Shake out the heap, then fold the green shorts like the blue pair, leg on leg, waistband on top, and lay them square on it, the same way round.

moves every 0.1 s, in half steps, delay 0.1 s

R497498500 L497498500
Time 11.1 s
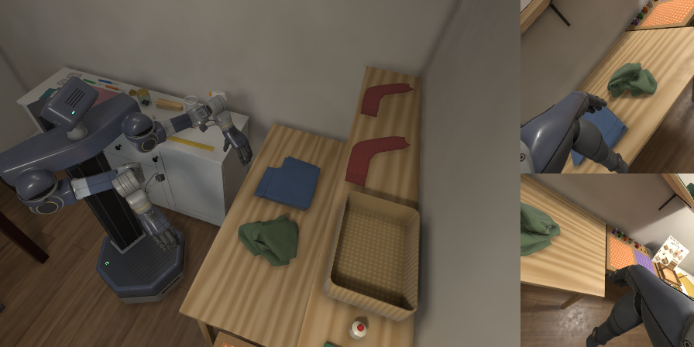C551 R424754385500600500577500436096t515488623i521606624m504606625r487607622l472604602e375753450 L480753481500600500423500564096t515512623i521394624m504394625r487393622l472396602e430754546

B503500502
B510501507
B519502514
B529503521
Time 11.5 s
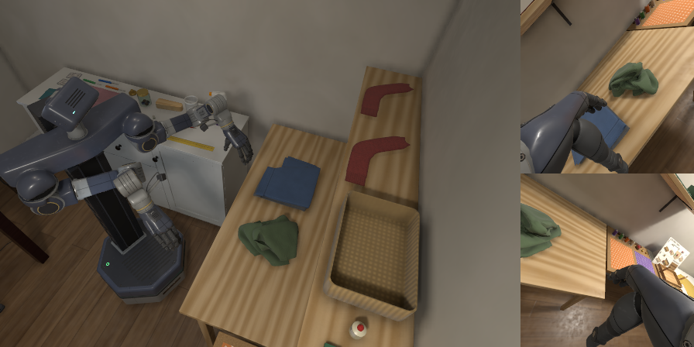C551 R426753385500600500578500437096t515488623i521606624m504606625r487607622l472604602e377753450 L481753482500600500422500563096t515512623i521394624m504394625r487393622l472396602e431754546

B538504528
B545505533
R500502497 L500500497 B550506537
B554506539
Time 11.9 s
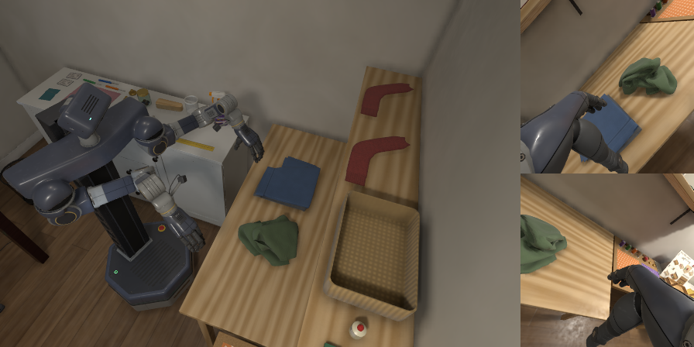C551 R449754384500600500583500444096t515488623i521606624m504606625r487607622l472604602e391753445 L495753486500600500417500556096t515512623i521394624m504394625r487393622l472396602e437754545

B556507541
B557507542
B556507541
B553506539
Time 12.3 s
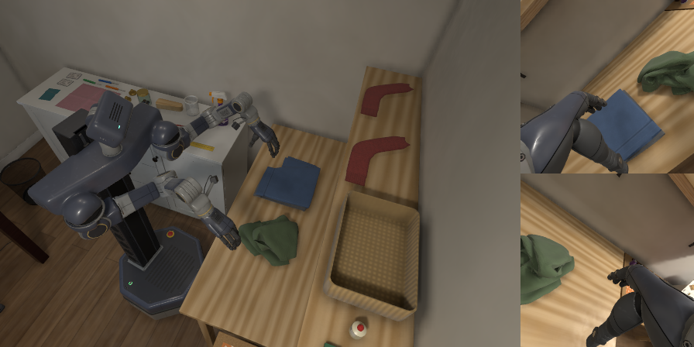C551 R480754386500600500589500455096t515488623i521606624m504606625r487607622l472604602e414753440 L512753493500600500411500545096t515512623i521394624m504394625r487393622l472396602e447754545

B549506536
B543505532
B536504527
B527503520
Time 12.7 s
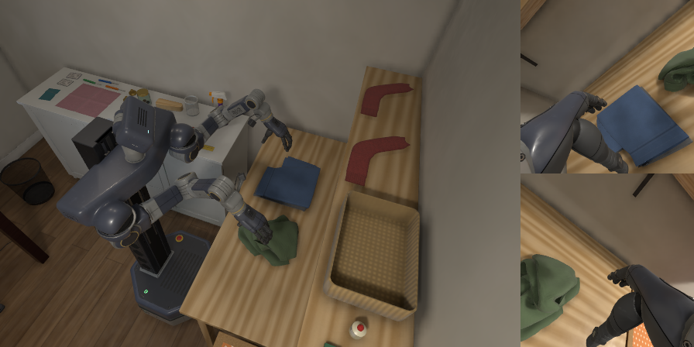C551 R505754392500600500594500465096t515488623i521606624m504606625r487607622l472604602e435753438 L526754501500600500406500535096t515512623i521394624m504394625r487393622l472396602e456754546

B518502513
B509500507
hold
hold
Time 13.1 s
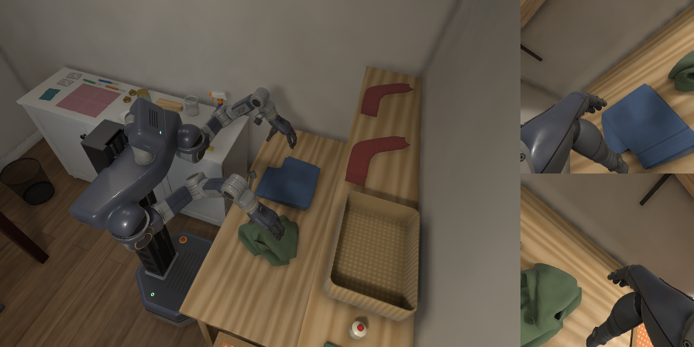C551 R513754394500600500595500468096t515488623i521606624m504606625r487607622l472604602e444753438 L530753504500600500405500531096t515512623i521394624m504394625r487393622l472396602e459754547

hold
hold
hold
hold
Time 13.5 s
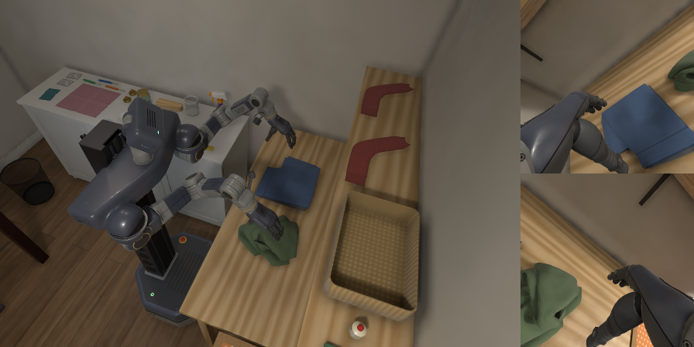C551 R513754394500600500595500468096t515488623i521606624m504606625r487607622l472604602e444753438 L530753504500600500405500532096t515512623i521394624m504394625r487393622l472396602e459754547

hold
hold
hold
hold
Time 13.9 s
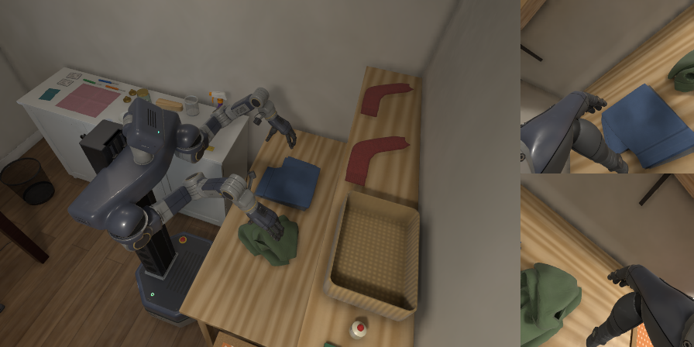C551 R513754394500600500595500468096t515488623i521606624m504606625r487607622l472604602e444753438 L530753504500600500405500532096t515512623i521394624m504394625r487393622l472396602e460754547

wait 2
R497500498e497498500 Le498500499
L497500498
Re496498499 Le496498499
Re494496501 Le493496500
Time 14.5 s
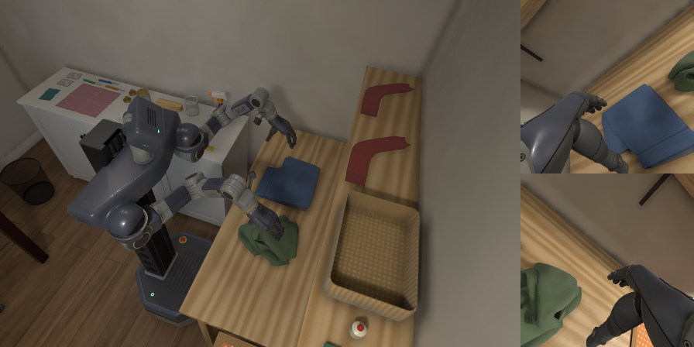C551 R513754394500600500595500468096t515488623i521606624m504606625r487607622l472604602e443752438 L530753504500600500405500532096t515512623i521394624m504394625r487393622l472396602e459754547

R498500499e494494501 Le493494500
Re493494500 Le491496499
Re492492501 Le492494497
Re490492500 Le490494498
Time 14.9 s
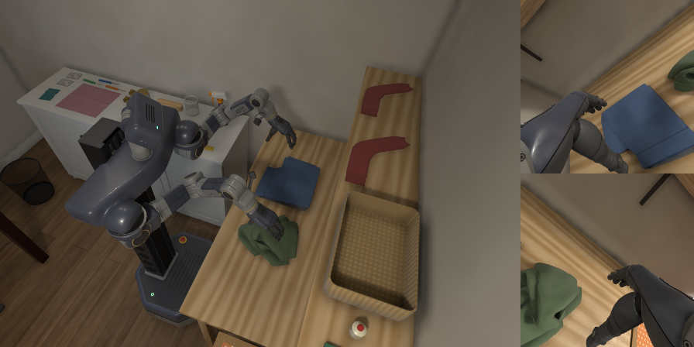C551 R513754394500600500595500468096t515488623i521606624m504606625r487607622l472604602e442751438 L530754504500600500405500532096t515512623i521394624m504394625r487393622l472396602e458753547

Re490492500 Le490494498
Re488490499 Le488492496
Re488490499 Le486492495
Re487488498 Le486490495
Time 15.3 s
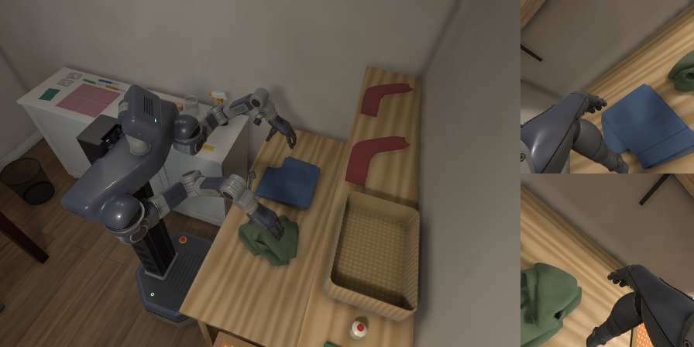C551 R513754394500600500595500468096t515488623i521606624m504606625r487607622l472604602e440749438 L530754504500600500405500532096t515512623i521394624m504394625r487393622l472396602e455751546

Re487488498 Le486490492
Re485488497 Le486490492
Re485488497 Le484490491
Re485486497 Le484488491
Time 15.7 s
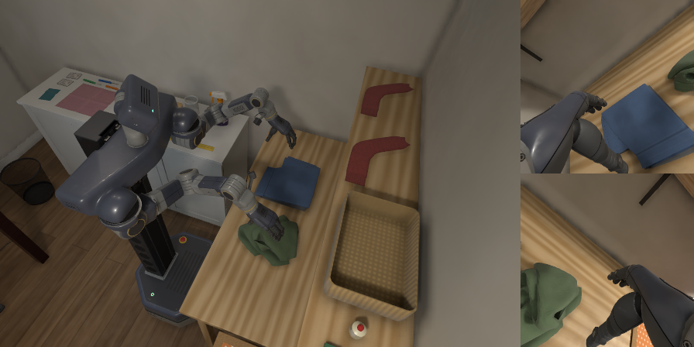C551 R513754394500600500595500468096t515488623i521606624m504606625r487607622l472604602e436746437 L530754504500600500405500531096t515512623i521394624m504394625r487393622l472396602e451748544

Re485486497 Le484488491
Re485486497 Le485488490
Re485486494 Le485488490
Re485486494 Le484486488
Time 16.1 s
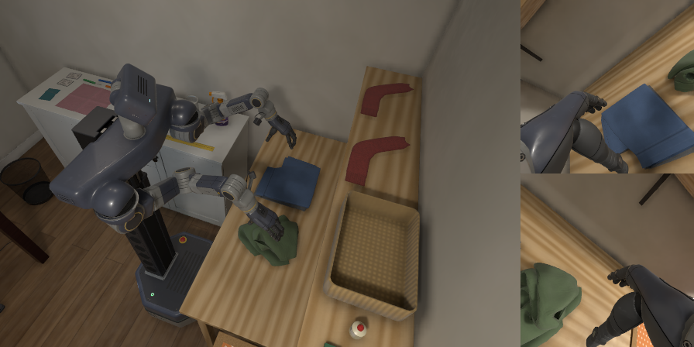C551 R513754394500600500595500468096t515488623i521606624m504606625r487607622l472604602e433743437 L530754504500600500405500531096t515512623i521394624m504394625r487393622l472396602e449746543

Re485484494 Le484486488
Re485484494 Le485486487
Re485484494 Le485484487
Re485482494 Le485484487
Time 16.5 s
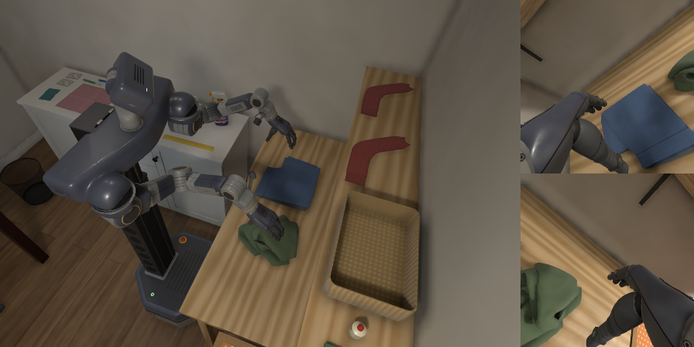C551 R513754394500600500595500468096t515488623i521606624m504606625r487607622l472604602e429739435 L530754504500600500405500531096t515512623i521394624m504394625r487393622l472396602e444742539

Re486482492 Le485484487
Re484482491 Le485482487
Re484480491 Le486480485
Re484480491 Le486480485
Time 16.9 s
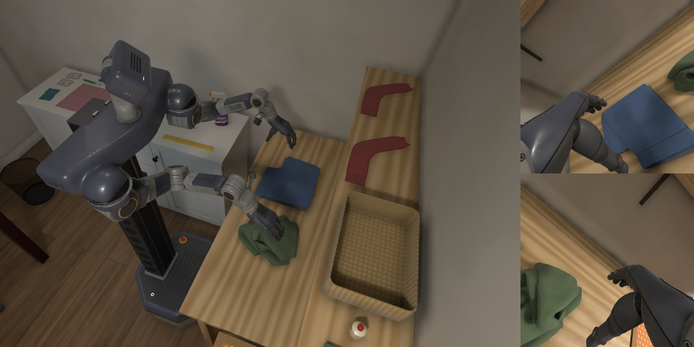C551 R513754394500600500595500468096t515488623i521606624m504606625r487607622l472604602e426736434 L530754504500600500405500531096t515512623i521394624m504394625r487393622l472396602e442739537

Re484480491 Le486480485
R497498498e486478492 Le486480485
Re489480492 Le489482488
Re490486493 Le492486490
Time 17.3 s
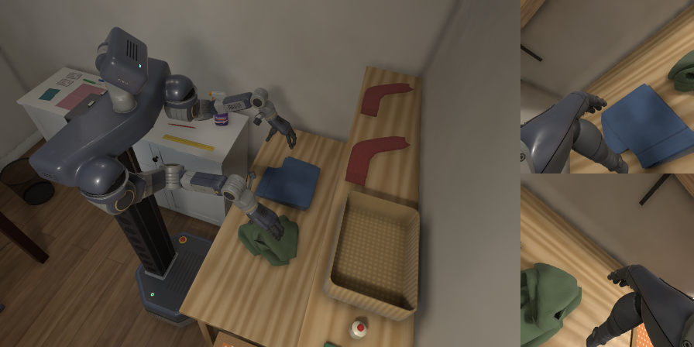C551 R513754394500600500595500468096t515488623i521606624m504606625r487607622l472604602e422730432 L530754504500600500405500531096t515512623i521394624m504394625r487393622l472396602e438734533

Re492488494 L497496498e494488491
Re493488495 Le495488494
hold
Re497492498 Le498492496
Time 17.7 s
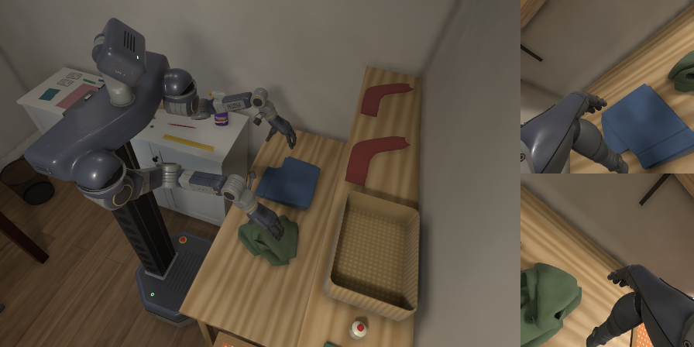C551 R513754394500600500595500468096t515488623i521606624m504606625r487607622l472604602e421728431 L530754504500600500405500531096t515512623i521394624m504394625r487393622l472396602e436732531

hold
L497496500
hold
hold
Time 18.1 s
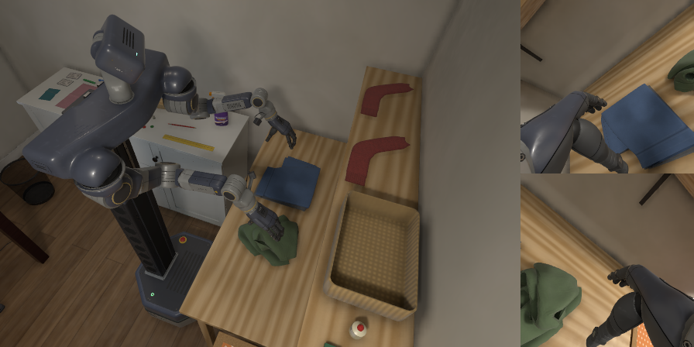C551 R513754394500600500595500468096t515488623i521606624m504606625r487607622l472604602e420727430 L530754504500600500405500532096t515512623i521394624m504394625r487393622l472396602e436731531

hold
hold
R498496499
R502492497501500498500
R508488496502500497500e507500493
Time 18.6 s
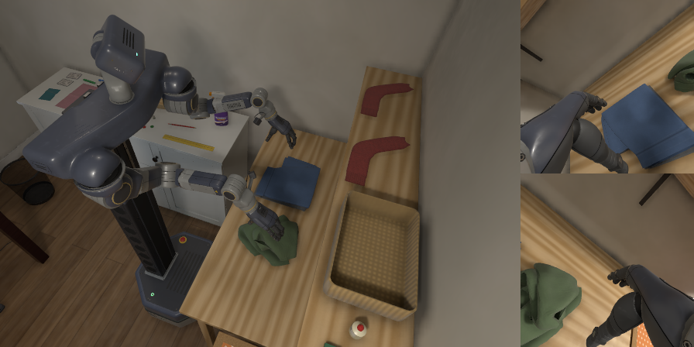C551 R513754394500600500595500468096t515488623i521606624m504606625r487607622l472604602e421727430 L530753504500600500405500531096t515512623i521394624m504394625r487393622l472396602e436731531

R512484494503500495500e511502488
R516480492505498493500e516504487
R520476492506498492500e522504486
R524472490507498490500e524504483
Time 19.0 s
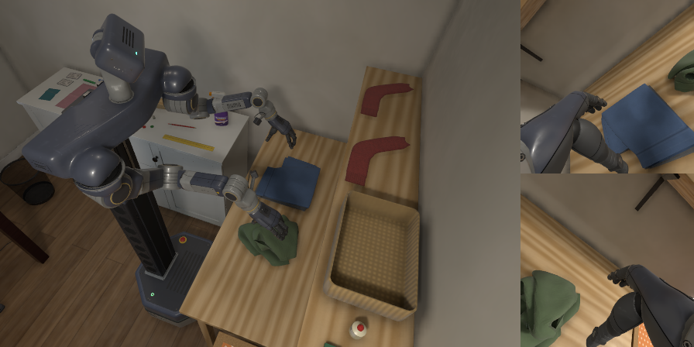C551 R517750393504600503595497469096t515488623i521606624m504606625r487607622l472604602e423728428 L530754504500600500405500531096t515512623i521394624m504394625r487393622l472396602e436730531

R525466488507496490500e528506478
R528462485506496487500e531506473
R529460484506496487500e532508469
R530458482506494487500e534508465
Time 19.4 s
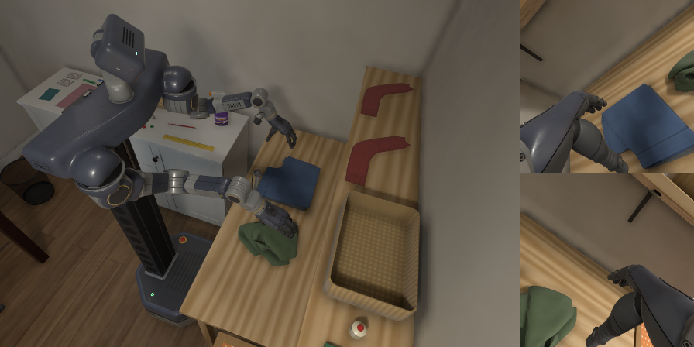C551 R524743391512599508595491471096t515488623i521606624m504606625r487607622l472604602e429729424 L530753504500600500405500531096t515512623i521394624m504394625r487393622l472396602e436730531

R528454481508492486500e535508461
R527452480506490485500e536508457
R525454478505488486500e535508451
R522456479504488488500e534508445
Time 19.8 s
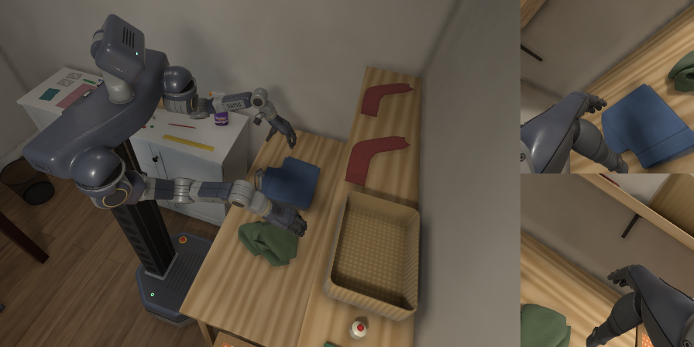C551 R531733387521597513596482477096t515488623i521606624m504606625r487607622l472604602e437731415 L530753504500600500405500531096t515512623i521394624m504394625r487393622l472396602e436731531

R518458478502486490500e530510440
R513464478502484490500e526510435
R508468479501482491500e523510433
R501474478499480494500e518510429
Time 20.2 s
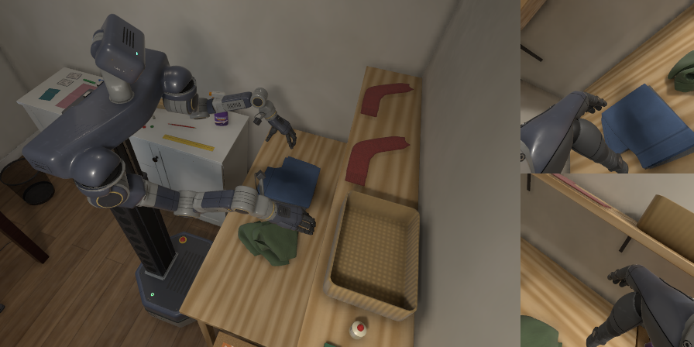C551 R536724382527595518596475490096t515488623i521606624m504606625r487607622l472604602e445733398 L530753504500600500405500531096t515512623i521394624m504394625r487393622l472396602e435730531

R495484479498480496500e513510426
R489492478498478499500e505510423
R483502478499478502500e501508422
R477510477499478504500e494508422
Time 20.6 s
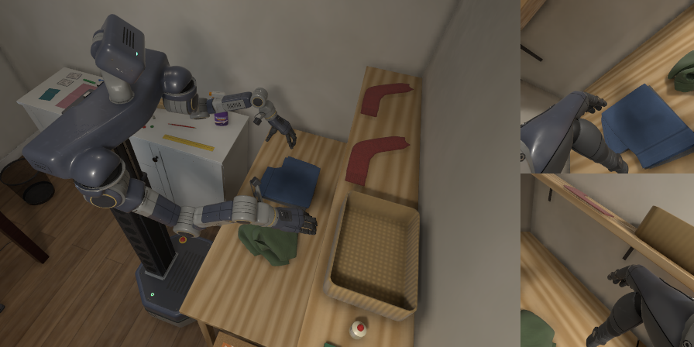C551 R535721378525595520596474504096t515488623i521606624m504606625r487607622l472604602e446735386 L530753504500600500405500531096t515512623i521394624m504394625r487393622l472396602e435731531

R471518475501478508500e488508423
R468522473503482510500e481506423
R467528467504486508500e473506427
R466530461509490509500e466508430
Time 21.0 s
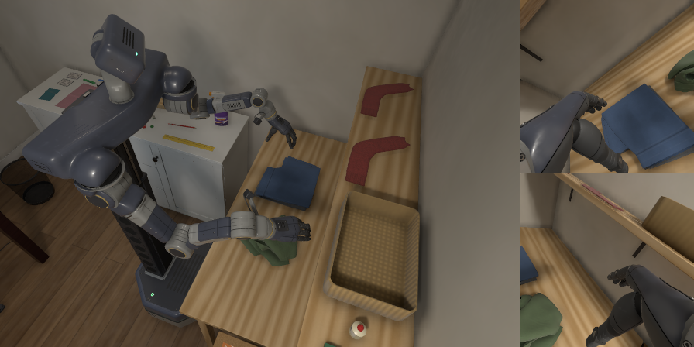C551 R528726373516596523596480518096t515488623i521606624m504606625r487607622l472604602e443737369 L530753504500600500405500531096t515512623i521394624m504394625r487393622l472396602e435730531

R466530459511494508500e461506434
R467530457515498506500e455506439
R467532457518502505500e450506445
R465532456520506507500e449506452
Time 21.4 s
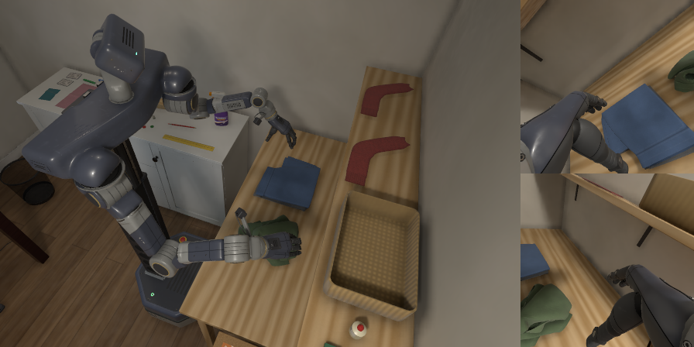C551 R521733365510594533596483520096t515488623i521606624m504606625r487607622l472604602e434738354 L530753504500600500405500531096t515512623i521394624m504394625r487393622l472396602e435730531

R463532459521508508500e447506458
R462532464524508507500e445506464
R461528465525508506500e443504470
R460526467525510506500e442504474
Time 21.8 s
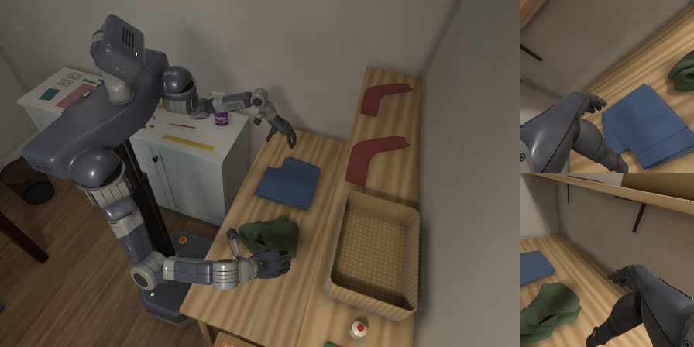C551 R513741356507586550598486511096t515488623i521606624m504606625r487607622l472604602e419740343 L530753504500600500405500531096t515512623i521394624m504394625r487393622l472396602e435730531

R459526471527512507500e443504480
R461524475528512505500e446504486
R462520478528512505500e448502490
R462518481528512505500e450502494
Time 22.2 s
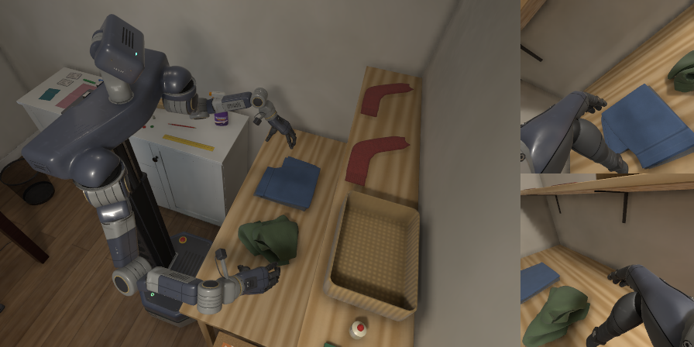C551 R505746351509576564599488501096t515488623i521606624m504606625r487607622l472604602e409741341 L530753504500600500405500531096t515512623i521394624m504394625r487393622l472396602e435730531

R465516480527514504500e452502498
R468514483527514504500e456502501
R470510486525512503500e461502504
R472508488525512503500e464502506
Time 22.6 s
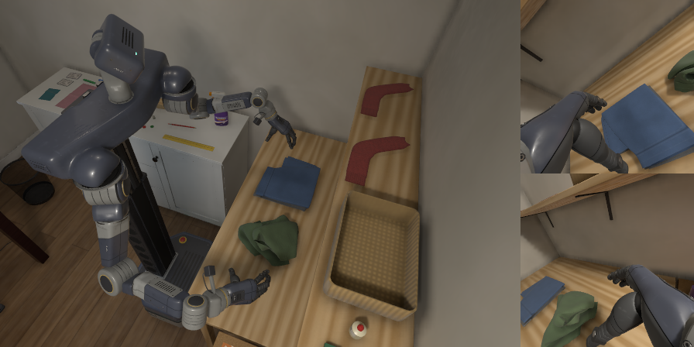C551 R498749348514561578599493488096t515488623i521606624m504606625r487607622l472604602e398742341 L530753504500600500405500531096t515512623i521394624m504394625r487393622l472396602e436730531

R475508487523512502500e467502506
R478506487522512501500e470502508
R479504488520512499500e473502508
R482504490517510500500e477500508
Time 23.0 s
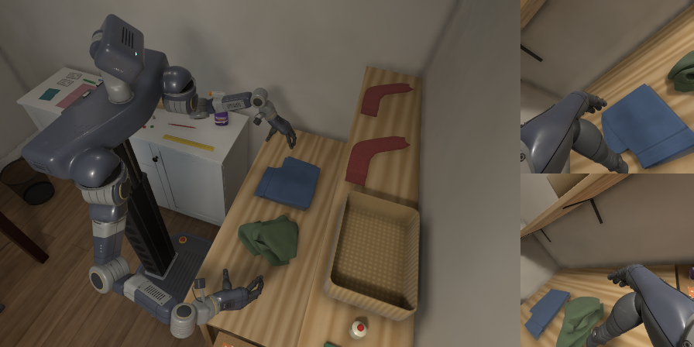C551 R493750345522546586597497476096t515488623i521606624m504606625r487607622l472604602e389743343 L530753504500600500405500531096t515512623i521394624m504394625r487393622l472396602e436730531

R484502491514508500500e483500507
R487500494513506499500e484500506
R489502495510506500500e488502504
R491502496507504500500e490500503
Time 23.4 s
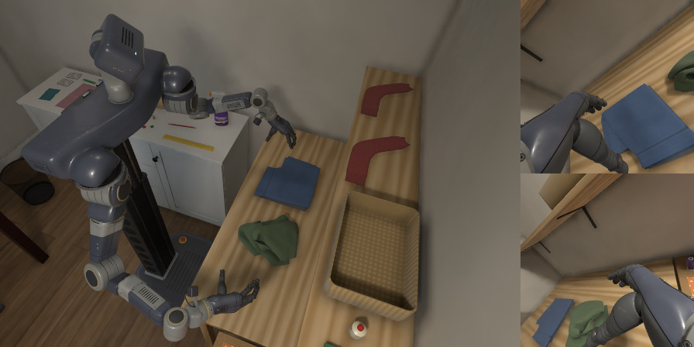C551 R491750344527537589596499471096t515488623i521606624m504606625r487607622l472604602e386743345 L530753504500600500405500531096t515512623i521394624m504394625r487393622l472396602e436730531

R492500497507502500500e493500503
Re497500500
hold
R497498500500500500500
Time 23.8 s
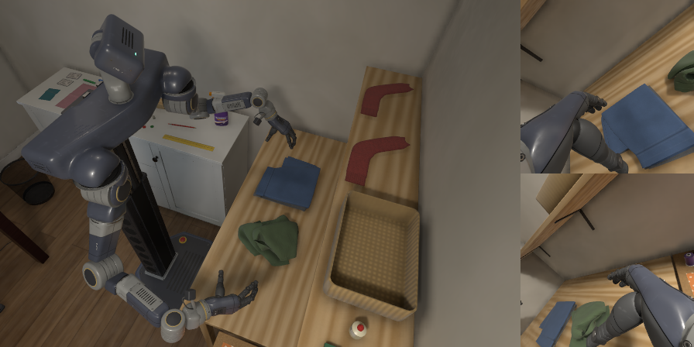C551 R490750343528534590595500470096t515488623i521606624m504606625r487607622l472604602e385743345 L530753504500600500405500531096t515512623i521394624m504394625r487393622l472396602e436730531

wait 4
R497498500
hold
hold
L492518480500496500500t500496501i500504501m500504500r500504500l500503502
L487538456500492500500t500489501i500512501m500512500r500512500l500509505
L482550443500490500500t500489501i500513501m500512500r500512500
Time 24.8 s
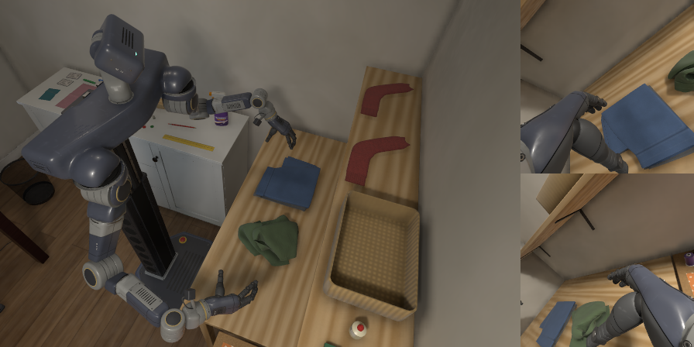C551 R490750343528534590595500470096t515488623i521606624m504606625r487607622l472604602e385743345 L529755503500600500405500530096t515511623i521396625m504395625r488394622l472396603e435732530

L481554437500488500500t500488500i500511500m500512500r500512500l501509504
L478560433500488500500t500488500i500511500m500512500r500512500l501510503
L477564428500488500500t500488500i500511500m500512500r500512500l500511502e474532447
L479564426501486498500t500495500i500501500m500501500r500506500l500506501e483500496
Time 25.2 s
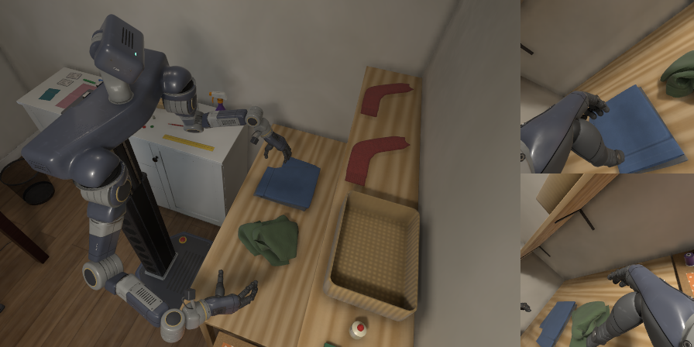C551 R490750343528534590595500470096t515488623i521606624m504606625r487607622l472604602e385743345 L525767489499600500402499522068t515495624i521412626m504411625r488411622l473409609e430741517

L479562429501486498500t501481498i500508499m500504499r500505500l500504500e498486523
L477562435500488500500t500497500i500503500m500504500e512488521
L479558436500488500500t501487498i500509499m500507499r500502500e522494513
R497498500 L483552444498488499500t499506500i500499500m500502500e527496507
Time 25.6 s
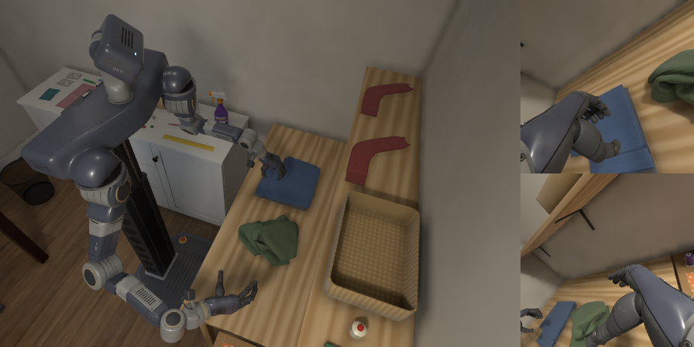C551 R490750343528534590595500470096t515488623i521606624m504606625r487607622l472604602e385743345 L520783472500600500401500511046t516481624i521421625m504420625r488420622l473418609e430740519

L485542452498490499500e528498502
L490524473t499507501e517500500
Li500499500e506500499
L497500500
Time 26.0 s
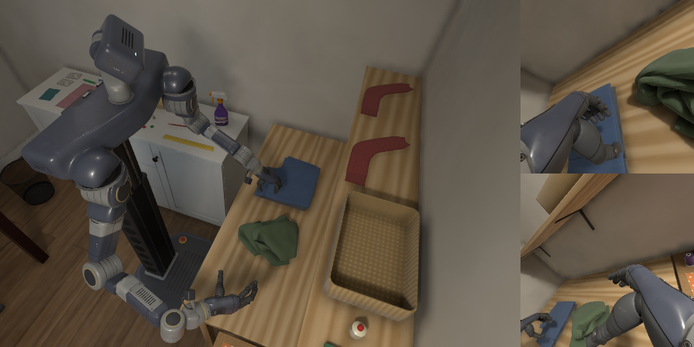C551 R490750343528534590595500470096t515488623i521606624m504606625r487607622l472604602e385743345 L518791463501600500400500505049t515485624i521421625m504421625r488420622l473418609e434740519

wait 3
L499498502
L498498503
hold
hold
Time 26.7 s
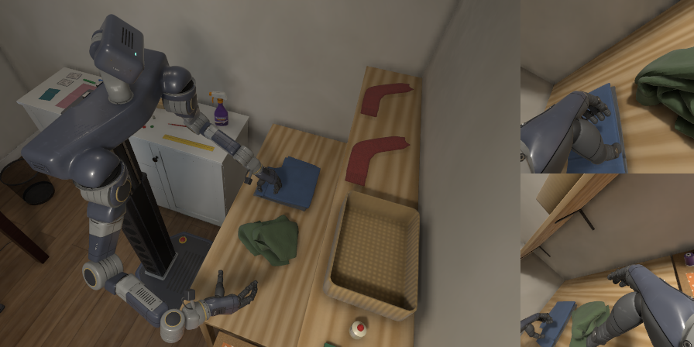C551 R490750343528534590595500470096t515488623i521606624m504606625r487607622l472604602e385743345 L518791463500600500400500505050t515486624i521421625m504421625r488420622l473418609e434740519

hold
L492502490496494499500t500497500i500501500r500503500l500503500e504500501
L486506478491486499500t501488499i500506500m500502500e506498502
L484508474490484498500t500497500i500501500m500500501e506498502
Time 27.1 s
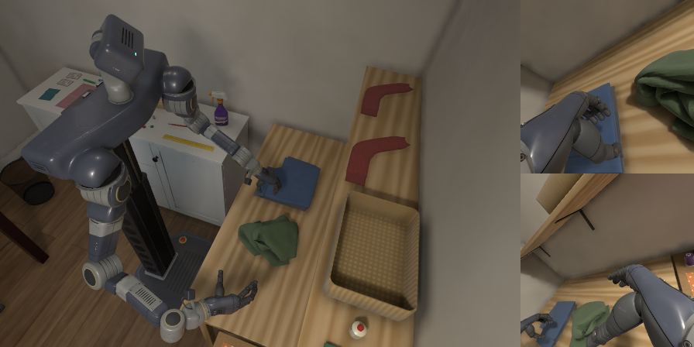C551 R490750343528534590595500470096t515488623i521606624m504606625r487607622l472604602e385743345 L517791462501600498400501502048t515484624i521421625m504421625r488422622l473420609e434740520

L484510474487484498500t501488498i500507499m500504500l500501500e504500501
L484512474485482497500t500504500i500499500m500502500e504502498
L484512471485480497500i500499501e505504493
L485514470485478497500e506504492
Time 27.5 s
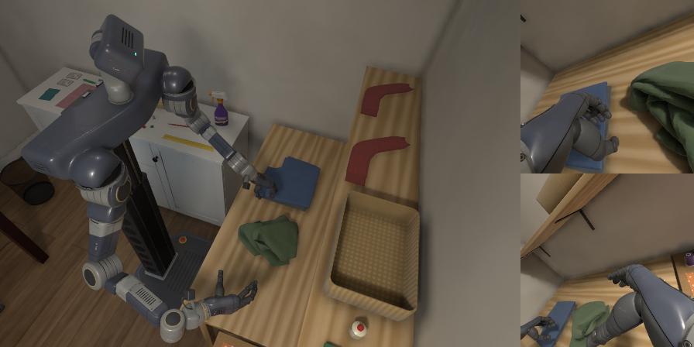C551 R490750343528534590595500470096t515488623i521606624m504606625r487607622l472604602e385743345 L514794455504599488401502488038t516478624i521425625m504424625r488423622l473421609e435740520

L486518471483478496500e505506489
L485520472483478496500e505506489
L485522472482476497500i500500499e505508489
L487524474482476497500e506508487
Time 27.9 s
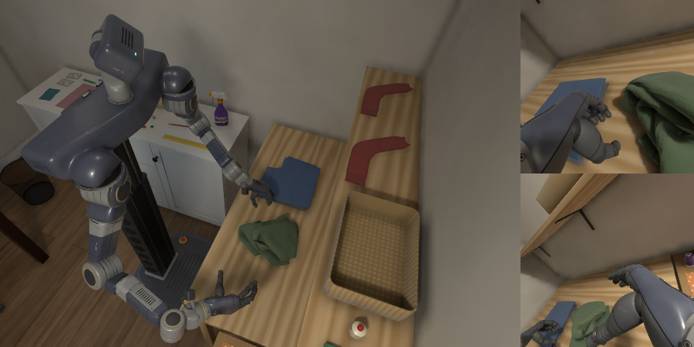C551 R490750343528534590595500470096t515488623i521606624m504606625r487607622l472604602e385743345 L511798448510597477404503471043t515482624i521424626m504424625r488423622l473421609e436741518

L488524475483476496500e508508486
L489526478485480497500e512506486
L492528477490486498500e516506487
L496532478494494498500e522506483
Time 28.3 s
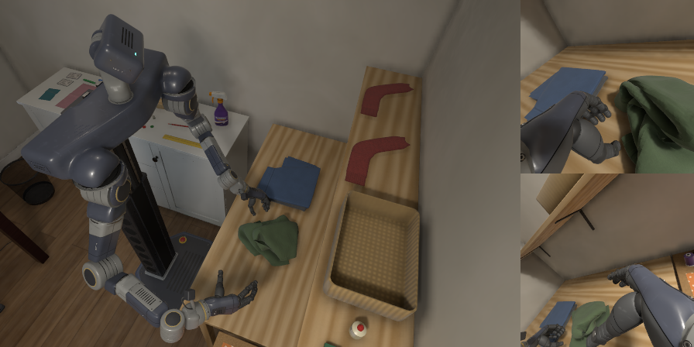C551 R490750343528534590595500470096t515488623i521606624m504606625r487607622l472604602e385743345 L510803442516593468410500456043t515482624i521424625m504424625r488423622l473421609e438742515

L499534480e521508481
L503534482e512510476
L503530485
L501524488
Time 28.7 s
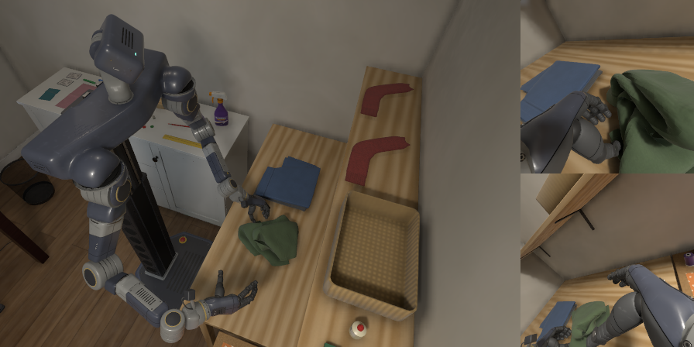C551 R490750343528534590595500470096t515488623i521606624m504606625r487607622l472604602e385743345 L510811438517593467411500455043t515482624i521424625m504424625r488423622l473421609e442744511

L500520490
L499516492
L497512493
L498510496
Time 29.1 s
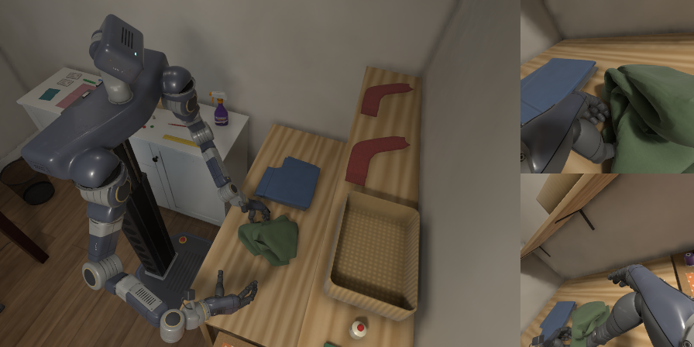C551 R490750343528534590595500470096t515488623i521606624m504606625r487607622l472604602e385743345 L510815435517593467411501455043t515482624i521424625m504424625r488423621l473421609e441746507

L497514493
hold
hold
Lr499500502
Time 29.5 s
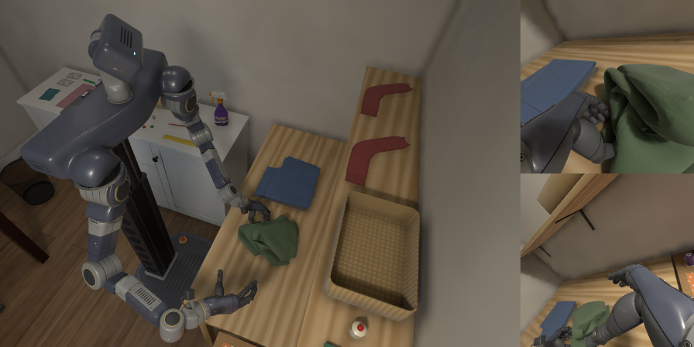C551 R490750343528534590595500470096t515488623i521606624m504606625r487607622l472604602e385743345 L510815435518593468411502454043t515482624i521424625m504424625r488423620l473421609e441746505

hold
L496510495498500503500t500501500
L499510492507500507500r500500503
L501508488517500514500t499501501
L500504486520500517500
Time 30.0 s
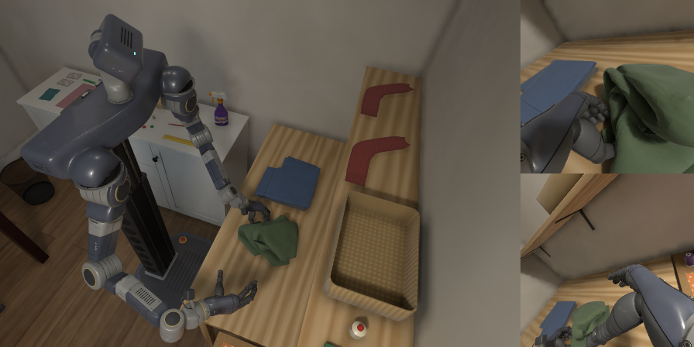C551 R490750343528534590595500470096t515488623i521606624m504606625r487607622l472604602e385743345 L511815435517594472411503454044t515483624i521424625m504424625r487423621l473421609e440748503

L498504489521502515500
L498504496513502509500
Lt501501500r500501500
L498502503r500501499
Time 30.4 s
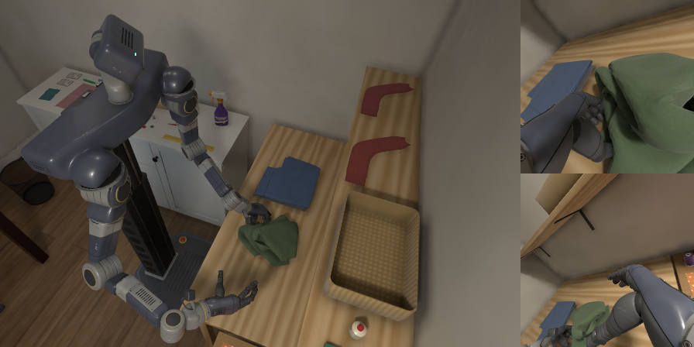C551 R490750343528534590595500470096t515488623i521606624m504606625r487607622l472604602e385743345 L510816433507599486411500455043t514482625i521424625m504424625r487423623l473421609e433751488

hold
L498502503t501502500r500500499
Lt501496500i500503500m500504500r500506499l500503500
Lt500495500i500504500m500505500l500504500
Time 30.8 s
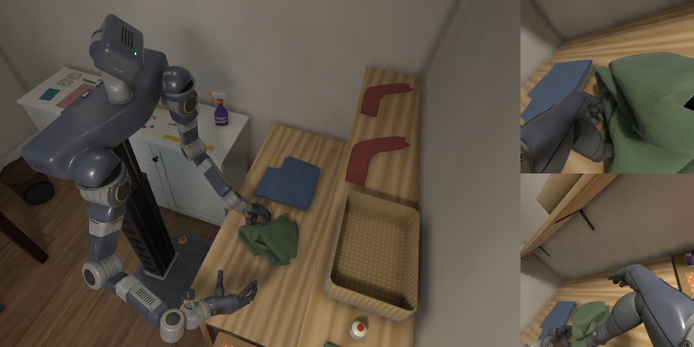C551 R490750343528534590595500470096t515488623i521606624m504606625r487607622l472604602e385743345 L510816433507599486411500455043t515482625i521424625m504424625r487424622l473421609e433751489

Li500504500m500505500r500506500l500504500
Lt500495500i500504500m500505500r500505500l500504500
Lt500495500i500504500m500505500r500505500l500504500
Lt500495499i500504500m500505500r500505500l500505500
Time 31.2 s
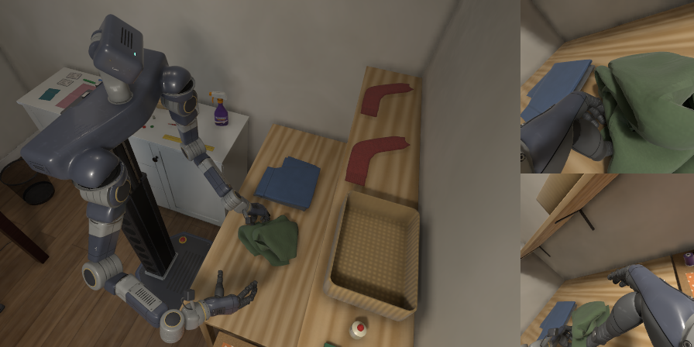C551 R490750343528534590595500470096t515488623i521606624m504606625r487607622l472604602e385743345 L510816433507599486411500455033t515478625i521429625m504431625r487432622l473427609e433751489

Lt500494499i500504500m500505500r500505500l500505500
Lt500495500i500504500m500505500r500505500l500505500
Li500504500m500505500r500505500l500505500
Lt500496500i500504500m500505500r500505500l500505500
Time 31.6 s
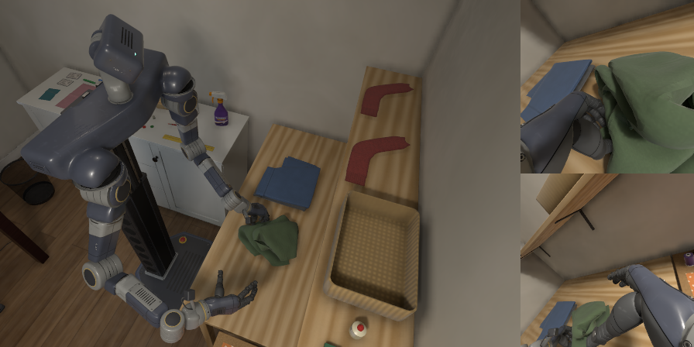C551 R490750343528534590595500470096t515488623i521606624m504606625r487607622l472604602e385743345 L510816433507599486411500455024t515474624i521434625m504436625r487438622l472432609e433751489

Lt500494500i500504500m500505500r500505500l500506500
Lt500494500i500504500m500505500r500506500l500506500
Lt500494500i500504500m500505500r500506500l500506500
Lt500493499i500504500m500506499r500506500l500506500
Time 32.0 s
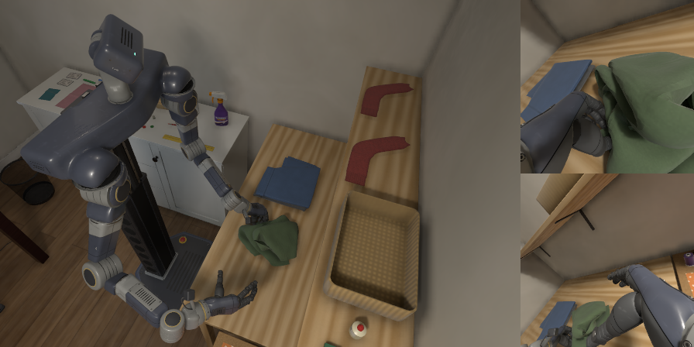C551 R490750343528534590595500470096t515488623i521606624m504606625r487607622l472604602e385743345 L510816433507599486411500455014t515470625i521439625m504443626r487445622l472440609e433751489

Lt500492499i500504500m500506499r500506500l500506500
Lt500492499i500505500m500506499r500505500l500506500
Lt500497499i500505500m500506499l501506500
Li500505500m500507499
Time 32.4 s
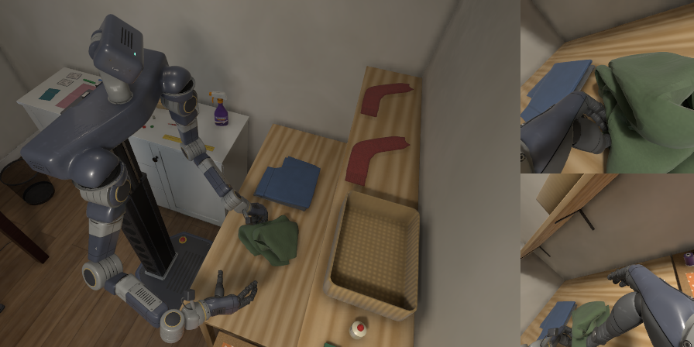C551 R490750343528534590595500470096t515488623i521606624m504606625r487607622l472604602e385743345 L510816433507599486411500455007t515467625i521443625m504446626r487452622l472447610e433751489

Li500506500m500506499
Li500506499
Lm500502499
Lt501480494i499508497m501506497
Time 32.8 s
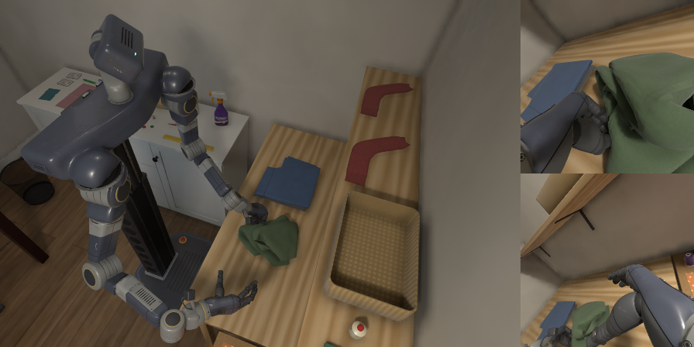C551 R490750343528534590595500470096t515488623i521606624m504606625r487607622l472604602e385743345 L510816433507599486411500455003t516468625i521449626m504450626r487453622l473451610e433751489

Lt503465485i498515492m501510494
Lt505456475i498522488m502514492
Lt505457475m502514492
hold
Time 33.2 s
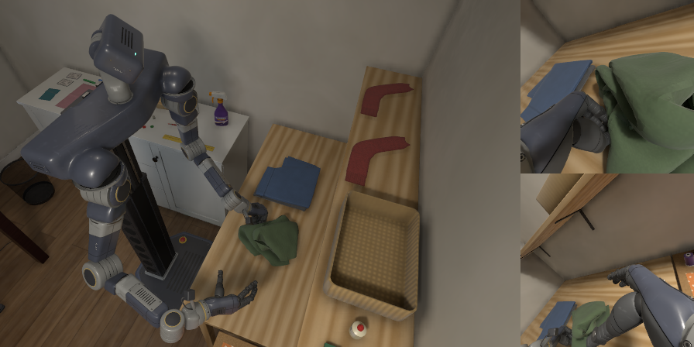C551 R490750343528534590595500470096t515488623i521606624m504606625r487607622l472604602e385743345 L510816433507599486411500455000t517463624i522449625m502452625r487453622l473451610e433751489

Li497525487
Li497526487
Lm501514492
Lt504458475
hold
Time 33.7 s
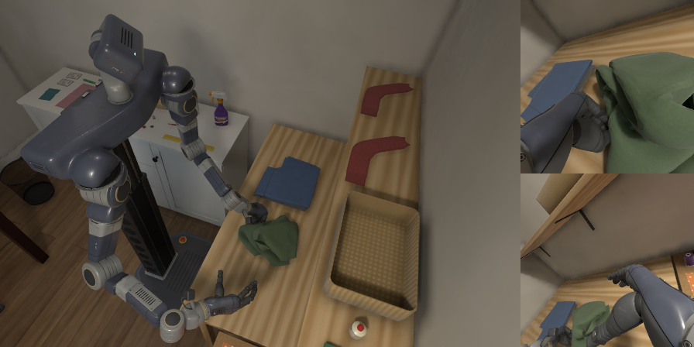C551 R490750343528534590595500470096t515488623i521606624m504606625r487607622l472604602e385743345 L510816433507599486411500455000t517462624i522449626m504452626r487453622l473451610e433751489

L498502503i496526486
L497494508
L496484512
L496476517
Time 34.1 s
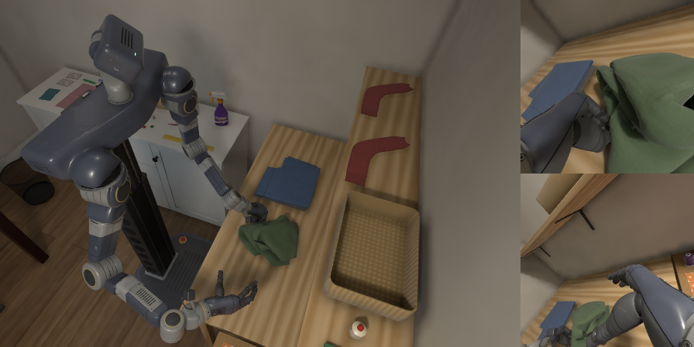C551 R490750343528534590595500470096t515488623i521606624m504606625r487607622l472604602e385743345 L510814434507599486411500455000t517462624i522449626m504454625r487453622l473451610e435751492

L496474519
L496472519
L495472518
L496474517
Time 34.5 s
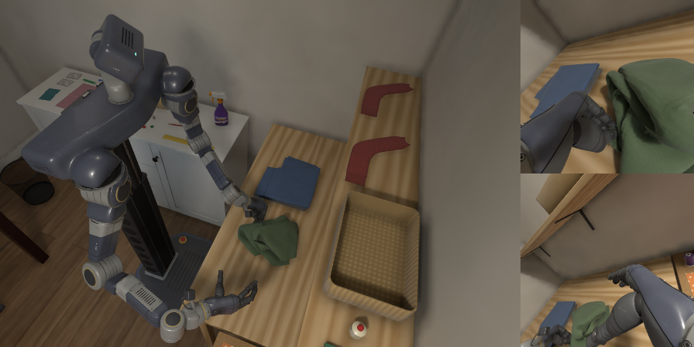C551 R490750343528534590595500470096t515488623i521606624m504606625r487607622l472604602e385743345 L509809437507599486411500455000t517462624i522449626m504454625r487453622l473451610e438749498

L496478512
L497486508
hold
hold
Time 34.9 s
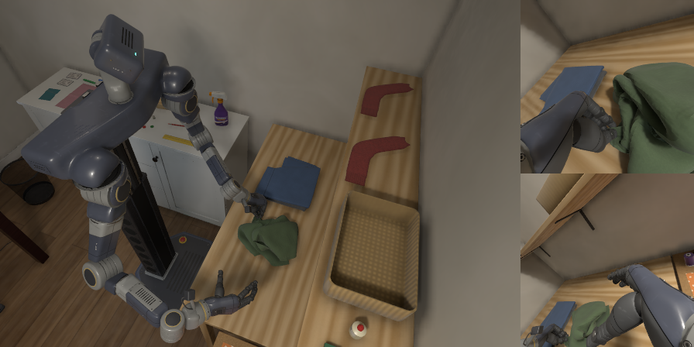C551 R490750343528534590595500470096t515488623i521606624m504606625r487607622l472604602e385743345 L509805439507599486411500455000t517462624i522449626m504454625r487453622l473451610e440748502

hold
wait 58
L498484503498504499500
L499468504500508497500
L499460504498510496500
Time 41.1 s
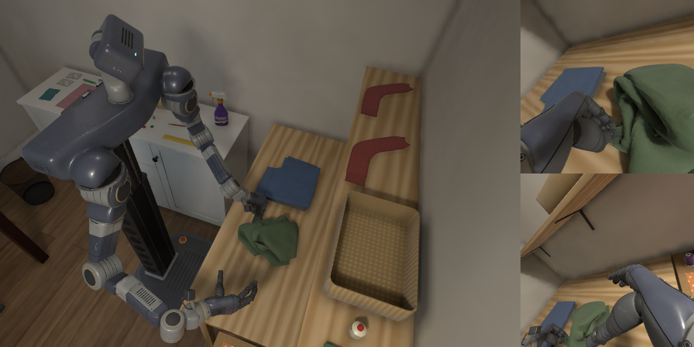C551 R490750343528534590595500470096t515488623i521606624m504606625r487607622l472604602e385743345 L509803440508599485410501457000t517462624i522449626m504454625r487453622l473451610e441747503

L500458503497510498500
L499456502497510498500
L500454503496512495500
L500452503496512495500
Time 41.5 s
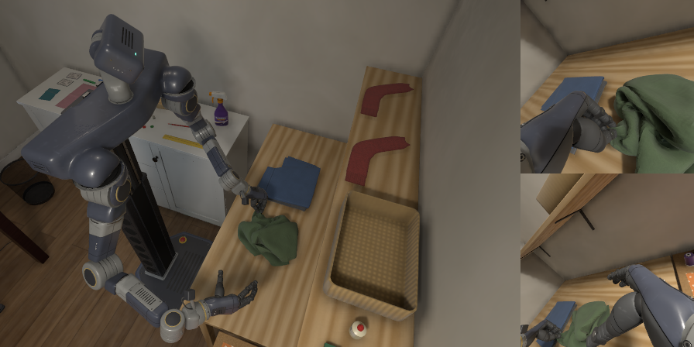C551 R490750343528534590595500470096t515488623i521606624m504606625r487607622l472604602e385743345 L509794440509598483407502464000t517462624i522449626m504454625r487453622l473451610e443745508

L502450501498512496500
L502450501498514496500
L502448501496514495500
L502446501496514495500
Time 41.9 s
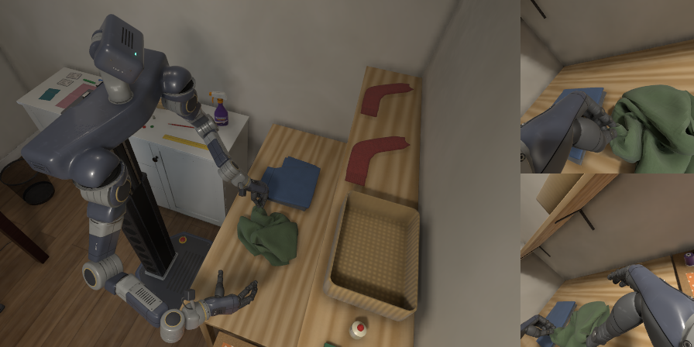C551 R490750343528534590595500470096t515488623i521606624m504606625r487607622l472604602e385743345 L510782440511597480403505474000t517462624i522448626m504454625r487453622l473451610e446741515

L503446500496514495500e503490517
L503446500496514495500
L504444501495514494500
L503442500495512489500
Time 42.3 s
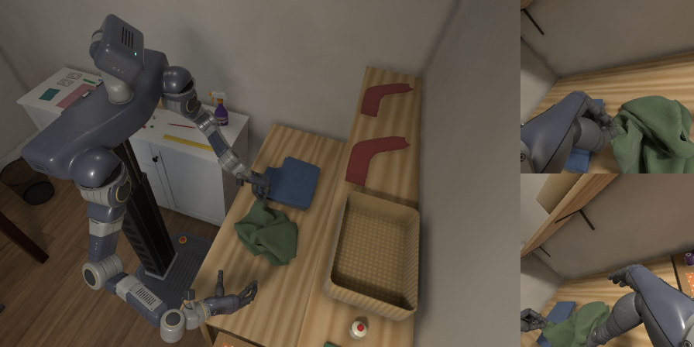C551 R490750343528534590595500470096t515488623i521606624m504606625r487607622l472604602e385743345 L511770439512596475402509485000t517461624i522448626m504454625r487453622l473451610e447738519

L503440500495508487500
L505440496493508485500
L505440493493508485500
L506440492493508485500
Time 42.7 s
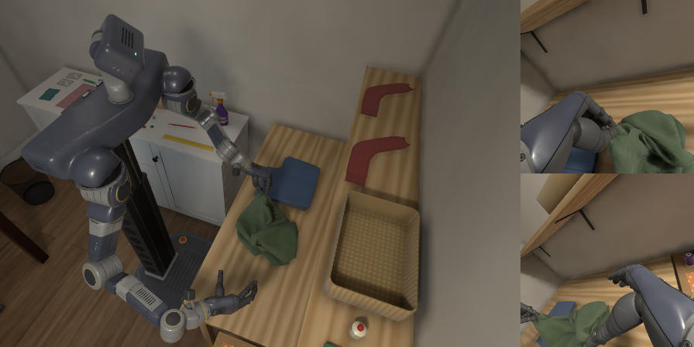C551 R490750343528534590595500470096t515488623i521606624m504606625r487607622l472604602e385743345 L513756438521593470402519491000t517461624i522449626m504454625r487453622l473451610e448736522

L508440489492508484500
L508438489492508484500
L508438489492508484500
L509438487492508484500
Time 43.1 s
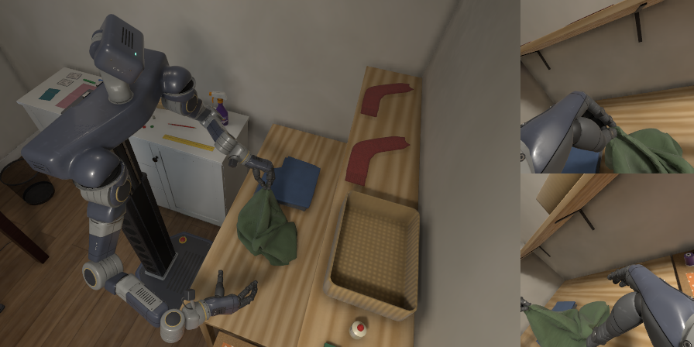C551 R490750343528534590595500470096t515488623i521606624m504606625r487607622l472604602e385743345 L515743435529588463405529495000t517461624i522449626m504454625r487453622l473451610e450735522

L509438487493508483500
L508438486494508484500
L508438486492508484500e525494496
L509438487492508484500e526492498
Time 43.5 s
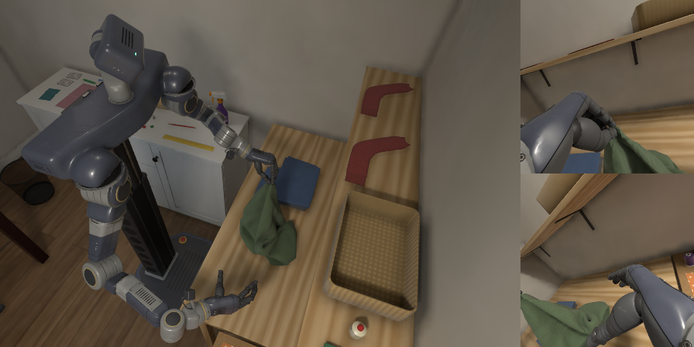C551 R490750343528534590595500470096t515488623i521606624m504606625r487607622l472604602e385743345 L518731432536583458408539499000t517461624i522448626m504454625r487453622l473451610e453735521

L510438490493508483500e523490499
L506438492492508484500e522490501
L505438493492506484500e523488502
L503438495494506484500
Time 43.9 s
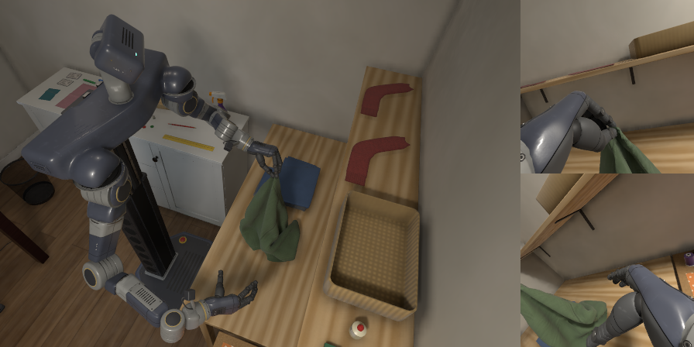C551 R490750343528534590595500470096t515488623i521606624m504606625r487607622l472604602e385743345 L520717429542576451413550502000t517461624i522448626m504454625r487453622l473451610e458733521

L503438495496504485500
L503440495496502485500
L503442495496502485500e536480498
L503442495496504488500
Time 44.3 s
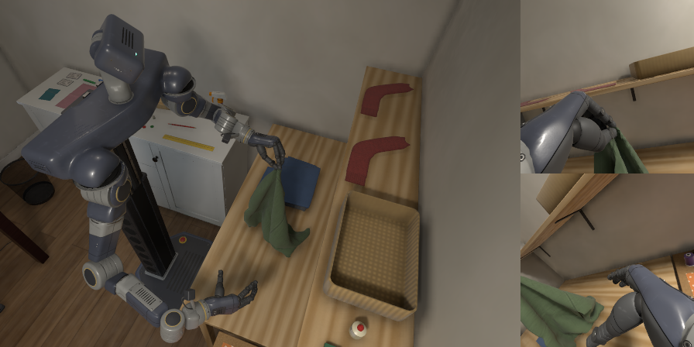C551 R490750343528534590595500470096t515488623i521606624m504606625r487607622l472604602e385743345 L522703427550568447420560502000t517461624i522448626m504454625r487453622l473451610e467729520

L503442495496504488500
L502444497496502485500
L502446497496502485500
L501446498496504488500e528474502
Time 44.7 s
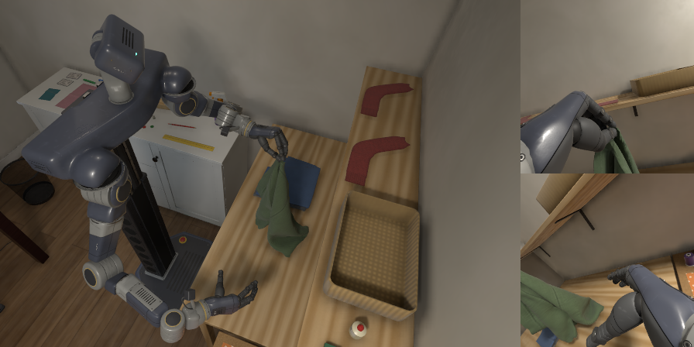C551 R490750343528534590595500470096t515488623i521606624m504606625r487607622l472604602e385743345 L524690426555562444427568503000t517461624i522448626m504454625r487453622l473451610e474724519

L501448498496504488500e526470501
L501450498496502488500e524474500
L501450498496502488500e524476497
L501452498498502489500e521478498
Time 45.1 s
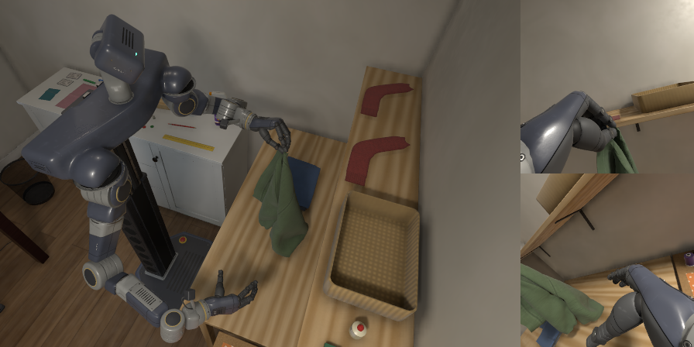C551 R490750343528534590595500470096t515488623i521606624m504606625r487607622l472604602e385743345 L524680425559557442432573503000t517461624i522448626m504454625r487453622l473451610e478719519

L501456498497502490500e518478498
L500458500497502490500e516480502
L500458500498502489500e516480502
L500458500497502490500e516482499
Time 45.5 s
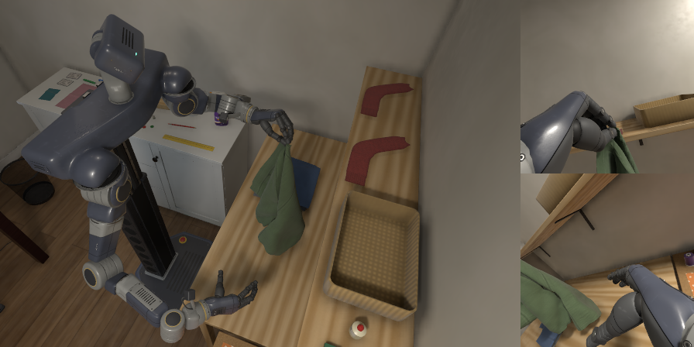C551 R490750343528534590595500470096t515488623i521606624m504606625r487607622l472604602e385743345 L525671425562551440438578503000t517461624i522448626m504454625r487453622l473451610e483714519

L498464499497502490500e510484500
L497478500e504492501
Le502498501
hold
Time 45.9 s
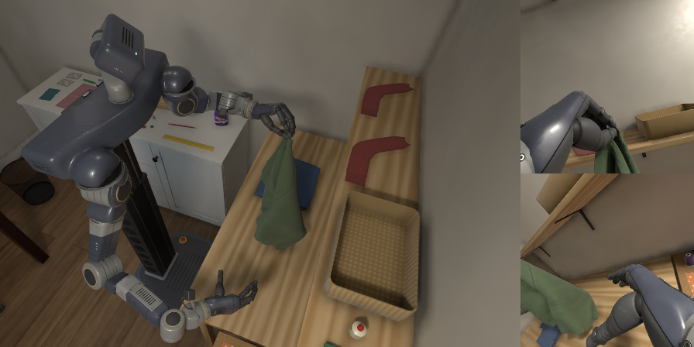C551 R490750343528534590595500470096t515488623i521606624m504606625r487607622l472604602e385743345 L526665424563547439442581502000t517461624i522448626m504454625r487453622l473451610e485710519

hold
hold
hold
hold
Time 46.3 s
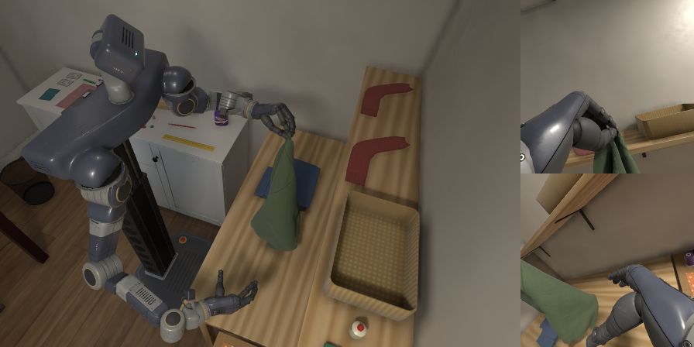C551 R490750343528534590595500470096t515488623i521606624m504606625r487607622l472604602e385743345 L526665424564547439442581502000t517461624i522448626m504454625r487453622l473451610e485710519

hold
hold
hold
hold
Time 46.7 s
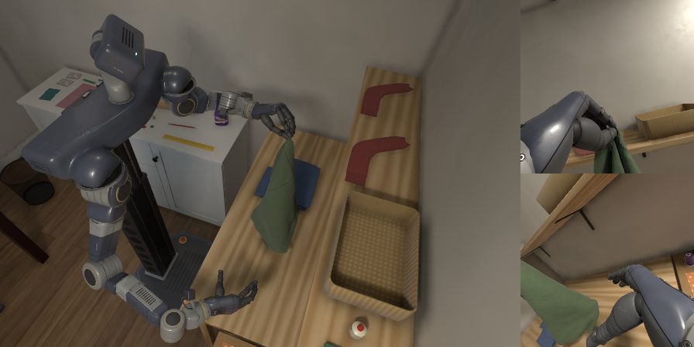C551 R490750343528534590595500470096t515488623i521606624m504606625r487607622l472604602e385743345 L526665424564547439442581502000t517461624i522448626m504454625r487453622l473451610e485711519

hold
hold
hold
hold
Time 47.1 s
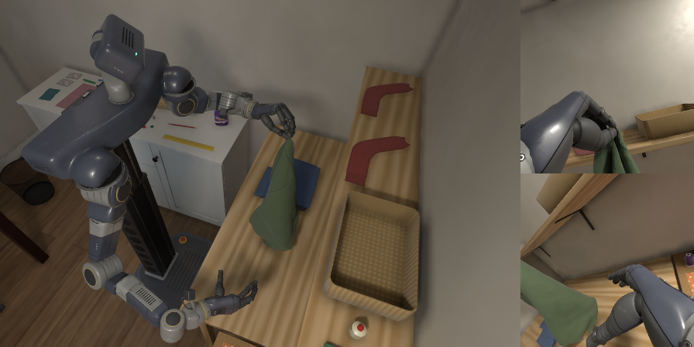C551 R490750343528534590595500470096t515488623i521606624m504606625r487607622l472604602e385743345 L526665424564547439442581502000t517461624i522448626m504454625r487453622l473451610e485711519

hold
hold
hold
hold
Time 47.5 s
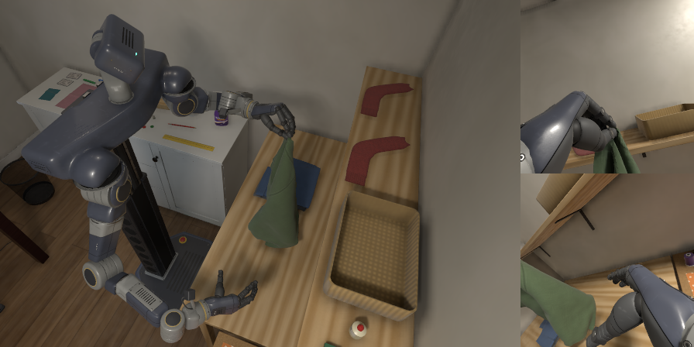C551 R490750343528534590595500470096t515488623i521606624m504606625r487607622l472604602e385743345 L526665424564547439442581502000t517461624i522448626m504454625r487453622l473451610e485711519

hold
hold
hold
hold
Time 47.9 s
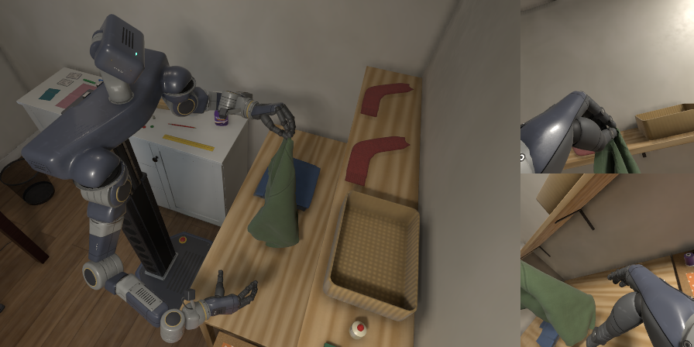C551 R490750343528534590595500470096t515488623i521606624m504606625r487607622l472604602e385743345 L526665424564547439442581502000t517461624i522448626m504454625r487453622l473451610e485710519

hold
hold
hold
hold
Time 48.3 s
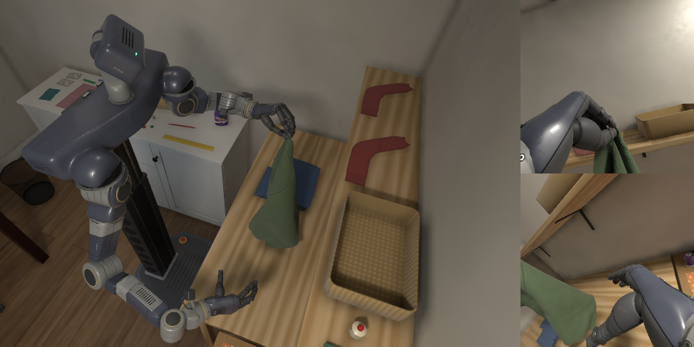C551 R490750343528534590595500470096t515488623i521606624m504606625r487607622l472604602e385743345 L526665424564547439442581502000t517461624i522448626m504454625r487453622l473451610e485710519

hold
hold
hold
hold
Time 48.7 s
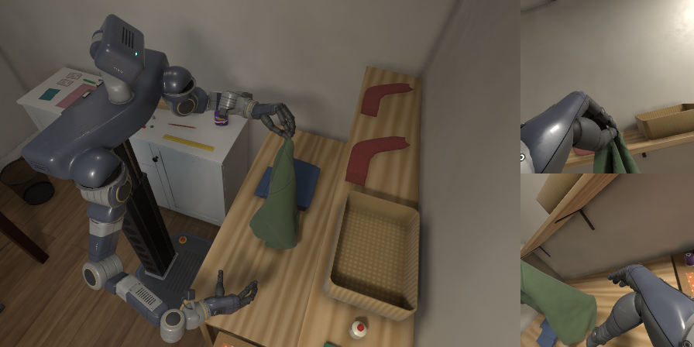C551 R490750343528534590595500470096t515488623i521606624m504606625r487607622l472604602e385743345 L526665424564547439442581502000t517461624i522448626m504454625r487453622l473451610e485711519

hold
hold
hold
hold
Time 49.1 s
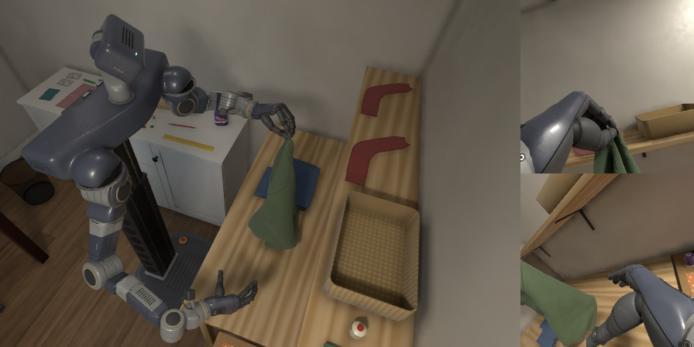C551 R490750343528534590595500470096t515488623i521606624m504606625r487607622l472604602e385743345 L526665424564547439442581502000t517461624i522448626m504454625r487453622l473451610e485711519

hold
hold
hold
hold
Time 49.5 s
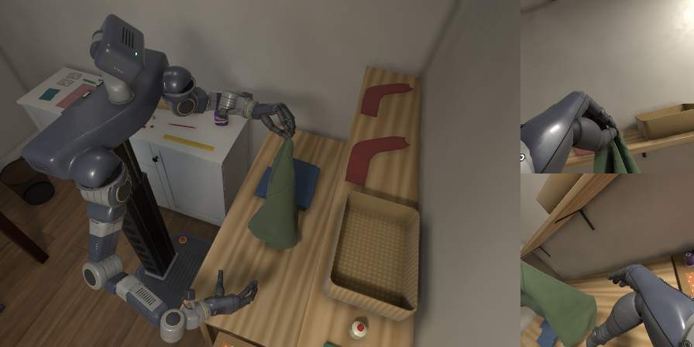C551 R490750343528534590595500470096t515488623i521606624m504606625r487607622l472604602e385743345 L526665424564547439442581502000t517461624i522448626m504454625r487453622l473451610e485711519

hold
hold
hold
L497488500503508500500
L494480501507514500500
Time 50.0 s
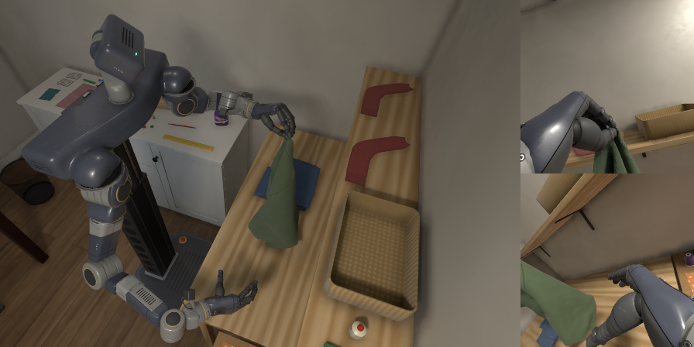C551 R490750343528534590595500470096t515488623i521606624m504606625r487607622l472604602e385743345 L526665424563547438442581503000t517461624i522448626m504454625r487453622l473451610e485710519

L492476501508516499500
L491476499508518499500
L491476499510520500500
L491476499510520500500
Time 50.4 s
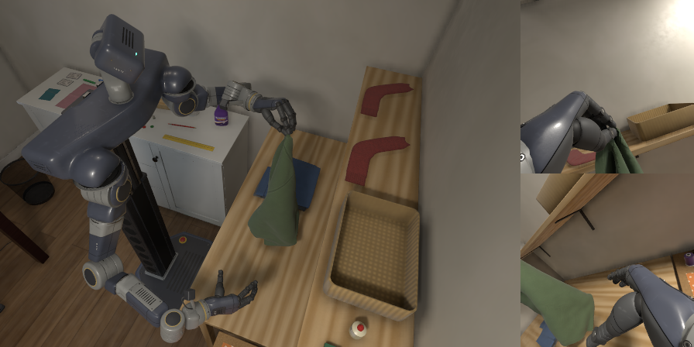C551 R490750343528534590595500470096t515488623i521606624m504606625r487607622l472604602e385743345 L525660424555551434443581516000t517461624i522448626m504454625r487453622l473451610e484703525

L494476498510520500500
L494474498510522500500
L491476499511524498500e485446528
L491478499513524499500
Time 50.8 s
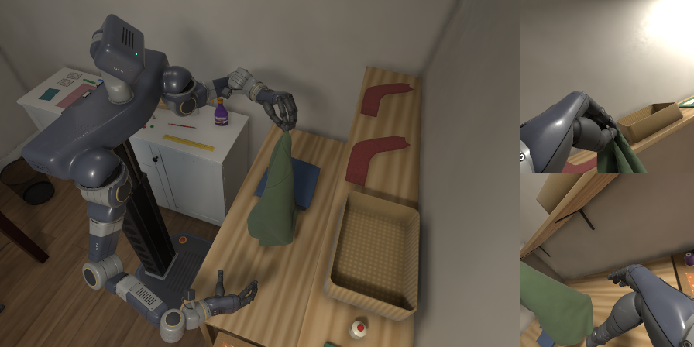C551 R490750343528534590595500470096t515488623i521606624m504606625r487607622l472604602e385743345 L523655423542558430448579534000t517461624i522448626m504454625r487453622l473451610e481690533

L491482499512524501500
L490484498510526500500
L490486498511526498500
L491488496510528497500
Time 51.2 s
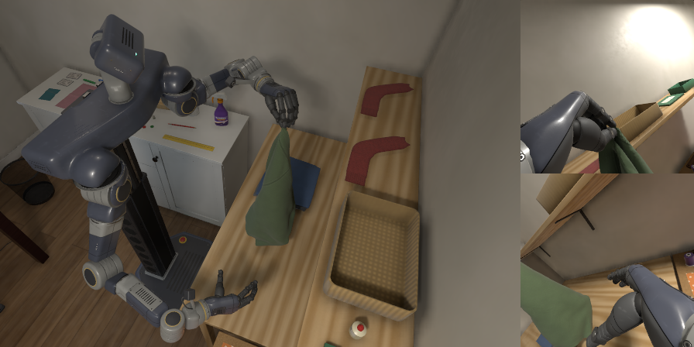C551 R490750343528534590595500470096t515488623i521606624m504606625r487607622l472604602e385743345 L521652422531563429455576548000t517461624i522448626m504454625r487453622l473451610e480684535

L491490496511528495500
L490490498511528495500e524510476
L490490498509530494500e526510474
L490490498509530494500
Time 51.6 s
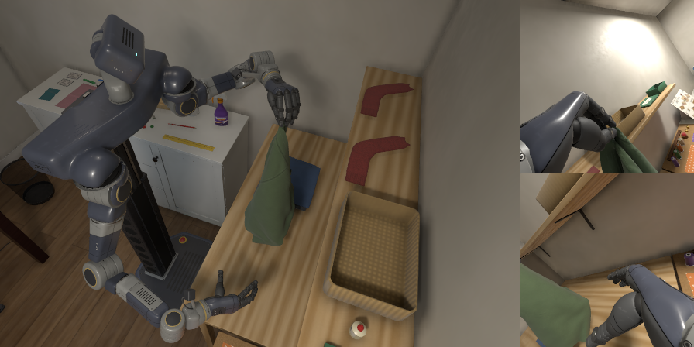C551 R490750343528534590595500470096t515488623i521606624m504606625r487607622l472604602e385743345 L520650421518568429469572562000t517461624i522448626m504454625r487453622l473451610e485685531

L490490498511528495500
L491490496511528495500
L491492496511530495500
L491492496511528495500
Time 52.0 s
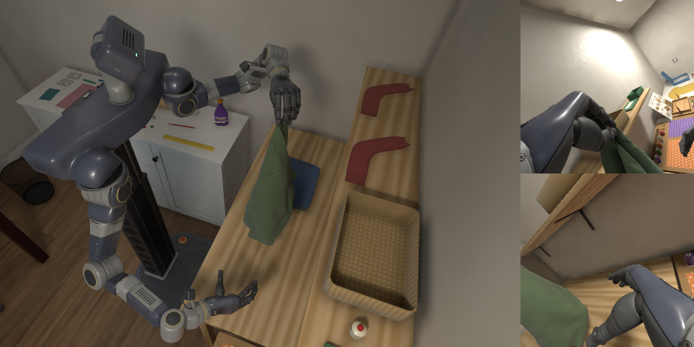C551 R490750343528534590595500470096t515488623i521606624m504606625r487607622l472604602e384744345 L517649420503574432489568573000t518461624i522448626m504454625r487453622l473451610e492685522

L490492498510528497500
L490492498508528496500e521478471
Re500496500 L490494498509526494500e519476469
L490494498511526495500e521480463
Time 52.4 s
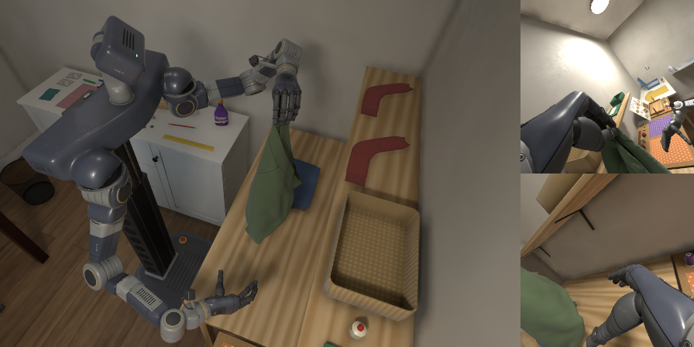C551 R490750343528534590595500470096t515488623i521606624m504606625r487607622l472604602e384744345 L516648420493578437505563577000t518461624i522448626m504454625r487453622l473451610e496683517

L491494496510526497500e519476467
L492494497508524496500
L491494499508524496500
L491494499510524497500
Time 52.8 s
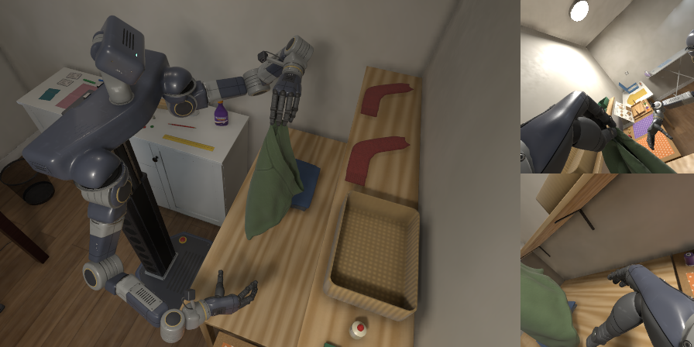C551 R490750343528534590595500470096t515488623i521606624m504606625r487607622l472604602e384744345 L514647419484582445522557579000t518461624i522448626m504454625r487453622l473451610e500678510

L492496497510522497500
L492496497508520496500
L491496499508520496500
L491496499508520496500
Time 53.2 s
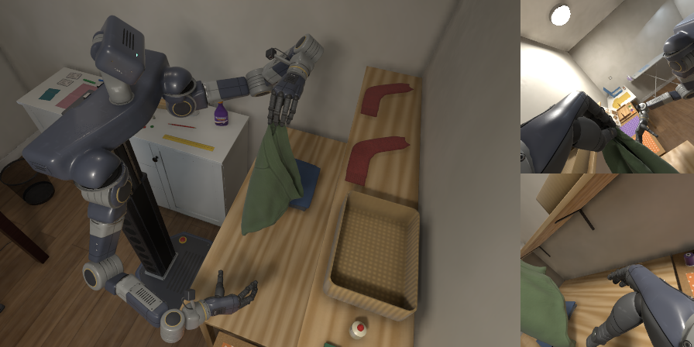C551 R490750343528534590595500470096t515488623i521606624m504606625r487607622l472604602e384743345 L513647419477586455539551577000t518461624i522448626m504454625r487453622l473451610e503672500

L491496499505518496500
L493496500504516498500
hold
L496498502501502498500
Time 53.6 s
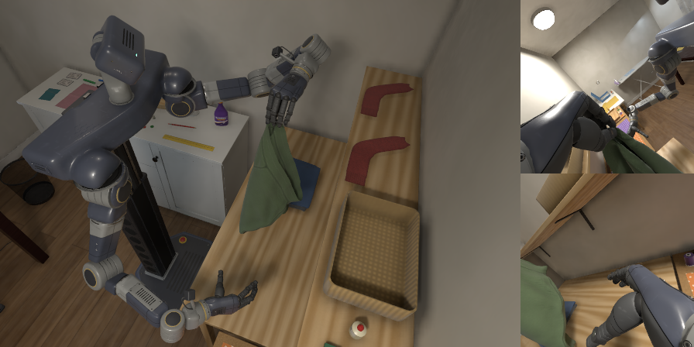C551 R490750343528534590595500470096t515488623i521606624m504606625r487607622l472604602e384743345 L512647418474588460548548574000t518461624i522448626m504454625r487453622l473451610e504669495

hold
hold
hold
hold
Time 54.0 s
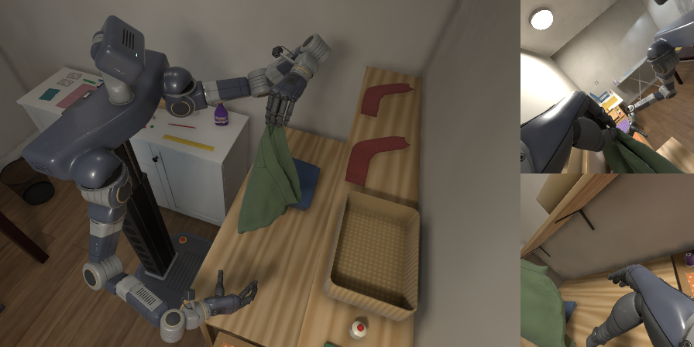C551 R490750343528534590595500470096t515488623i521606624m504606625r487607622l472604602e384743345 L511647419475588460548547574000t518461624i522448626m504454625r487453622l473451610e504669495

hold
hold
hold
hold
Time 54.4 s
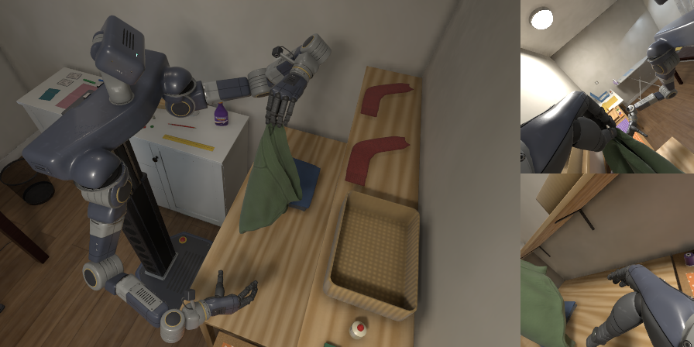C551 R490750343528534590595500470096t515488623i521606624m504606625r487607622l472604602e384743345 L512647419475588460548547574000t518461624i522448626m504454625r487453622l473451610e504669495

hold
hold
hold
hold
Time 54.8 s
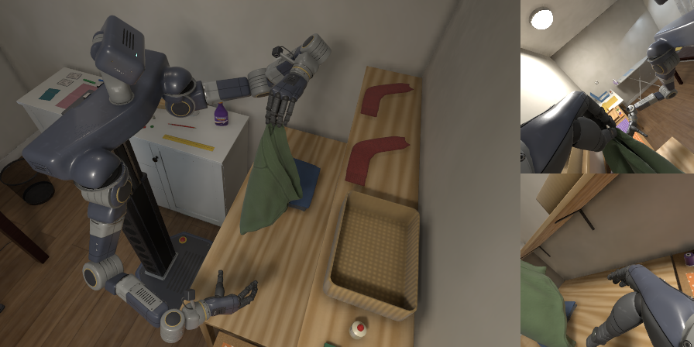C551 R490750343528534590595500470096t515488623i521606624m504606625r487607622l472604602e384743345 L512647419475588460548547574000t518461624i522448626m504454625r487453622l473451610e504669495

hold
hold
hold
hold
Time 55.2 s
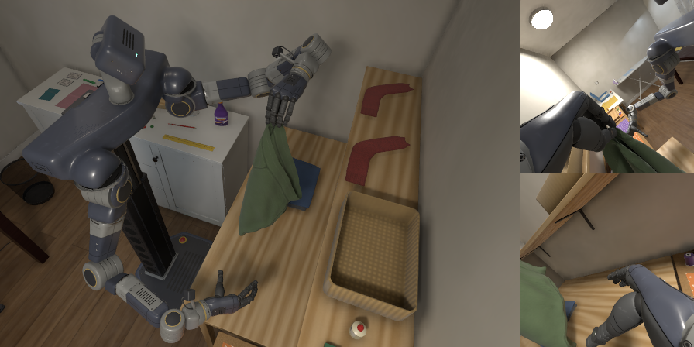C551 R490750343528534590595500470096t515488623i521606624m504606625r487607622l472604602e384743345 L512647419475588460548547574000t518461624i522448626m504454625r487453622l473451610e504669495

hold
L498498503496504495500
L498498506492510490500
L497498508491512489500e500498500
L497498508490512486500
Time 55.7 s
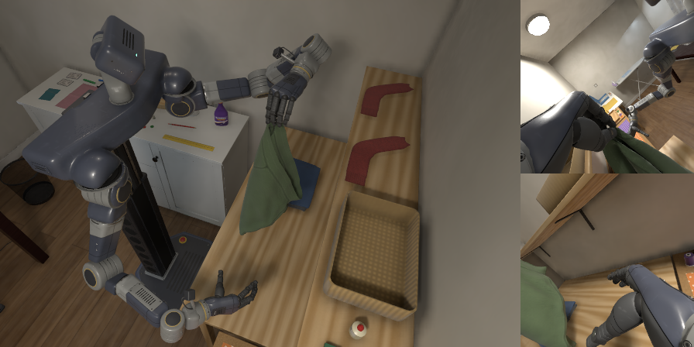C551 R490750343528534590595500470096t515488623i521606624m504606625r487607622l472604602e384743345 L512647419477588458554547570000t518461624i522448626m504455625r487453622l473451610e504669495

L497500508489512485500
L497500508489512485500
L497498508487514484500
L497496508487514484500
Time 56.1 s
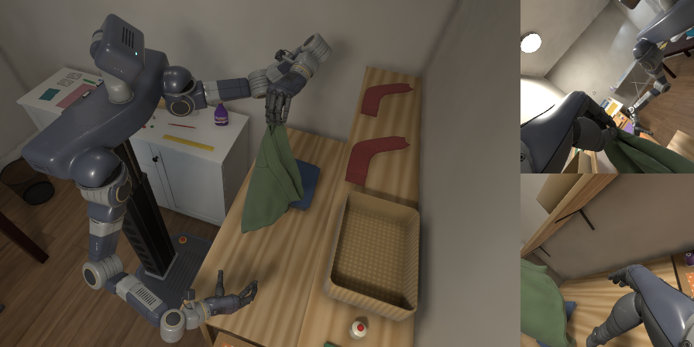C551 R490750343528534590595500470096t515488623i521606624m504606625r487607622l472604602e384743346 L512647420483586453565546561000t518461624i522448626m504455625r487453622l473451610e505670495

L497498508487514484500
L498498510487514481500
L498498510485516480500
L498498510485516480500
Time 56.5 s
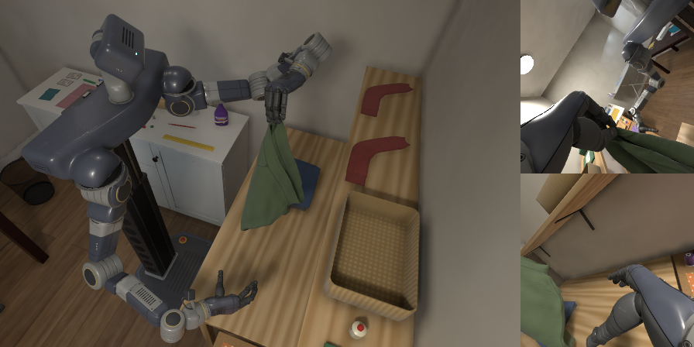C551 R490750343528534590595500470096t515488623i521606624m504606625r487607622l472604602e384743345 L512647421489583445577542548000t518460624i522448626m504455625r487453622l473451610e505671494

L498500510487516481500
L496500509487518481500e500500497
L497500508485518480500
L498498510485516480500
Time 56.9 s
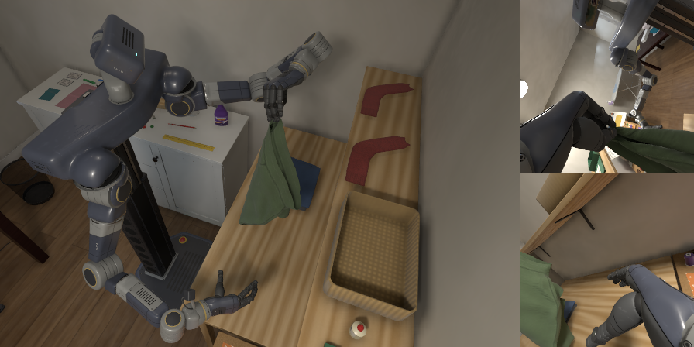C551 R490750343528534590595500470096t515488623i521606624m504606625r487607622l472604602e384743345 L513647423493578438588534533000t518460624i522448626m504455625r487453622l473451610e505672493

L498498510485516480500t504460476
L498500510485518480500
L499500509485518480500e498502499
L500500510485516480500e498492510
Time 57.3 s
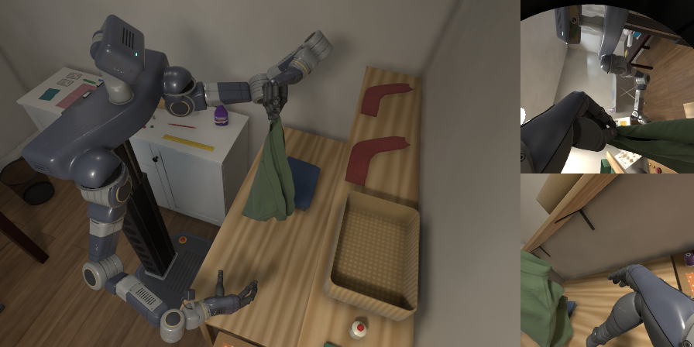C551 R490750343528534590595500470096t515488623i521606624m504606625r487607622l472604602e384743345 L513647424496570428596521516000t518460624i522448626m504455625r487453622l473451610e505673492

L500498510484516481500e494484523
L498498510484516481500e494484523
L498500510487516481500e492482521
L499500509487516481500e492484519
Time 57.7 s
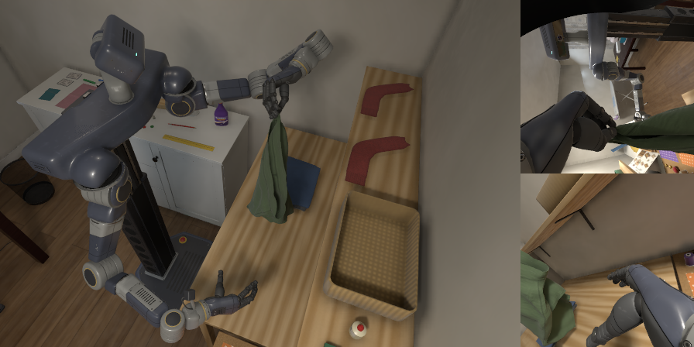C551 R490750343528534590595500470096t515488623i521606624m504606625r487607622l472604602e384743345 L514647426497562422599510504000t518460624i522448626m504455625r487453622l473451610e504671496

L500500507485514482500e493480520
L500500507487514484500e491480520
L499500509487514484500e492478519
L499500509487514484500e491482516
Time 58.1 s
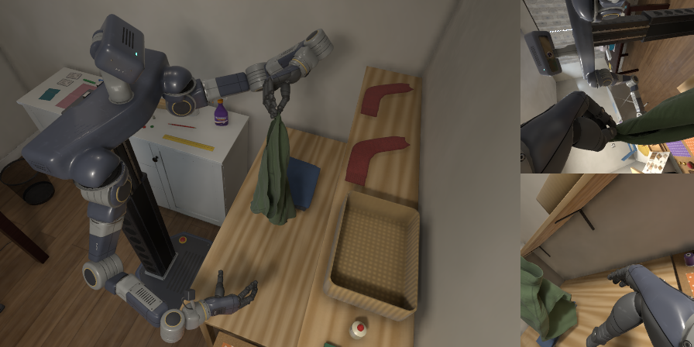C551 R490750343528534590595500470096t515488623i521606624m504606625r487607622l472604602e384743345 L514647427495554416599495491000t518460624i522447626m504455625r487453622l473451610e502666502

L497498508489512485500e491484513
L498500506490510486500e492482511
L499498504492510487500e490482510
L498498503492508490500e494484508
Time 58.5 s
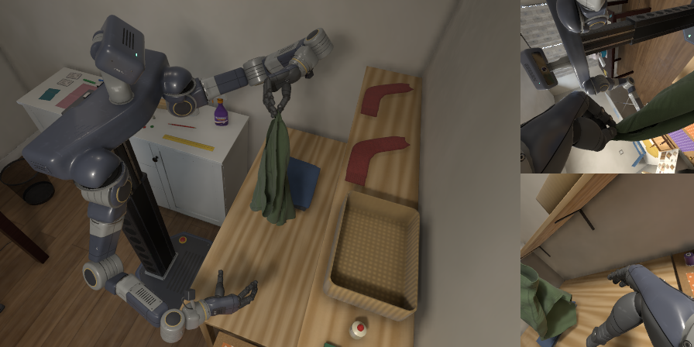C551 R490750343528534590595500470096t515488623i521606624m504606625r487607622l472604602e384743345 L514647428494548413598485484000t518460624i522447626m504455625r487453622l473451610e500663505

L498500503496504495500
hold
L496498502
hold
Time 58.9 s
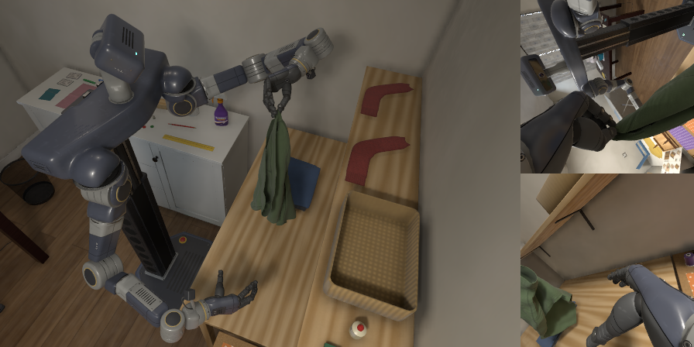C551 R490750343528534590595500470096t515488623i521606624m504606625r487607622l472604602e384743345 L515647428493546412597481482000t518460624i522447626m504455625r487453622l473451610e500661506

hold
hold
hold
L494498501
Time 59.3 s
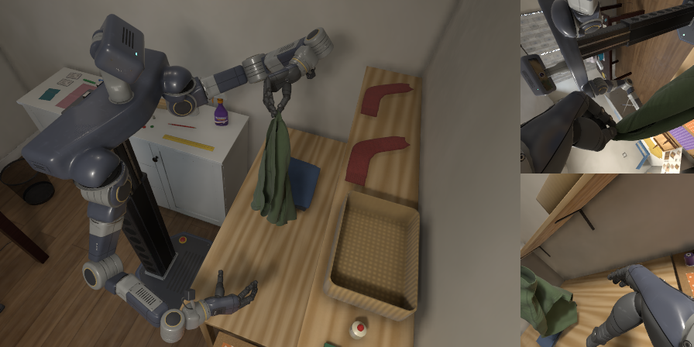C551 R490750343528534590595500470096t515488623i521606624m504606625r487607622l472604602e384743345 L514647428493547412597481482000t518460624i522447626m504455625r487453622l473451610e500661506

L494498501498500499500
L496498502
hold
hold
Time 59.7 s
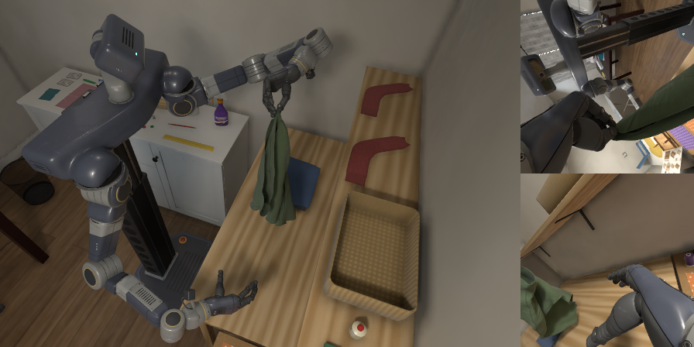C551 R490750343528534590595500470096t515488623i521606624m504606625r487607622l472604602e384743345 L514647428493546412596481482000t518460624i522447626m504455625r487453622l473451610e499661507

hold
hold
hold
hold
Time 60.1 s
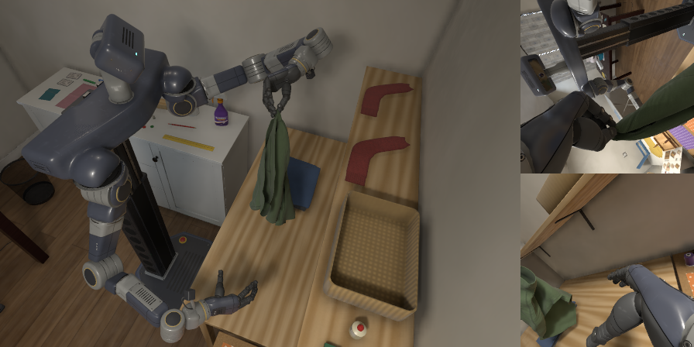C551 R490750343528534590595500470096t515488623i521606624m504606625r487607622l472604602e384743345 L514647428493546412596481482000t518460624i522447626m504455625r487453622l473451610e499661507

hold
hold
hold
hold
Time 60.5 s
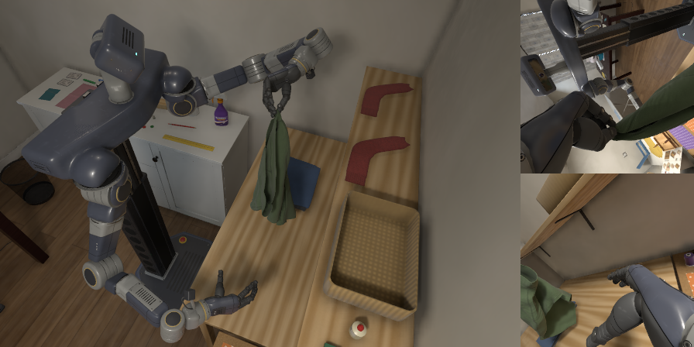C551 R490750343528534590595500470096t515488623i521606624m504606625r487607622l472604602e384743345 L514647428493546412596481482000t518460624i522447626m504455625r487453622l473451610e499661507

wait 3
R505490518505500503500t500505501i500495501m500495500r500495500l500497502
R515480535510500510500
R519474545515500513500t500505501i500493501m500495500r500495500l500497502
R520470548517502514500t500505500i500495500m500495500r500495500l500496502
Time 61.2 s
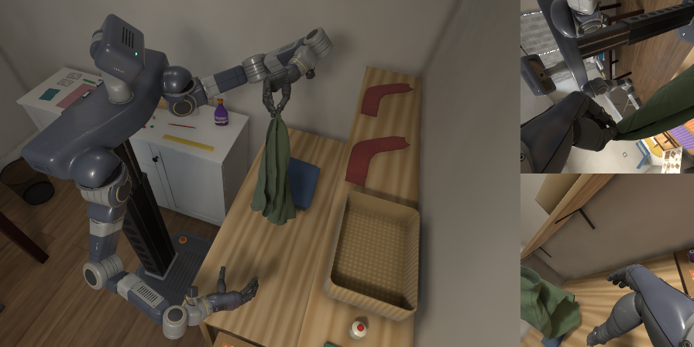C551 R492747348527531591595507470094t515493624i521600625m504602625r488602622l472602604e386743345 L514647428493546412596481482000t518460624i522447626m504455625r487453622l473451610e499661507

R522468552517502517500t500503500i500498500m500499500l500496502e509496484
R523466558519500518500t500509501i500497500m500498500r500497500e513492478
R523466558522500518500t500501500i500499500m500497500l501500500e519492479
R525466559522500518500t500507501i500496501m500497500l501500500
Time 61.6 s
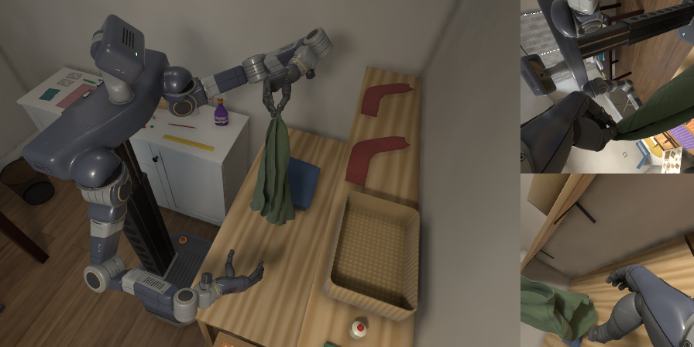C551 R497741358524522594593521471085t515498625i521596626m504599625r488597622l472598606e387742343 L514647428493546412597481482000t518460624i522447626m504455625r487453622l473451610e499661506

R525466559520500517500t500497500i500501500
R523466558520500517500l500499500
R521468554520500517500t500496499
R519470550518500515500e528488478
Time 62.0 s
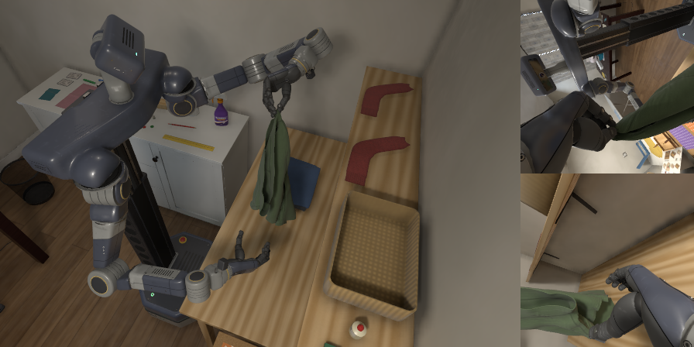C551 R503732373522509597589540477083t515498625i521596626m504596625r488597622l473597606e394740338 L514647428493546412596481482000t518460624i522447626m504455625r487453622l473451610e499661506

R518474544514502515500
R515478538514502512500
R507486522508500506500
R500494507
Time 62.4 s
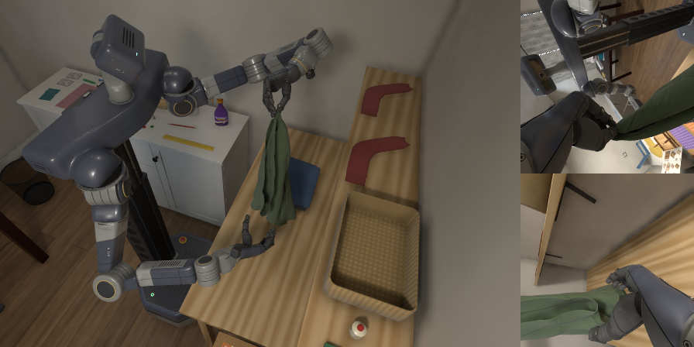C551 R507727381522501598584550481084t515497624i521596626m504596625r488597622l473597606e398739335 L514647428493546412596481482000t518460624i522447626m504455625r487453622l473451610e499661507

hold
hold
hold
hold
hold
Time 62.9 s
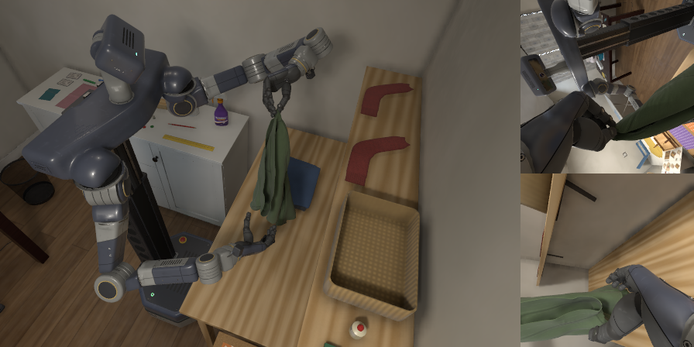C551 R508726382522500598584551481084t515497624i521596626m504596625r488597622l473597606e399738335 L514647428493546412596481482000t518460624i522447626m504455625r487453622l473451610e499661507

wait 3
R498500513
R500500527
R502498538
R502498543
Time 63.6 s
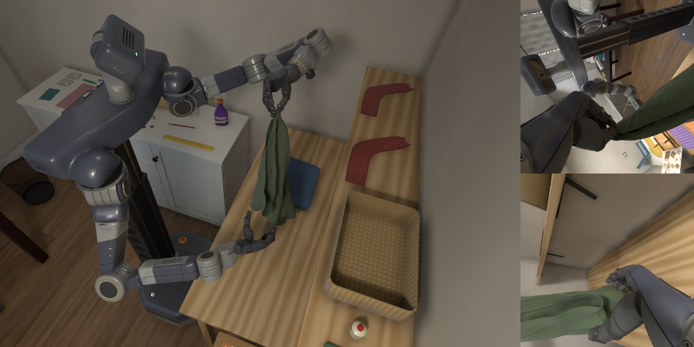C551 R508727385522500598584551481084t515497624i521596626m504596625r488597622l473597606e399739336 L514647428493546412596481482000t518460624i522447626m504455625r487453622l473451610e499661507

R502498543
R503500541e513500499
R502500538
R500498532
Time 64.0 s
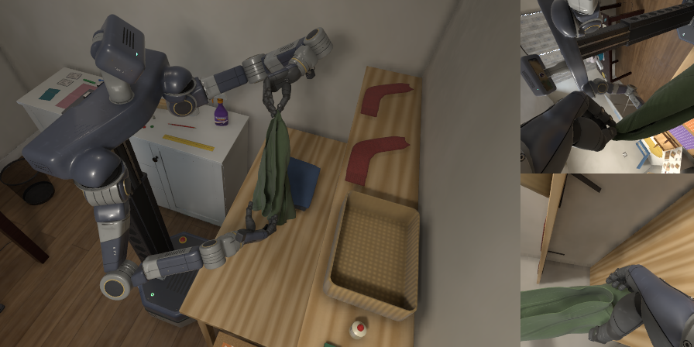C551 R509727394522500598584551481084t515497624i521596626m504596625r488597622l473597606e402740337 L514647428493546412596481482000t518460624i522447626m504455625r487453622l473451610e499661507

R497498518
hold
hold
hold
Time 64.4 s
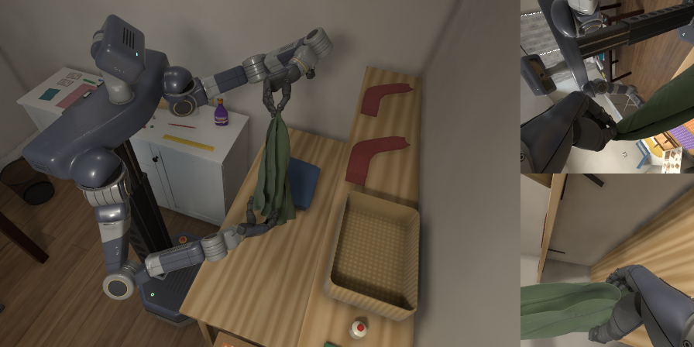C551 R510727398522500598584551481084t515497624i521596626m504596625r488597622l473597606e403740338 L514647428493546412596481482000t518460624i522447626m504455625r487453622l473451610e499661506

hold
hold
hold
Rt500505500i500497500m500496500r500496500l500487504
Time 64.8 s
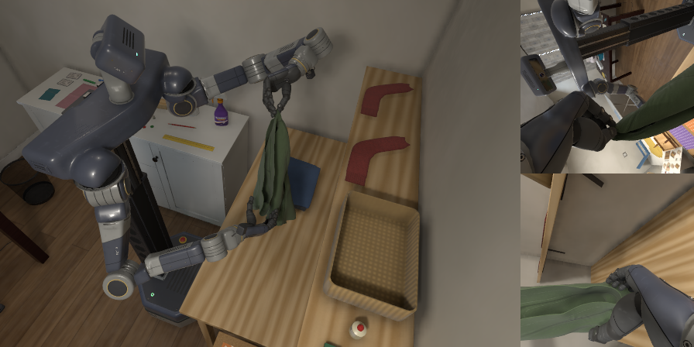C551 R510727398522500598584551481084t515497624i521596626m504596625r488597622l473597606e403740338 L514647428493546412596481482000t518460624i522447626m504455625r487453622l473451610e499661506

Rt500506500i500496500m500495500r500495500l500485504
Rt500506500i500496500m500495500r500495500
Rt500505500i500496500m500495500r500495500l500494500
Rt500505500i500496500m500495500r500495500l500496500
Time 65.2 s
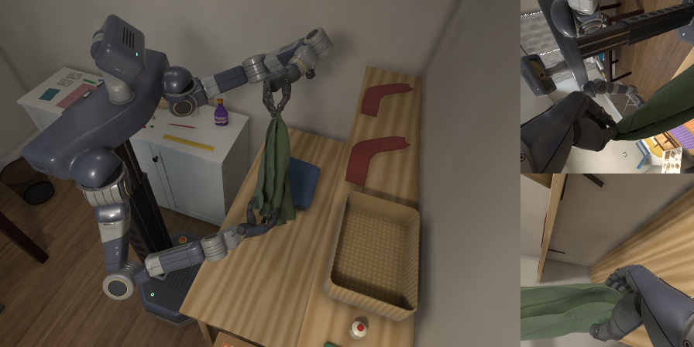C551 R510727398522500598584551481073t515504624i521592626m504591625r488591622l472582609e403740338 L514647428493546412596481482000t518460624i522447626m504455625r487453622l473451610e499661506

Rt500505500i500496500m500495500r500495500l500496500
Rt500505500i500496500m500495500r500495500l500495500
Rt500505500i500496500m500495500r500495500
Rt500505500i500496500m500495500r500495500l500496500
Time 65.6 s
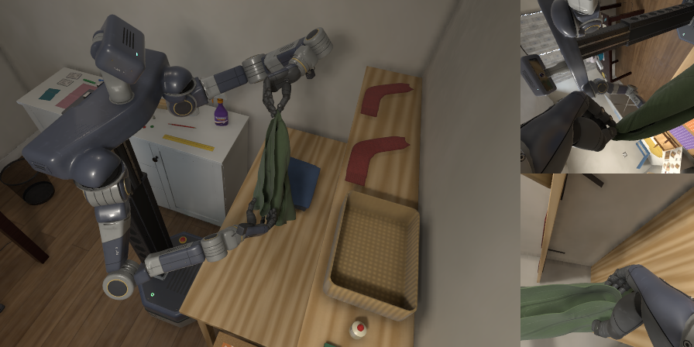C551 R510727398522500598584551481061t515510624i521586626m504584625r488585622l472576609e403740338 L514647428493546412596481482000t518460624i522447626m504455625r487453622l473451610e499661506

Rt500505500i500496500m500495500r500495500l500495500
Rt500504500i500496500m500495500r500495500l500495500
Rt500504500i500495500m500495500r500495500l500495500
Rt500504500i500495500m500495500r500495500l500495500
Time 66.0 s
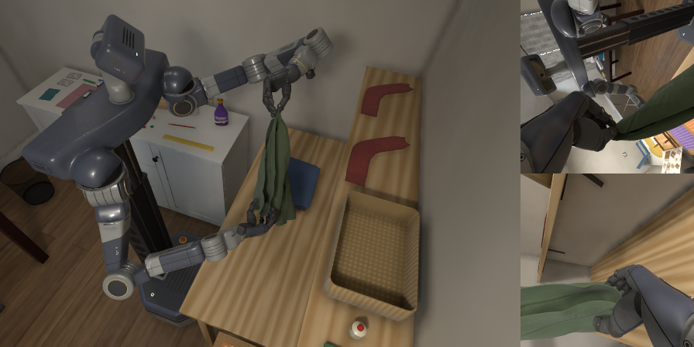C551 R510727398522500598584551481049t515515624i521581626m504578625r488578622l472571609e403740338 L514647428493546412596481482000t518460624i522447626m504455625r487453622l473451610e499661506

Rt500504500i500495500m500495500r500495500l500495500
Rt500504500i500495500m500495500r500495500l500495500
Rt500504500i500495500m500495500r500495500l500494500
Rt500504500i500494500m500495500r500495500l500494500
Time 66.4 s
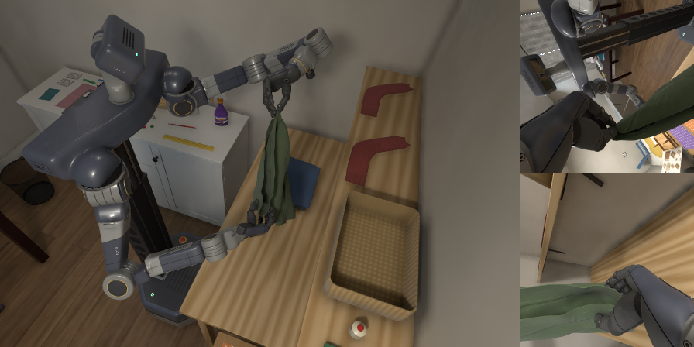C551 R510727398522500598584551481038t515520624i521575626m504571625r488572622l472564609e403740338 L514647428493546412596481482000t518460624i522447626m504455625r487453622l473451610e499661506

Rt500504500i500494500m500495500r500495500l500494500
Rt500504500i500494500m500495500r500495500l500494500
Rt500505500i500494500m500495500r500495500l501494500
Rt500505500i500494500m500495500r500495500l501494500
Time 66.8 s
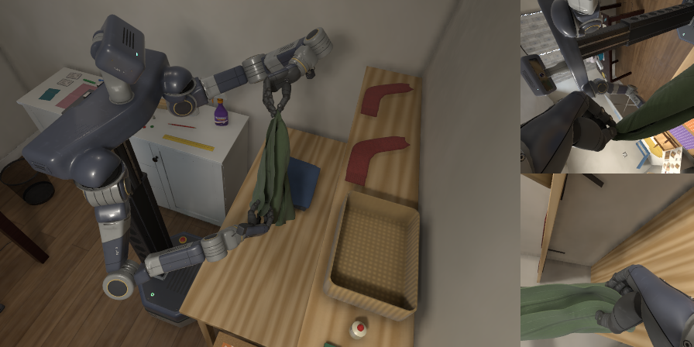C551 R510727398522500598584551481026t515525624i521567626m504565625r488565622l472556609e403740338 L514647428493546412596481482000t518460624i522447626m504455625r487453622l473451610e499661506

Rt500505500i500494500m500495500r500495500l500494500
Rt500505500i500494500m500495500r500495500
Rt499505500i500494500m500495500r500495500
Rt499505500i500494500m500495500r500495500
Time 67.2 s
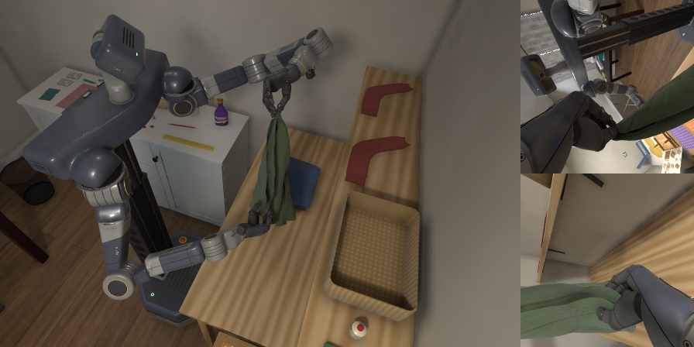C551 R510727398522500598584551481013t516531624i521559626m504559626r488559622l472549610e403740338 L514647428493546412596481482000t518460624i522447626m504455625r487453622l473451610e499661506

Rt500505500i500493500m500494500r500495500
Rt500506500i500493500m500494500r500495500
Rt500506500i500493499m500494500r500495500
Rt500506500i500494498m500494500r500494500
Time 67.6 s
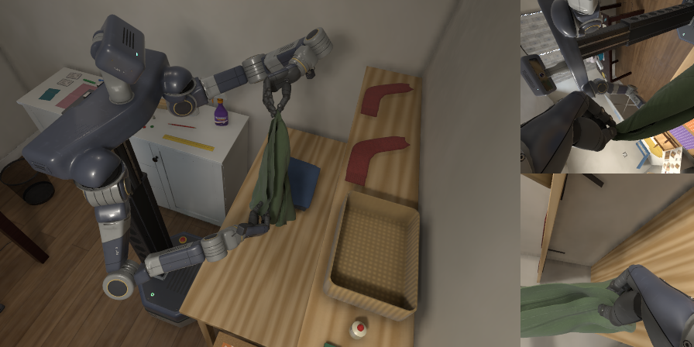C551 R510727398522500598584551481001t515536625i521552626m504552626r488553622l472549610e403740338 L514647428493546412596481482000t518460624i522447626m504455625r487453622l473451610e499661506

Rt500507499m500495499r500495500
Rt502521492i499488495m500494496
Rt504536482i497479490m501490493
Rt507547472i496473486m501486492
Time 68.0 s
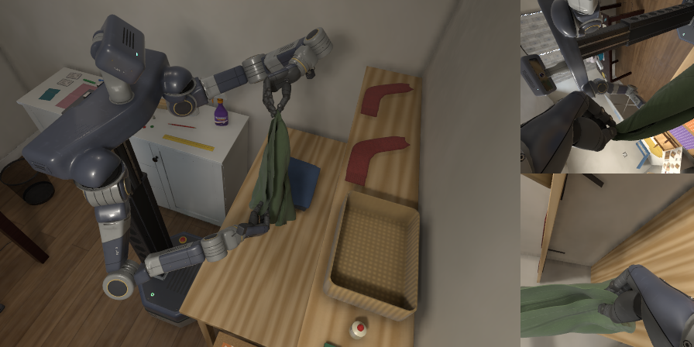C551 R510727398522500598584551481000t515538625i522551626m504549626r488547622l472549610e403740338 L514647428493546412596481482000t518460624i522447626m504455625r487453622l473451610e499661506

Rt507545473
Rt507544473m500486492
hold
Rt507545473
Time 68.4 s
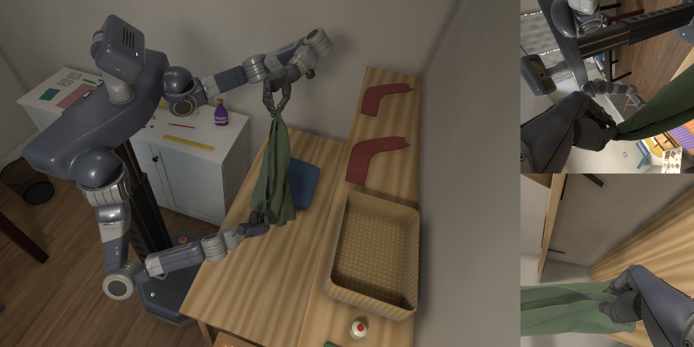C551 R510727398522500598584551481000t514539625i522550626m504550626r488547622l472549610e403740338 L514647428493546412596481482000t518460624i522447626m504455625r487453622l473451610e499661506

hold
Rm502486492
hold
hold
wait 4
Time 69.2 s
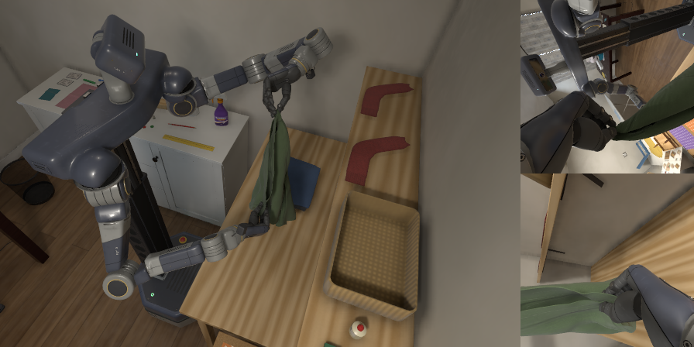C551 R510727398522500598584551481000t514540625i522550626m502549626r488547622l472549610e403740338 L514647428493546412596481482000t518460624i522447626m504455625r487453622l473451610e499661506

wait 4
L497498500500500500500
R496496492497500498500 L497500500504496505500
R493492485494502498500 L497500500506490512500
R494488481492502497500 L499502502508486516500
R491488481492500494500 L499502502511486515500e502512497
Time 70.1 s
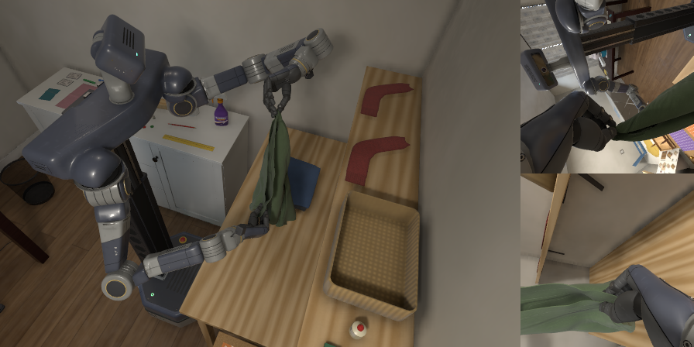C551 R509726396522503597585549479000t514540625i522550626m502549626r488547622l472549610e402740337 L515648428494549413598487487000t518460624i522447626m504455625r487453622l473451610e499662507

R492488480490500493500 L499502502511486515500
R493486478491502496500 L499502502510486517500
R492486480491502496500 L499502502510486517500
R492486480490502493500 L499502502512484518500
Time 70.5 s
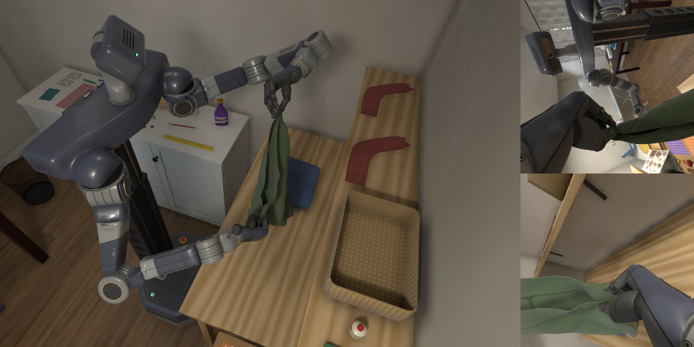C551 R508723392523509597586544475000t514540625i522550626m502549626r488547622l472549610e401738334 L515649429497556417600501497000t518460624i522447626m504455625r487453622l473451610e499663507

R491484479490502493500e494484484 L500502503511484520500
R491484479489500495500e495482482 L500504503511484520500e500510503
R491484479489500495500i496473485e498486486 L500504500512482521500e504516498
R493484478489502495500 L502504501512482521500
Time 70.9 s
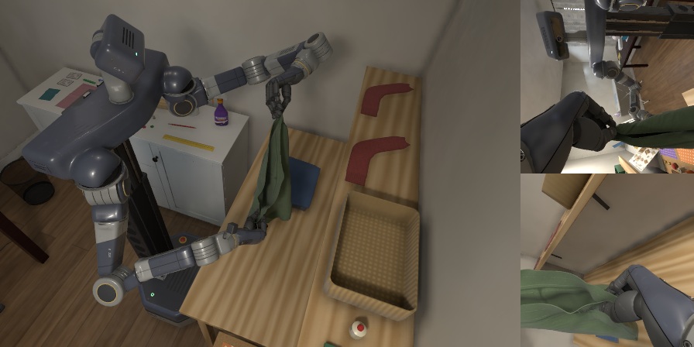C551 R507720386525516595588537471000t514540625i522550626m502549626r488547622l472549610e399735331 L516650429498563423598518512000t518460624i522447626m504455625r487453622l473451610e499665509

R493482478487502494500 L502502501512482521500
R492480477489502492500 L500502503514482522500e503506500
R492480477489502492500 L500504503514480522500e504514498
R492480477487502494500 L502504501514480522500
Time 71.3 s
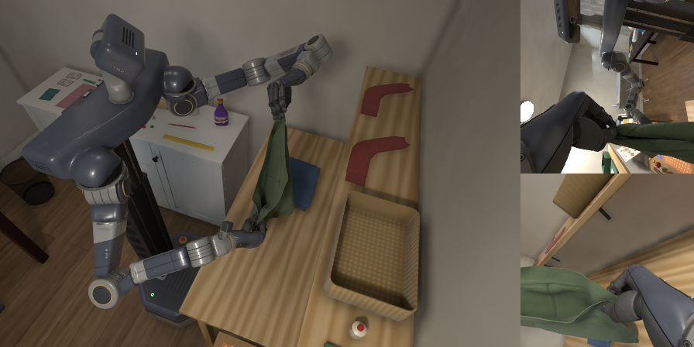C551 R506717381528524593589530466000t514540625i522551626m502549626r488547622l472549610e398733328 L517652430497571429591532528000t518460624i522447626m504455625r487453622l473451610e499668510

R492480477487502494500 L502504501515480523500
R492478477487502494500 L502502501515480523500
R491478479486502492500 L500504503514480525500e499508504
R492476480486502492500 L502504504514480525500e504512498
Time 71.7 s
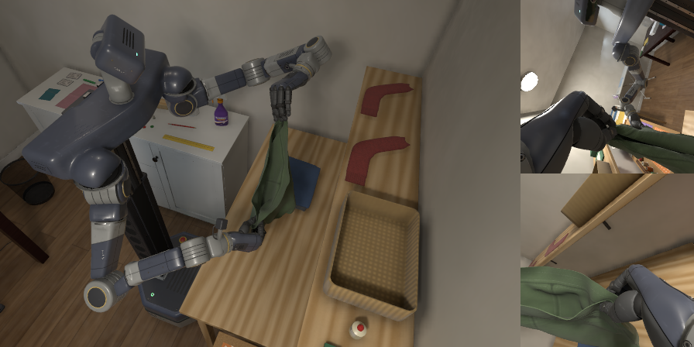C551 R505713376530531590590523463000t514540624i522551626m502549626r488547622l472549610e398731326 L518653430494577437580541544000t518460624i522447626m504455625r487453622l473451610e499668511

R492476480487502491500 L503506502514480525500
R492476480489500492500 L504506501515478523500
R492474480487502494500 L503506502515478523500
R493474483486502492500 L503504502514478525500e499512502
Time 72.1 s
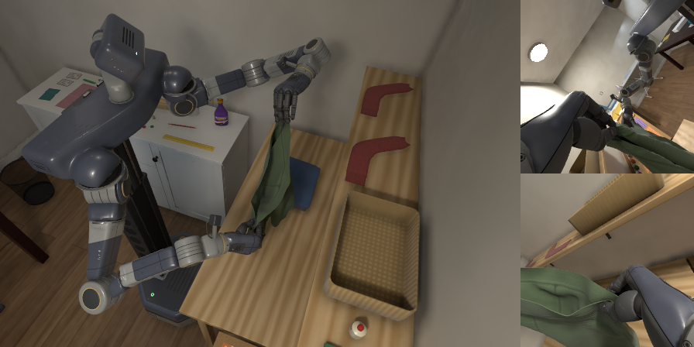C551 R504708372533538587591514460000t514540624i522551626m502549626r488547622l472549610e397727323 L520655431489583445563549560000t518460624i522447626m504455625r487453622l473451610e498670512

R493474483486502492500e499478480 L503504502516478526500
R493472483486502492500 L503506502514478525500
R493472483486502492500 L502506504509476521500
R492474484486502492500 L501508506504476515500e495524514
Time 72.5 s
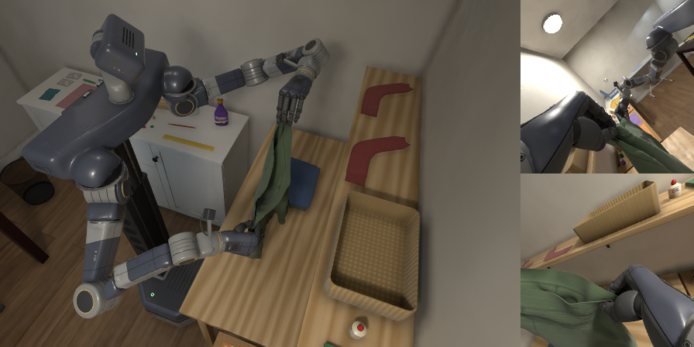C551 R503703367537545581590504457000t514540624i522551626m502549626r488547622l472549610e396723319 L521657431481585452541552575000t518460624i522447626m504455625r487453622l473451610e497670514

R493470485487502491500 L501506506501476513500e492536514
R494470484487502491500 L502506504501474513500
R493472485487502494500 L504506505502474514500
R493470485487502494500m503486492 L502504504501474513500
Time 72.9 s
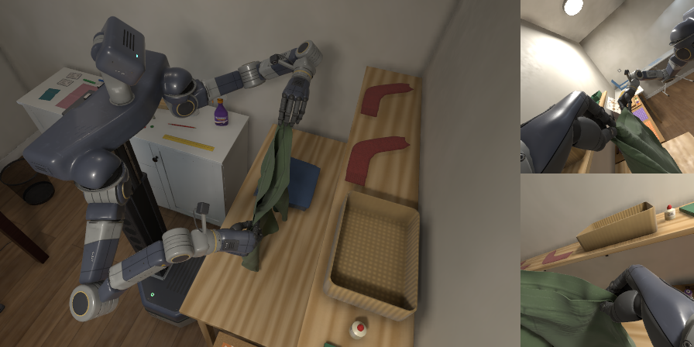C551 R502697363541551576590494456000t514540624i522551626m502549626r488547622l472549610e396720316 L522659432481584449520554582000t518460623i522447626m504455625r487453622l473451610e495676519

R495470487487502491500e499476492 L499506504501474513500
R494470488486502492500 L501506506499474512500
R492472490486502492500 L501506506499474509500
R494472491489502492500 L501508506497474508500
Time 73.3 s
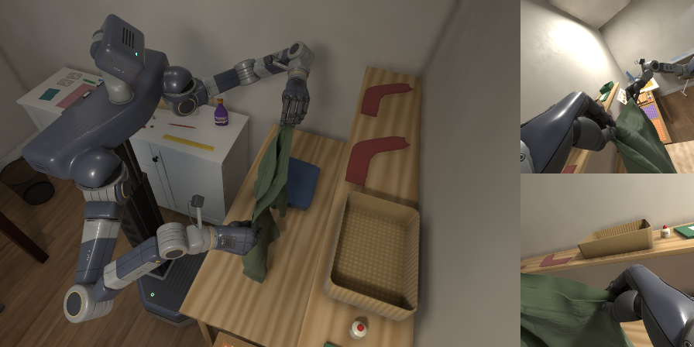C551 R502691360545557569588485456000t514540624i522551626m504550626r488547622l472549610e396714313 L523660433484583446498554584000t518459623i522447626m504455625r487453622l473451610e490677525

R497470490489502492500 L499506504495474507500
R496470492487500494500 L499506504495476507500
R494472491487500494500 L500506503497476508500
R496472492487502494500 L500506503498476506500e476494524
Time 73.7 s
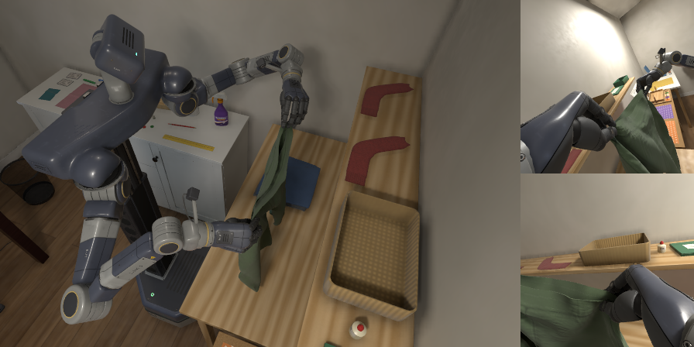C551 R501685358548560563587476457000t514541624i522551626m504550626r488547622l472549610e396710311 L524662433490580441479556580000t519459623i522447626m504455625r487453622l473451610e485680531

R495472494489502492500e500476490 L499504504498476506500
R495470497489502492500e500474493 L499504504498476506500
R495472497489502492500 L499504504497476505500
R495476497489502495500 L499508504497478505500
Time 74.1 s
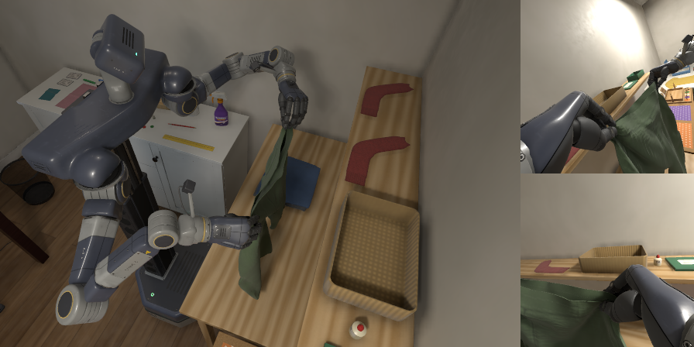C551 R501679356552563557585468458000t514541624i522551626m504550626r488547622l472549610e397705309 L525664433497579439462556574000t519459623i522447626m504455625r487453622l473451610e478678537

R498474496489502495500 L499504504497480505500
R498474496492502494500 L500504503498480506500
R497474498492500494500 L500504503498480506500
R496474499489500495500 L498504503497480505500
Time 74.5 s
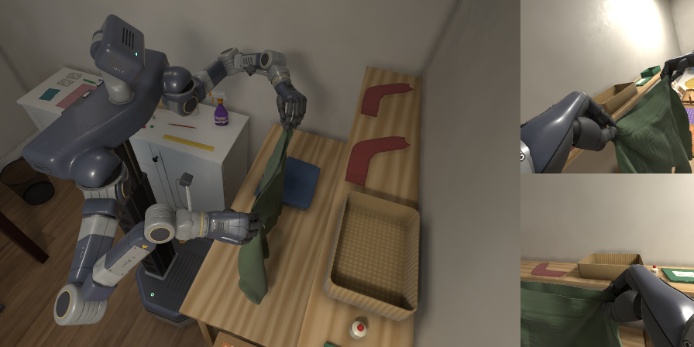C551 R501674355556565551583461460000t514541624i522551626m504550626r488547622l472549610e398701307 L526665434503578437449555566000t519459623i522447626m504455625r487453622l473451610e473676541

R496476499492502494500 L498504503497480505500
R496478499492502494500 L499504504498482506500
R498478499492502494500 L500504503499484504500
R498480499493500495500 L499502502498484503500
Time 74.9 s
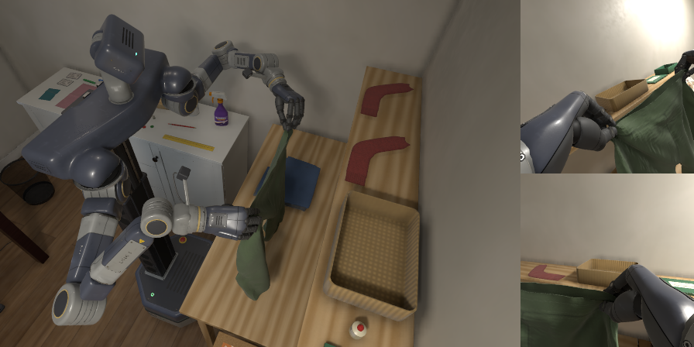C551 R501669355559567546581455462000t514541624i522551626m504550626r488547622l472549610e399698306 L526666434509577437438554557000t519459623i522447626m504455624r487453622l473451610e468670544

R497486500495500497500
hold
R497498500500500500500
hold
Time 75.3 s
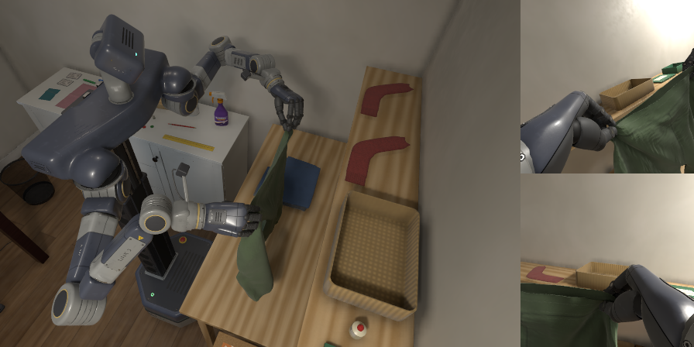C551 R501667355560567544580453463000t514541624i522551626m504550626r488547622l472549610e400696306 L526667434512576437434554553000t519459623i522447626m504455624r487453622l473451610e465667545

hold
hold
hold
hold
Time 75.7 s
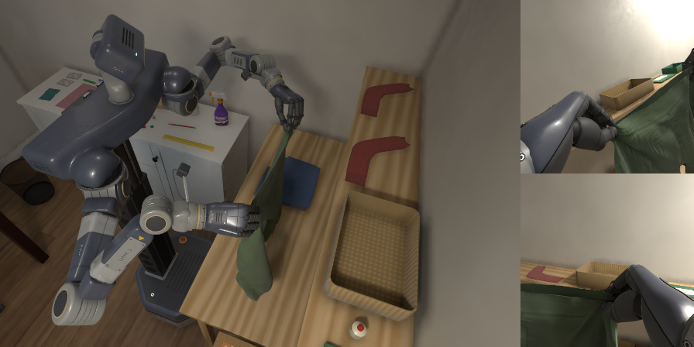C551 R502667355560567544580453463000t514541624i522551626m504550626r488547622l472549610e400696306 L527667434512576437434554553000t519459623i522447626m504455624r487453622l473451610e465667545

hold
hold
hold
hold
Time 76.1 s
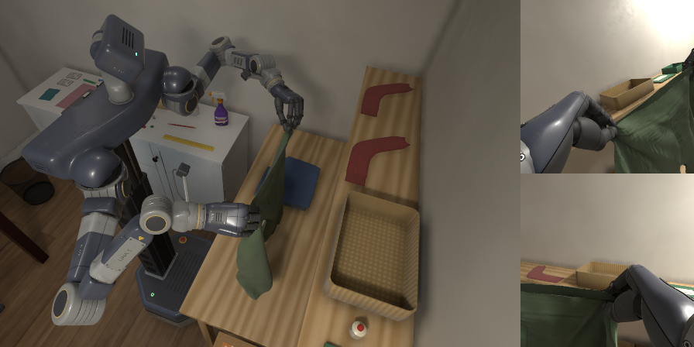C551 R501667355560567544580453463000t514541624i522551626m504550626r488547622l472549610e400696306 L527667434512576437434554553000t519459623i522447626m504455624r487453622l473451610e465667545

hold
hold
hold
hold
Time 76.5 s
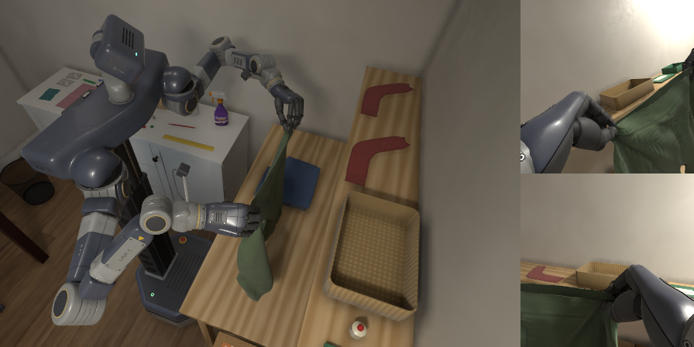C551 R501667355560567544580453463000t514541624i522551626m504550626r488547622l472549610e400696306 L527667434512576437434554553000t519459623i522447626m504455624r487453622l473451610e465667545

hold
hold
hold
hold
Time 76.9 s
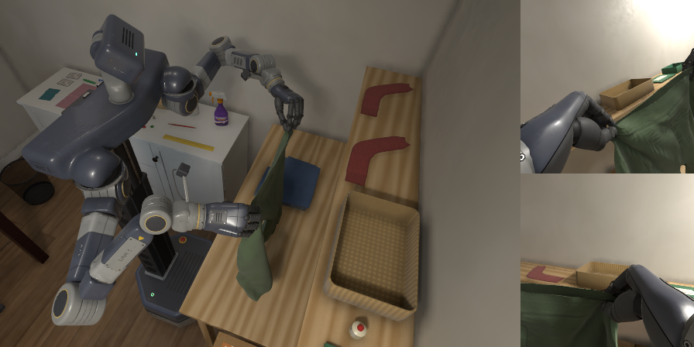C551 R501667355560567544580453463000t514541624i522551626m504550626r488547622l472549610e400696306 L527667434512576437434554553000t519459623i522447626m504455624r487453622l473451610e465667545

hold
hold
hold
hold
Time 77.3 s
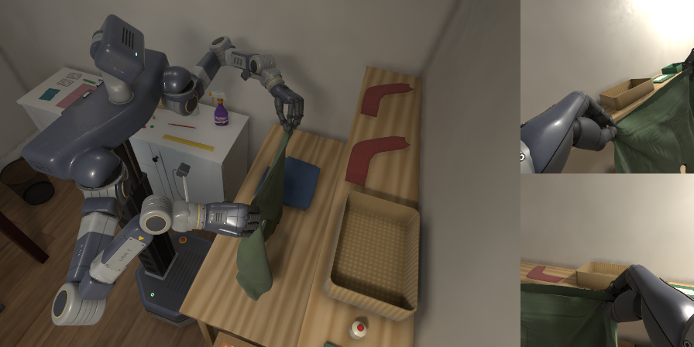C551 R501667355560567544580453463000t514541624i522551626m504550626r488547622l472549610e400696306 L527667434512576437434554553000t519459623i522447626m504455624r487453622l473451610e465667545

hold
hold
hold
hold
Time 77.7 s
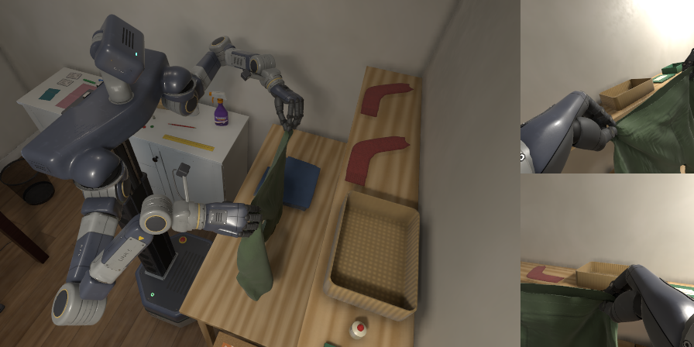C551 R501667355560567544580453463000t514541624i522551626m504550626r488547622l472549610e400696306 L527667434512576437434554553000t519459623i522447626m504455624r487453622l473451610e465667545

R498492499 L502492501
R515456493e519456491 L517456497
R523436492 L522436493e536482477
R481518506 L481520506
R441600517 L442600520
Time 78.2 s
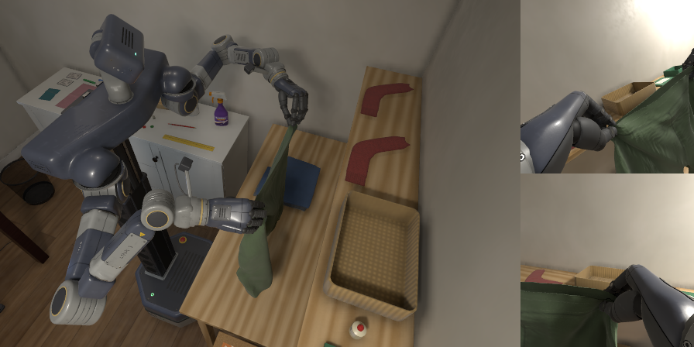C551 R504660354560567544580453463000t514541624i522551626m504550626r488547622l472549610e403688304 L530659434511576437434554553000t519459623i522447626m504456624r487453622l473451610e469664542

R479518505e488520504 L480518508e491510509
R534408490e556420483 L534410490
R510478497e513476495 L511478495
R462588512e445576520 L463586511
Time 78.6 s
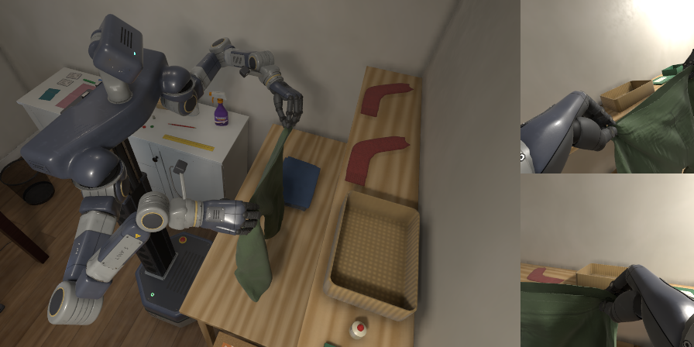C551 R502661354560567544580453463000t514541624i522551626m504550626r488547622l472549610e402691305 L527661435512576436434554552000t519459623i522447626m504456624r487453622l473451610e468666543

R488518504e489518505 L488518504
R531406490e558422484 L531408490
R503478500e515480496 L503478500
R455594515e441584522 L454594514
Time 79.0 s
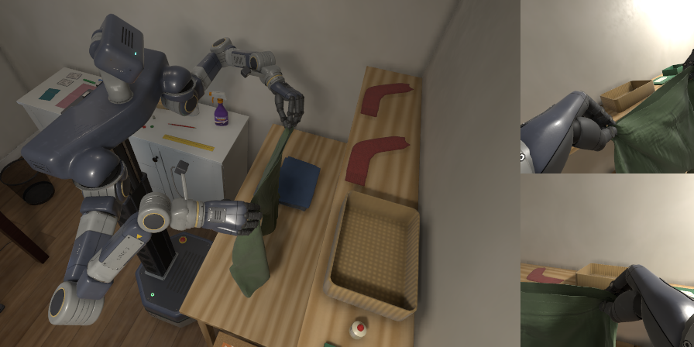C551 R502661354560567544580453463000t514541624i522551626m504550626r488547622l472549610e402690305 L528661434512576437434554553000t519459623i522447626m504456624r487453622l473451610e468666543

R468560511e467558516 L467562509
R508468499e525478493 L508472496
R522458493 L523458495
R515486496 L515484496
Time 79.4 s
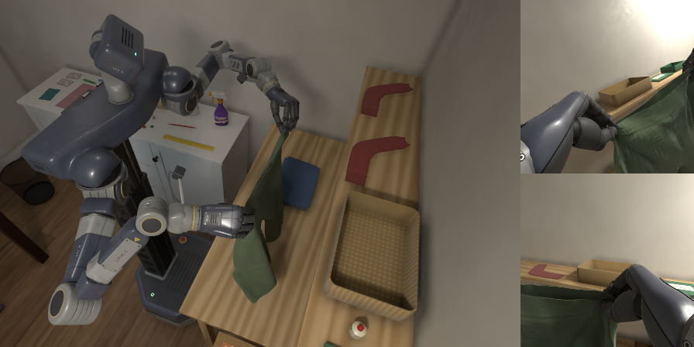C551 R499669355560567544580453463000t514541624i522551626m504550626r488547622l472549610e398697306 L524668435512576436434554552000t519459623i522447626m504456624r487453622l473451610e465670545

hold
hold
hold
R492496501
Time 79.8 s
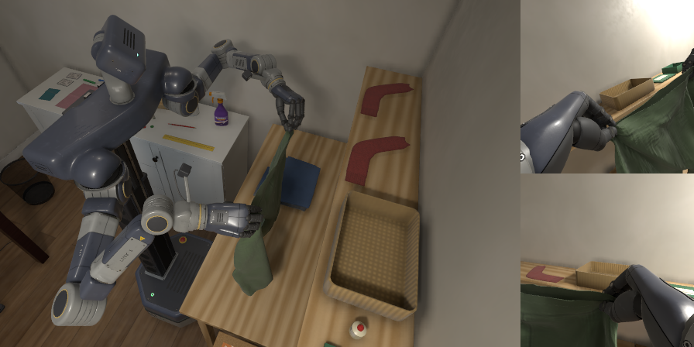C551 R502668355559567544580453463000t514541624i522551626m504550626r488547622l472549610e399695306 L527667434511577437434553553000t519459623i522447626m504456624r487453622l473451610e466669544

hold
hold
R501500498
R500500497
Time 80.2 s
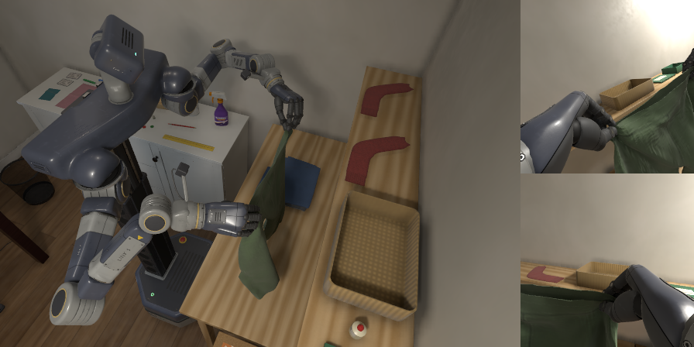C551 R501667355560567544580453463000t514541624i522551626m504550626r488547622l472549610e399695306 L526667435512576437434554553000t519459623i522447626m504456624r487453622l473451610e466669544

hold
hold
hold
hold
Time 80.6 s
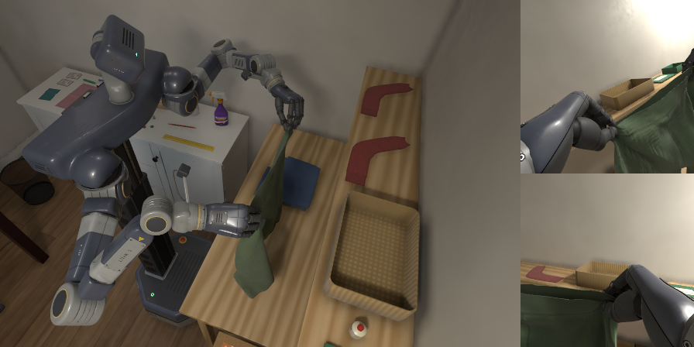C551 R502668354560567544580453463000t514541624i522551626m504550626r488547622l472549610e399695306 L527667435512576437434554553000t519459623i522447626m504456624r487453622l473451610e466669544

hold
hold
hold
hold
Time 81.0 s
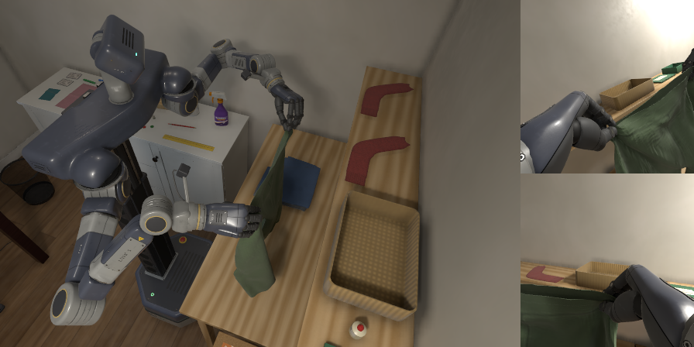C551 R502668354560567544580453463000t514541624i522551626m504550626r488547622l472549610e399695306 L527667435512576437434554553000t519459623i522447626m504456624r487453622l473451610e466669544

hold
hold
hold
hold
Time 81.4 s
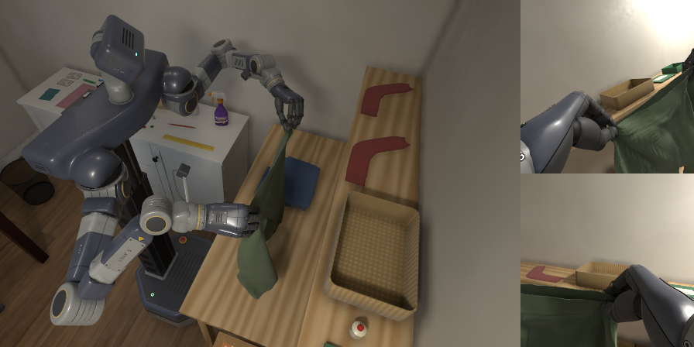C551 R502667354560567544580453463000t514541624i522551626m504550626r488547622l472549610e399695306 L527667435512576437434554553000t519459623i522447626m504456624r487453622l473451610e466669544

hold
hold
hold
hold
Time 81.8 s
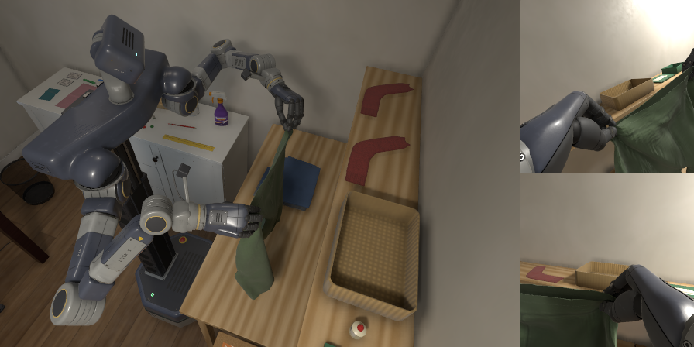C551 R502667354560567544580453463000t514541624i522551626m504550626r488547622l472549610e399695306 L527667435512576437434554553000t519459623i522447626m504456624r487453622l473451610e466669544

hold
hold
hold
hold
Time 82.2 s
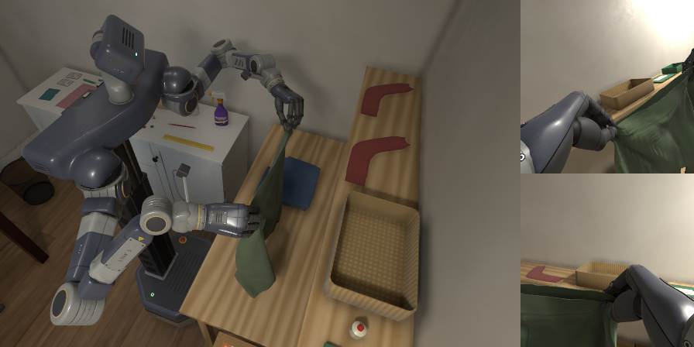C551 R502667354560567544580453463000t514541624i522551626m504550626r488547622l472549610e399695306 L527667435512576437434554553000t519459623i522447626m504456624r487453622l473451610e466669544

hold
hold
hold
hold
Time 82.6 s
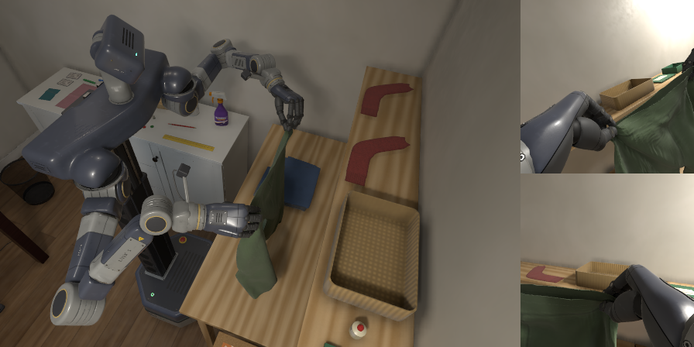C551 R502667354560567544580453463000t514541624i522551626m504550626r488547622l472549610e399695306 L527667435512576437434554553000t519459623i522447626m504456624r487453622l473451610e466669544

hold
hold
hold
hold
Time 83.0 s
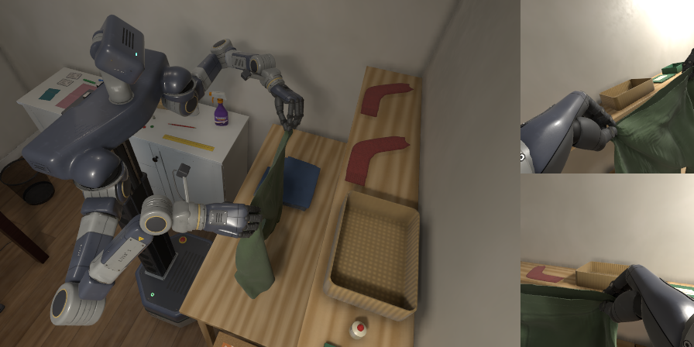C551 R502667354560567544580453463000t514541624i522551626m504550626r488547622l472549610e399695306 L527667435512576437434554553000t519459623i522447626m504456624r487453622l473451610e466669544

hold
hold
hold
hold
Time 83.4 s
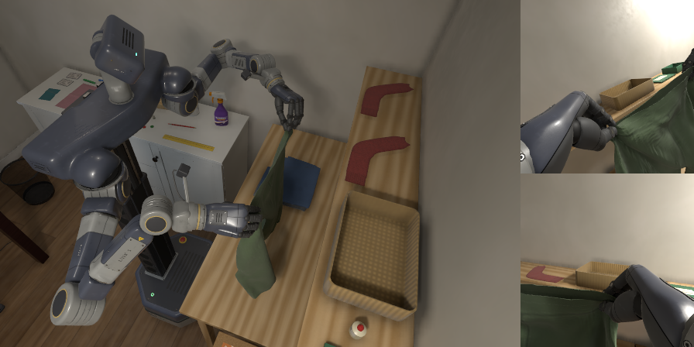C551 R502667354560567544580453463000t514541624i522551626m504550626r488547622l472549610e399695306 L527667435512576437434554553000t519459623i522447626m504456624r487453622l473451610e466669544

hold
hold
hold
hold
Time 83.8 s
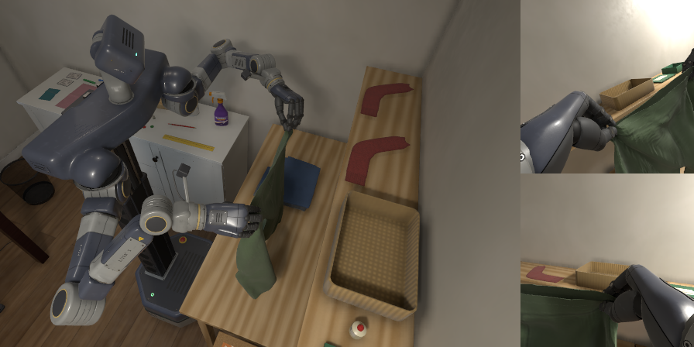C551 R502667354560567544580453463000t514541624i522551626m504550626r488547622l472549610e399695306 L527667435512576437434554553000t519459623i522447626m504456624r487453622l473451610e466669544

hold
hold
hold
hold
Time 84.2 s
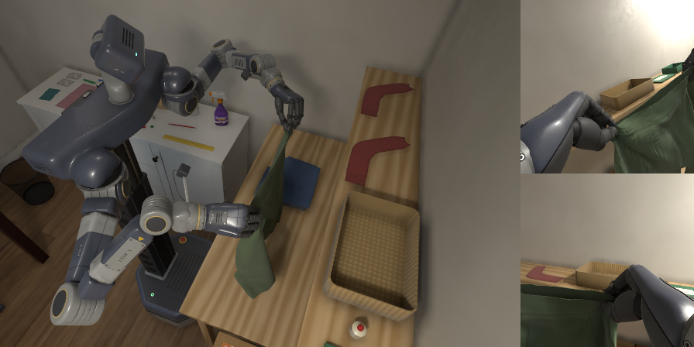C551 R502667354560567544580453463000t514541624i522551626m504550626r488547622l472549609e399695306 L527667435512576437434554553000t519459623i522447626m504456624r487453622l473451610e466669544

hold
hold
hold
hold
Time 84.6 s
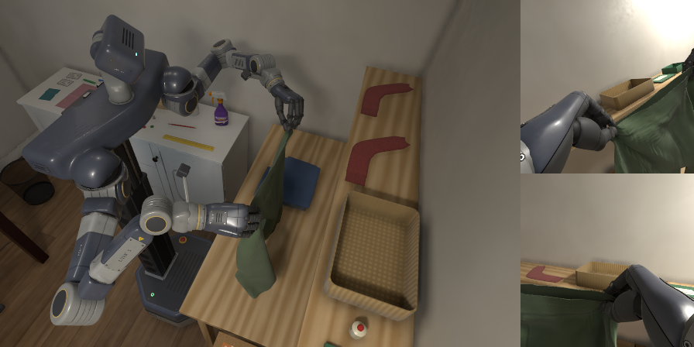C551 R502667354560567544580453463000t514541624i522551626m504550626r488547622l472549610e399695306 L527667435512576437434554553000t519459623i522447626m504456624r487453622l473451610e466669544

hold
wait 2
R483496503502498501500 L484498506500502497500
R471494506506494502500 L470496508498504496500
R461494510508492503500 L460494511498506496500
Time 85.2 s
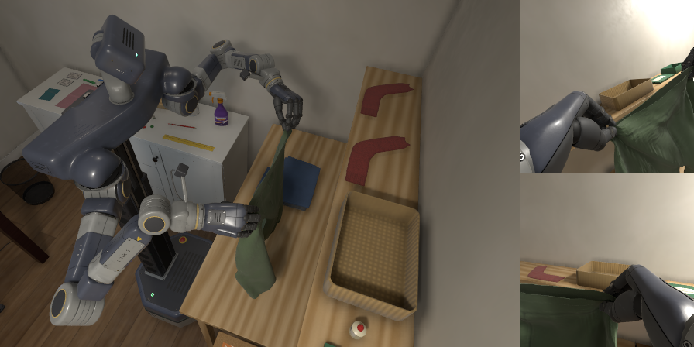C551 R500667355559567546581454463000t514541624i522551626m504550626r488547622l472549610e398696306 L525667435512576436435555553000t519459623i522447626m504456624r487453622l473451610e466670545

R459494510508490503500 L459494513499508494500
R459494510508490503500 L458494512497510493500
R459494510508490503500e475508504 L458494512497510493500
R456494511509490504500 L456494513498510496500
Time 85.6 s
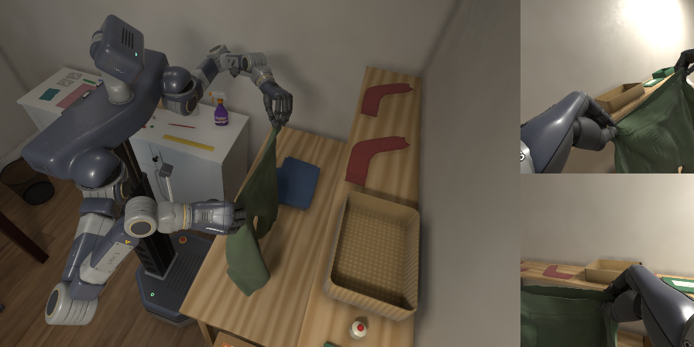C551 R490666358553565555585459467000t514541624i522551626m504550626r488547622l472549610e393699307 L515665438511574434442559556000t519459623i522447626m504456624r487453622l473451610e461678548

R453494511509490504500 L452494515496510495500e475528507
R450494511511488505500 L448494515497510493500e475532507
R449492510511488505500 L448494515497510493500e477534505
R449494510511488505500 L448494515497512493500
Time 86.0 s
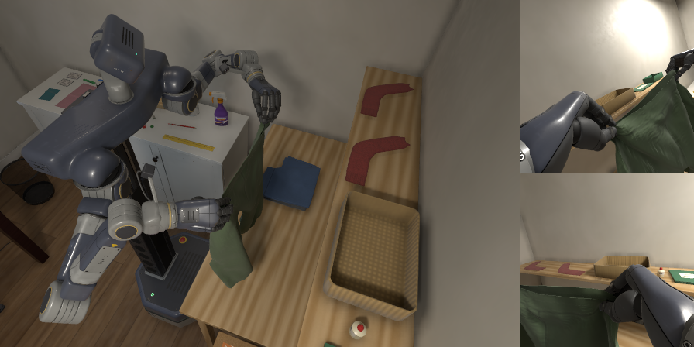C551 R481665360547563563588464470000t514541624i522551626m504550626r488547622l472549610e389701308 L506665440510573432448562559000t519459623i522447626m504456624r487453622l473451610e456683549

R449494513511488505500 L447494516497512493500
R448494512511486505500 L447492516496512492500
R446492514511486505500 L445492515496512492500e477534498
R446492514511488505500 L445494515497512493500e481534496
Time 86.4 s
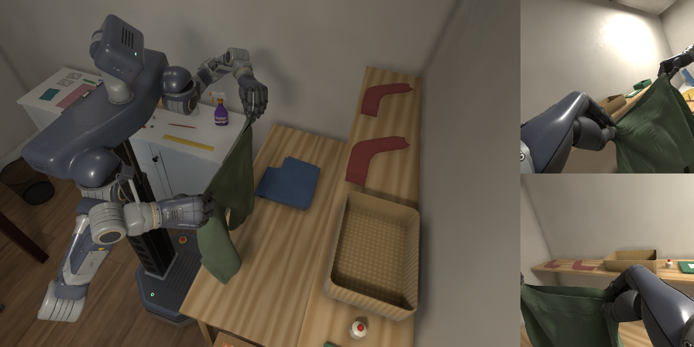C551 R468664364537558572593470476000t514541624i522551626m504550626r488547622l472549610e384706311 L493663444507570429458567561000t519459623i522447626m504456624r487453622l473451610e450694549

R446494514511488505500 L445494515497512493500e494544488
R448494512511486505500 L445494515497512493500e502554484
R449494510511486505500 L447494516497512493500e508552479
R450494511511488505500 L450492516497512493500e509548480
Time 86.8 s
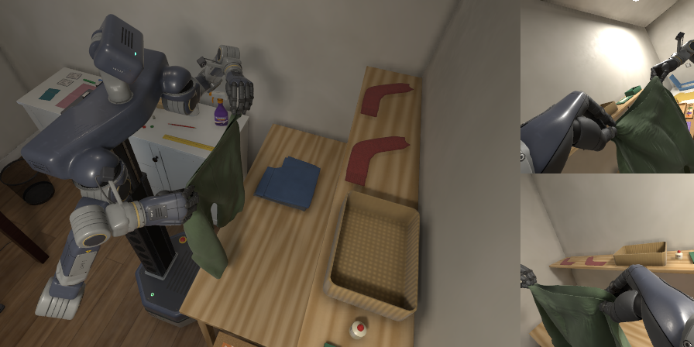C551 R458663366529554579595475482000t514541624i522551626m504550626r488547622l472549610e381709313 L483662447505568427466570563000t519459623i522447626m504456624r487453622l473451610e449702547

R450494511511488505500 L450494516497512493500e511542478
R450494511511488505500 L448494515497510493500e512540476
R452494513509488504500 L451494514497510493500e517536475
R455494512509490504500 L454494514497510493500e518528478
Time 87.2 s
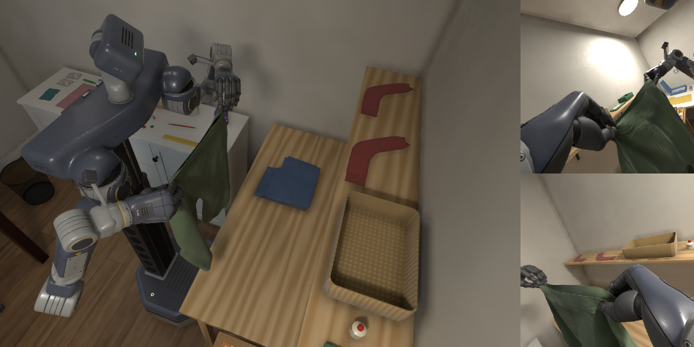C551 R446661370519548586597480489000t514541624i522551626m504550626r488547622l472549610e377713316 L471661450503566425476573564000t519459623i522447626m504456624r487453622l473451610e451714540

R459494510509490504500e501518508 L456494513496510495500e510520485
R460496508509490504500e516522509 L459494513498510496500e510516485
R461496510508490503500e511518508 L462494512499510494500e517516483
R464496509508490503500e503512507 L464496509498508496500e511512488
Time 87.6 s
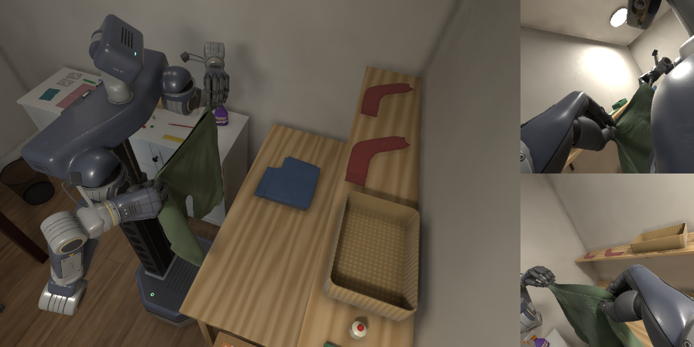C551 R438661372513543589598484494000t514541624i522551626m504550626r488547622l472549610e378716318 L463660452501565424483575564000t519459623i522447626m504456624r487453622l473451610e453717538

R468496507508492503500e507512505 L469496510498506496500e501508496
R479496505e510508502 L480496508e498504499
Le498500499
L498500503500502500500
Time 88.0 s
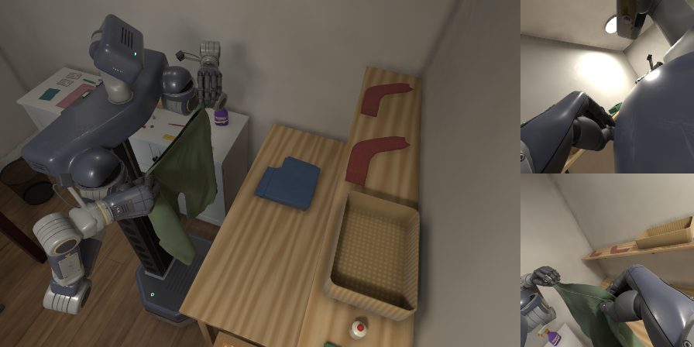C551 R433660373508540591599485497000t514541624i522551626m504550626r488547622l472549610e379719319 L458659453500564423487576563000t519459623i522447626m504456624r487453622l473451610e454719536

L499500502
hold
hold
hold
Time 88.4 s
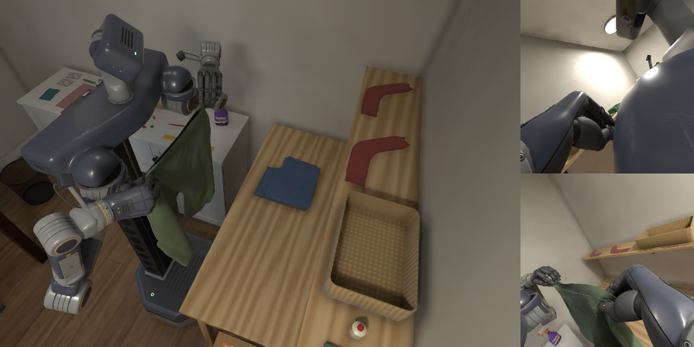C551 R433660373508540591599485498000t514541624i522551626m504550626r488547622l472549610e379719319 L458659453499564423487576563000t519459623i522447626m504456624r487453622l473451610e454719536

hold
hold
hold
hold
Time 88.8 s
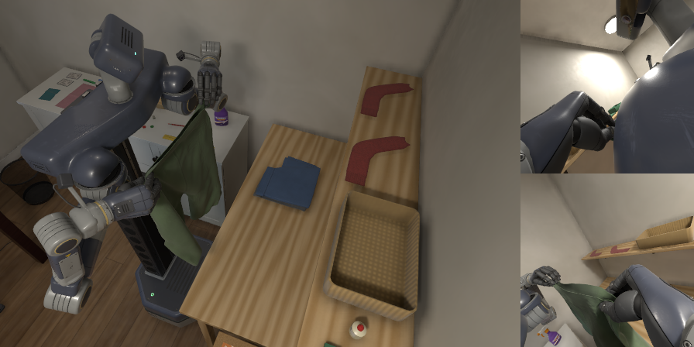C551 R433660373508540591599485498000t514541624i522551626m504550626r488547622l472549610e379719319 L458659453499564423487576563000t519459623i522447626m504456624r487453622l473451610e454719536

hold
hold
hold
hold
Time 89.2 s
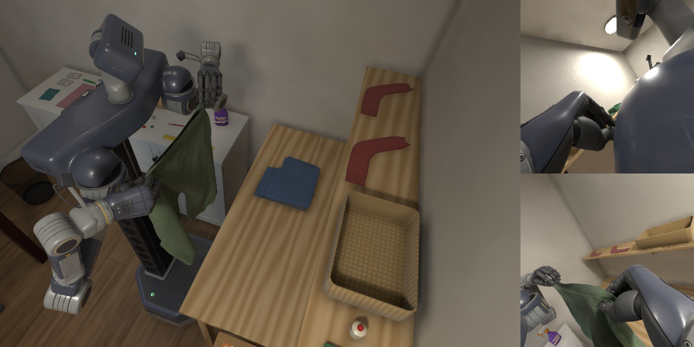C551 R433660373508540591599485498000t514541624i522551626m504550626r488547622l472549610e379719319 L458659453499564423487576563000t519459623i522447626m504456624r487453622l473451610e454719536

hold
hold
hold
hold
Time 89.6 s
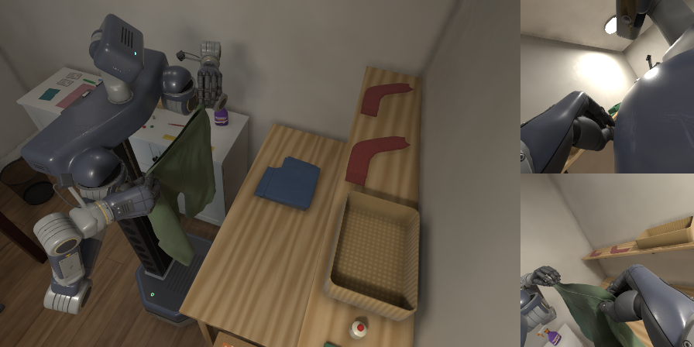C551 R433660373508540591599485498000t514541624i522551626m504550626r488547622l472549610e379719319 L458659453499564423487576563000t519459623i522447626m504456624r487453622l473451610e454719536

hold
hold
hold
hold
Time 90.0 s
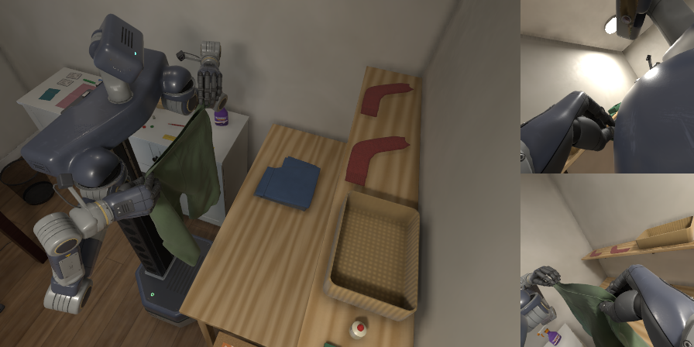C551 R433660373508540591599485498000t514541624i522551626m504550626r488547622l472549610e379719319 L458659453499564423487576563000t519459623i522447626m504456624r487453622l473451610e454719536

hold
hold
hold
hold
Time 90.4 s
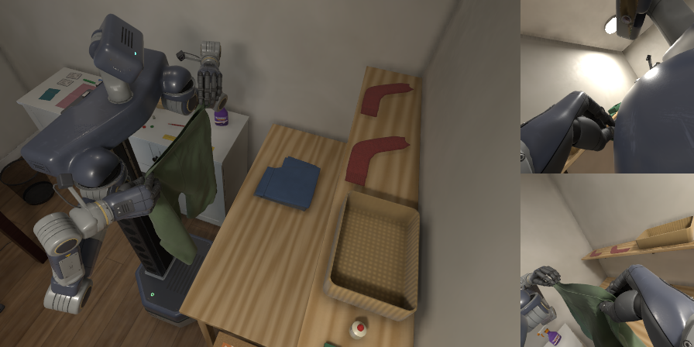C551 R433660373508540591599485498000t514541624i522551626m504550626r488547622l472549610e379719319 L458659453499564423487576563000t519459623i522447626m504456624r487453622l473451610e454719536

hold
hold
hold
hold
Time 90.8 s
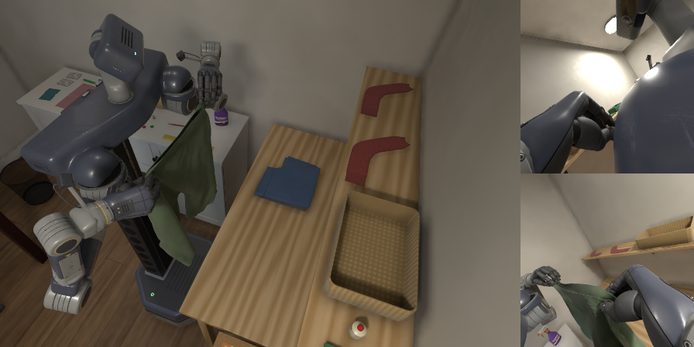C551 R433660373508540591599485498000t514541624i522551626m504550626r488547622l472549610e379719319 L458659453499564423487576563000t519459623i522447626m504456624r487453622l473451610e454719536

hold
hold
hold
hold
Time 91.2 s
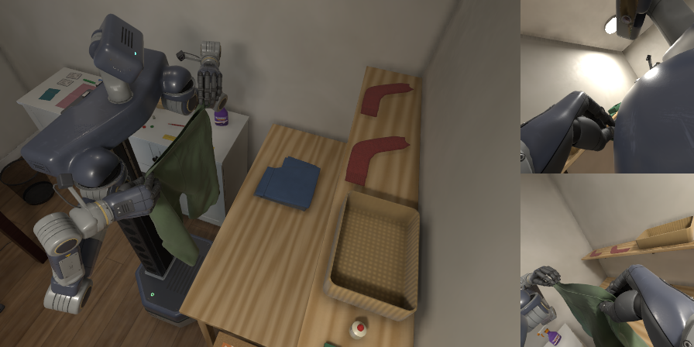C551 R433660373508540591599485498000t514541624i522551626m504550626r488547622l472549610e379719319 L458659453499564423487576563000t519459623i522447626m504456624r487453622l473451610e454719536

hold
hold
hold
hold
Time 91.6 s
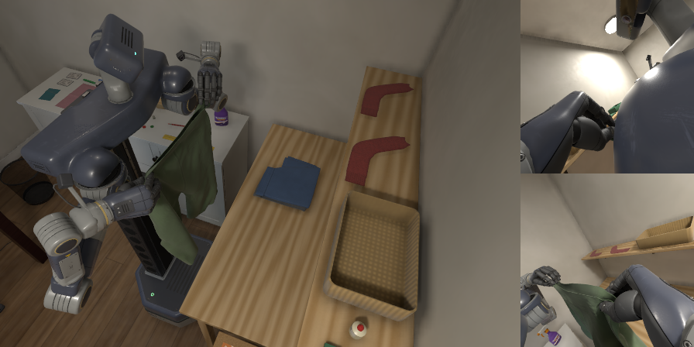C551 R433660373508540591599485498000t514541624i522551626m504550626r488547622l472549610e379719319 L458659453499564423487576563000t519459623i522447626m504456624r487453622l473451610e454719536

hold
hold
hold
hold
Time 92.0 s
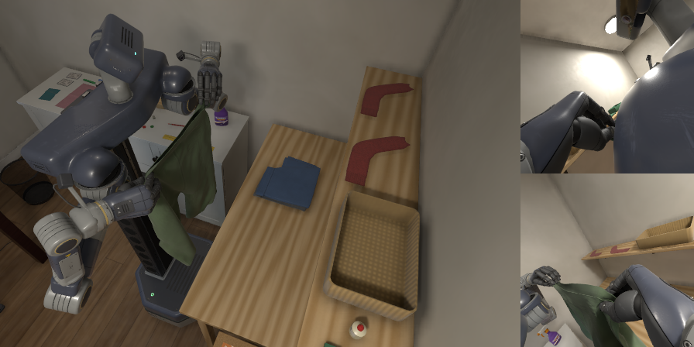C551 R433660373508540591599485498000t514541624i522551626m504550626r488547622l472549610e379719319 L458659453499564423487576563000t519459623i522447626m504456624r487453622l473451610e454719536

hold
hold
hold
hold
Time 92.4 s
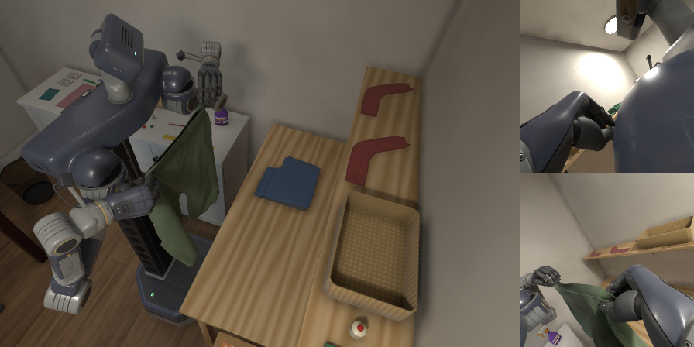C551 R433660373508540591599485498000t514541624i522551626m504550626r488547622l472549610e379719319 L458659453499564423487576563000t519459623i522447626m504456624r487453622l473451610e454719536

hold
hold
R497500500
R497508500e500508497 L496506502e499506504
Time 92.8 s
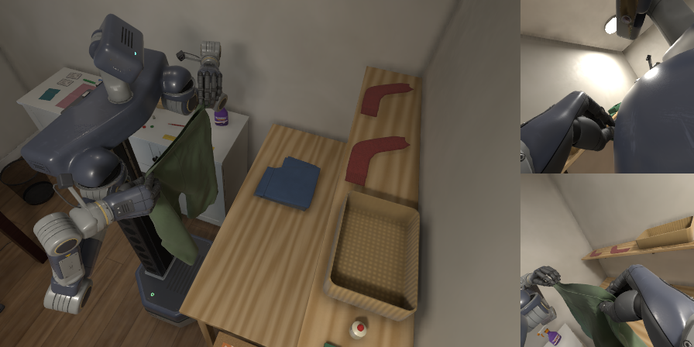C551 R433660373508540591599485498000t514541624i522551626m504550626r488547622l472549610e379719319 L458659453499564423487576563000t519459623i522447626m504456624r487453622l473451610e454719536

R496518499e500518497 L496518502e499518504
R496526499e500528497 L499528502e500528503
R497536500e500536500 L499536502e500538500
R498546499e502546504 L498546503e498548496
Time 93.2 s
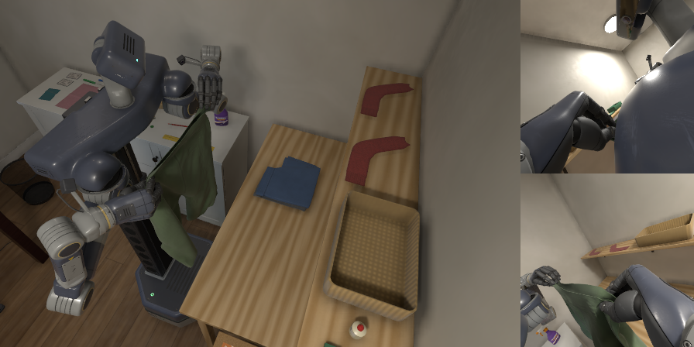C551 R433666373508540591599485498000t514541624i522551626m504550626r488547622l472549610e379725319 L458666453499564423487576563000t519459623i522447626m504456624r487453622l473451610e454726536

R498554499e501556508 L498554503e495558489
R497548500e501550506 L497548500e497550493
R497540500e500540500 L497540500e500540500
R497538500e501538498 L496538502e500538503
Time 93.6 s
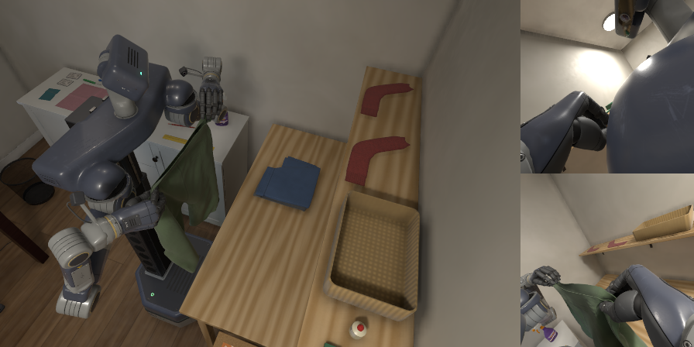C551 R433676373508540591599485498000t514541624i522551626m504550626r488547622l472549610e379734321 L458676453499564423487576563000t519459623i522447626m504456624r487453622l473451610e453735535

R497540500e501540498 L498540503e500540500
R497540500e500540500 L498540503e500540500
R497538500e500538497 L499538502e502538501
R497538500e500538497 L499538502e500538503
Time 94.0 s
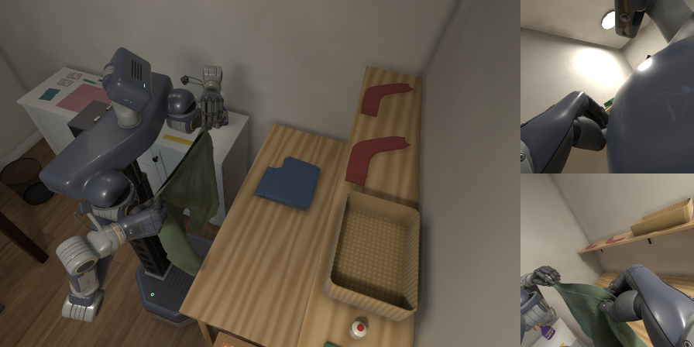C551 R433685373508540591599485498000t514541624i522551626m504550626r488547622l472549610e379743320 L458685453499564423487576563000t519459623i522447626m504456624r487453622l473451610e453744535

R496538499e501540498 L496540502e502538501
R496542499e502542501 L496542502e500544500
R497542500e500542500 L497540500e500542500
R498540499e500540500 L499540502e500540500
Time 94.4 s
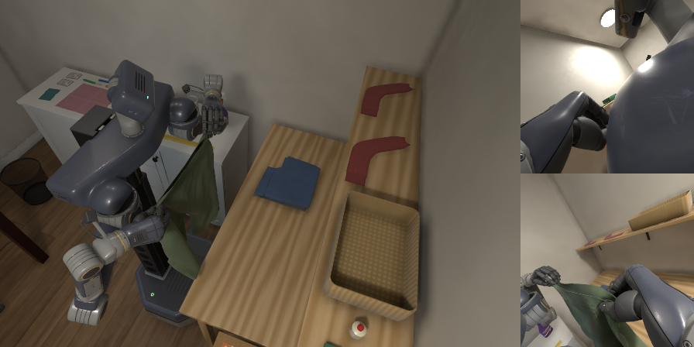C551 R433696373508540591599485498000t514541624i522551626m504550626r488547622l472549610e379755320 L458695453499564423487576563000t519459623i522447626m504456624r487453622l473451610e454755535

R498540499e501540498 L498540503e500540500
R497540500e501540498 L498540503e500540500
R497538500e501540498 L499540502e502540501
R497536500e500536497 L499536502e502536504
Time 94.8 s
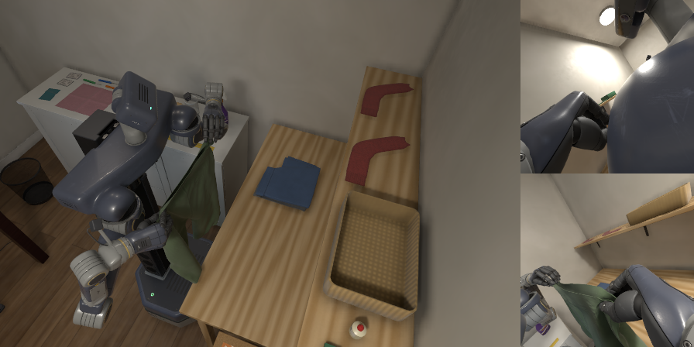C551 R433705373508540591599485498000t514541624i522551626m504550626r488547622l472549610e379764320 L458704453499564423487576563000t519459623i522447626m504456624r487453622l473451610e454765535

R497530500e499530492 L496530502e504528508
R497520500e500520490 L496520502e503518510
R497510500 L499510502
L499502502
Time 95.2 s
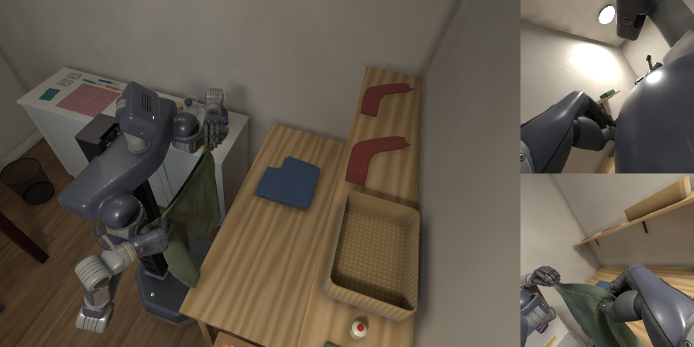C551 R433710373508540591599485498000t514541624i522551626m504550626r488547622l472549610e379768319 L458709453499564423487576563000t519459623i522447626m504456624r487453622l473451610e454769536

hold
hold
hold
hold
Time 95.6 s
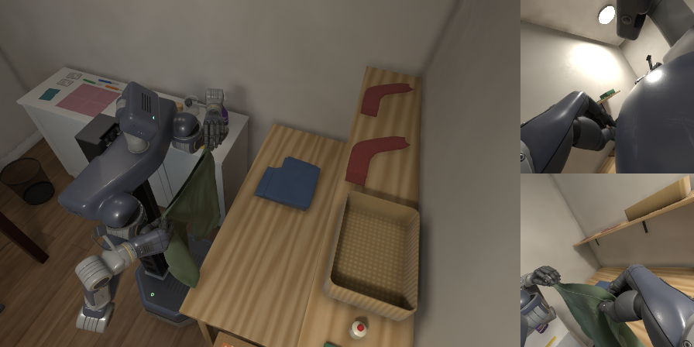C551 R433710373508540591599485498000t514541624i522551626m504550626r488547622l472549610e379769319 L458709453499564423487576563000t519459623i522447626m504456624r487453622l473451610e454769536

hold
hold
hold
hold
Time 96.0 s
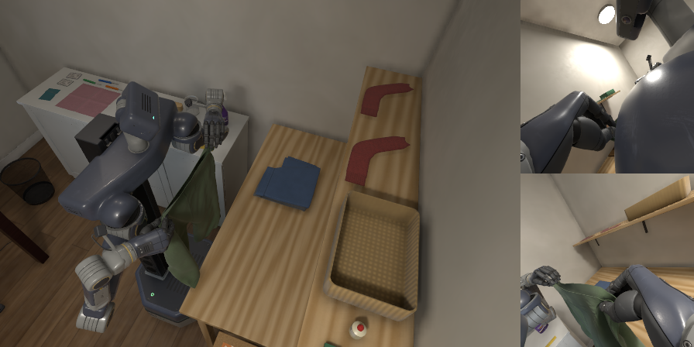C551 R433710373508540591599485498000t514541624i522551626m504550626r488547622l472549610e379769319 L458709453499564423487576563000t519459623i522447626m504456624r487453622l473451610e454769536

hold
hold
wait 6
B507500500
B521500500
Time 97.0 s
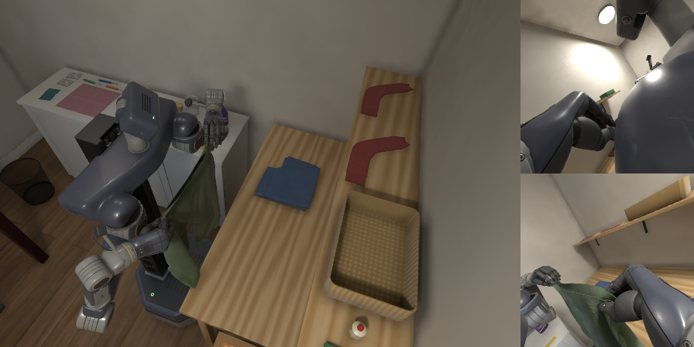C551 R433710373508540591599485498000t514541624i522551626m504550626r488547622l472549610e380769319 L458709453499564423487576563000t519459623i522447626m504456624r487453622l473451610e455769536

B536500500
R515502493 B545500500
B548500500
B544500500
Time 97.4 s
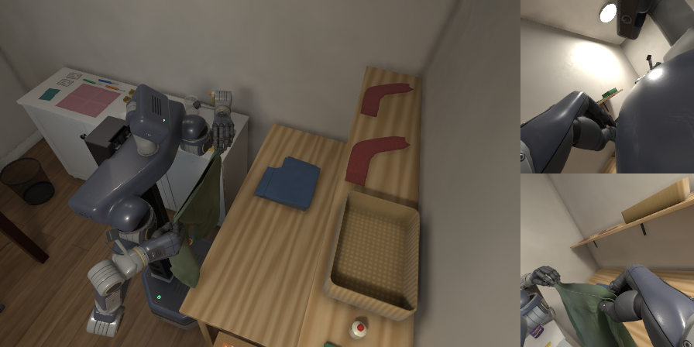C551 R445710369508540591599485498000t514541624i522551626m504550626r488547622l472549610e392769315 L470709449499564423487576563000t519459623i522447626m504456624r487453622l473451610e467769532

B534500500
B519500500
hold
hold
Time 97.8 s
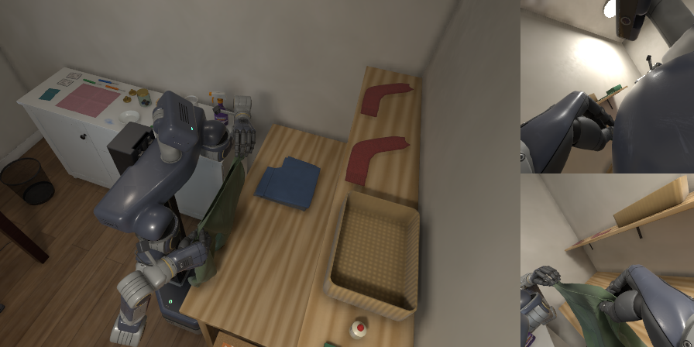C551 R462710364508540591599486498000t514541624i522551626m504550626r488547622l472549610e406769310 L487710444499564423487576564000t519459623i522447626m504456624r487453622l473451610e481769527

hold
hold
hold
hold
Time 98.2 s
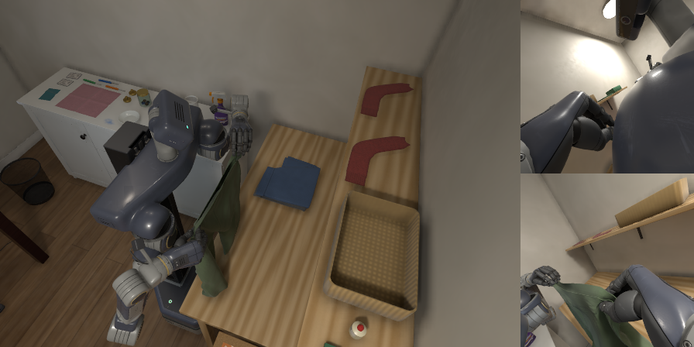C551 R459710364508540591599485498000t514541624i522551626m504550626r488547622l472549610e406769310 L484709445499564423487576563000t519459623i522447626m504456624r487453622l473451610e481769527

hold
hold
hold
hold
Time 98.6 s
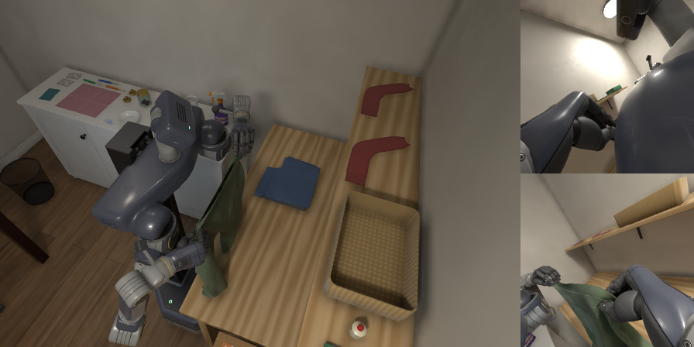C551 R460710364508540591599485498000t514541624i522551626m504550626r488547622l472549610e406769310 L485709444499564423487576563000t519459623i522447626m504456624r487453622l473451610e481769527

hold
hold
hold
hold
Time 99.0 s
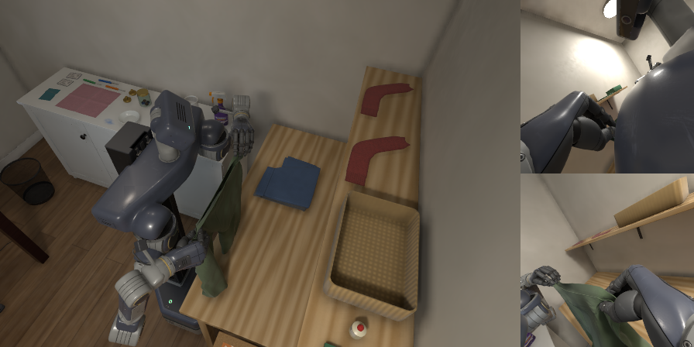C551 R460710364508540591599485498000t514541624i522551626m504550626r488547622l472549610e406769310 L485709444499564423487576563000t519459623i522447626m504456624r487453622l473451610e481769527

hold
hold
hold
hold
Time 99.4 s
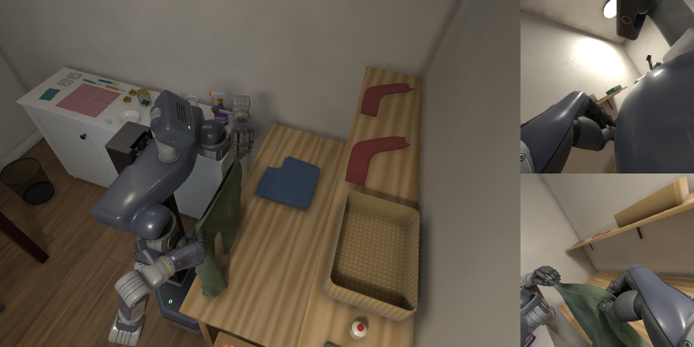C551 R460710364508540591599485498000t514541624i522551626m504550626r488547622l472549610e406769310 L485709444499564423487576563000t519459623i522447626m504456624r487453622l473451610e481769527

hold
hold
hold
hold
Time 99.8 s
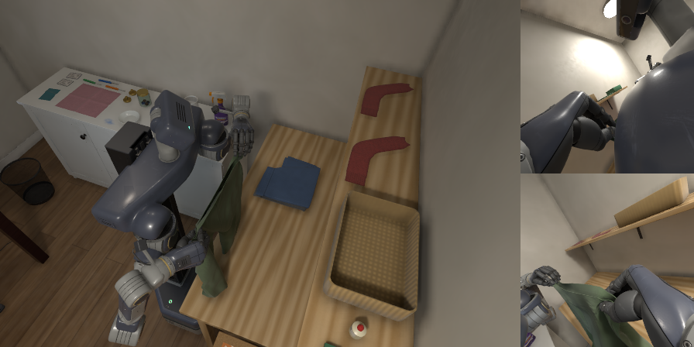C551 R460710364508540591599485498000t514541624i522551626m504550626r488547622l472549610e406769310 L485709444499564423487576563000t519459623i522447626m504456624r487453622l473451610e481769527

hold
hold
hold
hold
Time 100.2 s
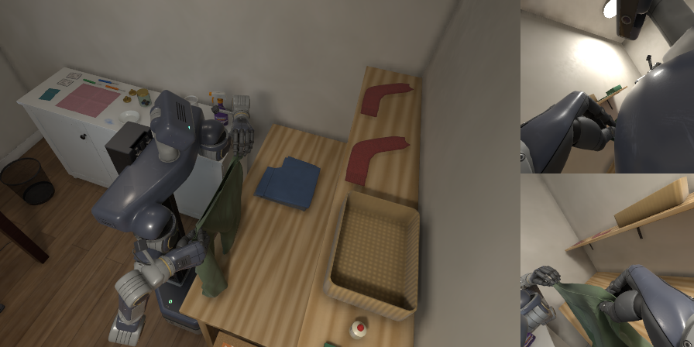C551 R460710364508540591599485498000t514541624i522551626m504550626r488547622l472549610e406769310 L485709444499564423487576563000t519459623i522447626m504456624r487453622l473451610e481769527

hold
hold
hold
hold
hold
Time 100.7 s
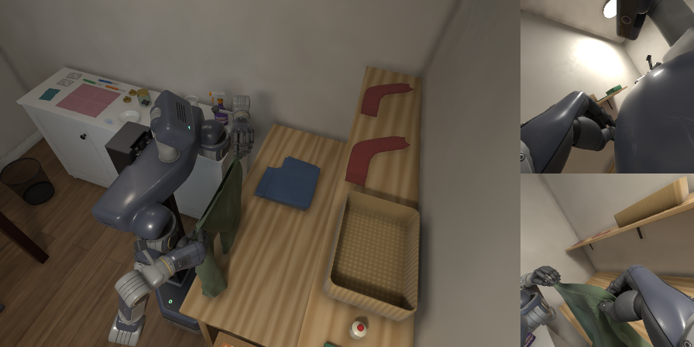C551 R460710364508540591599485498000t514541624i522551626m504550626r488547622l472549610e406769310 L485709444499564423487576563000t519459623i522447626m504456624r487453622l473451610e481769527

hold
hold
R510502497494504498500 L510504497502494501500
R522508493490508498500 L523508492505488503500
R527510490488510496500 L529512491507486505500
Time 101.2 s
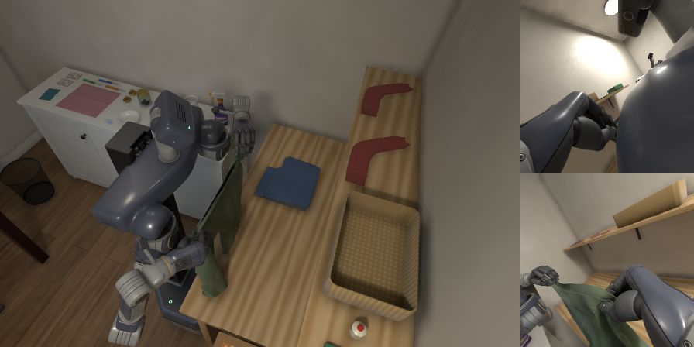C551 R462711364510542590599485496000t514541624i522551626m504550626r488547622l472549610e406768310 L487710444501565424485575564000t519459623i522447626m504456624r487453622l473451610e481769527

R529512491488512496500 L531514490507486505500
R530514492488512496500 L532516489507486505500
R531516490486512495500 L534518490508484506500
R532518489486514495500 L535520488508482506500e492486511
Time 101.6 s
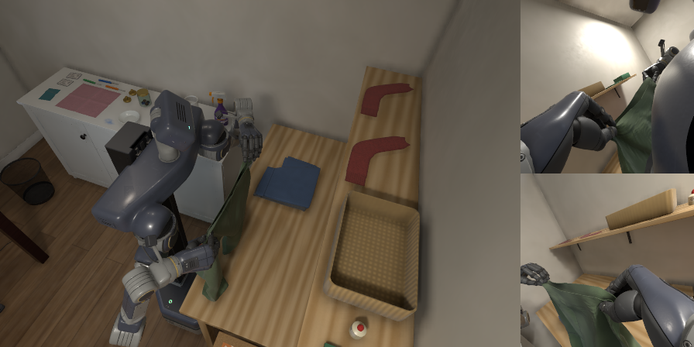C551 R470714361519550584598481489000t514541624i522551626m504550626r488547622l472549610e408767309 L495714441506569428475571566000t519459623i522447626m504456624r487453622l473451610e481767528

R532522489483514496500 L535522488509482504500e494488513
R535524488483514496500 L538524488509482504500e498488510
R538524488483516496500 L539528486508482506500e497488508
R540528489484512498500 L542532486508482506500e501490506
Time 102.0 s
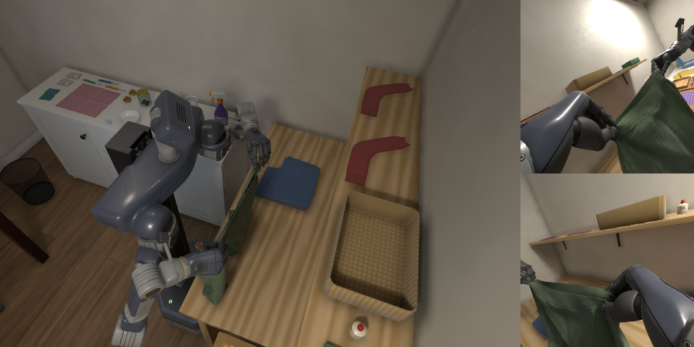C551 R478720358529559575595477482000t514541624i522551626m504550626r488547622l472549610e409767308 L504719438512574434463565566000t519459623i522447626m504456624r487453622l473451610e480765530

R541534487484508501500 L544534487509484504500e505490503
R544538487484508501500 L545538485511486505500
R545542488484508501500 L546544483510486507500
R546548486483506503500e511510505 L548550485510484507500
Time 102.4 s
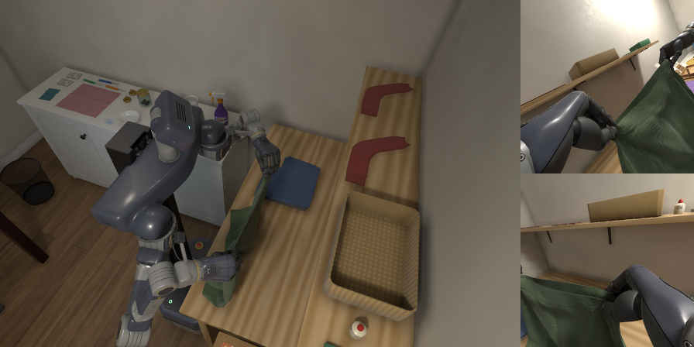C551 R490730354533569564594475478000t514541624i522551626m504550626r488547622l472549610e413769309 L515730434515580442451557566000t519459623i522447626m504456624r487453622l473451610e482763531

R546554486483506503500e511512508 L548552485511484505500
R549556486483508503500e513516509 L549556486511486505500
R549558486483508503500i496472485 L550558484511486505500
R549558486482508505500 L552558482511484505500
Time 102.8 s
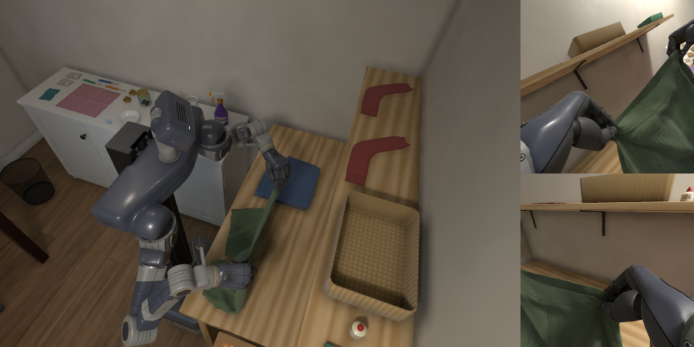C551 R500741351534576555594475477000t514541624i522551626m504550626r488547622l472549610e415772310 L525741431517585449442550565000t519459623i522447627m504456624r487453622l473451610e484763530

R550560484482506505500 L552560482511484505500
R552558485485504504500 L552560482510486507500e523506485
R552558485488504504500 L552558482510488507500e526506484
R552558482488502504500 L552558482508488506500e524510480
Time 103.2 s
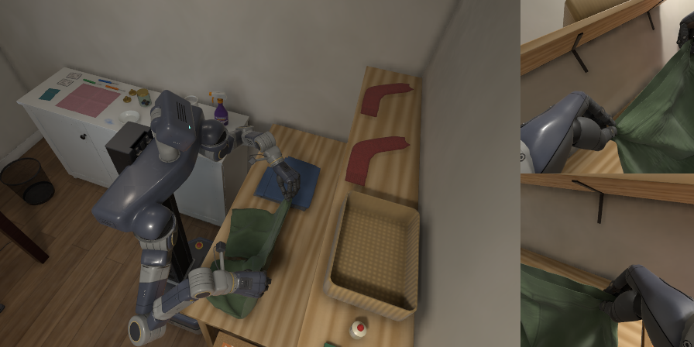C551 R512754348533583544594475477000t514541624i522551626m504550626r488547622l472549610e419776313 L537754427517589458433542562000t519459623i522447627m504456624r487453622l473451610e489765526

R552560482489500505500 L552560482507488507500
R550560484491500506500 L552560482507490507500
R550560484489502505500e522502501 L550560484508490506500
R550560484489502505500 L550560484508490506500
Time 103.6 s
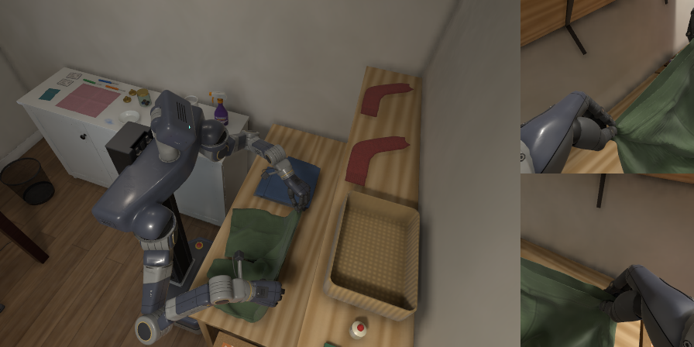C551 R525770344529588537595478479000t514541624i522551626m504550626r488547622l472549610e424778315 L550770423515593465426533558000t519459623i522447627m504456624r487453622l473451610e496768520

R550558484489500505500 L550558484507490505500
R549558483491500506500 L550558484505490506500
R549556483492500504500 L548556485507490507500e526502474
R548554485490500503500 L546554483508492506500e528498474
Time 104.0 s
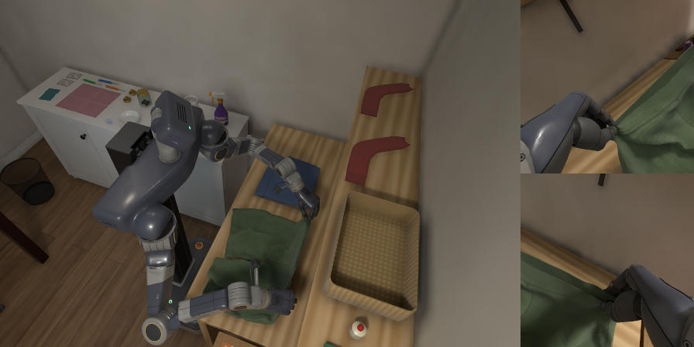C551 R535781340525592531596480480000t515541624i522552626m504550626r488547622l472549610e429779315 L560781420512595470421527555000t519459623i522447627m504456624r487453622l473451610e499771515

R546552483489502505500 L546552486507492505500e526502470
R545552485492502504500 L544550487507492505500e525504471
R543550484492500504500 L544548487507492505500e525500471
R540548484494500505500 L544548487504494505500e524498470
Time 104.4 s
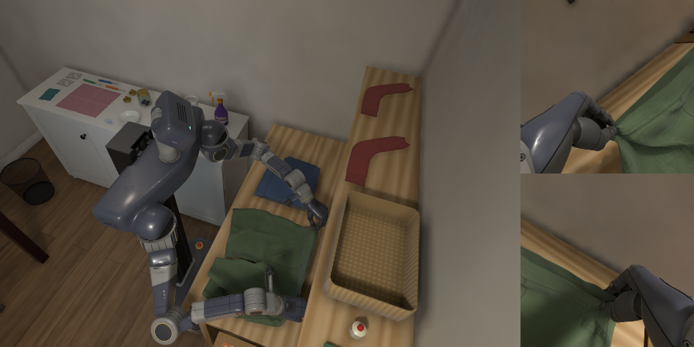C551 R546795337521595524597483482000t515541624i522552626m504550626r488547622l472549610e437778316 L572795416509597477416520551000t519459623i522447627m504456624r487453622l473451610e507771507

R540546484494500505500 L541546487504494505500
R539542486492500504500 L538542488505494503500
R536536487493500503500 L537536489505496503500
R534530487496500502500 L534528490503496502500
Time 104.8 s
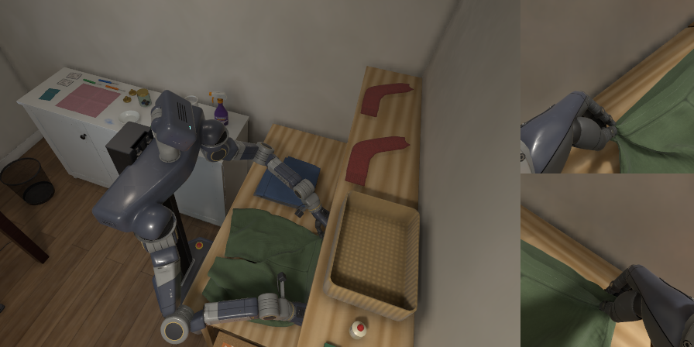C551 R554804334518596520598485484000t515541624i522552626m504550626r488547622l472549610e443777316 L580804413506598480414515549000t519459623i522446627m504456624r487453622l473451610e510770502

R534524487 L531524490
R531518487 L530520492
R527516490e527486500 L529516494
R524512490 L526512494
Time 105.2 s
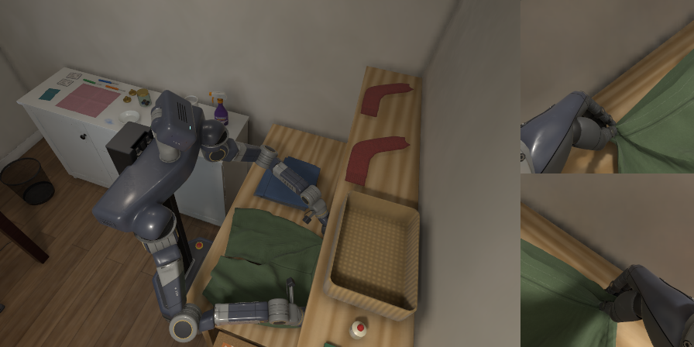C551 R562810332517597519598486484000t515541624i522552626m504550626r488547622l472549610e450774317 L588810411505598481413514548000t519459623i522446627m504456624r487453622l473451610e515769496

R521510491 L522510493
R513504495 L512506496
L503500500
hold
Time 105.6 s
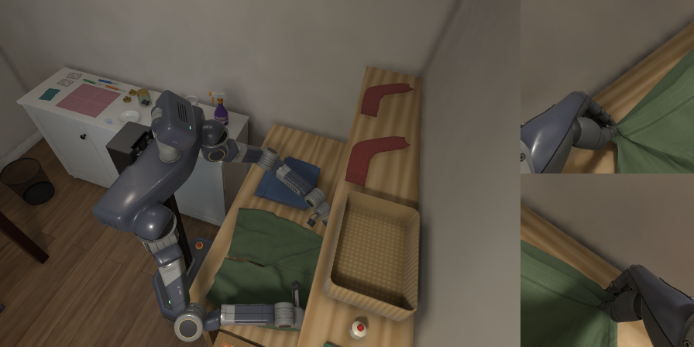C551 R566812330517597519598486484000t515541624i522552626m504550626r488547622l472549610e453773317 L591812410505598481413514548000t519458623i522446627m504456624r487453622l473451610e516769494

R497498500
hold
R498500499
R498504496 L498504499
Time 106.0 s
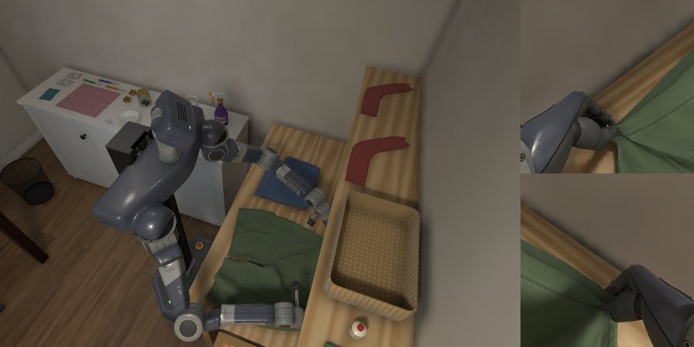C551 R566812330517597519598486484000t515541624i522552626m504550626r488547622l472549610e453773317 L591811410505598481413514548000t519458623i522446627m504456624r487453622l473451610e516769494

R496510495 L498510496
R496512492 L497514493
R497510490 L496512492
R497506493
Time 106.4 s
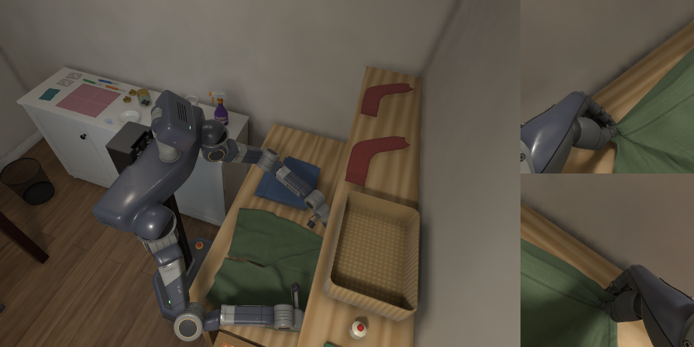C551 R566814329517597519598486484000t515541624i522552626m504550626r488547622l472549610e453774317 L591814409506598481413514548000t519458623i522446627m504456624r487453622l473451610e516770493

R497504498 L497502500
hold
hold
R497502500499500502500t507542474i496472485 L499500502502500501500t502463478i496528486m501509494r500499500l499499500
Rt504528485i497484492m500495495r499508501l498507501 Lt500476488i498517493m500499498r499492501l498494501
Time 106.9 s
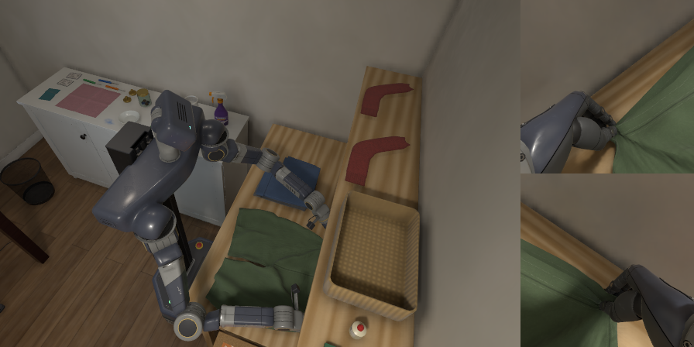C551 R566814329517597519598486484000t515541624i522552626m504550627r488547622l472549610e453774317 L591815408506598481413514548000t519458623i522446627m504456624r487453622l473451610e516770492

Rt501498497i499508499m500514499r499520501l498519502 Lt497505499i499491500m500485501r499480502l497479502
R497500500t499475501i497524500m500526500r499531501l499526500 Lt495526502i498479500m500465504r500471500l500472500
Rt499470501i495528500m501522500r501521500l502524498 Lt495530501i497477499m500471501r500480499l501479499
Rt499475501i497521499m500516499r501509498l502514498 Lt497522501i498481498r501491498l502491499
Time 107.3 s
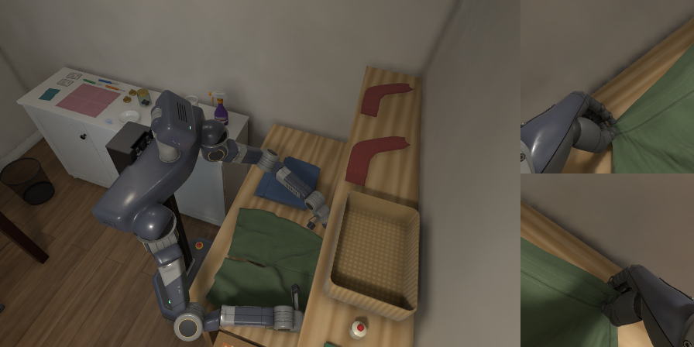C551 R565815328516597519598487484025t515529624i523567626m504569626r487573623l470572611e453774317 L591815409505598481413513548026t516473624i522433627m504431627r487429623l471427611e516770492

Rt500490499i499507499m500507499r501504498 Li499492498m500495498r501494499l501494499
Rt500496500m500503500l501502500 Lt499504500i499498500
Rt500498500i500499500r500503500
Rt500501500
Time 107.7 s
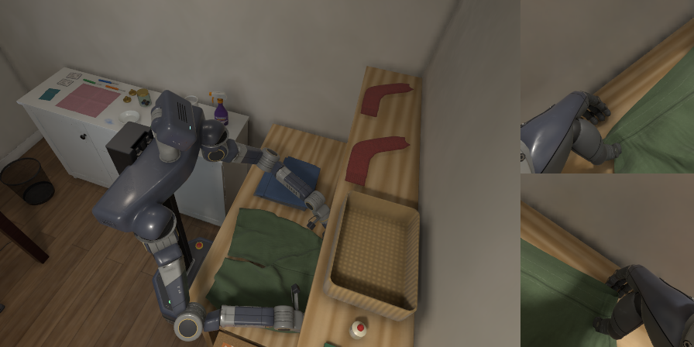C551 R565815328517597519598486484052t515513624i521580625m504579625r488579621l472581609e453774317 L591815409505598481413513548051t515486624i521420625m504421625r488421622l472419610e516770492

hold
Lt500501500
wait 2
Lt500500499
Lt500499500
R498498503 L500500500e506494499
Le507492500
L500498500
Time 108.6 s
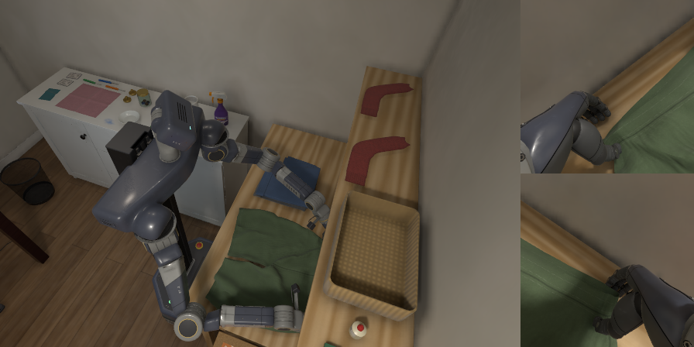C551 R565815329517597519598486484051t515514624i521580625m504580625r488580622l473582609e453774317 L591815409505598481413513548050t515486624i521421626m504421625r488420622l472418609e516769492

hold
hold
R501482498t500496500i500504500m500504500r500505500l500505500 L502482501t500504500i500496499m500495500r500496500l500495500
R503464495t500492500i500507500m500508500r500508500l500508500 L506466502t500509500i500492499m500492500r500492500l501493500
R503454495 L507456505t500508500i500493500
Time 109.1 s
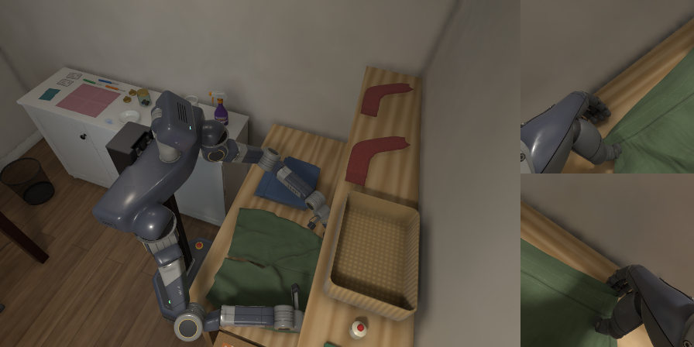C551 R565813329516597519598487484053t515513624i521581625m504580625r488581622l473584609e453773317 L592813408505598481413513548052t515487624i521420626m504420625r488419622l472417610e517768492

R499454494 L504452508t500504500l500497499
R495450494496494499500e507474483 L500450510501504498500
R490448493493488500500i500501500e504470481 L496450512502510497500
R482450495490486500500e498474482 L488450516502514497500
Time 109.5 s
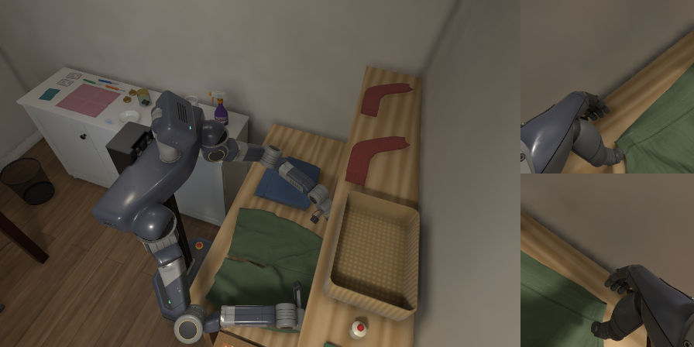C551 R566803327516597518598486486066t515506624i521587625m504587625r488587622l473590609e454769314 L593804410505598482414514549066t515494624i521413626m504413625r488412622l473413610e519764494

R475452497490484500500 L481452521503514500500
R470456498492484501500 L477454523503512500500
R465458497493486500500 L474458526504512498500
R463464501493488500500 L473464525504510498500
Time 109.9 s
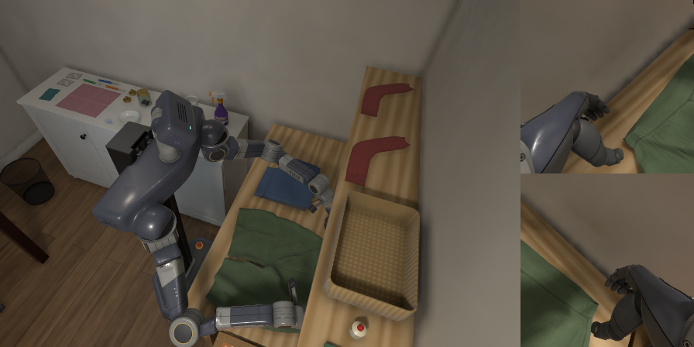C551 R560792326514598512599486499066t515506624i521587625m504587625r488588622l473590609e451764309 L589792415505599484420514558066t515494624i521413626m504413625r488412622l473413610e518760501

R466470500494490501500 L473472520501508498500e494486525
R480482501497494500500 L482484512500506500500e497490515
L494494505
hold
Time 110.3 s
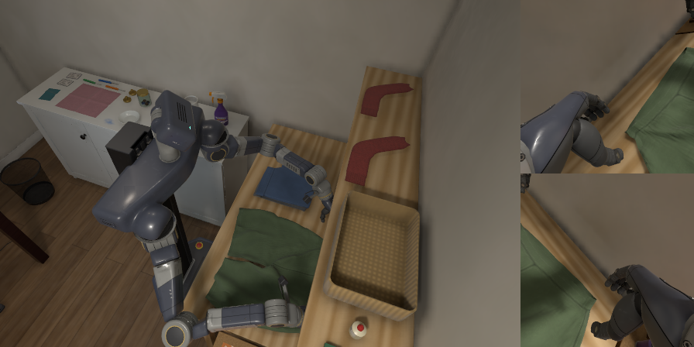C551 R555787326514599510599486506066t515506624i521587625m504587625r488588622l473590609e448763308 L585787418506599485423514563066t515494624i521413626m504413625r488412622l473413610e517758505

hold
R475500504500492500500t500505500i500495500m500496500r500496500l500496500 L478498511500506500500t500495500i500504500m500504500r500504500l499500499
R451498507499486502500t500507500i500497500m500499500r500495500l500495500 L457498523500514500500r500505500l499501499
R440496509499482502500t501519499i500491500m500495499e461508492 L448498529502518501500t500499500i500499500m500500501l499501499
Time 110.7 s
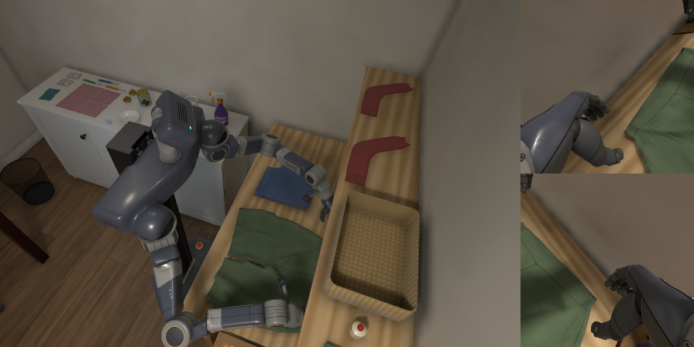C551 R553787326513599510599486508064t515507624i521586625m504586625r488587622l473588609e447764308 L584787419505599485425514564064t515493624i521414626m504414625r488413622l473414610e516759506

R439498511499480502500t500505500i500497500m500498500e459506493 L445498530502518501500t500492500i500503500m500502500l499499498
R437500509500480503500t500496500i500500501m500498500e458510497 L443502533502520501500t500498500i500502500l499495498
R434502510500478503500i500502500e457512499 L440502533502522501500t500493500i500504500l500498498
R429500511500476503500 L435500533503522502500t500502500i500501500
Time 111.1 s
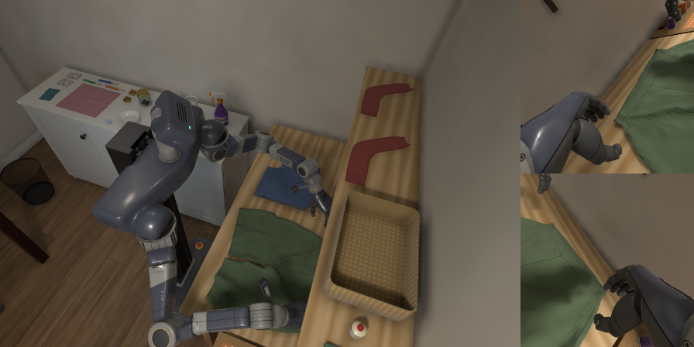C551 R538787328510599511596488524053t515514624i521582626m504583625r488583622l473585609e434767307 L570787427502599485436513576054t515487624i521417626m504418625r488417622l472415609e507762515

R426500511500476503500 L433500533503522502500e461508531
R426500511499476502500 L431500535500524503500e458506532
R425502513499474502500 L429502535500526503500e458506529
R424502515499472504500 L425502533503526502500
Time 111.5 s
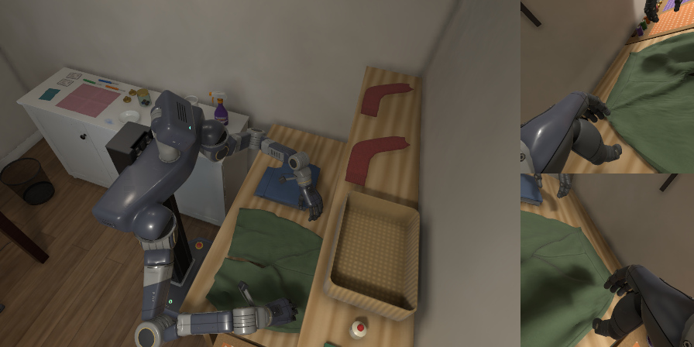C551 R522787331507599512590489542056t515511624i521582625m504583625r488583622l473585609e423770308 L555788434499599486450511586055t515488624i521418626m504418625r488417622l473415609e497764522

R424502515499472504500 L424502532503526502500
R424502515499474504500 L425502530503528502500
R425504516498474503500e459504510 L424504527503528502500
R427508517498472503500e459502510 L423508526503528502500
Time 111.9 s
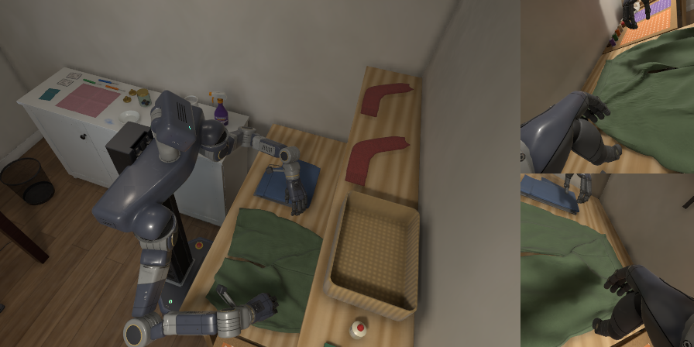C551 R507788333503599512581491557056t515511624i521582625m504583625r488583622l473585609e416772310 L541788440496599489467509594055t515488624i521418626m504418625r488417622l473415609e489766526

R427512517498472503500e461506514 L423510526504528501500
R430516516498472503500e463508518 L427514524504528501500
R432518516496472502500e465508519 L428520523504528501500
R435522516496474502500e465508519 L431522522504528501500
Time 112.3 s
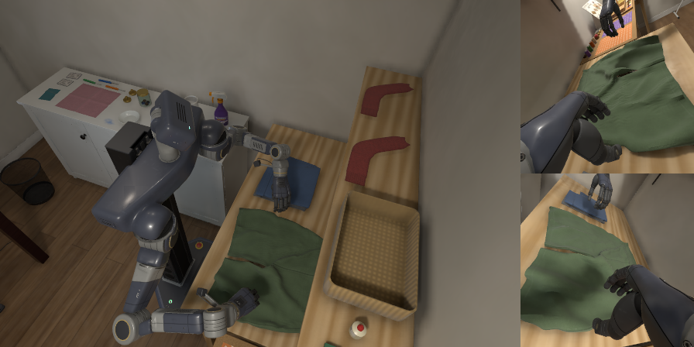C551 R491791337499600510568494573056t515511624i521582625m504583625r488583622l473585609e407774314 L524791446494600493487506599055t515488624i521418626m504418625r488417622l473415609e478768529

R436524514498474503500 L432524523504526501500
R441524515498476503500 L436526521503524500500e453500508
R445524515496478502500 L440526519503524500500
R449526513496478502500 L443524518504522501500
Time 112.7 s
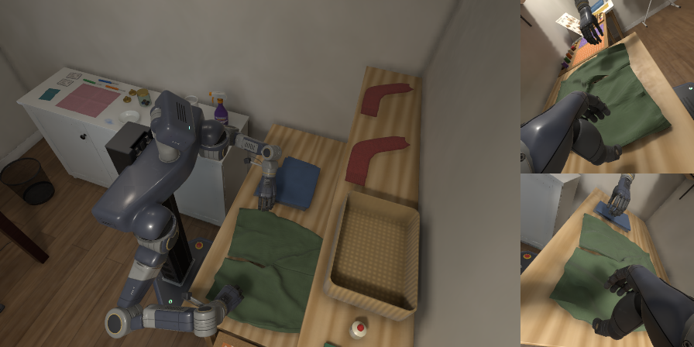C551 R476797341496600506550497586056t515511624i521582625m504583625r488583622l473585609e397776320 L508797452493600497510503599055t515488624i521418626m504418625r488417622l473415609e465769531

R452524513496480502500 L447524516504520501500
R458522512497482500500e469486510 L450524516503520500500
R463520511499484502500e465474497 L456520513503516500500e472480512
R477512505499490502500e479480495 L474510509503510500500e488478514
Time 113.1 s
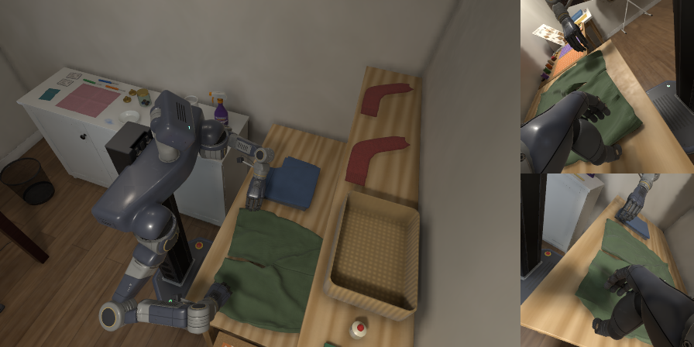C551 R466802343494600503537499593056t515511624i521582625m504583625r488583622l473585609e390774323 L496802455493600501525501597055t515488624i521418626m504418625r488417622l473415609e457767533

R492502501 Le500490507
L500500500
hold
hold
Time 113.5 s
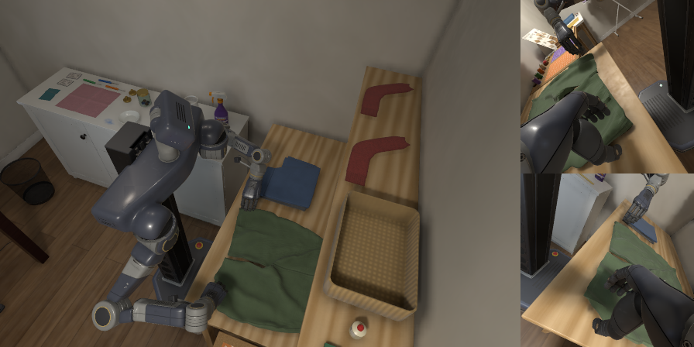C551 R464803344493600502534500594056t515511624i521582625m504583625r488583622l473585609e389773323 L494803456493600502528500596055t515488624i521418626m504418625r488417622l473415609e457766533

hold
R498510506500506500500e487490501 L496510499498496499500e494490505
R499520509500510500500e466436471 L495520497498494499500e494474515
R498526510500516497500e458388448 L493526495500492500500e499460522
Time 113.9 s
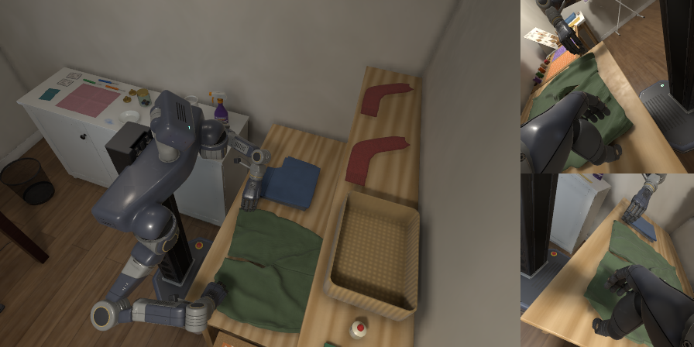C551 R464805344493600503537500593056t515511624i521582625m504583625r488583622l473585609e388772323 L494805456494600502526500597055t515488624i521418626m504418625r488417622l473415609e457765534

R495530511500522497500e465386456 L492530494501490498500e501454523
R496530509500524497500e476410471 L493530495500488497500e499458519
R497528508500524497500e487430481 L495528497498488499500e500466514
R498526506500518497500e494452488 L496526499498492499500e502474511
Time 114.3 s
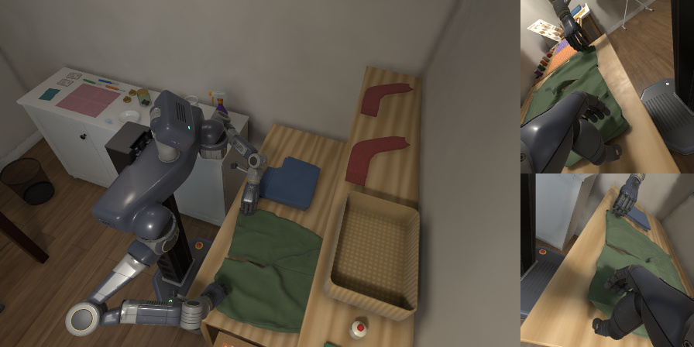C551 R464811346495600503551500586056t515511624i521582625m504583625r488583622l473585609e381750313 L493811454494600501518500598055t515488624i521418626m504418625r488417622l473415609e457756538

R498522503e501476491 L497522500e505482506
R499516502500502500500e506488492 L498516499e509488504
R500512500e509490491 L498512499e511488505
R498508499e505492493 L500508500e509490504
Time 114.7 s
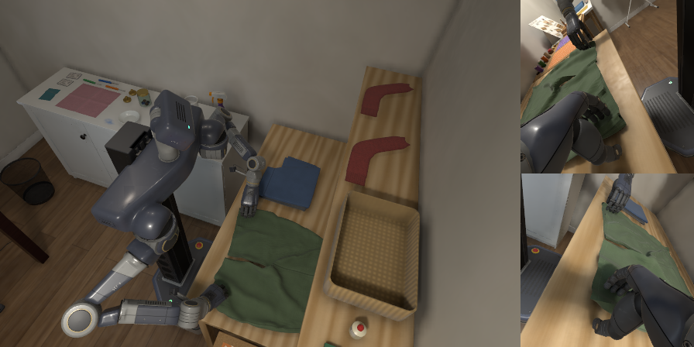C551 R464816347495600503556500583056t515511624i521582625m504583625r488583622l473585609e381743311 L493816454495600501516500599055t515488624i521418626m504418625r488417622l473415609e459752540

R497504500e502496497 L499504502
Li501499500m500499501
R498502499m500500501 Lm500498501
hold
Rt500506501i500495500m500496501r500495500l500494500 Lt500495500i500505500m500504501r500505500l500506500
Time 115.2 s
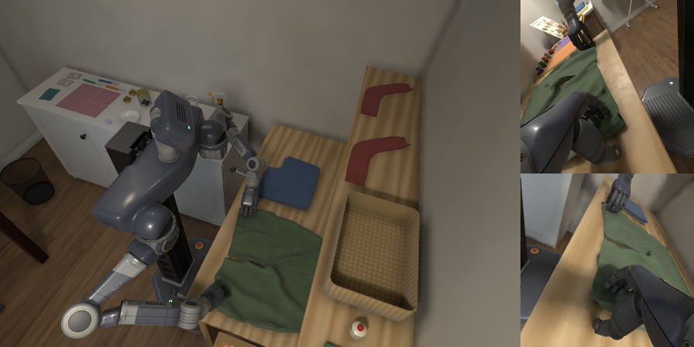C551 R464816347496600503556499583056t515511624i521582625m504582625r488582622l473585609e382742310 L493816454495600500516501599055t515488624i521418626m504419625r488417622l473415609e459751541

Rm500495500
Rt500505500i500495500m500495500r500495500l500495500 Lt500495500i500505500m500504501r500505500l500505500
Rt500504500i500495500m500495500r500495500l500494500 Lt500496500i500505500m500505500r500505500l500506500
Rt500504500i500495500m500496501r500495500 Lt500496500i500505500m500505500r500505500l500506500
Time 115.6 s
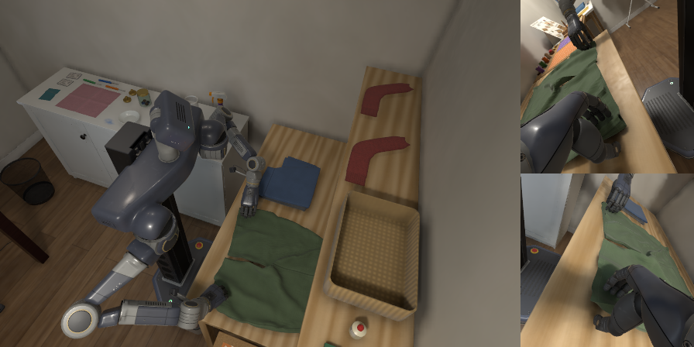C551 R464816347496600504556499583045t515517625i521576625m504578625r488577622l473578609e382742310 L493816454495600500516501599046t515483624i521423626m504422625r488423622l473422609e459751541

Rt500504500i500495500m500496501r500495500l500495500 Lt500496500i500506500m500505500r500505500l500505500
Rt500504500i500495500m500496500r500495500l500495500 Lt500496500i500506500m500504500r500505500l500505500
Rt500505500i500495500m500495500r500495500l500495500 Lt500496500i500506500m500504501r500505500l500505500
Rt499505500i500495500m500495500r500495500l500495500 Lt500496500i500507500m500504501r500505500l500505500
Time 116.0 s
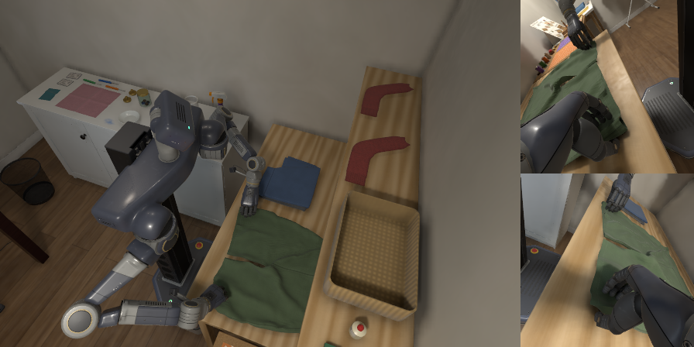C551 R464816347496600504556499583033t516523625i521569625m504573625r488570622l473570609e382742310 L493816454495600500516501599034t515478624i521430626m504428625r488430622l472430609e460751541

Rt499505500i500495500r500495500l500495500 Lt500496500i500507499m500504500r500505500l500505500
Rt500505500i500495500m500496501r500495500l500495500 Lt500496500i500507499m500505500r500505500l500505500
Rt500505500i500495500m500496501r500495500l500495500 Lt500495500i500507500m500505500r500505500l500505500
Rt500505500i500494500m500496501r500495500l500495500 Lt500495500r500505500l500505500
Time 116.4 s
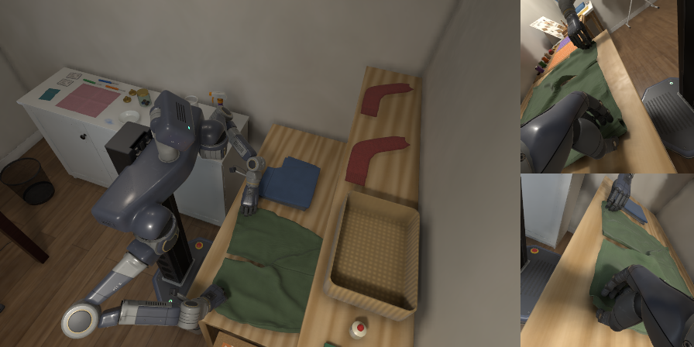C551 R464816347496600503556499583023t515528625i521564626m504569625r488564622l473565609e382742310 L493816454495600500516501599024t515474625i521436625m504433625r488436622l472436609e460751541

Rt500505500i500494500m500495500r500495500l500495500 Lt500495500i500506500m500504501r500505500l500505500
Rt500506500i500494500m500495500r500495500l500495500 Lt500495500i500507499m500504500r500505500l500505500
Rt500506499i500493499m500495500r500495500l500495500 Lt500495500i500508499m500505500r500505500l500505500
Rt500506499i500493499m500496500r500495500l500495500 Lt500494500i500507499m500505500r500505500l500505500
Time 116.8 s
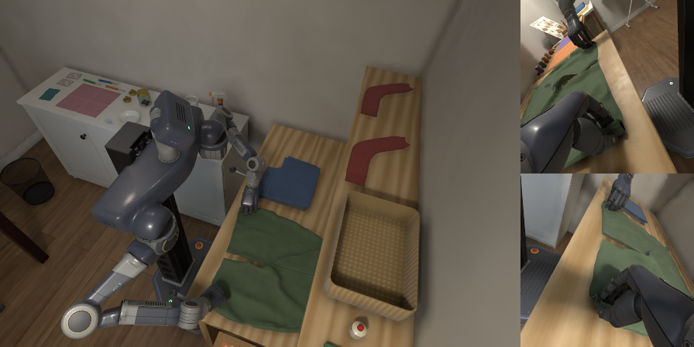C551 R464816347496600503556499583011t515534625i521557626m504562625r488557622l472557609e382742310 L493816454495600500516501599012t515467625i521443626m504438625r488443622l472443609e460751541

Rt500506499i500493499m500495500r500495500l500495500 Lt500494500i500506500r500505500l500505500
Ri500494500r500495500l500495500 Lt500494499i500506499m500504500r500505500l500505500
Rt500504500i500494499m500496500r500494500l500495500 Lt500492499i499506498m500505500r500506500l501505500
Rt500505500i500494498m500495500r500495500 Lt500497499i499502499r500506500
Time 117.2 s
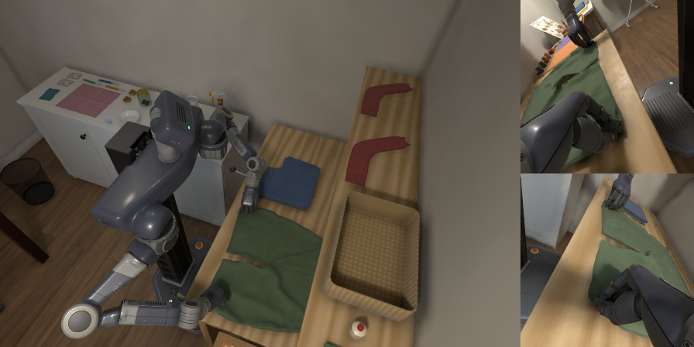C551 R464816347496600503556500583003t515537625i521552626m504558625r488550622l472551609e382742310 L493816454495600500516501599005t515465625i522446626m504444625r488449622l472449609e460751541

Lm500505500
Rt500502499i499497499m500495500 Lm500505500
Ri499498500m500495500 Lm500505500r500501499
Rm500495500 Lm500505500
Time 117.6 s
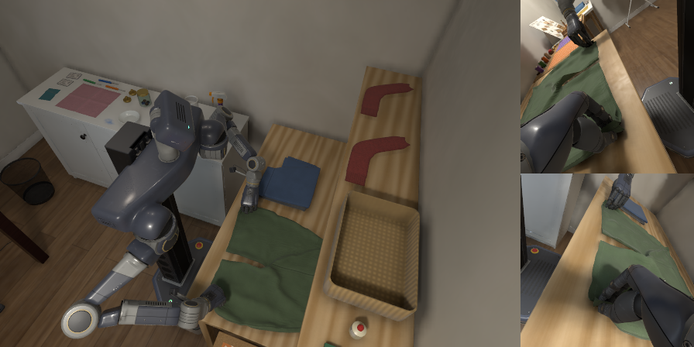C551 R464816347496600503556500583001t515537625i521551626m504554626r488547622l472549609e382742310 L493816454495600500516501599003t515465625i521446626m504448626r487453622l473451609e460751541

Rt501511497i499494498m500498499 Lt501489497i500506498m500502499
Rt503529489i499486494m500495497 Lt503472489i499515494m500506496
Rt506542478i498479489m501491494 Lt506459478i498523489m501510494
Rt507546473i495476487m501488494 Lt506457474i497525487m501511493
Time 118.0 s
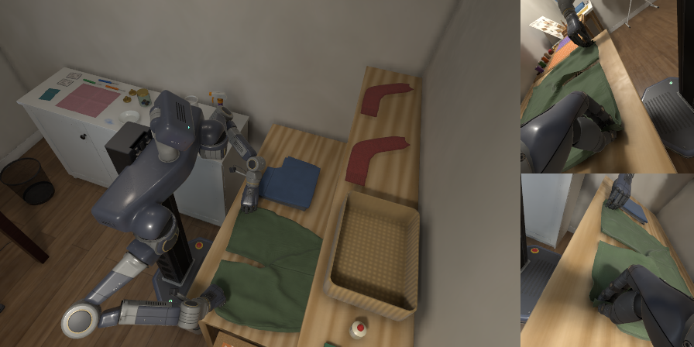C551 R463816347496600503556500583000t515538625i525549625m504553625r488547622l472549609e382742310 L493816454495600500516501599000t515462624i521447626m504449625r487453622l473451609e460751541

Ri494477488 Lt506458475
Ri496476487 Lm498511494
Ri496475487
Rt508544473
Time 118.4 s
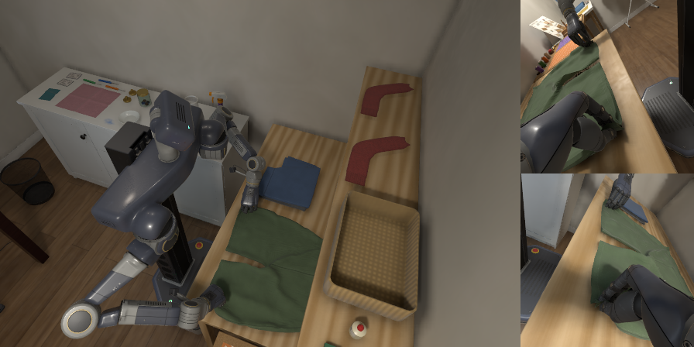C551 R463816347495600503556500583000t513540624i521550626m504553625r488547622l472549609e382742310 L493816454495600500516501599000t516461624i522447626m506449625r487453622l473451609e460751541

hold
Ri496474486m501487493
R497502498 L501504506
R493498495e498486499 L502500511e501484506
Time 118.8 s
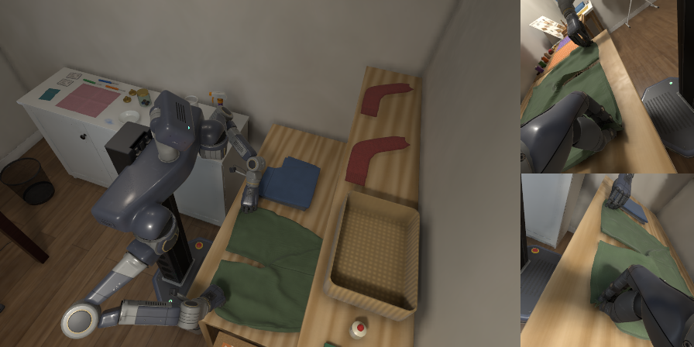C551 R463816347495600503556500583000t514540625i522550626m508553626r488547622l472549609e382741310 L493816454495600500516501599000t516461624i522447626m505449625r487453622l473451609e460750541

R489496492500498500500e497476498 L501498516501498498500e501470508
R485494490e496474499 L500494514e501468508
R484492488500498500500e490478503 L500492514500498500500e501472506
R482492490e488482506 L498492516e498472506
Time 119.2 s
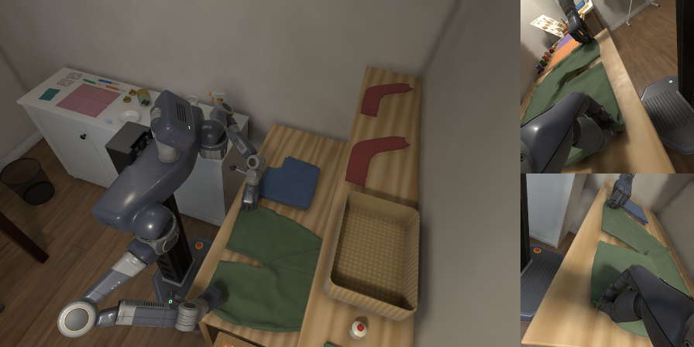C551 R461815345495600503555500584000t514540625i522550625m508553626r488547622l472549609e381737310 L493815457495600501515500599000t516461624i522446626m505449625r487453622l473451609e460746542

R482494490500496500500t507544473e489480505 L499492519e494472505
R481494489e494470501 L497494518e495474504
R480496491e498462499 L497496518500498500500e492474504
R479500492500498500500e498462499 L497498518e488480504
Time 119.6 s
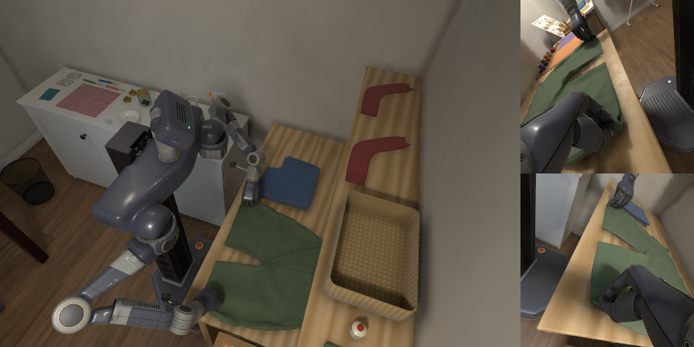C551 R457813342495600503553500585000t514540625i522550626m508553626r488547622l472549609e379732311 L493814460495600501515500599000t516461624i522446626m505449625r487453622l473451609e459739543

R479500492498496499500e501464498 L495500518500498500500e490476503
R479500492e500466500 L493500517500496500500e492468504
R480500493500498500500e502470501 L491500516e499464502
R479502495e503470500 L492502514500498500500e504464505
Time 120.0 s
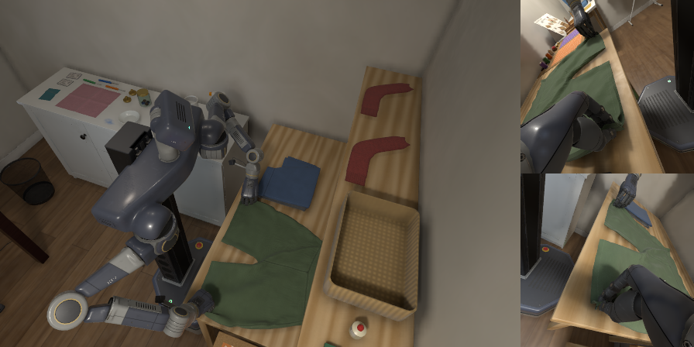C551 R453813341496600503552500586000t514540625i522550626m508553626r488548622l472549609e379724310 L492813464495600500512500599000t516461624i522447626m505449625r487453622l473451609e457734544

R481502496500498500500e502476501 L492502514500498500500e505470503
R484500498500496500500e502482501 L492502514e500472503
R487500498e503484500 L495502511500498500500e498478499
L498500506e500490500
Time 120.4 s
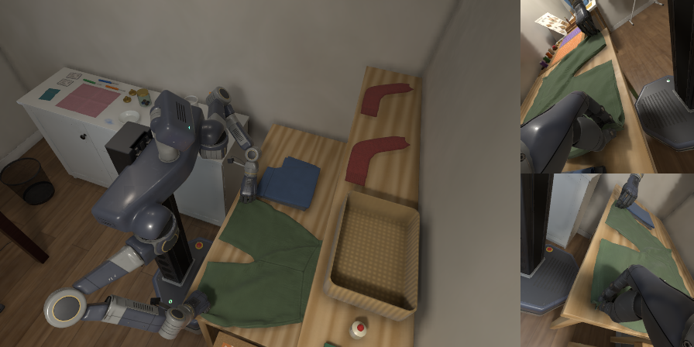C551 R449814340495600503550500587000t514540625i522550626m508553626r488548622l472549609e380719311 L491814467495600500511500599000t516461624i522447626m505449625r487452622l473451609e457727544

Le500498500
hold
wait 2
L499502502
L499506504e511494498
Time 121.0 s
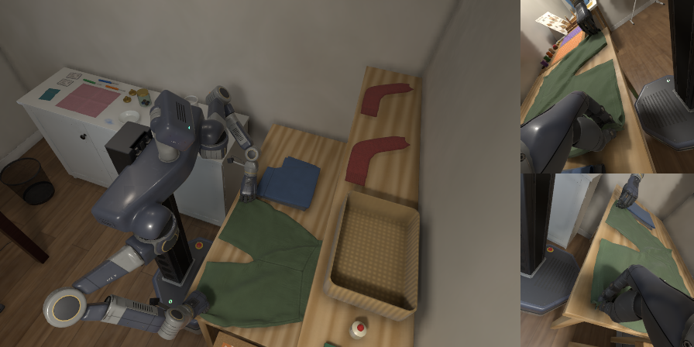C551 R449814340495600503550500587000t514540625i522550626m508553626r488548622l472549609e380718311 L491814467495600500510500599000t516461624i522447626m505449625r487452622l473451609e457725544

hold
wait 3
Lt505460476l499500500
Lt503474487i498514493m500501497r499492501l497492502
Lt500504499i499488500m499483501r499479502l497478502
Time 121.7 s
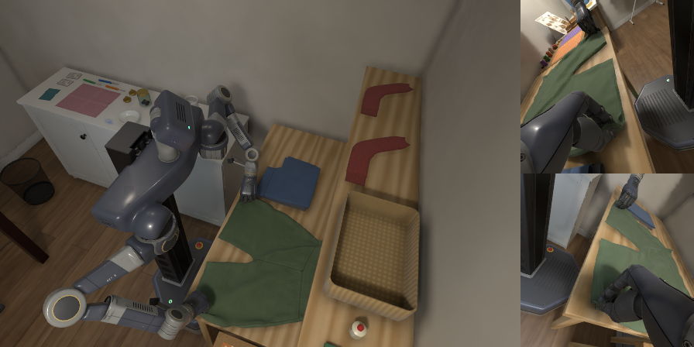C551 R449814340495600503550500587000t514540625i522550626m508553626r488548622l472549609e380718311 L491815467495600500511500599000t516461624i522447626m505449625r487452622l473451609e459724544

Lt499527501i499476500m499472501r499471501l500470500
Lt499533501i499474499m500476500r500475499l501478499
Lt499524501i500481499m500484500r502487498l501488499
Lt500508499i500493499r501493499l502493499
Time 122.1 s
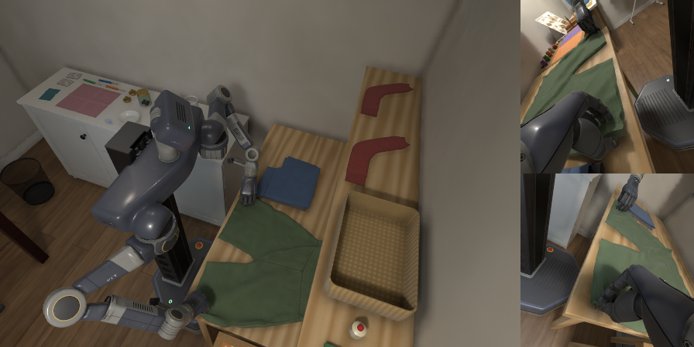C551 R449814340495600503550500587000t514540625i522550626m508553626r488548622l472549609e380718311 L491815468495600500510500599042t515481625i521425626m504424626r486424623l471422611e459724544

Lt500501500m500497500
hold
hold
hold
hold
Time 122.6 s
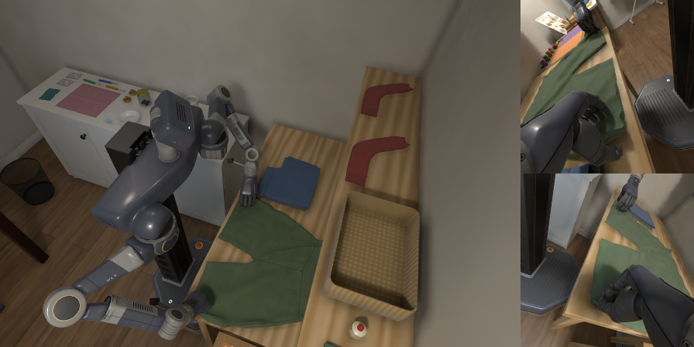C551 R449814340495600503550500587000t514540625i522550626m508553626r488548622l472549609e380718311 L491815468495600500510500599057t515489624i521418625m504417625r487417622l473415610e459724544

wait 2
L499486502e506476499
L499472502e512454496
L502466501
L503466500
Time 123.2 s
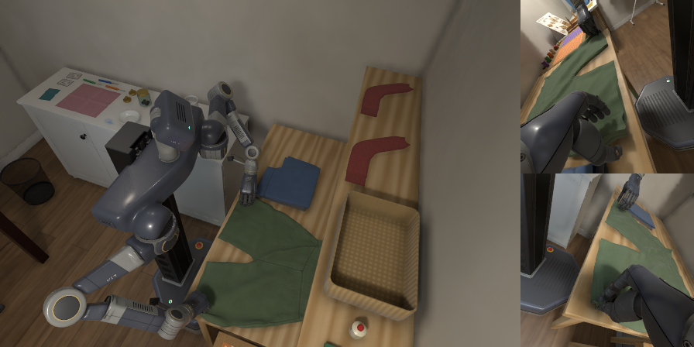C551 R449814340495600503550500587000t514540625i522550626m508553626r488548622l472549609e380718311 L491811468495600500511500599057t515489624i521418625m504417625r487417622l473415610e460719544

L503466500
L502468501e499466494
L503472500e507462493
L505476496e506474495
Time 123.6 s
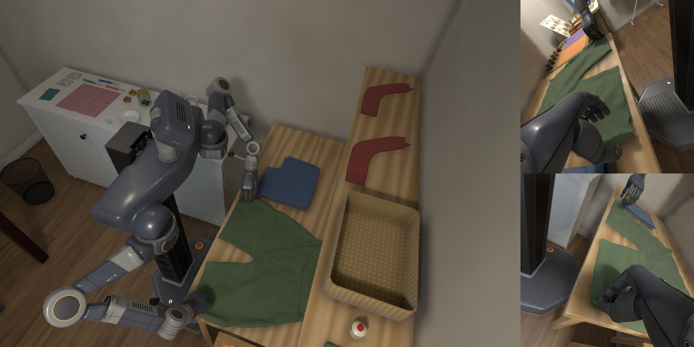C551 R449814340495600503550500587000t514540625i522550626m508553626r488548622l472549609e380718311 L492804468495600500510500599057t515489624i521418625m504417625r487417622l473415610e459713543

L510480490498498496500e503486495
L514482483496496495500e503494500
L522480472495496497500e522498501
L528480461495496497500e540502499
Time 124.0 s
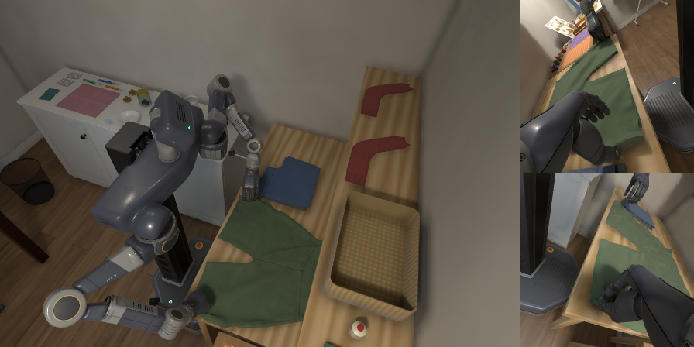C551 R449814340495600503550500587000t514540625i522550626m508553626r488548622l472549609e380718311 L495799465497600498508502600057t515489624i521418625m504417625r487417622l473415610e460709542

L535482451493496495500e555504495
L540484440493498495500e575500491
L546484432495498494500e588506483
L547484426495496494500e594502474
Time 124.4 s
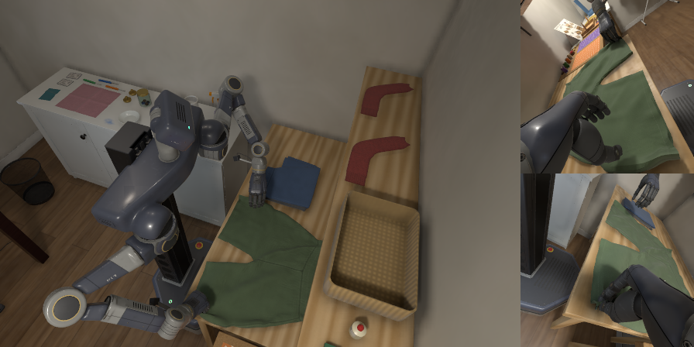C551 R449814340495600503550500587000t514540625i522550626m508553626r488548622l472549609e380718311 L503795452500600494507506600057t515489624i521418625m504417625r487417622l473415610e472709541

L552486419495496494500e604496461
L553486415495496494500e603500451
L552488412493496495500e596508448
L549490412493496495500e586520448
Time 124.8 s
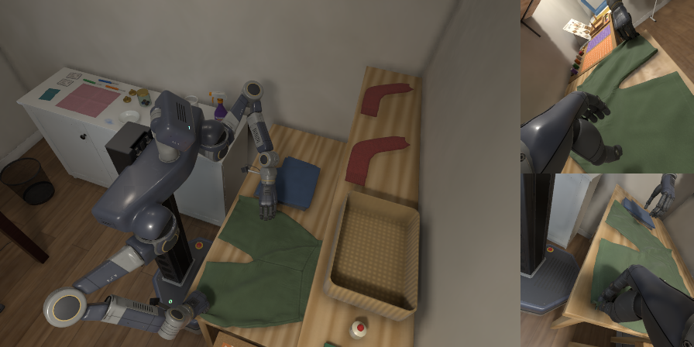C551 R449814340495600503550500587000t514540625i522550626m508553626r488548622l472549609e380718311 L515792434504599491504509600057t515489624i521418625m504417625r487417622l473415610e495709532

L545494415495496494500e579518440
L542496417495496494500e570516439
L538496422496498495500e562514436
L534498424499500494500e558506428
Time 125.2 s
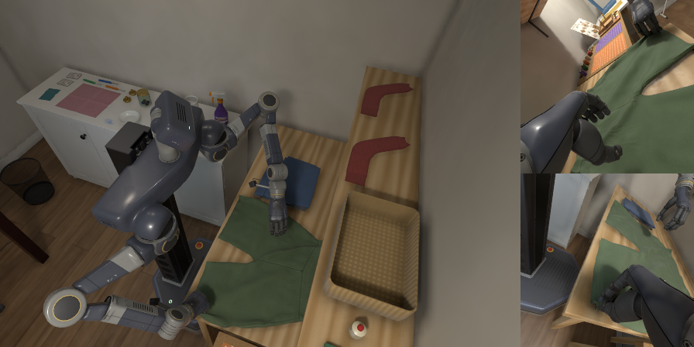C551 R449814340495600503550500587000t514540625i522550626m508553626r488548622l472549609e380718311 L525791415508599487502513599057t515489624i521418625m504417625r487417622l473415610e513712519

L531502424501502496500e554498420
L531504424503504495500e548500419
L531504424505504496500e542508417
L528504422502502497500e535512419
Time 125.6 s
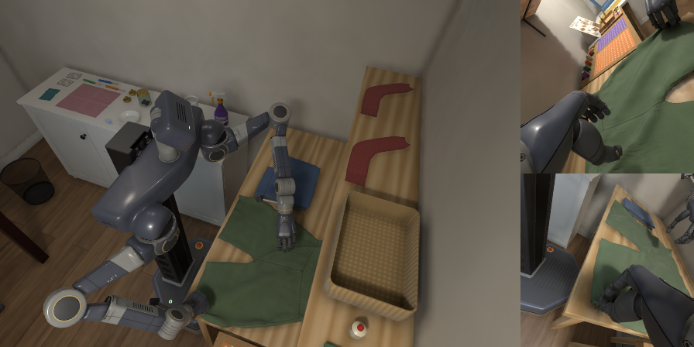C551 R449814340495600503550500587000t514540625i522550626m508553626r488548622l472549609e380718311 L533792397510599489505510599057t515489624i521418625m504417625r487417622l473415610e525713502

L527506424502502497500e529514420
L526508425503504495500e524518424
L523510426503504495500e519522421
L521510425502504497500e514522422
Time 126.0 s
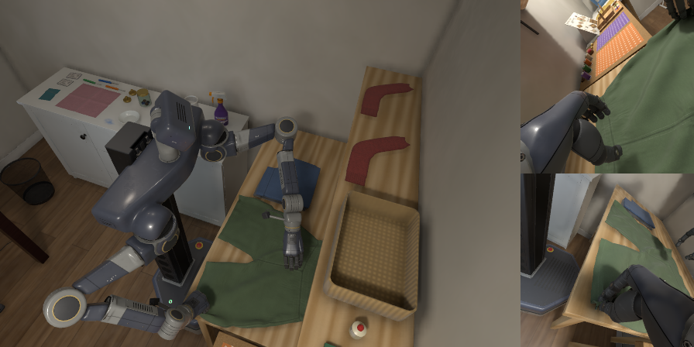C551 R449814340495600503550500587000t514540625i522550626m508553626r488548622l472549609e380718311 L539794380512599492507507599057t515489624i521418625m504417625r487417622l473415610e532716485

L520510426502504497500
L521512429502502497500
L520514431502502497500
L517514431502504497500
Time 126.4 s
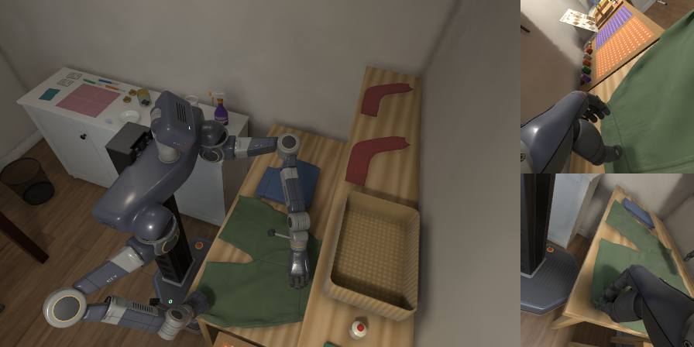C551 R449814340495600503550500587000t514540625i522550626m508553626r488548622l472549609e380718311 L544797363514599495509504599057t515489624i521418625m504417625r487417622l473415610e534722467

R499500502 L516514433502504497500
L516514435502502497500e485522428
L514514439502502497500
L513512440501502496500
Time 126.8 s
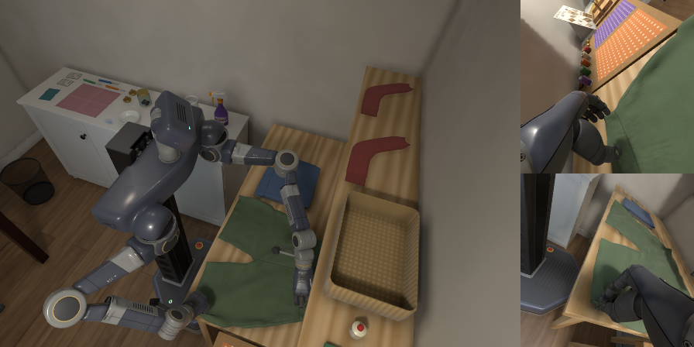C551 R449814340495600503550500587000t514540625i522550626m508553626r488548622l472549609e380718311 L548800348515599497512501599057t515489624i521418625m504417625r487417622l473415610e532729451

L510514444501502496500
L510512451502502497500
L505508472
hold
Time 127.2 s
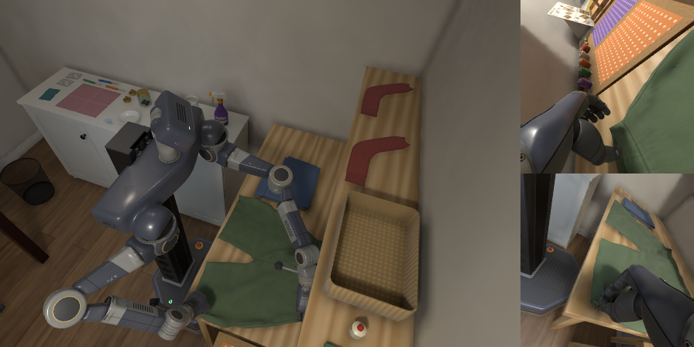C551 R449814340495600503550500587000t514540625i522550626m508553626r488548622l472549609e380718311 L550803336517599498514499599056t515489624i521418625m504417625r487417622l473415610e526735436

hold
hold
hold
hold
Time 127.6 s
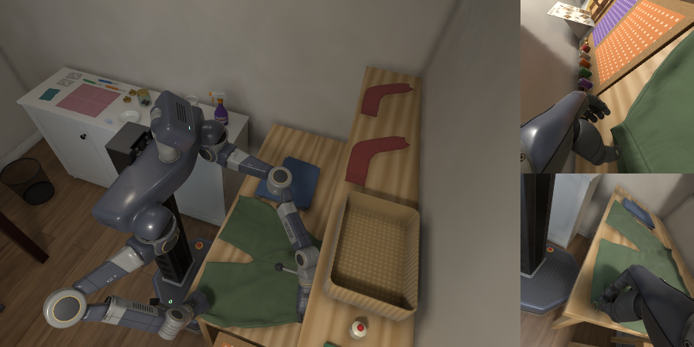C551 R449814340495600503550500587000t514540625i522550626m508553626r488548622l472549609e380718311 L551804336517599498514499599056t515489624i521418625m504417625r487417622l473415610e525736434

hold
L499498504
hold
hold
hold
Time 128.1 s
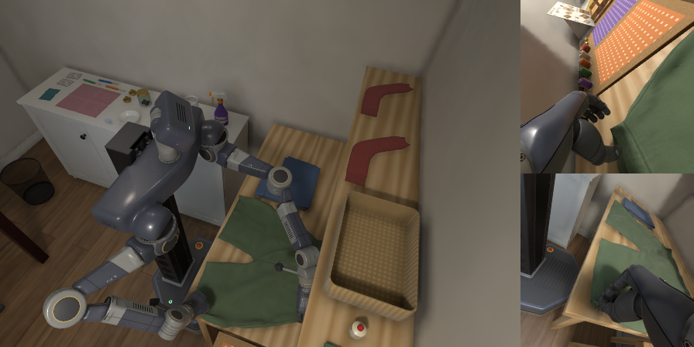C551 R449814340495600503550500587000t514540625i522550626m508553626r488548622l472549609e380718311 L551804336517598498514499599056t515489624i521418625m504417625r487417622l473415610e525735435

L503508495
L509520487499502502500
L509528484499504502500
L508530486500504500500
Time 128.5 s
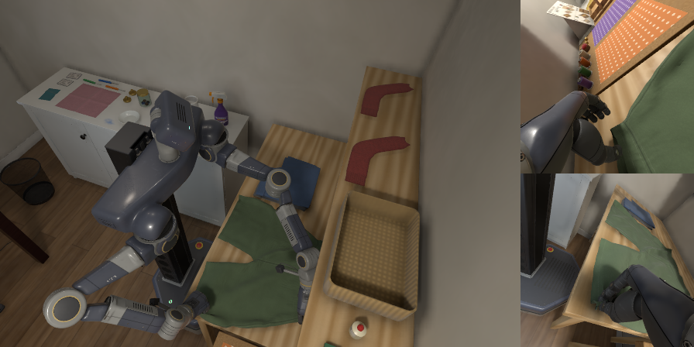C551 R449814340495600503550500587000t514540625i522550626m508553626r488548622l472549609e380718311 L552807334516599498515500599056t515489624i521418625m504417625r487417622l473415610e521740430

L507528490500504500500
L505526493
L500522497
L497518500500500500500
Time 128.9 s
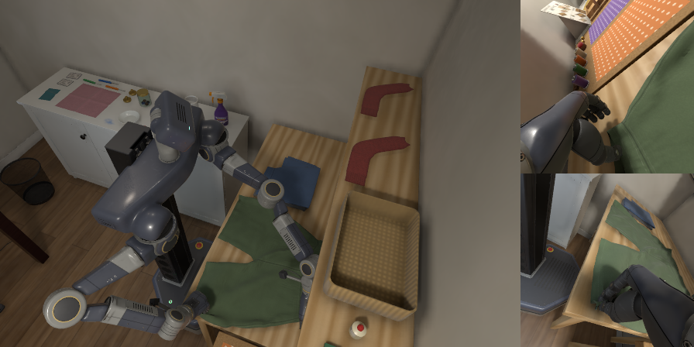C551 R449814340495600503550500587000t514540625i522550626m508553626r488548622l472549609e380718311 L554812332516599497517500599056t515489624i521418625m504417625r487417622l473415610e516744424

L499514502
L498510503
hold
L498502503
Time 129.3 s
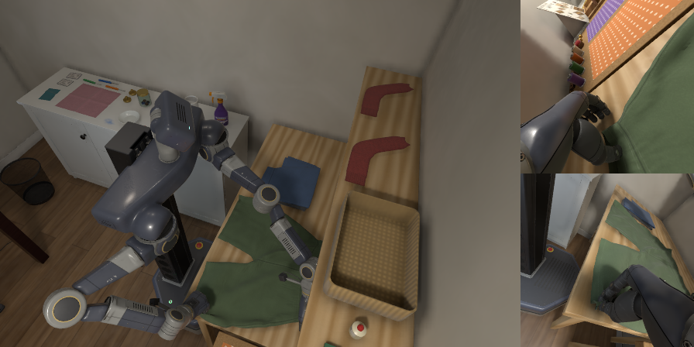C551 R449814340495600503550500587000t514540625i522550626m508553626r488548622l472549609e380718311 L554816331516599498517500599057t515489624i521418625m504417625r487417622l473415610e513746420

Lt500499500
hold
Lt500495500i500504500m500504500r500504500l500503500
Lt500494500i500505500m500505500r500505500l500504500
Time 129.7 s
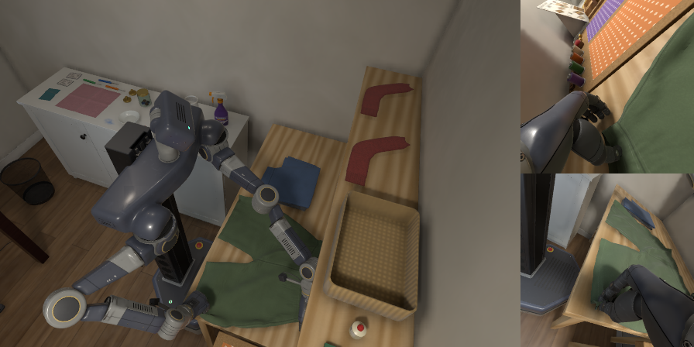C551 R449814340495600503550500587000t514540625i522550626m508553626r488548622l472549609e380718311 L554816331516599498517499599057t515489624i521418625m504417625r487417622l473415610e512746420

Li500505500m500505500r500505499
Lt501495500i500505500m500505500r500505500l500503500
Li500505500m500505500r500505500l500503500
Lt501495500m500505500r500505500l500503500
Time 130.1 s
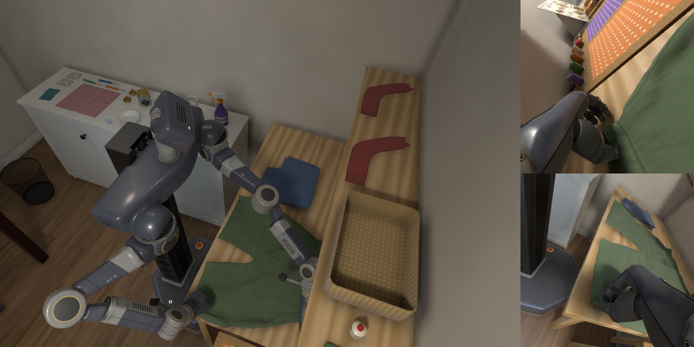C551 R449814340495600503550500587000t514540625i522550626m508553626r488548622l472549609e380718311 L554816331516599498517499599048t514486624i521423625m504423625r487423622l473420610e512746420

Li500504500m500505500r500506500l500503500
Lt501495500i500504500m500505500r500505500l500503500
Lt501495500i500504500m500505500r500505500l500503500
Lt501495500i500504500m500505500r500506500l500503500
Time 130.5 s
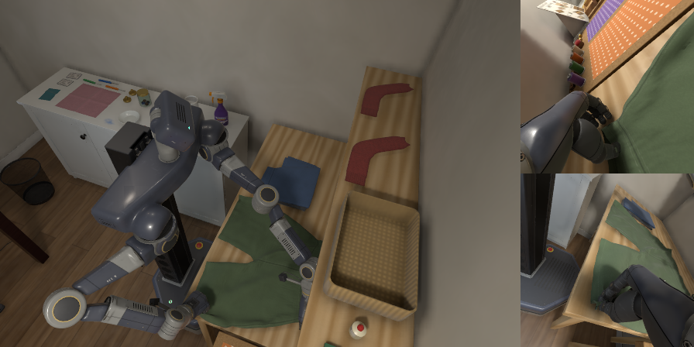C551 R449814340495600503550500587000t514540625i522550626m508553626r488548622l472549609e380718311 L554816331516599498517499599039t514483624i521428625m504431625r487431622l473424610e512746420

Lt501494500i500504500m500505500r500505500l500504500
Lt501494500i500504500m500505500r500506500l500504500
Lt501493500i500504500m500505500r500506500l500504500
Lt501493500i500504500m500505500r500506500l500505500
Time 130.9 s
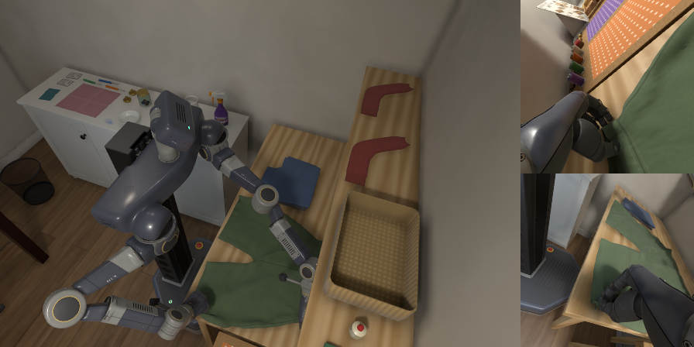C551 R449814340495600503550500587000t514540625i522550626m508553626r488548622l472549609e380718311 L554816331516599498517499599030t514481625i521433625m504437625r487438622l473429610e512746420

Lt501492500i500504500m500505500r500506500l500505500
Lt501492499i500504500m500505499r500506500l500506500
Lt501491499i500504500m500506500r500506500l500506500
Lt501492499i500505500m500505500r500506500l500506500
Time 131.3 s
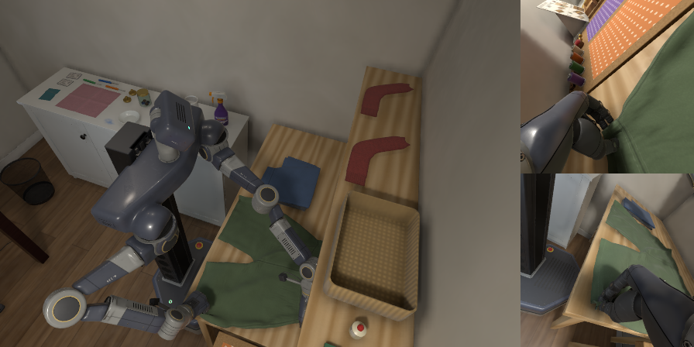C551 R449814340495600503550500587000t514540625i522550626m508553626r488548622l472549609e380718311 L554816331516599498517499599021t514477625i521438625m504443625r487445622l472435610e512746420

Lt501493500i500505500m500505500r500506500l500506500
Lt501493500i500505500m500505500l500506500
Lt501498500i500505500m500505500l500506500
Li500506500m500505500l500506500
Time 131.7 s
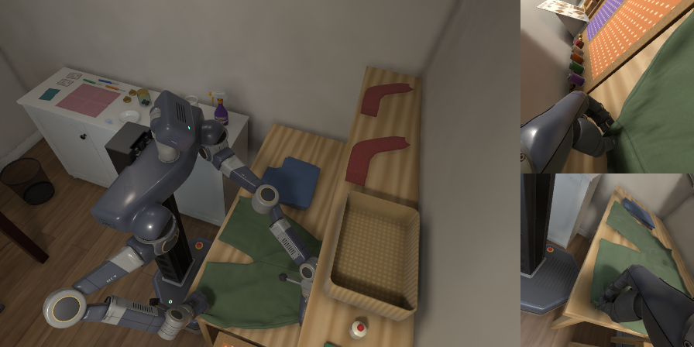C551 R449814340495600503550500587000t514540625i522550626m508553626r488548622l472549609e380718311 L554816331516599498517499599011t514472625i521443626m504448626r487452622l472443610e512746420

Li500506499l501506499
Li500506499
L497502505t501486497i500505498m500503498
Lt503469490i499512495m501507496
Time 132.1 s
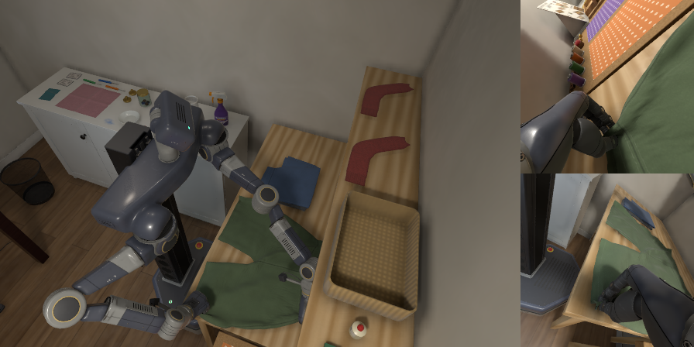C551 R449814340495600503550500587000t514540625i522550626m508553626r488548622l472549609e380718311 L554816331516599498517499599006t514473625i521450625m504453626r487452622l473451609e512746420

Lt506457480i498519490m501511494
Lt507455476i497522488m501512493
Li497523488
Lt507456476i497524488m501513492
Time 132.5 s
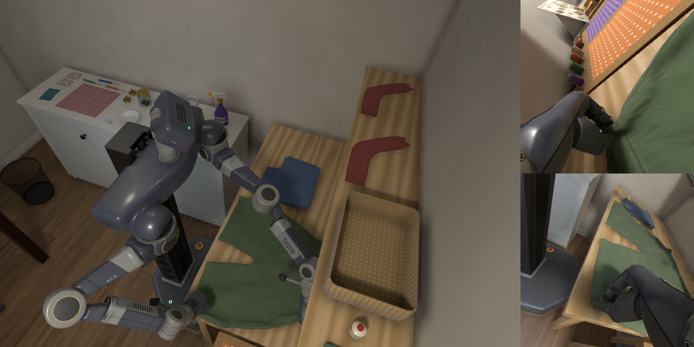C551 R449814340495600503550500587000t514540625i522550626m508553626r488548622l472549609e380718311 L554816331516599498517500599000t514466624i521450625m504452626r487452622l473451609e513746420

Li497525487
Lt507456476
Li497526486
R499496502 L499502504
R501482506506498502500 L500492507497502500500
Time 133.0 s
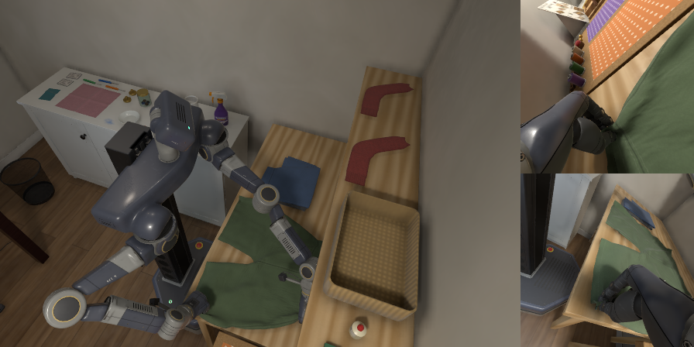C551 R449814340495600503550500587000t514540625i522550626m508553626r488548622l472549609e380717311 L554816331516599498517500599000t514465624i521450626m503452626r487452622l473451609e513746420

R503466510513494506500 L499482509496502502500i497526486
R505458511513492509500 L502476511496500502500
R505456513514492508500 L502472511494500501500
R506456516516492509500e521488488 L502470514494502501500e524484532
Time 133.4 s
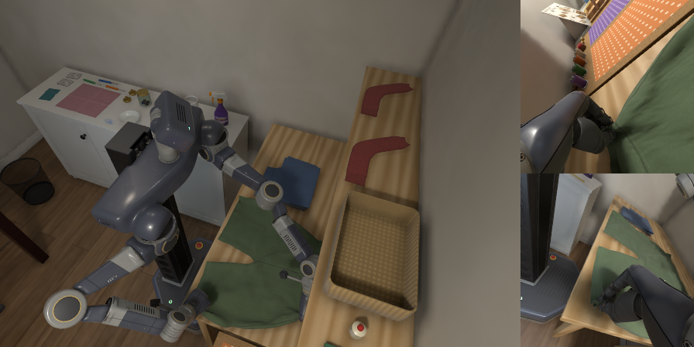C551 R450808341491599509546496588000t514540625i522550625m508553626r488548622l472549609e382716310 L554813332515599496518502598000t514464624i521450626m503452626r487452622l473451609e517745425

R505458518516492509500e526486484 L501470516494502501500e524482529
R506458519516492509500 L502472518494502501500
R508460523516494509500 L503474520494502501500
R511462530516494509500 L505474521494500501500
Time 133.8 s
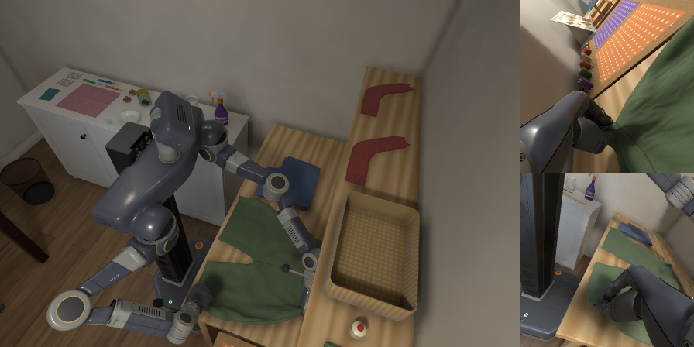C551 R451798345484597520542488590000t514540625i522550625m508553626r488547622l472549609e386713307 L555807334514599491519506598000t514464624i521450626m503452626r487452622l473451609e523741432

R510462534517494507500 L505474523494500501500
R511462540517494507500e533500484 L505476528493502503500
R513462544517494507500 L505476531493502503500
R515462545515494506500 L508476530493502503500
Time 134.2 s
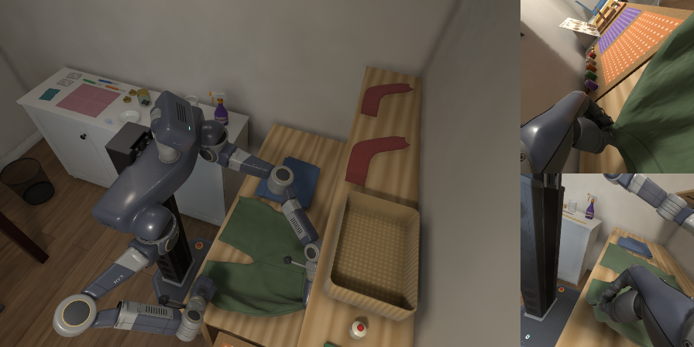C551 R453790352477592531538479590000t514540625i522549625m508553626r488547622l472549609e391713304 L556802339513598487520511597000t514464624i521450626m503452626r487452622l473451609e527740441

R513462544517496504500 L508474530494502501500
R512462542513498502500e519504491 L506474529494502501500
R510462541512500501500 L505476528493502503500
R512462542513502499500e503524495 L506476529493502503500
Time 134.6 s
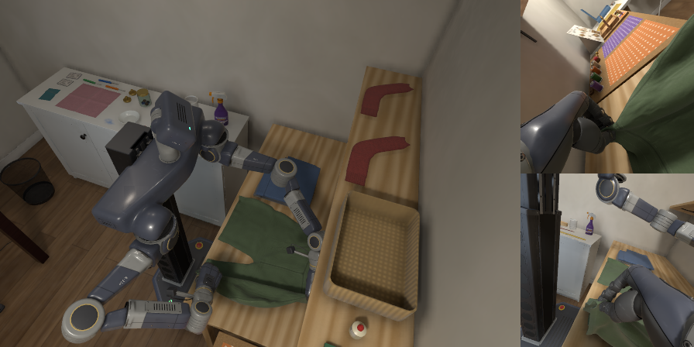C551 R457780363473587541536469588000t514540625i522549625m508553626r488547622l472549609e397714301 L558796345512598481521516596000t514464624i521450626m503452626r487452622l473451609e531739451

R512460545513502499500e499536494 L508476530493502503500
R512458545513502499500e499544494 L508472530493502503500
R514456546513502499500e502556494 L507472532493502503500
R514456549513502499500e505564493 L509472533492502501500
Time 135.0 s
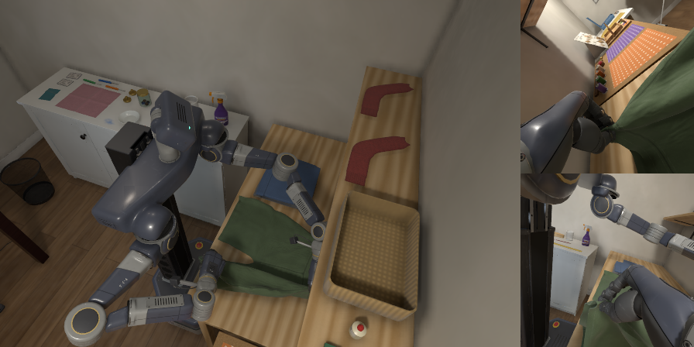C551 R459772371473583549537462585000t514540625i522549625m508553626r488547622l472549609e396720301 L560791351510597477522521595000t514464624i521450626m503452626r487452622l473451609e532739457

R513454551513502499500e515570496 L509472533492502501500
R515458555511502498500e528570495 L509474536494502501500
R517464559510502497500e542566493 L510474539494502501500e499496536
R518468564507500497500e560550488 L512478542492502501500e499504536
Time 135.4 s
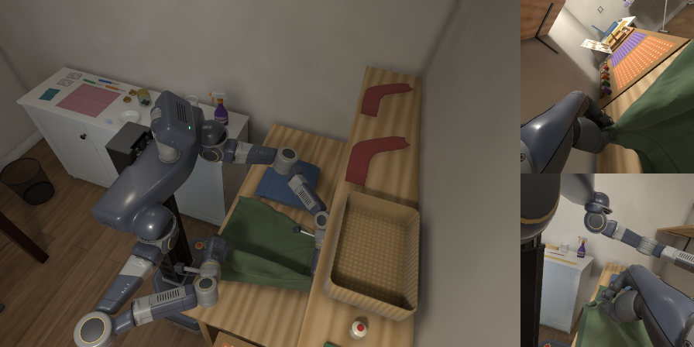C551 R463763382475579556537455581000t514540625i522549625m508553626r488547622l472549609e400735299 L562785357508595471523526594000t514464624i521450626m503452626r487452622l473451609e533739465

R521470571504500498500e577506481 L512482545492502501500e498508538
R522476577e588482479 L513488548493502503500e498508538
R522484577502502497500e595478486 L513490548493502503500
R522498577498500496500e608476493 L513496548496502502500
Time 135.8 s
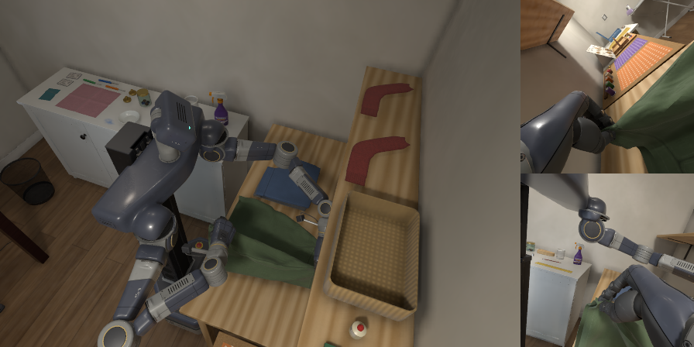C551 R468756397476577558537452579000t514540625i522549625m508553626r488547622l472549609e416738296 L565782367507594466524532592000t514464624i521450626m503452626r487452622l473451609e533740474

R522508577493500495500e616462499 L513502548497502500500
R520516575492500494500e622456515 L512508545499502502500
R521524574492500494500e618454524 L512512545
R520530568492500494500e612452535 L512514542499502502500
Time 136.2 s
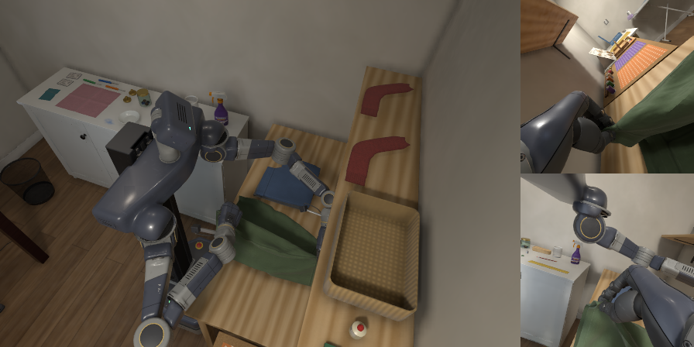C551 R473758414478580555535453581000t514540625i522549625m508553626r488547622l472549609e441730296 L568782377505593464525534591000t514464624i521450626m503452626r487452622l473451609e531743482

R518534561492500494500 L510516539
R516540558491500496500 L509520533500502500500
R515544552489500495500 L507522532
R514544549490500493500 L506524529500502500500
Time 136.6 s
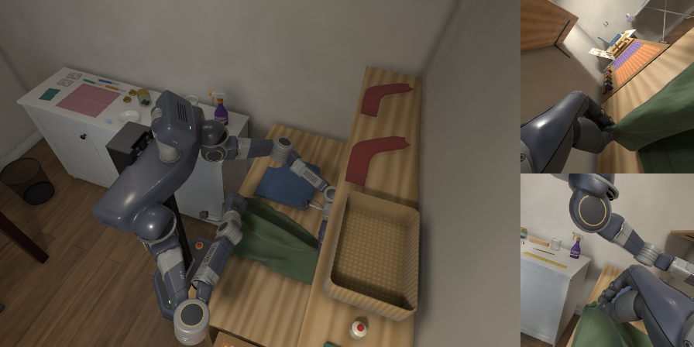C551 R478766429479585549532458585000t514540625i522549625m508553626r488547622l472549609e469718309 L571787386504593463526535590000t514464624i521450626m503452626r487452622l473451609e529747487

R515544548492500494500 L508522530
R512540545492500494500 L508520527500502503500
R511538544492500494500 L506518526
R512536542492498494500 L504518525500502500500
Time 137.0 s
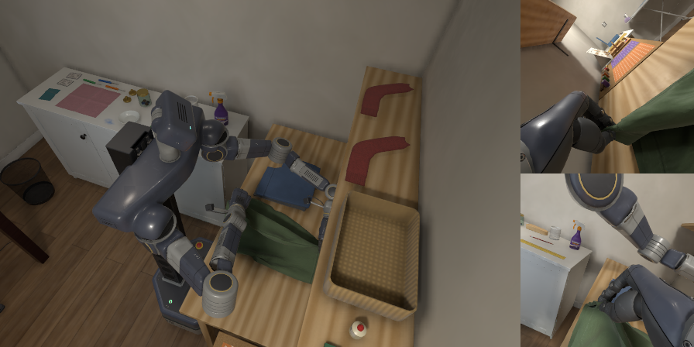C551 R481776439482588543530463588000t514540624i522549625m508553626r488547622l472549609e484708326 L573792392502593463526535590000t514464624i521450626m503452626r487452622l473451609e528750488

R512534542493498495500 L506518526
R510534541492500497500 L507518525e498504503
R510536541491500496500 L505518523499502502500e497504500
R511534544492500494500 L506518526e498506499
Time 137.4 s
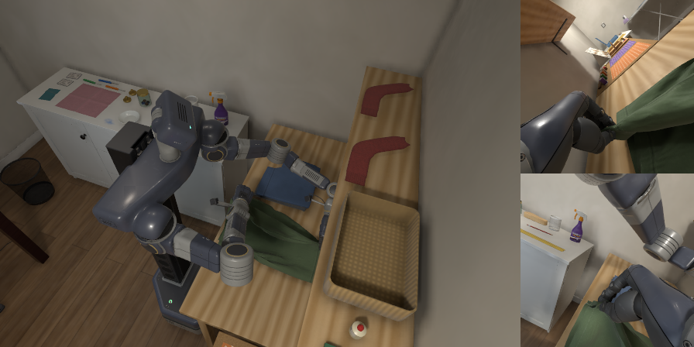C551 R484784449484591538529467590000t514540624i522549625m508554626r488547622l472549609e492702344 L575796398502593463527535589000t514464624i521450626m503452626r487452622l473451609e527752490

R511534544493500495500 L506518526
R508534540493500495500 L504518525
R507536535493500495500 L503518520500502500500
R506536529493498495500e513518548 L503520517
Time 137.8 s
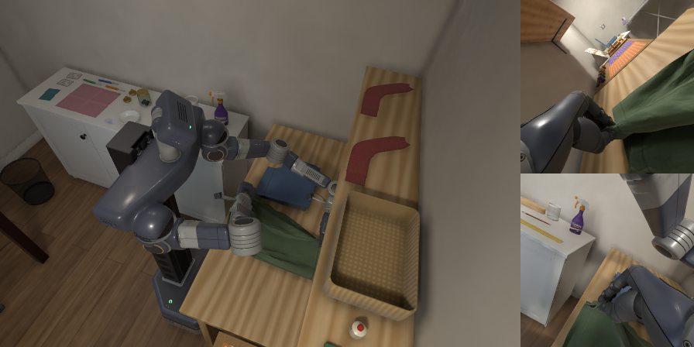C551 R487791457487593533527471592000t514540624i522549625m508554626r488547622l472549609e495701358 L576800403501592462528536589000t514464624i521450626m503452626r487452622l473451609e526753491

R504538525495498497500 L502520514
R503538520495500497500 L502520511
R503538520493500495500 L500522510500502500500
R503538517492500497500 L499522509499502502500
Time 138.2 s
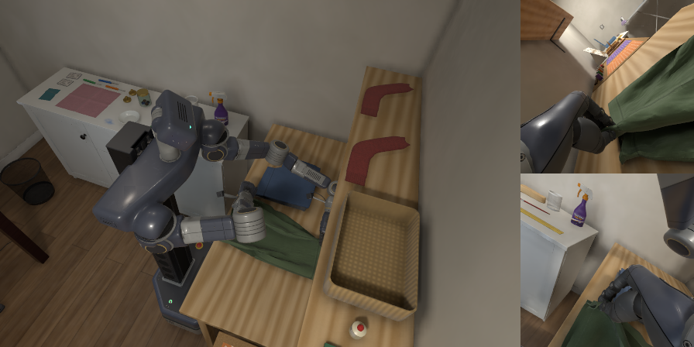C551 R489801463489595528526475593000t514541624i522550625m508554626r488547622l472549609e498705372 L578806407501592462528537589000t514464624i521450626m503452626r487452622l473451609e525756489

R501540513494500498500 L500520507
R500540510495500497500 L499520504
R500536507 L499520504
R499520504497500498500 L498512503
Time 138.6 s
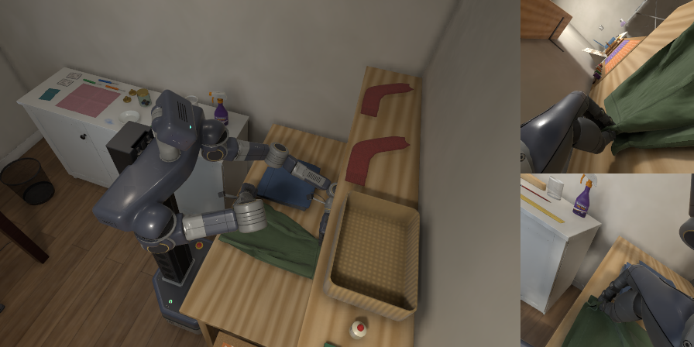C551 R490810466491597524525479594000t514541624i522550625m508554626r488547622l472549609e498709379 L578811408500592461529537588000t514464624i521450626m503452626r487452622l473451609e525758487

hold
L496498499500502500500
hold
L498496499
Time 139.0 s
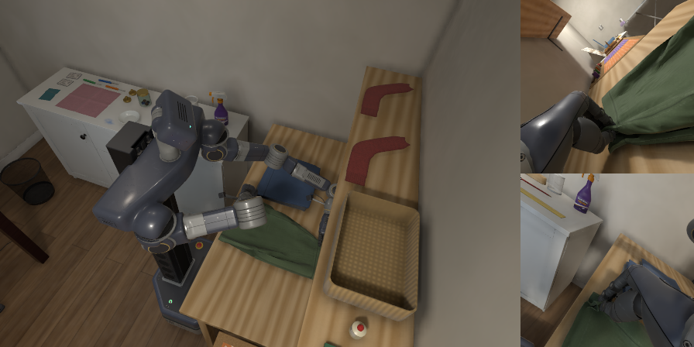C551 R490811467491597523525480595000t514541624i522550626m508554626r488547622l472549609e498709381 L578812409499592461529538588000t514464624i521450626m503452626r487452622l473451609e525758487

hold
hold
hold
R497500498 L495498497
L496498495
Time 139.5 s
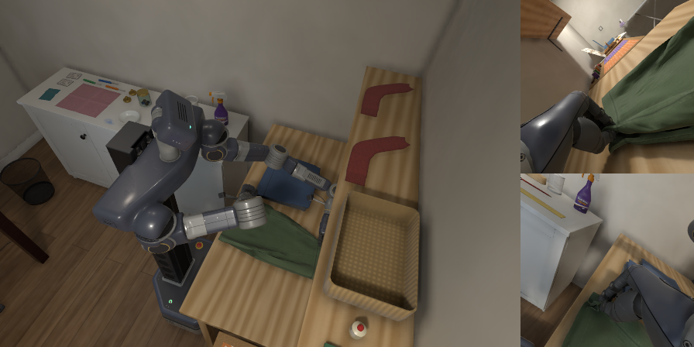C551 R490811467491597523525480595000t514541624i522550626m508554626r488547622l472549609e498709381 L578812409499592461529538588000t514464624i521450626m503452626r487452622l473451609e525758487

hold
hold
hold
R496500502502500497500 L498500503495500504500
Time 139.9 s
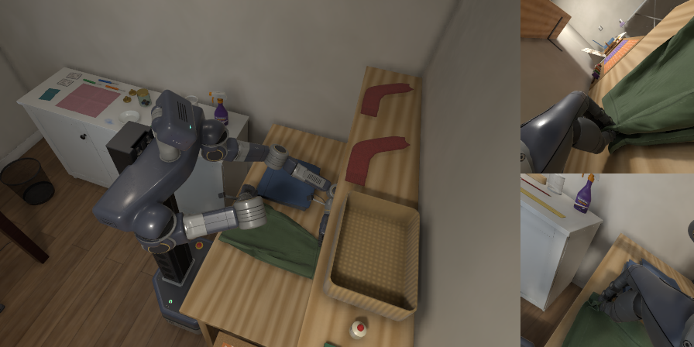C551 R490811467491597523525480595000t514541624i522550626m508554626r488547622l472549609e498709380 L578812408499592461529537588000t514464624i521450626m503452626r487452622l473451609e525758487

R495504507502500494500 L498502506491500506500
R496504509 L501504506490500508500
R498504510501500496500 L501502506490502508500
L498502503492502504500
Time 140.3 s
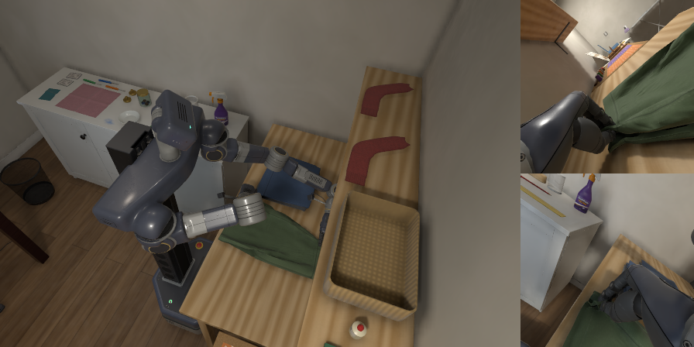C551 R490812468494597524524478595000t514541624i522550626m508554626r488547622l472549609e497709383 L579812410495589455528544585000t514463624i521450626m503452626r487452622l473451609e525759484

L496500499
hold
hold
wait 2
R498498503503500500500t507543474i496475487 L499498502t507459477
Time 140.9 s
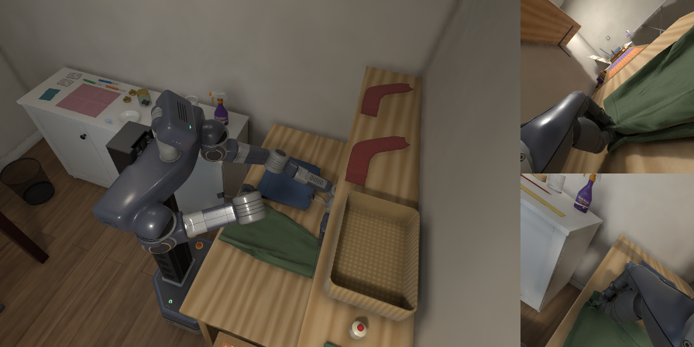C551 R490813469495597524524478595000t514541624i522550626m508554626r488547622l472549609e497708385 L579813410493588453528547584000t514463624i521450626m503452626r487452622l473451609e525760482

Rt505531484i497485493m496492495r499506500l499505501 L499496504t505470485i498515492m501505495r500494500l498494501
R498498503504500498500t502504496i499507500m496506498r499514501l498513501 L497496505t502495497i500495499m500489499r499486501l498487502
R499498504504500498500t502483500i498519500m498513499r499521500l499519501 L497496505t501513501i499482501m501481500r499479500l499481501
R499498504504500498500t502478501i497521500m499516500r501515500l501519499 L499498504t501518501i499480499m501485499r501486500l501482499
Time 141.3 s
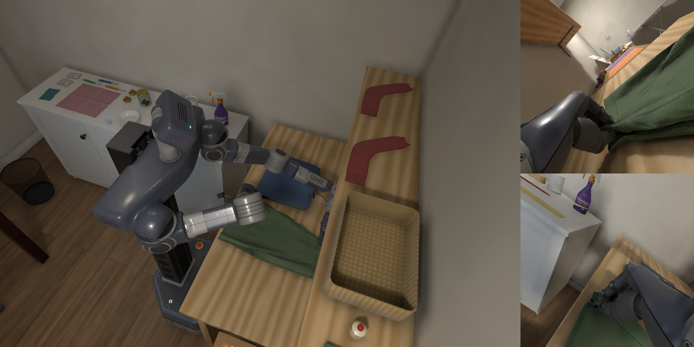C551 R490812470496596526524475594000t513543622i523554626m505558624r487557622l471558610e497710384 L579812411493588453528547584001t514461622i522446625m503444625r486443623l471441610e525760483

R499498504t502479502i498517499r501509499l502511499 L499498504t501517502i499483500m501486500r501491499
R498498503504502501500t500492500i500506499r501505499l501505499 L498496503t500507501i500493500m500493500r501495499
R498496503504502501500t500499500i500501500m500501500 L499496504t500502500i500499500m500497500l501498500
R498498503504500498500r500502500l500501500 L499496504r500498500
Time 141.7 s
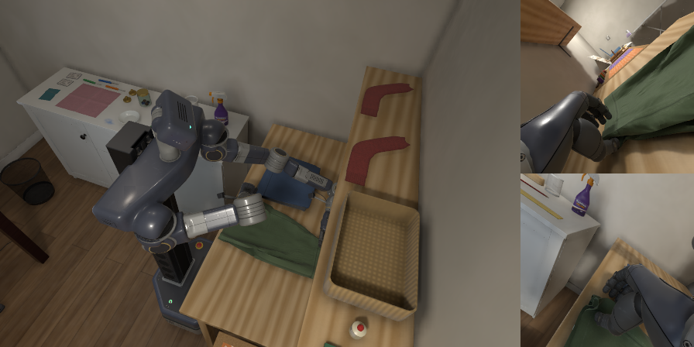C551 R491812471496596529524473593037t515521624i521573625m504572625r488570621l472573609e498711384 L579812412493588453528547584035t515478624i521427625m504428625r487430622l472427609e525759483

R499498504504500498500i500499500 L498498503t500499500i500501500
R499498504503500500500t500501500i500499500 L498498506
R500498503503500500500 L498496506
R499498502503500500500
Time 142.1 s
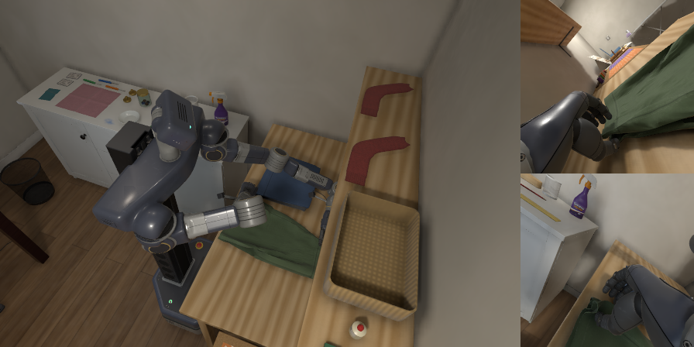C551 R491812472497595531524471592035t515522624i521571625m504572625r488572621l472574609e498712383 L580812413493588453528547584034t515478624i521428625m504428625r487428622l473426609e525759483

hold
hold
hold
R500498507504500498500 L498498506
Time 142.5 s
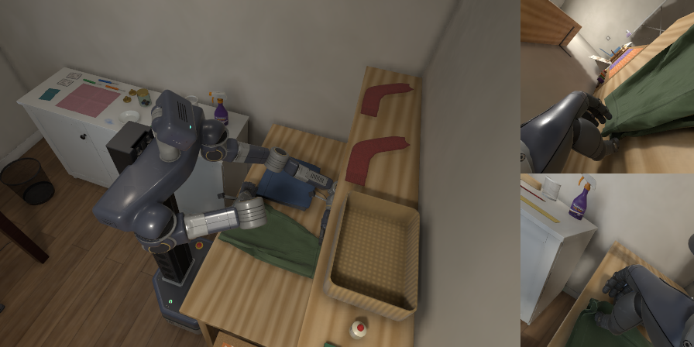C551 R491812472497595532524469592035t515522624i521571625m504572625r488572621l472574609e498713383 L580812413493588453528547584034t515477625i521428625m504428625r487428622l473426609e525759483

R502498514507502497500 L502498514
R505496518510502497500 L505498518
R505494518511500498500 L502496518
R502490514511500498500 L502496518
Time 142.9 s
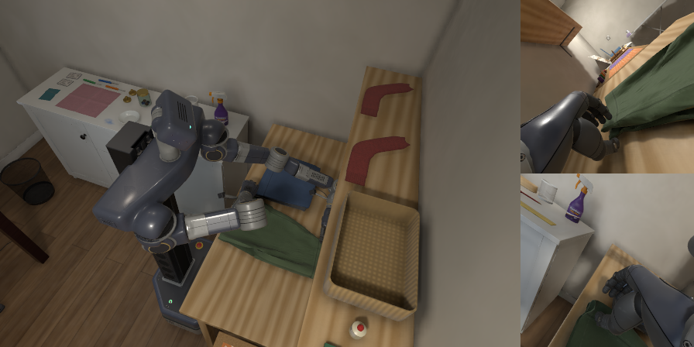C551 R493811476498592538524463590035t515522624i521571625m504572625r488572621l472574609e499717382 L581812417493588453528547584034t515477625i521428625m504428625r487428622l473426609e525759483

R500488510512502496500e505526482 L503494517502498501500
R499484504512504496500e506524475 L503490517503494502500e502490514
R498478499511506498500e505512472 L504484515504490501500
R499472494510506497500e502498480 L506472512507486500500
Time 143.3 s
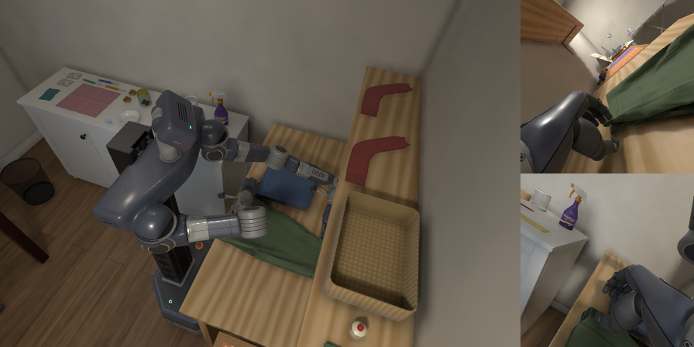C551 R493808478501589545526456586034t515522624i521571625m504572625r488572621l472574609e500720379 L582810421494589454525546585034t515477625i521428625m504428625r487428622l473426609e525757485

R499466492507506497500 L508462510510484502500
R500464486504508498500 L507460505510480502500
R501468478502508501500 L504462498509478501500
R504472466497508500500 L502468497508480503500
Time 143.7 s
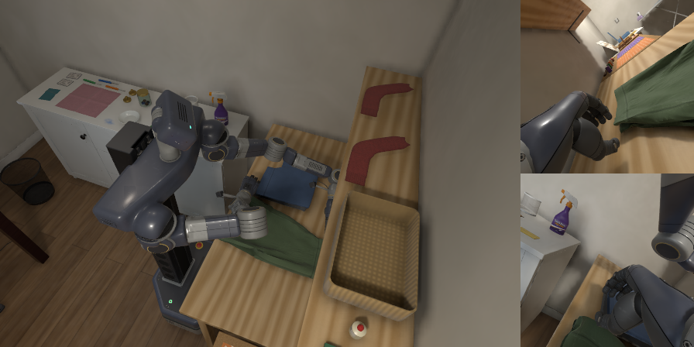C551 R494801476505587549530452582034t515522624i521571625m504572625r488572621l472574609e500716376 L585803422498592460512540591034t515477625i521428625m504428625r487428622l473426609e524755495

R507472456494510501500 L502470497508480503500
R507476449493510503500 L502474497509480501500e496478527
R508480444493508503500 L501476496508480503500
R508482444494506501500 L501478496506482502500
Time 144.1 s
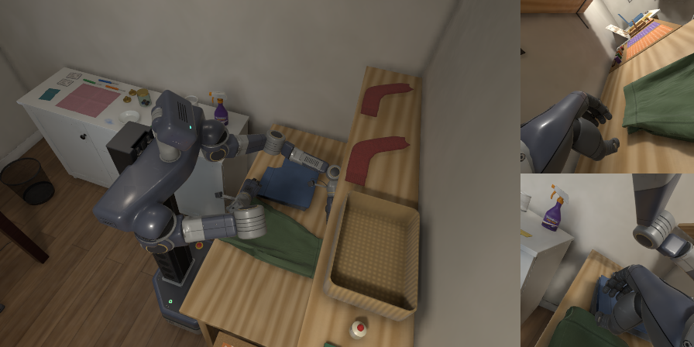C551 R496796466507589545536456582034t515522624i521571625m504572625r488572621l472574609e498707371 L586797422502594466497534594034t515477625i521428625m504428625r487428622l473426609e522751502

R507484449496506502500 L500484497504486501500
R503492468 L500490497503492500500
R498496489
hold
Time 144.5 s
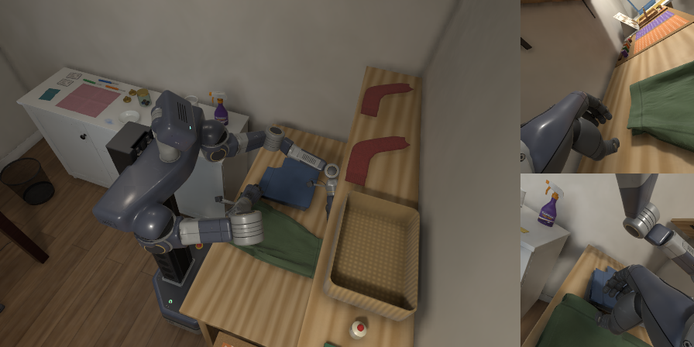C551 R497793457507590543539458582034t515522624i521571625m504572625r488572621l472574609e496701363 L586795422504595469488531594034t515477625i521428625m504428625r487428622l473426609e521748506

hold
R497500500
R496498502
R490496508502496504500
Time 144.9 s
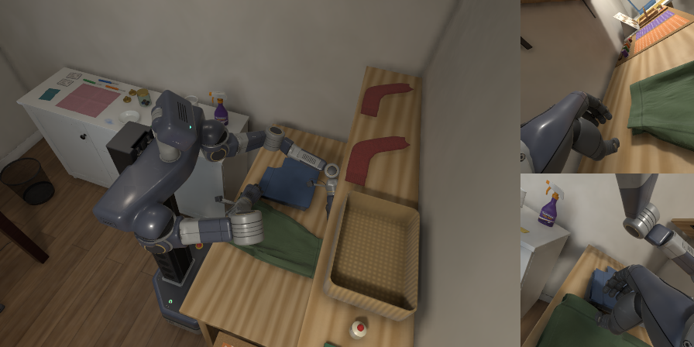C551 R497793457507590543539458582034t515522624i521571625m504572625r488572621l472574609e496701363 L587795422504595469488531594034t515477625i521428625m504428625r487428622l473426609e521748506

R484492516504490508500
R481488523506488509500
R479482527508486510500
R483476527506484512500e507542463
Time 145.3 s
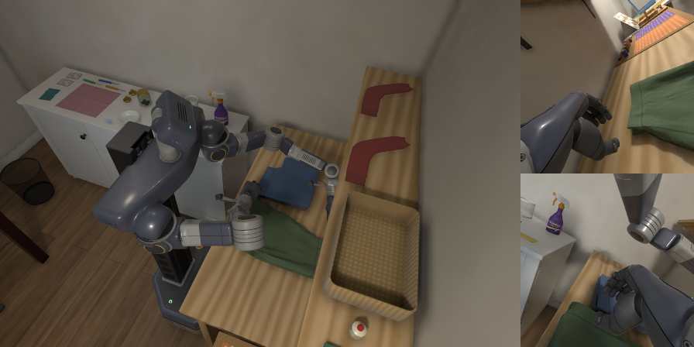C551 R493791462497588547535457583034t515522624i521571625m504572625r488572621l472574609e497706359 L586795422504595469488531594034t515477625i521428625m504428625r487428622l473426609e521748506

R492474521506484512500e505552455
R507472517504486508500e503562451
R527472507499492504500
R552474492496500502500e493576441
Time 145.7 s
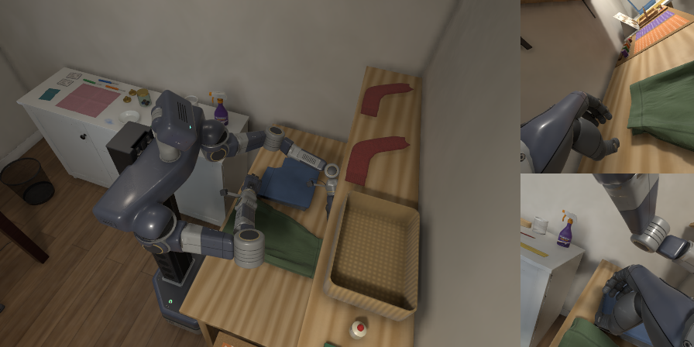C551 R494786466487587548529457585034t515522624i521571625m504572625r488572621l472574609e498714353 L586795422504595469488531594034t515477625i521428625m504428625r487428622l473426609e521748506

R579478478493510500500e488586440
R609484457487522498500e480588445
R628488433484534498500e476580451
R643492405481546499500e469578454
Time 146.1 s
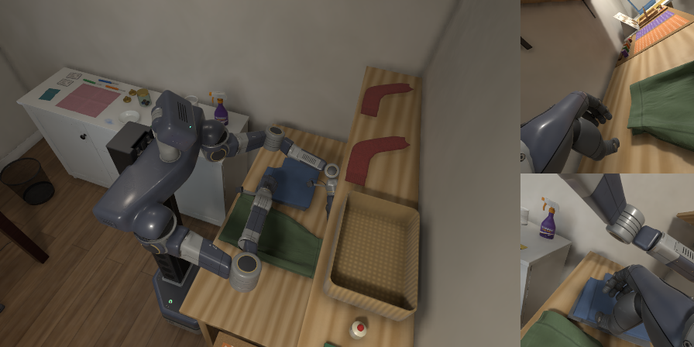C551 R515781459492590542539464585034t515522624i521571625m504572625r488572621l472574609e495730341 L587795422504595469488531594034t515477625i521428625m504428625r487428622l473426609e521748506

R648498377480556503500e466574459
R644504352480564508500e463572466
R629512334480570511500e462566474
R607518324484572513500e462558478
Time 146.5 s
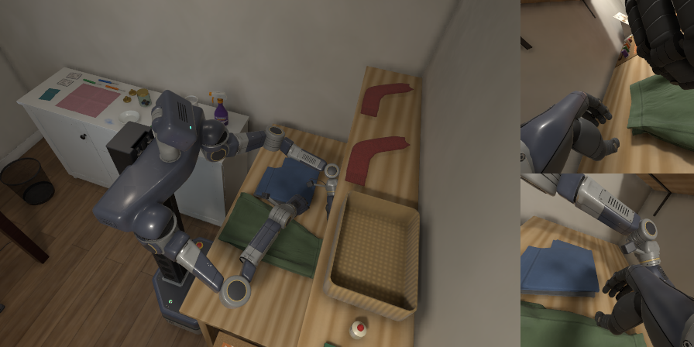C551 R548782430504595529575478563034t515522624i521571625m504572625r488572621l472574609e488747332 L587795422504595469488531594034t515477625i521428625m504428625r487428622l473426609e521748506

R580522324487568515500e464550482
R554524333488562516500e468544487
R532524351491556516500e474536492
R515522381492546514500e479528495
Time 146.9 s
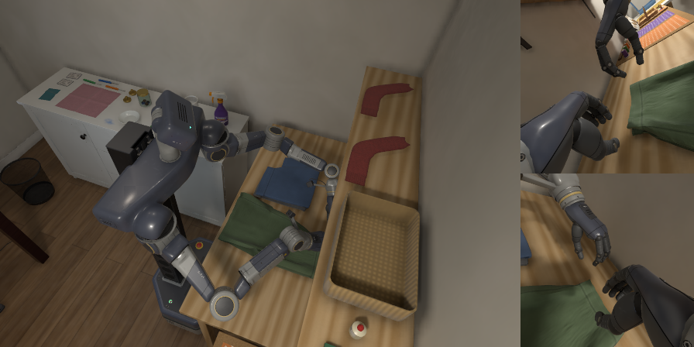C551 R564787391504598519598493519034t515522624i521571625m504572625r488572621l472574609e479759327 L586795422504595469488531594034t515477625i521428625m504428625r487428622l473426609e521748506

R504518415495532511500e486518500
R499510450497520505500e493510500
R499502480e499504502
R498498496
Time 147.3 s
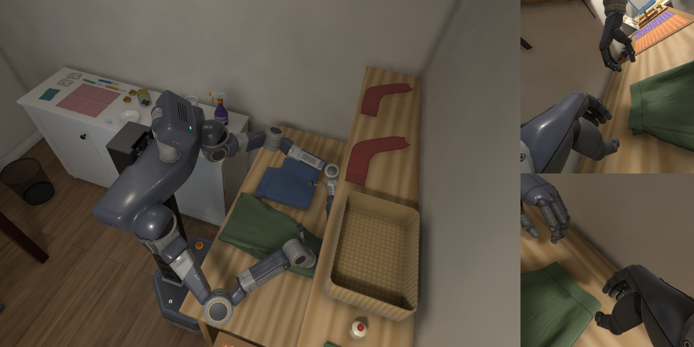C551 R565791374501599516600500496034t515522624i521571625m504572625r488572621l472574609e475764326 L586795422504595469488531594034t515477625i521428625m504428625r487428622l473426609e521748506

hold
hold
R500502503t500498500i500502500m500502500r500502500l500502500 L495502494502492504500t500502500i500499500m500499500r500498500l500498500
R502508504t500489500i500511500m500510500r500511500l501508500 L492504487504482508500t500510500i500490500m500490500r500490500l500490500
R502512504t500488500i500512500m500511500r500512500l500512500 L492504484506478509500t500512500i500488500m500488500r500488500
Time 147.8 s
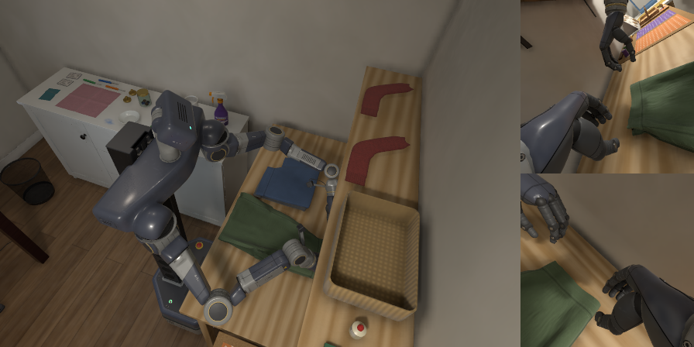C551 R566791375501599516600500497037t515521624i521573625m504573625r488573622l472575609e475764327 L586795421503595470484530594036t515479625i521427626m504427625r487427622l473424609e521748506

R502512504500500500500i500508500 L490506483506476509500
R503512502r500503500 L489508480506472509500i500497500m500497500l500496500e508470503
R505512503t500499500 L489508480508470510500
R504514505 L489508480508470510500l500499500
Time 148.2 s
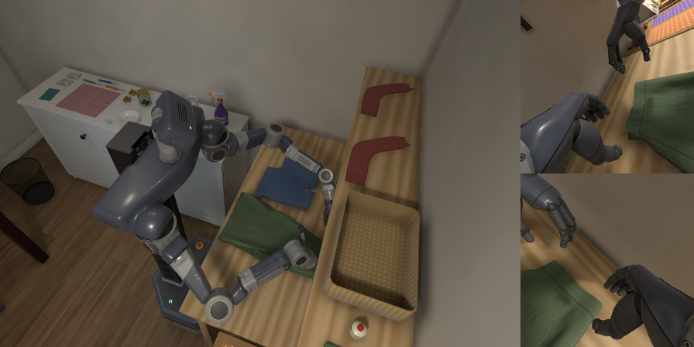C551 R567794375501599516600500497058t515510624i521583625m504583625r488584622l472586609e475765327 L585797418502597475466524591057t515489625i521417626m504417625r487416622l472415609e521744508

R504516505 L491510479508468510500
R505516503 L491510479508468510500
R504514501 L489508478506468512500
R503514502 L489508478506470512500e523430457
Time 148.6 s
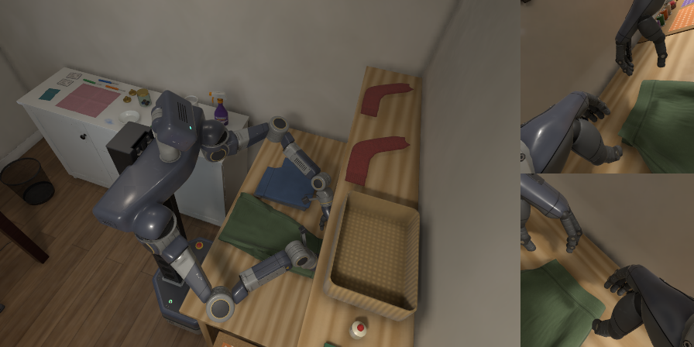C551 R569798376501599516600500497058t515510624i521583625m504583625r488584622l472586609e476766329 L583800414499598481444516581058t515490624i521417626m504417625r487416622l472414609e524733505

R504514505 L491508479506470512500e523424443
R503514502 L491508481508470510500e518432439
R503512502 L492508484508474510500e513450443
R503508502 L493504485504476508500e510466451
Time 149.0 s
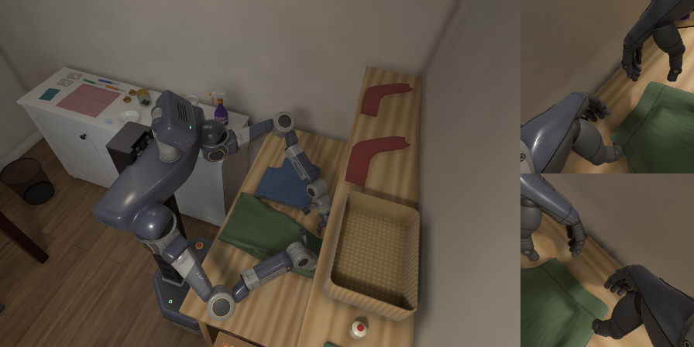C551 R570801377500599516600500497058t515510624i521583625m504583625r488584622l472586609e476767330 L581802409495599485426506567058t515490624i521417626m504417625r487416622l472414609e529717494

R500508503 L494504488503478507500e507486466
R499506502 L494502491502488504500e504500483
R499500502 L497500498502496501500
hold
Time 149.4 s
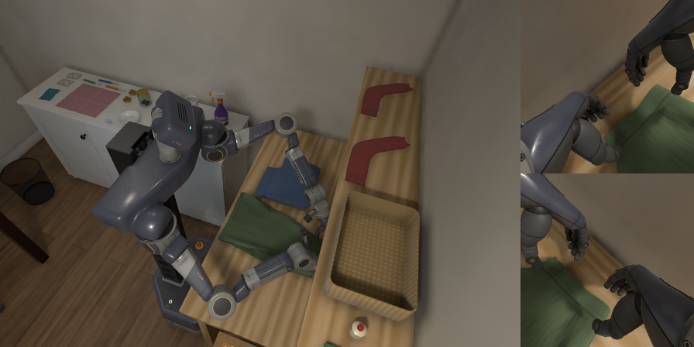C551 R571803377501599516600500497058t515510624i521583625m504583625r488584622l472586609e476767331 L580803407492599487417500556058t515490624i521417626m504417625r487416622l472414609e530712487

hold
R497510500 L496510499
R497522500 L494524498e506530499
R499530502 L494530498e505542506
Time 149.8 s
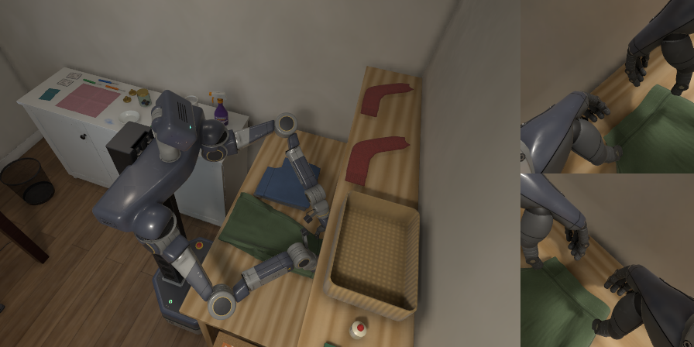C551 R571804377501599516600500497058t515510624i521583625m504583625r488584622l472586609e476767331 L580804407492599487417500556058t515490624i521417626m504417625r487416622l472414609e530712487

R499530502 L497530500
R499528502 L497528500500500500500
R497526500 L494526501e503528500
R497522500 L496522499e501534506
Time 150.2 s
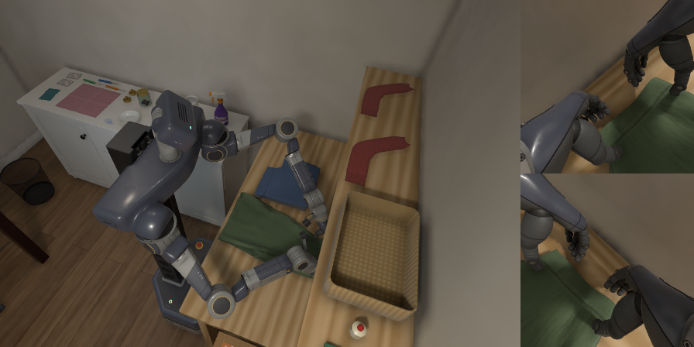C551 R571811378501599516600500497058t515510624i521583625m504583625r488584622l472586609e475770333 L580812407491599487417500556058t515490624i521417626m504417625r487416622l472414609e531720488

R497520500 L496518499e502530501
R497514500e502500501 L497514500e501520498
R498510499 L497510500
hold
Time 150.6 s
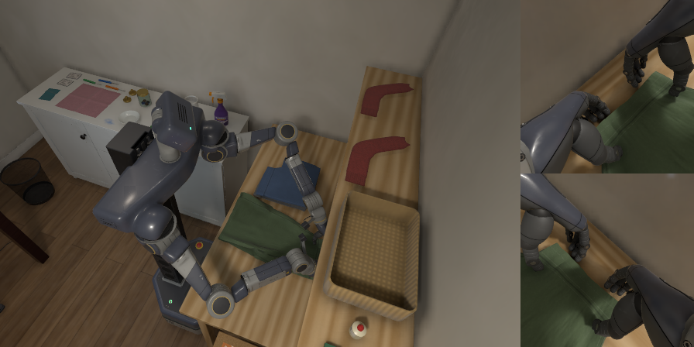C551 R571815378501599516600500497058t515510624i521583625m504583625r488584622l472586609e474771333 L580815407491599487417500556058t515490624i521417626m504417625r487416622l472414609e531724488

hold
hold
hold
Rt499505500i500496500m500496500r500496500l500496500 Lt500496500i500504500m500504500r500504500l500504500
Rt500506500i500495500m500495500r500495500 Lt500495500i500505500m500505500r500505500
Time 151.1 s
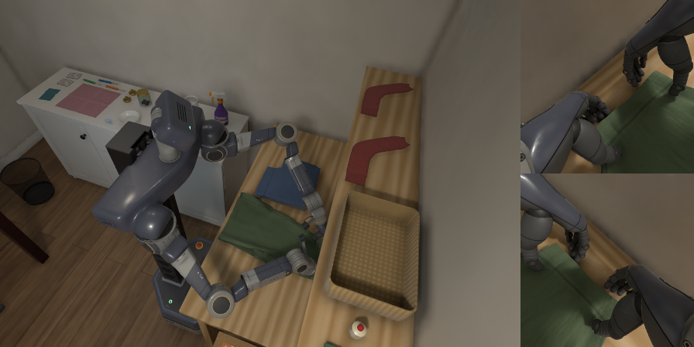C551 R571815378501599516600500497058t515510624i521583625m504583625r488584622l472586609e475771333 L579816407491599487417500556057t515489624i521417626m504417625r487416622l472414609e532724488

Ri500495500m500495500r500495500l500496500 Lm500505500r500505500l500504500
Ri500495500m500495500r500495500l500496500 Lt500495500i500505500m500505500r500505500l500504500
Rt500505500i500495500m500495500r500495500l500496500 Li500505500m500505500r500505500l500504500
Ri500495500m500495500r500495500l500496500 Lt500495500i500506500m500505500r500505500l500504500
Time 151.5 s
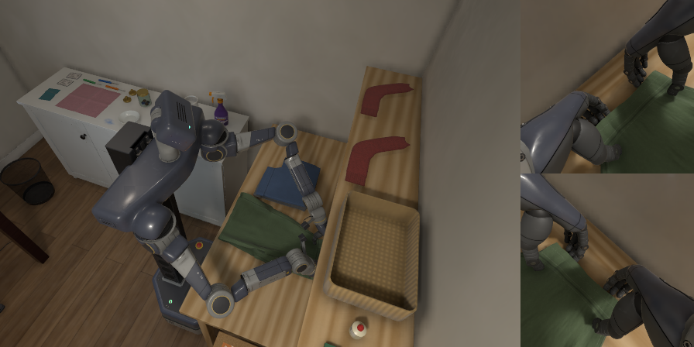C551 R571815378500599516600500497050t515512624i521576625m504576625r488577622l472580609e475771333 L579816407491599487417500556049t515487624i521424626m504424625r487423622l472421609e532725488

Rt500501500i500495500m500495500r500495500l500496500 Li500506500m500505500r500505500l500504500
Ri500495500m500495500r500495500l500496500 Lt500495500i500506500m500505500r500505500l500504500
Ri500495500m500495500r500495500l500496500 Lt500494500i500506500m500505500r500505500l500504500
Ri500495500m500495500r500495500l500496500 Li500506500m500505500r500505500l500504500
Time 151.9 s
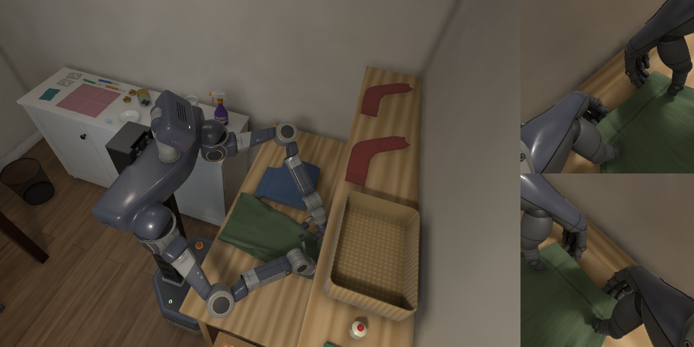C551 R571815378500599516600500497043t516511624i521570625m504570625r488570622l472575609e475771333 L579816407491599487417500556041t515486625i521431626m504430625r487429622l472426609e532725488

Ri500495500m500495500r500495500l500495500 Lt500493500i500506500m500505500r500505500l500505500
Ri500494500m500495500r500495500l500495500 Lt500493500i500506500m500505500r500505500l500505500
Ri500494500m500495500r500495500l500495500 Lt500492500i500507500m500505500r500505500l500505500
Ri500494500m500495500r500495500l500494500 Lt500497499i500507499m500505500r500505500l500506500
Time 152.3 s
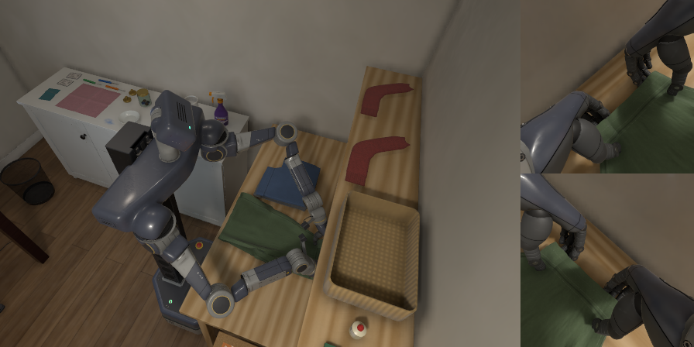C551 R571815378500599516600500497038t516511624i521564626m504564625r488565622l472569609e475771333 L579816407491599487417499556033t515485625i521437626m504436625r487435622l472431609e532724488

Ri500494500m500495500r500495500l500494500 Li500507499m500505500r500505500l500506500
Ri500494500m500495500r500495500l500494500 Li500506500m500505500r500505500l500506500
Rt499501500i500494500m500495500r500495500l500494500 Lt500497500i500505500m500506500r500505500l500506500
Ri500493499m500494499r500495500l500494500 Li500506499m500506499r500505500l501506500
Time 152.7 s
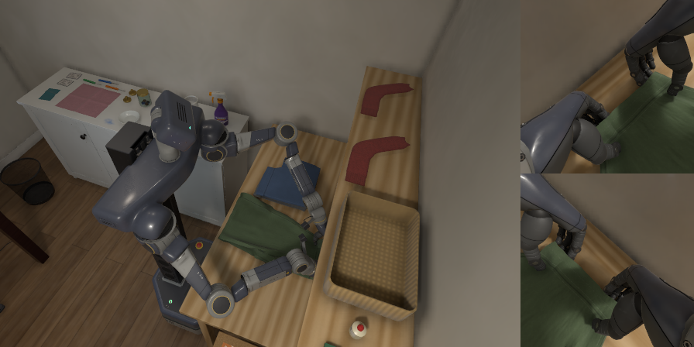C551 R571815378500599516600500497032t516511624i521557626m504559626r488558622l472562610e475771333 L579816407491599487417500556026t515485624i521445626m504441626r487441622l472439609e532725488

Ri500493499m500494499r500495500l500494500 Li500507499m500506499r500505500l501506500
Ri500494499m500494500r500495500l500494500 Lm500506500r500506500l500506500
Rm500495500r500494500l501494500 Lm500505500r500506500l500506500
Rm500495500r500495500l501495500 Lm500506500r500505500
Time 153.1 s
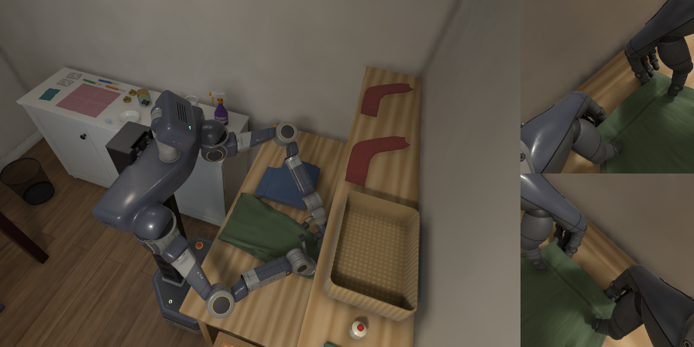C551 R571815378501599516600500497024t516511624i521548625m504551626r488551622l472553610e475771333 L579816407491599487417500556020t515485625i521452625m504449626r487449622l472447610e532724488

Rt500517499i500497499m500497499 Lt501483498i500503499m500502498
Rt502535493i498488494m501494496 Lt502466492i499512495m500506496
Rt504549484i497480489m501489493 Lt504454482i497520489m501511493
Rt504543481i496482489m501487493 Lt505457480i495520489m501513494
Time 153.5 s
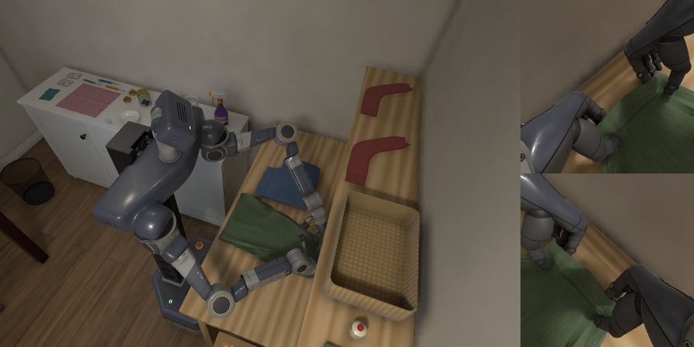C551 R571815378501599516600500497006t516524624i522543623m504547624r487547622l473549610e475771333 L579816407491599487417500556004t516473624i522455624m504452624r487452622l472450610e532724488

Ri496484491m500491496 Li494519489
Rt504536482i497482489 Lt505459480i496521488
Rt505536481i497481488 Lt505459479
Rt505536481 Lt505459479
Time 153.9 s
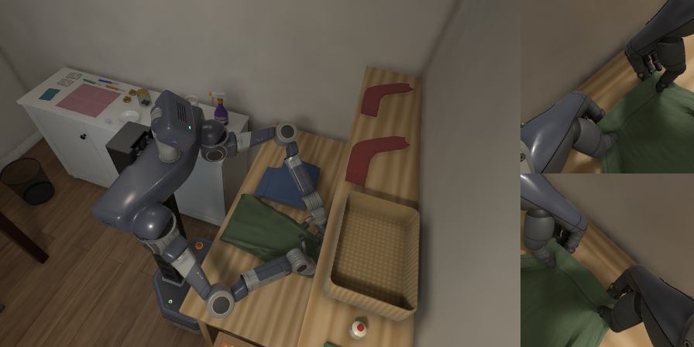C551 R571815378501599516600500497000t516533622i521544623m505543623r488547622l473549610e475771333 L579815407491599487417500556000t516469623i521454624m505454624r487453622l472450610e531724488

hold
Ri497480488
Lt505459478
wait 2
R498494499e502490501 L500494500t505459479e501496498
R498478499e502474501 L500478500e501480498
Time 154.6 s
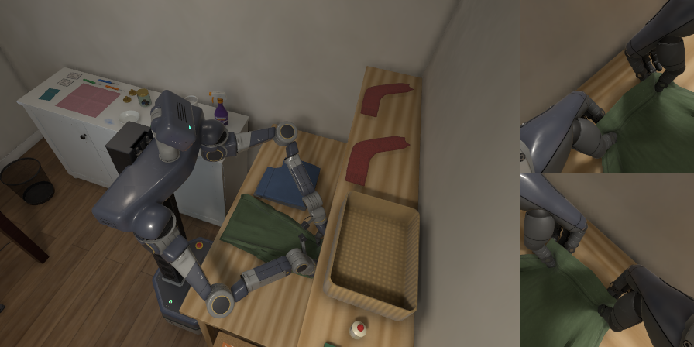C551 R571815378501599516600500497000t516534622i521545623m505544624r488547622l473549610e475771333 L579815407491599487417500556000t516468623i521454624m505454625r487453622l472450610e531724488

R498460499e502460501 L498460499e501466498
R496446499e502454501 L497448500t505459479e500456500
R496442499e504452501 L497444500e500452500
R497452500e503454502 L497450500e501458498
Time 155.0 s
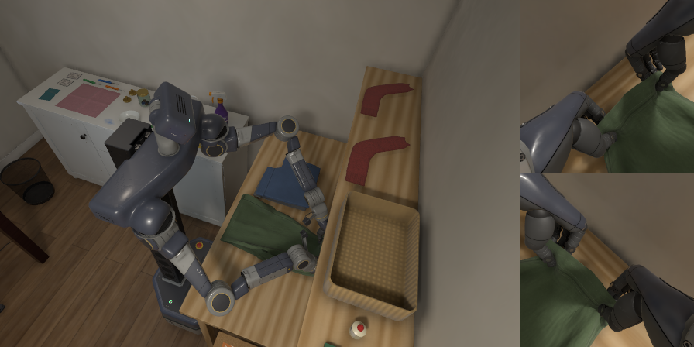C551 R571806378501599516600500497000t516535622i521545624m505543623r487547622l473549610e474764333 L580806407491599487417500556000t515467623i521453625m505453625r487453622l472450610e531717488

R498460499e503456502 L496460499e502464497
R498472499e501462506 L498472499e502470494
Re502478504 L498486499
R497498500
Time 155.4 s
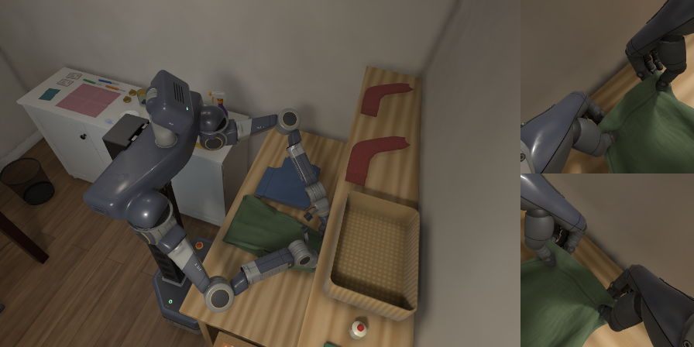C551 R571798378501599516600500497000t516535622i521545624m505543623r487547622l473549610e474754333 L580799407491599487417500556000t515467623i521453625m505453625r487453622l472450610e531708488

hold
hold
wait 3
L497500500
Re502494504 Le501502496
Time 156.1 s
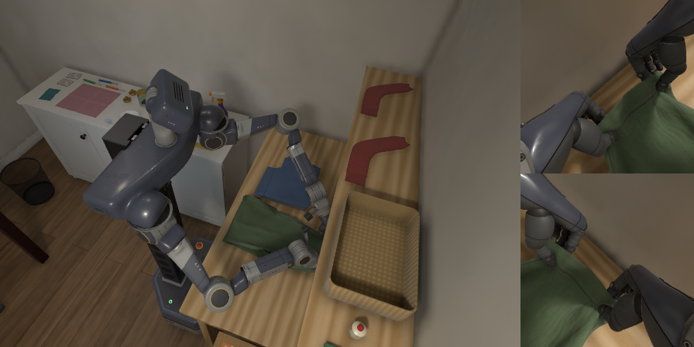C551 R571799378501599516600500497000t516535622i521545624m505543623r487547622l473549610e474754333 L580799407491599487417500556000t515467623i521453625m505453625r487453622l472450610e532707488

R497500500
Re500486507 Le502498494
Re500482507 Le501496491
Re501478508 Le502494490
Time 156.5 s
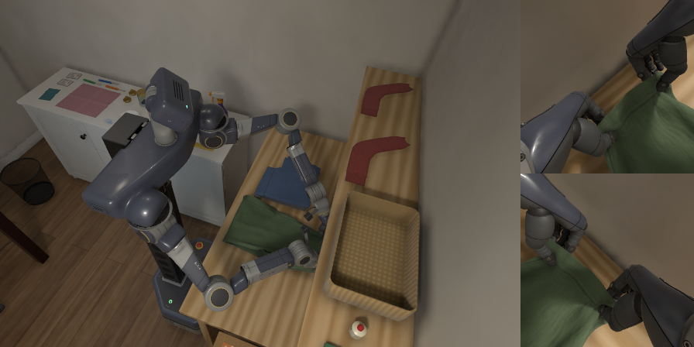C551 R571798378501599516600500497000t516535622i521545624m505543623r487547622l473549610e474751334 L580799407491599487417500556000t515467623i521453625m505453625r487453622l472450610e532706487

Re500478510 Le502494490
Re500474510 Le501492488
Re499472512 L496500499e501494488
R497500500e501470513 Le499494487
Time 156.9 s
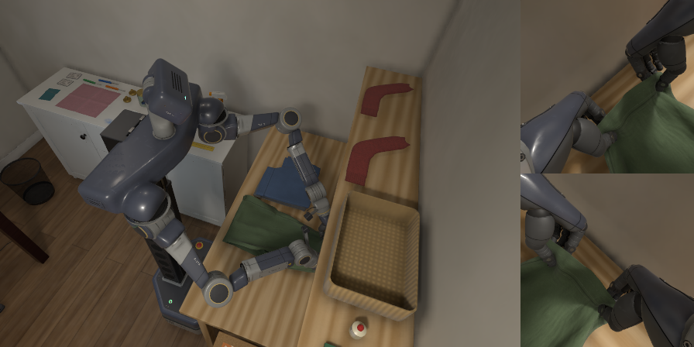C551 R571799378501599516600500497000t516535622i521545624m505543623r487547622l473549610e473746336 L580799407491599487417500556000t515467623i521453625m505453625r487453622l472450610e532704485

Re501468513 Le500492486
Re502468514 Le499490484
Re502466514 Le499492484
Re502466514 Le498492486
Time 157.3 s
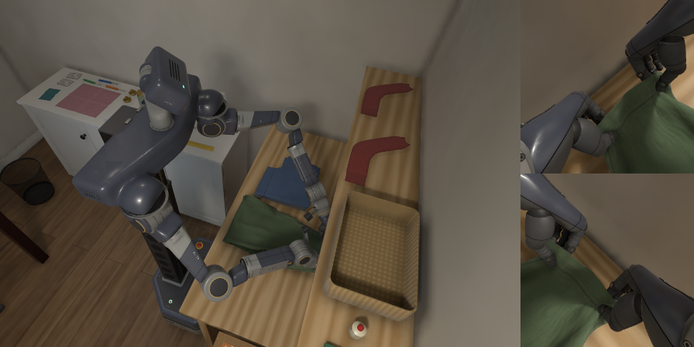C551 R571799378501599516600500497000t516535622i521545624m505543623r487547622l473549610e473741337 L580799407491599487417500556000t515467623i521453625m505453625r487453622l472450610e532702484

Re504466515 Le496492485
Re506464516 Le496492485
Re506462516 Le494492484
Re507462517 Le493494485
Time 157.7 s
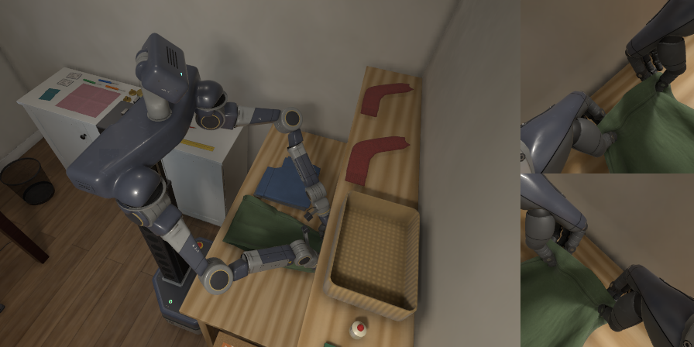C551 R571799378501599516600500497000t516535622i521545624m505543623r487547622l473549610e473733340 L580799407491599487417500556000t515467623i521453625m505453625r487453622l472450610e531700481

Re506462519 L496496499e492496484
R496496499e507466517 Le492498487
Re508472516 Le491500489
Re508476516 Le491502491
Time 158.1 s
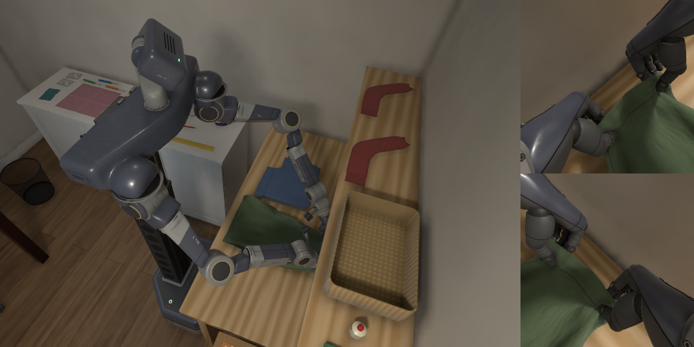C551 R571799378501599516600500497000t516535622i521545624m505543623r487547622l473549610e474725344 L580799407491599487417500556000t515467623i521452625m505453625r487453622l472450610e529698478

Re508478513 Le492504494
L496496499
Re506488509 Le495502497
hold
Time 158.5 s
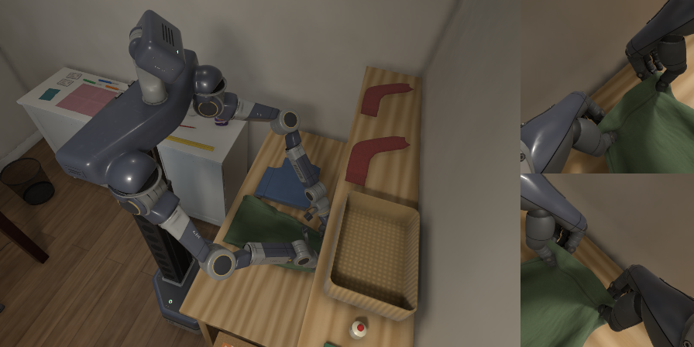C551 R571799378501599516600500497000t516535622i521545624m505543623r487547622l473549610e474721346 L580799407491599487417500556000t515467623i521452625m505453625r487453622l472450610e528698477

hold
hold
hold
hold
R497496500
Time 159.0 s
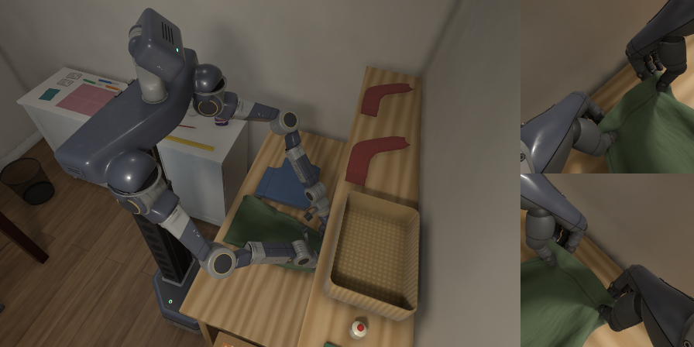C551 R571799378501599516600500497000t516535622i521545624m505543623r487547622l473549610e474720346 L580799407491599487417500556000t515467623i521452625m505453625r487453622l472450610e527698477

Le493516507
Le484530516
Le478538517
Le476538513
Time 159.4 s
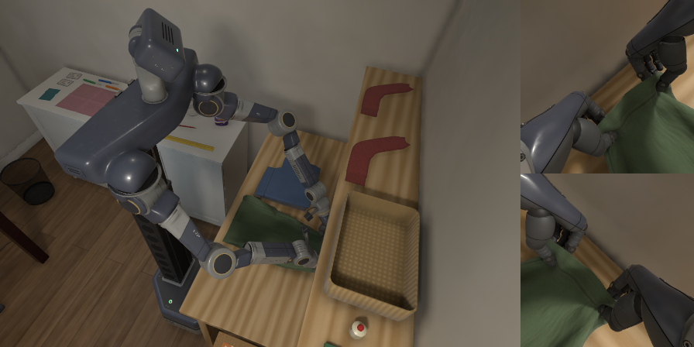C551 R571799378501599516600500497000t516535622i521545624m505543623r487547622l473549610e474720346 L580799407491599487417500556000t515467623i521452625m505453625r487453622l472450610e526701479

Le476538510
Le475540507
Le473540503
Le472538498
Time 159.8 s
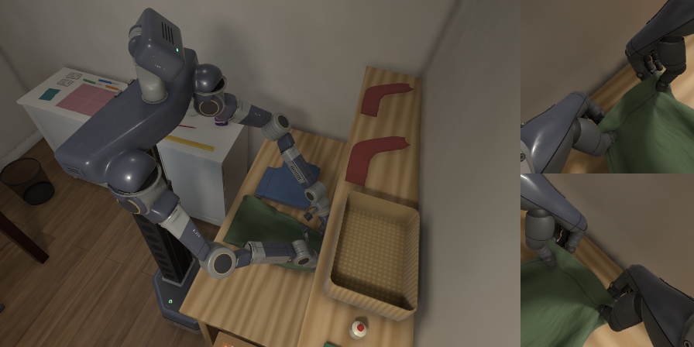C551 R571799378501599516600500497000t516535622i521545624m505543623r487547622l473549610e475720346 L580799407491599487417500556000t515467623i521452625m505453625r487453622l472450610e520709482

Le472536495
Le474534492
Le474532489
L497496498e474532484
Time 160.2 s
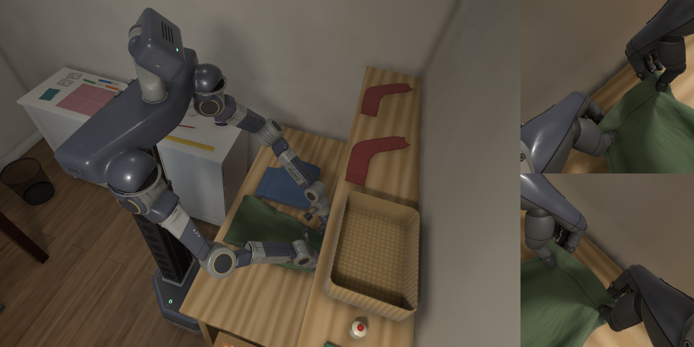C551 R571799378501599516600500497000t516535622i521545624m505543623r487547622l473549610e475720346 L580799407491599487417500556000t515467623i521452625m505453625r487453622l472450610e514717482

Le475530483
Le475526480
Le476524478
Le477522477
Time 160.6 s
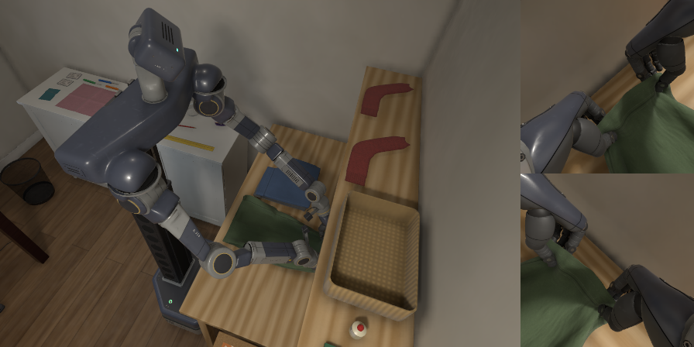C551 R571799378501599516600500497000t516535622i521545624m505543623r487547622l473549610e475720346 L580799407491599487417500556000t515467623i521452625m505453625r487453622l472450610e508724479

Le478520475
Le480518473
Le482516473
Le484512471
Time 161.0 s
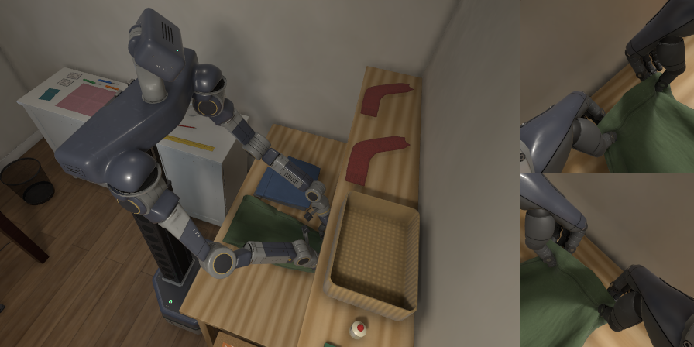C551 R571799378501599516600500497000t516535622i521545624m505543623r487547622l473549610e475720346 L579799407491599487417500556000t515467623i521452625m505453625r487453622l472450610e502729474

Le484510471
Le486510471
Re499506509
Re494512515
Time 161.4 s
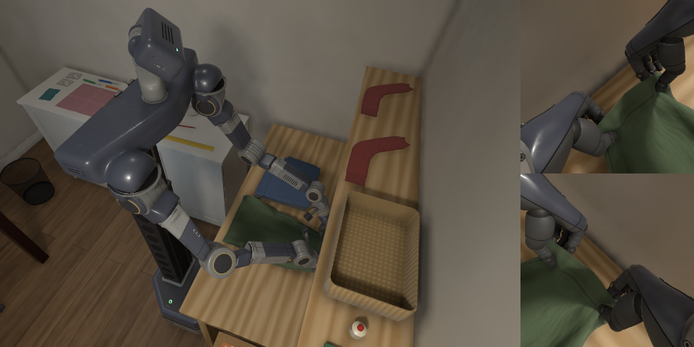C551 R571799378501599516600500497000t516535622i521545624m505543623r487547622l473549610e474721347 L579799407491599487417500556000t515467623i521452625m505453625r487453622l472450610e497733468

Re493514520
Re493514520
Re494514523
Re494512523
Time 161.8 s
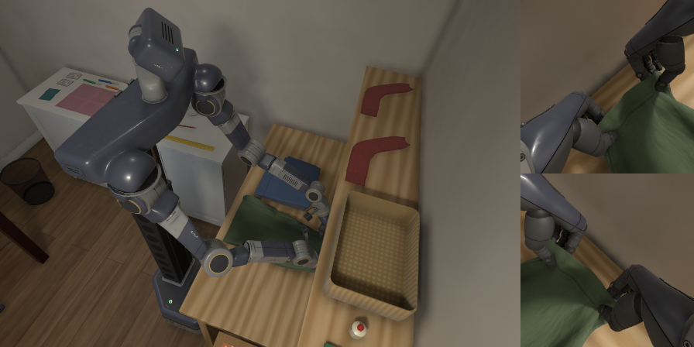C551 R571799378501599516600500497000t516535622i521545624m505543623r487547622l473549610e472723350 L579799407491599487417500556000t515467623i521452625m505453625r487453622l472450610e497733468

Re495510521
R489490502 L490490503
R481480506 L484482506498502499500
R475476507501498498500 L477476508
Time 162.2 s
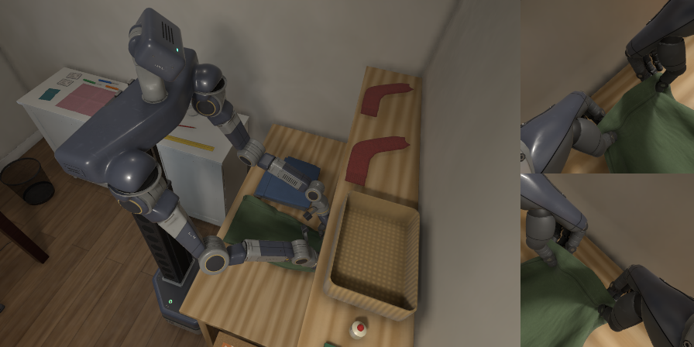C551 R570797378501599516600500497000t516535622i521545624m505543623r487547622l473549610e470727353 L579798407491599487417500556000t515467623i521452625m505453625r487453622l472450610e497733469

R471476509 L474476509497502500500
R469476510501498498500 L474476509
R470476511501498498500 L474474509497502500500t505460478
R470476511503498500500 L471474509497504500500
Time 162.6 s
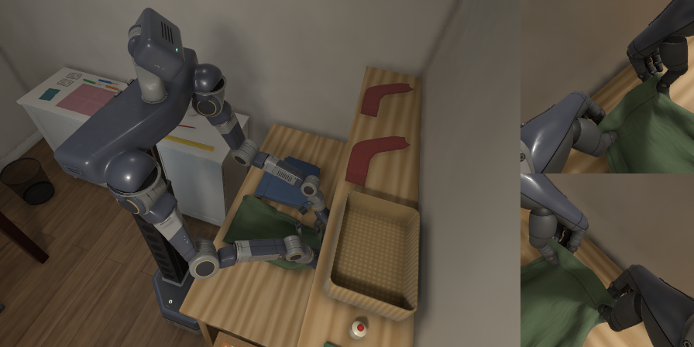C551 R564792380502599517600498498000t516535622i521545624m505543623r487547622l473549610e463731351 L573793409491599485418501557000t515467623i521452625m505453625r487453622l472450610e491736471

R469474510504496498500 L470476511
R466474510 L468474511498502499500
R463474511501498498500 L465472512497504500500
R462472512501498498500 L464472513497504500500
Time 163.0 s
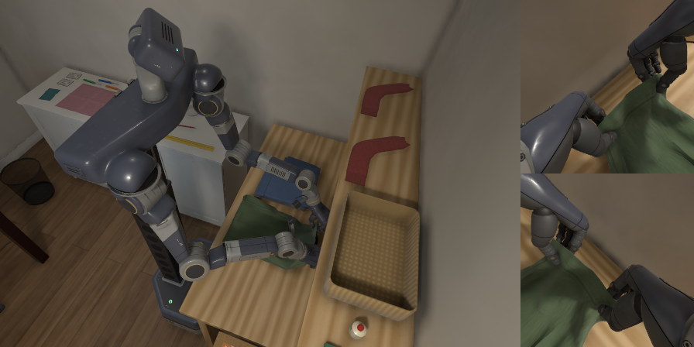C551 R556786383503598518600497500000t516535622i521545624m505543623r487547622l473549610e453736351 L566786411491598483419503559000t515467623i521452625m505453625r487453622l472450610e482739474

R462472512503496500500 L461472514
R461474514504496498500 L461474514497502500500
R460476516 L458476514497504500500
R457478516501498498500 L457478516497504500500
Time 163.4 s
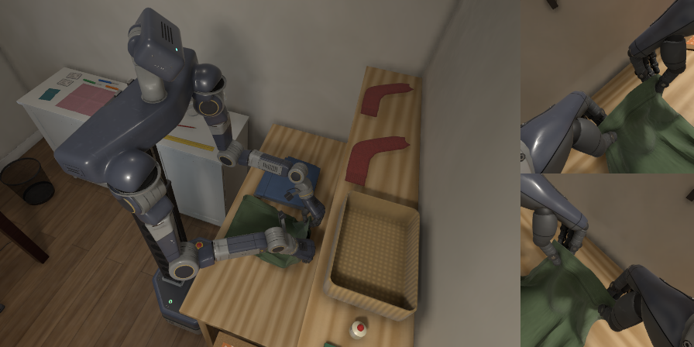C551 R549781385504598520600495503000t516535622i521545624m505543623r488547622l473549610e447738352 L559781414491598482420504560000t516467623i521452625m505453625r487453622l472450610e475741474

R455478515503496500500 L456478518497502500500
R451480517504496498500 L451480517497504500500
R448482518502496497500 L448482518497504500500
R447484519501496498500 L448482518497504500500
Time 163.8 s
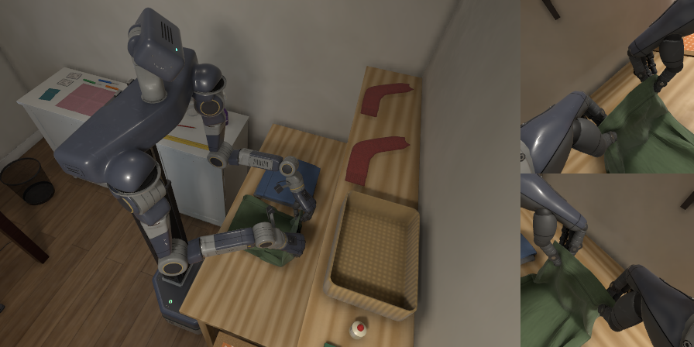C551 R538777390505597522600494505000t516535622i521545624m505543623r488547622l473549610e434742359 L547777418491597480422506563000t516467623i521452625m505453625r487453622l472450610e462743472

R447484519503496500500 L447484519497504500500
R446486518504496498500 L445486520496504499500
R445488520 L445488520
R443494518501498498500 L445494520499502502500
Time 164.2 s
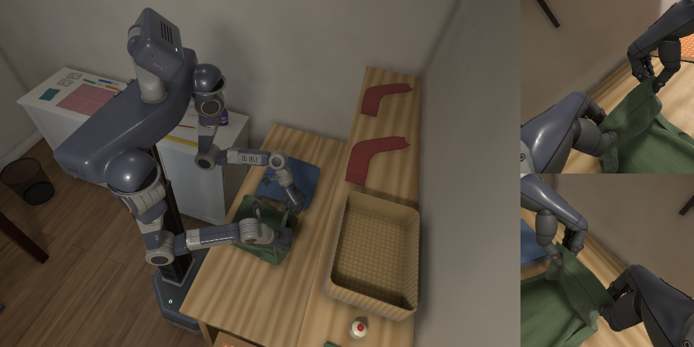C551 R526774394506597524599492507000t516535622i521545624m505543623r488547622l473549610e422743368 L536774422491597477424508564000t516467623i521452625m505453625r487453622l472450610e448742469

R445498520 L445500520499502502500
R445504520 L445504520
R445510520500500503500 L445508520502500501500i496524486
R445514520 L445514520503500502500
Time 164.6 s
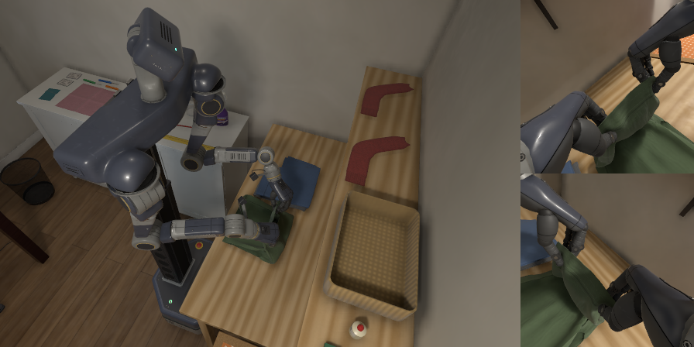C551 R516774398506597525599492508000t516535622i521545624m505543623r488547622l473549610e412742377 L525774426491597477424508565000t516467623i521452625m505453625r487453622l472450610e438740465

R445516520500500503500 L446518518
R446520518498502503500 L446518518502498501500
R448520518 L447520516500498503500
R450522519500500503500e453472535 L450520516500500503500e456476501
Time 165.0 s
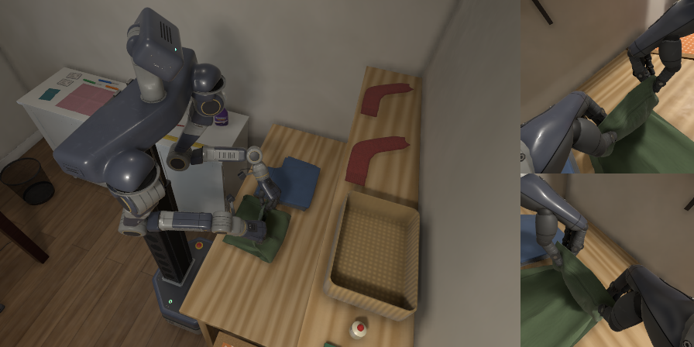C551 R504778402504597524600494507000t516535622i521545624m505543623r488547622l473549610e400737386 L514778430490597478423506564000t516467623i522452625m505453625r487453622l472450610e426735461

R453522518500500503500 L454522517503500502500e457478516
R457524516499502502500 L457526516e461476521
R458528514499502502500 L457528516502500501500e462476522
R460532516 L458530514502498501500e467478516
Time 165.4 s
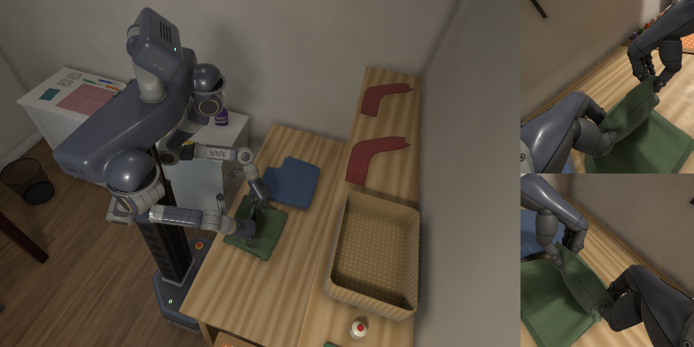C551 R494783405503597524600495506000t516535622i521545624m505543623r488547622l473549610e390730393 L504784434489597479423505564000t516467623i522452625m505453625r487453622l472450610e416729463

R461532514500500503500 L461532514502498501500
R462532512 L465532512502500501500
R465532512499502502500 L465532512502500501500
R466532513499502502500 L465532512
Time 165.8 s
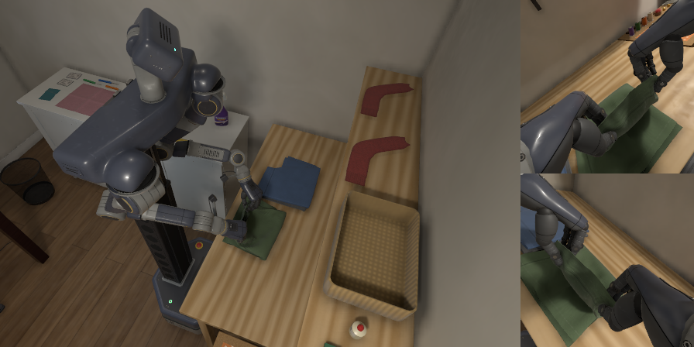C551 R485792409502597523600497506000t516535622i521545624m505543623r488547622l473549610e383725395 L494792437488597480422503563000t516467623i522452625m505453625r487453622l472450610e408724465

R468530511 L468530511502498501500e482482512
R469530513499500502500 L469530510e484484526
R470530511 L470530511502500501500e487488525
R471530509500502503500 L471530509503500502500i496524487
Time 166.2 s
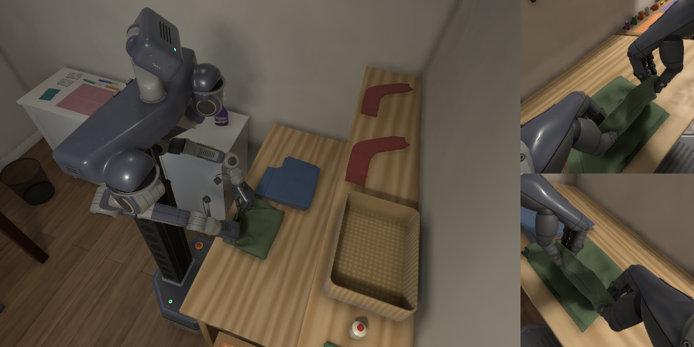C551 R479798411501597523600498505000t516535622i521545624m505543623r488547622l473549610e380722395 L488798440488597481422502562000t516467623i522452625m505453625r487453622l472450610e405721468

R474528509 L474528509
R474526509 L475526507
R475524507499500502500 L475524507502498501500
R477522505 L475522507
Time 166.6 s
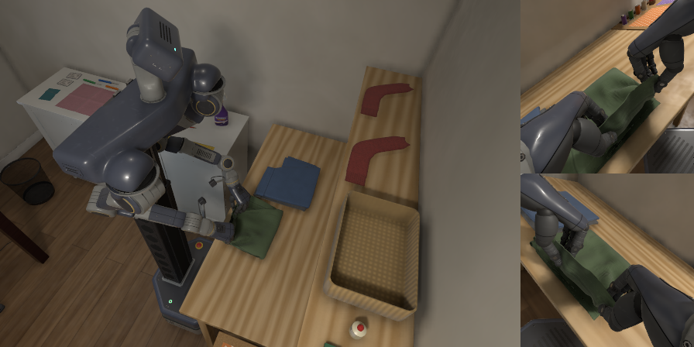C551 R473804413500597523600499504000t516535622i521545624m505543623r488547622l473549610e378721394 L482804442487597482422501562000t515467623i521452625m505453625r487453622l472450610e403719470

R478520507 L478520507
R485514507500502500500 L484512506
R493506503
hold
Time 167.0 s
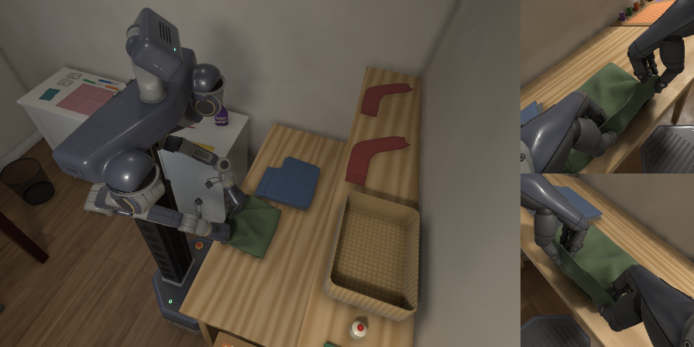C551 R469807414500597522600500503000t516535622i521545624m505543623r488547622l473549610e377719395 L478807443487598482421500561000t515467623i521452625m505453625r487453622l472450610e402717471

hold
L501500498
hold
R503500500
L503502500
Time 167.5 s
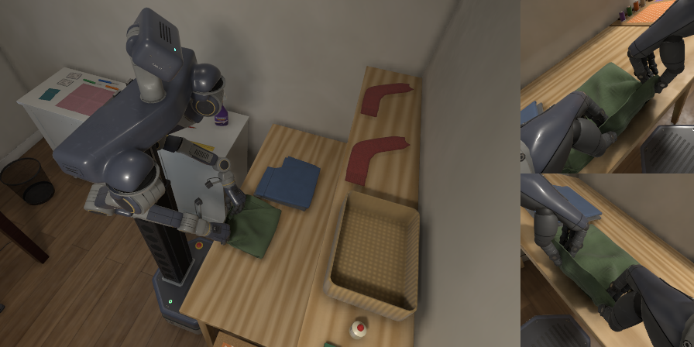C551 R469807414499597523600500503000t516535622i521545624m505543623r488547622l473549610e377719395 L479807443487598482421500561000t515467623i521452625m505453625r487453622l472450610e402717471

hold
hold
hold
hold
R498504499501498496500 L498504499497502498500
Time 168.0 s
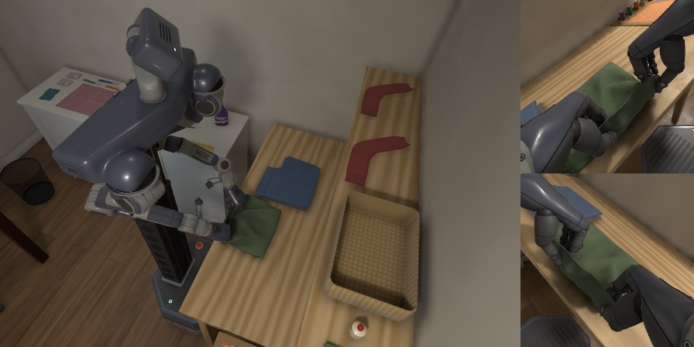C551 R469807414499597522600500503000t516535622i521545624m505543623r488547622l473549610e377719395 L479808443487598482421500561000t515467623i521452625m505453625r487453622l472450610e402718471

R497510498501498488500 L496510499493502493500
R494512498502498484500 L494512498489502488500
R492512497502498484500 L491512499489504488500
R493512495502496484500 L493512500491502489500
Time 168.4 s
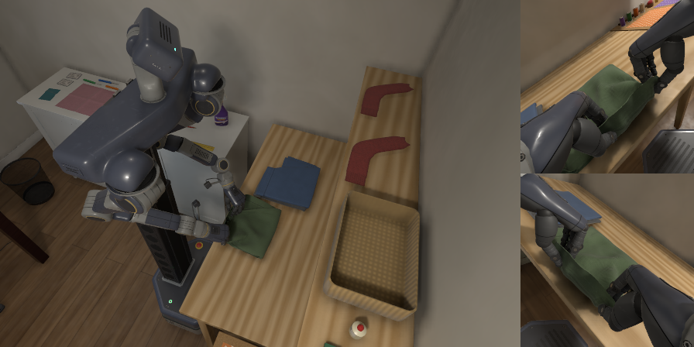C551 R468810414508597523599491505000t516535622i521545624m505543623r488547622l473549610e375721386 L478810442493597477423509563000t515467623i521452625m505453625r487453622l472450610e402718474

R495510497500498486500 L496510499492502490500
R497506498 L498506499495502494500
hold
hold
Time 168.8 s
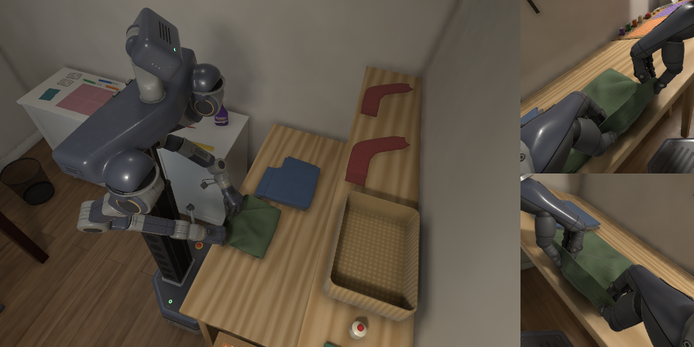C551 R468811414515596524598483506000t516535622i521545624m505543623r488547622l473549610e374722380 L477811442498596472424517563000t515467623i521452625m505453625r487453622l472450610e403718474

hold
hold
R499500502t504531485i498484491m500495496r500502500l499502500 L497500500t505464482i497520489m500509494r500498500l499498500
R496500502t501514495i500501499m499510501r500508500l498511501 Lt502482493i499502498m499495498r500492500l498489501
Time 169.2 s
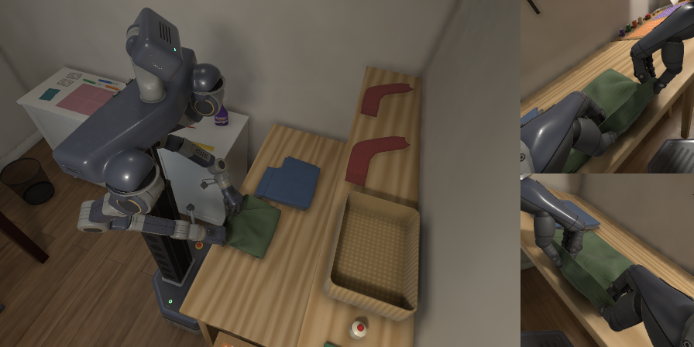C551 R468811414515596524598483506000t516535622i521545624m505543623r488547622l473549610e374722380 L477811442498596472424517563000t515467623i521452625m505453625r487453622l472450610e403718474

R494500501t500492501i500519502m499526503r499526502l498524501 L494500501t500505500i500482501m499482501r499475502l500481501
R494500501t499483503i500527502m500528503r500525500l500521500 L494500501t499515502i499478501m499480501r499477500l501479500
R494500501t500479503i499525500m500520500l501512499 L494500501t500520502i499479499m500483499r501484499l501487499
R494500501t500489501i500513499m500510499l502507498 L496502502t500512501i500488499m500488499l501493499
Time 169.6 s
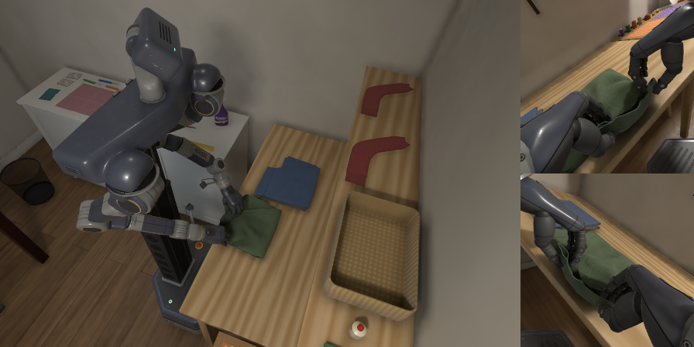C551 R467811414515596524598483506019t515529623i521562626m504565626r487569623l471570611e374722381 L476811443498596472424517563018t515470623i521437626m504437626r486432623l472432611e402718474

R494500501t500497500i500504500m500504500l501504499 L496502502t500503500r501497499l500495499
R496500502 L496500502i500499500m500497501
R496500502 L494498501l500498500
R494500501 L494498501
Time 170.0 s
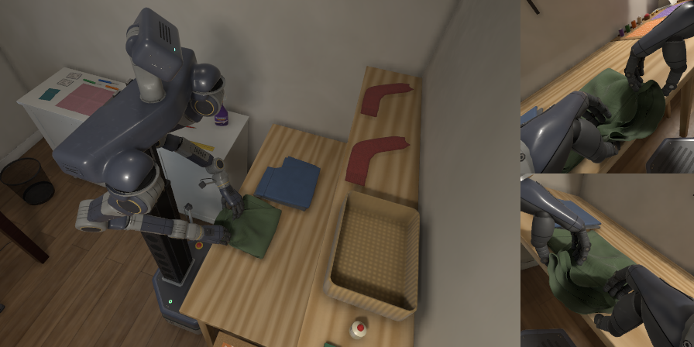C551 R466811414515596524598483506041t515519624i521575625m504575625r487575622l473576609e373721381 L475812443498596472424517563041t515481624i521425625m504425625r488425621l472424609e402717474

R494500501 L494500501
R494500501 L494500501
R495500504 L494500501
R496500502 L496500502
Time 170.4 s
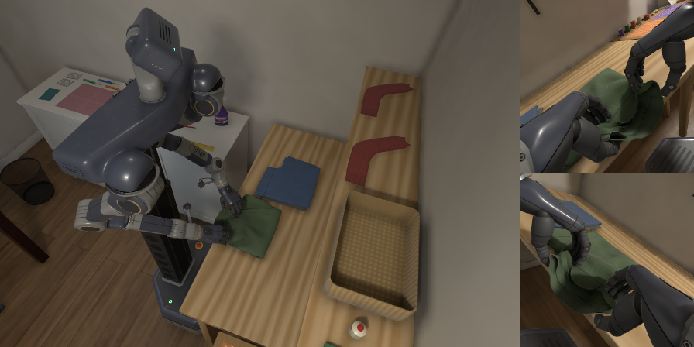C551 R464811415515596524598483506041t515519624i521575625m504575625r487575622l473577609e373720381 L474812443498596472424517563040t515481624i521425625m504425625r488425621l472423609e401716474

R497500500
hold
hold
L500500500
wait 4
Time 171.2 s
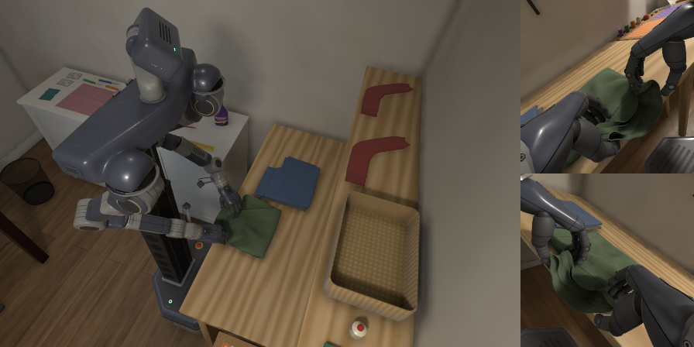C551 R464811415515596524598483506041t515519624i521575625m504575625r487575622l473577609e372720381 L473812444498596472424517563040t515481624i521425625m504425625r488425621l472423609e401716474

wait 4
R490500503t500497500i500503500m500503500r500503500l500503500e497494505 L492500501t500503500i500497501m500497500r500497500l500497500
R481500506t500489500i500511500m500511500r500511500l500512500e491488509 L482500505t500512500i500488501m500488500r500488500l500488500
R478502507t500486500i500514500m500514500r500514500l500512500e489486512 L477500508t500514500i500486500m500486500r500486500l500487499
R478502507e490488510 L477500508
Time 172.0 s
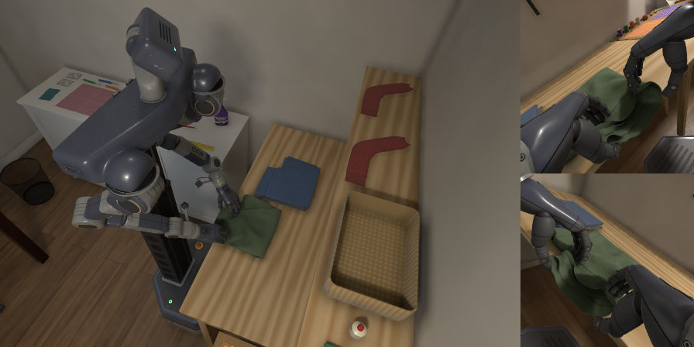C551 R460811416515596524598483506061t515509625i521585626m504585626r487585622l472588609e371718382 L470812445498596472424517563061t515491625i521415626m504415626r488414622l472411609e400714473

R478500507l500502499e491488509 L478502507l501497499
R481500506m500501500l500502499e491488509 L482502505
R487500505e495492507 L488500504
R490498503500498503500l501500500e495492504 L490498503502500501500
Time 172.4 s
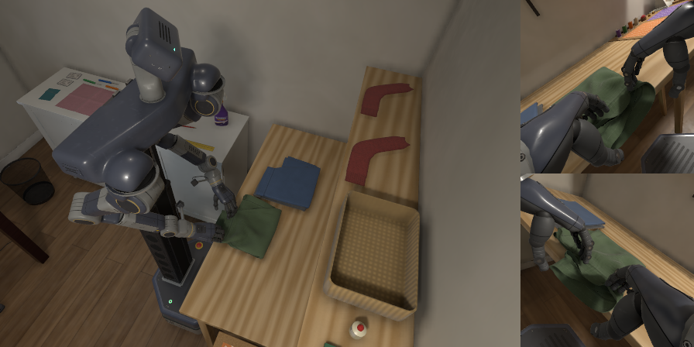C551 R456811418515596524598483506070t515504624i521589626m504589625r487590622l472591608e369715384 L466812446498596472424517563069t515495624i521411625m504411625r488410621l473408608e398712472

R494486501500498507500e492490497 L493486503505500506500
R498470499498500513500 L497470500509500511500
R500456497498500516500 L502456501511500512500
R501448496498500516500l499501500 L502448504511500512500
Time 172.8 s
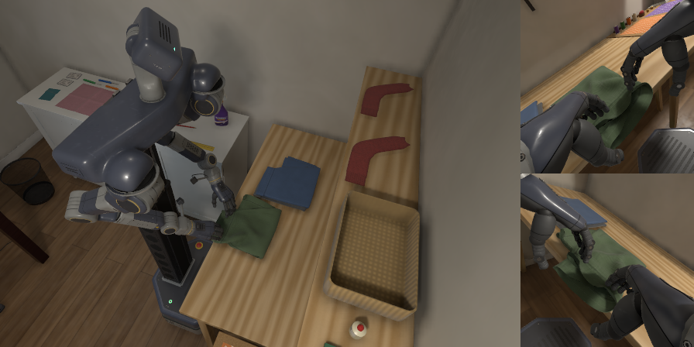C551 R455807418508597523599490507070t515504624i521589626m504589625r487590622l473590609e368713384 L465807447493597477424509564069t515495624i521411625m504411625r488410621l473408608e396709474

R501450496498500513500 L504450505510498510500
R505456493498502510500l499501500 L508456503508496506500
R514464490495506507500 L518464503506494502500
R525470486493508503500 L531470505506494499500
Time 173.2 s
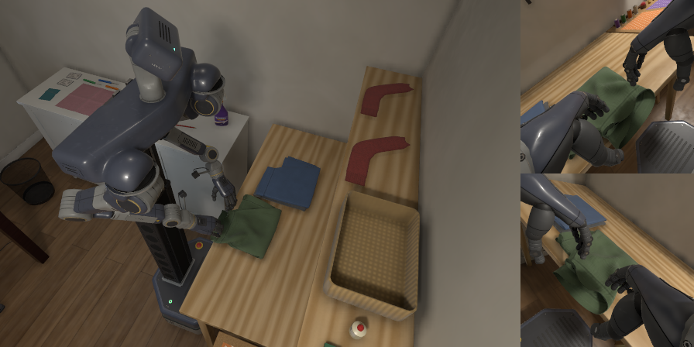C551 R456796416499598521600500505070t515504624i521589626m504589625r487590622l472591608e365709385 L466796448488598484421500562070t515495624i521411625m504411625r488410621l473408608e392702473

R536474484494508501500 L544474504504492498500
R544478482496508499500 L552478502504492498500
R551480480496506499500 L558480501505494496500
R552482478496506499500 L559482503505494496500
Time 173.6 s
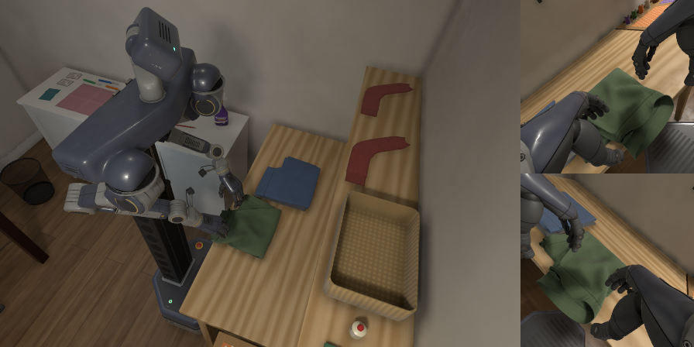C551 R465791412500599517600500499070t515504624i521589626m504589625r487590622l472591608e368711389 L477791449490599487418500558070t515495624i521411625m504411625r488410621l473408608e394707469

R552486478496506499500 L558486501504494498500
R545490481496506499500 L552490502502494497500e524536497
R527494490 L533494501501496498500e515522506
R510498497
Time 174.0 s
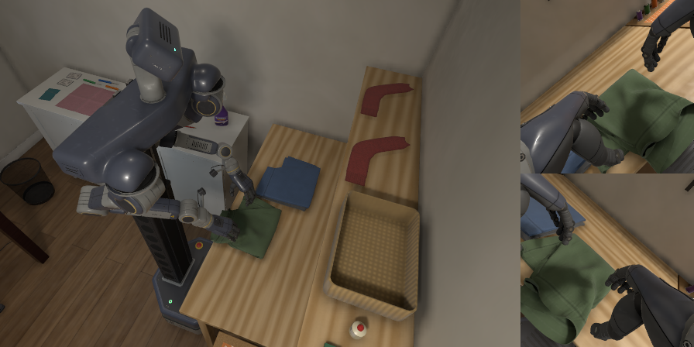C551 R474788408501599514600500495070t515504624i521589626m504589625r487590622l472591608e372716392 L488789449493599488416500554070t515495624i521411625m504411625r488410621l473408608e398713468

R500500500500500500500
hold
hold
hold
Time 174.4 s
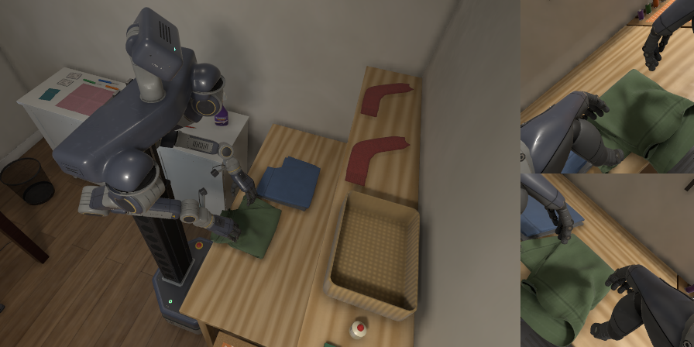C551 R474788408501599514600500495070t515504624i521589626m504589625r487590622l472591608e373717392 L488789450492599489416500554070t515495624i521411625m504411625r488410621l473408608e399714468

R521498498499502502500t500503500i500499500m500499500r500498500l500498500 L521498498500498500500t500497500i500502500m500501500r500502500l500502501
R542498496499504502500t501510500i500496500m500498500 L543498494503496500500t500492500i500504500m500502500
R555500492498504503500t500504500i500499500m500499500 L557500491504496501500t500497500i500502500m500501500
R560500491498504503500t500498500m500499500l501500501 L565500492504496501500t500502500m500501500
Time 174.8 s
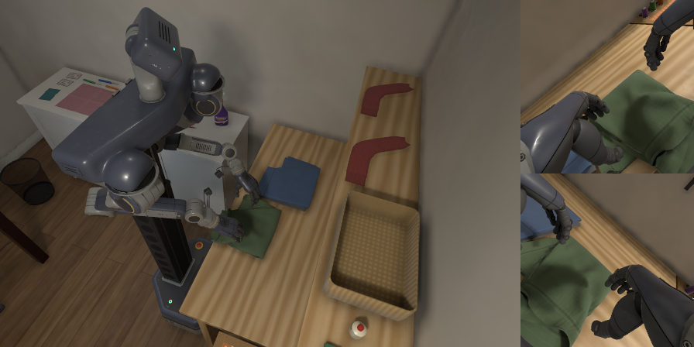C551 R480788407500599513600501493063t515510624i521587625m504588625r487588622l472589609e377720393 L494788449493599490415499553063t515491624i521413625m504412625r488412621l473410609e402717467

R567498491498506503500i500501500l501498501 L570498491504494501500
R570498491496506502500l500499501 L571496489504494501500t500502500
R570498491496506502500t500499500l500501500 L573496490504494501500
R567498491499506502500 L572498492504494501500
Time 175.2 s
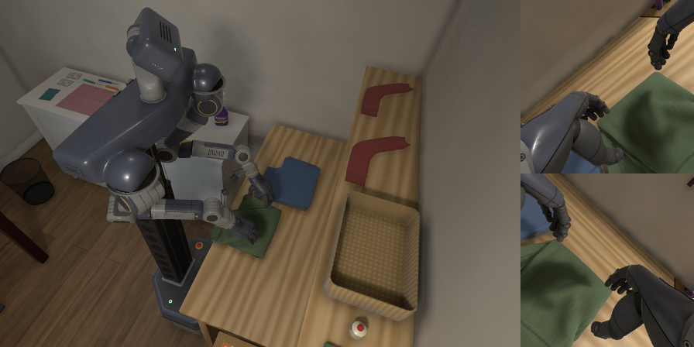C551 R495788405498599510599503489066t515506624i521588626m504588625r487588622l473589609e390730393 L509788447492599493413497549065t515493624i521413625m504413626r488412621l473410609e414728465

R566496490499506502500 L569498492503494500500
R562496492496504502500 L563498491503496500500
R555498492497504500500 L556498490503496500500
R545498492499504502500e562524446 L546498493503496500500
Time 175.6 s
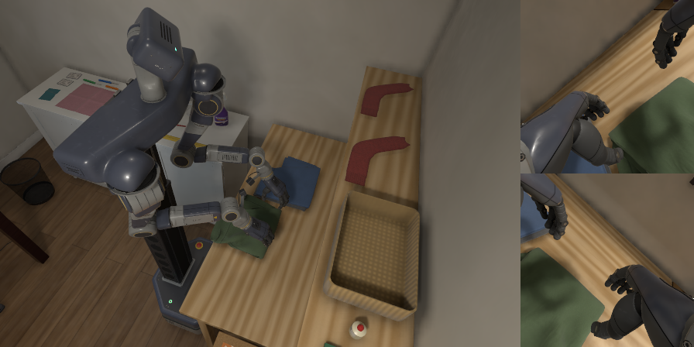C551 R510787403497600508599505484067t515506624i521588626m504588625r487588622l473590609e410740383 L526788445492600495411495545065t515493624i521413625m504413626r488412621l473410609e431738467

R522498496e538514463 L527496497
R504500498e511504488 L506498499501498498500
L496498499
hold
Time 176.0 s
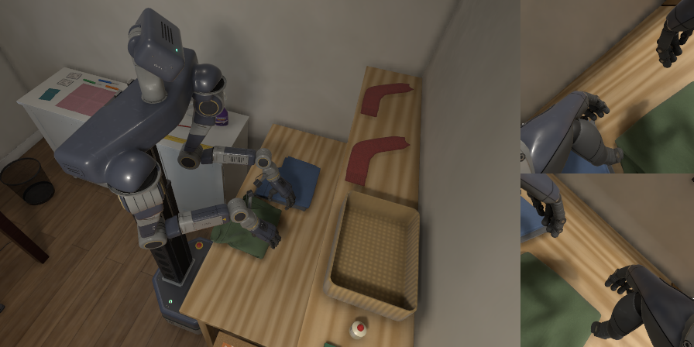C551 R514788402496600508598506483067t515506624i521588626m504588625r487588622l473590609e415742379 L530788444492600496410494544065t515493624i521413625m504413626r488412621l473410609e435739467

hold
hold
R500504500 L500504500
R499516502e501518498 L498516499e501516496
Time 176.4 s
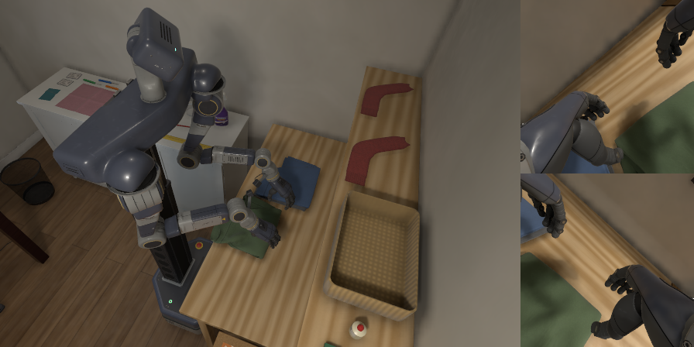C551 R514788402496600508598505484067t515506624i521588626m504588625r487588622l473590609e415742379 L530788444492600496410495544065t515493624i521413625m504413626r488412621l473410609e435739467

R497532500e501536498 L497532500e501534496
R496544499e499544502 L497544500e501544498
R497548500e499542502 L497548500e500542500
R497548500e499540502 L497548500e500540500
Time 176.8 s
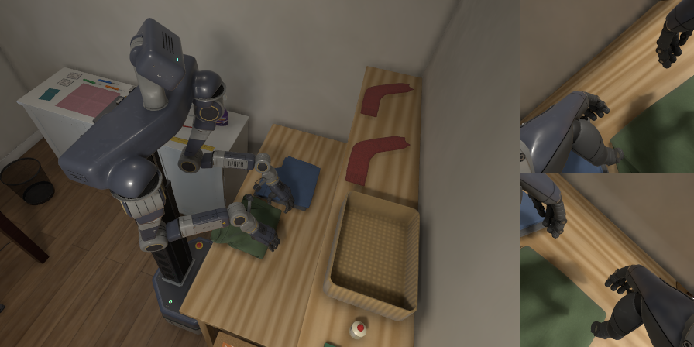C551 R514796402496600508598505484067t515506624i521588626m504588625r487588622l473590609e415748379 L530796444492600496410495544065t515493624i521413625m504413626r488412621l473410609e435745467

R498538499e500540500 L497538500e500540500
R498524499e503538500 L497522500e502538501
Le502522501
L498500499
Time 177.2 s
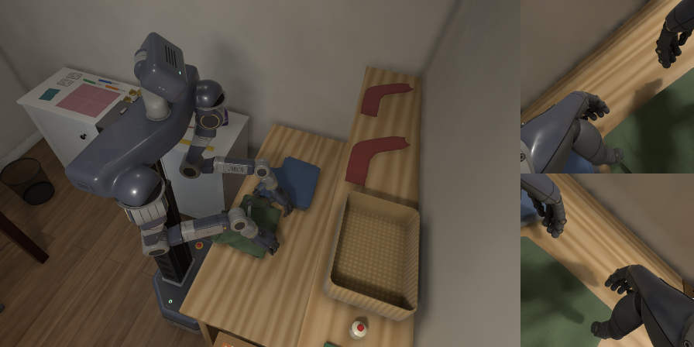C551 R514803402496600508598506484067t515506624i521588626m504588625r487588622l473590609e415757379 L529803444492600496410495544065t515493624i521413625m504413626r488412621l473410609e434754467

hold
hold
hold
R497512500 L499512502
R497524500 L499524502
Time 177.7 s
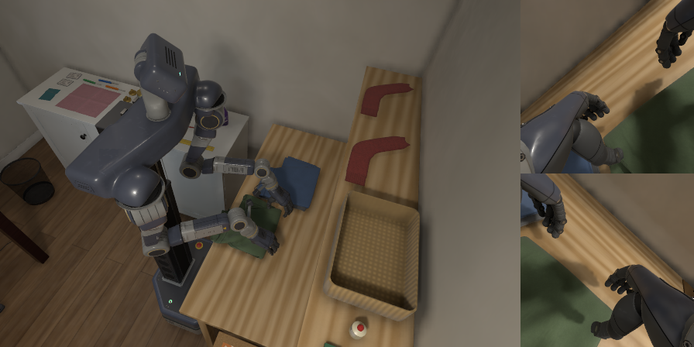C551 R514803402496600508598505484067t515506624i521588626m504588625r487588622l473590609e415758379 L530803444492600496410495544065t515493624i521413625m504413626r488412621l473410609e435755467

R497530500 L497530500
R499532502 L498530499
R498530499 L497530500
R498526499 L497528500
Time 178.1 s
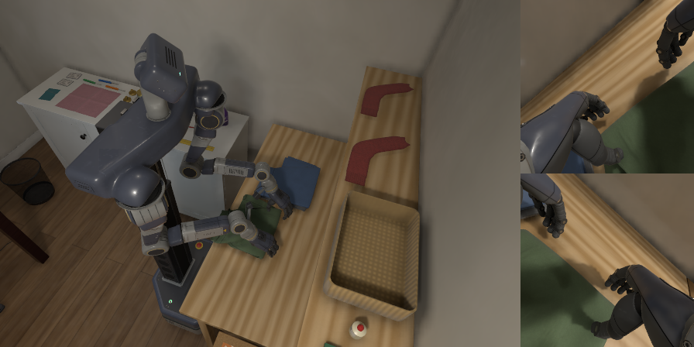C551 R514810402496600508599505484067t515506624i521588626m504588625r487588622l473590609e414757379 L530810444492600496410495544065t515493624i521413625m504413626r488412621l473410609e435755467

R497522500 L497524500
R498520499 L498518499
R498516499 L498514499
R497512500 L498510499
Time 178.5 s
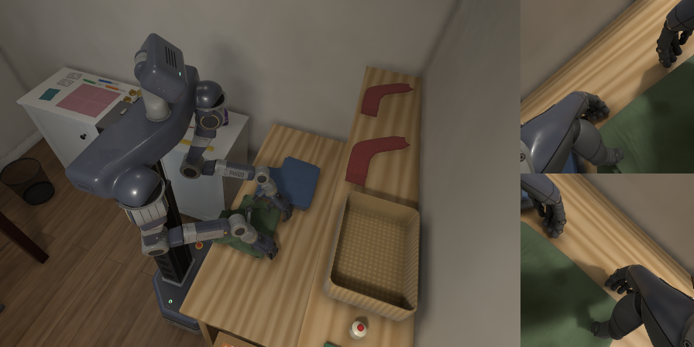C551 R514815402496600508598505484067t515506624i521588626m504588625r487588622l473590609e415758379 L530815445492600496410495544066t515494624i521413625m504413626r488412621l473410609e435755467

hold
L496506499
hold
hold
Rt500504500i500496500m500496500r500496500l500497500 Lt501496500i500504500m500504500r500505500l500503500
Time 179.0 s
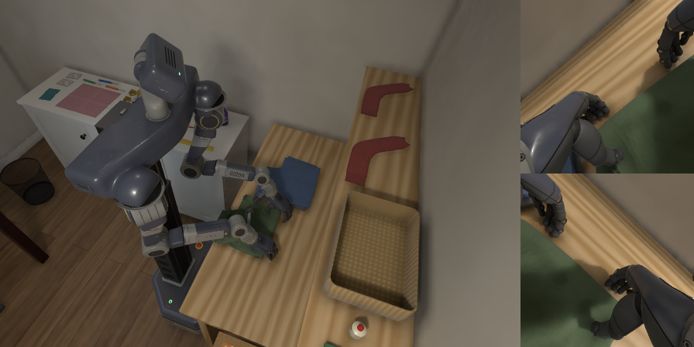C551 R513815402496600508598506484066t515506624i521588626m504588625r487588622l473590609e415758378 L530816444492600496410494544066t515494624i521413625m504413625r488412621l473410609e435755467

Rt500505500m500495500r500495500l500496500 Lt500495500i500505500m500505500l500504500
Rt500505500i500496500m500495500r500495500l500496500 Lt500495500i500505500m500505500r500505500l500504500
Rt500505500i500495500m500495500r500495500l500496500 Lt500494500i500505500m500505500r500505500l500505500
Rt500505500i500495500m500495500r500495500l500495500 Li500505500m500505500r500505500l500505500
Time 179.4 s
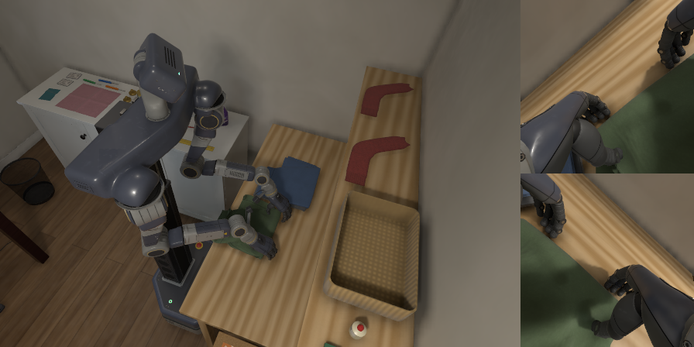C551 R513815402495600508598506484060t515508624i521583626m504582626r488582622l473585609e415758378 L530816445492600496410494544060t514493624i521419625m504418626r488418621l473415609e435755467

Rt500506500i500495500m500495500r500495500l500496500 Lt501494500i500505500m500505500r500505500l500504500
Ri500495500m500495500r500495500l499496500 Li500505500m500505500r500505500l500504500
Ri500495500m500495500r500495500l499496500 Lt501498500i500505500m500505500r500505500l500505500
Rt500501500i500495500m500495500r500494500l500495500 Lt501499500i500505500m500505500r500505500
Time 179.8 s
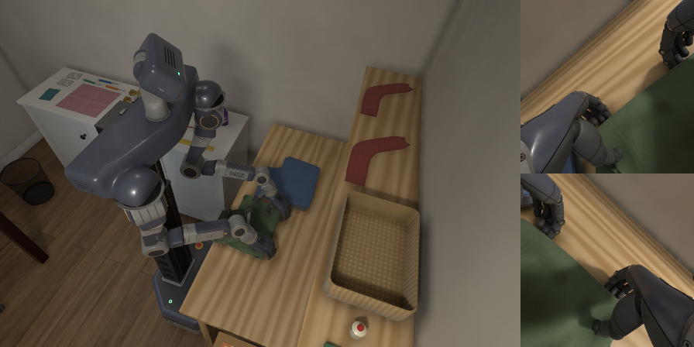C551 R513815402495600508598506484052t515509624i521576626m504576626r488576622l472579609e415758378 L529816445492600497410494544052t514492624i521425625m504424626r488424621l473422609e435755467

Ri500494500m500495500r500494500l500495500 Li500505500m500506500r500505500l500505500
Ri500494500m500495500r500494500l500495500 Li500505500m500505500r500505500l500505500
Ri500494500m500495500r500494500l500495500 Li500505500m500506500r500505500l500505500
Ri500494500m500495500r500494500l500495500 Li500505500m500506500r500505500l500505500
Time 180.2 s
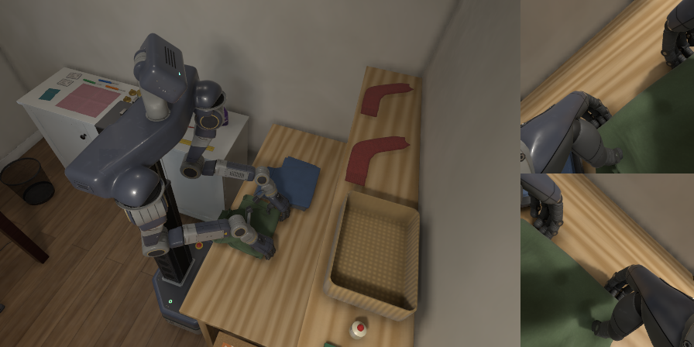C551 R513815402495600508598506484046t515508624i521569626m504569626r488568622l472573609e415758378 L530816445492600496410494544047t514493624i521431625m504431626r488431621l473428609e435755467

Ri500494500m500494500r500494500l500495500 Li500505500m500506500r500504500l500505500
Ri500494500m500494500r500494500l500495500 Li500505500m500506500r500505500l500505500
Ri500493500m500494500r500494500l500495500 Li500505500m500506500r500504500l500505500
Ri500493500m500494500r500494500l500495500 Li500505500m500506500r500505500l500505500
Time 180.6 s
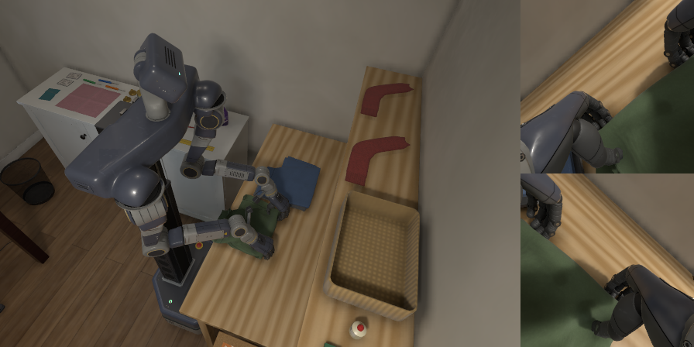C551 R513815402496600508598506484040t515508624i521563626m504562626r488561622l472566609e415758378 L530816445492600496410494544040t514493624i521437626m504439626r488437621l472434609e435755467

Ri500492499m500494499r500494499l500495500 Li500506500m500506500r500505500l500505500
Ri500492499m500494499r500494499l500495500 Li500506500m500506500r500505500l500505500
Ri500492499m500495500r500494500l500495500 Li500507499m500507499r500505500l500505500
Ri500493499m500495500r500495500l500494500 Li500507499m500507499r500505500l500505500
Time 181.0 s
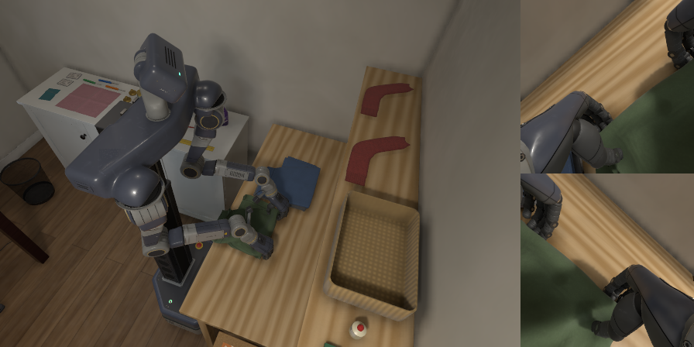C551 R513815402496600508598506484033t515507624i521556626m504555625r487553621l472559609e415758378 L530816444492600496410494544034t514494624i521443626m504446626r488443622l472441609e435755467

Ri500493498m500495500r500495500l500494500 Li500507499m500507499r500505500l500506500
Ri500493498m500494499l500494500 Li500506499r500505500l500506500
Rt500509500i500497499m500499499l501494500 Li500506499r500505500l501506500
Rt501527497i499490496m500496497 Lt501474498i499509497m500506497r500505500
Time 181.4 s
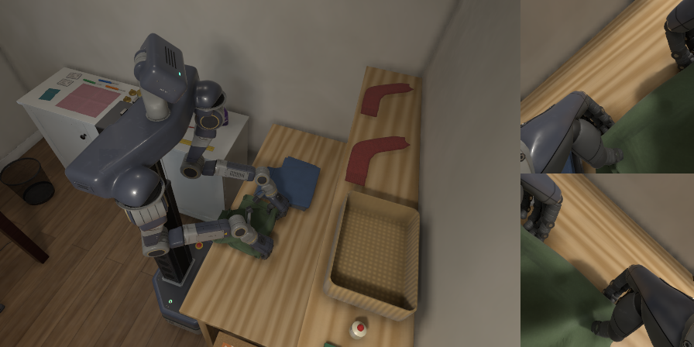C551 R514815402496600508598506484028t515507624i522551626m504550626r487548622l472552610e415758378 L530816444492600496410494544029t515494624i521449626m504451627r488449622l472448610e435755467

Rt503543490i498482491m501491495 Lt503456491i498518492m501511494
Rt505552482i497475487m501487493 Lt505446482i497524487m501513492
R501506498t504545482m501487494 Lt504456482
Rt504541483i498477488m501486494 Lt504459482
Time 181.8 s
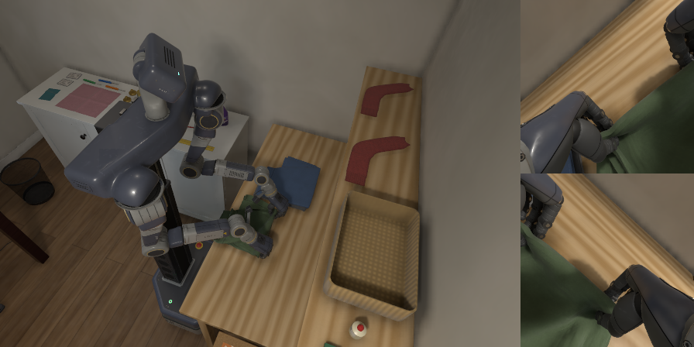C551 R513815403496600508599506484008t516524623i520547624m505548625r487548622l473549609e415758378 L529815444492600496410495544003t516475623i521456623m505456624r488453622l473451609e435755467

Rt504542482 Lt504459481
Rt504543481i497477487 Lt504459481
Rt504545480 Lt504458481
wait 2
R500496497 L499496502
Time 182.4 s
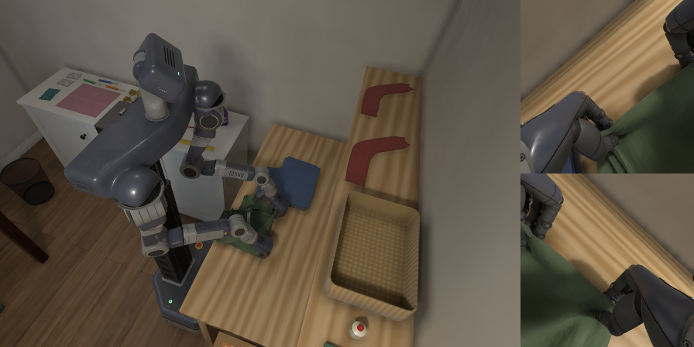C551 R513815403496600508599506484008t516524623i521546624m503547626r487548622l473549609e415758378 L529815444492600496410495544003t516473623i521455624m505456624r488453622l473451609e435755467

R500486497t504545480 L499484502
R500476497 L499476502
R500468497 L497468500t504459481
R498462499 L494462501
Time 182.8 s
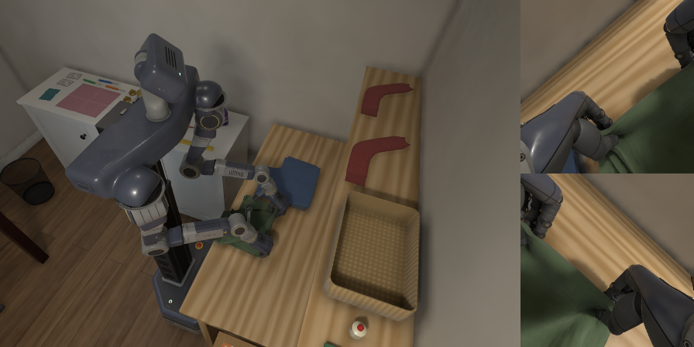C551 R513812402496600508598506484006t517526623i521547624m503547626r487548622l473549609e414758379 L529812444492600496410495544002t516472623i521454624m505455624r488453622l473451609e434755467

R497460500 L494460501
R496460499 L496462502
R496462499 L496462502
R497464500e503498500 L496462502
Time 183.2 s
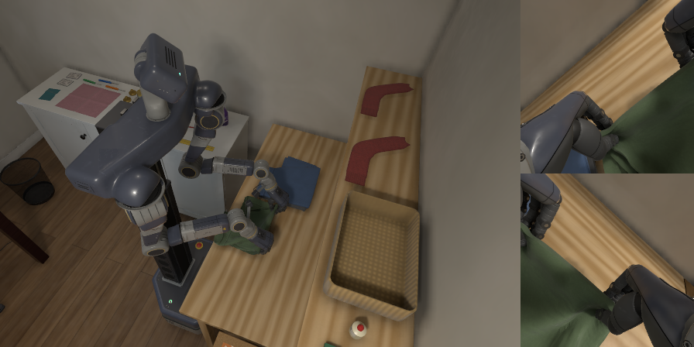C551 R513804402496600508598505484006t517526623i521547624m503547626r487548622l473549609e414757379 L529804445492600496410495544002t516472623i521454624m505455624r488453622l473451609e434755467

R498464499 L497466500
R496468499 L497470500
R496474499 L496474499
R497484500 L497484500
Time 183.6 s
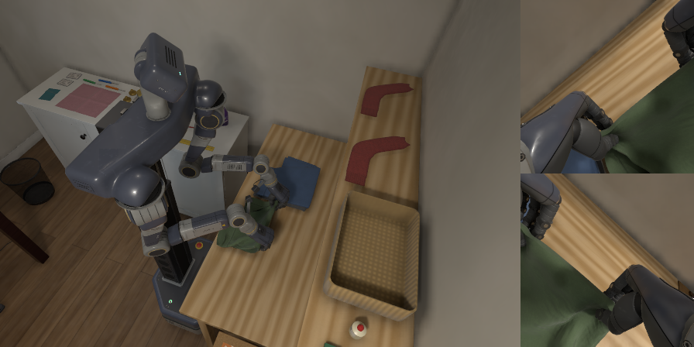C551 R513796403496600508599505484005t517527623i521547624m503547626r487548622l473549609e415757378 L528796445492600496410495544002t516472623i521454624m505455624r488453622l473451609e434754467

hold
hold
L497500500
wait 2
R496484499 L496482502
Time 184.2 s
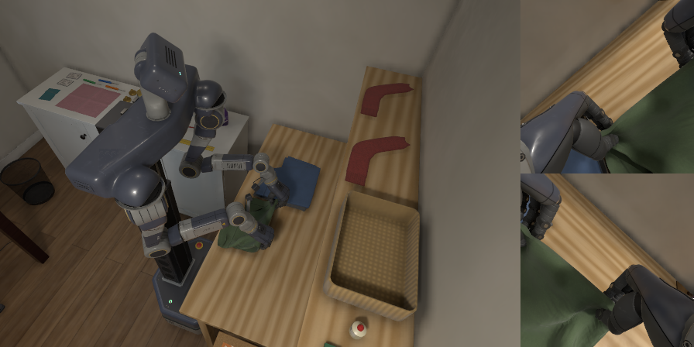C551 R513795403496600508598505484005t517527623i521547624m503547626r487548622l473549609e416758378 L528795445492600496410495544002t516472623i521454624m505455624r488453622l473451609e434754467

R494466501 L494466501
R493456500 L494456501
R493454500 L492454501
R494450501 L492450501
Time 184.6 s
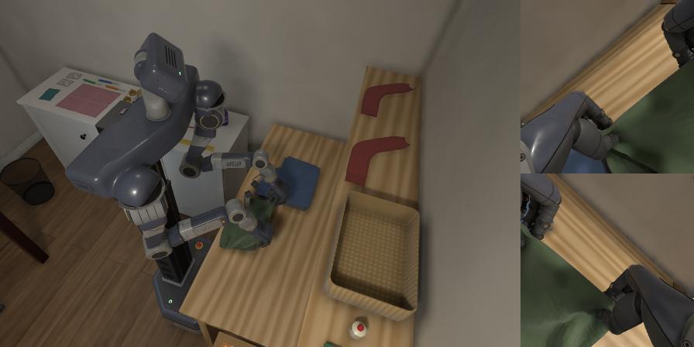C551 R512789403496600508598505483005t517527623i521547624m503547626r487548622l473549609e417758377 L528789445492600496410495544002t516472623i521454624m505455624r488453622l473451609e435755467

R494444501 L493446503
R492442501 L492444504
R492442501 L490442503
R492440501 L492440501
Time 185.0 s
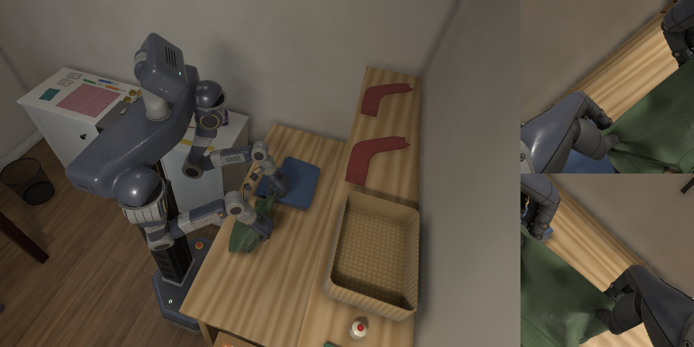C551 R511776403496600508599505484005t517527623i521547625m503547626r487548622l473549609e418756389 L526776446493600496410495544002t516472623i521454624m505455624r488453622l473451609e439756468

R492438501 L492440501
R492440501 L492440501
R492440501 L492440501
R492442501e522482545 L492442501
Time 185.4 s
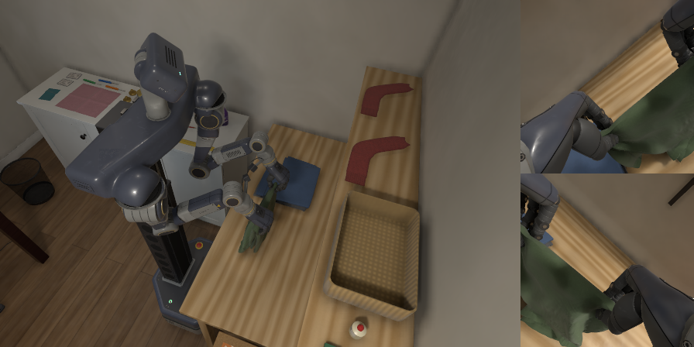C551 R510764404496600508598505483005t517527623i521547625m503547626r487548622l473549609e420753398 L525764446493600496410495544002t516472623i521454624m505455624r488453622l473451609e445757469

R493444500e524482539 L492444501
R493448500e523480541 L492448501
R493452500 L492452501
R492456501 L492458501
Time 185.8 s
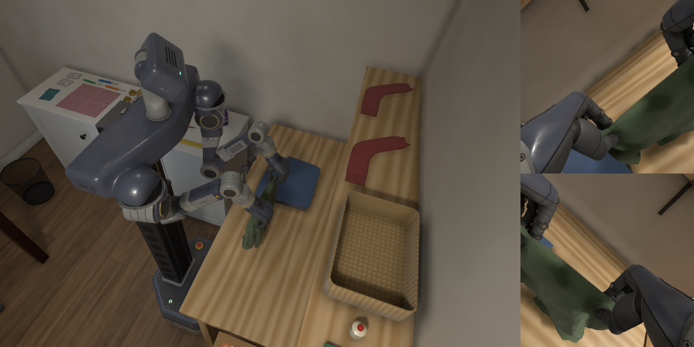C551 R509752404496600508598505483005t517527623i521547625m503547626r487548622l473549609e425748407 L524752446493600496410495544002t516472623i521454624m505455624r488453622l473451609e457759470

R493462500 L494464501
R494478498 L496476502
R497492498
hold
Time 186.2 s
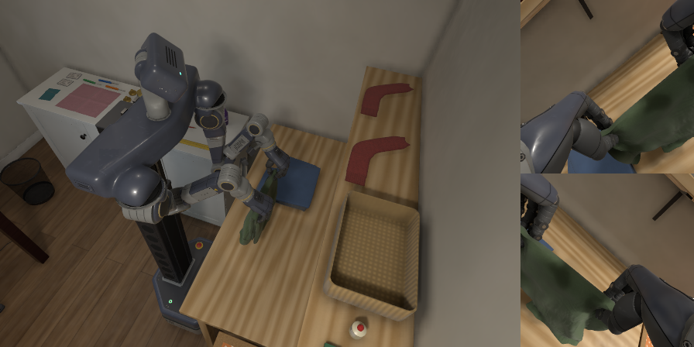C551 R508745404496600508598505484005t517527623i521547625m503547626r487548622l473549609e429744413 L523745447492600496410495544002t516472623i521454624m505455624r488453622l473451609e467758471

L497500498
hold
hold
hold
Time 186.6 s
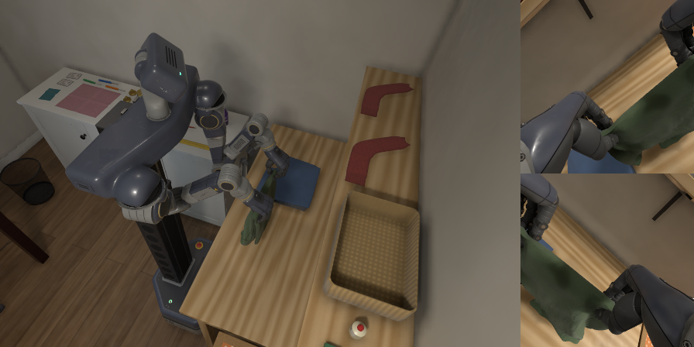C551 R508745404496600508598505483005t517527623i521547625m503547626r487548622l473549609e429744414 L523745447492600496410495544002t516472623i521454624m505455624r488453622l473451609e467758471

hold
hold
hold
hold
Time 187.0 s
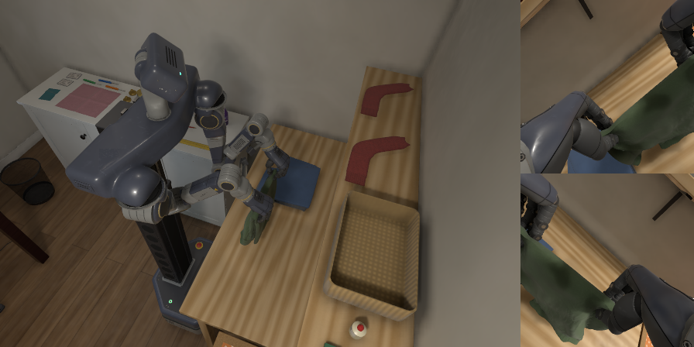C551 R508745404496600508598505484005t517527623i521547625m503547626r487548622l473549609e429744414 L523745447492600496410495544002t516472623i521454624m505455624r488453622l473451609e467758471

hold
hold
hold
hold
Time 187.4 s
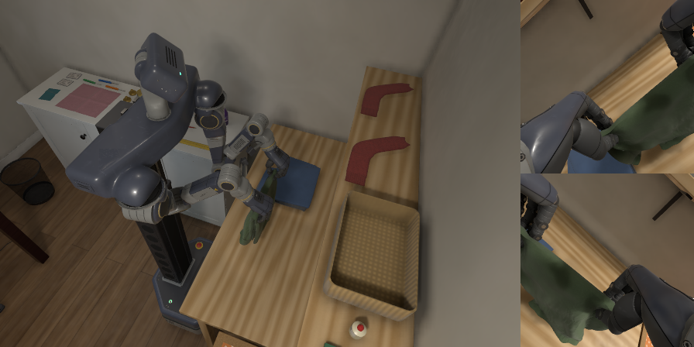C551 R508745404496600508598505484005t517527623i521547625m503547626r487548622l473549609e429744414 L523745447492600496410495544002t516472623i521454624m505455624r488453622l473451609e467758471

hold
hold
hold
hold
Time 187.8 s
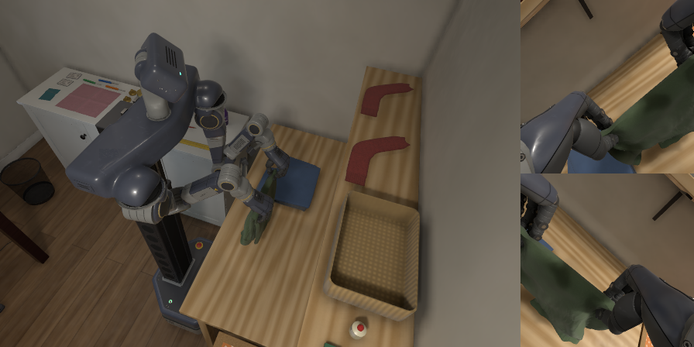C551 R508745404496600508598505484005t517527623i521547625m503547626r487548622l473549609e429744414 L523745447492600496410495544002t516472623i521454624m505455624r488453622l473451609e467758471

hold
hold
hold
hold
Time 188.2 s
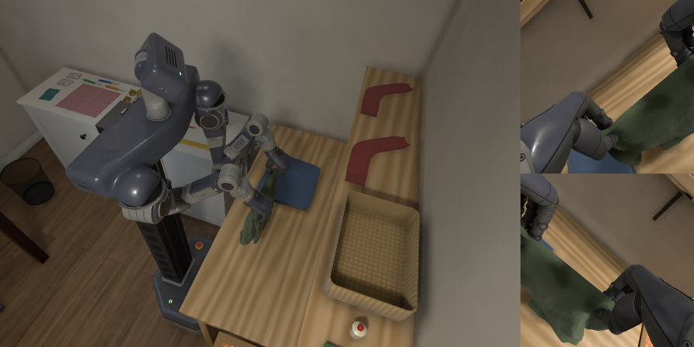C551 R508745404496600508598505484005t517527623i521547625m503547626r487548622l473549609e429744414 L523745447492600496410495544002t516472623i521454624m505455624r488453622l473451609e467758471

hold
hold
hold
hold
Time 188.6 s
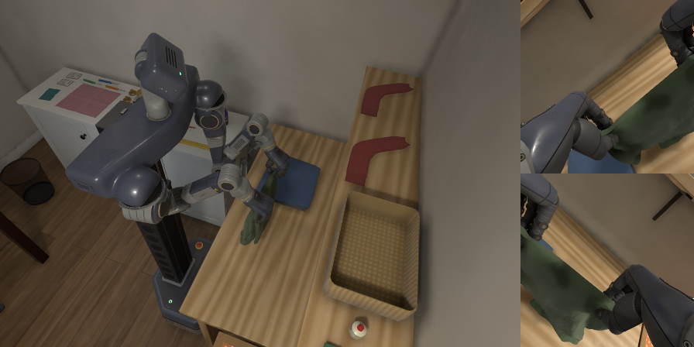C551 R508745404496600508598505484005t517527623i521547625m503547626r487548622l473549609e429744414 L523745447492600496410495544002t516472623i521454624m505455624r488453622l473451609e467758471

hold
hold
hold
hold
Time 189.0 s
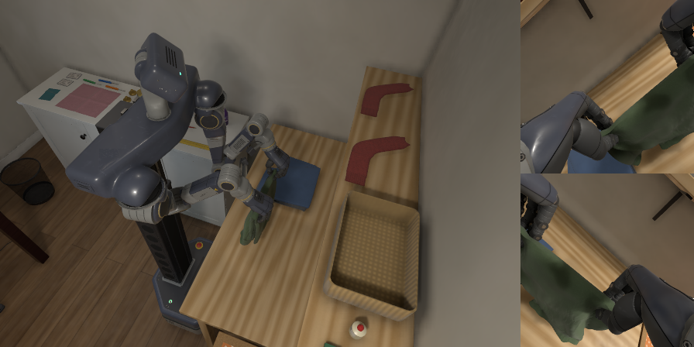C551 R508745404496600508598505484005t517527623i521547625m503547626r487548622l473549609e429744414 L523745447492600496410495544002t516472623i521454624m505455624r488453622l473451609e467758471

hold
hold
hold
hold
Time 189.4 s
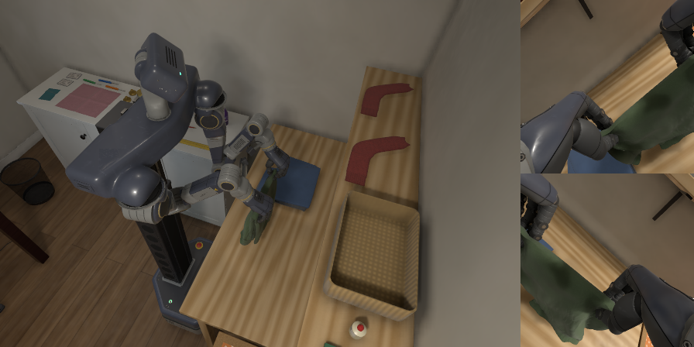C551 R508745404496600508598505484005t517527623i521547625m503547626r487548622l473549609e429744414 L523745447492600496410495544002t516472623i521454624m505455624r488453622l473451609e467758471

hold
hold
hold
hold
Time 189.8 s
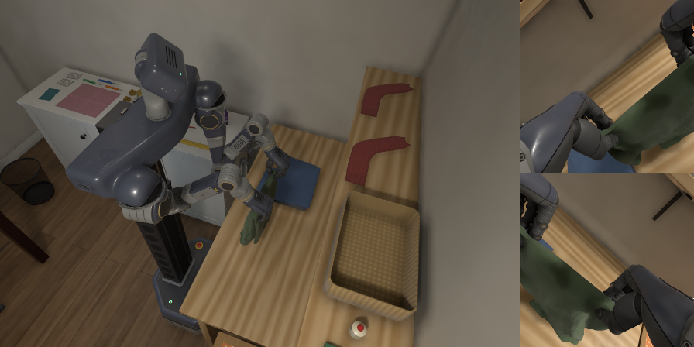C551 R508745404496600508598505484005t517527623i521547625m503547626r487548622l473549609e429744414 L523745447492600496410495544002t516472623i521454624m505455624r488453622l473451609e467758471

hold
hold
hold
hold
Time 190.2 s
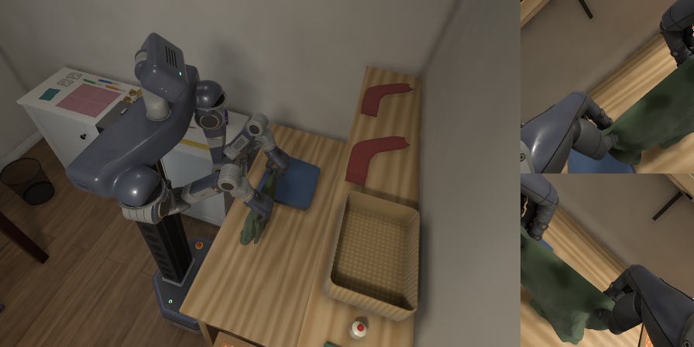C551 R508745404496600508598505484005t517527623i521547625m503547626r487548622l473549609e429744414 L523745447492600496410495544002t516472623i521454624m505455624r488453622l473451609e467758471

hold
hold
hold
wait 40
B501501503
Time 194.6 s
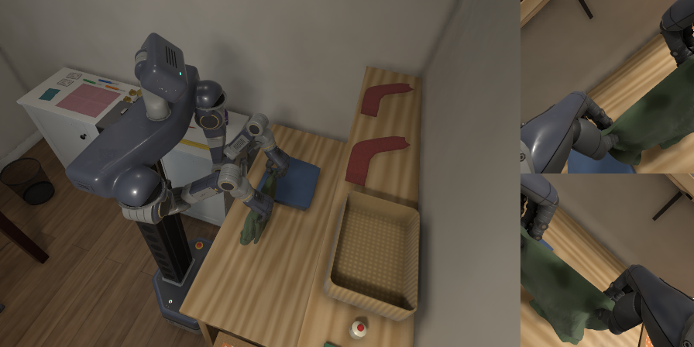C551 R508745404496600508598505484005t517527623i521547625m503547626r487548622l473549609e429744414 L523745447492600496410495544002t516472623i521454624m505455624r488453622l473451609e467758471

B504503513
B507507528
B511511542
B514514554
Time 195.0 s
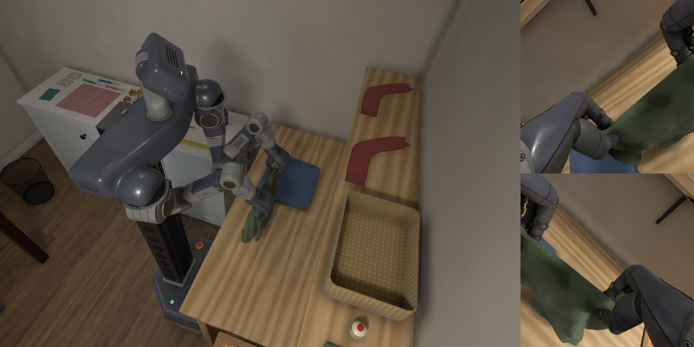C551 R510745408496600508599505488005t517527623i521547625m503547626r487548622l473549609e431744415 L523745451493600496408495540002t516472623i521454624m505455624r488453622l473451609e467758474

B516516562
B518517568
B518518572
Rr500499500 B518518572
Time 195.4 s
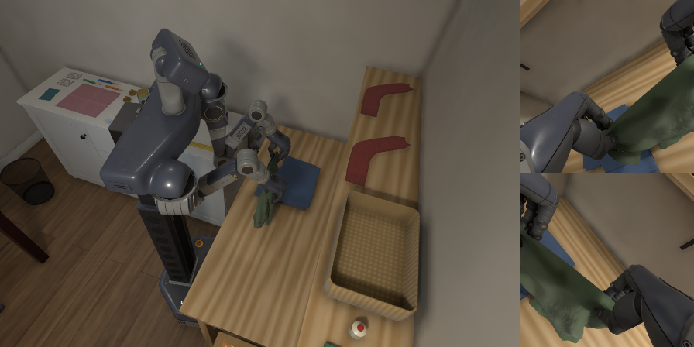C551 R521745429494600507600506506005t518527623i521548625m503547626r487548622l473549609e442744421 L526745474493600494403495522002t516471623i521454624m505454625r488453622l473451609e466758485

B517517568
B516516562
B514514553
B511510541
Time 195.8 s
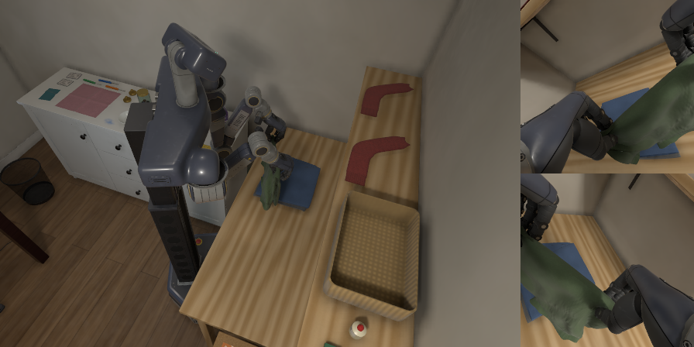C551 R527745455493600505596506527005t518528623i521548625m503547626r487547622l473549609e452744430 L523745500495600493400495502002t516471623i521454624m505454625r488453622l473451609e462758498

B507506528
R496496492t502542480 L497496493 B503503513
R496496492
hold
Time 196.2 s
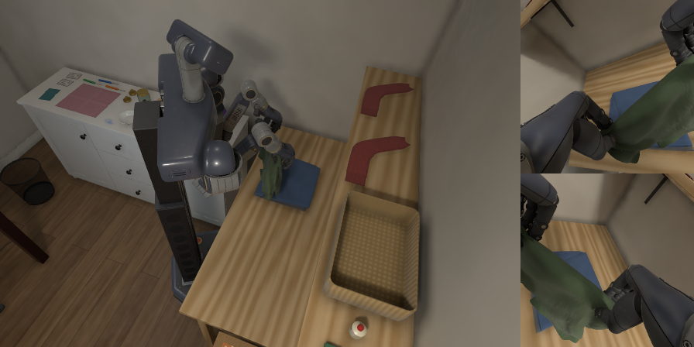C551 R528745467492600504593506535005t519528623i521548625m503547626r487547622l473549609e455744435 L520745511495600492400495492002t516471623i521454624m505454625r488453622l473451609e460758504

hold
hold
L500500500
hold
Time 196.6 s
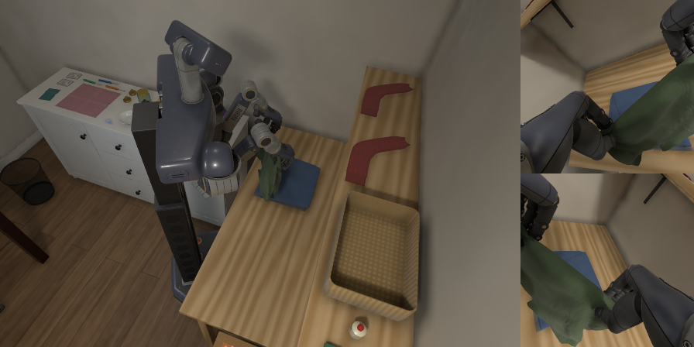C551 R528744466492600505593505535005t519528624i521548625m503547626r487547622l473549609e455744435 L520745510495600493400495493002t516471623i521454624m505454625r488453622l473451609e460758504

hold
hold
hold
hold
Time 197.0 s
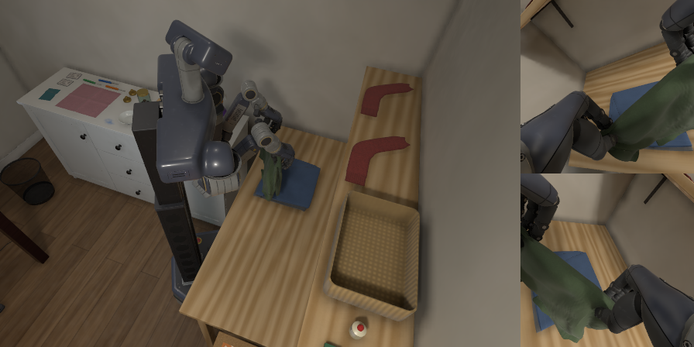C551 R528744466492600505593505535005t519528624i521548625m503547626r487547622l473549609e455744435 L520745510495600493400495493002t516471623i521454624m505454625r488453622l473451609e460758503

hold
hold
hold
hold
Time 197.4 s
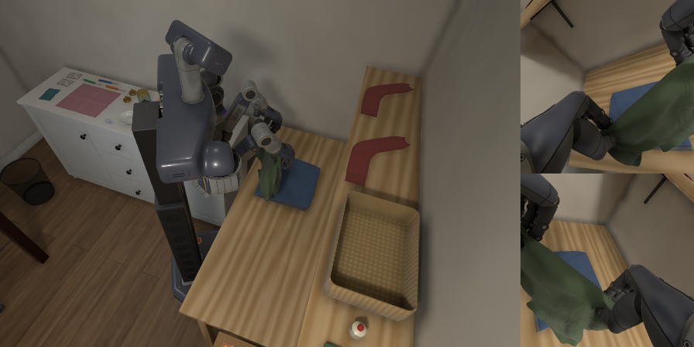C551 R528744466492600505593505535005t519528624i521548625m503547626r487547622l473549609e455744435 L520745510495600493400495493002t516471623i521454624m505454625r488453622l473451609e460758503

hold
hold
hold
hold
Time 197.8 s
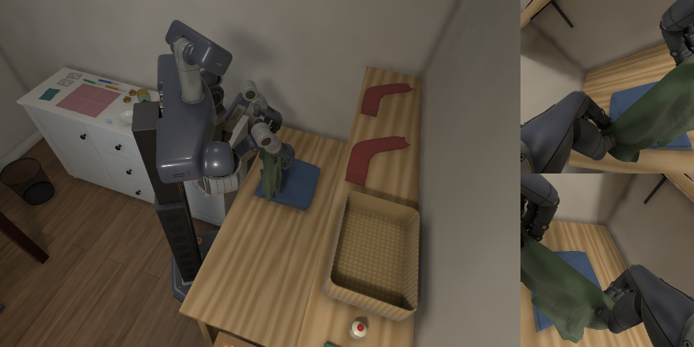C551 R528744466492600505593505535005t519528624i521548625m503547626r487547622l473549609e455744435 L520745510495600493400495493002t516471623i521454624m505454625r488453622l473451609e460758503

hold
hold
hold
hold
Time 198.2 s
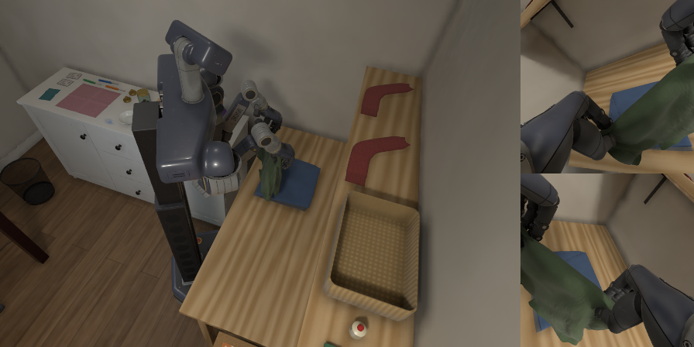C551 R528744466492600505593505535005t519528624i521548625m503547626r487547622l473549609e455744435 L520745510495600493400495493002t516471623i521454624m505454625r488453622l473451609e460758503

hold
hold
hold
hold
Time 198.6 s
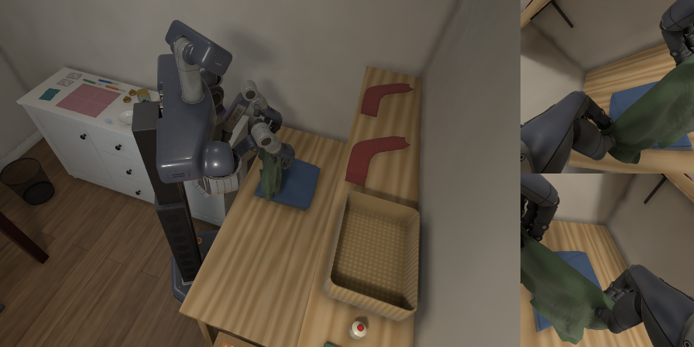C551 R528744466492600505593505535005t519528624i521548625m503547626r487547622l473549609e455744435 L520745510495600493400495493002t516471623i521454624m505454625r488453622l473451609e460758503

hold
hold
hold
hold
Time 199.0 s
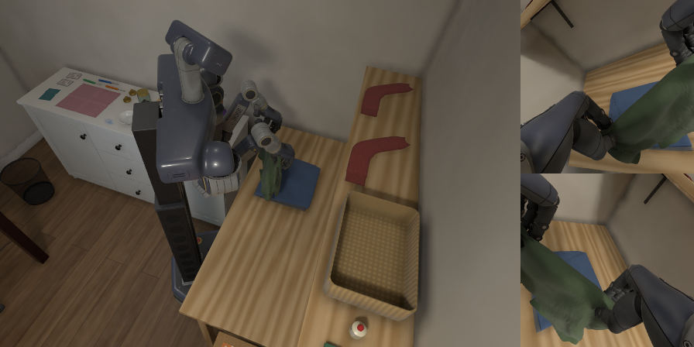C551 R528744466492600505593505535005t519528624i521548625m503547626r487547622l473549609e455744435 L520745510495600493400495493002t516471623i521454624m505454625r488453622l473451609e460758503

hold
R493502503500504500500 L500502503500504500500
R489508509500510500500 L503508510500510500500
R485512514500512500500 L505512513500512500500
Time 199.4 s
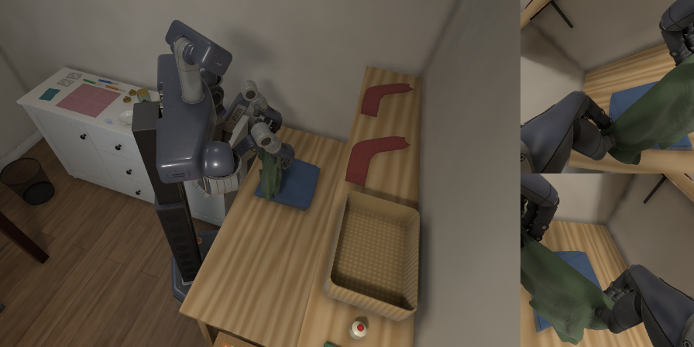C551 R528745467492600505594505534005t519528624i521548625m503547626r487547622l473549609e455744434 L520745511495600493400495494002t516471623i521454624m505454625r488453622l473451609e460758503

R484512516500514500500 L507512515500514500500
R484512516500516500500 L507512515500516500500
R483514517500516500500 L508512516500516500500
R482516519500516500500 L507514517501516498500
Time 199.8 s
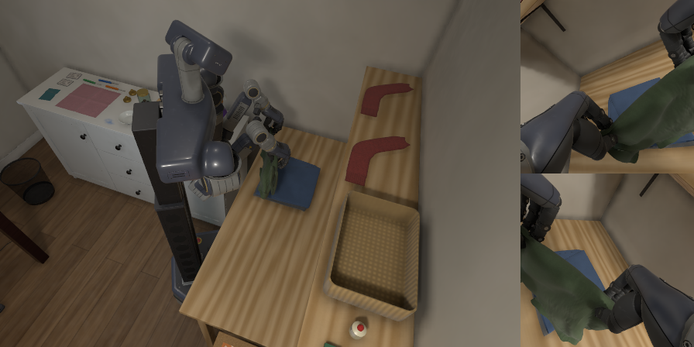C551 R525748471493600505597505524005t519528624i521548625m503547626r487547622l473549609e452745432 L522748514494600493400495505002t516471623i521454624m505454625r488453622l473451609e460758504

R482516519502518501500 L507516517501518498500
R479516519502518501500 L507516517500518500500
R479516519500518500500 L509516519502518501500
R481516521500518500500 L509516519502518501500
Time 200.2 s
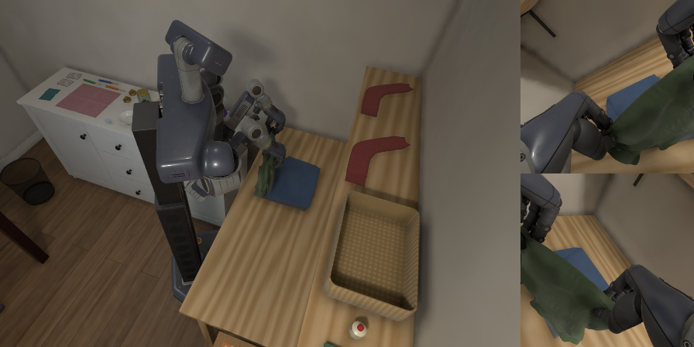C551 R521752476494600506599506509005t518528624i521548625m503547626r487547622l473549609e448745430 L524753519493600494402495520002t516471623i521454624m505454625r488453622l473451609e461758505

R481514521500518500500 L509514519500516500500
R482514519500518500500e497498500 L508514516500516500500
R483514517500516500500e507504497 L508514516501516498500
R484514516500516500500e504502501 L507512515501516498500
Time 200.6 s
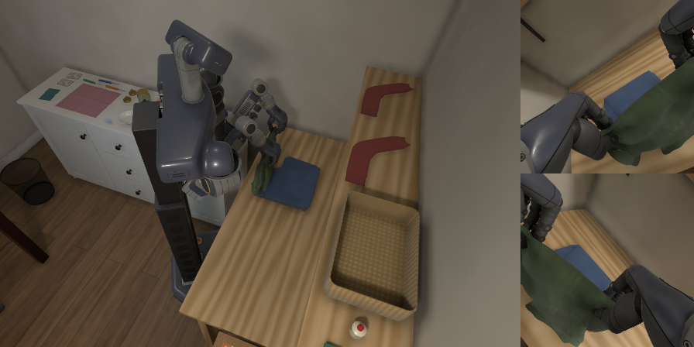C551 R517756481495600507600505496005t518528624i521548625m503547626r487547622l473549609e447744429 L527756524493600495406495532002t516471623i521453624m505454625r488453622l473451609e463757508

R485512514500514500500 L505512513500514500500
R485510514502512501500 L506510512500512500500
R486508512502512501500 L505508511500510500500
R492504504 L501504506500506500500
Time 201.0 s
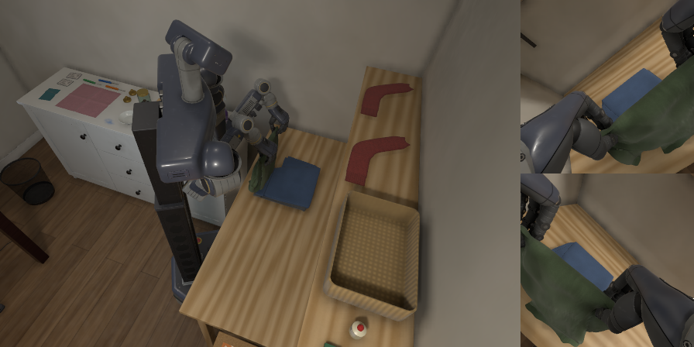C551 R515759485496600507599505487005t517528624i521548625m503547626r487547622l473549609e447744430 L528759527492600496409495541002t516471623i521453624m505454625r488453622l473451609e464757509

R496500499500502500500
hold
hold
hold
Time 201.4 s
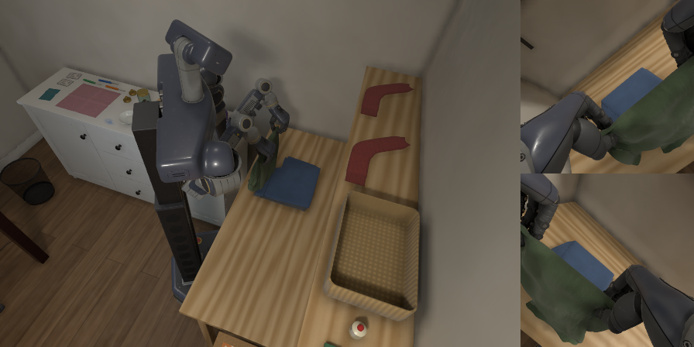C551 R514760486496600507598505483005t517528624i521548625m503547626r487547622l473549609e446743431 L528760528492600495410495543002t516471623i521453624m505454625r488453622l473451609e465757510

hold
R498498496
R497498493 L497496498
hold
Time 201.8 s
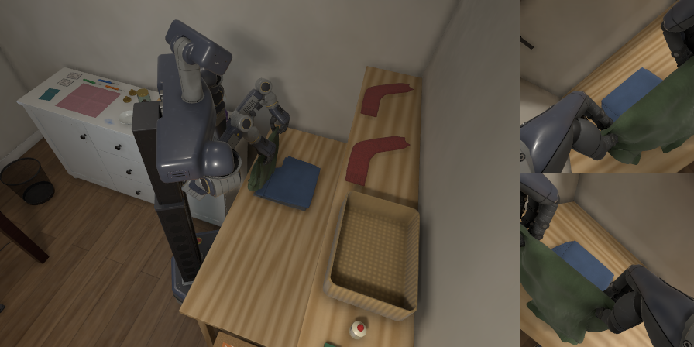C551 R514759486496600508598505483005t517528624i521548625m503547626r487547622l473549609e446743431 L528760528492600495410495543002t516471623i521453624m505454625r488453622l473451609e465757510

hold
hold
hold
hold
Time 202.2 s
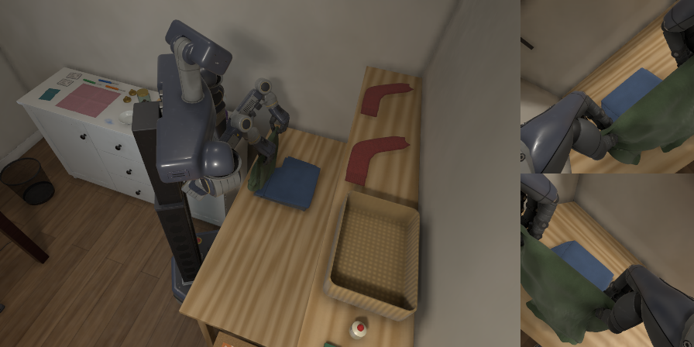C551 R513759485496600508598505483005t517528624i521548625m503547626r487547622l473549609e446743430 L528759528492600495410495543002t516471623i521453624m505454625r488453622l473451609e465757510

R501508496 L503508495502502501500
R505518493500502500500 L507518493
R509524491 L510522492
R511524491500502500500 L512520494501502498500
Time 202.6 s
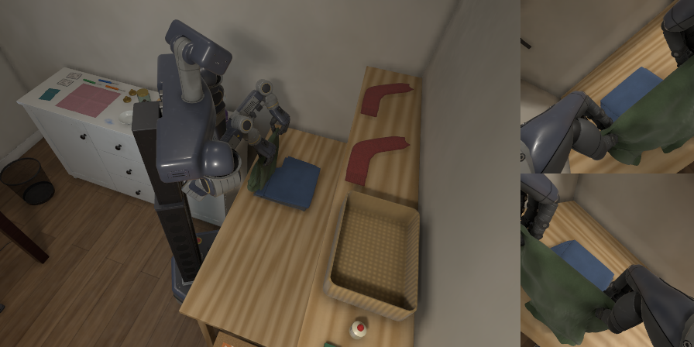C551 R514762485496600507598505483005t517528624i521548625m503547626r487547622l473549609e446744430 L529762527492600496410494544002t516471623i521453624m505454625r488453622l473451609e464757509

R513522492 L515520493
R515522493 L517522493
R517522490 L519522491
R520522489 L521522491500502500500
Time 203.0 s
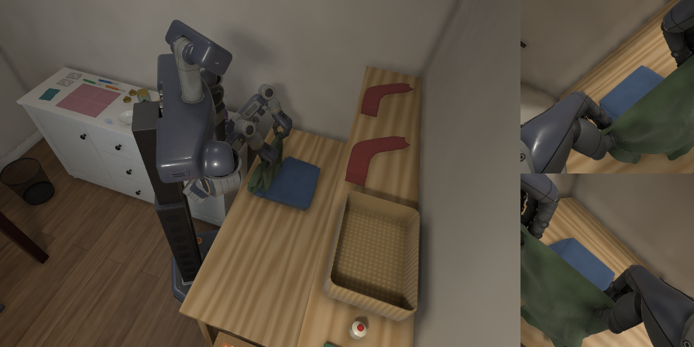C551 R518768484496600507598505482005t517528624i521548625m503547626r487547622l473549609e448746427 L533768526492600496411494545002t516471623i521453624m505454625r488453622l473451609e463757508

R525522488 L524520490
R528522488 L526520491
R528522488e517510493 L527522490
R528522488e519510494 L528522488
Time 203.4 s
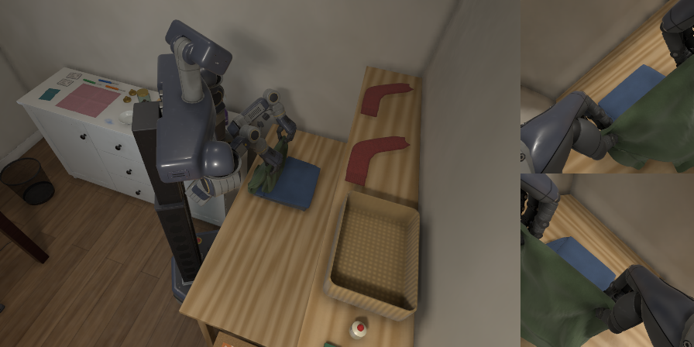C551 R523772482496600507598505482005t517528624i521548625m503547626r487547622l473549609e450747427 L538772525492600496411494546002t516471623i521453624m505454625r488453622l473451609e464757508

R529522486 L530522489
R528524488 L530522489
R530524489 L530522489
R531524487 L530524489
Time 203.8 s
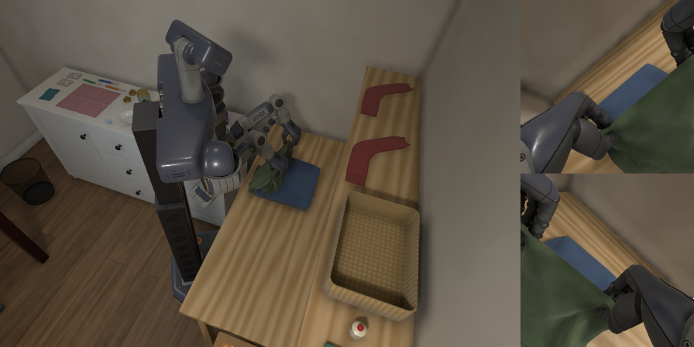C551 R529778480496600507598505482005t517528624i521548625m503547626r487547622l473549609e453749426 L545778522492600496411494546002t516471623i521453624m505454625r488453622l473451609e465757509

R531524487 L530524489
R529524486 L528522488
R529522486 L528522488
R528522488 L530522489
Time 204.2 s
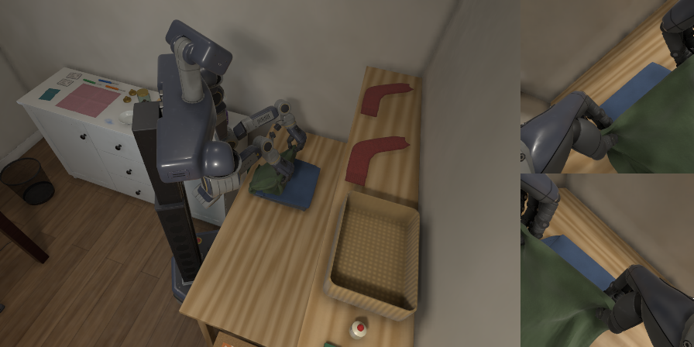C551 R537783478496600507598506482005t517528624i521548625m503547626r487547622l473549609e456749426 L552783520492600496411494545002t516471623i521453624m505454625r488453622l473451609e468756509

R528524488501502498500 L529522491
R527524490 L526524491
R525524488 L524524490
R525524488e517506500 L524522490
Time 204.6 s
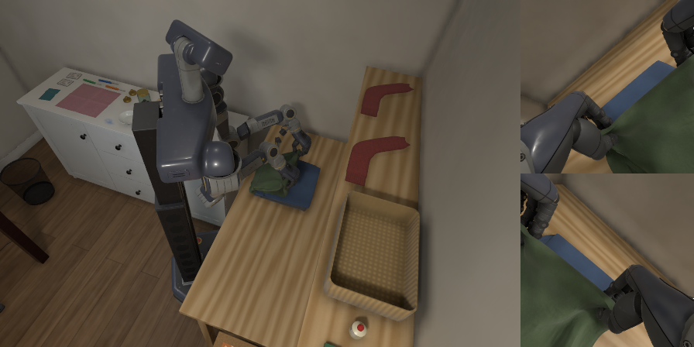C551 R543789476496600507598505482005t517528624i521548625m503547626r487547622l473549609e459750427 L558789519492600496411494545002t516471623i521453624m505454625r488453622l473451609e471755511

R522522489 L524522490
R521522491 L521522491
R521522491 L520520492
R519520491 L520520492
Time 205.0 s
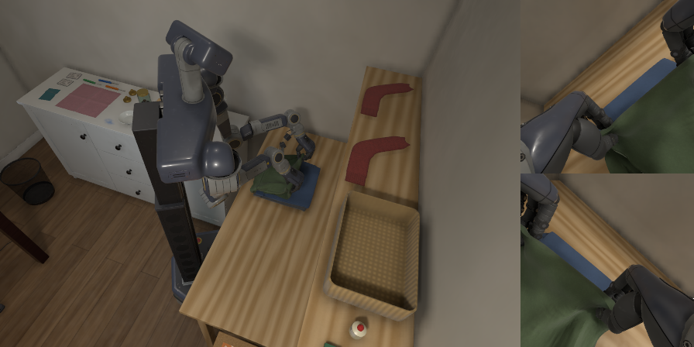C551 R549794474496600507598505482005t517528624i521548625m503547626r487547622l473549609e462750427 L564794517492600496411494545002t516471623i521453624m505454625r488453622l473451609e474755511

R519520491 L519520491
R517520493 L517518493
R515516493 L516518494
R513514492 L512516494
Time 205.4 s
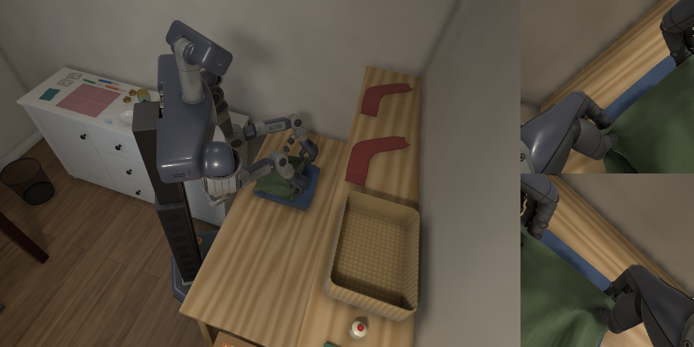C551 R553800473496600507598505482005t517528624i521548625m503547626r487547622l473549609e464750428 L569800515492600496411494545002t516471623i521453624m505454625r488453622l473451609e478753512

R506510495 L506508495
hold
hold
hold
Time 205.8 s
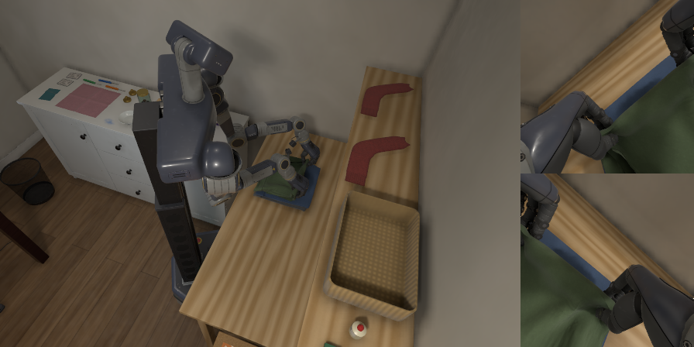C551 R555802472496600507598505482005t517528624i521548625m503547626r487547622l473549609e465750429 L570802515492600496411494545002t516471623i521453624m505454625r488453622l473451609e478753512

R500498497
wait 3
R502504497 L502504497
R507510493 L508510496
R510514492 L512512494
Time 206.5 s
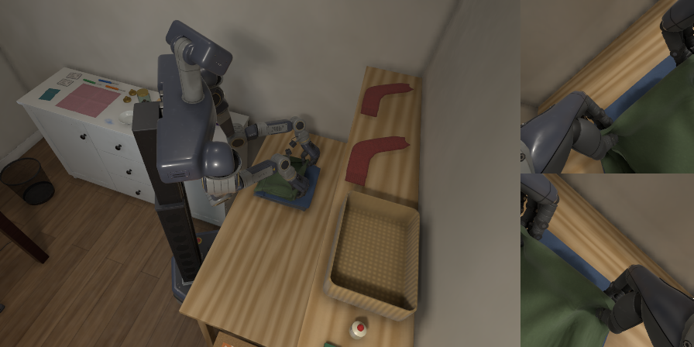C551 R556803472496600508598505482005t517528624i521548625m503547626r487547622l473549609e466750429 L571803515492600496411495545002t516471623i521453624m505454625r488453622l473451609e479753512

R511516491 L513514492
R512516489 L513516492
R513516492 L513516492
R513518492e508492513 L513516492
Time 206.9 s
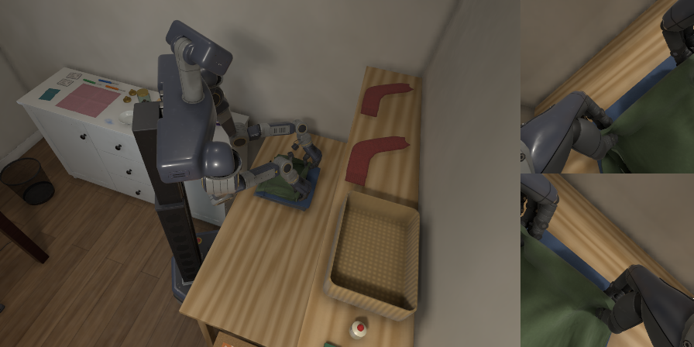C551 R559806471496600508598505482005t517528624i521548625m503547626r487547622l473549609e467750430 L574806513492600496411495545002t516471623i521453625m505454625r488453622l473451609e482752513

R513520492e506492516 L512518494
R512522494 L512520494
R512524494 L512520494
Rm503486491
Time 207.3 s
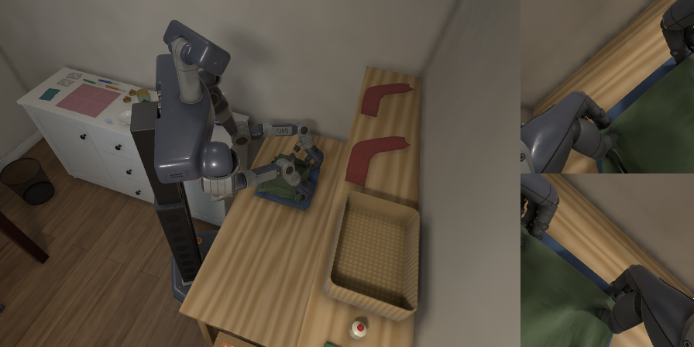C551 R561807470496600508598505482007t517527624i521549625m503549627r487548622l473549609e468748432 L576807513492600497411494545003t517471623i521453625m505453626r488453622l473451609e484750513

hold
L507518497
hold
L505518496
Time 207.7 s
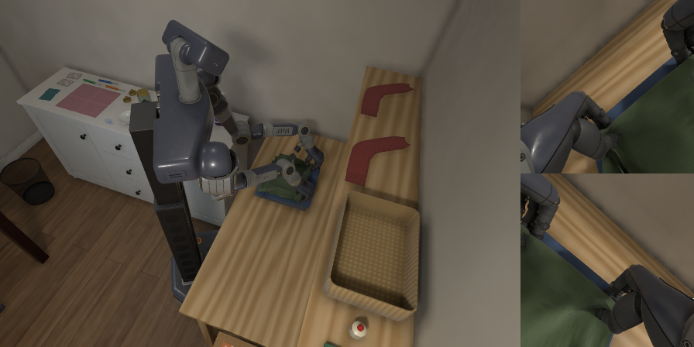C551 R561807470495600509598506482007t517527624i521549625m503549627r487548622l473549609e469748433 L577808513491600497411494545003t517471623i521453625m505453626r488453622l473451609e485750513

hold
Rt503542481i496475486m502486491r500499499l499501500 Lt503461482r500499500
R503514495t501530489i498489494m501498496r499509501l497509502 L501510498t502472490i499509495m499500497r499490502l497491502
R501506496t498503499i500518502m500521500r499524502l497523503 L498504499t499499500i500480503m499477501r499476502l497477503
R501502496t498480501i500536501m500532501r500534500l501529501 L497500498t498521502i501465502m499465502r499468500l499469501
R498498496t498475501i501534499m501532499r501528498l501525499 L497494498t498527501i500466499m500467499r500471498l501473498
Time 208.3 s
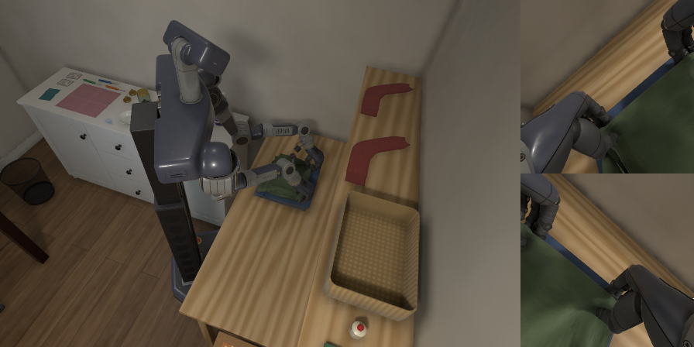C551 R561807470495600508598506482018t517528623i521561627m504562627r486565624l469566612e468749433 L577807513491600497411494545015t517470623i522441627m504439626r486436624l469435612e484751513

R495496497t498475500i500523497m501519498r502515498l501515498 L494494498t498527500i498476497r501483498
R492496497500500497500t498482498i500507498r501506499l501510497 L491496499498500496500t499519498i498491498r501492499l502490498
R493496500499500494500i500500499 L491496499t499512498i499498500m500498500
R496496499i500498501 L494496498i500501500
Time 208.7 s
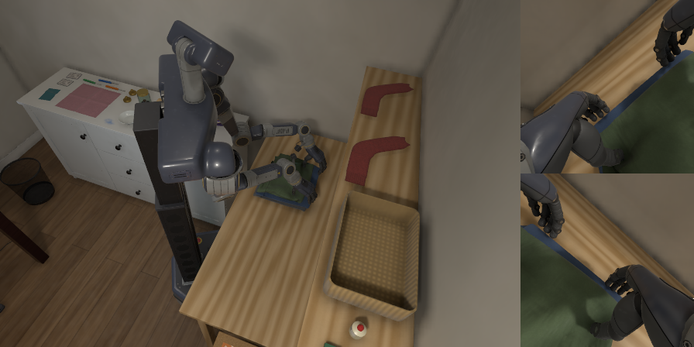C551 R561807470496600508598505481071t515502624i521589625m504587625r487586622l471586610e468749432 L577807513493600496411495545071t515498624i521411625m504413625r487413622l471413610e483751513

R498496499500500497500t500499500 L498496499500500497500t500501499
R501498498500500497500t500501501 L501498498498500496500t500497500i500501500
R501498498500500497500t501506501 Lt500492501
R498498499500500497500t501507501 L500498497500500497500t500492502
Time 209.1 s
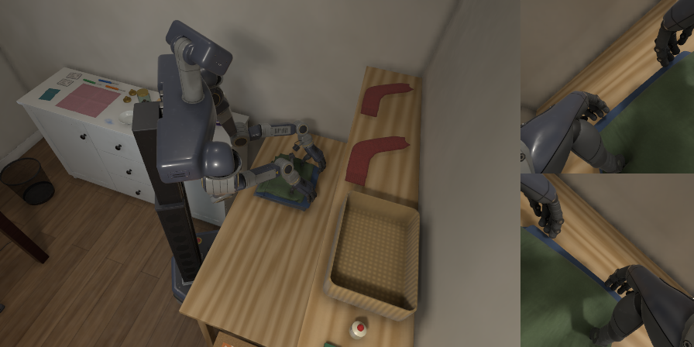C551 R561806470499600507598502481074t514498623i521587626m504588625r487587622l473586610e467749431 L576806513495600495411498545074t514502623i521412625m504412625r487412622l472410609e482752513

R500498497500500497500t501506501
R500498497501500496500 L500496497500498497500t501497501
R502498497 L502498497498498496500t501498500
R502498497500500497500t500502500 L502498497
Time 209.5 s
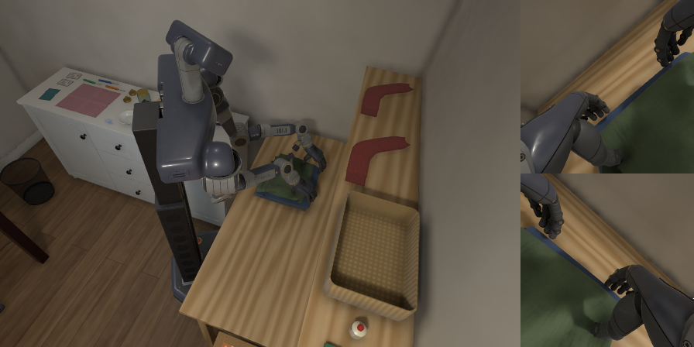C551 R561806470501600507598500481068t515505624i521587626m504588625r487587622l473586610e466749430 L577806513496600494411499545067t515495625i521413625m504412625r487412622l472410609e481752512

R502500497 L502498497498500499500
R502500497500500497500 L505498496500500497500
R505498496 L505498496500500497500
R505498496500500497500 L505498496500500497500
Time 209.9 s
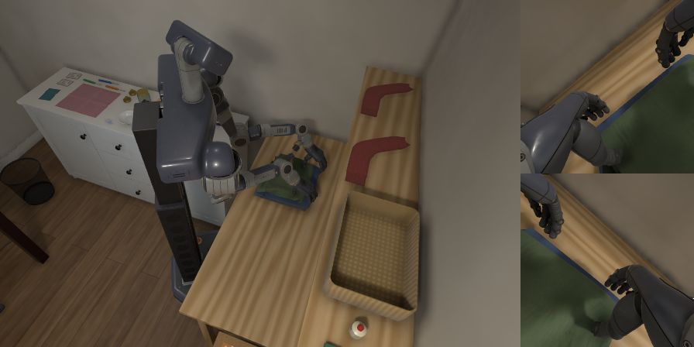C551 R562806470503600506598498481067t515506624i521587626m504588625r487587622l473586610e467749430 L578806512499600493411502545066t515494624i521413625m504412625r487412622l472410609e482752512

R508500496500500497500 L505498496498500496500
R509500494500500497500 L506500495
R509498494501500496500 L509500494
R508500496t499502500 L509498494500500497500
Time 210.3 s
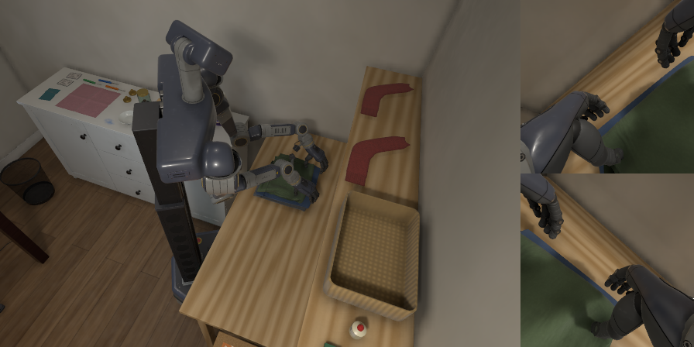C551 R564806469505600506598497481067t515506624i521587626m504588625r487587622l473586610e467749431 L579806512500600492411504544066t515494624i521413625m504412625r487412622l472410609e482751512

R505500496 L505498496
hold
hold
R497482498 L497480500
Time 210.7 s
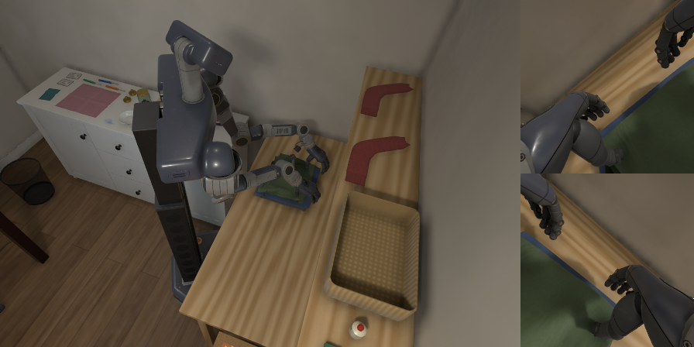C551 R565806469506600506598495481067t515506624i521587626m504588625r487587622l473586610e468749431 L581806511501600492411505545066t515494624i521413625m504412625r487412622l472410609e483751512

R494464498 L494462501t499500500
R490454500t500502500 L490454500
R486452502t501500500e492498501 L486454500
R479452505t500499500e490498500 L479454502
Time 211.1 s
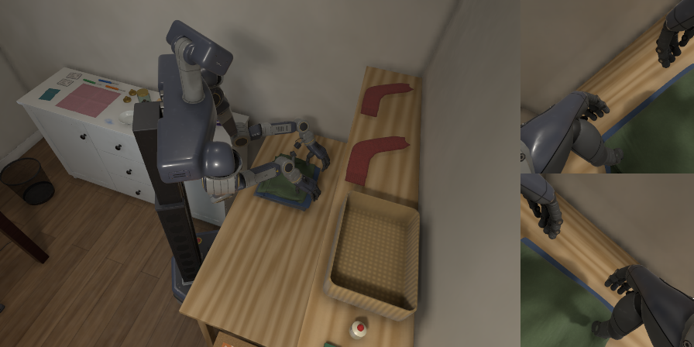C551 R564799469506600506598495481065t514508624i521587626m504588625r487587622l473586610e466749431 L580799512502600492411505544066t515494624i521413625m504412625r487412622l472410609e482752512

R472454505t500499500e486496500 L471454506
R463454508t500499500e481496499 L464452509t501500500
R455456512e478498497 L456454511
R448458515e475498494 L449458513
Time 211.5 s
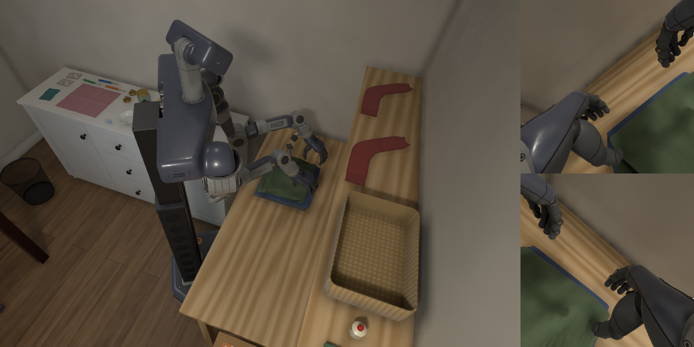C551 R557788471506600506598495481066t515507624i521587626m504588625r487587622l473586610e461749430 L573788514502600492411505544066t515494624i521413625m504412625r487412622l472410609e477754512

R444460514e475498494 L444460514
R445466512e476496496 L444464514
R446472514499500502500e478496497 L446470514500500503500
R446474514499500504500e480494498 L446474514501502506500
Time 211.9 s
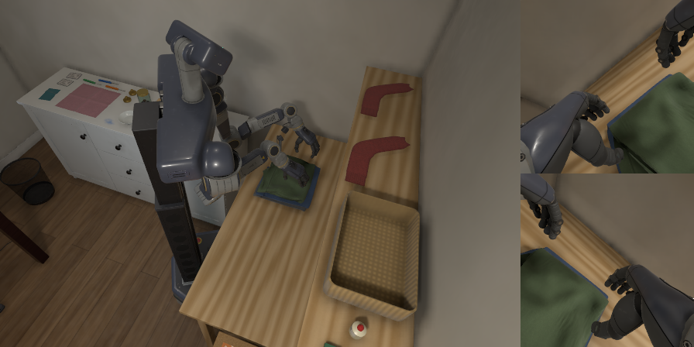C551 R547780474506600506598495481066t515507624i521587626m504588625r487587622l473586610e456748428 L562780517502600492411506544066t515494624i521413625m504412625r487412622l472410609e471755510

R446476514e480494498 L446476514
R446478514500500503500e480494498 L448478515502500504500
R446482514500500503500e480494498 L446482514
R448484512500500503500e482494497 L448484512500500503500
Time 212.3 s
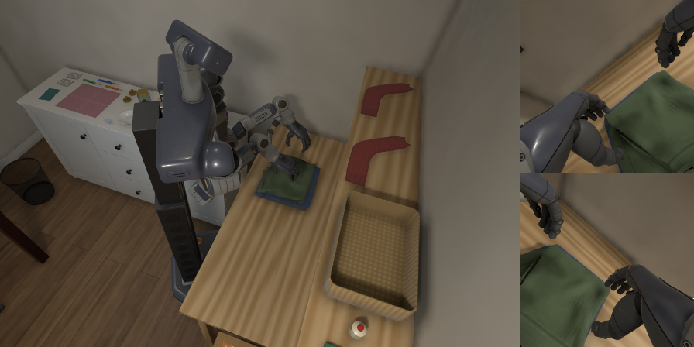C551 R534775478504600506598497481066t515507624i521587626m504588625r487587622l473586610e450747427 L549775521499600493411502545066t515494624i521413625m504412625r487412622l472410609e465757508

R450488511500500503500e483494496 L450486511500500503500
R455490512500500503500e486496495 L455490512502500504500
R460494511500500503500e495502494 L461494510
R475496504e501504496 L478496504
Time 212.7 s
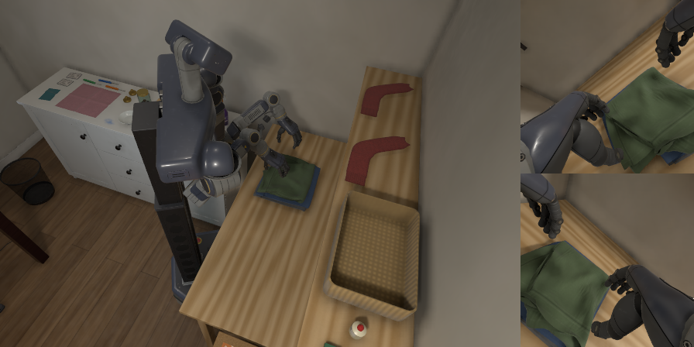C551 R525772481503600506598499481066t515507624i521587626m504588625r487587622l473586610e448747426 L540772524498600494411501545066t515494624i521413625m504412625r487412622l472410609e462758506

L491498499
hold
hold
R502506497 L492504497497500493500
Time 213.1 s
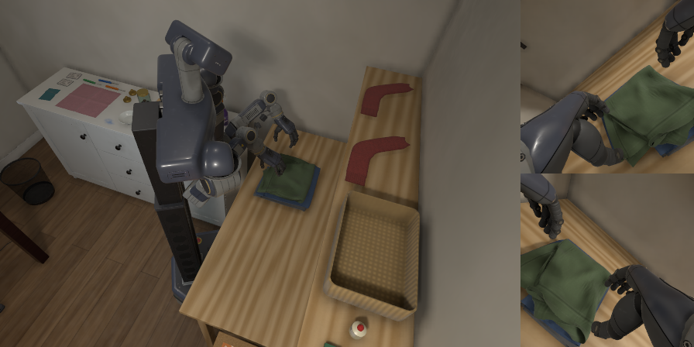C551 R522772482502600506598500481066t515507624i521587626m504588625r487587622l473586610e448747425 L537772524497600494411500545066t515494624i521413625m504412625r487412622l472410609e461758506

R506510495500498500500 L482510497495500487500
R507512493 L478512497494498484500
R507512493 L477512494494498481500
R509514491502498501500 L476514496492496480500
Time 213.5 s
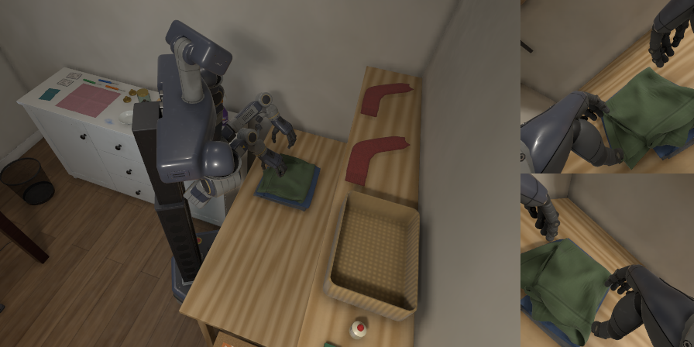C551 R523774481501600506598500482066t515507624i521587626m504588625r487587622l473586610e448748424 L535774524505599491411509544066t515494624i521413625m504412625r487412622l472410609e456759501

R510516492 L475516494492496480500
R510516492500498500500 L472518495493498478500
R510518492 L472520495493498475500
R510518492 L470520494490498476500
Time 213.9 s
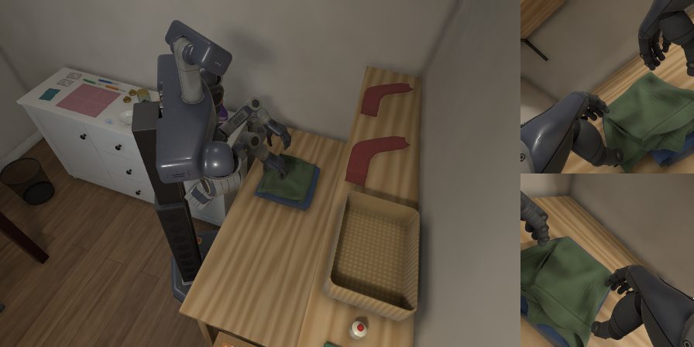C551 R525778480501600506599500483066t515507624i521587626m504588625r487587622l473586610e450749423 L530778523521597485412525541066t515494624i521413625m504412625r487412622l472410609e448758492

R511518491500498500500 L469520495490498476500
R511518491 L469522495491496474500
R511518491501498498500 L470522494491496474500
R511518491 L470522494490498476500
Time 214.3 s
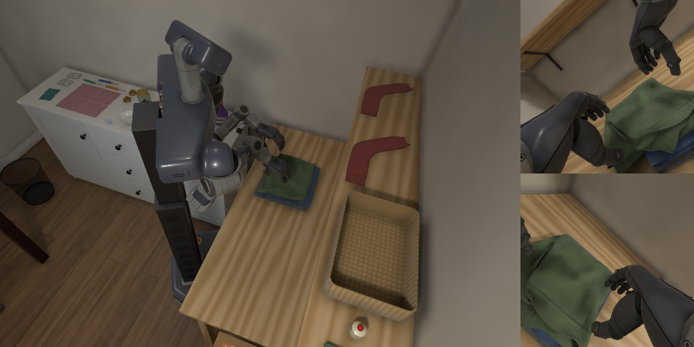C551 R528782479501600506599500485066t515507624i521587626m504588625r487587622l473586610e452750421 L523783522542588479419547536066t515494624i521413625m504412625r487412622l472410609e442756481

R511518491500498500500 L470522494490498476500
R513518492500498500500 L472520495490496476500
R512518494e512506489 L472520495492496477500
R510516492500498500500 L472520495493498478500
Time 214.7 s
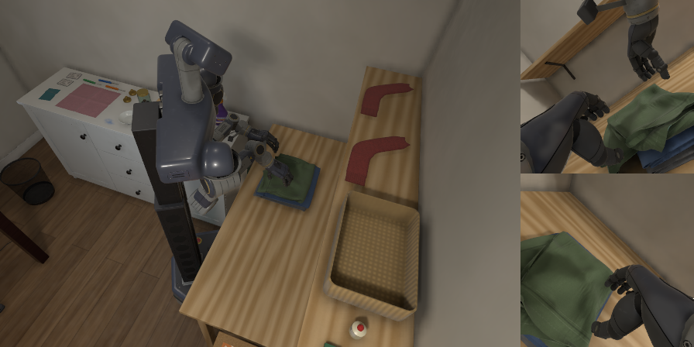C551 R531787477501600507599500486066t515507624i521587626m504588625r487587622l473586610e454752419 L518787521558577474429564530066t515494624i521413625m504412625r487412622l472410609e441755477

R510516492 L475518494493498478500
R509514494500498500500 L476518496492498480500
R507512493 L477518494491498481500
R507512493 L481516496493498483500
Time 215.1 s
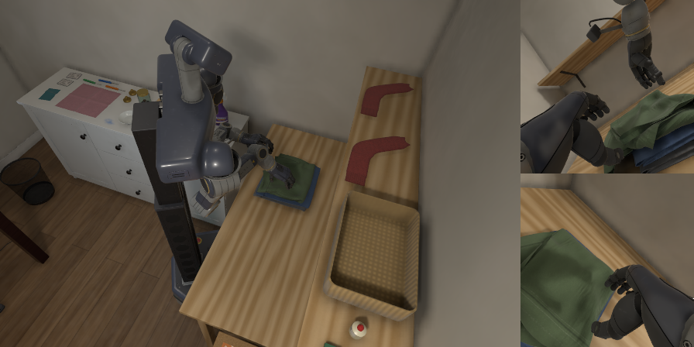C551 R534790476501600506599500487066t515507624i521587626m504588625r487587622l473586610e455752418 L513790520569566471439575525066t515494624i521413625m504412625r487412622l472410609e442755477

R506512495 L483512496495500487500
R503506495500498500500 L488506496499500492500
L494502498500500497500
R498498499
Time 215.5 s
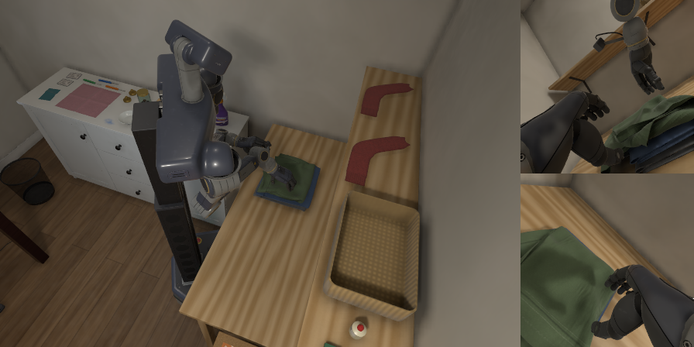C551 R535792475501600506599500488066t515507624i521587626m504588625r487587622l473586610e456753417 L510793520576557470447582521066t515494624i521413625m504412625r487412622l472410609e444755478

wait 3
L500498497
R498498499
hold
hold
R498506499 L499500494497496500500t500495500i500505500m500504500r500504500l500505500
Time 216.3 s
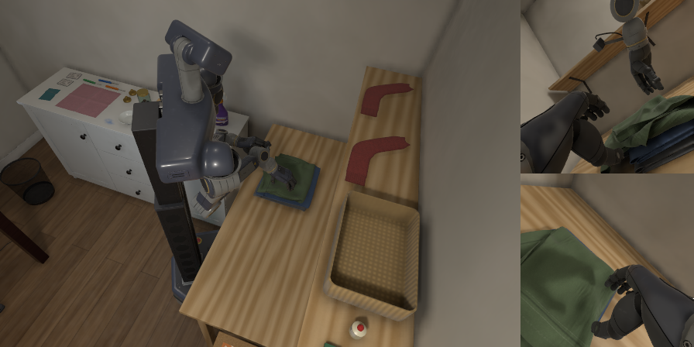C551 R535792475501600506599500488066t515507624i521587626m504588625r487587622l473586610e455753417 L510793520576557470447582521066t515494624i521413625m504412625r487412622l472410609e444755478

R498512499 L497500490496492499500t500488500i500513500m500512500r500511500l500513500
R498514499 L495502487493490500500t500488500i500512500m500512500r500511500l500512500
R498514499 L495504487491490499500t500489500i500512500m500512500r500512500l500511500
R498514499 L495504487491490499500t500490500i500512500m500512500r500513500l500511500
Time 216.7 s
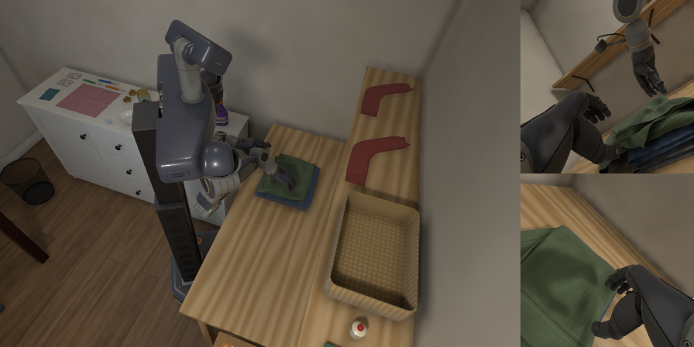C551 R535794476501600506599500489066t515507624i521587626m504588625r487587622l473586610e456753417 L510793519577557471446582516046t515484624i521424625m504422626r487421622l472422609e443754475

R498514499 L493506485491488499500t500491500i500505500m500507500r500508500l500505500
R498516499 L494506484490488500500t500496500i500505500m500506500r500506499l500505500e500490473
R498516499 L495508482490488500500t500497500
R501514498 L496508485491486499500t500498499m500501499
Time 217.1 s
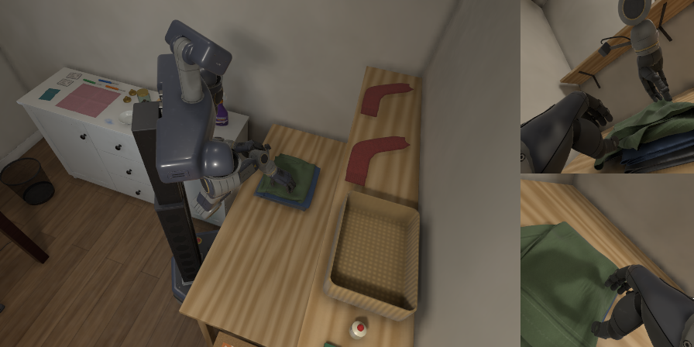C551 R535798476501600506599500489066t515507624i521587626m504588625r487587622l473586610e456753416 L509795516580554474445583505025t516474624i521433625m504433626r487433622l472431609e442752470

R501514498 L496510485491486499500t500488497i500506498m500504498
R498514499 L494510484490486500500t500498500i500502500m500501500
R498514499 L496510485488486499500t500494499i500504499m500503500
R498512499 L497512483488488499500t500505501i500497501m500498501
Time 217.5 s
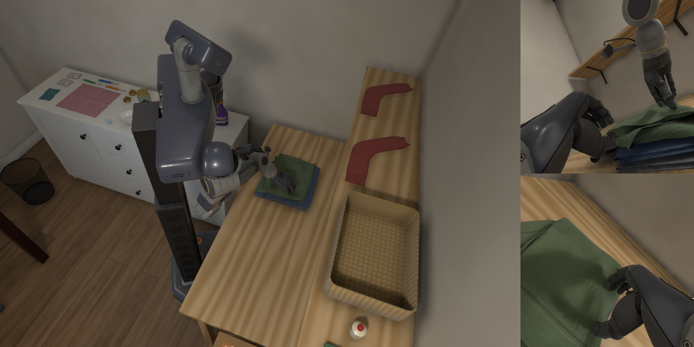C551 R535802476501600506599500488066t515507624i521587626m504588625r487587622l473586610e456753416 L508797512583552479446583491015t515468623i521438625m504437625r487435621l472433609e441750464

R498512499 L499514484491488499500t500503501m500499500
R498510499 L500514486493490500500
R498510499e507504493 L502514487493490500500
R498508499 L503514485493490500500
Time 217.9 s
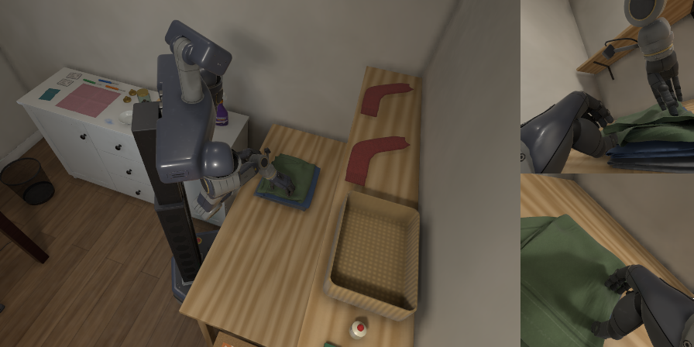C551 R535804476501600506599500488066t515507624i521587626m504588625r487587622l473586610e456753416 L509800510585550482447583482019t515470624i521436625m504436625r487435621l472433609e442748462

R498506499 L503514485493490500500
R498506499 L504514488493492500500
L501512491494494501500
R498502499m500499500 L502506494497496500500
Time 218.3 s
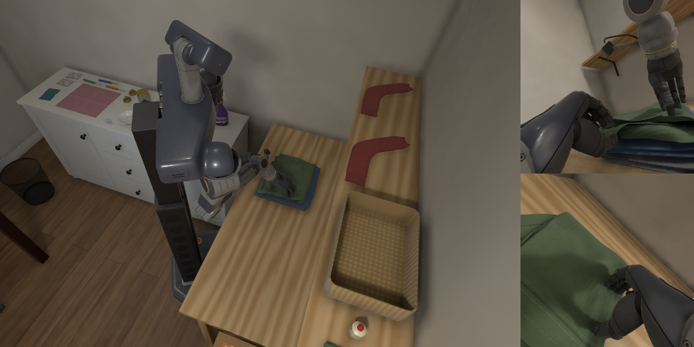C551 R535806476501600506599500488066t515507624i521587626m504588625r487587622l473586610e457754415 L510803507586549486449582473019t515470624i521436625m504436625r487435621l472433609e442747460

Rm499499500
Rt500499500 L498500499
hold
hold
L504500498
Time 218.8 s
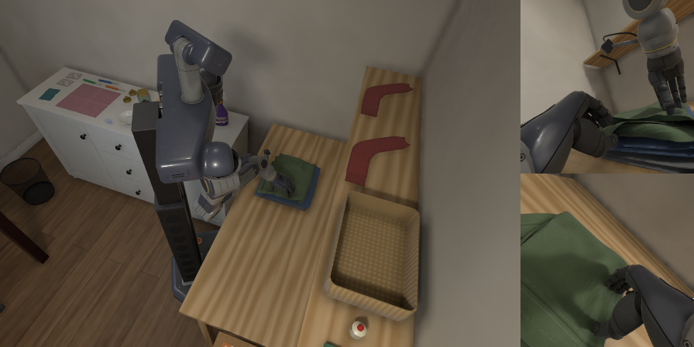C551 R535806476501600506599500488066t515507624i521587626m504587625r487587622l473586610e457754415 L510804507586549486449581471019t515470624i521436625m504436625r487435621l472433609e443747459

L510500497
L512500496
L515500496
L515500496
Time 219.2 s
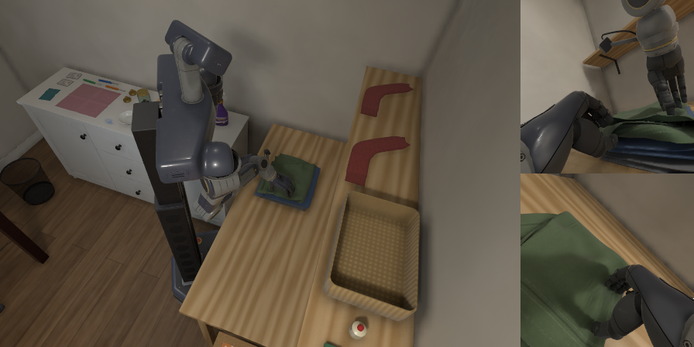C551 R535806476501600506599500488066t515506624i521587626m504587625r487587622l473586610e457754415 L512804506586549486449581471019t515470624i521436625m504436625r487435621l472433609e443747459

L513500495
Rm501500500 L512500496
L510500497
L505500496
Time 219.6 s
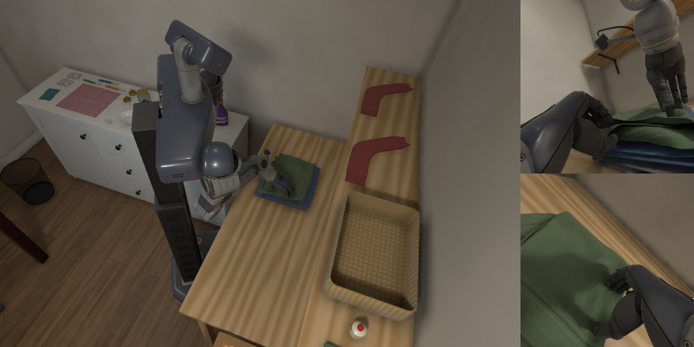C551 R535806476501600506599500488066t515506624i521587626m504587625r487587622l473586610e457754415 L515805506586549486449581471019t515470624i521436625m504436625r487435621l472433609e443747459

hold
hold
Rt501499500
Lt500496500i500504500m500503500r500503500l500505500
Lt500495500i500505500m500504500r500504500
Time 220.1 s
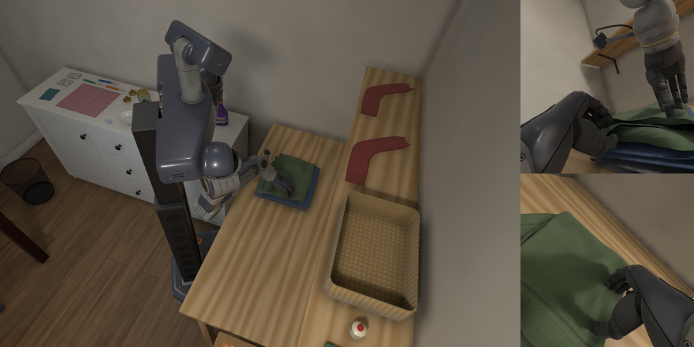C551 R535806476501600506599500488066t515506624i521587626m504588625r487587622l473586610e457754415 L516805505586549486449581471018t515470624i521437626m504437625r487436621l472435609e444747459

Rt500499500m499499501 Lt500495500i500506500m500504500r500504500l500506500
Lt500496500i500506500m500504500r500504500l501506500
Rm499499500 Lt500496500i500506500m500504500r500504500l501506500
L500498500t500496500i500506500m500504500r500504500l500506500
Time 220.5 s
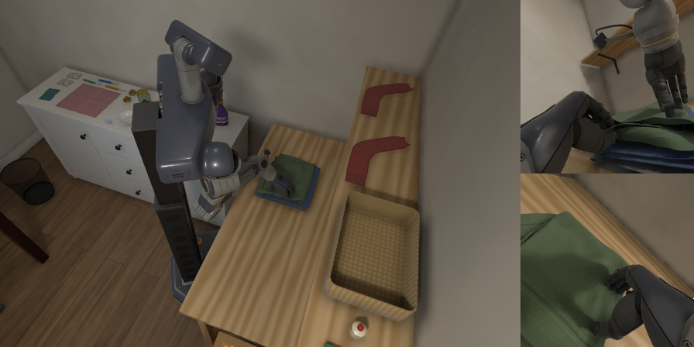C551 R535806476501600506599500488066t515506624i521587626m504587626r487587622l473586610e457754415 L516805505586549486449581471006t515464624i521444626m504442625r487441621l473443609e444747459

Lt500495500i500506499m500505500r500505500l500505500
Lt500495500i500507499m500505500r500505500l500506500
L498500499t500494499i500506498m500505500r500505500
Rt499499500m501500500 Lt500492499m500505500r500505500
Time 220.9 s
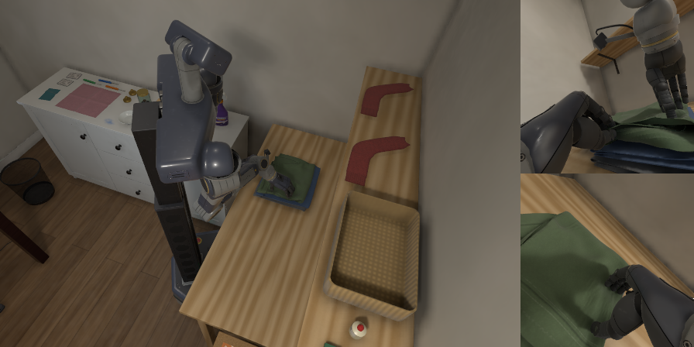C551 R535806476501600506599500488066t515506624i521587626m503587625r487587622l473586610e457754415 L516805505586549486449581471000t515462625i521448626m504447625r487446621l472449610e444747459

Lt500497499i500502499m500505500r500505500
Lt501489496i499507498m501502499r500504500
Lt503472488i498516494m501507496
Lt506458476i497524488m501510493
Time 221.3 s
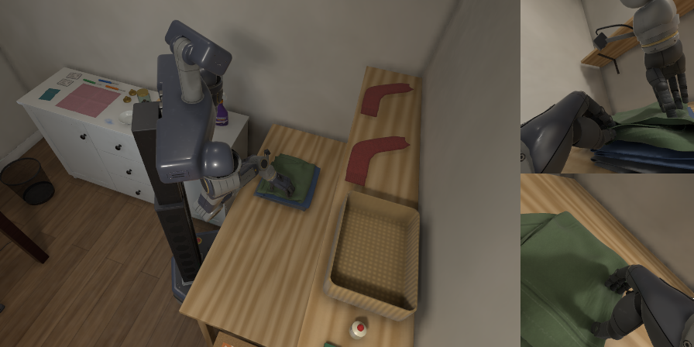C551 R535806476501600506599500488067t515506624i521587626m504587625r487587622l473586610e457754415 L516805505586549486449581471000t515460625i522449626m504450626r487452622l472451609e444747459

Lt507455473i496526487m501512493
Lm502512493
hold
Rt500500499m500501500 Lt507456473i496527486
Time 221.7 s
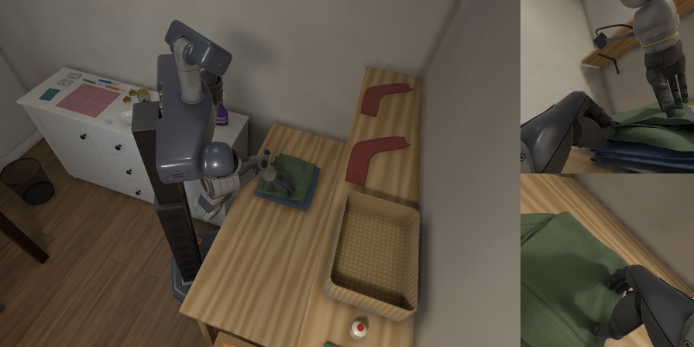C551 R535806476501600506599500488067t515506624i521587626m504588625r487587622l473586610e457754415 L516805505586549486449581471000t515458625i522449626m502451625r487453621l472451609e444747459

hold
L498498499
L499492502504502501500
Rt500500501 L499488504507504500500
L500486507510506500500
L500486510512506501500
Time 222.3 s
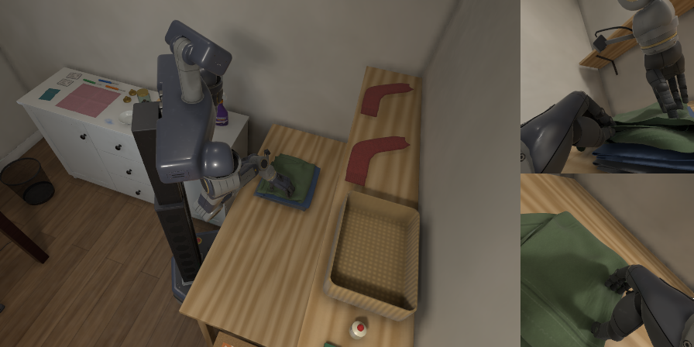C551 R535806476501600506599500488067t515506624i521587626m504588625r487587622l473587610e457754415 L516803506586550486448582475000t515458625i522448626m502451625r487453621l472451609e443747459

Rm499500500 L500488510512506501500
L500490510512508501500
Rt500501500 L502492511512508501500
L502494514512506501500
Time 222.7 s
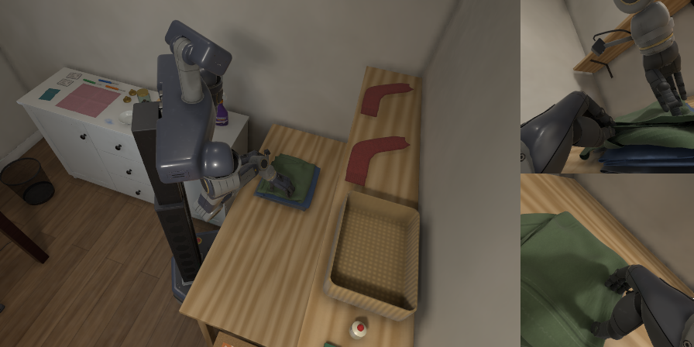C551 R535806476501600506599500488067t515506625i521587626m503588625r487587622l473587610e457754415 L517801509584552486446583486000t515458624i522448626m502451625r487453621l472451609e443748461

L501496513512506501500
L500496510512506501500
Rm501500500 L501498508512506501500
Ri500500499 L501498508509506501500
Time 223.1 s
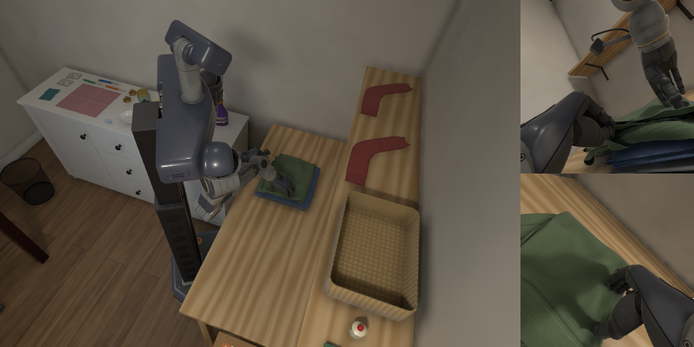C551 R535806476501600506599500488066t515506624i521587626m503587625r487587622l473587610e457754415 L517800511583554487445584495000t515457624i522448626m502451625r487453621l472451609e442749463

Rt499500500
hold
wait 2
L499494502503500500500
Rm499501500 L499490502504502501500
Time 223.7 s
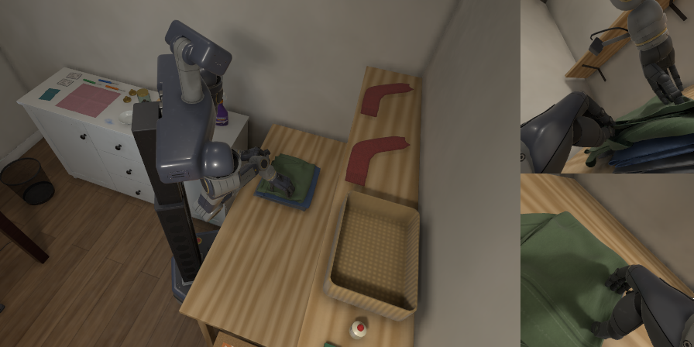C551 R535806476501600506599500488066t515506624i521587625m504587625r487587622l473587610e457754415 L518800512583555487445583499000t515457624i522448626m502451625r487453621l472451609e442750465

L500488500504502501500
L500486500504502501500
L499484502504504501500
L499484502504504501500
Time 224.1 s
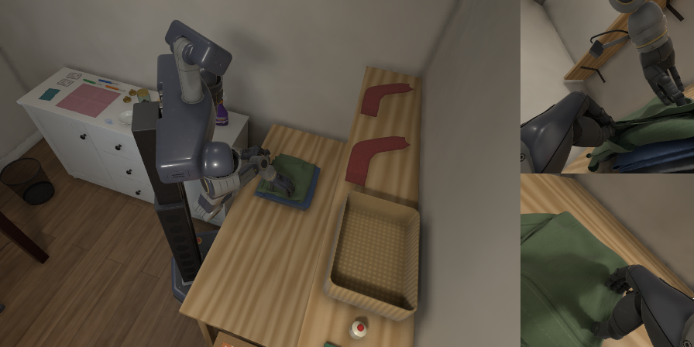C551 R535806476501600506599500488066t515506624i521587625m504587625r487587622l473587610e457754415 L518797512582556487444583503000t515457624i522448626m502451625r487453621l472451609e442750464

L500486500
L500488500503502500500
hold
hold
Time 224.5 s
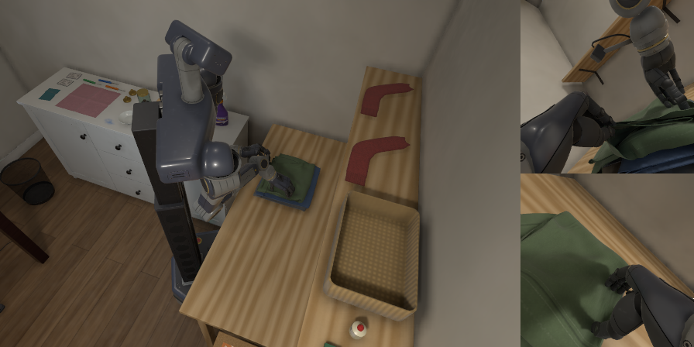C551 R535806476501600506599500488066t515506624i521587625m504587625r487587622l473587610e457754415 L518795513582556487444583506000t515457624i522448626m502451625r487453621l472451609e441750464

hold
Rm501501501
hold
hold
Rm500501500
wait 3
L499502502
L500506503
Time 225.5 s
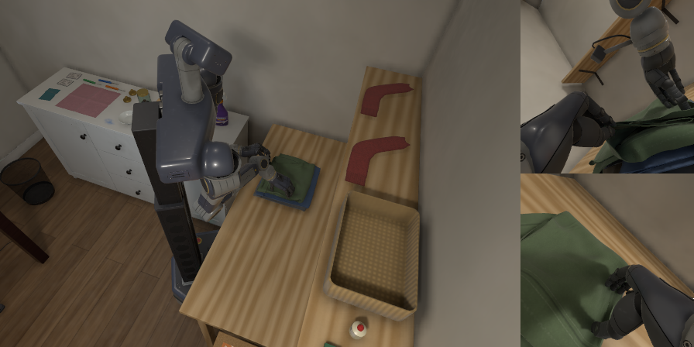C551 R535806476501600506599500488066t515506624i521587625m504587626r487587622l473587610e457754415 L518795513582556487444583506000t515457624i522448626m502451625r487453621l472451609e441750464

L502510504
L504512505
L505512503
Rm499501499 L503512502
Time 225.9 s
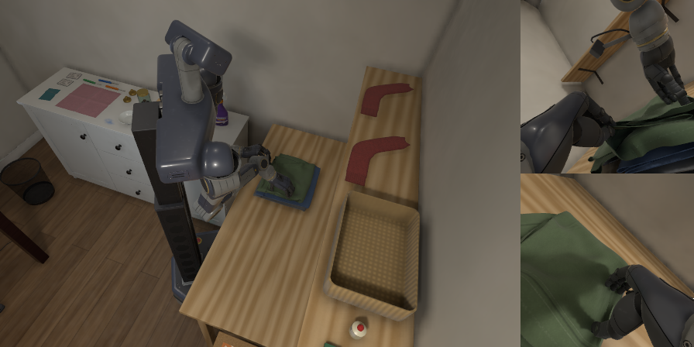C551 R535806476501600506599500488066t515506624i521587625m504587626r487587622l473587610e457754415 L519798514582556487444583506000t515457624i522448626m502451625r487453621l472451609e442751466

L500514503
L500516503
L499516502
L499514502
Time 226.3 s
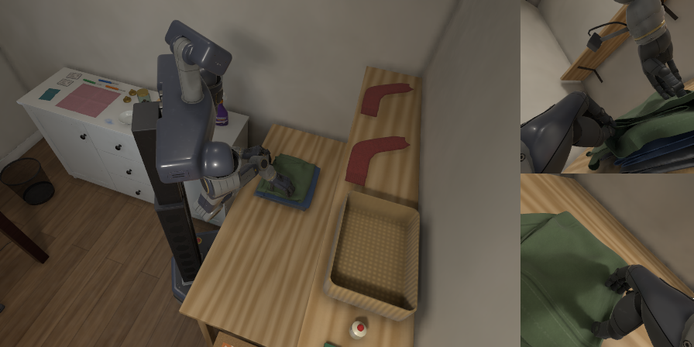C551 R535806476501600506599500488066t515506624i521587625m504588625r487587622l473587610e457754415 L520801515582556487444583506000t515457624i522448626m502451625r487453621l472451609e443752468

L499514502
Rm500500501 L499514502
L498512499
L498510499
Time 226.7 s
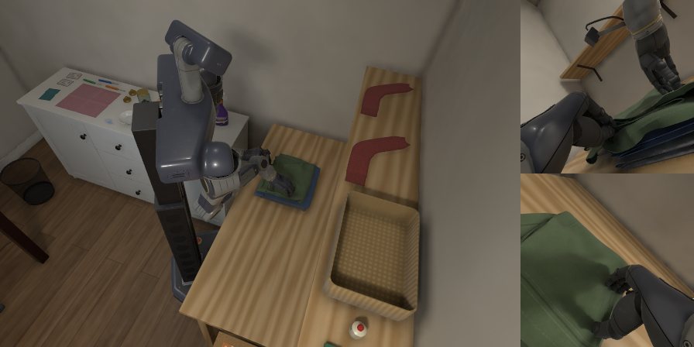C551 R535806476501600506599500488066t515506624i521587625m504588625r487587622l473587610e457754415 L520804515582556487444583506000t515457624i522448626m502451625r487453621l472451609e444753470

L498506499
Rm501500500
hold
hold
Lt506461477i496524488m503509495r500499500l500499500
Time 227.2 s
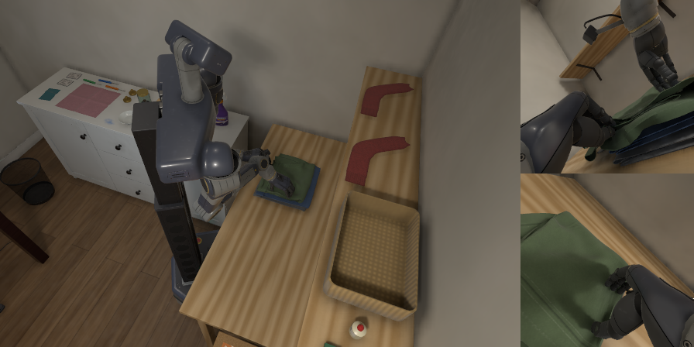C551 R535806476501600506599500488066t515506624i521587625m504587625r487587622l473587610e457754415 L520805515582556487444583506000t515457624i522448626m502451625r487453621l472451609e444753471

L500498500t503479490i498511495m502501498r500493501l499495500
Lt501503499i499494500m501491500r500489500l499489500
L498498499t500512500i499490499m500487500r500485501l500487500
Lt500514501i499490499m501488501r500491500
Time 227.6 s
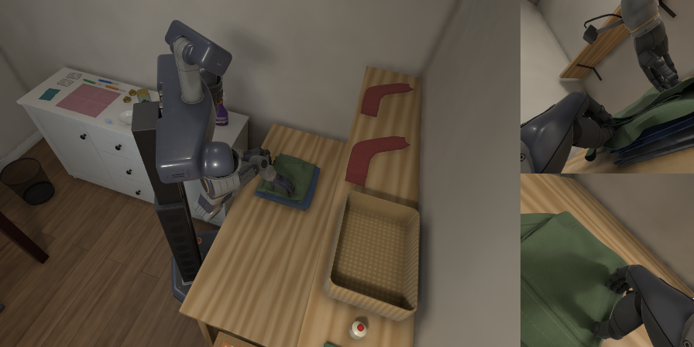C551 R535806476501600506599500488066t515506624i521587625m504587625r487587622l473587610e457754415 L520805515582556487444583506000t515458624i522444626m503445624r487444622l472443609e444753471

Li499493499m501494501l501495500
Rm499501500 Lt500503500i500498500
Lm500501500
Li500501500
L498498499i500501500
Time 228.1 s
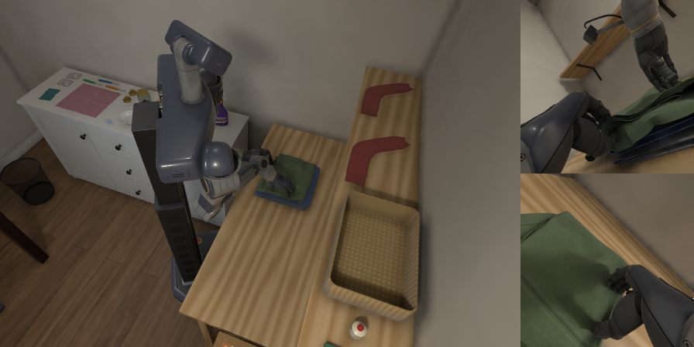C551 R535806476501600506599500488066t515506624i521587625m504588625r487587622l473587610e457754415 L520805515582556487444583506016t515469624i521437625m504438625r487437622l473436609e444753471

L498496499
hold
L498496499
L498496499
Rm501500501 L496496499
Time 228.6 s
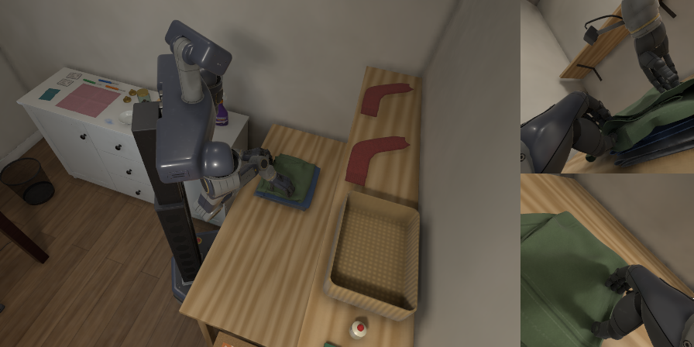C551 R535806476501600506599500488066t515506624i521587625m504588625r487587622l473587610e457754415 L520805515582556487444583506016t515469624i521438625m504438625r487437622l473436609e444753471

L493496500
Rm501500500 L490496500
L486498502
L480498503
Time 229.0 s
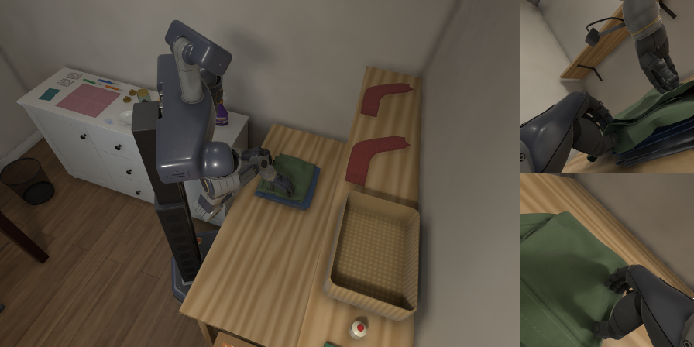C551 R535806476501600506599500488066t515506624i521587625m504587626r487587622l473587610e457754415 L518804515582556487444583506016t515469624i521438625m504438625r487437622l473436609e444753470

L480496503
Rm500501500 L480496503
L480496503
Rm499500500 L483494503
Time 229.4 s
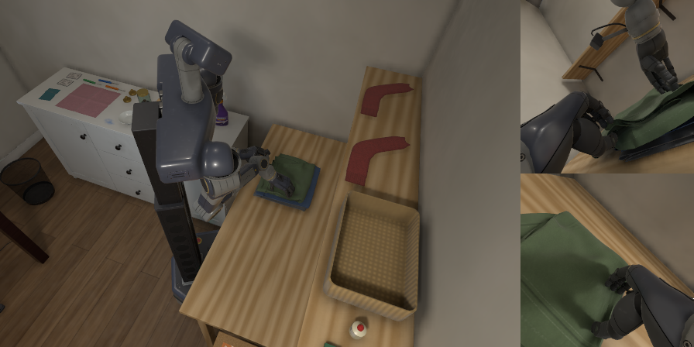C551 R535806476501600506599500488066t515506624i521587625m505588625r487587622l473587610e457754415 L514804517582556487444583506016t515469624i521438625m504438625r487437622l473436609e444753470

L486492502
L486490502
L486486502
L489482502
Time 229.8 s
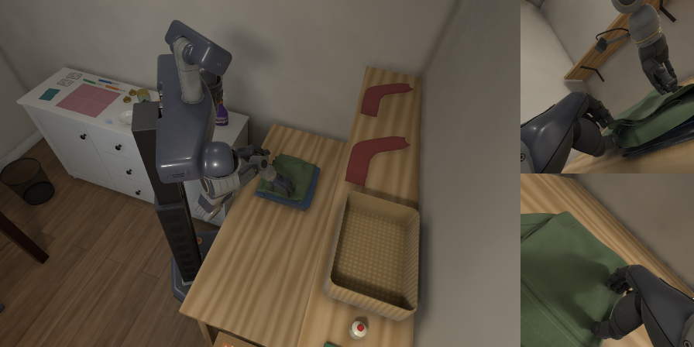C551 R535806476501600506599500488066t515506624i521587625m504587625r487587622l473587610e457754415 L511802518582556487444583506016t515469624i521438625m504438625r487437622l473436609e444753469

L489482502
L490486503
L494492501
hold
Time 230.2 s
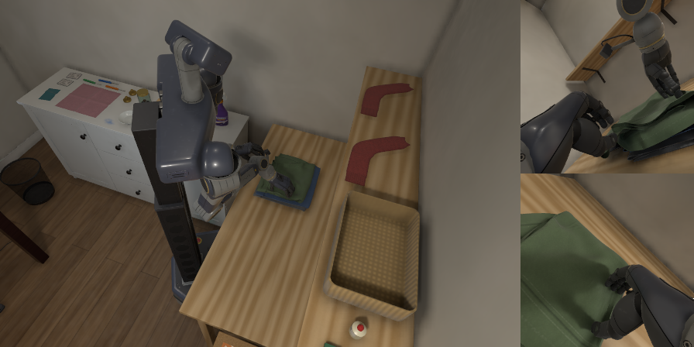C551 R535806476501600506599500488066t515506624i521587625m504587625r487587622l473587610e457754415 L509799518582556487444583506016t515469624i521438625m504438625r487437622l473436609e443752468

hold
Rm501500500 L504490498
L511482498
L515478496
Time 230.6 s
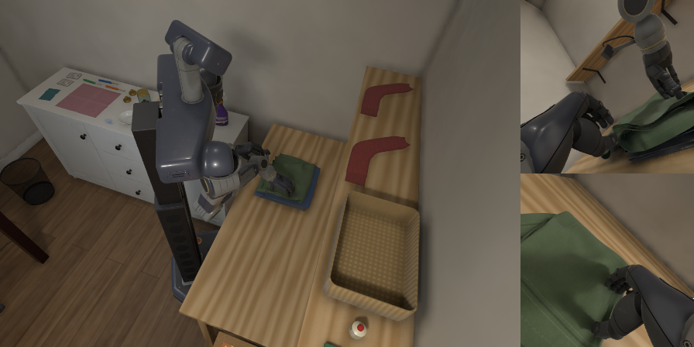C551 R535806476501600506599500488066t515506624i521587625m504587625r487587622l473587610e457754415 L510797518582556487444583506016t515469624i521438625m504438625r487437622l473436609e443751467

L516478494
L519482494
L523484495
L526490494
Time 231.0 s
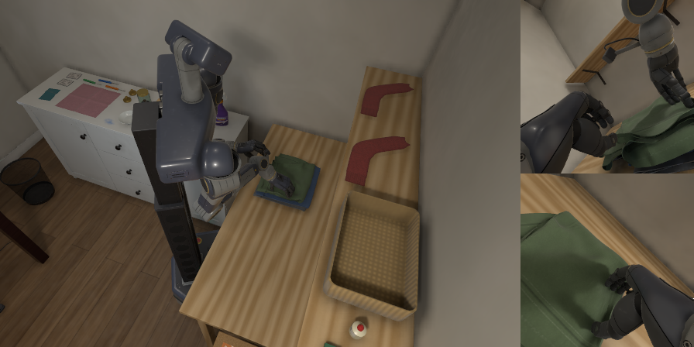C551 R535806476501600506599500488066t515506624i521587625m504587625r487587622l473587610e457754415 L514793517582556487444583506016t515469624i521438625m504438625r487437622l473436609e442751466

Rm499501500 L532494493
L541498490
L545502488
L534506490
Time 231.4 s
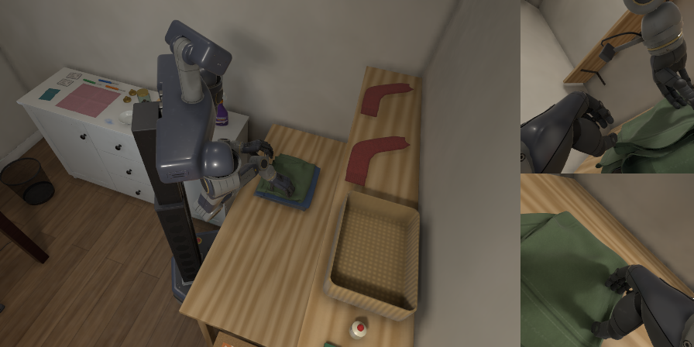C551 R535806476501600506599500488066t515506624i521587625m504588625r487587622l473587610e457754415 L522792516582556487444583506016t515469624i521438625m504438625r487437622l473436609e442751466

L522510493
L507516497
L498524499
L496528499
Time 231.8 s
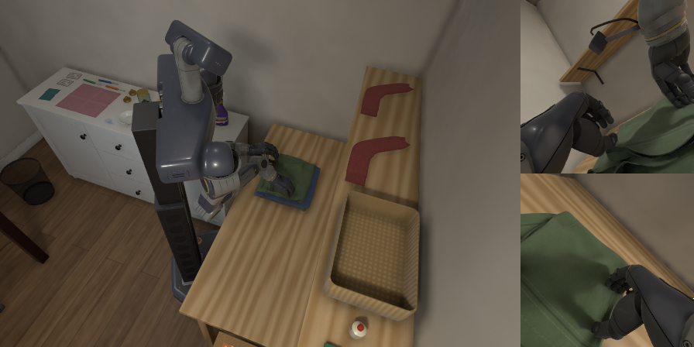C551 R535806476501600506599500488066t515506624i521587625m504588625r487587622l473587610e457754415 L526795515582556487444583506016t515469624i521438625m504438625r487437622l473436609e442752468

Rm501500500 L494528501
L494522501
L493516500
L493512500
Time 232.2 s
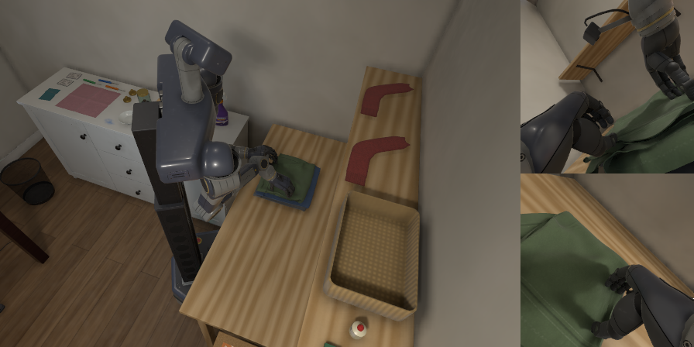C551 R535806476501600506599500488066t515506624i521587625m504588625r487587622l473588610e457754415 L526801515582556487444583506016t515469624i521438625m504438625r487437622l473436609e443753470

L496508499
L496506499
L496504499
Rm499500501
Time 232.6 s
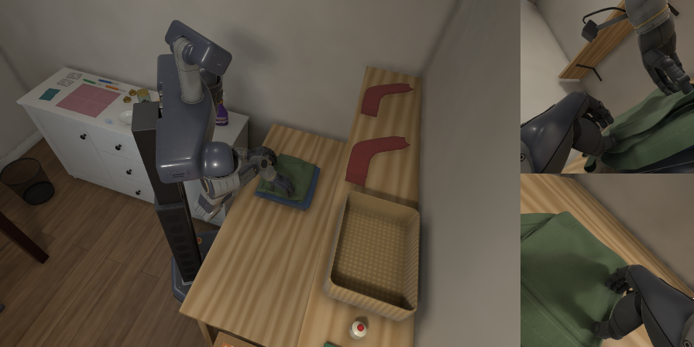C551 R535806476501600506599500488066t515506624i521587625m504587625r487587622l473588610e457754415 L524803515582556487444583506016t515469624i521438625m504438625r487437622l473436609e444753471

L498500499t500500501
hold
hold
R500484497t500496500i500504501m500504500r500505500l500506498 L498482499t500505500i500496500m500496500r500496500l500496500
R500466497t500493500i500507501m500509500r500508500l500508497 L498464499t500515499i500488500m500488500r501489500l500489500
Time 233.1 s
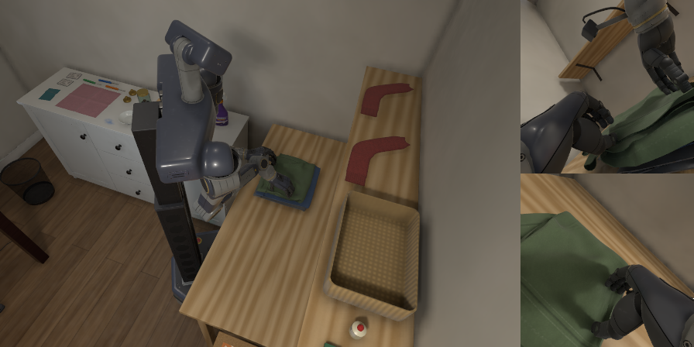C551 R535806476501600506599500488066t515506624i521587625m504587626r487588622l473588610e457754415 L524803516582556487444583506016t515468625i521438625m504438625r487437622l473435609e444753472

R498458499i500506500m500508499 L498458499t500522499i500480500m500483500r501483500l499482500
R497458500m500503499 L500458497502500501500t500524499i500476500m500479500r500478500l499477499
R496456499 L500456503503504510500t500519500i500480500m500480500r500483501l500481497
R490454500 L504456508505508518500m500486500r500486499l501490497
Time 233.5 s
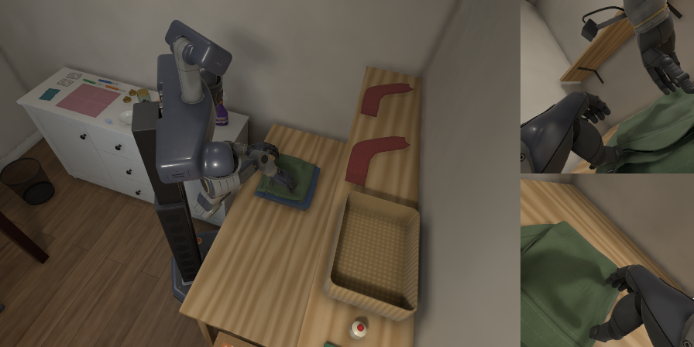C551 R535797476501600506599500488080t515500624i521594625m504595625r487595622l473594607e456753416 L524794516581557487443582507064t515493624i521413626m504416625r488415622l471411609e442751467

R486454500 L507458515507510522500l501496498
R483458500e494498501 L506460516507510522500r500496499
R483462500501500498500 L505464518505508521500
R483468500 L505468513505506521500
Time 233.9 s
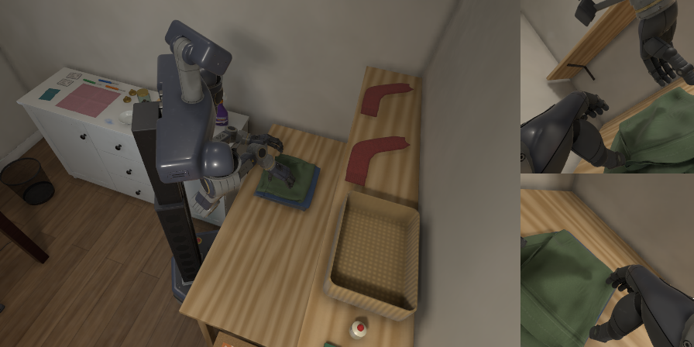C551 R532787476501600506599500488080t515499624i521594625m504595625r487595622l473594607e454752418 L525786519569571484431571515080t515501624i521406625m504406625r488405621l473408608e440751468

R483470500500500497500 L506470512505508518500
R482470502 L506470512505508518500
R483470503500502497500 L505472513505508518500
R484472501 L505472511505508518500
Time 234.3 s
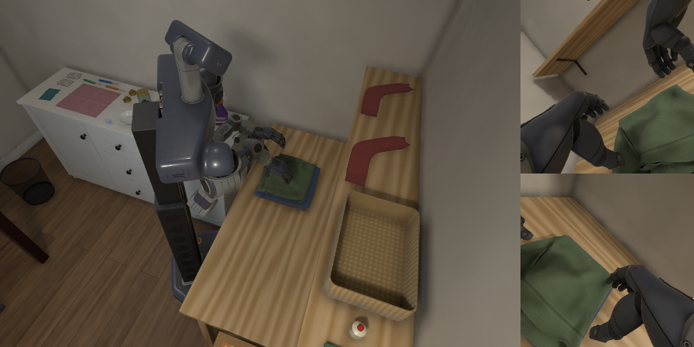C551 R528780477503600506599498488080t515499624i521594625m504595625r487595622l473594607e452751418 L527779522555582483422558522080t515501624i521406625m504406625r488405621l473408608e441754475

R483472500500500497500 L505472511505508518500
R482474502 L506474509505508518500
R482476502500500497500 L506476509505508518500
R481476499e497500498 L506476509505508518500
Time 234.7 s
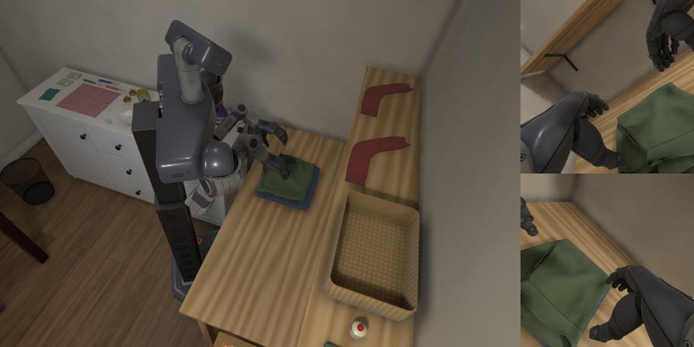C551 R525775478505600506599496488080t515499624i521594625m504595625r487595622l473594607e450750419 L528774525544588483416547528080t515501624i521406625m504406625r488405621l473408608e443756481

R480478501501500498500 L508478510505508518500
R482480502500500497500 L508480510506508516500
R482482502500500497500 L506480509506508516500
R480484501 L505482506506508519500
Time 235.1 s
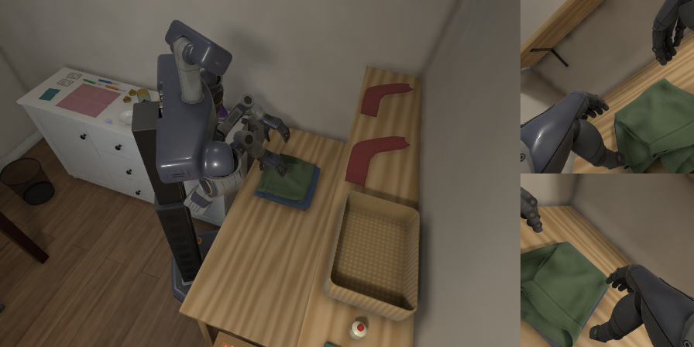C551 R521770478507600506599494488080t515499624i521594625m504595625r487595622l473594607e449750419 L529770528531594484413534535080t515501624i521406625m504406625r488405621l473408608e448758490

R480488501500500497500 L505486506506508519500
R479490502 L507488507505508518500
R479492502500500497500 L507490507505508518500
R480494501 L505492506505506518500
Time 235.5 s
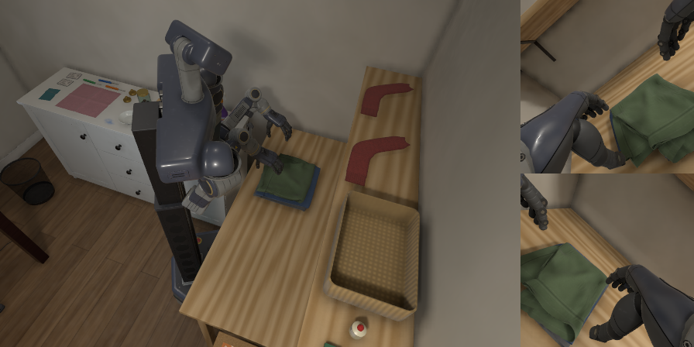C551 R517768479508599506599492488080t515499624i521594625m504595625r487595622l473594607e447750418 L530768530516598486411520541080t515501624i521406625m504406625r488405621l473408608e454759500

R487498498
L500496497500502503500
hold
hold
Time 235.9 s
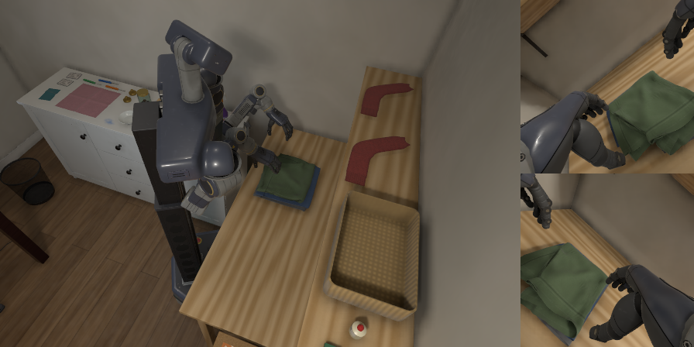C551 R515767479509599506599492488080t515499624i521594625m504595625r487595622l473594607e447749417 L531767531509599487411514544080t515501624i521406625m504406625r488405621l473408608e458758505

L498500499
hold
R507502497t500504500i500494500m500495500r500496500l499496502 L507502493t500495500i500505500m500505500r500505500l499503501
R523510495500502500500 L523510485502500501500
R537518489500502503500t500504500i500495500m500495500r500496500l500497501 L535516481504500505500t500495500i500505500m500505500r500505500
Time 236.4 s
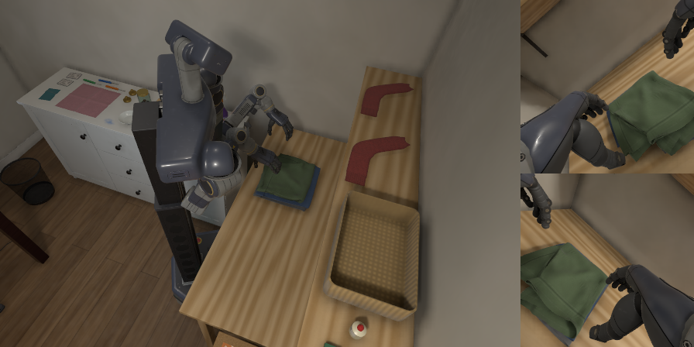C551 R517768479509599506599492487075t515501624i521591625m504592625r487593622l472592608e447749418 L532768530509599488411514544075t515498624i521409625m504408625r488408621l473411609e458758505

R542520488500502503500t501500500i500499500m500499500r500496500 L542520478504500505500t500496500i500502500m500501500r500503500
R544522489500502503500t501508500i500495500m500498500e519504511 L543522477503500502500t500486500i500507500m500504500
R544524489500502503500t500503500i500499500e521504512 L542522478503500502500t500496500i500502500m500502500
R544526489500502503500t500507500i500496500m500497500e518500513 L543524477504500505500t500502500i500499500m500501500
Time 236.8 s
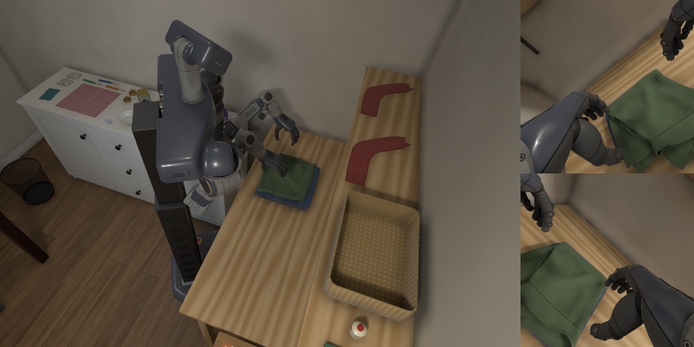C551 R526773478506600505599494486066t515507625i521586625m504589625r487588622l473590609e451750421 L541773526505599490411509544059t515488625i521415625m504413625r488412621l473414610e461758507

R544528489501502506500t500499500i500502500m500499500e517498517 L543528477504500505500t500506500
R544530489501502506500t500498500e517498517 L542530478504500505500i500499500
R543532491500504503500i500502500e517500517 L541532480504500505500
R540534492500504503500 L539534479505500503500
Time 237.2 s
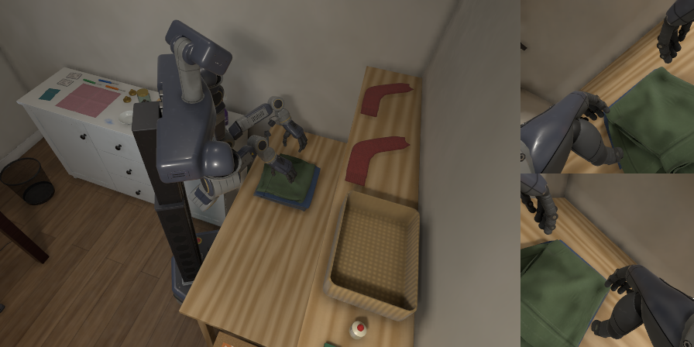C551 R535779476503600505599498484065t515508625i521587625m504587625r487588622l473590609e453750423 L550778522501600492411504545065t515493625i521413625m504413625r488412621l473414610e464757509

R539536490500504503500 L537536479505502503500
R534536490500502503500 L534536483504500505500
R531538490500502503500 L530536485504500505500
R529540491 L529538486
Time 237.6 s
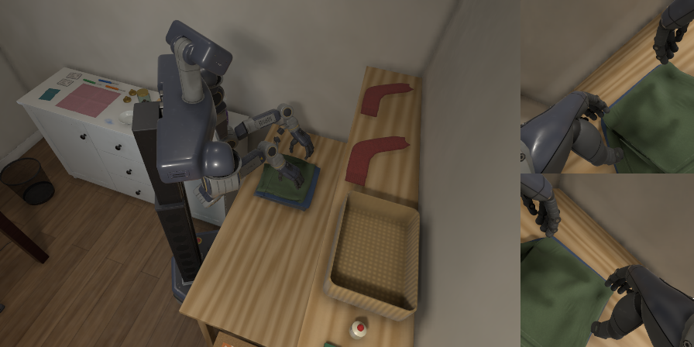C551 R544787474500600505598501482066t515506625i521587625m504587625r487588622l473590609e457749427 L558787518497600495411499545065t515493625i521413625m504413625r488412621l473414610e469756511

R527542492502500501500 L526542487
R522540493 L521540488
R515538493 L513538492
R506534495e513506492 L506532495
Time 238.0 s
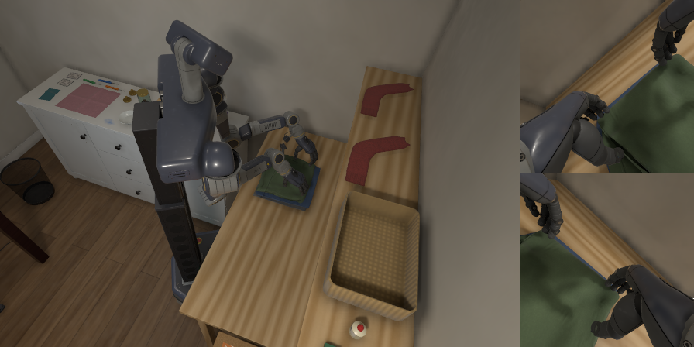C551 R551797473499600505598502481066t515506625i521587625m504587625r487588622l473590609e461750428 L565797516495600496411498545065t515493625i521413625m504413625r488412621l473414610e472755512

R500528497 L502528497
R498524499 L500524497
R498522499 L497520498
R500518497 L498518499
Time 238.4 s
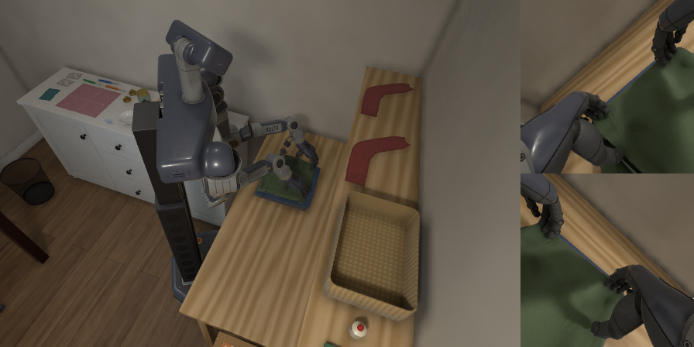C551 R551803473499600505598502482066t515506625i521587625m504587625r487588622l473590609e462750427 L566803515496600496411498545065t515493625i521413625m504413625r488412621l473414610e472755512

R498516496 L498516499
R498514496m500500501 L498510499
R498510496
hold
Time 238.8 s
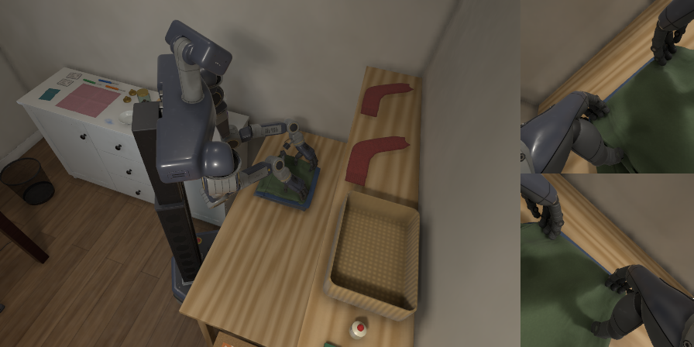C551 R551806473500600506598501482066t515506625i521587625m504587625r487588622l473590609e462751427 L566806515496600496411498545066t516494625i521413625m504413625r488412621l473414610e472755512

Rm500501501r500500499 L498504499
Lt499500500
hold
Lm499499500
Rm500502501
hold
R500504497 L500502497
R502504497 L502502497t498500500i500499500
R505506496 L504502498e503496510
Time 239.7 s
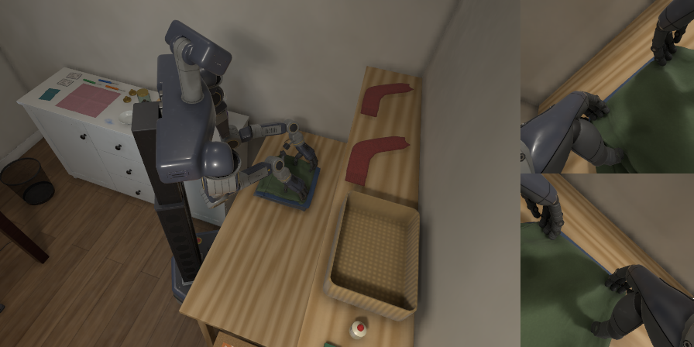C551 R551806473500600505598501482066t515506625i521587625m504587625r487588621l473590609e462751427 L566806515496600496411499545066t515494625i521413625m504413625r488412621l473414610e472755512

R506504495 L505502496
R506504495m500503501 L507502497
R506504495r500500501 L508502496
R506504495i500501501m500504500 L505500496i499500500m500500501
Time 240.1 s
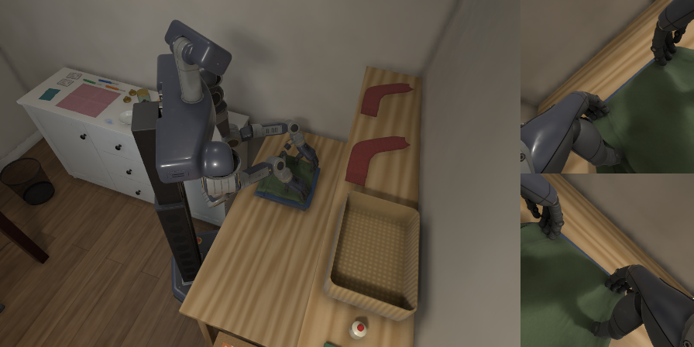C551 R553806473500600505598501482065t515506625i521587625m504586626r487588621l473590609e463750427 L567806515496600496411498545067t515494625i521412625m504412625r488412621l473414610e473754513

L505500496
R502502497 Lt499499499m501500500
Ri500503500r500498500l500498500
Rt500506500i500500499m500498500r500495500l500495500 Lt500499500
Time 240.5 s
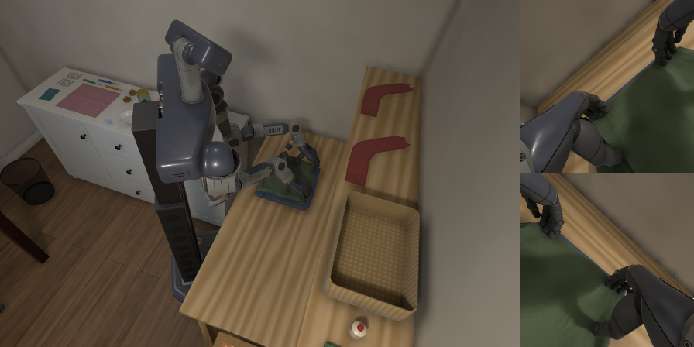C551 R554806472499600505598502481067t515506625i521587626m504589625r487588622l473590609e464750428 L568806515496600496411498545066t514494624i520412625m504413625r488412621l473413610e474754513

Rt500512500i500497500m500496500 Lt501500500i501500500
R498502496t501517499i500493500m500495500
Rt500511499i500494500m500495500r500496500l500497500 Lt501500500
Rt500504499i500494499m500494499r500494500l500495500
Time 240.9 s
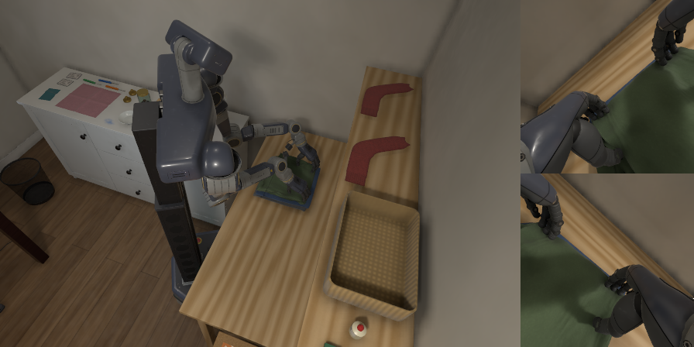C551 R554806472499600506598502481054t515516624i521585626m504586625r487584622l473585609e464750428 L568806515496600496411498545066t515494624i521413625m504413625r488412621l473413610e474754513

Rm500494500r500492500l500493500
Rt500499500i500496500m500495500l500494500
Rr500495500
Rt500499500m500497500l500498500
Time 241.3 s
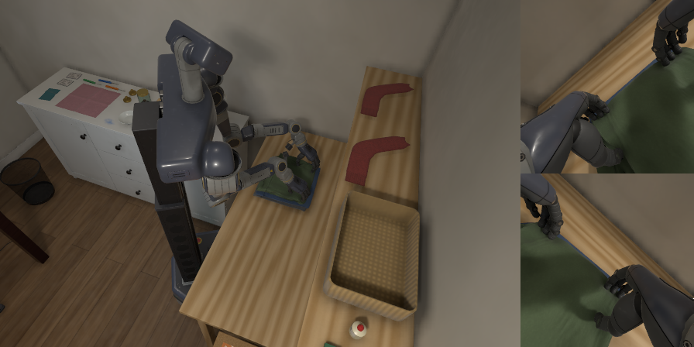C551 R554806472499600506598502482045t516520624i521580625m504580625r488576622l473577609e464750428 L568806515496600496411498545066t515494624i521413625m504413625r488412621l473413610e474754513

Rr500497499l500498500 Lm499499500
Rt499499501
Rm500498500 Lt500497501i500502500m500501501r500502500
R497496498t499498500i500499500m500499500r500501500l500501501 L498494499t500494500m500501500r500506500l500503499
R497490498t500494500i500502500m500502500r500506501l500504501 L500488497t501487500i500506500m500503500
R496486499t500491500i500505500m500506500r500510500l500510500 L500484497t501482498i500509500m500505499r500504500
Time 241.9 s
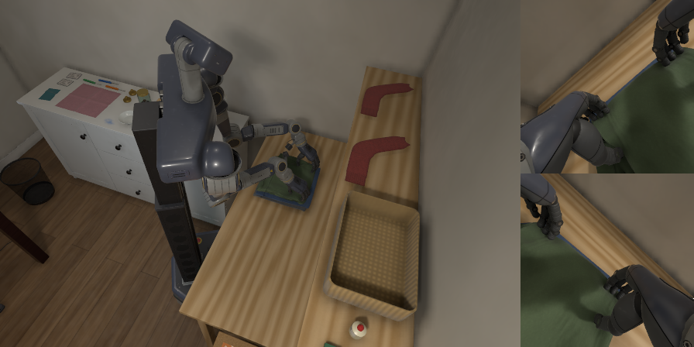C551 R554806472499600505598502482046t515518624i521579625m504579625r488574621l473575609e464750428 L568806515496600496411498545063t515491624i521414625m504413626r488414621l473414610e474754513

R498484499502500501500t500492500i500505500m500506500r500509500 L500482497500500503500t500487499m500506500r500504500l500502500
R500484497503500502500i500504500m500504500 L498482499t500494500i500505500m500506500r500507500l500506500
R500486497i500501500l500503500 L500486497499500502500t500500501i500504500m500505500r500508500l500508500
R505492496502500501500r500501500 L505492496499500502500t499509501i500501500r500504500l500502500
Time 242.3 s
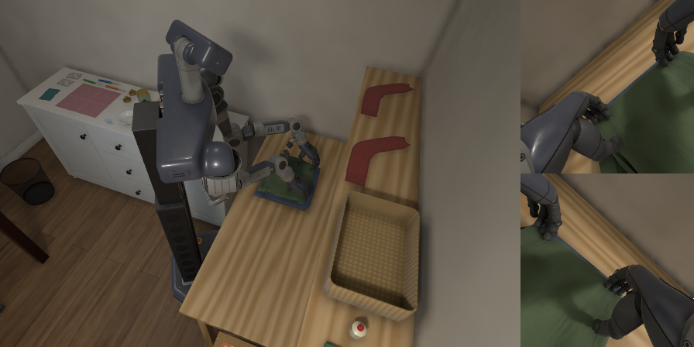C551 R554803472498600506598503481060t515509624i521584626m504585625r488584622l473585609e463750428 L568802515495600496411497545039t516475623i521422625m504420625r488421621l473419609e474754514

R513496495 L512496494t499516501i500492500m500494500r500491500l500492500
R520500492 L520500489i500491500
R515500493 L514500490
Ll500497500
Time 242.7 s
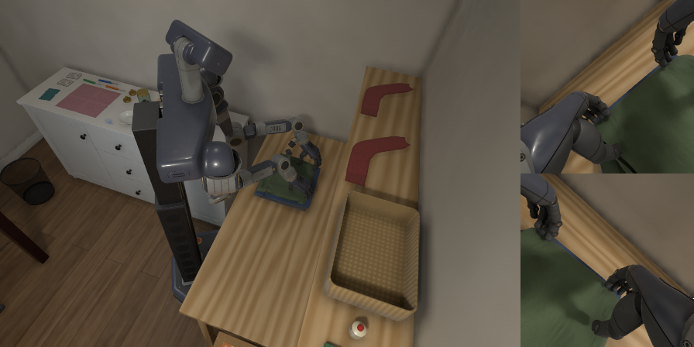C551 R557802471497600507598504481061t515509624i521585626m504585625r487585622l473587609e465749430 L571802514494600495411497545057t515489625i521417626m504417625r488417622l473416609e477753514

hold
R497498498
R503500495 L502500497
R509502494 L509502494
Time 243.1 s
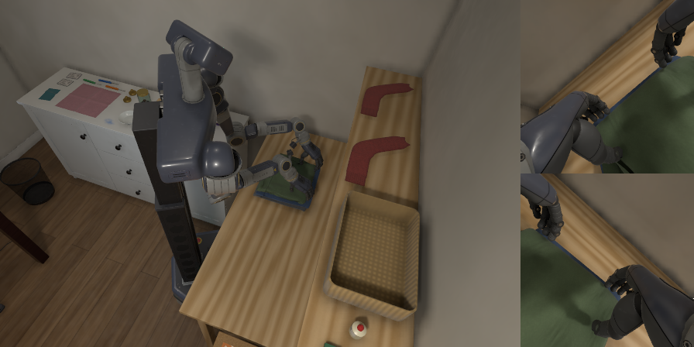C551 R557802471498600507598504482061t515509624i521585626m504585625r487585622l473587609e465749431 L572802513494600495411497545061t515492625i521415625m504416625r488415621l473413609e478752515

R511506495 L512504494
R510506492 L510506492
R507506493501500498500 L507508493
R503508495 L503508495
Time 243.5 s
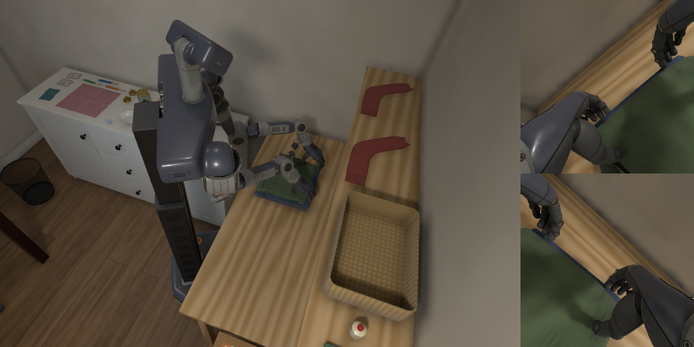C551 R560803470497600507598504481061t515509624i521585626m504585625r487585622l473587609e466749431 L574803512494600495411496545061t515492625i521415625m504416625r488415621l473413609e480752515

R500510497 L501508498
R500512497 L498510499
R500512497 L498512499
R500510497 L500510497
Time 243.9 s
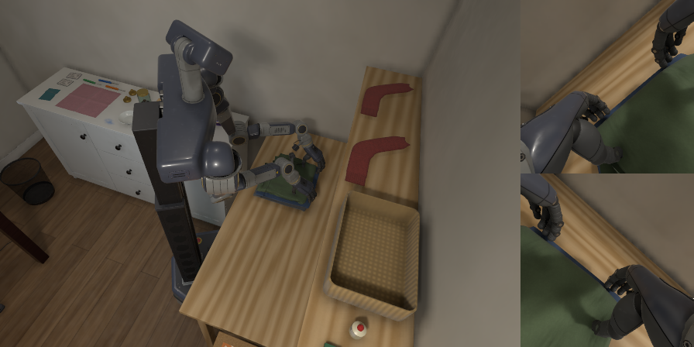C551 R561806470498600508598503482061t515509624i521585626m504585625r487585622l473587609e467749431 L575806512494600495411497545061t515492625i521415625m504416625r488415621l473413609e480751515

R500506497 L500506497
Lt500499499
hold
L498500499
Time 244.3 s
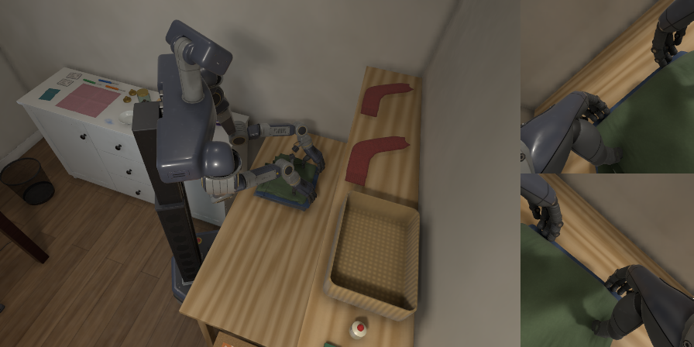C551 R561807470498600508598503482062t515509624i521585626m504585625r487585622l473587609e467749431 L575807512494600496411497545062t515492624i521415625m504416625r488415621l473413609e481751515

Rt500503500i500498500m500498500r500498500l500498500 Lt501496500i500502500m500502500r500502500l500502500
R498502499t500506500i500495500m500495500r500495500l500496500 Lt500493500i500505500m500505500r500505500l500505500
Rl500496500 L498502499
R500502497t500505500i500495500m500495500r500495500l500496500 Lt500494500i500505500m500505500r500505500l500504500
R500502497t500505500i500495500m500495500r500495500l500496500 Lt500495500i500505500m500505500r500505500l500504500
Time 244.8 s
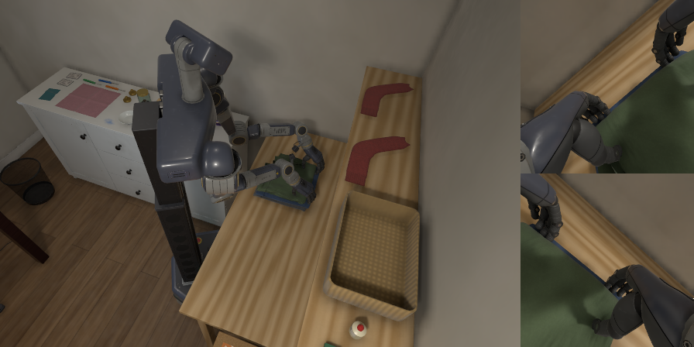C551 R561807470498600508598504482055t515511624i521581626m504581625r488581622l473583609e467749431 L575807512494600496411496545054t515489624i521420625m504420625r488419621l473417609e481751515

Ri500495500m500495500r500495500l500496500 Li500505500m500505500r500505500l500504500
Rt500505500i500495500m500495500r500495500l500496500 Lt500495500i500505500m500505500r500505500l500504500
Ri500494500m500495500r500495500l500496500 Lt500495500i500505500m500505500r500505500l500504500
Rt500505500i500494500m500495500r500495500l500496500 Lt500494500i500505500m500505500r500505500l500504500
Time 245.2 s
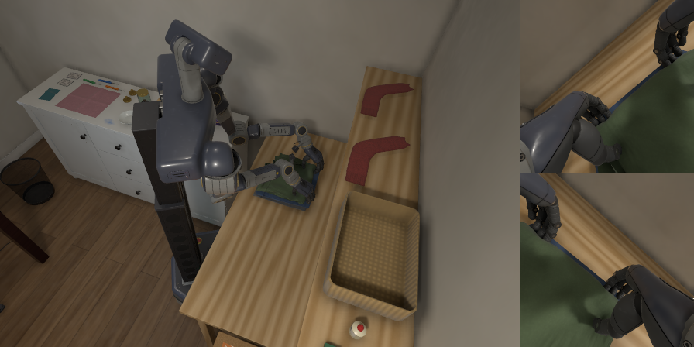C551 R561807470498600508598504482047t515512624i521575626m504574625r488574622l473577609e467749431 L575807512494600496411496545046t515487624i521426626m504426625r488426622l472423609e481751515

Rt500501500i500494500m500495500r500495500l500496500 Li500506500m500505500r500505500l500504500
Ri500494500m500495500r500495500l500496500 Lt500499500i500506500m500505500r500505500l500504500
Ri500493500m500495500r500495500l500496500 Li500506500m500505500r500505500l500505500
Ri500493499m500495500r500495500l500496500 Li500506500m500505500r500505500l500505500
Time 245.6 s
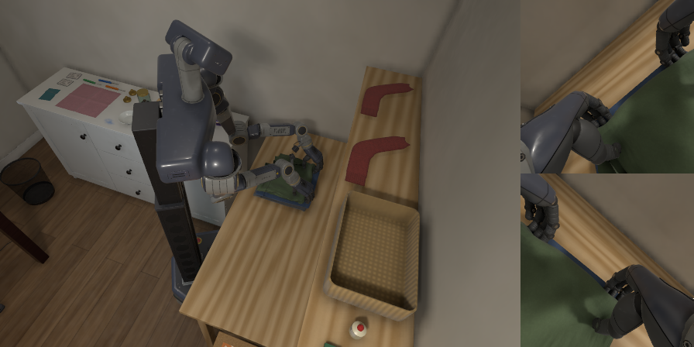C551 R561807470498600508598503482043t515512624i521570626m504569625r488568622l473573609e467749431 L575807512494600496411496545039t515486624i521431626m504432625r488432622l472428609e481751515

Ri500492499m500495500r500495500l500495500 Lt500499500i500507500m500505500r500505500l500505500
Ri500493499m500495500r500495500l500495500 L497502498i500507499m500505500r500505500l500505500
Ri500494500m500495500r500495500l500495500 Li500508499m500506500r500505500l500506500
Ri500494500m500495500r500494500l500494500 Li500507500m500506500r500505500l500506500
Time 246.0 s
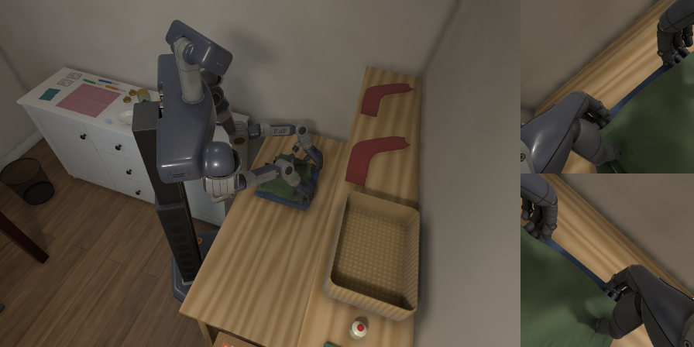C551 R561807470498600508598503481037t515511624i521563626m504562625r488562622l473567609e467749431 L575807512494600496411497545035t515487624i521438626m504437625r488438622l472434609e481751515

Ri500493500m500495500r500494500l500494500 Li500505500m500506500r500505500l500506500
Ri500492499m500494500r500494500l500494500 Li500507500m500506500r500505500l500506500
Ri500491499m500494500r500494500l500494500 Li500507499m500506500r500505500l500506500
Ri500498499m500494499r500494499l500494500 Li500508498m500506499r500505500l501506500
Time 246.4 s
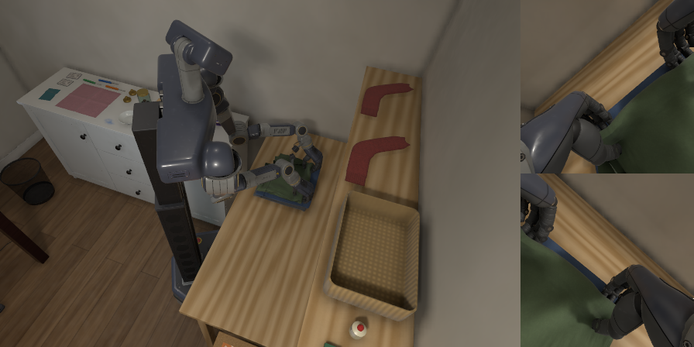C551 R561807470498600508598503481030t515511624i522556626m504556626r487554622l472558610e467749431 L575807512494600496411497545027t515487624i522445627m504445626r488445622l472443610e481751515

Rm500493499r500494499l500494500 Li499507498m500506499r500505500l501506500
Rm500494499r500495500l500494500 Lt500486499m500503499r500506500l500505500
Rt499507500i499499500m500496499r500497500 Lt502468493i498513494m501506496
Rt500524497i499491497m500495497 Lt504454485i497522489m501511494
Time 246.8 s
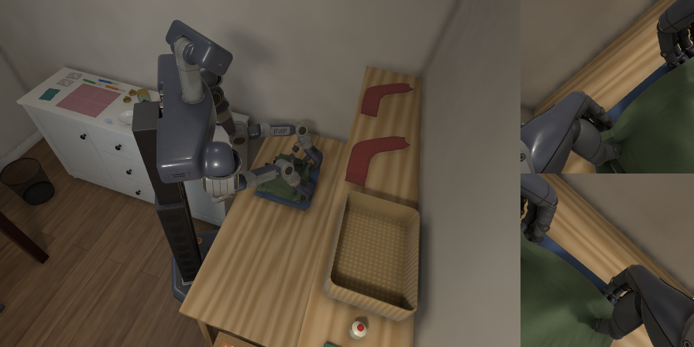C551 R561807470498600508598503482028t516511624i522555625m504551626r487549622l472552610e467749431 L575807512494600495411497545020t515485624i521450626m504450626r488451622l472449610e481751515

Rt502541490i498482493m501491495 Lt505456481i497524487m501513493
Rt505551480i498475488m501486492 Lt504461482m502513494
Rt504544481i499477489m501486493 Lt504460481
Rt504543481i500476489m501485493
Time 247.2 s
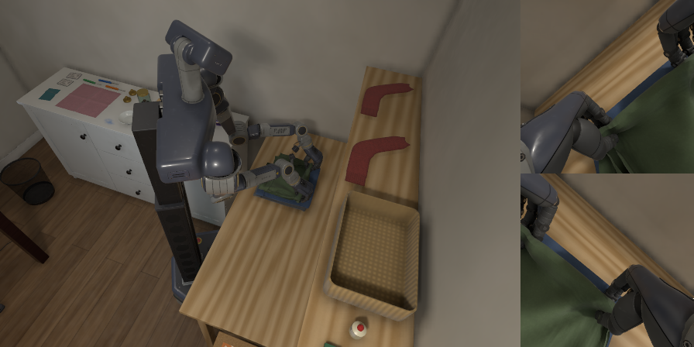C551 R561807470498600508598503482009t517525624i519549624m505549625r487548622l472549610e467749431 L575807512494600495411497545003t517471623i521453625m504453625r488453622l472451610e481751515

Rt504543480i498476488 Lt504459480i496524487
Rt504545479i497475487
Rt504547478 Lt504458479
hold
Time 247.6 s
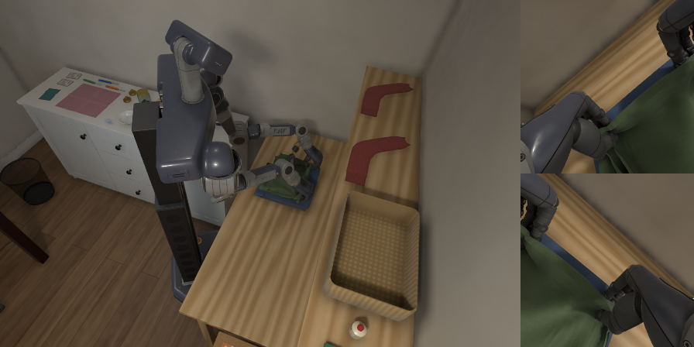C551 R561807470498600508598503482008t517525624i521547625m503548626r487548622l472549610e467749431 L575807512494600495411497545003t517471623i521453625m504453625r488453622l472451610e481751515

Rt504548477
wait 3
R498500496 L497498500
R498496496 L497494500
R500492497 L497490500
R501490496 L498488499
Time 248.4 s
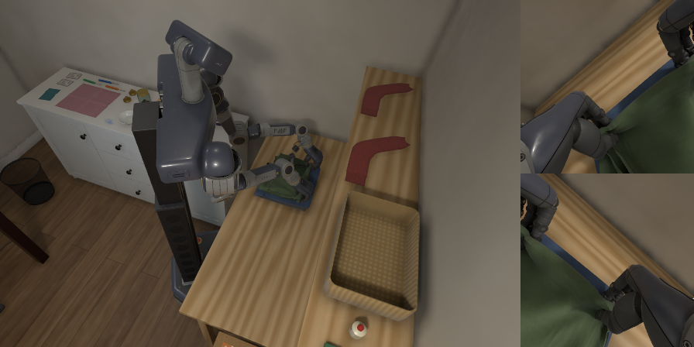C551 R561806470498600508598503482007t517525624i521547624m503547626r487548622l472549610e467749431 L575806512494600495411497545003t517471623i521453625m504453625r488453622l472451610e481751515

R501490496 L501490498
R502492494 L504492498
R506494492 L505494496
R509498491 L509496494
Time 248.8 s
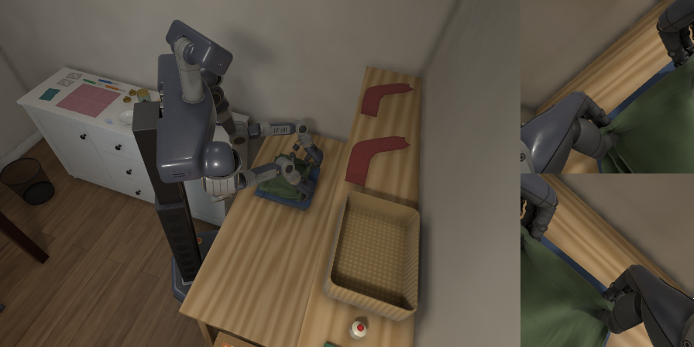C551 R561804469498600508598503482007t517526624i521547625m503547626r487548622l472549610e467749432 L576804512494600495411496545002t517471623i521453625m504453625r488453622l472451610e481751515

R510500492 L509496494
R507500493 L506498495
R502502494 L502502497
R499506494 L501506498
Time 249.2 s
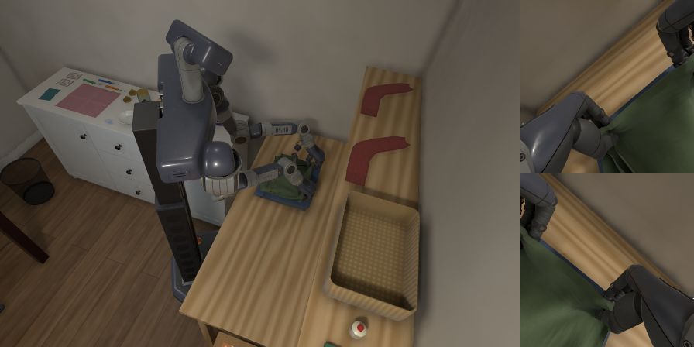C551 R563804469498600508598503482007t517526624i521547625m503547626r487548622l472549610e468748432 L577804511494600495411496545002t517470623i521453625m504453625r488453622l472451610e483750515

R498510496 L498508499
R498512496 L498508499
L498506499
hold
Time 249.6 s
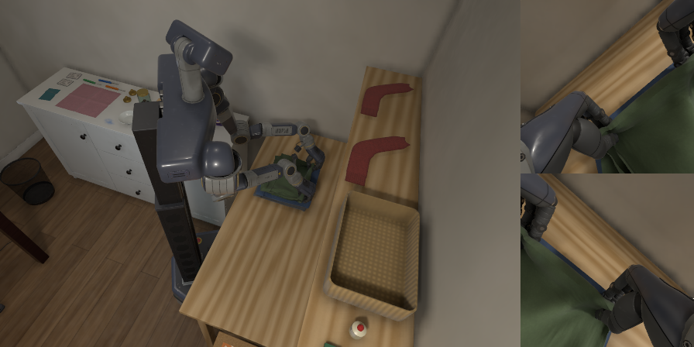C551 R563806468498600508598503482007t517526624i521547625m503547626r487548622l472549610e468748432 L578806511494600495411497545002t517470623i521453625m504453625r488453622l472451610e483750515

hold
R500502497t504546479i497477487m502488492 Lt504459480i496523487r500499500
R501502496498500499500t502534488i499491495m501500497r499509502l497509502 L501500498t502471489i498509495m500500498r499490502l497492502
R502502497t499505499i500517502m500525502r498525502l498520503 L502498497500500497500t499499500i500482503m500476503r499477502l498477503
R502500497500500497500t498481500i500536501m500532500r500536500l499532500 L502498497t498522501i500466501m500465502r498461500l500466500
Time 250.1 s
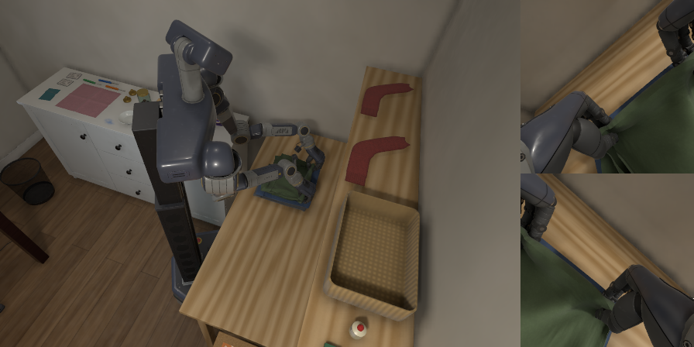C551 R564806468498600507598503481008t517527624i522550625m504550626r487550623l471552610e468748432 L578806511494600495411497545003t517469623i521451625m504452625r487450623l471449610e483750515

R502498497t498474500i499533499m501532498r501525499l501526498 L502498497t498530501i501466499m501466499r501471498
R502498497500500497500t498475499i499524497m501518498r502511498l501516498 L502498497498500499500t499529499i500477497m501481497r501485498l501485497
R502498497t499484498i499508498m500507499r501506498l502509498 L502498497t499518498i500491499m500493499r501496498l502492498
Rt499490499i500501500 L501498498500500497500t500511498i500498500m500499500
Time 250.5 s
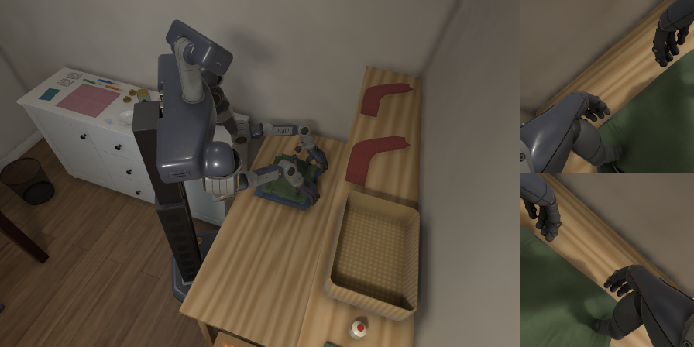C551 R565806468500600507598501481069t515504624i521589625m504587625r487583622l471586610e469749432 L579806510495600494411498545069t515497624i521413625m504413625r487414622l471414610e483750515

R501498498500500497500t499495499 L500498497500500497500t500505499i500501500
Rt499500500 L500498497t500501500r500499500
R502498497501500498500t500507501i500499500r500501500 L502498497500500497500t500498501
R502498497501500498500t501508501 L502498497t500496501
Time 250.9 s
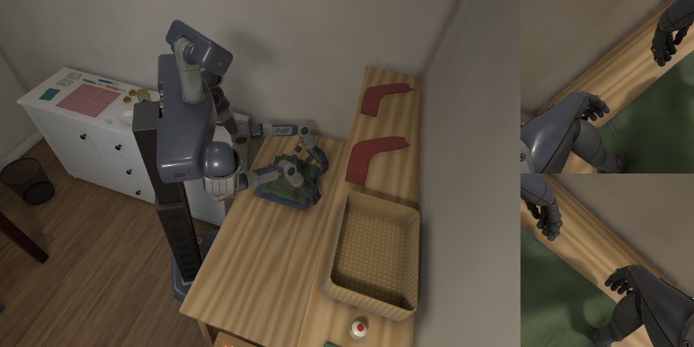C551 R565806468501600506598500481075t514498623i521588625m504587625r487587621l473588610e469749432 L579806510497600494411500545075t515503623i521413625m504413625r487413621l472410609e483750515

R502498497500500497500t501506501 L502498497498500499500t500495500
R502498497500500497500 L502496497498500499500t500495500
R502498497500500497500 L502496497500500497500t500495500
Rt500502500 L502498497500500497500t500496501
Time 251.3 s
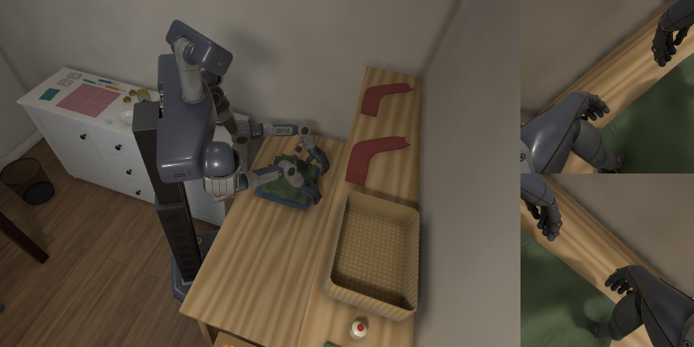C551 R566806467503600507598499481067t515505624i521587625m504587625r487588621l473588610e469749432 L580806510498600493411501545070t515498623i521413625m504413625r487412621l472410609e484750515

R501498498 L502498497
R502498497500500497500 L502496497500500497500
R502498497
R502498497 L501498498
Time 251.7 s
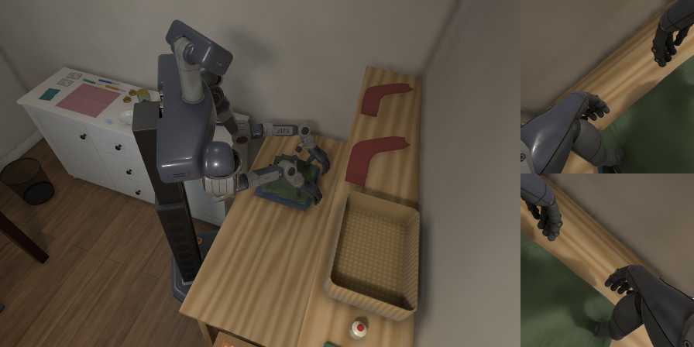C551 R567805467504600506598497481066t515506624i521587625m504587625r487588621l473588610e469749432 L581805510500600493411503545066t515494624i521413625m504413625r487412621l472410609e484750515

R502498497501500498500 L502498497498500499500
R502498497500500497500 L502498497
R502500497500500497500t500501501 L502498497500500497500
L502498497
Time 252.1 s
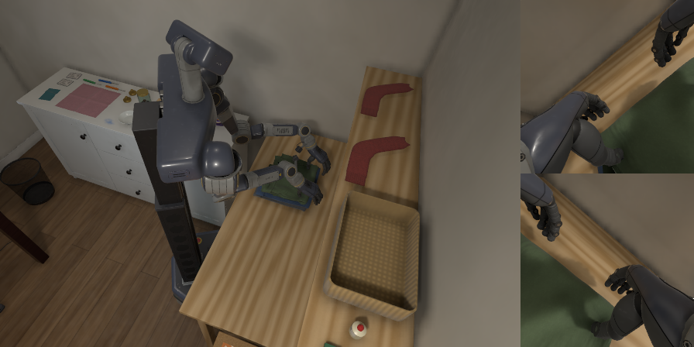C551 R568805467506600506598495481066t515506624i521587625m504587625r487588621l473588610e469749432 L582805510500600492411504545066t515494624i521413625m504413625r487412621l472410609e484750515

R500498497
R500498497t500502500
Lt499499500
hold
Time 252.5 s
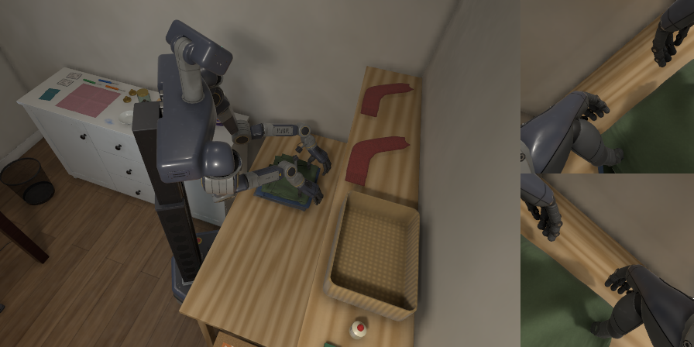C551 R568805467506600506598495481066t515506625i521587625m504587625r487588621l473588610e469749432 L582805509501600492411505545066t515494624i521413625m504413625r487412621l472410609e484750515

R500496497 L498494499
R497480498 L497478498
R493462500t500502499 L494462498t500499500
R489454502t500501499 L490454500
R486452502t500499500 L485452504t501500500
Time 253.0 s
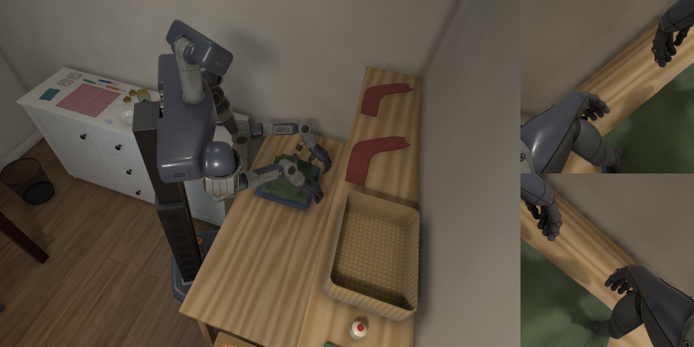C551 R568801467506600506598495481065t515508625i521587625m504587625r487588621l473588610e468749432 L582801509501600492411505545065t514493624i521413625m504413625r487412621l472410609e483750515

R479452502 L479452505
R471454506 L474454506
R461454510 L461454510
R452456513 L451454514
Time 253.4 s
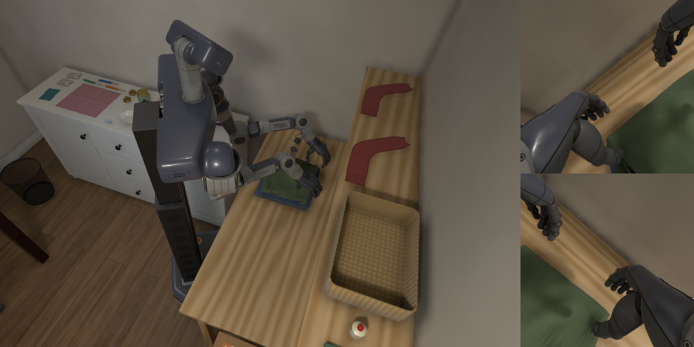C551 R564791468506600506598495481066t515507625i521587625m504587625r487588621l473588610e464748433 L578791511502600492411505545065t515493624i521413625m504413625r487412621l472410609e480751515

R444460514e472502488 L444458517
R438464515e472502485 L441464517500500500500
R440468516e472498488 L443468518
R442472516500500503500e476496493 L443472518500500503500
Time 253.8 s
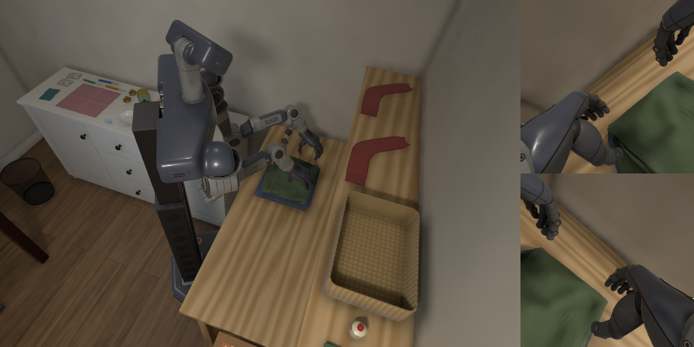C551 R552782472507600506598495481066t515507625i521587625m504587625r487588621l473588610e458748430 L566782515502600492411506545065t515493624i521413625m504413625r487412621l472410609e473754513

R442476516 L444476517
R442478516500500503500 L444478517502500504500
R444482514499500504500 L445482515502500504500
R444484514499500504500 L445484515502500504500
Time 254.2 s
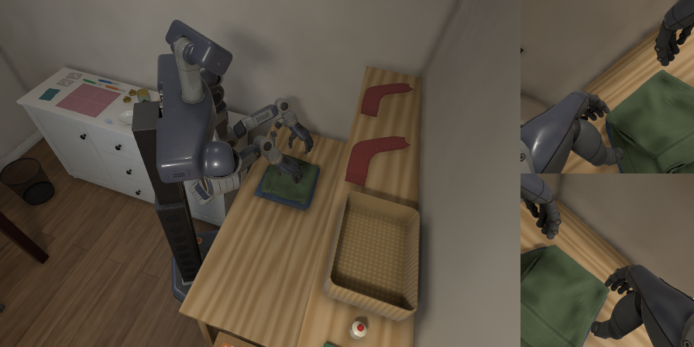C551 R539776476505600506598496481066t515507625i521587625m504587625r487588621l473588610e452747428 L554776519501600493411504545065t515493624i521413625m504413625r487412621l472410609e467756511

R445486512502500504500e482498490 L446486514
R448490512e492504484 L449488513500502503500
R453494511500500503500e495504487 L454492514499502504500
R459496510e500504490 L460496511
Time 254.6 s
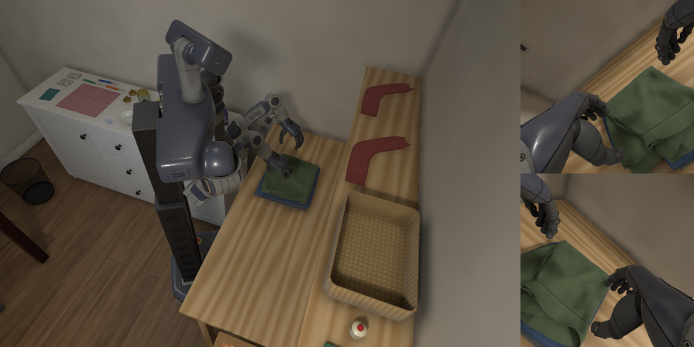C551 R527774479503600507598499481066t515507625i521587625m504587625r487588621l473588610e448747425 L542773523499600493411502545065t515493624i521413625m504413625r487412621l472410609e462757508

R477498505e503504492 L477498505500500503500
L490498500
hold
hold
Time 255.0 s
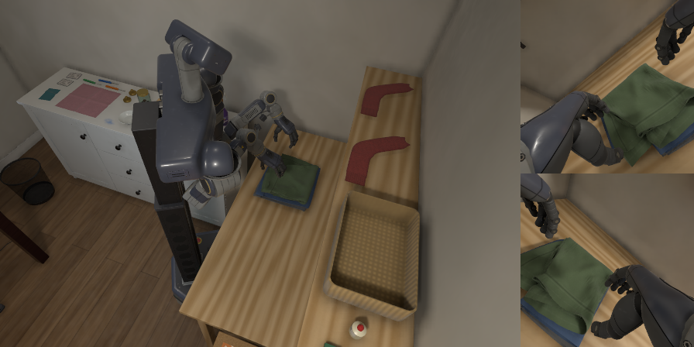C551 R522773481502600507598499481066t515507625i521587625m504587625r487588621l473588610e448748423 L537773525497600493411500545065t515493624i521413625m504413625r487412621l472410609e460758507

R507512497502496501500t500504500i500496500m500496500r500496500l500499500 L506512487500502500500t500496500i500505500m500504500r500504500l500503500
R517524497502492501500t500511500i500488500m500488500r500488500l500491500 L513524475500504500500t500488500i500513500m500512500r500512500l500511500
R522530496500490500500t500511500i500488500m500488500r500488500 L516530470500506500500t500488500i500513500m500512500r500512500l500511500
R524532497501490498500t500511500i500488500m500488500r500488500l500494498 L517532468500508500500t500489500i500511500m500512500r500512500l500510500
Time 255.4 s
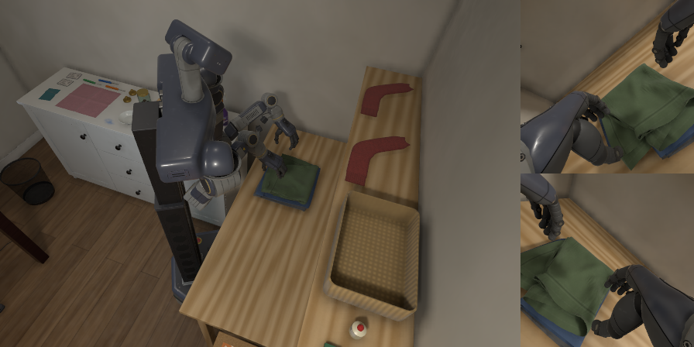C551 R525777481501600507599500485051t515513625i521579625m504579625r487580622l473581611e450749422 L539777522496600493412500547049t515486624i521422625m504421625r487420622l473419610e459758506

R524534497503490500500t500508500i500495500m500495500r500495500l500494499 L517536468499508502500t500497500i500505500m500505500r500505500l500504500
R522536496503488500500t500503500i500496500m500496500r500496500l500497500 L516536470499508502500t500498500m500504500r500504500l500504500
R520538497503488500500m500499500l500496500 L515536472498510499500t499500500m500501500
R518538495503488500500t500505499i500496500m500497500e521516478 L511536474498510499500t500494499i500504500m500502500
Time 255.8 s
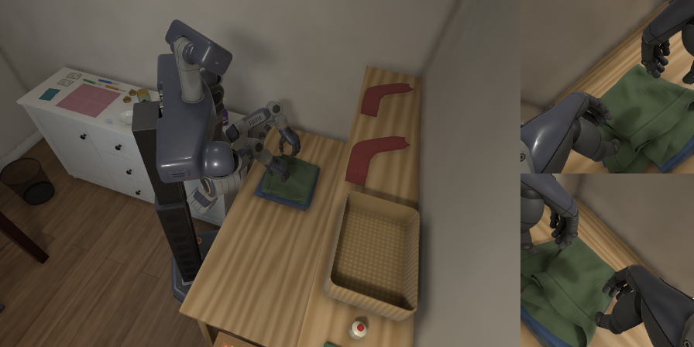C551 R529784481501600508600500492035t515522625i521571625m504571625r487572621l473575609e452751420 L542784516495600493415499552036t515480624i521429625m504429625r487428622l472426609e460758505

R514538498503486500500t500502500i500499500m500499500e522516476 L509538477498510499500t500497500i500501500m500501500
R511538498503486500500i500501500e517512475 L507538480499508502500t500494499i500503499m500502499
R506536499503490500500m500501500e514508480 L500536486499506502500t500501500i500498500m500499500
R500536500501494498500 L498534489500504500500t500501500m500499500
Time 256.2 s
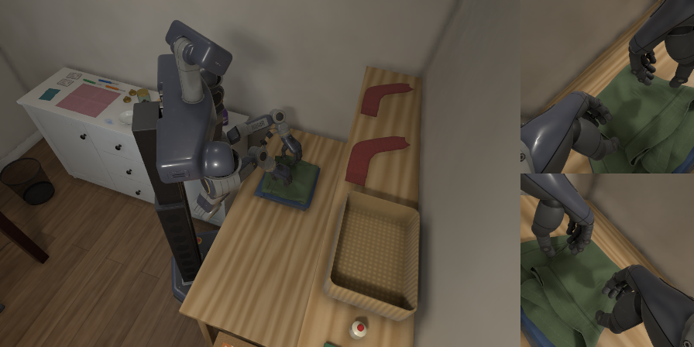C551 R533792480500600510600500502031t515524624i521569625m504570625r487571621l473573609e456754414 L545792511494599492419500558029t515475624i521432625m504431625r487429621l472427609e460758505

R498534499 L497534493
R498530499500498500500 L496530495
R498526499 L498526496
R500522497 L498522496
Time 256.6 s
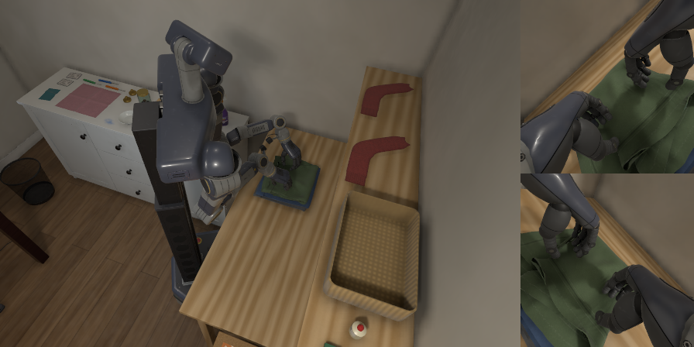C551 R533801481500599510600500506032t515524625i521570625m504570625r487571621l473573609e458755412 L545801510493599492420500560031t515476624i521430625m504430625r487429621l472427609e458758504

R500518497 L500518497
R498514499 L498514499
R498512499 L498510499
R498510499 L498508499
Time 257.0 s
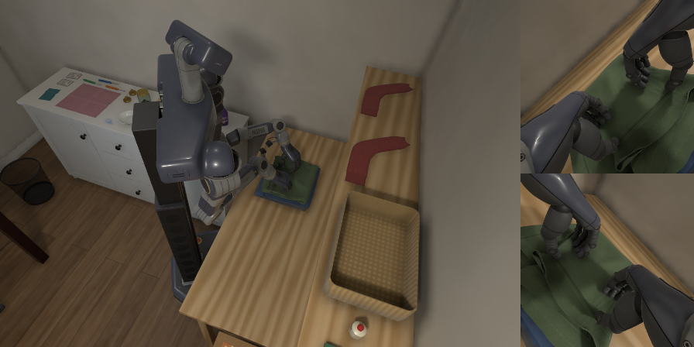C551 R533805481500599510600500506032t515524625i521570625m504570625r487571621l473573609e458755411 L545805510494599492420500560031t515476624i521430625m504430625r487429621l472427609e458758504

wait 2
L498500499
hold
Lt500501500
Rt500499499 Lt500501501
R497500498
R493500500 L493500500
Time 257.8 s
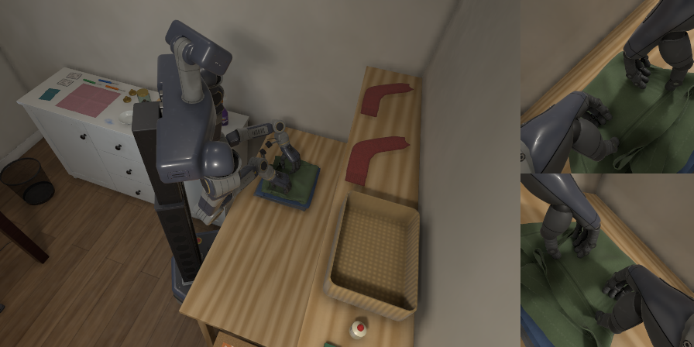C551 R533806481500599510600500506032t515523624i521570625m504570625r487571621l473573609e458755411 L545806510494599492420500560032t515476624i521430625m504430625r487429621l472427609e458758504

R492500501t499499500 L490500500m499500500
R489500502 L489500502
R486500502 L486500502500502500500t499502500
R487500501t500500501m499500500 L486500502
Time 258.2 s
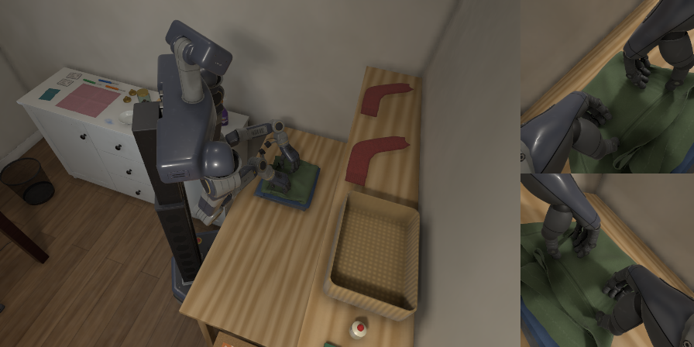C551 R532806481500599510600500506032t515523624i521570625m504571625r487571621l473573609e458755411 L543806510494599492420500560031t515476625i521429625m503429625r487429621l472427609e457758503

R489500502 L489500502
R489500502 L490500500t500502500m501500501
R490500500 L492500501
hold
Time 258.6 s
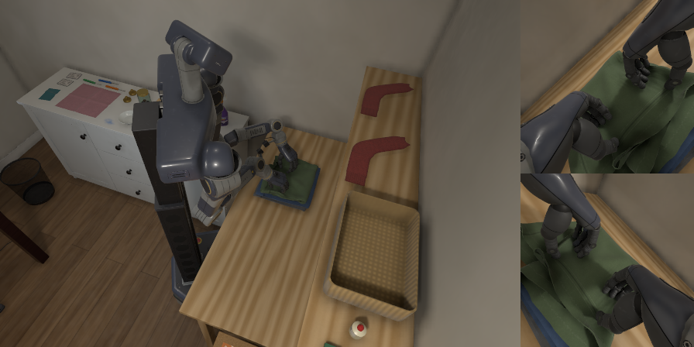C551 R530806482500599510600500506032t514524624i521570625m503571625r487571621l473573609e457755410 L541806511494599492420500560032t514477625i521429625m503429625r487429622l472427609e456759502

R498500499t501499500m501499500 L497500498
Rt501498500 Lt501502500m500501499
hold
Lm500501499
Lm500501500
R496500499 L496500499m500501500
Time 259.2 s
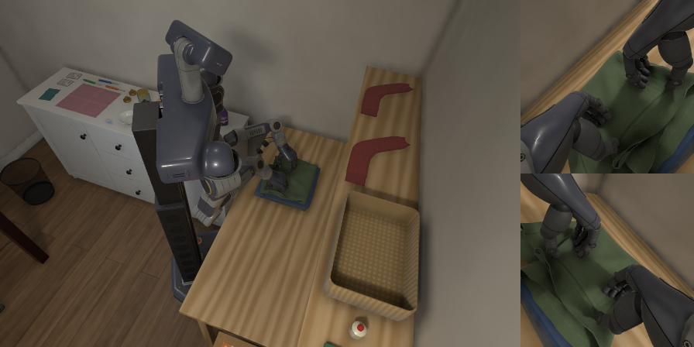C551 R529806482500599510600500506033t515523624i521570625m504570625r487571621l473573609e457755410 L541806511494599492420500560033t515477624i521429625m504429625r487429622l472427609e456759502

R493500500 L493500500t501501500
R493500500e506502495 L490500500
R490500500 L487498501
R490500500 L487498501t500501500
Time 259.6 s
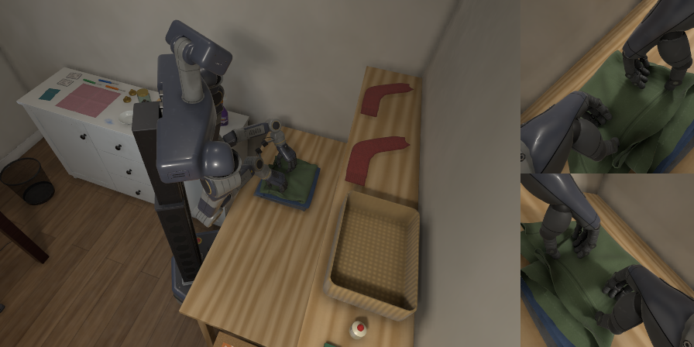C551 R528806482500599510600500506033t515523624i521571625m504571625r487571621l473573609e458755409 L539806511494599492420500560032t515477624i521429625m504430625r487429622l472427609e455759501

R489500502 L487500501
R489500502t500500501 L487500501
R487500501 L487500501
R490500500 L487500501
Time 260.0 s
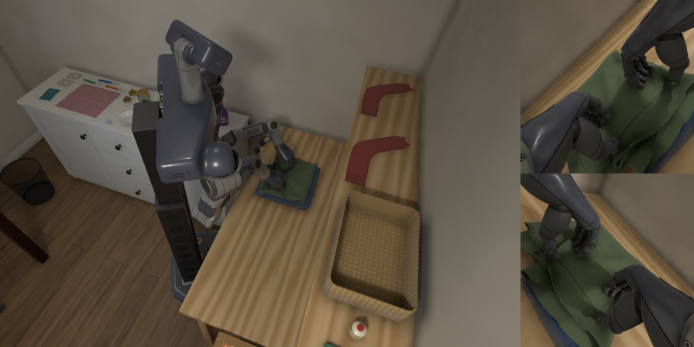C551 R526806483500599510600500506033t515523625i521571625m504571625r487571621l473573609e458755409 L537806512494599492420500560032t515476624i521429625m504430625r487429622l472427609e454759500

R491500499 L490500500t500502501
R493500500t499500500 L493500500
Rt499500499
L496500499
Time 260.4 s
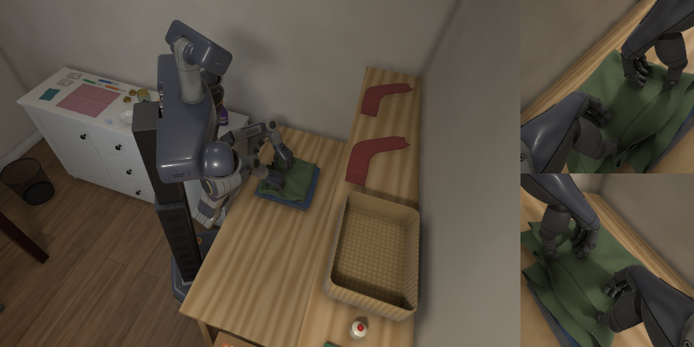C551 R525806483500599510600500506032t515524625i521571625m504571625r487571621l473573609e457755408 L535806512494599492420500560032t515476625i521429625m504430625r487429622l472427609e453759499

Rt500499499
hold
hold
R498480499t500490500i500508500m500508500r500509500l500508500 L498480499t500511500i500492500m499491500r500492500l500492500
R498460499t500479500i500517500m500519499r500517500l500517500 L498460499t501522499i500484500m499480499r500486500l500484500
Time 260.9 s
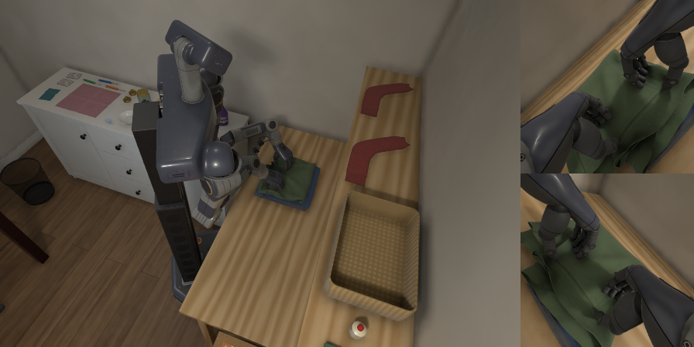C551 R525806483500599510600500506033t515523624i521571625m504571625r487571622l473573609e457755408 L535805512494599492420500560032t515477625i521429625m504430625r487429622l472427610e453759499

R497452498t500476500i500522500m500522500r500520500l500518499 L498452499t501527499i500478500m500477500r501482501l500479497
R497454498t500485500m500515500r500515500 L498454499t500515499r500484500
R495456497498504499500t500495500l500506498 L498456503500496497500t499505500m501494500
R492456497500508497500e492496511 L495456507498492496500t499499500
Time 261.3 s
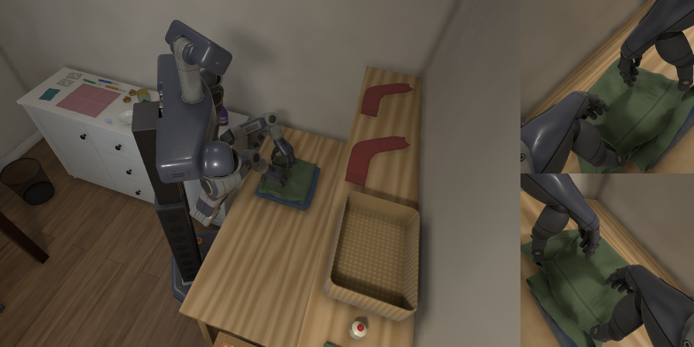C551 R525794483500600510600500505080t514499624i521594626m504594625r487594622l473592608e455754411 L535794512495600492419501559081t515502624i521406625m504405625r487407622l472404607e453759499

R488458496500508497500 L491456513496492495500
R485460494498508496500 L490458518499492494500t500499500r500499500
R482460495498506496500 L492460519499492494500
R483462493498506496500 L492462519498494496500
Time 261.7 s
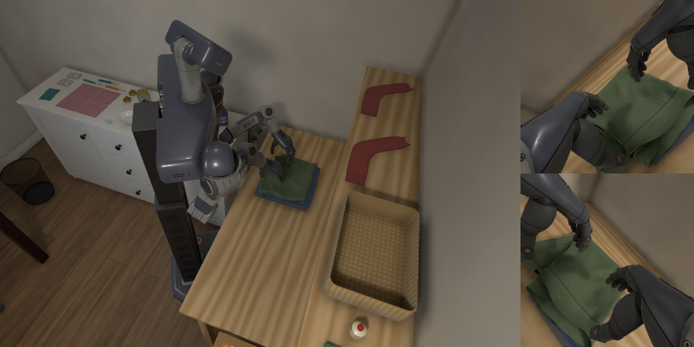C551 R522786482503600509600497499080t514499624i521594626m504594625r487595622l473595607e453753412 L534786516499600490416504555080t515501624i521406625m504405625r487405622l472404607e453759499

R485464494500506497500 L491462520498494496500
R485464494500506497500 L491464520499494494500
R485464494500504497500 L489464519
R483464496500504497500e493494510 L489464519500496497500
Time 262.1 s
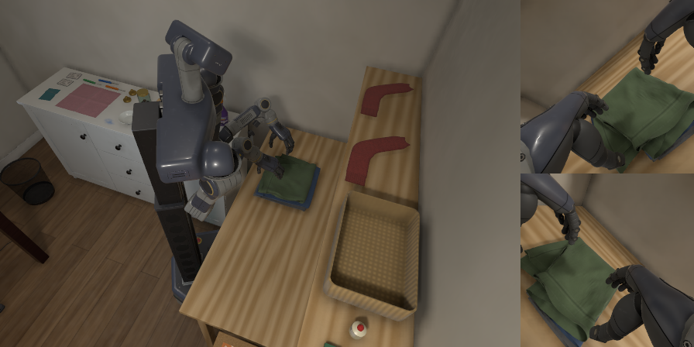C551 R519778481506600508600495495080t514499624i521594626m504594625r487595622l473595607e450752414 L532778520503599489414508551080t515501624i521406625m504405625r487405622l472404607e454759500

R485466494498506499500e493494510 L491466520498494496500
R486466492498506499500 L489466522498494496500
R485466494500504497500 L489466522500494497500
R483468496500504497500 L489466522500496497500
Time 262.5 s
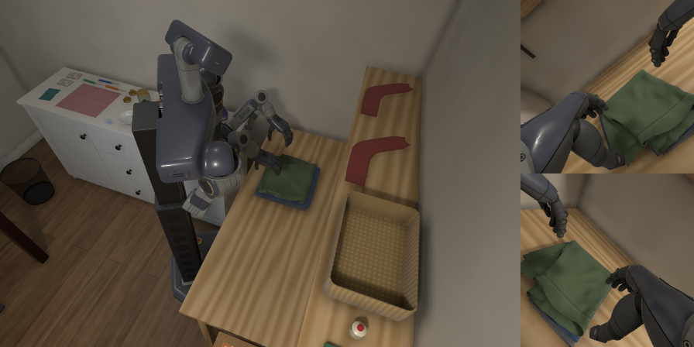C551 R516771481507599507599493491080t514499624i521594626m504594625r487595622l473595607e448751416 L530771525506599488413511547080t515501624i521406625m504405625r487405622l472404607e456758502

R482468495500506497500 L488468524499496494500
R485472494498506496500e499496509 L488472524499494494500
R491484496e507502505 L494482513
R497494498500500500500
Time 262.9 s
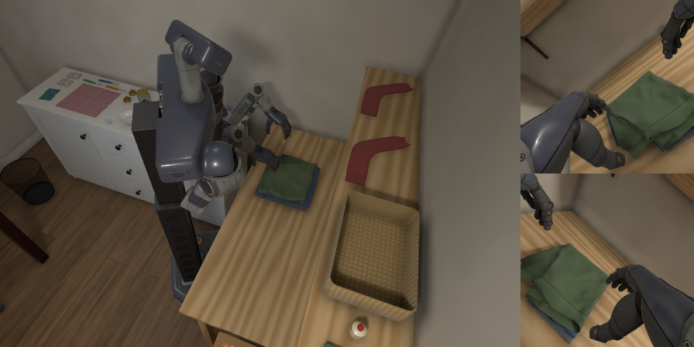C551 R513765480510599506599491488080t514499624i521594626m504594625r487595622l473595607e446749417 L528764531510599488411514544080t515501624i521406625m504405625r487405622l472404607e458758504

R498498496 L500498497
hold
hold
hold
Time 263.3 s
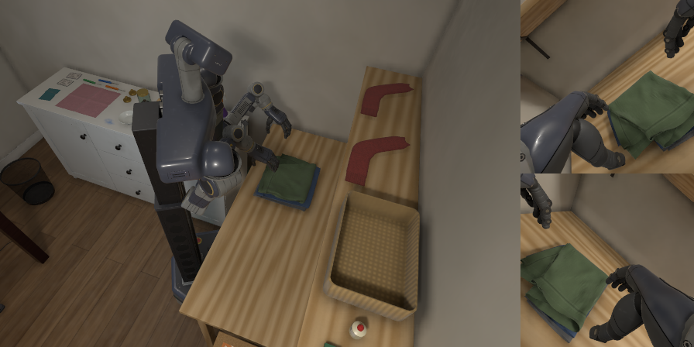C551 R513764480510599506599491488080t514499624i521594626m504594625r487595622l473595607e447750417 L528764531510599488411514544080t515501624i521406625m504405625r487405622l472404607e458758505

hold
hold
hold
hold
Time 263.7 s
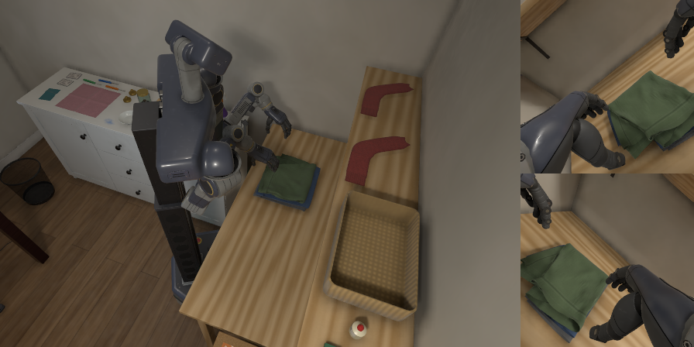C551 R513764480510599506599491488080t514499624i521594626m504594625r487595622l473595607e447750417 L528764531510599488411514544080t515501624i521406625m504405625r487405622l472404607e458758505

hold
hold
hold
hold
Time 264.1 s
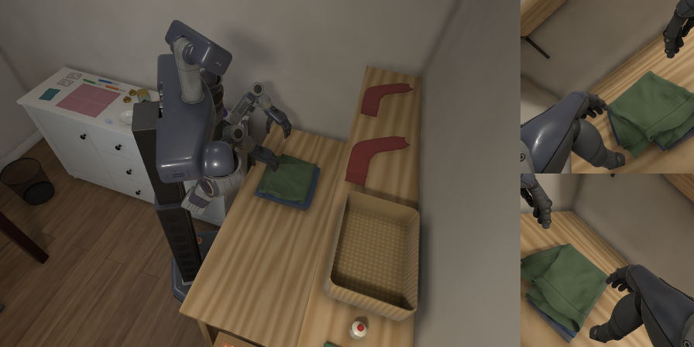C551 R513764480510599506599491488080t514499624i521594626m504594625r487595622l473595607e447749417 L528764531510599488411514544080t515501624i521406625m504405625r487405622l472404607e458758505

done
